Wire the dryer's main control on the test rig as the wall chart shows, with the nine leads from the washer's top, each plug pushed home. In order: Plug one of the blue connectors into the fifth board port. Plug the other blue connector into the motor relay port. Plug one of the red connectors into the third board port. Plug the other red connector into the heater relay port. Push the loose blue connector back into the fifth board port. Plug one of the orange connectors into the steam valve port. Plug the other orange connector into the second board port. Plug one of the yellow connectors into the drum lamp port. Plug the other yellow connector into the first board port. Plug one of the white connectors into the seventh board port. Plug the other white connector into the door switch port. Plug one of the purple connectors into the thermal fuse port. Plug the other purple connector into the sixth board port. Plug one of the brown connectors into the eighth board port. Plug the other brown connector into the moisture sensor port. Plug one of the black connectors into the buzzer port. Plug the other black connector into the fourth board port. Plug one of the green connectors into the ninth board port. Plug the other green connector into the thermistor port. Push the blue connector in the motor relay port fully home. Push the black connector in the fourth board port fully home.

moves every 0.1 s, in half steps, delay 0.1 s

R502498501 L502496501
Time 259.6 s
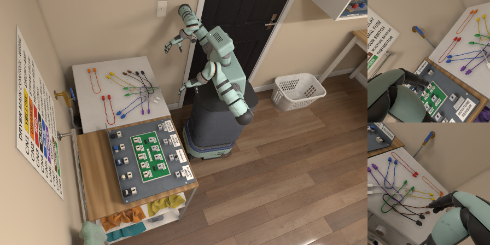C554 R517755565500600500403500478081t513490603i518589604m503590605e532729643 L539749472500600500597500522081t513510603i518411604m503410605e610737430

Rm500499500
Ri498500500m500484499
Ri496500500m500463488 L503498502
Ri496500500m501453468
Ri497500500m502465463
Rm501485474
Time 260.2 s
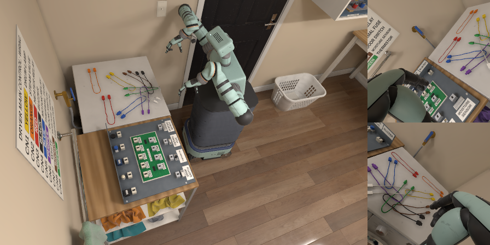C554 R517755565500600500403500478064t513490603i514589604m504544584e532729643 L539749472500600500597500522081t513510603i518411604m503410605e610737430

Rm501496489
Rm500499495
Rm500500496
B500502500
B500508501
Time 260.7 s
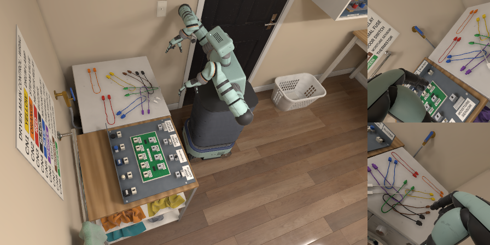C554 R517755565500600500403500478061t513489603i513589604m505537564e532729643 L539749472500600500597500522081t513510603i518411604m503410605e610737430

R503496499 B499516503
B498523504
B498530504
B498538506
B497544507
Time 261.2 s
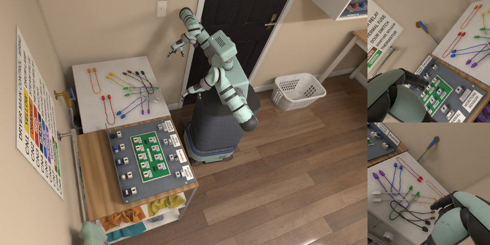C554 R519755554500600500403500477061t513489603i513589604m505537563e534729632 L543749462500600500597500524081t513510603i518411604m503410605e614737420

L502498497 B496550507
B496555508
B496559509
B496563510
B495567511
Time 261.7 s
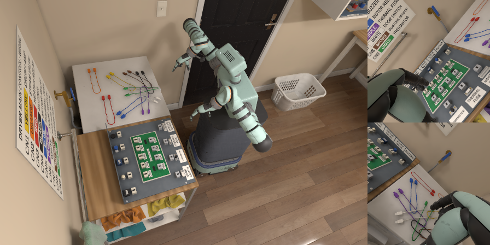C554 R529755520500600500404500473061t513489603i513589604m505537563e540729602 L556749428500600500596500527081t513510603i518411604m503410605e627737393

B495568511
B495569510
B495568510
B495568511
B496567511
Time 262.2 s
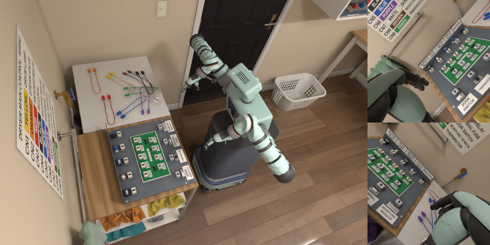C554 R542755482500600500405500470061t513489603i513589604m505537563e550729562 L571749392500600501595500530081t513510603i518411604m503410605e645737356

B496564510
B496561509
B496557508
B496552508
B497546507
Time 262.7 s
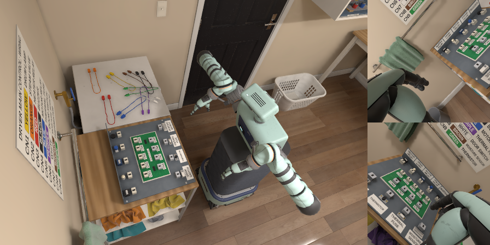C554 R556755442500600500406500466061t513489603i513589604m505537563e561729525 L590749353500600501594500534081t513510603i518411604m503410605e663737324

B497540506
B498533505
B498526504
B499518503
B499510502
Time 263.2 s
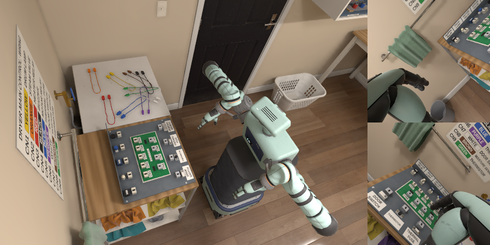C554 R564755424500600500407500464061t513489603i513589604m505537563e568729504 L599749335500600501593500536081t513510603i518411604m503410605e675737305

hold
hold
hold
hold
hold
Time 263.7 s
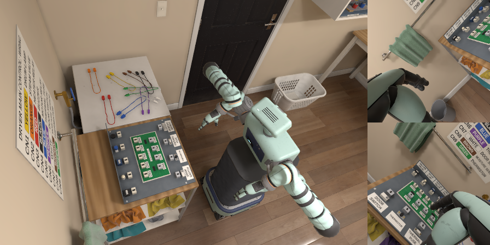C554 R565755422500600500407500464061t513489603i513589604m505537563e569729501 L600749334500600500593500536081t513510603i518411604m503410605e676737302

hold
hold
hold
R478502521494504501500t500504501i500497501
R453508538489510502500t500509501i500491501
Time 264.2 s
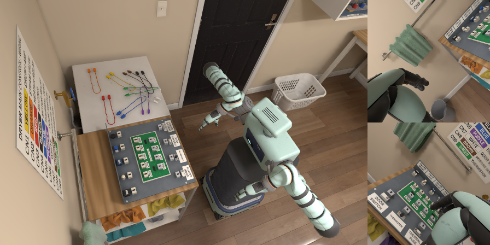C554 R564755422500600500407500464061t513490603i513589604m505537563e569729501 L600749333500600500593500536081t513510603i518411604m503410605e677737302

R445510545489512502500t500512501i500489501
R444510547489512502500t500513500i500487500
R435514550483514503500t500512500i500488500
R424520552479516505500t500512500i500487500
R419524556478518507500t500513500i500488500
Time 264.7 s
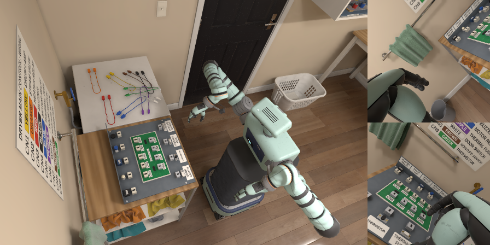C554 R547759434498599486403494476034t513507605i513570605m505537563e571738516 L600749333500600501593500536081t513510603i518411604m503410605e677737302

R417524558477520506500t500511499i500491499m500500499
R417526558477520506500t500498500i500499500
R419528556477518506500t500501500i500499500
R420528554477518506500t500507499i500492499
R420528554477520506500t502524494i503477493m500500498
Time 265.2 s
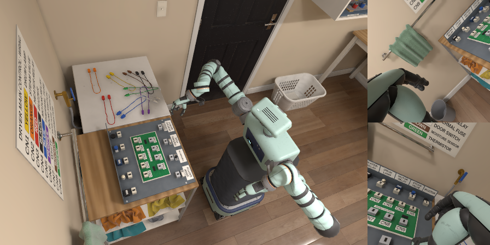C554 R525767448490594468401487494022t513515604i513562605m505537562e579748531 L600749333500600500593500536081t513510603i518411604m503410605e677737302

R421530555477520506500t500501500i499500500m500500501
R421534555477520506500i499508502m500500501
R420534554477520506500
R421536553477518506500
R422540551477520506500
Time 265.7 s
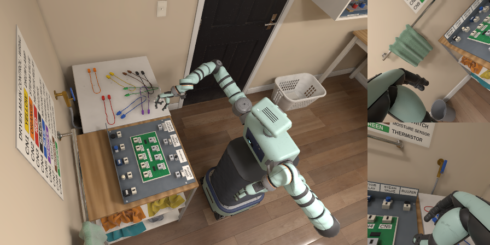C554 R502776462478584451403484516015t513520604i513558605m505537562e584752536 L600749333500600500593500536081t513510603i518411604m503410605e677737302

R422542551477520506500
R423544549477520506500
R426546549477520506500
R427550547477520506500e467526480
R428554545477520506500
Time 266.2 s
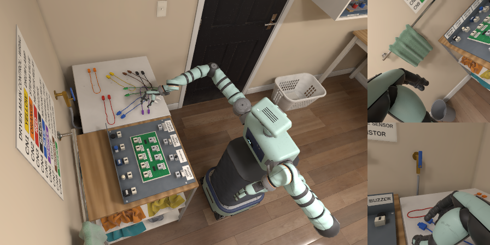C554 R477790478464569438409486538017t513519604i513560605m505537562e579758535 L600749333500600500593500536081t513510603i518411604m503410605e677737302

R430556542477520506500
R433562542477520506500
R441562537477518506500
R451560530479516505500
R464554521485514504500
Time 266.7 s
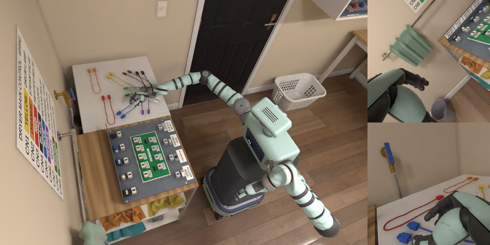C554 R459806489450553431417493555017t513518604i513560605m505537562e570770529 L600749334500600500593500536081t513510603i518411604m503410605e677737302

R475544515488512504500
R487524508492508502500
hold
hold
hold
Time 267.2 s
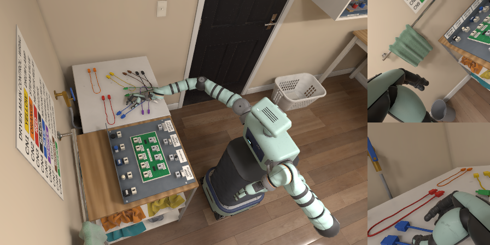C554 R453814493445547431421496561017t513518604i513560605m505537562e567780525 L600749334500600500593500536081t513510603i518411604m503410605e677737302

hold
hold
R504494498
hold
R506494499
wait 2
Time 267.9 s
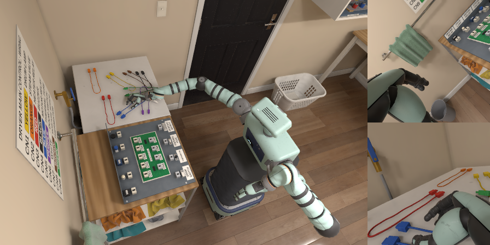C554 R454814492444547431421496561017t513518604i513560605m505537562e567780525 L600749334500600500593500536081t513510603i518411604m503410605e677737302

R494504474
R482512449
R479514445500498500500
R483512454
R486514464
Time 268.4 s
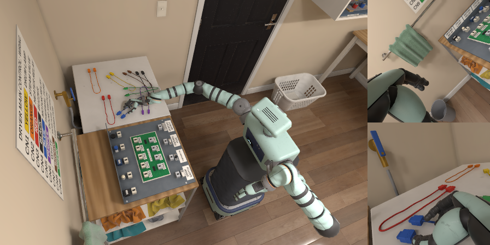C554 R449817483445547431420496560017t513518604i513560605m505537562e563784519 L600749333500600500593500536081t513510603i518411604m503410605e677737302

R490514472497500501500
R495512482
R500508490500500500500
R502504494
hold
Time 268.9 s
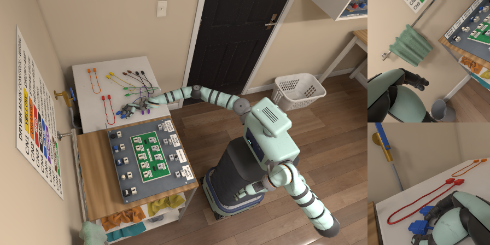C554 R447821477446546430420497560017t514519604i513560605m505537562e560787512 L600749333500600500593500536081t513510603i518411604m503410605e677737302

Rt498499500
Rt497499500
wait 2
R500498500t498504500i500495500
R497498501
hold
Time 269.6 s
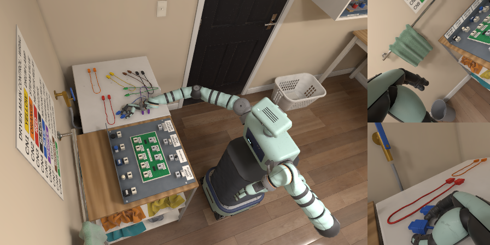C554 R447821477446546430420497560016t514519604i513559605m505537562e559787511 L600749333500600500593500536081t513510603i518411604m503410605e677737302

Rt498504500i500495500
Rt498504500i500495500
Ri500495500
R503494499t498504500i500494500
R503488499t498503499i500495499
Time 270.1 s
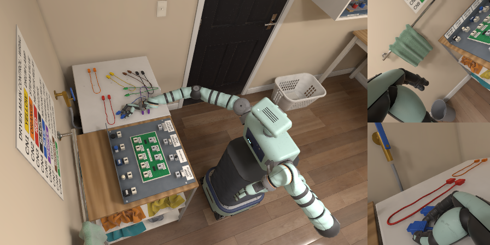C554 R446821477446546430420497560009t515524605i513553606m505537562e559787511 L600749333500600500593500536081t513510603i518411604m503410605e677737302

R504476501t499511497i501489496m500500498
R504468501t500512497i502488496m500500497
R506478499t501510498i502491497
R506490499t501510498m500500497
hold
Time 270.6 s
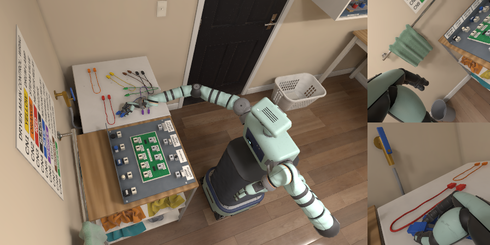C554 R446816477446546430420497560007t513524605i513550606m505537560e559784512 L600749333500600500593500536081t513510603i518411604m503410605e677737302

Ri501491497m500500497
R506490499502498501500t501511497i501490497
R504458498510496500500t501512497i501489497m500500497
R505424496520494499500i501488496
R507414493527490496500t501514496i502486495m500500498
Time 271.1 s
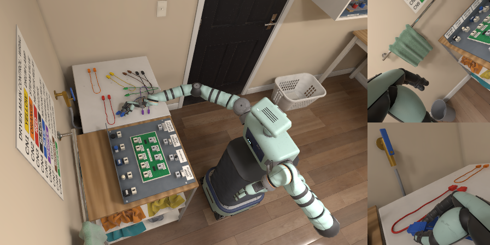C554 R446813477447549431419495559007t513524605i513550606m505537556e559780512 L600749334500600500593500536081t513510603i518411604m503410605e677737302

R507416493531490497500t501516495i503484494m500500498
R508418491533488498500t501519494i503482493m500501498
R511420488532488495500t502516495i503484494
R510420485534488496500t501512497i502489496
R512422482534488496500
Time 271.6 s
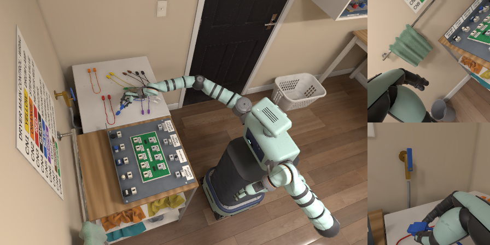C554 R447791475455568443414482547006t512525605i513550606m505538553e559763510 L600749333500600500593500536081t513510603i518411604m503410605e677737302

R514422476534488496500
R516424472534488496500
R519430465534488496500
R525438456533488498500
R529448447533490498500
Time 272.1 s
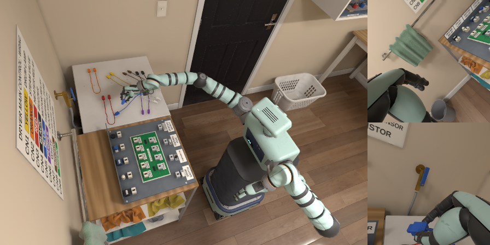C554 R450771469463585463408473528007t512524605i513550606m505538553e558752503 L600749333500600500593500536081t513510603i518411604m503410605e677737302

R533460440534490496500
R537480435534488496500
R536500433531488497500
R533520438531488497500t501513496i502488496
R531536444534488496500i502489496
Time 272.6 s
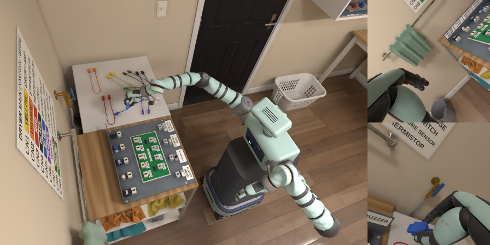C554 R459764453468594488405469509007t512524605i513550606m505538553e559743494 L600749333500600500593500536081t513510603i518411604m503410605e677737302

R529546450534490496500e495494461
R527552453532490495500i502487495
R524556458532488495500t501511497i501488496
R520562463532488495500
R520564467532488495500t501512497
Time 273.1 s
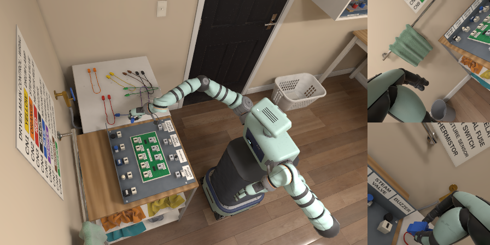C554 R466778439471594516405473489007t512525605i513550606m505538553e558741485 L600749333500600500593500536081t513510603i518411604m503410605e677737302

R517568471531488497500i502488496
R513568477530490499500
R510568485526492498500
R507562493516494498500
R505548496
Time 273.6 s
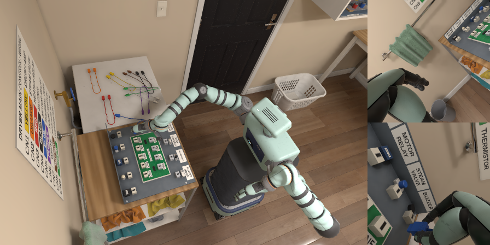C554 R470798432471587540406481472007t512525605i513550606m505538553e555747475 L600749333500600500593500536081t513510603i518411604m503410605e677737302

R504528501
hold
hold
hold
hold
hold
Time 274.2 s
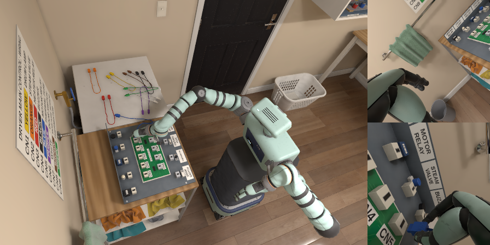C554 R470805432470586541406482471007t512525605i513550606m505538553e554750474 L600749333500600500593500536081t513510603i518411604m503410605e677737302

R501498506
hold
R502496504
hold
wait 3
R502498497503500499500
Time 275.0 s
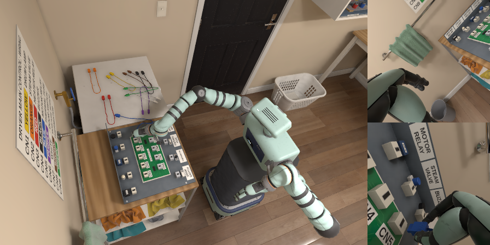C554 R470805432471586541406482471007t512525605i513550606m505538553e554750474 L600749333500600500593500536081t513510603i518411604m503410605e677737302

R504500491506502499500
R505502486506502499500
R503502488506500499500
R503504495
R502504501
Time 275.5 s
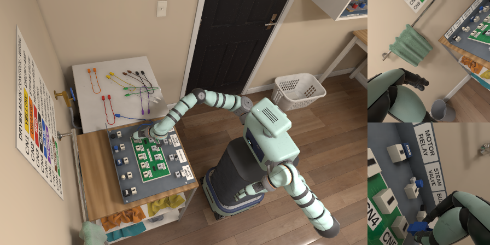C554 R470806429472585545406484471007t512525605i513550606m505538553e554751470 L600749333500600500593500536081t513510603i518411604m503410605e677737302

R503504502
R503506502
R502506501
R502506501t501513496i502487495
Rt502515496i503485495
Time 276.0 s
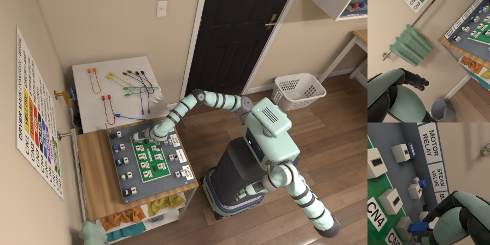C554 R470808429472584545406484471007t512525605i513550606m505538553e554752469 L601749333500600500593500536081t513510603i518411604m503410605e677737302

Rt502517495i503483494
Rt503519493i504481492
Rt503521493i503478491
Rt504522491i505477489
R501504506497500498500t505527489i506472486
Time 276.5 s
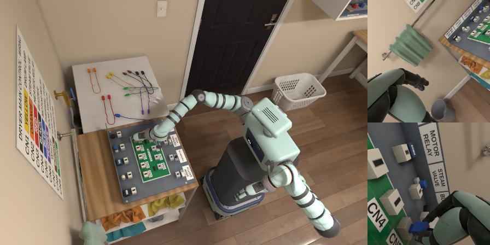C554 R470808429472584545406484471006t511526604i513550606m505538553e554752469 L601749333500600500593500536081t513510603i518411604m503410605e677737302

R499508509489500495500t505529488i506471485
R501512506496500499500
R504512498515500506500t505529487
R504512498
R500510507491500496500
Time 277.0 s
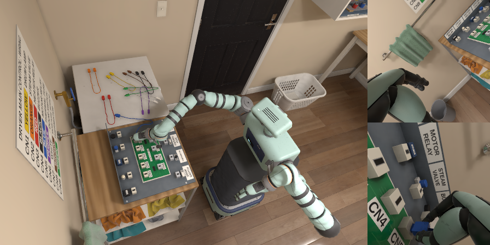C554 R470809429471584547406484470005t511526604i513550606m505538553e554753468 L601749333500600500593500536081t513510603i518411604m503410605e677737302

hold
R502512504511500502500
R503514499512500503500
R498512506489500495500t507527488
R499508509487500494500
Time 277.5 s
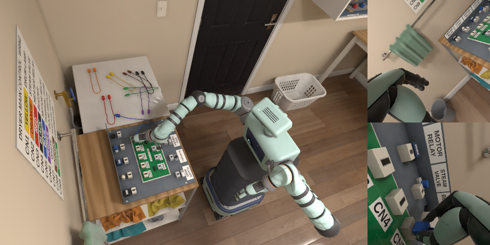C554 R470810429470583548406483470005t510527604i513551606m505538553e554753467 L601749333500600500593500536081t513510603i518411604m503410605e676737302

R503510502511500502500
R504510501515500506500
R502510504500500500500
R500506507493500493500
R498502506498500489500
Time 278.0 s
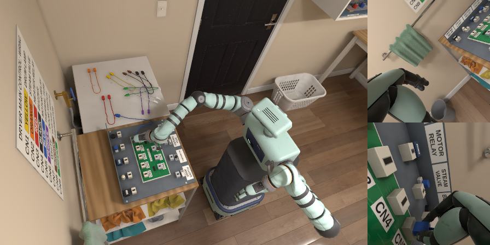C554 R470810429470583548406483470005t510527604i513551606m505538553e554753468 L601749333500600501593500536081t513510603i518411604m503410605e676737302

R497500505501500491500
R499500504
hold
hold
hold
Rt504515495i503484494
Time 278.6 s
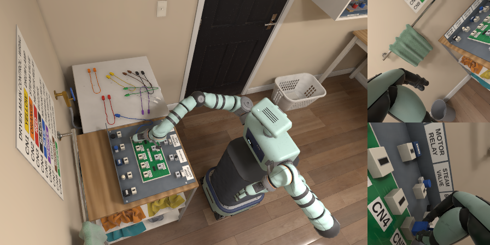C554 R470810429475585547405488470006t511526604i513550606m505538553e553754467 L601749333500600500593500536081t513510603i518411604m503410605e677737302

Rt499500500i500499500
Rt500499500i500501500
Rt500499500i499501500
Rt501499500i500502500
Rt501498500i500502500
Rt501493500i500509499m500499503
Rt501492500i500508499
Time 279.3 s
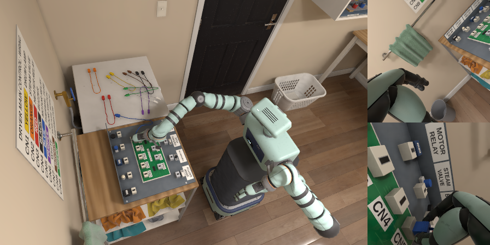C554 R470811429475585547405488470010t511523605i513553606m505538553e553754467 L600749333500600500593500536081t513510603i518411604m503410605e677737302

Rt501496500i500505499m500499506
Rt501500500m500500505
Rm500500505
Rm500500504
R503496499m500500502
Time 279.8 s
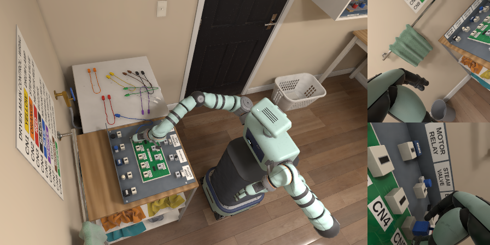C554 R470810429475585547405488470018t513518605i513560605m505537560e553754467 L600749333500600500593500536081t513510603i518411604m503410605e677737302

R504492498m500500501
R506480494
R510462490
R513450485
R514446483
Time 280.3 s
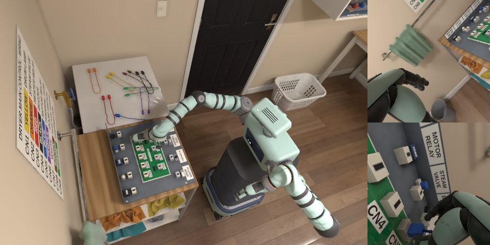C554 R470808428475585547405488470018t513518605i513560605m505536562e554752467 L600749333500600500593500536081t513510603i518411604m503410605e677737302

R511440488
R505432496
R502426501
R503424502
R503442502
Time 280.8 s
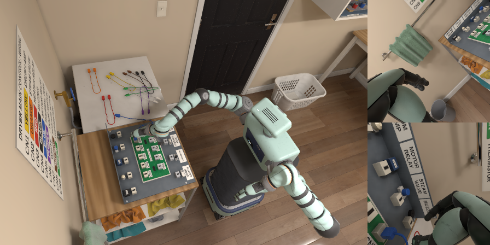C554 R472791424475585547405488470018t513518605i513560605m505536562e557744465 L600749333500600500593500536081t513510603i518411604m503410605e677737302

R503472502
hold
hold
hold
R502498504 B503500500
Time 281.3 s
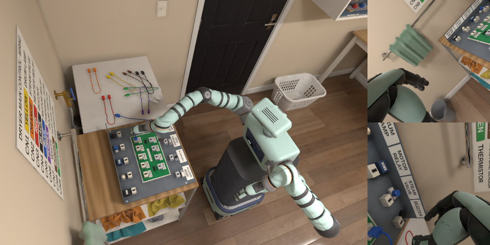C554 R472782424475585547405488470018t513518605i513560605m505536562e558741464 L600749333500600500593500536081t513510603i518411604m503410605e677737302

B512500500
B525500499
B536500498
B545500498
B550500499
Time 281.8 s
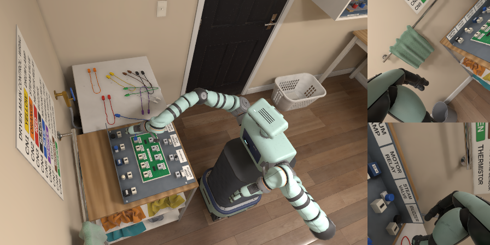C554 R466781422474585547405488470018t513518605i513560605m505536562e549742460 L594748331500600500593500536081t513510603i518411604m503410605e666737299

B550500499
B547499498
R510490507500500500500 B542499498
B532500499
B520500499
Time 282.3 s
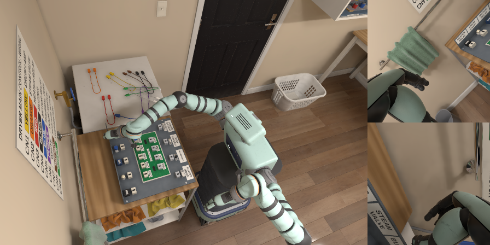C554 R438782413476585547405489471018t513518605i513560605m505536562e525741453 L565749321500600501593500536081t513510603i518411604m503410605e642737289

B508500500
hold
R511492505
hold
hold
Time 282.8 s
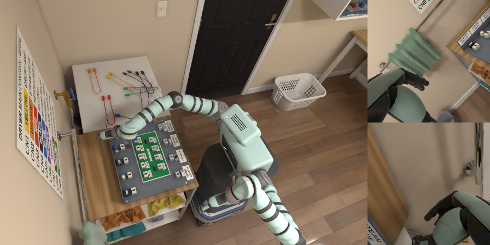C554 R434781412475585547405488471018t513518605i513560605m505536562e520741451 L562748320500600500594500535081t513510603i518411604m503410605e637737287

hold
hold
hold
hold
hold
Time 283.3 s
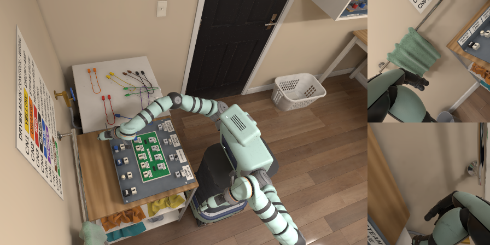C554 R433782412476585547405489471018t513518605i513560605m505536562e520741450 L561749319500600500593500535081t513510603i518411604m503410605e637737287

R509496526494512506500
R515494549485526512500
R516492554483530515500
R515494553484530513500
R512498549484530513500
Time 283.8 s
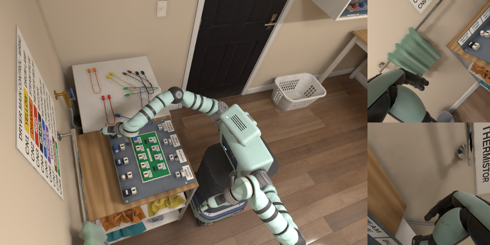C554 R436781419476587544403479487018t513518605i513560605m505536562e521737458 L561749319500600501594500535081t513510603i518411604m503410605e637737288

R512498547484530513500
R511500548485530512500
R512502549484530513500
R514502548484528513500
R514502548484528513500
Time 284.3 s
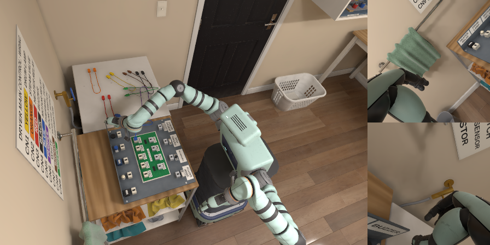C554 R439782432476590536407467519018t513518605i513560605m505536562e522734467 L561749319500600501594500535081t513510603i518411604m503410605e637737288

R512504547484530513500
R512506547484530513500
R512508547485530512500
R514508548485530512500
R514508548485530514500
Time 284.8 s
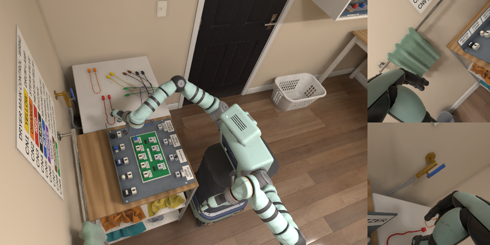C554 R441784444473592529420462546018t513518605i513560605m505536562e523734474 L561749319500600500593500535081t513510603i518411604m503410605e637737288

R513510545484530513500
R511512544484530513500
R512516542484528513500
R511518544484528513500
R512518542484530513500
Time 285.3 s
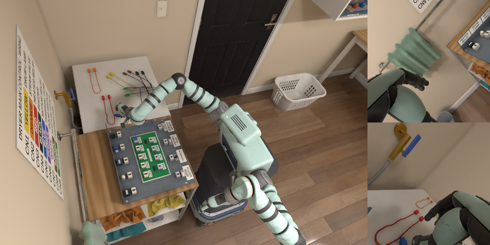C554 R444788457468592522445463575018t513518605i513560605m505536562e524735480 L561749319500600500593500535081t513510603i518411604m503410605e637737288

R512520542484530513500
R512524539485530512500
R511526537485530512500
R511528534485530514500
R509532530485528514500
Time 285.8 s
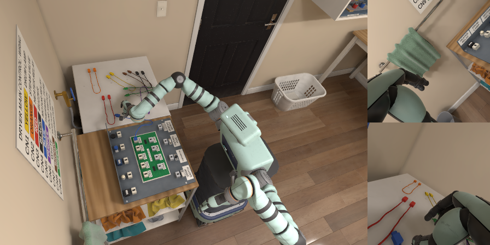C554 R447795467463591518471470591018t513518605i513560605m505536562e524739485 L561749319500600500593500535081t513510603i518411604m503410605e637737288

R508536527484528513500
R509538523484530513500
R508540517484530513500
R507542512484528513500
R506538506484526513500
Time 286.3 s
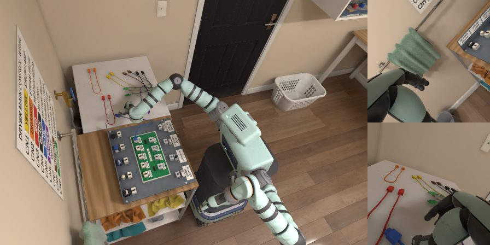C554 R448806475455588516504484599018t513518605i513560605m505536562e522745488 L561749319500600500593500535081t513510603i518411604m503410605e637737288

R504522505490516508500
hold
R503496499
R503496499
hold
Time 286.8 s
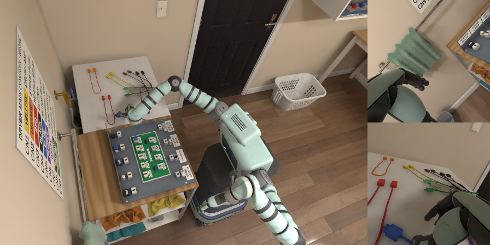C554 R449812476451586515517492598018t513518605i513560605m505536562e520749488 L561749319500600500593500535081t513510603i518411604m503410605e637737288

hold
R479510498500502500500
R459524496500504500500
R461528497
R470524499500502500500
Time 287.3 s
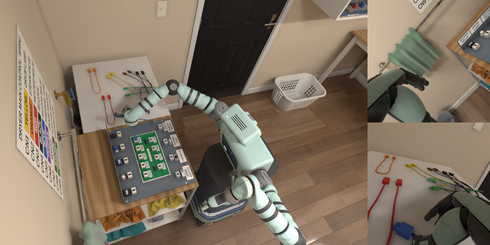C554 R443816475452586516519492598018t513518605i513560605m505536562e518753484 L561749319500600500593500535081t513510603i518411604m503410605e637737288

R482518502
R491512503501500503500
R497506501
hold
Rt499499500
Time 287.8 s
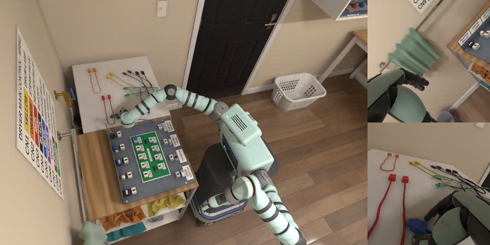C554 R439820475451586517520492598016t514519604i513560605m505536562e515758479 L561749319500600500593500535081t513510603i518411604m503410605e637737288

hold
R499504504t499501500i500498500
R498506506t499503500i500496500
R497508508
Ri500496500
Rt499503500i500496500
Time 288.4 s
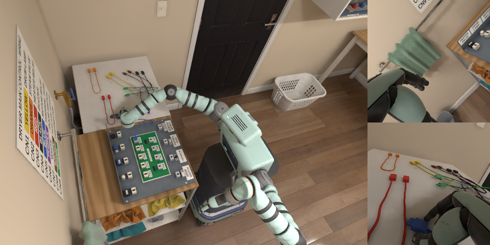C554 R439820475451586516520493598013t514521604i513557605m505536562e515758479 L561749319500600501593500535081t513510603i518411604m503410605e637737288

R500508507t498503500i500496500
Ri500496500
R499502509t498503500i500496500
R499496509t497504500i500496500
R498484506i500495500
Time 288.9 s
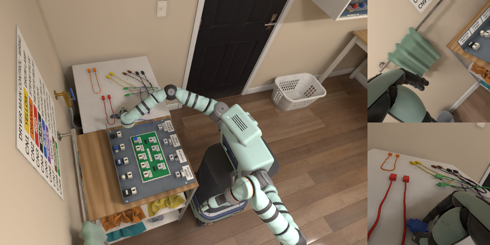C554 R439820475451586516520493598009t515523604i513552605m505536562e515758479 L561749319500600501593500535081t513510603i518411604m503410605e636737287

R502472504t499503499i501496499
R504476501t501508498i501491497m500500498
R504488501500500500500t502507498i501493497m500500497
Rt502509498i501493498
Rm500500497
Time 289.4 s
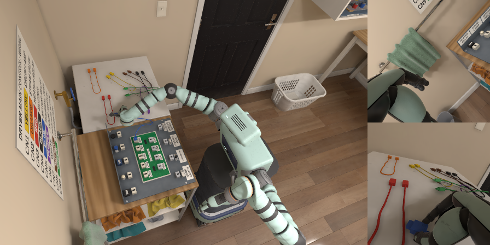C554 R438816476452586517520492598007t513523604i513550605m505537560e516756480 L561749319500600500593500535081t513510603i518411604m503410605e637737288

hold
Rm500500497
R503480499499494497500t501509498i502490497
R503448499500486493500t501510498m500500497
R504432498502478489500
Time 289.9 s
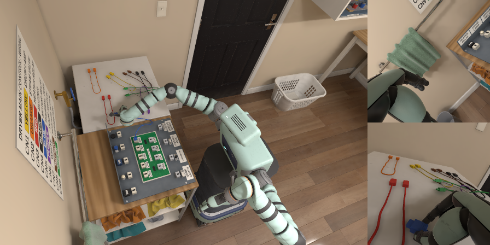C554 R438815476452586516518492598007t514524604i513550606m505537556e516755480 L560749319500600500593500535081t513510603i518411604m503410605e637737288

R503436495505470486500t501511497i501489496m500500498
R504442491504468483500t501510497i501490496m500501498
R503442488504468483500
R506444485505468486500
R507446478505466486500
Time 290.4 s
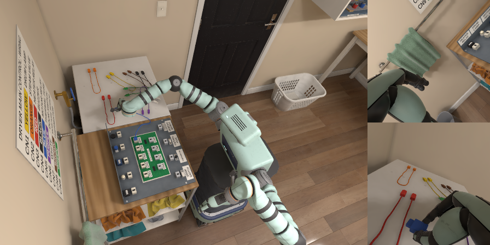C554 R439798473461592507490488599007t515524605i513550605m505538553e521745485 L561749319500600500593500535081t513510603i518411604m503410605e637737288

R508448474506466487500t501512497i502490497
R510452468506466487500t500510497i501491497
R510456463506468487500
R513460460508468488500
R514468454508466488500
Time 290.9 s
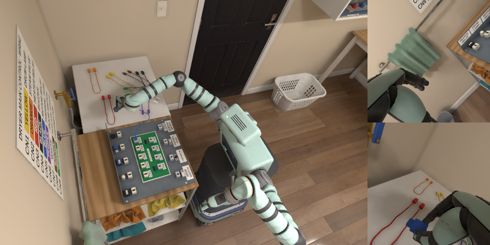C554 R441786466471596502460486591007t515525604i513550605m505538553e525738487 L561749319500600500593500535081t513510603i518411604m503410605e637737288

R515474450508466488500
R514476447508466488500
R516480448508468488500
R517484446510468490500
R515488445511466491500
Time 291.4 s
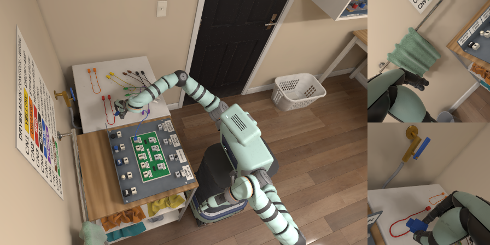C554 R444779452482598502431486571007t515525604i513550605m505538553e526734483 L561749319500600500593500535081t513510603i518411604m503410605e637737288

R515492445511466491500
R517494444511466491500
R517498444510466492500
R518502442510466492500
R519508443510468492500
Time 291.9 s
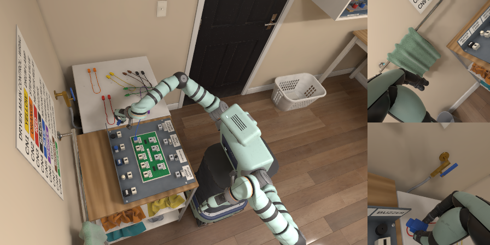C554 R449778435490599510410487541007t515525604i513550605m505538553e526732478 L561749319500600500593500535081t513510603i518411604m503410605e637737288

R518510445512466493500
R517514446512466493500
R517518446512466493500
R516524448512466496500
R515530450512466496500
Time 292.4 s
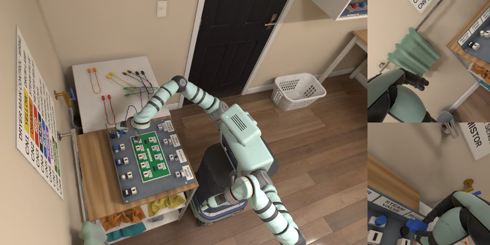C554 R454782419492598519401490508007t515525604i513550605m505538553e524732471 L561749319500600500593500535081t513510603i518411604m503410605e637737288

R514536454512468496500
R514542461512468496500t502511497i502489497
R512550467512466496500t501510497i501490497
R510556475513468499500
R508556484510478500500t501511497i502489496
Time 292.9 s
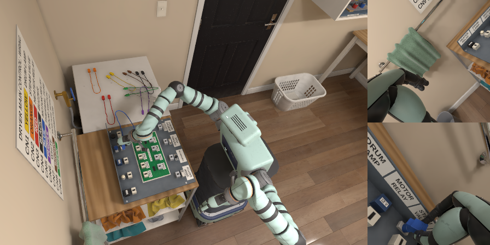C554 R457794406488595528403495475007t515525604i513550606m505538553e521737465 L561749319500600500593500535081t513510603i518411604m503410605e637737288

R504554493503490499500t500510498i501490497
R503540499
R503516499
hold
R503496502
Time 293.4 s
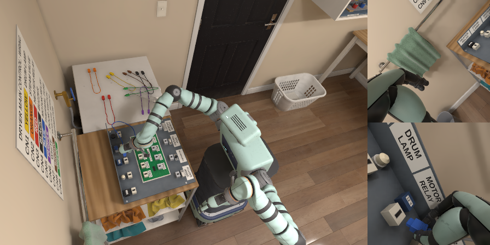C554 R458806404485594531407497465007t515525605i513550606m505538553e518742463 L561749319500600500593500535081t513510603i518411604m503410605e637737288

hold
hold
hold
hold
hold
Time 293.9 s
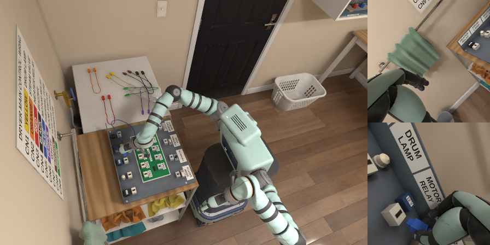C554 R458806404485594531407497465007t515525605i513550606m505538553e518742463 L561749319500600500593500535081t513510603i518411604m503410605e637737288

hold
hold
hold
R498514506500494500500
R496528509500490500500t500508498i501492497
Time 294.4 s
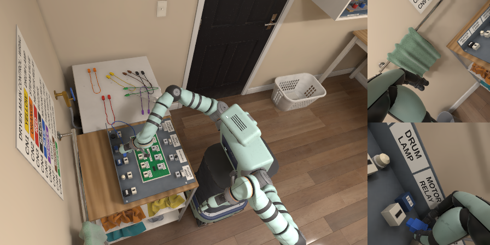C554 R458806404485594531407497465007t515525605i513550606m505538553e518742463 L561749319500600500593500535081t513510603i518411604m503410605e637737288

R498520506t500506498i501493498
R504504498500498500500t500505498i501494498m500500501
R506494492498500499500i501495499m500499502
R508488488494500498500t500504499
R508488488492500497500m500500502
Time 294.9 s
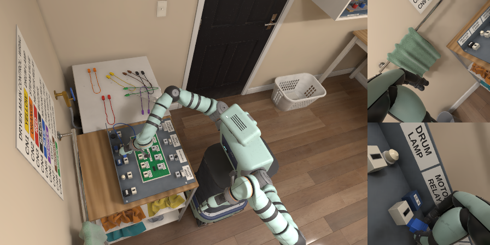C554 R457810404484594530408497460007t515524604i513551606m505538553e518744464 L561749319500600500593500535081t513510603i518411604m503410605e637737288

R507492490492500497500m500500502
R505494489492500497500m500500502
R506494487492500497500
hold
hold
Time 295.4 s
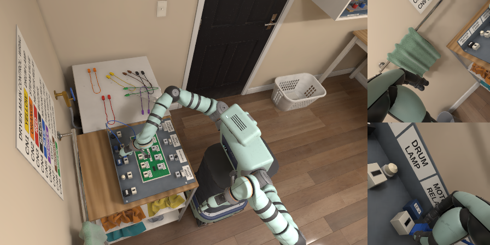C554 R459809399487596523408497461007t515524604i513551606m505537557e517745464 L561749319500600500593500535081t513510603i518411604m503410605e637737288

hold
hold
Rt501506499i501494498
R503496502t501510498i501490497m500500499
Rt501511497i501490496m500500498
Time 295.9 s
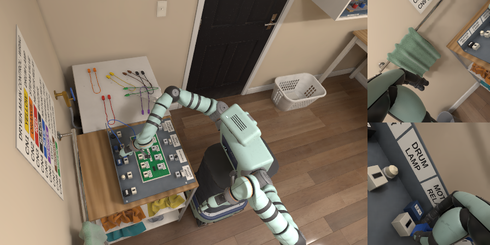C554 R459809399487597523408497461007t515524604i513550606m505537557e517745464 L561749319500600500593500535081t513510603i518411604m503410605e637737288

R502494501t501511497i502489496
R501488503m500500498
R501482506
R503482499
R507484490502500501500m500501499
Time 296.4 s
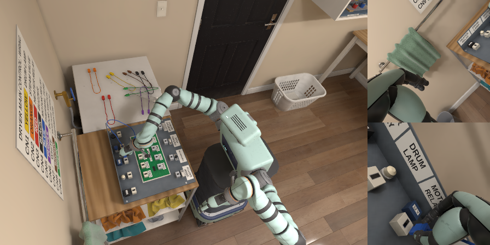C554 R459807400487597523408497461007t515524604i514550606m506537554e518744464 L561749319500600500593500535081t513510603i518411604m503410605e637737288

R510492482507500507500
R512498479513500513500e499504463
R511500488510500510500e499504473
hold
hold
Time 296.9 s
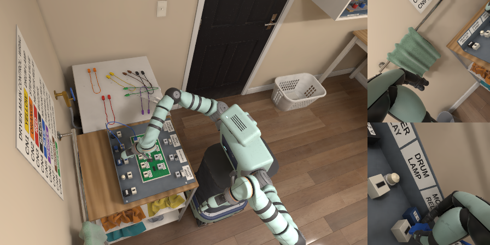C554 R461806396481594529408494460007t515524604i514550606m506538553e518743459 L561749319500600501593500536081t513510603i518411604m503410605e636737288

hold
hold
hold
hold
R502496501
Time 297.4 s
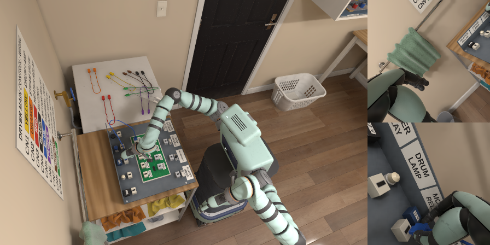C554 R461806396481594529408494460007t515524604i514550606m506538553e518742459 L561749319500600500593500535081t513510603i518411604m503410605e637737288

hold
hold
hold
hold
hold
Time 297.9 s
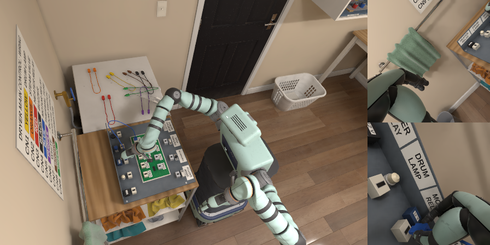C554 R461805396481594529408494460007t515524604i514550606m506538553e518742459 L561749319500600500593500535081t513510603i518411604m503410605e637737288

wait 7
R503504499504502505500
R503510499508504510500
R503508499507504507500
R502506501
R503506502
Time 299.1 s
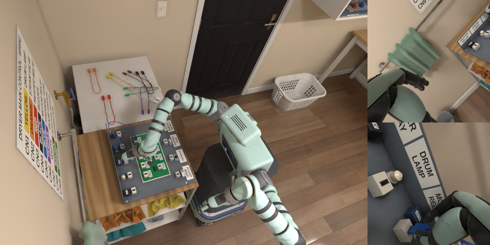C554 R461807395477591534408491462007t515524604i514550606m506538553e519743456 L561749319500600500593500535081t513510603i518411604m503410605e637737288

R502506504
Rt502513497i501488496
Rt502515496i502486495
Rt502517495i502484494
Rt502519493i503482492
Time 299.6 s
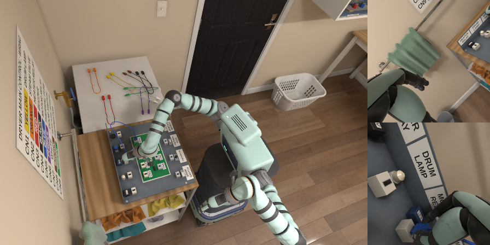C554 R461808395477591534408491462007t515525605i513550605m506538553e518743455 L561749319500600500593500535081t513510603i518411604m503410605e637737288

Rt503521492i504480491
Rt503522492i504479491m500500499
hold
R498504506494500498500t503527489i505475488
R496508509488500497500t503528487i505473486
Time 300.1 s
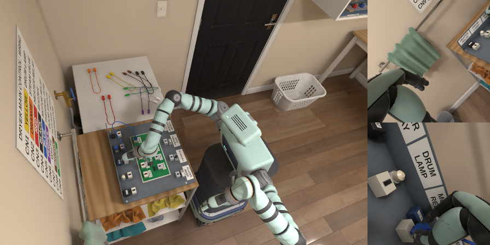C554 R461808395477591534408491462006t516525605i513549605m506538553e518743455 L561749319500600500593500535081t513510603i518411604m503410605e637737288

R498512506498500499500t503529487
R501514498518500505500
R500514500512500503500
R496512509487500494500
R495510514489502495500t501529487i505472485
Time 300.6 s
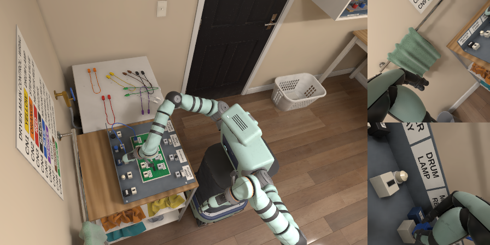C554 R461809394476590536408491461006t515526604i514549605m506538552e518744453 L561749319500600501593500535081t513510603i518411604m503410605e636737288

R498512506514502505500
R499514502512500503500
R496512509487500494500
R497512512489500495500
R499512504511500505500
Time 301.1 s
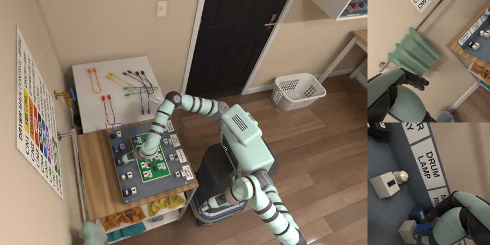C554 R461810394477591535408491462005t513526604i513549605m506538552e518744455 L561749319500600501594500535081t513510603i518411604m503410605e636737288

R503510499515500506500
R501510503500500500500
R498506506492500494500
R498500506496500492500
R499498504500500493500
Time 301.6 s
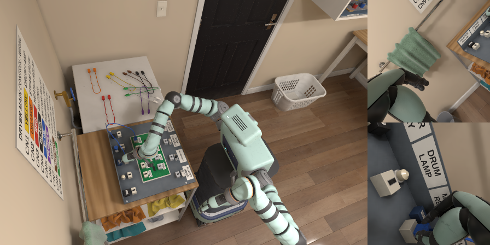C554 R461810395476591535408491462005t512526604i513550605m506538552e518744454 L561749319500600501594500535081t513510603i518411604m503410605e636737288

hold
R501500503
hold
hold
hold
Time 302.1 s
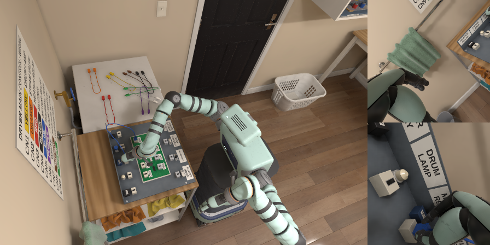C554 R461810395480592535408494462005t513526604i514550605m506538552e518744454 L561749319500600500593500535081t513510603i518411604m503410605e637737288

hold
Rt504528488
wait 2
Li499500500m500504500
Li498500500m500524497
Li496500500m501545480
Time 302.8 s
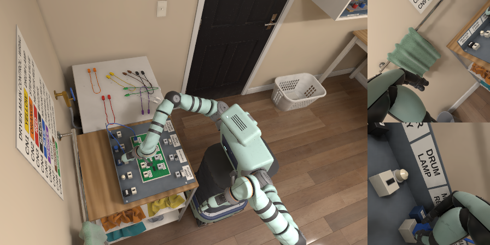C554 R461810395480592535408494462006t513526604i514550605m506538552e518744454 L561749319500600500593500535081t513510603i518411604m503411605e637737288

Li496500500m501544466
Lm501526463
Lm500509477
Lm501502491
Lm500501496
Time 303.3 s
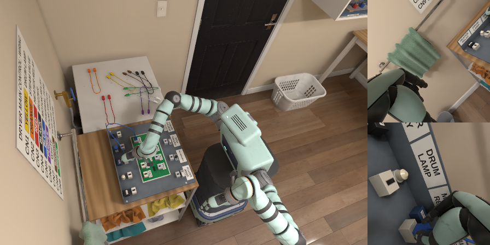C554 R461810395480592535408494462006t513526604i514550605m506538552e518744454 L561749319500600500593500535061t513511603i513412604m505463566e637737288

Rt503523491i504476489 Lt500498501i500502501
Rt501509498i501490497 Lt500493501i500508501
Rt500499500i500501500 Lt500488501i500512501
Rt500499500i500501500 Lt500488501i500512500
Rt500499500i500502500 Li500511500
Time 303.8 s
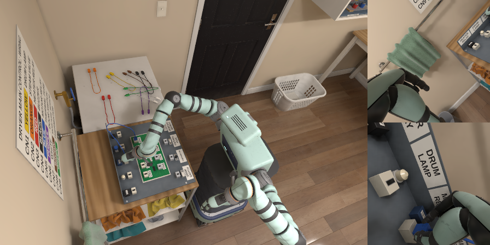C554 R461810395480592535408494462007t513524605i513551606m506538552e518744454 L561749319500600500593500535051t513505604i513421606m505464562e637737288

Rt500498500i500502500 Lt500495499i500511500
Rt500496500i500506500m500500501 Lt500497498i500512500
Rt500493500i500508500m500499504 Lt500493499i500504500
Rt500496500m500500505 Lt500490500i500505500
Rm500500505 Lt500489500
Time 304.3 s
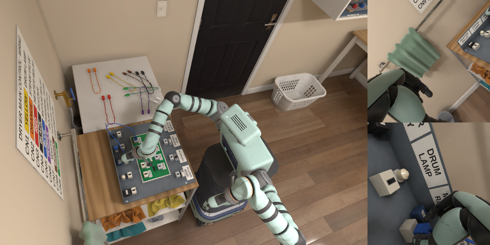C554 R461810395480592535408494462015t513520605i513557606m506538554e518744454 L561749319500600500593500535030t513493605i513437606m505464562e637737288

Rm500500505 Lt500493499i500510498
Rt500501500m500499504 Lt499500500i500501500
Rm500499503 Lt500498500
Rm500500502 Lt501487498i501511498m500500499
Lt500499500i499499500m500500501
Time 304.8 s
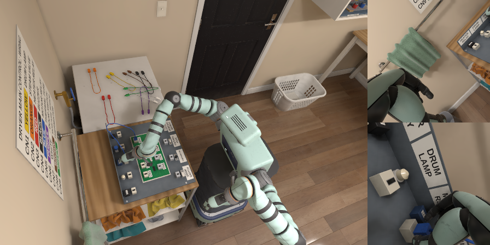C554 R461810395480592535408494462018t513518605i513561606m506536561e518744454 L561749319500600500593500535019t513483604i513441605m505464562e637737288

Lt499501500i499497500m500500501
Lt499504501
R502494501
R503488499
R506472494
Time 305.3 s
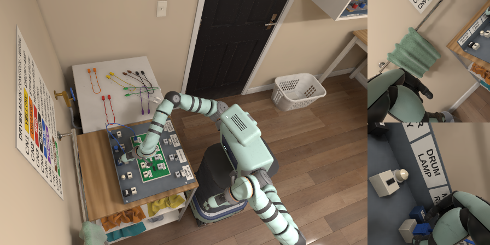C554 R461810395480592535408494462018t513519605i513561606m506537562e518744454 L561749319500600500593500535017t513481605i513440605m505464563e637737288

R508454491
R511444488
R510440490
R506424494
R503406499
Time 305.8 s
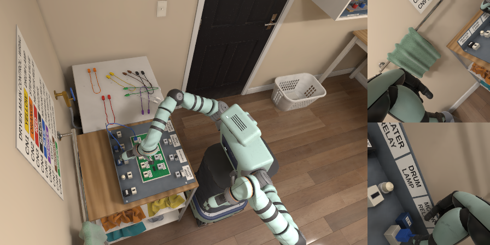C554 R463796392480592534408494462018t513519605i513561606m506537562e521738453 L561749319500600500593500535017t512481605i513440605m505464563e637737288

R503396502
R503398502
R502434504
R501476503
hold
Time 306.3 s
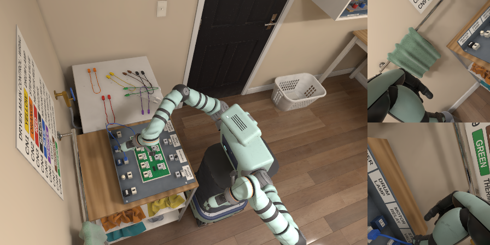C554 R463774392480592534408494462018t513519605i513561606m506537562e526729453 L561749319500600500593500535017t512481605i513440605m505464563e637737288

hold
hold
hold
L504494505
L504492505
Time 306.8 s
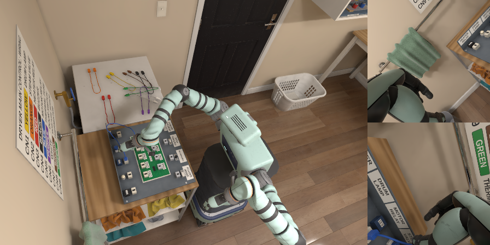C554 R463774391480592535408494462018t513519605i513561606m506537562e526729453 L561749319500600500593500535017t512481605i513440605m505464563e637737288

L504494505
hold
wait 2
R502498504
R502500504494504498500
R503504507486510495500
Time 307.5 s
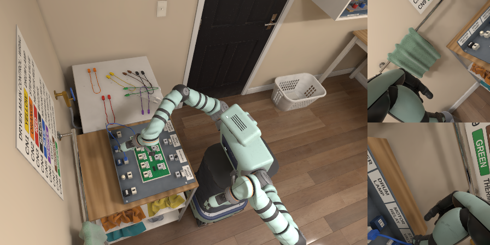C554 R463775392480592534408494462018t513519605i513561606m506537562e526729453 L561748320500600501593500535017t512481605i513440605m505464563e637737288

R502510508478516493500
R500512510472522491500
R501512513465528488500
R502516516460534485500
R500516517454540483500
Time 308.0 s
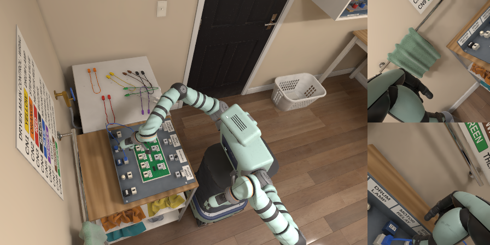C554 R463778393492599515402495481018t513519605i513561606m506537562e524732458 L561748319500600501593500535017t512481605i513440605m505464563e637737288

R498514521449548480500
R496510524445556477500
R495506528442562475500
R494504534439568473500
R491502542438574470500
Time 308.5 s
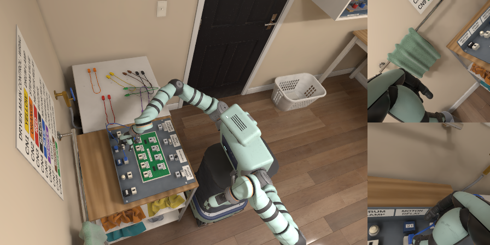C554 R462782397506591459408521533018t513519605i513561606m506537562e521738471 L561748320500600501594500535017t512481605i513440605m505464563e637737288

R490496551437580465500
R487492559436584462500
R487492569438590460500
R488488579437594457500
R490486585437596455500
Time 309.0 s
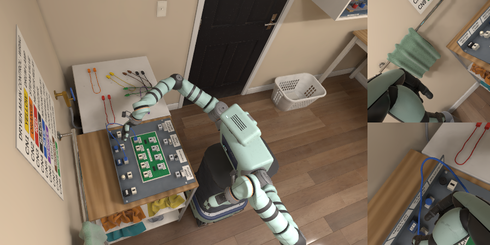C554 R458780412477552418468576557018t513519605i513561606m506537562e522747489 L561748320500600501594500535017t512481605i513440605m505464563e637737288

R496486591438596453500
R501484598440598450500e533526566
R509484600443598449500e538522562
R516482601443598449500e544514559
R526480597443594449500
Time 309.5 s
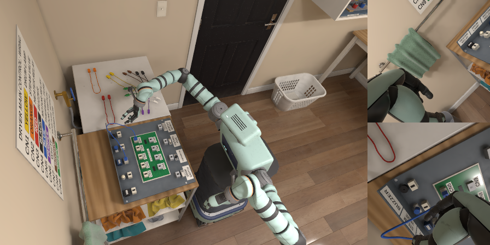C554 R456776439423532444541591496018t513519605i513561606m506537562e532753509 L561748320500600500594500535017t512481605i513440605m505464563e637737288

R535478591445592449500
R543474582445590449500
R549472574447586450500
R553470565448582452500
R555468551451578455500
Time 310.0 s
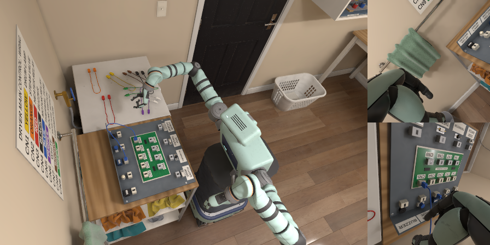C554 R467770465418557496535545418018t513519605i513561606m506537562e549751524 L561748320500600500593500535017t512481605i513440605m505464563e636737288

R555466540453574456500e553482519
R556466531455570460500e553476514
R557466519458564462500e552474509
R553464511460560466500e547474503
R548466504462556467500e542474499
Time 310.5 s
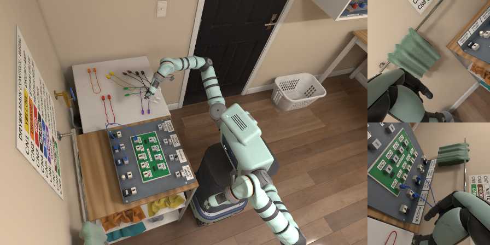C554 R481763474446583511485503401018t513519605i513561606m506537562e565745529 L561748320500600500593500535017t512481605i513440605m505464563e636737288

R544468499466550472500e538474497
R539470495469544474500e535476495
R537474491472540476500e530478491
R531478490477536480500e526480491
R527480489480530484500e520480492
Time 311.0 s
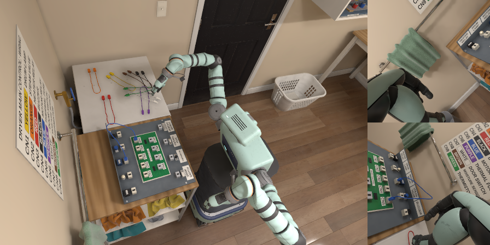C554 R495755473476597500436484425018t513519605i513561606m506537562e577738528 L561748320500600500593500535017t512481605i513440605m505464563e636737288

R521482490482524488500e517484492
R518486491485520490500
R513490495491514492500
R508492496494508494500
R506494499497504498500
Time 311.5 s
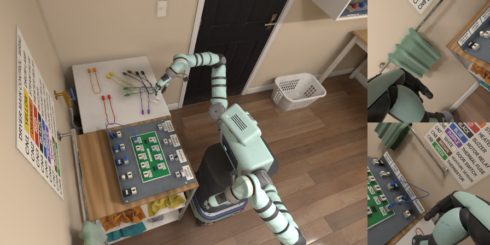C554 R499752470486599491421483441018t513519605i513561606m506537562e583733526 L561748320500600500593500535017t512481605i513440605m505464563e636737288

R504496501
hold
hold
hold
B500498500
B500492500
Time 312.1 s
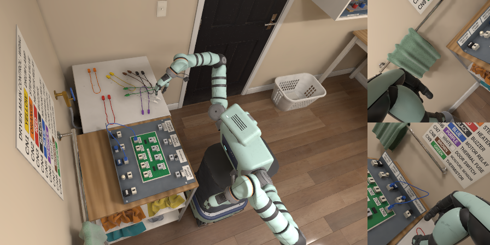C554 R500752470486599490420483442018t513519605i513561606m506537562e583733526 L561748320500600500593500535017t512481605i513440605m505464563e636737288

B500483500
B500473500
B500464500
B500456500
B499450500
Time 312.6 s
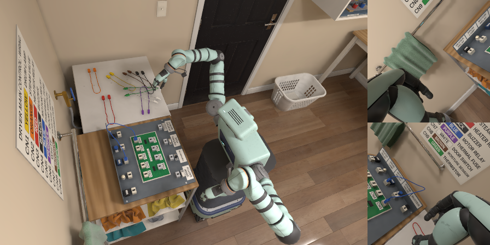C554 R496751480486599490420483442018t513519605i513561606m506537562e579733537 L557748330500600501593500535017t512481605i513440605m505464563e632737299

B499444500
B500439500
B500435500
B499434500
B499434500
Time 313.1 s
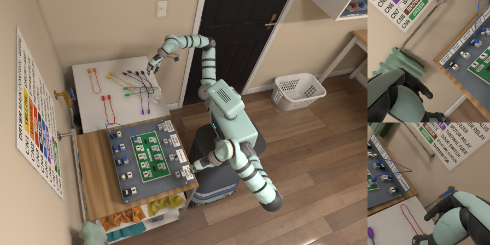C554 R485751510486599490420483442018t513519605i513561606m506537562e568733567 L546748360500600501593500535017t512481605i513440605m505464563e621737329

B500435499
B500437499
B499441500
B499446500
B500453500
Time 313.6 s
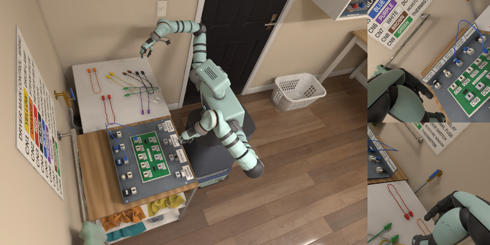C554 R472752545486599490420483442018t513519605i513561606m506537562e556733600 L533748395500600500594500535017t512481605i513440605m505464563e609737362

B500461500
B500469500
B500478500
B500487500
hold
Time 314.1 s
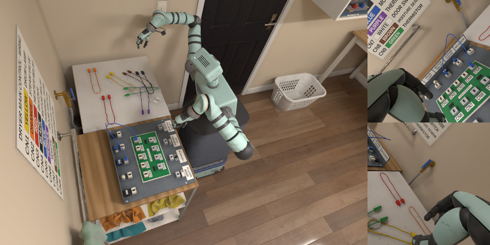C554 R465752563486598490420483442018t513519605i513561606m506537562e548733619 L526748413500600500594500535017t512481605i513440605m505464563e602737381

hold
hold
hold
hold
hold
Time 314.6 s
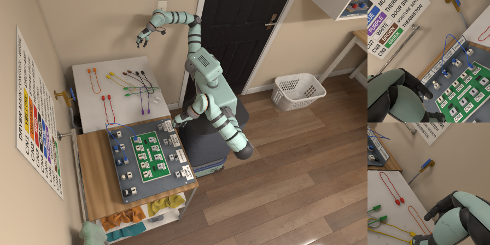C554 R465752564486599490420483442018t513519605i513561606m506537562e548733621 L526748414500600501594500535017t512481605i513440605m505464563e601737382

hold
hold
L474510521508500503500
L441522544517500507500
L427526557520498509500
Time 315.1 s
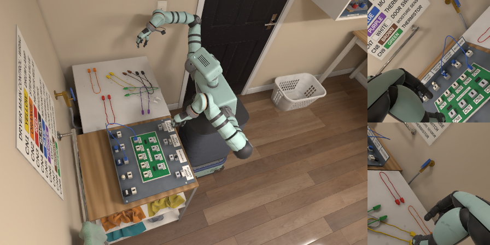C554 R465752564486599490420483442018t513519605i513561606m506537562e548733621 L525749415500600501594500535017t512481605i513440605m505464563e599736382

L425526560519498511500
L428526560519500511500
L429526558520500509500
L429528558520500509500
L428530560519500511500
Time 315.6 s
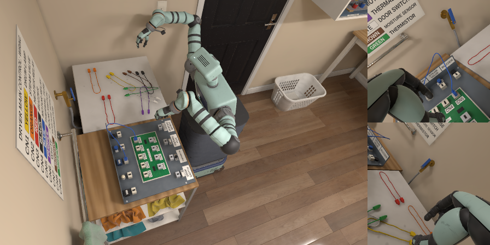C554 R465752564486599490420483442018t513519605i513561606m506537562e548733620 L502757433492598521593500536017t512481605i513440605m505464563e583733385

L428532560519498511500e434502518
L426532559521498512500e435506521
L428532560521500512500
L429534558522500510500
L430536557520498509500
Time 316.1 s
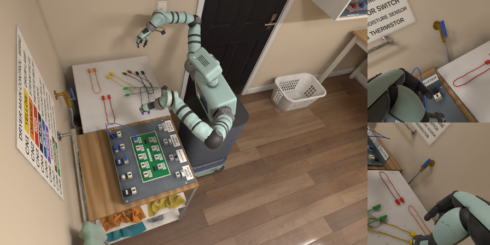C554 R465752564486599490420483442018t513519605i513561606m506537562e548733620 L481766450485591538593500537017t512481605i513440605m505464563e564734391

L430538557519498511500
L430538557521498512500
L430540557521498512500
L431542555519498511500
L431544555519498511500
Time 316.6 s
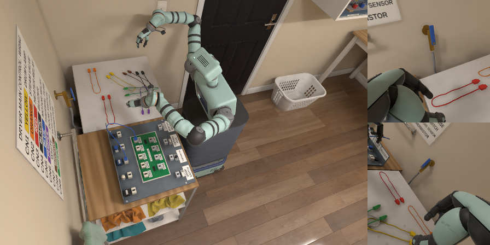C554 R465752564486599490420483442018t513519605i513561606m506537562e548733620 L462776465478582552593501538017t512481605i513440605m505464563e545743399

L432546553522498510500
L435548553522500510500
L435552553519500511500e448564552
L436556551519498511500e452570557
L440560549521496512500e459578557
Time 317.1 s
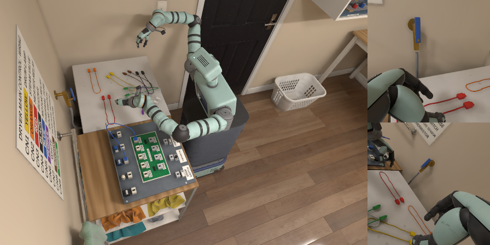C554 R465752564486599490420483442018t513519605i513561606m506537562e548733620 L441791483472568568592501538017t512481605i513440605m505464563e530758411

L443562546519496511500
L451562540518498510500
L459558532518498510500
L467552524514498507500
L478542519511498505500
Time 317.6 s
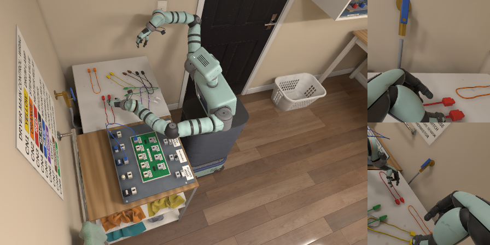C554 R465752564486599490420483442018t513519605i513561606m506537562e549733621 L426806494467555577592501539017t512481605i513440605m505464563e521778427

L490522510507498504500
hold
L502498497
hold
L503498502
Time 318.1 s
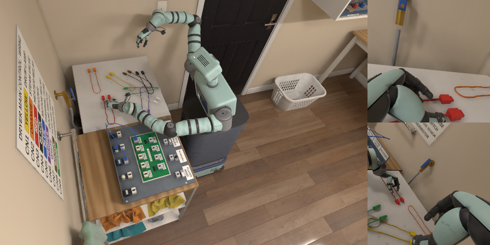C554 R465752564486599490420483442018t513519605i513561606m506537562e549733621 L422814498464548580592501540017t512481605i513440605m505464563e521784432

L494506523502502501500
L485516543502502504500
L486520546502502504500
L490522539502502504500
L496516524
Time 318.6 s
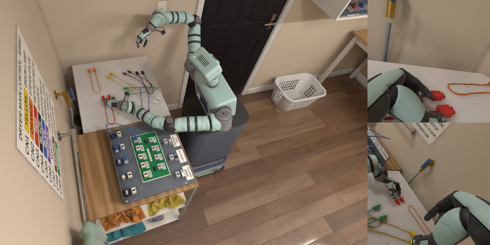C554 R465752564486599490420483442018t513519605i513561606m506537562e548733621 L419817504465547581592502539017t512481605i513440605m505464563e519786443

L500512510
L503504502
hold
L504498501
hold
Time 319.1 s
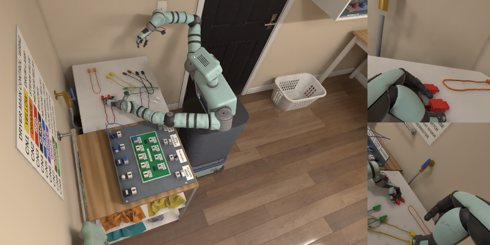C554 R465752564486599490420483442018t513519605i513561606m506537562e548733620 L417821509465545582592503538017t514481605i513440605m505464563e519787451

hold
Lt497500499
hold
hold
L509498501t498496500i500504500
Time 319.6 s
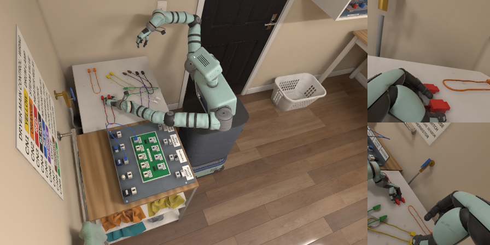C554 R465752564486599490420483442018t513519605i513561606m506537562e548733621 L417821509465546582592503538017t514482604i513440605m505464563e519786452

L511498502502500501500i500505500
hold
Lt499497500i500505500
L507498500t498496500i500505500
L507496500i500505500
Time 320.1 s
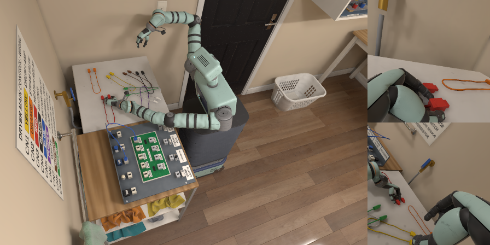C554 R465752564486599490420483442018t513519605i513561606m506537562e548733621 L417821510465545582592503538012t514479604i513444605m505464563e519788452

L508492498t498496500i500505500
L507486497t499499500i500502500
L507476497t500493498i501508497m500500499
L508468498t501489497i502512496m500500497
L507476500t501491498i502509497
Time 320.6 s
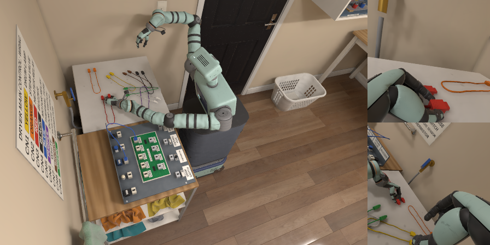C554 R465752564486599490420483442018t513519605i513561606m506537562e548733621 L417819510464545582592503538007t513476605i513449606m505464562e519787450

Lm500500497
Lm500500497
hold
L508496498m500500497
hold
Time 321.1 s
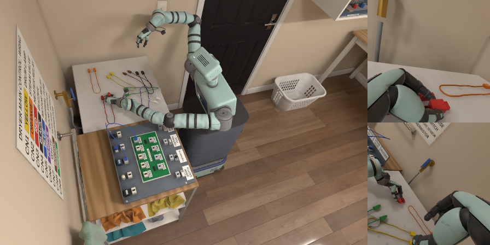C554 R465752564486599490420483442018t513519605i513561606m506537562e548733620 L417816510465545582592503538007t513476605i514450605m505463558e519785449

L508470496496500499500t501489497i501510497m500500497e496474495
L509426494488498497500i501511497e493432486
L513398492480498494500m500500498
L517390485475498490500t502487496i502513495m500499498
L524392475473498489500t501485495i502515494
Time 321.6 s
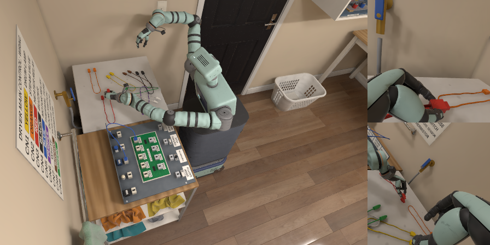C554 R465752564486599490420483442018t513519605i513561606m506537562e549733621 L418803509465553577592504539006t513476605i513450606m505463554e518773446

L528396466473498489500t502482494i503517493
L533404455473498489500t502480493i503518492
L538414444472498488500t502478493i503520491
L543424433472498488500t503478492i503522490e524438465
L548434426473498489500i503521490e527438460
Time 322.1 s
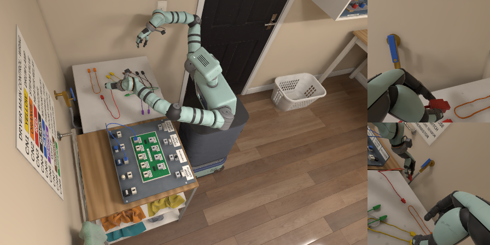C554 R465752564486599490420483442018t513519605i513561606m506537562e548733621 L425777498469574560591505541006t513475604i514451605m505462553e522752438

L551446421472498491500e531450454
L553458415471498490500
L553468411472496488500
L553478411472496488500
L553484411472498488500
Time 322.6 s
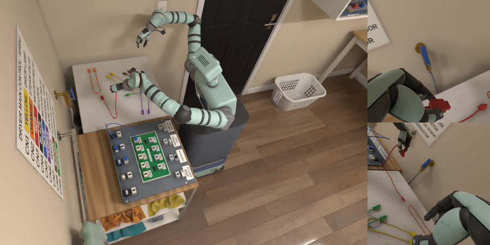C554 R465752564486599490420483442018t513519605i513561606m506537562e548733621 L439764475475589538591507542006t513475604i514451605m505462553e531737424

L553492411473498486500
L555498409472498488500
L555504409472496488500e541484458
L555512409472496488500
L552518412472496488500
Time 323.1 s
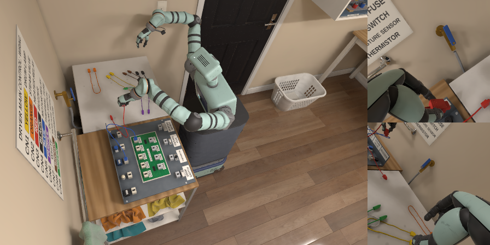C554 R465752564486599490420483442018t513519605i513561606m506537562e548733621 L454764449484598512590509542006t513475604i514451605m505462553e543731410

L552524412472496488500
L551528414472498488500
L549532413473498489500
L549538413473496489500
L549544417472496488500
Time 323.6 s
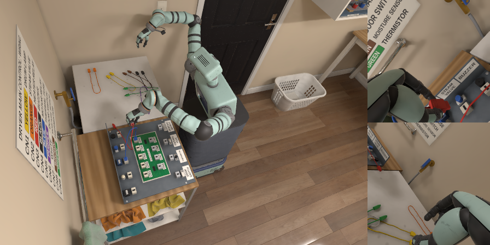C554 R465752564486599490420483442018t513519605i513561606m506537562e548733621 L468771425494599486590511541006t513475604i514451605m505462553e555731398

L547548420472496488500t502477492i503522490
L543558425472496488500
L539568435472496488500e513520480
L529576454475498490500t502480493i503519492e497520491
L512578482478498493500t502482494i503517493
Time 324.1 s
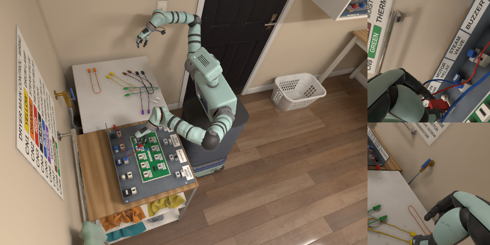C554 R465752564486599490420483442018t513519605i513561606m506537562e548733621 L480785405504593463590513541006t512475605i514451605m505462553e563736390

L499570504485498494500t501488497i501511496
L492556519
L492536519t502488497
L499512509
hold
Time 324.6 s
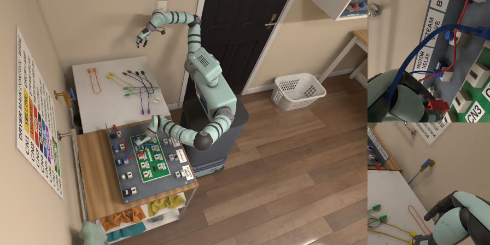C554 R464752564486599490420483442018t513519605i513561606m506537562e548733620 L481804402509586451590514541007t512476605i513450605m505462553e554742392

hold
hold
hold
hold
L499498497
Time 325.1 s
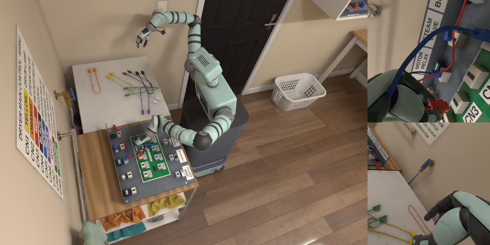C554 R465752564486599490420483442018t513519605i513561606m506537562e548733621 L481805403509587451590514541007t512476605i513450605m505462553e554742392

hold
hold
hold
L499504504502502497500
L496510509503502495500
L497508508
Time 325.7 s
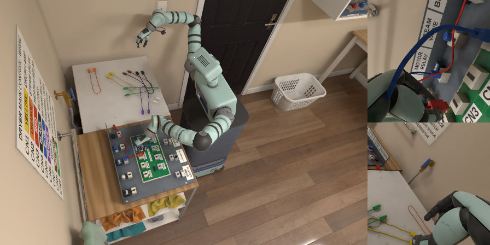C554 R465752564486599490420483442018t513519605i513561606m506537562e548733621 L480805403510587452591512540007t512476605i513450605m505462553e554742392

L501506503
L503506499
L503506499
L503506499
L503506499
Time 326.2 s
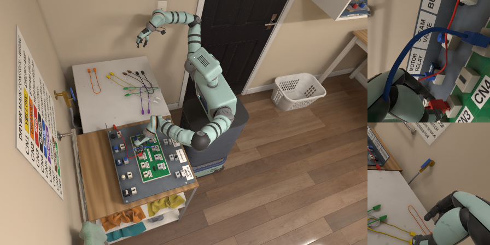C554 R465752564486599490420483442018t513519605i513561606m506537562e548733621 L479808404511587452591511540007t512476605i513450605m505462553e552744393

L504506498t501486496i502514495
Lt502483495i503516494
L502504497501500498500t502481494i503518493
Lt503479493i504520492
Lt503477492i504521491
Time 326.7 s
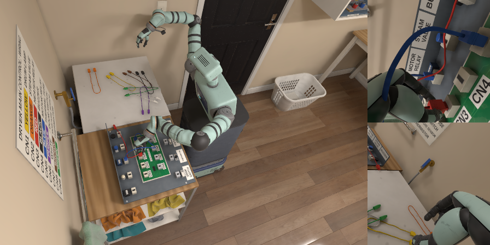C554 R465752565486599490420483442018t513519605i513561606m506537562e548733621 L479809404511587452591511540006t511475605i513451605m505462553e552744393

L504502498t504476491i504522490
L503506499497500498500t505472488i506527486
L501510503489500495500t505471487i506528485
L503512499496500499500
L506510492517500507500
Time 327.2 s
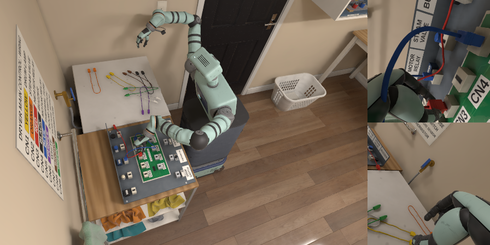C554 R465752564486598490420483442018t513519605i513561606m506537562e548733620 L479809405512585448591511539005t511474604i513451605m505462553e550744394

hold
L502512497491500496500
L502512501487500494500
L503510495511500502500
L506512492
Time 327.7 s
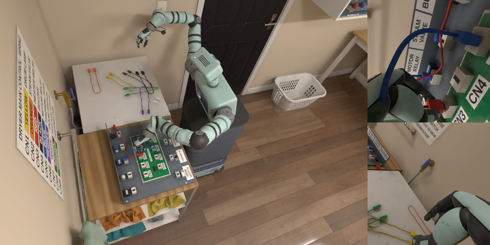C554 R465752564486598490420483442018t513519605i513561606m506537562e548733620 L479810405511585449591511539005t510474604i513450606m505462553e550745394

L504514498491500496500
L503514499489500495500
L503508492512500503500
L506508492518500505500t508472488i506529485
L504510493503500499500
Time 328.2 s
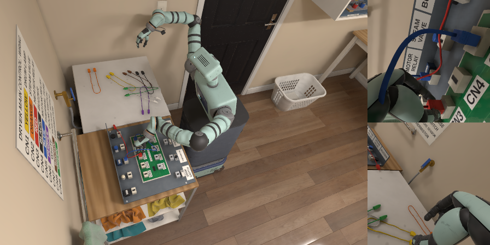C554 R465752565486599490420483442018t513519605i513561606m506537562e548733620 L479811405511586451591511540005t509474604i513450606m505462553e552746392

L501508498493500493500
L501502498497500491500
L499500497503500492500
hold
hold
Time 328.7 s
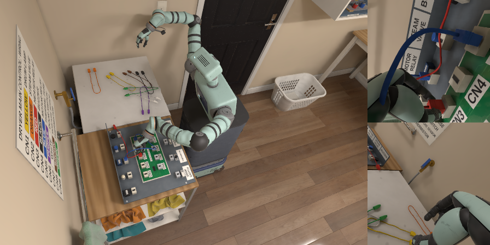C554 R465752564486599490420483442018t513519605i513561606m506537562e548733620 L479810404513587453591508540005t511474604i513450606m505462553e551745393

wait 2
Lt504485495i503515494
Lt501500500i500501500
Lt500501500i500499500
Lt500501500i499499500
L504500498t500501500i499498500
Lt500502500i499497500
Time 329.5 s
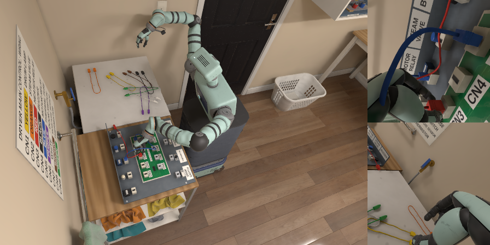C554 R465752564486599490420483442018t513519605i513561606m506537562e548733620 L479811404514587454592506540009t510477605i513449606m505462553e551745393

Lt501504500i499493499m500501503
Lt502503500i500495499
Lt502500500m500501506
Lm500500505
Lm500500503
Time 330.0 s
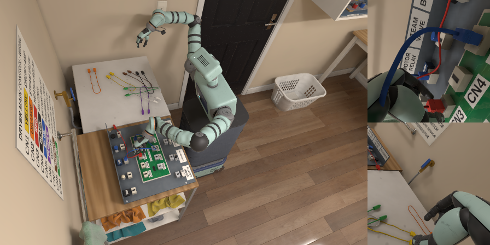C554 R465752564486599490420483442018t513519605i513561606m506537562e548733620 L479811404514588454591506540015t512481605i513443605m505463555e551745392

Lt500499500m500500502
L502496501m500500502
L502492501
L501480506m500500502
L498462513
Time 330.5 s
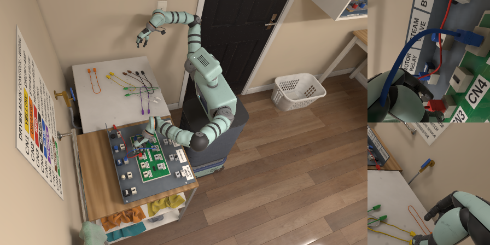C554 R465752564486599490420483442018t513519605i513561606m506537562e548733621 L479810405514588454591506540013t512479604i513442605m505464561e551745393

L497448519
L497446519m500499501e497470519
L498442513
L501432506
L502426501
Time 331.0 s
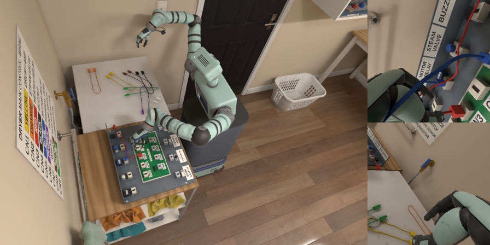C554 R465752564486599490420483442018t513519605i513561606m506537562e548733621 L478797409514588454591506540013t512479604i513442605m505464562e552738396

L501424498
L504442498
L503472499
hold
L503498499
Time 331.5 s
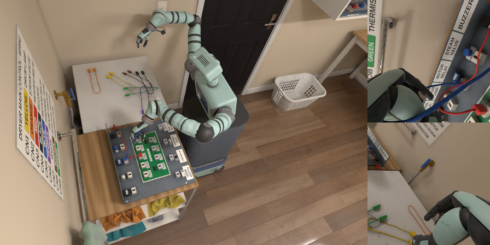C554 R465752564486599490420483442018t513519605i513561606m506537562e548733621 L478782409514588454591506540013t512479604i513442605m505463562e555732397

hold
B500501500
B500508500
B500522500
L506500492500500500500t501500500 B500536500
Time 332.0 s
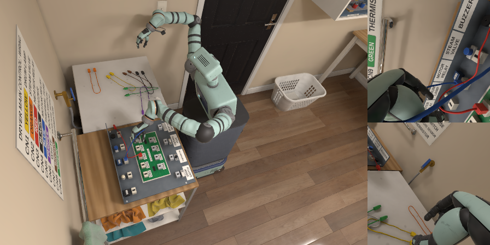C554 R465752564486598490420483442018t513519605i513561606m506537562e549733619 L478782408514587453591506540013t512479604i513442605m505463562e556732396

L508500484 B500547500
B499554500
B499554500
Lt498500500 B500549500
Lt497500500 B500540500
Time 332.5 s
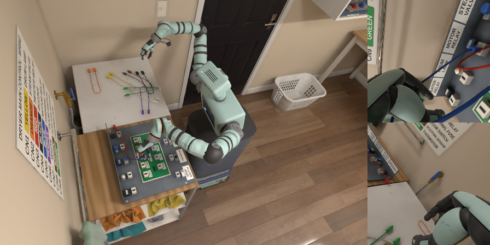C554 R475751535486599490420483442018t513519605i513561606m506537562e558733595 L488783380515587453591506540013t514478605i513442605m505463562e564733372

B499528500
Lt499500500 B500513500
hold
hold
hold
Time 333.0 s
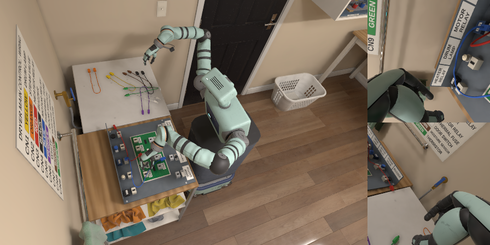C554 R479751526486599490420483442018t513519605i513561606m506537562e563733583 L492782371514587454592506540013t512478605i513442605m505463562e569732361

hold
hold
hold
hold
hold
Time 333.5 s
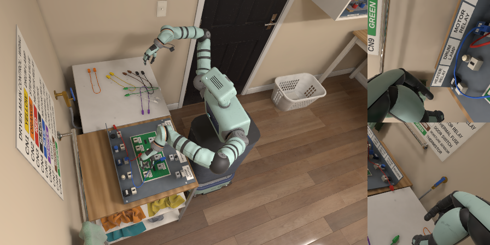C554 R479752527486599490420483442018t513519605i513561606m506537562e563733584 L492782372514587453592506540013t512478605i513442605m505463562e569732360

hold
L483492536511498505500
L461490572522496510500
L449492582524496511500
L447498582524496514500
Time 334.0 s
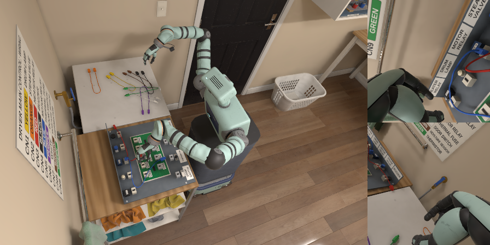C554 R479752527486599490420483442018t513519605i513561606m506537562e563733584 L486781382511592463590506542013t512478605i513442605m505463562e564732365

L447502582524496514500
L446502579525496512500
L446506579527498514500
L448510581526498515500
L446512579524496514500
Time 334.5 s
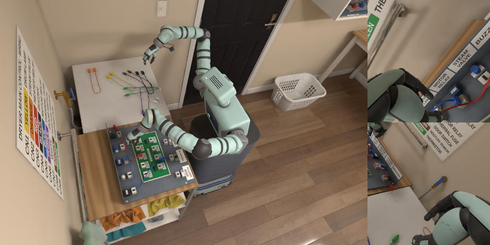C554 R479752527486599490420483442018t513519605i513561606m506537562e563733584 L469783406502599486588505547013t512478605i513442605m505463562e551735377

L446514579524496514500
L447520578526498515500
L448526576526498515500
L450532575526496515500
L455538571526496515500e469544554
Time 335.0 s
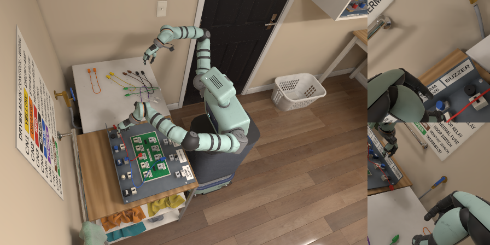C554 R479752527486599490420483442018t513519605i513561606m506537562e563733584 L453790429490599509586503552013t512478605i513442605m505463562e541744392

L461546561524498514500e474544545
L467552548521498512500
L480554530519498511500
L493548514515498510500
L501526503
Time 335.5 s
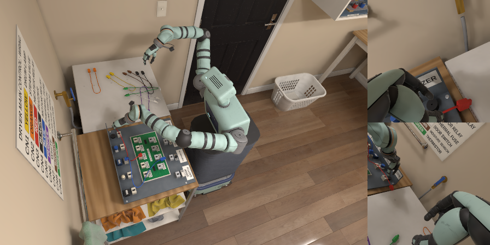C554 R479752528486599490420483442018t513519605i513561606m506537562e563733584 L444804443480594529584501555013t512478605i513442605m505463562e535756402

L503506499
L503498499502500501500
hold
L500500500
L487516513504498498500
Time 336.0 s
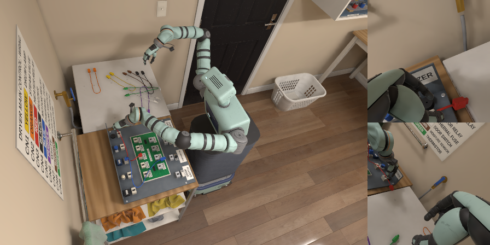C554 R479752528486599490420483442018t513519605i513561606m506537562e563733584 L443806444479593531584501555013t512478605i513442605m505463562e534758401

L474534528506498494500
L474540531506498494500
L482536524505498496500
L493526514
L500518507502500501500
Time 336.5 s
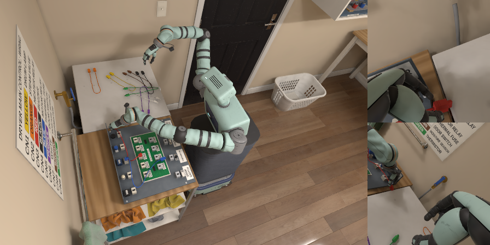C554 R479752528486599490420483442018t513519605i513561606m506537562e563733584 L437816450483592535583494556013t512478605i513442605m505463562e532768415

hold
L504500501
hold
hold
hold
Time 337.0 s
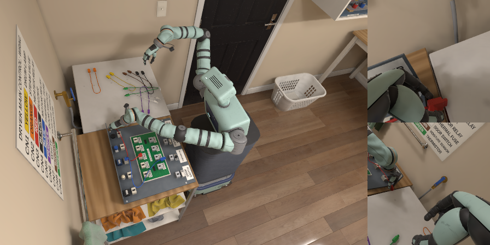C554 R479752528486599490420483442018t513519605i513561606m506537562e563733584 L436818451482592535583494556013t512478605i513442605m505463562e533771419

hold
L508496496
L509494494
hold
hold
L507498500t501499500
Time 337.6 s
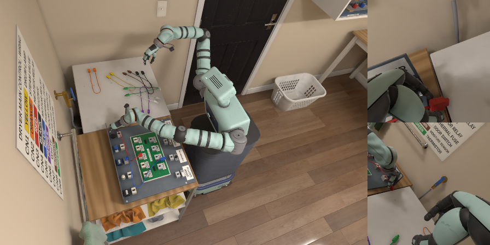C554 R479752527486599490420483442018t513519605i513561606m506537562e563733584 L437818451482592535583495556013t512478605i513442605m505463562e532771417

Lt501495500i500504500
L506498499
Lt500495500i500504500
Lt500496500i500504500
L506494499t499496500i500504500
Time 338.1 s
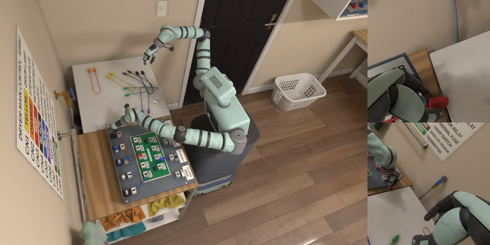C554 R479752527486599490420483442018t513519605i513561606m506537562e563733584 L437818451482592535583494556007t513474605i513446605m505463562e532771417

L506490499t499496500i500504500
L506486499t500495500i501504500
L504476498t501495498i501505498m500500499
L504468498t502489496i502511496m500500497
L506476499t502484493i502515494
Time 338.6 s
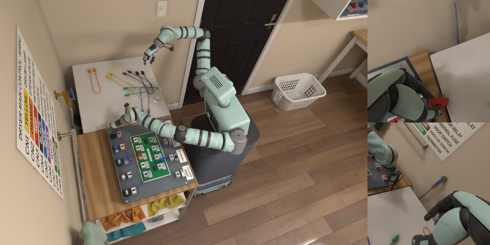C554 R479752527486599490420483442018t513519605i513561606m506537562e563733584 L437815451482592535583494556002t512470605i513449606m505463562e532770417

Lm500500497
Li503515494m500500497
hold
L507490497t502484494i503516494m500500497
L508452491498502496500t502483493i502517493
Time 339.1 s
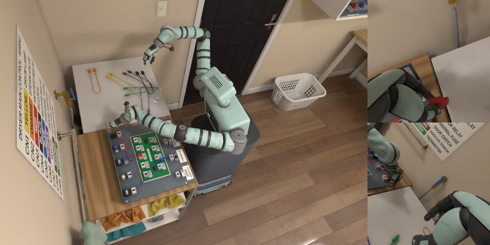C554 R479752527486599490420483442018t513519605i513561606m506537562e563733584 L436813451482592535583494556000t513469604i514450605m505463558e532768417

L511412481496504492500m500500498
L518402466493508488500m500500498
L525408452492510487500
L533422438491510489500t503483493m500500498
L536436423491510489500e510458435
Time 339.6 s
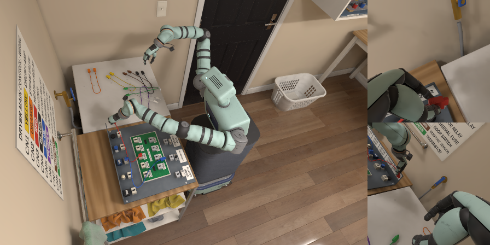C554 R479752528486598490420483442018t513519605i513561606m506537562e563733584 L439793444492595531585490552000t513469604i514450605m505463555e534759417

L539450413492510490500e513460424
L542460410491510492500e520472417
L544468407490510493500
L544476407489510495500
L543482404486508495500
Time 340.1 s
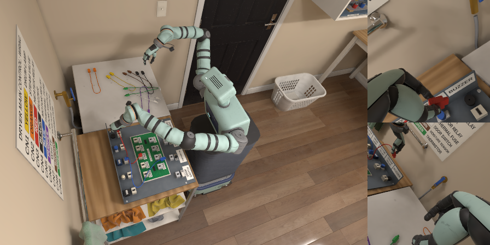C554 R479752527486599490420483442018t513519605i513561606m506537562e563733584 L448781423501597524588488545000t513469604i514450605m505463553e538749393

L543488404486508495500
L543494404486508495500
L543498404485506497500
L543502404484504499500
L543506404481504499500
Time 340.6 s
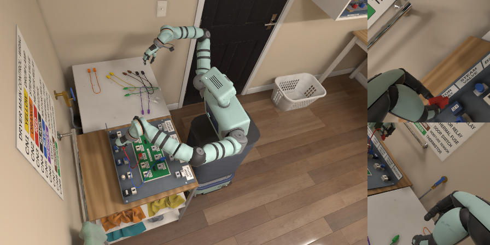C554 R479752527486599490420483442018t513519605i513561606m506537562e563733584 L460778397505599511591491540000t513469604i513450605m505463553e549747372

L544512407481504499500e546504447
L543518408479504498500e544506453
L543524408477502499500e542512456
L539532413477502499500
L537544417474500499500
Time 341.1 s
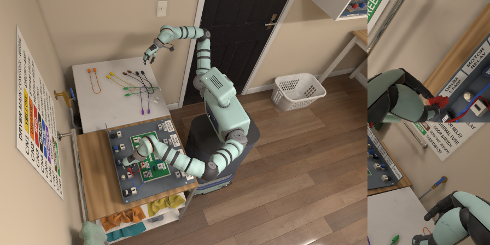C554 R479752527486599490420483442018t513519605i513561606m506537562e563733584 L472783367505599490593499537000t513469604i513450605m505463553e562748356

L536554425474500499500
L528562444477500499500
L520566460479498498500
L513562477488498499500
L507550490
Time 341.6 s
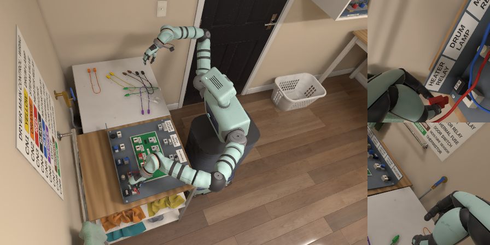C554 R479752527486599490420483442018t513519605i513561606m506537562e563733584 L480799348506594467593507536000t514469604i513450605m505463553e571755348

L503528495
L503506499
hold
hold
hold
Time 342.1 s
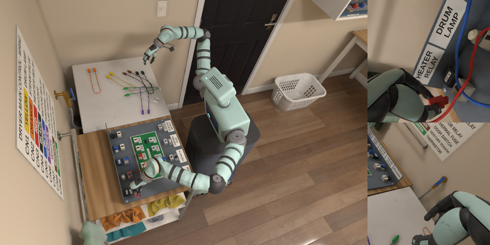C554 R479752527486599490420483442018t513519605i513561606m506537562e563733584 L481806347506594466593507536000t514469604i513450605m505463553e571759347

hold
L502498501
L501498503
hold
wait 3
L502512494500504500500
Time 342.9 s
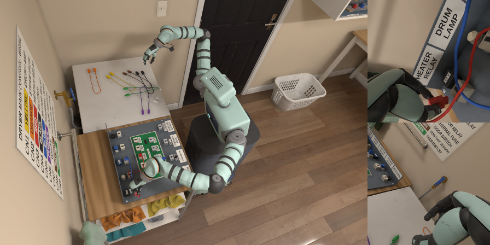C554 R479752527486599490420483442018t513519605i513561606m506537562e563733584 L480806347506594466593507536000t514469604i513450605m505463553e571759347

L501524491500506500500t501487495i502514494m500499499
L501516496t501489497i502512496
L499504504t501491497i502510497
L499494512503500502500t501491497i501509497
L498490513507500504500t501492497i501508497
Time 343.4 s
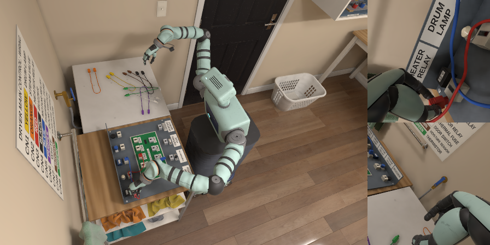C554 R479752527486599490420483442018t513519605i513561606m506537562e563733584 L480810347505594466594507534001t513469604i514450605m505462552e571761347

L498490513509500504500t501493498
L497492512511500505500t500492498i501507498
L497494508
Lt501493498m500500501
Lt501493498i501507498
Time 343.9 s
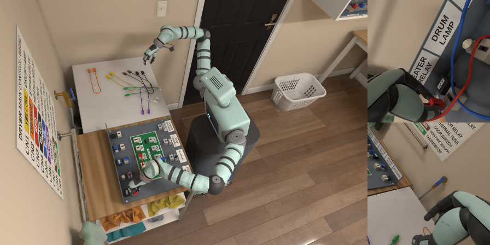C554 R479752527486599490420483442018t513519605i513561606m506537562e563733584 L479809350502596473593508535001t512469604i513449605m505462552e571761347

hold
Lt501491497i501509497
Lt502485495i503515495m500501501
Lt502482493i503518493
Lt502481493
L503494499t502481492i503518492m500499499
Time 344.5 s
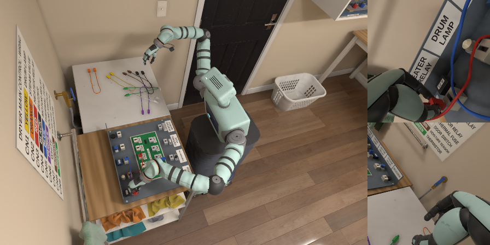C554 R479752527486599490420483442018t513519605i513561606m506537562e563733584 L479809350502596473593508535000t512469604i513450605m505463554e571761347

L504486498e498490503
L504480498
L502482504
L500486510500502500500
L499490509500516500500
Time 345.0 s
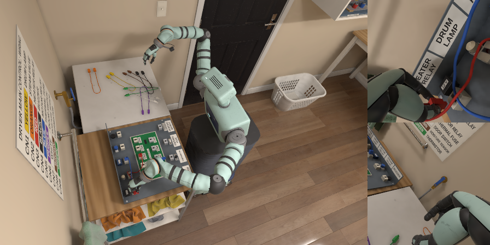C554 R479752527486599490420483442018t513519605i513561606m506537562e563733584 L479807350502596473593508535000t512468604i513450605m506462553e571758347

L501496506499530502500
L503498502499536502500
L504498501499538502500
L503496502499538502500
L502498501499536502500
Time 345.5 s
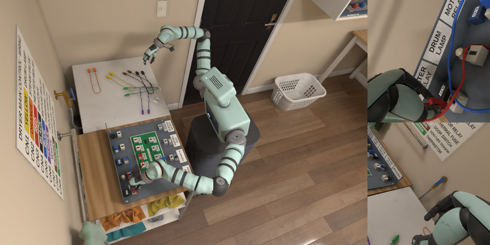C554 R479752527486599490420483442018t513519605i513561606m506537562e563733584 L478805351494596472599509508000t512468604i513450605m506462553e575760344

L502498501499536502500
L503498502499536502500
L503498502498536503500
L503498502499536502500
L502496501499536502500
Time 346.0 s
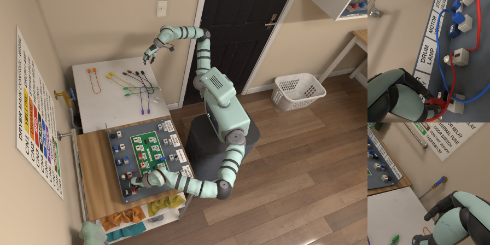C554 R479752527486599490420483442018t513519605i513561606m506537562e563733584 L478806352484595474597510477000t512468604i513450605m506462553e579763342

L502498501499538502500
L503500502499538502500
L503498502499536502500
L502498501499536502500
L502498501498538503500
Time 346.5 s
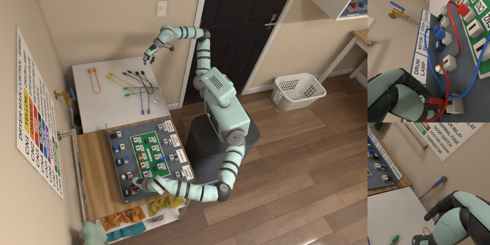C554 R479752527486599490420483442018t513519605i513561606m506537562e563733584 L478806353474595482581511442000t512468604i513450605m506462553e580767341

L502498501498538503500
L502498501499536502500
L502498501497536501500
L502498501497536501500e467508516
L502498501499536502500
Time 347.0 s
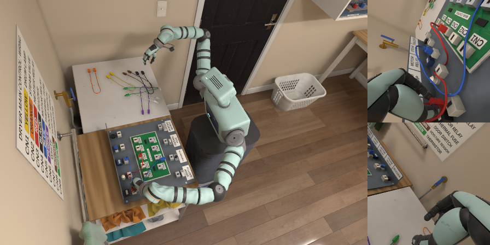C554 R479752527486599490420483442018t513519605i513561606m506537562e563733584 L477806353467594490558512419000t512468604i513450605m506462553e574773343

L502496501498534503500
L503496502499520502500
L503498502
hold
hold
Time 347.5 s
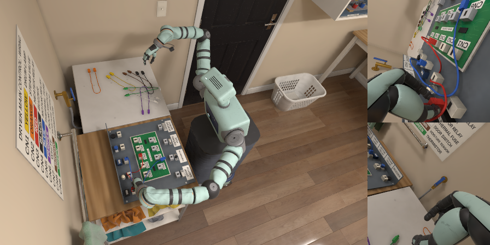C554 R479752527486599490420483442018t513519605i513561606m506537562e563733584 L477806354464593499534512407000t512468604i513450605m506462553e569774346

L504502501499492502500
L506506502499486502500
L507506500
L504506501
L502506501
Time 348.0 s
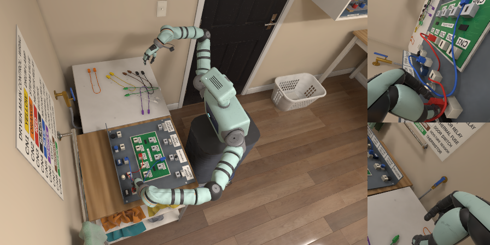C554 R479752527486599490420483442018t513519605i513561606m506537562e563733584 L478808354464593496539511409000t512468604i513450605m506462553e572775345

L502506501
hold
hold
L501508503492500497500t504479491i504521491
L499512504488500497500t504476489i504524489
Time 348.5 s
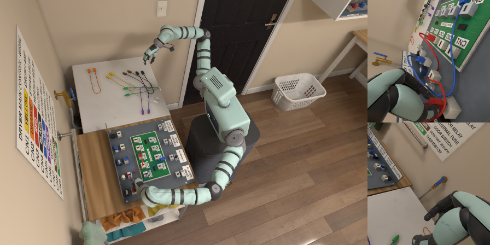C554 R479752527486599490420483442018t513519605i513561606m506537562e563733584 L478809354464593495539510409000t511468604i513450605m506462553e572775345

L502512497506500502500i505525488
L504510491520500506500t505476488e502536501
L501512496503500499500e494524506
L498510503483500493500e488500507
L500512500497500498500
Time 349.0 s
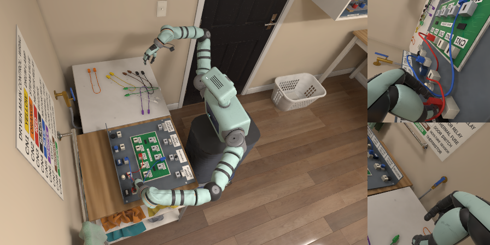C554 R479752527486598490420483442018t513519605i513561606m506537562e562733584 L478809354463593495540511409000t510467603i513449605m506462553e572778345

L503512492515500506500
L501512496503500499500
L498512503483500493500
L500514500497500498500
L504510491518500505500
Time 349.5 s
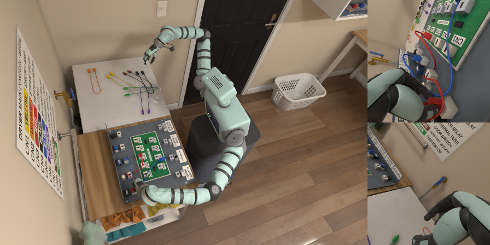C554 R479752527486598490420483442018t513519605i513561606m506537562e562733584 L478810354464593493540508409000t511467603i513449605m506462553e571778345

L503510492511500502500
L500510500492500497500
L501504503488500497500
L499500502492500497500
L500500500
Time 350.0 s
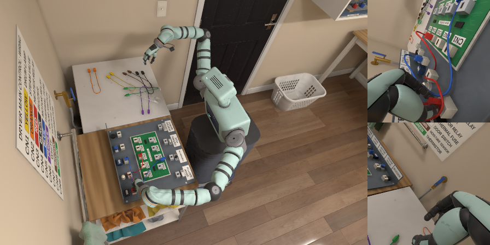C554 R479752528486598490420483442018t513519605i513561606m506537562e562733584 L478810354463593495540511409000t510467603i513449605m506462553e572779345

L503500499498500499500
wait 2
Lt504480491i504523490m500501501
Lt503493497i502511496m500501504
Lt502508500i500497499m500501507
Lt501513501i499491500m500501507
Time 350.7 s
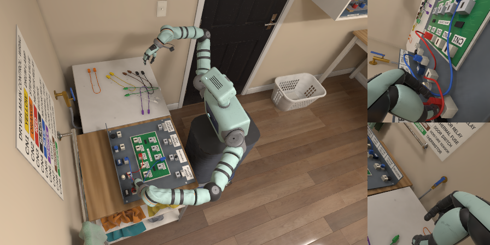C554 R479752527486599490420483442018t513519605i513561606m506537562e563733584 L478810354464593493540509409000t511467603i514449605m506462553e572778345

Lt502514501i499490500
L503498499t501512501m500500503
Lt501509500i500498500
Lt501507500
hold
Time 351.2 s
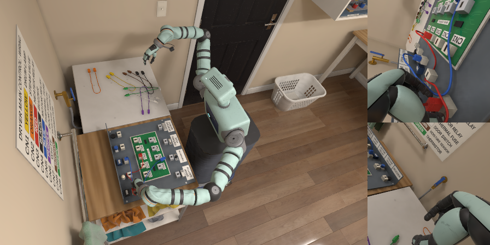C554 R479752527486599490420483442018t513519605i513561606m506537562e563733584 L478811354464593493540509409017t513481604i513440605m506464561e572778345

hold
L503496499t500502501
L504492501t500501501
L509480501t500500501
L513460502t500499500
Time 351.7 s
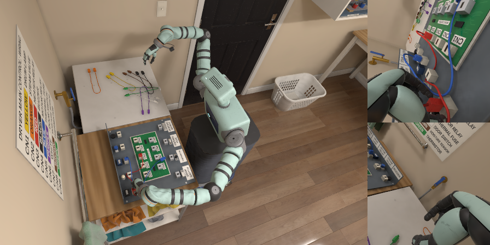C554 R479752527486599490420483442018t513519605i513561606m506537562e563733584 L478810354464593493540509409020t513485604i513440605m506464562e572778345

L515446503
L517442504t500499500
L515438503t499499500e497468501
L508432503e491464506
L504426501t499500500e486464510
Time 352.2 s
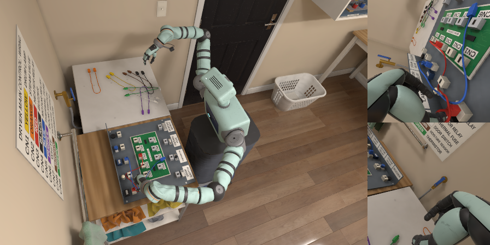C554 R479752527486599490420483442018t513519605i513561606m506537562e563733584 L481797355464593493540509409017t514482605i513440605m506464562e574772344

L502426501
L502444501
L502474501
hold
L503498499
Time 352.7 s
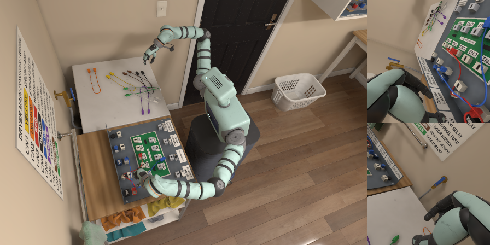C554 R479752527486599490420483442018t513519605i513561606m506537562e563733584 L481782355464593493540509409017t513482605i513440605m506464562e572764345

hold
hold
L520492538506498492500
L539490575512496482500
L547498585515494478500
L548510586516492477500
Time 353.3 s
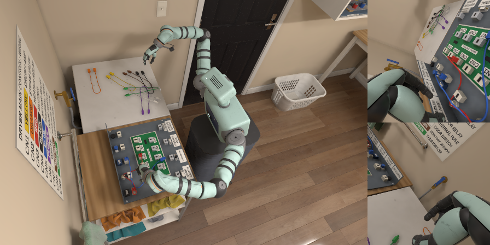C554 R479752527486599490420483442018t513519605i513561606m506537562e563733584 L485781363470595497542510410017t513482605i513440605m506464562e575763344

L545522584517492475500
L542530581515492474500e507498497
L540540576516492472500
L538550569517492471500
L530560556516492472500
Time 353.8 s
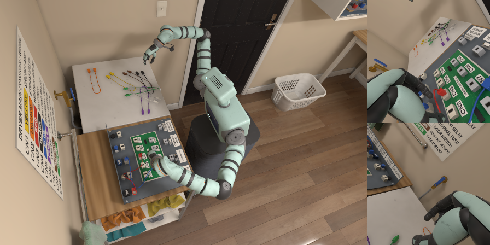C554 R479752527486599490420483442018t513519605i513561606m506537562e563733584 L496787384490599507551511415017t513482605i513440605m506464562e579763342

L521566541514492473500
L511562522511492476500
L506552509510492482500
L505528503505496489500
hold
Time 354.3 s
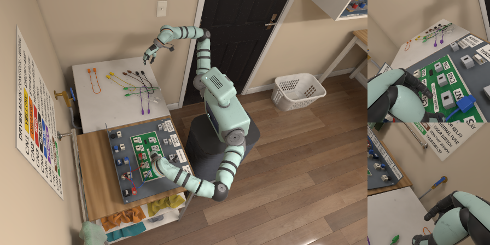C554 R479752527486599490420483442018t513519605i513561606m506537562e563733584 L502804396514597520560508421017t513482605i513440605m506464562e577770342

hold
hold
L517512511
L531528521
L533530520499500502500
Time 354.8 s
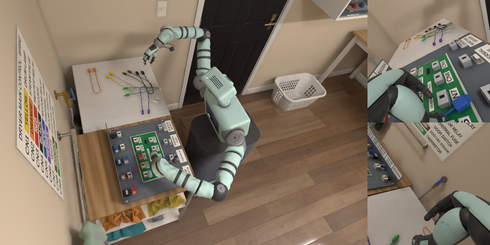C554 R479752527486599490420483442018t513519605i513561606m506537562e563733584 L504808397517596522561507421017t513482605i513440605m506464562e577770342

L526526518
L518520512e504502498
L513520506
L505508503498500499500
hold
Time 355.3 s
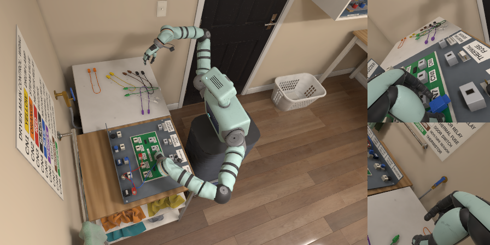C554 R479752527486599490420483442018t513519605i513561606m506537562e563733584 L510815401516596521561507421017t513481604i513440605m506464562e581772341

hold
L503500499t500497500i500501500
Lt501495500i500504500
hold
Lt500495500i499504500
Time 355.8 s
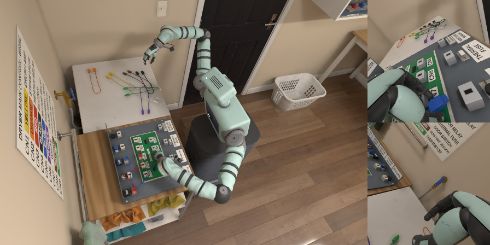C554 R479752527486599490420483442018t513519605i513561606m506537562e563733584 L510815401516597520562506421014t513479604i513442605m506464562e581772341

Lt500495500i500504500
Li500504500
L502496501t499495500i500504500
L502490501t499495500i500504500
L500476500t500497499
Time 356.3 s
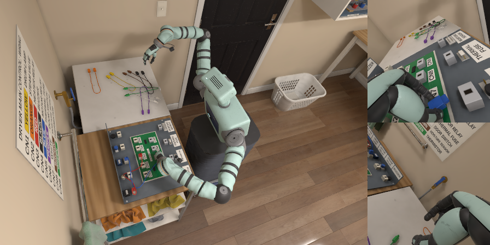C554 R479752527486599490420483442018t513519605i513561606m506537562e563733584 L510815401516597520562506421008t513475605i513446605m506464562e581772341

L501468498t501491497i501509497m500500498
L503478499t502489496i502511496m500500497
Lt501494498i501506498
Lm500500497
hold
L502492501t501492498i501507498m500500497
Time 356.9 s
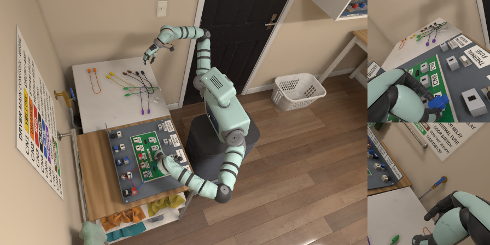C554 R479752527486599490420483442018t513519605i513561606m506537562e563733584 L510811401516597520562506421006t513474604i513448605m506463559e581770341

L502462501494492501500t501491498i501508498
L501434503489482502500t501490497i501509497m500500497
L498428506485474504500t501489497i502510497
L496432507484470506500t501487496i502513496m500500498
L490436508481470507500t501485495i502514495m500499498
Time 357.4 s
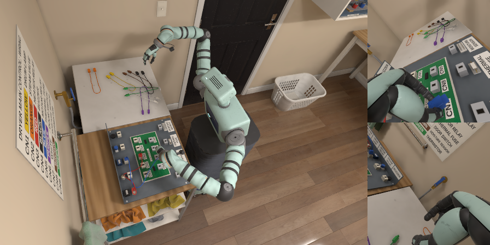C554 R479752527486599490420483442018t513519605i513561606m506537562e563733584 L510802401513598516569503427006t513474604i513448605m506463555e582762341

L485438512481470507500t501487496i502512496
L479442517482470505500t501491497i501509497
L472446520482470505500
L465454522481470507500t502490497i502510497
L460462526481470507500t502487496i502512496
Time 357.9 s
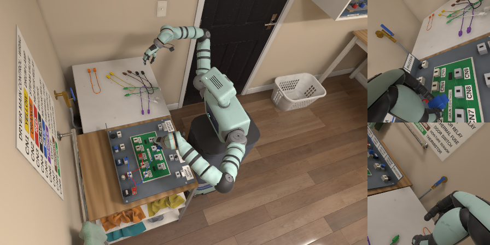C554 R479752527486599490420483442018t513519605i513561606m506537562e563733584 L504784405505600500588495453006t513474604i513448605m506462553e577749347

L455470530481470507500t501485495i502514495
L453480531481470507500t502483494i503516494
L451492532481470507500t502481494i503518493
L450504531481470507500t502479492i503520491
L453516531481470507500
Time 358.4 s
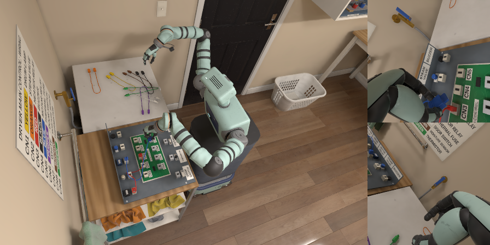C554 R479752527486599490420483442018t513519605i513561606m506537562e563733584 L492777411503599485598494479005t513473604i514448605m506462553e563738361

L455526530480470508500t502480492
L460536526480472508500e449492579
L467544521481472507500
L473552518481470507500
L481558514481470507500
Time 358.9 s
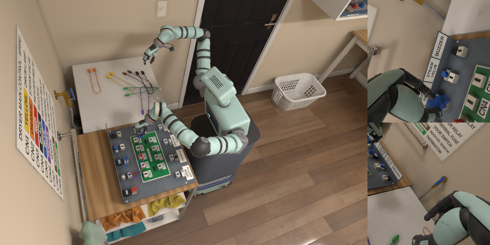C554 R479752528486599490420483442018t513519605i513561606m506537562e563733584 L477785419505594466599499512005t512473604i516448605m506462553e549735382

L486562510482472505500t504480492
L490564508485476504500
L497562505491486503500
L502554501
L504532498t504483494i500517493
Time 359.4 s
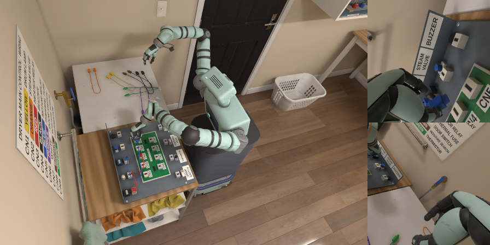C554 R479752528486599490420483442018t513519605i513561606m506537562e563733584 L473802422511588454594506534005t513473604i516448605m506462553e540741398

L504508498500500500500t504489497i499511496
Lt504491497i500508497
Li501508498
L503498499t500491498
hold
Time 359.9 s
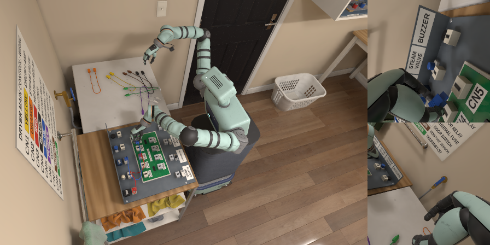C554 R479752528486599490420483442018t513519605i513561606m506537562e563733584 L473807422511588454594506534006t517473604i513448605m506462553e539743398

hold
hold
hold
hold
Lt499491497
L503500499497502498500t498493498i501508498
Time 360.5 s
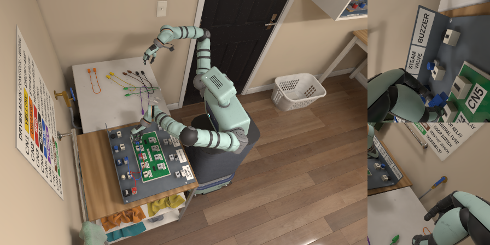C554 R479752528486599490420483442018t513519605i513561606m506537562e563733584 L473807422511588454594506534006t516473605i513447605m506462553e539743398

L501510498491506489500t498495498i501506498
L501516498487510484500t499496499m500500501
L501518498485512483500t500496499i501505499m500500502
L503514499487510487500i500504499
L502506504t500496499m500501502
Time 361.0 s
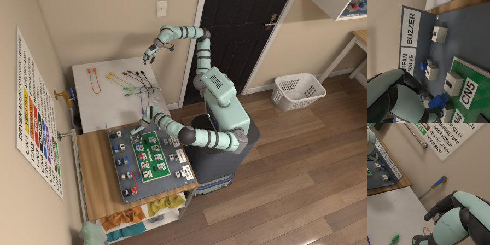C554 R479752528486599490420483442018t513519605i513561606m506537562e563733584 L473810421517582445596499528007t514474605i513448605m506462554e537747401

L500494507505500503500m500501502
L499486509519500508500
L499484509527500511500
L499486509531500511500
L499488509531500511500
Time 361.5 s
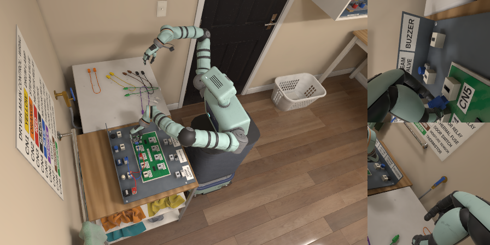C554 R479752528486599490420483442018t513519605i513561606m506537562e563733584 L472810423515586450597498526006t514474605i513447605m506463556e538747398

L498492511531500511500
L499494509525500510500
L501494503514500505500
L502496501
Lt499496499m499500501
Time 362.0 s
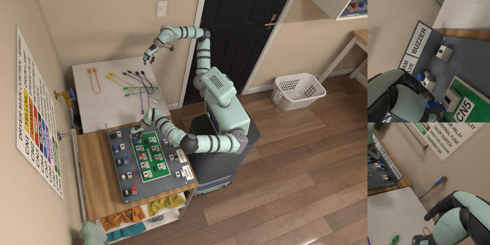C554 R479752527486599490420483442018t513519605i513561606m506537562e563733584 L471809427506597475597501526005t514473604i513449605m506463556e540747390

Li500501500
Lt499499501i500501501m500500506
Lt500498501m500500506
L505498496t500498501i500503501
Lt500496500i501504500
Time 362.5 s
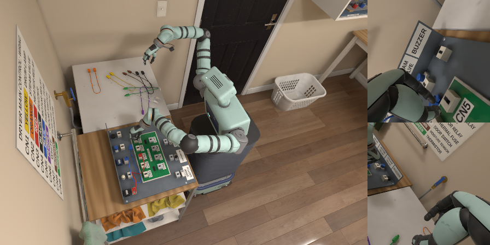C554 R479752527486599490420483442018t513519605i513561606m506537562e563733584 L471809427506597475597501526000t513470604i513451605m505464561e540747390

Lt500495500i501506500
Lt500498499i500503499
Lt500494498i501506498m500500498
Lt500493497i501508497m500500497
Lt500498499i500502499m500500498
Lt500509501i499491501m500500501
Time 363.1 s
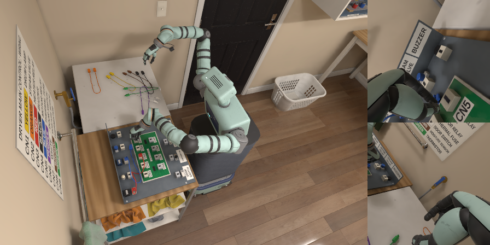C554 R479752527486599490420483442018t513519605i513561606m506537562e563733584 L471809427506597475597501526000t513465604i514457605m505463561e540747389

Lt500517500i499483500m500500502
Lt500516500i499483500
Lt500511500
hold
hold
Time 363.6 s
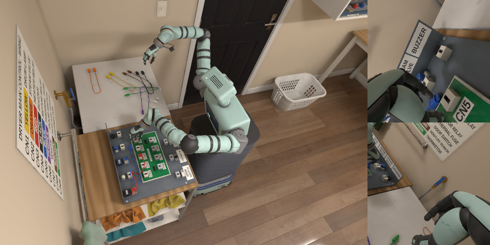C554 R479752527486599490420483442018t513519605i513561606m506537562e563733584 L471809427506597475597501526015t512480604i513441605m505463562e540747389

hold
hold
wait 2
L503494499
L503476499
L502456501
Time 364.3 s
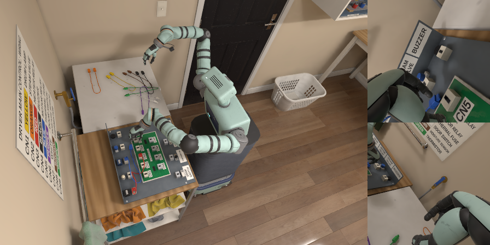C554 R479752527486599490420483442018t513519605i513561606m506537562e563733584 L471808427506597475597501526020t512484605i513438605m505464562e540747390

L502446504
L502446504
L502446504
L502448504
L502466501
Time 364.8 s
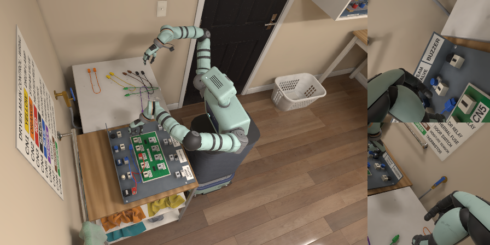C554 R479752528486599490420483442018t513519605i513561606m506537562e563733584 L471794428506597475597501526020t512484605i513438605m505464562e542741391

L503488499
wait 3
L503496499
hold
L503496499
hold
hold
L501504481514502500500t500497500i500501500
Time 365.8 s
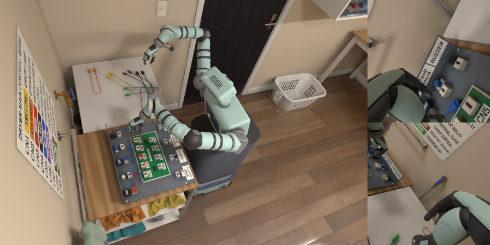C554 R479752527486599490420483442018t513519605i513561606m506537562e563733584 L471792428506597475597501526020t512484605i513438605m505464562e543739391

L496512463530502501500t501493499i501505499m500500499
L494516455535502502500t500497500i500501500m500500501
L494518455535504502500t500495499i500505499m500500499
L495518458534504504500t500502500i500499500m500500501
L495518461534504504500
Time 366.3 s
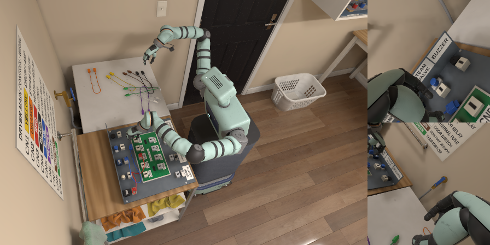C554 R479752527486599490420483442018t513519605i513561606m506537562e563733584 L469796419505600502597495522013t513478604i513442605m505464562e546746377

L495520461535504502500i500498501
L495524461535502502500
L496526463535502502500
L496528466535504502500
L497532469534504504500
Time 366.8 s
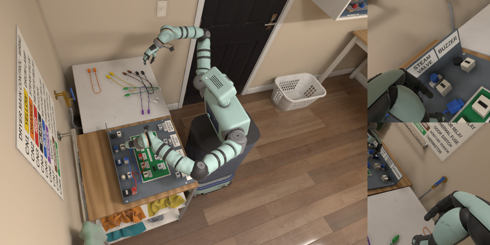C554 R479752527486599490420483442018t513519605i513561606m506537562e563733584 L467803410503594535598490517017t513481604i513440605m505464563e552759362

L499532473532502502500
L500518483521500502500
hold
hold
hold
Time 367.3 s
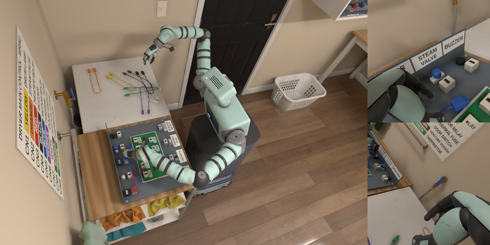C554 R479752527486599490420483442018t513519605i513561606m506537562e563733584 L466809406502586551598489514017t513481604i513440605m505464563e556769357

hold
hold
L500510522
L498522542
L498526542
L499524533
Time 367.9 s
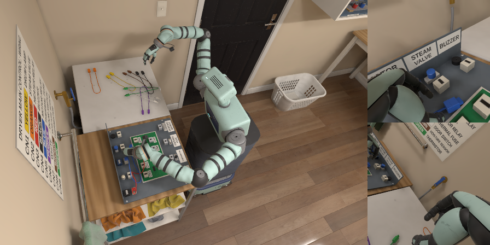C554 R479752527486599490420483442018t513519605i513561606m506537562e563733584 L465811410502586551598489514017t513481604i513440605m505464563e554770358

L501520523e489506512
L502514511
L502506504500502500500
Lt500502501
Lt499503501i499497500
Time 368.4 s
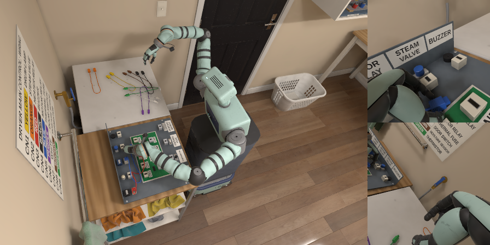C554 R479752527486599490420483442018t513519605i513561606m506537562e563733584 L465816416502586551598489514014t513479604i513442605m505464563e552771361

hold
Lt499499500i499501500
L502506504t499496500i500504500
L501508506
Lt499496500i500505500
Lt499496500i500505500
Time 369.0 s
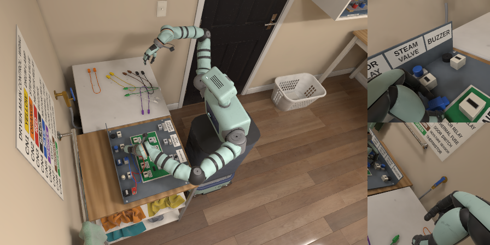C554 R479752527486598490420483442018t513519605i513561606m506537562e563733584 L465816416503586551599489513012t513479604i513444605m505464563e551772361

Lt499496500i500505500
Lt499495500i501505500
L501504503t499497500
L501496503t499493498i501506498m500500499
L502484501t500487496i502511496m500500497
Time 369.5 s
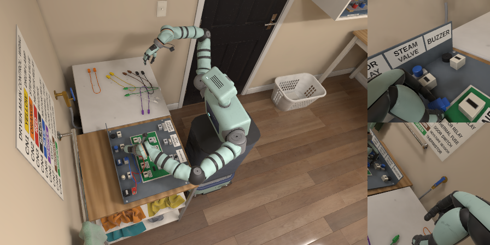C554 R479752527486599490420483442018t513519605i513561606m506537562e562733584 L465816416503586551598488513009t514477605i513449606m505464563e551772361

L503472499t501482494i503515494
L504476498t501488497i501510496m500500497
Lt501494498i500506497m500500497
L503494499i500506498
Lm500500497
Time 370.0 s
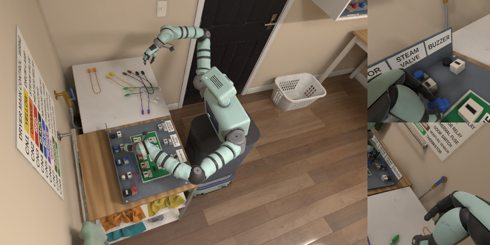C554 R479752528486598490420483442018t513519605i513561606m506537562e563733584 L464813417503586551599489513007t513476604i513450605m505463559e552770361

hold
L503498499
L504474501497498501500t501491498i501509497m500500498
L504434501493498500500m500500498
L507408504488498499500m500500498
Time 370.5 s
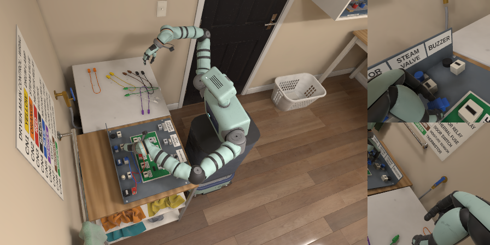C554 R479752527486599490420483442018t513519605i513561606m506537562e563733584 L464811417502586550598489514007t513476604i514450605m505463555e552768361

L509400508484496499500i501509497m500499498
L508400513479496498500
L509400518479496498500t502489497i502510496
L514404529482496498500t502487497i502512496e491430545
L518410541482494498500t502485496i502514495
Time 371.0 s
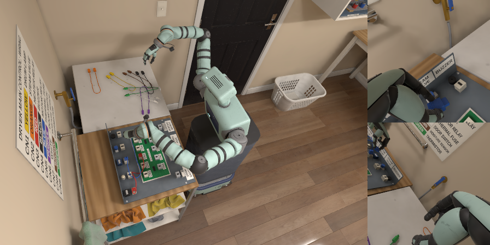C554 R479752527486599490420483442018t513519605i513561606m506537562e563733584 L466785419502593536598491519007t514476604i513450605m505462553e551750367

L520422557479496498500t501491498i501509498
L522434571479496498500i502509497
L522454578481496499500
L521472579484496499500
L518486570486496500500
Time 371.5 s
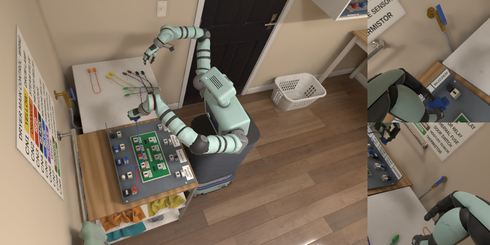C554 R479752528486599490420483442018t513519605i513561606m506537562e563733584 L471766436503598519597493524007t514476604i514450605m505462553e548734385

L515496561488498499500
L511498541493500500500
L506498516497500501500
hold
hold
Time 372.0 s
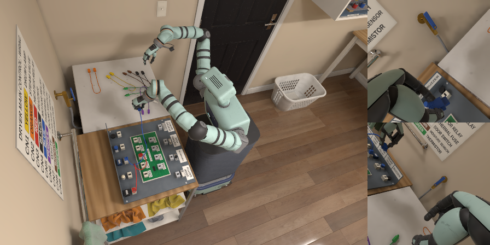C554 R479752528486599490420483442018t513519605i513561606m506537562e563733584 L473765450503599510596494527007t514476604i514450605m505462553e547729398

hold
hold
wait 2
L504496498
hold
hold
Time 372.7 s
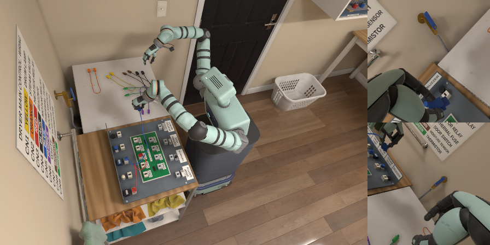C554 R479752528486599490420483442018t513519605i513561606m506537562e563733584 L473765449503599510596494527007t514476604i514450605m505462553e547729398

L502526465487496498500
L500556432475494498500
L500568425471494497500t502490497i501510496
L501572428468492498500t502487496i501512495
L499576437468492498500t502485496i502514495
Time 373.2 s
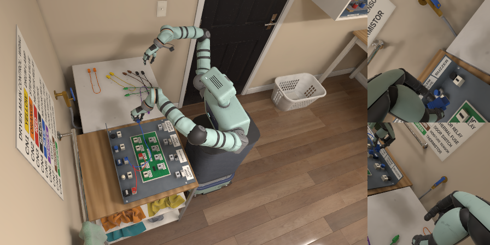C554 R479752527486599490420483442018t513519605i513561606m506537562e563733584 L473777435505600492595498532007t515476604i514450605m505462553e546732393

L500580447471494497500t502483494i503516494
L503584461473494496500t501481493i503518493
L502582472477496499500t501480492i503520491
L502570482486498500500t501483494i503517493
L504554491t500486496i503516494
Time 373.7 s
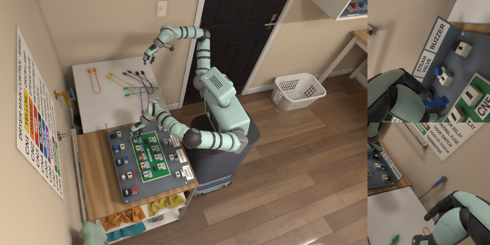C554 R479752528486599490420483442018t513519605i513561606m506537562e563733584 L472801423508594467593504536006t516474604i513450605m505462553e542739393

L504528498t500493498i501510497
L503506499t500492498
L503498499
Li501509497
hold
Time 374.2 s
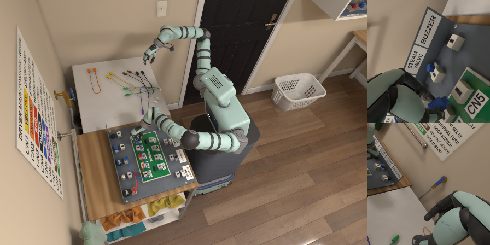C554 R479752528486599490420483442018t513519605i513561606m506537562e563733584 L473807422509594467593505537007t515476604i513450605m505462553e540743393

hold
hold
hold
L503514495502508497500t500492498i501508497e499506494
L502528494502516494500t500493498i501506498e497518486
L501518498t500494499i501505499m500500501
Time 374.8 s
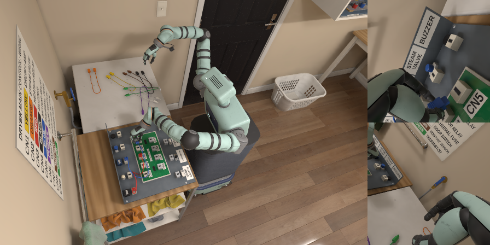C554 R479752528486599490420483442018t513519605i513561606m506537562e563733584 L473808422509594467594503534007t515476604i513450605m505462553e540743393

L502504504502504501500t499495499i500504499m500500502
L500494510503502502500t499496499
L498490513506500502500t500497499m500501502
L497490512508500503500m500501502
L498490511508500503500
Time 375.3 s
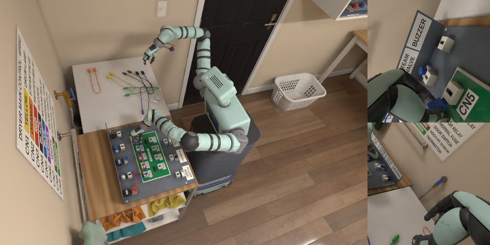C554 R479752528486599490420483442018t513519605i513561606m506537562e563733584 L472810424508595469596502529008t514476604i513449606m506463555e540745392

L499492512508500503500m500500502
L498494513508500503500
hold
hold
hold
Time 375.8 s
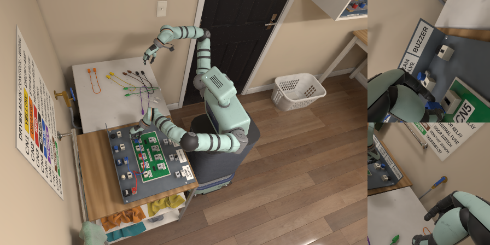C554 R479752527486599490420483442018t513519605i513561606m506537562e563733584 L470809427506597475596502529008t514477604i513449605m506463557e540745392

hold
L503496499
Lt500492498i501508497
Lt501490498i502509497m500500498
L503494499
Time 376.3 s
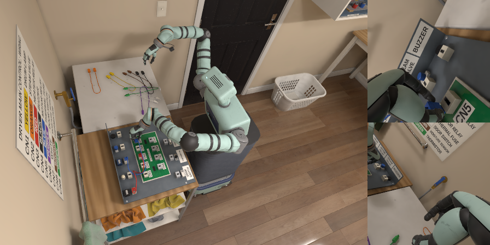C554 R479752527486599490420483442018t513519605i513561606m506537562e563733584 L470809427506597475596502529007t514476604i513450605m506463557e540745392

L504488498i501509497m500500497
L503480495
L502480501m500499498
L499486509497500501500
L497492519489500502500
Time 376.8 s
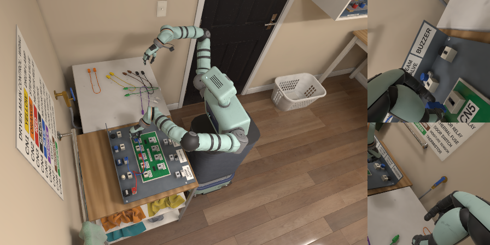C554 R479752527486599490420483442018t513519605i513561606m506537562e563733584 L470807427506597475596502529007t515476605i513450605m506463554e540744392

L496498524482500502500
L499500516487500501500
hold
hold
L504496498500500500500
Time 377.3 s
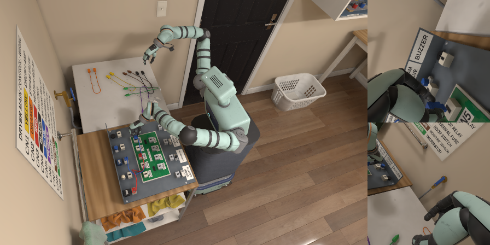C554 R479752528486599490420483442018t513519605i513561606m506537562e563733584 L469806431505594466596505529007t515476605i513450605m506462553e539744399

hold
hold
hold
hold
hold
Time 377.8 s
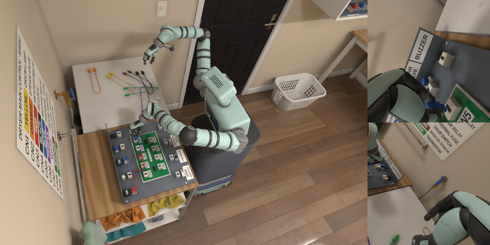C554 R479752528486599490420483442018t513519605i513561606m506537562e563733584 L469806431505594466596505529007t515476605i513450605m506462553e539744399

hold
L502504501489500498500
L501512506480500494500
L501510506486500495500
L502506501
L502506497
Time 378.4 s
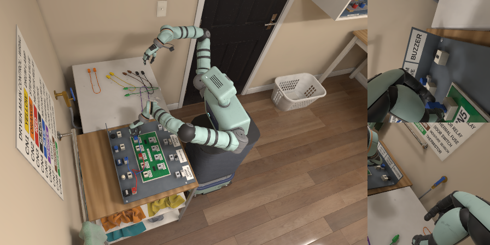C554 R479752528486599490420483442018t513519605i513561606m506537562e563733584 L469809432508590457596505529007t515476605i513450605m506462553e537746405

L503506495
L504504498t500488496i502511496
Lt500486495i502513495
Lt501484495i503515494
Lt501482494i503517493
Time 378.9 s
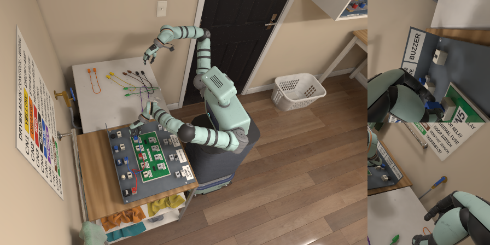C554 R479752528486599490420483442018t513519605i513561606m506537562e563733584 L469809432508590457596505528007t514475604i513450605m506462553e537747405

L502502497498500499500t502477492i504522490
L503506499492500497500t503474489i505525487
L502510501491500496500t503473489i505526487
L503510495506500502500
L506508487520500506500
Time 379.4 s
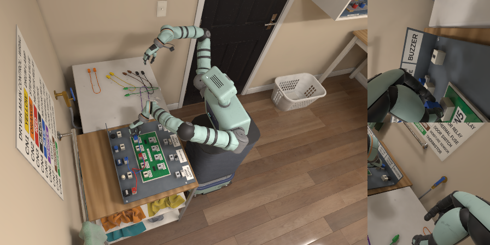C554 R479752528486598490420483442018t513519605i513561606m506537562e563733584 L469810432509588454596505528006t514475604i513451605m506462553e536748407

L504510491504500501500
L501512498485500494500
L502510497497500498500
L505510489517500504500
L506512492504500501500
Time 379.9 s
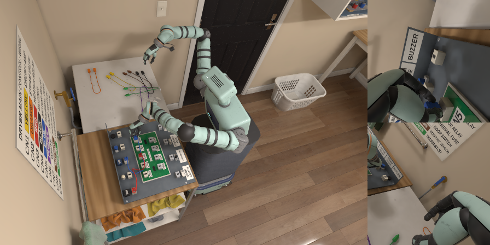C554 R479752528486598490420483442018t513519605i513561606m506537562e562733584 L469811432508590457596505528000t514470603i514454604m506462553e536748406

L503508499485500494500
L503508495498500499500
L506508487518500505500
L505508489511500502500
L504510493495500497500
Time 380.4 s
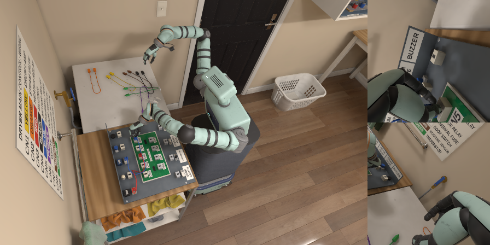C554 R479752528486598490420483442018t513519605i513561606m506537562e563733584 L469811432507591460596505528000t515469603i514454604m506462553e537748403

L501506496494500494500
L501500496500500493500
hold
hold
L503500495500500500500
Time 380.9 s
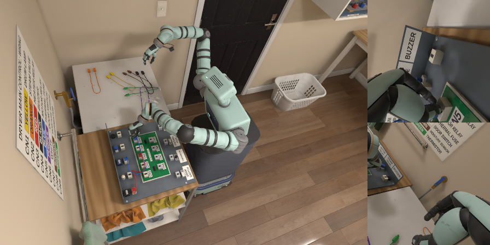C554 R479752528486599490420483442018t513519605i513561606m506537562e562733584 L469811432511590458596502528000t515470603i514454604m506462553e536749404

hold
Lt501479491
L503498495t500486494i503515492m500500502
L503496495t499499499i500499499m500503504
Lt498509501i499488501m500501508
Lt498511501i499486501
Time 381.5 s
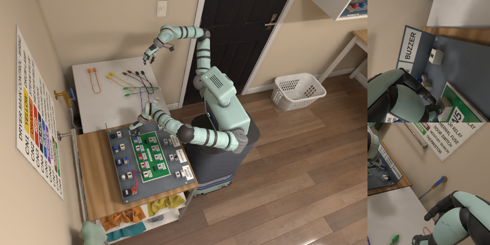C554 R479752528486599490420483442018t513519605i513561606m506537562e563733584 L469811432511590458596502528000t515470603i514454604m506463555e536748404

Lt497512502i499486502
Lt496511501i500495500m500500502
Lt498504500
Lt500499500i500501500
L504494498499498502500
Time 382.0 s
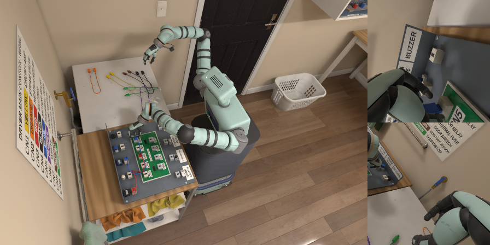C554 R479752527486599490420483442018t513519605i513561606m506537562e563733584 L469811431511590458596502528018t512483604i513440605m506464562e536748404

L505490496498496503500
L506490494498496503500
L506490494498496503500
L505490496499496504500
L507490497499496504500
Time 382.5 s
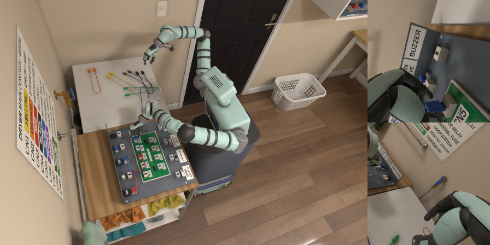C554 R479752527486599490420483442018t513519605i513561606m506537562e563733584 L469809430510590457595505531016t513481605i513440605m506464562e537747405

hold
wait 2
L502496497t500495500i500505500
hold
Lt500495500i500505500
L503498499t500495500i500505500
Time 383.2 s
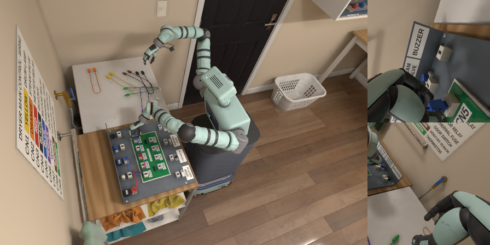C554 R479752527486599490420483442018t513519605i513561606m506537562e563733584 L470809430509590457594506533011t513478605i513444605m506464562e537746405

Lt500500499i500505500
Lt500501500i500505500
Lt501494499i501505499
Lt501485496i502511496m500500498
Lt502477492i503518492m500500497
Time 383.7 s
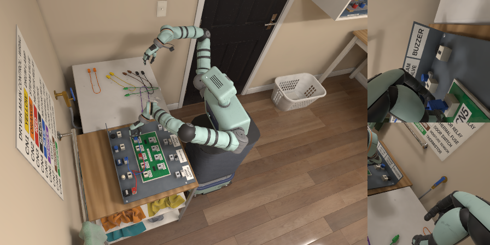C554 R479752528486599490420483442018t513519605i513561606m506537562e563733584 L470809430509590457594506533008t513476605i513449606m506464562e537746405

Lt502477491i503520491
L503498499498500499500t503475490i504522489m500500497
L502506504492500497500t503474489i502525487
L502514508491500496500t502474489i498526486m500500497
L503512499506502502500
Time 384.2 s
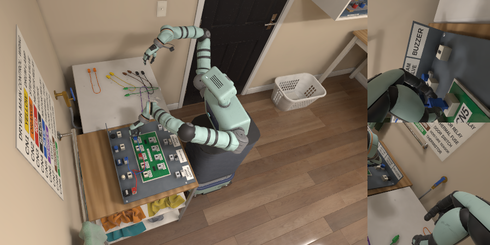C554 R479752527486599490420483442018t513519605i513561606m506537562e563733584 L470809430510588454594506533004t513473604i517449605m506464558e537747406

L507510490520502506500t506474488m500500497
L504510493504500501500
L501512503484500492500
L502512501497500498500t507475489m500499498
L504512493517500507500
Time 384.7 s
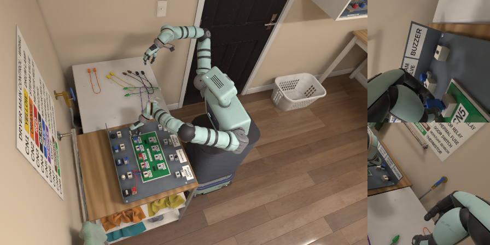C554 R479752527486599490420483442018t513519605i513561606m506537562e563733584 L470810430510588454594506533003t511472603i513448605m506464554e536748407

L504512493504500501500
L502514501484500492500
L503512499497502498500
L506508492517502507500e504494469
L504508491512500503500
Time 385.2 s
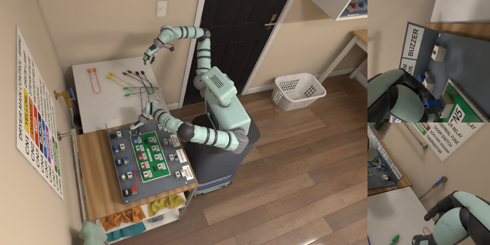C554 R479752528486599490420483442018t513519605i513561606m506537562e562733584 L470811431509589455594506532004t512472604i513448605m506463553e536748406

L502510497493500496500
L501508503477500492500
L499502504472500491500
L499500502483500493500
L501500498494500498500
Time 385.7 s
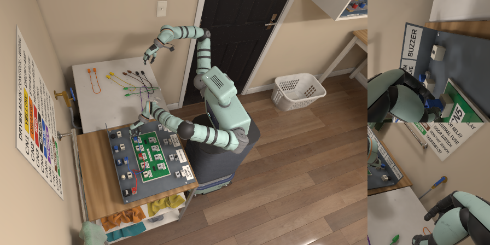C554 R479752528486599490420483442018t513519605i513561606m506537562e562733584 L470811431511586450595506532004t512472604i513448605m506463553e536749411

hold
hold
Lt504480492i503520491
Lt502493498i501507498
Lt500501500i498500500
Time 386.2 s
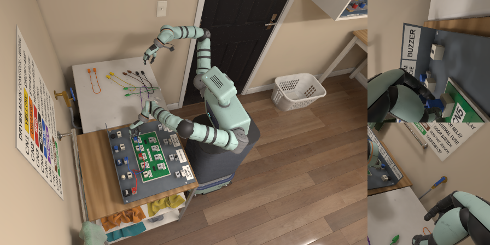C554 R479752528486599490420483442018t513519605i513561606m506537562e563733584 L469811431513583446595506532005t513473604i516449605m506463553e536749412

Lt499501500i495499500
Lt500501500i499498500
Lt500501500i499497500
Lt500505500i499494500m500500501
Lt501507500m500501505
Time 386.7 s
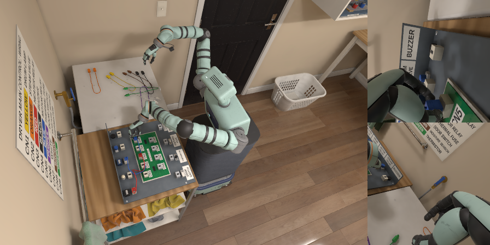C554 R479752528486599490420483442018t513519605i513561606m506537562e563733584 L469811431513583446595506532009t512476604i514446605m506463553e536749412

L503498499t501505500i500496500m500501506
Li500498500m499501506
Lm499500505
hold
hold
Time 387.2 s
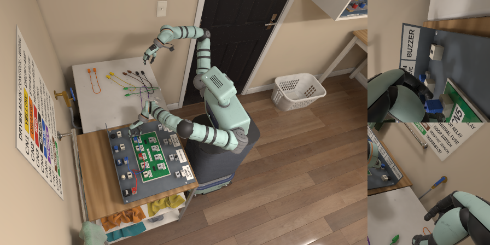C554 R479752528486599490420483442018t513519605i513561606m506537562e563733584 L469811431513583446595506532017t513482604i513440605m505464560e536749412

L503494502t500499500
L502488504
L500470510
L499454519
L498450521
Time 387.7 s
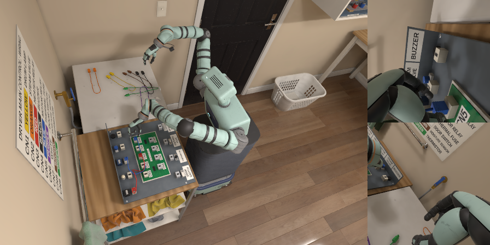C554 R479752527486599490420483442018t513519605i513561606m506537562e563733584 L469807433513583446595506532017t513481604i513440605m505464562e536748413

L498444518
L504426505501500498500
L510406492504502498500
L517404478516504494500
L522410467527508489500
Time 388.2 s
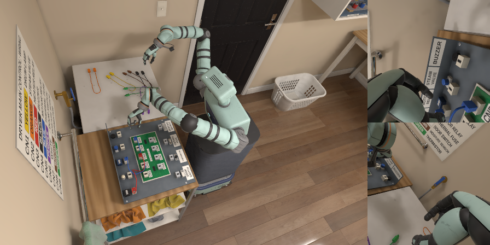C554 R479752528486599490420483442018t513519605i513561606m506537562e563733584 L469790435513584447595505531017t513481604i513440605m505464562e539740415

L530416455529512489500
L539422446530512491500
L546430439531512494500
L550436433531514497500
L558446426532514500500
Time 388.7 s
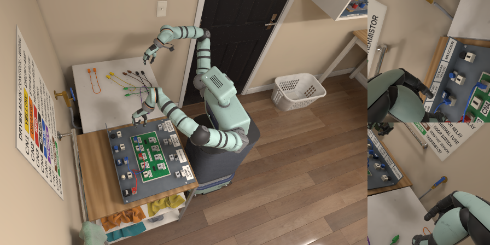C554 R479752527486599490420483442018t513519605i513561606m506537562e563733584 L478768424515594469598491520017t513481604i513440605m505464562e549729391

L561454421528514502500
L561462421525514505500
L562468419523514508500
L563474417519512511500
L566480417518512512500
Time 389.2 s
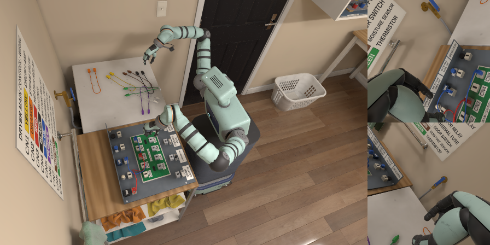C554 R479752527486598490420483442018t513519605i513561606m506537562e563733584 L493756404507599493600493503017t513481604i513440605m505464562e569731362

L566484417513512513500
L566486417510512514500
L566490417507512514500
L566492417503512514500
L567494420498512513500
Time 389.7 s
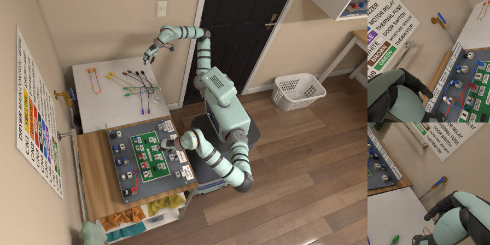C554 R479752527486598490420483442018t513519605i513561606m506537562e563733584 L512752379490599504599510490017t513481604i513440605m505464562e596740344

L562498426497510512500
L538498455497506508500
L512498486
hold
hold
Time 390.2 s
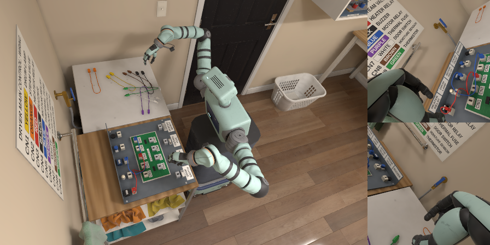C554 R479751527486598490420483442018t513519605i513561606m506537562e563733584 L522751366482598503597518483017t513481604i513440605m505464562e615745341

hold
hold
R506496499
hold
hold
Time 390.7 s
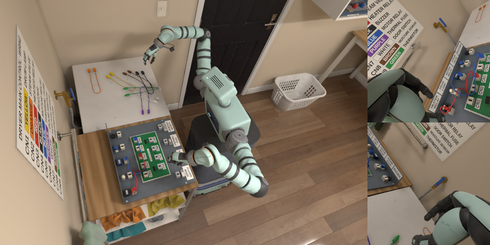C554 R479752527486599490420483442018t513519605i513561606m506537562e563733584 L522752366483598503597517483017t513481604i513440605m505464562e615745341

R503498502
hold
hold
B500496500
B500485500
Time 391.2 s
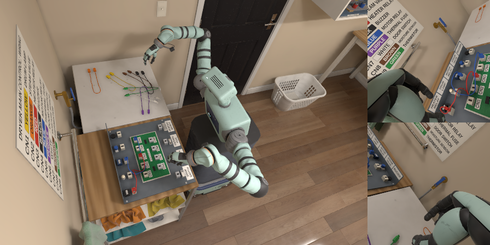C554 R479752527486599490420483442018t513519605i513561606m506537562e563733584 L522752366483598503597517483017t513481604i513440605m505464562e615745341

L501496506 B500471500
B500458501
B499449501
B499445500
B500447500
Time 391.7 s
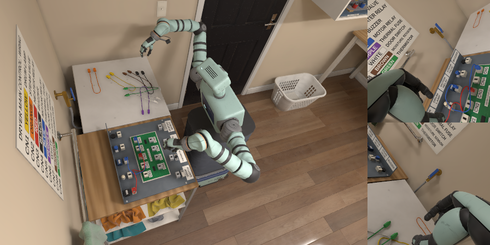C554 R472752547486599490420483442018t513519605i513561606m506537562e557733601 L515752387483598503597517483017t513481604i513440605m505464562e608745358

B500453501
B499464501
B500479500
hold
hold
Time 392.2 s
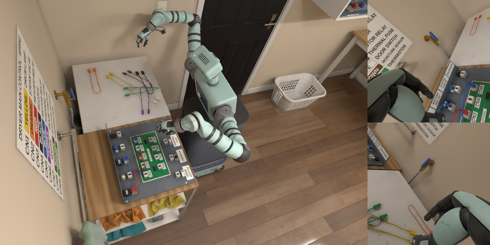C554 R465752566486598489420483442018t513519605i513561606m506537562e549732621 L508751405483599502597517484017t513481604i513440605m505464562e602746379

hold
hold
L499494512
hold
hold
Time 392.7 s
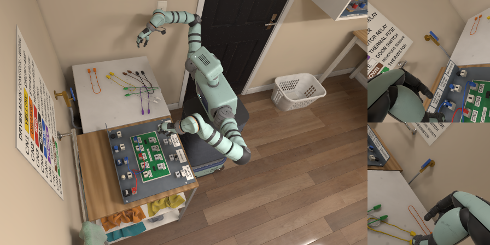C554 R465752565486599490420483442018t513519605i513561606m506537562e549733621 L508752404483598503597517484017t513481604i513440605m505464562e601745379

hold
R489504495489492502500
R473512494477482506500
R464516500471480507500
R459516506470484509500
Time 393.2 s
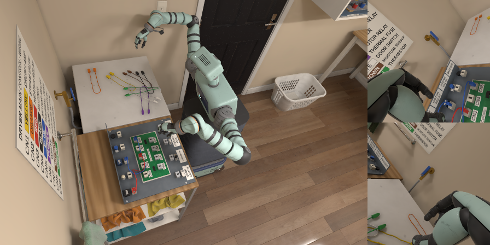C554 R461754563485596477426474438018t513519605i513561606m506537562e546736623 L509752404483598503597517484017t513481604i513440605m505464562e601745379

R459518506471486511500
R459518506469488513500
R456520509470494516500
R451522508470498516500
R447526507470504516500
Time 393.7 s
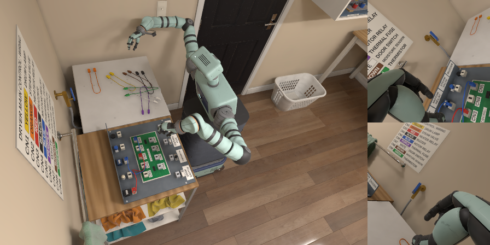C554 R448759564478583449438448442018t513519605i513561606m506537562e539745627 L509752404483598503597517484017t513481604i513440605m505464562e601745379

R442530507472510517500
R438532506477518516500
R435534504483524515500
R433536503490530510500
R433536503500534507500
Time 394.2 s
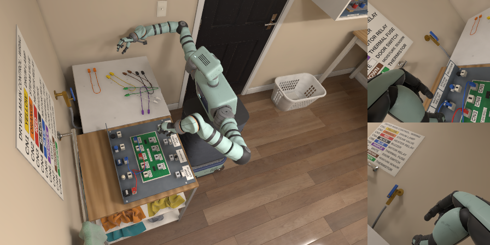C554 R429768565458566437440428465018t513519605i513561606m506537562e530751627 L509752404483598503597517484017t513481604i513440605m505464562e601745379

R441532501508532503500
R448526501513530499500
R464516503513522499500
R483506500510512500500
R489502498508508498500
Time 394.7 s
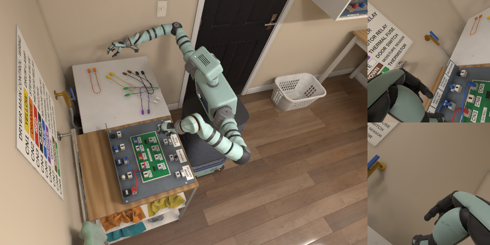C554 R414777566445570455433431474018t513519605i513561606m506537562e520752623 L508752404483598503597517484017t513481604i513440605m505464562e601745379

R488502499508506498500
R487502501506508499500e483506496
R488502499506508499500e485508497
R488504499507508500500e483508496
R479508503514512497500
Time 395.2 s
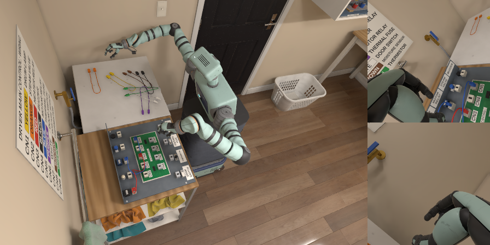C554 R410780566444574464430434474018t513519605i513561606m506537562e517753621 L508752404483598503597517484017t513481604i513440605m505464562e601746379

R468520500522516493500
R463524497527516492500
R461524497530516491500
R463524497531514490500
R468524498531512490500
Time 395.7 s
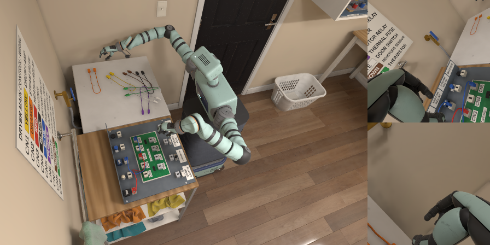C554 R402786567445583487422444471018t513519605i513561606m506537562e508755616 L508752404483598503597517484017t513481604i513440605m505464562e601745379

R470524499533512491500
R470524499533510491500
R471524497534508489500e455500448
R471526497534508489500
R472526495534508489500
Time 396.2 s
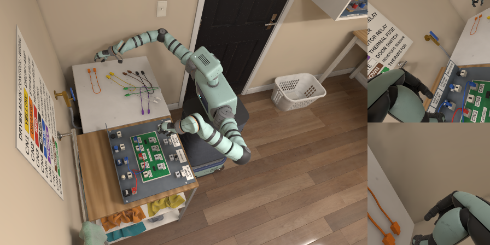C554 R392795568456587521414465464018t513519605i513561606m506537562e496756606 L509752404483598503597517484017t513481604i513440605m505464562e601746379

R473528496532506488500
R475530498532504488500
R477532499534504489500
R479532498534504489500
R481534497532502488500
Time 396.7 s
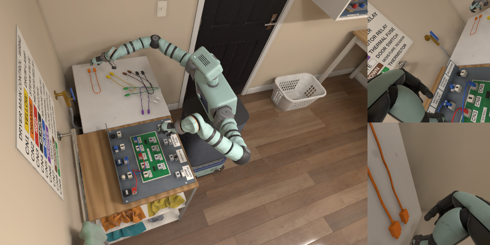C554 R384805568468581549409487461018t513519605i513561606m506537562e486760591 L509752404483598503597517484017t513481604i513440605m505464562e601746379

R488522499523502491500
R497504501
R503494499503500499500
hold
hold
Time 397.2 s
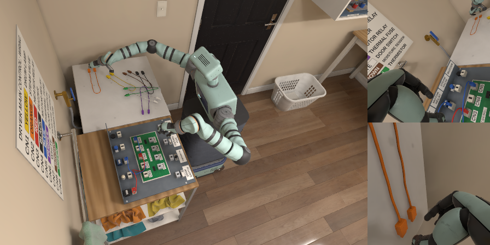C554 R382810568473576560408498461018t513519605i513561606m506537562e482763582 L509752404483598503597517484017t513481604i513440605m505464562e601746379

hold
hold
R502496501
R502496501
R502498501
hold
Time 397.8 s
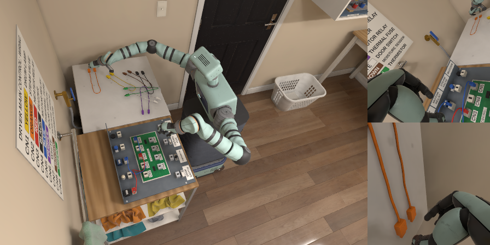C554 R382810568473576560408498461018t513519605i513561606m506537562e482763582 L509752404483598503597517484017t513481604i513440605m505464562e601746379

hold
R502516504499498502500
R503536507498498503500
R500540510497498505500
R500532510
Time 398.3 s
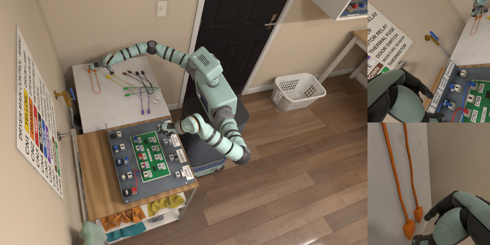C554 R382815569471576559408496460018t513519605i513561606m506537562e482765582 L509752404483598503597517484017t513481604i513440605m505464562e601746379

R502522508
R502512504499500502500
R503504502
hold
hold
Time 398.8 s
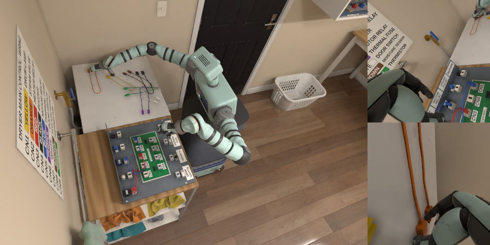C554 R381820570470576558409494460017t512519604i513561606m506537562e482768583 L509752404483598503597517484017t513481604i513440605m505464562e601746379

Rt501499500
Rt501502500i499495499
R501500503t501505500i499493499
R501502503i500494500
Rt501505500i500495500
Rt502505500i501495500
Rt502505500i500494500
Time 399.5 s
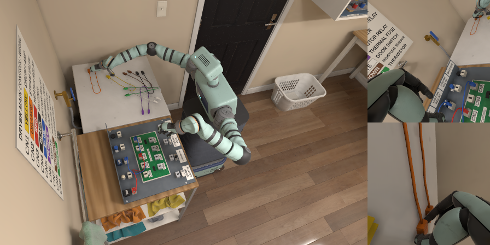C554 R381820570470576558409494460011t510522604i513554605m506537562e482769583 L509752404483598503597517484017t513481604i513440605m505464562e601746379

R500498500t502505500i500497500
R500494500t503506498i501495498
R502488501t504513496i502489496m500500497
R503476502t503514496i502487495
R503468502t501509498i501492497
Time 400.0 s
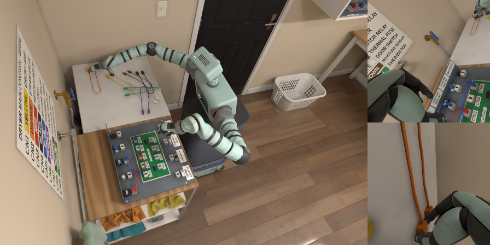C554 R381820570470576558409494460007t512525604i513551605m506537561e482769583 L508752404483598503597517484017t513481604i513440605m505464562e601746379

R504476501t500506498i501494498m500500497
hold
Rm500500497
hold
Rm500500498
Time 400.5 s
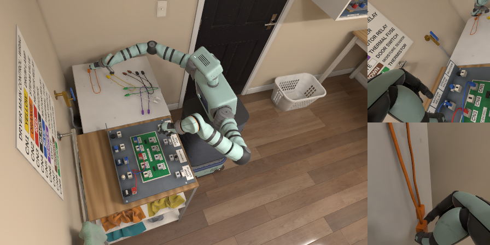C554 R381816570470576558409494460007t511525604i513551605m506537557e482767583 L509752404483598503597517484017t513481604i513440605m505464562e601746379

R503476502496502499500t501509498i501492497m500500498
R503440502488508497500i502491497m500500498e500476490
R504418501481512497500t501510498m500500498e499466487
R507414497476516496500
R509416497473518494500
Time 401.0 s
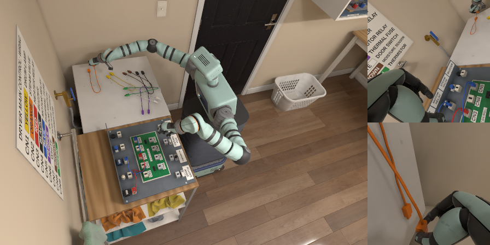C554 R381805570474581552407492465007t511525604i514551605m506537554e483762583 L509752404483598503597517484017t513481604i513440605m505464562e601746379

R511418495473518494500
R513420495472518495500
R520422492472518495500t502512497i501489497m500501499
R527426489473518494500t501509497i500491497
R535430485473518494500
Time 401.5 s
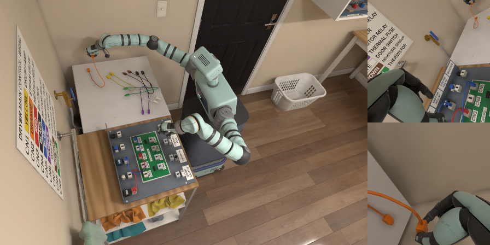C554 R384784568486594532402491484006t511525604i514551605m506538553e483754581 L508752404483598503597517484017t513481604i513440605m505464562e601746379

R543438476473518494500t502511497i502489496
R552450470473518494500t502514496i502487495
R558466467473518494500t503516495i503486494e523476530
R562486465473520494500t503518494i502484493e522480535
R551496472479516495500t504520493i503482492
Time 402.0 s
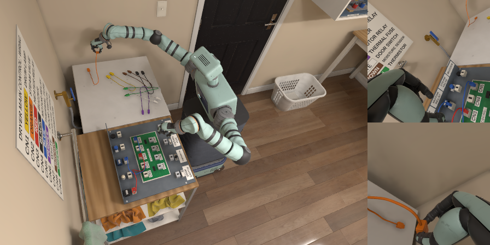C554 R395770561494599510400494502007t510525604i513550605m506538552e488746586 L509752404483598503597517484017t513481604i513440605m505464562e601746379

R525498488t504521492i503481492
R507500497497500498500
Rt503514496i501487495
Rt502508498i499492497
Rt503508498
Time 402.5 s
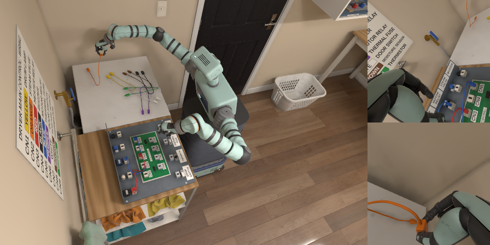C554 R403769556497600498401497511006t510526604i515550605m506538552e491744590 L508752404483598503597517484017t513481604i513440605m505464562e601745379

hold
B499501503
B497505513
B493512528
B488518543
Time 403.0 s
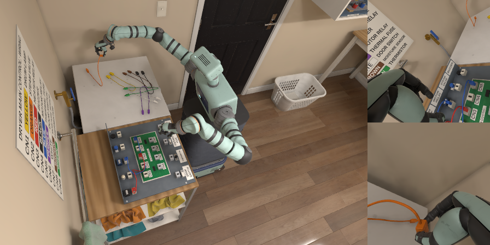C554 R402770552498600498400498509007t511525604i513551605m506538552e490744588 L511752402483599502597517485017t513481604i513440605m505464562e605745378

B485523554
B483526562
B482527567
B481527568
B482526564
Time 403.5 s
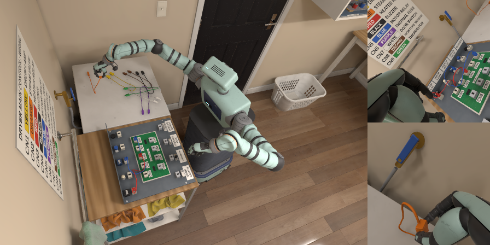C554 R413769500498600498401498487007t512525604i513551605m506538552e490744555 L550752377483598499598518506017t513481604i513440605m505464562e646745374

R501498506 B485524557
B488519546
Rt500509498 B491513532
B496507516
hold
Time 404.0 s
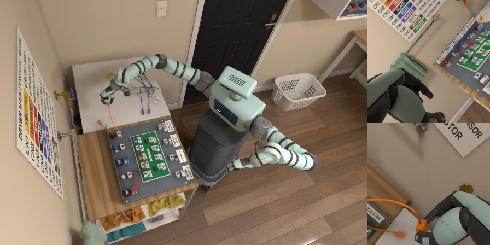C554 R431769456498600498405497468007t511525604i513551605m506538552e496744524 L591752361483598496595518525017t513481604i513440605m505464562e684745378

hold
hold
hold
hold
hold
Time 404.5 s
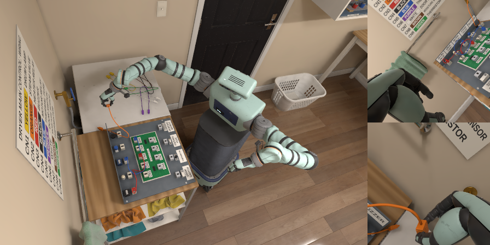C554 R431770455499600497405498468007t510525604i513551605m506538552e496744523 L591752362483598495595517526017t513481604i513440605m505464562e686745378

R521510469503498502500
R541524436506496506500
R548526422506496506500
R547526416504498505500t502512497i502489497
R547530416502498504500t502514496i502487496
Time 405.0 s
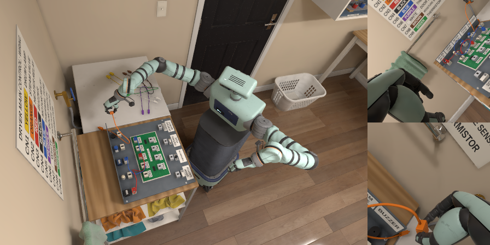C554 R438774443495600500406496465007t510525604i513551605m506538552e496745517 L591752362483598495595517526017t513481604i513440605m505464562e686745378

R546534418t503516495i503485494
R543538418498498499500t503518494i503483493
R541542422497500498500t503520493i503481492e514514430
R541550426495502497500t503521492
R537558435495502497500i503481491
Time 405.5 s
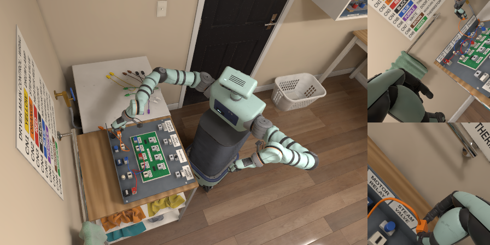C554 R450785419495600501407495465006t510526604i514550605m506538552e498747499 L591752361483598495595517526017t513481604i513440605m505464562e686745378

R526568455495504497500
R516570477493504496500
R504564501495502497500
R495548518t505517494i503484493 L499496504
R496524517t505515496i503486495
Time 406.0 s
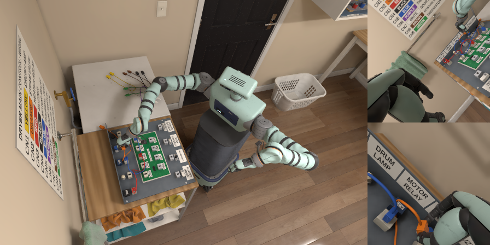C554 R456804408498600497405497468006t509526604i513550605m506538552e499756490 L591752361483598496595517526017t513481604i513440605m505464562e686745378

Rt504509498i501492498
hold
hold
R501498503
hold
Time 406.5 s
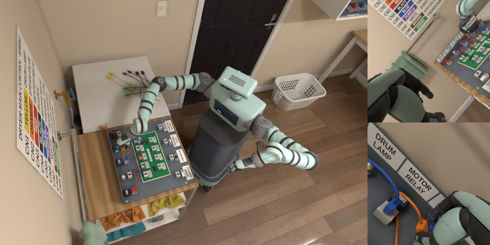C554 R455807410498600497405497468007t511525604i513551605m506538552e498757492 L591752361483598496595517526017t513481604i513440605m505464562e686745378

R502506501496498502500t501507498i502492497
R505522496488494507500t500505499i501494498m500500501
R504524501487494505500i501495499m500499502
R501510506493496503500t500504499i500496499
R499498509505498503500m500499502
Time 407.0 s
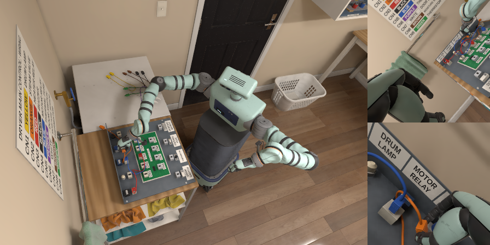C554 R456811409495599491407492465007t511524604i513551605m506538553e496759495 L591752361483598496595517526017t513481604i513440605m505464562e686745378

R499492509519500508500m500500502
R500490507529500510500m499500502e519490457
R501490506531500511500
R500490507531500511500i501496499m500500501
R499492509531500511500
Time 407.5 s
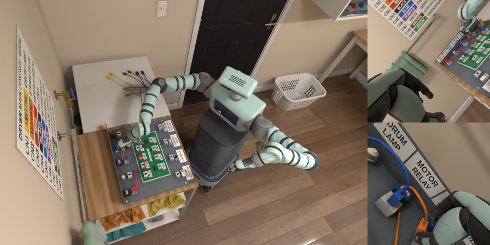C554 R455811411488599509408492463007t511524604i513551605m505537556e499757489 L591752361483598496595517526017t513481604i513440605m505464562e686745378

R499496509530500513500
R499496509530500513500
R500496507525500510500
Rt502505499m500500501
hold
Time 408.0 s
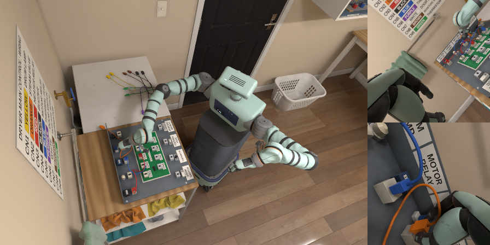C554 R454810413478591535408493460007t511524604i514551605m506537556e504758479 L591752361483598496595517526017t513481604i513440605m505464562e686745378

hold
hold
hold
hold
Rt501508498i501492498
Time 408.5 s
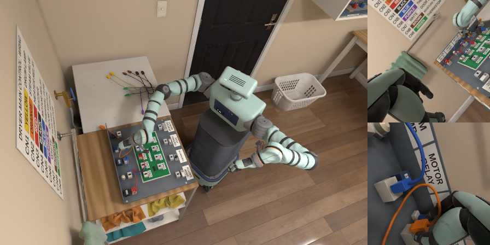C554 R454810413478590536408493460007t513524604i514551605m506537557e504758479 L591752361483598495595517526017t513481604i513440605m505464562e686745378

R501496506t501510497i501490497m500500498
Rt501510497
R501494503t500510497m500500498
R502488501m500500498
R502482501m500500498
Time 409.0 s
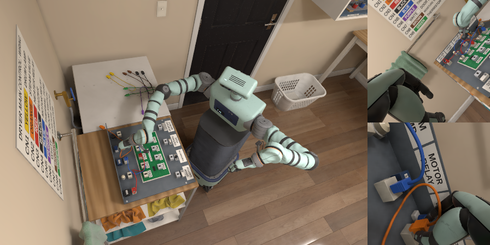C554 R454809413478590536408493460006t513525604i513551605m506537555e504758479 L591752361483598496595517526017t513481604i513440605m505464562e686745378

R500482507
R497486515499500502500
R494492523490500500500
R494498527483500500500
R497498519486500500500
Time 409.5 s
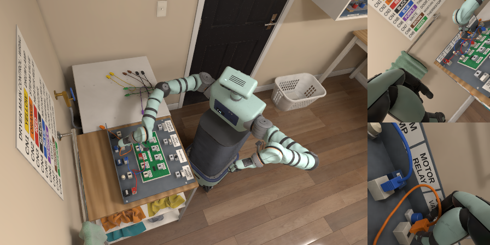C554 R453806415477591533408492461006t512525604i513551605m506537553e503756483 L591752361483598496595517526017t513481604i513440605m505464562e686745378

R500498510
hold
hold
hold
R501496503
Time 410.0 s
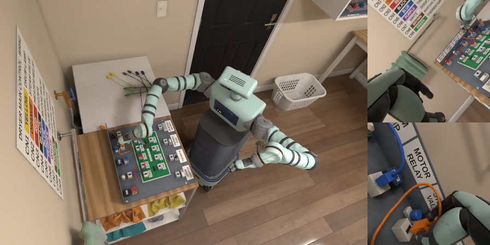C554 R453807417477593528408489461006t512525604i513551605m506537553e500755488 L591752361483598496595517526017t513481604i513440605m505464562e686745378

hold
hold
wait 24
R501500506494502498500
R500502507489504495500
R497502508487504494500
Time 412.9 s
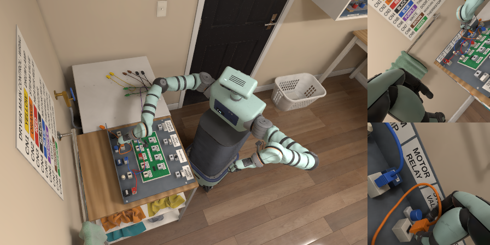C554 R453807417478594526408489462006t512525604i513551605m506537553e500755488 L591752361483598496595517526017t513481604i513440605m505464562e686745378

R497502508488504497500
R501502506492502497500
R502504504
R501506503
R501506503
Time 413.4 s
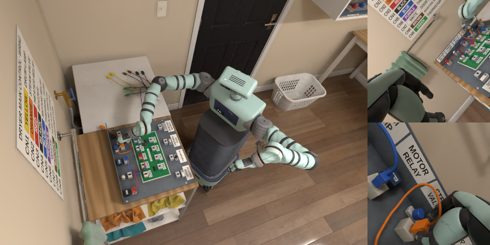C554 R452809418482597519407489465006t512525604i513551605m506537553e499756491 L591752361483598495595517526017t513481604i513440605m505464562e686745378

Rt502512497i502488496m500501499
R501504503t502514496i502486495
Rt503516495i503484494
Rt503518494i504482493
Rt503523491i504477489
R499508504492500497500t504527489i503473486
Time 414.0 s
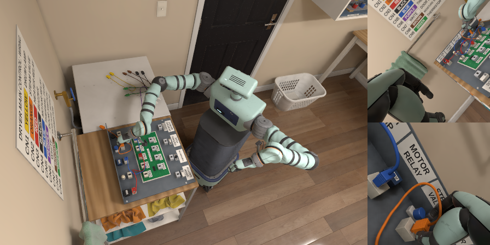C554 R452809418482596519407489465006t512526604i515551606m506538552e499756491 L591752361483598496595517526017t513481604i513440605m505464562e686745378

R499512504488500497500t503527488
R502512501506500502500i503473486
R503510495520500506500i505472486
R501510498504500501500e506502487
R497510508485500494500
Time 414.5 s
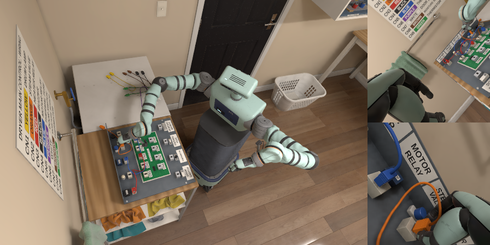C554 R452810418481596519407489466005t511527604i513551605m506538552e499757489 L591752362483598495595518526017t513481604i513440605m505464562e686745378

R498512506498500499500
R501512498517500504500
R500512500503498499500
R497514508485498494500
R499514504498500499500
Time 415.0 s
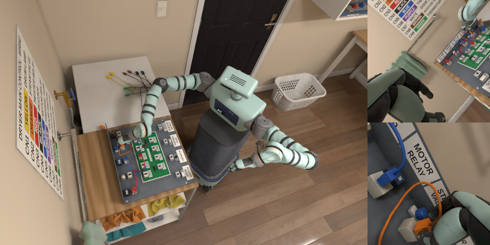C554 R453810418481596520407489466005t510528603i513551605m506538552e499756490 L591752361483598496595518526017t513481604i513440605m505464562e685745378

R502514497518500505500
R501510498511500502500
R499510504495500497500
R497504508492500494500
R498500506
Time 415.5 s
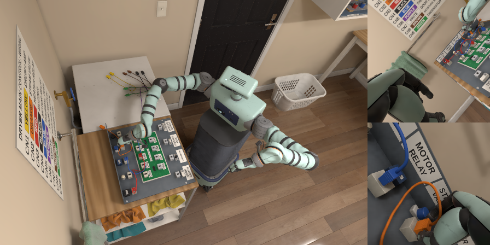C554 R453811418481596521407489466005t510528603i513551605m506538552e499757489 L591752361483598496595518526017t513481604i513440605m505464562e685745378

R497500505
R499500504501498498500
hold
hold
hold
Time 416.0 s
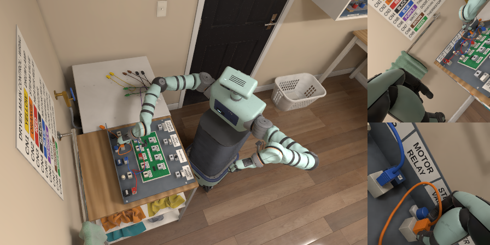C554 R452811418483597519407490465005t510527604i513551605m506538552e499757491 L591752361483598496595517526017t513481604i513440605m505464562e686745378

Rt505526489i505474487m500500501
Rt503514495i502486494m500499504
Rt502498500i500502499m499499507
Rt502492501i500509500m499499505
Rt502491501i500509500m500500504
Ri500508500m500500503
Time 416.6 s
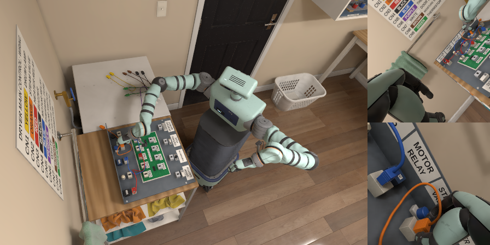C554 R452811418483597519407490465012t512522604i513556605m505537558e499757491 L591752361483598496595517526017t513481604i513440605m505464562e686745378

Rt501497500i500503500m500500504
R501498503i499500500m500500506
Ri500499500
Ri500499500m500501504
R501496503
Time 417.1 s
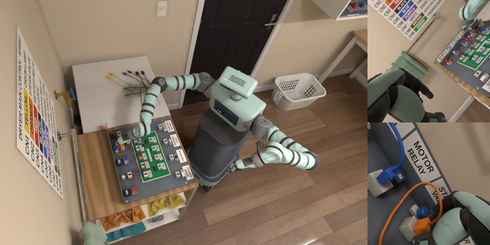C554 R452811418483597519407490465018t513518604i513561605m505536564e498757491 L591752361483598495595517526017t513481604i513440605m505464562e686745378

R502492501m500500501
R503480499
R505460496m500500499
R508446496
R509442497m500500497
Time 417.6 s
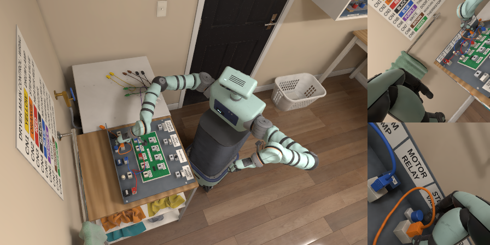C554 R453805417483597519407491465018t513518604i513560605m505537565e499755490 L591752361483598496595517526017t513481604i513440605m505464562e686745378

R508434496m500500498
R506414499m500500498e517464492
R505400503498494499500
R508396506494482498500
R512398508492476497500
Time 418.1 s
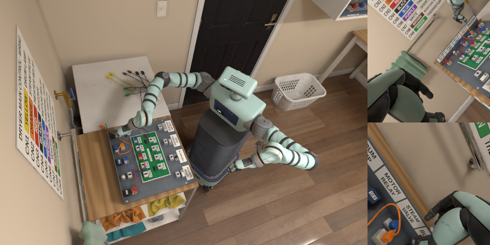C554 R455783416483597517408491461018t513518604i513560605m505537563e502746491 L591752361483598496595517526017t513481604i513440605m505464562e686745378

R516398508493476496500
R522400507493474496500
R526402508492474497500
R532404510492476497500
R541406511492474497500
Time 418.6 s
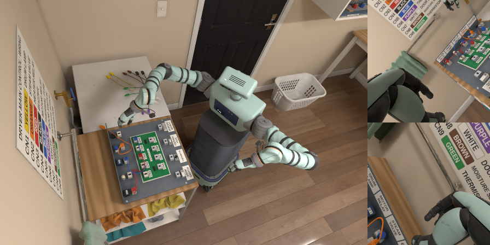C554 R460755417483598506420490441018t513518604i513560605m505537563e503737498 L591752361483598496595517526017t513481604i513440605m505464562e686745378

R550410512492474497500
R559418513493476496500e516470516
R568426514493474496500
R576434516493474496500
R583446517493474496500
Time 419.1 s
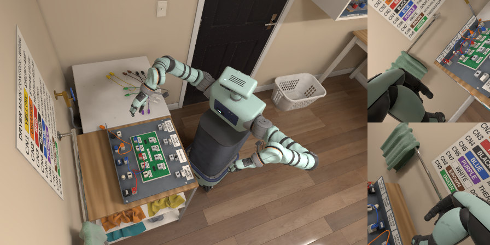C554 R477733420486599495437487423018t513518604i513560605m505537563e506728504 L591752361483598496595517526017t513481604i513440605m505464562e686745378

R589458519492474494500
R594470518492474494500
R597482520493476496500
R579490515495480497500
R540496508498490496500
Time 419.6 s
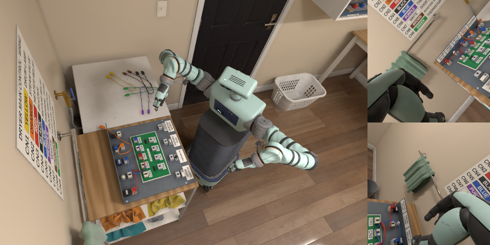C554 R502724424491598485457483412018t513518604i513560605m505537563e507725513 L591752361483598496595517526017t513481604i513440605m505464562e686745378

hold
hold
hold
hold
hold
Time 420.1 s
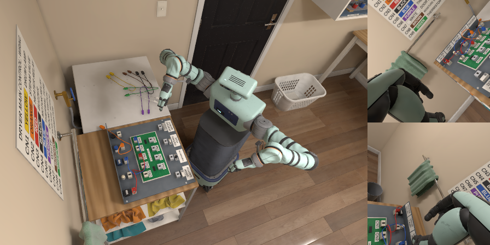C554 R505724424493599485459483411018t513518604i513560605m505537563e507725514 L591752361483598496595517526017t513481604i513440605m505464562e686745378

hold
L499496504
hold
L501496503
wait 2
B500494495
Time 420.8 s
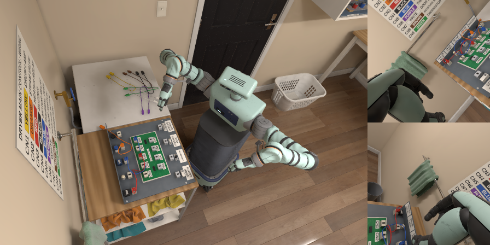C554 R505724424493599485459483411018t513518604i513560605m505537563e507725514 L591752362483598496595517526017t513481604i513440605m505464562e685745378

B501484485
B502472474
B503460464
B503451456
B502444449
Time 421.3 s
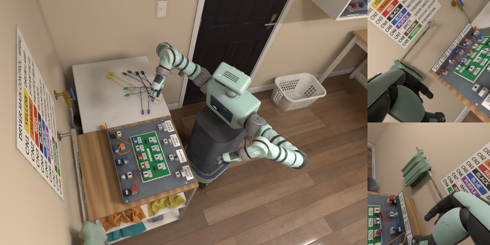C554 R491724441491599486452483414018t513518604i513560605m505537563e499725531 L572752372483598497597518519017t513481604i513440605m505464562e666745382

B502440445
B502438443
B502438443
B503442446
B503448452
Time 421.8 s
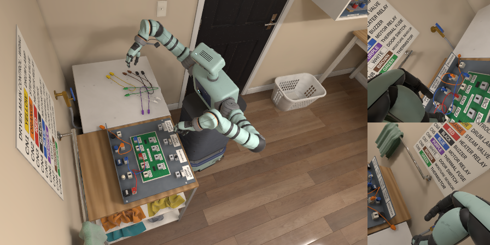C554 R458724495489599487435483426018t513518604i513560605m505537563e486725581 L523752411483598500598517498017t513481604i513440605m505464562e618745400

B502456459
B502466468
B501477479
B500489491
hold
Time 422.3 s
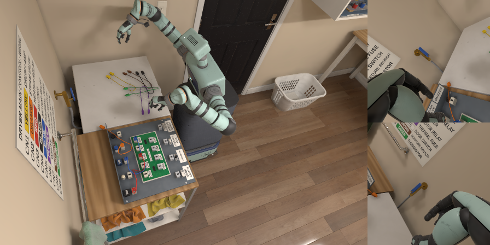C554 R442724536487599488425483436018t513518604i513560605m505537563e482725615 L495751443483599502597517484017t513481604i513440605m505464562e588745418

hold
hold
hold
hold
hold
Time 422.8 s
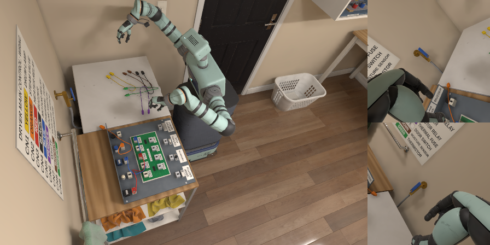C554 R442724535487599489425483436018t513518604i513560605m505537563e482725616 L495752442483598503597517484017t513481604i513440605m505464562e587745418

R503496502
hold
hold
L461496493507488493500
L418498486516476487500
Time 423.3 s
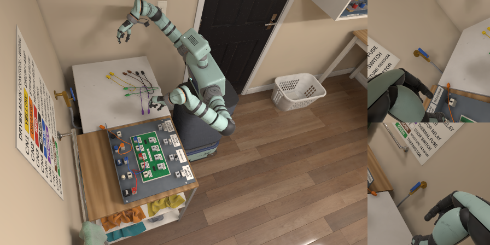C554 R442724535487599489425483436018t513518604i513560605m505537563e482725616 L495752443483598503597517484017t513481604i513440605m505464562e587745418

L401508493515472486500
L400514505512472486500
L404518510510470485500
L407522512507468486500
L407528512503466488500
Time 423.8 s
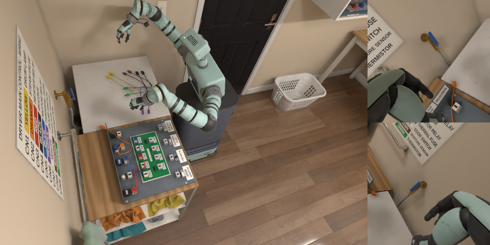C554 R442724535487599489425483436018t513518604i513560605m505537563e482725616 L469755441496599514599503510017t513481604i513440605m505464562e560743422

L408534510501466488500e405494551
L410540509498466492500e411500556
L411548510496466492500e410506565
L416556510493466493500
L423560511491468496500
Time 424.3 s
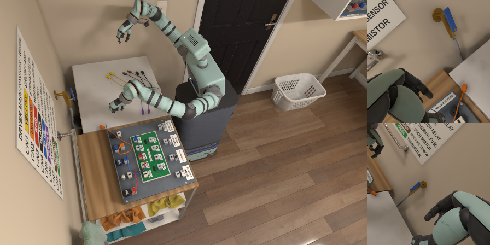C554 R442724536487599489425483436018t513518604i513560605m505537563e482725616 L446764443503599516592491538017t513481604i513440605m505464562e535742436

L431568509488468499500
L438576509486468500500
L448584508484470502500
L460588509484472506500
L474588506484476509500
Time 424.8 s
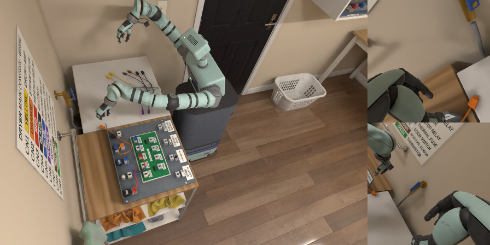C554 R442724536487599489425483436018t513518604i513560605m505537563e482725616 L425786445504600507574492567017t513481604i513440605m505464562e515751456

L485580504486480510500
L493568503489484509500
L501554503490488508500
L503530502
L504506501499498502500
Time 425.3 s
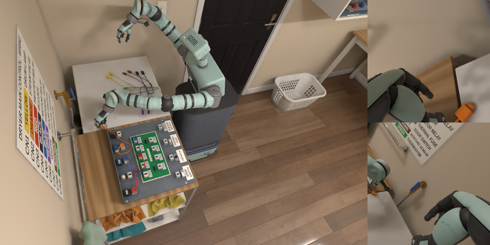C554 R442724536487599489425483436018t513518604i513560605m505537563e482725616 L419808446496600495561506579017t513481604i513440605m505464562e511762460

hold
hold
L507518512497494498500
L506538523492488497500
L501540523491488496500
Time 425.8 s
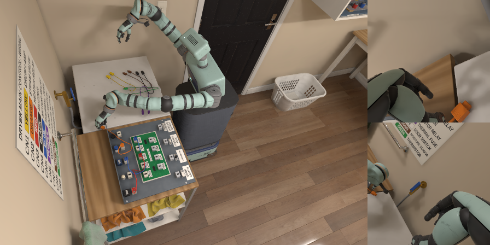C554 R442724536487599489425483436018t513518604i513560605m505537563e482725616 L419809446496600494560507580017t513481604i513440605m505464562e510763462

L500532517493490496500
L502522511497494498500
L504514505498496499500
L506506502
hold
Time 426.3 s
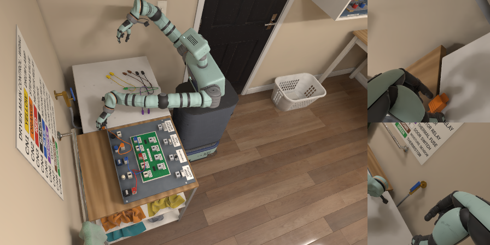C554 R442724536487599489425483436018t513518604i513560605m505537563e482725616 L418819450500599489553509585017t513481604i513440605m505464562e506772474

hold
Lt500502501
Lt500499501i499503500
L507500500499502502500t500497501i499505500
L508502498t500495500i500506500
Lt501495500i501506500
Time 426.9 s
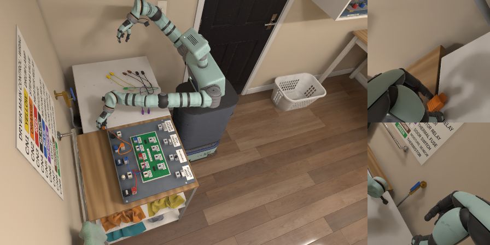C554 R442724536487599489425483436018t513518604i513560605m505537563e482725616 L418819451500599488553510584013t512479605i512443606m505464562e506772474

Lt500494500i501506500
Li500506500
Lt500493500i500506500
L505498496t500494498i500505498
L505492496t501487496i502510496m500500498
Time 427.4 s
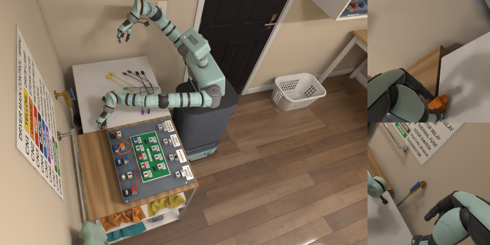C554 R442724536487599489425483436018t513518604i513560605m505537563e482725616 L418819451500599489553510584008t513477606i513449606m505464562e506771473

L507480497t502482493i503516493m500500497
L507468500t502482494
L509474501m500500497
hold
Lm500500497
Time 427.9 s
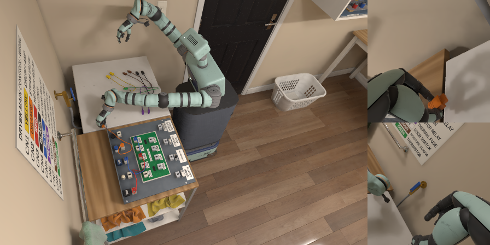C554 R442724536487599489425483436018t513518604i513560605m505537563e482725616 L418815450500599488553510584006t513475605i513450605m505464558e506769472

L507498500
hold
Lm500500498
hold
hold
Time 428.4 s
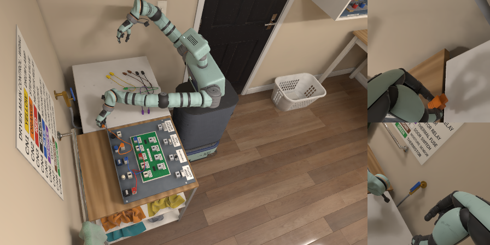C554 R442724536487599489425483436018t513518604i513560605m505537563e482725616 L418815450500599488553510584006t513475605i513450605m505463555e506769472

Lm500499498
L510498500
hold
hold
hold
L511450498495504497500t501480493i503519492
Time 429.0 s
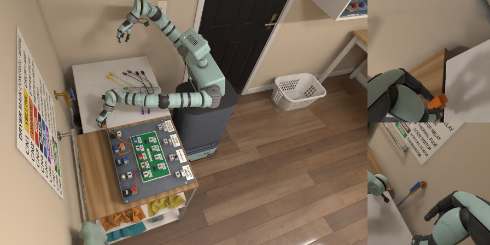C554 R442724536487599489425483436018t513518604i513560605m505537563e482725616 L419815450500599488553510584006t513475605i513450605m505462553e507768471

L517406492492508494500t502478492i504521491e503448495
L526396484491510492500
L536400471488512489500
L549414460486514488500
L556426449488514489500
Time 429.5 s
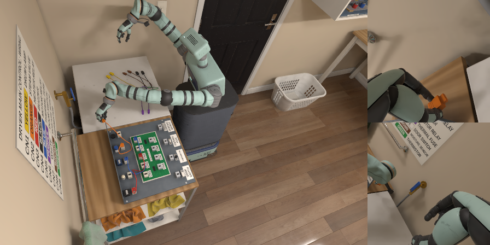C554 R442724536487599489425483436018t513518604i513560605m505537563e482725616 L423794446505598480560513579006t512475605i513450605m505462553e510755465

L566440438488514489500
L572454433488514489500e558460428
L574466430489512488500
L577474429487512487500
L577484429486514488500
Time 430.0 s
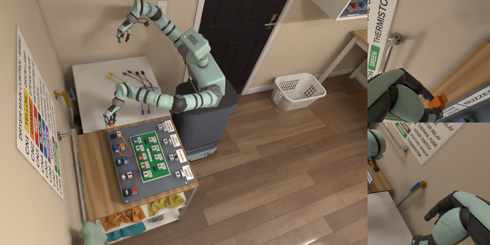C554 R442724536487599489425483436018t513518604i513560605m505537563e482724616 L438780431510594468570516569006t513475605i513450605m505462553e527742444

L577492426488514489500
L577498426489512488500
L577504426487512487500
L577510429486512488500
L576516431488512489500
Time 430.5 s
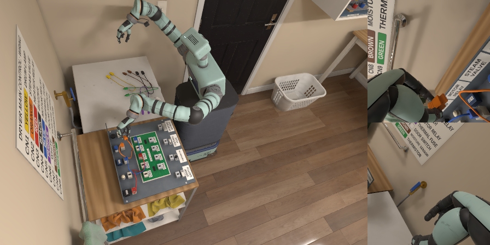C554 R442724536487599489425483436018t513518604i513560605m505537563e482724616 L462778408515587454581516556006t513475605i513450605m505462553e548741427

L573526431489512488500
L572534433486514488500
L566548438486514488500
L559562446488512489500
L544570460490510490500e530518491
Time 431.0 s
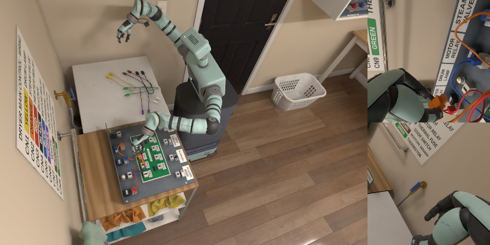C554 R442724536487599489425483436018t513518604i513560605m505537563e482724616 L482787389517579441590513543006t513475605i513450605m505462553e570747418

L531572475491510492500
L517564490
L508550496
L504526501
L503506502
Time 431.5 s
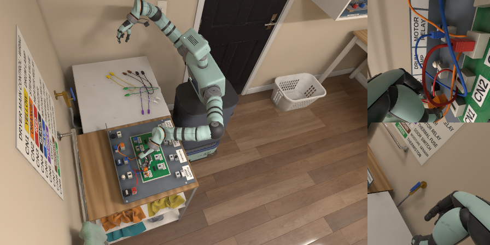C554 R442724535487599489425483436018t513518604i513560605m505537563e482725616 L489806382517574435593510536006t512475605i513450605m505462553e574752416

hold
hold
hold
hold
L499494502t502477491i504522490
L495494504
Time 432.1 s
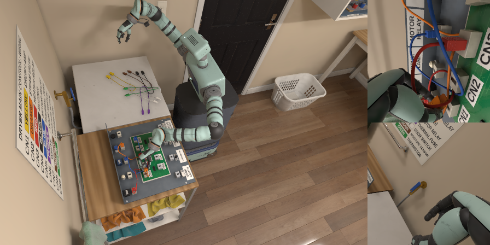C554 R442724535487599489425483436018t513518604i513560605m505537563e482725616 L489807382517574435593510536006t512475605i513450605m505462553e574752416

hold
hold
L498514503502498504500
L496528507503496507500t503481494i502518493
L497518508t503484495i502515494
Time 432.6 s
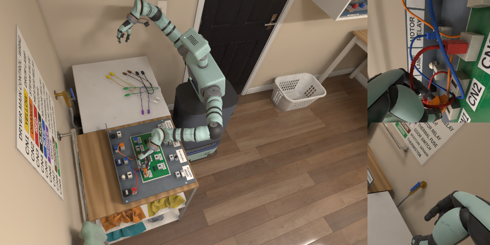C554 R443724536487599489425483436018t513518604i513560605m505537563e482725616 L488809382516575436592511537005t511474604i514450606m505462553e573753416

L499504509503500502500t503486496i501514495
L498494511511500505500t503487497i500512496
L500488510522500507500t503488497i500511496
L500486510528500509500t502489497
L499486509527500511500t502489497i501511497
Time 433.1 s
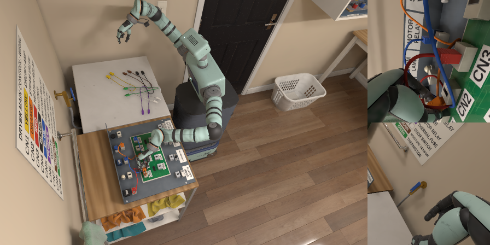C554 R442724535487599489425483436018t513518604i513560605m505537563e482725616 L487811384514580441591512538006t511475605i513449606m505462553e573753416

L499488509527500511500t502490497i501510497
L499490509528500509500
L498492511527500511500
L499492509525500510500
L500494507515500506500t503491498i502510497
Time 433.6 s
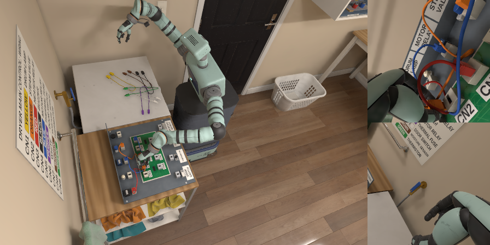C554 R442724535487599489425483436018t513518604i513560605m505537563e482725616 L486810387505594467590511542006t511475604i513449606m505462553e577753415

L501496506
Lm500500501
hold
Lt503489497i501512496
Lt504482494i503518493m500500501
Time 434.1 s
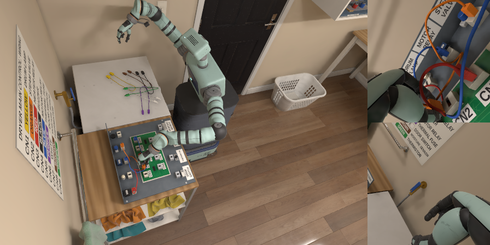C554 R442724535487599489425483436018t513518604i513560605m505537563e482725616 L486810387502596473590510543006t510475605i513449606m505463553e578753415

L501494503t504477492i504523490
Lt504477491m500500499
Li503523489
L503488502
L503480499
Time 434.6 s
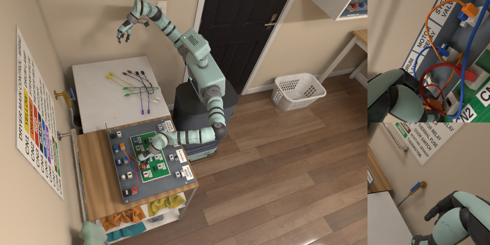C554 R442724535487599489425483436018t513518604i513560605m505537563e482725616 L486809387502596473590510543005t509473604i514449606m505463553e578752415

L501480506
L497484515497500501500
L494490523490500500500
L495498525483500500500e483492503
L497498519487500501500e486494503
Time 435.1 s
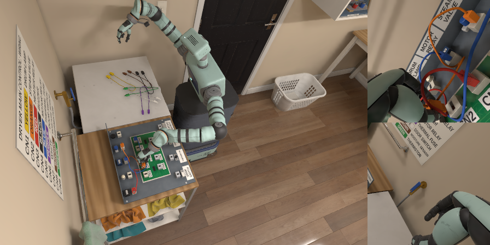C554 R443724535487599489425483436018t513518604i513560605m505537563e482725616 L485806389502595470590511542005t509474604i513450606m505463553e578752416

hold
hold
hold
hold
L501504503496494499500
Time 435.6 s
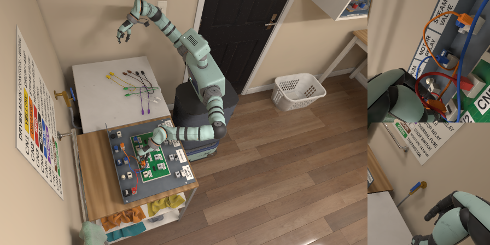C554 R443724535487599489425483436018t513518604i513560605m505537563e482725616 L484806391502594465590514542005t509474604i513450605m505463553e578751416

L501512503494490498500
L502510504496494499500
L502506504
L502506501
L502506501
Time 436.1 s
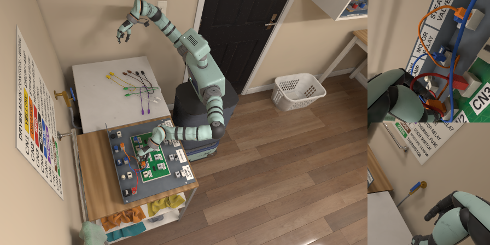C554 R442724536487599489425483436018t513518604i513560605m505537563e482725616 L484809391504592462588515545005t509474604i513450605m505463553e576751416

hold
hold
hold
L503504499
L503504499498500499500t507474490i505526488
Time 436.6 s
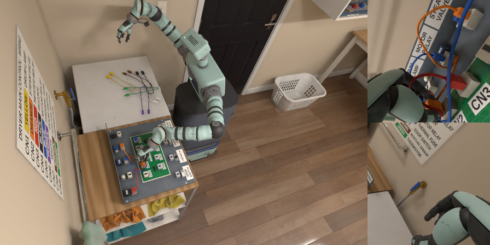C554 R442724536487599489425483436018t513518604i513560605m505537563e482725616 L484809392504592462588515545005t509474604i513450605m505463553e576752416

L501508503492500497500t507471488i506528486
L499512504491500496500t507471487i506529485
L502512497506500502500
L506510492520500506500
L503512495504500501500
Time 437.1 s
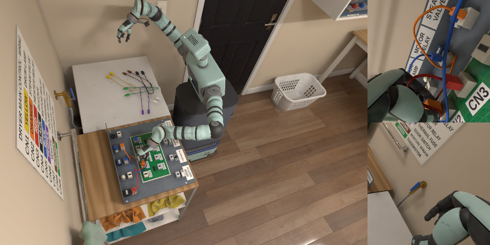C554 R443724536487599489425483436018t513518604i513560605m505537563e482725616 L484810392504592460588516545004t508473604i513450606m505463553e575752416

L501514503486500493500
L501514498499500497500
L504512491518500505500
L505514496503500499500
L501516503483500493500
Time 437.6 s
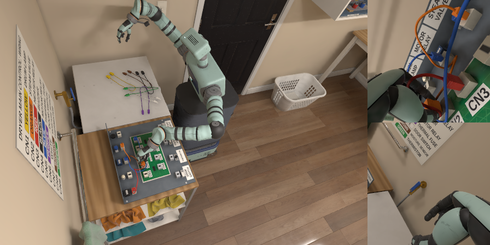C554 R442724536487599489425483436018t513518604i513560605m505537563e482725616 L484810392503593464588515546004t508472604i513449606m505463553e576752416

L501516498498500499500
L506510492520502506500
L504510493512502503500
L502512497495500497500
L500508500493500493500
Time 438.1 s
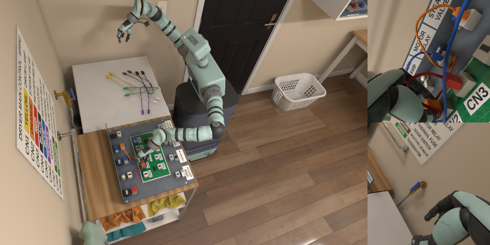C554 R443724536487599489425483436018t513518604i513560605m505537563e482725616 L484811392502594465588515545004t507472604i513449606m505463553e576753416

L500502500500500493500
L501502498
L501502498501500498500
hold
hold
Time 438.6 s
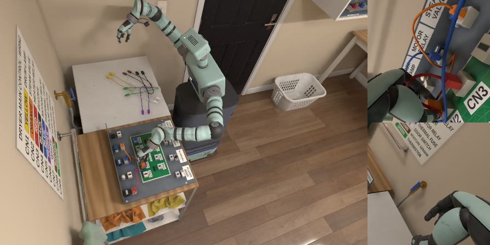C554 R443724536487599489425483436018t513518604i513560605m505537563e482725616 L484811392506593463588513545004t508473604i513450606m505463553e574753416

hold
Lt507479493i504521491m500500502
Lt505496499i501504498m500501503
Lt505507501i500491500m500501507
Lt505509500i500489499m500500505
Lt505509500i500489499m500500503
Lt503507500i499495500m500500503
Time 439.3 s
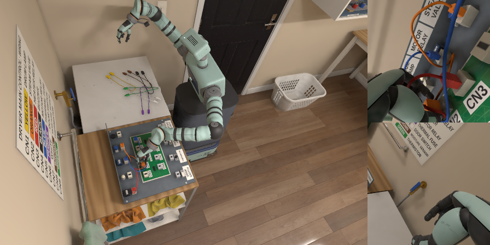C554 R442724535487599489425483436018t513518604i513560605m505537563e482725616 L484812391506593463588512545015t512479604i513441605m505463559e574753416

Lt502505500i499499500m500500505
Lm500499505
Li500502500m500499504
Lt501500500m500499503
L502494501
L501488503t500499500
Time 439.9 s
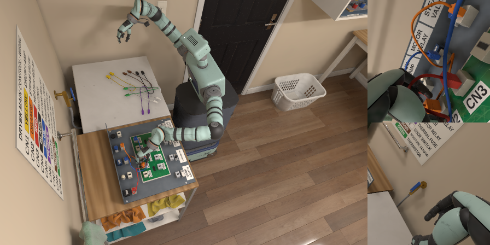C554 R443724536487599489425483436018t513518604i513560605m505537563e482725616 L484812392506593463588512545021t514485604i512439605m505463564e574753416

L500470510t500498501
L500450514m499500500
L499442519m500500499
L498440518t499498500m500500498e498480506
L499434512
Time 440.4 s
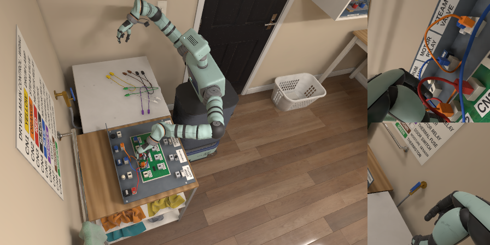C554 R443724535487599489425483436018t513518604i513560605m505537563e482725616 L484803394506593463588512545019t514483605i513440605m505463565e576750416

L501426506m500500498
L501424503
L502428501
L502454501
hold
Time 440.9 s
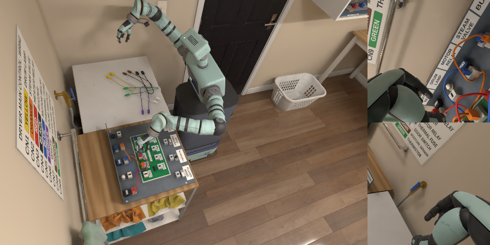C554 R442724536487599489425483436018t513518604i513560605m505537563e482725616 L484784395506593463588512545018t513482605i513440605m505463562e577746418

L501496503
hold
L502490504500502500500
L505454511506512502500
L508418517512524503500
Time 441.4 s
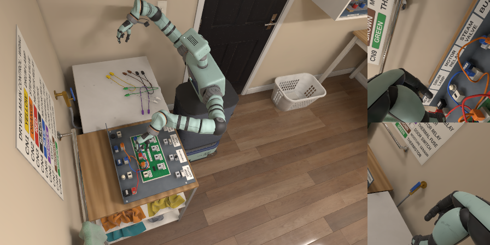C554 R442724535487599489425483436018t513518604i513560605m505537563e482725616 L484781395506593463589512545018t513482605i513440605m505463562e577745418

L514410533514528505500
L516418552515528506500
L517430567515530506500
L519444578517530504500
L522458585517528504500
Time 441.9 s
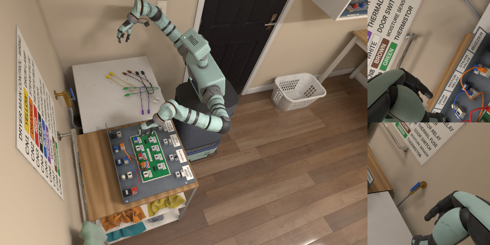C554 R443724536487599489425483436018t513518604i513560605m505537563e482725616 L486760407494597475597512522018t513482605i513440605m505463562e582743419

L523468591517528504500
L524476593517530504500
L524484593517530504500e515494503
L524490596518530502500
L523492591518528502500
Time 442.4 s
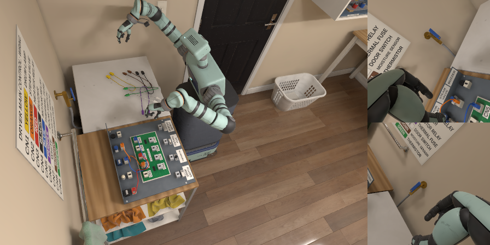C554 R442724536487599489425483436018t513518604i513560605m505537563e482725616 L491753429485598491599515499018t513482605i513440605m505463562e588742419

L513498555511518502500
hold
L502498504
hold
hold
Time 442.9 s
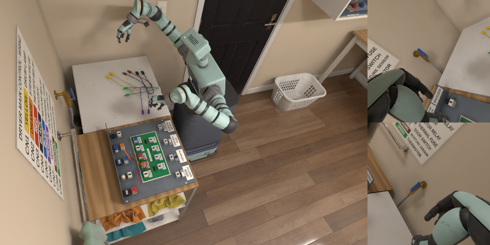C554 R442724535487599489425483436018t513518604i513560605m505537563e482725616 L495752444483598502597518484018t513482605i513440605m505463562e589742419

B494507500
B484519500
B476529501
B471536501
B469538501
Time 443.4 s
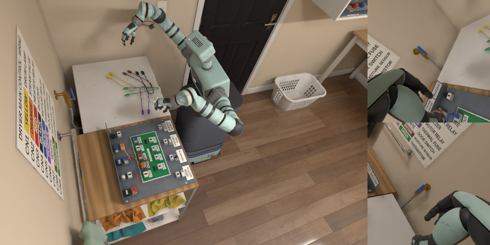C554 R449725532488599489425483436018t513518604i513560605m505537563e491724611 L502752440483599502597517484018t513482605i513440605m505463562e599742415

L498500499 B472533501
B480524501
B491512501
hold
hold
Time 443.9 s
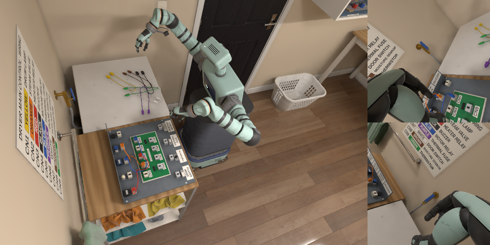C554 R469724520487599489425483436018t513518604i513560605m505537563e507725601 L522752429482598503597518484018t513482605i513440605m505463562e615742405

hold
hold
hold
hold
hold
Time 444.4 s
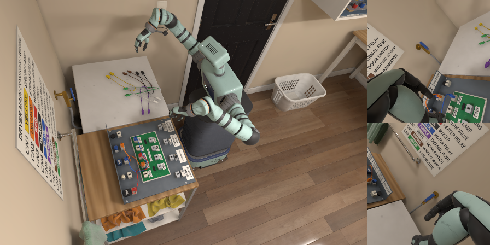C554 R469724520487599489425483436018t513518604i513560605m505537563e507725601 L521752429482598502597518484018t513482605i513440605m505463562e616742405

hold
hold
R489510517503500502500
R474524531507500504500
R468530536507500507500
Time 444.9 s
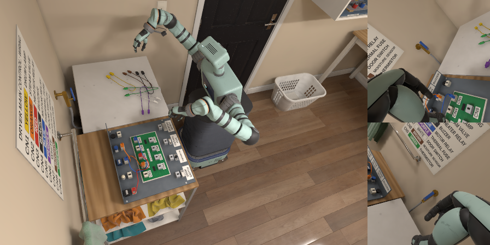C554 R466726522486599490425483435018t513518604i513560605m505537563e507725602 L521752429483598502597517484018t513482605i513440605m505463562e615742405

R464532539507498507500
R454544543512498508500
R445558550515498510500
R442566550515496510500
R443568548514496512500
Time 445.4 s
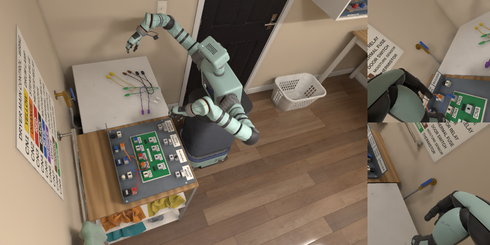C554 R452740534478598501428484432018t513518604i513560605m505537563e504733610 L521752429483598502597517484018t513482605i513440605m505463562e615742405

R443570548515496513500
R446570548515496513500
R448572545515496513500
R449576543517496511500
R449578543517498511500
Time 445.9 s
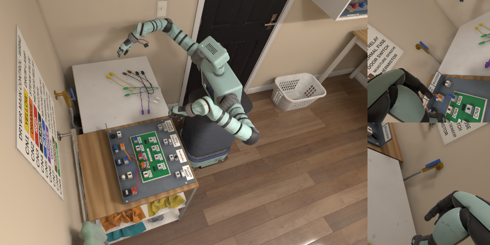C554 R435761548467593514433487427018t513518604i513560605m505537563e503744618 L521752429483598502597517484018t513482605i513440605m505463562e615742405

R453580541514498512500e499530516
R458584537514496512500e498528513
R459586535515496513500
R463588533515496513500
R467590531515496513500
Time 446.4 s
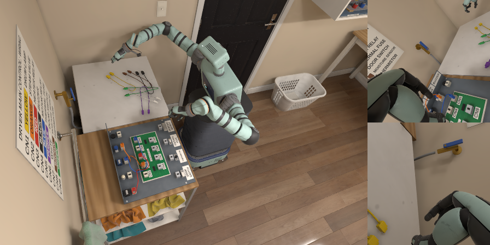C554 R422785559456586526437491423018t513518604i513560605m505537563e502753622 L521752429483598502597517484018t513482605i513440605m505463562e615742405

R472586524514496512500
R478578519512496511500
R485566514510498510500
R490552510508498506500
R496528507505500503500
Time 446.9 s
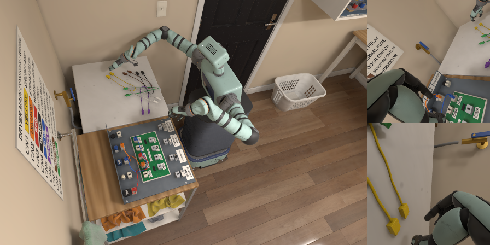C554 R415807564447578535440495420018t513518604i513560605m505537563e500763623 L520752429483598502597517484018t513482605i513440605m505463562e615742405

R501506503
hold
hold
hold
R504518501499492502500
R504538501499484502500
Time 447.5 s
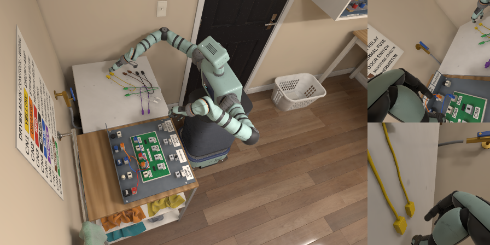C554 R414810565447577536440495420018t513518604i513560605m505537563e500765622 L521752429483598502597517484018t513482605i513440605m505463562e615742405

R502538504500484500500
R499532504500488500500
R501522503499492502500
R501514503
R501506503500498500500
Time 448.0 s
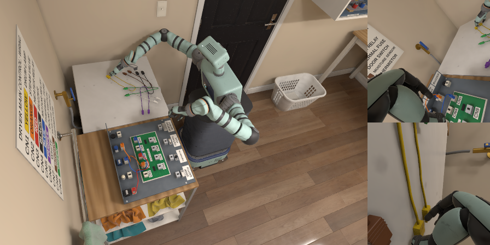C554 R414819565442576529450494414018t513518604i513560605m505537563e500769624 L520752429483598502597517484018t513482605i513440605m505463562e615742405

R502500501t500501500
hold
hold
R498500499t501503500i500498500
R498502499t501505500i500496500
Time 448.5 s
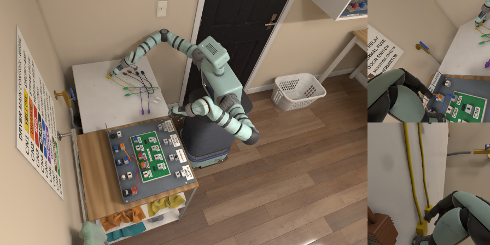C554 R414820565442576528451494413017t512518604i513560605m505537562e500769624 L521752429483598502597517484018t513482605i513440605m505463562e615742405

R498502499i500496500
Rt502505500i500496500
Rt502505500i500496500
Ri500496500
R502494501t503505500i500496500
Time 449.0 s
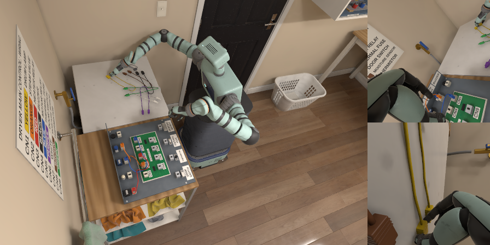C554 R413820565442576529450495413010t510523604i513554605m505537562e500769623 L521752429483598502597517484018t513482605i513440605m505463562e615742405

R502488501t502505500i500495500
R503476499t502502499i500498499e499486497
R503468499t501507498i501493498m500500499e497480493
R502476501t501512496i502488496m500500497e497488493
Rt501515495i502486495e498500496
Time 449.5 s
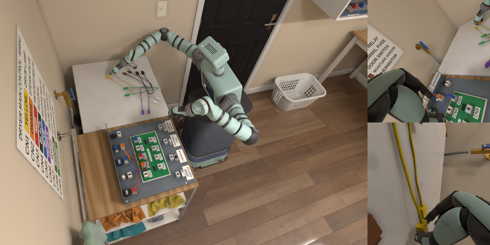C554 R413816565442576528451494413007t512525604i513552605m505537562e500766624 L521752429483598502597517484018t513482605i513440605m505463562e615742405

Rt501515495i503486495m500500497
Rm500500497
Ri502485494
Rt502515495m500500497
R504480501498504499500t503519493i503481492
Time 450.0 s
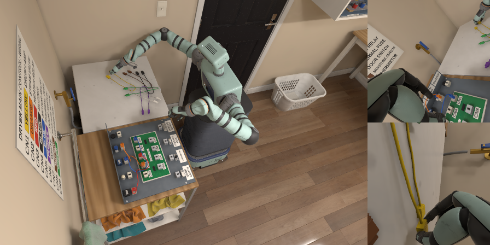C554 R413816565442576528451494413005t511526604i513551605m505537557e500766624 L520752429483598502597517484018t513482605i513440605m505463562e615742405

R503440499495510497500t503520493i504480492m500500498
R499408497491514496500t503520493m500500498
R498396496487518494500t505520493m500500498
R498394496486522493500
R497396493486524493500
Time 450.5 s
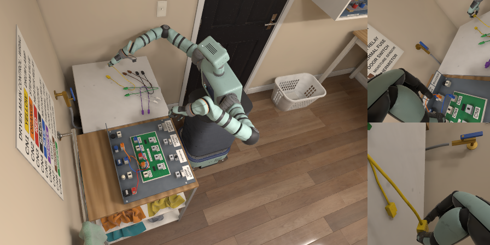C554 R413799565447580529442491419005t509526604i513551605m506537554e501760623 L521752429483598502597517484018t513482605i513440605m505463562e615742405

R495396489486524493500
R492398487486522493500m500501499e486466459
R490398483485522494500e485462447
R489398481486524495500e484462438
R486404478487522494500e483468428
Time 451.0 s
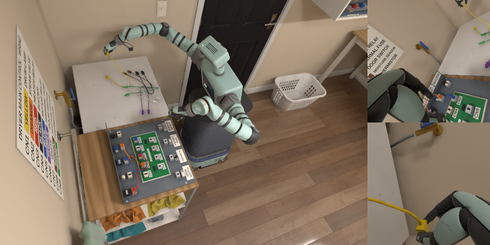C554 R410768561461588526423485438005t510526604i513551605m506538553e499750614 L521752429483598502597517484018t513482605i513440605m505463562e616742405

R482410473487520494500e486468418
R481424470488518497500e487470412
R485440473491516499500
R489458478496512499500
R495480489
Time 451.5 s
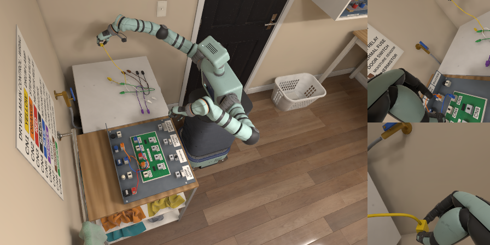C554 R406748553471593522413483454006t510526604i513550605m506538553e495741593 L521752429483598502597517484018t513482605i513440605m505463562e616742405

R500494500499502502500
hold
hold
Rt506521492
hold
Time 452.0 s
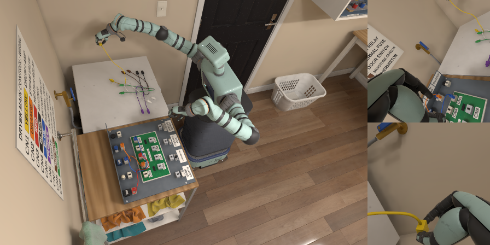C554 R405747552471593522412483456006t510526604i513550605m506538553e495740588 L521752429483598502597517484018t513482605i513440605m505463562e616742405

R504500501
hold
hold
hold
hold
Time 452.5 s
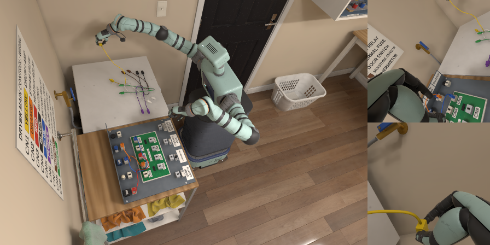C554 R405747552471593522412483456006t511526604i513551605m506538553e495740588 L521752429483598502597517484018t513482605i513440605m505463562e616742405

hold
hold
hold
hold
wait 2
R514510512493512496500
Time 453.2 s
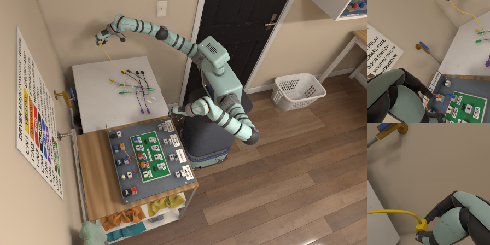C554 R405747552471593522412483456006t512526604i513551605m506538553e495740588 L521752429483598502597517484018t513482605i513440605m505463562e616742405

R524524521486524493500
R523532520481528492500
R518534517481528492500
R513538513482526490500
R512540511482526490500
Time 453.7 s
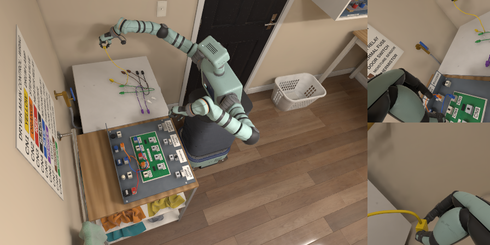C554 R409755556481597514404484479006t512526604i513551605m506538553e496742597 L521752429483598502597517484018t513482605i513440605m505463562e616742405

R512540511482528490500
R509540511482528490500t503521492i503480491
R509538511482526490500e499504504
R510536510484524492500e498504503
R508520506491516496500
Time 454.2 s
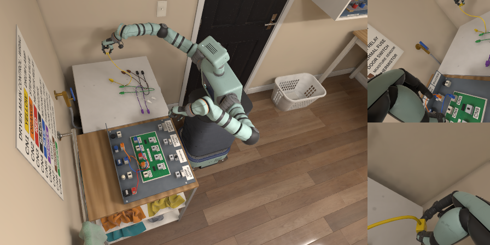C554 R412768558492600501401492507004t509527604i519550605m506538553e496745601 L521752429483598502597517484018t513482605i513440605m505463562e615742405

Rt507519493
R502496501
Rt510519493i497480490
B500501501
B501506505
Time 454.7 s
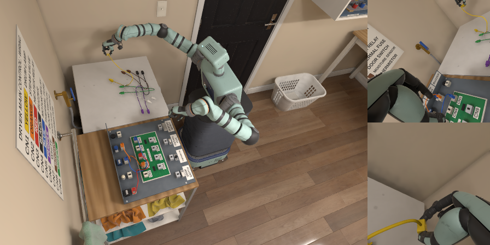C554 R412770558493600498401493512004t508528603i518550605m506538553e496745602 L521752429483598502597517484018t513482605i513440605m505463562e615742405

Rt510520493i500480491 B503515512
B505526521
Ri502481492 B506537530
B507546537
Rt500522492i503482493 B509553543
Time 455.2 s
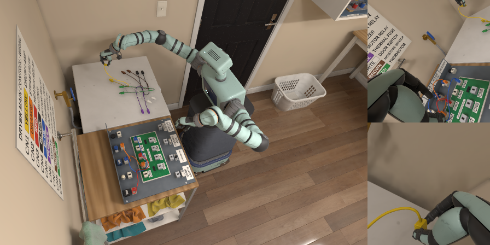C554 R414770529493600498400493504006t517526604i513550605m506538553e494745583 L532752409483599501598517492018t513482605i513440605m505463562e626743395

R506494502500500500500 B509559548
Rt498520492i504481491 B509562551
B510563552
R506494499 B510562550
B509560548
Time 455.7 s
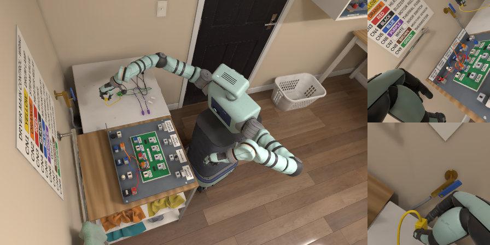C554 R429770459494600497401493485005t516526604i513551605m506538553e497745530 L567752363483598498598517511018t513482605i513440605m505463562e661742368

B508555545
Rt499520492 B507547539
B507539532
B505530524
B503519516
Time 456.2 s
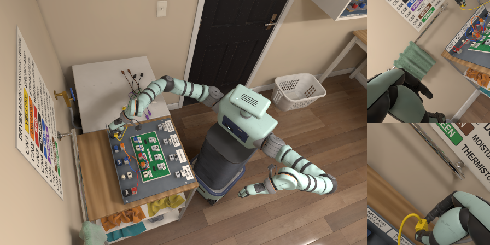C554 R450769405494600496405493470006t512526604i513551605m506538553e507745483 L602752332483598495595518525018t513482605i513440605m505463562e695742350

B502508507
hold
hold
hold
hold
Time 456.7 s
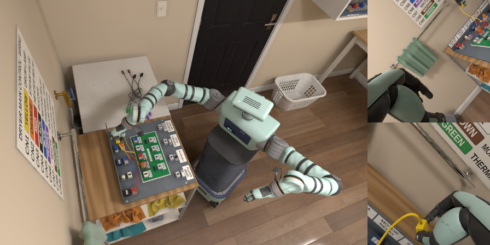C554 R452770400495600495405493469006t511526604i513551605m506538553e510745475 L605752330484598494595517527018t513482605i513440605m505463562e702742347

hold
hold
hold
hold
hold
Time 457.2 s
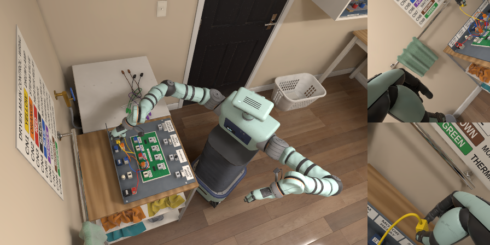C554 R453770399494600496405493469006t511526604i513551605m506538553e510745475 L606752329483598495595517527018t513482605i513440605m505463562e702742347

R517512475501498496500
R531528446500498493500
R539534428502498494500
R541538422501498496500
R543544423
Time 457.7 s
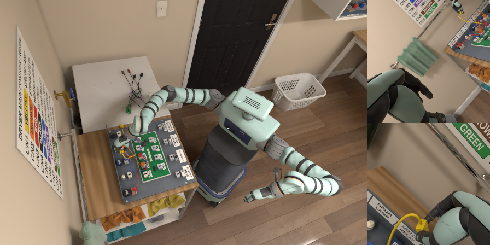C554 R459776387499600497406498467006t511526604i513550605m506538553e511747466 L606752329483598495595517527018t513482605i513440605m505463562e702742347

R544550428500500500500
R541560436501502503500
R536570447499504504500
R527576467496504507500e505530475
R514576493496502507500
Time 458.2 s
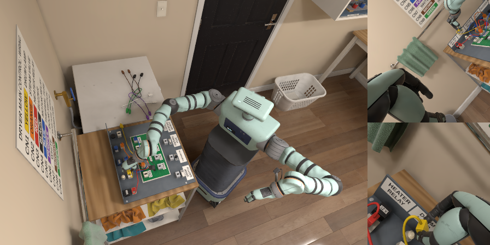C554 R470794368497600497405496469006t511526604i513550605m506538553e515754450 L606752329483598495595517527018t513482605i513440605m505463562e702742347

R504564512498502503500
R497550522
R498526518
hold
R499496504
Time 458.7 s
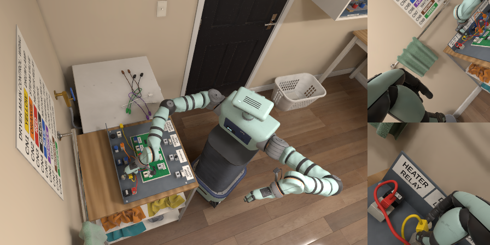C554 R470808370495600495405494470006t511526604i513550605m506538553e513760453 L606752329483598495595517527018t513482605i513440605m505463562e702742348

hold
hold
hold
R501496503
R501494503
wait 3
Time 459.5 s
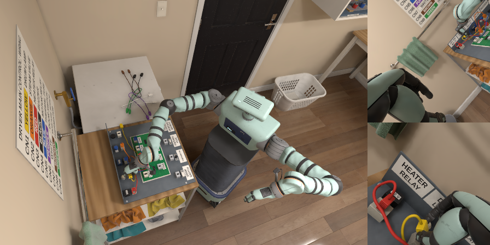C554 R470808370495600496405494470006t511526604i513550605m506538553e513760453 L606752329483598495595517527018t513482605i513440605m505463562e702742348

R505500489492500497500t503517494i502485494
R510504478487500494500t503514496i502487496
R510514485491500496500t503512497i502489497
R505522496t503510497i502490497
R501514506t502509497i501491497
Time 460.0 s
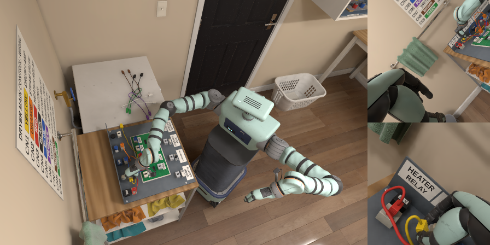C554 R471810367497599489405494471006t511526604i513551605m506538553e513761452 L606752329483598495595517527018t513482605i513440605m505463562e702742348

R498500511502500501500t502509498i501492497
R498494511513500506500t502508498
R499490509525500510500t501508498i501493498
R500490507531500511500
R500492507533500512500t501508498i501494498
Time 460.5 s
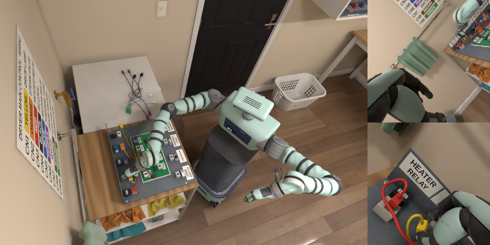C554 R471811368493600502405494470007t512525604i513551605m506538553e514762449 L606752329483598495595517527018t513482605i513440605m505463562e702742348

R500492507533500512500
R499494509533500512500t500507498m500500501
R500496510532500514500
R500496510528500512500
R500496507519500508500
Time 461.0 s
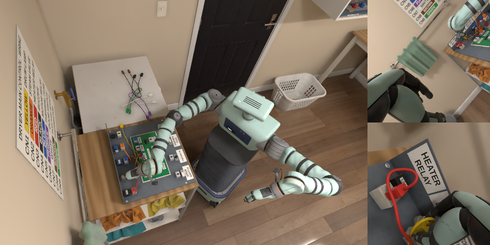C554 R470810370482594530406492468007t512525604i514551605m506538553e522763437 L606752329483598495595517527018t513482605i513440605m505463562e702742348

R501498506
Rt501507498
hold
hold
hold
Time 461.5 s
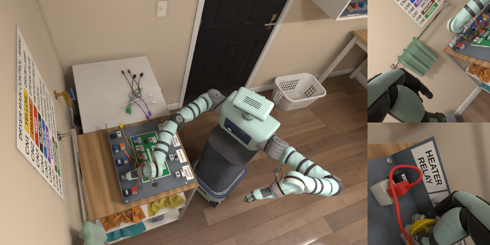C554 R470810371479590537406492467007t512525604i514552605m506538554e525765434 L606752329483598495595517527018t513482605i513440605m505463562e702742348

R503498507
hold
hold
hold
hold
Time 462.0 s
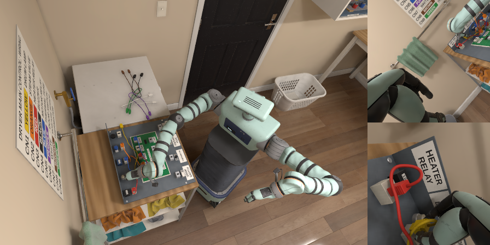C554 R470810371479590537406492467007t512525604i514552605m506538554e525764435 L606752329483598495595517527018t513482605i513440605m505463562e702742348

Rt501512497i501489497m500499501
R501496506t502519494i502482493
Rt503521493i503480492m499500500
R501494506t503521492m500501499
R503488502
R503482502
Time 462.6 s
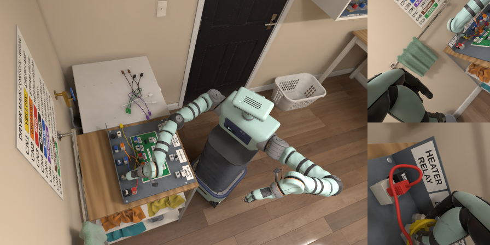C554 R470809371479590537406492467005t513526604i513551605m505538554e525764434 L606752329483598495595517527018t513482605i513440605m505463562e702742348

R502482508i503480491
R499484516
R496490524490500500500e474482531
R494498530481500499500e462478552
R497500522486500500500
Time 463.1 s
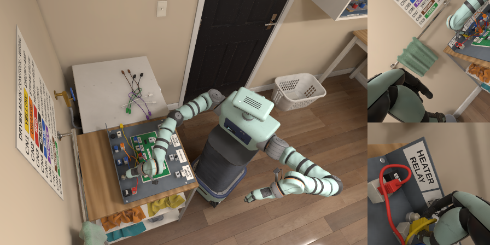C554 R469806373478591534406490467003t509528603i521550605m506538553e522761439 L606752329483598495595517527018t513482605i513440605m505463562e702742347

hold
Rt508519493m500500499
hold
Rt510519493i496480491
hold
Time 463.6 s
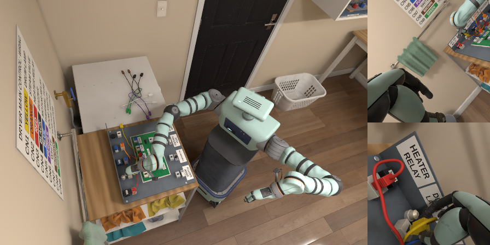C554 R469807375478593529406488468002t508529603i521550605m506538553e518759443 L606752329483598495595517527018t513482605i513440605m505463562e702742347

hold
Ri504479491
Rt502521492
hold
Rt498521492
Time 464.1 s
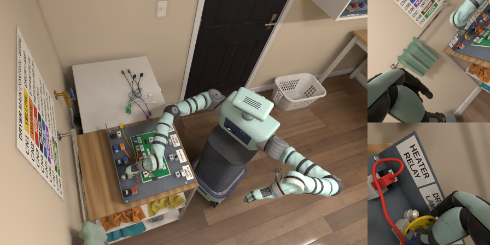C554 R469807375479593529406488468005t517527604i513551605m506538552e518759443 L606752329483598495595517527018t513482605i513440605m505463562e702742347

hold
Rt498518493i504481492
Rt498515495i503484494
Rt499512496i500487495
Rt503509497i496490496
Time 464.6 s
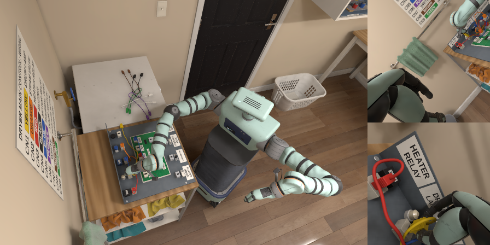C554 R469807375479593529406488468004t510528604i519551605m506538552e518759443 L606752329483598495595517527018t513482605i513440605m505463562e702742347

Rt505508498i499491497
Rt504508498
Rt502508498i500492497
Rt501508498i501493498
Rt500507498i501493498m500500501
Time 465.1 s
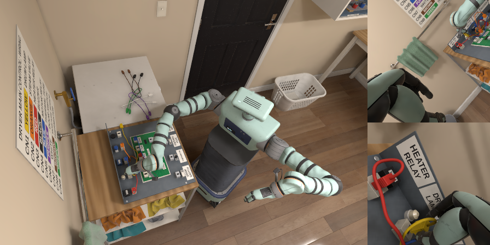C554 R469807375479593529406488468006t511526604i514551605m506538552e518759443 L606752329483598495595517527018t513482605i513440605m505463562e702742347

hold
hold
Rt501511497i501488496m500499501
Rt501518494i502482493
Rt502519494i503481493
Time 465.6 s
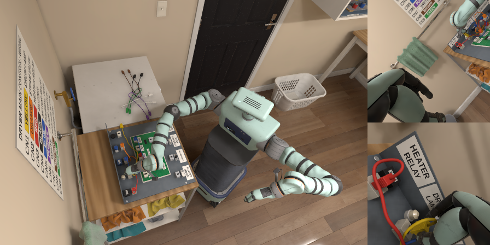C554 R469807375479593529406488468006t510526604i514551605m506538553e518759443 L606752329483598495595517527018t513482605i513440605m505463562e702742347

Rm500501499
hold
Ri500483493
hold
hold
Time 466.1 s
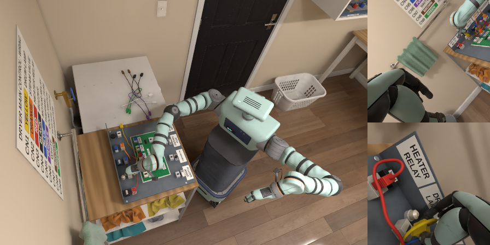C554 R469807375479593529406488468004t506528603i518550605m506538553e518759443 L606752329483598495595517527018t513482605i513440605m505463562e702742347

Rt508517494
hold
hold
hold
hold
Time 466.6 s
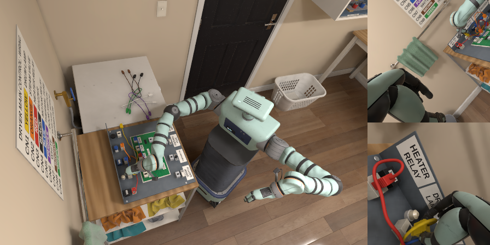C554 R469807375479593529406488468004t506528603i517550605m506538553e518759443 L606752329483598495595517527018t513482605i513440605m505463562e702742347

R501496506494512501500t509517494
R500498507491522503500
R500498507489524505500
R499498504488524507500
R499496504488524507500
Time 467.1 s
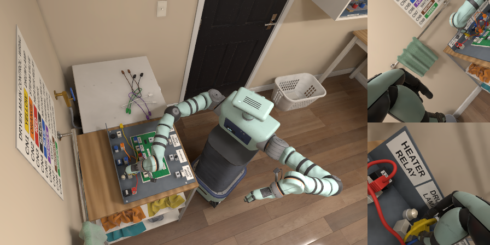C554 R469807376480595526403485481005t508527604i517550606m506538553e519759442 L606752329483598495595517527018t513482605i513440605m505463562e702742347

R501496506489526505500
R503498507489526505500
R501498506490524508500
R501498506490524508500
R501498506489522505500
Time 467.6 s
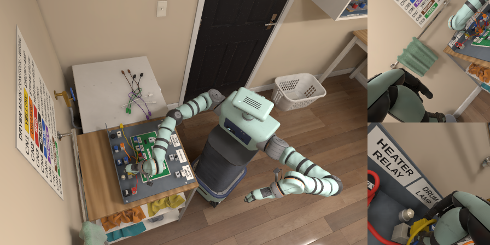C554 R468807376480596521403478507005t509527604i517550606m506538553e523761437 L606752329483598495595517527018t513482605i513440605m505463562e702742347

R501498506493514503500
hold
hold
R501496506
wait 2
Rt508518494
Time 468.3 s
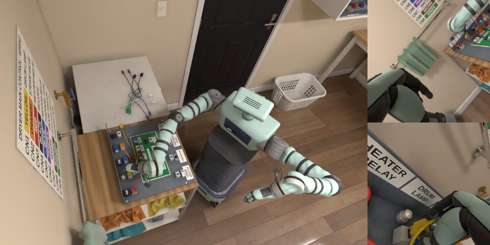C554 R468807376480596518405477519005t509527604i517550606m506538553e524762435 L606752329483598495595517527018t513482605i513440605m505463562e702742347

hold
hold
R501498506503492499500
R503500507503484499500
R503500507503482499500
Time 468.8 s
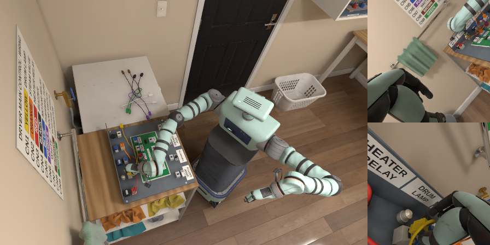C554 R468807376480596519404477516005t512526604i517550606m506538553e524762436 L606752329483598495595517527018t513482605i513440605m505463562e702742347

R501500506506480499500t504519493
R502500504506480499500
R502500504504482498500
R501500506504488498500
R502504504501494498500
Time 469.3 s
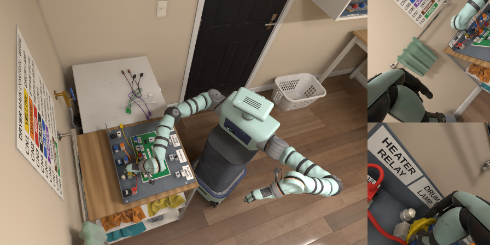C554 R469808376477595519403477499005t512526604i517550606m506538553e519760442 L606752329483598495595517527018t513482605i513440605m505463562e702742347

R501506503
R501506503
R501506503
hold
hold
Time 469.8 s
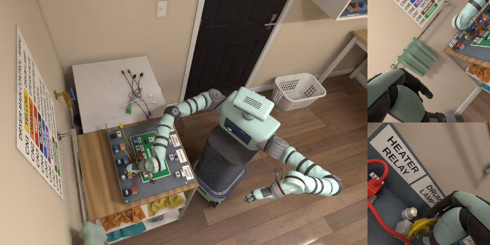C554 R469809376477595519403477494005t511527604i517551606m506538553e519761443 L606752329483598495595518527018t513482605i513440605m505463562e702742347

R501498503
R501490503t504519494i500481492e505494496
R501484503e506490494
R502480504
R502484504
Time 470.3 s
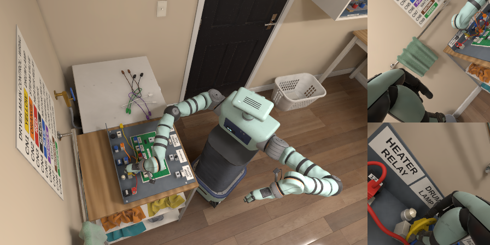C554 R468808376477595519403478494005t510527604i517551606m506538553e519759443 L606752329483598495595517527018t513482605i513440605m505463562e702742347

hold
hold
hold
hold
hold
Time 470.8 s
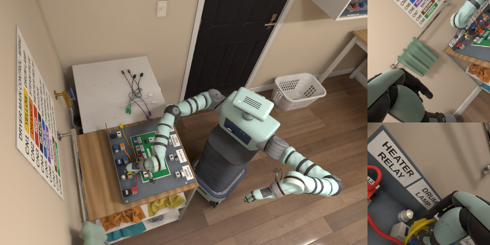C554 R469806376477595519403478495005t510527604i517551606m506538553e519758443 L606752329483598495595517527018t513482605i513440605m505463562e702742347

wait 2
R499504504500504493500
R497510505501506488500
R499506504498504492500
R502500504499500497500
hold
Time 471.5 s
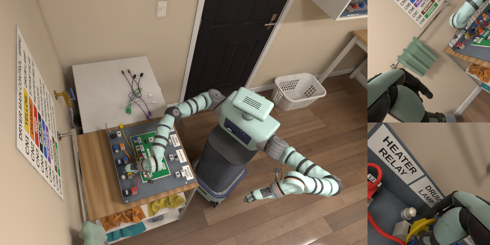C554 R468808376483597519401483497005t510527604i517551606m506538553e520760441 L606752329483598495595517527018t513482605i513440605m505463562e702742347

hold
hold
R501498503501498503500
R501500503
R501504506
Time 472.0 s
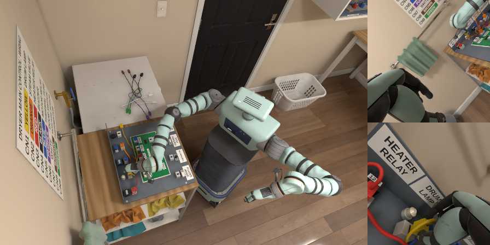C554 R468808376482596520402483496005t510527604i517551606m506538553e520760441 L606752329483598495595517527018t513482605i513440605m505463562e702742348

R502506504
R501506503
hold
hold
R500510507493500496500t505522492i500478491
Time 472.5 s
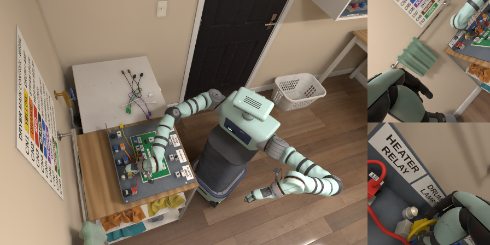C554 R468809376482596520402482496005t509527604i517551606m506538553e520760441 L606752329483598495595518527018t513482605i513440605m505463562e702742347

R499514509489500495500t506523491i501477490
R502512501504500501500t506524491i501476489
R503510495520500506500
R502510501504500501500
R499510509483500493500
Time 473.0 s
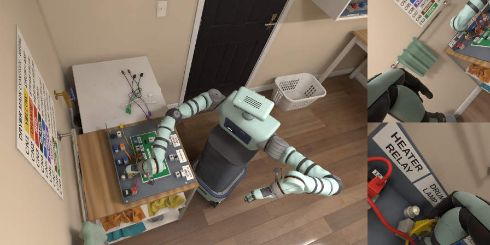C554 R468810376481596523402481496004t507528604i514551606m506538553e521762440 L606752329483598495595518527018t513482605i513440605m505463562e702742347

R498512506497500498500
R501512498517500504500
R502512501503500499500
R499514509486500493500
R498512506498500499500
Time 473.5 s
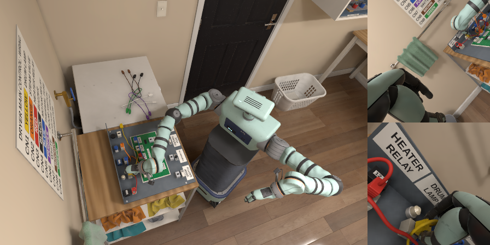C554 R469810376481596521402482496004t507529604i515551606m506538553e520762440 L606752329483598495595518527018t513482605i513440605m505463562e701742347

R501512498518500505500
R502514501511500502500
R498512506495500497500
R499506509492500494500
R499502509496500495500
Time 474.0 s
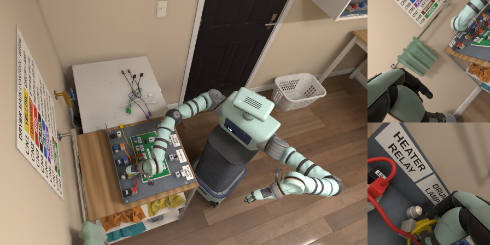C554 R469811376482596521402482496004t507529604i515551606m506538552e520763440 L606752329483598495595518527018t513482605i513440605m505463562e701742347

R498502506
R498502506501500498500
hold
hold
hold
Rt507516494i501482492m500499502
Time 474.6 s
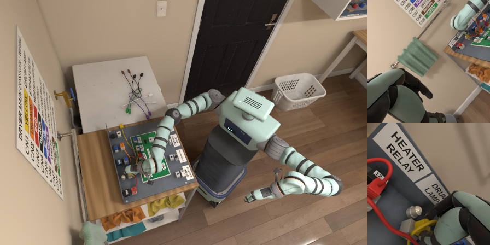C554 R468811376484596521401484496004t507528604i515551606m506538552e520762440 L606752329483598495595518527018t513482605i513440605m505463562e702742347

Rt506502499i500498498m500500505
Rt505491500i499508499m500499508
Rt506490501i500510500m500499505
Rt505491500i499510500m499500504
Rt502496500i500504500m499500506
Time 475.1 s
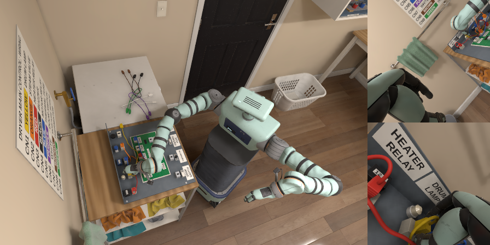C554 R468811376484596521401484496013t512521604i513557605m506537559e520762441 L606752329483598495595517527018t513482605i513440605m505463562e702742347

Rt500499500
Ri500499500m500500505
R502498504
hold
R501494503m500500501
R502486501
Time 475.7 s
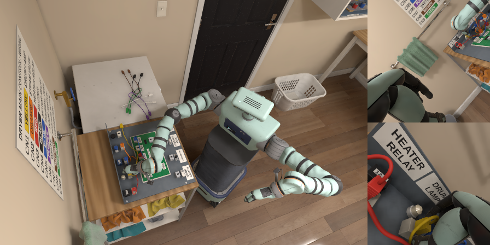C554 R468811376484596521401484496019t513518604i513561605m505537565e520762441 L606752329483598495595517527018t513482605i513440605m505463562e702742347

R506468499m500499500
R508450498m500500499
R508442496m500500498
R508440496m500500498
R506436499e519474486
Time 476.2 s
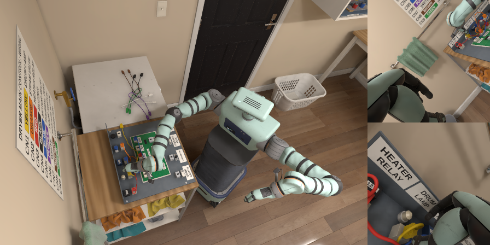C554 R469802375484597521401484496018t513518604i513561605m505536565e521758440 L606752329483598495595517527018t513482605i513440605m505463562e702742348

R502428504m500500499
R501424506
R501430506m500500499
R501458506
hold
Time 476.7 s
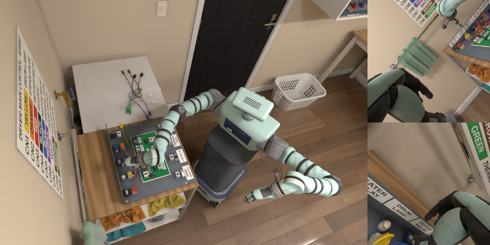C554 R470783374484597521401484496018t513518604i513561605m505536563e526750438 L606752329483598495595517527018t513482605i513440605m505463562e702742347

hold
hold
hold
hold
R506468509497486498500
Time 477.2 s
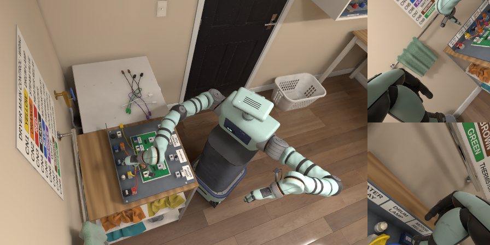C554 R470782374484596521401484496018t513518604i513561605m505536563e526750437 L606752329483598495595517527018t513482605i513440605m505463562e702742347

R507440514495470497500
R512432525495466497500
R518436531495466497500
R523442537495466497500
R527450542493466496500e474476577
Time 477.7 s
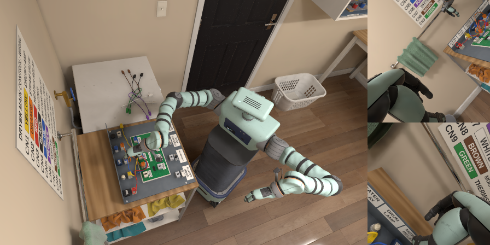C554 R473767379481597512406486470018t513518604i513561605m505536563e519742451 L606752329483598495595518527018t513482605i513440605m505463562e702742347

R530456549494466494500e479478580
R533462554496466495500e479492580
R537468556496466495500e482500577
R536472558496466495500
R536476558496466495500
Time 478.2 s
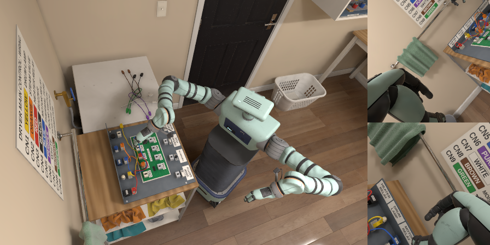C554 R482757392482598501420486441018t513518604i513561605m505536563e513737475 L606752329483598495595517527018t513482605i513440605m505463562e702742347

R536480558496466495500
R538484557496466495500
R540486559494466494500
R539490560496466492500
R537492559497466493500
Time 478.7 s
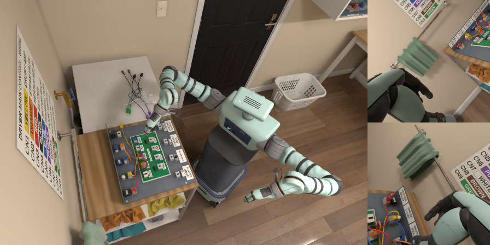C554 R492753405485599492440485421018t513518604i513561605m505536563e512740497 L606752329483598495595517527018t513482605i513440605m505463562e702742347

R537492559496466495500
R537492559496464495500
R539494560496464495500
R536496554496468495500
R524498533498480496500
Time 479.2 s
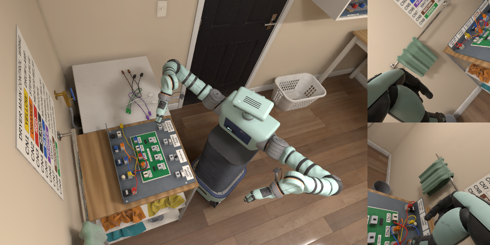C554 R503752423493598483472482406018t513518604i513561605m505536563e516744517 L606752329483598495595517527018t513482605i513440605m505463562e702742347

hold
R502498501
hold
R501496503
hold
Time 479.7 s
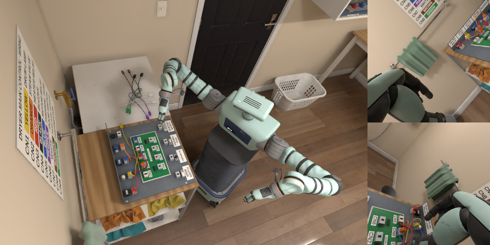C554 R505752425496598483477482404018t513518604i513561605m505536563e518745521 L605752329483598495595517527018t513482605i513440605m505463562e701742347

L505496503
hold
L504498501
hold
hold
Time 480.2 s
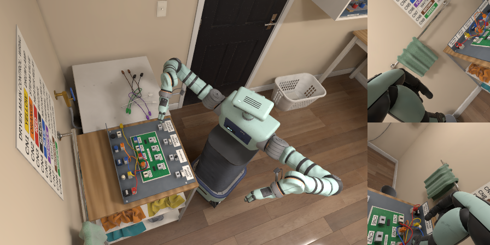C554 R505752425496598483477482404018t513518604i513561605m505536563e518745521 L606752329483598495595517527018t513482605i513440605m505463562e702742348

hold
B500500498
B500500491
B500500480
B500501470
B500501461
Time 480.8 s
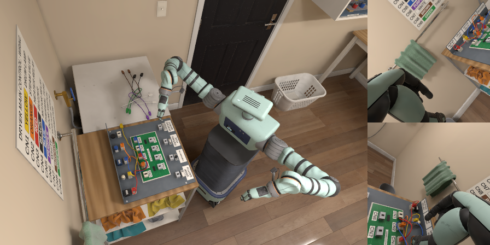C554 R504752431495598483473482405018t513518604i513561605m505536563e520745525 L600752331483598495596517523018t513482605i513440605m505463562e698743346

B500500451
L501496503 B500501444
B500501437
B500501431
B500501427
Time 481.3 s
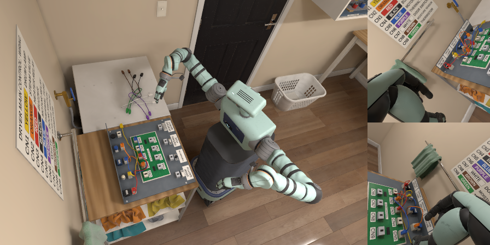C554 R499752457492598484456482412018t513518604i513561605m505536563e534745547 L576752340483598499598517505018t513482605i513440605m505463562e673742337

B501501425
B501501423
B500501423
B500501424
B500500427
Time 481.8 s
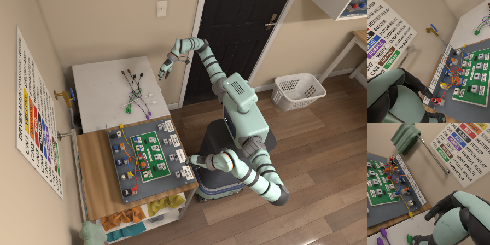C554 R504752502487598487430482431018t513518604i513561605m505536563e562745575 L539752367483599504595517473018t513482605i513440605m505463562e635742332

B500500431
B500501437
B500501444
B500501452
B500501461
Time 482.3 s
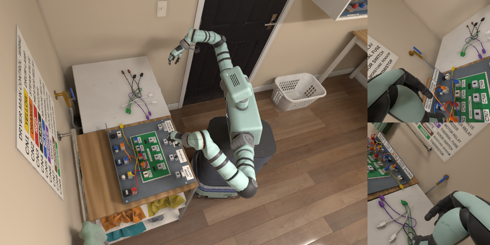C554 R517752535485598491415482450018t513518604i513561605m505536563e592745591 L518752395485598508585517451018t513482605i513440605m505463562e601742338

B500500470
B500500480
B500500491
hold
hold
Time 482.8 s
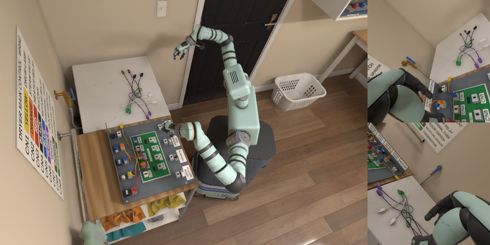C554 R523752545484598492411482457018t513518604i513561605m505536563e605745595 L513752406485598509581517444018t513482605i513440605m505463562e588742343

hold
hold
hold
L470514519505488496500
L439534536511474491500
L426542544514470490500
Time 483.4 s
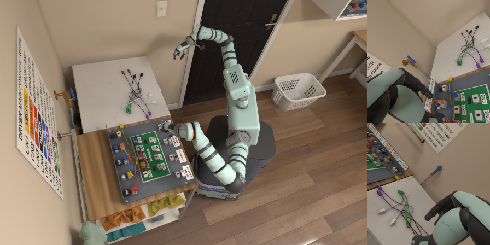C554 R523751544484598492412482457018t513518604i513561605m505536563e605745595 L510754407486599510583517448018t513482605i513440605m505463562e586742344

L423544549514470490500
L425544550514472490500
L426546549514472493500
L425550546514470493500e435496553
L426552544514470493500
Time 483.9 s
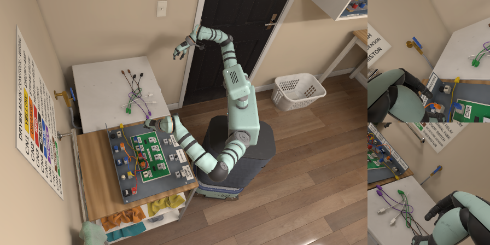C554 R523752545484598492411482457018t513518604i513561605m505536563e605745595 L489767420493598521596512474018t513482605i513440605m505463562e568739355

L428554545513470492500
L429558544513470492500
L432562543514470493500
L436566541514470493500
L438570538514470493500
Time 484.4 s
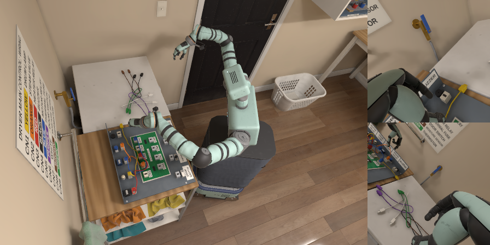C554 R523752545484598492411482457018t513518604i513561605m505536563e605745595 L468783433496595531600503503018t513482605i513440605m505463562e551742371

L442574536513470492500
L453574531513472492500
L462570525512476493500e468540558
L472562517511480495500
L482548512508482498500
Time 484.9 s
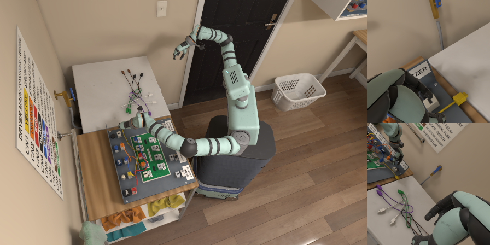C554 R523752545484598492411482457018t513518604i513561605m505536563e605745595 L454801442495591541596493527018t513482605i513440605m505463562e539752388

L492528504
L498508499500496500500
hold
L504496498
L503498502
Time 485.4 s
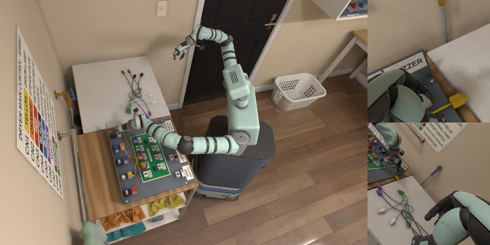C554 R523752545484598492412482457018t513518604i513561605m505536563e605745595 L450811445493590544593489536018t513482605i513440605m505463562e537756393

L495510518502500501500
L485522533
L484526535502498501500
L488526528
L496520517
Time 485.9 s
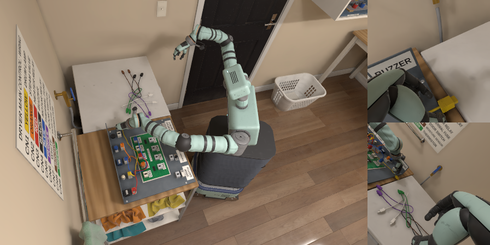C554 R523752545484598492411482457018t513518604i513561605m505536563e605745595 L447815451493589545592489537018t513482605i513440605m505463562e535761400

L502512508500498500500
L503504502
L503500499
hold
hold
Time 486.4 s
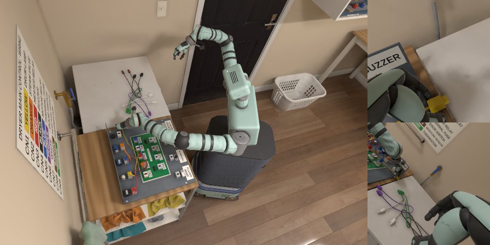C554 R523752545484598492412482457018t513518604i513561605m505536563e605745595 L446819454492589545592489538018t513482605i513440605m505463562e534764403

Lt500496500i500502501
L502496497t500494500i500504501
Lt500494500i500505500
Lt500495500i500508500
Lt500495500i501507500
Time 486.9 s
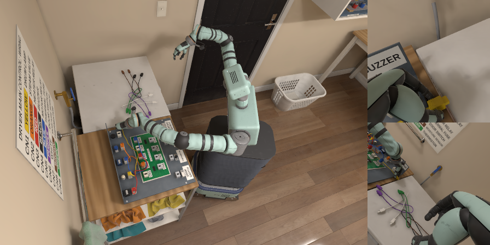C554 R523752545484598492412482457018t513518604i513561605m505536563e605745595 L446819453492589545592489538010t513476605i513444606m505463562e534764404

Lt500495500i501507500
L504492498t500496499i501505499
L504486498t501490497i502511496m500500498
L504476498t502484494i503516493m500500497
L504468498t502482493i503516493
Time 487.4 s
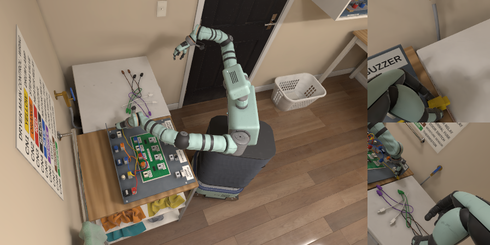C554 R523752545484598492412482457018t513518604i513561605m505536563e605745595 L446817453492589545592489538006t513475605i514449606m505463561e534763403

L504478498t502481494i502517494m500500497
L504490498t502482494
Lm500500497
Li502518493
hold
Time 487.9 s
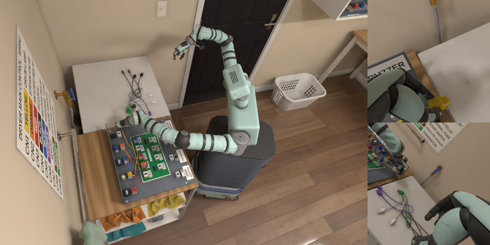C554 R523752545484598492411482457018t513518604i513561605m505536563e605745595 L446814453492589545592489538005t513473604i514448606m505463557e534762403

Lm500500498
L505472496497500501500t503479492i502522491m500500498
L508430491493500500500t504478491i503522490m500500498
L515404481487500498500i502523490m500499498e510446507
L521398469482500498500e512440503
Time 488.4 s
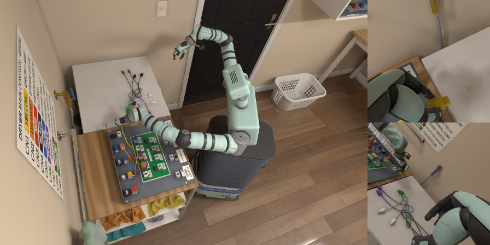C554 R523752545484598492411482457018t513518604i513561605m505536563e605745595 L446807453492590542592490538005t512473604i515449606m505463554e535758403

L530406455478500497500e519446486
L537420438479498495500e520456467
L543436425479498495500e523460455
L548452419479500495500e529462447
L551462414479500495500e533464445
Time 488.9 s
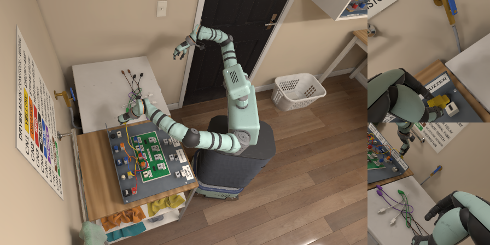C554 R523752545484598492412482457018t513518604i513561605m505536563e605745595 L456783436494597523592496540005t515473604i513449606m505462553e541742395

L553472411479500495500
L553480411479500495500
L553486408479500495500
L553494408479498495500
L553502408480498494500
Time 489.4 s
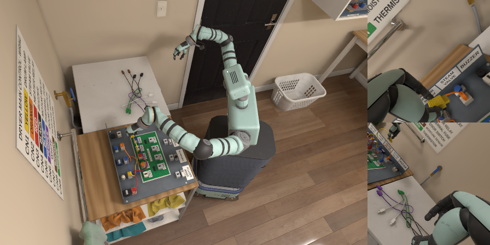C554 R523752545484598492412482457018t513518604i513561605m505536563e605745595 L470777411497600503592502540005t515473604i513449606m505462553e553734376

L552508409478500493500t500478491i504522490
L552514409477500494500
L551522411479498495500
L551530414479498495500
L549542417479500495500e537518460
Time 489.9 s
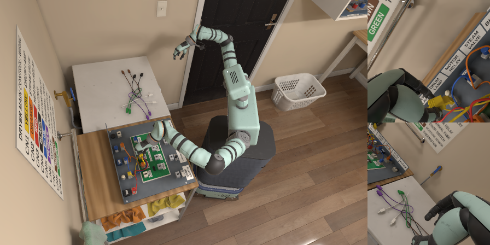C554 R523752545484598492412482457018t513518604i513561605m505536563e605745595 L484782386500599484591506540005t513473604i515449606m505462553e565735360

L544554424479500495500
L537564438480498494500t504478492
L526570457483498496500
L518568474489500498500
L512560486494500498500t505478491
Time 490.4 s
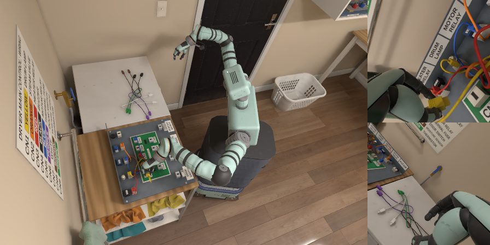C554 R523752544484598492412482457018t513518604i513561605m505536563e605745595 L493797370503595468591510539005t512473604i515449606m505462553e573742350

L506540494
L503516499
hold
L503498499
hold
L502500501t505480493i502520492
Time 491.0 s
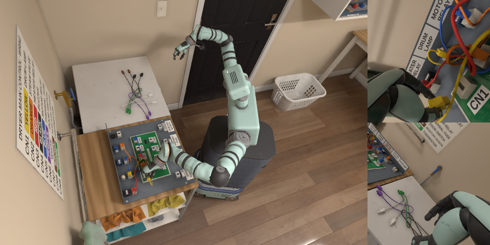C554 R523752545484598492412482457018t513518604i513561605m505536563e605745595 L494807368504594465591510539005t513474604i515449606m505462553e572744350

L497512505501498503500t505483495i501516494
L494524508501496503500t504485495i502514495
L494518508t501487496i502512496
L497504508t499489497i501511497
L500492510503500502500t498490497i501510497
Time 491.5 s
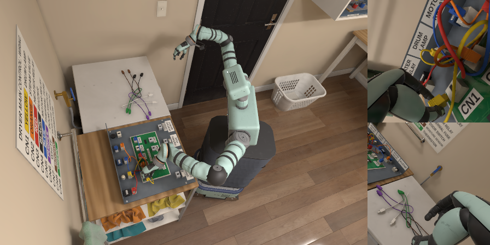C554 R523752545484598492411482457018t513518604i513561605m505536563e605745595 L493811369504594465591511541006t517474605i513449606m505462553e569745351

L499488512505500503500
L498488511508500503500t499491498
L497490512508500503500i502510497
L497492515508500503500t499491498
L498494513508500503500
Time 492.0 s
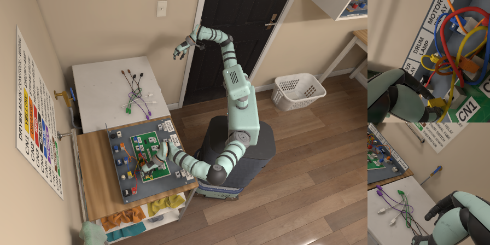C554 R523752544484598492412482457018t513518604i513561605m505536563e605745595 L492810372502595470590511542006t514474605i513448606m505462553e569745352

L500494507
hold
hold
Lm500501501
hold
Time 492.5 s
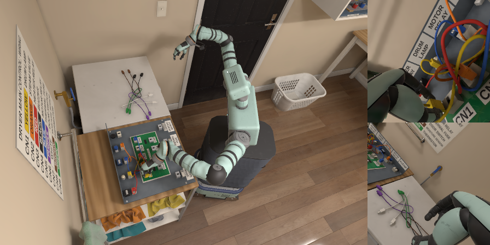C554 R523752544484598492412482457018t513518604i513561605m505536563e605745595 L491809374501596473590511542007t512474605i513448606m505462553e569745352

hold
L502498501
L501498503
hold
hold
L502496501t502489497i502512496
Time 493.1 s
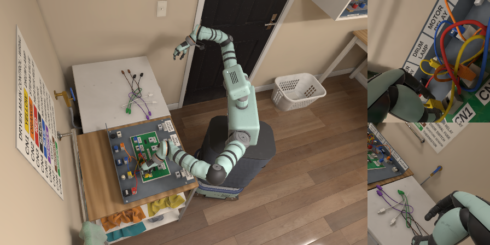C554 R523752544484598492412482457018t513518604i513561605m505536563e605745595 L491809374501596473590511542006t512474605i513448606m505463554e568745352

Lt503482494i503518493m500500501
Lt503476491i503524490
L502494501i503524490m500499500
L501486498m500499499e499490504
L502480497i502524489
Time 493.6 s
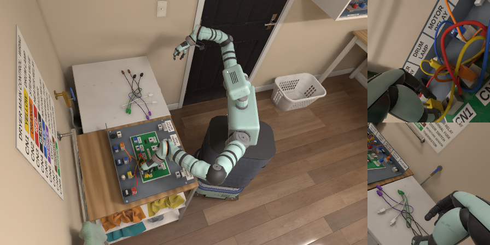C554 R523752544484598492412482457018t513518604i513561605m505536563e605745595 L491809374501596473590511542005t510473605i515449606m505463554e568745352

L502482504t505476491m500500499
L499486512497500501500
L495492518490500500500
L494500523483498500500
L499500516486498500500
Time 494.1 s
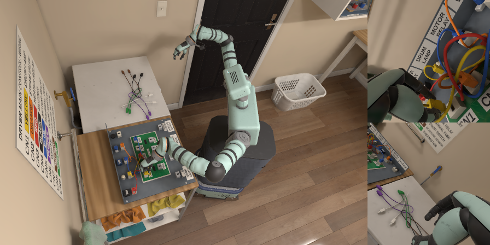C554 R523752544484598492411482457018t513518604i513561605m505536563e605745595 L490806377501595468590513541005t510473605i514449606m505462553e567742354

L501498506494500501500
L503496499
hold
hold
hold
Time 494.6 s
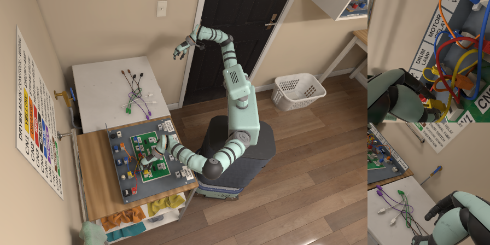C554 R523752544484598492412482457018t513518604i513561605m505536563e605745595 L490806378500593464590515541005t510473605i514449606m505462553e564742357

hold
hold
hold
hold
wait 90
L502504501501492498500
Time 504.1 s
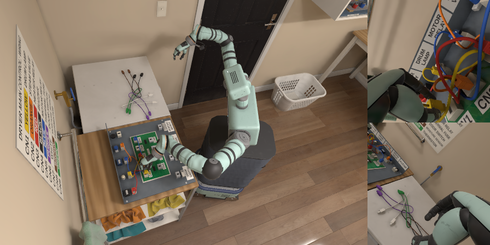C554 R523752545484598492412482457018t513518604i513561605m505536563e605745595 L490806378501593464590515541005t510473605i514449606m505462553e564742357

L503508502503486499500
L502508501502490501500
L503506499
L503504499
L503506499
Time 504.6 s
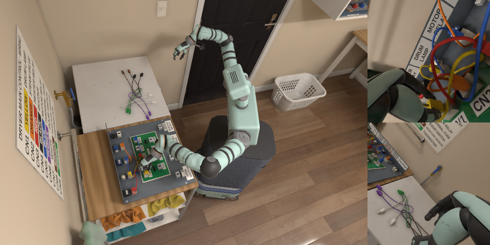C554 R523752545484598492411482457018t513518604i513561605m505536563e605745595 L490808379503594465587515548005t510473605i514449606m505462553e562742359

hold
hold
L501510503492500497500t506473489i504527487
L501514503489500495500t507471487i505530485
L503512495504500501500t507470486i505530484
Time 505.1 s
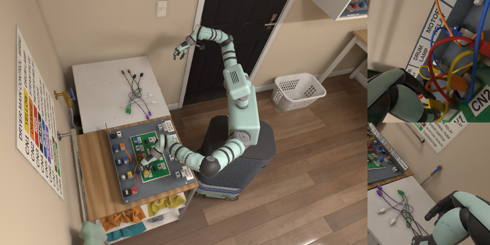C554 R523752545484598492412482457018t513518604i513561605m505536563e605745595 L489809379503593463587516547005t509473604i514449606m505462553e560742360

L505510486520500506500
L504510491504500501500
L500512500486500493500
L501512498498500499500
L504512491517500504500
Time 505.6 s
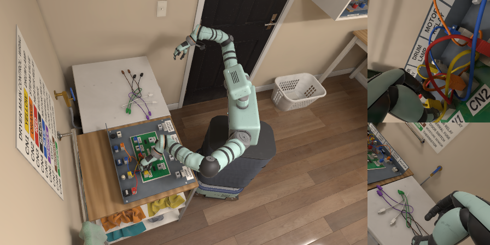C554 R524751545484598492412482457018t513518604i513561605m505536563e605745595 L489810379504593462587516547004t508472604i513449606m505462553e560742361

L503512492503500499500
L501516498485500494500
L502516497498500499500
L504508491518500505500
L504510491511502502500
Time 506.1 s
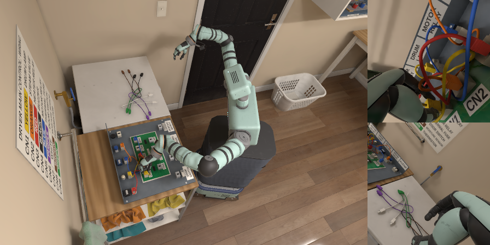C554 R523752545484598492412482457018t513518604i513561605m505536563e605745595 L489811379504592462587516547004t508471604i513449606m505462553e560743360

L502510497495502497500
L501506498494500494500
L499502497500500493500
L501500496
hold
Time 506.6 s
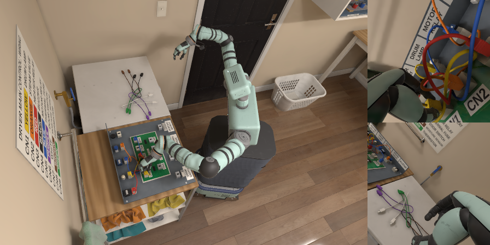C554 R523752545484598492412482457018t513518604i513561605m505536563e605745595 L489811379504594466587514548004t508472604i513449606m505462553e561743359

hold
Lt507471487
Lt506479492i504523490m500500502
Lt505496498i501506497m500501503
Lt504507500i500493499m500501508
Lt505509500i500491499
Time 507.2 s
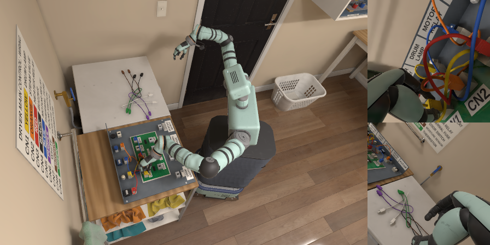C554 R523752545484598492412482457018t513518604i513561605m505536563e605745595 L489811379505594466587512547006t509474604i513448606m505463555e561743359

L503500499t504508501i499491500
Li500496500m500500503
Lt500501500m500500503
Li500501500
Lm499500502
hold
L500494500
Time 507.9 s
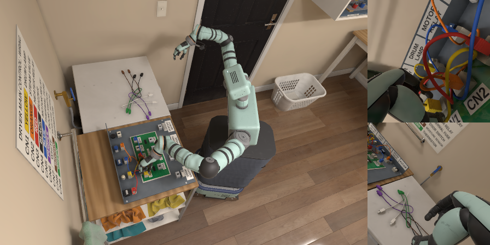C554 R523752545484598492412482457018t513518604i513561605m505536563e605745595 L490811379505594466587512547017t513481604i513440605m505464563e561743359

L502488501m500499501
L501470506
L499452512e500476514
L500444514m500500499e499476516
L501440513
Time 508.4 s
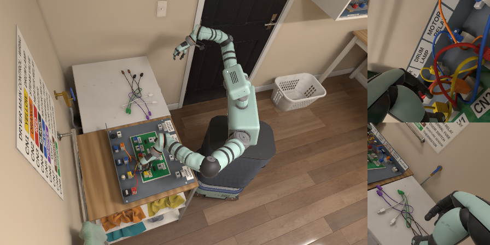C554 R523752544484598492411482457018t513518604i513561605m505536563e605745595 L489807380505594466587512547017t513481604i513440605m505463564e562740360

L503430507
L502422501
L501418498
L504422498
L503450499
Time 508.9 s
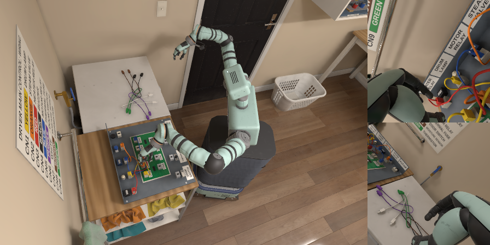C554 R523752545484598492412482457018t513518604i513561605m505536563e605745595 L489786382505594467587512547017t513481604i513440605m505463563e565735360

hold
hold
hold
hold
hold
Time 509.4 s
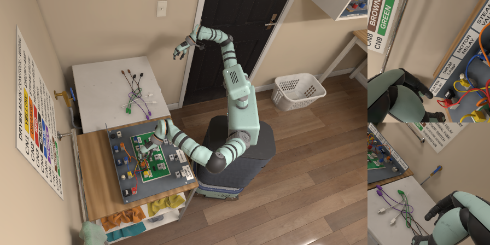C554 R523752545484598492411482457018t513518604i513561605m505536563e605745595 L489780382505594466587512547017t513481604i513440605m505463563e566733361

B502497499
L503496499 B506487499
B512473499
B518461499
B522454499
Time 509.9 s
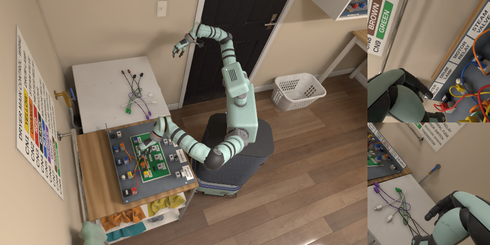C554 R521751552484598493411482457018t513518604i513561605m505536563e603745602 L486780389505594467587512547017t513481604i513440605m505463563e563733367

B523451498
B522453498
B519460499
B514470499
B507483499
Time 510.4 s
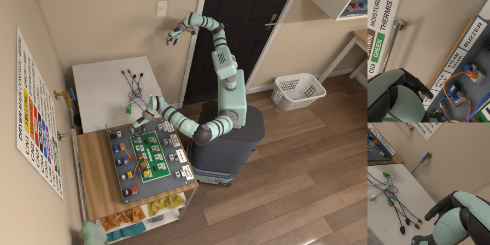C554 R511752579484598492411482458018t513518604i513561605m505536563e594745628 L476779416505594466588512547017t513481604i513440605m505463563e553733393

hold
hold
hold
hold
hold
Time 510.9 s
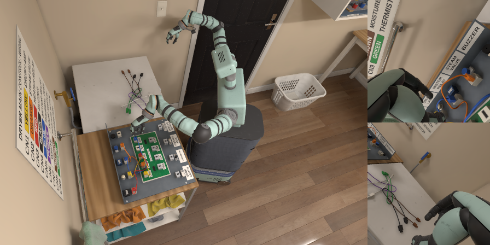C554 R511751581484598493411482458018t513518604i513561605m505536563e593745632 L475780419505594467588512547017t513481604i513440605m505463563e552733398

hold
hold
hold
hold
hold
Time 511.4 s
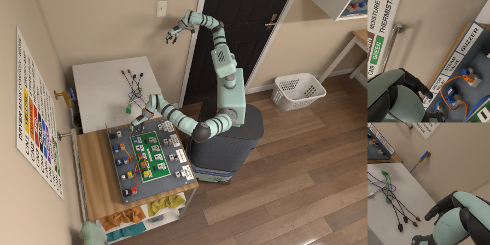C554 R510752582484598492411482458018t513518604i513561605m505536563e593745632 L475780420505594466588512547017t513481604i513440605m505463563e551733398

L504478508505504513500t500499500
L508460513511508527500t500492499i500508499m500500498
L510458517513512531500t500499500i500502500m500500499
L510462521514514529500t500494499i500506499
L508468527514514529500t500501501i500499501m500500501
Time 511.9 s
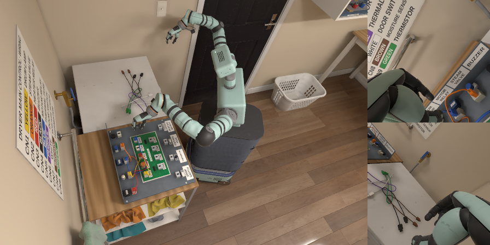C554 R510752582484598492411482458018t513518604i513561605m505536563e593745632 L475773423485595474587525542011t513477604i513444605m505463562e557734393

L508474532514516529500
L507478536514518526500
L509480537514520526500t500501500i500499500
L509482537514522526500
L509486537513522523500
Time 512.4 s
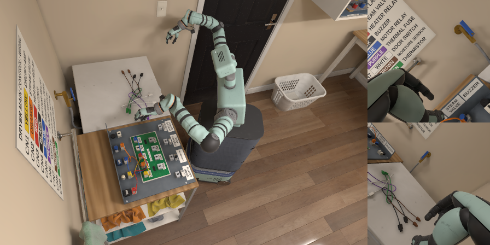C554 R510752582484598492411482458018t513518604i513561605m505536563e593745632 L476766434457590492584544532012t513478605i513443606m505464562e563737387

L507490539511524522500
L506490541511526522500
L506494541513526521500
L508496542511528519500
L508496542509530518500
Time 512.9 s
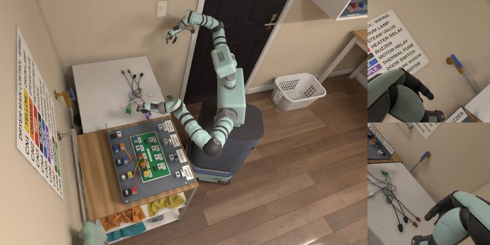C554 R510752582484598492411482458018t513518604i513561605m505536563e593745632 L476764446439578513579558518013t513478605i513443606m505463562e566741384

L505498542509532516500
L505500542509532516500
L505502542507532514500
L504504544507532512500
L504506544505534511500e487502505
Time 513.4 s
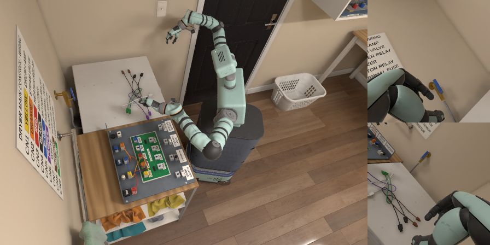C554 R510752582484598492411482458018t513518604i513561605m505536563e593745632 L477764459436567537572569499013t513478605i513443606m505463562e566745382

L504508544503536509500
L502508543502536508500
L502510543501534506500
L501512544499534504500
L503514546498536503500
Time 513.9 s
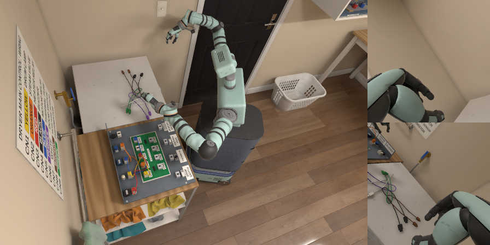C554 R510752582484598492411482458018t513518604i513561605m505536563e593745632 L478767472448562558563574478013t513478605i513443606m505463562e561747383

L503516546496536502500
L501518544493534500500
L501520544492534497500
L502520543492534497500
L501522542491532496500
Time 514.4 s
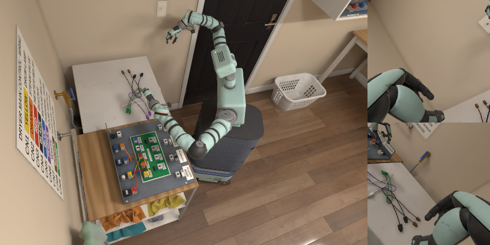C554 R510752582484598492411482458018t513518604i513561605m505536563e593745632 L479772484467566568553572455013t513478605i513443606m505463562e551755387

L501526542488532492500
L504530541487530491500
L503532538485528490500e458516541
L501534537482528488500e455514549
L501536534480526487500e457506553
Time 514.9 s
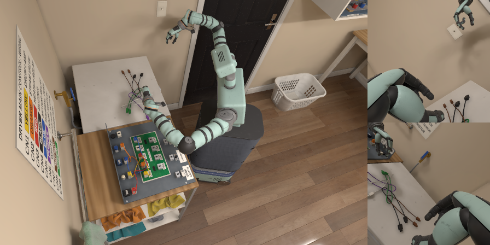C554 R510752582484598492411482458018t513518604i513561605m505536563e593745632 L480783497496576564540560431013t513478605i513443606m505463562e539762396

L500540532480524487500
L500540529480522484500
L500544524478520483500
L501544520478518483500
L500544517476518482500
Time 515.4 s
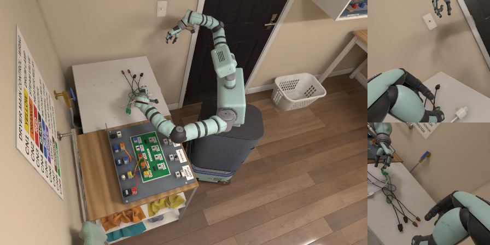C554 R510752582484598492411482458018t513518604i513561605m505536563e593745632 L480796504522586546530539413013t513478605i513443606m505463562e528763411

L500546514475516480500
L499546512475512480500
L499546509476510479500
L501542506477508480500
L503524502486504488500
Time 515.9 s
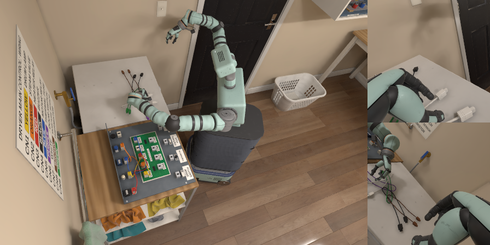C554 R510752582484598492411482458018t513518604i513561605m505536563e593745632 L480808507542587524523515404013t513478605i513443606m505463562e522764429

hold
L502498497499500502500
hold
L507498497
L524510500498500499500
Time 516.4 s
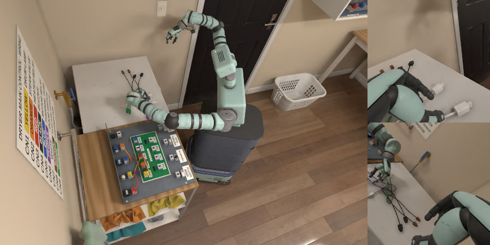C554 R510752582484598492411482458018t513518604i513561605m505536563e593745632 L480812507547586518522508403013t513478605i513443606m505463562e520765434

L542522499
L542526499497500501500
L534524499497500501500
L524520500
L514514500
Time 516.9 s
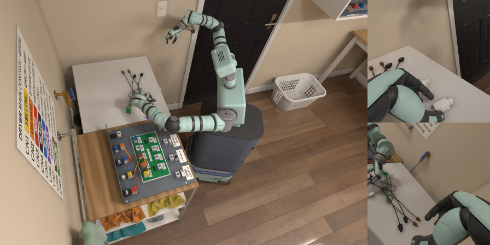C554 R510752582484598492411482458018t513518604i513561605m505536563e593745632 L489818508548587516522505403013t513478605i513443606m505463562e522766428

L508506498
L504500498
hold
Lt499501500
Lt499498500i499504500
L503500499t500496500i500506500
L502500501t499496500i500506500
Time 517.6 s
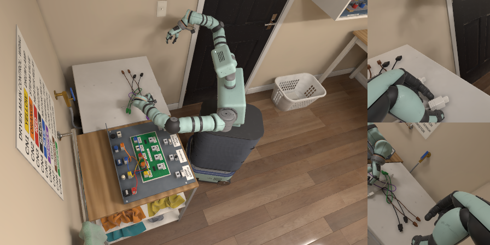C554 R510752582484598492411482458018t513518604i513561605m505536563e593745632 L490820508548586515522505403011t513477604i513443606m505463562e522767427

Lt499496500i501507500
Lt499496500i501507500
L503500499t499495500i501507500
Lt499495500i501506499
L503496499t499494498i501507497m500500499
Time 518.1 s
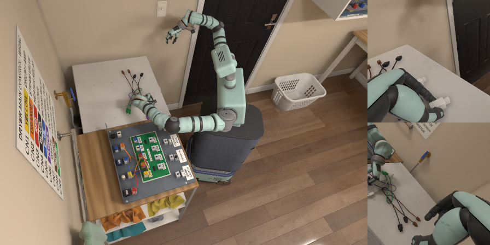C554 R510752582484598492411482458018t513518604i513561605m505536563e593745632 L490820508548586515522505403004t514474605i514452606m505463562e522767428

L503490499t500488496i502513495m500500497
L503478499t501482493i503517492
L503468499t501487496i502511496m500500497
L504476498t500493498i501507497m500500497
hold
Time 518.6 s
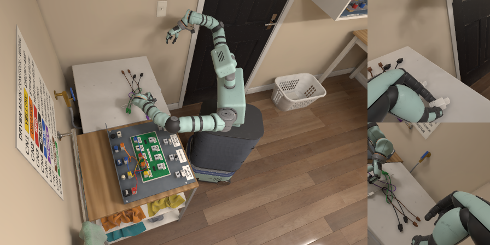C554 R510752582484598492411482458018t513518604i513561605m505536563e593745632 L490816508548586515522505403002t513473605i514454606m505463559e522765427

Li501508497m500500497
L501498498t501492498
hold
Lm500500498
hold
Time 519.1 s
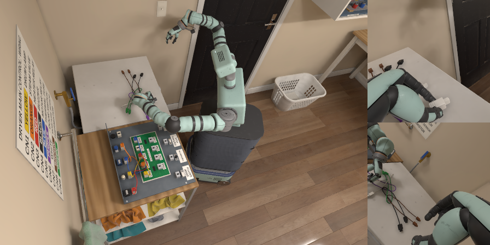C554 R510752582484598492411482458018t513518604i513561605m505536563e593745632 L490815508548586516522505403003t513473605i513453606m505463556e522764427

L503496495
hold
hold
hold
L503454499497500505500t501491497m500499499
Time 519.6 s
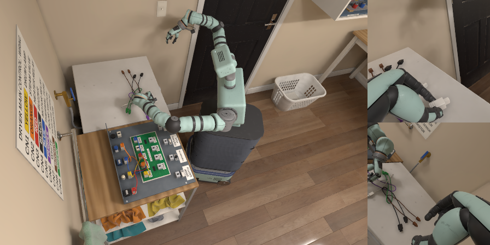C554 R510752582484598492411482458018t513518604i513561605m505536563e593745632 L490815508548586516522505403003t513473605i513453606m505463554e522764427

L500410500493498510500i501509497
L499396502492496516500t502490497i502510497
L499398502489496519500t501488497i502512496m500500499
L493398503489496519500t501487496i502514495
L486398503491496520500t501489496i502512495
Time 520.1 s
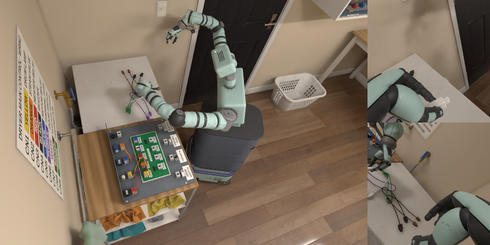C554 R510752582484598492411482458018t513518604i513561605m505536563e593745632 L489792508535593510524501403003t514473604i513453606m505462553e525749427

L483400503492496523500t501492498i502509497
L482402505490496525500
L478404504490496525500t501491497
L472404505492494526500t501490497i501510496
L466408508494494527500
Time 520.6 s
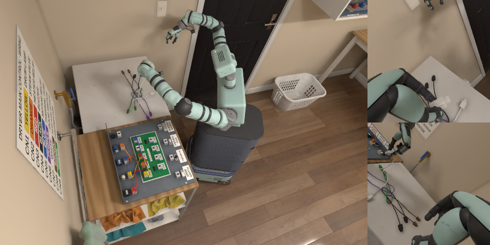C554 R510752582484598492411482458018t513518604i513561605m505536563e593745632 L481765510514599502529498404003t514473604i514453606m505462553e531733433

L460412509494496527500t501488496i501512495
L458422508494496527500t501486496i502513495
L458432508495496525500t501484495i503515494
L462446506495496521500t501483494i503517493
L469458503495496518500t502482493i503519491
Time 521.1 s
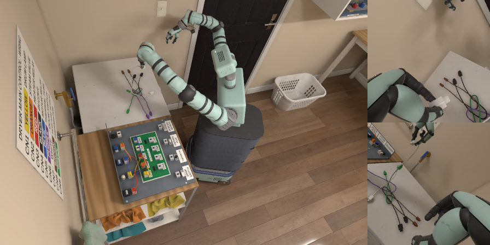C554 R510752582484598492411482458018t513518604i513561605m505536563e593745632 L469743512490599497533500405002t514472604i515453606m505462553e534726450

L484478502
L496494499499500504500
L502498497t502484494i502516493
Lt502490497i502510496
Lt502492498i500509497
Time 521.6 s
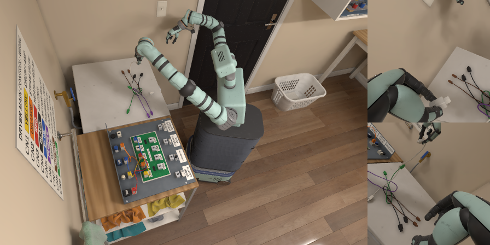C554 R510752582484598492411482458018t513518604i513561605m505536563e593745632 L465739513484599495534501406002t514472604i517454606m505462553e535726459

hold
hold
hold
hold
hold
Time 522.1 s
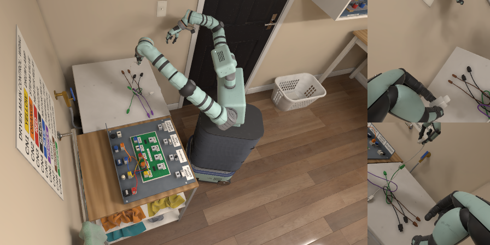C554 R510752582484598492411482458018t513518604i513561605m505536563e593745632 L465739513484599495534501406003t515473605i514453606m505462553e535726459

hold
hold
hold
hold
hold
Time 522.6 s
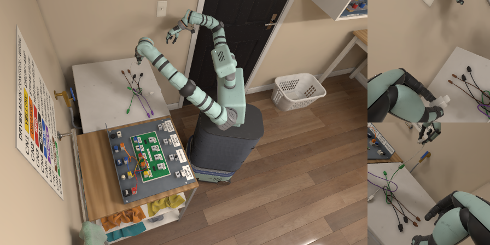C554 R510752582484598492411482458018t513518604i513561605m505536563e593745632 L465739513484599495534501406003t515473605i514453606m505462553e535726459

hold
hold
hold
hold
hold
L478510461507494507500
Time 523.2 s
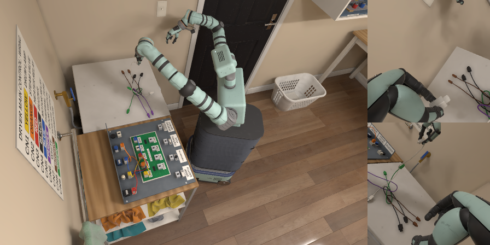C554 R510752582484598492411482458018t513518604i513561605m505536563e593745632 L465739513484599495534501406003t515473605i514453606m505462553e535726459

L452524429514488512500
L441534419517488514500t502489497i501511496
L441540426517488514500t501491497i500509496
L441546438515486513500
L439554451515486513500i501508497
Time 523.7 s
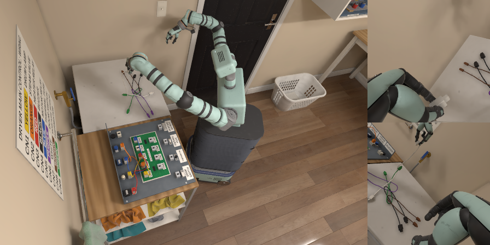C554 R510752582484598492411482458018t513518604i513561605m505536563e593745632 L452747498474597504541515410003t515473604i514454606m505462553e531731440

L440562464515488513500t501490497i502509497
L440570478514488515500t501488497i502511496
L442574497516486516500t500487496i502514495
L446574519517486514500t500485495i502516493
L453568541515488513500t500484494i503518492
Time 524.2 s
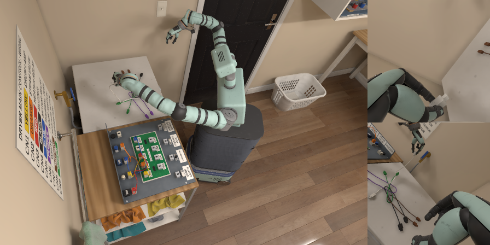C554 R510752582484598492411482458018t513518604i513561605m505536563e593745632 L434766490462591514549533420002t516472604i513453606m505462553e525745433

L459560557514488515500t501482493i504519491
L468548568514488515500
L478536572513488513500
L486522563512490511500
L494514552509492508500
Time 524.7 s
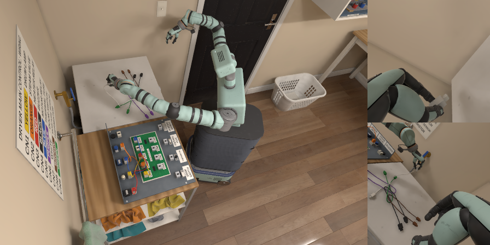C554 R510752582484598492411482458018t513518604i513561605m505536563e593745632 L422781506449584521553549431002t516472604i514454605m505462553e520758447

L500504529506496506500
L504498508502498504500
Lt499488496i502513495
Lt498493498i501509497
hold
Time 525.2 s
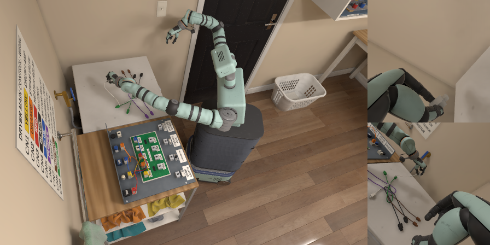C554 R510752582484598492411482458018t513518604i513561605m505536563e593745632 L420784513445581523554555436002t516472604i513454605m505462553e520762454

hold
L508496498
hold
L509496497
hold
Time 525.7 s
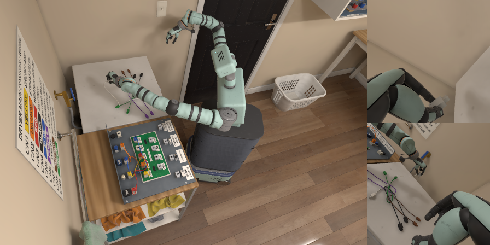C554 R510752582484598492411482458018t513518604i513561605m505536563e593745632 L420784514445581523554555436003t514473604i513453606m505462553e520761454

hold
hold
hold
hold
hold
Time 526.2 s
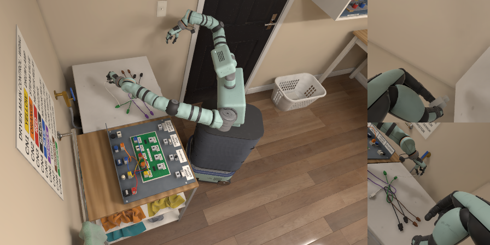C554 R510752582484598492411482458018t513518604i513561605m505536563e593745632 L420784514445581523554554436003t514473604i513453606m505462553e520761453

hold
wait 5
L512454493513502506500
L515410488527502511500
L517398485531502511500t500490497i502510496
L519398486530504513500t500488496i502512495
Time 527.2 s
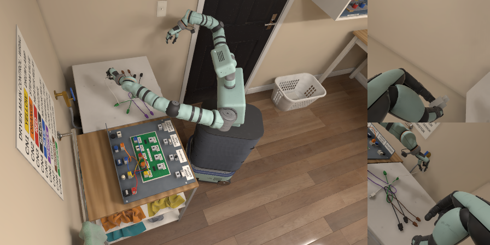C554 R510752582484598492411482458018t513518604i513561605m505536563e593745632 L421771513441574533550565443003t514473604i513453606m505462553e521758448

L519400489530504513500t501487496i503514495
L518402491531502511500t501485495i503515494
L521402490531502511500t501483494i503517492
L522400489532504514500t501481493i501519491
L522402489532504514500t502481493
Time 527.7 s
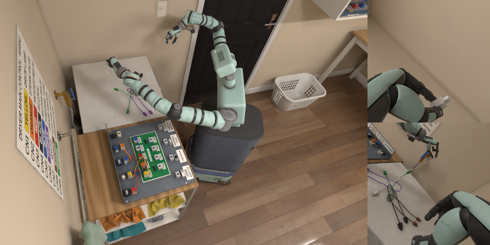C554 R510752582484598492411482458018t513518604i513561605m505536563e593745632 L425743511435555553540584463002t514473604i514454605m505462553e522752439

L522404489530502513500
L526402491530502513500
L528404490532502514500
L528404490532502514500
L528404490530504513500
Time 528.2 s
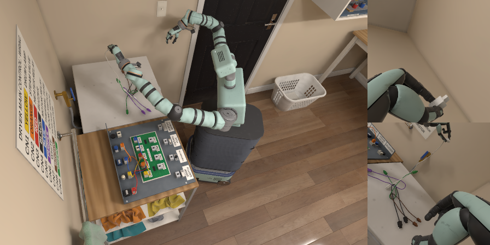C554 R510752582484598492411482458018t513518604i513561605m505536563e593745632 L429718509432531566530594486002t515473604i514454605m505462553e522752438

L530404491530504513500
L530406491532502514500
L532404492533502512500
L532406492533502512500
L532414492528502512500
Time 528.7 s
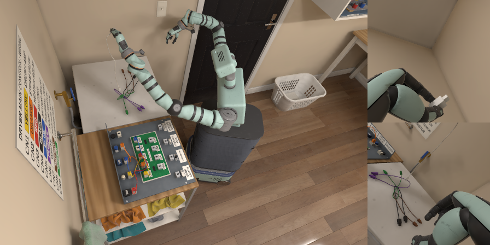C554 R510752582484598492411482458018t513518604i513561605m505536563e593745632 L436691507432503573519597513002t515473604i514454605m505462553e522752446

L529426493524500511500
L526438494522500510500
L522454496517500507500
L517474497509500504500
Lt500484494i503516493
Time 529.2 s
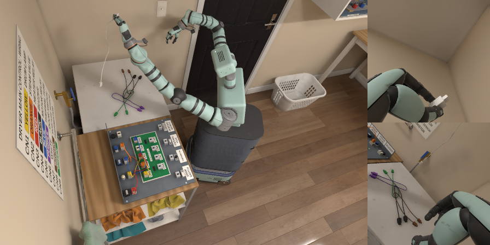C554 R510752583484598492411482458018t513518604i513561605m505536563e593745632 L441670506434480572510593534002t515473604i514454605m505462553e525747462

Lt500490497i502510496
Lt499492497i501508497
hold
hold
Lt500491498
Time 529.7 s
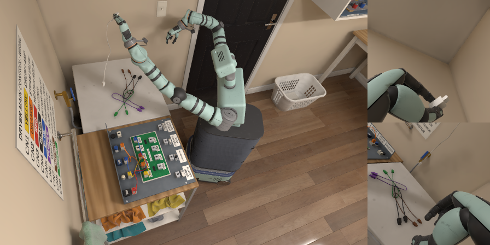C554 R510752582484598492411482458018t513518604i513561605m505536563e593745632 L442670506434480572509593535003t514473604i513453606m505462553e525746463

L509500494
hold
hold
hold
hold
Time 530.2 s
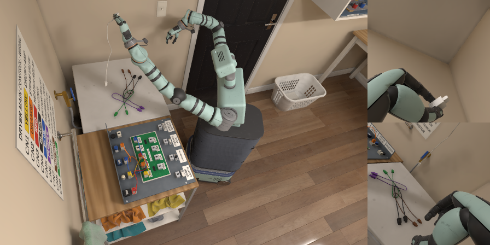C554 R510752582484598492411482458018t513518604i513561605m505536563e593745632 L442670506434480572509593535003t514473604i513453606m505462553e525747463

hold
hold
hold
hold
hold
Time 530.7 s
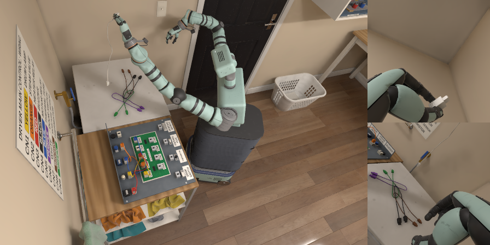C554 R510752582484598492411482458018t513518604i513561605m505536563e593745632 L442670506434480572509593535003t514473604i513453606m505462553e525747463

hold
hold
hold
L485524468489502498500
L464552442478502493500
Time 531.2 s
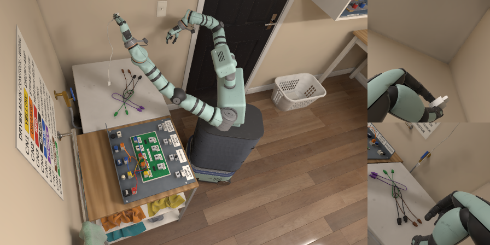C554 R510752583484598492411482458018t513518604i513561605m505536563e593745632 L441671505434481573510594534003t514473604i513453606m505462553e525747463

L459566431472502491500t501489496i502511496
L464566432471502493500t501487496i502512496
L472570438471502493500t501485495i502514494
L480574443471504493500t501484494i503516493
L491578446472504491500t502482494i504518492e491538453
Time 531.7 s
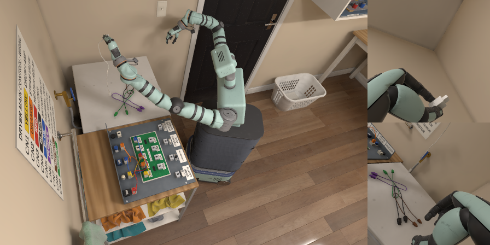C554 R510752582484598492411482458018t513518604i513561605m505536563e593745632 L430691488435505576517598508002t514473604i513454606m505462553e523749448

L502582448472502491500t502481493i504519492e490556440
L512584450474502492500
L526582455473504494500
L536580457471504493500
L541574453472504491500
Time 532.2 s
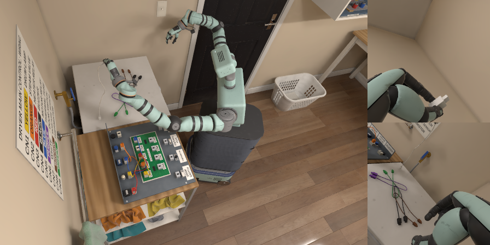C554 R510752582484598492411482458018t513518604i513561605m505536563e593745632 L431716475438530572525595482002t514472604i513454606m505462553e522764428

L546570449472506491500
L549566446471506493500
L553562444471504493500
L554560442471504493500
L556556442472504491500
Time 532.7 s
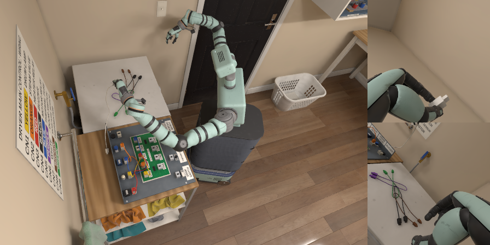C554 R510752582484598492411482458018t513518604i513561605m505536563e593745632 L444736460442553562531585457002t515472604i513454606m505462553e531772405

L556552442474504492500
L556552442473506494500
L556552442471506493500
L558550440472504491500
L559550438472504491500
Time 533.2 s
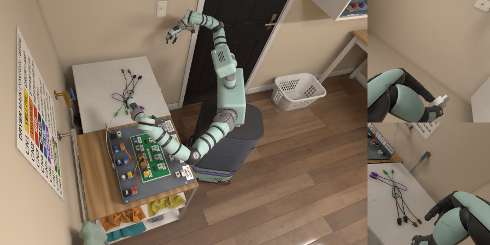C554 R510752582484598492411482458018t513518604i513561605m505536563e593745632 L459753443449571547535568436002t515472604i513454606m505462553e547773388

L559550438472504491500
L558548440472504491500
L558548440471504493500e558482472
L557548437471504493500e557478476
L558548436472504491500
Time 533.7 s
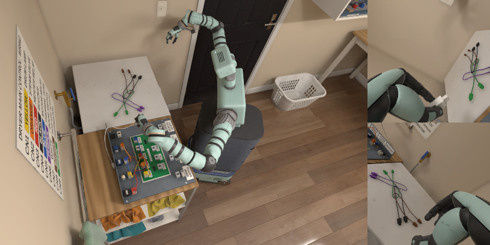C554 R510752582484598492411482458018t513518604i513561605m505536563e593746632 L475769425456585527538546420002t515472604i513454606m505462553e565768377

L560544437472504491500
L551542450476504493500t501482493i504519491
L540538462480504494500e531494494
L539540464480502494500e522540486
L540554459477502494500
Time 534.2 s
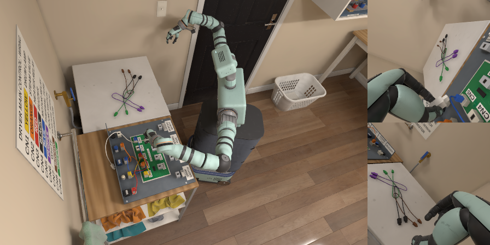C554 R510752582484598492411482458018t513518604i513561605m505536563e593745632 L488782411462592509538524410002t515472604i514454606m505462553e580759373

L540568459474502492500
L533570469476502493500
L522568481482502495500
L513560492489500498500
L507548497496500499500t500487496i503514495
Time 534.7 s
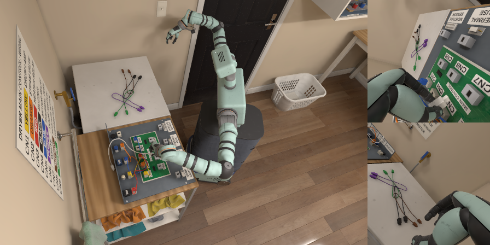C554 R510752582484598492411482458018t513518604i513561605m505536563e593745632 L495802402467594491537504407002t514473604i514454606m505462553e586769370

L506528499t499492498i502509497
hold
hold
Lt502491497
hold
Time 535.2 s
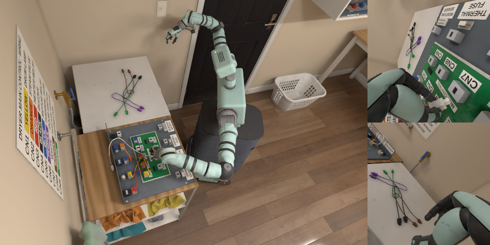C554 R510752582484598492411482458018t513518604i513561605m505536563e593745632 L496807401467594490537503407003t512473605i515454606m505462553e588772370

hold
L502496501
L498496503
L498494503
hold
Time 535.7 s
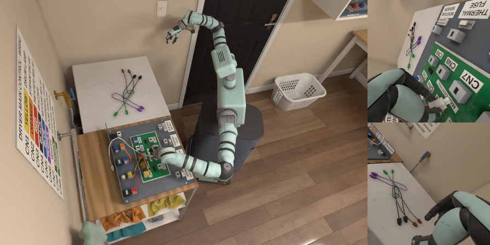C554 R510752582484598492411482458018t513518604i513561605m505536563e593745632 L495807402467594490537503407003t513473604i515454606m505462553e587771370

hold
L502500501502500501500t503491498i500509497
L500514500509494508500t503493498i500507497
L500526500516488516500t503494499i500506498m500500501
L503518502511492512500i501505498m500500502
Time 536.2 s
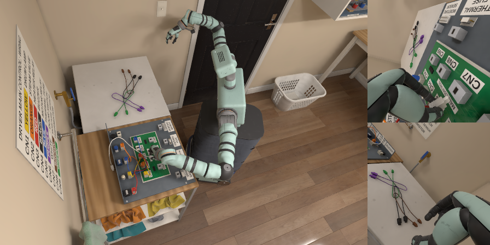C554 R510752582484598492411482458018t513518604i513561605m505536563e593745632 L494810402464593493540509409003t514474604i513454606m505462553e588774370

L508502503t501495499i501504499
L512492503502500497500t500495499m500501502
L515488506504500491500m500501502
L515486506503500488500
L515488506503500488500
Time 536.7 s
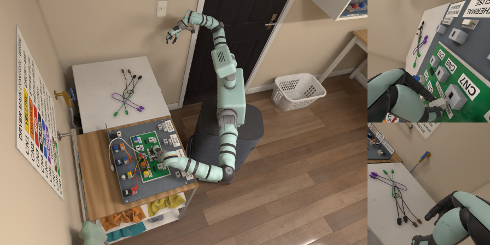C554 R510752582484598492411482458018t513518604i513561605m505536563e593745632 L496810403463593497542513410003t514474605i514453606m505463555e591778369

L515490506505500489500m500500501
L514492505504500491500
L509494504502500494500
L506496502
Lt499495499i501507498
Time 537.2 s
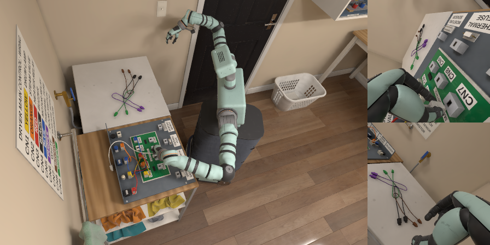C554 R510752582484598492411482458018t513518604i513561605m505536563e593745632 L499809404472596499543512411003t514474605i514453606m505463557e590776369

hold
hold
hold
Lt500491498i501510497
Lt500490497i501511496m500499498
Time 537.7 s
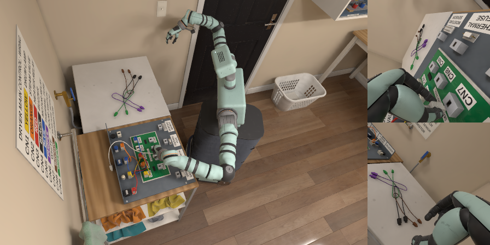C554 R510752582484598492411482458018t513518604i513561605m505536563e593745632 L499809404473596500543512411003t513474605i514453606m505463557e591776369

L502494501m500500498
L500486500t501490497m500500498
L500480500t501489497m500500498
L506482502
L514486505501500503500
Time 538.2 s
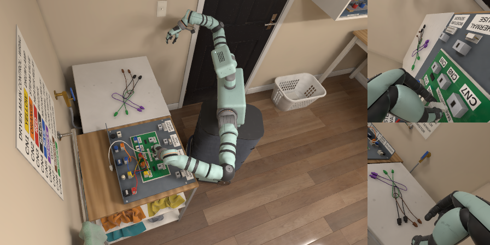C554 R510752582484598492411482458018t513518604i513561605m505536563e593745632 L499806404473596500543512411003t512474605i514454606m505463554e590775369

L521492505500500510500
L523498506500500517500
L517500504501500513500
hold
Lm500499499
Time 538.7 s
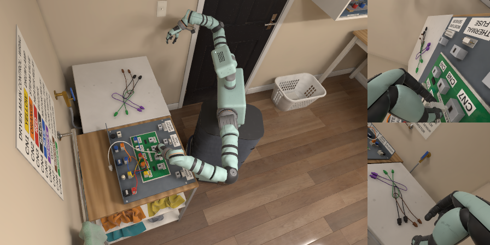C554 R510752582484598492411482458018t513518604i513561605m505536563e593745632 L503806405464593500542516411003t512474605i514454606m505463554e596781369

hold
hold
hold
hold
hold
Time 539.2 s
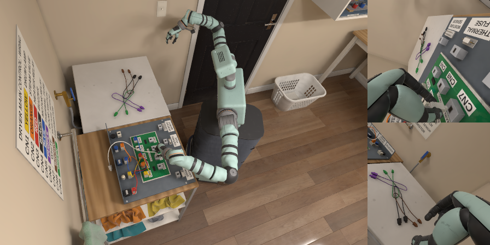C554 R510752582484598492411482458018t513518604i513561605m505536563e593745632 L503806405464593500542516411003t512474605i514454606m505462553e596781369

hold
L502498501497502501500
L503502502492504497500
L502506504487506494500
L502506504491506496500
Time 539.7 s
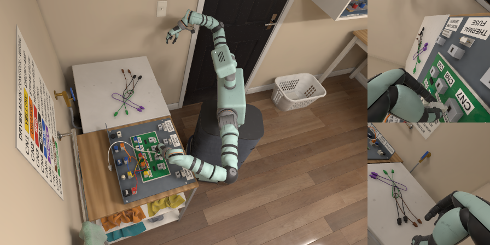C554 R510752582484598492411482458018t513518604i513561605m505536563e593745632 L503807405466594497540512409003t512474605i514454606m505462553e596780369

L503506502497502498500
L502506501
L503506499t502488496i502511496
Lt502486496i502513495
L500504500t503485495i503515494
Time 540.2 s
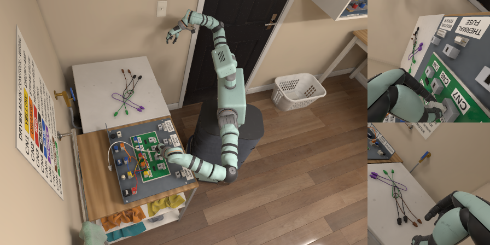C554 R511752582484598492411482458018t513518604i513561605m505536563e593745632 L503808406467594495539508408003t512473604i514454606m505462553e594778369

Lt503483495i503517493
Lt502482494i502519492
Lt502481493i500521490
Lt502480493i501521490
hold
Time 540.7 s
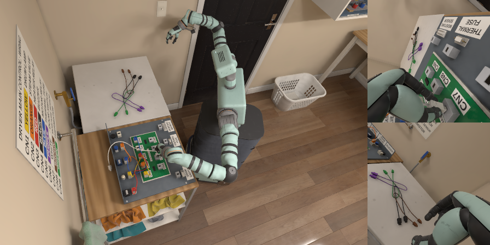C554 R510752582484598492411482458018t513518604i513561605m505536563e593745632 L503808406467594495539508408002t512472604i516454606m505462553e594778369

L499498497i502521490
L499492497
L501486498
L503482499t503483494i502518492
L504484501t503488496i502513495
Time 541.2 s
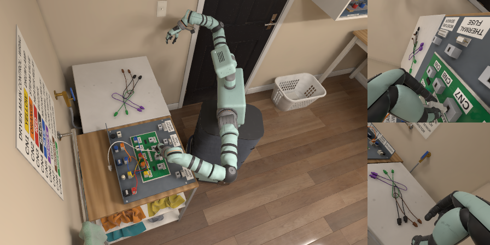C554 R510752582484598492411482458018t513518604i513561605m505536563e593745632 L503807405467594495539508408002t511473604i514454606m505462553e594777369

Lt503490497i501511496
hold
hold
hold
hold
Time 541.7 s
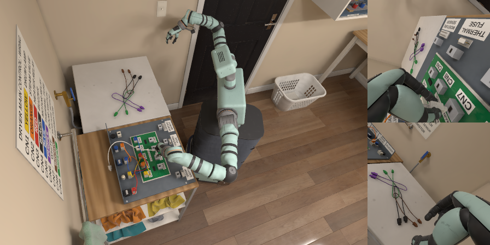C554 R510752582484598492411482458018t513518604i513561605m505536563e593745632 L503806406467594495539509408003t511473604i515454606m505462553e594777369

hold
hold
L503498499503492502500
L503500499509486504500
L503502499511484505500
L503504499511484505500
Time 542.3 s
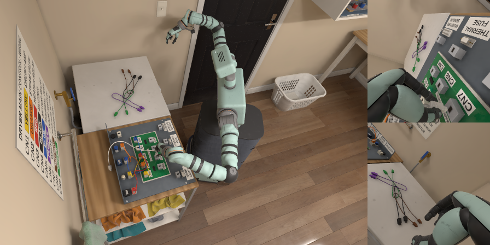C554 R510752582484598492411482458018t513518604i513561605m505536563e593745632 L503806405466594495543511410003t511473604i515454606m505462553e596779369

L503504499509484504500
L503502499509484504500
L503502499
L503504499502498501500
L502506501
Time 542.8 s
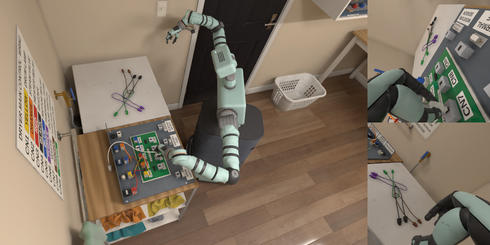C554 R510752582484598492411482458018t513518604i513561605m505536563e593745632 L503808405463593499555521419003t511473604i515454606m505462553e600784369

L502508501
Lt502488497i501513495
Lt503486496i502515494
Lt503484495i502517493
Lt504482494i501519492
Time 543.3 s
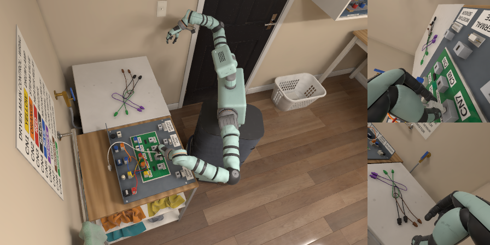C554 R511752582484598492411482458018t513518604i513561605m505536563e593745632 L503808405463593499555521419002t511473604i516454606m505462553e600785369

Lt504481494i498519491
Lt505481493i502521490
hold
L501500498
L501494498
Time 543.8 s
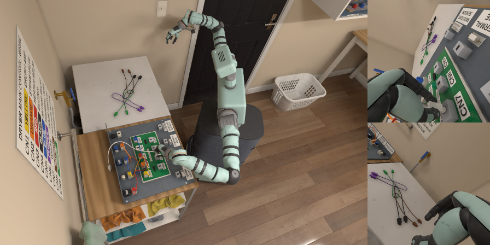C554 R510752582484598492411482458018t513518604i513561605m505536563e593745632 L503809406463593499555521419001t509472604i514454606m505462553e600785369

L501488498
L501482498i504520491
L502482501t505486496i503514494
Lt505490497i502510496
hold
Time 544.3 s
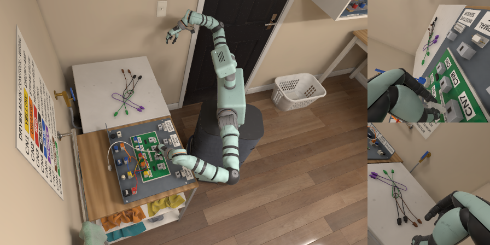C554 R510752582484598492411482458018t513518604i513561605m505536563e593745632 L503806405463593499555521419002t509473604i515455606m505462553e599784369

L503496499
hold
hold
hold
hold
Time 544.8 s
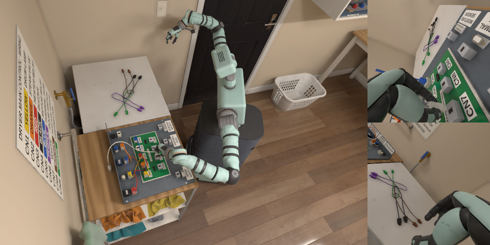C554 R510752582484598492411482458018t513518604i513561605m505536563e593745632 L503806405463593499555521419003t511473604i514454606m505462553e599784369

hold
Lt502489497
hold
L502502501
L503508502499500502500
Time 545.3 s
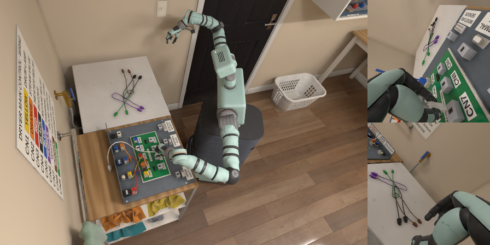C554 R510752582484598492411482458018t513518604i513561605m505536563e593745632 L503806405463593499555521419003t510473604i514454606m505462553e600784369

L504510501
L503508499499502502500
L502506501
L502506501
L502506501t502487497i501513496
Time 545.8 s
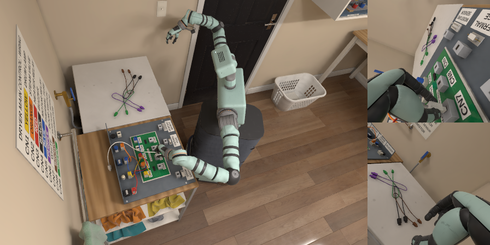C554 R510752582484598492411482458018t513518604i513561605m505536563e593745632 L503808405462592499554521418003t510473604i514454606m505462553e600785369

Lt503486496i502514495
Lt503484495i503517493
Lt504482494i504519492
Lt505480493i503520491
Li504520490
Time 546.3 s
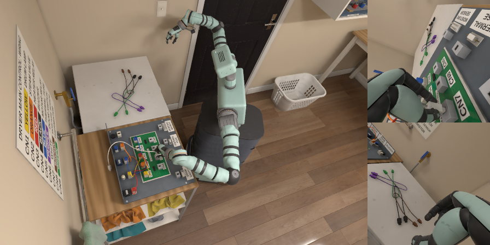C554 R510752582484598492411482458018t513518604i513561605m505536563e592745632 L503809406462592499554521418002t508472604i514455606m505462553e600785369

hold
L501504498498500499500t506477491i504523488
L499508502491500496500t507475490i505524488
L499510502
L502510494509500504500
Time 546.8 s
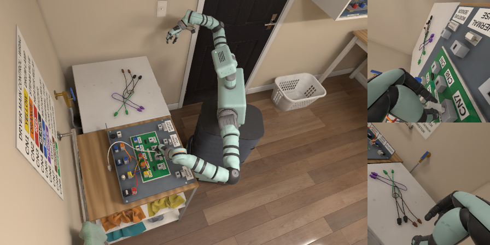C554 R511752582484598492411482458018t513518604i513561605m505536563e593745632 L503809406463593495554517418001t507472604i514455606m505462553e599784369

L502512489518500505500
L498512496498500499500t509477491i505525487
L496512502485500494500
L498512496503500499500
L500514490517500504500
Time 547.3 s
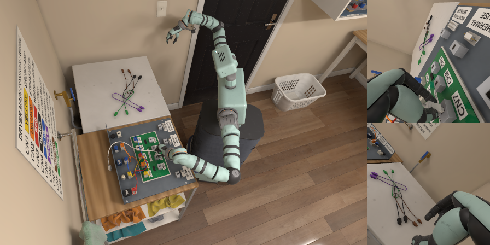C554 R511752582484598492411482458018t513518604i513561605m505536563e592745632 L504809406462593496554518418000t507471603i514454606m505462553e600784369

L498514496499500497500
L496516502486500493500
L498516496503500499500
L500516490517500504500
L496518495497500498500
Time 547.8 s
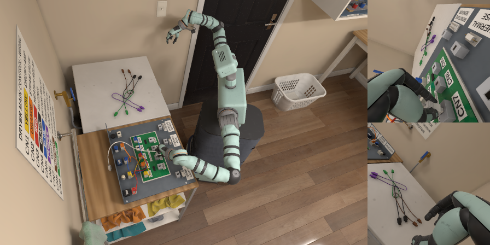C554 R511752583484598492411482458018t513518604i513561605m505536563e592745632 L504810406461592500554523419000t507471603i514454606m505462553e600785369

L494518501484500492500
L498518496503500499500
L501518488520500506500
L498518492509502501500
L497514498493502496500
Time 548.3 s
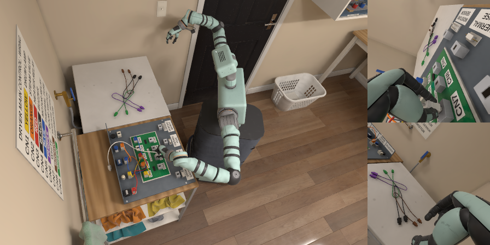C554 R510752583484598492411482458018t513518604i513561605m505536563e592745632 L504810405460592502554525420000t507470603i514454606m505462553e601788369

L497508501489500495500
L497504501493500496500
hold
L500504500498500499500
hold
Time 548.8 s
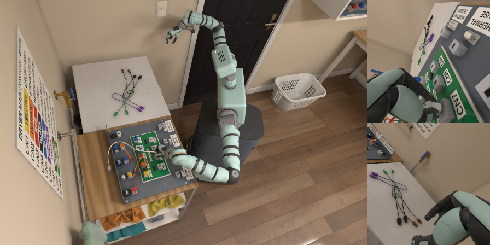C554 R510752582484598492411482458018t513518604i513561605m505536563e592745632 L503810406463593497554519418000t508471604i514454606m505462553e600784369

hold
L501504498t507478491i505525488
L499502497t506486495i503515493m500500502
Lt505499499i500499498m500501506
Lt505506501i499490499m500501507
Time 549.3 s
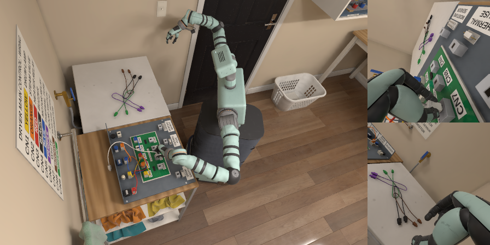C554 R510752582484598492411482458018t513518604i513561605m505536563e592745632 L503810405463593496554518418001t509471604i517454606m505462554e600784369

Lt504507501i497489499m500500506
Lt503506501i498490500m500500506
Lt501503500i498497500m500500506
Lt499500500
L502496501498506499500m500500503
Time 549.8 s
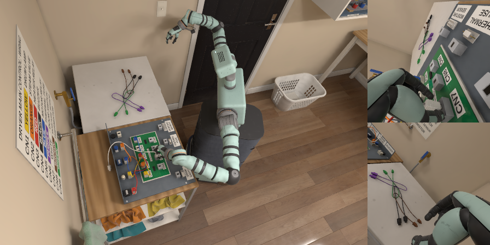C554 R510751582484598492411482458018t513518604i513561605m505536563e593745632 L503811405463593496554518418013t513478604i513442605m505463563e600784369

L502494501497510498500i500501500
L500494500494512498500
L501492498494514498500m500500501
L501492498494512498500
L501492498494512498500m499500499
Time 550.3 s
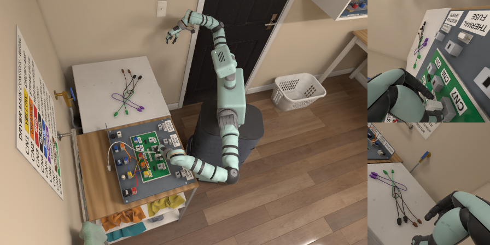C554 R510752582484598492411482458018t513518604i513561605m505536563e593745632 L503810405464593496545514412011t512477604i513443605m505464565e598782369

L501492498494512498500
L502492501494512498500m499500498
L503494499494512498500m500500499
L501494498494512498500m500500499
L502494501497508498500
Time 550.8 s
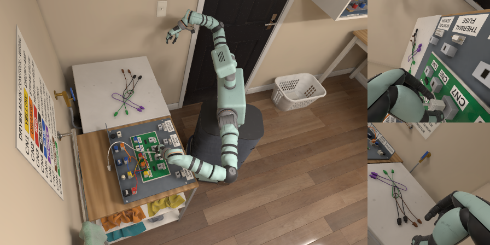C554 R510752582484598492411482458018t513518604i513561605m505536563e593745632 L503809405465593495536508407011t512477604i513444605m505464564e595779369

L502496501
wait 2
Lt500497500i500502500
L503498499t500495500i500504500
hold
Lt500496500i500504500
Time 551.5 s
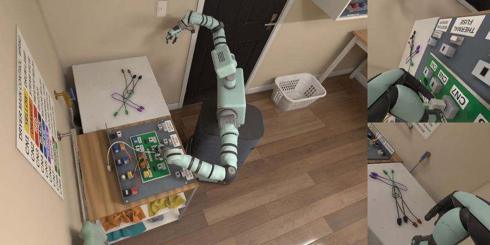C554 R510752582484598492411482458018t513518604i513561605m505536563e593745632 L503808405466594495533507406008t512475604i513445605m505464563e594777369

L503498502t500496500i500504500
Lt500496500i500504500
L503498499i500499500
Lt501493498i501508498m501500499
Lt502486495i503515495m501500497
Lt502481492i503520492
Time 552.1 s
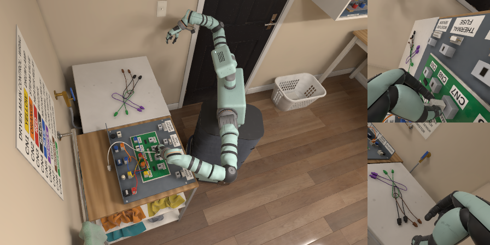C554 R510752582484598492411482458018t513518604i513561605m505536563e593745632 L503809405466594495533507406001t513470605i513449605m505464563e594777369

L502498501497500501500t503478491i504522490m500500497
L502502504491500499500t503476489i505525488m500500497
L502504504491500496500
L504506498506500502500t503475488m500500497
L504506491520500506500
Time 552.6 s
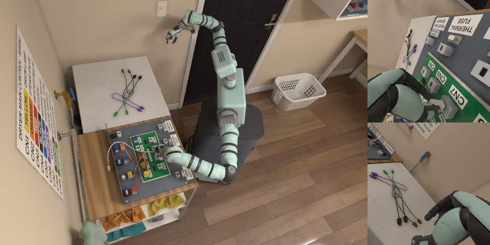C554 R510752582484598492411482458018t513518604i513561605m505536563e593745632 L503809405466594491533503406000t512469604i513451605m506463559e593775369

L502506497504500501500
L498506506485500494500t504476489m500500497
L502506501497500498500
L504506493515500506500
L502506497504500501500
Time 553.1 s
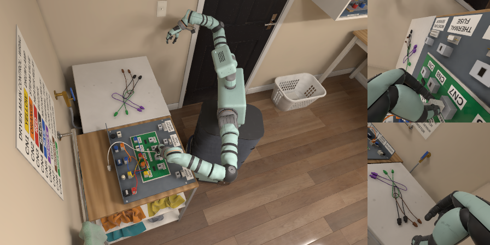C554 R510752582484598492411482458018t513518604i513561605m505536563e593745632 L503809405466594493533505406000t512468604i513450605m506463554e594777369

L498506503485500494500i505525487m500499499
L500506500497500498500
L504508493517500504500
L502508497504500501500
L499508504485500494500
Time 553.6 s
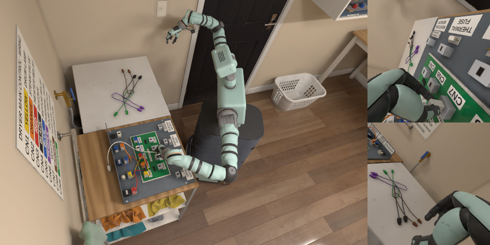C554 R510752582484598492411482458018t513518604i513561605m505536563e593745632 L503810405464593497532509406000t511469604i513451605m506462553e595779369

L502508501497500498500
L504510493518500505500
L502510494511500502500
L500510500494498498500
L502506501496496502500t506475488i505524488
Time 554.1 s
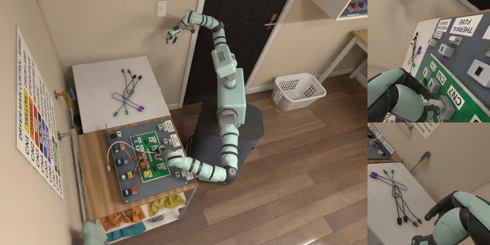C554 R510752582484598492411482458018t513518604i513561605m505536563e593745632 L503810404464593498533511406000t511469604i513451605m506462553e595780369

L503500499506494506500
L502500497507496504500
hold
L503502499502500501500
hold
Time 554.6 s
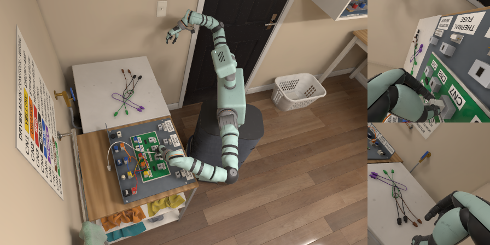C554 R510752582484598492411482458018t513518604i513561605m505536563e593745632 L503810404461592497535512407000t512469604i513451605m506462553e597782369

hold
Lt504481492i503519492
Lt501493498i501507498
Lt500501500i499500500
Lt499502500i497499500
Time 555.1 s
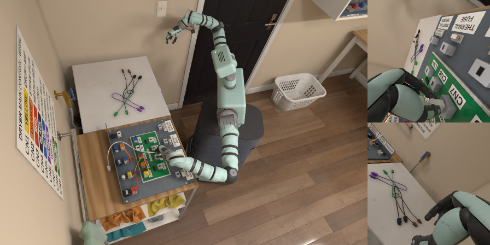C554 R510752582484598492411482458018t513518604i513561605m505536563e593745632 L503810404461592498535513407001t512469604i515450606m506462553e597782369

Lt500502500i499499500
Lt500502500i499498499
Lt501507500i499495499m500500501
Lt501510500i499489499m500501504
Li500491500m500501503
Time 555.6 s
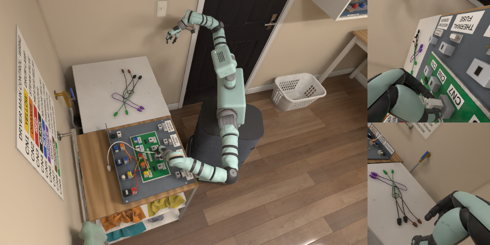C554 R510752582484598492411482458018t513518604i513561605m505536563e593745632 L503811404461592498535513407009t512475604i513445605m506462554e597782369

Li500496500m500501506
Li500500501m500500505
Lm499500505
L502496501m499500503
L504492501m500500503
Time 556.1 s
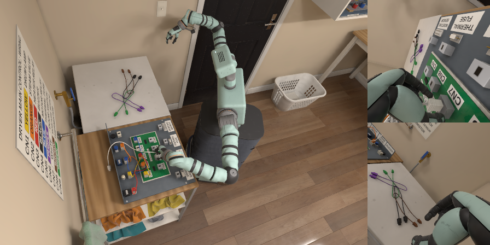C554 R510752582484598492411482458018t513518604i513561605m505536563e593745632 L503810404461592498535513407018t512481604i513439605m505464561e597782369

L506486502m500499502
L511470502
L516452501
L519444501m500500499
L516440501
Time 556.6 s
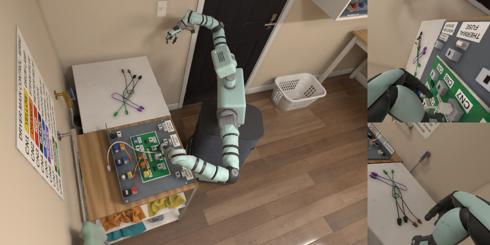C554 R510752582484598492411482458018t513518604i513561605m505536563e593745632 L506803404461592498535513407018t512482604i513439606m505463563e598781368

L509424504
L503406507502496497500
L498400513507486493500
L495400521512478489500
L493402532513474487500
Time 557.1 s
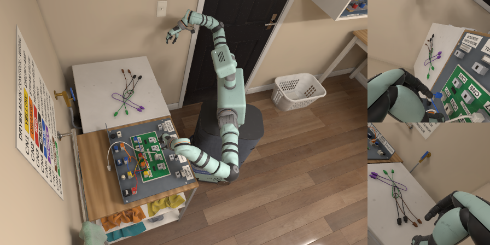C554 R510752582484598492411482458018t513518604i513561605m505536563e593745632 L507780407465594498542515411018t512482604i513439606m505463562e595773369

L491406542513472487500
L487416554513472487500
L486426568513472487500
L483442578513474487500
L480456586515474488500
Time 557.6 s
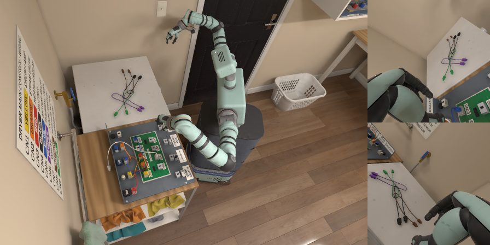C554 R510752582484598492411482458018t513518604i513561605m505536563e593745632 L504758419476597502565517426018t512482604i513439606m505463562e585755373

L479470592515472488500
L481484589514474490500
L489494555509486494500
hold
hold
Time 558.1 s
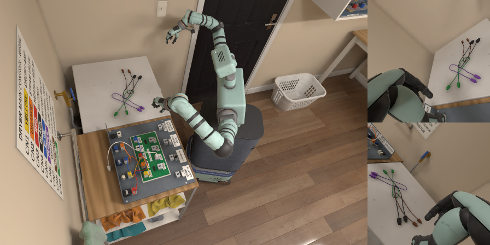C554 R510752582484598492411482458018t513518604i513561605m505536563e593745632 L499752442486599509581517444018t512482604i513439606m505463562e578739383

hold
hold
hold
L501496498
L498494489501498503500
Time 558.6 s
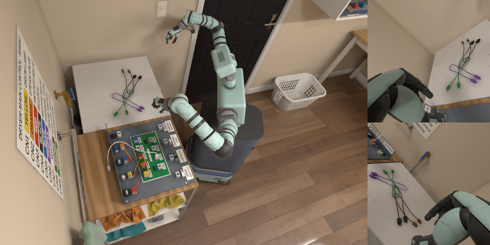C554 R510752582484598492411482458018t513518604i513561605m505536563e593745632 L499752442486599510581517444018t512482604i513439606m505463562e578739383

L493490471501494506500
L490486450500492507500
L486484432500490510500
L481484414501486513500
L478490401499486512500
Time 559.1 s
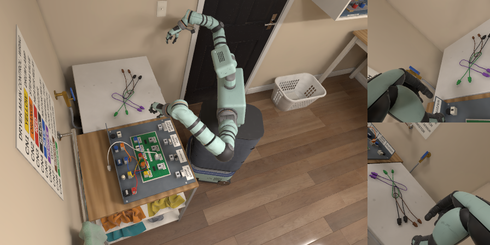C554 R510752582484598492411482458018t513518604i513561605m505536563e593745632 L495749429478597509583523450018t512482604i513439606m505463562e580743380

L478498393500486510500
L476510389503486509500e500546478
L469526392502488508500e486556481
L459542400501490506500e473558486
L452556424e465552495
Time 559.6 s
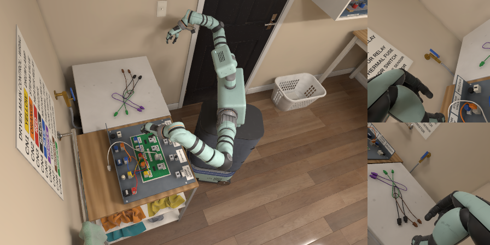C554 R510752582484598492411482458018t513518604i513561605m505536563e593745632 L486752399469595509586532461018t512482604i513439606m505463562e581755374

L447564450496502499500e447552503
L439568476492506497500e434550511
L433564506489512495500e429534522
L429556529485516494500e423520532
L429542548481518497500e420512540
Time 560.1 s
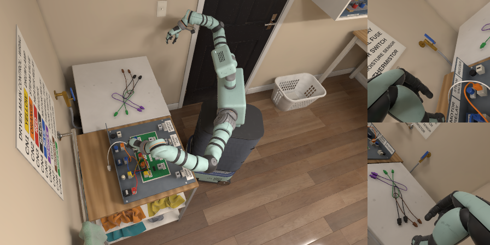C554 R510752582484598493411482458018t513518604i513561605m505536563e593745632 L469771391473596505585526454018t512482604i513439606m505463562e566768376

L434528559477520499500e421500545
L442514564474520499500e426486549
L451498566471520500500e436478551
L458488561472518503500e445474550
L467480552473516504500e454472546
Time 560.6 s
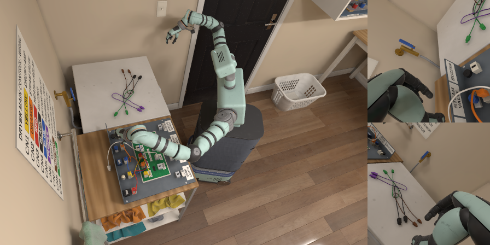C554 R510752582484598493411482458018t513518604i513561605m505536563e593745632 L452777406475596488575511434018t512482604i513439606m505463562e546766388

L476478542476514503500e469474539
L484480530483510503500
L491482520489506502500
L497490512493502503500
hold
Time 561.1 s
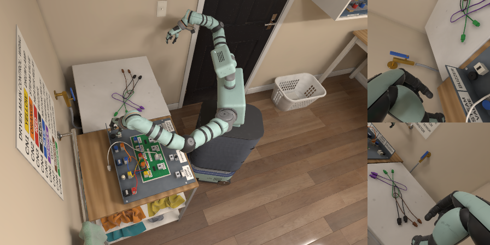C554 R510752582484598492411482458018t513518604i513561605m505536563e593745632 L446773415472592474567500426018t512482604i513439606m505463562e539760397

L503496499500500500500
hold
hold
L504532501
L504566501
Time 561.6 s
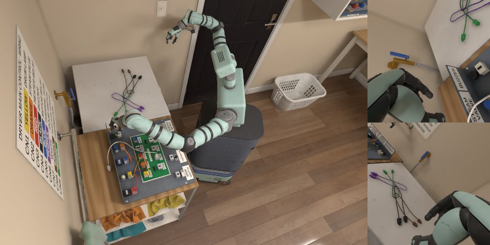C554 R510752582484598492411482458018t513518604i513561605m505536563e593745632 L446773415471592474568500426018t512482604i513439606m505463562e538760398

L502576497
L501570498
L503540499
L504510501
hold
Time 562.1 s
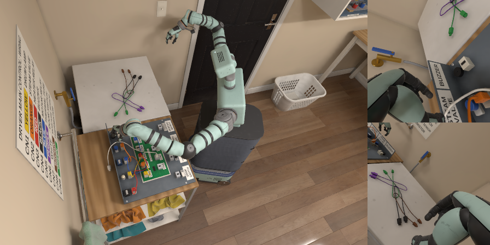C554 R510752582484598492411482458018t513518604i513561605m505536563e593745632 L446790415471592474568500426018t512482604i513439606m505463562e541769393

hold
L502514501
L500530500
L501534498
L503534499
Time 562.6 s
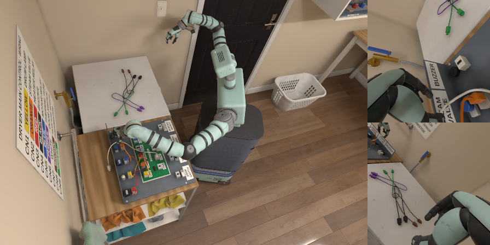C554 R510752582484598492411482458018t513518604i513561605m505536563e593745632 L446795415471592474568500426018t512482604i513439606m505463562e541770393

L504532501
L504530501
L503518499
hold
hold
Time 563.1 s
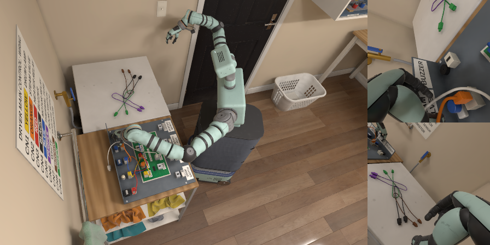C554 R510752582484598492411482458018t513518604i513561605m505536563e593745632 L446802415471592474568500426018t512482604i513439606m505463562e542775392

hold
Lt501496500i500506500
hold
Lt500496500i500507499
Lt500496500i500507499
hold
Lt500497500i500504500
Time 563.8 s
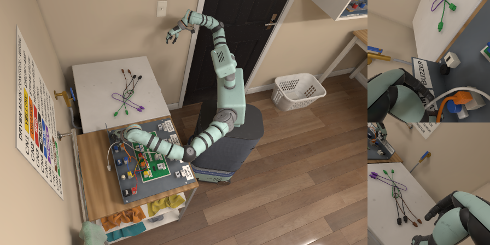C554 R510752582484598492411482458018t513518604i513561605m505536563e593745632 L446802415471592474568500426009t513477604i513447605m505463562e542775392

Lt500497500i500503500
Lt500496500i500504500
Lt500496500
Lt500496500i501504500
Lt500496500i501504500
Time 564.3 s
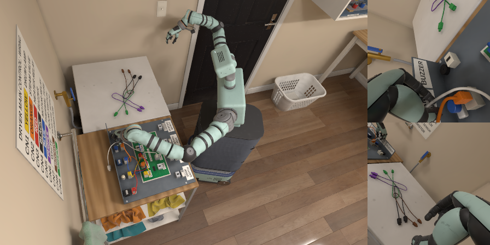C554 R510752582484598492411482458018t513518604i513561605m505536563e593745632 L446802415471592474568500426001t513472604i513453605m505463562e542775392

Lt500496500i501504500
Lt500496500i500503500
Lt500496500
Lt500495500
Lt500496498i501506498
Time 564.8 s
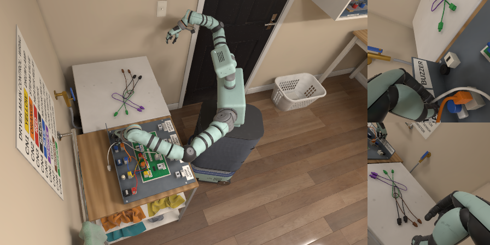C554 R510752582484598492411482458018t513518604i513561605m505536563e593745632 L446802415471592474568500426000t513467605i514456606m505463562e542775392

Lt501490496i502512495m500500498
Lt501484493i503518492m500500497
Li503517492
Lt502483493m500500497
hold
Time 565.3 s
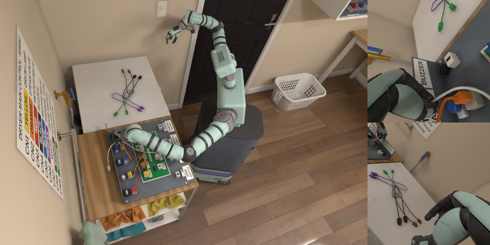C554 R510752582484598492411482458018t513518604i513561605m505536563e593745632 L446802415471592474568500426000t511465604i515459605m505463560e542775392

Lm500500497
hold
Lm500500497
L503482499
L506456499m500500498
L508436496m500499498
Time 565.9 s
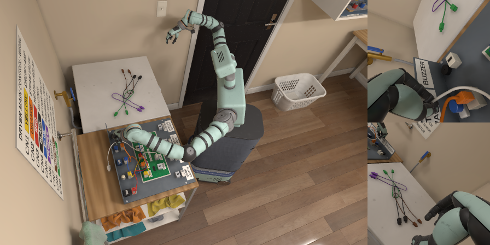C554 R510752582484598492411482458018t513518604i513561605m505536563e593745632 L446800415471592474568500426000t511465604i515459605m505463555e542774392

L509432497
L509434497
L511434495
L511434495500502500500
L513436495500508500500
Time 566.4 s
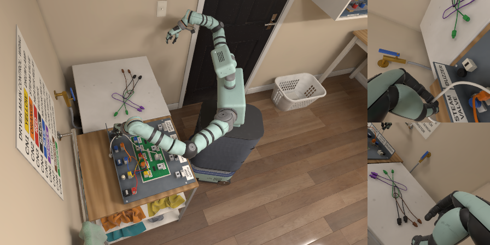C554 R510752582484598492411482458018t513518604i513561605m505536563e593745632 L448784414471592474568500426000t511465604i515460605m505462553e542766393

L518436495500514500500t504484494
L521436495500518500500
L525438495500520500500
L532442495500522500500
L539448500500522500500
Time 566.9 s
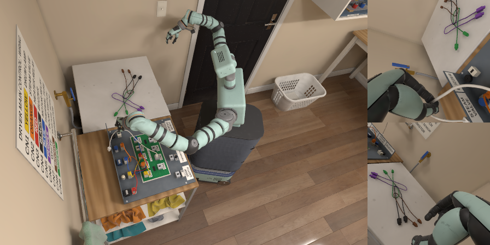C554 R510752582484598492411482458018t513518604i513561605m505536563e593745632 L453765413468592479555500416000t511465604i515460605m505462553e542758394

L542454506500520500500
L545460516500522500500
L548468523500522500500
L548478533500522500500
L544492542501522498500
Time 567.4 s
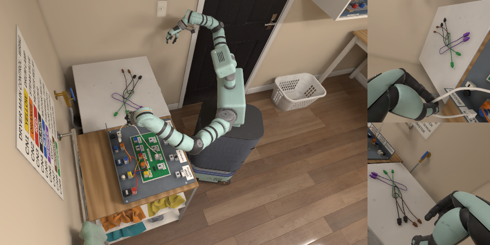C554 R510752582484598492411482458018t513518604i513561605m505536563e593745632 L465755417463592486536500407000t511465604i515460605m505462553e546753392

L539502546501522498500
L535508548501522498500
L532514553501522498500
L527522552501522498500
L521530551500522500500
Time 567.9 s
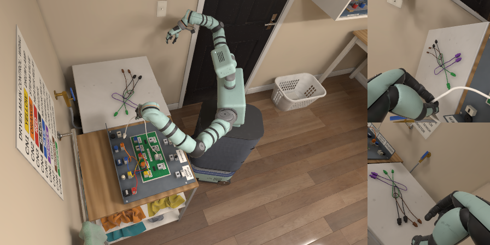C554 R510752582484598492411482458018t513518604i513561605m505536563e593745632 L474757430461592494516500401000t511465604i515460605m505462553e549755389

L515534549500524500500
L511538548501524498500
L507540546501522498500
L506530533502516501500
L504512515502508501500
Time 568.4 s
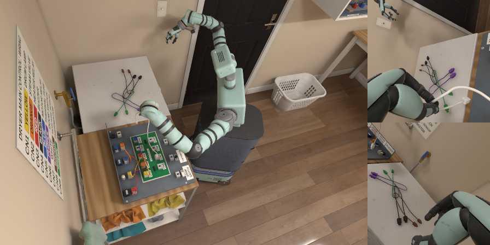C554 R510752582484598492411482458018t513518604i513561605m505536563e593745632 L477768444461592502495500400000t511465604i515460605m505462553e546760390

hold
hold
hold
hold
hold
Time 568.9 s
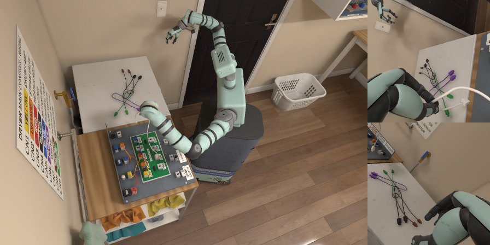C554 R510752582484598492411482458018t513518604i513561605m505536563e593745632 L477769445461592503492500400000t511465604i515460605m505462553e546761390

hold
hold
hold
hold
hold
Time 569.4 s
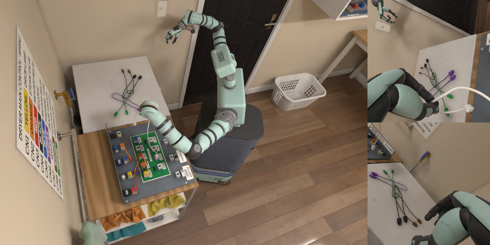C554 R510752582484598492411482458018t513518604i513561605m505536563e593745632 L477769445461592503492500400000t511465604i515460605m505462553e546761390

hold
hold
L503496499
hold
hold
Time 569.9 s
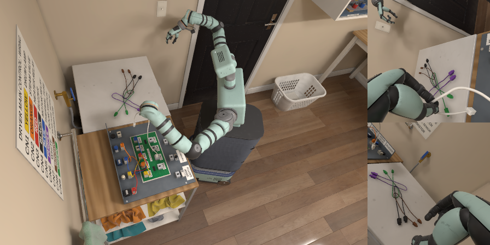C554 R510752582484598492411482458018t513518604i513561605m505536563e593745632 L477769445461592503492500400000t511465604i515460605m505462553e546761390

hold
hold
hold
hold
hold
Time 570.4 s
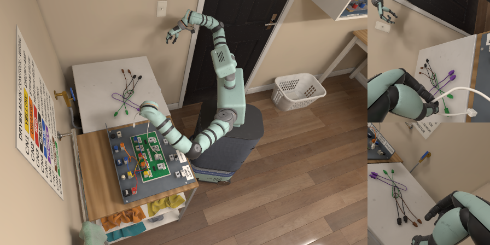C554 R510752582484598492411482458018t513518604i513561605m505536563e593745632 L477769445461592503492500400000t511465604i515460605m505462553e546761390

hold
hold
L505524511500510500500
L505552521500520500500
L506560516500524500500
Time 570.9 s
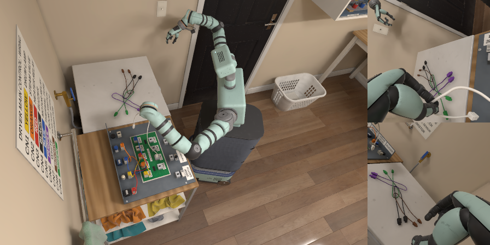C554 R510752582484598492411482458018t513518604i513561605m505536563e593745632 L477771446461592504489500401000t511465604i515460605m505462553e546762390

L508560506500524500500
L512560496501524498500
L515560488500522500500
L515554481500514500500
L515546474
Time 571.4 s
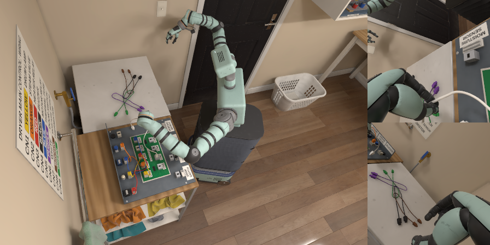C554 R510752582484598492411482458018t513518604i513561605m505536563e593745632 L480791446463592513466500406000t510465604i515460605m505462553e546770388

L514540473
L512536475
L511530476
L511524481
L508512488
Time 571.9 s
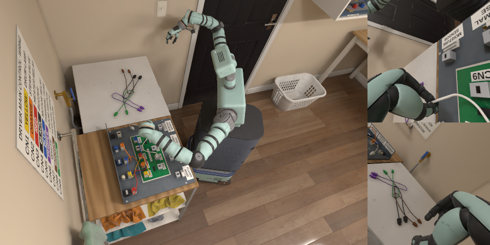C554 R510752582484598492411482458018t513518604i513561605m505536563e593745632 L482801440464592514465500406000t510465604i515460605m505462553e552773383

hold
hold
L502498501
hold
hold
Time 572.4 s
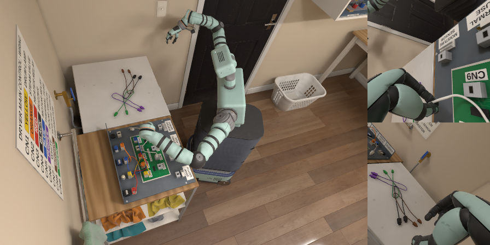C554 R510752582484598492411482458018t513518604i513561605m505536563e593745632 L483803439464592514465500406000t510465604i515460605m505462553e553774383

hold
hold
hold
hold
Lt504486495i502514494
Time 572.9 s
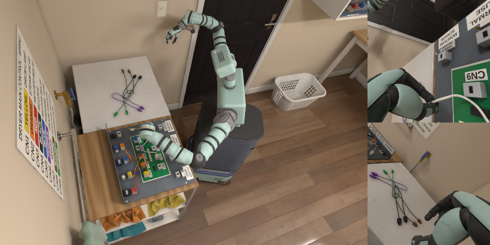C554 R510752582484598492411482458018t513518604i513561605m505536563e593745632 L483803439464592514465500406000t510465604i515460605m505462553e553774383

Lt503497498i500503498m500501503
Lt502509500i498489500m500500506
Lt502514500i498480501m500501508
Lt502513501i498481501m500501506
Li499490500m500500502
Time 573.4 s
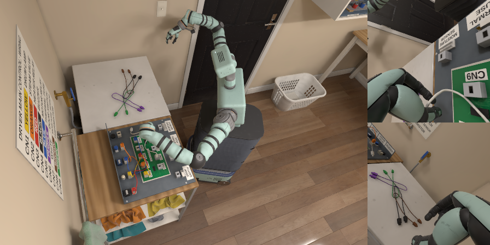C554 R510752582484598492411482458018t513518604i513561605m505536563e593745632 L483803439464592514465500406007t512474604i513447606m505463560e553774383

Lt500503500m500500502
hold
Lm500500501
hold
hold
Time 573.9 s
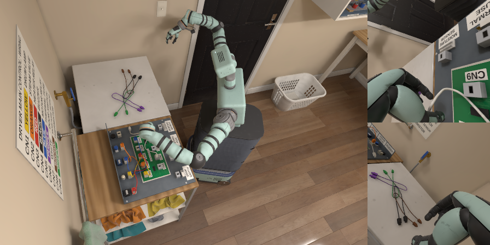C554 R510752582484598492411482458018t513518604i513561605m505536563e593745632 L483803439464592514465500406014t513479604i513442605m505464562e553774383

hold
hold
hold
L506486499
L509462497
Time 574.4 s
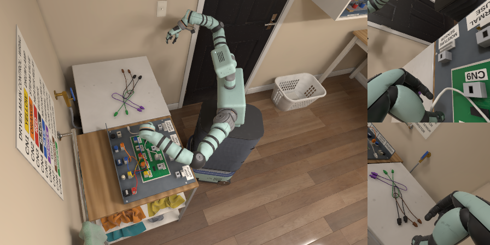C554 R510752582484598492411482458018t513518604i513561605m505536563e593745632 L483803438464592514465500406014t513479604i513442605m505463562e553774383

L515446496
L518440495
L516440494
L515442496
L512452496
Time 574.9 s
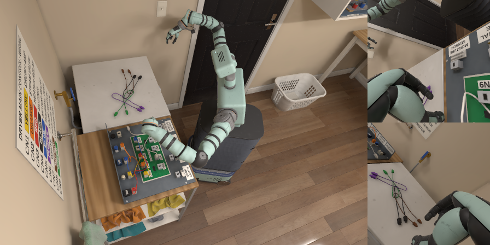C554 R510752582484598492411482458018t513518604i513561605m505536563e593745632 L487788437464592514465500406014t513479604i513442605m505463562e555768382

L507476497
L503492499
hold
hold
L530482523504508512500t500498500i500503500
L559464545510514524500t501493499i501507499m500500499
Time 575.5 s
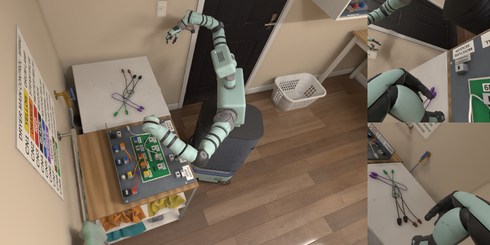C554 R510752582484598492411482458018t513518604i513561605m505536563e593745632 L487784437464592514465500406014t513479604i513442605m505463562e555766382

L569458552513516528500t500497500i500503500m499500500
L564462548512516525500t500501500i500499500m500500501
L537476530510510514500m500500501
L512492511
hold
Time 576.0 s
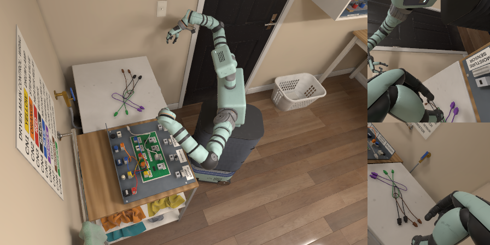C554 R511751582484598492411482458018t513518604i513561605m505536563e593745632 L501775449448581527454500411011t513477604i513444605m505464563e566762377

L501498498500500500500
B500501500
B496508500
B490520500
B484532499
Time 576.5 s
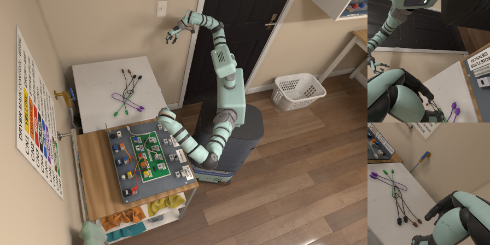C554 R510752582484598492411482458018t513518604i513561605m505536563e593745631 L501775449448581527454500411012t513478604i513444605m505463563e567762376

B479542499
B476548499
B476548499
B479543499
B483535499
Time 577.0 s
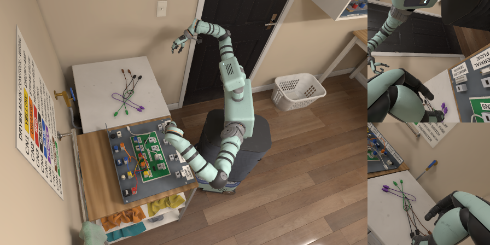C554 R521751556484598493411482458018t513518604i513561605m505536563e603745607 L512775423448581528454500411012t513478604i513444605m505463563e576762352

B489522500
B496509500
hold
hold
hold
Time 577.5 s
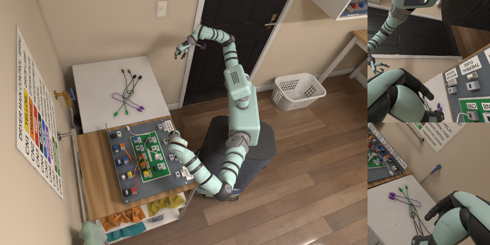C554 R525752547484598492411482458018t513518604i513561605m505536563e608746596 L515775414448581528453500412012t513478604i513444605m505463563e579762342

hold
hold
hold
hold
hold
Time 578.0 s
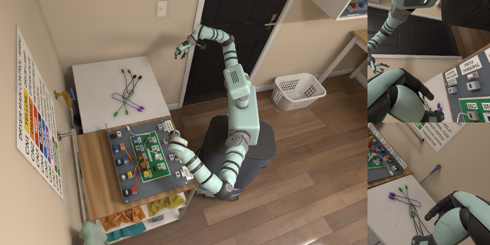C554 R525751546484598493411482458018t513518604i513561605m505536563e608745596 L515775413448581528453500411012t513478604i513444605m505463563e580762341

hold
L492498497516498498500
L479498498531496494500
L476500503534494492500
L477502506534494492500
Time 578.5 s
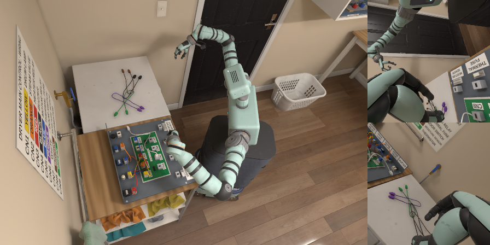C554 R525752547484598492411482458018t513518604i513561605m505536563e608745596 L513775414449579533454508411012t513478604i513444605m505463563e579764341

L477504509534492489500
L478502511534492489500
L478502511532490488500
L479502510531488487500
L479504510531488487500
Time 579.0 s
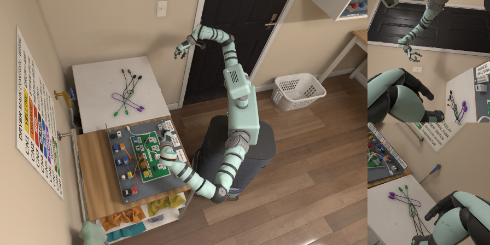C554 R525752547484598492411482458018t513518604i513561605m505536563e608745596 L505776417454569556465544417012t513478604i513444605m505463563e577775341

L478504511530488484500
L478504511528488483500
L478502511527486482500
L479504513527484482500
L479504513525484481500
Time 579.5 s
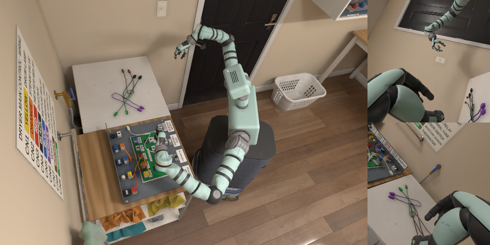C554 R525752547484598492411482458018t513518604i513561605m505536563e608745596 L499777420456559568481568429012t513478604i513444605m505463563e574786343

L481504511523484480500
L479504510522484479500
L478504511523482477500
L479504513521482476500
L479504513518482476500
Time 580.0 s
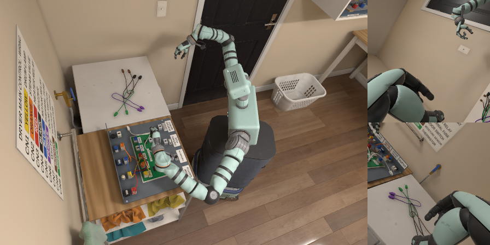C554 R525752547484598492411482458018t513518604i513561605m505536563e608745596 L492779424457551574510585448012t513478604i513444605m505463563e573793345

L479504513517480475500
L479506513515480474500
L479506513512480475500
L479506513511480473500
L481506514511480473500
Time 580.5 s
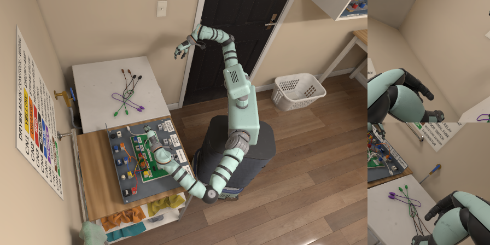C554 R525752547484598493411482458018t513518604i513561605m505536563e608745596 L485782428456550574540585466012t513478604i513444605m505463563e572791346

L481506514509478472500
L479506513506478473500
L479508513505478472500
L481508511503478471500
L481508511502478472500
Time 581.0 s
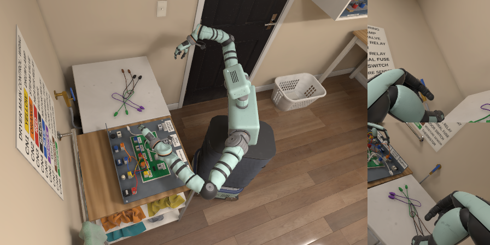C554 R525752547484598493411482458018t513518604i513561605m505536563e608745596 L478785432455556570566573484012t513478604i513444605m505463563e567777347

L481508511499478473500
L482510512497476472500
L483510510495476472500
L483512510495476472500
L482512512495476472500
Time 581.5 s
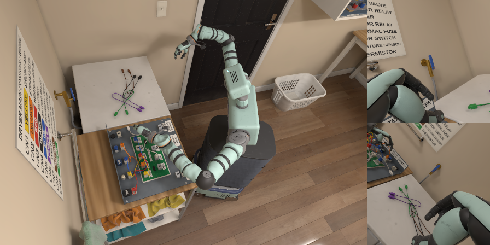C554 R525752547484598493411482458018t513518604i513561605m505536563e608745596 L472789434458567561585552501012t513478604i513444605m505463563e560761354

L482512512492478473500
L482514512489478473500e466468547
L484516513488476475500e465470551
L485514512488476475500
L485516512488476475500
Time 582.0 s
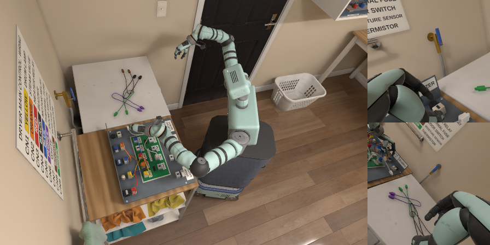C554 R525752547484598493411482458018t513518604i513561605m505536563e607746596 L467794437465581546594530518012t513478604i513444605m505463563e552753365

L486518510487476477500
L486520510484476477500
L489522509483476479500
L489520509482476480500
L490520508482478480500
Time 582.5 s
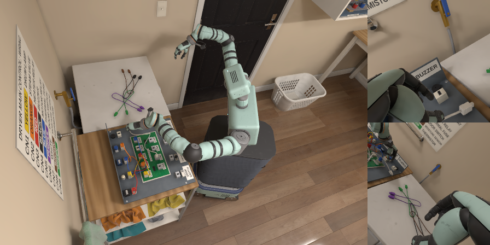C554 R525752547484598493411482458018t513518604i513561605m505536563e608745596 L463800439476592530593513535012t513478604i513444605m505463563e543749380

L497510505489486488500
L500502500
L502498497
hold
hold
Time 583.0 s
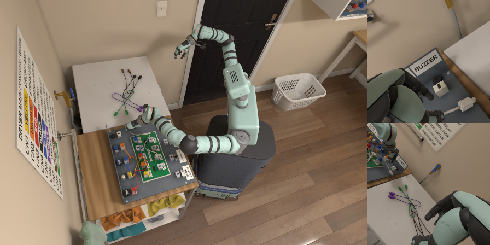C554 R525752547484598492411482458018t513518604i513561605m505536563e608745596 L461805441484597518588506546012t513478604i513444605m505463563e540749389

hold
L501498498
L501498496
hold
hold
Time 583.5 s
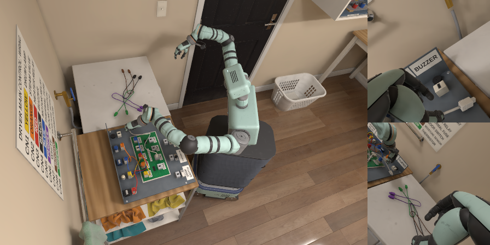C554 R525752547484598492411482458018t513518604i513561605m505536563e608745596 L461805440484597518588507546012t513478604i513444605m505463563e540749389

hold
L495516518499500502500
L486536539
L485540540501498503500
L490534529
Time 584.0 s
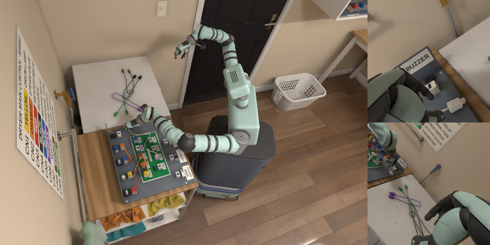C554 R525752547484598492411482458018t513518604i513561605m505536563e608745596 L459810446483597517588507546012t513478604i513444605m505463563e538752394

L497526519
L499518509
hold
hold
hold
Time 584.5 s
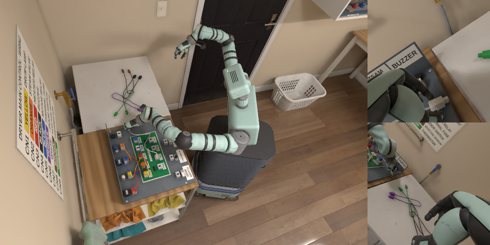C554 R525752547484598492411482458018t513518604i513561605m505536563e608745596 L457816450482597517588508547012t513478604i513444605m505463563e535756399

L503498499
L503498499499500502500t500497500i500502500
Lt500495500i500504500
L503496499i500504500
Lt500496500i500505500
Lt500496500i500505500
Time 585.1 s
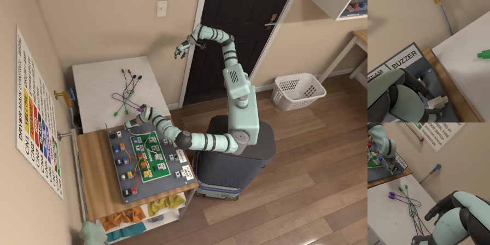C554 R525752547484598492411482458018t513518604i513561605m505536563e608745596 L457816450481597517588509547007t513474604i513447605m505463563e535756399

Li500505500
L501496498i500502500
L501492498t500495498i501506498m500500499
L503486499t501489496i502511495m500500497
L504476498t502484494i503515493e502490504
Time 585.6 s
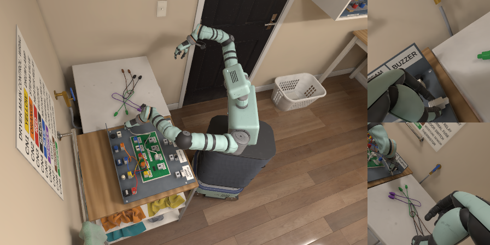C554 R525752547484598492411482458018t513518604i513561605m505536563e608745596 L457815450481597517588509547002t513472604i513451605m505463562e535756400

L504470498i503514494m500500497e502488504
L504478498m500500497e501496503
Le499500504
Lm500500497
hold
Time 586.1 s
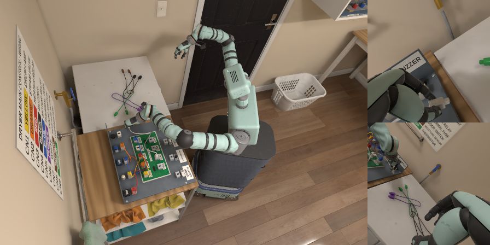C554 R525752547484598492411482458018t513518604i513561605m505536563e608745596 L457811450481597517588509547001t513471604i515452605m505463558e536753399

hold
Lt503485495m500500498
L502496497
hold
L504496498m500499498
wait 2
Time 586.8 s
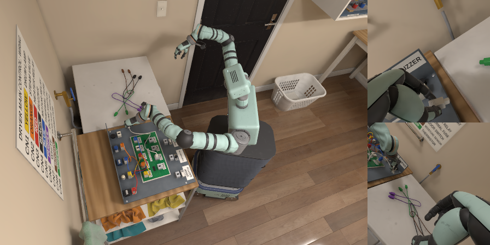C554 R525752547484598492411482458018t513518604i513561605m505536563e608745596 L457811450481597517588509547001t513471604i516452605m505463553e536753399

L507454493496510502500t504484494i501515494
L512414486492522502500t504483493i501516493
L523406477489528502500
L532416466488532504500
L542426456487534505500
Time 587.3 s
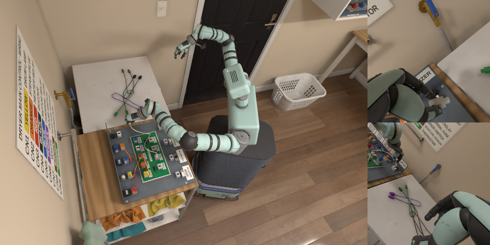C554 R525752547484598492411482458018t513518604i513561605m505536563e608745596 L460797447482597514593513534001t514470604i516452605m505462553e540746393

L549438449487534505500
L555452441486534503500e549482420
L560460437486534503500e552488424
L564468434486534503500e559498419
L566474431486534503500e563502424
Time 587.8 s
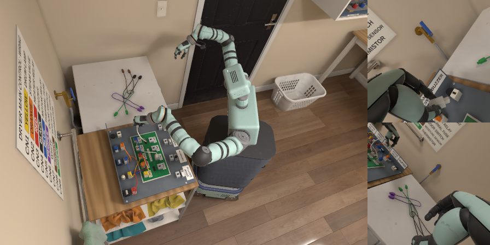C554 R525752547484598492411482458018t513518604i513561605m505536563e608745596 L473782433480598507598520500001t514470604i516452605m505462553e553740371

L566482431486532503500
L566488431487532501500
L566494431487534501500t504483494i500517493
L566498431486534503500
L566502431486534503500
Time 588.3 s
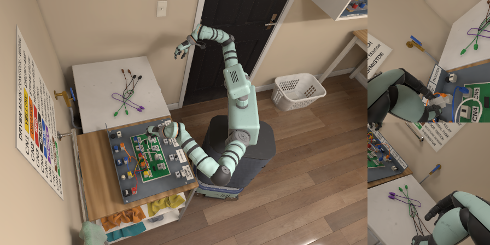C554 R525752547484598492411482458018t513518604i513561605m505536563e608745596 L491777414477597501591522466001t514470604i515451605m505462553e573743350

L566508431486534503500
L566514431486534503500
L565518433486534503500
L562524433487534501500
L560532437487534501500t499484493
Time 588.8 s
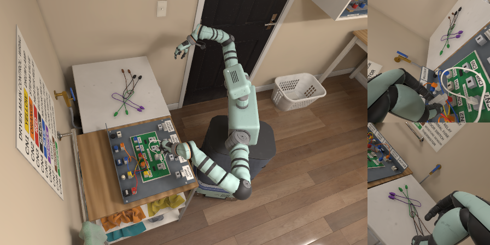C554 R525752547484598492411482458018t513518604i513561605m505536563e608745596 L511781393471596496572519433000t518470604i513451605m505462553e598750339

L558544440486534503500e564530491
L553556447486534503500e555532494
L542566459487530501500e537522499
L530570470489526502500e522516500
L518564481494516501500t498484494e510510500
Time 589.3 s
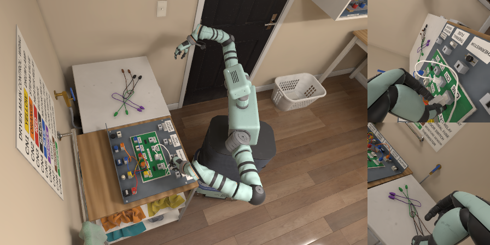C554 R525752547484598492411482458018t513518604i513561605m505536563e607745596 L524797379466594494547511413000t517470604i513451605m505462553e616758337

L511552491e503504499
L507528497498500499500e496500499
hold
hold
hold
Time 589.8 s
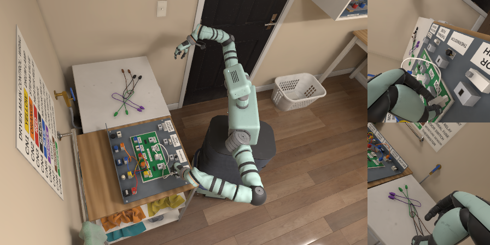C554 R525752547484598492411482458018t513518604i513561605m505536563e608745596 L526806377466594494543510410001t515470604i513451605m505462553e618760337

hold
hold
L502496501
L501496503
hold
hold
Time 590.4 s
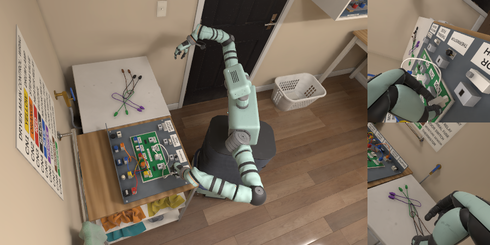C554 R525752547484598492411482458018t513518604i513561605m505536563e608745596 L526806377466594494544510410001t515470604i513451605m505462553e618760337

hold
L503506499496512499500t499487495i502514494
L503516499489522498500t499489496i502512495
L503520499488526497500t499491497i502510496
L503516499489524498500t499492498i501509497
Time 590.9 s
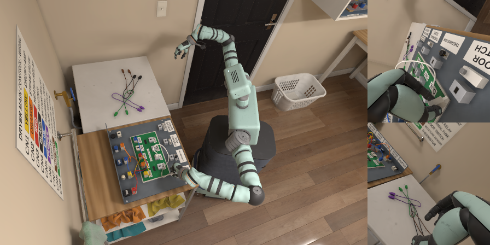C554 R525752547484598492411482458018t513518604i513561605m505536563e608745596 L526809377466594493533505406001t513471604i513451605m505462553e615759336

L506508502494516498500t499493498i501508498
L508500503t500493498i501507498
L512494503499500497500
L514490505502500494500t501494498i501506498
L512490503503500492500
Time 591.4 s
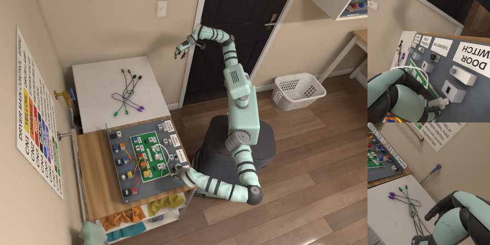C554 R525752547484598492411482458018t513518604i513561605m505536563e608745596 L527810378468594493524501403002t512471604i513451605m505462553e613758336

L511492502503500492500
L511492505504500493500m500500501
L513494506503500495500
Lt502494498
L504496501
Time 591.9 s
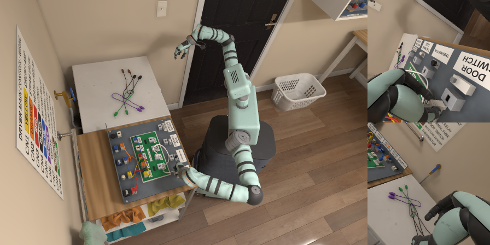C554 R525752547484598492411482458018t513518604i513561605m505536563e608745596 L530809379473596495524502403002t512472604i513451605m505462553e614758336

Lt501494499
hold
Lt501492498i501508497
Lt502485495i502514494m500500501
L503494499t503481493i504518492
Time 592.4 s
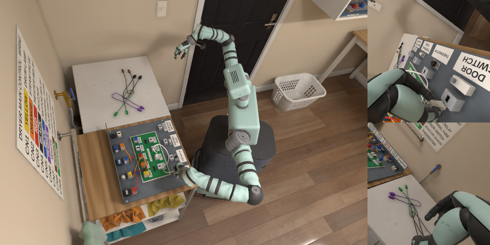C554 R525752547484598492411482458018t513518604i513561605m505536563e608745596 L530809379474596496524502403002t512472604i513452605m505462554e614758336

Lm500500499
L502494501
L500488500
L498482499
L506482502
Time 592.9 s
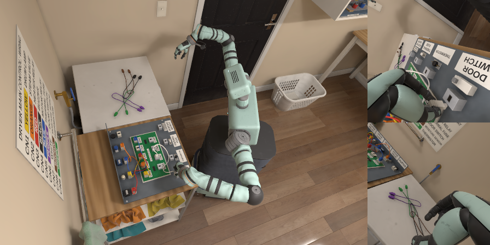C554 R525752547484598492411482458018t513518604i513561605m505536563e608745596 L530808379474596495524502403001t512471604i513452605m505462553e614758337

L514486505
L520494506500500510500
L522498507500500517500e538522501
L517498504501500513500
hold
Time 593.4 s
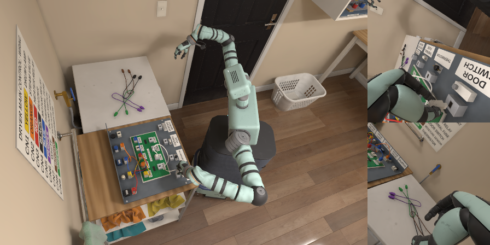C554 R525752547484598492411482458018t513518604i513561605m505536563e607745596 L534806380466594495524504403001t512471604i513452605m505462553e620761337

hold
hold
L503500499501492503500
L504502501503484507500
L506502502503484509500
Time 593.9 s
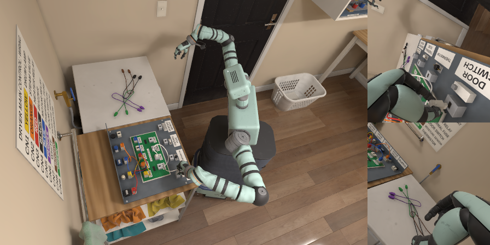C554 R525752547484598492411482458018t513518604i513561605m505536563e607745596 L534806380464593495528505404001t512471604i514452605m505462553e622762337

L504502501502484508500
L504502501503484507500
L503504502504486508500
L502504501502490504500
L503504499
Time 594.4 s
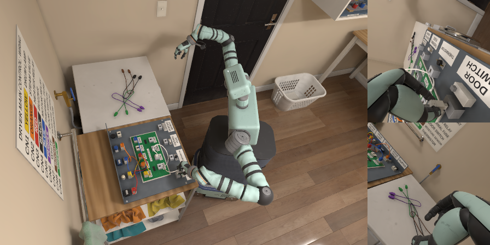C554 R525752547484598492411482458018t513518604i513561605m505536563e607745596 L534808380459591492541511409001t511471604i514452605m505462553e628763338

L502506501
L500508500
L501508498
hold
hold
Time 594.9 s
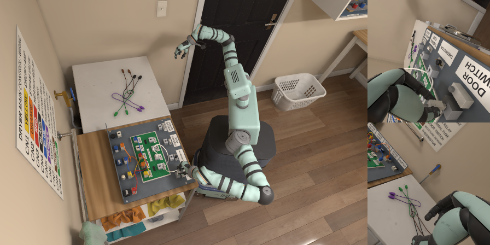C554 R525752547484598492411482458018t513518604i513561605m505536563e607745596 L534809380459591491542511410001t510470604i514452605m505462553e628763338

hold
L497508501492500497500t506477490i504523489
L496512502488500497500t506476489i504524488
L501512496506502502500e503512499
L503510488522502507500i504525487e521534502
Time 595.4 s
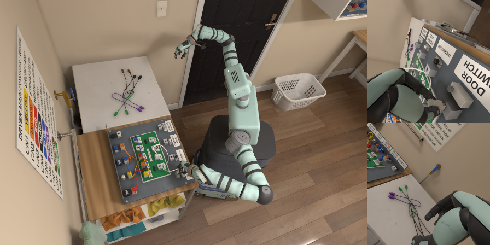C554 R525752547484598492411482458018t513518604i513561605m505536563e607745596 L534809381459591488542507410000t510469603i514451605m505462553e626761338

L499510494504500501500e498504499
L496510502483500493500
L498512499497500498500
L501512491515500506500
L499512494503502499500
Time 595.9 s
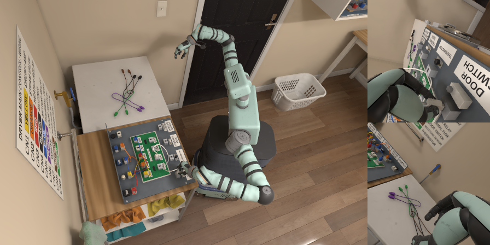C554 R525752547484598492411482458018t513518604i513561605m505536563e607746596 L534810381458590490542510410000t510468603i514451605m505462553e628762338

L497512501484502492500
L498512496497500498500
L500514490515500506500
L499514494503500499500
L496514502484500492500
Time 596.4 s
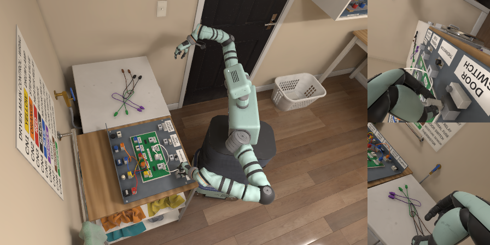C554 R525752547484598492411482458018t513518604i513561605m505536563e607746596 L534810380457590494542514410000t510468603i514450605m505462553e629763339

L497514498497502498500
L500516490518502505500
L500516490511502502500
L498516496492500497500
L497504501489500495500
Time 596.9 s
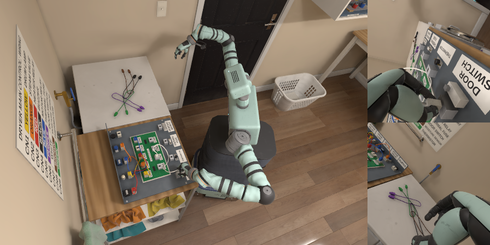C554 R525752547484598492411482458018t513518604i513561605m505536563e607746596 L534811380457590495541515410000t509468602i514450605m505462553e629763339

L499500502491500496500
L499500502
hold
hold
L500502500498500499500
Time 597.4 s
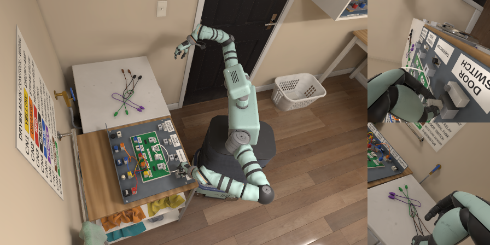C554 R525752547484598492411482458018t513518604i513561605m505536563e607746596 L534811380459590489542508410000t511469603i514451605m505462553e627760339

hold
hold
L499506502493502496500
L499508502489502495500
L501510496504500501500
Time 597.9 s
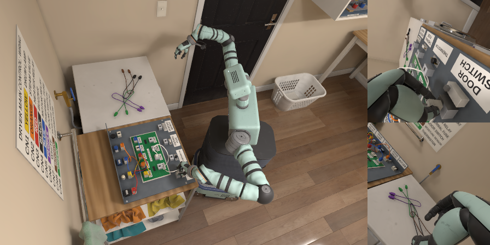C554 R525751547484598492411482458018t513518604i513561605m505536563e607745596 L534811381460591486542504409000t510469603i514452605m505462553e626759338

L501510491520500506500
L499510494504500501500
L496510502483500493500
L497512501489502495500
L498512496504502501500t506477490i504524488
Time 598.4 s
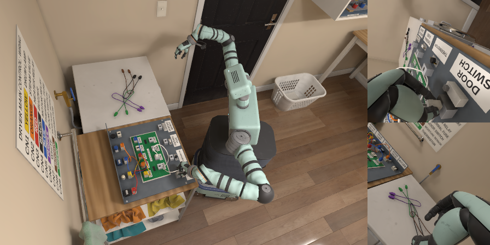C554 R525751547484598492411482458018t513518604i513561605m505536563e607745596 L534811381460590485542504409000t510470603i514452605m505462553e626758338

L499508494508500503500
L501506496
hold
L498506496
hold
L499506497
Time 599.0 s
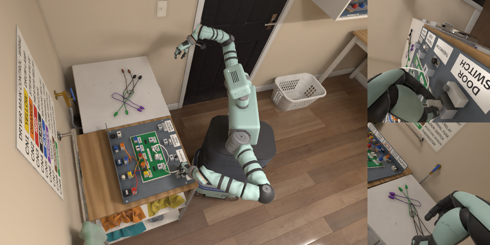C554 R525752547484598492411482458018t513518604i513561605m505536563e607746596 L534811380459590488542508410000t510469603i514452605m505462553e627759339

Lt504482493i503519492
Lt501494498i501507498
Lt500501500i500499500
Lt500501500
Lt501502500i500499500
Lt501502500i500498500
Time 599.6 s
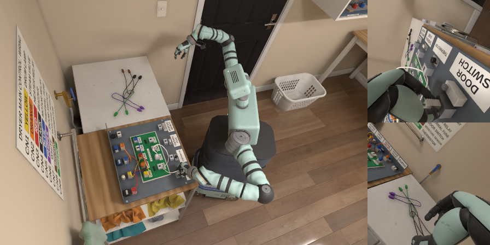C554 R525752547484598492411482458018t513518604i513561605m505536563e607746596 L534812380459590489542508410003t509472603i514450605m505462553e627759339

Lt501506500i499494500m500500502
Lt502509501i499489500
Li499488500m500501506
Lt502505501i500494500m500500506
Li500499500m500500507
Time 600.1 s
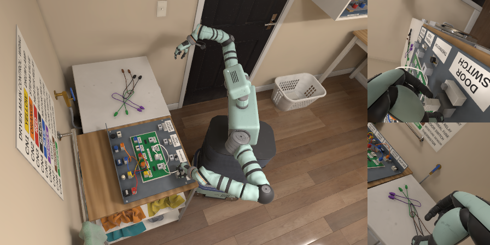C554 R525752547484598492411482458018t513518604i513561605m505536563e607746596 L534812380459590488542508410016t511480604i513440605m505463555e627759339

Li500502500m500500508
Lm500500507
hold
Lm499499503
L502494501
L504488501
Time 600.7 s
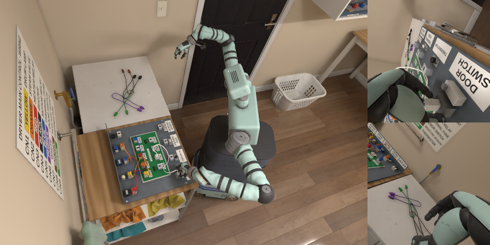C554 R525752547484598492411482458018t513518604i513561605m505536563e607746596 L534812380459590489542508410018t512482605i513439605m505464565e627759339

L511472502
L514452505
L518444505m500500499
L518444505e512506503
L511440502m500500498e503504499
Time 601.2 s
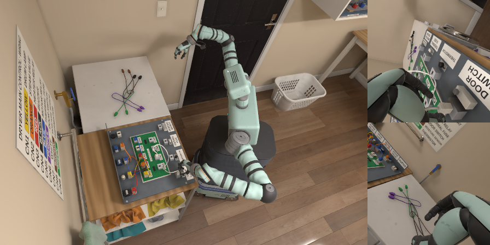C554 R525752547484598492411482458018t513518604i513561605m505536563e607746596 L537803381459590488542507410018t512482605i513439605m505463566e631759340

L504434501m500500498e493496500
L502432501e489496498
L500438500m500500498
L500460500
hold
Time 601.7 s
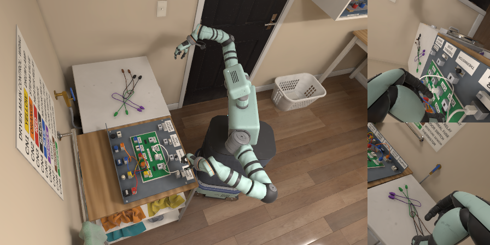C554 R525752547484598492411482458018t513518604i513561605m505536563e607745596 L538787381459590488542507410018t512482605i513440605m505463564e631759340

L503496499
hold
R503496499 L503496499
R506482499e496494499 L503484499e506456506
R507462500501500503500e494480501 L506466499e514414512
R509452501e494470501 L507454500e510404510
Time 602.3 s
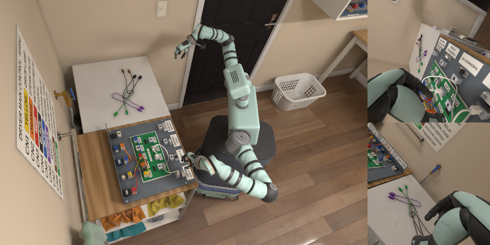C554 R525751547484598493411482458018t513518604i513561605m505536563e607745596 L538784381459590489542508409018t512482605i513440605m505463563e632755340

R506454502e489470498 L504452501e502412504
R500464500e487474498 L500462500e494424501
R493480500499500497500e487484498 L496480499e493440500
R493498500e486500500 L497496501e492466502
Le496490502
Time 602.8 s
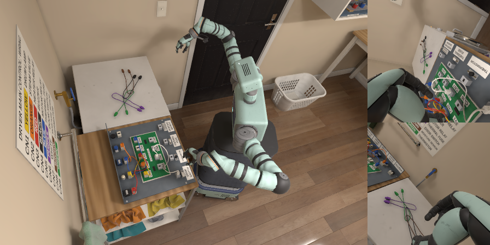C554 R525739547483598492411482458018t513518604i513561605m505536563e605738596 L539773381459590489542508409018t512482605i513440605m505463563e633733342

L502498501500500500500
hold
R504494501
Rt500503500i500497500 L501482503501498498500
Rt500504500 L492448509507488490500
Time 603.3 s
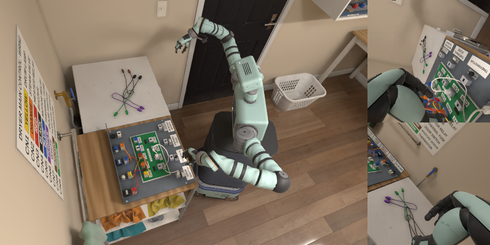C554 R525740547484598493411482458018t513518604i513561605m505536563e604738596 L538773381459591489542507410018t512482605i513440605m505463563e633731342

Rt499500500i500501500 L480422518513480485500
Rt500503500i500498500 L465422534516476484500
Rt501511498i501489498m500500498 L453436545517474485500
Rt500501500i500498500m500501500 L448454552519476486500
L446468555519476489500
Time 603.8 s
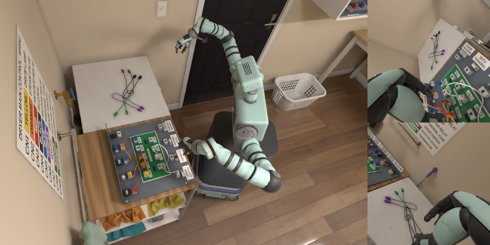C554 R525740547484598493411482458010t513523604i513556605m505536562e604738596 L531757388474596493559510420018t512482605i513440605m505463563e619729341

Ri499505501 L444478554518474491500
Rt500497500 L447484553520474492500
L450490553520474492500
Rt500499500 L457494546519478493500
L478496526
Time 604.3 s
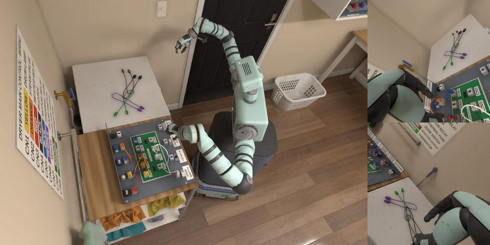C554 R525740547484598493411482458014t513521604i513558605m505537563e604738596 L517752402484599505576515437018t512482605i513440605m505463563e591738341

hold
hold
hold
L503498499500500500500
R500498500 L500498500
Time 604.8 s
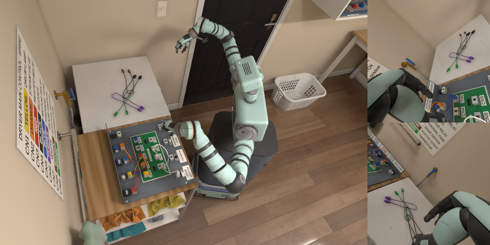C554 R525740547484598493411482458015t513520604i513558605m505537563e605738596 L513751407486598510581517443018t512482605i513440605m505463563e587739342

R498498499
hold
hold
R503496499
B502497504
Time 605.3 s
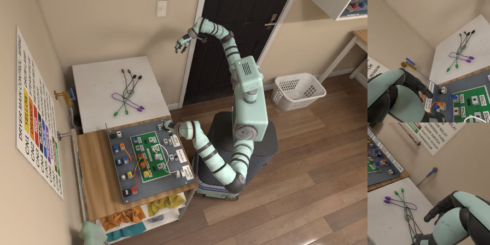C554 R524740547484598493411482458015t513520604i513558605m505537563e604738596 L512751407486599510581517443018t512482605i513440605m505463563e587740342

B508488514
B516478527
B523469538
B529461547
B533455554
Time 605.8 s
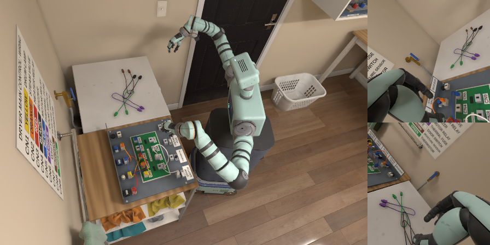C554 R510740546484598491415482450015t513520604i513558605m505537563e588739602 L512752406485598509586517451018t512482605i513440605m505463563e590740348

B536452558
B537451560
B536452559
B534456555
B529461548
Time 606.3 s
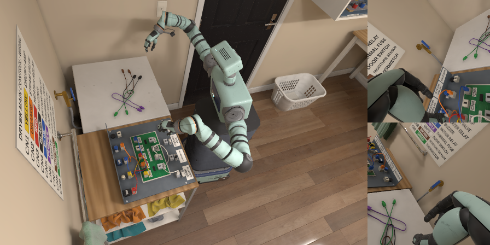C554 R479740543487598488427482434015t513520604i513558605m505537563e540739613 L509751406484599505594517470018t512482605i513440605m505463563e599740366

B523468539
B517477528
B510487515
hold
hold
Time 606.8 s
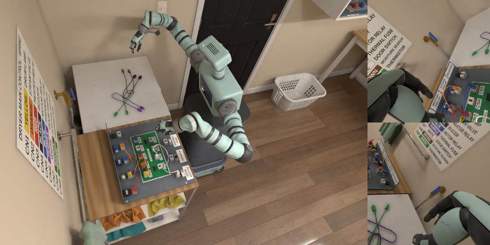C554 R459741537489598486436482425015t513520604i513558605m505537563e512738615 L507751405483599503597517482018t512482605i513440605m505463563e603739377

hold
hold
hold
hold
hold
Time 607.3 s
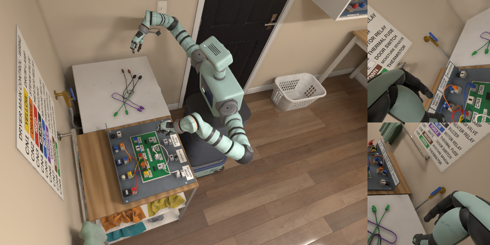C554 R460740537488598486436482425015t513520604i513558605m505537563e511738615 L507752405483599503597517482018t512482605i513440605m505463563e602740377

hold
R499512466493496488500
R490532433486490474500
R483548426484490470500
R486558432483492472500
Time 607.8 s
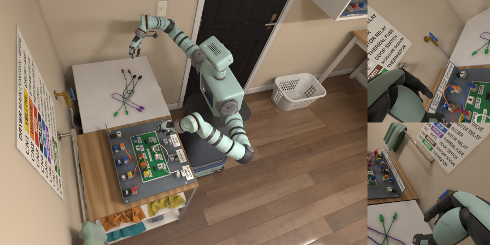C554 R459745527502598480438485423015t513520604i513558605m505537563e506741610 L508751405483598503597517482018t512482605i513440605m505463563e602740377

R491564438483492472500
R495568446483492472500
R494574452483494472500
R493578457483494472500
R493582461483492472500
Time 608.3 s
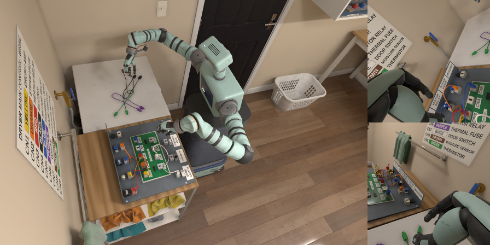C554 R456765510531589466440491420015t513520604i513558605m505537563e496753601 L508751405483598503597517482018t512482605i513440605m505463563e602739377

R492584466485492473500
R495588472485492473500
R496588478483494472500
R497590483483494472500
R497592486485492473500
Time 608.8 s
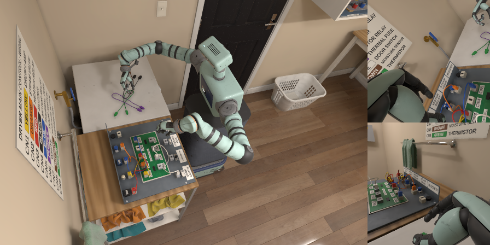C554 R455790501557570457444494417015t513520604i513558605m505537563e492772593 L507751405483599503597517482018t512482605i513440605m505463563e602739377

R498586489486492474500
R499578494486494474500e505568453
R499568497487496479500e510566453
R503556499491496484500e509550458
R503530502e505526472
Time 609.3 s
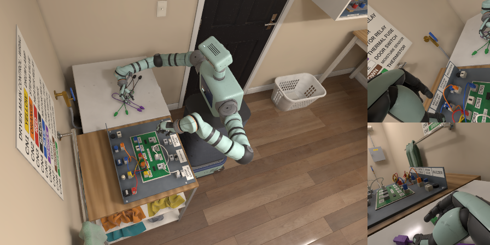C554 R454812499574549454449496414015t513520604i513558605m505537563e493792582 L507751405483599503597517482018t512482605i513440605m505463563e602740377

R502506501499500497500e499506487
hold
hold
hold
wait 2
R502494504
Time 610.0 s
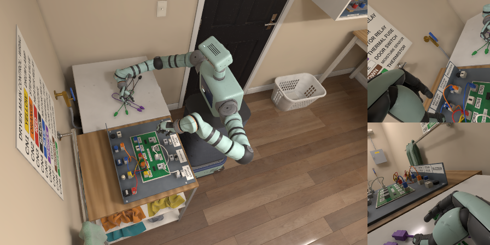C554 R454814499576546454449497414015t513520604i513558605m505537563e494795579 L507751405483599503597517482018t512482605i513440605m505463563e602740377

hold
hold
hold
R521508487t500505500i500495500e508522491
R537520474i500491500e517536492
R536522476502500501500i500495500e513528495
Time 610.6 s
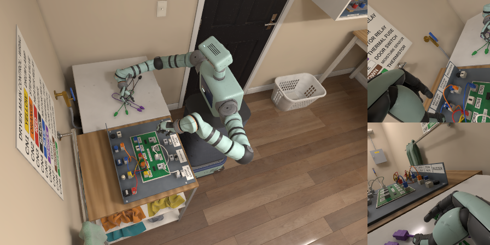C554 R455814499576546454449497414014t513520604i513558605m505537563e495797579 L507751405483599503597517482018t512482605i513440605m505463563e602739377

R530520481t500504500i501495500
R521516490t500504500
R512512496t500504500
R506506499t500502499i500497499
Rt500508498i501490497m500500498
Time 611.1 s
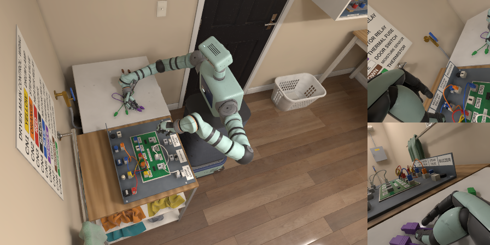C554 R463821493575547454449497414003t514528604i514549605m505537563e498802579 L507751405483598503597517482018t512482605i513440605m505463563e602740377

Rt500515494i502484493m500500497
Rt501519492i504481491
R502498501t500511496i502489496m500500497
Rt499507498i501494498m500500498
Rt499501499i500500499m500500499
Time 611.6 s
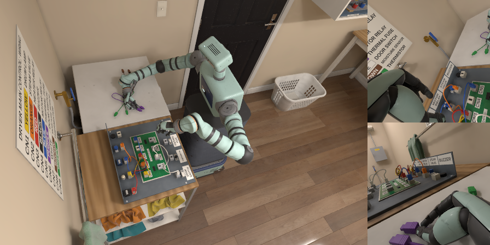C554 R463821493576547454449497414000t515531603i514544604m505537559e498802579 L507751405483599503597517482018t512482605i513440605m505463563e602740377

Rt498490501i499513501m500500502
Rt498482501i499521501
Rt498480501i499521501
R502498504t497483500i499517500m500500502
Rt497487499i500511499
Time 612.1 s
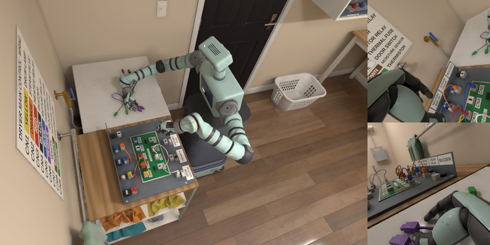C554 R463821493576547454449497414018t515519604i513562605m505537560e498802579 L507751405483598503597517482018t512482605i513440605m505463563e602740377

R504500505t497490499
Rt496493500i500499500
Ri500495501
R502498504t497506500i500491500
R502496504t499518498i501484498m500499498
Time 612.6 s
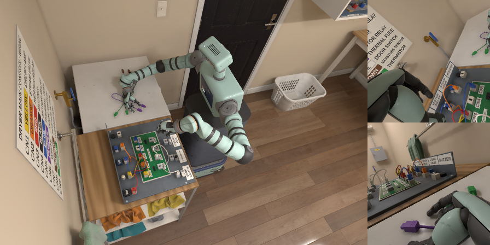C554 R463821494576547454449497414033t515508604i513570605m505537562e498802580 L507751405483598503597517482018t512482605i513440605m505463563e602740377

R502496501t500527495i502477495m500500497
Rt498499501i500504501m500500501
Ri499512502m500500502
R502494501
Rt498491500
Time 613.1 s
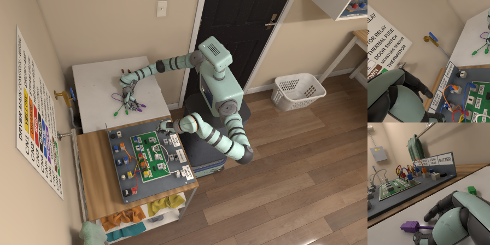C554 R463821494576547454449497414017t514519604i513561605m505537562e498802580 L507751405483599503597517482018t512482605i513440605m505463563e602740377

Rt498494500
Rt498495499
R506498499498498499500t499506500i500495500
R514498493499496497500t499506500
R518498491502494497500
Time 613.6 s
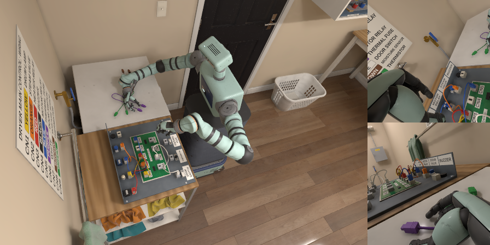C554 R463821494576546454450497414027t513511604i513565605m505537562e498802579 L507751405483598503597517482018t512482605i513440605m505463563e602740377

R517500492t500504500i500496500
R513500495501496498500t500504500i500496500
R509500497i500497500
R507500497t500510498i501490498m500500498
Rt500517496i502484496m500500497
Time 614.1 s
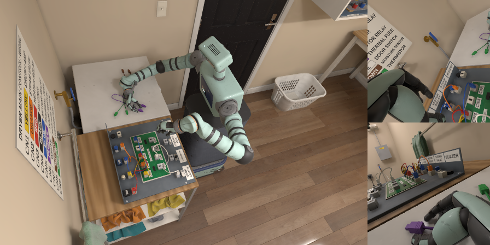C554 R467821492579545458453499412017t514519605i513559605m505537562e498803578 L507751405483598503597517482018t512482605i513440605m505463563e602740377

Rt500518495i502483495
Rt498494502i499508502m500500502
Rt497491502i498510502m500500502
R504496501t498499501i499501501m500500502
R513498499t499506498i500493498m500500499
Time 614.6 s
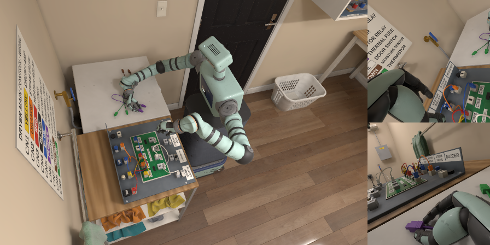C554 R467821491579545458453499412008t514525604i514555605m505537561e498803578 L507751405483598503597517482018t512482605i513440605m505463563e602740377

R514498497t500513496i502486496m500500497
R508498498t500514495i502486495
Rt500510497i501490497m500500497
Rt499505499i500496499m500500497
R502494501t499503500i500497500
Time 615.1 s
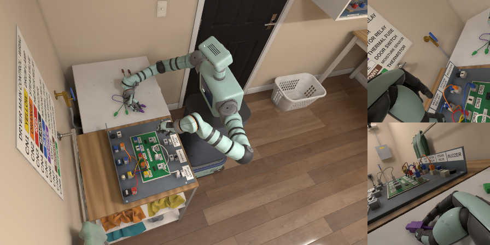C554 R469821491579545458453499412003t514528603i513550604m505537558e499803579 L507751405483599503597517482018t512482605i513440605m505463563e602740377

R502490501t499504499m500500497
R502482501t500505499i501495499
R502470501t500506499
R502472501
hold
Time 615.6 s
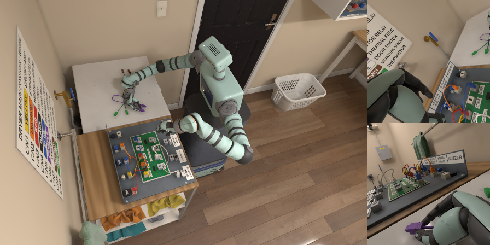C554 R469818490579545458453499412003t513528604i513550605m506537555e498802580 L507751405483599503597517482018t512482605i513440605m505463563e602740377

hold
hold
R501452503506504506500t501507498i501493498m500501499
R498406506513510513500
R499392509517512518500t501508497i501491497m500501499
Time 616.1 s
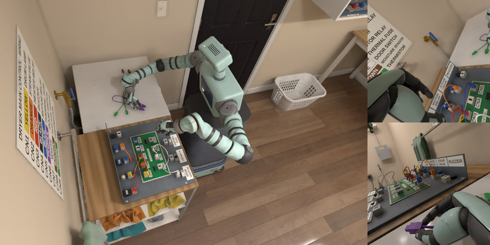C554 R469815490578546458453500412003t513528604i513551605m506537554e497799581 L507752405483599503597517482018t512482605i513440605m505463563e602740377

R496392509520512521500t501510497i502490497
R493392510520512521500t501512496i502488496m500500499
R490394510520512521500t501513495i502486495
R489394512520512521500t501513495i502487494
R488394514520512521500t501514495i502485494
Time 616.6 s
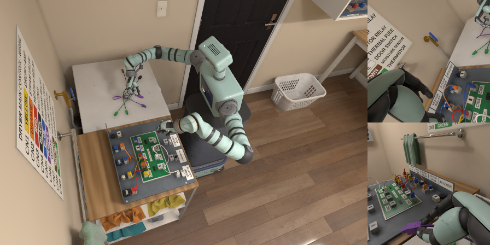C554 R467786493563567460442505418000t513531603i514547604m506538553e491776588 L507751405483599503597517482018t512482605i513440605m505463563e602740377

R487394515520512521500t501511496i502487495
R487396515521514522500t500505499i501493498
R487396515521514522500t500500501i500498499
R485396514521514522500t500502500i500497499m500500501
R485398514520512523500t500499502i500501502m500499510
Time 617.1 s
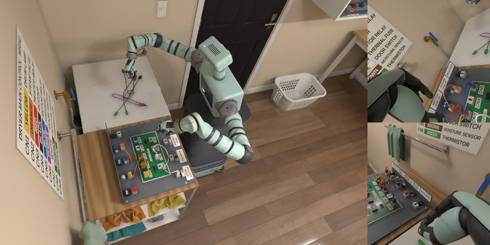C554 R461756497540586470430508429000t513535603i514544604m506538553e488751586 L507751405483599503597517482018t512482605i513440605m505463563e602740377

R487398515520512523500t500500502
R487398515521514522500t499501501i500498501
R488404514520512521500t500502499i500497499
R494442508511506512500t501510496i502489496m500500499
R499482504t502517493i503482492m500500497
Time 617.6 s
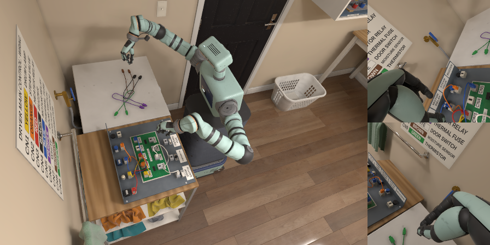C554 R456728501519597484421506440000t513534605i514545606m506537562e491729576 L507751405483599503597517482018t512482605i513440605m505463563e602740377

Rt501513495i502487495
R499498504t501506498i501494498m500500498
Rt501501499i500499499
Rt501491500i500508500m500500501
Rt500483500i498516500m500500503
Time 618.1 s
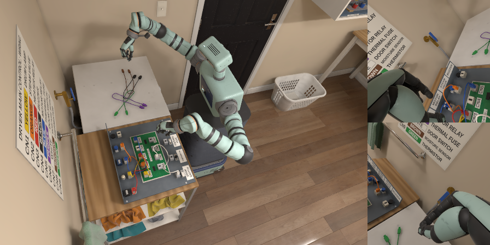C554 R455726502517597486420505440000t512535604i515544605m506537559e492727575 L507752405483599503597517482018t512482605i513440605m505463563e602740377

Rt500483500i499516500
Rt500489500i499511500
hold
hold
hold
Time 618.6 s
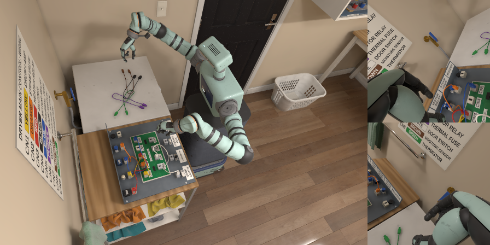C554 R456726502517597486420505440018t513518604i513561605m506537562e492727575 L507751405483599503597517482018t512482605i513440605m505463563e602740377

Rt500501501i500499500
R503496502
R502480504
R499458504
R499446504
R501446503
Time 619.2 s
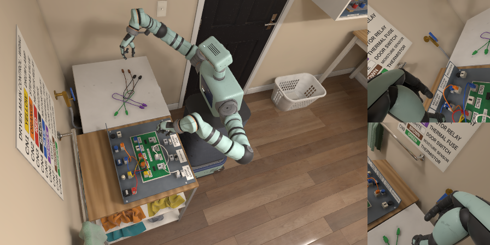C554 R455720502518597486420506440017t513519605i513560605m506537562e493725573 L507751405483599503597517482018t512482605i513440605m505463563e602740377

R501446503
R501448506
R501466506
R502486504
hold
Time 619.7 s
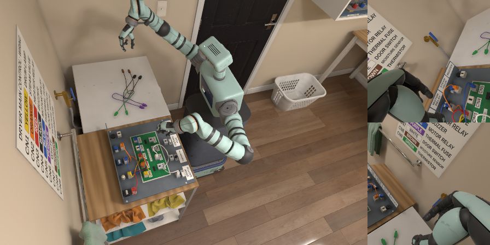C554 R455709502518597486420506440017t513519605i513560605m506537562e496717566 L508751404483598503597517482018t512482605i513440605m505463563e602740377

hold
hold
hold
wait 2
R506540502497494501500t500502500i500499500
R512582501497486501500t500507499i500494499
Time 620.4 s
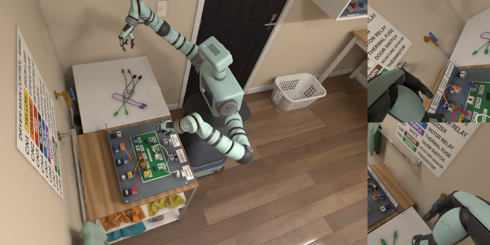C554 R455709503517597486420505440017t513519605i513560605m506537562e496716566 L507751405483598503597517482018t512482605i513440605m505463563e602740377

R511596502497482501500t500501500i500498500
R511594502496482499500
R513594499496482499500t500498500
R513594499497482501500
R511596498497482501500
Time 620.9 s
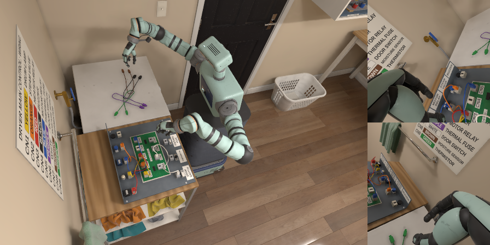C554 R457734502518597485430502429014t513521605i513558605m506537562e490734580 L507751405483599503597517482018t512482605i513440605m505463563e602740377

R510596500496484499500
R510594500496484499500
R510594500497482501500
R507596500497482501500e498572511
R507594500497484501500
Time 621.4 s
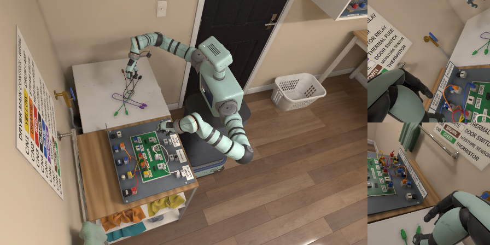C554 R460765501520597486444499417014t513521604i513558605m506537562e489753588 L507751405483598503597517482018t512482605i513440605m505463563e602740377

R507594500497484501500
R507594500497482501500
R507594500497482501500
R506594499497484501500
R504586501496486502500
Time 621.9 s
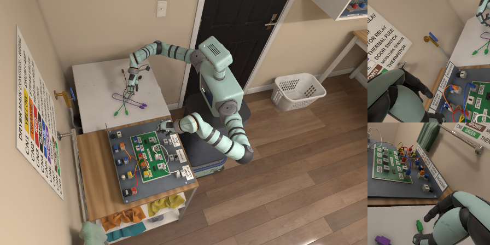C554 R461789501521597486457496410014t513521604i513558605m506537562e491771591 L507751405483598503597517482018t512482605i513440605m505463563e602740377

R504576501497486501500
R504564501497488501500
R504550501497492501500
R503526502
R502506501
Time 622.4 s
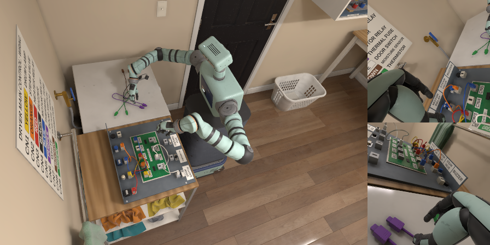C554 R462810500522596486468493405014t513521604i513558605m506537562e494785591 L507751405483599503597517482018t512482605i513440605m505463563e602740377

hold
R502496501
hold
hold
R511512495499498502500t500505500i500495500
R518528491
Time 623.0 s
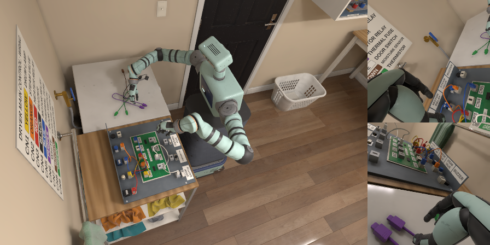C554 R462812500522597486469493405014t513521604i513558605m506537562e494785591 L507751405483599503597517482018t512482605i513440605m505463563e602740377

R520530492501500503500t500505500i500495500
R516526494t500504500i500495500
R511518498t500504500i500495500
R507512500t500501500i500499500
R504506501t500505498i501494498
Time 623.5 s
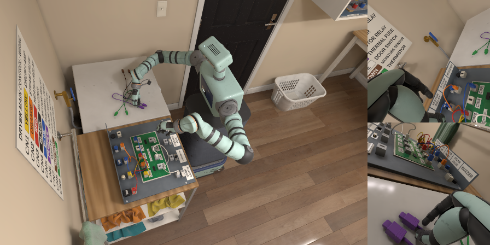C554 R466819498521597486469493405003t513528604i513550606m506537562e496790591 L507751405483599503597517482018t512482605i513440605m505463563e602740377

Rt500502500i500499500
Rt500504499i501495499
Rt501509497i502491496m500500498
Rt502516494i503484493m500500497
Rt501512496i502488495m500500498
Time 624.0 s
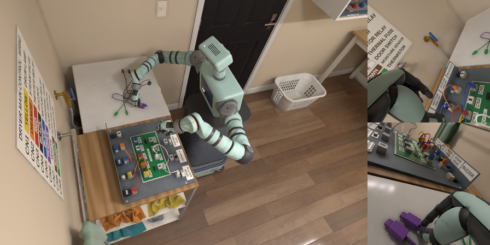C554 R466820498521597486469493405000t513531603i514545604m506537562e496791591 L507751405483599503597517482018t512482605i513440605m505463563e602740377

Rt500499499i500501499m499500500
R500498500t499485501i498516501m500500502
Rt499480501i498521501m500500503
Rt499479501i499519501m500500502
R503500502t499482500i500509500
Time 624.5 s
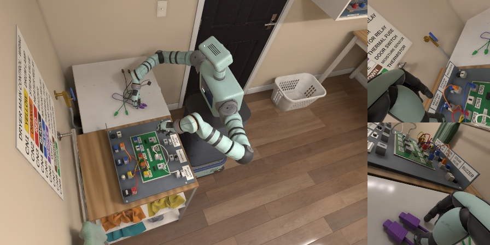C554 R466820498521597486469493405016t513521604i513562605m505537562e496791591 L508751405483598503597517482018t512482605i513440605m505463563e602740377

R504500505t499485500
Rt499488500
hold
R501502506
R501500506t499496500
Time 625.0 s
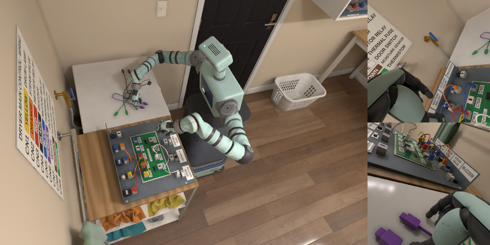C554 R466820498521597486469493405031t513508604i513567605m505537562e496790591 L508751405483598503597517482018t512482605i513440605m505463563e602740377

R502498504
Rt498498501
Rt499500501
Rt499501501
Rt499502500
Rt499503500
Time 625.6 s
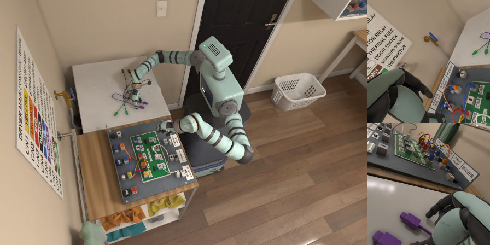C554 R467819498521597486469493405032t513507605i513567605m505537562e496790591 L508751405483598503597517482018t512482605i513440605m505463563e602740377

Rt499504500
Rt499505500
hold
Rt499506500
R503500499t499503500i500497500
R508500496498496499500t500507500i500495500
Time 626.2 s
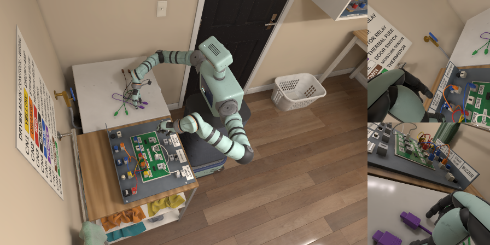C554 R467819498521597486469493405030t513510605i513567605m505537562e496790591 L507751405483598503597517482018t512482605i513440605m505463563e602740377

R514502493498494499500t500511500
R516504494498494499500i500495500e503516492
R515506496498494499500t501505500i500495500
R512506496i500499500
R511506498498498499500t502507499i500494499m500500499
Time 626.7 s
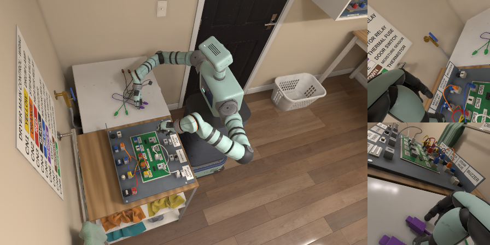C554 R469819497522597487474493404019t510517605i513560605m505537562e496791590 L508751405483598503597517482018t512482605i513440605m505463563e602740377

R508508498t503514497i501488497m500500497
Rt504520495i502482495
Rt504518495m500500497
Rt501493502i499509503m500500502
Rt500491502i498511502
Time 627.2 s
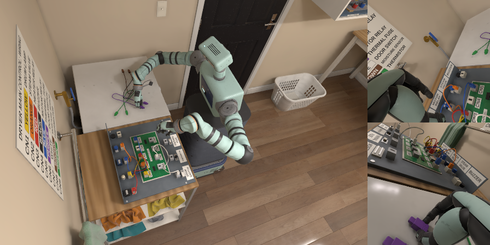C554 R470820497522597487474493404003t513528603i514550603m505537559e496792590 L507751405483598503597517482018t512482605i513440605m505463563e602740377

Rt500490502i498511502
Rt500489502i499504500
R503502502t500500502i500495500m500500501
R506504502
Rt500502501i500494500
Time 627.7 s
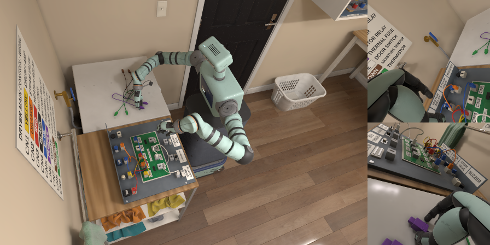C554 R470820496522597487474493404010t513525604i512559605m505537562e496792590 L508751404483598503597517482018t512482605i513440605m505463563e602740377

R504506501501500498500t501504500i501494500
Rt501504500i501494500
Rt501504500i501494500
R504504498t501503499i500496499
R503500499t502509497i501491496m500500498
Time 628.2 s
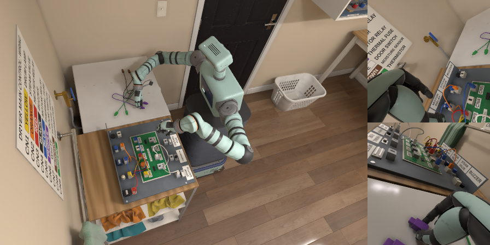C554 R471820497523597487474494404004t511528605i513551606m505537562e496792590 L508751405483598503597517482018t512482605i513440605m505463563e602740377

R503492499t503516494i502486494m500500497
R503476499t503517494i503486494
R502470501t502511496i502491497m500500497
Rt502507498i501495498
R503494502i500494498m500500497
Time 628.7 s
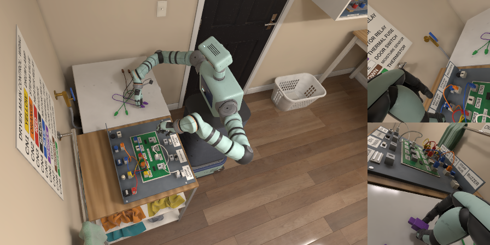C554 R471816496523596487474493404002t512529604i514550605m505537559e495790590 L507751405483598503597517482018t512482605i513440605m505463563e602740377

Rt501506498
Rm500500497
hold
R502492501
R501458503504504505500t501508498i501492498m500501498
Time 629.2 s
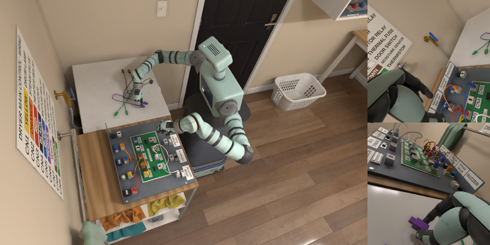C554 R471816496523596487474493404003t512529604i513551605m505537555e495789590 L507751405483599503597517482018t512482605i513440605m505463563e602740377

R498416503509506508500
R498398503512508511500t501509497i501491497
R495396504514512512500t502511497i502490497m500500499
R491396506514514512500t502513496i502488496
R490396508513512513500t502511496i502489496
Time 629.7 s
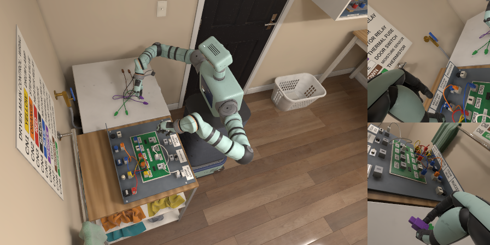C554 R470795497515599494468499405003t512529604i513550605m505538553e490773589 L507751405483598503597517482018t512482605i513440605m505463563e602740377

R489398509514512515500t501507498i501492498
R486398510514514515500
R486398510513516513500
R484400509511516512500i501492497
R484398509511516512500
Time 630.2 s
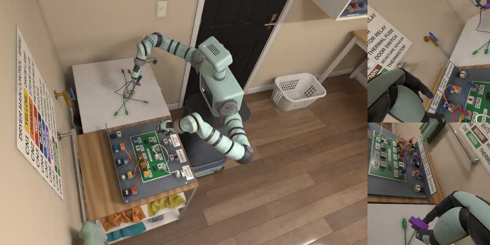C554 R465764500501600507453507412003t512528604i513551606m506538553e488751584 L507751405483599503597517482018t512482605i513440605m505463563e602740377

R483398510511516512500t501509497i501492497
R483398510511518512500t501511496i501490496
R483400510508520513500t502513496i502488496e511438462
R482400512508520513500t502514495i503486495e513446460
R482400512508518513500t502516494i503485494e516444455
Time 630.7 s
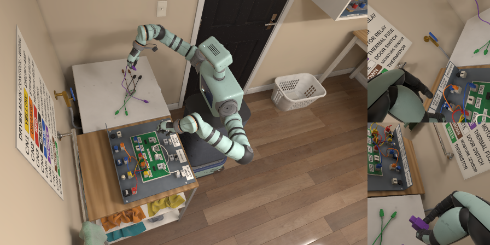C554 R459737503492598518438509422003t512529604i513550605m506538553e491731576 L507751405483599503597517482018t512482605i513440605m505463563e602740377

R482400512507520512500t502518493i503483493e523440455
R482402512507520512500
R483400510505520513500
R483400510504522512500t504516494
R483408510502520511500
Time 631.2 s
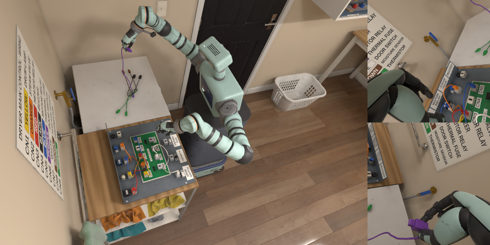C554 R454712505487596525425507434001t510531603i517550605m506538553e498714563 L507751405483599503597517482018t512482605i513440605m505463563e602740377

R484418509502518511500t507516494i499483492
R487430508500514510500
R491444506500512507500
R496470507501508506500
R499490504
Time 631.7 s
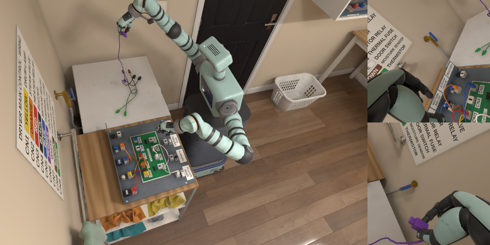C554 R450689507485595527415502448002t512530604i515550605m506538553e512701542 L507751404483599503597517482018t512482605i513440605m505463563e602740377

hold
R499502504t504512496i500488496
Rt504507498i499493498
hold
Rt501507498
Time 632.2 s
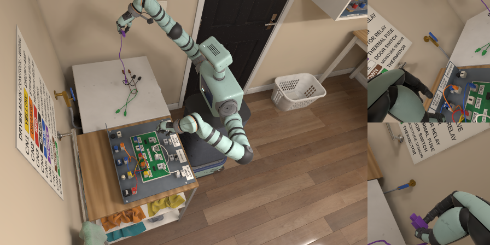C554 R449689507484595528414501448003t515529604i514551605m506538553e513700540 L507752405483599503597517482018t512482605i513440605m505463563e602740377

hold
hold
R504500505
Rt499508498
R504500505
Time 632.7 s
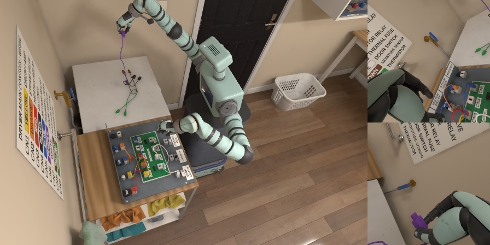C554 R449689507484595528414501448003t516529604i513551605m506538553e513700540 L507752404483598503597517482018t512482605i513440605m505463563e602740377

hold
hold
hold
Rt498508497
hold
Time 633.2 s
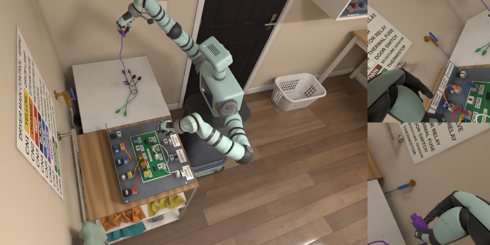C554 R449689507484595528414501448003t515529604i513551605m506538553e513700541 L507751404483598503597517482018t512482605i513440605m505463563e602740377

hold
hold
hold
hold
hold
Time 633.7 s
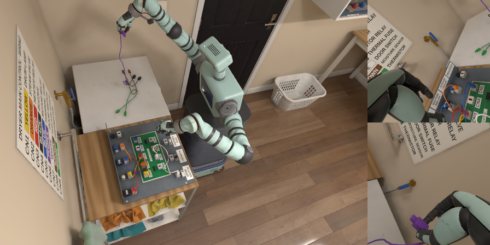C554 R449689507484595528414501448003t512529604i513551605m506538553e513700541 L507751404483598503597517482018t512482605i513440605m505463563e602740377

hold
hold
hold
hold
hold
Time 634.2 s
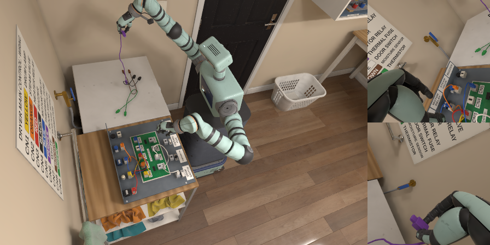C554 R449689507484595528414501448003t512529604i513551605m506538553e513700541 L507751404483598503597517482018t512482605i513440605m505463563e602740377

hold
hold
R508486527499504502500
R514472551499506504500
R515468556499506504500
R513472552499508502500
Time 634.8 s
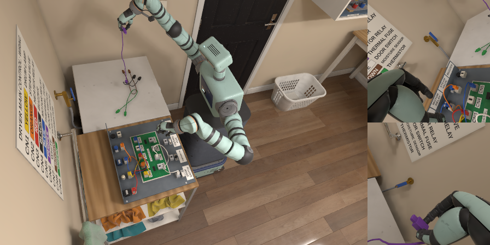C554 R450686512483594528413499450003t512529604i513551605m506538553e512700545 L507752404483598503597517482018t512482605i513440605m505463563e602740377

R511474544499506502500
R512476539501506503500
R509480537
R508482532499504502500
R507488522i501491497
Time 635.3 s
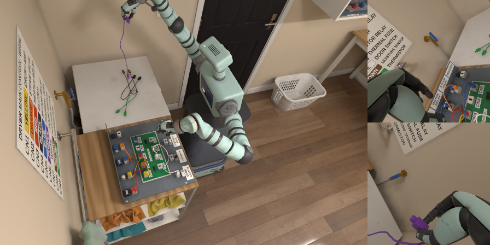C554 R452680524483594529411497455003t512529604i513551605m506538553e515696548 L507752404483598503597517482018t512482605i513440605m505463563e602740377

Ri501492498
hold
hold
R503500502t501507498
hold
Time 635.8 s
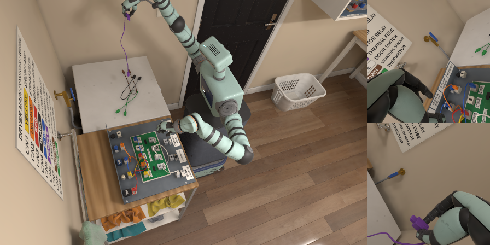C554 R453678526483594529410497456003t512529604i513551606m506538553e516695549 L507752404483599503597517482018t512482605i513440605m505463563e602740377

hold
B496504500
B486514501
B475524502
B468530503
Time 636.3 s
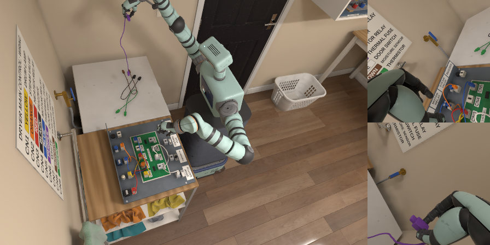C554 R454680526484595528410497456003t512529604i513551606m506538553e519696547 L509752404484599503597516482018t512482605i513440605m505463563e606740375

B466532503
B469529502
B478521501
B490510501
hold
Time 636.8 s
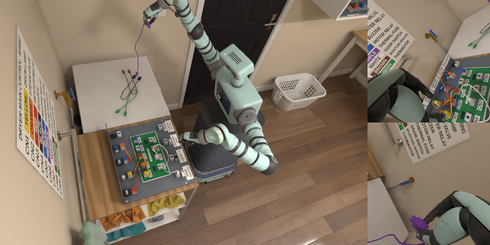C554 R479677513481594529411496455003t512529604i513551606m506538553e539696538 L534751393482598503597518483018t512482605i513440605m505463563e627740366

hold
hold
hold
hold
hold
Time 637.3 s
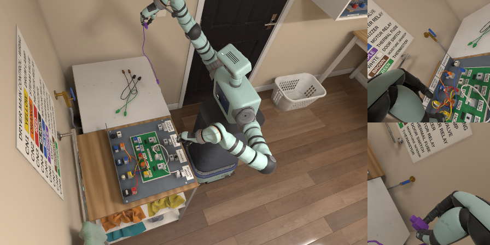C554 R477679514483594528411497455003t512529604i513551606m506538553e540696537 L533752393483599503597517483018t512482605i513440605m505463563e628740366

hold
hold
hold
hold
R508502498
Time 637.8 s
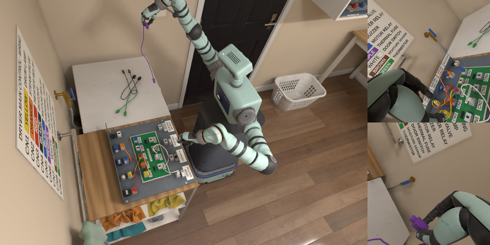C554 R477679514483594528411497455003t512529604i513551606m506538553e540696537 L533752393483599503597517483018t512482605i513440605m505463563e628740366

R506532473504506501500
R502566448510514500500t501508498i502490497
R497586440513514499500t501510497i502489496
R500590440512512501500t501512496i502487495
R505588446511512502500t501514495i502486494
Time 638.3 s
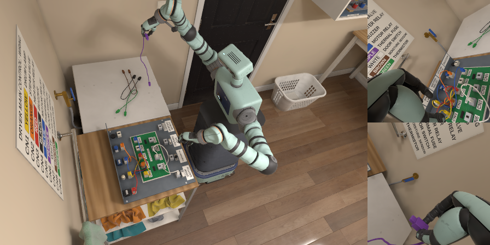C554 R477691504484592536407499462003t512529604i513550605m506538553e531703541 L533752393483599503597517483018t512482605i513440605m505463563e628740366

R506590451511512502500t502516494i503485494
R506592458509508501500t502518493i503483493
R506594463508506503500t503518493
R507596464508506503500
R513594463506506502500
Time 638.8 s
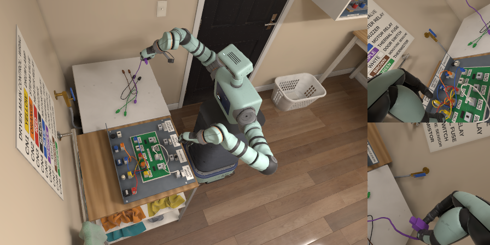C554 R478717490485587547404499471002t511529604i513550605m506538553e525710541 L533751393483598503597517483018t512482605i513440605m505463563e628740366

R520592463505504503500
R526590462505502503500e484530474
R531590461503500502500e484532470
R532586459502500504500e490526464
R536582454501500503500e494526455
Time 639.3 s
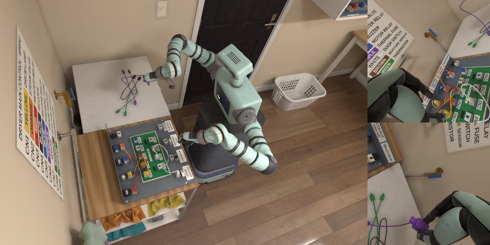C554 R484744479484583553403498474002t511529604i513550605m506538553e521716536 L533751393483598503597517483018t512482605i513440605m505463563e628740366

R542576449499498502500e499526448
R545572444499496502500e500532442
R546566439499494502500
R548564436496494499500
R550562437494496498500
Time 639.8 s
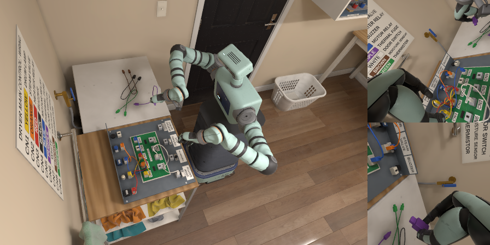C554 R493764465480582553404495472002t511529604i513550605m506538553e522723521 L533751393483599503597517483018t512482605i513440605m505463563e628740366

R550560437493494500500
R546564439491492499500
R541572446491492496500e506562451
R536578454491494496500e503570461
R526580469491494496500e500564471
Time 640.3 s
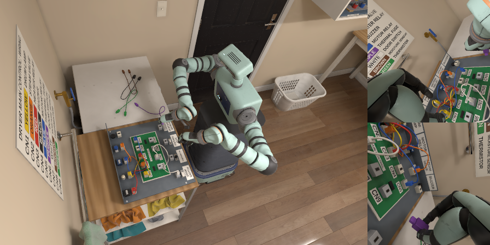C554 R506783446479585548406495467002t511529604i513550605m506538553e526734505 L533751393483598503597517483018t512482605i513440605m505463563e628740366

R518576481491494496500e496558485
R511564491
R506552499
R502526501t504515495i502486495
R501506503t503509497i501492497
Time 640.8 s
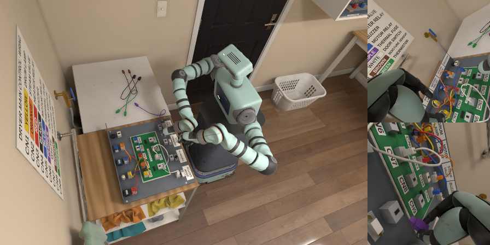C554 R512806439479588542407495464002t511529604i513550605m506538553e526748500 L533751393483598503597517483018t512482605i513440605m505463563e628740366

Rt503507498i501493498
R502496504498500499500
hold
hold
R499504504511498502500t500507498i501493498
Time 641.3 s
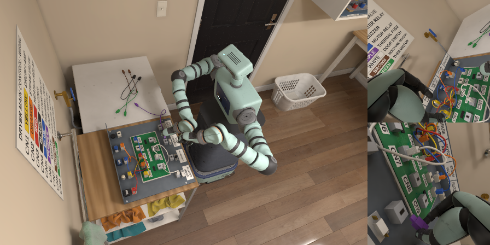C554 R512807439480589541407495464003t513529604i513551605m506538553e526749500 L533751393483598503597517483018t512482605i513440605m505463563e628740366

R498514506519496503500t500505498i501494498
R501516506522496503500t500504499i501495499m500500501
R501514506521496505500i501496499m500500502
R502508504512498503500t500504499m500499503
R504500498i500497499
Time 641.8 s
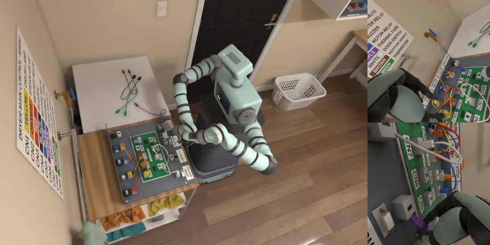C554 R511811440476580554408499461004t513528604i513551605m506538554e529752496 L533752393483599503597517483018t512482605i513440605m505463563e628740366

R504492493487500494500m500500502
R506486494473500489500
R505484496467500488500m500500501
R504486493467500488500
R504488491467500488500
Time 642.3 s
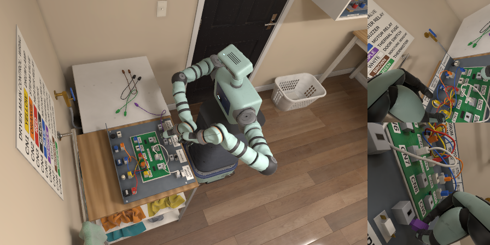C554 R512810437481589542408499461004t513528604i513551605m506537556e526751499 L533751393483598503597517483018t512482605i513440605m505463563e628740366

R506490492471500490500
R505494496482500495500
hold
R501496503498500499500
hold
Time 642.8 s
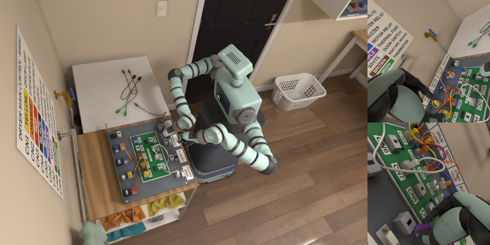C554 R513809435488597523408497461003t513528604i513551605m506537557e521751505 L533751393483598503597517483018t512482605i513440605m505463563e628740366

hold
Rt499503499i501496499
Rt499507498i501493498
Rt500508498i501491497m500500498
R503494502
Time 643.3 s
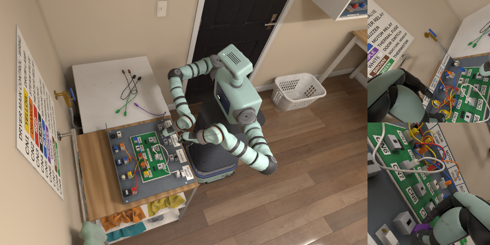C554 R513808435488597523408498461003t512528604i513551605m506537557e521751506 L533752393483598503597517483018t512482605i513440605m505463563e628740366

R501488506m500500498
R500482507m500501498
R503482499
R506484492502500501500
R510492482507500507500
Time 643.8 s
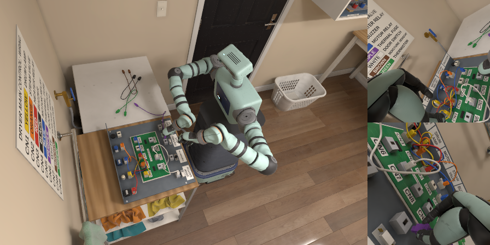C554 R513806435488597522408498461003t511528604i513550605m506538554e521750506 L533751393483598503597517483018t512482605i513440605m505463563e628740366

R513500480514500512500
R511500488510500510500
Rm500500499
hold
hold
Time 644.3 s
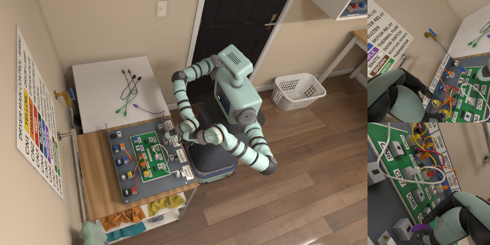C554 R515806431482594530408495461003t511528604i513550605m506538553e526749499 L533752392483598503597517483018t512482605i513440605m505463563e628740366

hold
hold
R502496501
R500494500
hold
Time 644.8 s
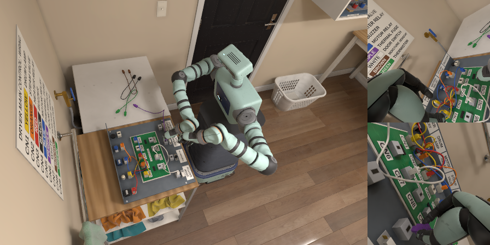C554 R515806431482594530408495461003t511528604i513550605m506538552e526749499 L533752393483598503597517483018t512482605i513440605m505463563e628740366

hold
hold
hold
R503502502504508505500
R503506499509516508500
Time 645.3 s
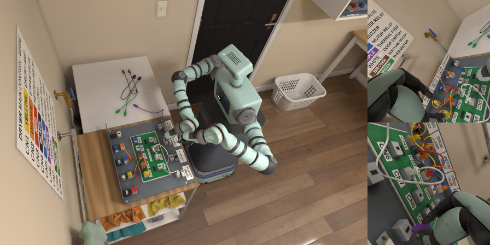C554 R515805431482594529408495461003t511528604i513550605m506538552e526749499 L533752393483598503597517483018t512482605i513440605m505463563e628740366

R504506498509518508500
R506506499509518508500
R504506501t502508498
R501506503502502501500
R499506504
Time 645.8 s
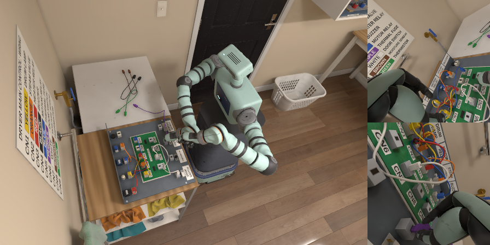C554 R515808430481590539404491474003t511528604i513550605m506538552e534751491 L533752392483598503597517483018t512482605i513440605m505463563e628740366

R502506504t502509497
Rt502511496i502490497
R501504503500500500500t502513496i502488496
Rt502515495i502486495
Rt503516494i502484494
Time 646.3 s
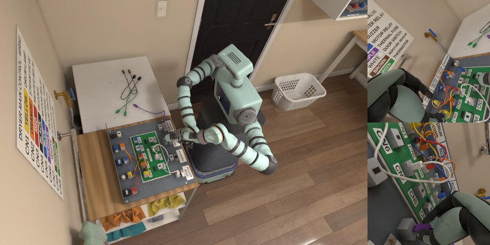C554 R515809430481590540404491474002t511529604i513550605m506538552e534752491 L533751393483598503597517483018t512482605i513440605m505463563e628740366

Rt504518493i503483493
hold
Rt505519493i504481492
Rt505523490i504477489e496520502
Re492534504
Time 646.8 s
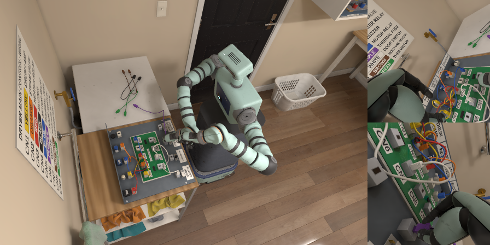C554 R515809430481590540404491474002t511530604i513550605m506538552e534752491 L533752393483598503597517483018t512482605i513440605m505463563e627740366

R501502506498500499500i505476489e491534506
R502504508492500497500e484522513
R500506510488500497500
R502508504506500502500
R505510496520500506500
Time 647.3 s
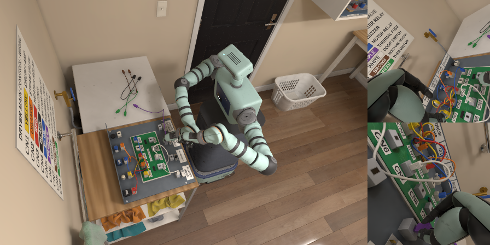C554 R515809430482592535404491475001t510530603i513550605m506538552e530757494 L533752393483598503597517483018t512482605i513440605m505463563e627740366

R503508502504500501500
R499504512483500493500
R500506507497500498500
R502510501517500504500t507523490
R502508504503500499500
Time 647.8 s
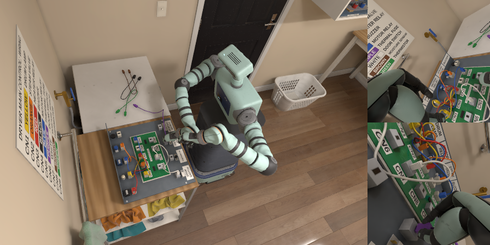C554 R515810430481590538404491474001t510531603i513551605m506538552e532757492 L533751393483598503597517483018t512482605i513440605m505463563e627740366

R500506510483498493500
R500510507497498498500
R502512501515500506500
R502506504502502501500
R500504510483500493500
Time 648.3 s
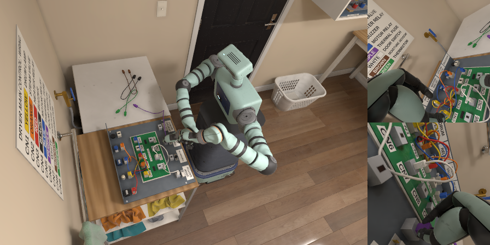C554 R515811430480590540404491474001t511530603i513550605m506538552e534758490 L533752393483599503597517483018t512482605i513440605m505463563e627740366

R501506506497500498500
R503510499518500505500e533524469
R504510501511500502500e521514480
R501506506495500497500e493494507
R498502506493500493500e488492511
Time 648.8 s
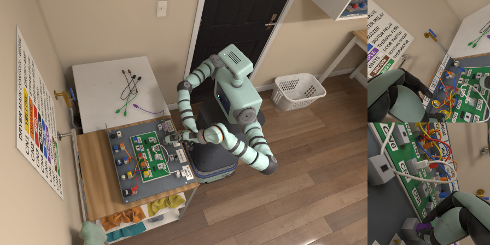C554 R515811430479588543404490474001t510531603i513551605m506538552e535758490 L534751393483598503597517483018t512482605i513440605m505463563e627740366

R498498506498500492500
R499498504502500494500
hold
hold
Rt505518493i504481492 Lt500498500i499502500
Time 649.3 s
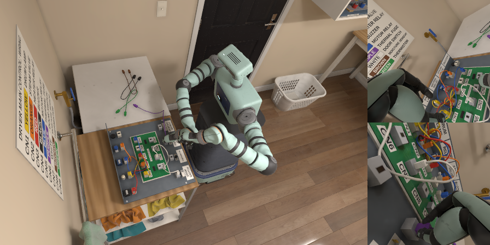C554 R515811430484590541404494474001t511530604i513551605m506538552e534757491 L533751393483598503597517483018t512482605i513440605m505463563e627740366

Rt502506498i501493498 Lt500494499i500506499
Rt500499500i499500500 Lt500498500i500502500
Rt499499500i498501500
Rt500498500i499502500
Rt500498500
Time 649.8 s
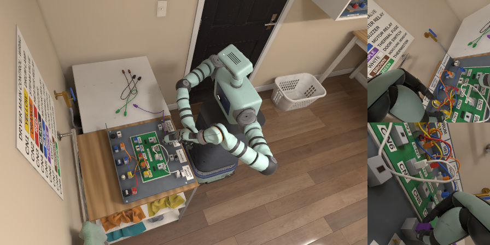C554 R515811430484590541403494474004t511528604i513553606m506538552e534757491 L533752393483598503597517483014t512479604i513442605m505463562e628740366

Rt501494500i500505499m500500501
Rt501492500i500506499m500500502
Ri500505500m500499506
Rm500500505
Rm500500505
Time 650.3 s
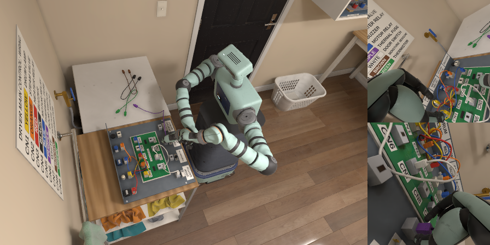C554 R515811430484590541404494474015t512520604i513559605m506537556e533757491 L533751393483598503597517483014t512479605i513442605m505463562e628740366

Rt501500501m500500505
hold
Re498524503
Re496544507
Re498552506
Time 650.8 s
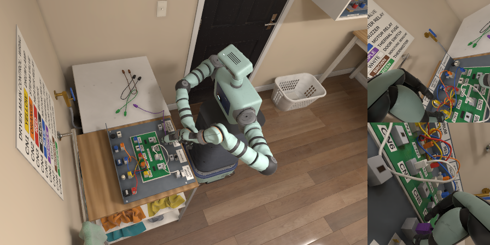C554 R515811430484590541404495474016t513520605i513559605m506537562e533759492 L533751393483598503597517483014t512479605i513442605m505463562e628740366

R501496503e502540504
R502494501e506512499
R504482498e507490497
R507462493
R510448490
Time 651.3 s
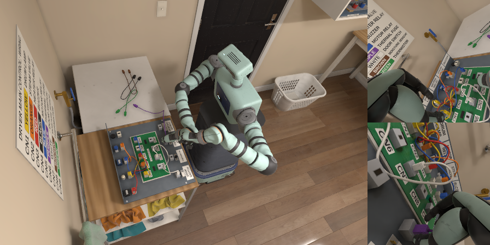C554 R515808429484590541404494474016t513520605i513559605m506537562e533764492 L533751393483598503597517483014t512479605i513442605m505463562e628740366

R509444487
R505432496493500500500e501456498
R499410516479500498500e470426530
R491394530471502497500e457414553
R491390535468504498500
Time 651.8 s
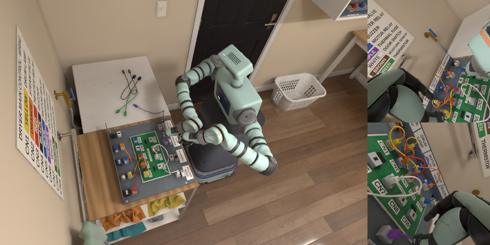C554 R516789428484594531403492475016t513520605i513559605m506537562e532751493 L533752392483598503597517483014t512479605i513442605m505463562e628740366

R492392533475502498500
R492394526487502498500
R490400529
R484408545e494458534
R477420562e485464548
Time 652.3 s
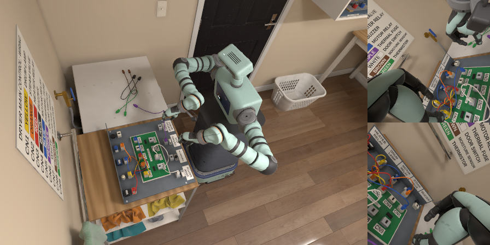C554 R513760436486598517403490478016t513520605i513559605m506537562e527731506 L533752392483598503597517483014t512479605i513442605m505463562e628740366

R469434574
R467444584e484458574
R465456590
R462462592
R462470592
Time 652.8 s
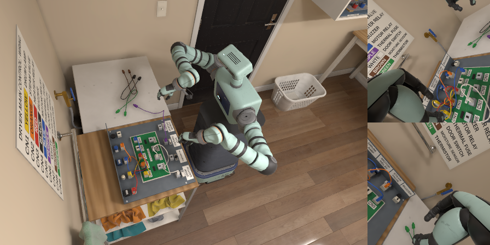C554 R504745457486598516403490478016t513520605i513559605m506537562e522720526 L533751393483598503597517483014t512479605i513442605m505463562e628740366

R461478597503500499500
R461484597e481516581
R461486597e482526580
R460490598
R460494598
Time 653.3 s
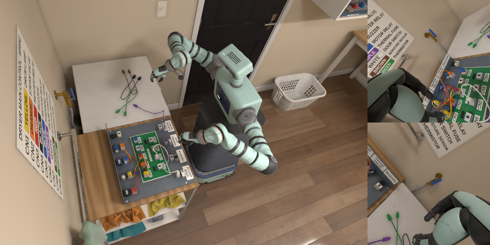C554 R492740483486598517403490477016t513520605i513559605m506537562e517722550 L533751393483598503597517483014t512479605i513442605m505463562e628740366

R461496597
R469496578e500530560
R485496540e498520525
hold
hold
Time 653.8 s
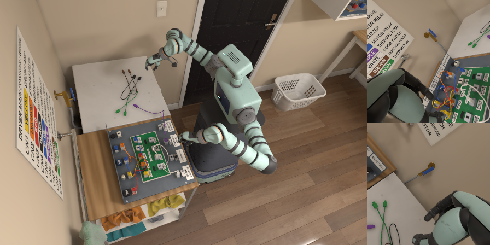C554 R485739502486598517403490477016t513520605i513559605m506537562e517728568 L533751393483599503597517483014t512479605i513442605m505463562e628740366

hold
hold
hold
L502496504
L502496504
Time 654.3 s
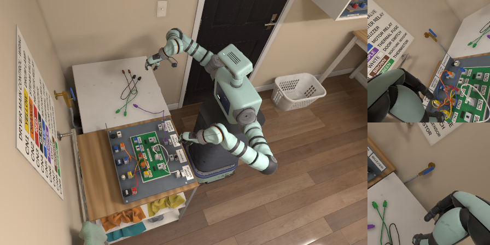C554 R485739501486597517403490478016t513520605i513559605m506537562e517728568 L533751393483599503597517483014t512479605i513442605m505463562e628740366

hold
hold
hold
B498495500
B494484500
B491472500
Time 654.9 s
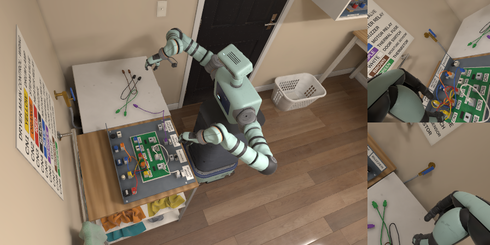C554 R485739502486597518403490478016t513520605i513559605m506537562e517728569 L533752393483598503597517483014t512479605i513442605m505463562e628740367

B487461500
B484452501
B482446501
L502498501 B481443500
B481443500
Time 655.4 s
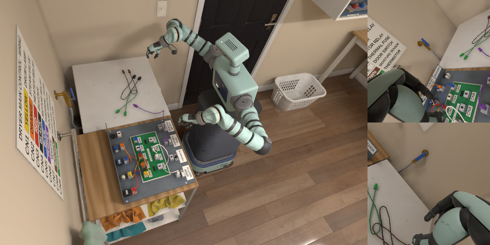C554 R484739530486598517403490478016t513520605i513559605m506537562e516728593 L533751422483599503597517483014t512479605i513442605m505463562e627740391

B482445500
B483450500
B486457500
B489466500
B492478500
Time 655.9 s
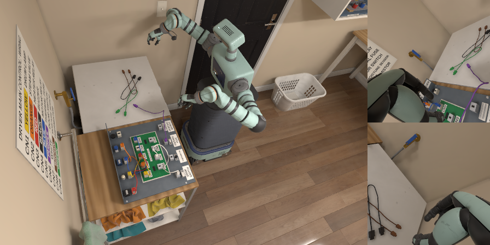C554 R482739560486598517403490478016t513520605i513559605m506537562e515728623 L531751451483599502597517483014t512479605i513442605m505463562e626740421

B496490500
hold
hold
R503498499
hold
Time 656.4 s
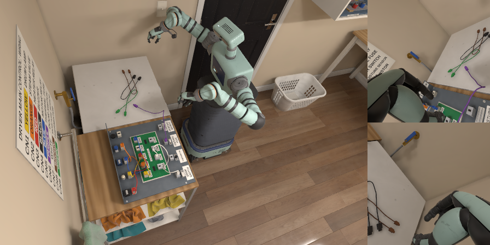C554 R483739562486597518403490478016t513520605i513559605m506537562e515728629 L531752454483599503597517484014t512479605i513442605m505463562e626740428

hold
hold
hold
hold
L479512517509490504500
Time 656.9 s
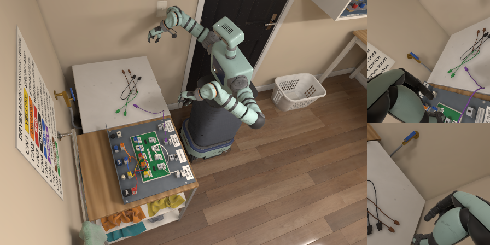C554 R483739563486597517403490478016t513520605i513559605m506537562e515728629 L531751455483598503597517483014t512479605i513442605m505463562e626740428

L456524536520480509500
L449530540523476508500
L450532538523476508500
L450532534524478511500
L453534533524478511500
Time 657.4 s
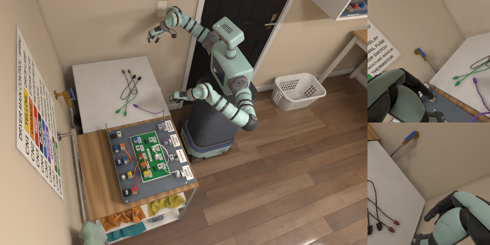C554 R482740563486597517403490478016t513520605i513559605m506537562e515728629 L519759463475595517597525506014t512479605i513442605m505463562e618744427

L453534533525478510500
L453536533525478510500
L453538533522476510500
L454540532522476510500
L457542531524476511500
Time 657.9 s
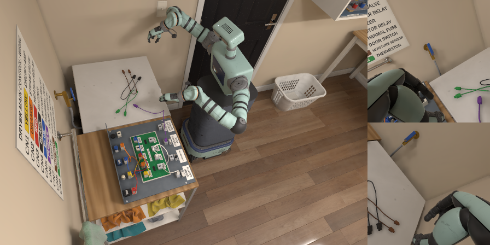C554 R483739563486597517403490478016t513520605i513559605m506537562e515728629 L506769471463588530591528530014t512480605i513442605m505463562e606753427

L457544531524476511500
L457544531525476510500
L460546531525476510500
L461548529522478510500
L462550527522478510500
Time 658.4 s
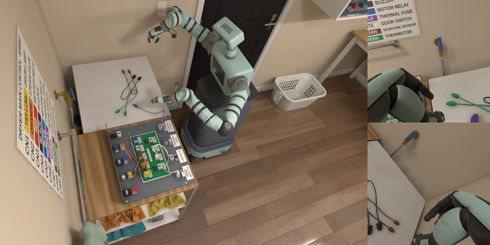C554 R483739563486597517403490478016t513520605i513559605m506537562e515728629 L492783481447575540578525558014t512480605i513442605m505463562e593768431

L465552527522476510500
L466554525522476510500
L469558525525476510500e472572544
L473560523525476510500e479570546
L475560519522476510500e484570549
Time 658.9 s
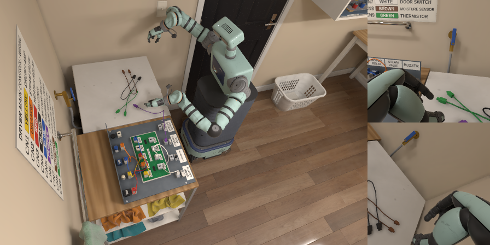C554 R483739563486597517403490478016t513520605i513559605m506537562e515728629 L482797487433562542563516576014t512480605i513442605m505463562e584787441

L478560519522478510500e490578558
L483554518520480509500e497582561
L489548512517482507500e502570557
L494528506509490504500e504540537
L501506503e500512514
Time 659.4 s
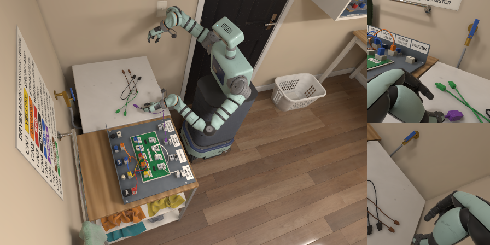C554 R482739563486598517403490478016t513520605i513559605m506537562e515728629 L476813491421548538545503589014t512480605i513442605m505463562e582807455

hold
hold
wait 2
L501496498
L501496496
hold
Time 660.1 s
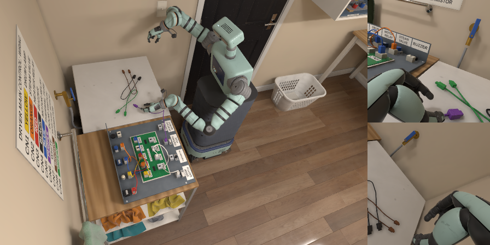C554 R483740563486598517403490478016t513520605i513559605m506537562e515728629 L476814491420547538545503589014t512480605i513442605m505463562e582809457

hold
hold
L478506514499498502500e483514532
L455518527e466516554
L455522530
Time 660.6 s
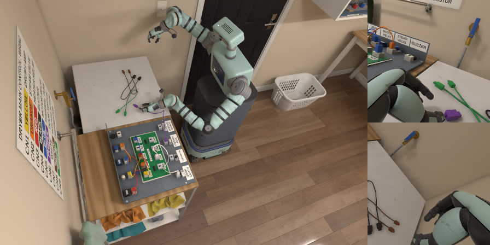C554 R483739563486597517403490478016t513520605i513559605m506537562e515728629 L473814492420547538544504590014t512480605i513442605m505463562e581810460

L465520522499500502500
L478518514
L490512508
L498506503
hold
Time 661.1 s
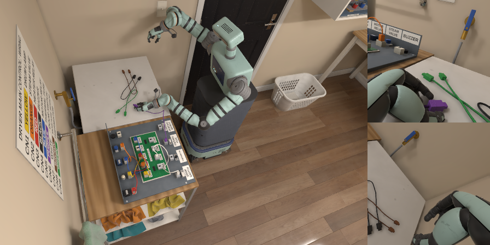C554 R482740563486598517403490478016t513520605i513559605m506537562e515728629 L464820497420546537544504590014t513479605i513442605m505463562e575811468

hold
hold
hold
Lt499498500i500503500
L503500499t499495500i500505500
Li500505500
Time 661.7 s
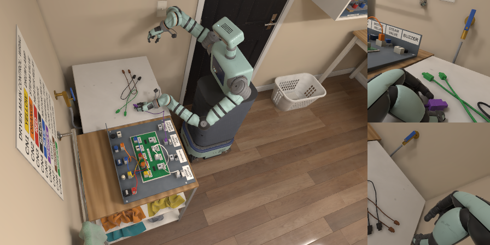C554 R483739563486598517403490478016t513520605i513559605m506537562e515728629 L464821497420546537544504590013t514479605i513443606m505463562e575811468

Lt498495500i500506500
Lt498495500i500506500
Lt498495500i501506500
L500494500t498494500i501507500
L500488500t498494498i501506498
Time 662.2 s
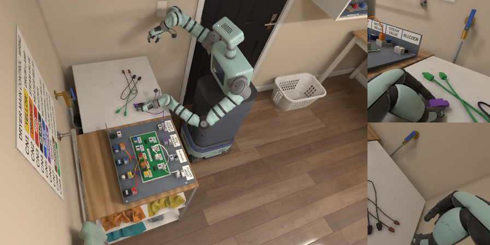C554 R483739563486598517403490478016t513520605i513559605m506537562e515728629 L464821497420546537544504590005t515474605i513450606m505463562e575811468

L503476499t500487496i502513495m500500498
L503468499m501500497
L502476501t500490497i501510497
Lm500500497
hold
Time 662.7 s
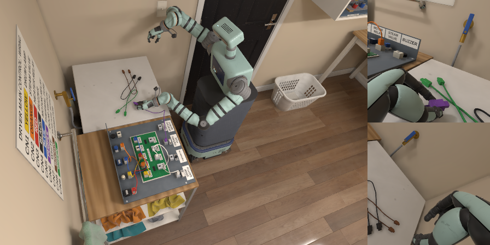C554 R483739563486598517403490478016t513520605i513559605m506537562e515728629 L464816497420547537544504590003t513473605i514451606m505463560e574810468

L503496499m500500497
L504488498
L504452493494502494500t501489497i502511496m500500497e486472485
L506412487486506488500e475450473
L512398475482508483500t501487496i502513495m500500498e476442467
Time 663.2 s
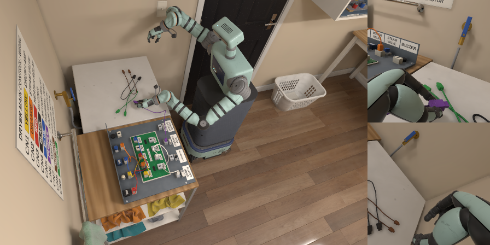C554 R482739563486598517403490478016t513520605i513559605m506537562e515728629 L464809496422550536545506589003t513473605i513451606m505463556e573808466

L518402459479508481500t501485495i502515494m500500498e481438460
L524412444477510480500t502483494i503516493e493436454
L527424431479510478500t502481493i503518492m500499498e503438449
L532438420479510478500t502479492i504519491e514442447
L537450414477510480500t502479492i501520491e523448448
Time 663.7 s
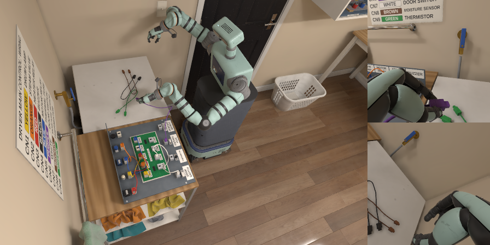C554 R483740563486598517403490478016t513520605i513559605m506537562e515728629 L470787481436570530555514583003t512472605i518452606m505462553e570791454

L537460409477510480500t504479492i499520491e529452450
L538470408479510478500t506479492e533456455
L538476408479510478500t506482494i501518493
L538480408477510480500t506484495i501516494
L538486408477508480500t505482493i501518492
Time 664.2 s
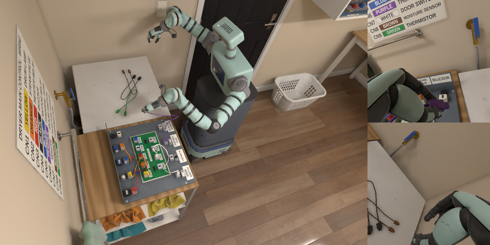C554 R483739563486598517403490478016t513520605i513559605m506537562e515728629 L481779455454587519566519573003t512472605i514452606m505462552e579778440

L538490408477508480500t504480492i502520491
L538494408479510478500t503479492i498521490
L540498406479510478500t506480492i495521489
L538502408477508480500t508480492i500521490
L537506409477508480500
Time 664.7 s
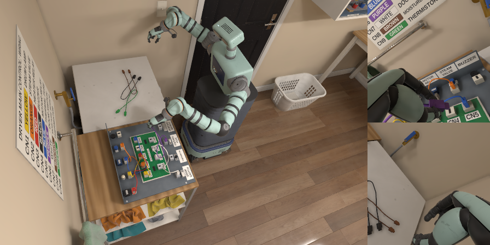C554 R483739563486598517403490478016t513520605i513559605m506537562e515728629 L492778428474596503576519562003t511472605i516452606m505462552e589771433

L537512409477510480500i502520491
L539516410477510480500
L538522412477508480500
L537530414477508480500t499479492i504519491
L535542420476510482500
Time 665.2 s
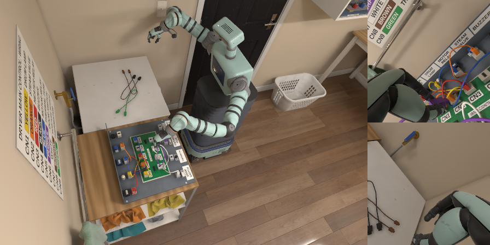C554 R483739563486597517403490478016t513520605i513559605m506537562e515728629 L503784401492598484585515551003t518472605i513452606m505462552e596768430

L532550428476510482500
L527558443481508482500t498479492i504520491
L519564462483506486500
L510560478t497480492
L507548490497500498500t497482494i503518493
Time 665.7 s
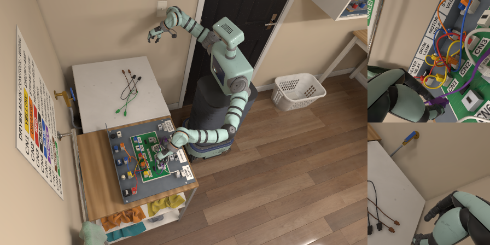C554 R483739563486597517403490478016t513520605i513559605m506537562e515728629 L510801384506594467590510542003t517472605i513452606m505462552e599772429

L503526499t496488497i502512496
Lt497490497i500511496
Lt501490497
Lt503489497
L503494502
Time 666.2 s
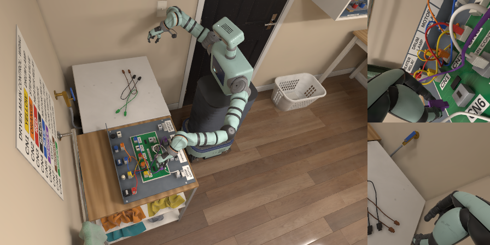C554 R483739563486597517403490478016t513520605i513559605m506537562e515728629 L510806383506594466590509542004t512473605i513451606m505462552e599775430

hold
hold
L499512504500508500500
L498524506498512499500t501490497i502509497m500500501
L500516507498508499500t501491498i501508498
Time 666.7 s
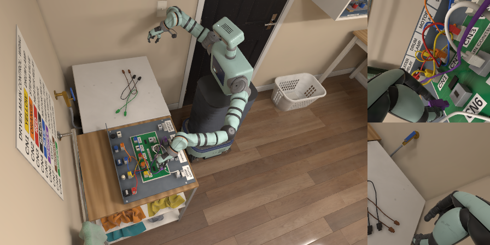C554 R483739563486597517403490478016t513520605i513559605m506537562e515728629 L510808383505594466592509538004t513473605i513452606m505462552e599776430

L500502510t501492498i501507498m500501502
L499494512506500502500t500492498m500501502
L498492513509500504500i501507498m500501503
L497492512509500504500
L498494511509500504500
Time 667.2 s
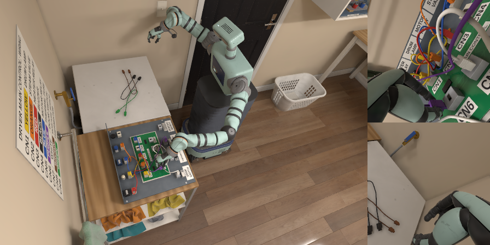C554 R483739563486597517403490478016t513520605i513559605m506537562e515728629 L509809386503595469593509537003t513473605i513451606m505463555e600777430

L500494507m500500501
hold
hold
hold
hold
L502496508
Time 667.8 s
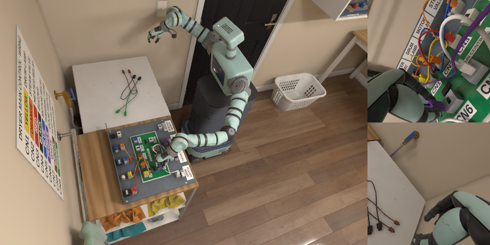C554 R483739562486597517403490478016t513520605i513559605m506537562e515728629 L509809387502596473593509537003t512473605i513451606m505463556e600777430

hold
hold
L502494504502500501500
hold
hold
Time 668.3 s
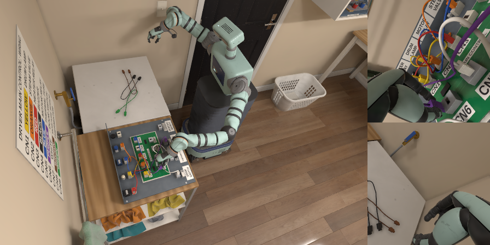C554 R483739562486597517403490478016t513520605i513559605m506537562e515728629 L509809387501596473592509537003t512473605i513451606m505463557e600777430

hold
L502494504t502489497i502511496
Lt502488497i502512496m500500498
L501492503
L502486501m500500498
L503480499m500499498
L501480506
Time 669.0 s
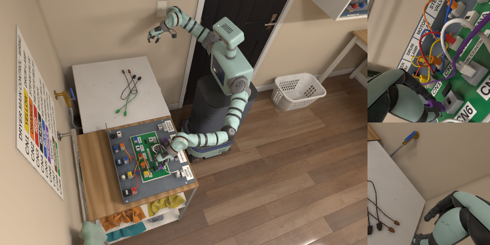C554 R483739562486597518403490478016t513520605i513559605m506537562e515728629 L509808387501596473593509537003t512473605i513451606m506463555e600777430

L498484513498500499500
L497492522488500499500
L495498528483500500500
L497498519487500501500t501487496i502513496m500500499
Lt502485495i503515494
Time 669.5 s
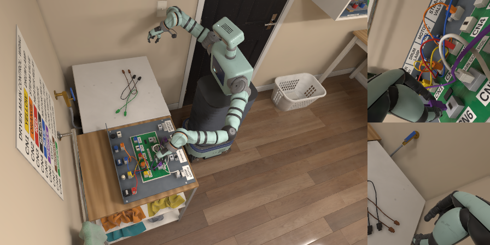C554 R483739563486597517403490478016t513520605i513559605m506537562e515728629 L508806391502594466593511536003t512472605i513451606m506462553e601776429

Lt501487496i502513495
Lt502488497i502512496
hold
hold
L503496502
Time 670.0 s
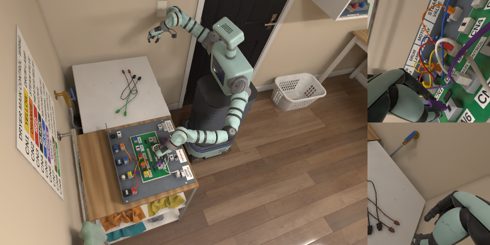C554 R483739563486597517403490478016t513520605i513559605m506537562e515728629 L508806391501593464593512536003t512473605i513451606m506462553e601777429

L503498499
hold
hold
hold
L501500503499496497500
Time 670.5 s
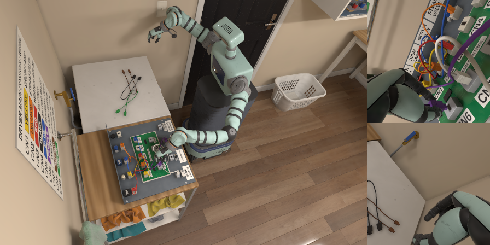C554 R483739563486597517403490478016t513520605i513559605m506537562e515728629 L508806391501593464592512536003t512473605i514451606m506462553e601777429

L501504503501492496500
L502504501501494498500
L503504502
L502506504
L501506503
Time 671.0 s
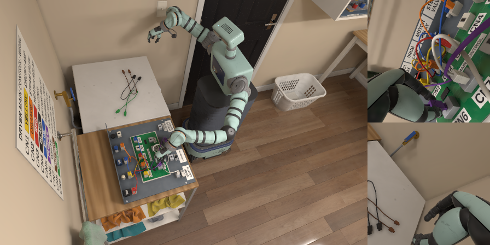C554 R483739563486597517403490478016t513520605i513559605m506537562e515728629 L508808391504594465591510540003t512473605i514451606m506462553e599777430

L502504501t502486495i502515495
Lt502484494i502516494
Lt502482494i503518493
Lt503480493i504520492
Lt503479492i502522490
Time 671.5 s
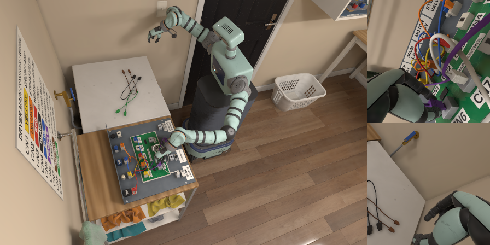C554 R483739563486598517403490478016t513520605i513559605m506537562e515728629 L508808391504594465591511540002t512471605i518451607m506462552e599778430

Lt503478492
Lt504477491i505523490
L502504504494500498500t505472488i506528486
L501508506486500495500t505472487i506529485
L502508501500500500500
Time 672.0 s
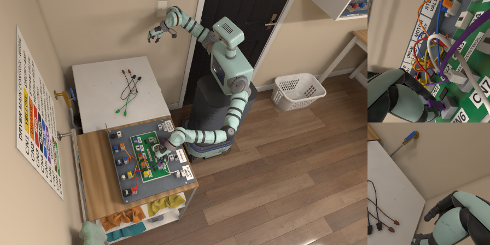C554 R483739563486597517403490478016t513520605i513559605m506537562e515728629 L508809391505593463591511539002t511471605i513451606m506462552e599778430

L506506492520500506500t505472487
L504506493511500502500
L502508504487500494500
L502508504491500496500e497498501
L504508493514500505500
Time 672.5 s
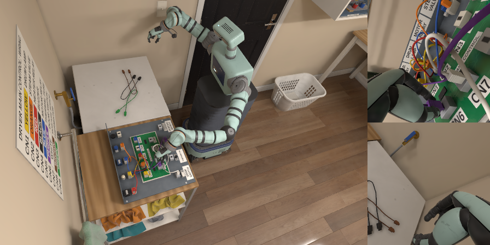C554 R483739563486598517403490478016t513520605i513559605m506537562e515728629 L508809391505592462591511539001t510470604i513451606m506462552e599778430

L506508494511500502500
L502510504487500494500
L502510501491500496500
L504510493514500505500
L506510494511500502500
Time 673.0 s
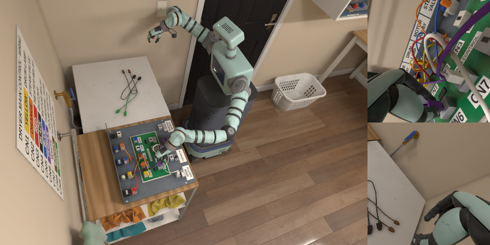C554 R483739563486598517403490478016t513520605i513559605m506537562e515728629 L508810391504593464591511540001t509470604i513451606m506462552e599777430

L503512502487500494500
L502512501491500496500
L504512493515500503500
L507512493517500504500
L504514498498500499500
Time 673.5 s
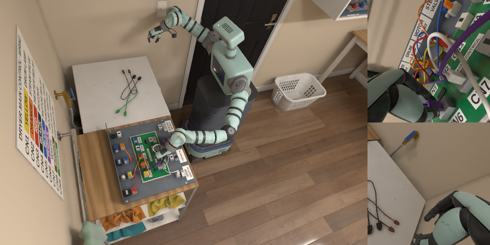C554 R483739563486598517403490478016t513520605i513559605m506537562e515728629 L508810391503595468591511540001t509470604i513451606m506462552e599777430

L502508501492500494500
L500500500497500493500
L501498498502500494500
L503498499
hold
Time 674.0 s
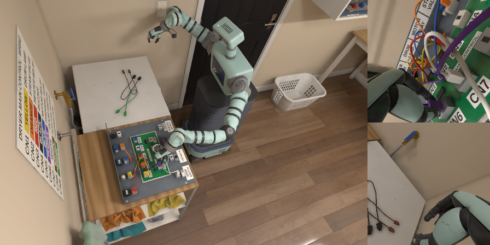C554 R483739563486598517403490478016t513520605i513559605m506537562e515728629 L508810391507594466591508540002t510471604i513451606m506462552e598777430

hold
Lt505473488i505528486
Lt504484494i503517493m500500502
Lt503501499i500499498m500501506
Lt502510500i499489499m500502507
Lt502511500i499488499m500501508
Lt502511500i499489499
Lt500505500i499496500m499500504
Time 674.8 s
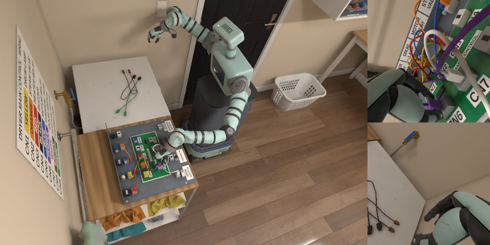C554 R483739563486597517403490478016t513520605i513559605m506537562e515728629 L508811391507594466591508540012t512478604i513443605m506464559e598777430

Lt500501500m499499504
hold
Lt500499500i500501500
hold
L501494503m500499501
L501484506
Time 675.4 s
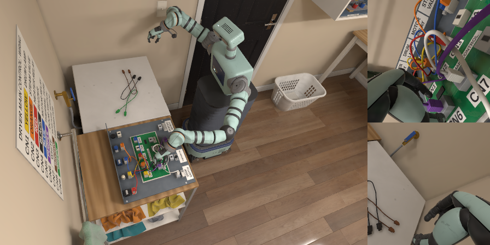C554 R483739563486597517403490478016t513520605i513559605m506537562e515728629 L508810391507594466591508540019t513482604i512438605m505464564e598777430

L500464510m500499500
L499448516
L499442516m500500499
L500434514m500500499
L502420508
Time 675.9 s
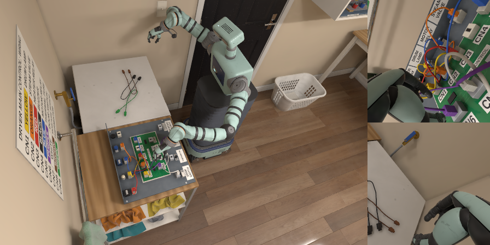C554 R483739563486597517403490478016t513520605i513559605m506537562e515728629 L507801393507594466591508540019t513482604i512438605m505463564e598773430

L502420504m500500499
L502450504
Li500501500
L502496501
hold
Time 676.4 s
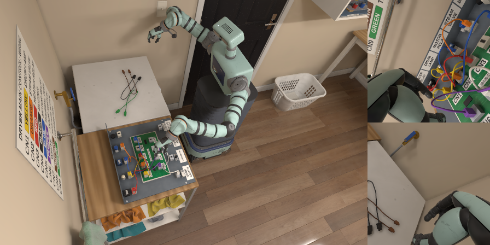C554 R483739563486597517403490478016t513520605i513559605m506537562e515728629 L507787394507594466591508540019t513482604i512439605m505463562e596767430

R502488501 L501482503t500497500i500503500
R502460497 L501440503t500495499i501505499
R502438487 L502416504t499500500i500501500
R497438472 L505444503t500497499i500504499
R494450455 L503482502t501488497i501511497m500500498
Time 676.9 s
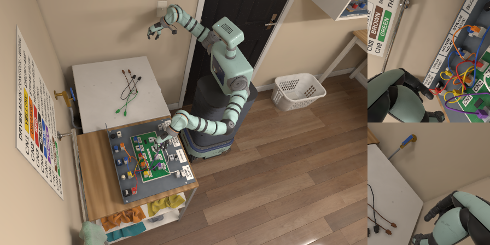C554 R482730560487598517403491478016t513520605i513559605m506537562e516723626 L507775394507594466591508540015t513480604i513442605m505463562e593763430

R492468441 Lt500500501i500500501m500501500
R492482441e493504432 Li499496501m500500501
R497492469e494508459 Lm500500501
Lt500503500
R503498507
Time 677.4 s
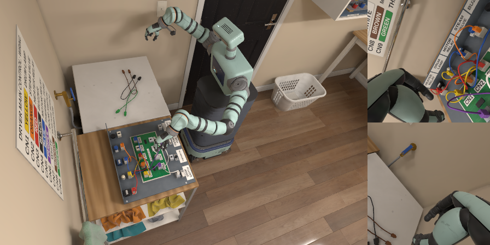C554 R480725547487597518403491478016t513520605i513559605m506537562e516719611 L507775394507594466591508540013t513479605i513443605m505463562e593762431

hold
hold
hold
L502498501
L502498501
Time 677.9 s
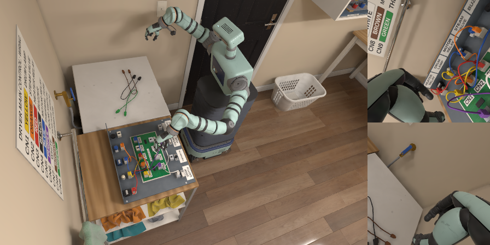C554 R480724548486597517403490478016t513520605i513559605m506537562e516720611 L507774394507594466591508540014t513480604i513442605m505463562e593762431

hold
hold
hold
B500500498
B502503489
B506509475
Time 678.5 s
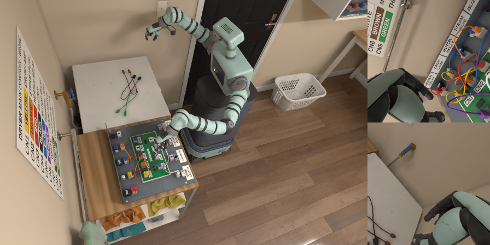C554 R480724548486597518403490478016t513520605i513559605m506537562e516720611 L507775394507594466591508540014t513480604i513442605m505463562e592762431

L499498502 B509514460
B512517447
B514520438
B516522433
B516522432
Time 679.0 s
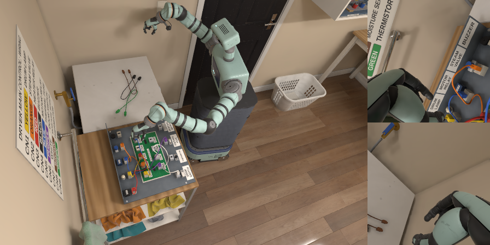C554 R476725565490597520401490497016t513520605i513559605m506537562e523720619 L473775409500594465597508521014t513480604i513442605m505463562e568762429

B515521435
B513518442
B511515452
B508512465
B504507480
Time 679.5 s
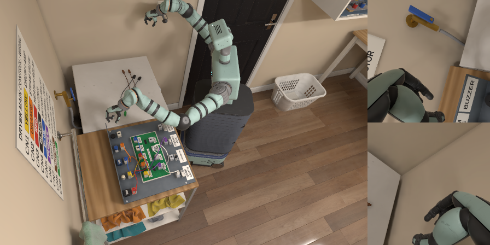C554 R476725586494597522402490519016t513520605i513559605m506537562e534720629 L439775434493594466600508500014t513480604i513442605m505463562e534762433

hold
hold
hold
hold
hold
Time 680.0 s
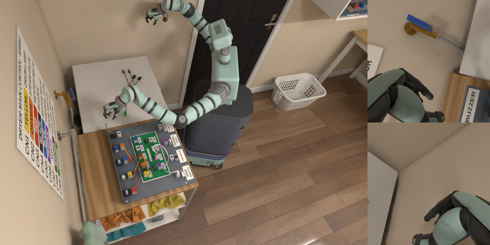C554 R477724588495597522403490521016t513520605i513559605m506537562e536719630 L436774437492594466600508497014t513480604i513442605m505463562e529762434

hold
hold
hold
hold
L502498508502498501500
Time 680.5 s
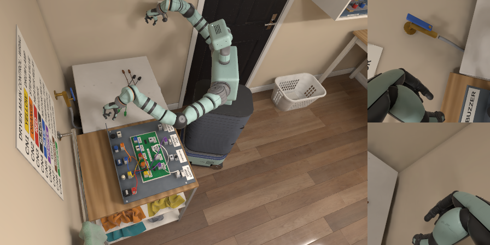C554 R477724588495597522403490521016t513520605i513559605m506537562e536720629 L436775437492594466600508497014t513480604i513442605m505463562e529762434

L492506526504494505500
L484518552510490510500
L477528581519484515500e479520527
L472534609524480521500e474522535
L472538633531480526500e471530543
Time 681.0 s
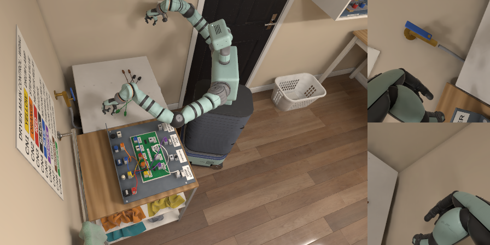C554 R477725588495597522403490521016t513520605i513559605m506537562e536720629 L432779448488596474599515507014t513480604i512442605m505463562e526765437

L477542658540480530500e470536552
L486542681549482531500e471538557
L500540696558488532500e473538561
L516536704565494529500e479540563
L536526703568498524500e482540565
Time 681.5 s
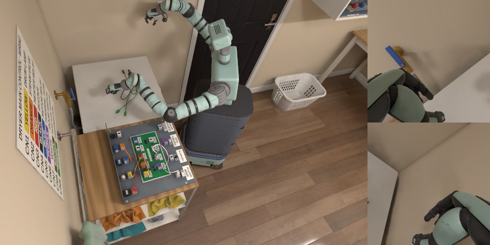C554 R477725588495597522403490521016t513520605i513559605m506537562e536720629 L425792495463593510589532534015t513480604i512442605m505463562e518774451

L555520694570502518500e485536562
L565514675569506513500e489530555
L569506651563510507500e495524550
L568502624553512500500e497520544
L558500590541510496500e498516532
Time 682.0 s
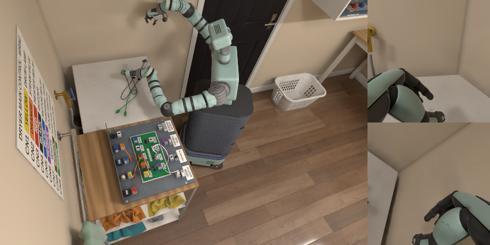C554 R477725588495598522403490521016t513520605i513559605m506537562e536719629 L439796548452563562586518549015t513480604i512442605m505463562e515783467

L540500556528506497500e498510521
L520496528514504500500
L507496507
hold
hold
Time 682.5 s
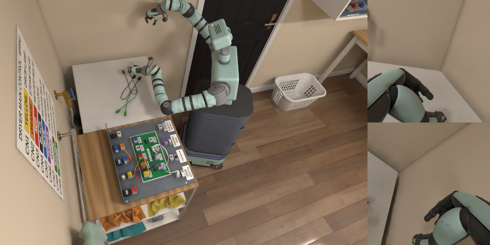C554 R477725588495598522403490521016t513520605i513559605m506537562e536720629 L448796563457548577588506547015t513480604i512442605m505463562e515786472

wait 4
L502494497
hold
L503496499
hold
L503500499
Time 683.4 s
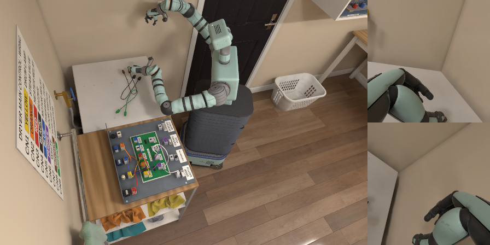C554 R477725588495598522403490521016t513520605i513559605m506537562e536720629 L448796563457548576588506547015t513480604i512442605m505463562e515786472

L503528499e510530507
L503558499e523562513
L503572499e532574517
L503572499e535570519
L503544499e523542513
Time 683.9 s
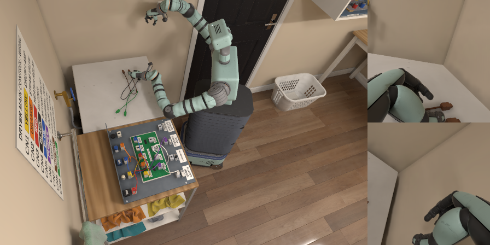C554 R477725588495598522403490521016t513520605i513559605m506537562e536720629 L448810563457548576588506546015t513480604i512442605m505463562e519797474

L503512499
hold
hold
L489506524501500498500
L476516549504500498500
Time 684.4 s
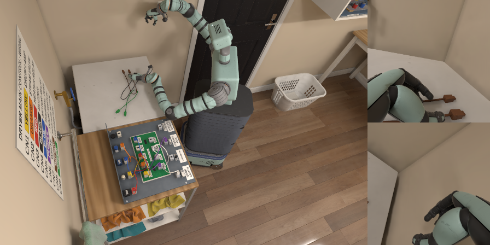C554 R477725588495598522403490521016t513520605i513559605m506537562e536720629 L448814563457548577588506547015t513480604i512442605m505463562e522802475

L478520550503502499500
L483520539
L489516527
L495512514501500498500
L499506504
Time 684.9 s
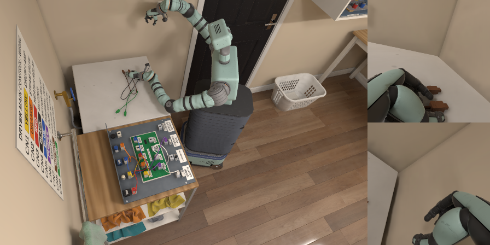C554 R477725588495598522403490521016t513520605i513559605m506537562e536720629 L442820575458547578589504546015t513480604i512442605m505463562e521802488

hold
hold
Lt498500500
Lt498498500i500502500
L501498498501500503500t498496500i500504500
hold
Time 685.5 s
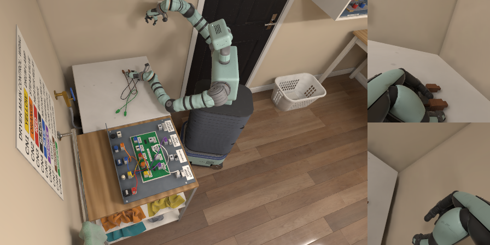C554 R477725588495598522403490521016t513520605i513559605m506537562e536720629 L442821575458547578589503546014t514479604i513443605m505463562e522802490

Lt498496500i500504500
Lt498496500i500504500
Lt498496500i500504500
L501496498t498495500i500504500
L501492498t498495500i500505500
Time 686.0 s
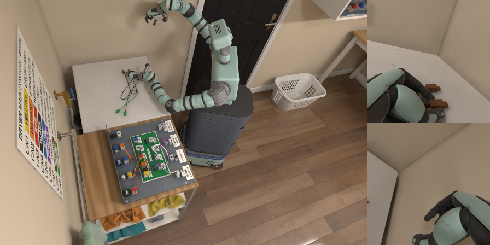C554 R477725588495598522403490521016t513520605i513559605m506537562e536720629 L442821575458546578589504546006t514475605i513448605m505464562e522802490

L501486498t498498500i500501500
L503476499t500492498i501508498m500500499
L503468499t501489496i502511496m500500497
L503476499t501491497i502509497
Lt500491497m500500497
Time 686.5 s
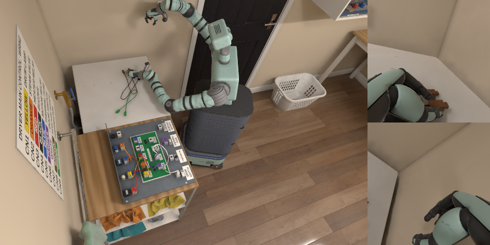C554 R477725588495598522403490521016t513520605i513559605m506537562e536720629 L442818575458546578589504546003t513473605i513450606m505463562e521801489

Lm500500497
hold
hold
L503496499t501491498m500500497
hold
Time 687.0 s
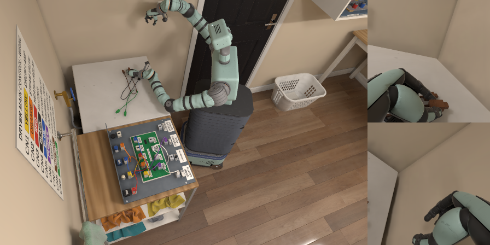C554 R477725588495598522403490521016t513520605i513559605m506537562e536720629 L442816575458546578589504546003t512472605i514450606m505463557e521801489

L503476499t502490497i501510497
L502436497498504503500t502489497m500499498
L504406493498506506500e478462483
L504396491497508508500e476454479
L505396489496508509500e477452480
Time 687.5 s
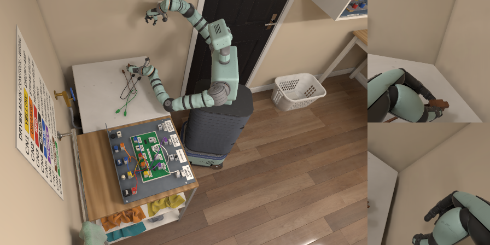C554 R477725588495598522403490521016t513520605i513559605m506537562e536720629 L442804574459546579590506543003t513472605i514450606m505462554e518796487

L506396487496508509500t501490497m500500499e480452479
L507398483497510508500e481450478
L508398481497510508500e485448475
L507398478498508511500e487446477
L507398478498508511500e487446477
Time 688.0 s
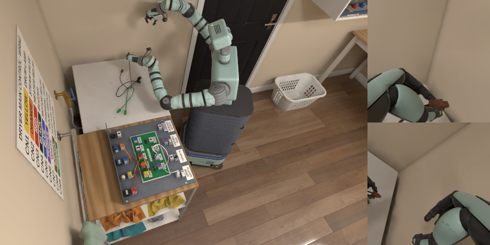C554 R477725588495598522403490521016t513520605i513559605m506537562e536719630 L443776570462546580592515535003t513472605i514450606m505462553e513783480

L508400477497510508500e489444478
L508400474497510508500e494444477
L507400471496508509500e496442478
L510400471496508509500e497442479
L510400471496510509500e501444481
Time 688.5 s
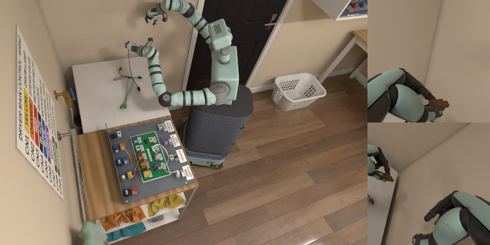C554 R477725588495598522403490521016t513520605i513559605m506537562e536719629 L445749564464545582593525527003t513472605i514450606m505462553e511767473

L509400470497510508500e504444483
L508402467497508508500e506446485
L510402468496508509500e506448487
L510402468498508511500e508448488
L508402467499508509500e509452494
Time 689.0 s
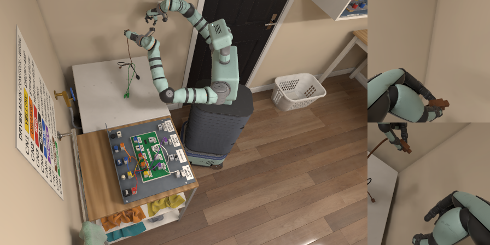C554 R477725588495598522403490521016t513520605i513559605m506537562e536720629 L447722555468545583593533518003t513472605i514450606m505462553e512751468

L508402467496508509500
L511404466496508509500
L509406465497508508500
L509414470497508508500
L508426474497506508500
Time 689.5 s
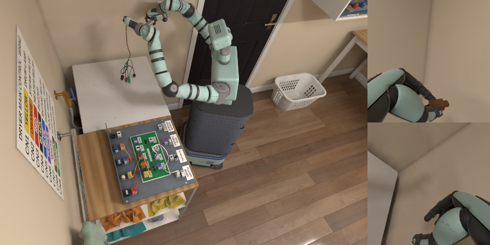C554 R477725588495597522403490521016t513520605i513559605m506537562e536720629 L449698547470545584591540510003t513472605i514450606m505462553e515737467

L506440477498504506500
L506458485499502504500
L504478493
hold
hold
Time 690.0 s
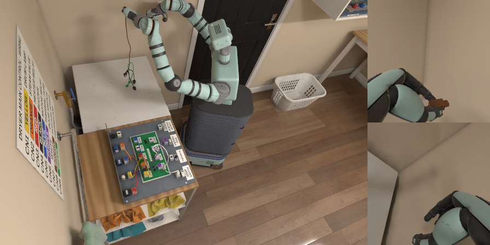C554 R477725588495597522403490521016t513520605i513559605m506537562e536720629 L450682541472545585589545505003t513472605i514450606m505462553e517729470

hold
hold
hold
L506498502
hold
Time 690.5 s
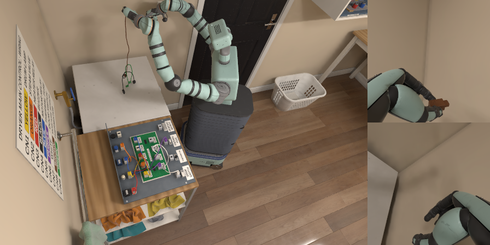C554 R477725588495598522403490521016t513520605i513559605m506537562e536720629 L449682541472545585589545505003t513472605i514450606m505462553e517729470

hold
hold
hold
hold
hold
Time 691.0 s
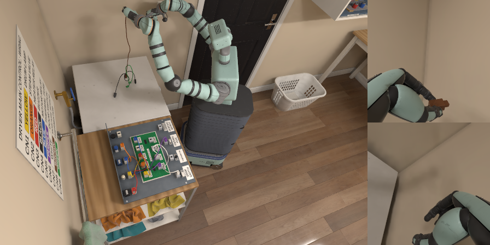C554 R477725588495598522403490521016t513520605i513559605m506537562e536720629 L450682541472545585589545505003t513472605i514450606m505462553e517729470

hold
hold
hold
hold
hold
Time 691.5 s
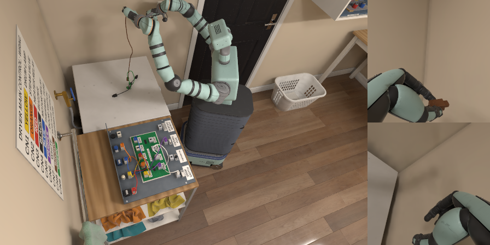C554 R477725588495598522403490521016t513520605i513559605m506537562e536720629 L450682541472545585589545505003t513472605i514450606m505462553e517729470

hold
hold
hold
hold
hold
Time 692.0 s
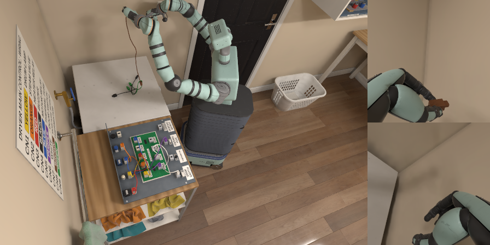C554 R477725588495598522403490521016t513520605i513559605m506537562e536720629 L450682541472545585589545505003t513472605i514450606m505462553e517729470

hold
hold
hold
hold
hold
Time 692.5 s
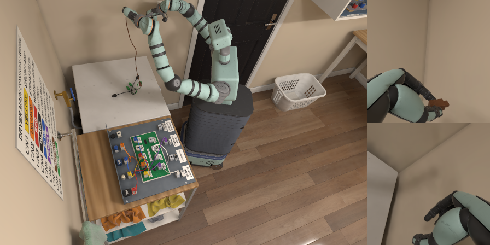C554 R477725588495598522403490521016t513520605i513559605m506537562e536720629 L450682541472545585589545505003t513472605i514450606m505462553e517729470

hold
hold
hold
hold
hold
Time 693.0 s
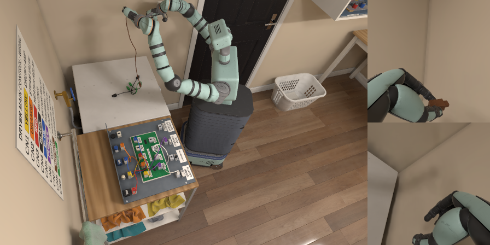C554 R477725588495598522403490521016t513520605i513559605m506537562e536720629 L450682541472545585589545505003t513472605i514450606m505462553e517729470

hold
hold
hold
hold
hold
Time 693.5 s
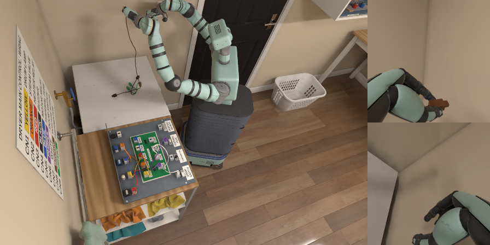C554 R477725588495598522403490521016t513520605i513559605m506537562e536720629 L450682541472545585589545505003t513472605i514450606m505462553e517729470

hold
hold
hold
hold
hold
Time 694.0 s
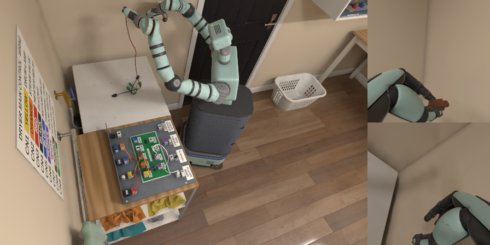C554 R477725588495597522403490521016t513520605i513559605m506537562e536720629 L450682541472545585589545505003t513472605i514450606m505462553e517729470

hold
hold
hold
hold
hold
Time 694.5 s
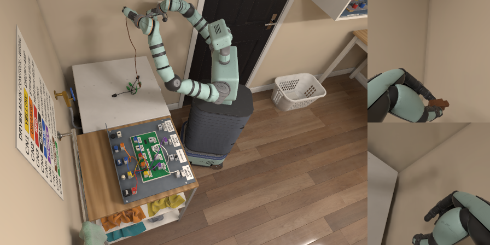C554 R477725588495598522403490521016t513520605i513559605m506537562e536720629 L450682541472545585589545505003t513472605i514450606m505462553e517729470

hold
hold
hold
hold
hold
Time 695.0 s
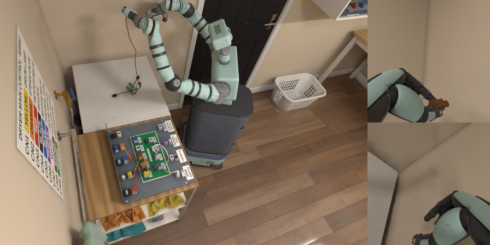C554 R477725588495598522403490521016t513520605i513559605m506537562e536720629 L450682541472545585589545505003t513472605i514450606m505462553e517729470

hold
hold
hold
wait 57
Lt500491497i502511496
hold
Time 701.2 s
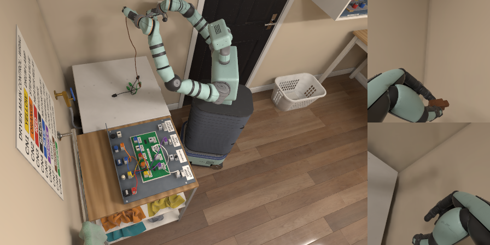C554 R477725588495598522403490521016t513520605i513559605m506537562e536720629 L450682541472545585589545505003t513472605i514450606m505462553e517729470

hold
hold
hold
hold
L520496477
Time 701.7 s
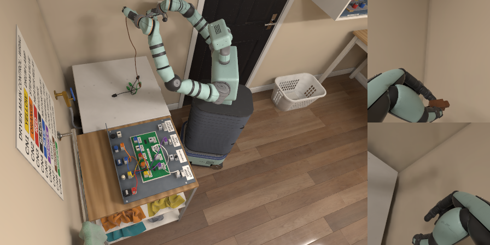C554 R477725588495598522403490521016t513520605i513559605m506537562e536720629 L450682541472545585589545505004t513473605i514451605m505462553e517729470

L538494455
L543494447t501488497
L544496445500502500500t501486496i501512496
L541496446t501484495i501514494
L540494448t502483494i502516493
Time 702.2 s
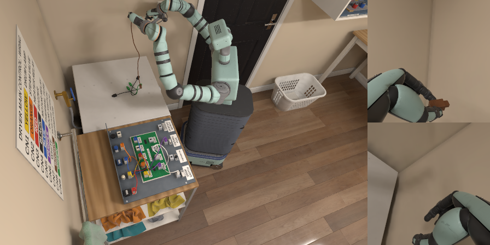C554 R477724588495597522403490521016t513520605i513559605m506537562e536720629 L458682530472544585589546506003t513473605i514451605m505462553e520732458

L541496450t502481493i503518492
L543496452t502479492i503519492
L540496452i501519491
L536494457t504480493i498519491
L533494462t507481493i498519491
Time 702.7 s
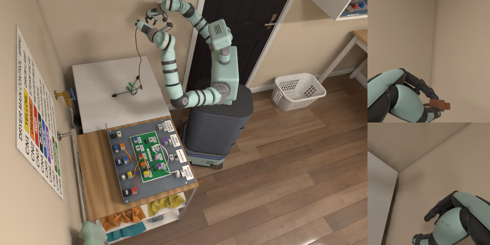C554 R477725588495597522403490521016t513520605i513559605m506537562e536720629 L470681515472544585589546506002t510471604i518452605m505462552e526734445

L529496464
L526496469t507482494i502516494
L522496474t504484495i502514495
L516496487t502485495i501512495
Lt500490497i499510496
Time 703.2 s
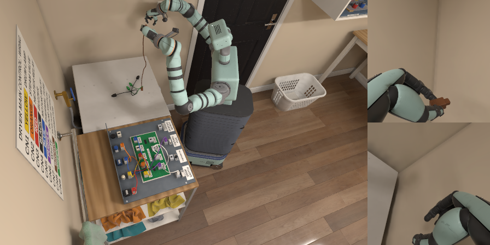C554 R477725588495597522403490521016t513520605i513559605m506537562e536720629 L476681506472544585589546505003t516472605i516451606m505462552e532735437

hold
hold
Li502509497
hold
L503496502
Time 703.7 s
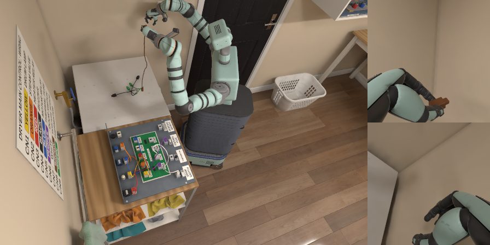C554 R477725588495597522403490521016t513520605i513559605m506537562e536720629 L476681506472545585589545505003t516472605i513451606m505462552e532735437

hold
hold
hold
Lt499490497i501510497
hold
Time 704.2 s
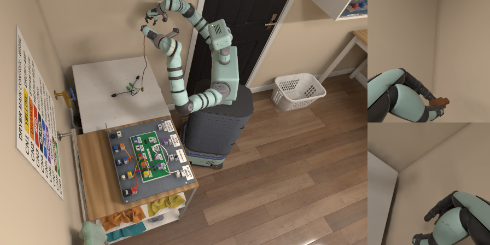C554 R477725588495597522403490521016t513520605i513559605m506537562e536720629 L476681506472545585589545505003t516472605i514451606m505462552e532735437

hold
hold
hold
hold
L520494463
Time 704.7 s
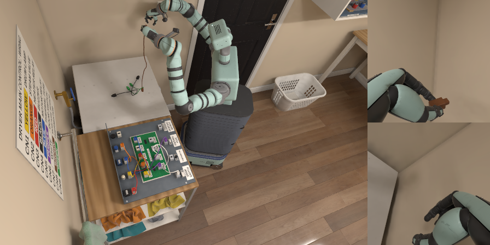C554 R477725588495597522403490521016t513520605i513559605m506537562e536720629 L476681506472545585589545505003t515472605i513450606m505462552e532735437

L536490423
L543490408t499488496i502513495
L542490410t499487495i502515494
L537490417t500485495i503516494
L533492426t500482494i503517493
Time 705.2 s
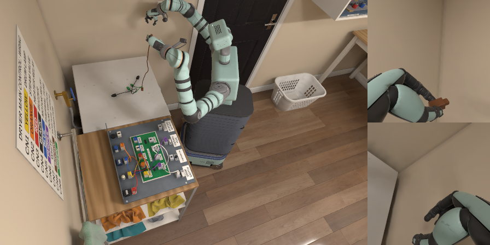C554 R477724587495597522403490521016t513520605i513559605m506537562e536720629 L484679487472544585589546505003t514472605i513451605m505462552e542737427

L529492440t501480493i503519492
L524492454i503520491
L515494474t501483494i502517493
Lt501489496i499512495
Lt502490497i501510496
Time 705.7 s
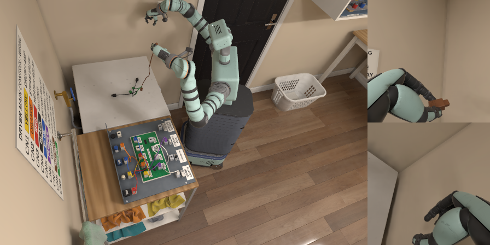C554 R477724587495597522403490521016t513520605i513559605m506537562e536720629 L491678471472544585589546505003t512472605i513451605m505462552e550737421

Li502509497
hold
hold
hold
hold
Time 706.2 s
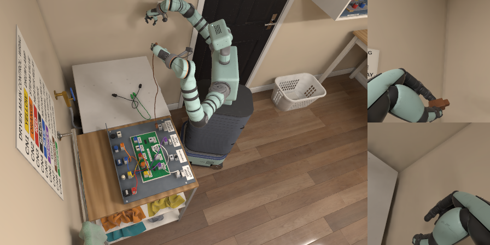C554 R477725588495597522403490521016t513520605i513559605m506537562e536720629 L491678471472545585589546505004t513473605i514451606m505462552e550737421

hold
hold
hold
hold
hold
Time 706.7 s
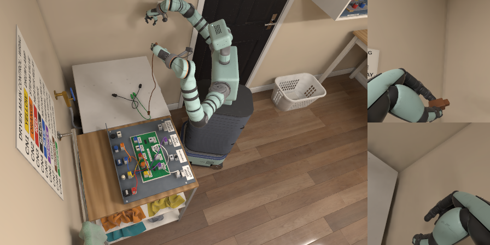C554 R477725588495597522403490521016t513520605i513559605m506537562e536720629 L491678471472545585589546505004t513473605i514451606m505462552e550737421

hold
hold
hold
hold
hold
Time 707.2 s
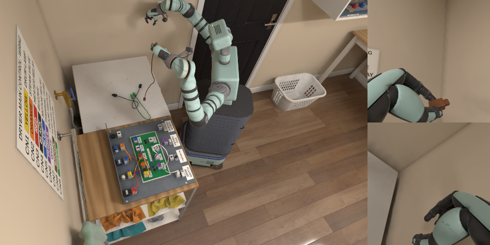C554 R477725588495597522403490521016t513520605i513559605m506537562e536720629 L491678471472545585589546505004t513473605i514451606m505462552e550737421

hold
hold
hold
hold
hold
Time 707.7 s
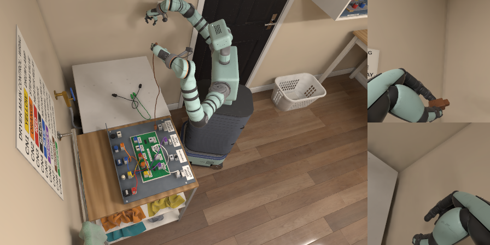C554 R477725588495597522403490521016t513520605i513559605m506537562e536720629 L491678471472545585589546505004t513473605i514451606m505462552e550737421

hold
hold
Lt503490497
hold
hold
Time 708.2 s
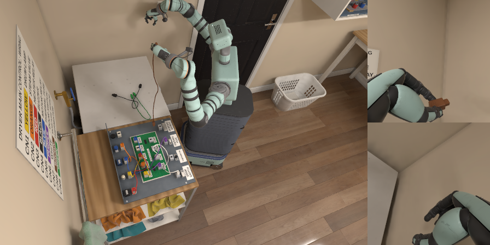C554 R477725588495597522403490521016t513520605i513559605m506537562e536720629 L491678471472545585589546505004t514473605i514451606m505462552e550737421

hold
hold
Lt500490497
hold
hold
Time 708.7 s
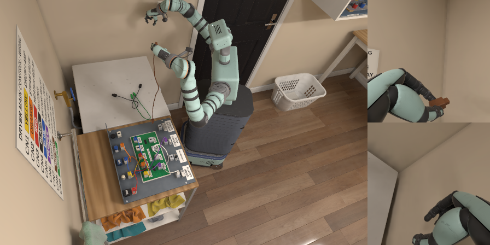C554 R477725588495597522403490521016t513520605i513559605m506537562e536720629 L491678471472545585589546505004t515473605i514451606m505462552e550737421

hold
hold
hold
hold
hold
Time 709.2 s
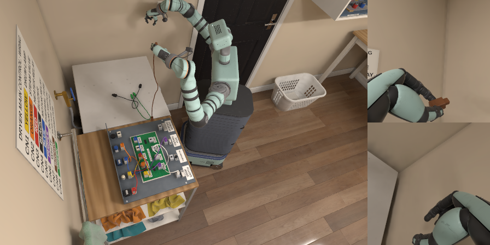C554 R477725588495597522403490521016t513520605i513559605m506537562e536720629 L491678471472545585589546505004t515473605i514451606m505462552e550737421

hold
hold
hold
hold
Lt499490497
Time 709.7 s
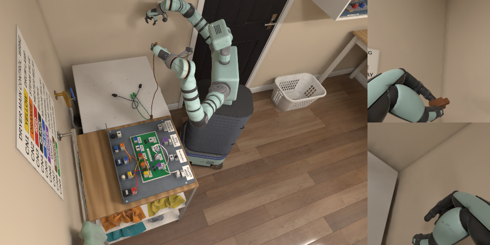C554 R477725588495597522403490521016t513520605i513559605m506537562e536720629 L491678471472545585589546505004t515473605i514451606m505462552e550737421

hold
hold
hold
hold
L474520524489494495500
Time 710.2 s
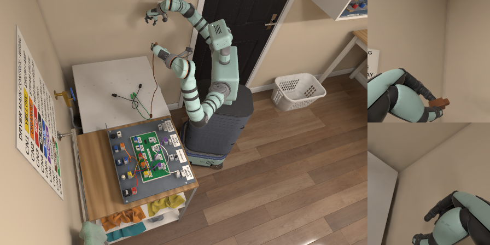C554 R477725588495597522403490521016t513520605i513559605m506537562e536720629 L491678471472545585589546505003t514472605i514451606m505462552e550737421

L444544547478488493500
L436552556476486493500t501489497i501511496
L437554554475486490500t501487496i502513495
L439558551475486490500t501485495i502515494
L445560545477486492500t501483494i502516493
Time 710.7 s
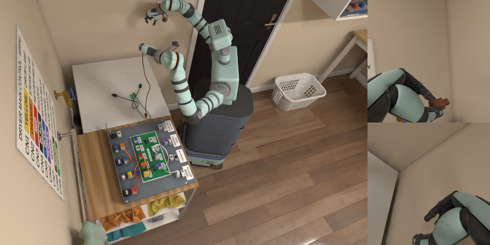C554 R477725588495597522403490521016t513520605i513559605m506537562e536720629 L475692483468563571592539506003t513472605i514451605m505462552e543737427

L450568538476484493500t502481493i503518492
L454574532474484492500t502479493i504519492
L467584516475486490500
L481588499477486492500
L498588482477486492500t501482493i503518492
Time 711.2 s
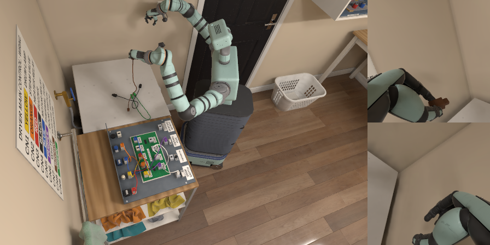C554 R477725588495597522403490521016t513520605i513559605m506537562e536720629 L462715489466580550594533511003t514472605i513451605m505462552e536739431

L512586467475486490500t502480492i504520491
L522582457475486490500
L530576453475486490500i497520490
L532572449476486489500t507481493i502520491
L535568444476486489500
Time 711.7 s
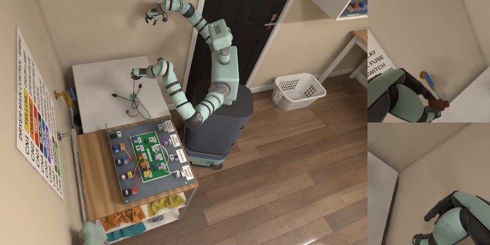C554 R477724588495597522403490521016t513520605i513559605m506537562e536720629 L466740478467591525594529517002t511472605i514451605m505462552e545743423

L536564440475486490500
L537558435475486490500
L539554432476486489500
L538550429475486488500t501479492i504519492
L538548427475486488500
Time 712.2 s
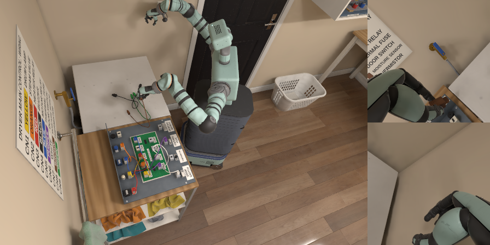C554 R477725588495597522403490521016t513520605i513559605m506537562e536720629 L475756460473596502594525523003t516472605i513452605m505462552e562740416

L538546427475486490500
L538544427475486490500t500480492
L537540424475486490500
L538540422475486490500
L538542422476486489500
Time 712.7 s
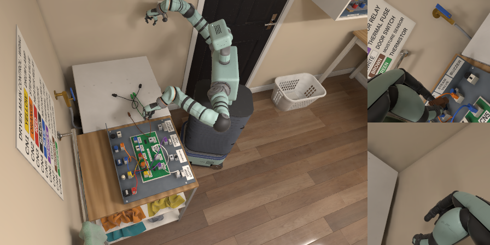C554 R477725588495597522403490521016t513520605i513559605m506537562e536720629 L486771436485595473592523530002t515472605i513451605m505462552e577733415

L538548427476486489500
L536556433475486490500
L535566444475486490500t499481493i504520491
L530576460477486492500
L521576487480488494500
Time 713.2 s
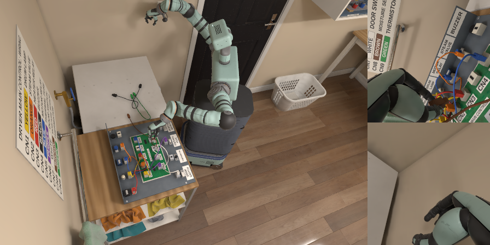C554 R477725588495597522403490521016t513520605i513559605m506537562e536720629 L496788416499587451590522538002t514472605i513451606m505462552e583729416

L512572511485490494500
L504558522491494496500t500483494i503517493
L501542527t500489497i502512496
L502520518t501491497i502510496
hold
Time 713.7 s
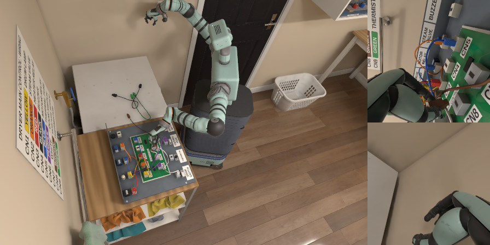C554 R477725588495597522403490521016t513520605i513559605m506537562e536720629 L498805419505582443589522541003t512472605i513451606m505462552e572740413

Lt501490497
hold
hold
hold
hold
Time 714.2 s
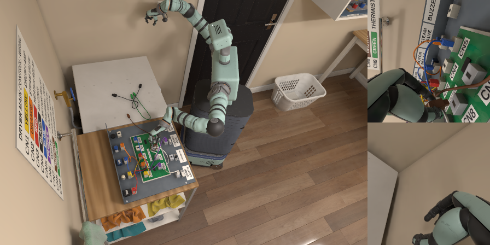C554 R477725588495597522403490521016t513520605i513559605m506537562e536720629 L498805419505582443589522541004t512473605i514451605m505462552e571741413

L500496500
hold
hold
hold
L506500485515500496500t502491498i501508498
L510502468531502490500t502492498i501506498m500500501
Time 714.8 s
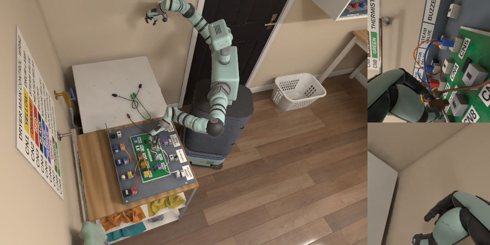C554 R477725588495597522403490521016t513520605i513559605m506537562e536720629 L498805419505582443589522541004t512473605i514451605m505462552e571741413

L511500462537502489500i501507498m500500502
L510502463534502489500
L506510477521502495500t501491498i501508498
L502520494
L498514506t500491498i501507498
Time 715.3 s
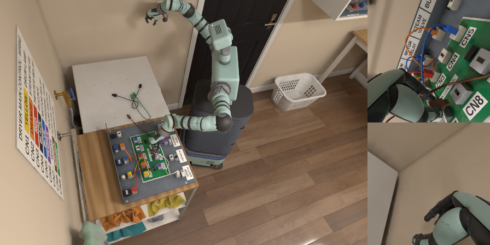C554 R477724588495597522403490521016t513520605i513559605m506537562e536720629 L500808411513594467590503543004t513473605i514451606m505462554e579732415

L498502511t500493498i500506498
L499492512503500502500m500501502
L500490514509500504500
L499490516511500505500
L497492515509500504500
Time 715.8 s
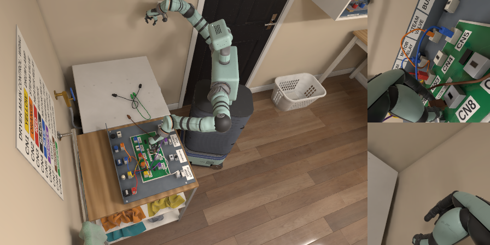C554 R477725588495597522403490521016t513520605i513559605m506537562e536720629 L499810413511595471590502543003t513473605i513451606m505463556e578733415

L499494509506500502500
L501496503
hold
hold
hold
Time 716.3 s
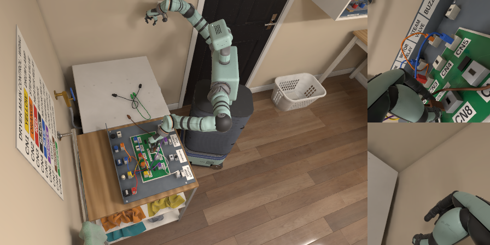C554 R477725588495597522403490521016t513520605i513559605m506537562e536720629 L498809415510596476590502543003t512473605i513450606m505463556e579733415

hold
hold
Lt502490497i502510497
Lt502489497m500499499
L503494502t502488497i502511497m500499498
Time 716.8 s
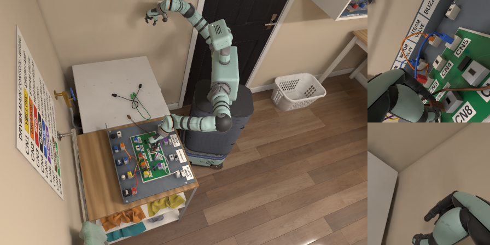C554 R477725588495597522403490521016t513520605i513559605m506537562e536720629 L498809415510596476590502543003t512473605i513450606m505463556e579733415

hold
L503488499i501511496m500500498
L503480499
L501480506
L499484512497500501500
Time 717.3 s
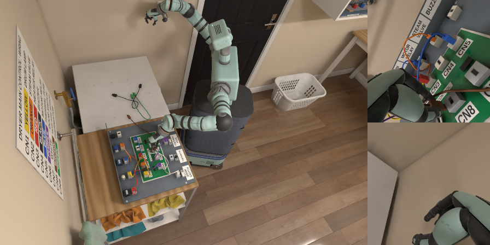C554 R477725588495597522403490521016t513520605i513559605m506537562e536720629 L498808415510596476590502543003t512472605i513451606m505462554e580732415

L497494519490500500500
L495500525483498500500
L498498518487498501500
L500496507494500501500
hold
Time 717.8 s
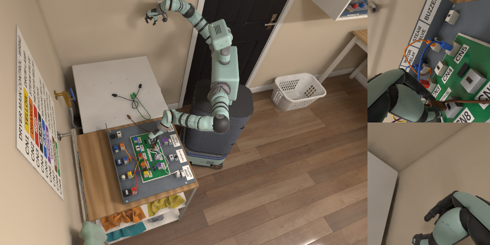C554 R477725588495597522403490521016t513520605i513559605m506537562e536720629 L497806419510594467590506543003t512472605i513451606m505462553e576735414

hold
hold
hold
L493476493
L485454483
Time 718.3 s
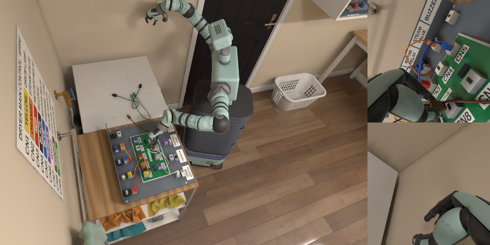C554 R477725588495597522403490521016t513520605i513559605m506537562e536720629 L497806419509594467590506543003t512472605i513451606m505462553e576735414

L484448474
L485452468
L488460461
L491468453t501487496i502512496
L496476449t501485495i502514495
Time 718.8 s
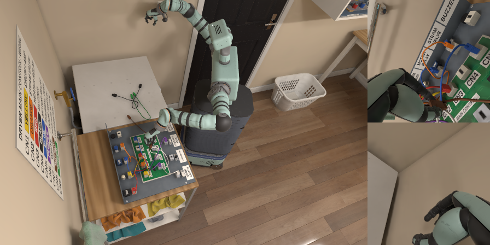C554 R477725588495597522403490521016t513520605i513559605m506537562e536720629 L493795412509594467590506543003t512472605i513451606m505462553e578732415

L503482446t502483494i503516494e508502498
L508490445t502481493i503518493
L511496452t502480493i503520492
L503506488t503479492i504522491
L494514527t502481493i502519492
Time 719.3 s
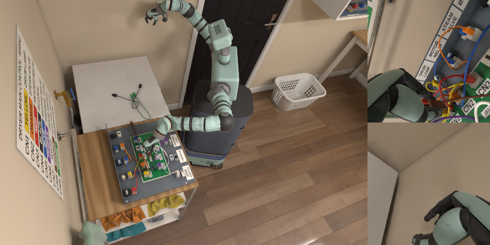C554 R477725588495597522403490521016t513520605i513559605m506537562e536720629 L492792397509594467590506543002t512471605i513451606m505462553e582731415

L491518542t504483494i499517493
L491518542t504489497i497510496m500499499
L492520543t505490497
L495520543t505488497i502512496
L500522543t503488497i501512496
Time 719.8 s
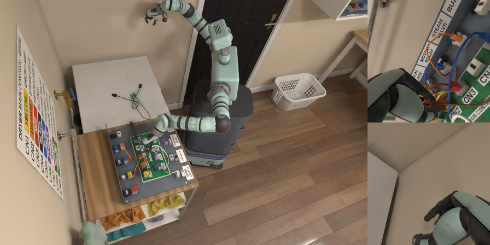C554 R477725588495597522403490521016t513520605i513559605m506537562e536720629 L490797405509594467590506543003t510472605i513451606m505462552e577735414

L504522544
L515520539t503487496i502513496
L525518534t502488496i502512496
L534514528
L538508523
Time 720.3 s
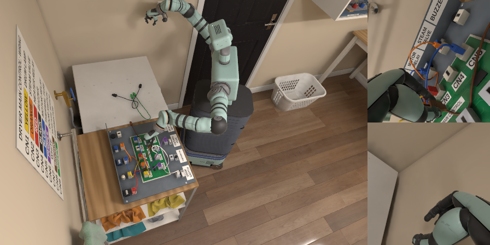C554 R477725588495597522403490521016t513520605i513559605m506537562e536720629 L492804416509594466590507543003t511472605i513450606m505462552e574737413

L526502515
hold
hold
L502498501
hold
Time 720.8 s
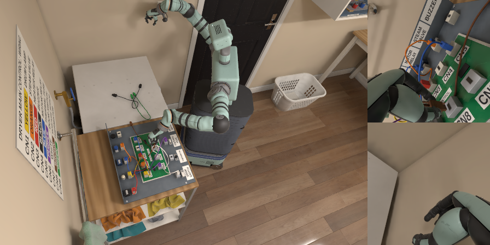C554 R477725588495597522403490521016t513520605i513559605m506537562e536720629 L497806419509594467590507543003t511472605i513451606m505462552e576735414

L503498502501500503500
L502504504500498510500
L502508504501498513500
L503506502
L502504501501500503500
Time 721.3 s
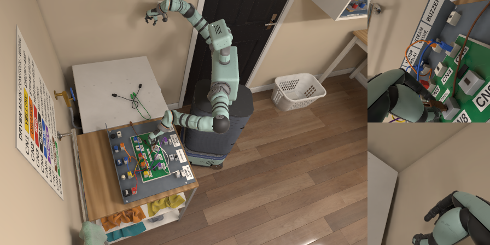C554 R477725588495597522403490521016t513520605i513559605m506537562e536720629 L497807419505594467589510544003t511472605i513451606m505462552e577735414

L502506501
L503506499t502486496i502513495
Lt504484495i503515494
Lt504483494i503517493
Lt504481493i503519492
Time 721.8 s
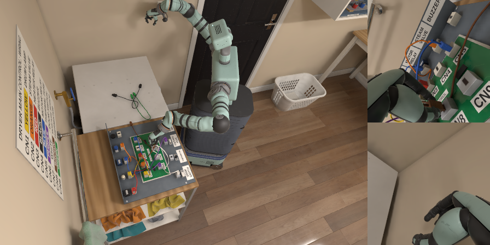C554 R477725588495597522403490521016t513520605i513559605m506537562e536720629 L497809419503594467589513544003t510472605i513451606m505462552e577735414

Lt504479492i503520491
L503504502496500499500t505473488i504526487m500501500
L501508506488500497500t505473488i501527486
L501510503495500497500t505473488
L503508495515500503500
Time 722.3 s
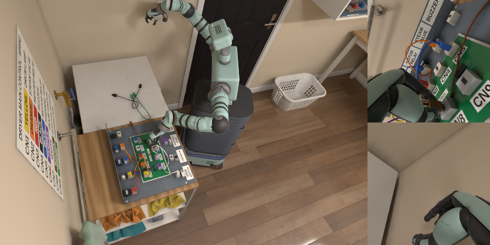C554 R477725588495597522403490521016t513520605i513559605m506537562e536720629 L497809419503593465589514544002t510471604i515451606m505462552e575737413

L506508492515500506500
L503510499492500497500
L499510504
L502510497509502501500
L504510493515502503500
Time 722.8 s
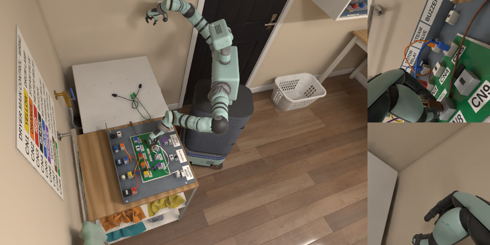C554 R477725588495598522403490521016t513520605i513559605m506537562e536720629 L497809420504593464589514544001t509470604i514451606m505462552e575737413

L504510501493500496500
L502512504
L502512497509500504500
L504510493514500505500
L503512499493500496500
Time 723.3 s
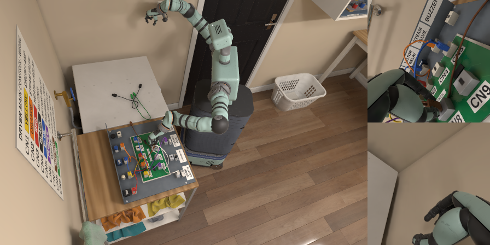C554 R477725588495598522403490521016t513520605i513559605m506537562e536720629 L497810420502595468589513544001t509470604i514451606m505463552e576736414

L501514503487500494500
L503512495509500501500
L506510492518502505500
L504508498503502499500
L502508501493500496500
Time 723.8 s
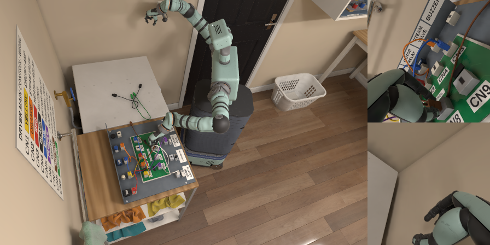C554 R477725588495598522403490521016t513520605i513559605m506537562e536720629 L497811419501596470589513544001t509470604i514451606m505463552e577735414

L500502500497500493500
L500500500
L503500499
L503500499
hold
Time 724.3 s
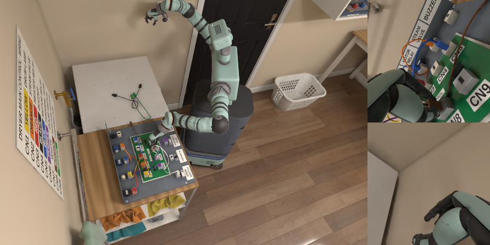C554 R477725588495597522403490521016t513520605i513559605m506537562e536720629 L497810419504595468589511544001t509470604i514451606m505463552e576736414

hold
Lt506475489i504525487m500500501
Lt505488495i502513494m500501504
Lt504504500i500496499m500501507
Lt504511500i499489499m500500508
Lt503512501i498488500m500500507
Lt501509500m500499506
Lt500503500i499497500
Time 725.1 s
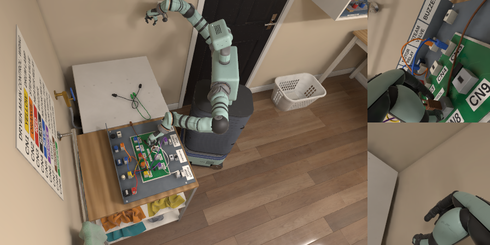C554 R477725588495597522403490521016t513520605i513559605m506537562e536720629 L497811419504595468589511544014t513479604i513442605m505464560e576736414

hold
Li500501500
Lm499500501
L502496501
L501492503
L501480506
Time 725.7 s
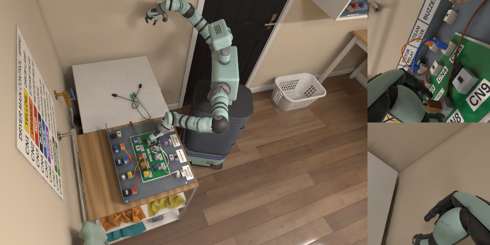C554 R477724588495597522403490521016t513520605i513559605m506537562e536720629 L497811419504595468589511544018t513482604i513439605m505464563e576736414

L500460510
L501446513m500500499
L500442514
L501440513
L503432507
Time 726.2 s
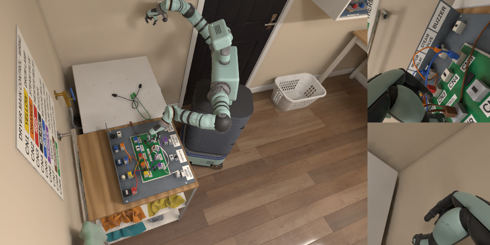C554 R477724588495597522403490521016t513520605i513559605m506537562e536720629 L497800422504595468589511544018t513482604i513439605m505463563e578733415

L502428501
L502426501
L502440501
L502470501
hold
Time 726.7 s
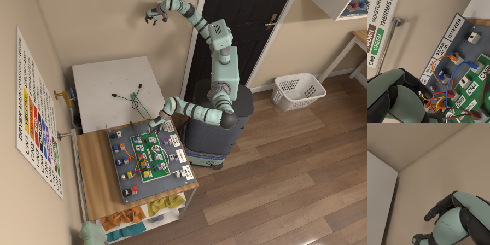C554 R477724588495597522403490521016t513520605i513559605m506537562e536720629 L496782422504595468589511544018t513482604i513440605m505464563e583728417

hold
hold
L503496502 B499503500
B494512500
B487525500
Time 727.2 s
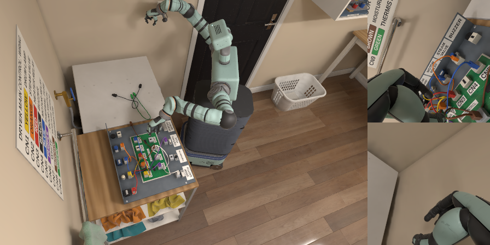C554 R477725587495598521403490521016t513520605i513559605m506537562e536720629 L497782422505595468589511544018t513482604i513440605m505464563e583728416

B481537500
B478545500
B476548501
B476548501
B479542500
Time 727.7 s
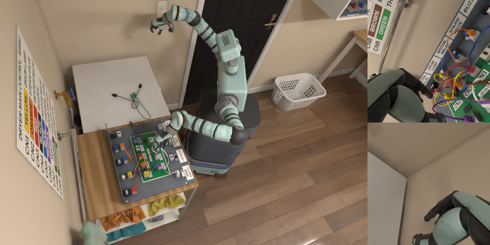C554 R487724562495597522403490521016t513520605i513559605m506537562e545720607 L507782397504595468589511544018t513482604i513440605m505464563e593728395

L498494511498500499500 B484531500
B491518500
hold
hold
hold
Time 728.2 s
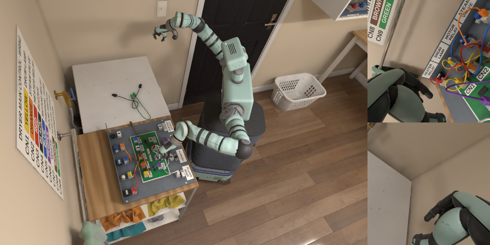C554 R492725551495597522403490521016t513520605i513559605m506537562e551720593 L511782385505595468589510544018t513482604i513440605m505464563e597729379

hold
hold
hold
hold
hold
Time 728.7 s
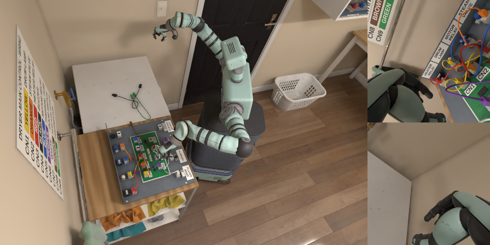C554 R492724550495597522403490521016t513520605i513559605m506537562e551720592 L512782385505595468589510544018t513482604i513440605m505464563e598728380

hold
L503496502
L495494511503500502500t500499500i500501500
L471490536514502507500t501491498i501508498m500500498
L452490560522502510500t500499500i500501500m501500500
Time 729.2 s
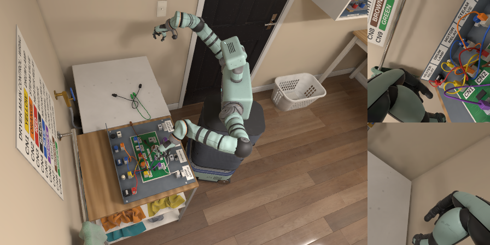C554 R492724551495597522403490521016t513520605i513559605m506537562e551720593 L509781388504595470589510544017t513482604i513440605m505464563e597729380

L445494574527502511500t500491498i501509498m500500499
L445500581527504511500t499502501i499498501m500500501
L446504584525504512500t500496500i500503500m500499500
L448506583525502512500t500504501i500496501m500500501
L449510582525502512500
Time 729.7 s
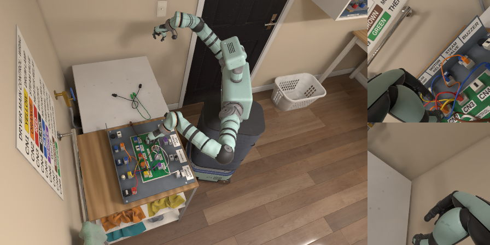C554 R491725551495597522403490521016t513520605i513559605m506537562e551720593 L493782410493600495589508544010t513476604i513445605m505463562e580743377

L448516581525504512500i500497500
L448522581525504512500
L450528577525504512500
L451536576525502512500
L456544569525502512500
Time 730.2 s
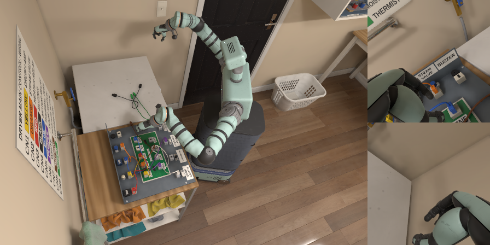C554 R491725551495597522403490521016t513520605i513559605m506537562e551720593 L478789432484597519590506544014t513479604i513442605m505464563e562758382

L464552557524504511500
L475558544521502512500
L486556524518502510500e498540506
L496544509513502506500e508530498
L502522504507500504500e504520501
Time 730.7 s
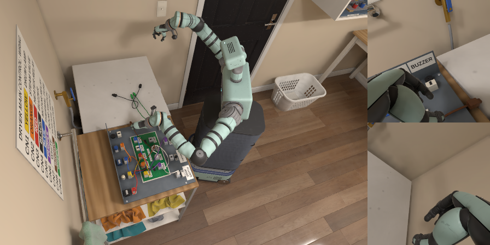C554 R491725551495597522403490521016t513520605i513559605m506537562e551720593 L469804445477589538590505543014t513479604i513442605m505464563e555772387

hold
hold
hold
L486516524503502502500
L472532549504502505500
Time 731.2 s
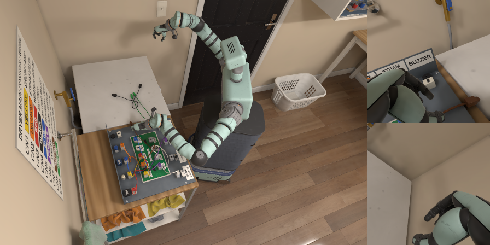C554 R492724551495597522403490521016t513520605i513559605m506537562e551720593 L469806446475588540590506543014t513479604i513442605m505464563e556774387

L471536553504500505500
L476534546507500504500
L483530536505502503500
L488526528502502504500
L491520520
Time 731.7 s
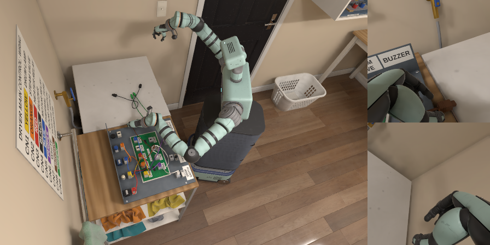C554 R491725551495597522403490521016t513520605i513559605m506537562e551720593 L461817458473585545591507542014t513479604i513442605m505464563e549784396

L497514512
L499506504
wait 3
Lt499500500
Lt499495500i499503500
L502498504502500501500
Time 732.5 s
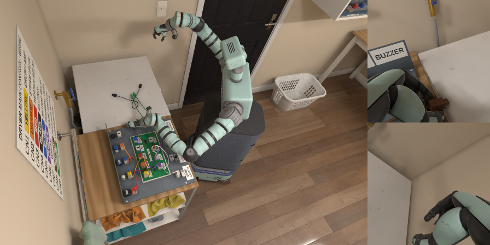C554 R492725551495597522403490521016t513520605i513559605m506537562e551720593 L460820460472585545591507542014t513480604i513442605m505464563e548788399

Lt500495500i500503500
Lt499496500i500504500
Lt499496500
Lt499495500i500504500
L502494501t499495500i500504501
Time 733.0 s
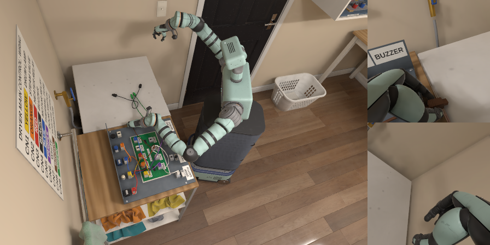C554 R492725551495597522403490521016t513520605i513559605m506537562e551720593 L460820460472584546591507542007t513474605i513446605m505464563e548788399

L502490501i500504500
L502480501t501495498i501505498m500500499
L502470501t501491496i501509496m500500497
L503472499t501492497i501506497
L503484499t501491498i501507498m500500497
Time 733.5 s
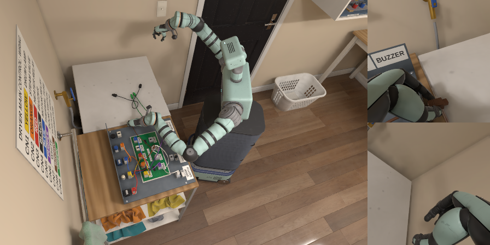C554 R491725551495597522403490521016t513520605i513559605m506537562e551720593 L460816461472584546591507542003t513471604i513449605m505463562e548786399

L502492501m500500497
Lt501492498
hold
L504490501498500499500i501509498m500500497
L510458500491500496500t501491497
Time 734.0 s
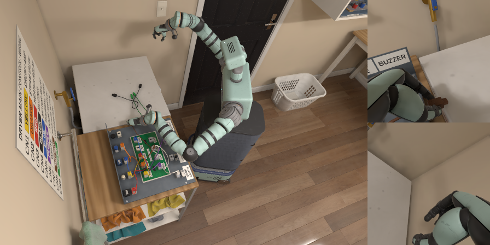C554 R491725551495597522403490521016t513520605i513559605m506537562e551720593 L460815460472584546591507542002t513470605i513448605m505463558e548786398

L519426501481500492500
L534420499472500488500t501489496i502511496m500500498
L551430496468500486500t501487496i502513495e483436500
L566448492467500485500t501486495i502515495m500499498
L576462488466500482500t502483494i503516494
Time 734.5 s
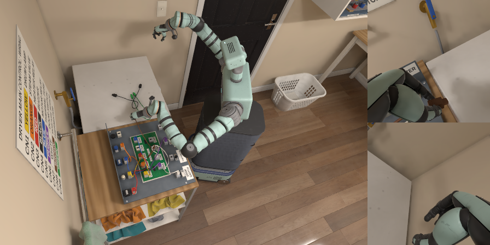C554 R492725551495597522403490521016t513520605i513559605m506537562e551720593 L466801459478592532591508541002t513470604i513449605m505463554e544773398

L577468489466498482500t502482493i503517493
L580472489465498484500t502481492i503518492
L580474489465500484500
L580478489466500482500
L580490489466500482500
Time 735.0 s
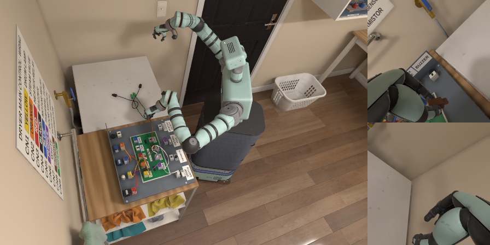C554 R492725551495597522403490521016t513520605i513559605m506537562e551720593 L489792455493600498592508539002t513470604i513449605m505462553e544759397

L574508490466498482500
L558536493468498483500e484464523
L538558497473500486500e478480533
L521562497484500492500e482500524
L510552500
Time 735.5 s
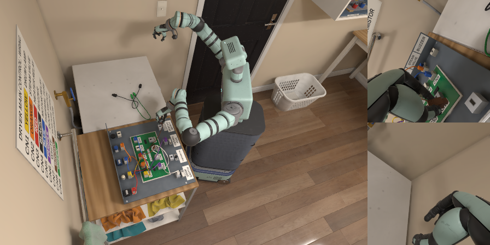C554 R492724551495597522403490521016t513520605i513559605m506537562e551720593 L505796451505596471593506537002t513470604i513449605m505462553e541747401

L504528501
L504508501t502484494i503515494
Lt501490497i502510497
Lt501492498i501508498
L502498501t501493498
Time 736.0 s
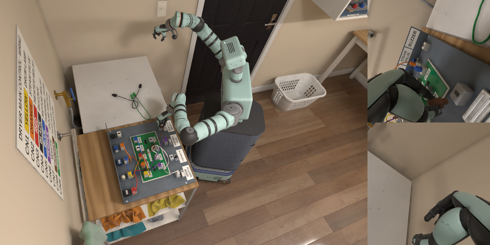C554 R492724551495597522403490521016t513520605i513559605m506537562e551720593 L507806451508594467593505537002t513470604i514449605m505462553e540750403

L505514496499502502500t501494498i501507498
L507526493i501506498m500500501
L504518498499502502500t501495499i501505499m500500502
L501504506
L499494512503500502500t500495499m500501502
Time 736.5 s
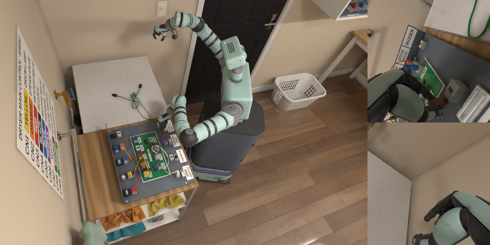C554 R492725551495597522403490521016t513520605i513559605m506537562e551720593 L508810450507594466593506536003t513471605i513449605m505462553e540753402

L498490513509500504500m500501502
L498492513511500505500i500505498
L498494513509500504500t501495499
L499494509506500502500
hold
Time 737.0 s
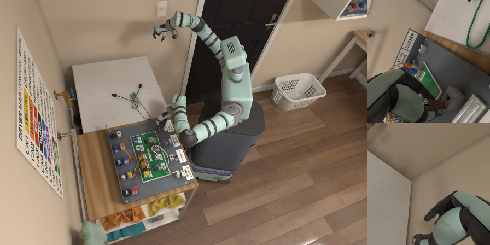C554 R492725551495597522403490521016t513520605i513559605m506537562e551720593 L506810454504596472593507536003t513471605i513448605m505463556e540754402

hold
Lt500494498m500500501
hold
hold
Lt501492498i501508498
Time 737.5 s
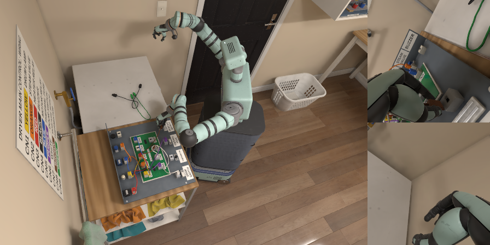C554 R492725551495597522403490521016t513520605i513559605m506537562e551720593 L506809454504596474593507536002t512471605i513448605m506463557e540754402

L502494501t501491497i501509497m500499498
Lm500500498
Lt501491497m500500498
L504488498m500500498
L504482498
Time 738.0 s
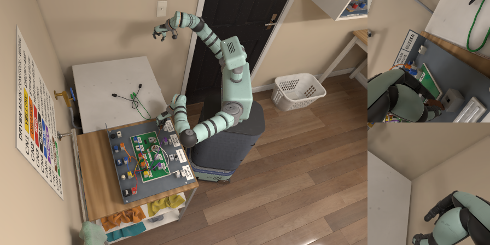C554 R492725551495597522403490521016t513520605i513559605m506537562e551720593 L506809454504596473593507536002t512470604i513449605m506463555e540754402

L501482506
L498486513497500501500
L497494522490500500500
L495498525483500500500
L498498518486500500500
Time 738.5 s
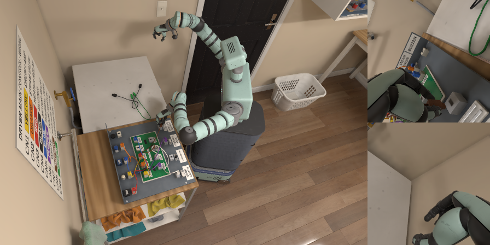C554 R492724551495597522403490521016t513520605i513559605m506537562e551720593 L506806456503595470593508536002t512470604i513448605m506463554e538751405

hold
hold
hold
hold
hold
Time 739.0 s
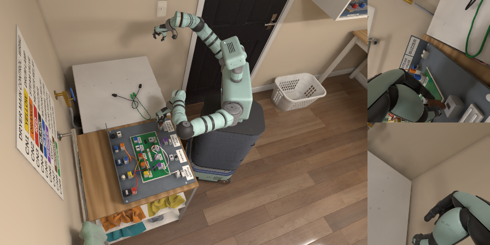C554 R492725551495597522403490521016t513520605i513559605m506537562e551720593 L505806458503593464593510535002t512470604i513448605m506463554e535749410

hold
L501502503497498501500e494494513
L501508503496494499500e490488522
L502508504e492492519
L502506501e496498509
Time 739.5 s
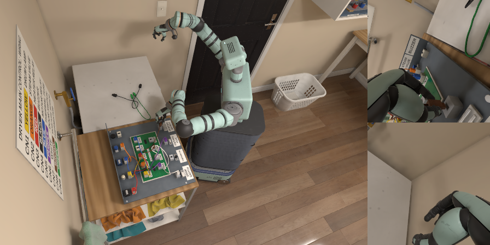C554 R492725551495597522403490521016t513520605i513559605m506537562e551720593 L505808458505593463592510537002t512470604i513448605m506463554e534747412

L503504499e498506503
L503506499
Lt502489497i502511497m500499499
Lt502487496i502513496
Lt502485495i502515495
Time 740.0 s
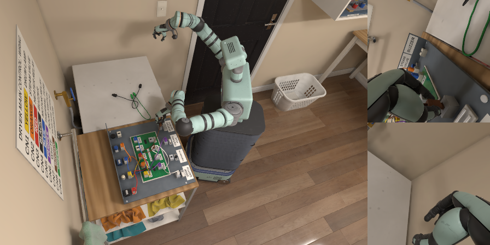C554 R492724551495598522403490521016t513520605i513559605m506537562e551720593 L505809458505593463592510538002t512470604i513448605m506463554e534747413

Lt503484494i503517494
L503502499498500499500t503479491i504521491
L502506501492500497500t504475489i505525489e491496520
L501508503488500497500t504475488i505525488e488486533
L502508497504500501500e503500492
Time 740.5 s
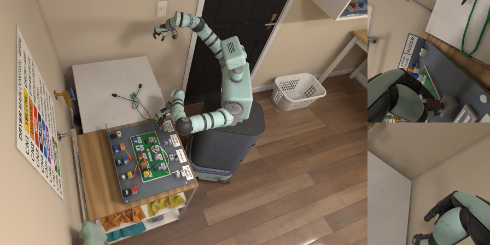C554 R492725551495597522403490521016t513520605i513559605m506537562e551720593 L505809459505592460592511537001t511469604i513449605m506462553e533746415

L507506490520500506500
L504506493504500501500
L499508502485500494500
L500508500498500499500
L504506493517500504500
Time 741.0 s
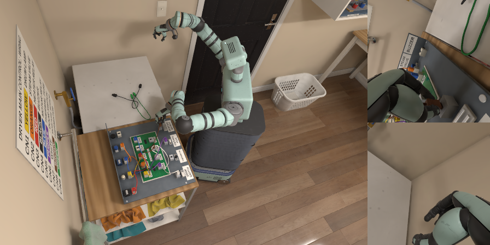C554 R492724551495597522403490521016t513520605i513559605m506537562e551720593 L505810458505591459592511537001t511468604i513448605m506462553e533744417

L503508495503500499500
L502510501485500494500
L503510499498500499500
L506508492517500504500
L504510493503500499500
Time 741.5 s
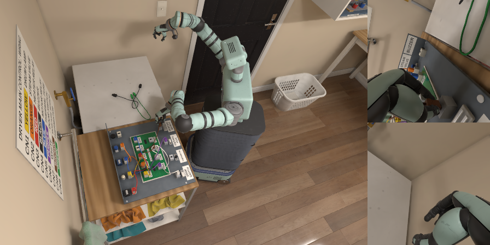C554 R492725551495598522403490521016t513520605i513559605m506537562e550720592 L505810459504592461592511537000t510468604i513448605m506462553e533745416

L500512500483500493500e482512534
L502508501498500499500e496516502
L504506493520500506500e516522462
L504506491511500502500e510514475
L502508497493500496500e492508512
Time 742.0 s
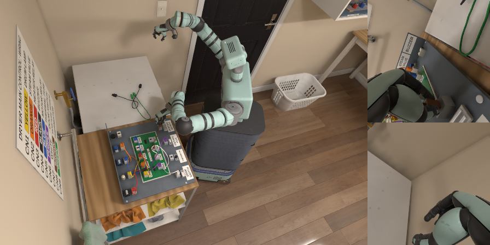C554 R492725551495598521403490521016t513520605i513559605m506537562e551720593 L505811458503594465592511538000t510468604i513448605m506462553e534747413

L500504500493500493500
L500498500500500493500
L501498498
hold
hold
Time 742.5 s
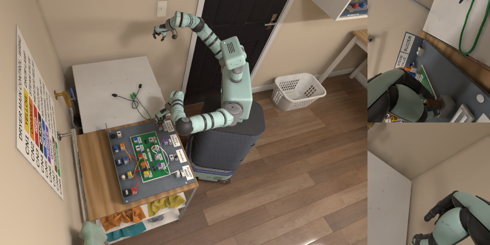C554 R492725551495598522403490521016t513520605i513559605m506537562e551720592 L505811458507593463592508538001t511469604i513449605m506462553e534746414

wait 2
Lt503484493i503518493m500500502
Lt502500499i501503499m500501505
Lt502512500i500492500m500503507
Lt502513501i500490500m500501507
Lt501512501i499490500
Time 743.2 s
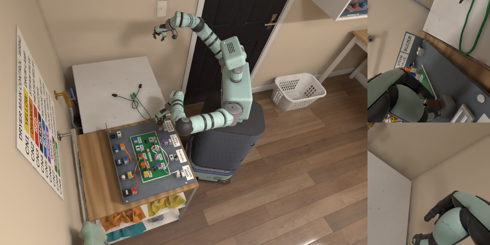C554 R492725551495598522403490521016t513520605i513559605m506537562e551720593 L504811458507593463592508538003t511471604i513448605m506463556e534746414

Lt500505500i500496500m499499504
Lt500501500m499499504
Li500501500
hold
hold
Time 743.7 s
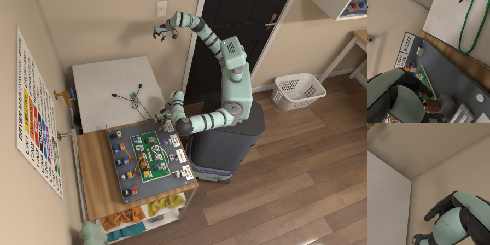C554 R492724551495598522403490521016t513520605i513559605m506537562e551720593 L505811458507593463592508538019t513482604i513438605m505464563e534747414

L502494501
L501488503
L500470507m500499500
L501450513
L500444517m500500499
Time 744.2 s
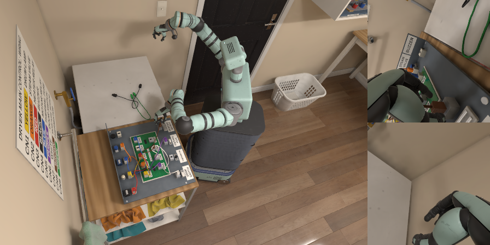C554 R491725551495597522403490521016t513520605i513559605m506537562e551720593 L504807459507593464592508538019t513482605i513439605m505463564e534744414

L500442514m500501499
L499434509
L501428503
L503426499e517464497
L504430501e516464501
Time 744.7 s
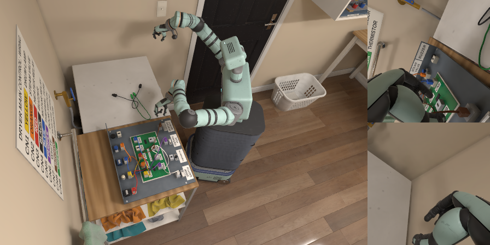C554 R492725551495597522403490521016t513520605i513559605m506537562e551720593 L504789462507593464592508538018t513482605i513439605m505464563e537732416

L503456499498500499500
hold
L502498501
hold
hold
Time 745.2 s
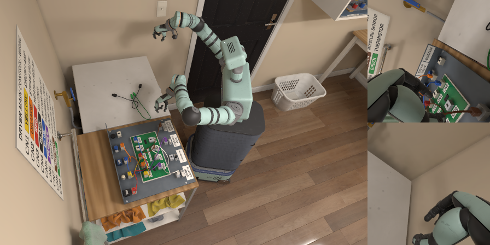C554 R492725551495597522403490521016t513520605i513559605m506537562e551720593 L504782462507593463592507537018t513482605i513439605m505464563e539727416

hold
hold
L504498498
hold
hold
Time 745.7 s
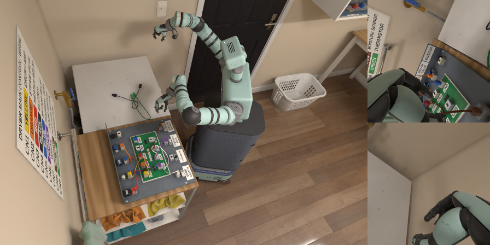C554 R492725551495597522403490521016t513520605i513559605m506537562e551720593 L504782462507593463592508537018t513482605i513439605m505464563e540727416

hold
L483492536512506503500t500497500i500502500
L462488573524512504500t500493499i500506499m500500498
L454492585527516504500t499500500i500501500m500500499
L452498586528516505500t500502500i500499500
L453504584530516506500m500500501e468558529
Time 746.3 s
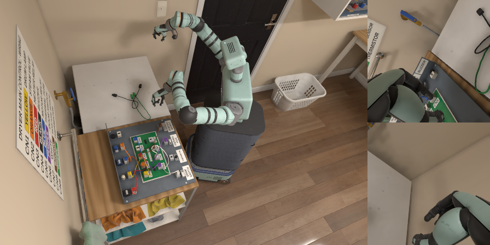C554 R492724551495597522403490521016t513520605i513559605m506537562e551720593 L498781472504596473594505533013t513478604i513442605m505464562e535732420

L456508583530516506500e470564530
L456510583530516506500e472566534
L454514582530516506500
L454520582530516506500
L454522582532516507500
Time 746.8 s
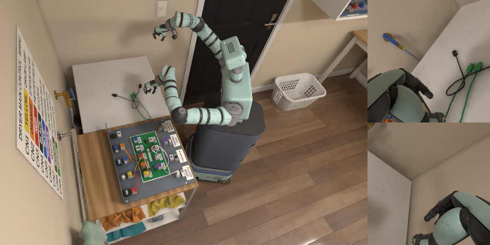C554 R492725551495597522403490521016t513520605i513559605m506537562e551720593 L483784499499600502598501518017t513481604i513440605m505464562e527747430

L456530579530516509500
L457536577530516509500
L458544573530516506500
L462554566530514506500
L469562554529514507500
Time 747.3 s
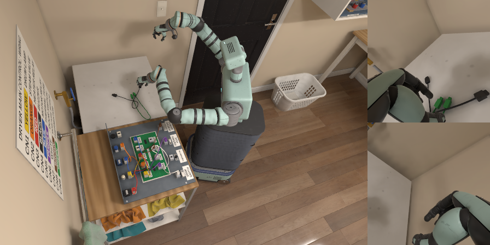C554 R492725551495597522403490521016t513520605i513559605m506537562e551720593 L470794522498596529600501504017t513481604i513440605m505464562e524763441

L479564539527514506500
L487560523523510506500
L496550509517508504500
L501528503511504502500
hold
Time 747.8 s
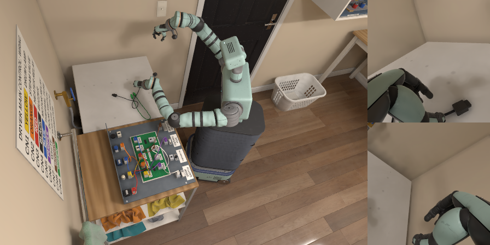C554 R492725551495598522403490521016t513520605i513559605m506537562e551720593 L464811532499587549600505493017t513481604i513440605m505464562e526778444

hold
L503498499
hold
hold
L504510519502502501500
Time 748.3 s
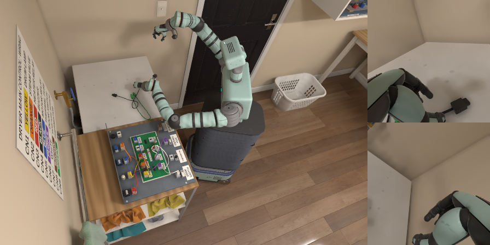C554 R492725551495598522403490521016t513520605i513559605m506537562e551720593 L464812532498586550600506493017t513481604i513440605m505464562e527780444

L505524539
L505528542
L505524532e504506537
L504518519
L503512509502500501500
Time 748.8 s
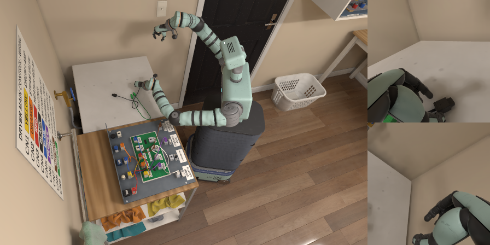C554 R492725551495598522403490521016t513520605i513559605m506537562e551720593 L464818540499586551600506492017t513481604i513440605m505464562e527782452

L505506503
hold
hold
Lt499502501
Lt499499500i500501500
L500504500t499496500i500503500
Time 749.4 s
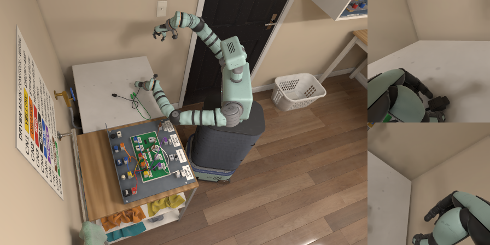C554 R492725551495597522403490521016t513520605i513559605m506537562e551720593 L464820542498586552599506492016t514480604i513440605m505464562e528783454

L499506502
Li500504500
L500506500t498496500
Li500504500
Lt498496500i500504500
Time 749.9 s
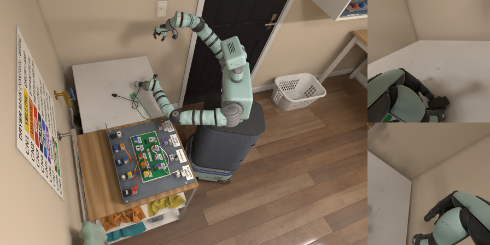C554 R492724551495597522403490521016t513520605i513559605m506537562e551720593 L464820542499586552599506492011t515478604i513444605m505464562e528783454

L500502500t498495500i500504500
L500494500i500504500
L500482500t497494499i500504500
L503470499t499496499i500504499
L504476498t501492497i501509497m500500498
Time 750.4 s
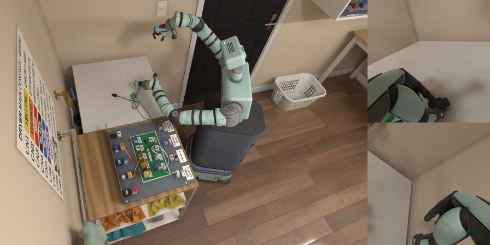C554 R491725551495598521403490521016t513520605i513559605m506537562e551720593 L464818542498586551599506492007t513475605i513448606m505464562e527782454

L504488498t501493498i501507497m500500497
Lt501492498i501508498
Lm500500497
hold
hold
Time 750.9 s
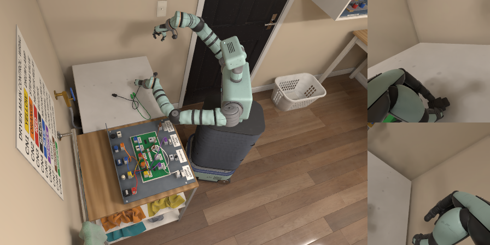C554 R492725551495598522403490521016t513520605i513559605m506537562e551720593 L464816542498586551599507492006t513475604i513449605m505464559e527781454

Lt501492498m500500497
L502496497
hold
Lt501491498m500500498
hold
hold
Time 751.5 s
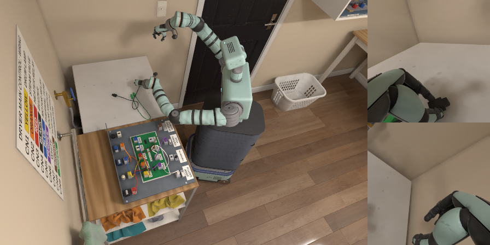C554 R492725551495598522403490521016t513520605i513559605m506537562e551720593 L464816542498586551599507492006t514475604i513449606m505463555e527781453

L504452498496498502500t502490498i502510497m500499499
L503408495492496504500t502490497m500499499
L503396488488494507500t502487496i502512495m500499499e489436502
L502396479487492505500t501485495i502514494e490432500
L500400471487492505500t501488496i502512495m500500499
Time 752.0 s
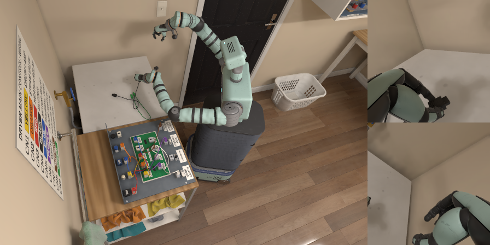C554 R492725551495598522403490521016t513520605i513559605m506537562e551720593 L464801540494588546599510495006t515474605i513449605m505462553e525772453

L497404462484492506500t500486495i502514495
L495410451485492504500t501484494i503516494
L493418439485492504500t501481493i503518493
L493428428483490503500t501480493i504520492
L492440420483490503500t501479492i504521491
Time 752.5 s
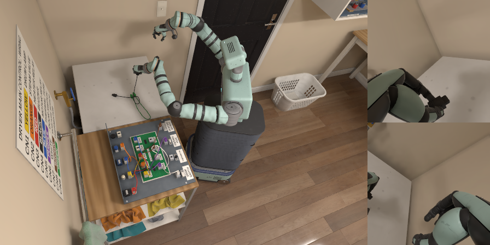C554 R491725551495598522403490521016t513520605i513559605m506537562e551720593 L462776528486593533599514501006t515474604i513449605m505462553e524756448

L489452413484490502500
L487462404484490502500
L487472404484490502500e508480452
L489480403483490500500e511482452
L489488403482490498500
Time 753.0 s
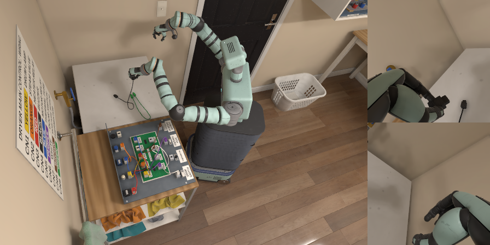C554 R492725551495598522403490521016t513520605i513559605m506537562e551720593 L458764503481597518598517508005t515474604i513449605m505462552e526748435

L489496403484490499500
L487504402484488499500
L486508403483488496500t500481493i503519492
L487516404483488496500t501479492i504521491
L487522404483488496500
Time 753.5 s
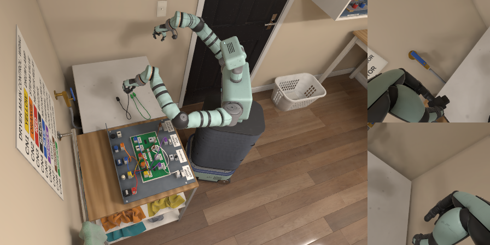C554 R492725551495598522403490521016t513520605i513559605m506537562e551720593 L454764475482598500597517515005t515474604i513449605m505462552e530747422

L488526407483488496500
L488530410483488493500t500481493i503519492
L487534412483488493500t501479492i504521491
L486540413486488493500
L488548417486488493500
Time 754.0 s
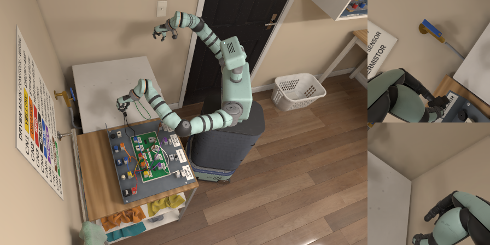C554 R492725551495598522403490521016t513520605i513559605m506537562e551720593 L450772451488598485596515523005t515474604i513449605m505462552e533750413

L491554421484488492500
L492566434485488490500e495522504
L494576452485490490500
L499576480487492491500
L502574504490492493500
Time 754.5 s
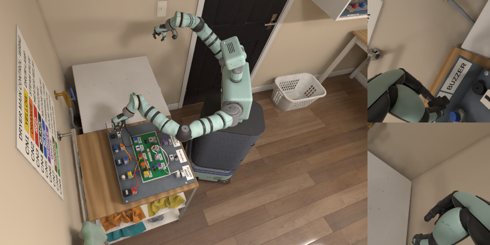C554 R492724551495597522403490521016t513520605i513559605m506537562e551720593 L447791428500595469594510532005t516474604i513449605m505462552e534757411

L504558519t500482494i503518493
L506542523t499489497i502512496
L506520516t499491498i502510497
L506504506
hold
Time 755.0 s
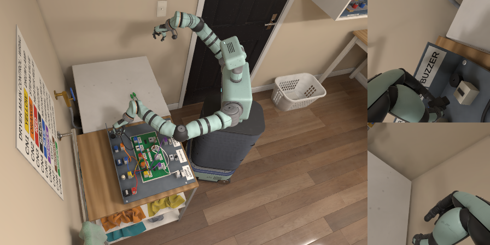C554 R491725551495598522403490521016t513520605i513559605m506537562e551720593 L447806430505594465593509535006t515474605i513449605m505462552e532764415

Lt500489497
hold
hold
L503494502
L502494504
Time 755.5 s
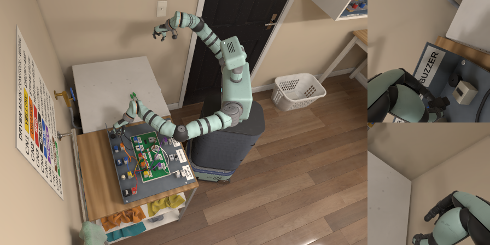C554 R492725551495597522403490521016t513520605i513559605m506537562e551720593 L447806431505594465593509535007t514475605i514449605m505462552e532764415

hold
hold
L504496501
hold
L504506498499498497500t501491498i500508498
L503524495503496492500t501493498i500507498m500500501
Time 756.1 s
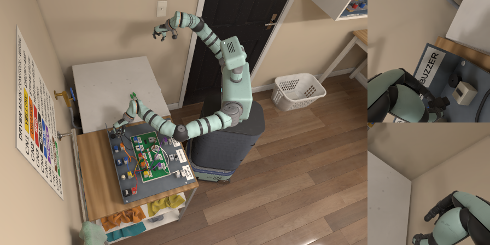C554 R492725551495597522403490521016t513520605i513559605m506537562e551720593 L447806431504594465593509535007t514475605i514449605m505462552e532764415

L502526497504498491500t501494498i500506498
L501512503t501495498i501505498m500500502
L500498510502500501500t500495499m500500502
L501490513503500502500m500500503
L498488513505500503500
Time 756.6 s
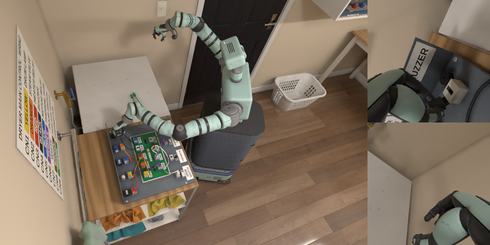C554 R491725551495597522403490521016t513520605i513559605m506537562e551720593 L447811431510594467593503537007t515475604i513448605m505463554e531766417

L498490513508500503500
L498492513508500503500
L498494513508500503500
L500494510505500503500
Lt499495498m500501501
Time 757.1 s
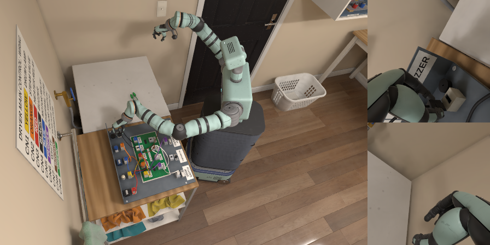C554 R492725551495597522403490521016t513520605i513559605m506537562e551720593 L446810435507596474593503537007t514475605i513448605m505463556e530765418

L503496502502500501500
hold
hold
hold
L503494502t501493499i501506499
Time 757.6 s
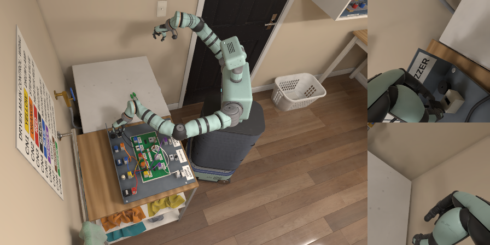C554 R492725551495597522403490521016t513520605i513559605m506537562e551720593 L446809435507597475593503537007t513475604i513448605m505464557e530765418

Lt500489498i501509498m500499499
Lt501489497i502510497m500500498
L503494499t501489497
L504486498i501511497m500500498
L504480498
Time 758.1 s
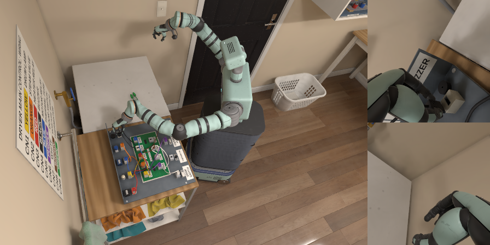C554 R492725551495597522403490521016t513520605i513559605m506537562e551720593 L446809435507597475593503537006t513474604i514449605m505463555e530765418

L502482504
L499486512498500499500t501489497i502511496m500499498
L498492521488500499500
L498498525480500501500
L499498516
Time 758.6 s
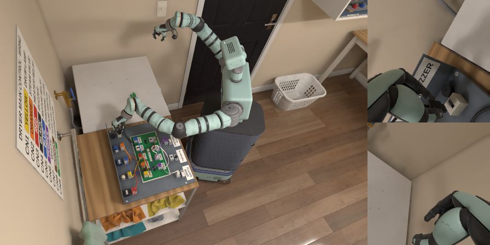C554 R492724551495597522403490521016t513520605i513559605m506537562e551720593 L445806437507596473593504537006t513474605i513449606m505462553e529764421

hold
L504496501
hold
hold
hold
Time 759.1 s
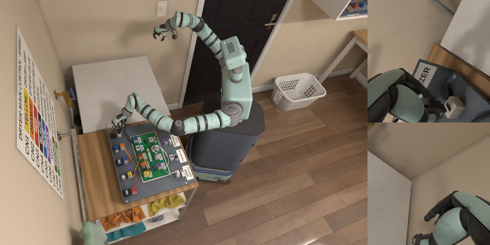C554 R492725551495597522403490521016t513520605i513559605m506537562e551720593 L445806439507594466593507537006t513474605i513449605m505462553e528764424

L502498501
L503498499
hold
hold
hold
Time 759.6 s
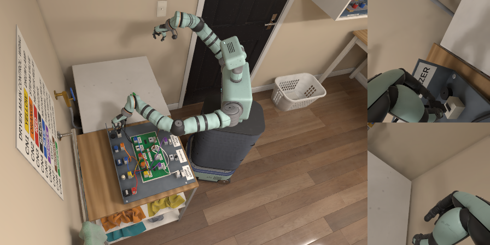C554 R491725551495598522403490521016t513520605i513559605m506537562e551720593 L444806439507594466593507537006t513474605i513449605m505462553e528764424

L503502502498498506500
L504508505495498511500e501502503
L505506503497498508500
L504504501
L503506499
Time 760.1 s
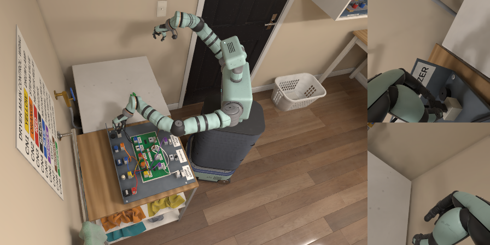C554 R492725551495597522403490521016t513520605i513559605m506537562e551719593 L444808439502593465592512538006t513474605i513449605m505462553e529764423

L502506501t501487496i502512496
Lt501485495i502514495
Lt502483494i503516494
Lt502481494i503518493
L504502498t502479493i503520492
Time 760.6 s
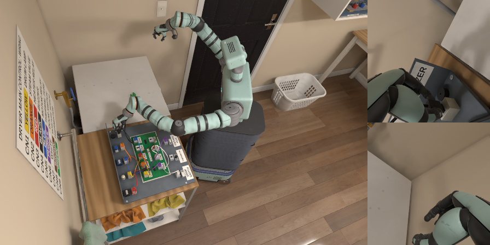C554 R492725551495598522403490521016t513520605i513559605m506537562e551720593 L444809440502594465592512538006t512474604i514449605m505462552e528765424

L504504498498500499500t503475490i504525489
L502508501492500497500t504472488i504528486
L501512503489500495500t503472487
L503512495504500501500
L506508487520500506500
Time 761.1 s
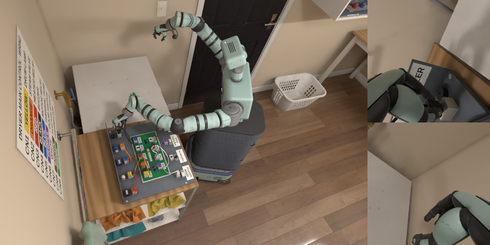C554 R492725551495598522403490521016t513520605i513559605m506537562e551720593 L444810441504592461592513538005t511473604i513449605m505462552e528766426

L504510491504500501500
L500512500485500494500
L501510498498500499500
L504510491517500504500
L504512493503500499500
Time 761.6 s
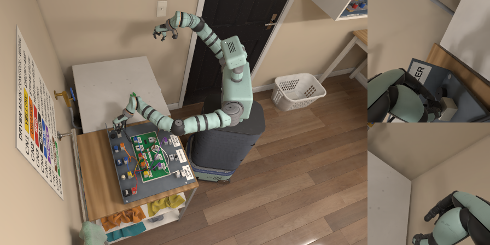C554 R492725552495598521403490521016t513520605i513559605m506537562e551720593 L444810440502594465591513538004t511472604i513449605m505462552e528766424

L501514498485500494500
L502510497498500499500
L506508492518500505500
L506508492511500502500
L502510497493500496500
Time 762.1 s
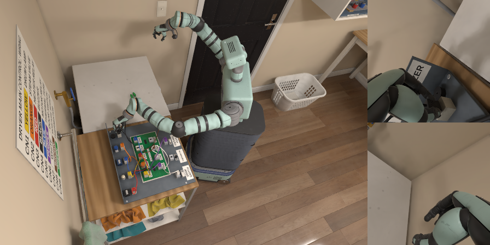C554 R492725551495598521403490521016t513520605i513559605m506537562e551720593 L445811440500595469591512539004t510472604i513448606m505462552e529767422

L501506498492500494500
L501500498499500494500
hold
L502500497
hold
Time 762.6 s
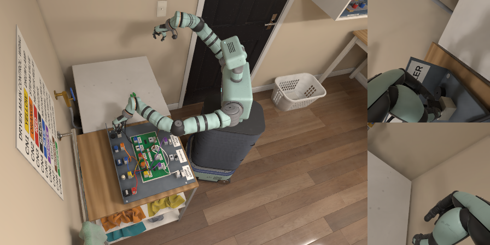C554 R492725551495598522403490521016t513520605i513559605m506537562e551720593 L444811440504594465592510538004t511472604i513448606m505462552e528766424

hold
Lt504478491i504523490
Lt501492498i501508498
Lt500501500i500499500
Lt500501500i499499500
Lt500501500i500499500
Lt500502500i499498500
Lt501504500i500495500m500500501
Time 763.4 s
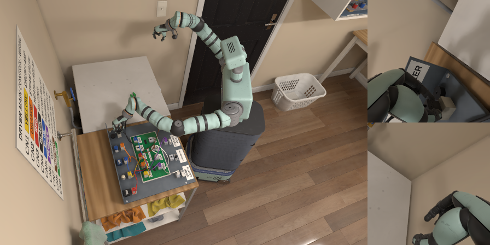C554 R492725551495598522403490521016t513520605i513559605m506537562e551720593 L444811440504594465592510538008t510475604i513446606m505462552e528767424

Lt502504500i500496500m500500502
Li500498499m500501506
Lt501501500
Lm500501506
Lm500500505
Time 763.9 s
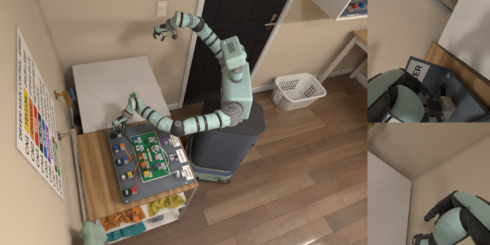C554 R492724551495597522403490521016t513520605i513559605m506537562e551719593 L444811439504594465592510538014t512479604i513442605m506463556e528766424

Lm500500505
L502494501m499499506
L503486502i500501500m499499505
L503468507
L501450513m500500502
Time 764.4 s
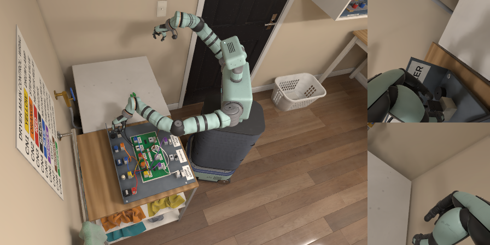C554 R492725551495597522403490521016t513520605i513559605m506537562e551720593 L444810440504594465592510538014t512479604i513442605m505463565e528766424

L502444516m501500500
L504448515503502499500m500500498
L508472517513506502500e501484491
L512494518524508504500
L515506517530510506500m500500498
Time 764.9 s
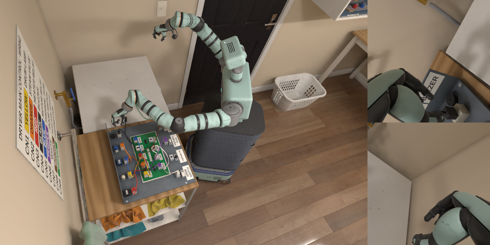C554 R492724551495598522403490521016t513520605i513559605m506537562e551720593 L444799443504595468592509537014t512479604i513443605m505463565e528760424

L515508517532512507500
L515510517532512507500
L514510519532512507500
L514512519532512507500
L513514516532512507500
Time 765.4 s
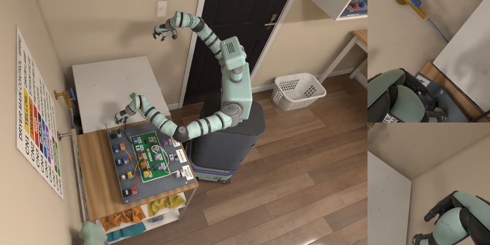C554 R492724551495597522403490521016t513520605i513559605m506537562e551720593 L447802450495600498596505529014t512479604i513443605m505463563e533764413

L512514515533512505500
L512514515533512505500
L511518512532512507500
L511520512532512507500
L509522511532512507500
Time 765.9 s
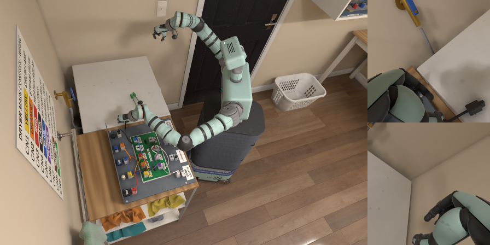C554 R492725551495597522403490521016t513520605i513559605m506537562e551720593 L450807455490595529598504519014t512479604i513443605m505463563e539770404

L507520507530510506500
L505512503517506504500
L503502502506502502500
hold
hold
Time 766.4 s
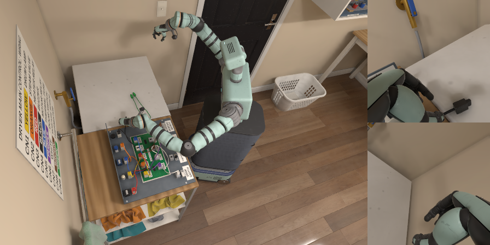C554 R492725551495597522403490521016t513520605i513559605m506537562e551720593 L451811457489587548599505513013t512479604i513443605m505463563e543776400

hold
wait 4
L501508523499504502500
L500520543501508503500
L501524542502506501500
L502526533502506501500
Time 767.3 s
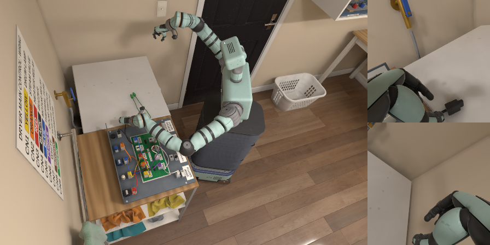C554 R492724551495597522403490521016t513520605i513559605m506537562e551720593 L451813461490587548599506510013t512479604i513443605m505463563e541778403

L501520523
L502512511
L504506505
hold
hold
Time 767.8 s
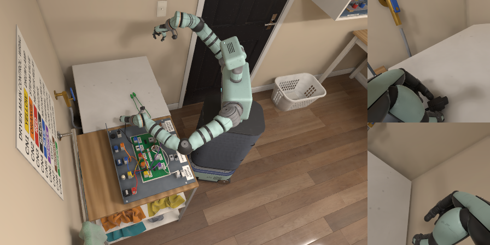C554 R492725551495597522403490521016t513520605i513559605m506537562e551720593 L450819467491586549600506507013t512479604i513443605m505463563e540782406

hold
Lt501495500i500504500
L501498498
Li500504500
Lt500496500i500504500
L503496502t500496500i500504500
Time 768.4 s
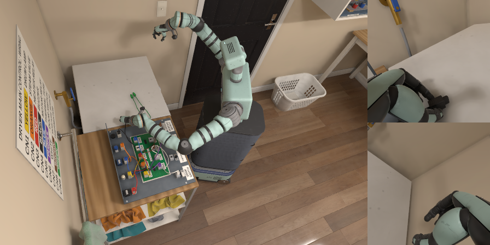C554 R492725551495597522403490521016t513520605i513559605m506537562e551720593 L450820467491586549600506507007t513474604i513447605m505463563e540782406

Lt500496500i501504500
L502490501t500496500i501504500
L502484501t500497499i500504499
L503476502t501491497i501509497m500500497
L504470501t501485494i502515494
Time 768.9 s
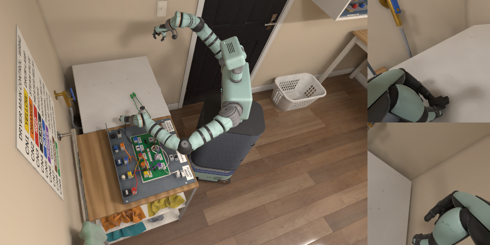C554 R492725551495597522403490521016t513520605i513559605m506537562e551720593 L450818467491586549600506507002t513472605i513451606m505463563e540781406

L503478499
Lt501484494i503516493m500500497
L503494502
L503496502m500500497
Li503515494
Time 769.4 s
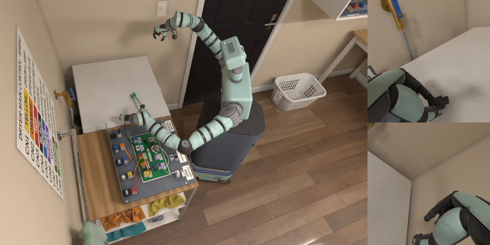C554 R492725551495597522403490521016t513520605i513559605m506537562e551720593 L450815467491586549600506507001t513471604i513452605m505463558e540779405

Lm500500498
L502476501498506503500t502482494i502517493m500500498
L503440499493514507500t503482493i502518492m500500498
L505420496486520510500m500500498
L507418493482524512500m500500498e495454497
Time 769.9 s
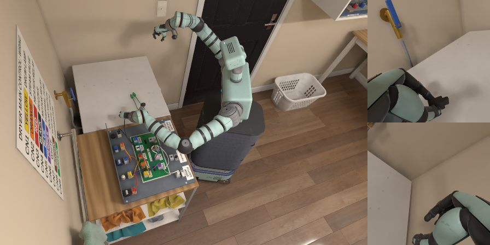C554 R491725551495597522403490521016t513520605i513559605m506537562e551720593 L450806466491588547599510500001t512470604i513452605m505463555e539777405

L507424486482526512500
L509426480482526512500
L512432472481528514500
L513438463481528514500
L514444454482526512500
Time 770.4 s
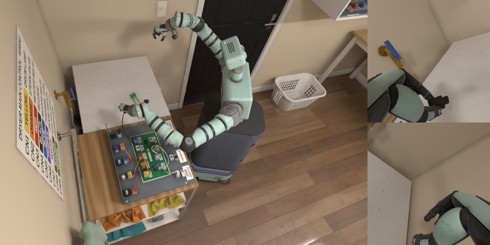C554 R492725551495597522403490521016t513520605i513559605m506537562e551720593 L452789461490594534595519475000t513470604i513451605m505463553e540766402

L520454446481526511500
L522466440481528511500
L521476437482528512500
L522484435482528512500
L522494432481526511500
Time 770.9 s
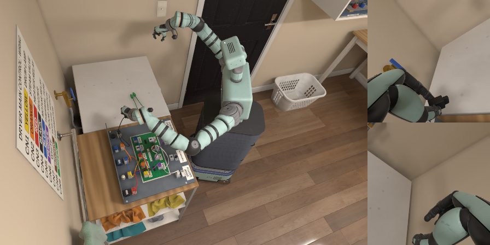C554 R492725551495597522403490521016t513520605i513559605m506537562e551720593 L457778443485597518580523445000t513470604i513451605m505463553e546762395

L520504434481526511500
L521512437482528512500
L522522440481528514500
L520530441479526513500
L519540447481526511500
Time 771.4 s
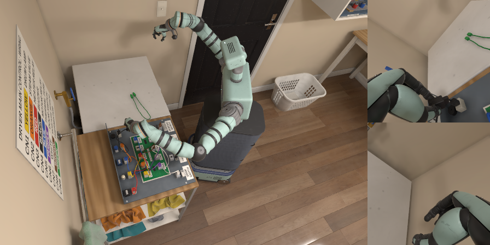C554 R492725551495597522403490521016t513520605i513559605m506537562e551720593 L462782424476597506560520422000t513470604i513451605m505463553e553763389

L518550456481528511500
L514556466482526512500
L511562476483524510500
L507562486487518508500
L504556493
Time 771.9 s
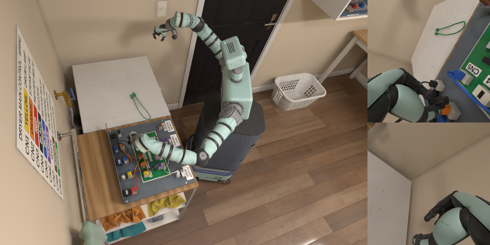C554 R492725551495597522403490521016t513520605i513559605m506537562e551720593 L465798413465594497537511408000t513470604i514451605m505463553e557771386

L507542500497500501500
L515520506
L514504507
L509498504
hold
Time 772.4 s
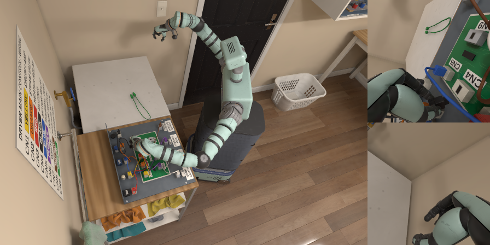C554 R492724551495597522403490521016t513520605i513559605m506537562e551720593 L467807413464593496536509407000t513470604i514451605m505463553e560775385

hold
hold
hold
hold
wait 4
L501512503t504484494i503516493m500499499
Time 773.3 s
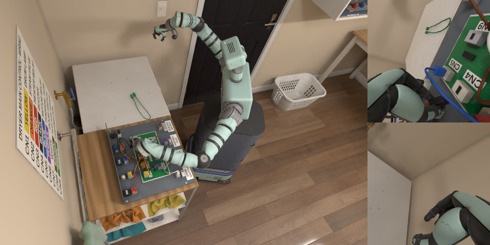C554 R492725551495597522403490521016t513520605i513559605m506537562e551720593 L467806413465593496536509407000t513470604i514451605m505463553e560775385

L502524504498500499500t503487496i502513495e494508506
L505516503t503489497i501512496
L509502504t502490497i500510496
L513494506501500496500t502491497i501509497
L514490505502500494500i501508497
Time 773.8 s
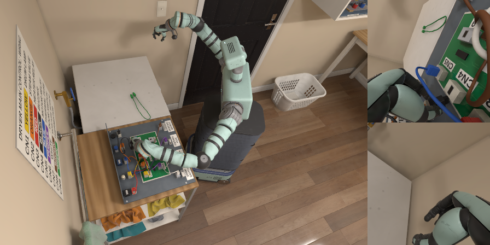C554 R491725551495597522403490521016t513520605i513559605m506537562e551720593 L468811414466594495536508407002t514471605i513451605m505462552e561776384

L511490505502500494500t501492497
L511492505503500492500i501507498
L513492506503500492500t501493498
L513494506502500494500m500500501
L509494504502500497500t499493498
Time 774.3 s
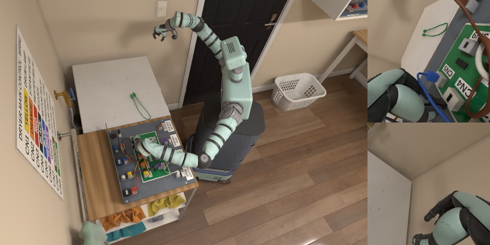C554 R491725551495597522403490521016t513520605i513559605m506537562e551720593 L471809415472596497536508407002t514471604i513451606m505462552e561774384

hold
Lm500501501
hold
hold
hold
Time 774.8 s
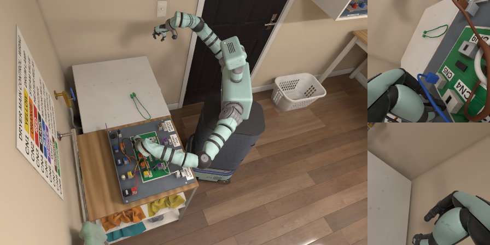C554 R492725551495597522403490521016t513520605i513559605m506537562e551720593 L471809415473596498536508407002t513471604i513450606m505463554e561774384

Lt501489497i502512496m500500501
Lt502482493i503518492
L502494501t502481493i503519492m500499500
L500486500
L500480500i502519492m500500499
L508480503
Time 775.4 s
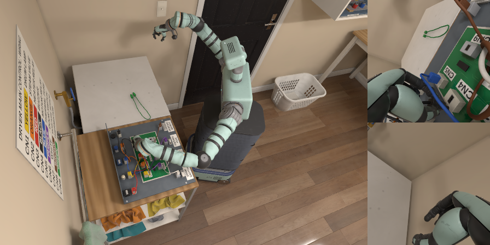C554 R491725551495597522403490521016t513520605i513559605m506537562e551720593 L471808415473596498536509407000t509468604i522454605m505462554e561774384

L515486506499500502500
L522494507500500510500
L526498508500500517500
L520498506501500513500
hold
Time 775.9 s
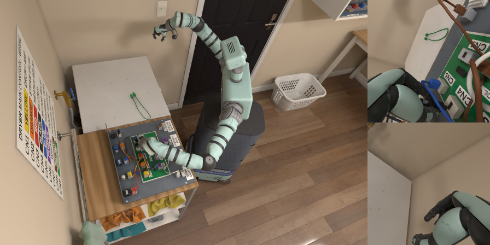C554 R492725551495597522403490521016t513520605i513559605m506537562e551720593 L475806416466594498536511407000t508470604i513452605m505462553e566773380

hold
hold
hold
hold
L504496501499500502500t506484495i503516494
Lt505486496i502513495
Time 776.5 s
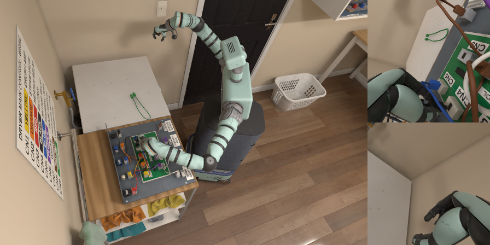C554 R491725551495597522403490521016t513520605i513559605m506537562e551720593 L475806417465594498536512407000t508470604i513452605m505462553e568773380

Lt505488497i501512496
Lt505489497i501511496
Li502510497
Lt504490497
Lt503490497i501510497
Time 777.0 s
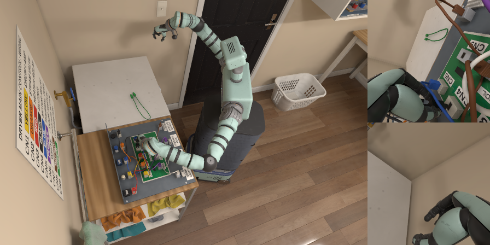C554 R492725551495597522403490521016t513520605i513559605m506537562e551720593 L475806416464593498536512407001t510471605i513452606m505462553e568773380

Li501509497
hold
L502496501t502491498m500500501
hold
hold
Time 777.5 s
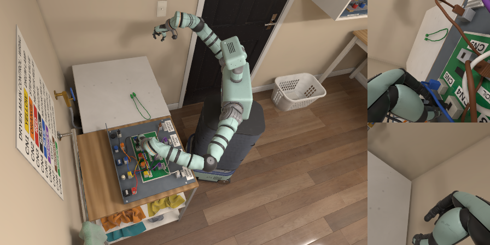C554 R492725551495597522403490521016t513520605i513559605m506537562e551720593 L475806416464593498536512407002t511471605i514451606m505462553e568773380

Lt502489497i501511497m500500501
Lt503484494i503516494
Lt503481493i503519492
Lt503481493i503520492m500500499
hold
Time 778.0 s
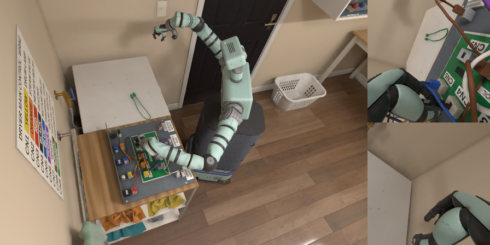C554 R492725551495597522403490521016t513520605i513559605m506537562e551720593 L475806416464593498536512407000t511470605i517452606m505462554e568773380

hold
hold
L505498503504496501500
L508500503509492501500
L508500503509492501500
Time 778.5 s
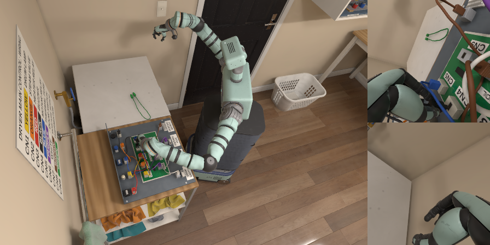C554 R492725551495597522403490521016t513520605i513559605m506537562e551720593 L475806417464593499537513408000t509470605i513452606m505463553e568773380

L506500502509492501500
L503502502
L503504502
L503504502502500501500
L503506502
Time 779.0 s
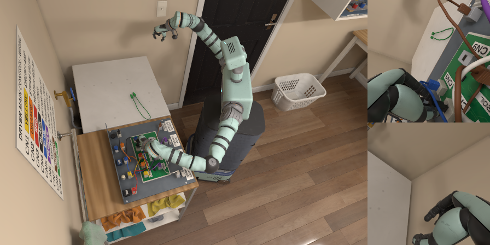C554 R492724551495597522403490521016t513520605i513559605m506537562e551720593 L476808417463593503542519411000t509470605i513452606m505463553e571774379

hold
hold
hold
L499508504491500496500t506476490i505525488m500500499
L498512506487500494500t506475489i505526487
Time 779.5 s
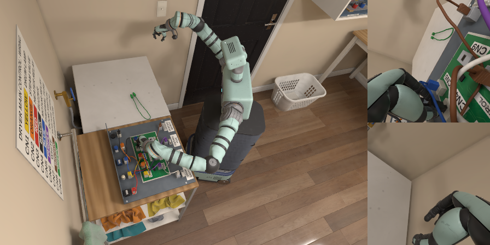C554 R492725551495597522403490521016t513520605i513559605m506537562e551720593 L476808417463593503542520411000t509470605i513452606m505462553e571775379

L502512501504500501500t507475489
L503514492520500506500t507475489
L499514497504502501500
L498514506483502493500
L499514502497500498500
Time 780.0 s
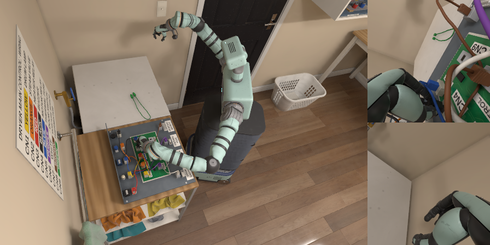C554 R492724551495597522403490521016t513520605i513559605m506537562e550720593 L476809417462592505541521411000t508468604i514451606m505462553e571776379

L502516494517500504500e511520498
L499518497503500499500
L498518503483500493500
L498518499497502498500
L501518491517502504500
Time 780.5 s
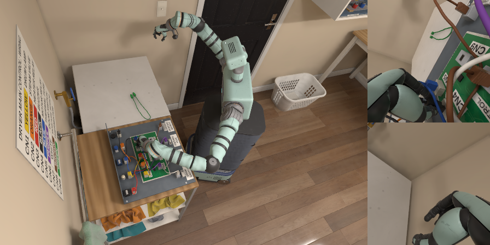C554 R492724551495597522403490521016t513520605i513559605m506537562e550720592 L476809418463593500542517411000t507466603i514450607m505462553e570773379

L500520493509500501500
L498518499493500496500
L498514503490500493500
L496508502492500494500
L498508499
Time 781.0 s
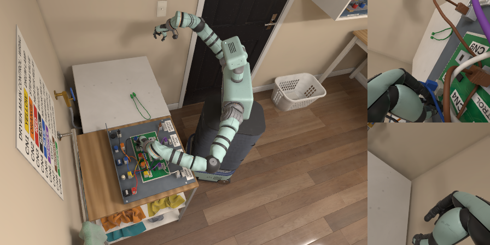C554 R492724551495597522403490521016t513520605i513559605m506537562e550720592 L477809417462593503542520411000t507466603i513449607m505462553e571774379

hold
hold
L500504500t508479492
L500498500t507481492i504526488
L500494500t507482493i504525489
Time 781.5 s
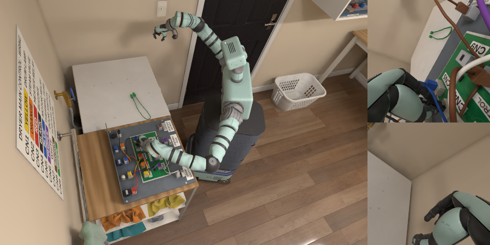C554 R492724551495597522403490521016t513520605i513559605m506537562e550720592 L476809417463593501542518411000t507466603i514450607m505462553e570773379

L502490501t507482493i504524490
L503484502i504523490
L503482502t507482494i504522491
hold
Li504521491
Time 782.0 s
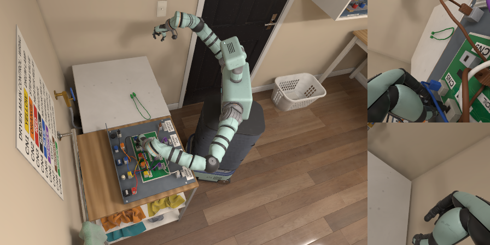C554 R492724551495597522403490521016t513520605i513559605m506537562e551720593 L476806417464593501542517411000t508468604i513451606m506462552e570772378

hold
hold
hold
L502498501501494498500
L502500501502488497500
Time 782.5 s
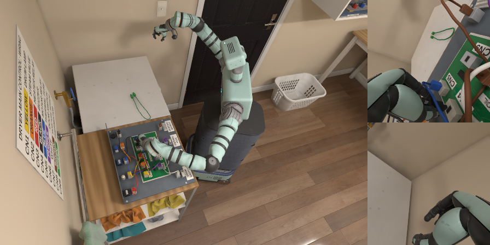C554 R492724551495597522403490521016t513520605i513559605m506537562e551720593 L476806417464593501542517411000t508470605i513452606m506462552e570772378

L502502501502486494500
L503502499502486494500
L502502501501490498500
L503506502
L503506502
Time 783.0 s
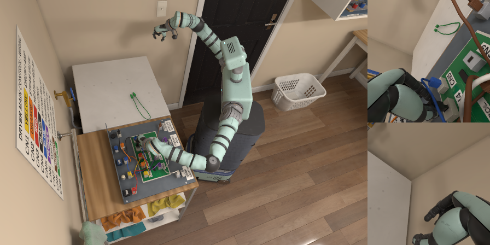C554 R492724551495597522403490521016t513520605i513559605m506537562e551720593 L476808417468595499553517417000t508470605i513452606m506462552e571770378

L502506501
hold
hold
L502504501
hold
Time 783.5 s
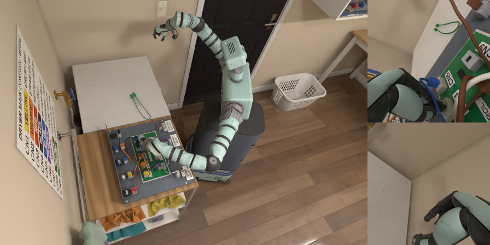C554 R492724551495597522403490521016t513520605i513559605m506537562e551720593 L476808417467595499553517417000t508470605i513452606m506462552e571771378

L502504501498500499500t507478492i504522491
L499508504493500496500t507477490i504523489
L501512506489500495500t507476490i505524489
L503514499504500501500
L503512492520502506500
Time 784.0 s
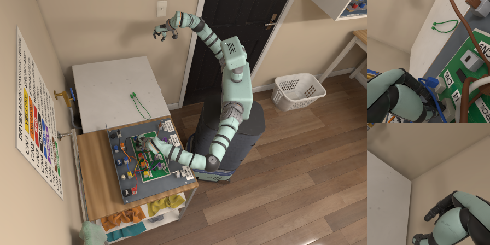C554 R492724551495597522403490521016t513520605i513559605m506537562e550720592 L476809417469595495553513416000t507468604i514451606m506462552e570770378

L501512498504502501500
L498512506483500493500
L501512503497500498500e493498503
L503514495517500504500
L501514498503500499500
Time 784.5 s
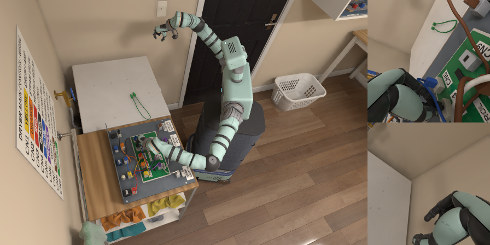C554 R492724551495597522403490521016t513520605i513559605m506537562e550720592 L476809417468595496553514416000t507468604i513451606m506462552e571770378

L498514506483502493500
L499512502497502498500
L503510492518500505500
L503510495511500502500
L501510503492500497500
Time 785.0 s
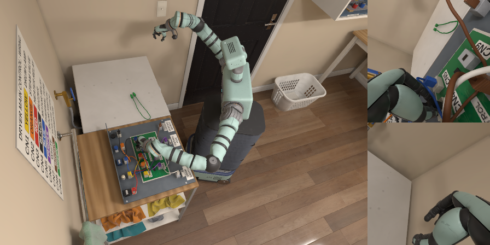C554 R492725551495598522403490521016t513520605i513559605m506537562e550720592 L476811417466594502553521418000t507468604i513451606m506462552e572772378

L499504504489500495500
L499500502493500496500
L499500502
hold
hold
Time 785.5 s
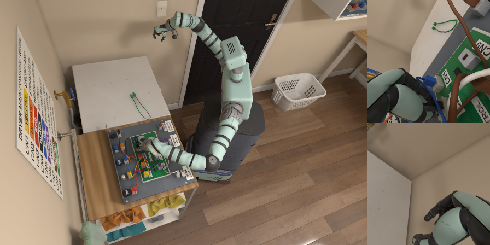C554 R492725551495597522403490521016t513520605i513559605m506537562e550720592 L476810417468595498553516417000t508469604i513451606m506462552e570770378

L499506504491500496500t508474488i506528486
L501510506486500495500t508473488i506529486
L502512501504502501500
L503512495520502506500
L501514498504500501500i506528485
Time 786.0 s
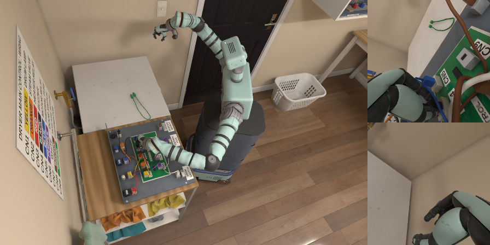C554 R492724551495597522403490521016t513520605i513559605m506537562e550720592 L476810417469595496553514416000t507469604i513452606m506463552e570770378

L498514506481500492500
L499514504489500495500i506529485
L501514498506500502500
L502512497
L501508498503502499500
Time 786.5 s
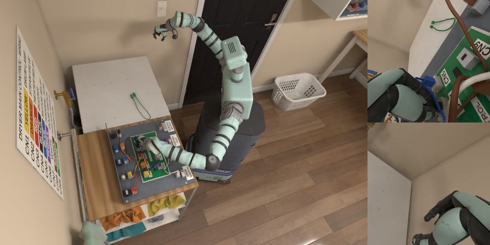C554 R492725551495598522403490521016t513520605i513559605m506537562e550720592 L476811417468595496554515417000t506469604i513453606m506462552e570770378

hold
hold
hold
Lt508476490i505525488m500500501
Lt507490496i502510495m500500502
Lt506507500i500492499m500501505
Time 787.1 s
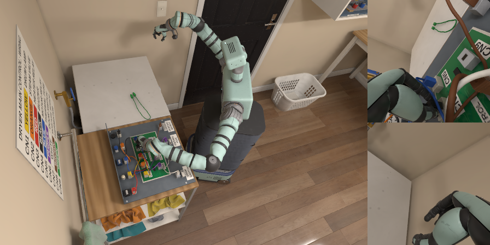C554 R492724551495597522403490521016t513520605i513559605m506537562e550720592 L476811417468595497553516417000t507469604i513452606m506463553e570770378

Lt506514500i500486499m500501508
Lt506515500i499485499m500500508
Lt504514500i499488499m500500506
Lt502508500i499492499m499499505
Lt499501500m499499504
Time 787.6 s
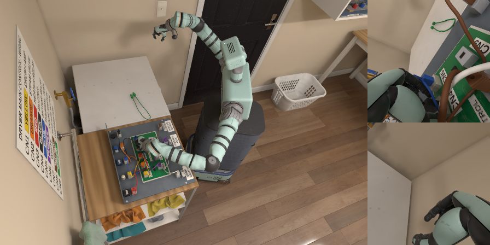C554 R492724551495597522403490521016t513520605i513559605m506537562e551720593 L476812417468595498553516417022t514484604i513436604m506464562e570771378

Lt499496500i500498500m500499502
Lt500486499i501510500m500500498
L502496501t501478495i502520497
L503492502t502476492i503524494m500500497
L508480503t502484495i502515496m500500497
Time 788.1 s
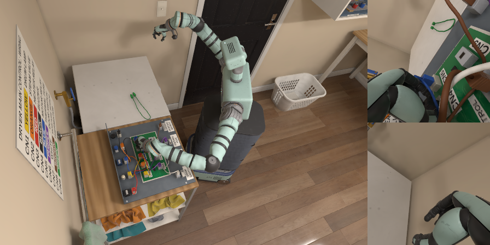C554 R492724551495597522403490521016t513520605i513559605m506537562e551720593 L476812417468595497553515417006t513474603i514448603m505463561e571770378

L511456505t501489497i500505499e502470497
L514440505t500516503i498487503m500500502
L517436504500500500500t500519503i498485503m500501503
L515436503t500516502i499488502
L506428502t500504500i500498500m500500501
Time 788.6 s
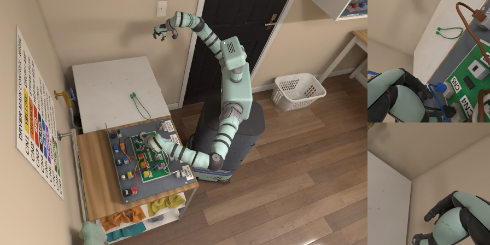C554 R492724551495597522403490521016t513520605i513559605m506537562e551720593 L479799417468595497553515417019t513483605i512438606m505464561e573763377

L500424500m500499501
L500422500
L503438502
L505468503
hold
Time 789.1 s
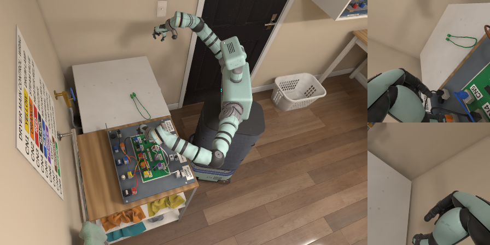C554 R491725551495597522403490521016t513520605i513559605m506537562e551720593 L479782417469595497553515416020t513483604i513438606m505463562e572756377

hold
hold
L502498501
B500500501
B499495508
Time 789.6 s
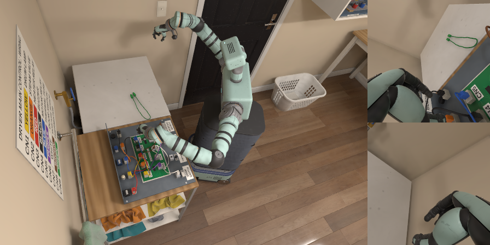C554 R491725551495597522403490521016t513520605i513559605m506537562e551720593 L479782417469595497553515417020t513483604i513438606m505463562e572755378

B497485522
B496476537
B495468550
B495461559
B495456566
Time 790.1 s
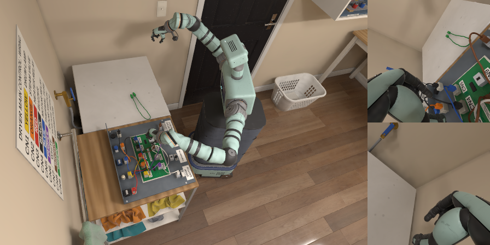C554 R489724544492597521401490508016t513520605i513559605m506537562e544720594 L495782410469595493563515424020t513483604i513438606m505463562e588755382

B494455569
B494456567
B495460561
B495465553
B496473542
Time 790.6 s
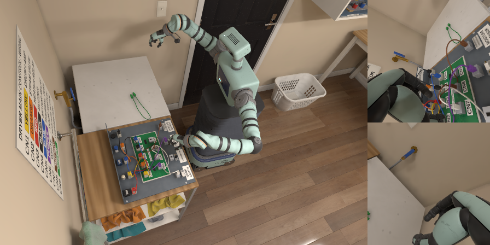C554 R487724533487598518402490483016t513520605i513559605m506537562e527720593 L525781404472595486580515442020t513483604i513438606m505463562e623756400

B497483527
B498492512
hold
hold
hold
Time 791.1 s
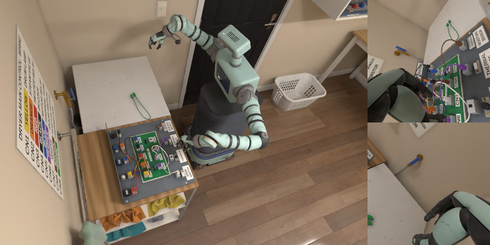C554 R487725529486598517403490476016t513520605i513559605m506537562e522720592 L534782404473595484584515448020t513483604i513438606m505463562e635756408

hold
hold
L470492540513494499500t500496500i500504500
L440490571526488498500t500494500i501507499m500500499
L433492580528486497500t500499500i500503500m500500499
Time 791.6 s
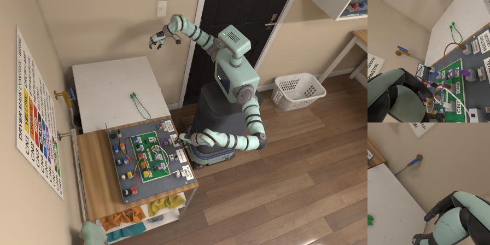C554 R487724529486597517403490476016t513520605i513559605m506537562e522720592 L531781407474596488585517450019t513483604i513439606m505463562e632757408

L439496582530484499500t500497499i500505499
L444496583529482500500t501489497i501512497m500500498
L447498582529482500500t500500501i500499500m500500501
L445500581530482499500t499503501
L445504581530484499500
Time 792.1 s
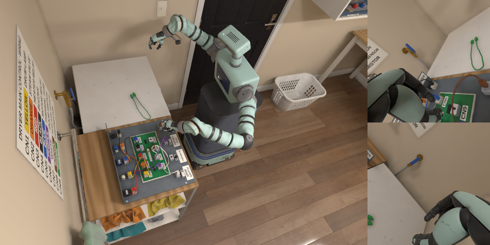C554 R487724529486597517403490476016t513520605i513559605m506537562e522720592 L512781431476596513593527473008t513476604i513447604m505463561e616762409

L443506580529484500500
L443506580529482500500t500501500
L445508581530482499500
L447510582530482499500
L446512579530482499500
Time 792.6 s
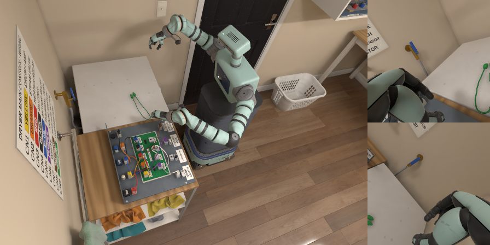C554 R487725529486597517403490476016t513520605i513559605m506537562e522720592 L496784454475590536596529496014t512479604i513442605m505463563e600767414

L446514579530482499500
L446516579529482500500
L448520581529482500500
L447522578530482499500
L447526578530482499500
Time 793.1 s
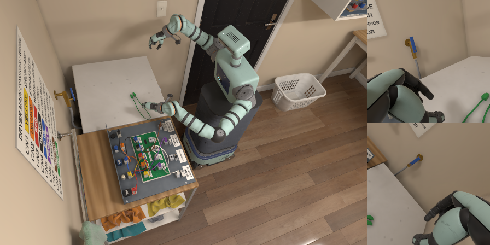C554 R487725529486597517403490476016t513520605i513559605m506537562e522720592 L481789476469577555595524520014t512480604i513442605m505463563e584774424

L450530577529482500500
L451536576529482500500
L453544572530482499500
L457550567530482499500
L466556554527482499500
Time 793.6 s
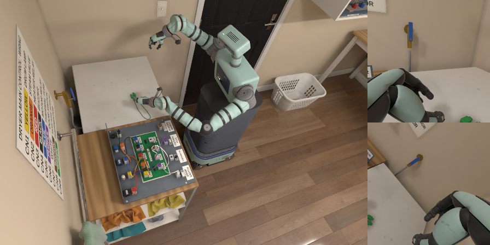C554 R487725529486597517403490476016t513520605i513559605m506537562e522720592 L467798495462562568591514538014t512480604i513442605m505463563e571787442

L475562541524484500500
L485558526519486501500
L494548513514488500500
L499528504
L503508499503498499500
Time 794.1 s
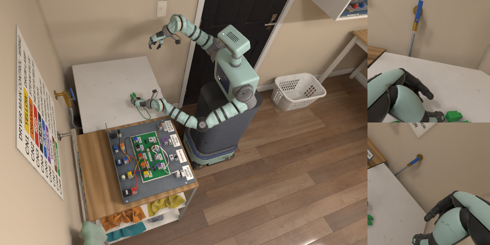C554 R487725529486598517403490476016t513520605i513559605m506537562e522720592 L460813505453548574585504552014t512480604i513442605m505463563e569800458

hold
L504496501
L502498504t500497500i499502500
L494506515501500503500t500495500i500507500
L486514527i500504500
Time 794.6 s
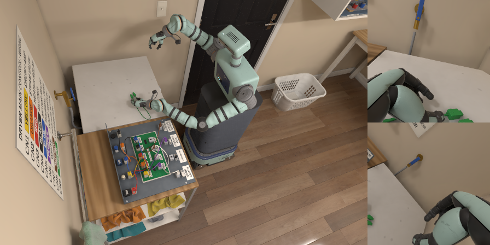C554 R487725529486598517403490476016t513520605i513559605m506537562e522720592 L460814505452547574585503553014t513479604i513442605m505463563e570801458

L486518527501500503500t500496500i500505500
L492520523499500504500t500496500i500505500
L497516515t500496500
L500510507t500499500i500501500
Lt500493498i501507498m500500499
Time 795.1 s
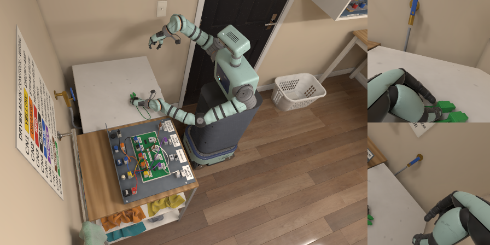C554 R487725529486598517403490476016t513520605i513559605m506537562e522720592 L456820512451545575585505552002t513472604i513451605m505463563e567801466

Lt500499500i500501500m499500500
Lt500496499i501505499m500500499
Lt501491497i502509496m500500497
Lt500501501i500498501m500500501
Li499495501m500500501
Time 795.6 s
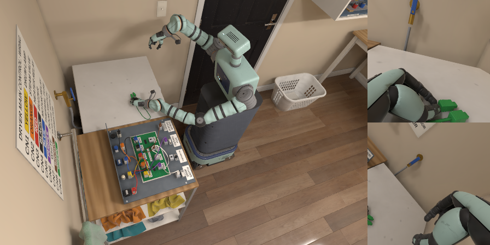C554 R487725529486598517403490476016t513520605i513559605m506537562e522720592 L456821512451546574585505553000t513468603i514455604m505463561e567801467

Lt499503501
L506496499
hold
hold
L503498499t500503500i500497500
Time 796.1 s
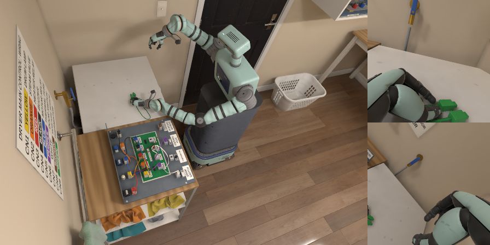C554 R487725529486598517403490476016t513520605i513559605m506537562e522720592 L456821512451545574585505553001t513470604i513451605m505463562e567801467

L503498499502502501500t500510500i500491500
Lt499517499i499486500
L503498499500500500500t499522499i499485500
L504498501t499519498
Lt498514499
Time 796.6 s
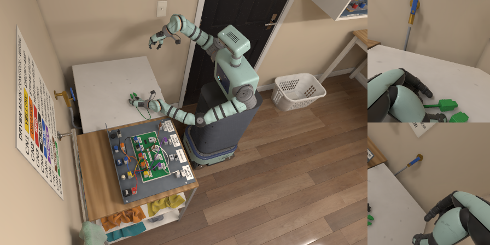C554 R487725529486598517403490476016t513520605i513559605m506537562e522720592 L456821512451545575585505552025t514488604i513436605m505463562e567801466

L506496502i500499500
L506496502t498503500
L506498502t497500500
Lt497498500
L504496501t497497500
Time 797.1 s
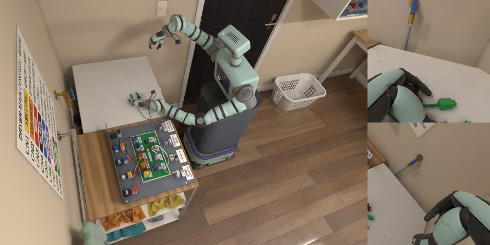C554 R487725529486598517403490476016t513520605i513559605m506537562e522720592 L457821512452545575585505552034t514495603i512433605m505463562e568802466

L502494501t497496501
Lt497496501
L503496499t498495501
Lt498495500
Lt498495500
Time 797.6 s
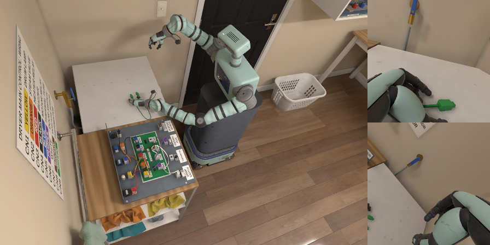C554 R487725529486598517403490476016t513520605i513559605m506537562e522720592 L457820512452545575585505552030t513491604i512433605m505463562e567801466

L502496501t499497500i500503500
L497496508500498500500t500495500i500505500
L494498515498496499500t500495500i500505500
L493498517i500505500
L495498514t500496500i500504500
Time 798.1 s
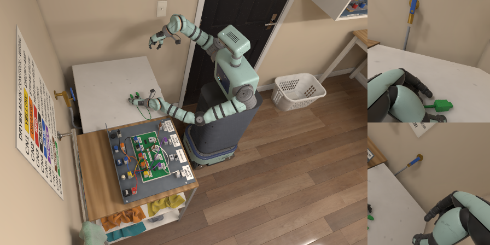C554 R487725529486598517403490476016t513520605i513559605m506537562e522720592 L455821514451546574584505553022t513485605i513438605m505463562e567801469

L498498511500498500500t499496500i500503500
L500500507t499500500i500501500
Lt500494499i501507499
Lt500485497i502516496m500500497
L502498501t501478494i503522493
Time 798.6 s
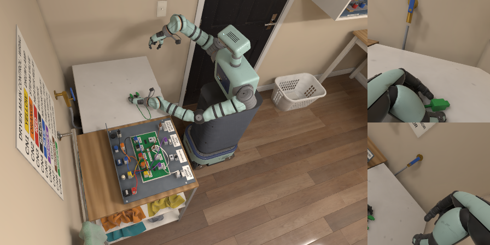C554 R487725529486598517403490476016t513520605i513559605m506537562e522720592 L454821516450546574584504554016t514481604i513442605m505463562e566800472

Lt498503501i499494501m500500501
Lt498508501i499489502m500500502
Lt497509501i498488502
Lt497507501i499495501m500500501
Lt498501501i500501500
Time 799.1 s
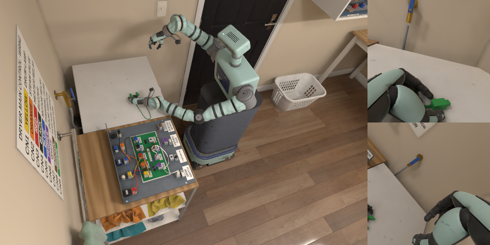C554 R487725529486598517403490476016t513520605i513559605m506537562e522720592 L454821516450546574584505554013t514478604i513442605m505463562e565800472

L502496504499500502500t498495501i500506500
L500496507i500506500
L501496506t498494500i500506500
Lt499493499i501506500
Lt499493499i501506500
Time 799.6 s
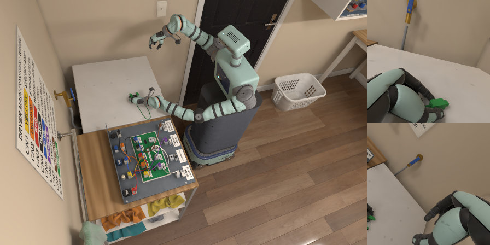C554 R487725529486598517403490476016t513520605i513559605m506537562e522720592 L453821517450546573584505554006t514474605i513447606m505464562e565800473

L503496499i501506500
L503492499t500493498i501507498e494490498
L504486501t500486496i502514495m500500498e495490497
L504476501m500500497e496492495
L504468501t500490497i501510497e494490494
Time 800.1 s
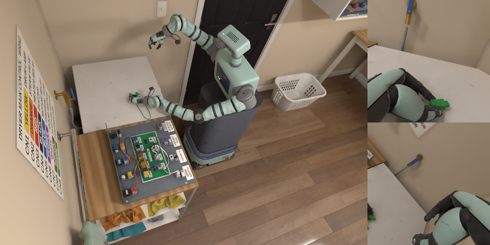C554 R487725529486598517403490476016t513520605i513559605m506537562e522720592 L453819517450546573584505554002t513471605i513450606m505463561e565799473

L504476501m500500497e495490497
L504488501e497494501
Lm500500497e496496502
hold
L503492499
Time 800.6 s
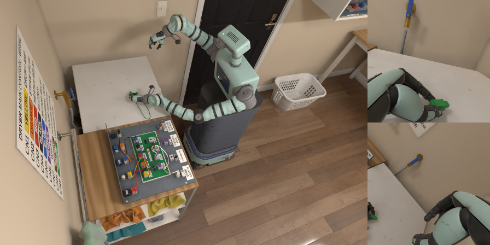C554 R487725529486598517403490476016t513520605i513559605m506537562e522720592 L453816517450546573584505554002t513471605i513450606m505463557e565798472

L504458498492500497500t501489496i502511496m500500498
L505416496484500492500m500500498
L507396493476500489500t501487496i502513496m500500498
L510392490470500487500t501485495i502515495m500500498
L512392482468500486500t502483494i503517494m500499498e473416486
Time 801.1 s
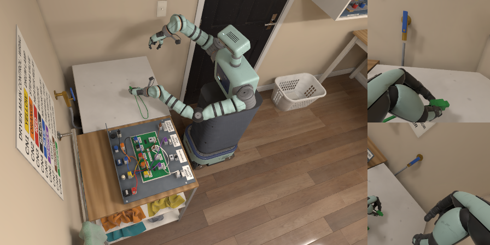C554 R487725529486598517403490476016t513520605i513559605m506537562e522720592 L454798515453559566584507554002t513471605i513450606m505463554e562791468

L515394471470500484500t502481493i503519492
L518402459470502484500t503479492i504520491
L523410448470502484500i504521491
L528420437470500484500
L532434428468500486500t502478492
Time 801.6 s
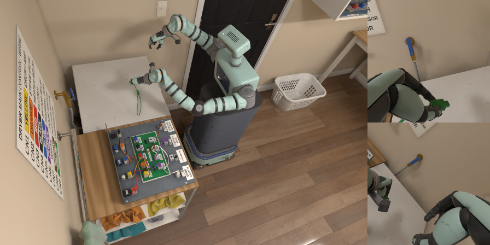C554 R487725529486598517403490476016t513520605i513559605m506537562e522720592 L458775506462579548586510551002t513471605i513451606m505462553e557770464

L536448418468500486500
L538462412468500483500
L539476410468500483500
L540488409468500486500
L540502406470502484500
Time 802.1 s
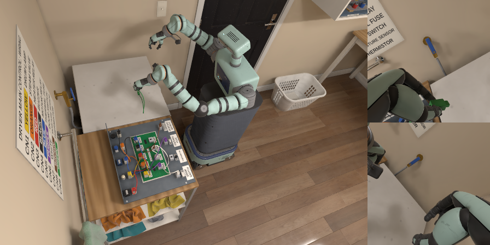C554 R487725529486598517403490476016t513520605i513559605m506537562e522720592 L468763482475594521587513547002t513471605i513450606m505462553e559759455

L538512408470500484500e522494457
L539522410470500484500
L538528412468500483500
L537534414468500483500
L536540418470500484500
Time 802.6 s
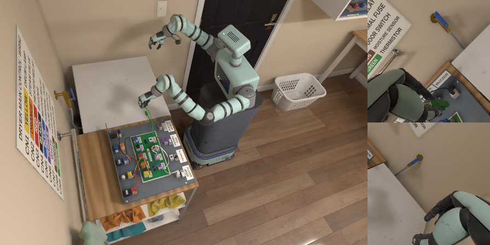C554 R487725529486598517403490476016t513520605i513559605m506537562e522720592 L478767456489599492590513542002t513471605i513450606m505462553e566760442

L534546421468500486500t502480492i503519492
L532552425468500486500t502485495i502514495
L530564434470500484500t502489496i498510496
L524574446470500484500t505490497i495511496
L514578473473500486500t506489497i500511496
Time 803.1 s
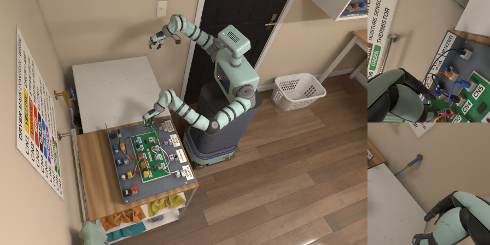C554 R487725529486598517403490476016t513520605i513559605m506537562e522720592 L488785432504592460592512537002t511471605i513450606m505462553e574767432

L503576499478500490500
L495564518485500494500t502488497
L494548527t500488497
L501528523
L513510513
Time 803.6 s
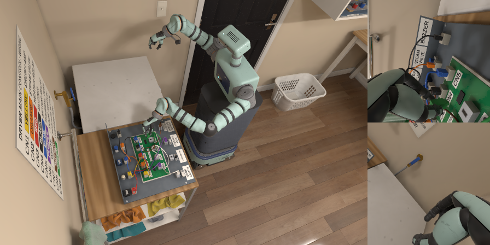C554 R487725529486598517403490476016t513520605i513559605m506537562e522720592 L488803432510585447593511536003t515471605i513450606m505462553e574776434

L519502508
L520500506e506500492
L514498505
hold
hold
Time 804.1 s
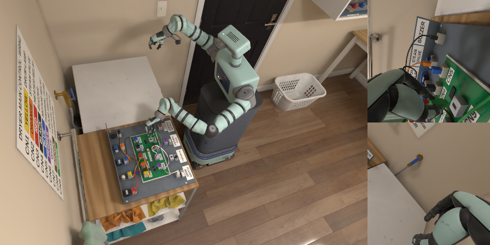C554 R487725529486598517403490476016t513520605i513559605m506537562e522720592 L492804434510585448593511536003t514471605i513450606m505462553e576777433

hold
Lt499489496
hold
hold
L502498504
hold
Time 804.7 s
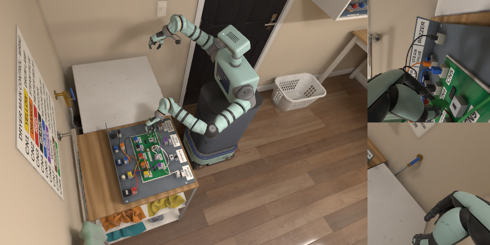C554 R487725529486597517403490476016t513520605i513559605m506537562e522720592 L491804434510585448593511536003t513471605i513450606m505462553e576777433

hold
L505504496501504496500
L507510493503506492500
L506510494
L504506498
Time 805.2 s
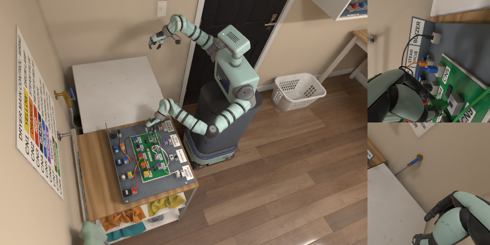C554 R487725529486598517403490476016t513520605i513559605m506537562e522720592 L492806433511585448594508533003t513471605i513450606m505462553e576778432

L503504502
L503504502
L502506501
L502506501
L503504499t502487496i502513496
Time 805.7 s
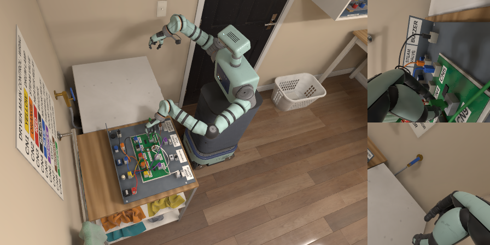C554 R487724529486598517403490476016t513520605i513559605m506537562e522720592 L492808434511585448594508533003t512471605i513450606m505462553e576779432

Lt503485495i503515495
Lt503483494i503517494
L503502499t503481493i503519493
L503504499498500499500t504477491i504523490
L503506502492500497500t505473488i506527487
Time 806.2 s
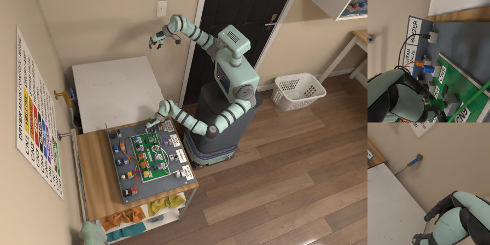C554 R487725529486598517403490476016t513520605i513559605m506537562e522720592 L492808434511585448594508533002t512470605i513450606m505462553e576779432

L502508504489500495500i506528486
L502508497506500502500t505473487
L507506490522500507500
L505508496504500501500
L501510503484500492500
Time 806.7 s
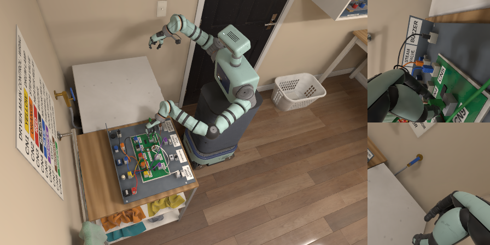C554 R487725529486598517403490476016t513520605i513559605m506537562e522720592 L492809433510586451594508534001t512469604i513449606m505462553e577779432

L502508501498500496500
L504508493518500505500
L503510495504500501500
L503512502483500493500
L503510499497500498500
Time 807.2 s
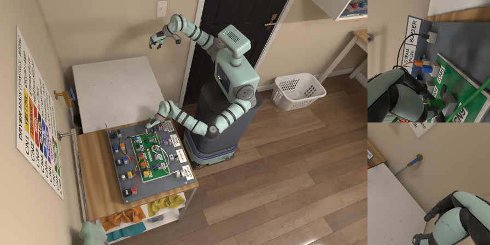C554 R487724529486597517403490476016t513520605i513559605m506537562e522720592 L492809434512584447594508533001t511469604i513449606m505462553e577780432

L504508491518500505500e514498483
L503512495504500501500e503498495
L502510504485500494500
L503506499498500499500
L504506493518500505500t507474488
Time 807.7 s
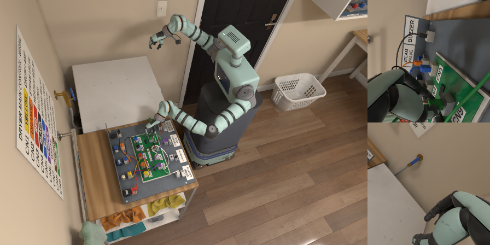C554 R487725529486597517403490476016t513520605i513559605m506537562e522720592 L492810434512583446594508533001t511469604i513449606m505462553e576779433

L506508494511500502500
L503508499495500497500
L500504500494500491500
L501500498501500488500
L501500498
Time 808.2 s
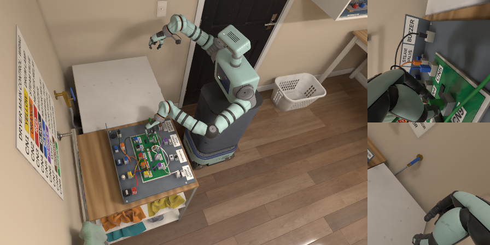C554 R487725529486598517403490476016t513520605i513559605m506537562e522720592 L492810433513585449594505533001t512469604i513449606m505462553e576779432

hold
L503500499
hold
Lt504480492i504522491
Lt501493498i501508498
Lt500501500i500499500
Lt500501500i500499500
Lt501501500i500498500
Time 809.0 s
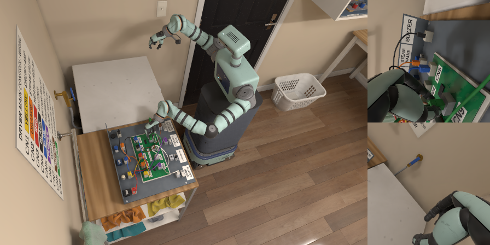C554 R487725529486598517403490476016t513520605i513559605m506537562e522720592 L492810433515585450594503533004t512471605i513448606m505462553e576779433

Lt501502500i500498500
Lt500505499i499495499m500500501
Lt500511499i500493499m500500503
Lt500508499m500501506
Lt500505500i500497500m500503505
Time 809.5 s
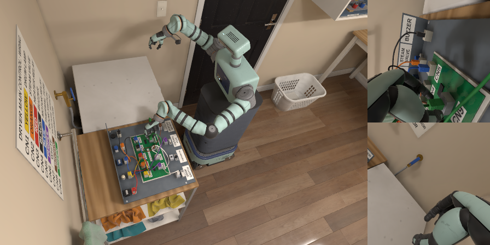C554 R487724529486597517403490476016t513520605i513559605m506537562e522720592 L492810433515585450594503533014t512479604i513442605m505462555e576779433

Lt500501500m500501506
hold
hold
hold
hold
L501494503m500500501
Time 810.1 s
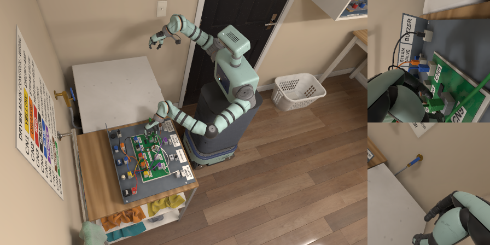C554 R487725529486598517403490476016t513520605i513559605m506537562e522720592 L492810433515585450594503533017t512481604i513440606m505464561e576779433

L501488506
L499470512
L497454519
L497446522
L498444521
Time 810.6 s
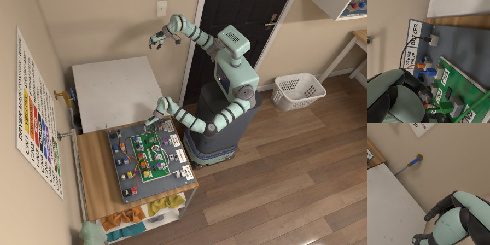C554 R487725529486597517403490476016t513520605i513559605m506537562e522720592 L491803436515585450594503533017t512481604i513440606m505464562e574777434

L498438513
L501430506
L503426499e489460505
L503430499
L503456502
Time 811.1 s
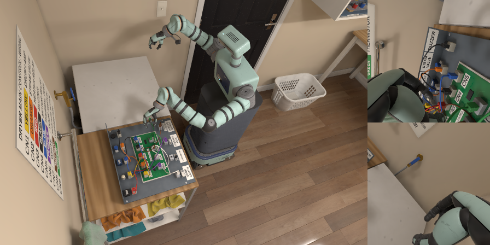C554 R487725529486598517403490476016t513520605i513559605m506537562e522720592 L490787438515585450594503533017t512481604i513440606m505464562e571768436

hold
hold
hold
hold
L506508516511508505500t500498501i500502500
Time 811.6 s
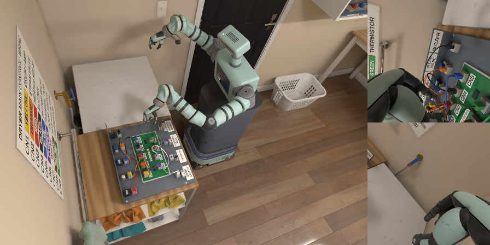C554 R487725529486598517403490476016t513520605i513559605m506537562e522720592 L490782438515585450594503533017t512481604i513440606m505464562e570765436

L509522533524514511500t501496500i501506499
L510528538527512514500t500499500i500502500
L509528537530510513500
L508530534530508513500t500501500
L509532533530506513500
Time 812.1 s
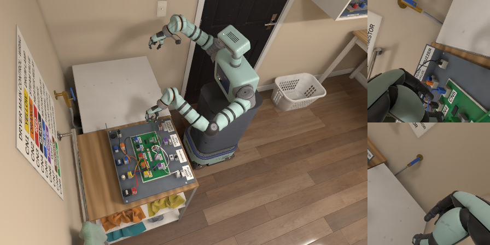C554 R487725529486598517403490476016t513520605i513559605m506537562e522720592 L491789447501595469597507525014t513480604i513442606m505464562e574771432

L508534532531504511500
L506536531531500511500
L505538528532496510500
L508542524533494508500
L505544521532492507500
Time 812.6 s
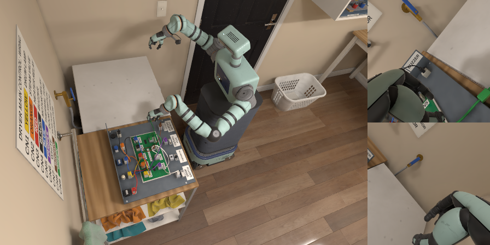C554 R487725529486598517403490476016t513520605i513559605m506537562e522720592 L492799456491600495596510526014t513480604i513442606m505464562e580782429

L504540515528492505500
L504522508518494502500
L503506502
hold
hold
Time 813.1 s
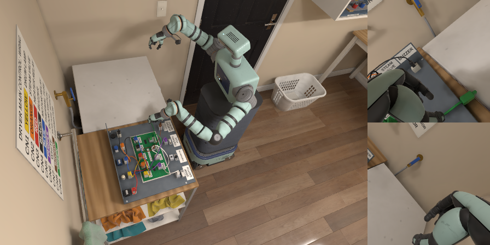C554 R487725529486597517403490476016t513520605i513559605m506537562e522720592 L493808459487598515594507534014t513480604i513442606m505464562e584790429

L499496509487500501500i500501500
L496496517475500505500t500499500
L495496518471500507500
L497496519469500506500
L498498518471500504500
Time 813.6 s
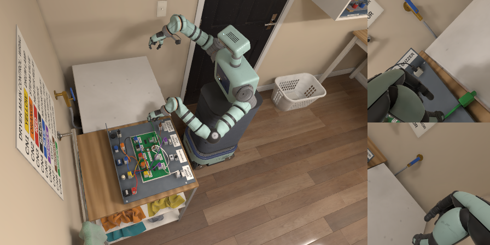C554 R487725529486597517403490476016t513520605i513559605m506537562e522720592 L492808462484599497594516531013t513479604i513443606m505464562e582789431

L497500515473500504500
L499498509483500503500
hold
hold
hold
L499518516506504502500
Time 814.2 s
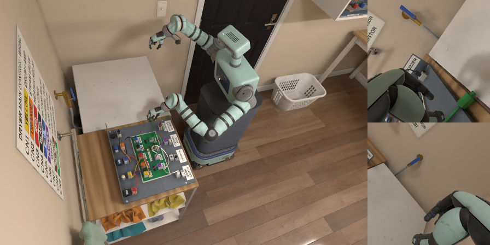C554 R487725529486598517403490476016t513520605i513559605m506537562e522720592 L491808464482597481593523528013t513479604i513443606m505464562e579789435

L494536530511510505500
L494536527511510505500
L495532521509508504500
L499524516
L502516508503502499500
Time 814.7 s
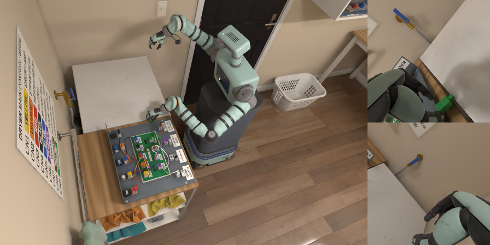C554 R487725529486598517403490476016t513520605i513559605m506537562e522720592 L489816469478597489594524524013t513479604i513443606m505464562e580794436

L502506504
hold
hold
hold
L498500499t501496501i500506500
L498500499501500503500
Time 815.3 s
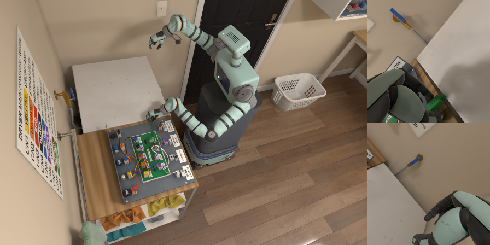C554 R487725529486597517403490476016t513520605i513559605m506537562e522720592 L489819471478597492594523523012t512478604i513443606m505464562e580795437

Li500506500
L501502498t500494500i500507500
Lt500494500i501506500
L501500498t500494500i501506500
L501496498t500494498i501508497
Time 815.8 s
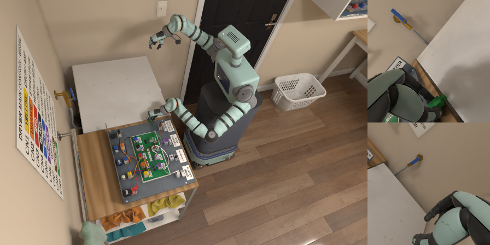C554 R487725529486597517403490476016t513520605i513559605m506537562e522720592 L488819471477597492594524523003t513472605i513451606m505464562e580796437

L501490498t501488495i502514494m500500498
L501476498t502483493i504518492m500500497e492484497
L502468501
L503476502m500500497
Lm500500497
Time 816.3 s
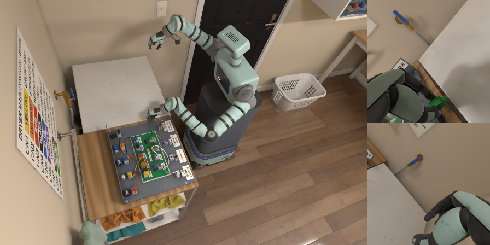C554 R487725529486598517403490476016t513520605i513559605m506537562e522720592 L488815470477597492594524523000t512471604i518453606m505464560e580793436

Lt505485494
Lt507485494i497517492m500500497
hold
hold
Lt507483494i502515493m500500498
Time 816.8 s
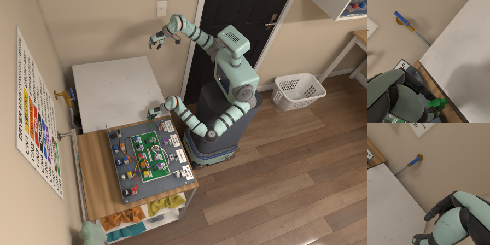C554 R487725529486598517403490476016t513520605i513559605m506537562e522720592 L488815470477597492594524523000t511471604i514453606m506464555e579793436

hold
hold
Lt501483494m500499499
L502494501t501482493i503517493
L503462499496506499500t501481493i503518492m500499499
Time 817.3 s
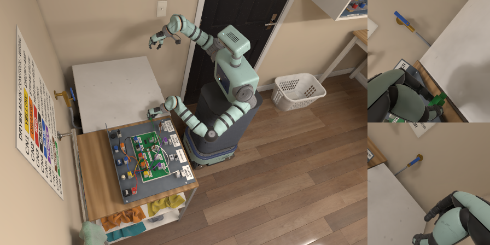C554 R487725529486598517403490476016t513520605i513559605m506537562e522720592 L488815470477597492594524523001t516472604i514453605m506464554e579793436

L505422496492516502500
L508404491489524502500
L511402488486528503500
L513404477486530503500
L516408465486530503500
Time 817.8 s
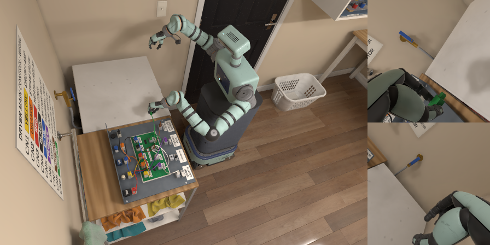C554 R487725529486598517403490476016t513520605i513559605m506537562e522720592 L489796468474596488596527505001t516471604i513452605m506462553e579783431

L523418455488530504500
L528426444488530504500
L532440432485530504500
L536454423485530504500t500481493
L537470417486530503500
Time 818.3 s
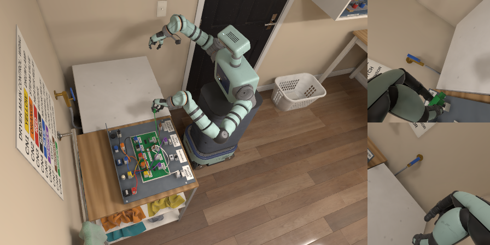C554 R487725529486598517403490476016t513520605i513559605m506537562e522720592 L495774454466593484592529473001t516471604i513452605m506462553e589771420

L537484414486530503500
L538498412486532503500
L539510413484530502500
L537524417483530503500
L535536420483530503500
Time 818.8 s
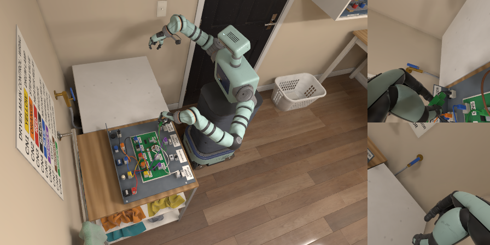C554 R487725529486597517403490476016t513520605i513559605m506537562e522720592 L505772430458589483579526444001t515471604i513452605m506462553e605771412

L533548426484530502500
L532556432484530502500t499482493
L528566441485530504500
L523576452485530504500
L516578465484526502500
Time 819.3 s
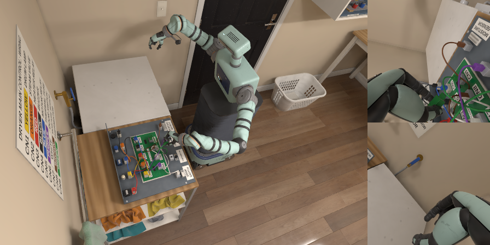C554 R487725529486597517403490476016t513520605i513559605m506537562e522720592 L514786409449585484557519420001t514471604i513452605m506462553e613779411

L512574479487522501500
L508562488493514500500
L505550496
L503530502
hold
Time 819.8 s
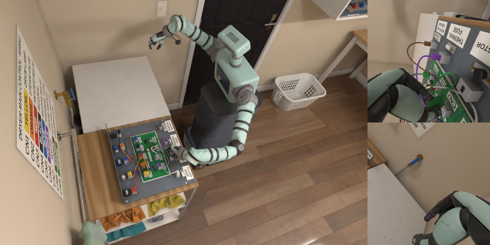C554 R487725529486597517403490476016t513520605i513559605m506537562e522720592 L516805403446583487542513410001t513471604i513452605m506462553e613788414

hold
L501496503
hold
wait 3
L502498504
L501504503491504499500t502485495i503516494
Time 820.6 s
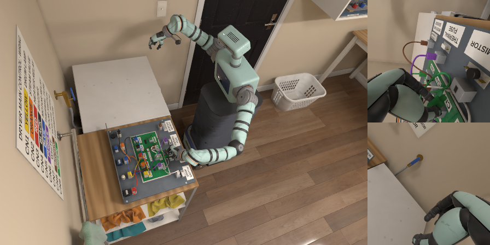C554 R487725529486597517403490476016t513520605i513559605m506537562e522720592 L517808403446583486543513410001t513471604i513452605m506462553e613789414

L499512504485510497500t502487496i503514495
L499514504485512497500t502489496i502512495
L499514504485512497500t502490497i500511496
L504508505t502491497i499510496
L508500506497502498500i500509497
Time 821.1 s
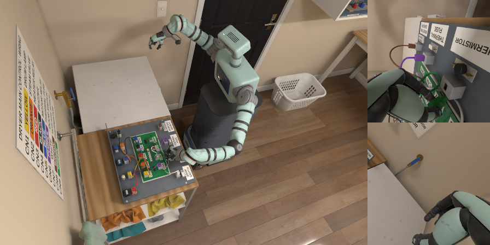C554 R487725529486597517403490476016t513520605i513559605m506537562e522720592 L516812403446582481534501406002t513472604i514452606m506462553e611789415

L511492505503500488500t502492498i501509497
L508486506508500477500i501508497
L508484506509500472500
L510486507509500472500t501492498m500500501
L511488505509500472500i501507498
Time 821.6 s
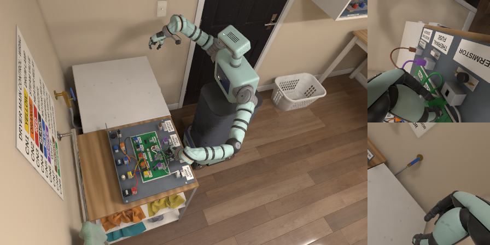C554 R487725529486597517403490476016t513520605i513559605m506537562e522720592 L518811404459590485534500406002t513472605i513452605m506462553e608784414

L511490505510500475500
L508492506506500485500
hold
Lt500492498i501509497
hold
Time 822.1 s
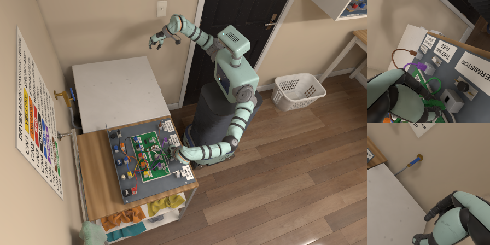C554 R487725529486597517403490476016t513520605i513559605m506537562e522720592 L521810405475597491534500406002t513472605i513452606m506462553e602779415

hold
hold
L502496504
hold
hold
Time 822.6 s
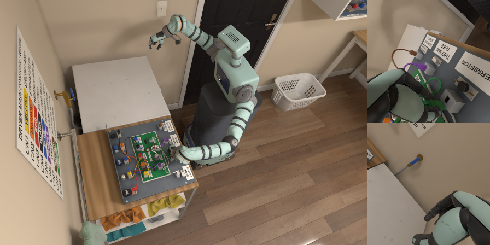C554 R487725529486597517403490476016t513520605i513559605m506537562e522720592 L521810405475597491534500406002t512472605i513452606m506462553e602779415

L502494504
hold
L502496504
Lt501490497i502511496m500500501
Lt502483494i503517493
L502494504t503480492i504520491
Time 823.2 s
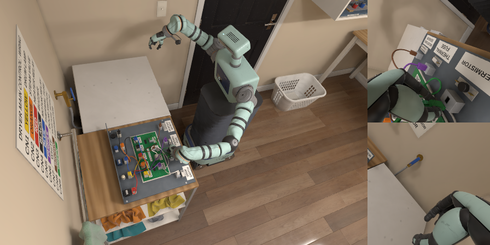C554 R487725529486597517403490476016t513520605i513559605m506537562e522720592 L521809405475596491534500406002t512472605i513452606m506462554e602779415

Li504520491m500500499
L502492501
L499486502
L499480502
L507482504
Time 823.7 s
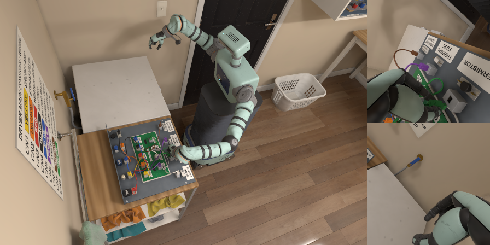C554 R487725529486597517403490476016t513520605i513559605m506537562e522720592 L520808405475596491534500406001t512471604i513452606m506462553e601778415

L514486507501500503500
L520494509502500511500
L523498508500500517500
L515498506499500512500
L505498503
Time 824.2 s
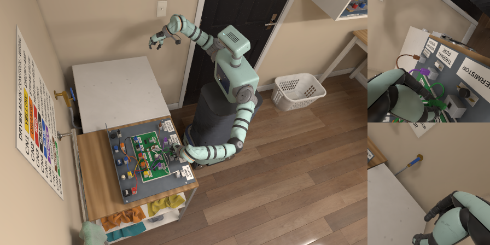C554 R487725529486597517403490476016t513520605i513559605m506537562e522720592 L524806406467594491534503406001t512471604i513452606m506462553e609780413

hold
hold
hold
hold
hold
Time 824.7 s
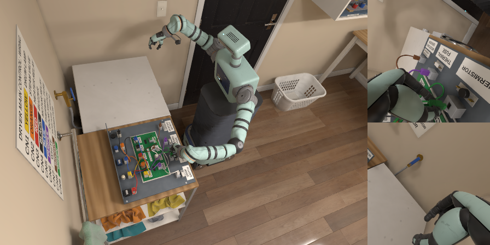C554 R487725529486597517403490476016t513520605i513559605m506537562e522720592 L524806406467594492534504406001t512471604i513452606m506462553e610781413

hold
hold
hold
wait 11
L503498502504494505500
L506502502507490507500
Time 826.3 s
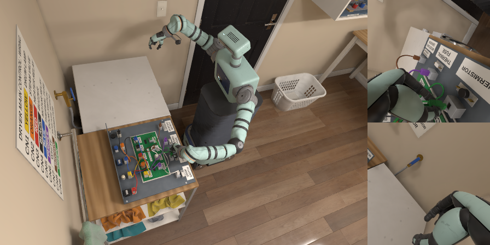C554 R487725529486597517403490476016t513520605i513559605m506537562e522720592 L524806406467594492534504406001t512471604i513452606m506462553e610781413

L507504500509490508500
L506502502507492507500
L503502502505496503500
L501504503
L501504503
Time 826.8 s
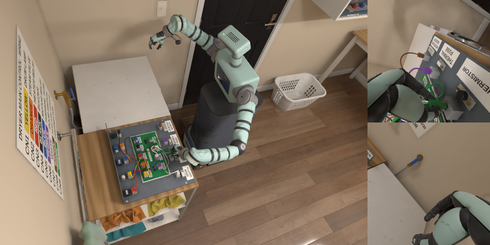C554 R487724529486597517403490476016t513520605i513559605m506537562e522720592 L525808406462592495541512409001t512471604i513452606m506462553e614784412

L503506502
hold
hold
hold
L498506503492500497500t504478491i505523489
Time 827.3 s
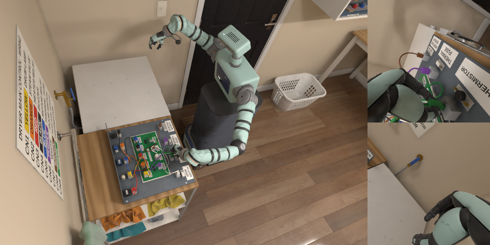C554 R487724529486597517403490476016t513520605i513559605m506537562e522720592 L525809406462592495541512409001t511471604i513452606m506462553e614785412

L498508506488500497500t504475489i505526487
L502508501504500501500
L503508492520500506500
L501508498504500501500i505527486
L498508506483500493500
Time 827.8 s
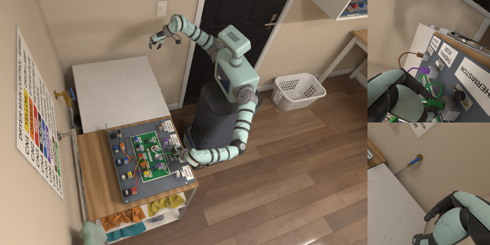C554 R487724529486597517403490476016t513520605i513559605m506537562e522720592 L525809406460592498541516410000t511470604i514452606m506462553e614786413

L501510503497500498500
L503510495515500506500
L501510498503500499500
L498510506483500493500
L499512502497500498500
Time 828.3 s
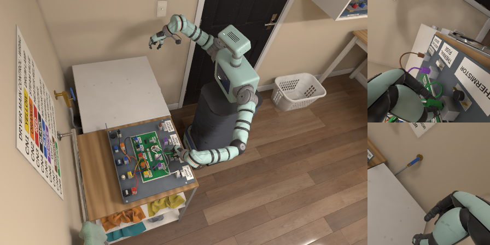C554 R487725529486597517403490476016t513520605i513559605m506537562e522720592 L525810406461592496541514410000t510470604i514452606m506462553e614786413

L502512494518500505500
L501512498503500499500
L497514505483500493500
L499514502497502498500
L502510494518502505500
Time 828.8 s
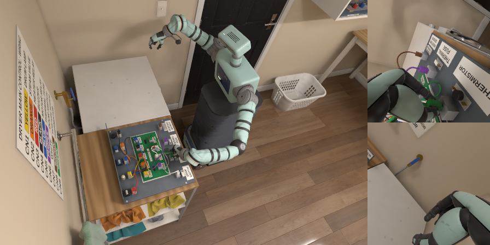C554 R487724529486597517403490476016t513520605i513559605m506537562e522720592 L525810406461592494541512410000t510470604i514452606m506462553e614786413

L502510497511500502500
L501508503492500497500
L499504504489500495500
L501500503492500494500
L501500503
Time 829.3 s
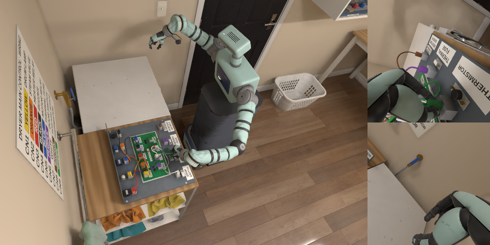C554 R487724529486597517403490476016t513520605i513559605m506537562e522720592 L525811406461592495541512410000t510470604i514452606m506462553e614786413

hold
hold
Lt504480492i504521490
Lt501493498i501508498
Lt500501500i500499500
Lt500501500
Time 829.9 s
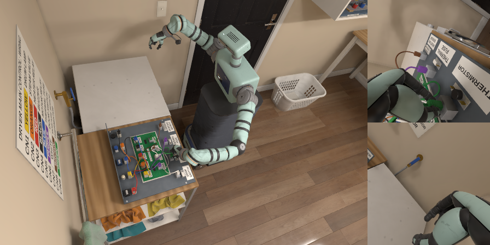C554 R487724529486597517403490476016t513520605i513559605m506537562e522720592 L525811406462592493541510409001t510471604i513452606m506462553e614785413

Lt500502500i500499500
Lt500502500i500498500
Lt501505500i500494499m500500501
L502496504t502508500i500490499m500501504
Lt502506500i500493499m500501503
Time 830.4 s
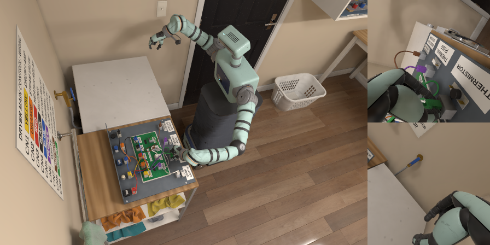C554 R487725529486597517403490476016t513520605i513559605m506537562e522720592 L525811406463593493541510409006t510474604i513448606m506462553e614786413

Lm500501506
Lm499500506
Lm499499507
Li499500500m499499505
L503494502m500499504
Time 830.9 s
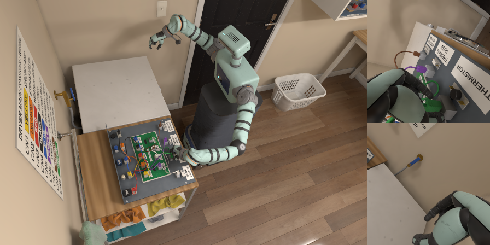C554 R487724529486597517403490476016t513520605i513559605m506537562e522720592 L525811406463593493541510409015t512480604i513441605m505464561e614785413

L505486503
L509468504
L514450505
L517444507m500500499
L520440506499498502500m500500498
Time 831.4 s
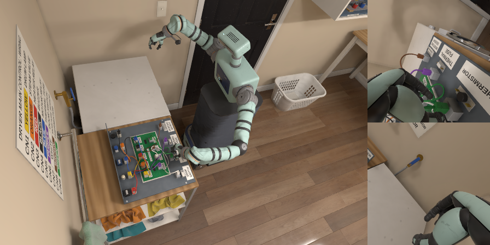C554 R487725529486597517403490476016t513520605i513559605m506537562e522720592 L527805406463593493541510409016t512480604i512441605m505463565e616782411

L524432511498490513500
L530422516497484522500
L536418517496480527500
L534424518496480527500
L520452513499488516500
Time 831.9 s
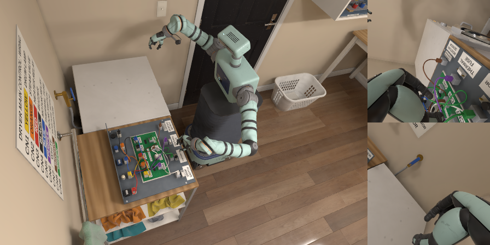C554 R487724529486597517403490476016t513520605i513559605m506537562e522720592 L533786409451586486550514414016t512480604i512441605m505463563e630776409

L506482506
hold
hold
hold
hold
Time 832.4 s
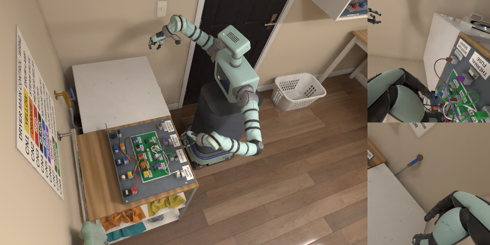C554 R487725529486597517403490476016t513520605i513559605m506537562e522720592 L535780410446582482553517417016t512480604i512441605m505463563e635775409

L503496502 B502503500
B506512500
B512525499
B519537499
B523545499
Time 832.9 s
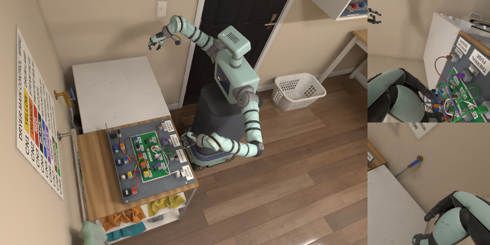C554 R486724525486598516403490476016t513520605i513559605m506537562e521720586 L535779406446582482553516417016t512480604i512441605m505463563e634775402

B525550498
B525550498
B523547499
B520540499
B515529499
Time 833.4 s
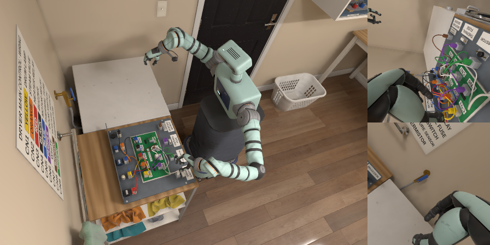C554 R483725493486597518403490477016t513520605i513559605m506537562e519720557 L531780374446583483552517417016t512480604i512441605m505463563e631775373

B509517500
hold
hold
hold
hold
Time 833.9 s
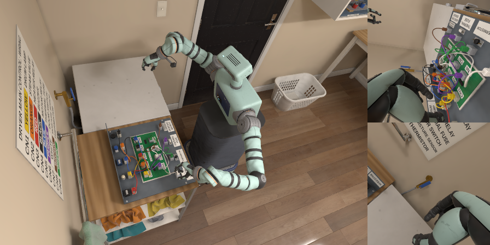C554 R482725485486598517403490477016t513520605i513559605m506537562e518720549 L530780366446582483552517416016t512480604i512441605m505463563e630775363

hold
hold
hold
hold
L481490514507488497500t500498500i500501500
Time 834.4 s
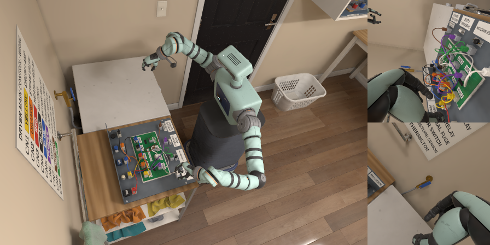C554 R482725484486597518403490477016t513520605i513559605m506537562e518720548 L530780365446582483552517416016t512480604i512441605m505463563e629775363

L458488520514476493500t500496500i500504500
L449490521518472491500
L449490521518472491500t500496500i500504500
L451490522517472492500t500497500i500504500
L451492522519472493500t500497500i500504500
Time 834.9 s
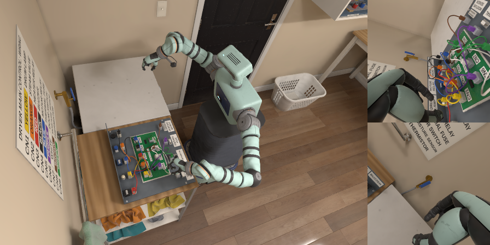C554 R482725485486597517403490477016t513520605i513559605m506537562e518720548 L520779369455588484569522431010t512476604i513445605m505463563e621772363

L451492522517472492500t501500500i500501500
L451494522517472492500t501493498i501507498m500500499
L451494522517472492500t500499500i500502500
L450496524517472492500t501496499i501504499
L450496524517472492500t501488496i502512496m500500498
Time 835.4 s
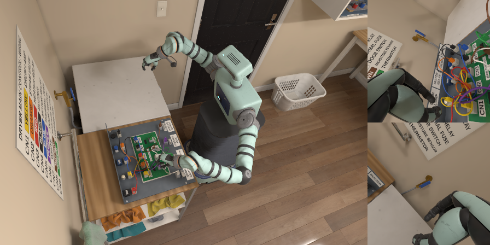C554 R482725485486597517403490477016t513520605i513559605m506537562e518720548 L506778375467594489586526456001t513471603i513451604m505463562e607769365

L451498522517472492500t500501500i500501500m500501500
L449500521517472492500t500494498i501506498m500501499
L450502520517472492500t499506502i499493502m500500501
L452504521517470492500t500499500i500500501
L452504521517470492500t500505502i499494502
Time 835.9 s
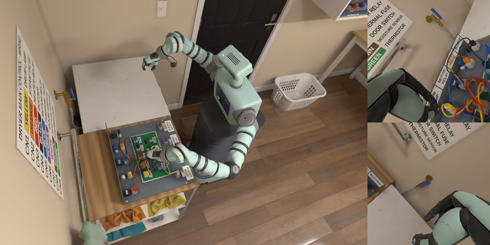C554 R482725485486597517403490477016t513520605i513559605m506537562e518720548 L493779380476597498596523482000t513467602i514456603m505464561e592768370

L452504521517472492500
L452506521517472492500
L452508521517472492500
L454508522517472492500
L452510521518470491500
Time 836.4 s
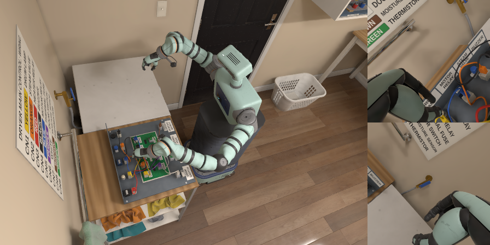C554 R482725485486597517403490477016t513520605i513559605m506537562e518720548 L478782386484598511598514515003t513472604i513450605m505463562e578765379

L453512519516472491500
L455512520511482495500
L458510520506490499500
L477506513
hold
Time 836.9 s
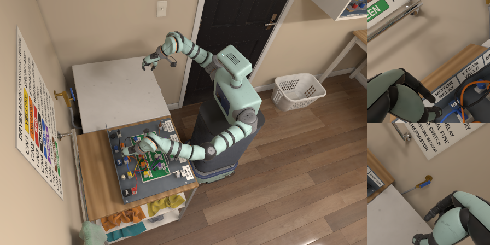C554 R482725485486597517403490477016t513520605i513559605m506537562e518720548 L465786391488597521594504535003t513472604i513450605m505463562e564762392

L503498502
hold
hold
R502498501
hold
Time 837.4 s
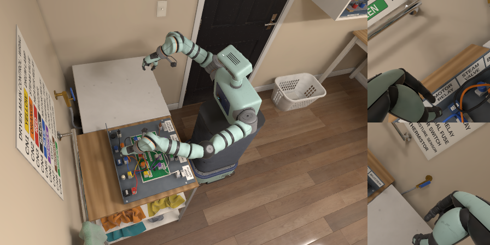C554 R482725485486597517403490477016t513520605i513559605m506537562e518720548 L464786391487597521593505536003t513472604i513450605m505463562e563762393

hold
hold
L501520503
L497542505
L494548508
L494546508
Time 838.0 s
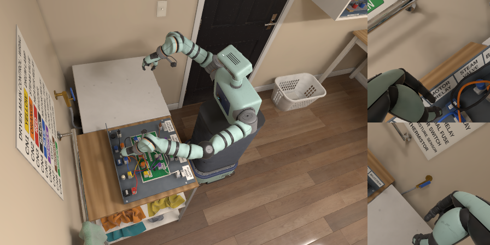C554 R482725485486597517403490477016t513520605i513559605m506537562e518720548 L463790391487597521593505536003t513472604i513450605m505463562e563765394

L497534508
L500522507
L500516510499498502500
L499516512
L500518510
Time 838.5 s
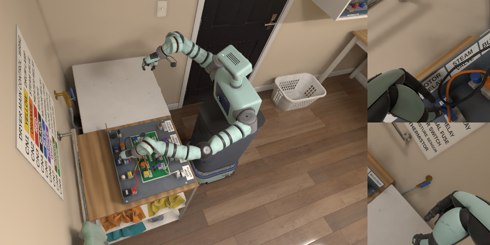C554 R482725485486597517403490477016t513520605i513559605m506537562e518720548 L461801393487597520593505536003t513472604i513450605m505463562e563769395

L500520510
Lt500502501
L502504504t500504501
hold
L502500504t501506502
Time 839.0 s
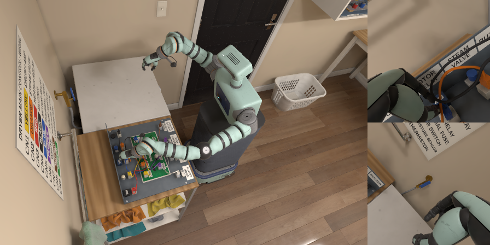C554 R482725485486597517403490477016t513520605i513559605m506537562e518720548 L461804395487597520593505537000t512468603i513450605m505463562e562771396

Lt501506502
Lt501506502
Lt502506501
Lt502505501
hold
Lt503503501
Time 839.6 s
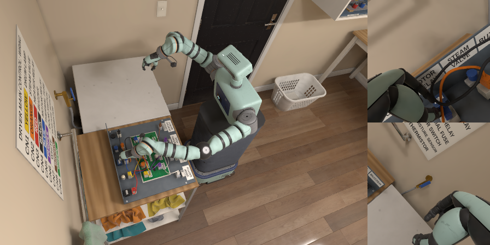C554 R482725485486597517403490477016t513520605i513559605m506537562e518720548 L460804395487597520593505536004t511473605i513450605m505463562e562771396

L502496504t503508501i499495500
L505492503
L505490503t503507500
L506490502
Lt502502500i500499500
L504494501t499497500
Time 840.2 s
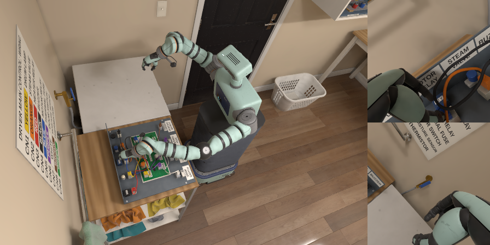C554 R482725485486598517403490477016t513520605i513559605m506537562e518720548 L461803395487597520593505536014t514481605i513445605m505463562e562771396

L504494501t498496499
Lt498496499
hold
hold
hold
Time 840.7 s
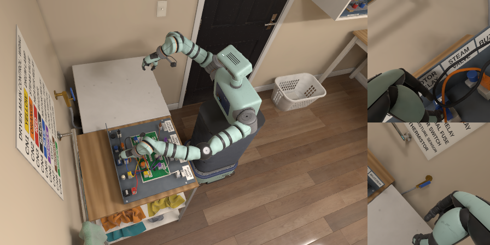C554 R482725485486597517403490477016t513520605i513559605m506537562e518720548 L461803395487597520593505536011t513477604i513445605m505463562e563771395

hold
L506500502t500499500i500502500
L508502503t500496500i500505500
L506502502
L504500501498502499500t500496500i501505500
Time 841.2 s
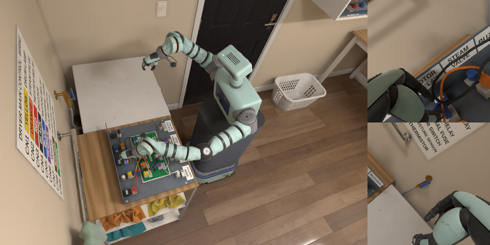C554 R482725485486598517403490477016t513520605i513559605m506537562e518720548 L461804395487597520593505536007t513475604i513448605m505463562e563771395

L503500502t500496500
L502498504500500500500
L504500505t500501500i500501500
L503500507t501494498i501508497m500500499
L503500507t500499500i500501500m500500501
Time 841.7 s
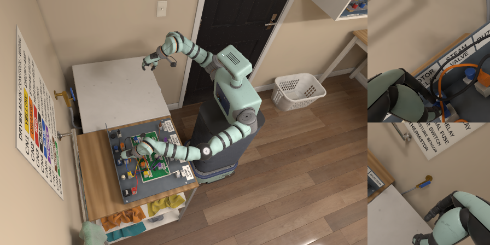C554 R482725485486598517403490477016t513520605i513559605m506537562e518720548 L461805395487597520593505536001t513471604i514452605m505463562e563772395

L503500507t500496499i500504499m500501500
Lt501488496i502511496m500500498
L503498502t502479491i504520490m500500497
Lt500502501i500498501m500500501
Lt501496499i501504498m500500501
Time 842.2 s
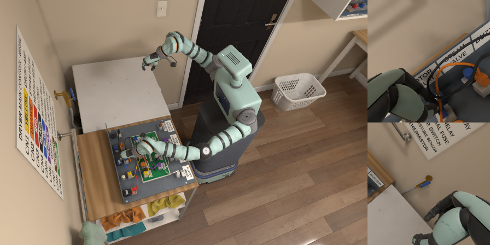C554 R482725485486597517403490477016t513520605i513559605m506537562e518720548 L461805396487597520593505536000t513466603i515458604m505464561e563772396

Lt502489496i502511495m500500498
Lt501492497i501509496
Lt501493498i501507497m500500498
L502496504t501498499i500501499m500500501
Lt500504501i499495501m500500503
Lt500506502i498493502m500500503
Lt500506502i498493502
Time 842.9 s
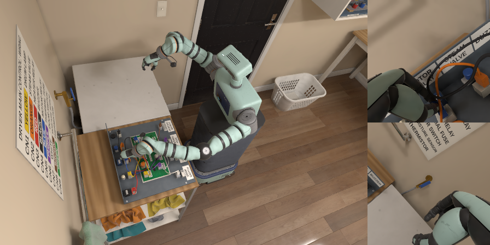C554 R482725485486597517403490477016t513520605i513559605m506537562e518720548 L461805396487597520593505536000t513465603i515457604m505463559e563772396

L503498502m500500501
Li500499500
L503496502t501500500
hold
hold
L503498502502498501500t500496500i500504500
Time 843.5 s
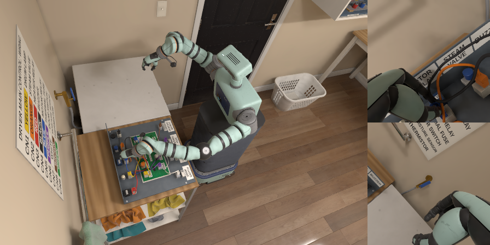C554 R482725485486597517403490477016t513520605i513559605m506537562e518720548 L461805396487597520593505536002t513471605i513451606m505463562e562772396

L502498504t500494500i501506500
Lt500494500i501506500
Lt500497500i501507499
Lt500493498i501508498
Lt501486495i502515495m500500498
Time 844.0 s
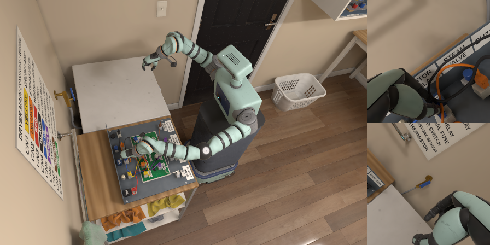C554 R482725485486597517403490477016t513520605i513559605m506537562e518720548 L461805396487597520593505537000t513468605i514455606m505463562e562772396

Lt502479491i504521490m500500497
Lt502477490i504522490
Li504521490m500500497
L502500501
L502504501m500500497
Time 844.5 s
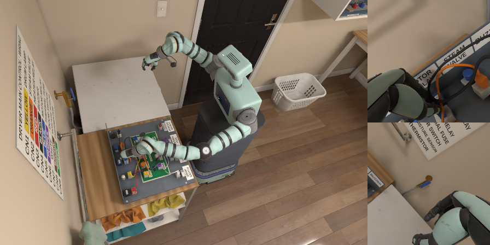C554 R482725485486597517403490477016t513520605i513559605m506537562e518720548 L461805396487597520593505537000t513468605i514456606m505463559e562772396

L503506502
L503510499m500500497
L503512499
L503514499m500500498
L503514499m500499498
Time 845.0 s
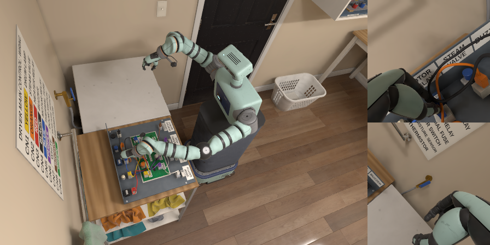C554 R483724485486597517403490477016t513520605i513559605m506537562e518720548 L461806396486597520593506537000t513467605i514456606m505463555e562773396

L503516499
L502518501
L501518503
hold
L502520501
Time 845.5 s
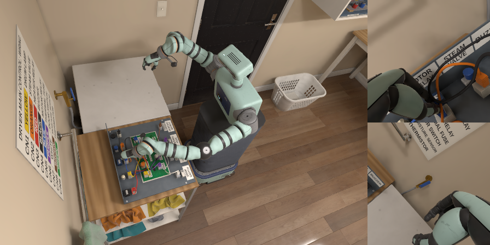C554 R483724485486597517403490477016t513520605i513559605m506537562e518720548 L461806396486597520593506537000t513467605i514456606m505462553e562773396

hold
hold
L501510503t502478491
L501500503t501485494i502514494m500500502
L501498503t500499498i500500498m500500505
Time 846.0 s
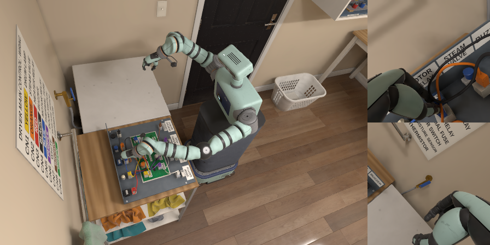C554 R482725485486597517403490477016t513520605i513559605m506537562e517720548 L461806396486597520593505537000t513467605i514456606m505462553e562773396

L502496501t500508499i499491499m500501508
L503494502t500509499i499489499
L505492503t500509500i499489500m500501504
L506490502t500505500i499495500m500500502
L504490501t500501501i500499501
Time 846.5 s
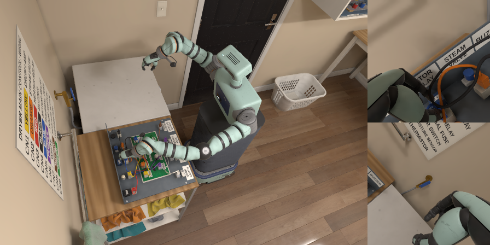C554 R482725485486598517403490477016t513520605i513559605m506537562e518720548 L461806396487597520593505537010t512477604i513445605m505464562e562772396

hold
Lt500499500
hold
hold
L507482497
L508468491
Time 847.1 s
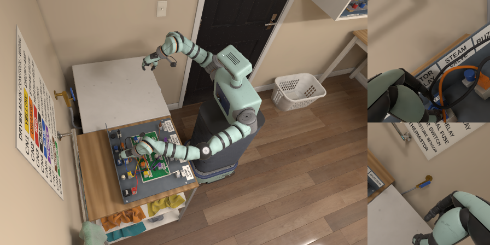C554 R482725485486598517403490477016t513520605i513559605m506537562e518720548 L461805396487597520593505537010t512476604i513445606m505463562e562772396

L509454487
L510444485
L512440486
L514438483
L515442481
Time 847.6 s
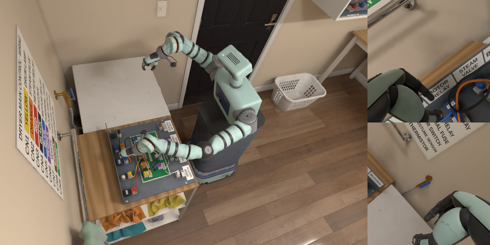C554 R482725485486597517403490477016t513520605i513559605m506537562e518720548 L463791391487597520593505537010t512476604i513445606m505463562e563766394

L513448485
L511468491
hold
hold
hold
L540490513496500499500e532506464
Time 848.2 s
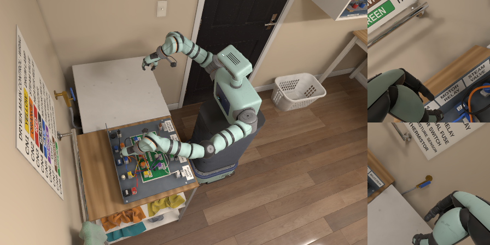C554 R482725485486597517403490477016t513520605i513559605m506537562e518720548 L465782388487597520593505537010t512476604i513445606m505463562e564761393

L581484523492500502500e568512425
L599488526492500502500e573512428
L597490527490500500500
L595494528490500500500
L592498528491500499500
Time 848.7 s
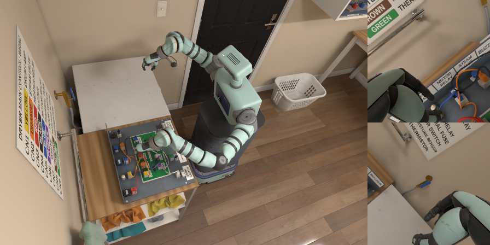C554 R483724485486597517403490477016t513520605i513559605m506537562e518720548 L483780393484598512592510537010t512476604i513445606m505463562e580763377

L594498530491500499500
L594500530491500499500
L594502530491500499500
L594502530491500499500
L594504530491500499500
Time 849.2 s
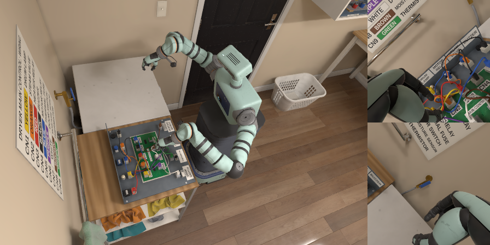C554 R482725485486598517403490477016t513520605i513559605m506537562e518720548 L509781401483598503592515536010t512476604i513445606m505463562e598760367

L591508530490500500500
L591510530490500500500
L586512527493500500500
L554508517496500499500
L519500508
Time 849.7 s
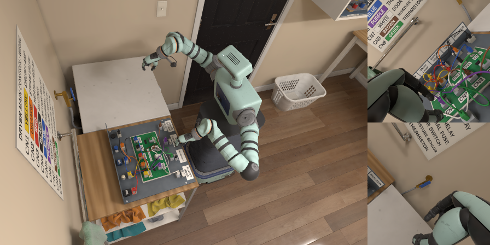C554 R482725485486598517403490477016t513520605i513559605m506537562e518720548 L531783407481598494591520535010t512476604i513445606m505463562e614754364

hold
hold
hold
hold
L459494504508502498500t501505500i500495500
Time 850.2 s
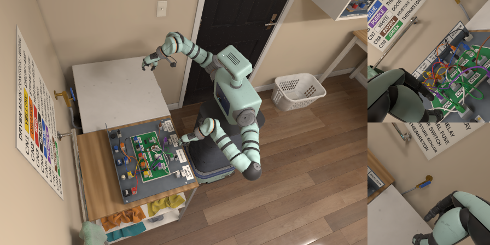C554 R482725485486597517403490477016t513520605i513559605m506537562e518720548 L535784409481598493592520535010t512476604i513445606m505463562e615753364

L416492503517502497500t501507500i500494500
L400492502518502498500t500506500
L398494504517502500500
L403494504517500500500
L403496504519500501500
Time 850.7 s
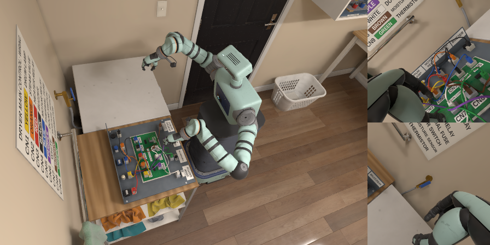C554 R482725485486597517403490477016t513520605i513559605m506537562e518720548 L515783409484598507593513536019t513483604i513439606m505463562e599759367

L403498504519502501500
L402502501517502500500
L403512504513500502500
L411528507511500502500
L436546512
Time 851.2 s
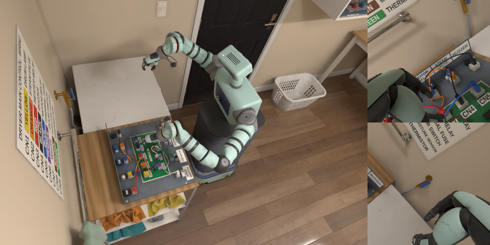C554 R482725485486597517403490477016t513520605i513559605m506537562e518720548 L487785410487596523593504536020t513483604i513439606m505463562e579766377

L463560516
L482560517
L493550514501498503500
L498526511
hold
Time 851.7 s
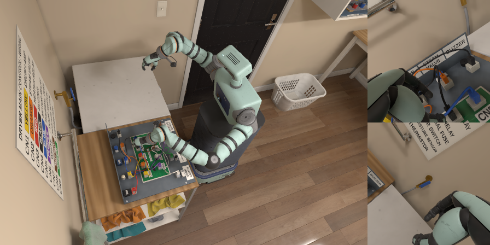C554 R482725485486597517403490477016t513520605i513559605m506537562e518720548 L476800414486596526593504536020t513483604i513439606m505463562e573774384

L502498501
hold
L503498502
L501510506
L498522506
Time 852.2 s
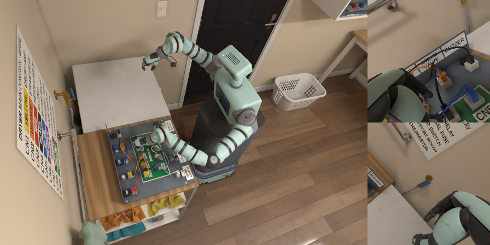C554 R482725485486597517403490477016t513520605i513559605m506537562e518720548 L476802414485595526593504537020t513483604i513439606m505463562e573775384

L497524508
L499522509
L500518507
L501514506
hold
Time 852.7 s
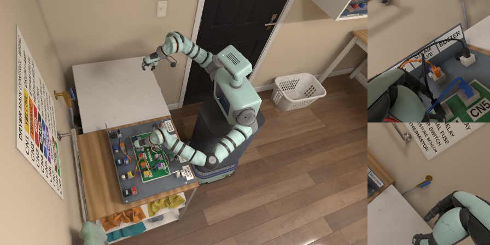C554 R482725485486598517403490477016t513520605i513559605m506537562e518720548 L475808416486595526593504537020t513483604i513439606m505463562e572778386

L501498503
hold
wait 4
L503496499
hold
L502496501
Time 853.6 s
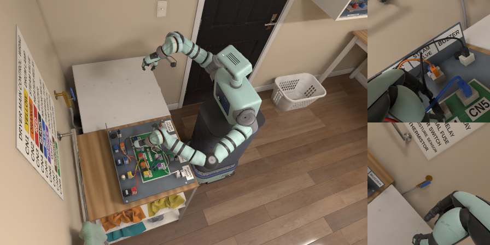C554 R482725485486597517403490477016t513520605i513559605m506537562e518720548 L475809416485595526593504537020t513483604i513439606m505463562e572779386

hold
hold
L503496502499500502500t500494500i500506500
hold
Li500507500
Lt500495500i500507500
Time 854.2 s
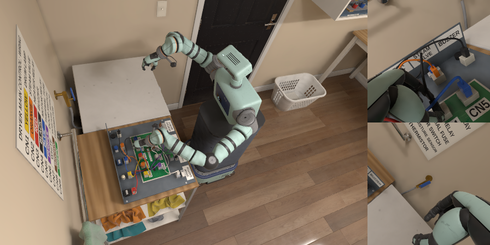C554 R482725485486598517403490477016t513520605i513559605m506537562e518720548 L475809416485596525593505537013t513479604i513444606m505463562e572779386

Lt500496500i500507500
Lt500496500i501507500
Lt500496499i501508498
Lt501483494i503519492m500500498
Lt503472488i505528485m500500497
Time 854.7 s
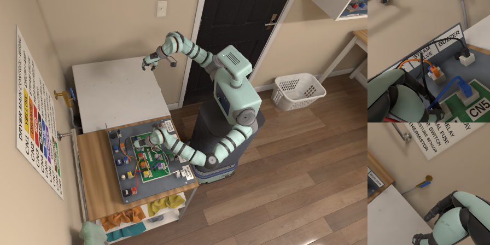C554 R482725485486597517403490477016t513520605i513559605m506537562e518720548 L475809416485595525593505537007t513476605i513450606m505463562e572779386

Lt504469485i507529483
Lt504467484i507530482m500500497
L502498504t504466483i507532480
L501500503t504466482m500500497
L502502501i507533479
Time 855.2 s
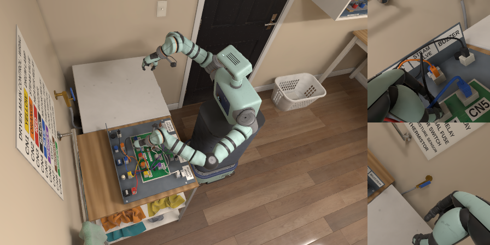C554 R482725485486597517403490477016t513520605i513559605m506537562e518720548 L475809416485595525593505537005t513474604i513451605m505463558e572779386

L503504499
L502506501m500500498
L501506503
L502508501
L500508500t505467483m500500498
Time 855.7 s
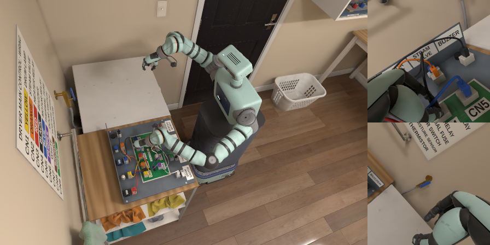C554 R482725485486597517403490477016t513520605i513559605m506537562e518720548 L475809416484595526593505537005t513474604i514450606m506463555e572780386

L502510501
hold
hold
L503510502
L504510501
L506510499
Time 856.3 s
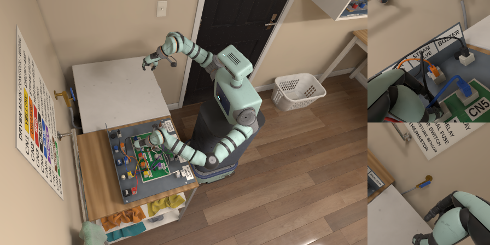C554 R482725485486597517403490477016t513520605i513559605m506537562e518720548 L475810416484595526593505537005t513474604i514450606m506463553e572780386

hold
hold
L503510502
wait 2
L503506502t502483494i503519492
L503504502t500501500i500501500
L501502503i500499500
L501500503t500502500i500499500
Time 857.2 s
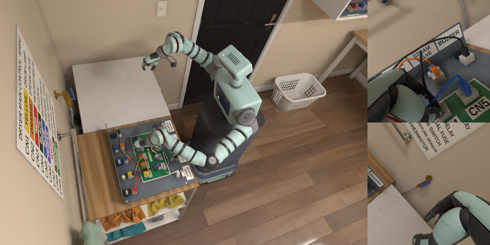C554 R482725485486598517403490477016t513520605i513559605m506537562e518720548 L475810416484595526593505537006t513474604i513449606m506463553e573780386

Lt500501500i500499500
L503494502t500502500i500498500
Lt500508500i500491499m500500502
Li500491499m500501506
Lt500505500m500501506
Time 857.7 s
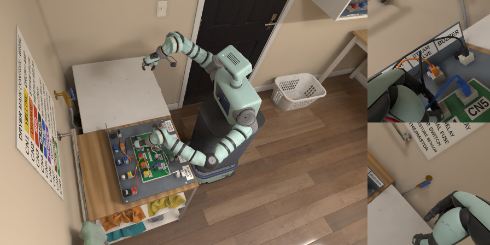C554 R482725485486598517403490477016t513520605i513559605m506537562e518720548 L475810416485596525593505537012t513479604i513445606m506463554e572780386

Lm500500505
Lm500500504
hold
L502496501i500501500
L503488499
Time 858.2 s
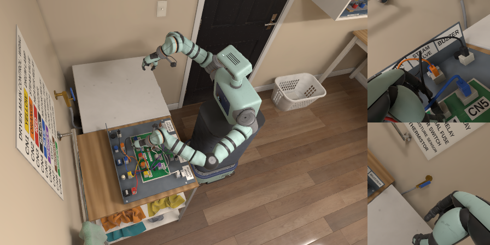C554 R482725485486597517403490477016t513520605i513559605m506537562e518720548 L475810416485596525593505537020t513484604i513438605m506464562e572780386

L505478496
L506472494
L507466493i499500500
L508462491
L507462490
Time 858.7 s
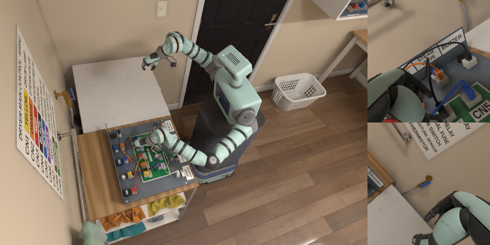C554 R482725485486597517403490477016t513520605i513559605m506537562e518720548 L476804415485595525593505537020t513484604i513439605m506464562e573777385

L503474495
hold
hold
hold
hold
L523458491
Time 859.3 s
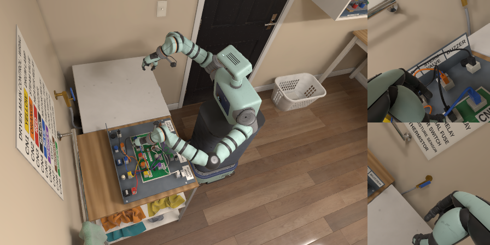C554 R482725485486598517403490477016t513520605i513559605m506537562e518720548 L476799413485596525593505537020t513484604i512439605m506464562e573774384

L547422481
L568422481499500502500
L582432483497500505500
L591440484495500504500
L594448486496500502500
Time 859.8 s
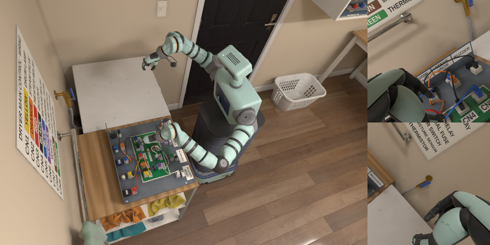C554 R482725485486598517403490477016t513520605i513559605m506537562e518720548 L490784409482595524593508537020t513484604i512439605m506464562e583767375

L596454487496498502500
L598456487496498502500
L600458488496500502500
L600460488496500502500
L600462488498498503500
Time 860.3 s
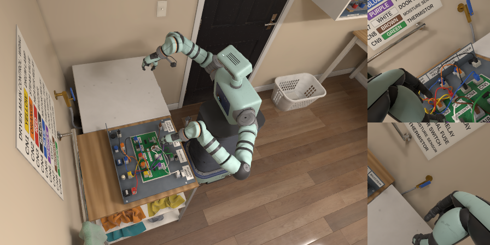C554 R482725485486598517403490477016t513520605i513559605m506537562e518720548 L513773405478595520592513538020t513484604i512439605m506464562e606757365

L601464486497498505500
L601466486495498504500
L594468489
L560478497497500501500
L521490502
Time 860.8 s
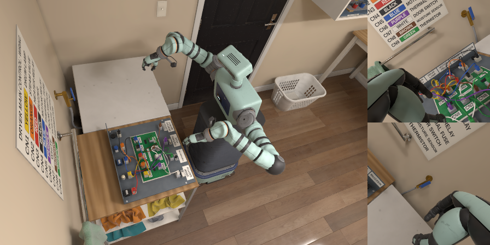C554 R482725485486597517403490477016t513520605i513559605m506537562e518720548 L543763401473595515590519539020t513484604i512439605m506464562e641737369

hold
hold
hold
hold
L507494504
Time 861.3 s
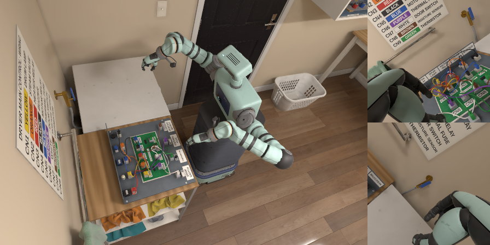C554 R482725485486597517403490477016t513520605i513559605m506537562e518720548 L545762401473595515590520539020t513484604i512439605m506464562e645733371

L507496504
hold
hold
L502496501
hold
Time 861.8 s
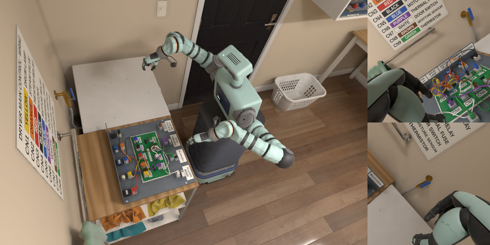C554 R482725485486597517403490477016t513520605i513559605m506537562e518720548 L545762401473595515590520539020t513484604i512439605m506464562e646733372

hold
hold
hold
hold
hold
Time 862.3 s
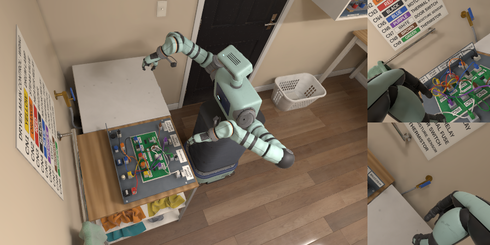C554 R482725485486597517403490477016t513520605i513559605m506537562e518720548 L545762401473595515590520539020t513484604i512439605m506464562e646733372

hold
hold
hold
hold
hold
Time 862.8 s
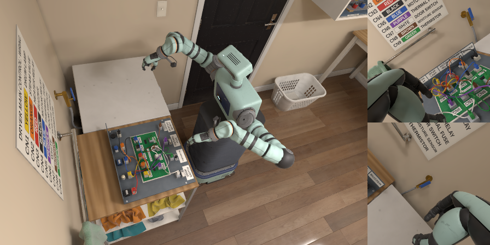C554 R482725485486597517403490477016t513520605i513559605m506537562e518720548 L545762401473595515590520539020t513484604i512439605m506464562e646733372

done
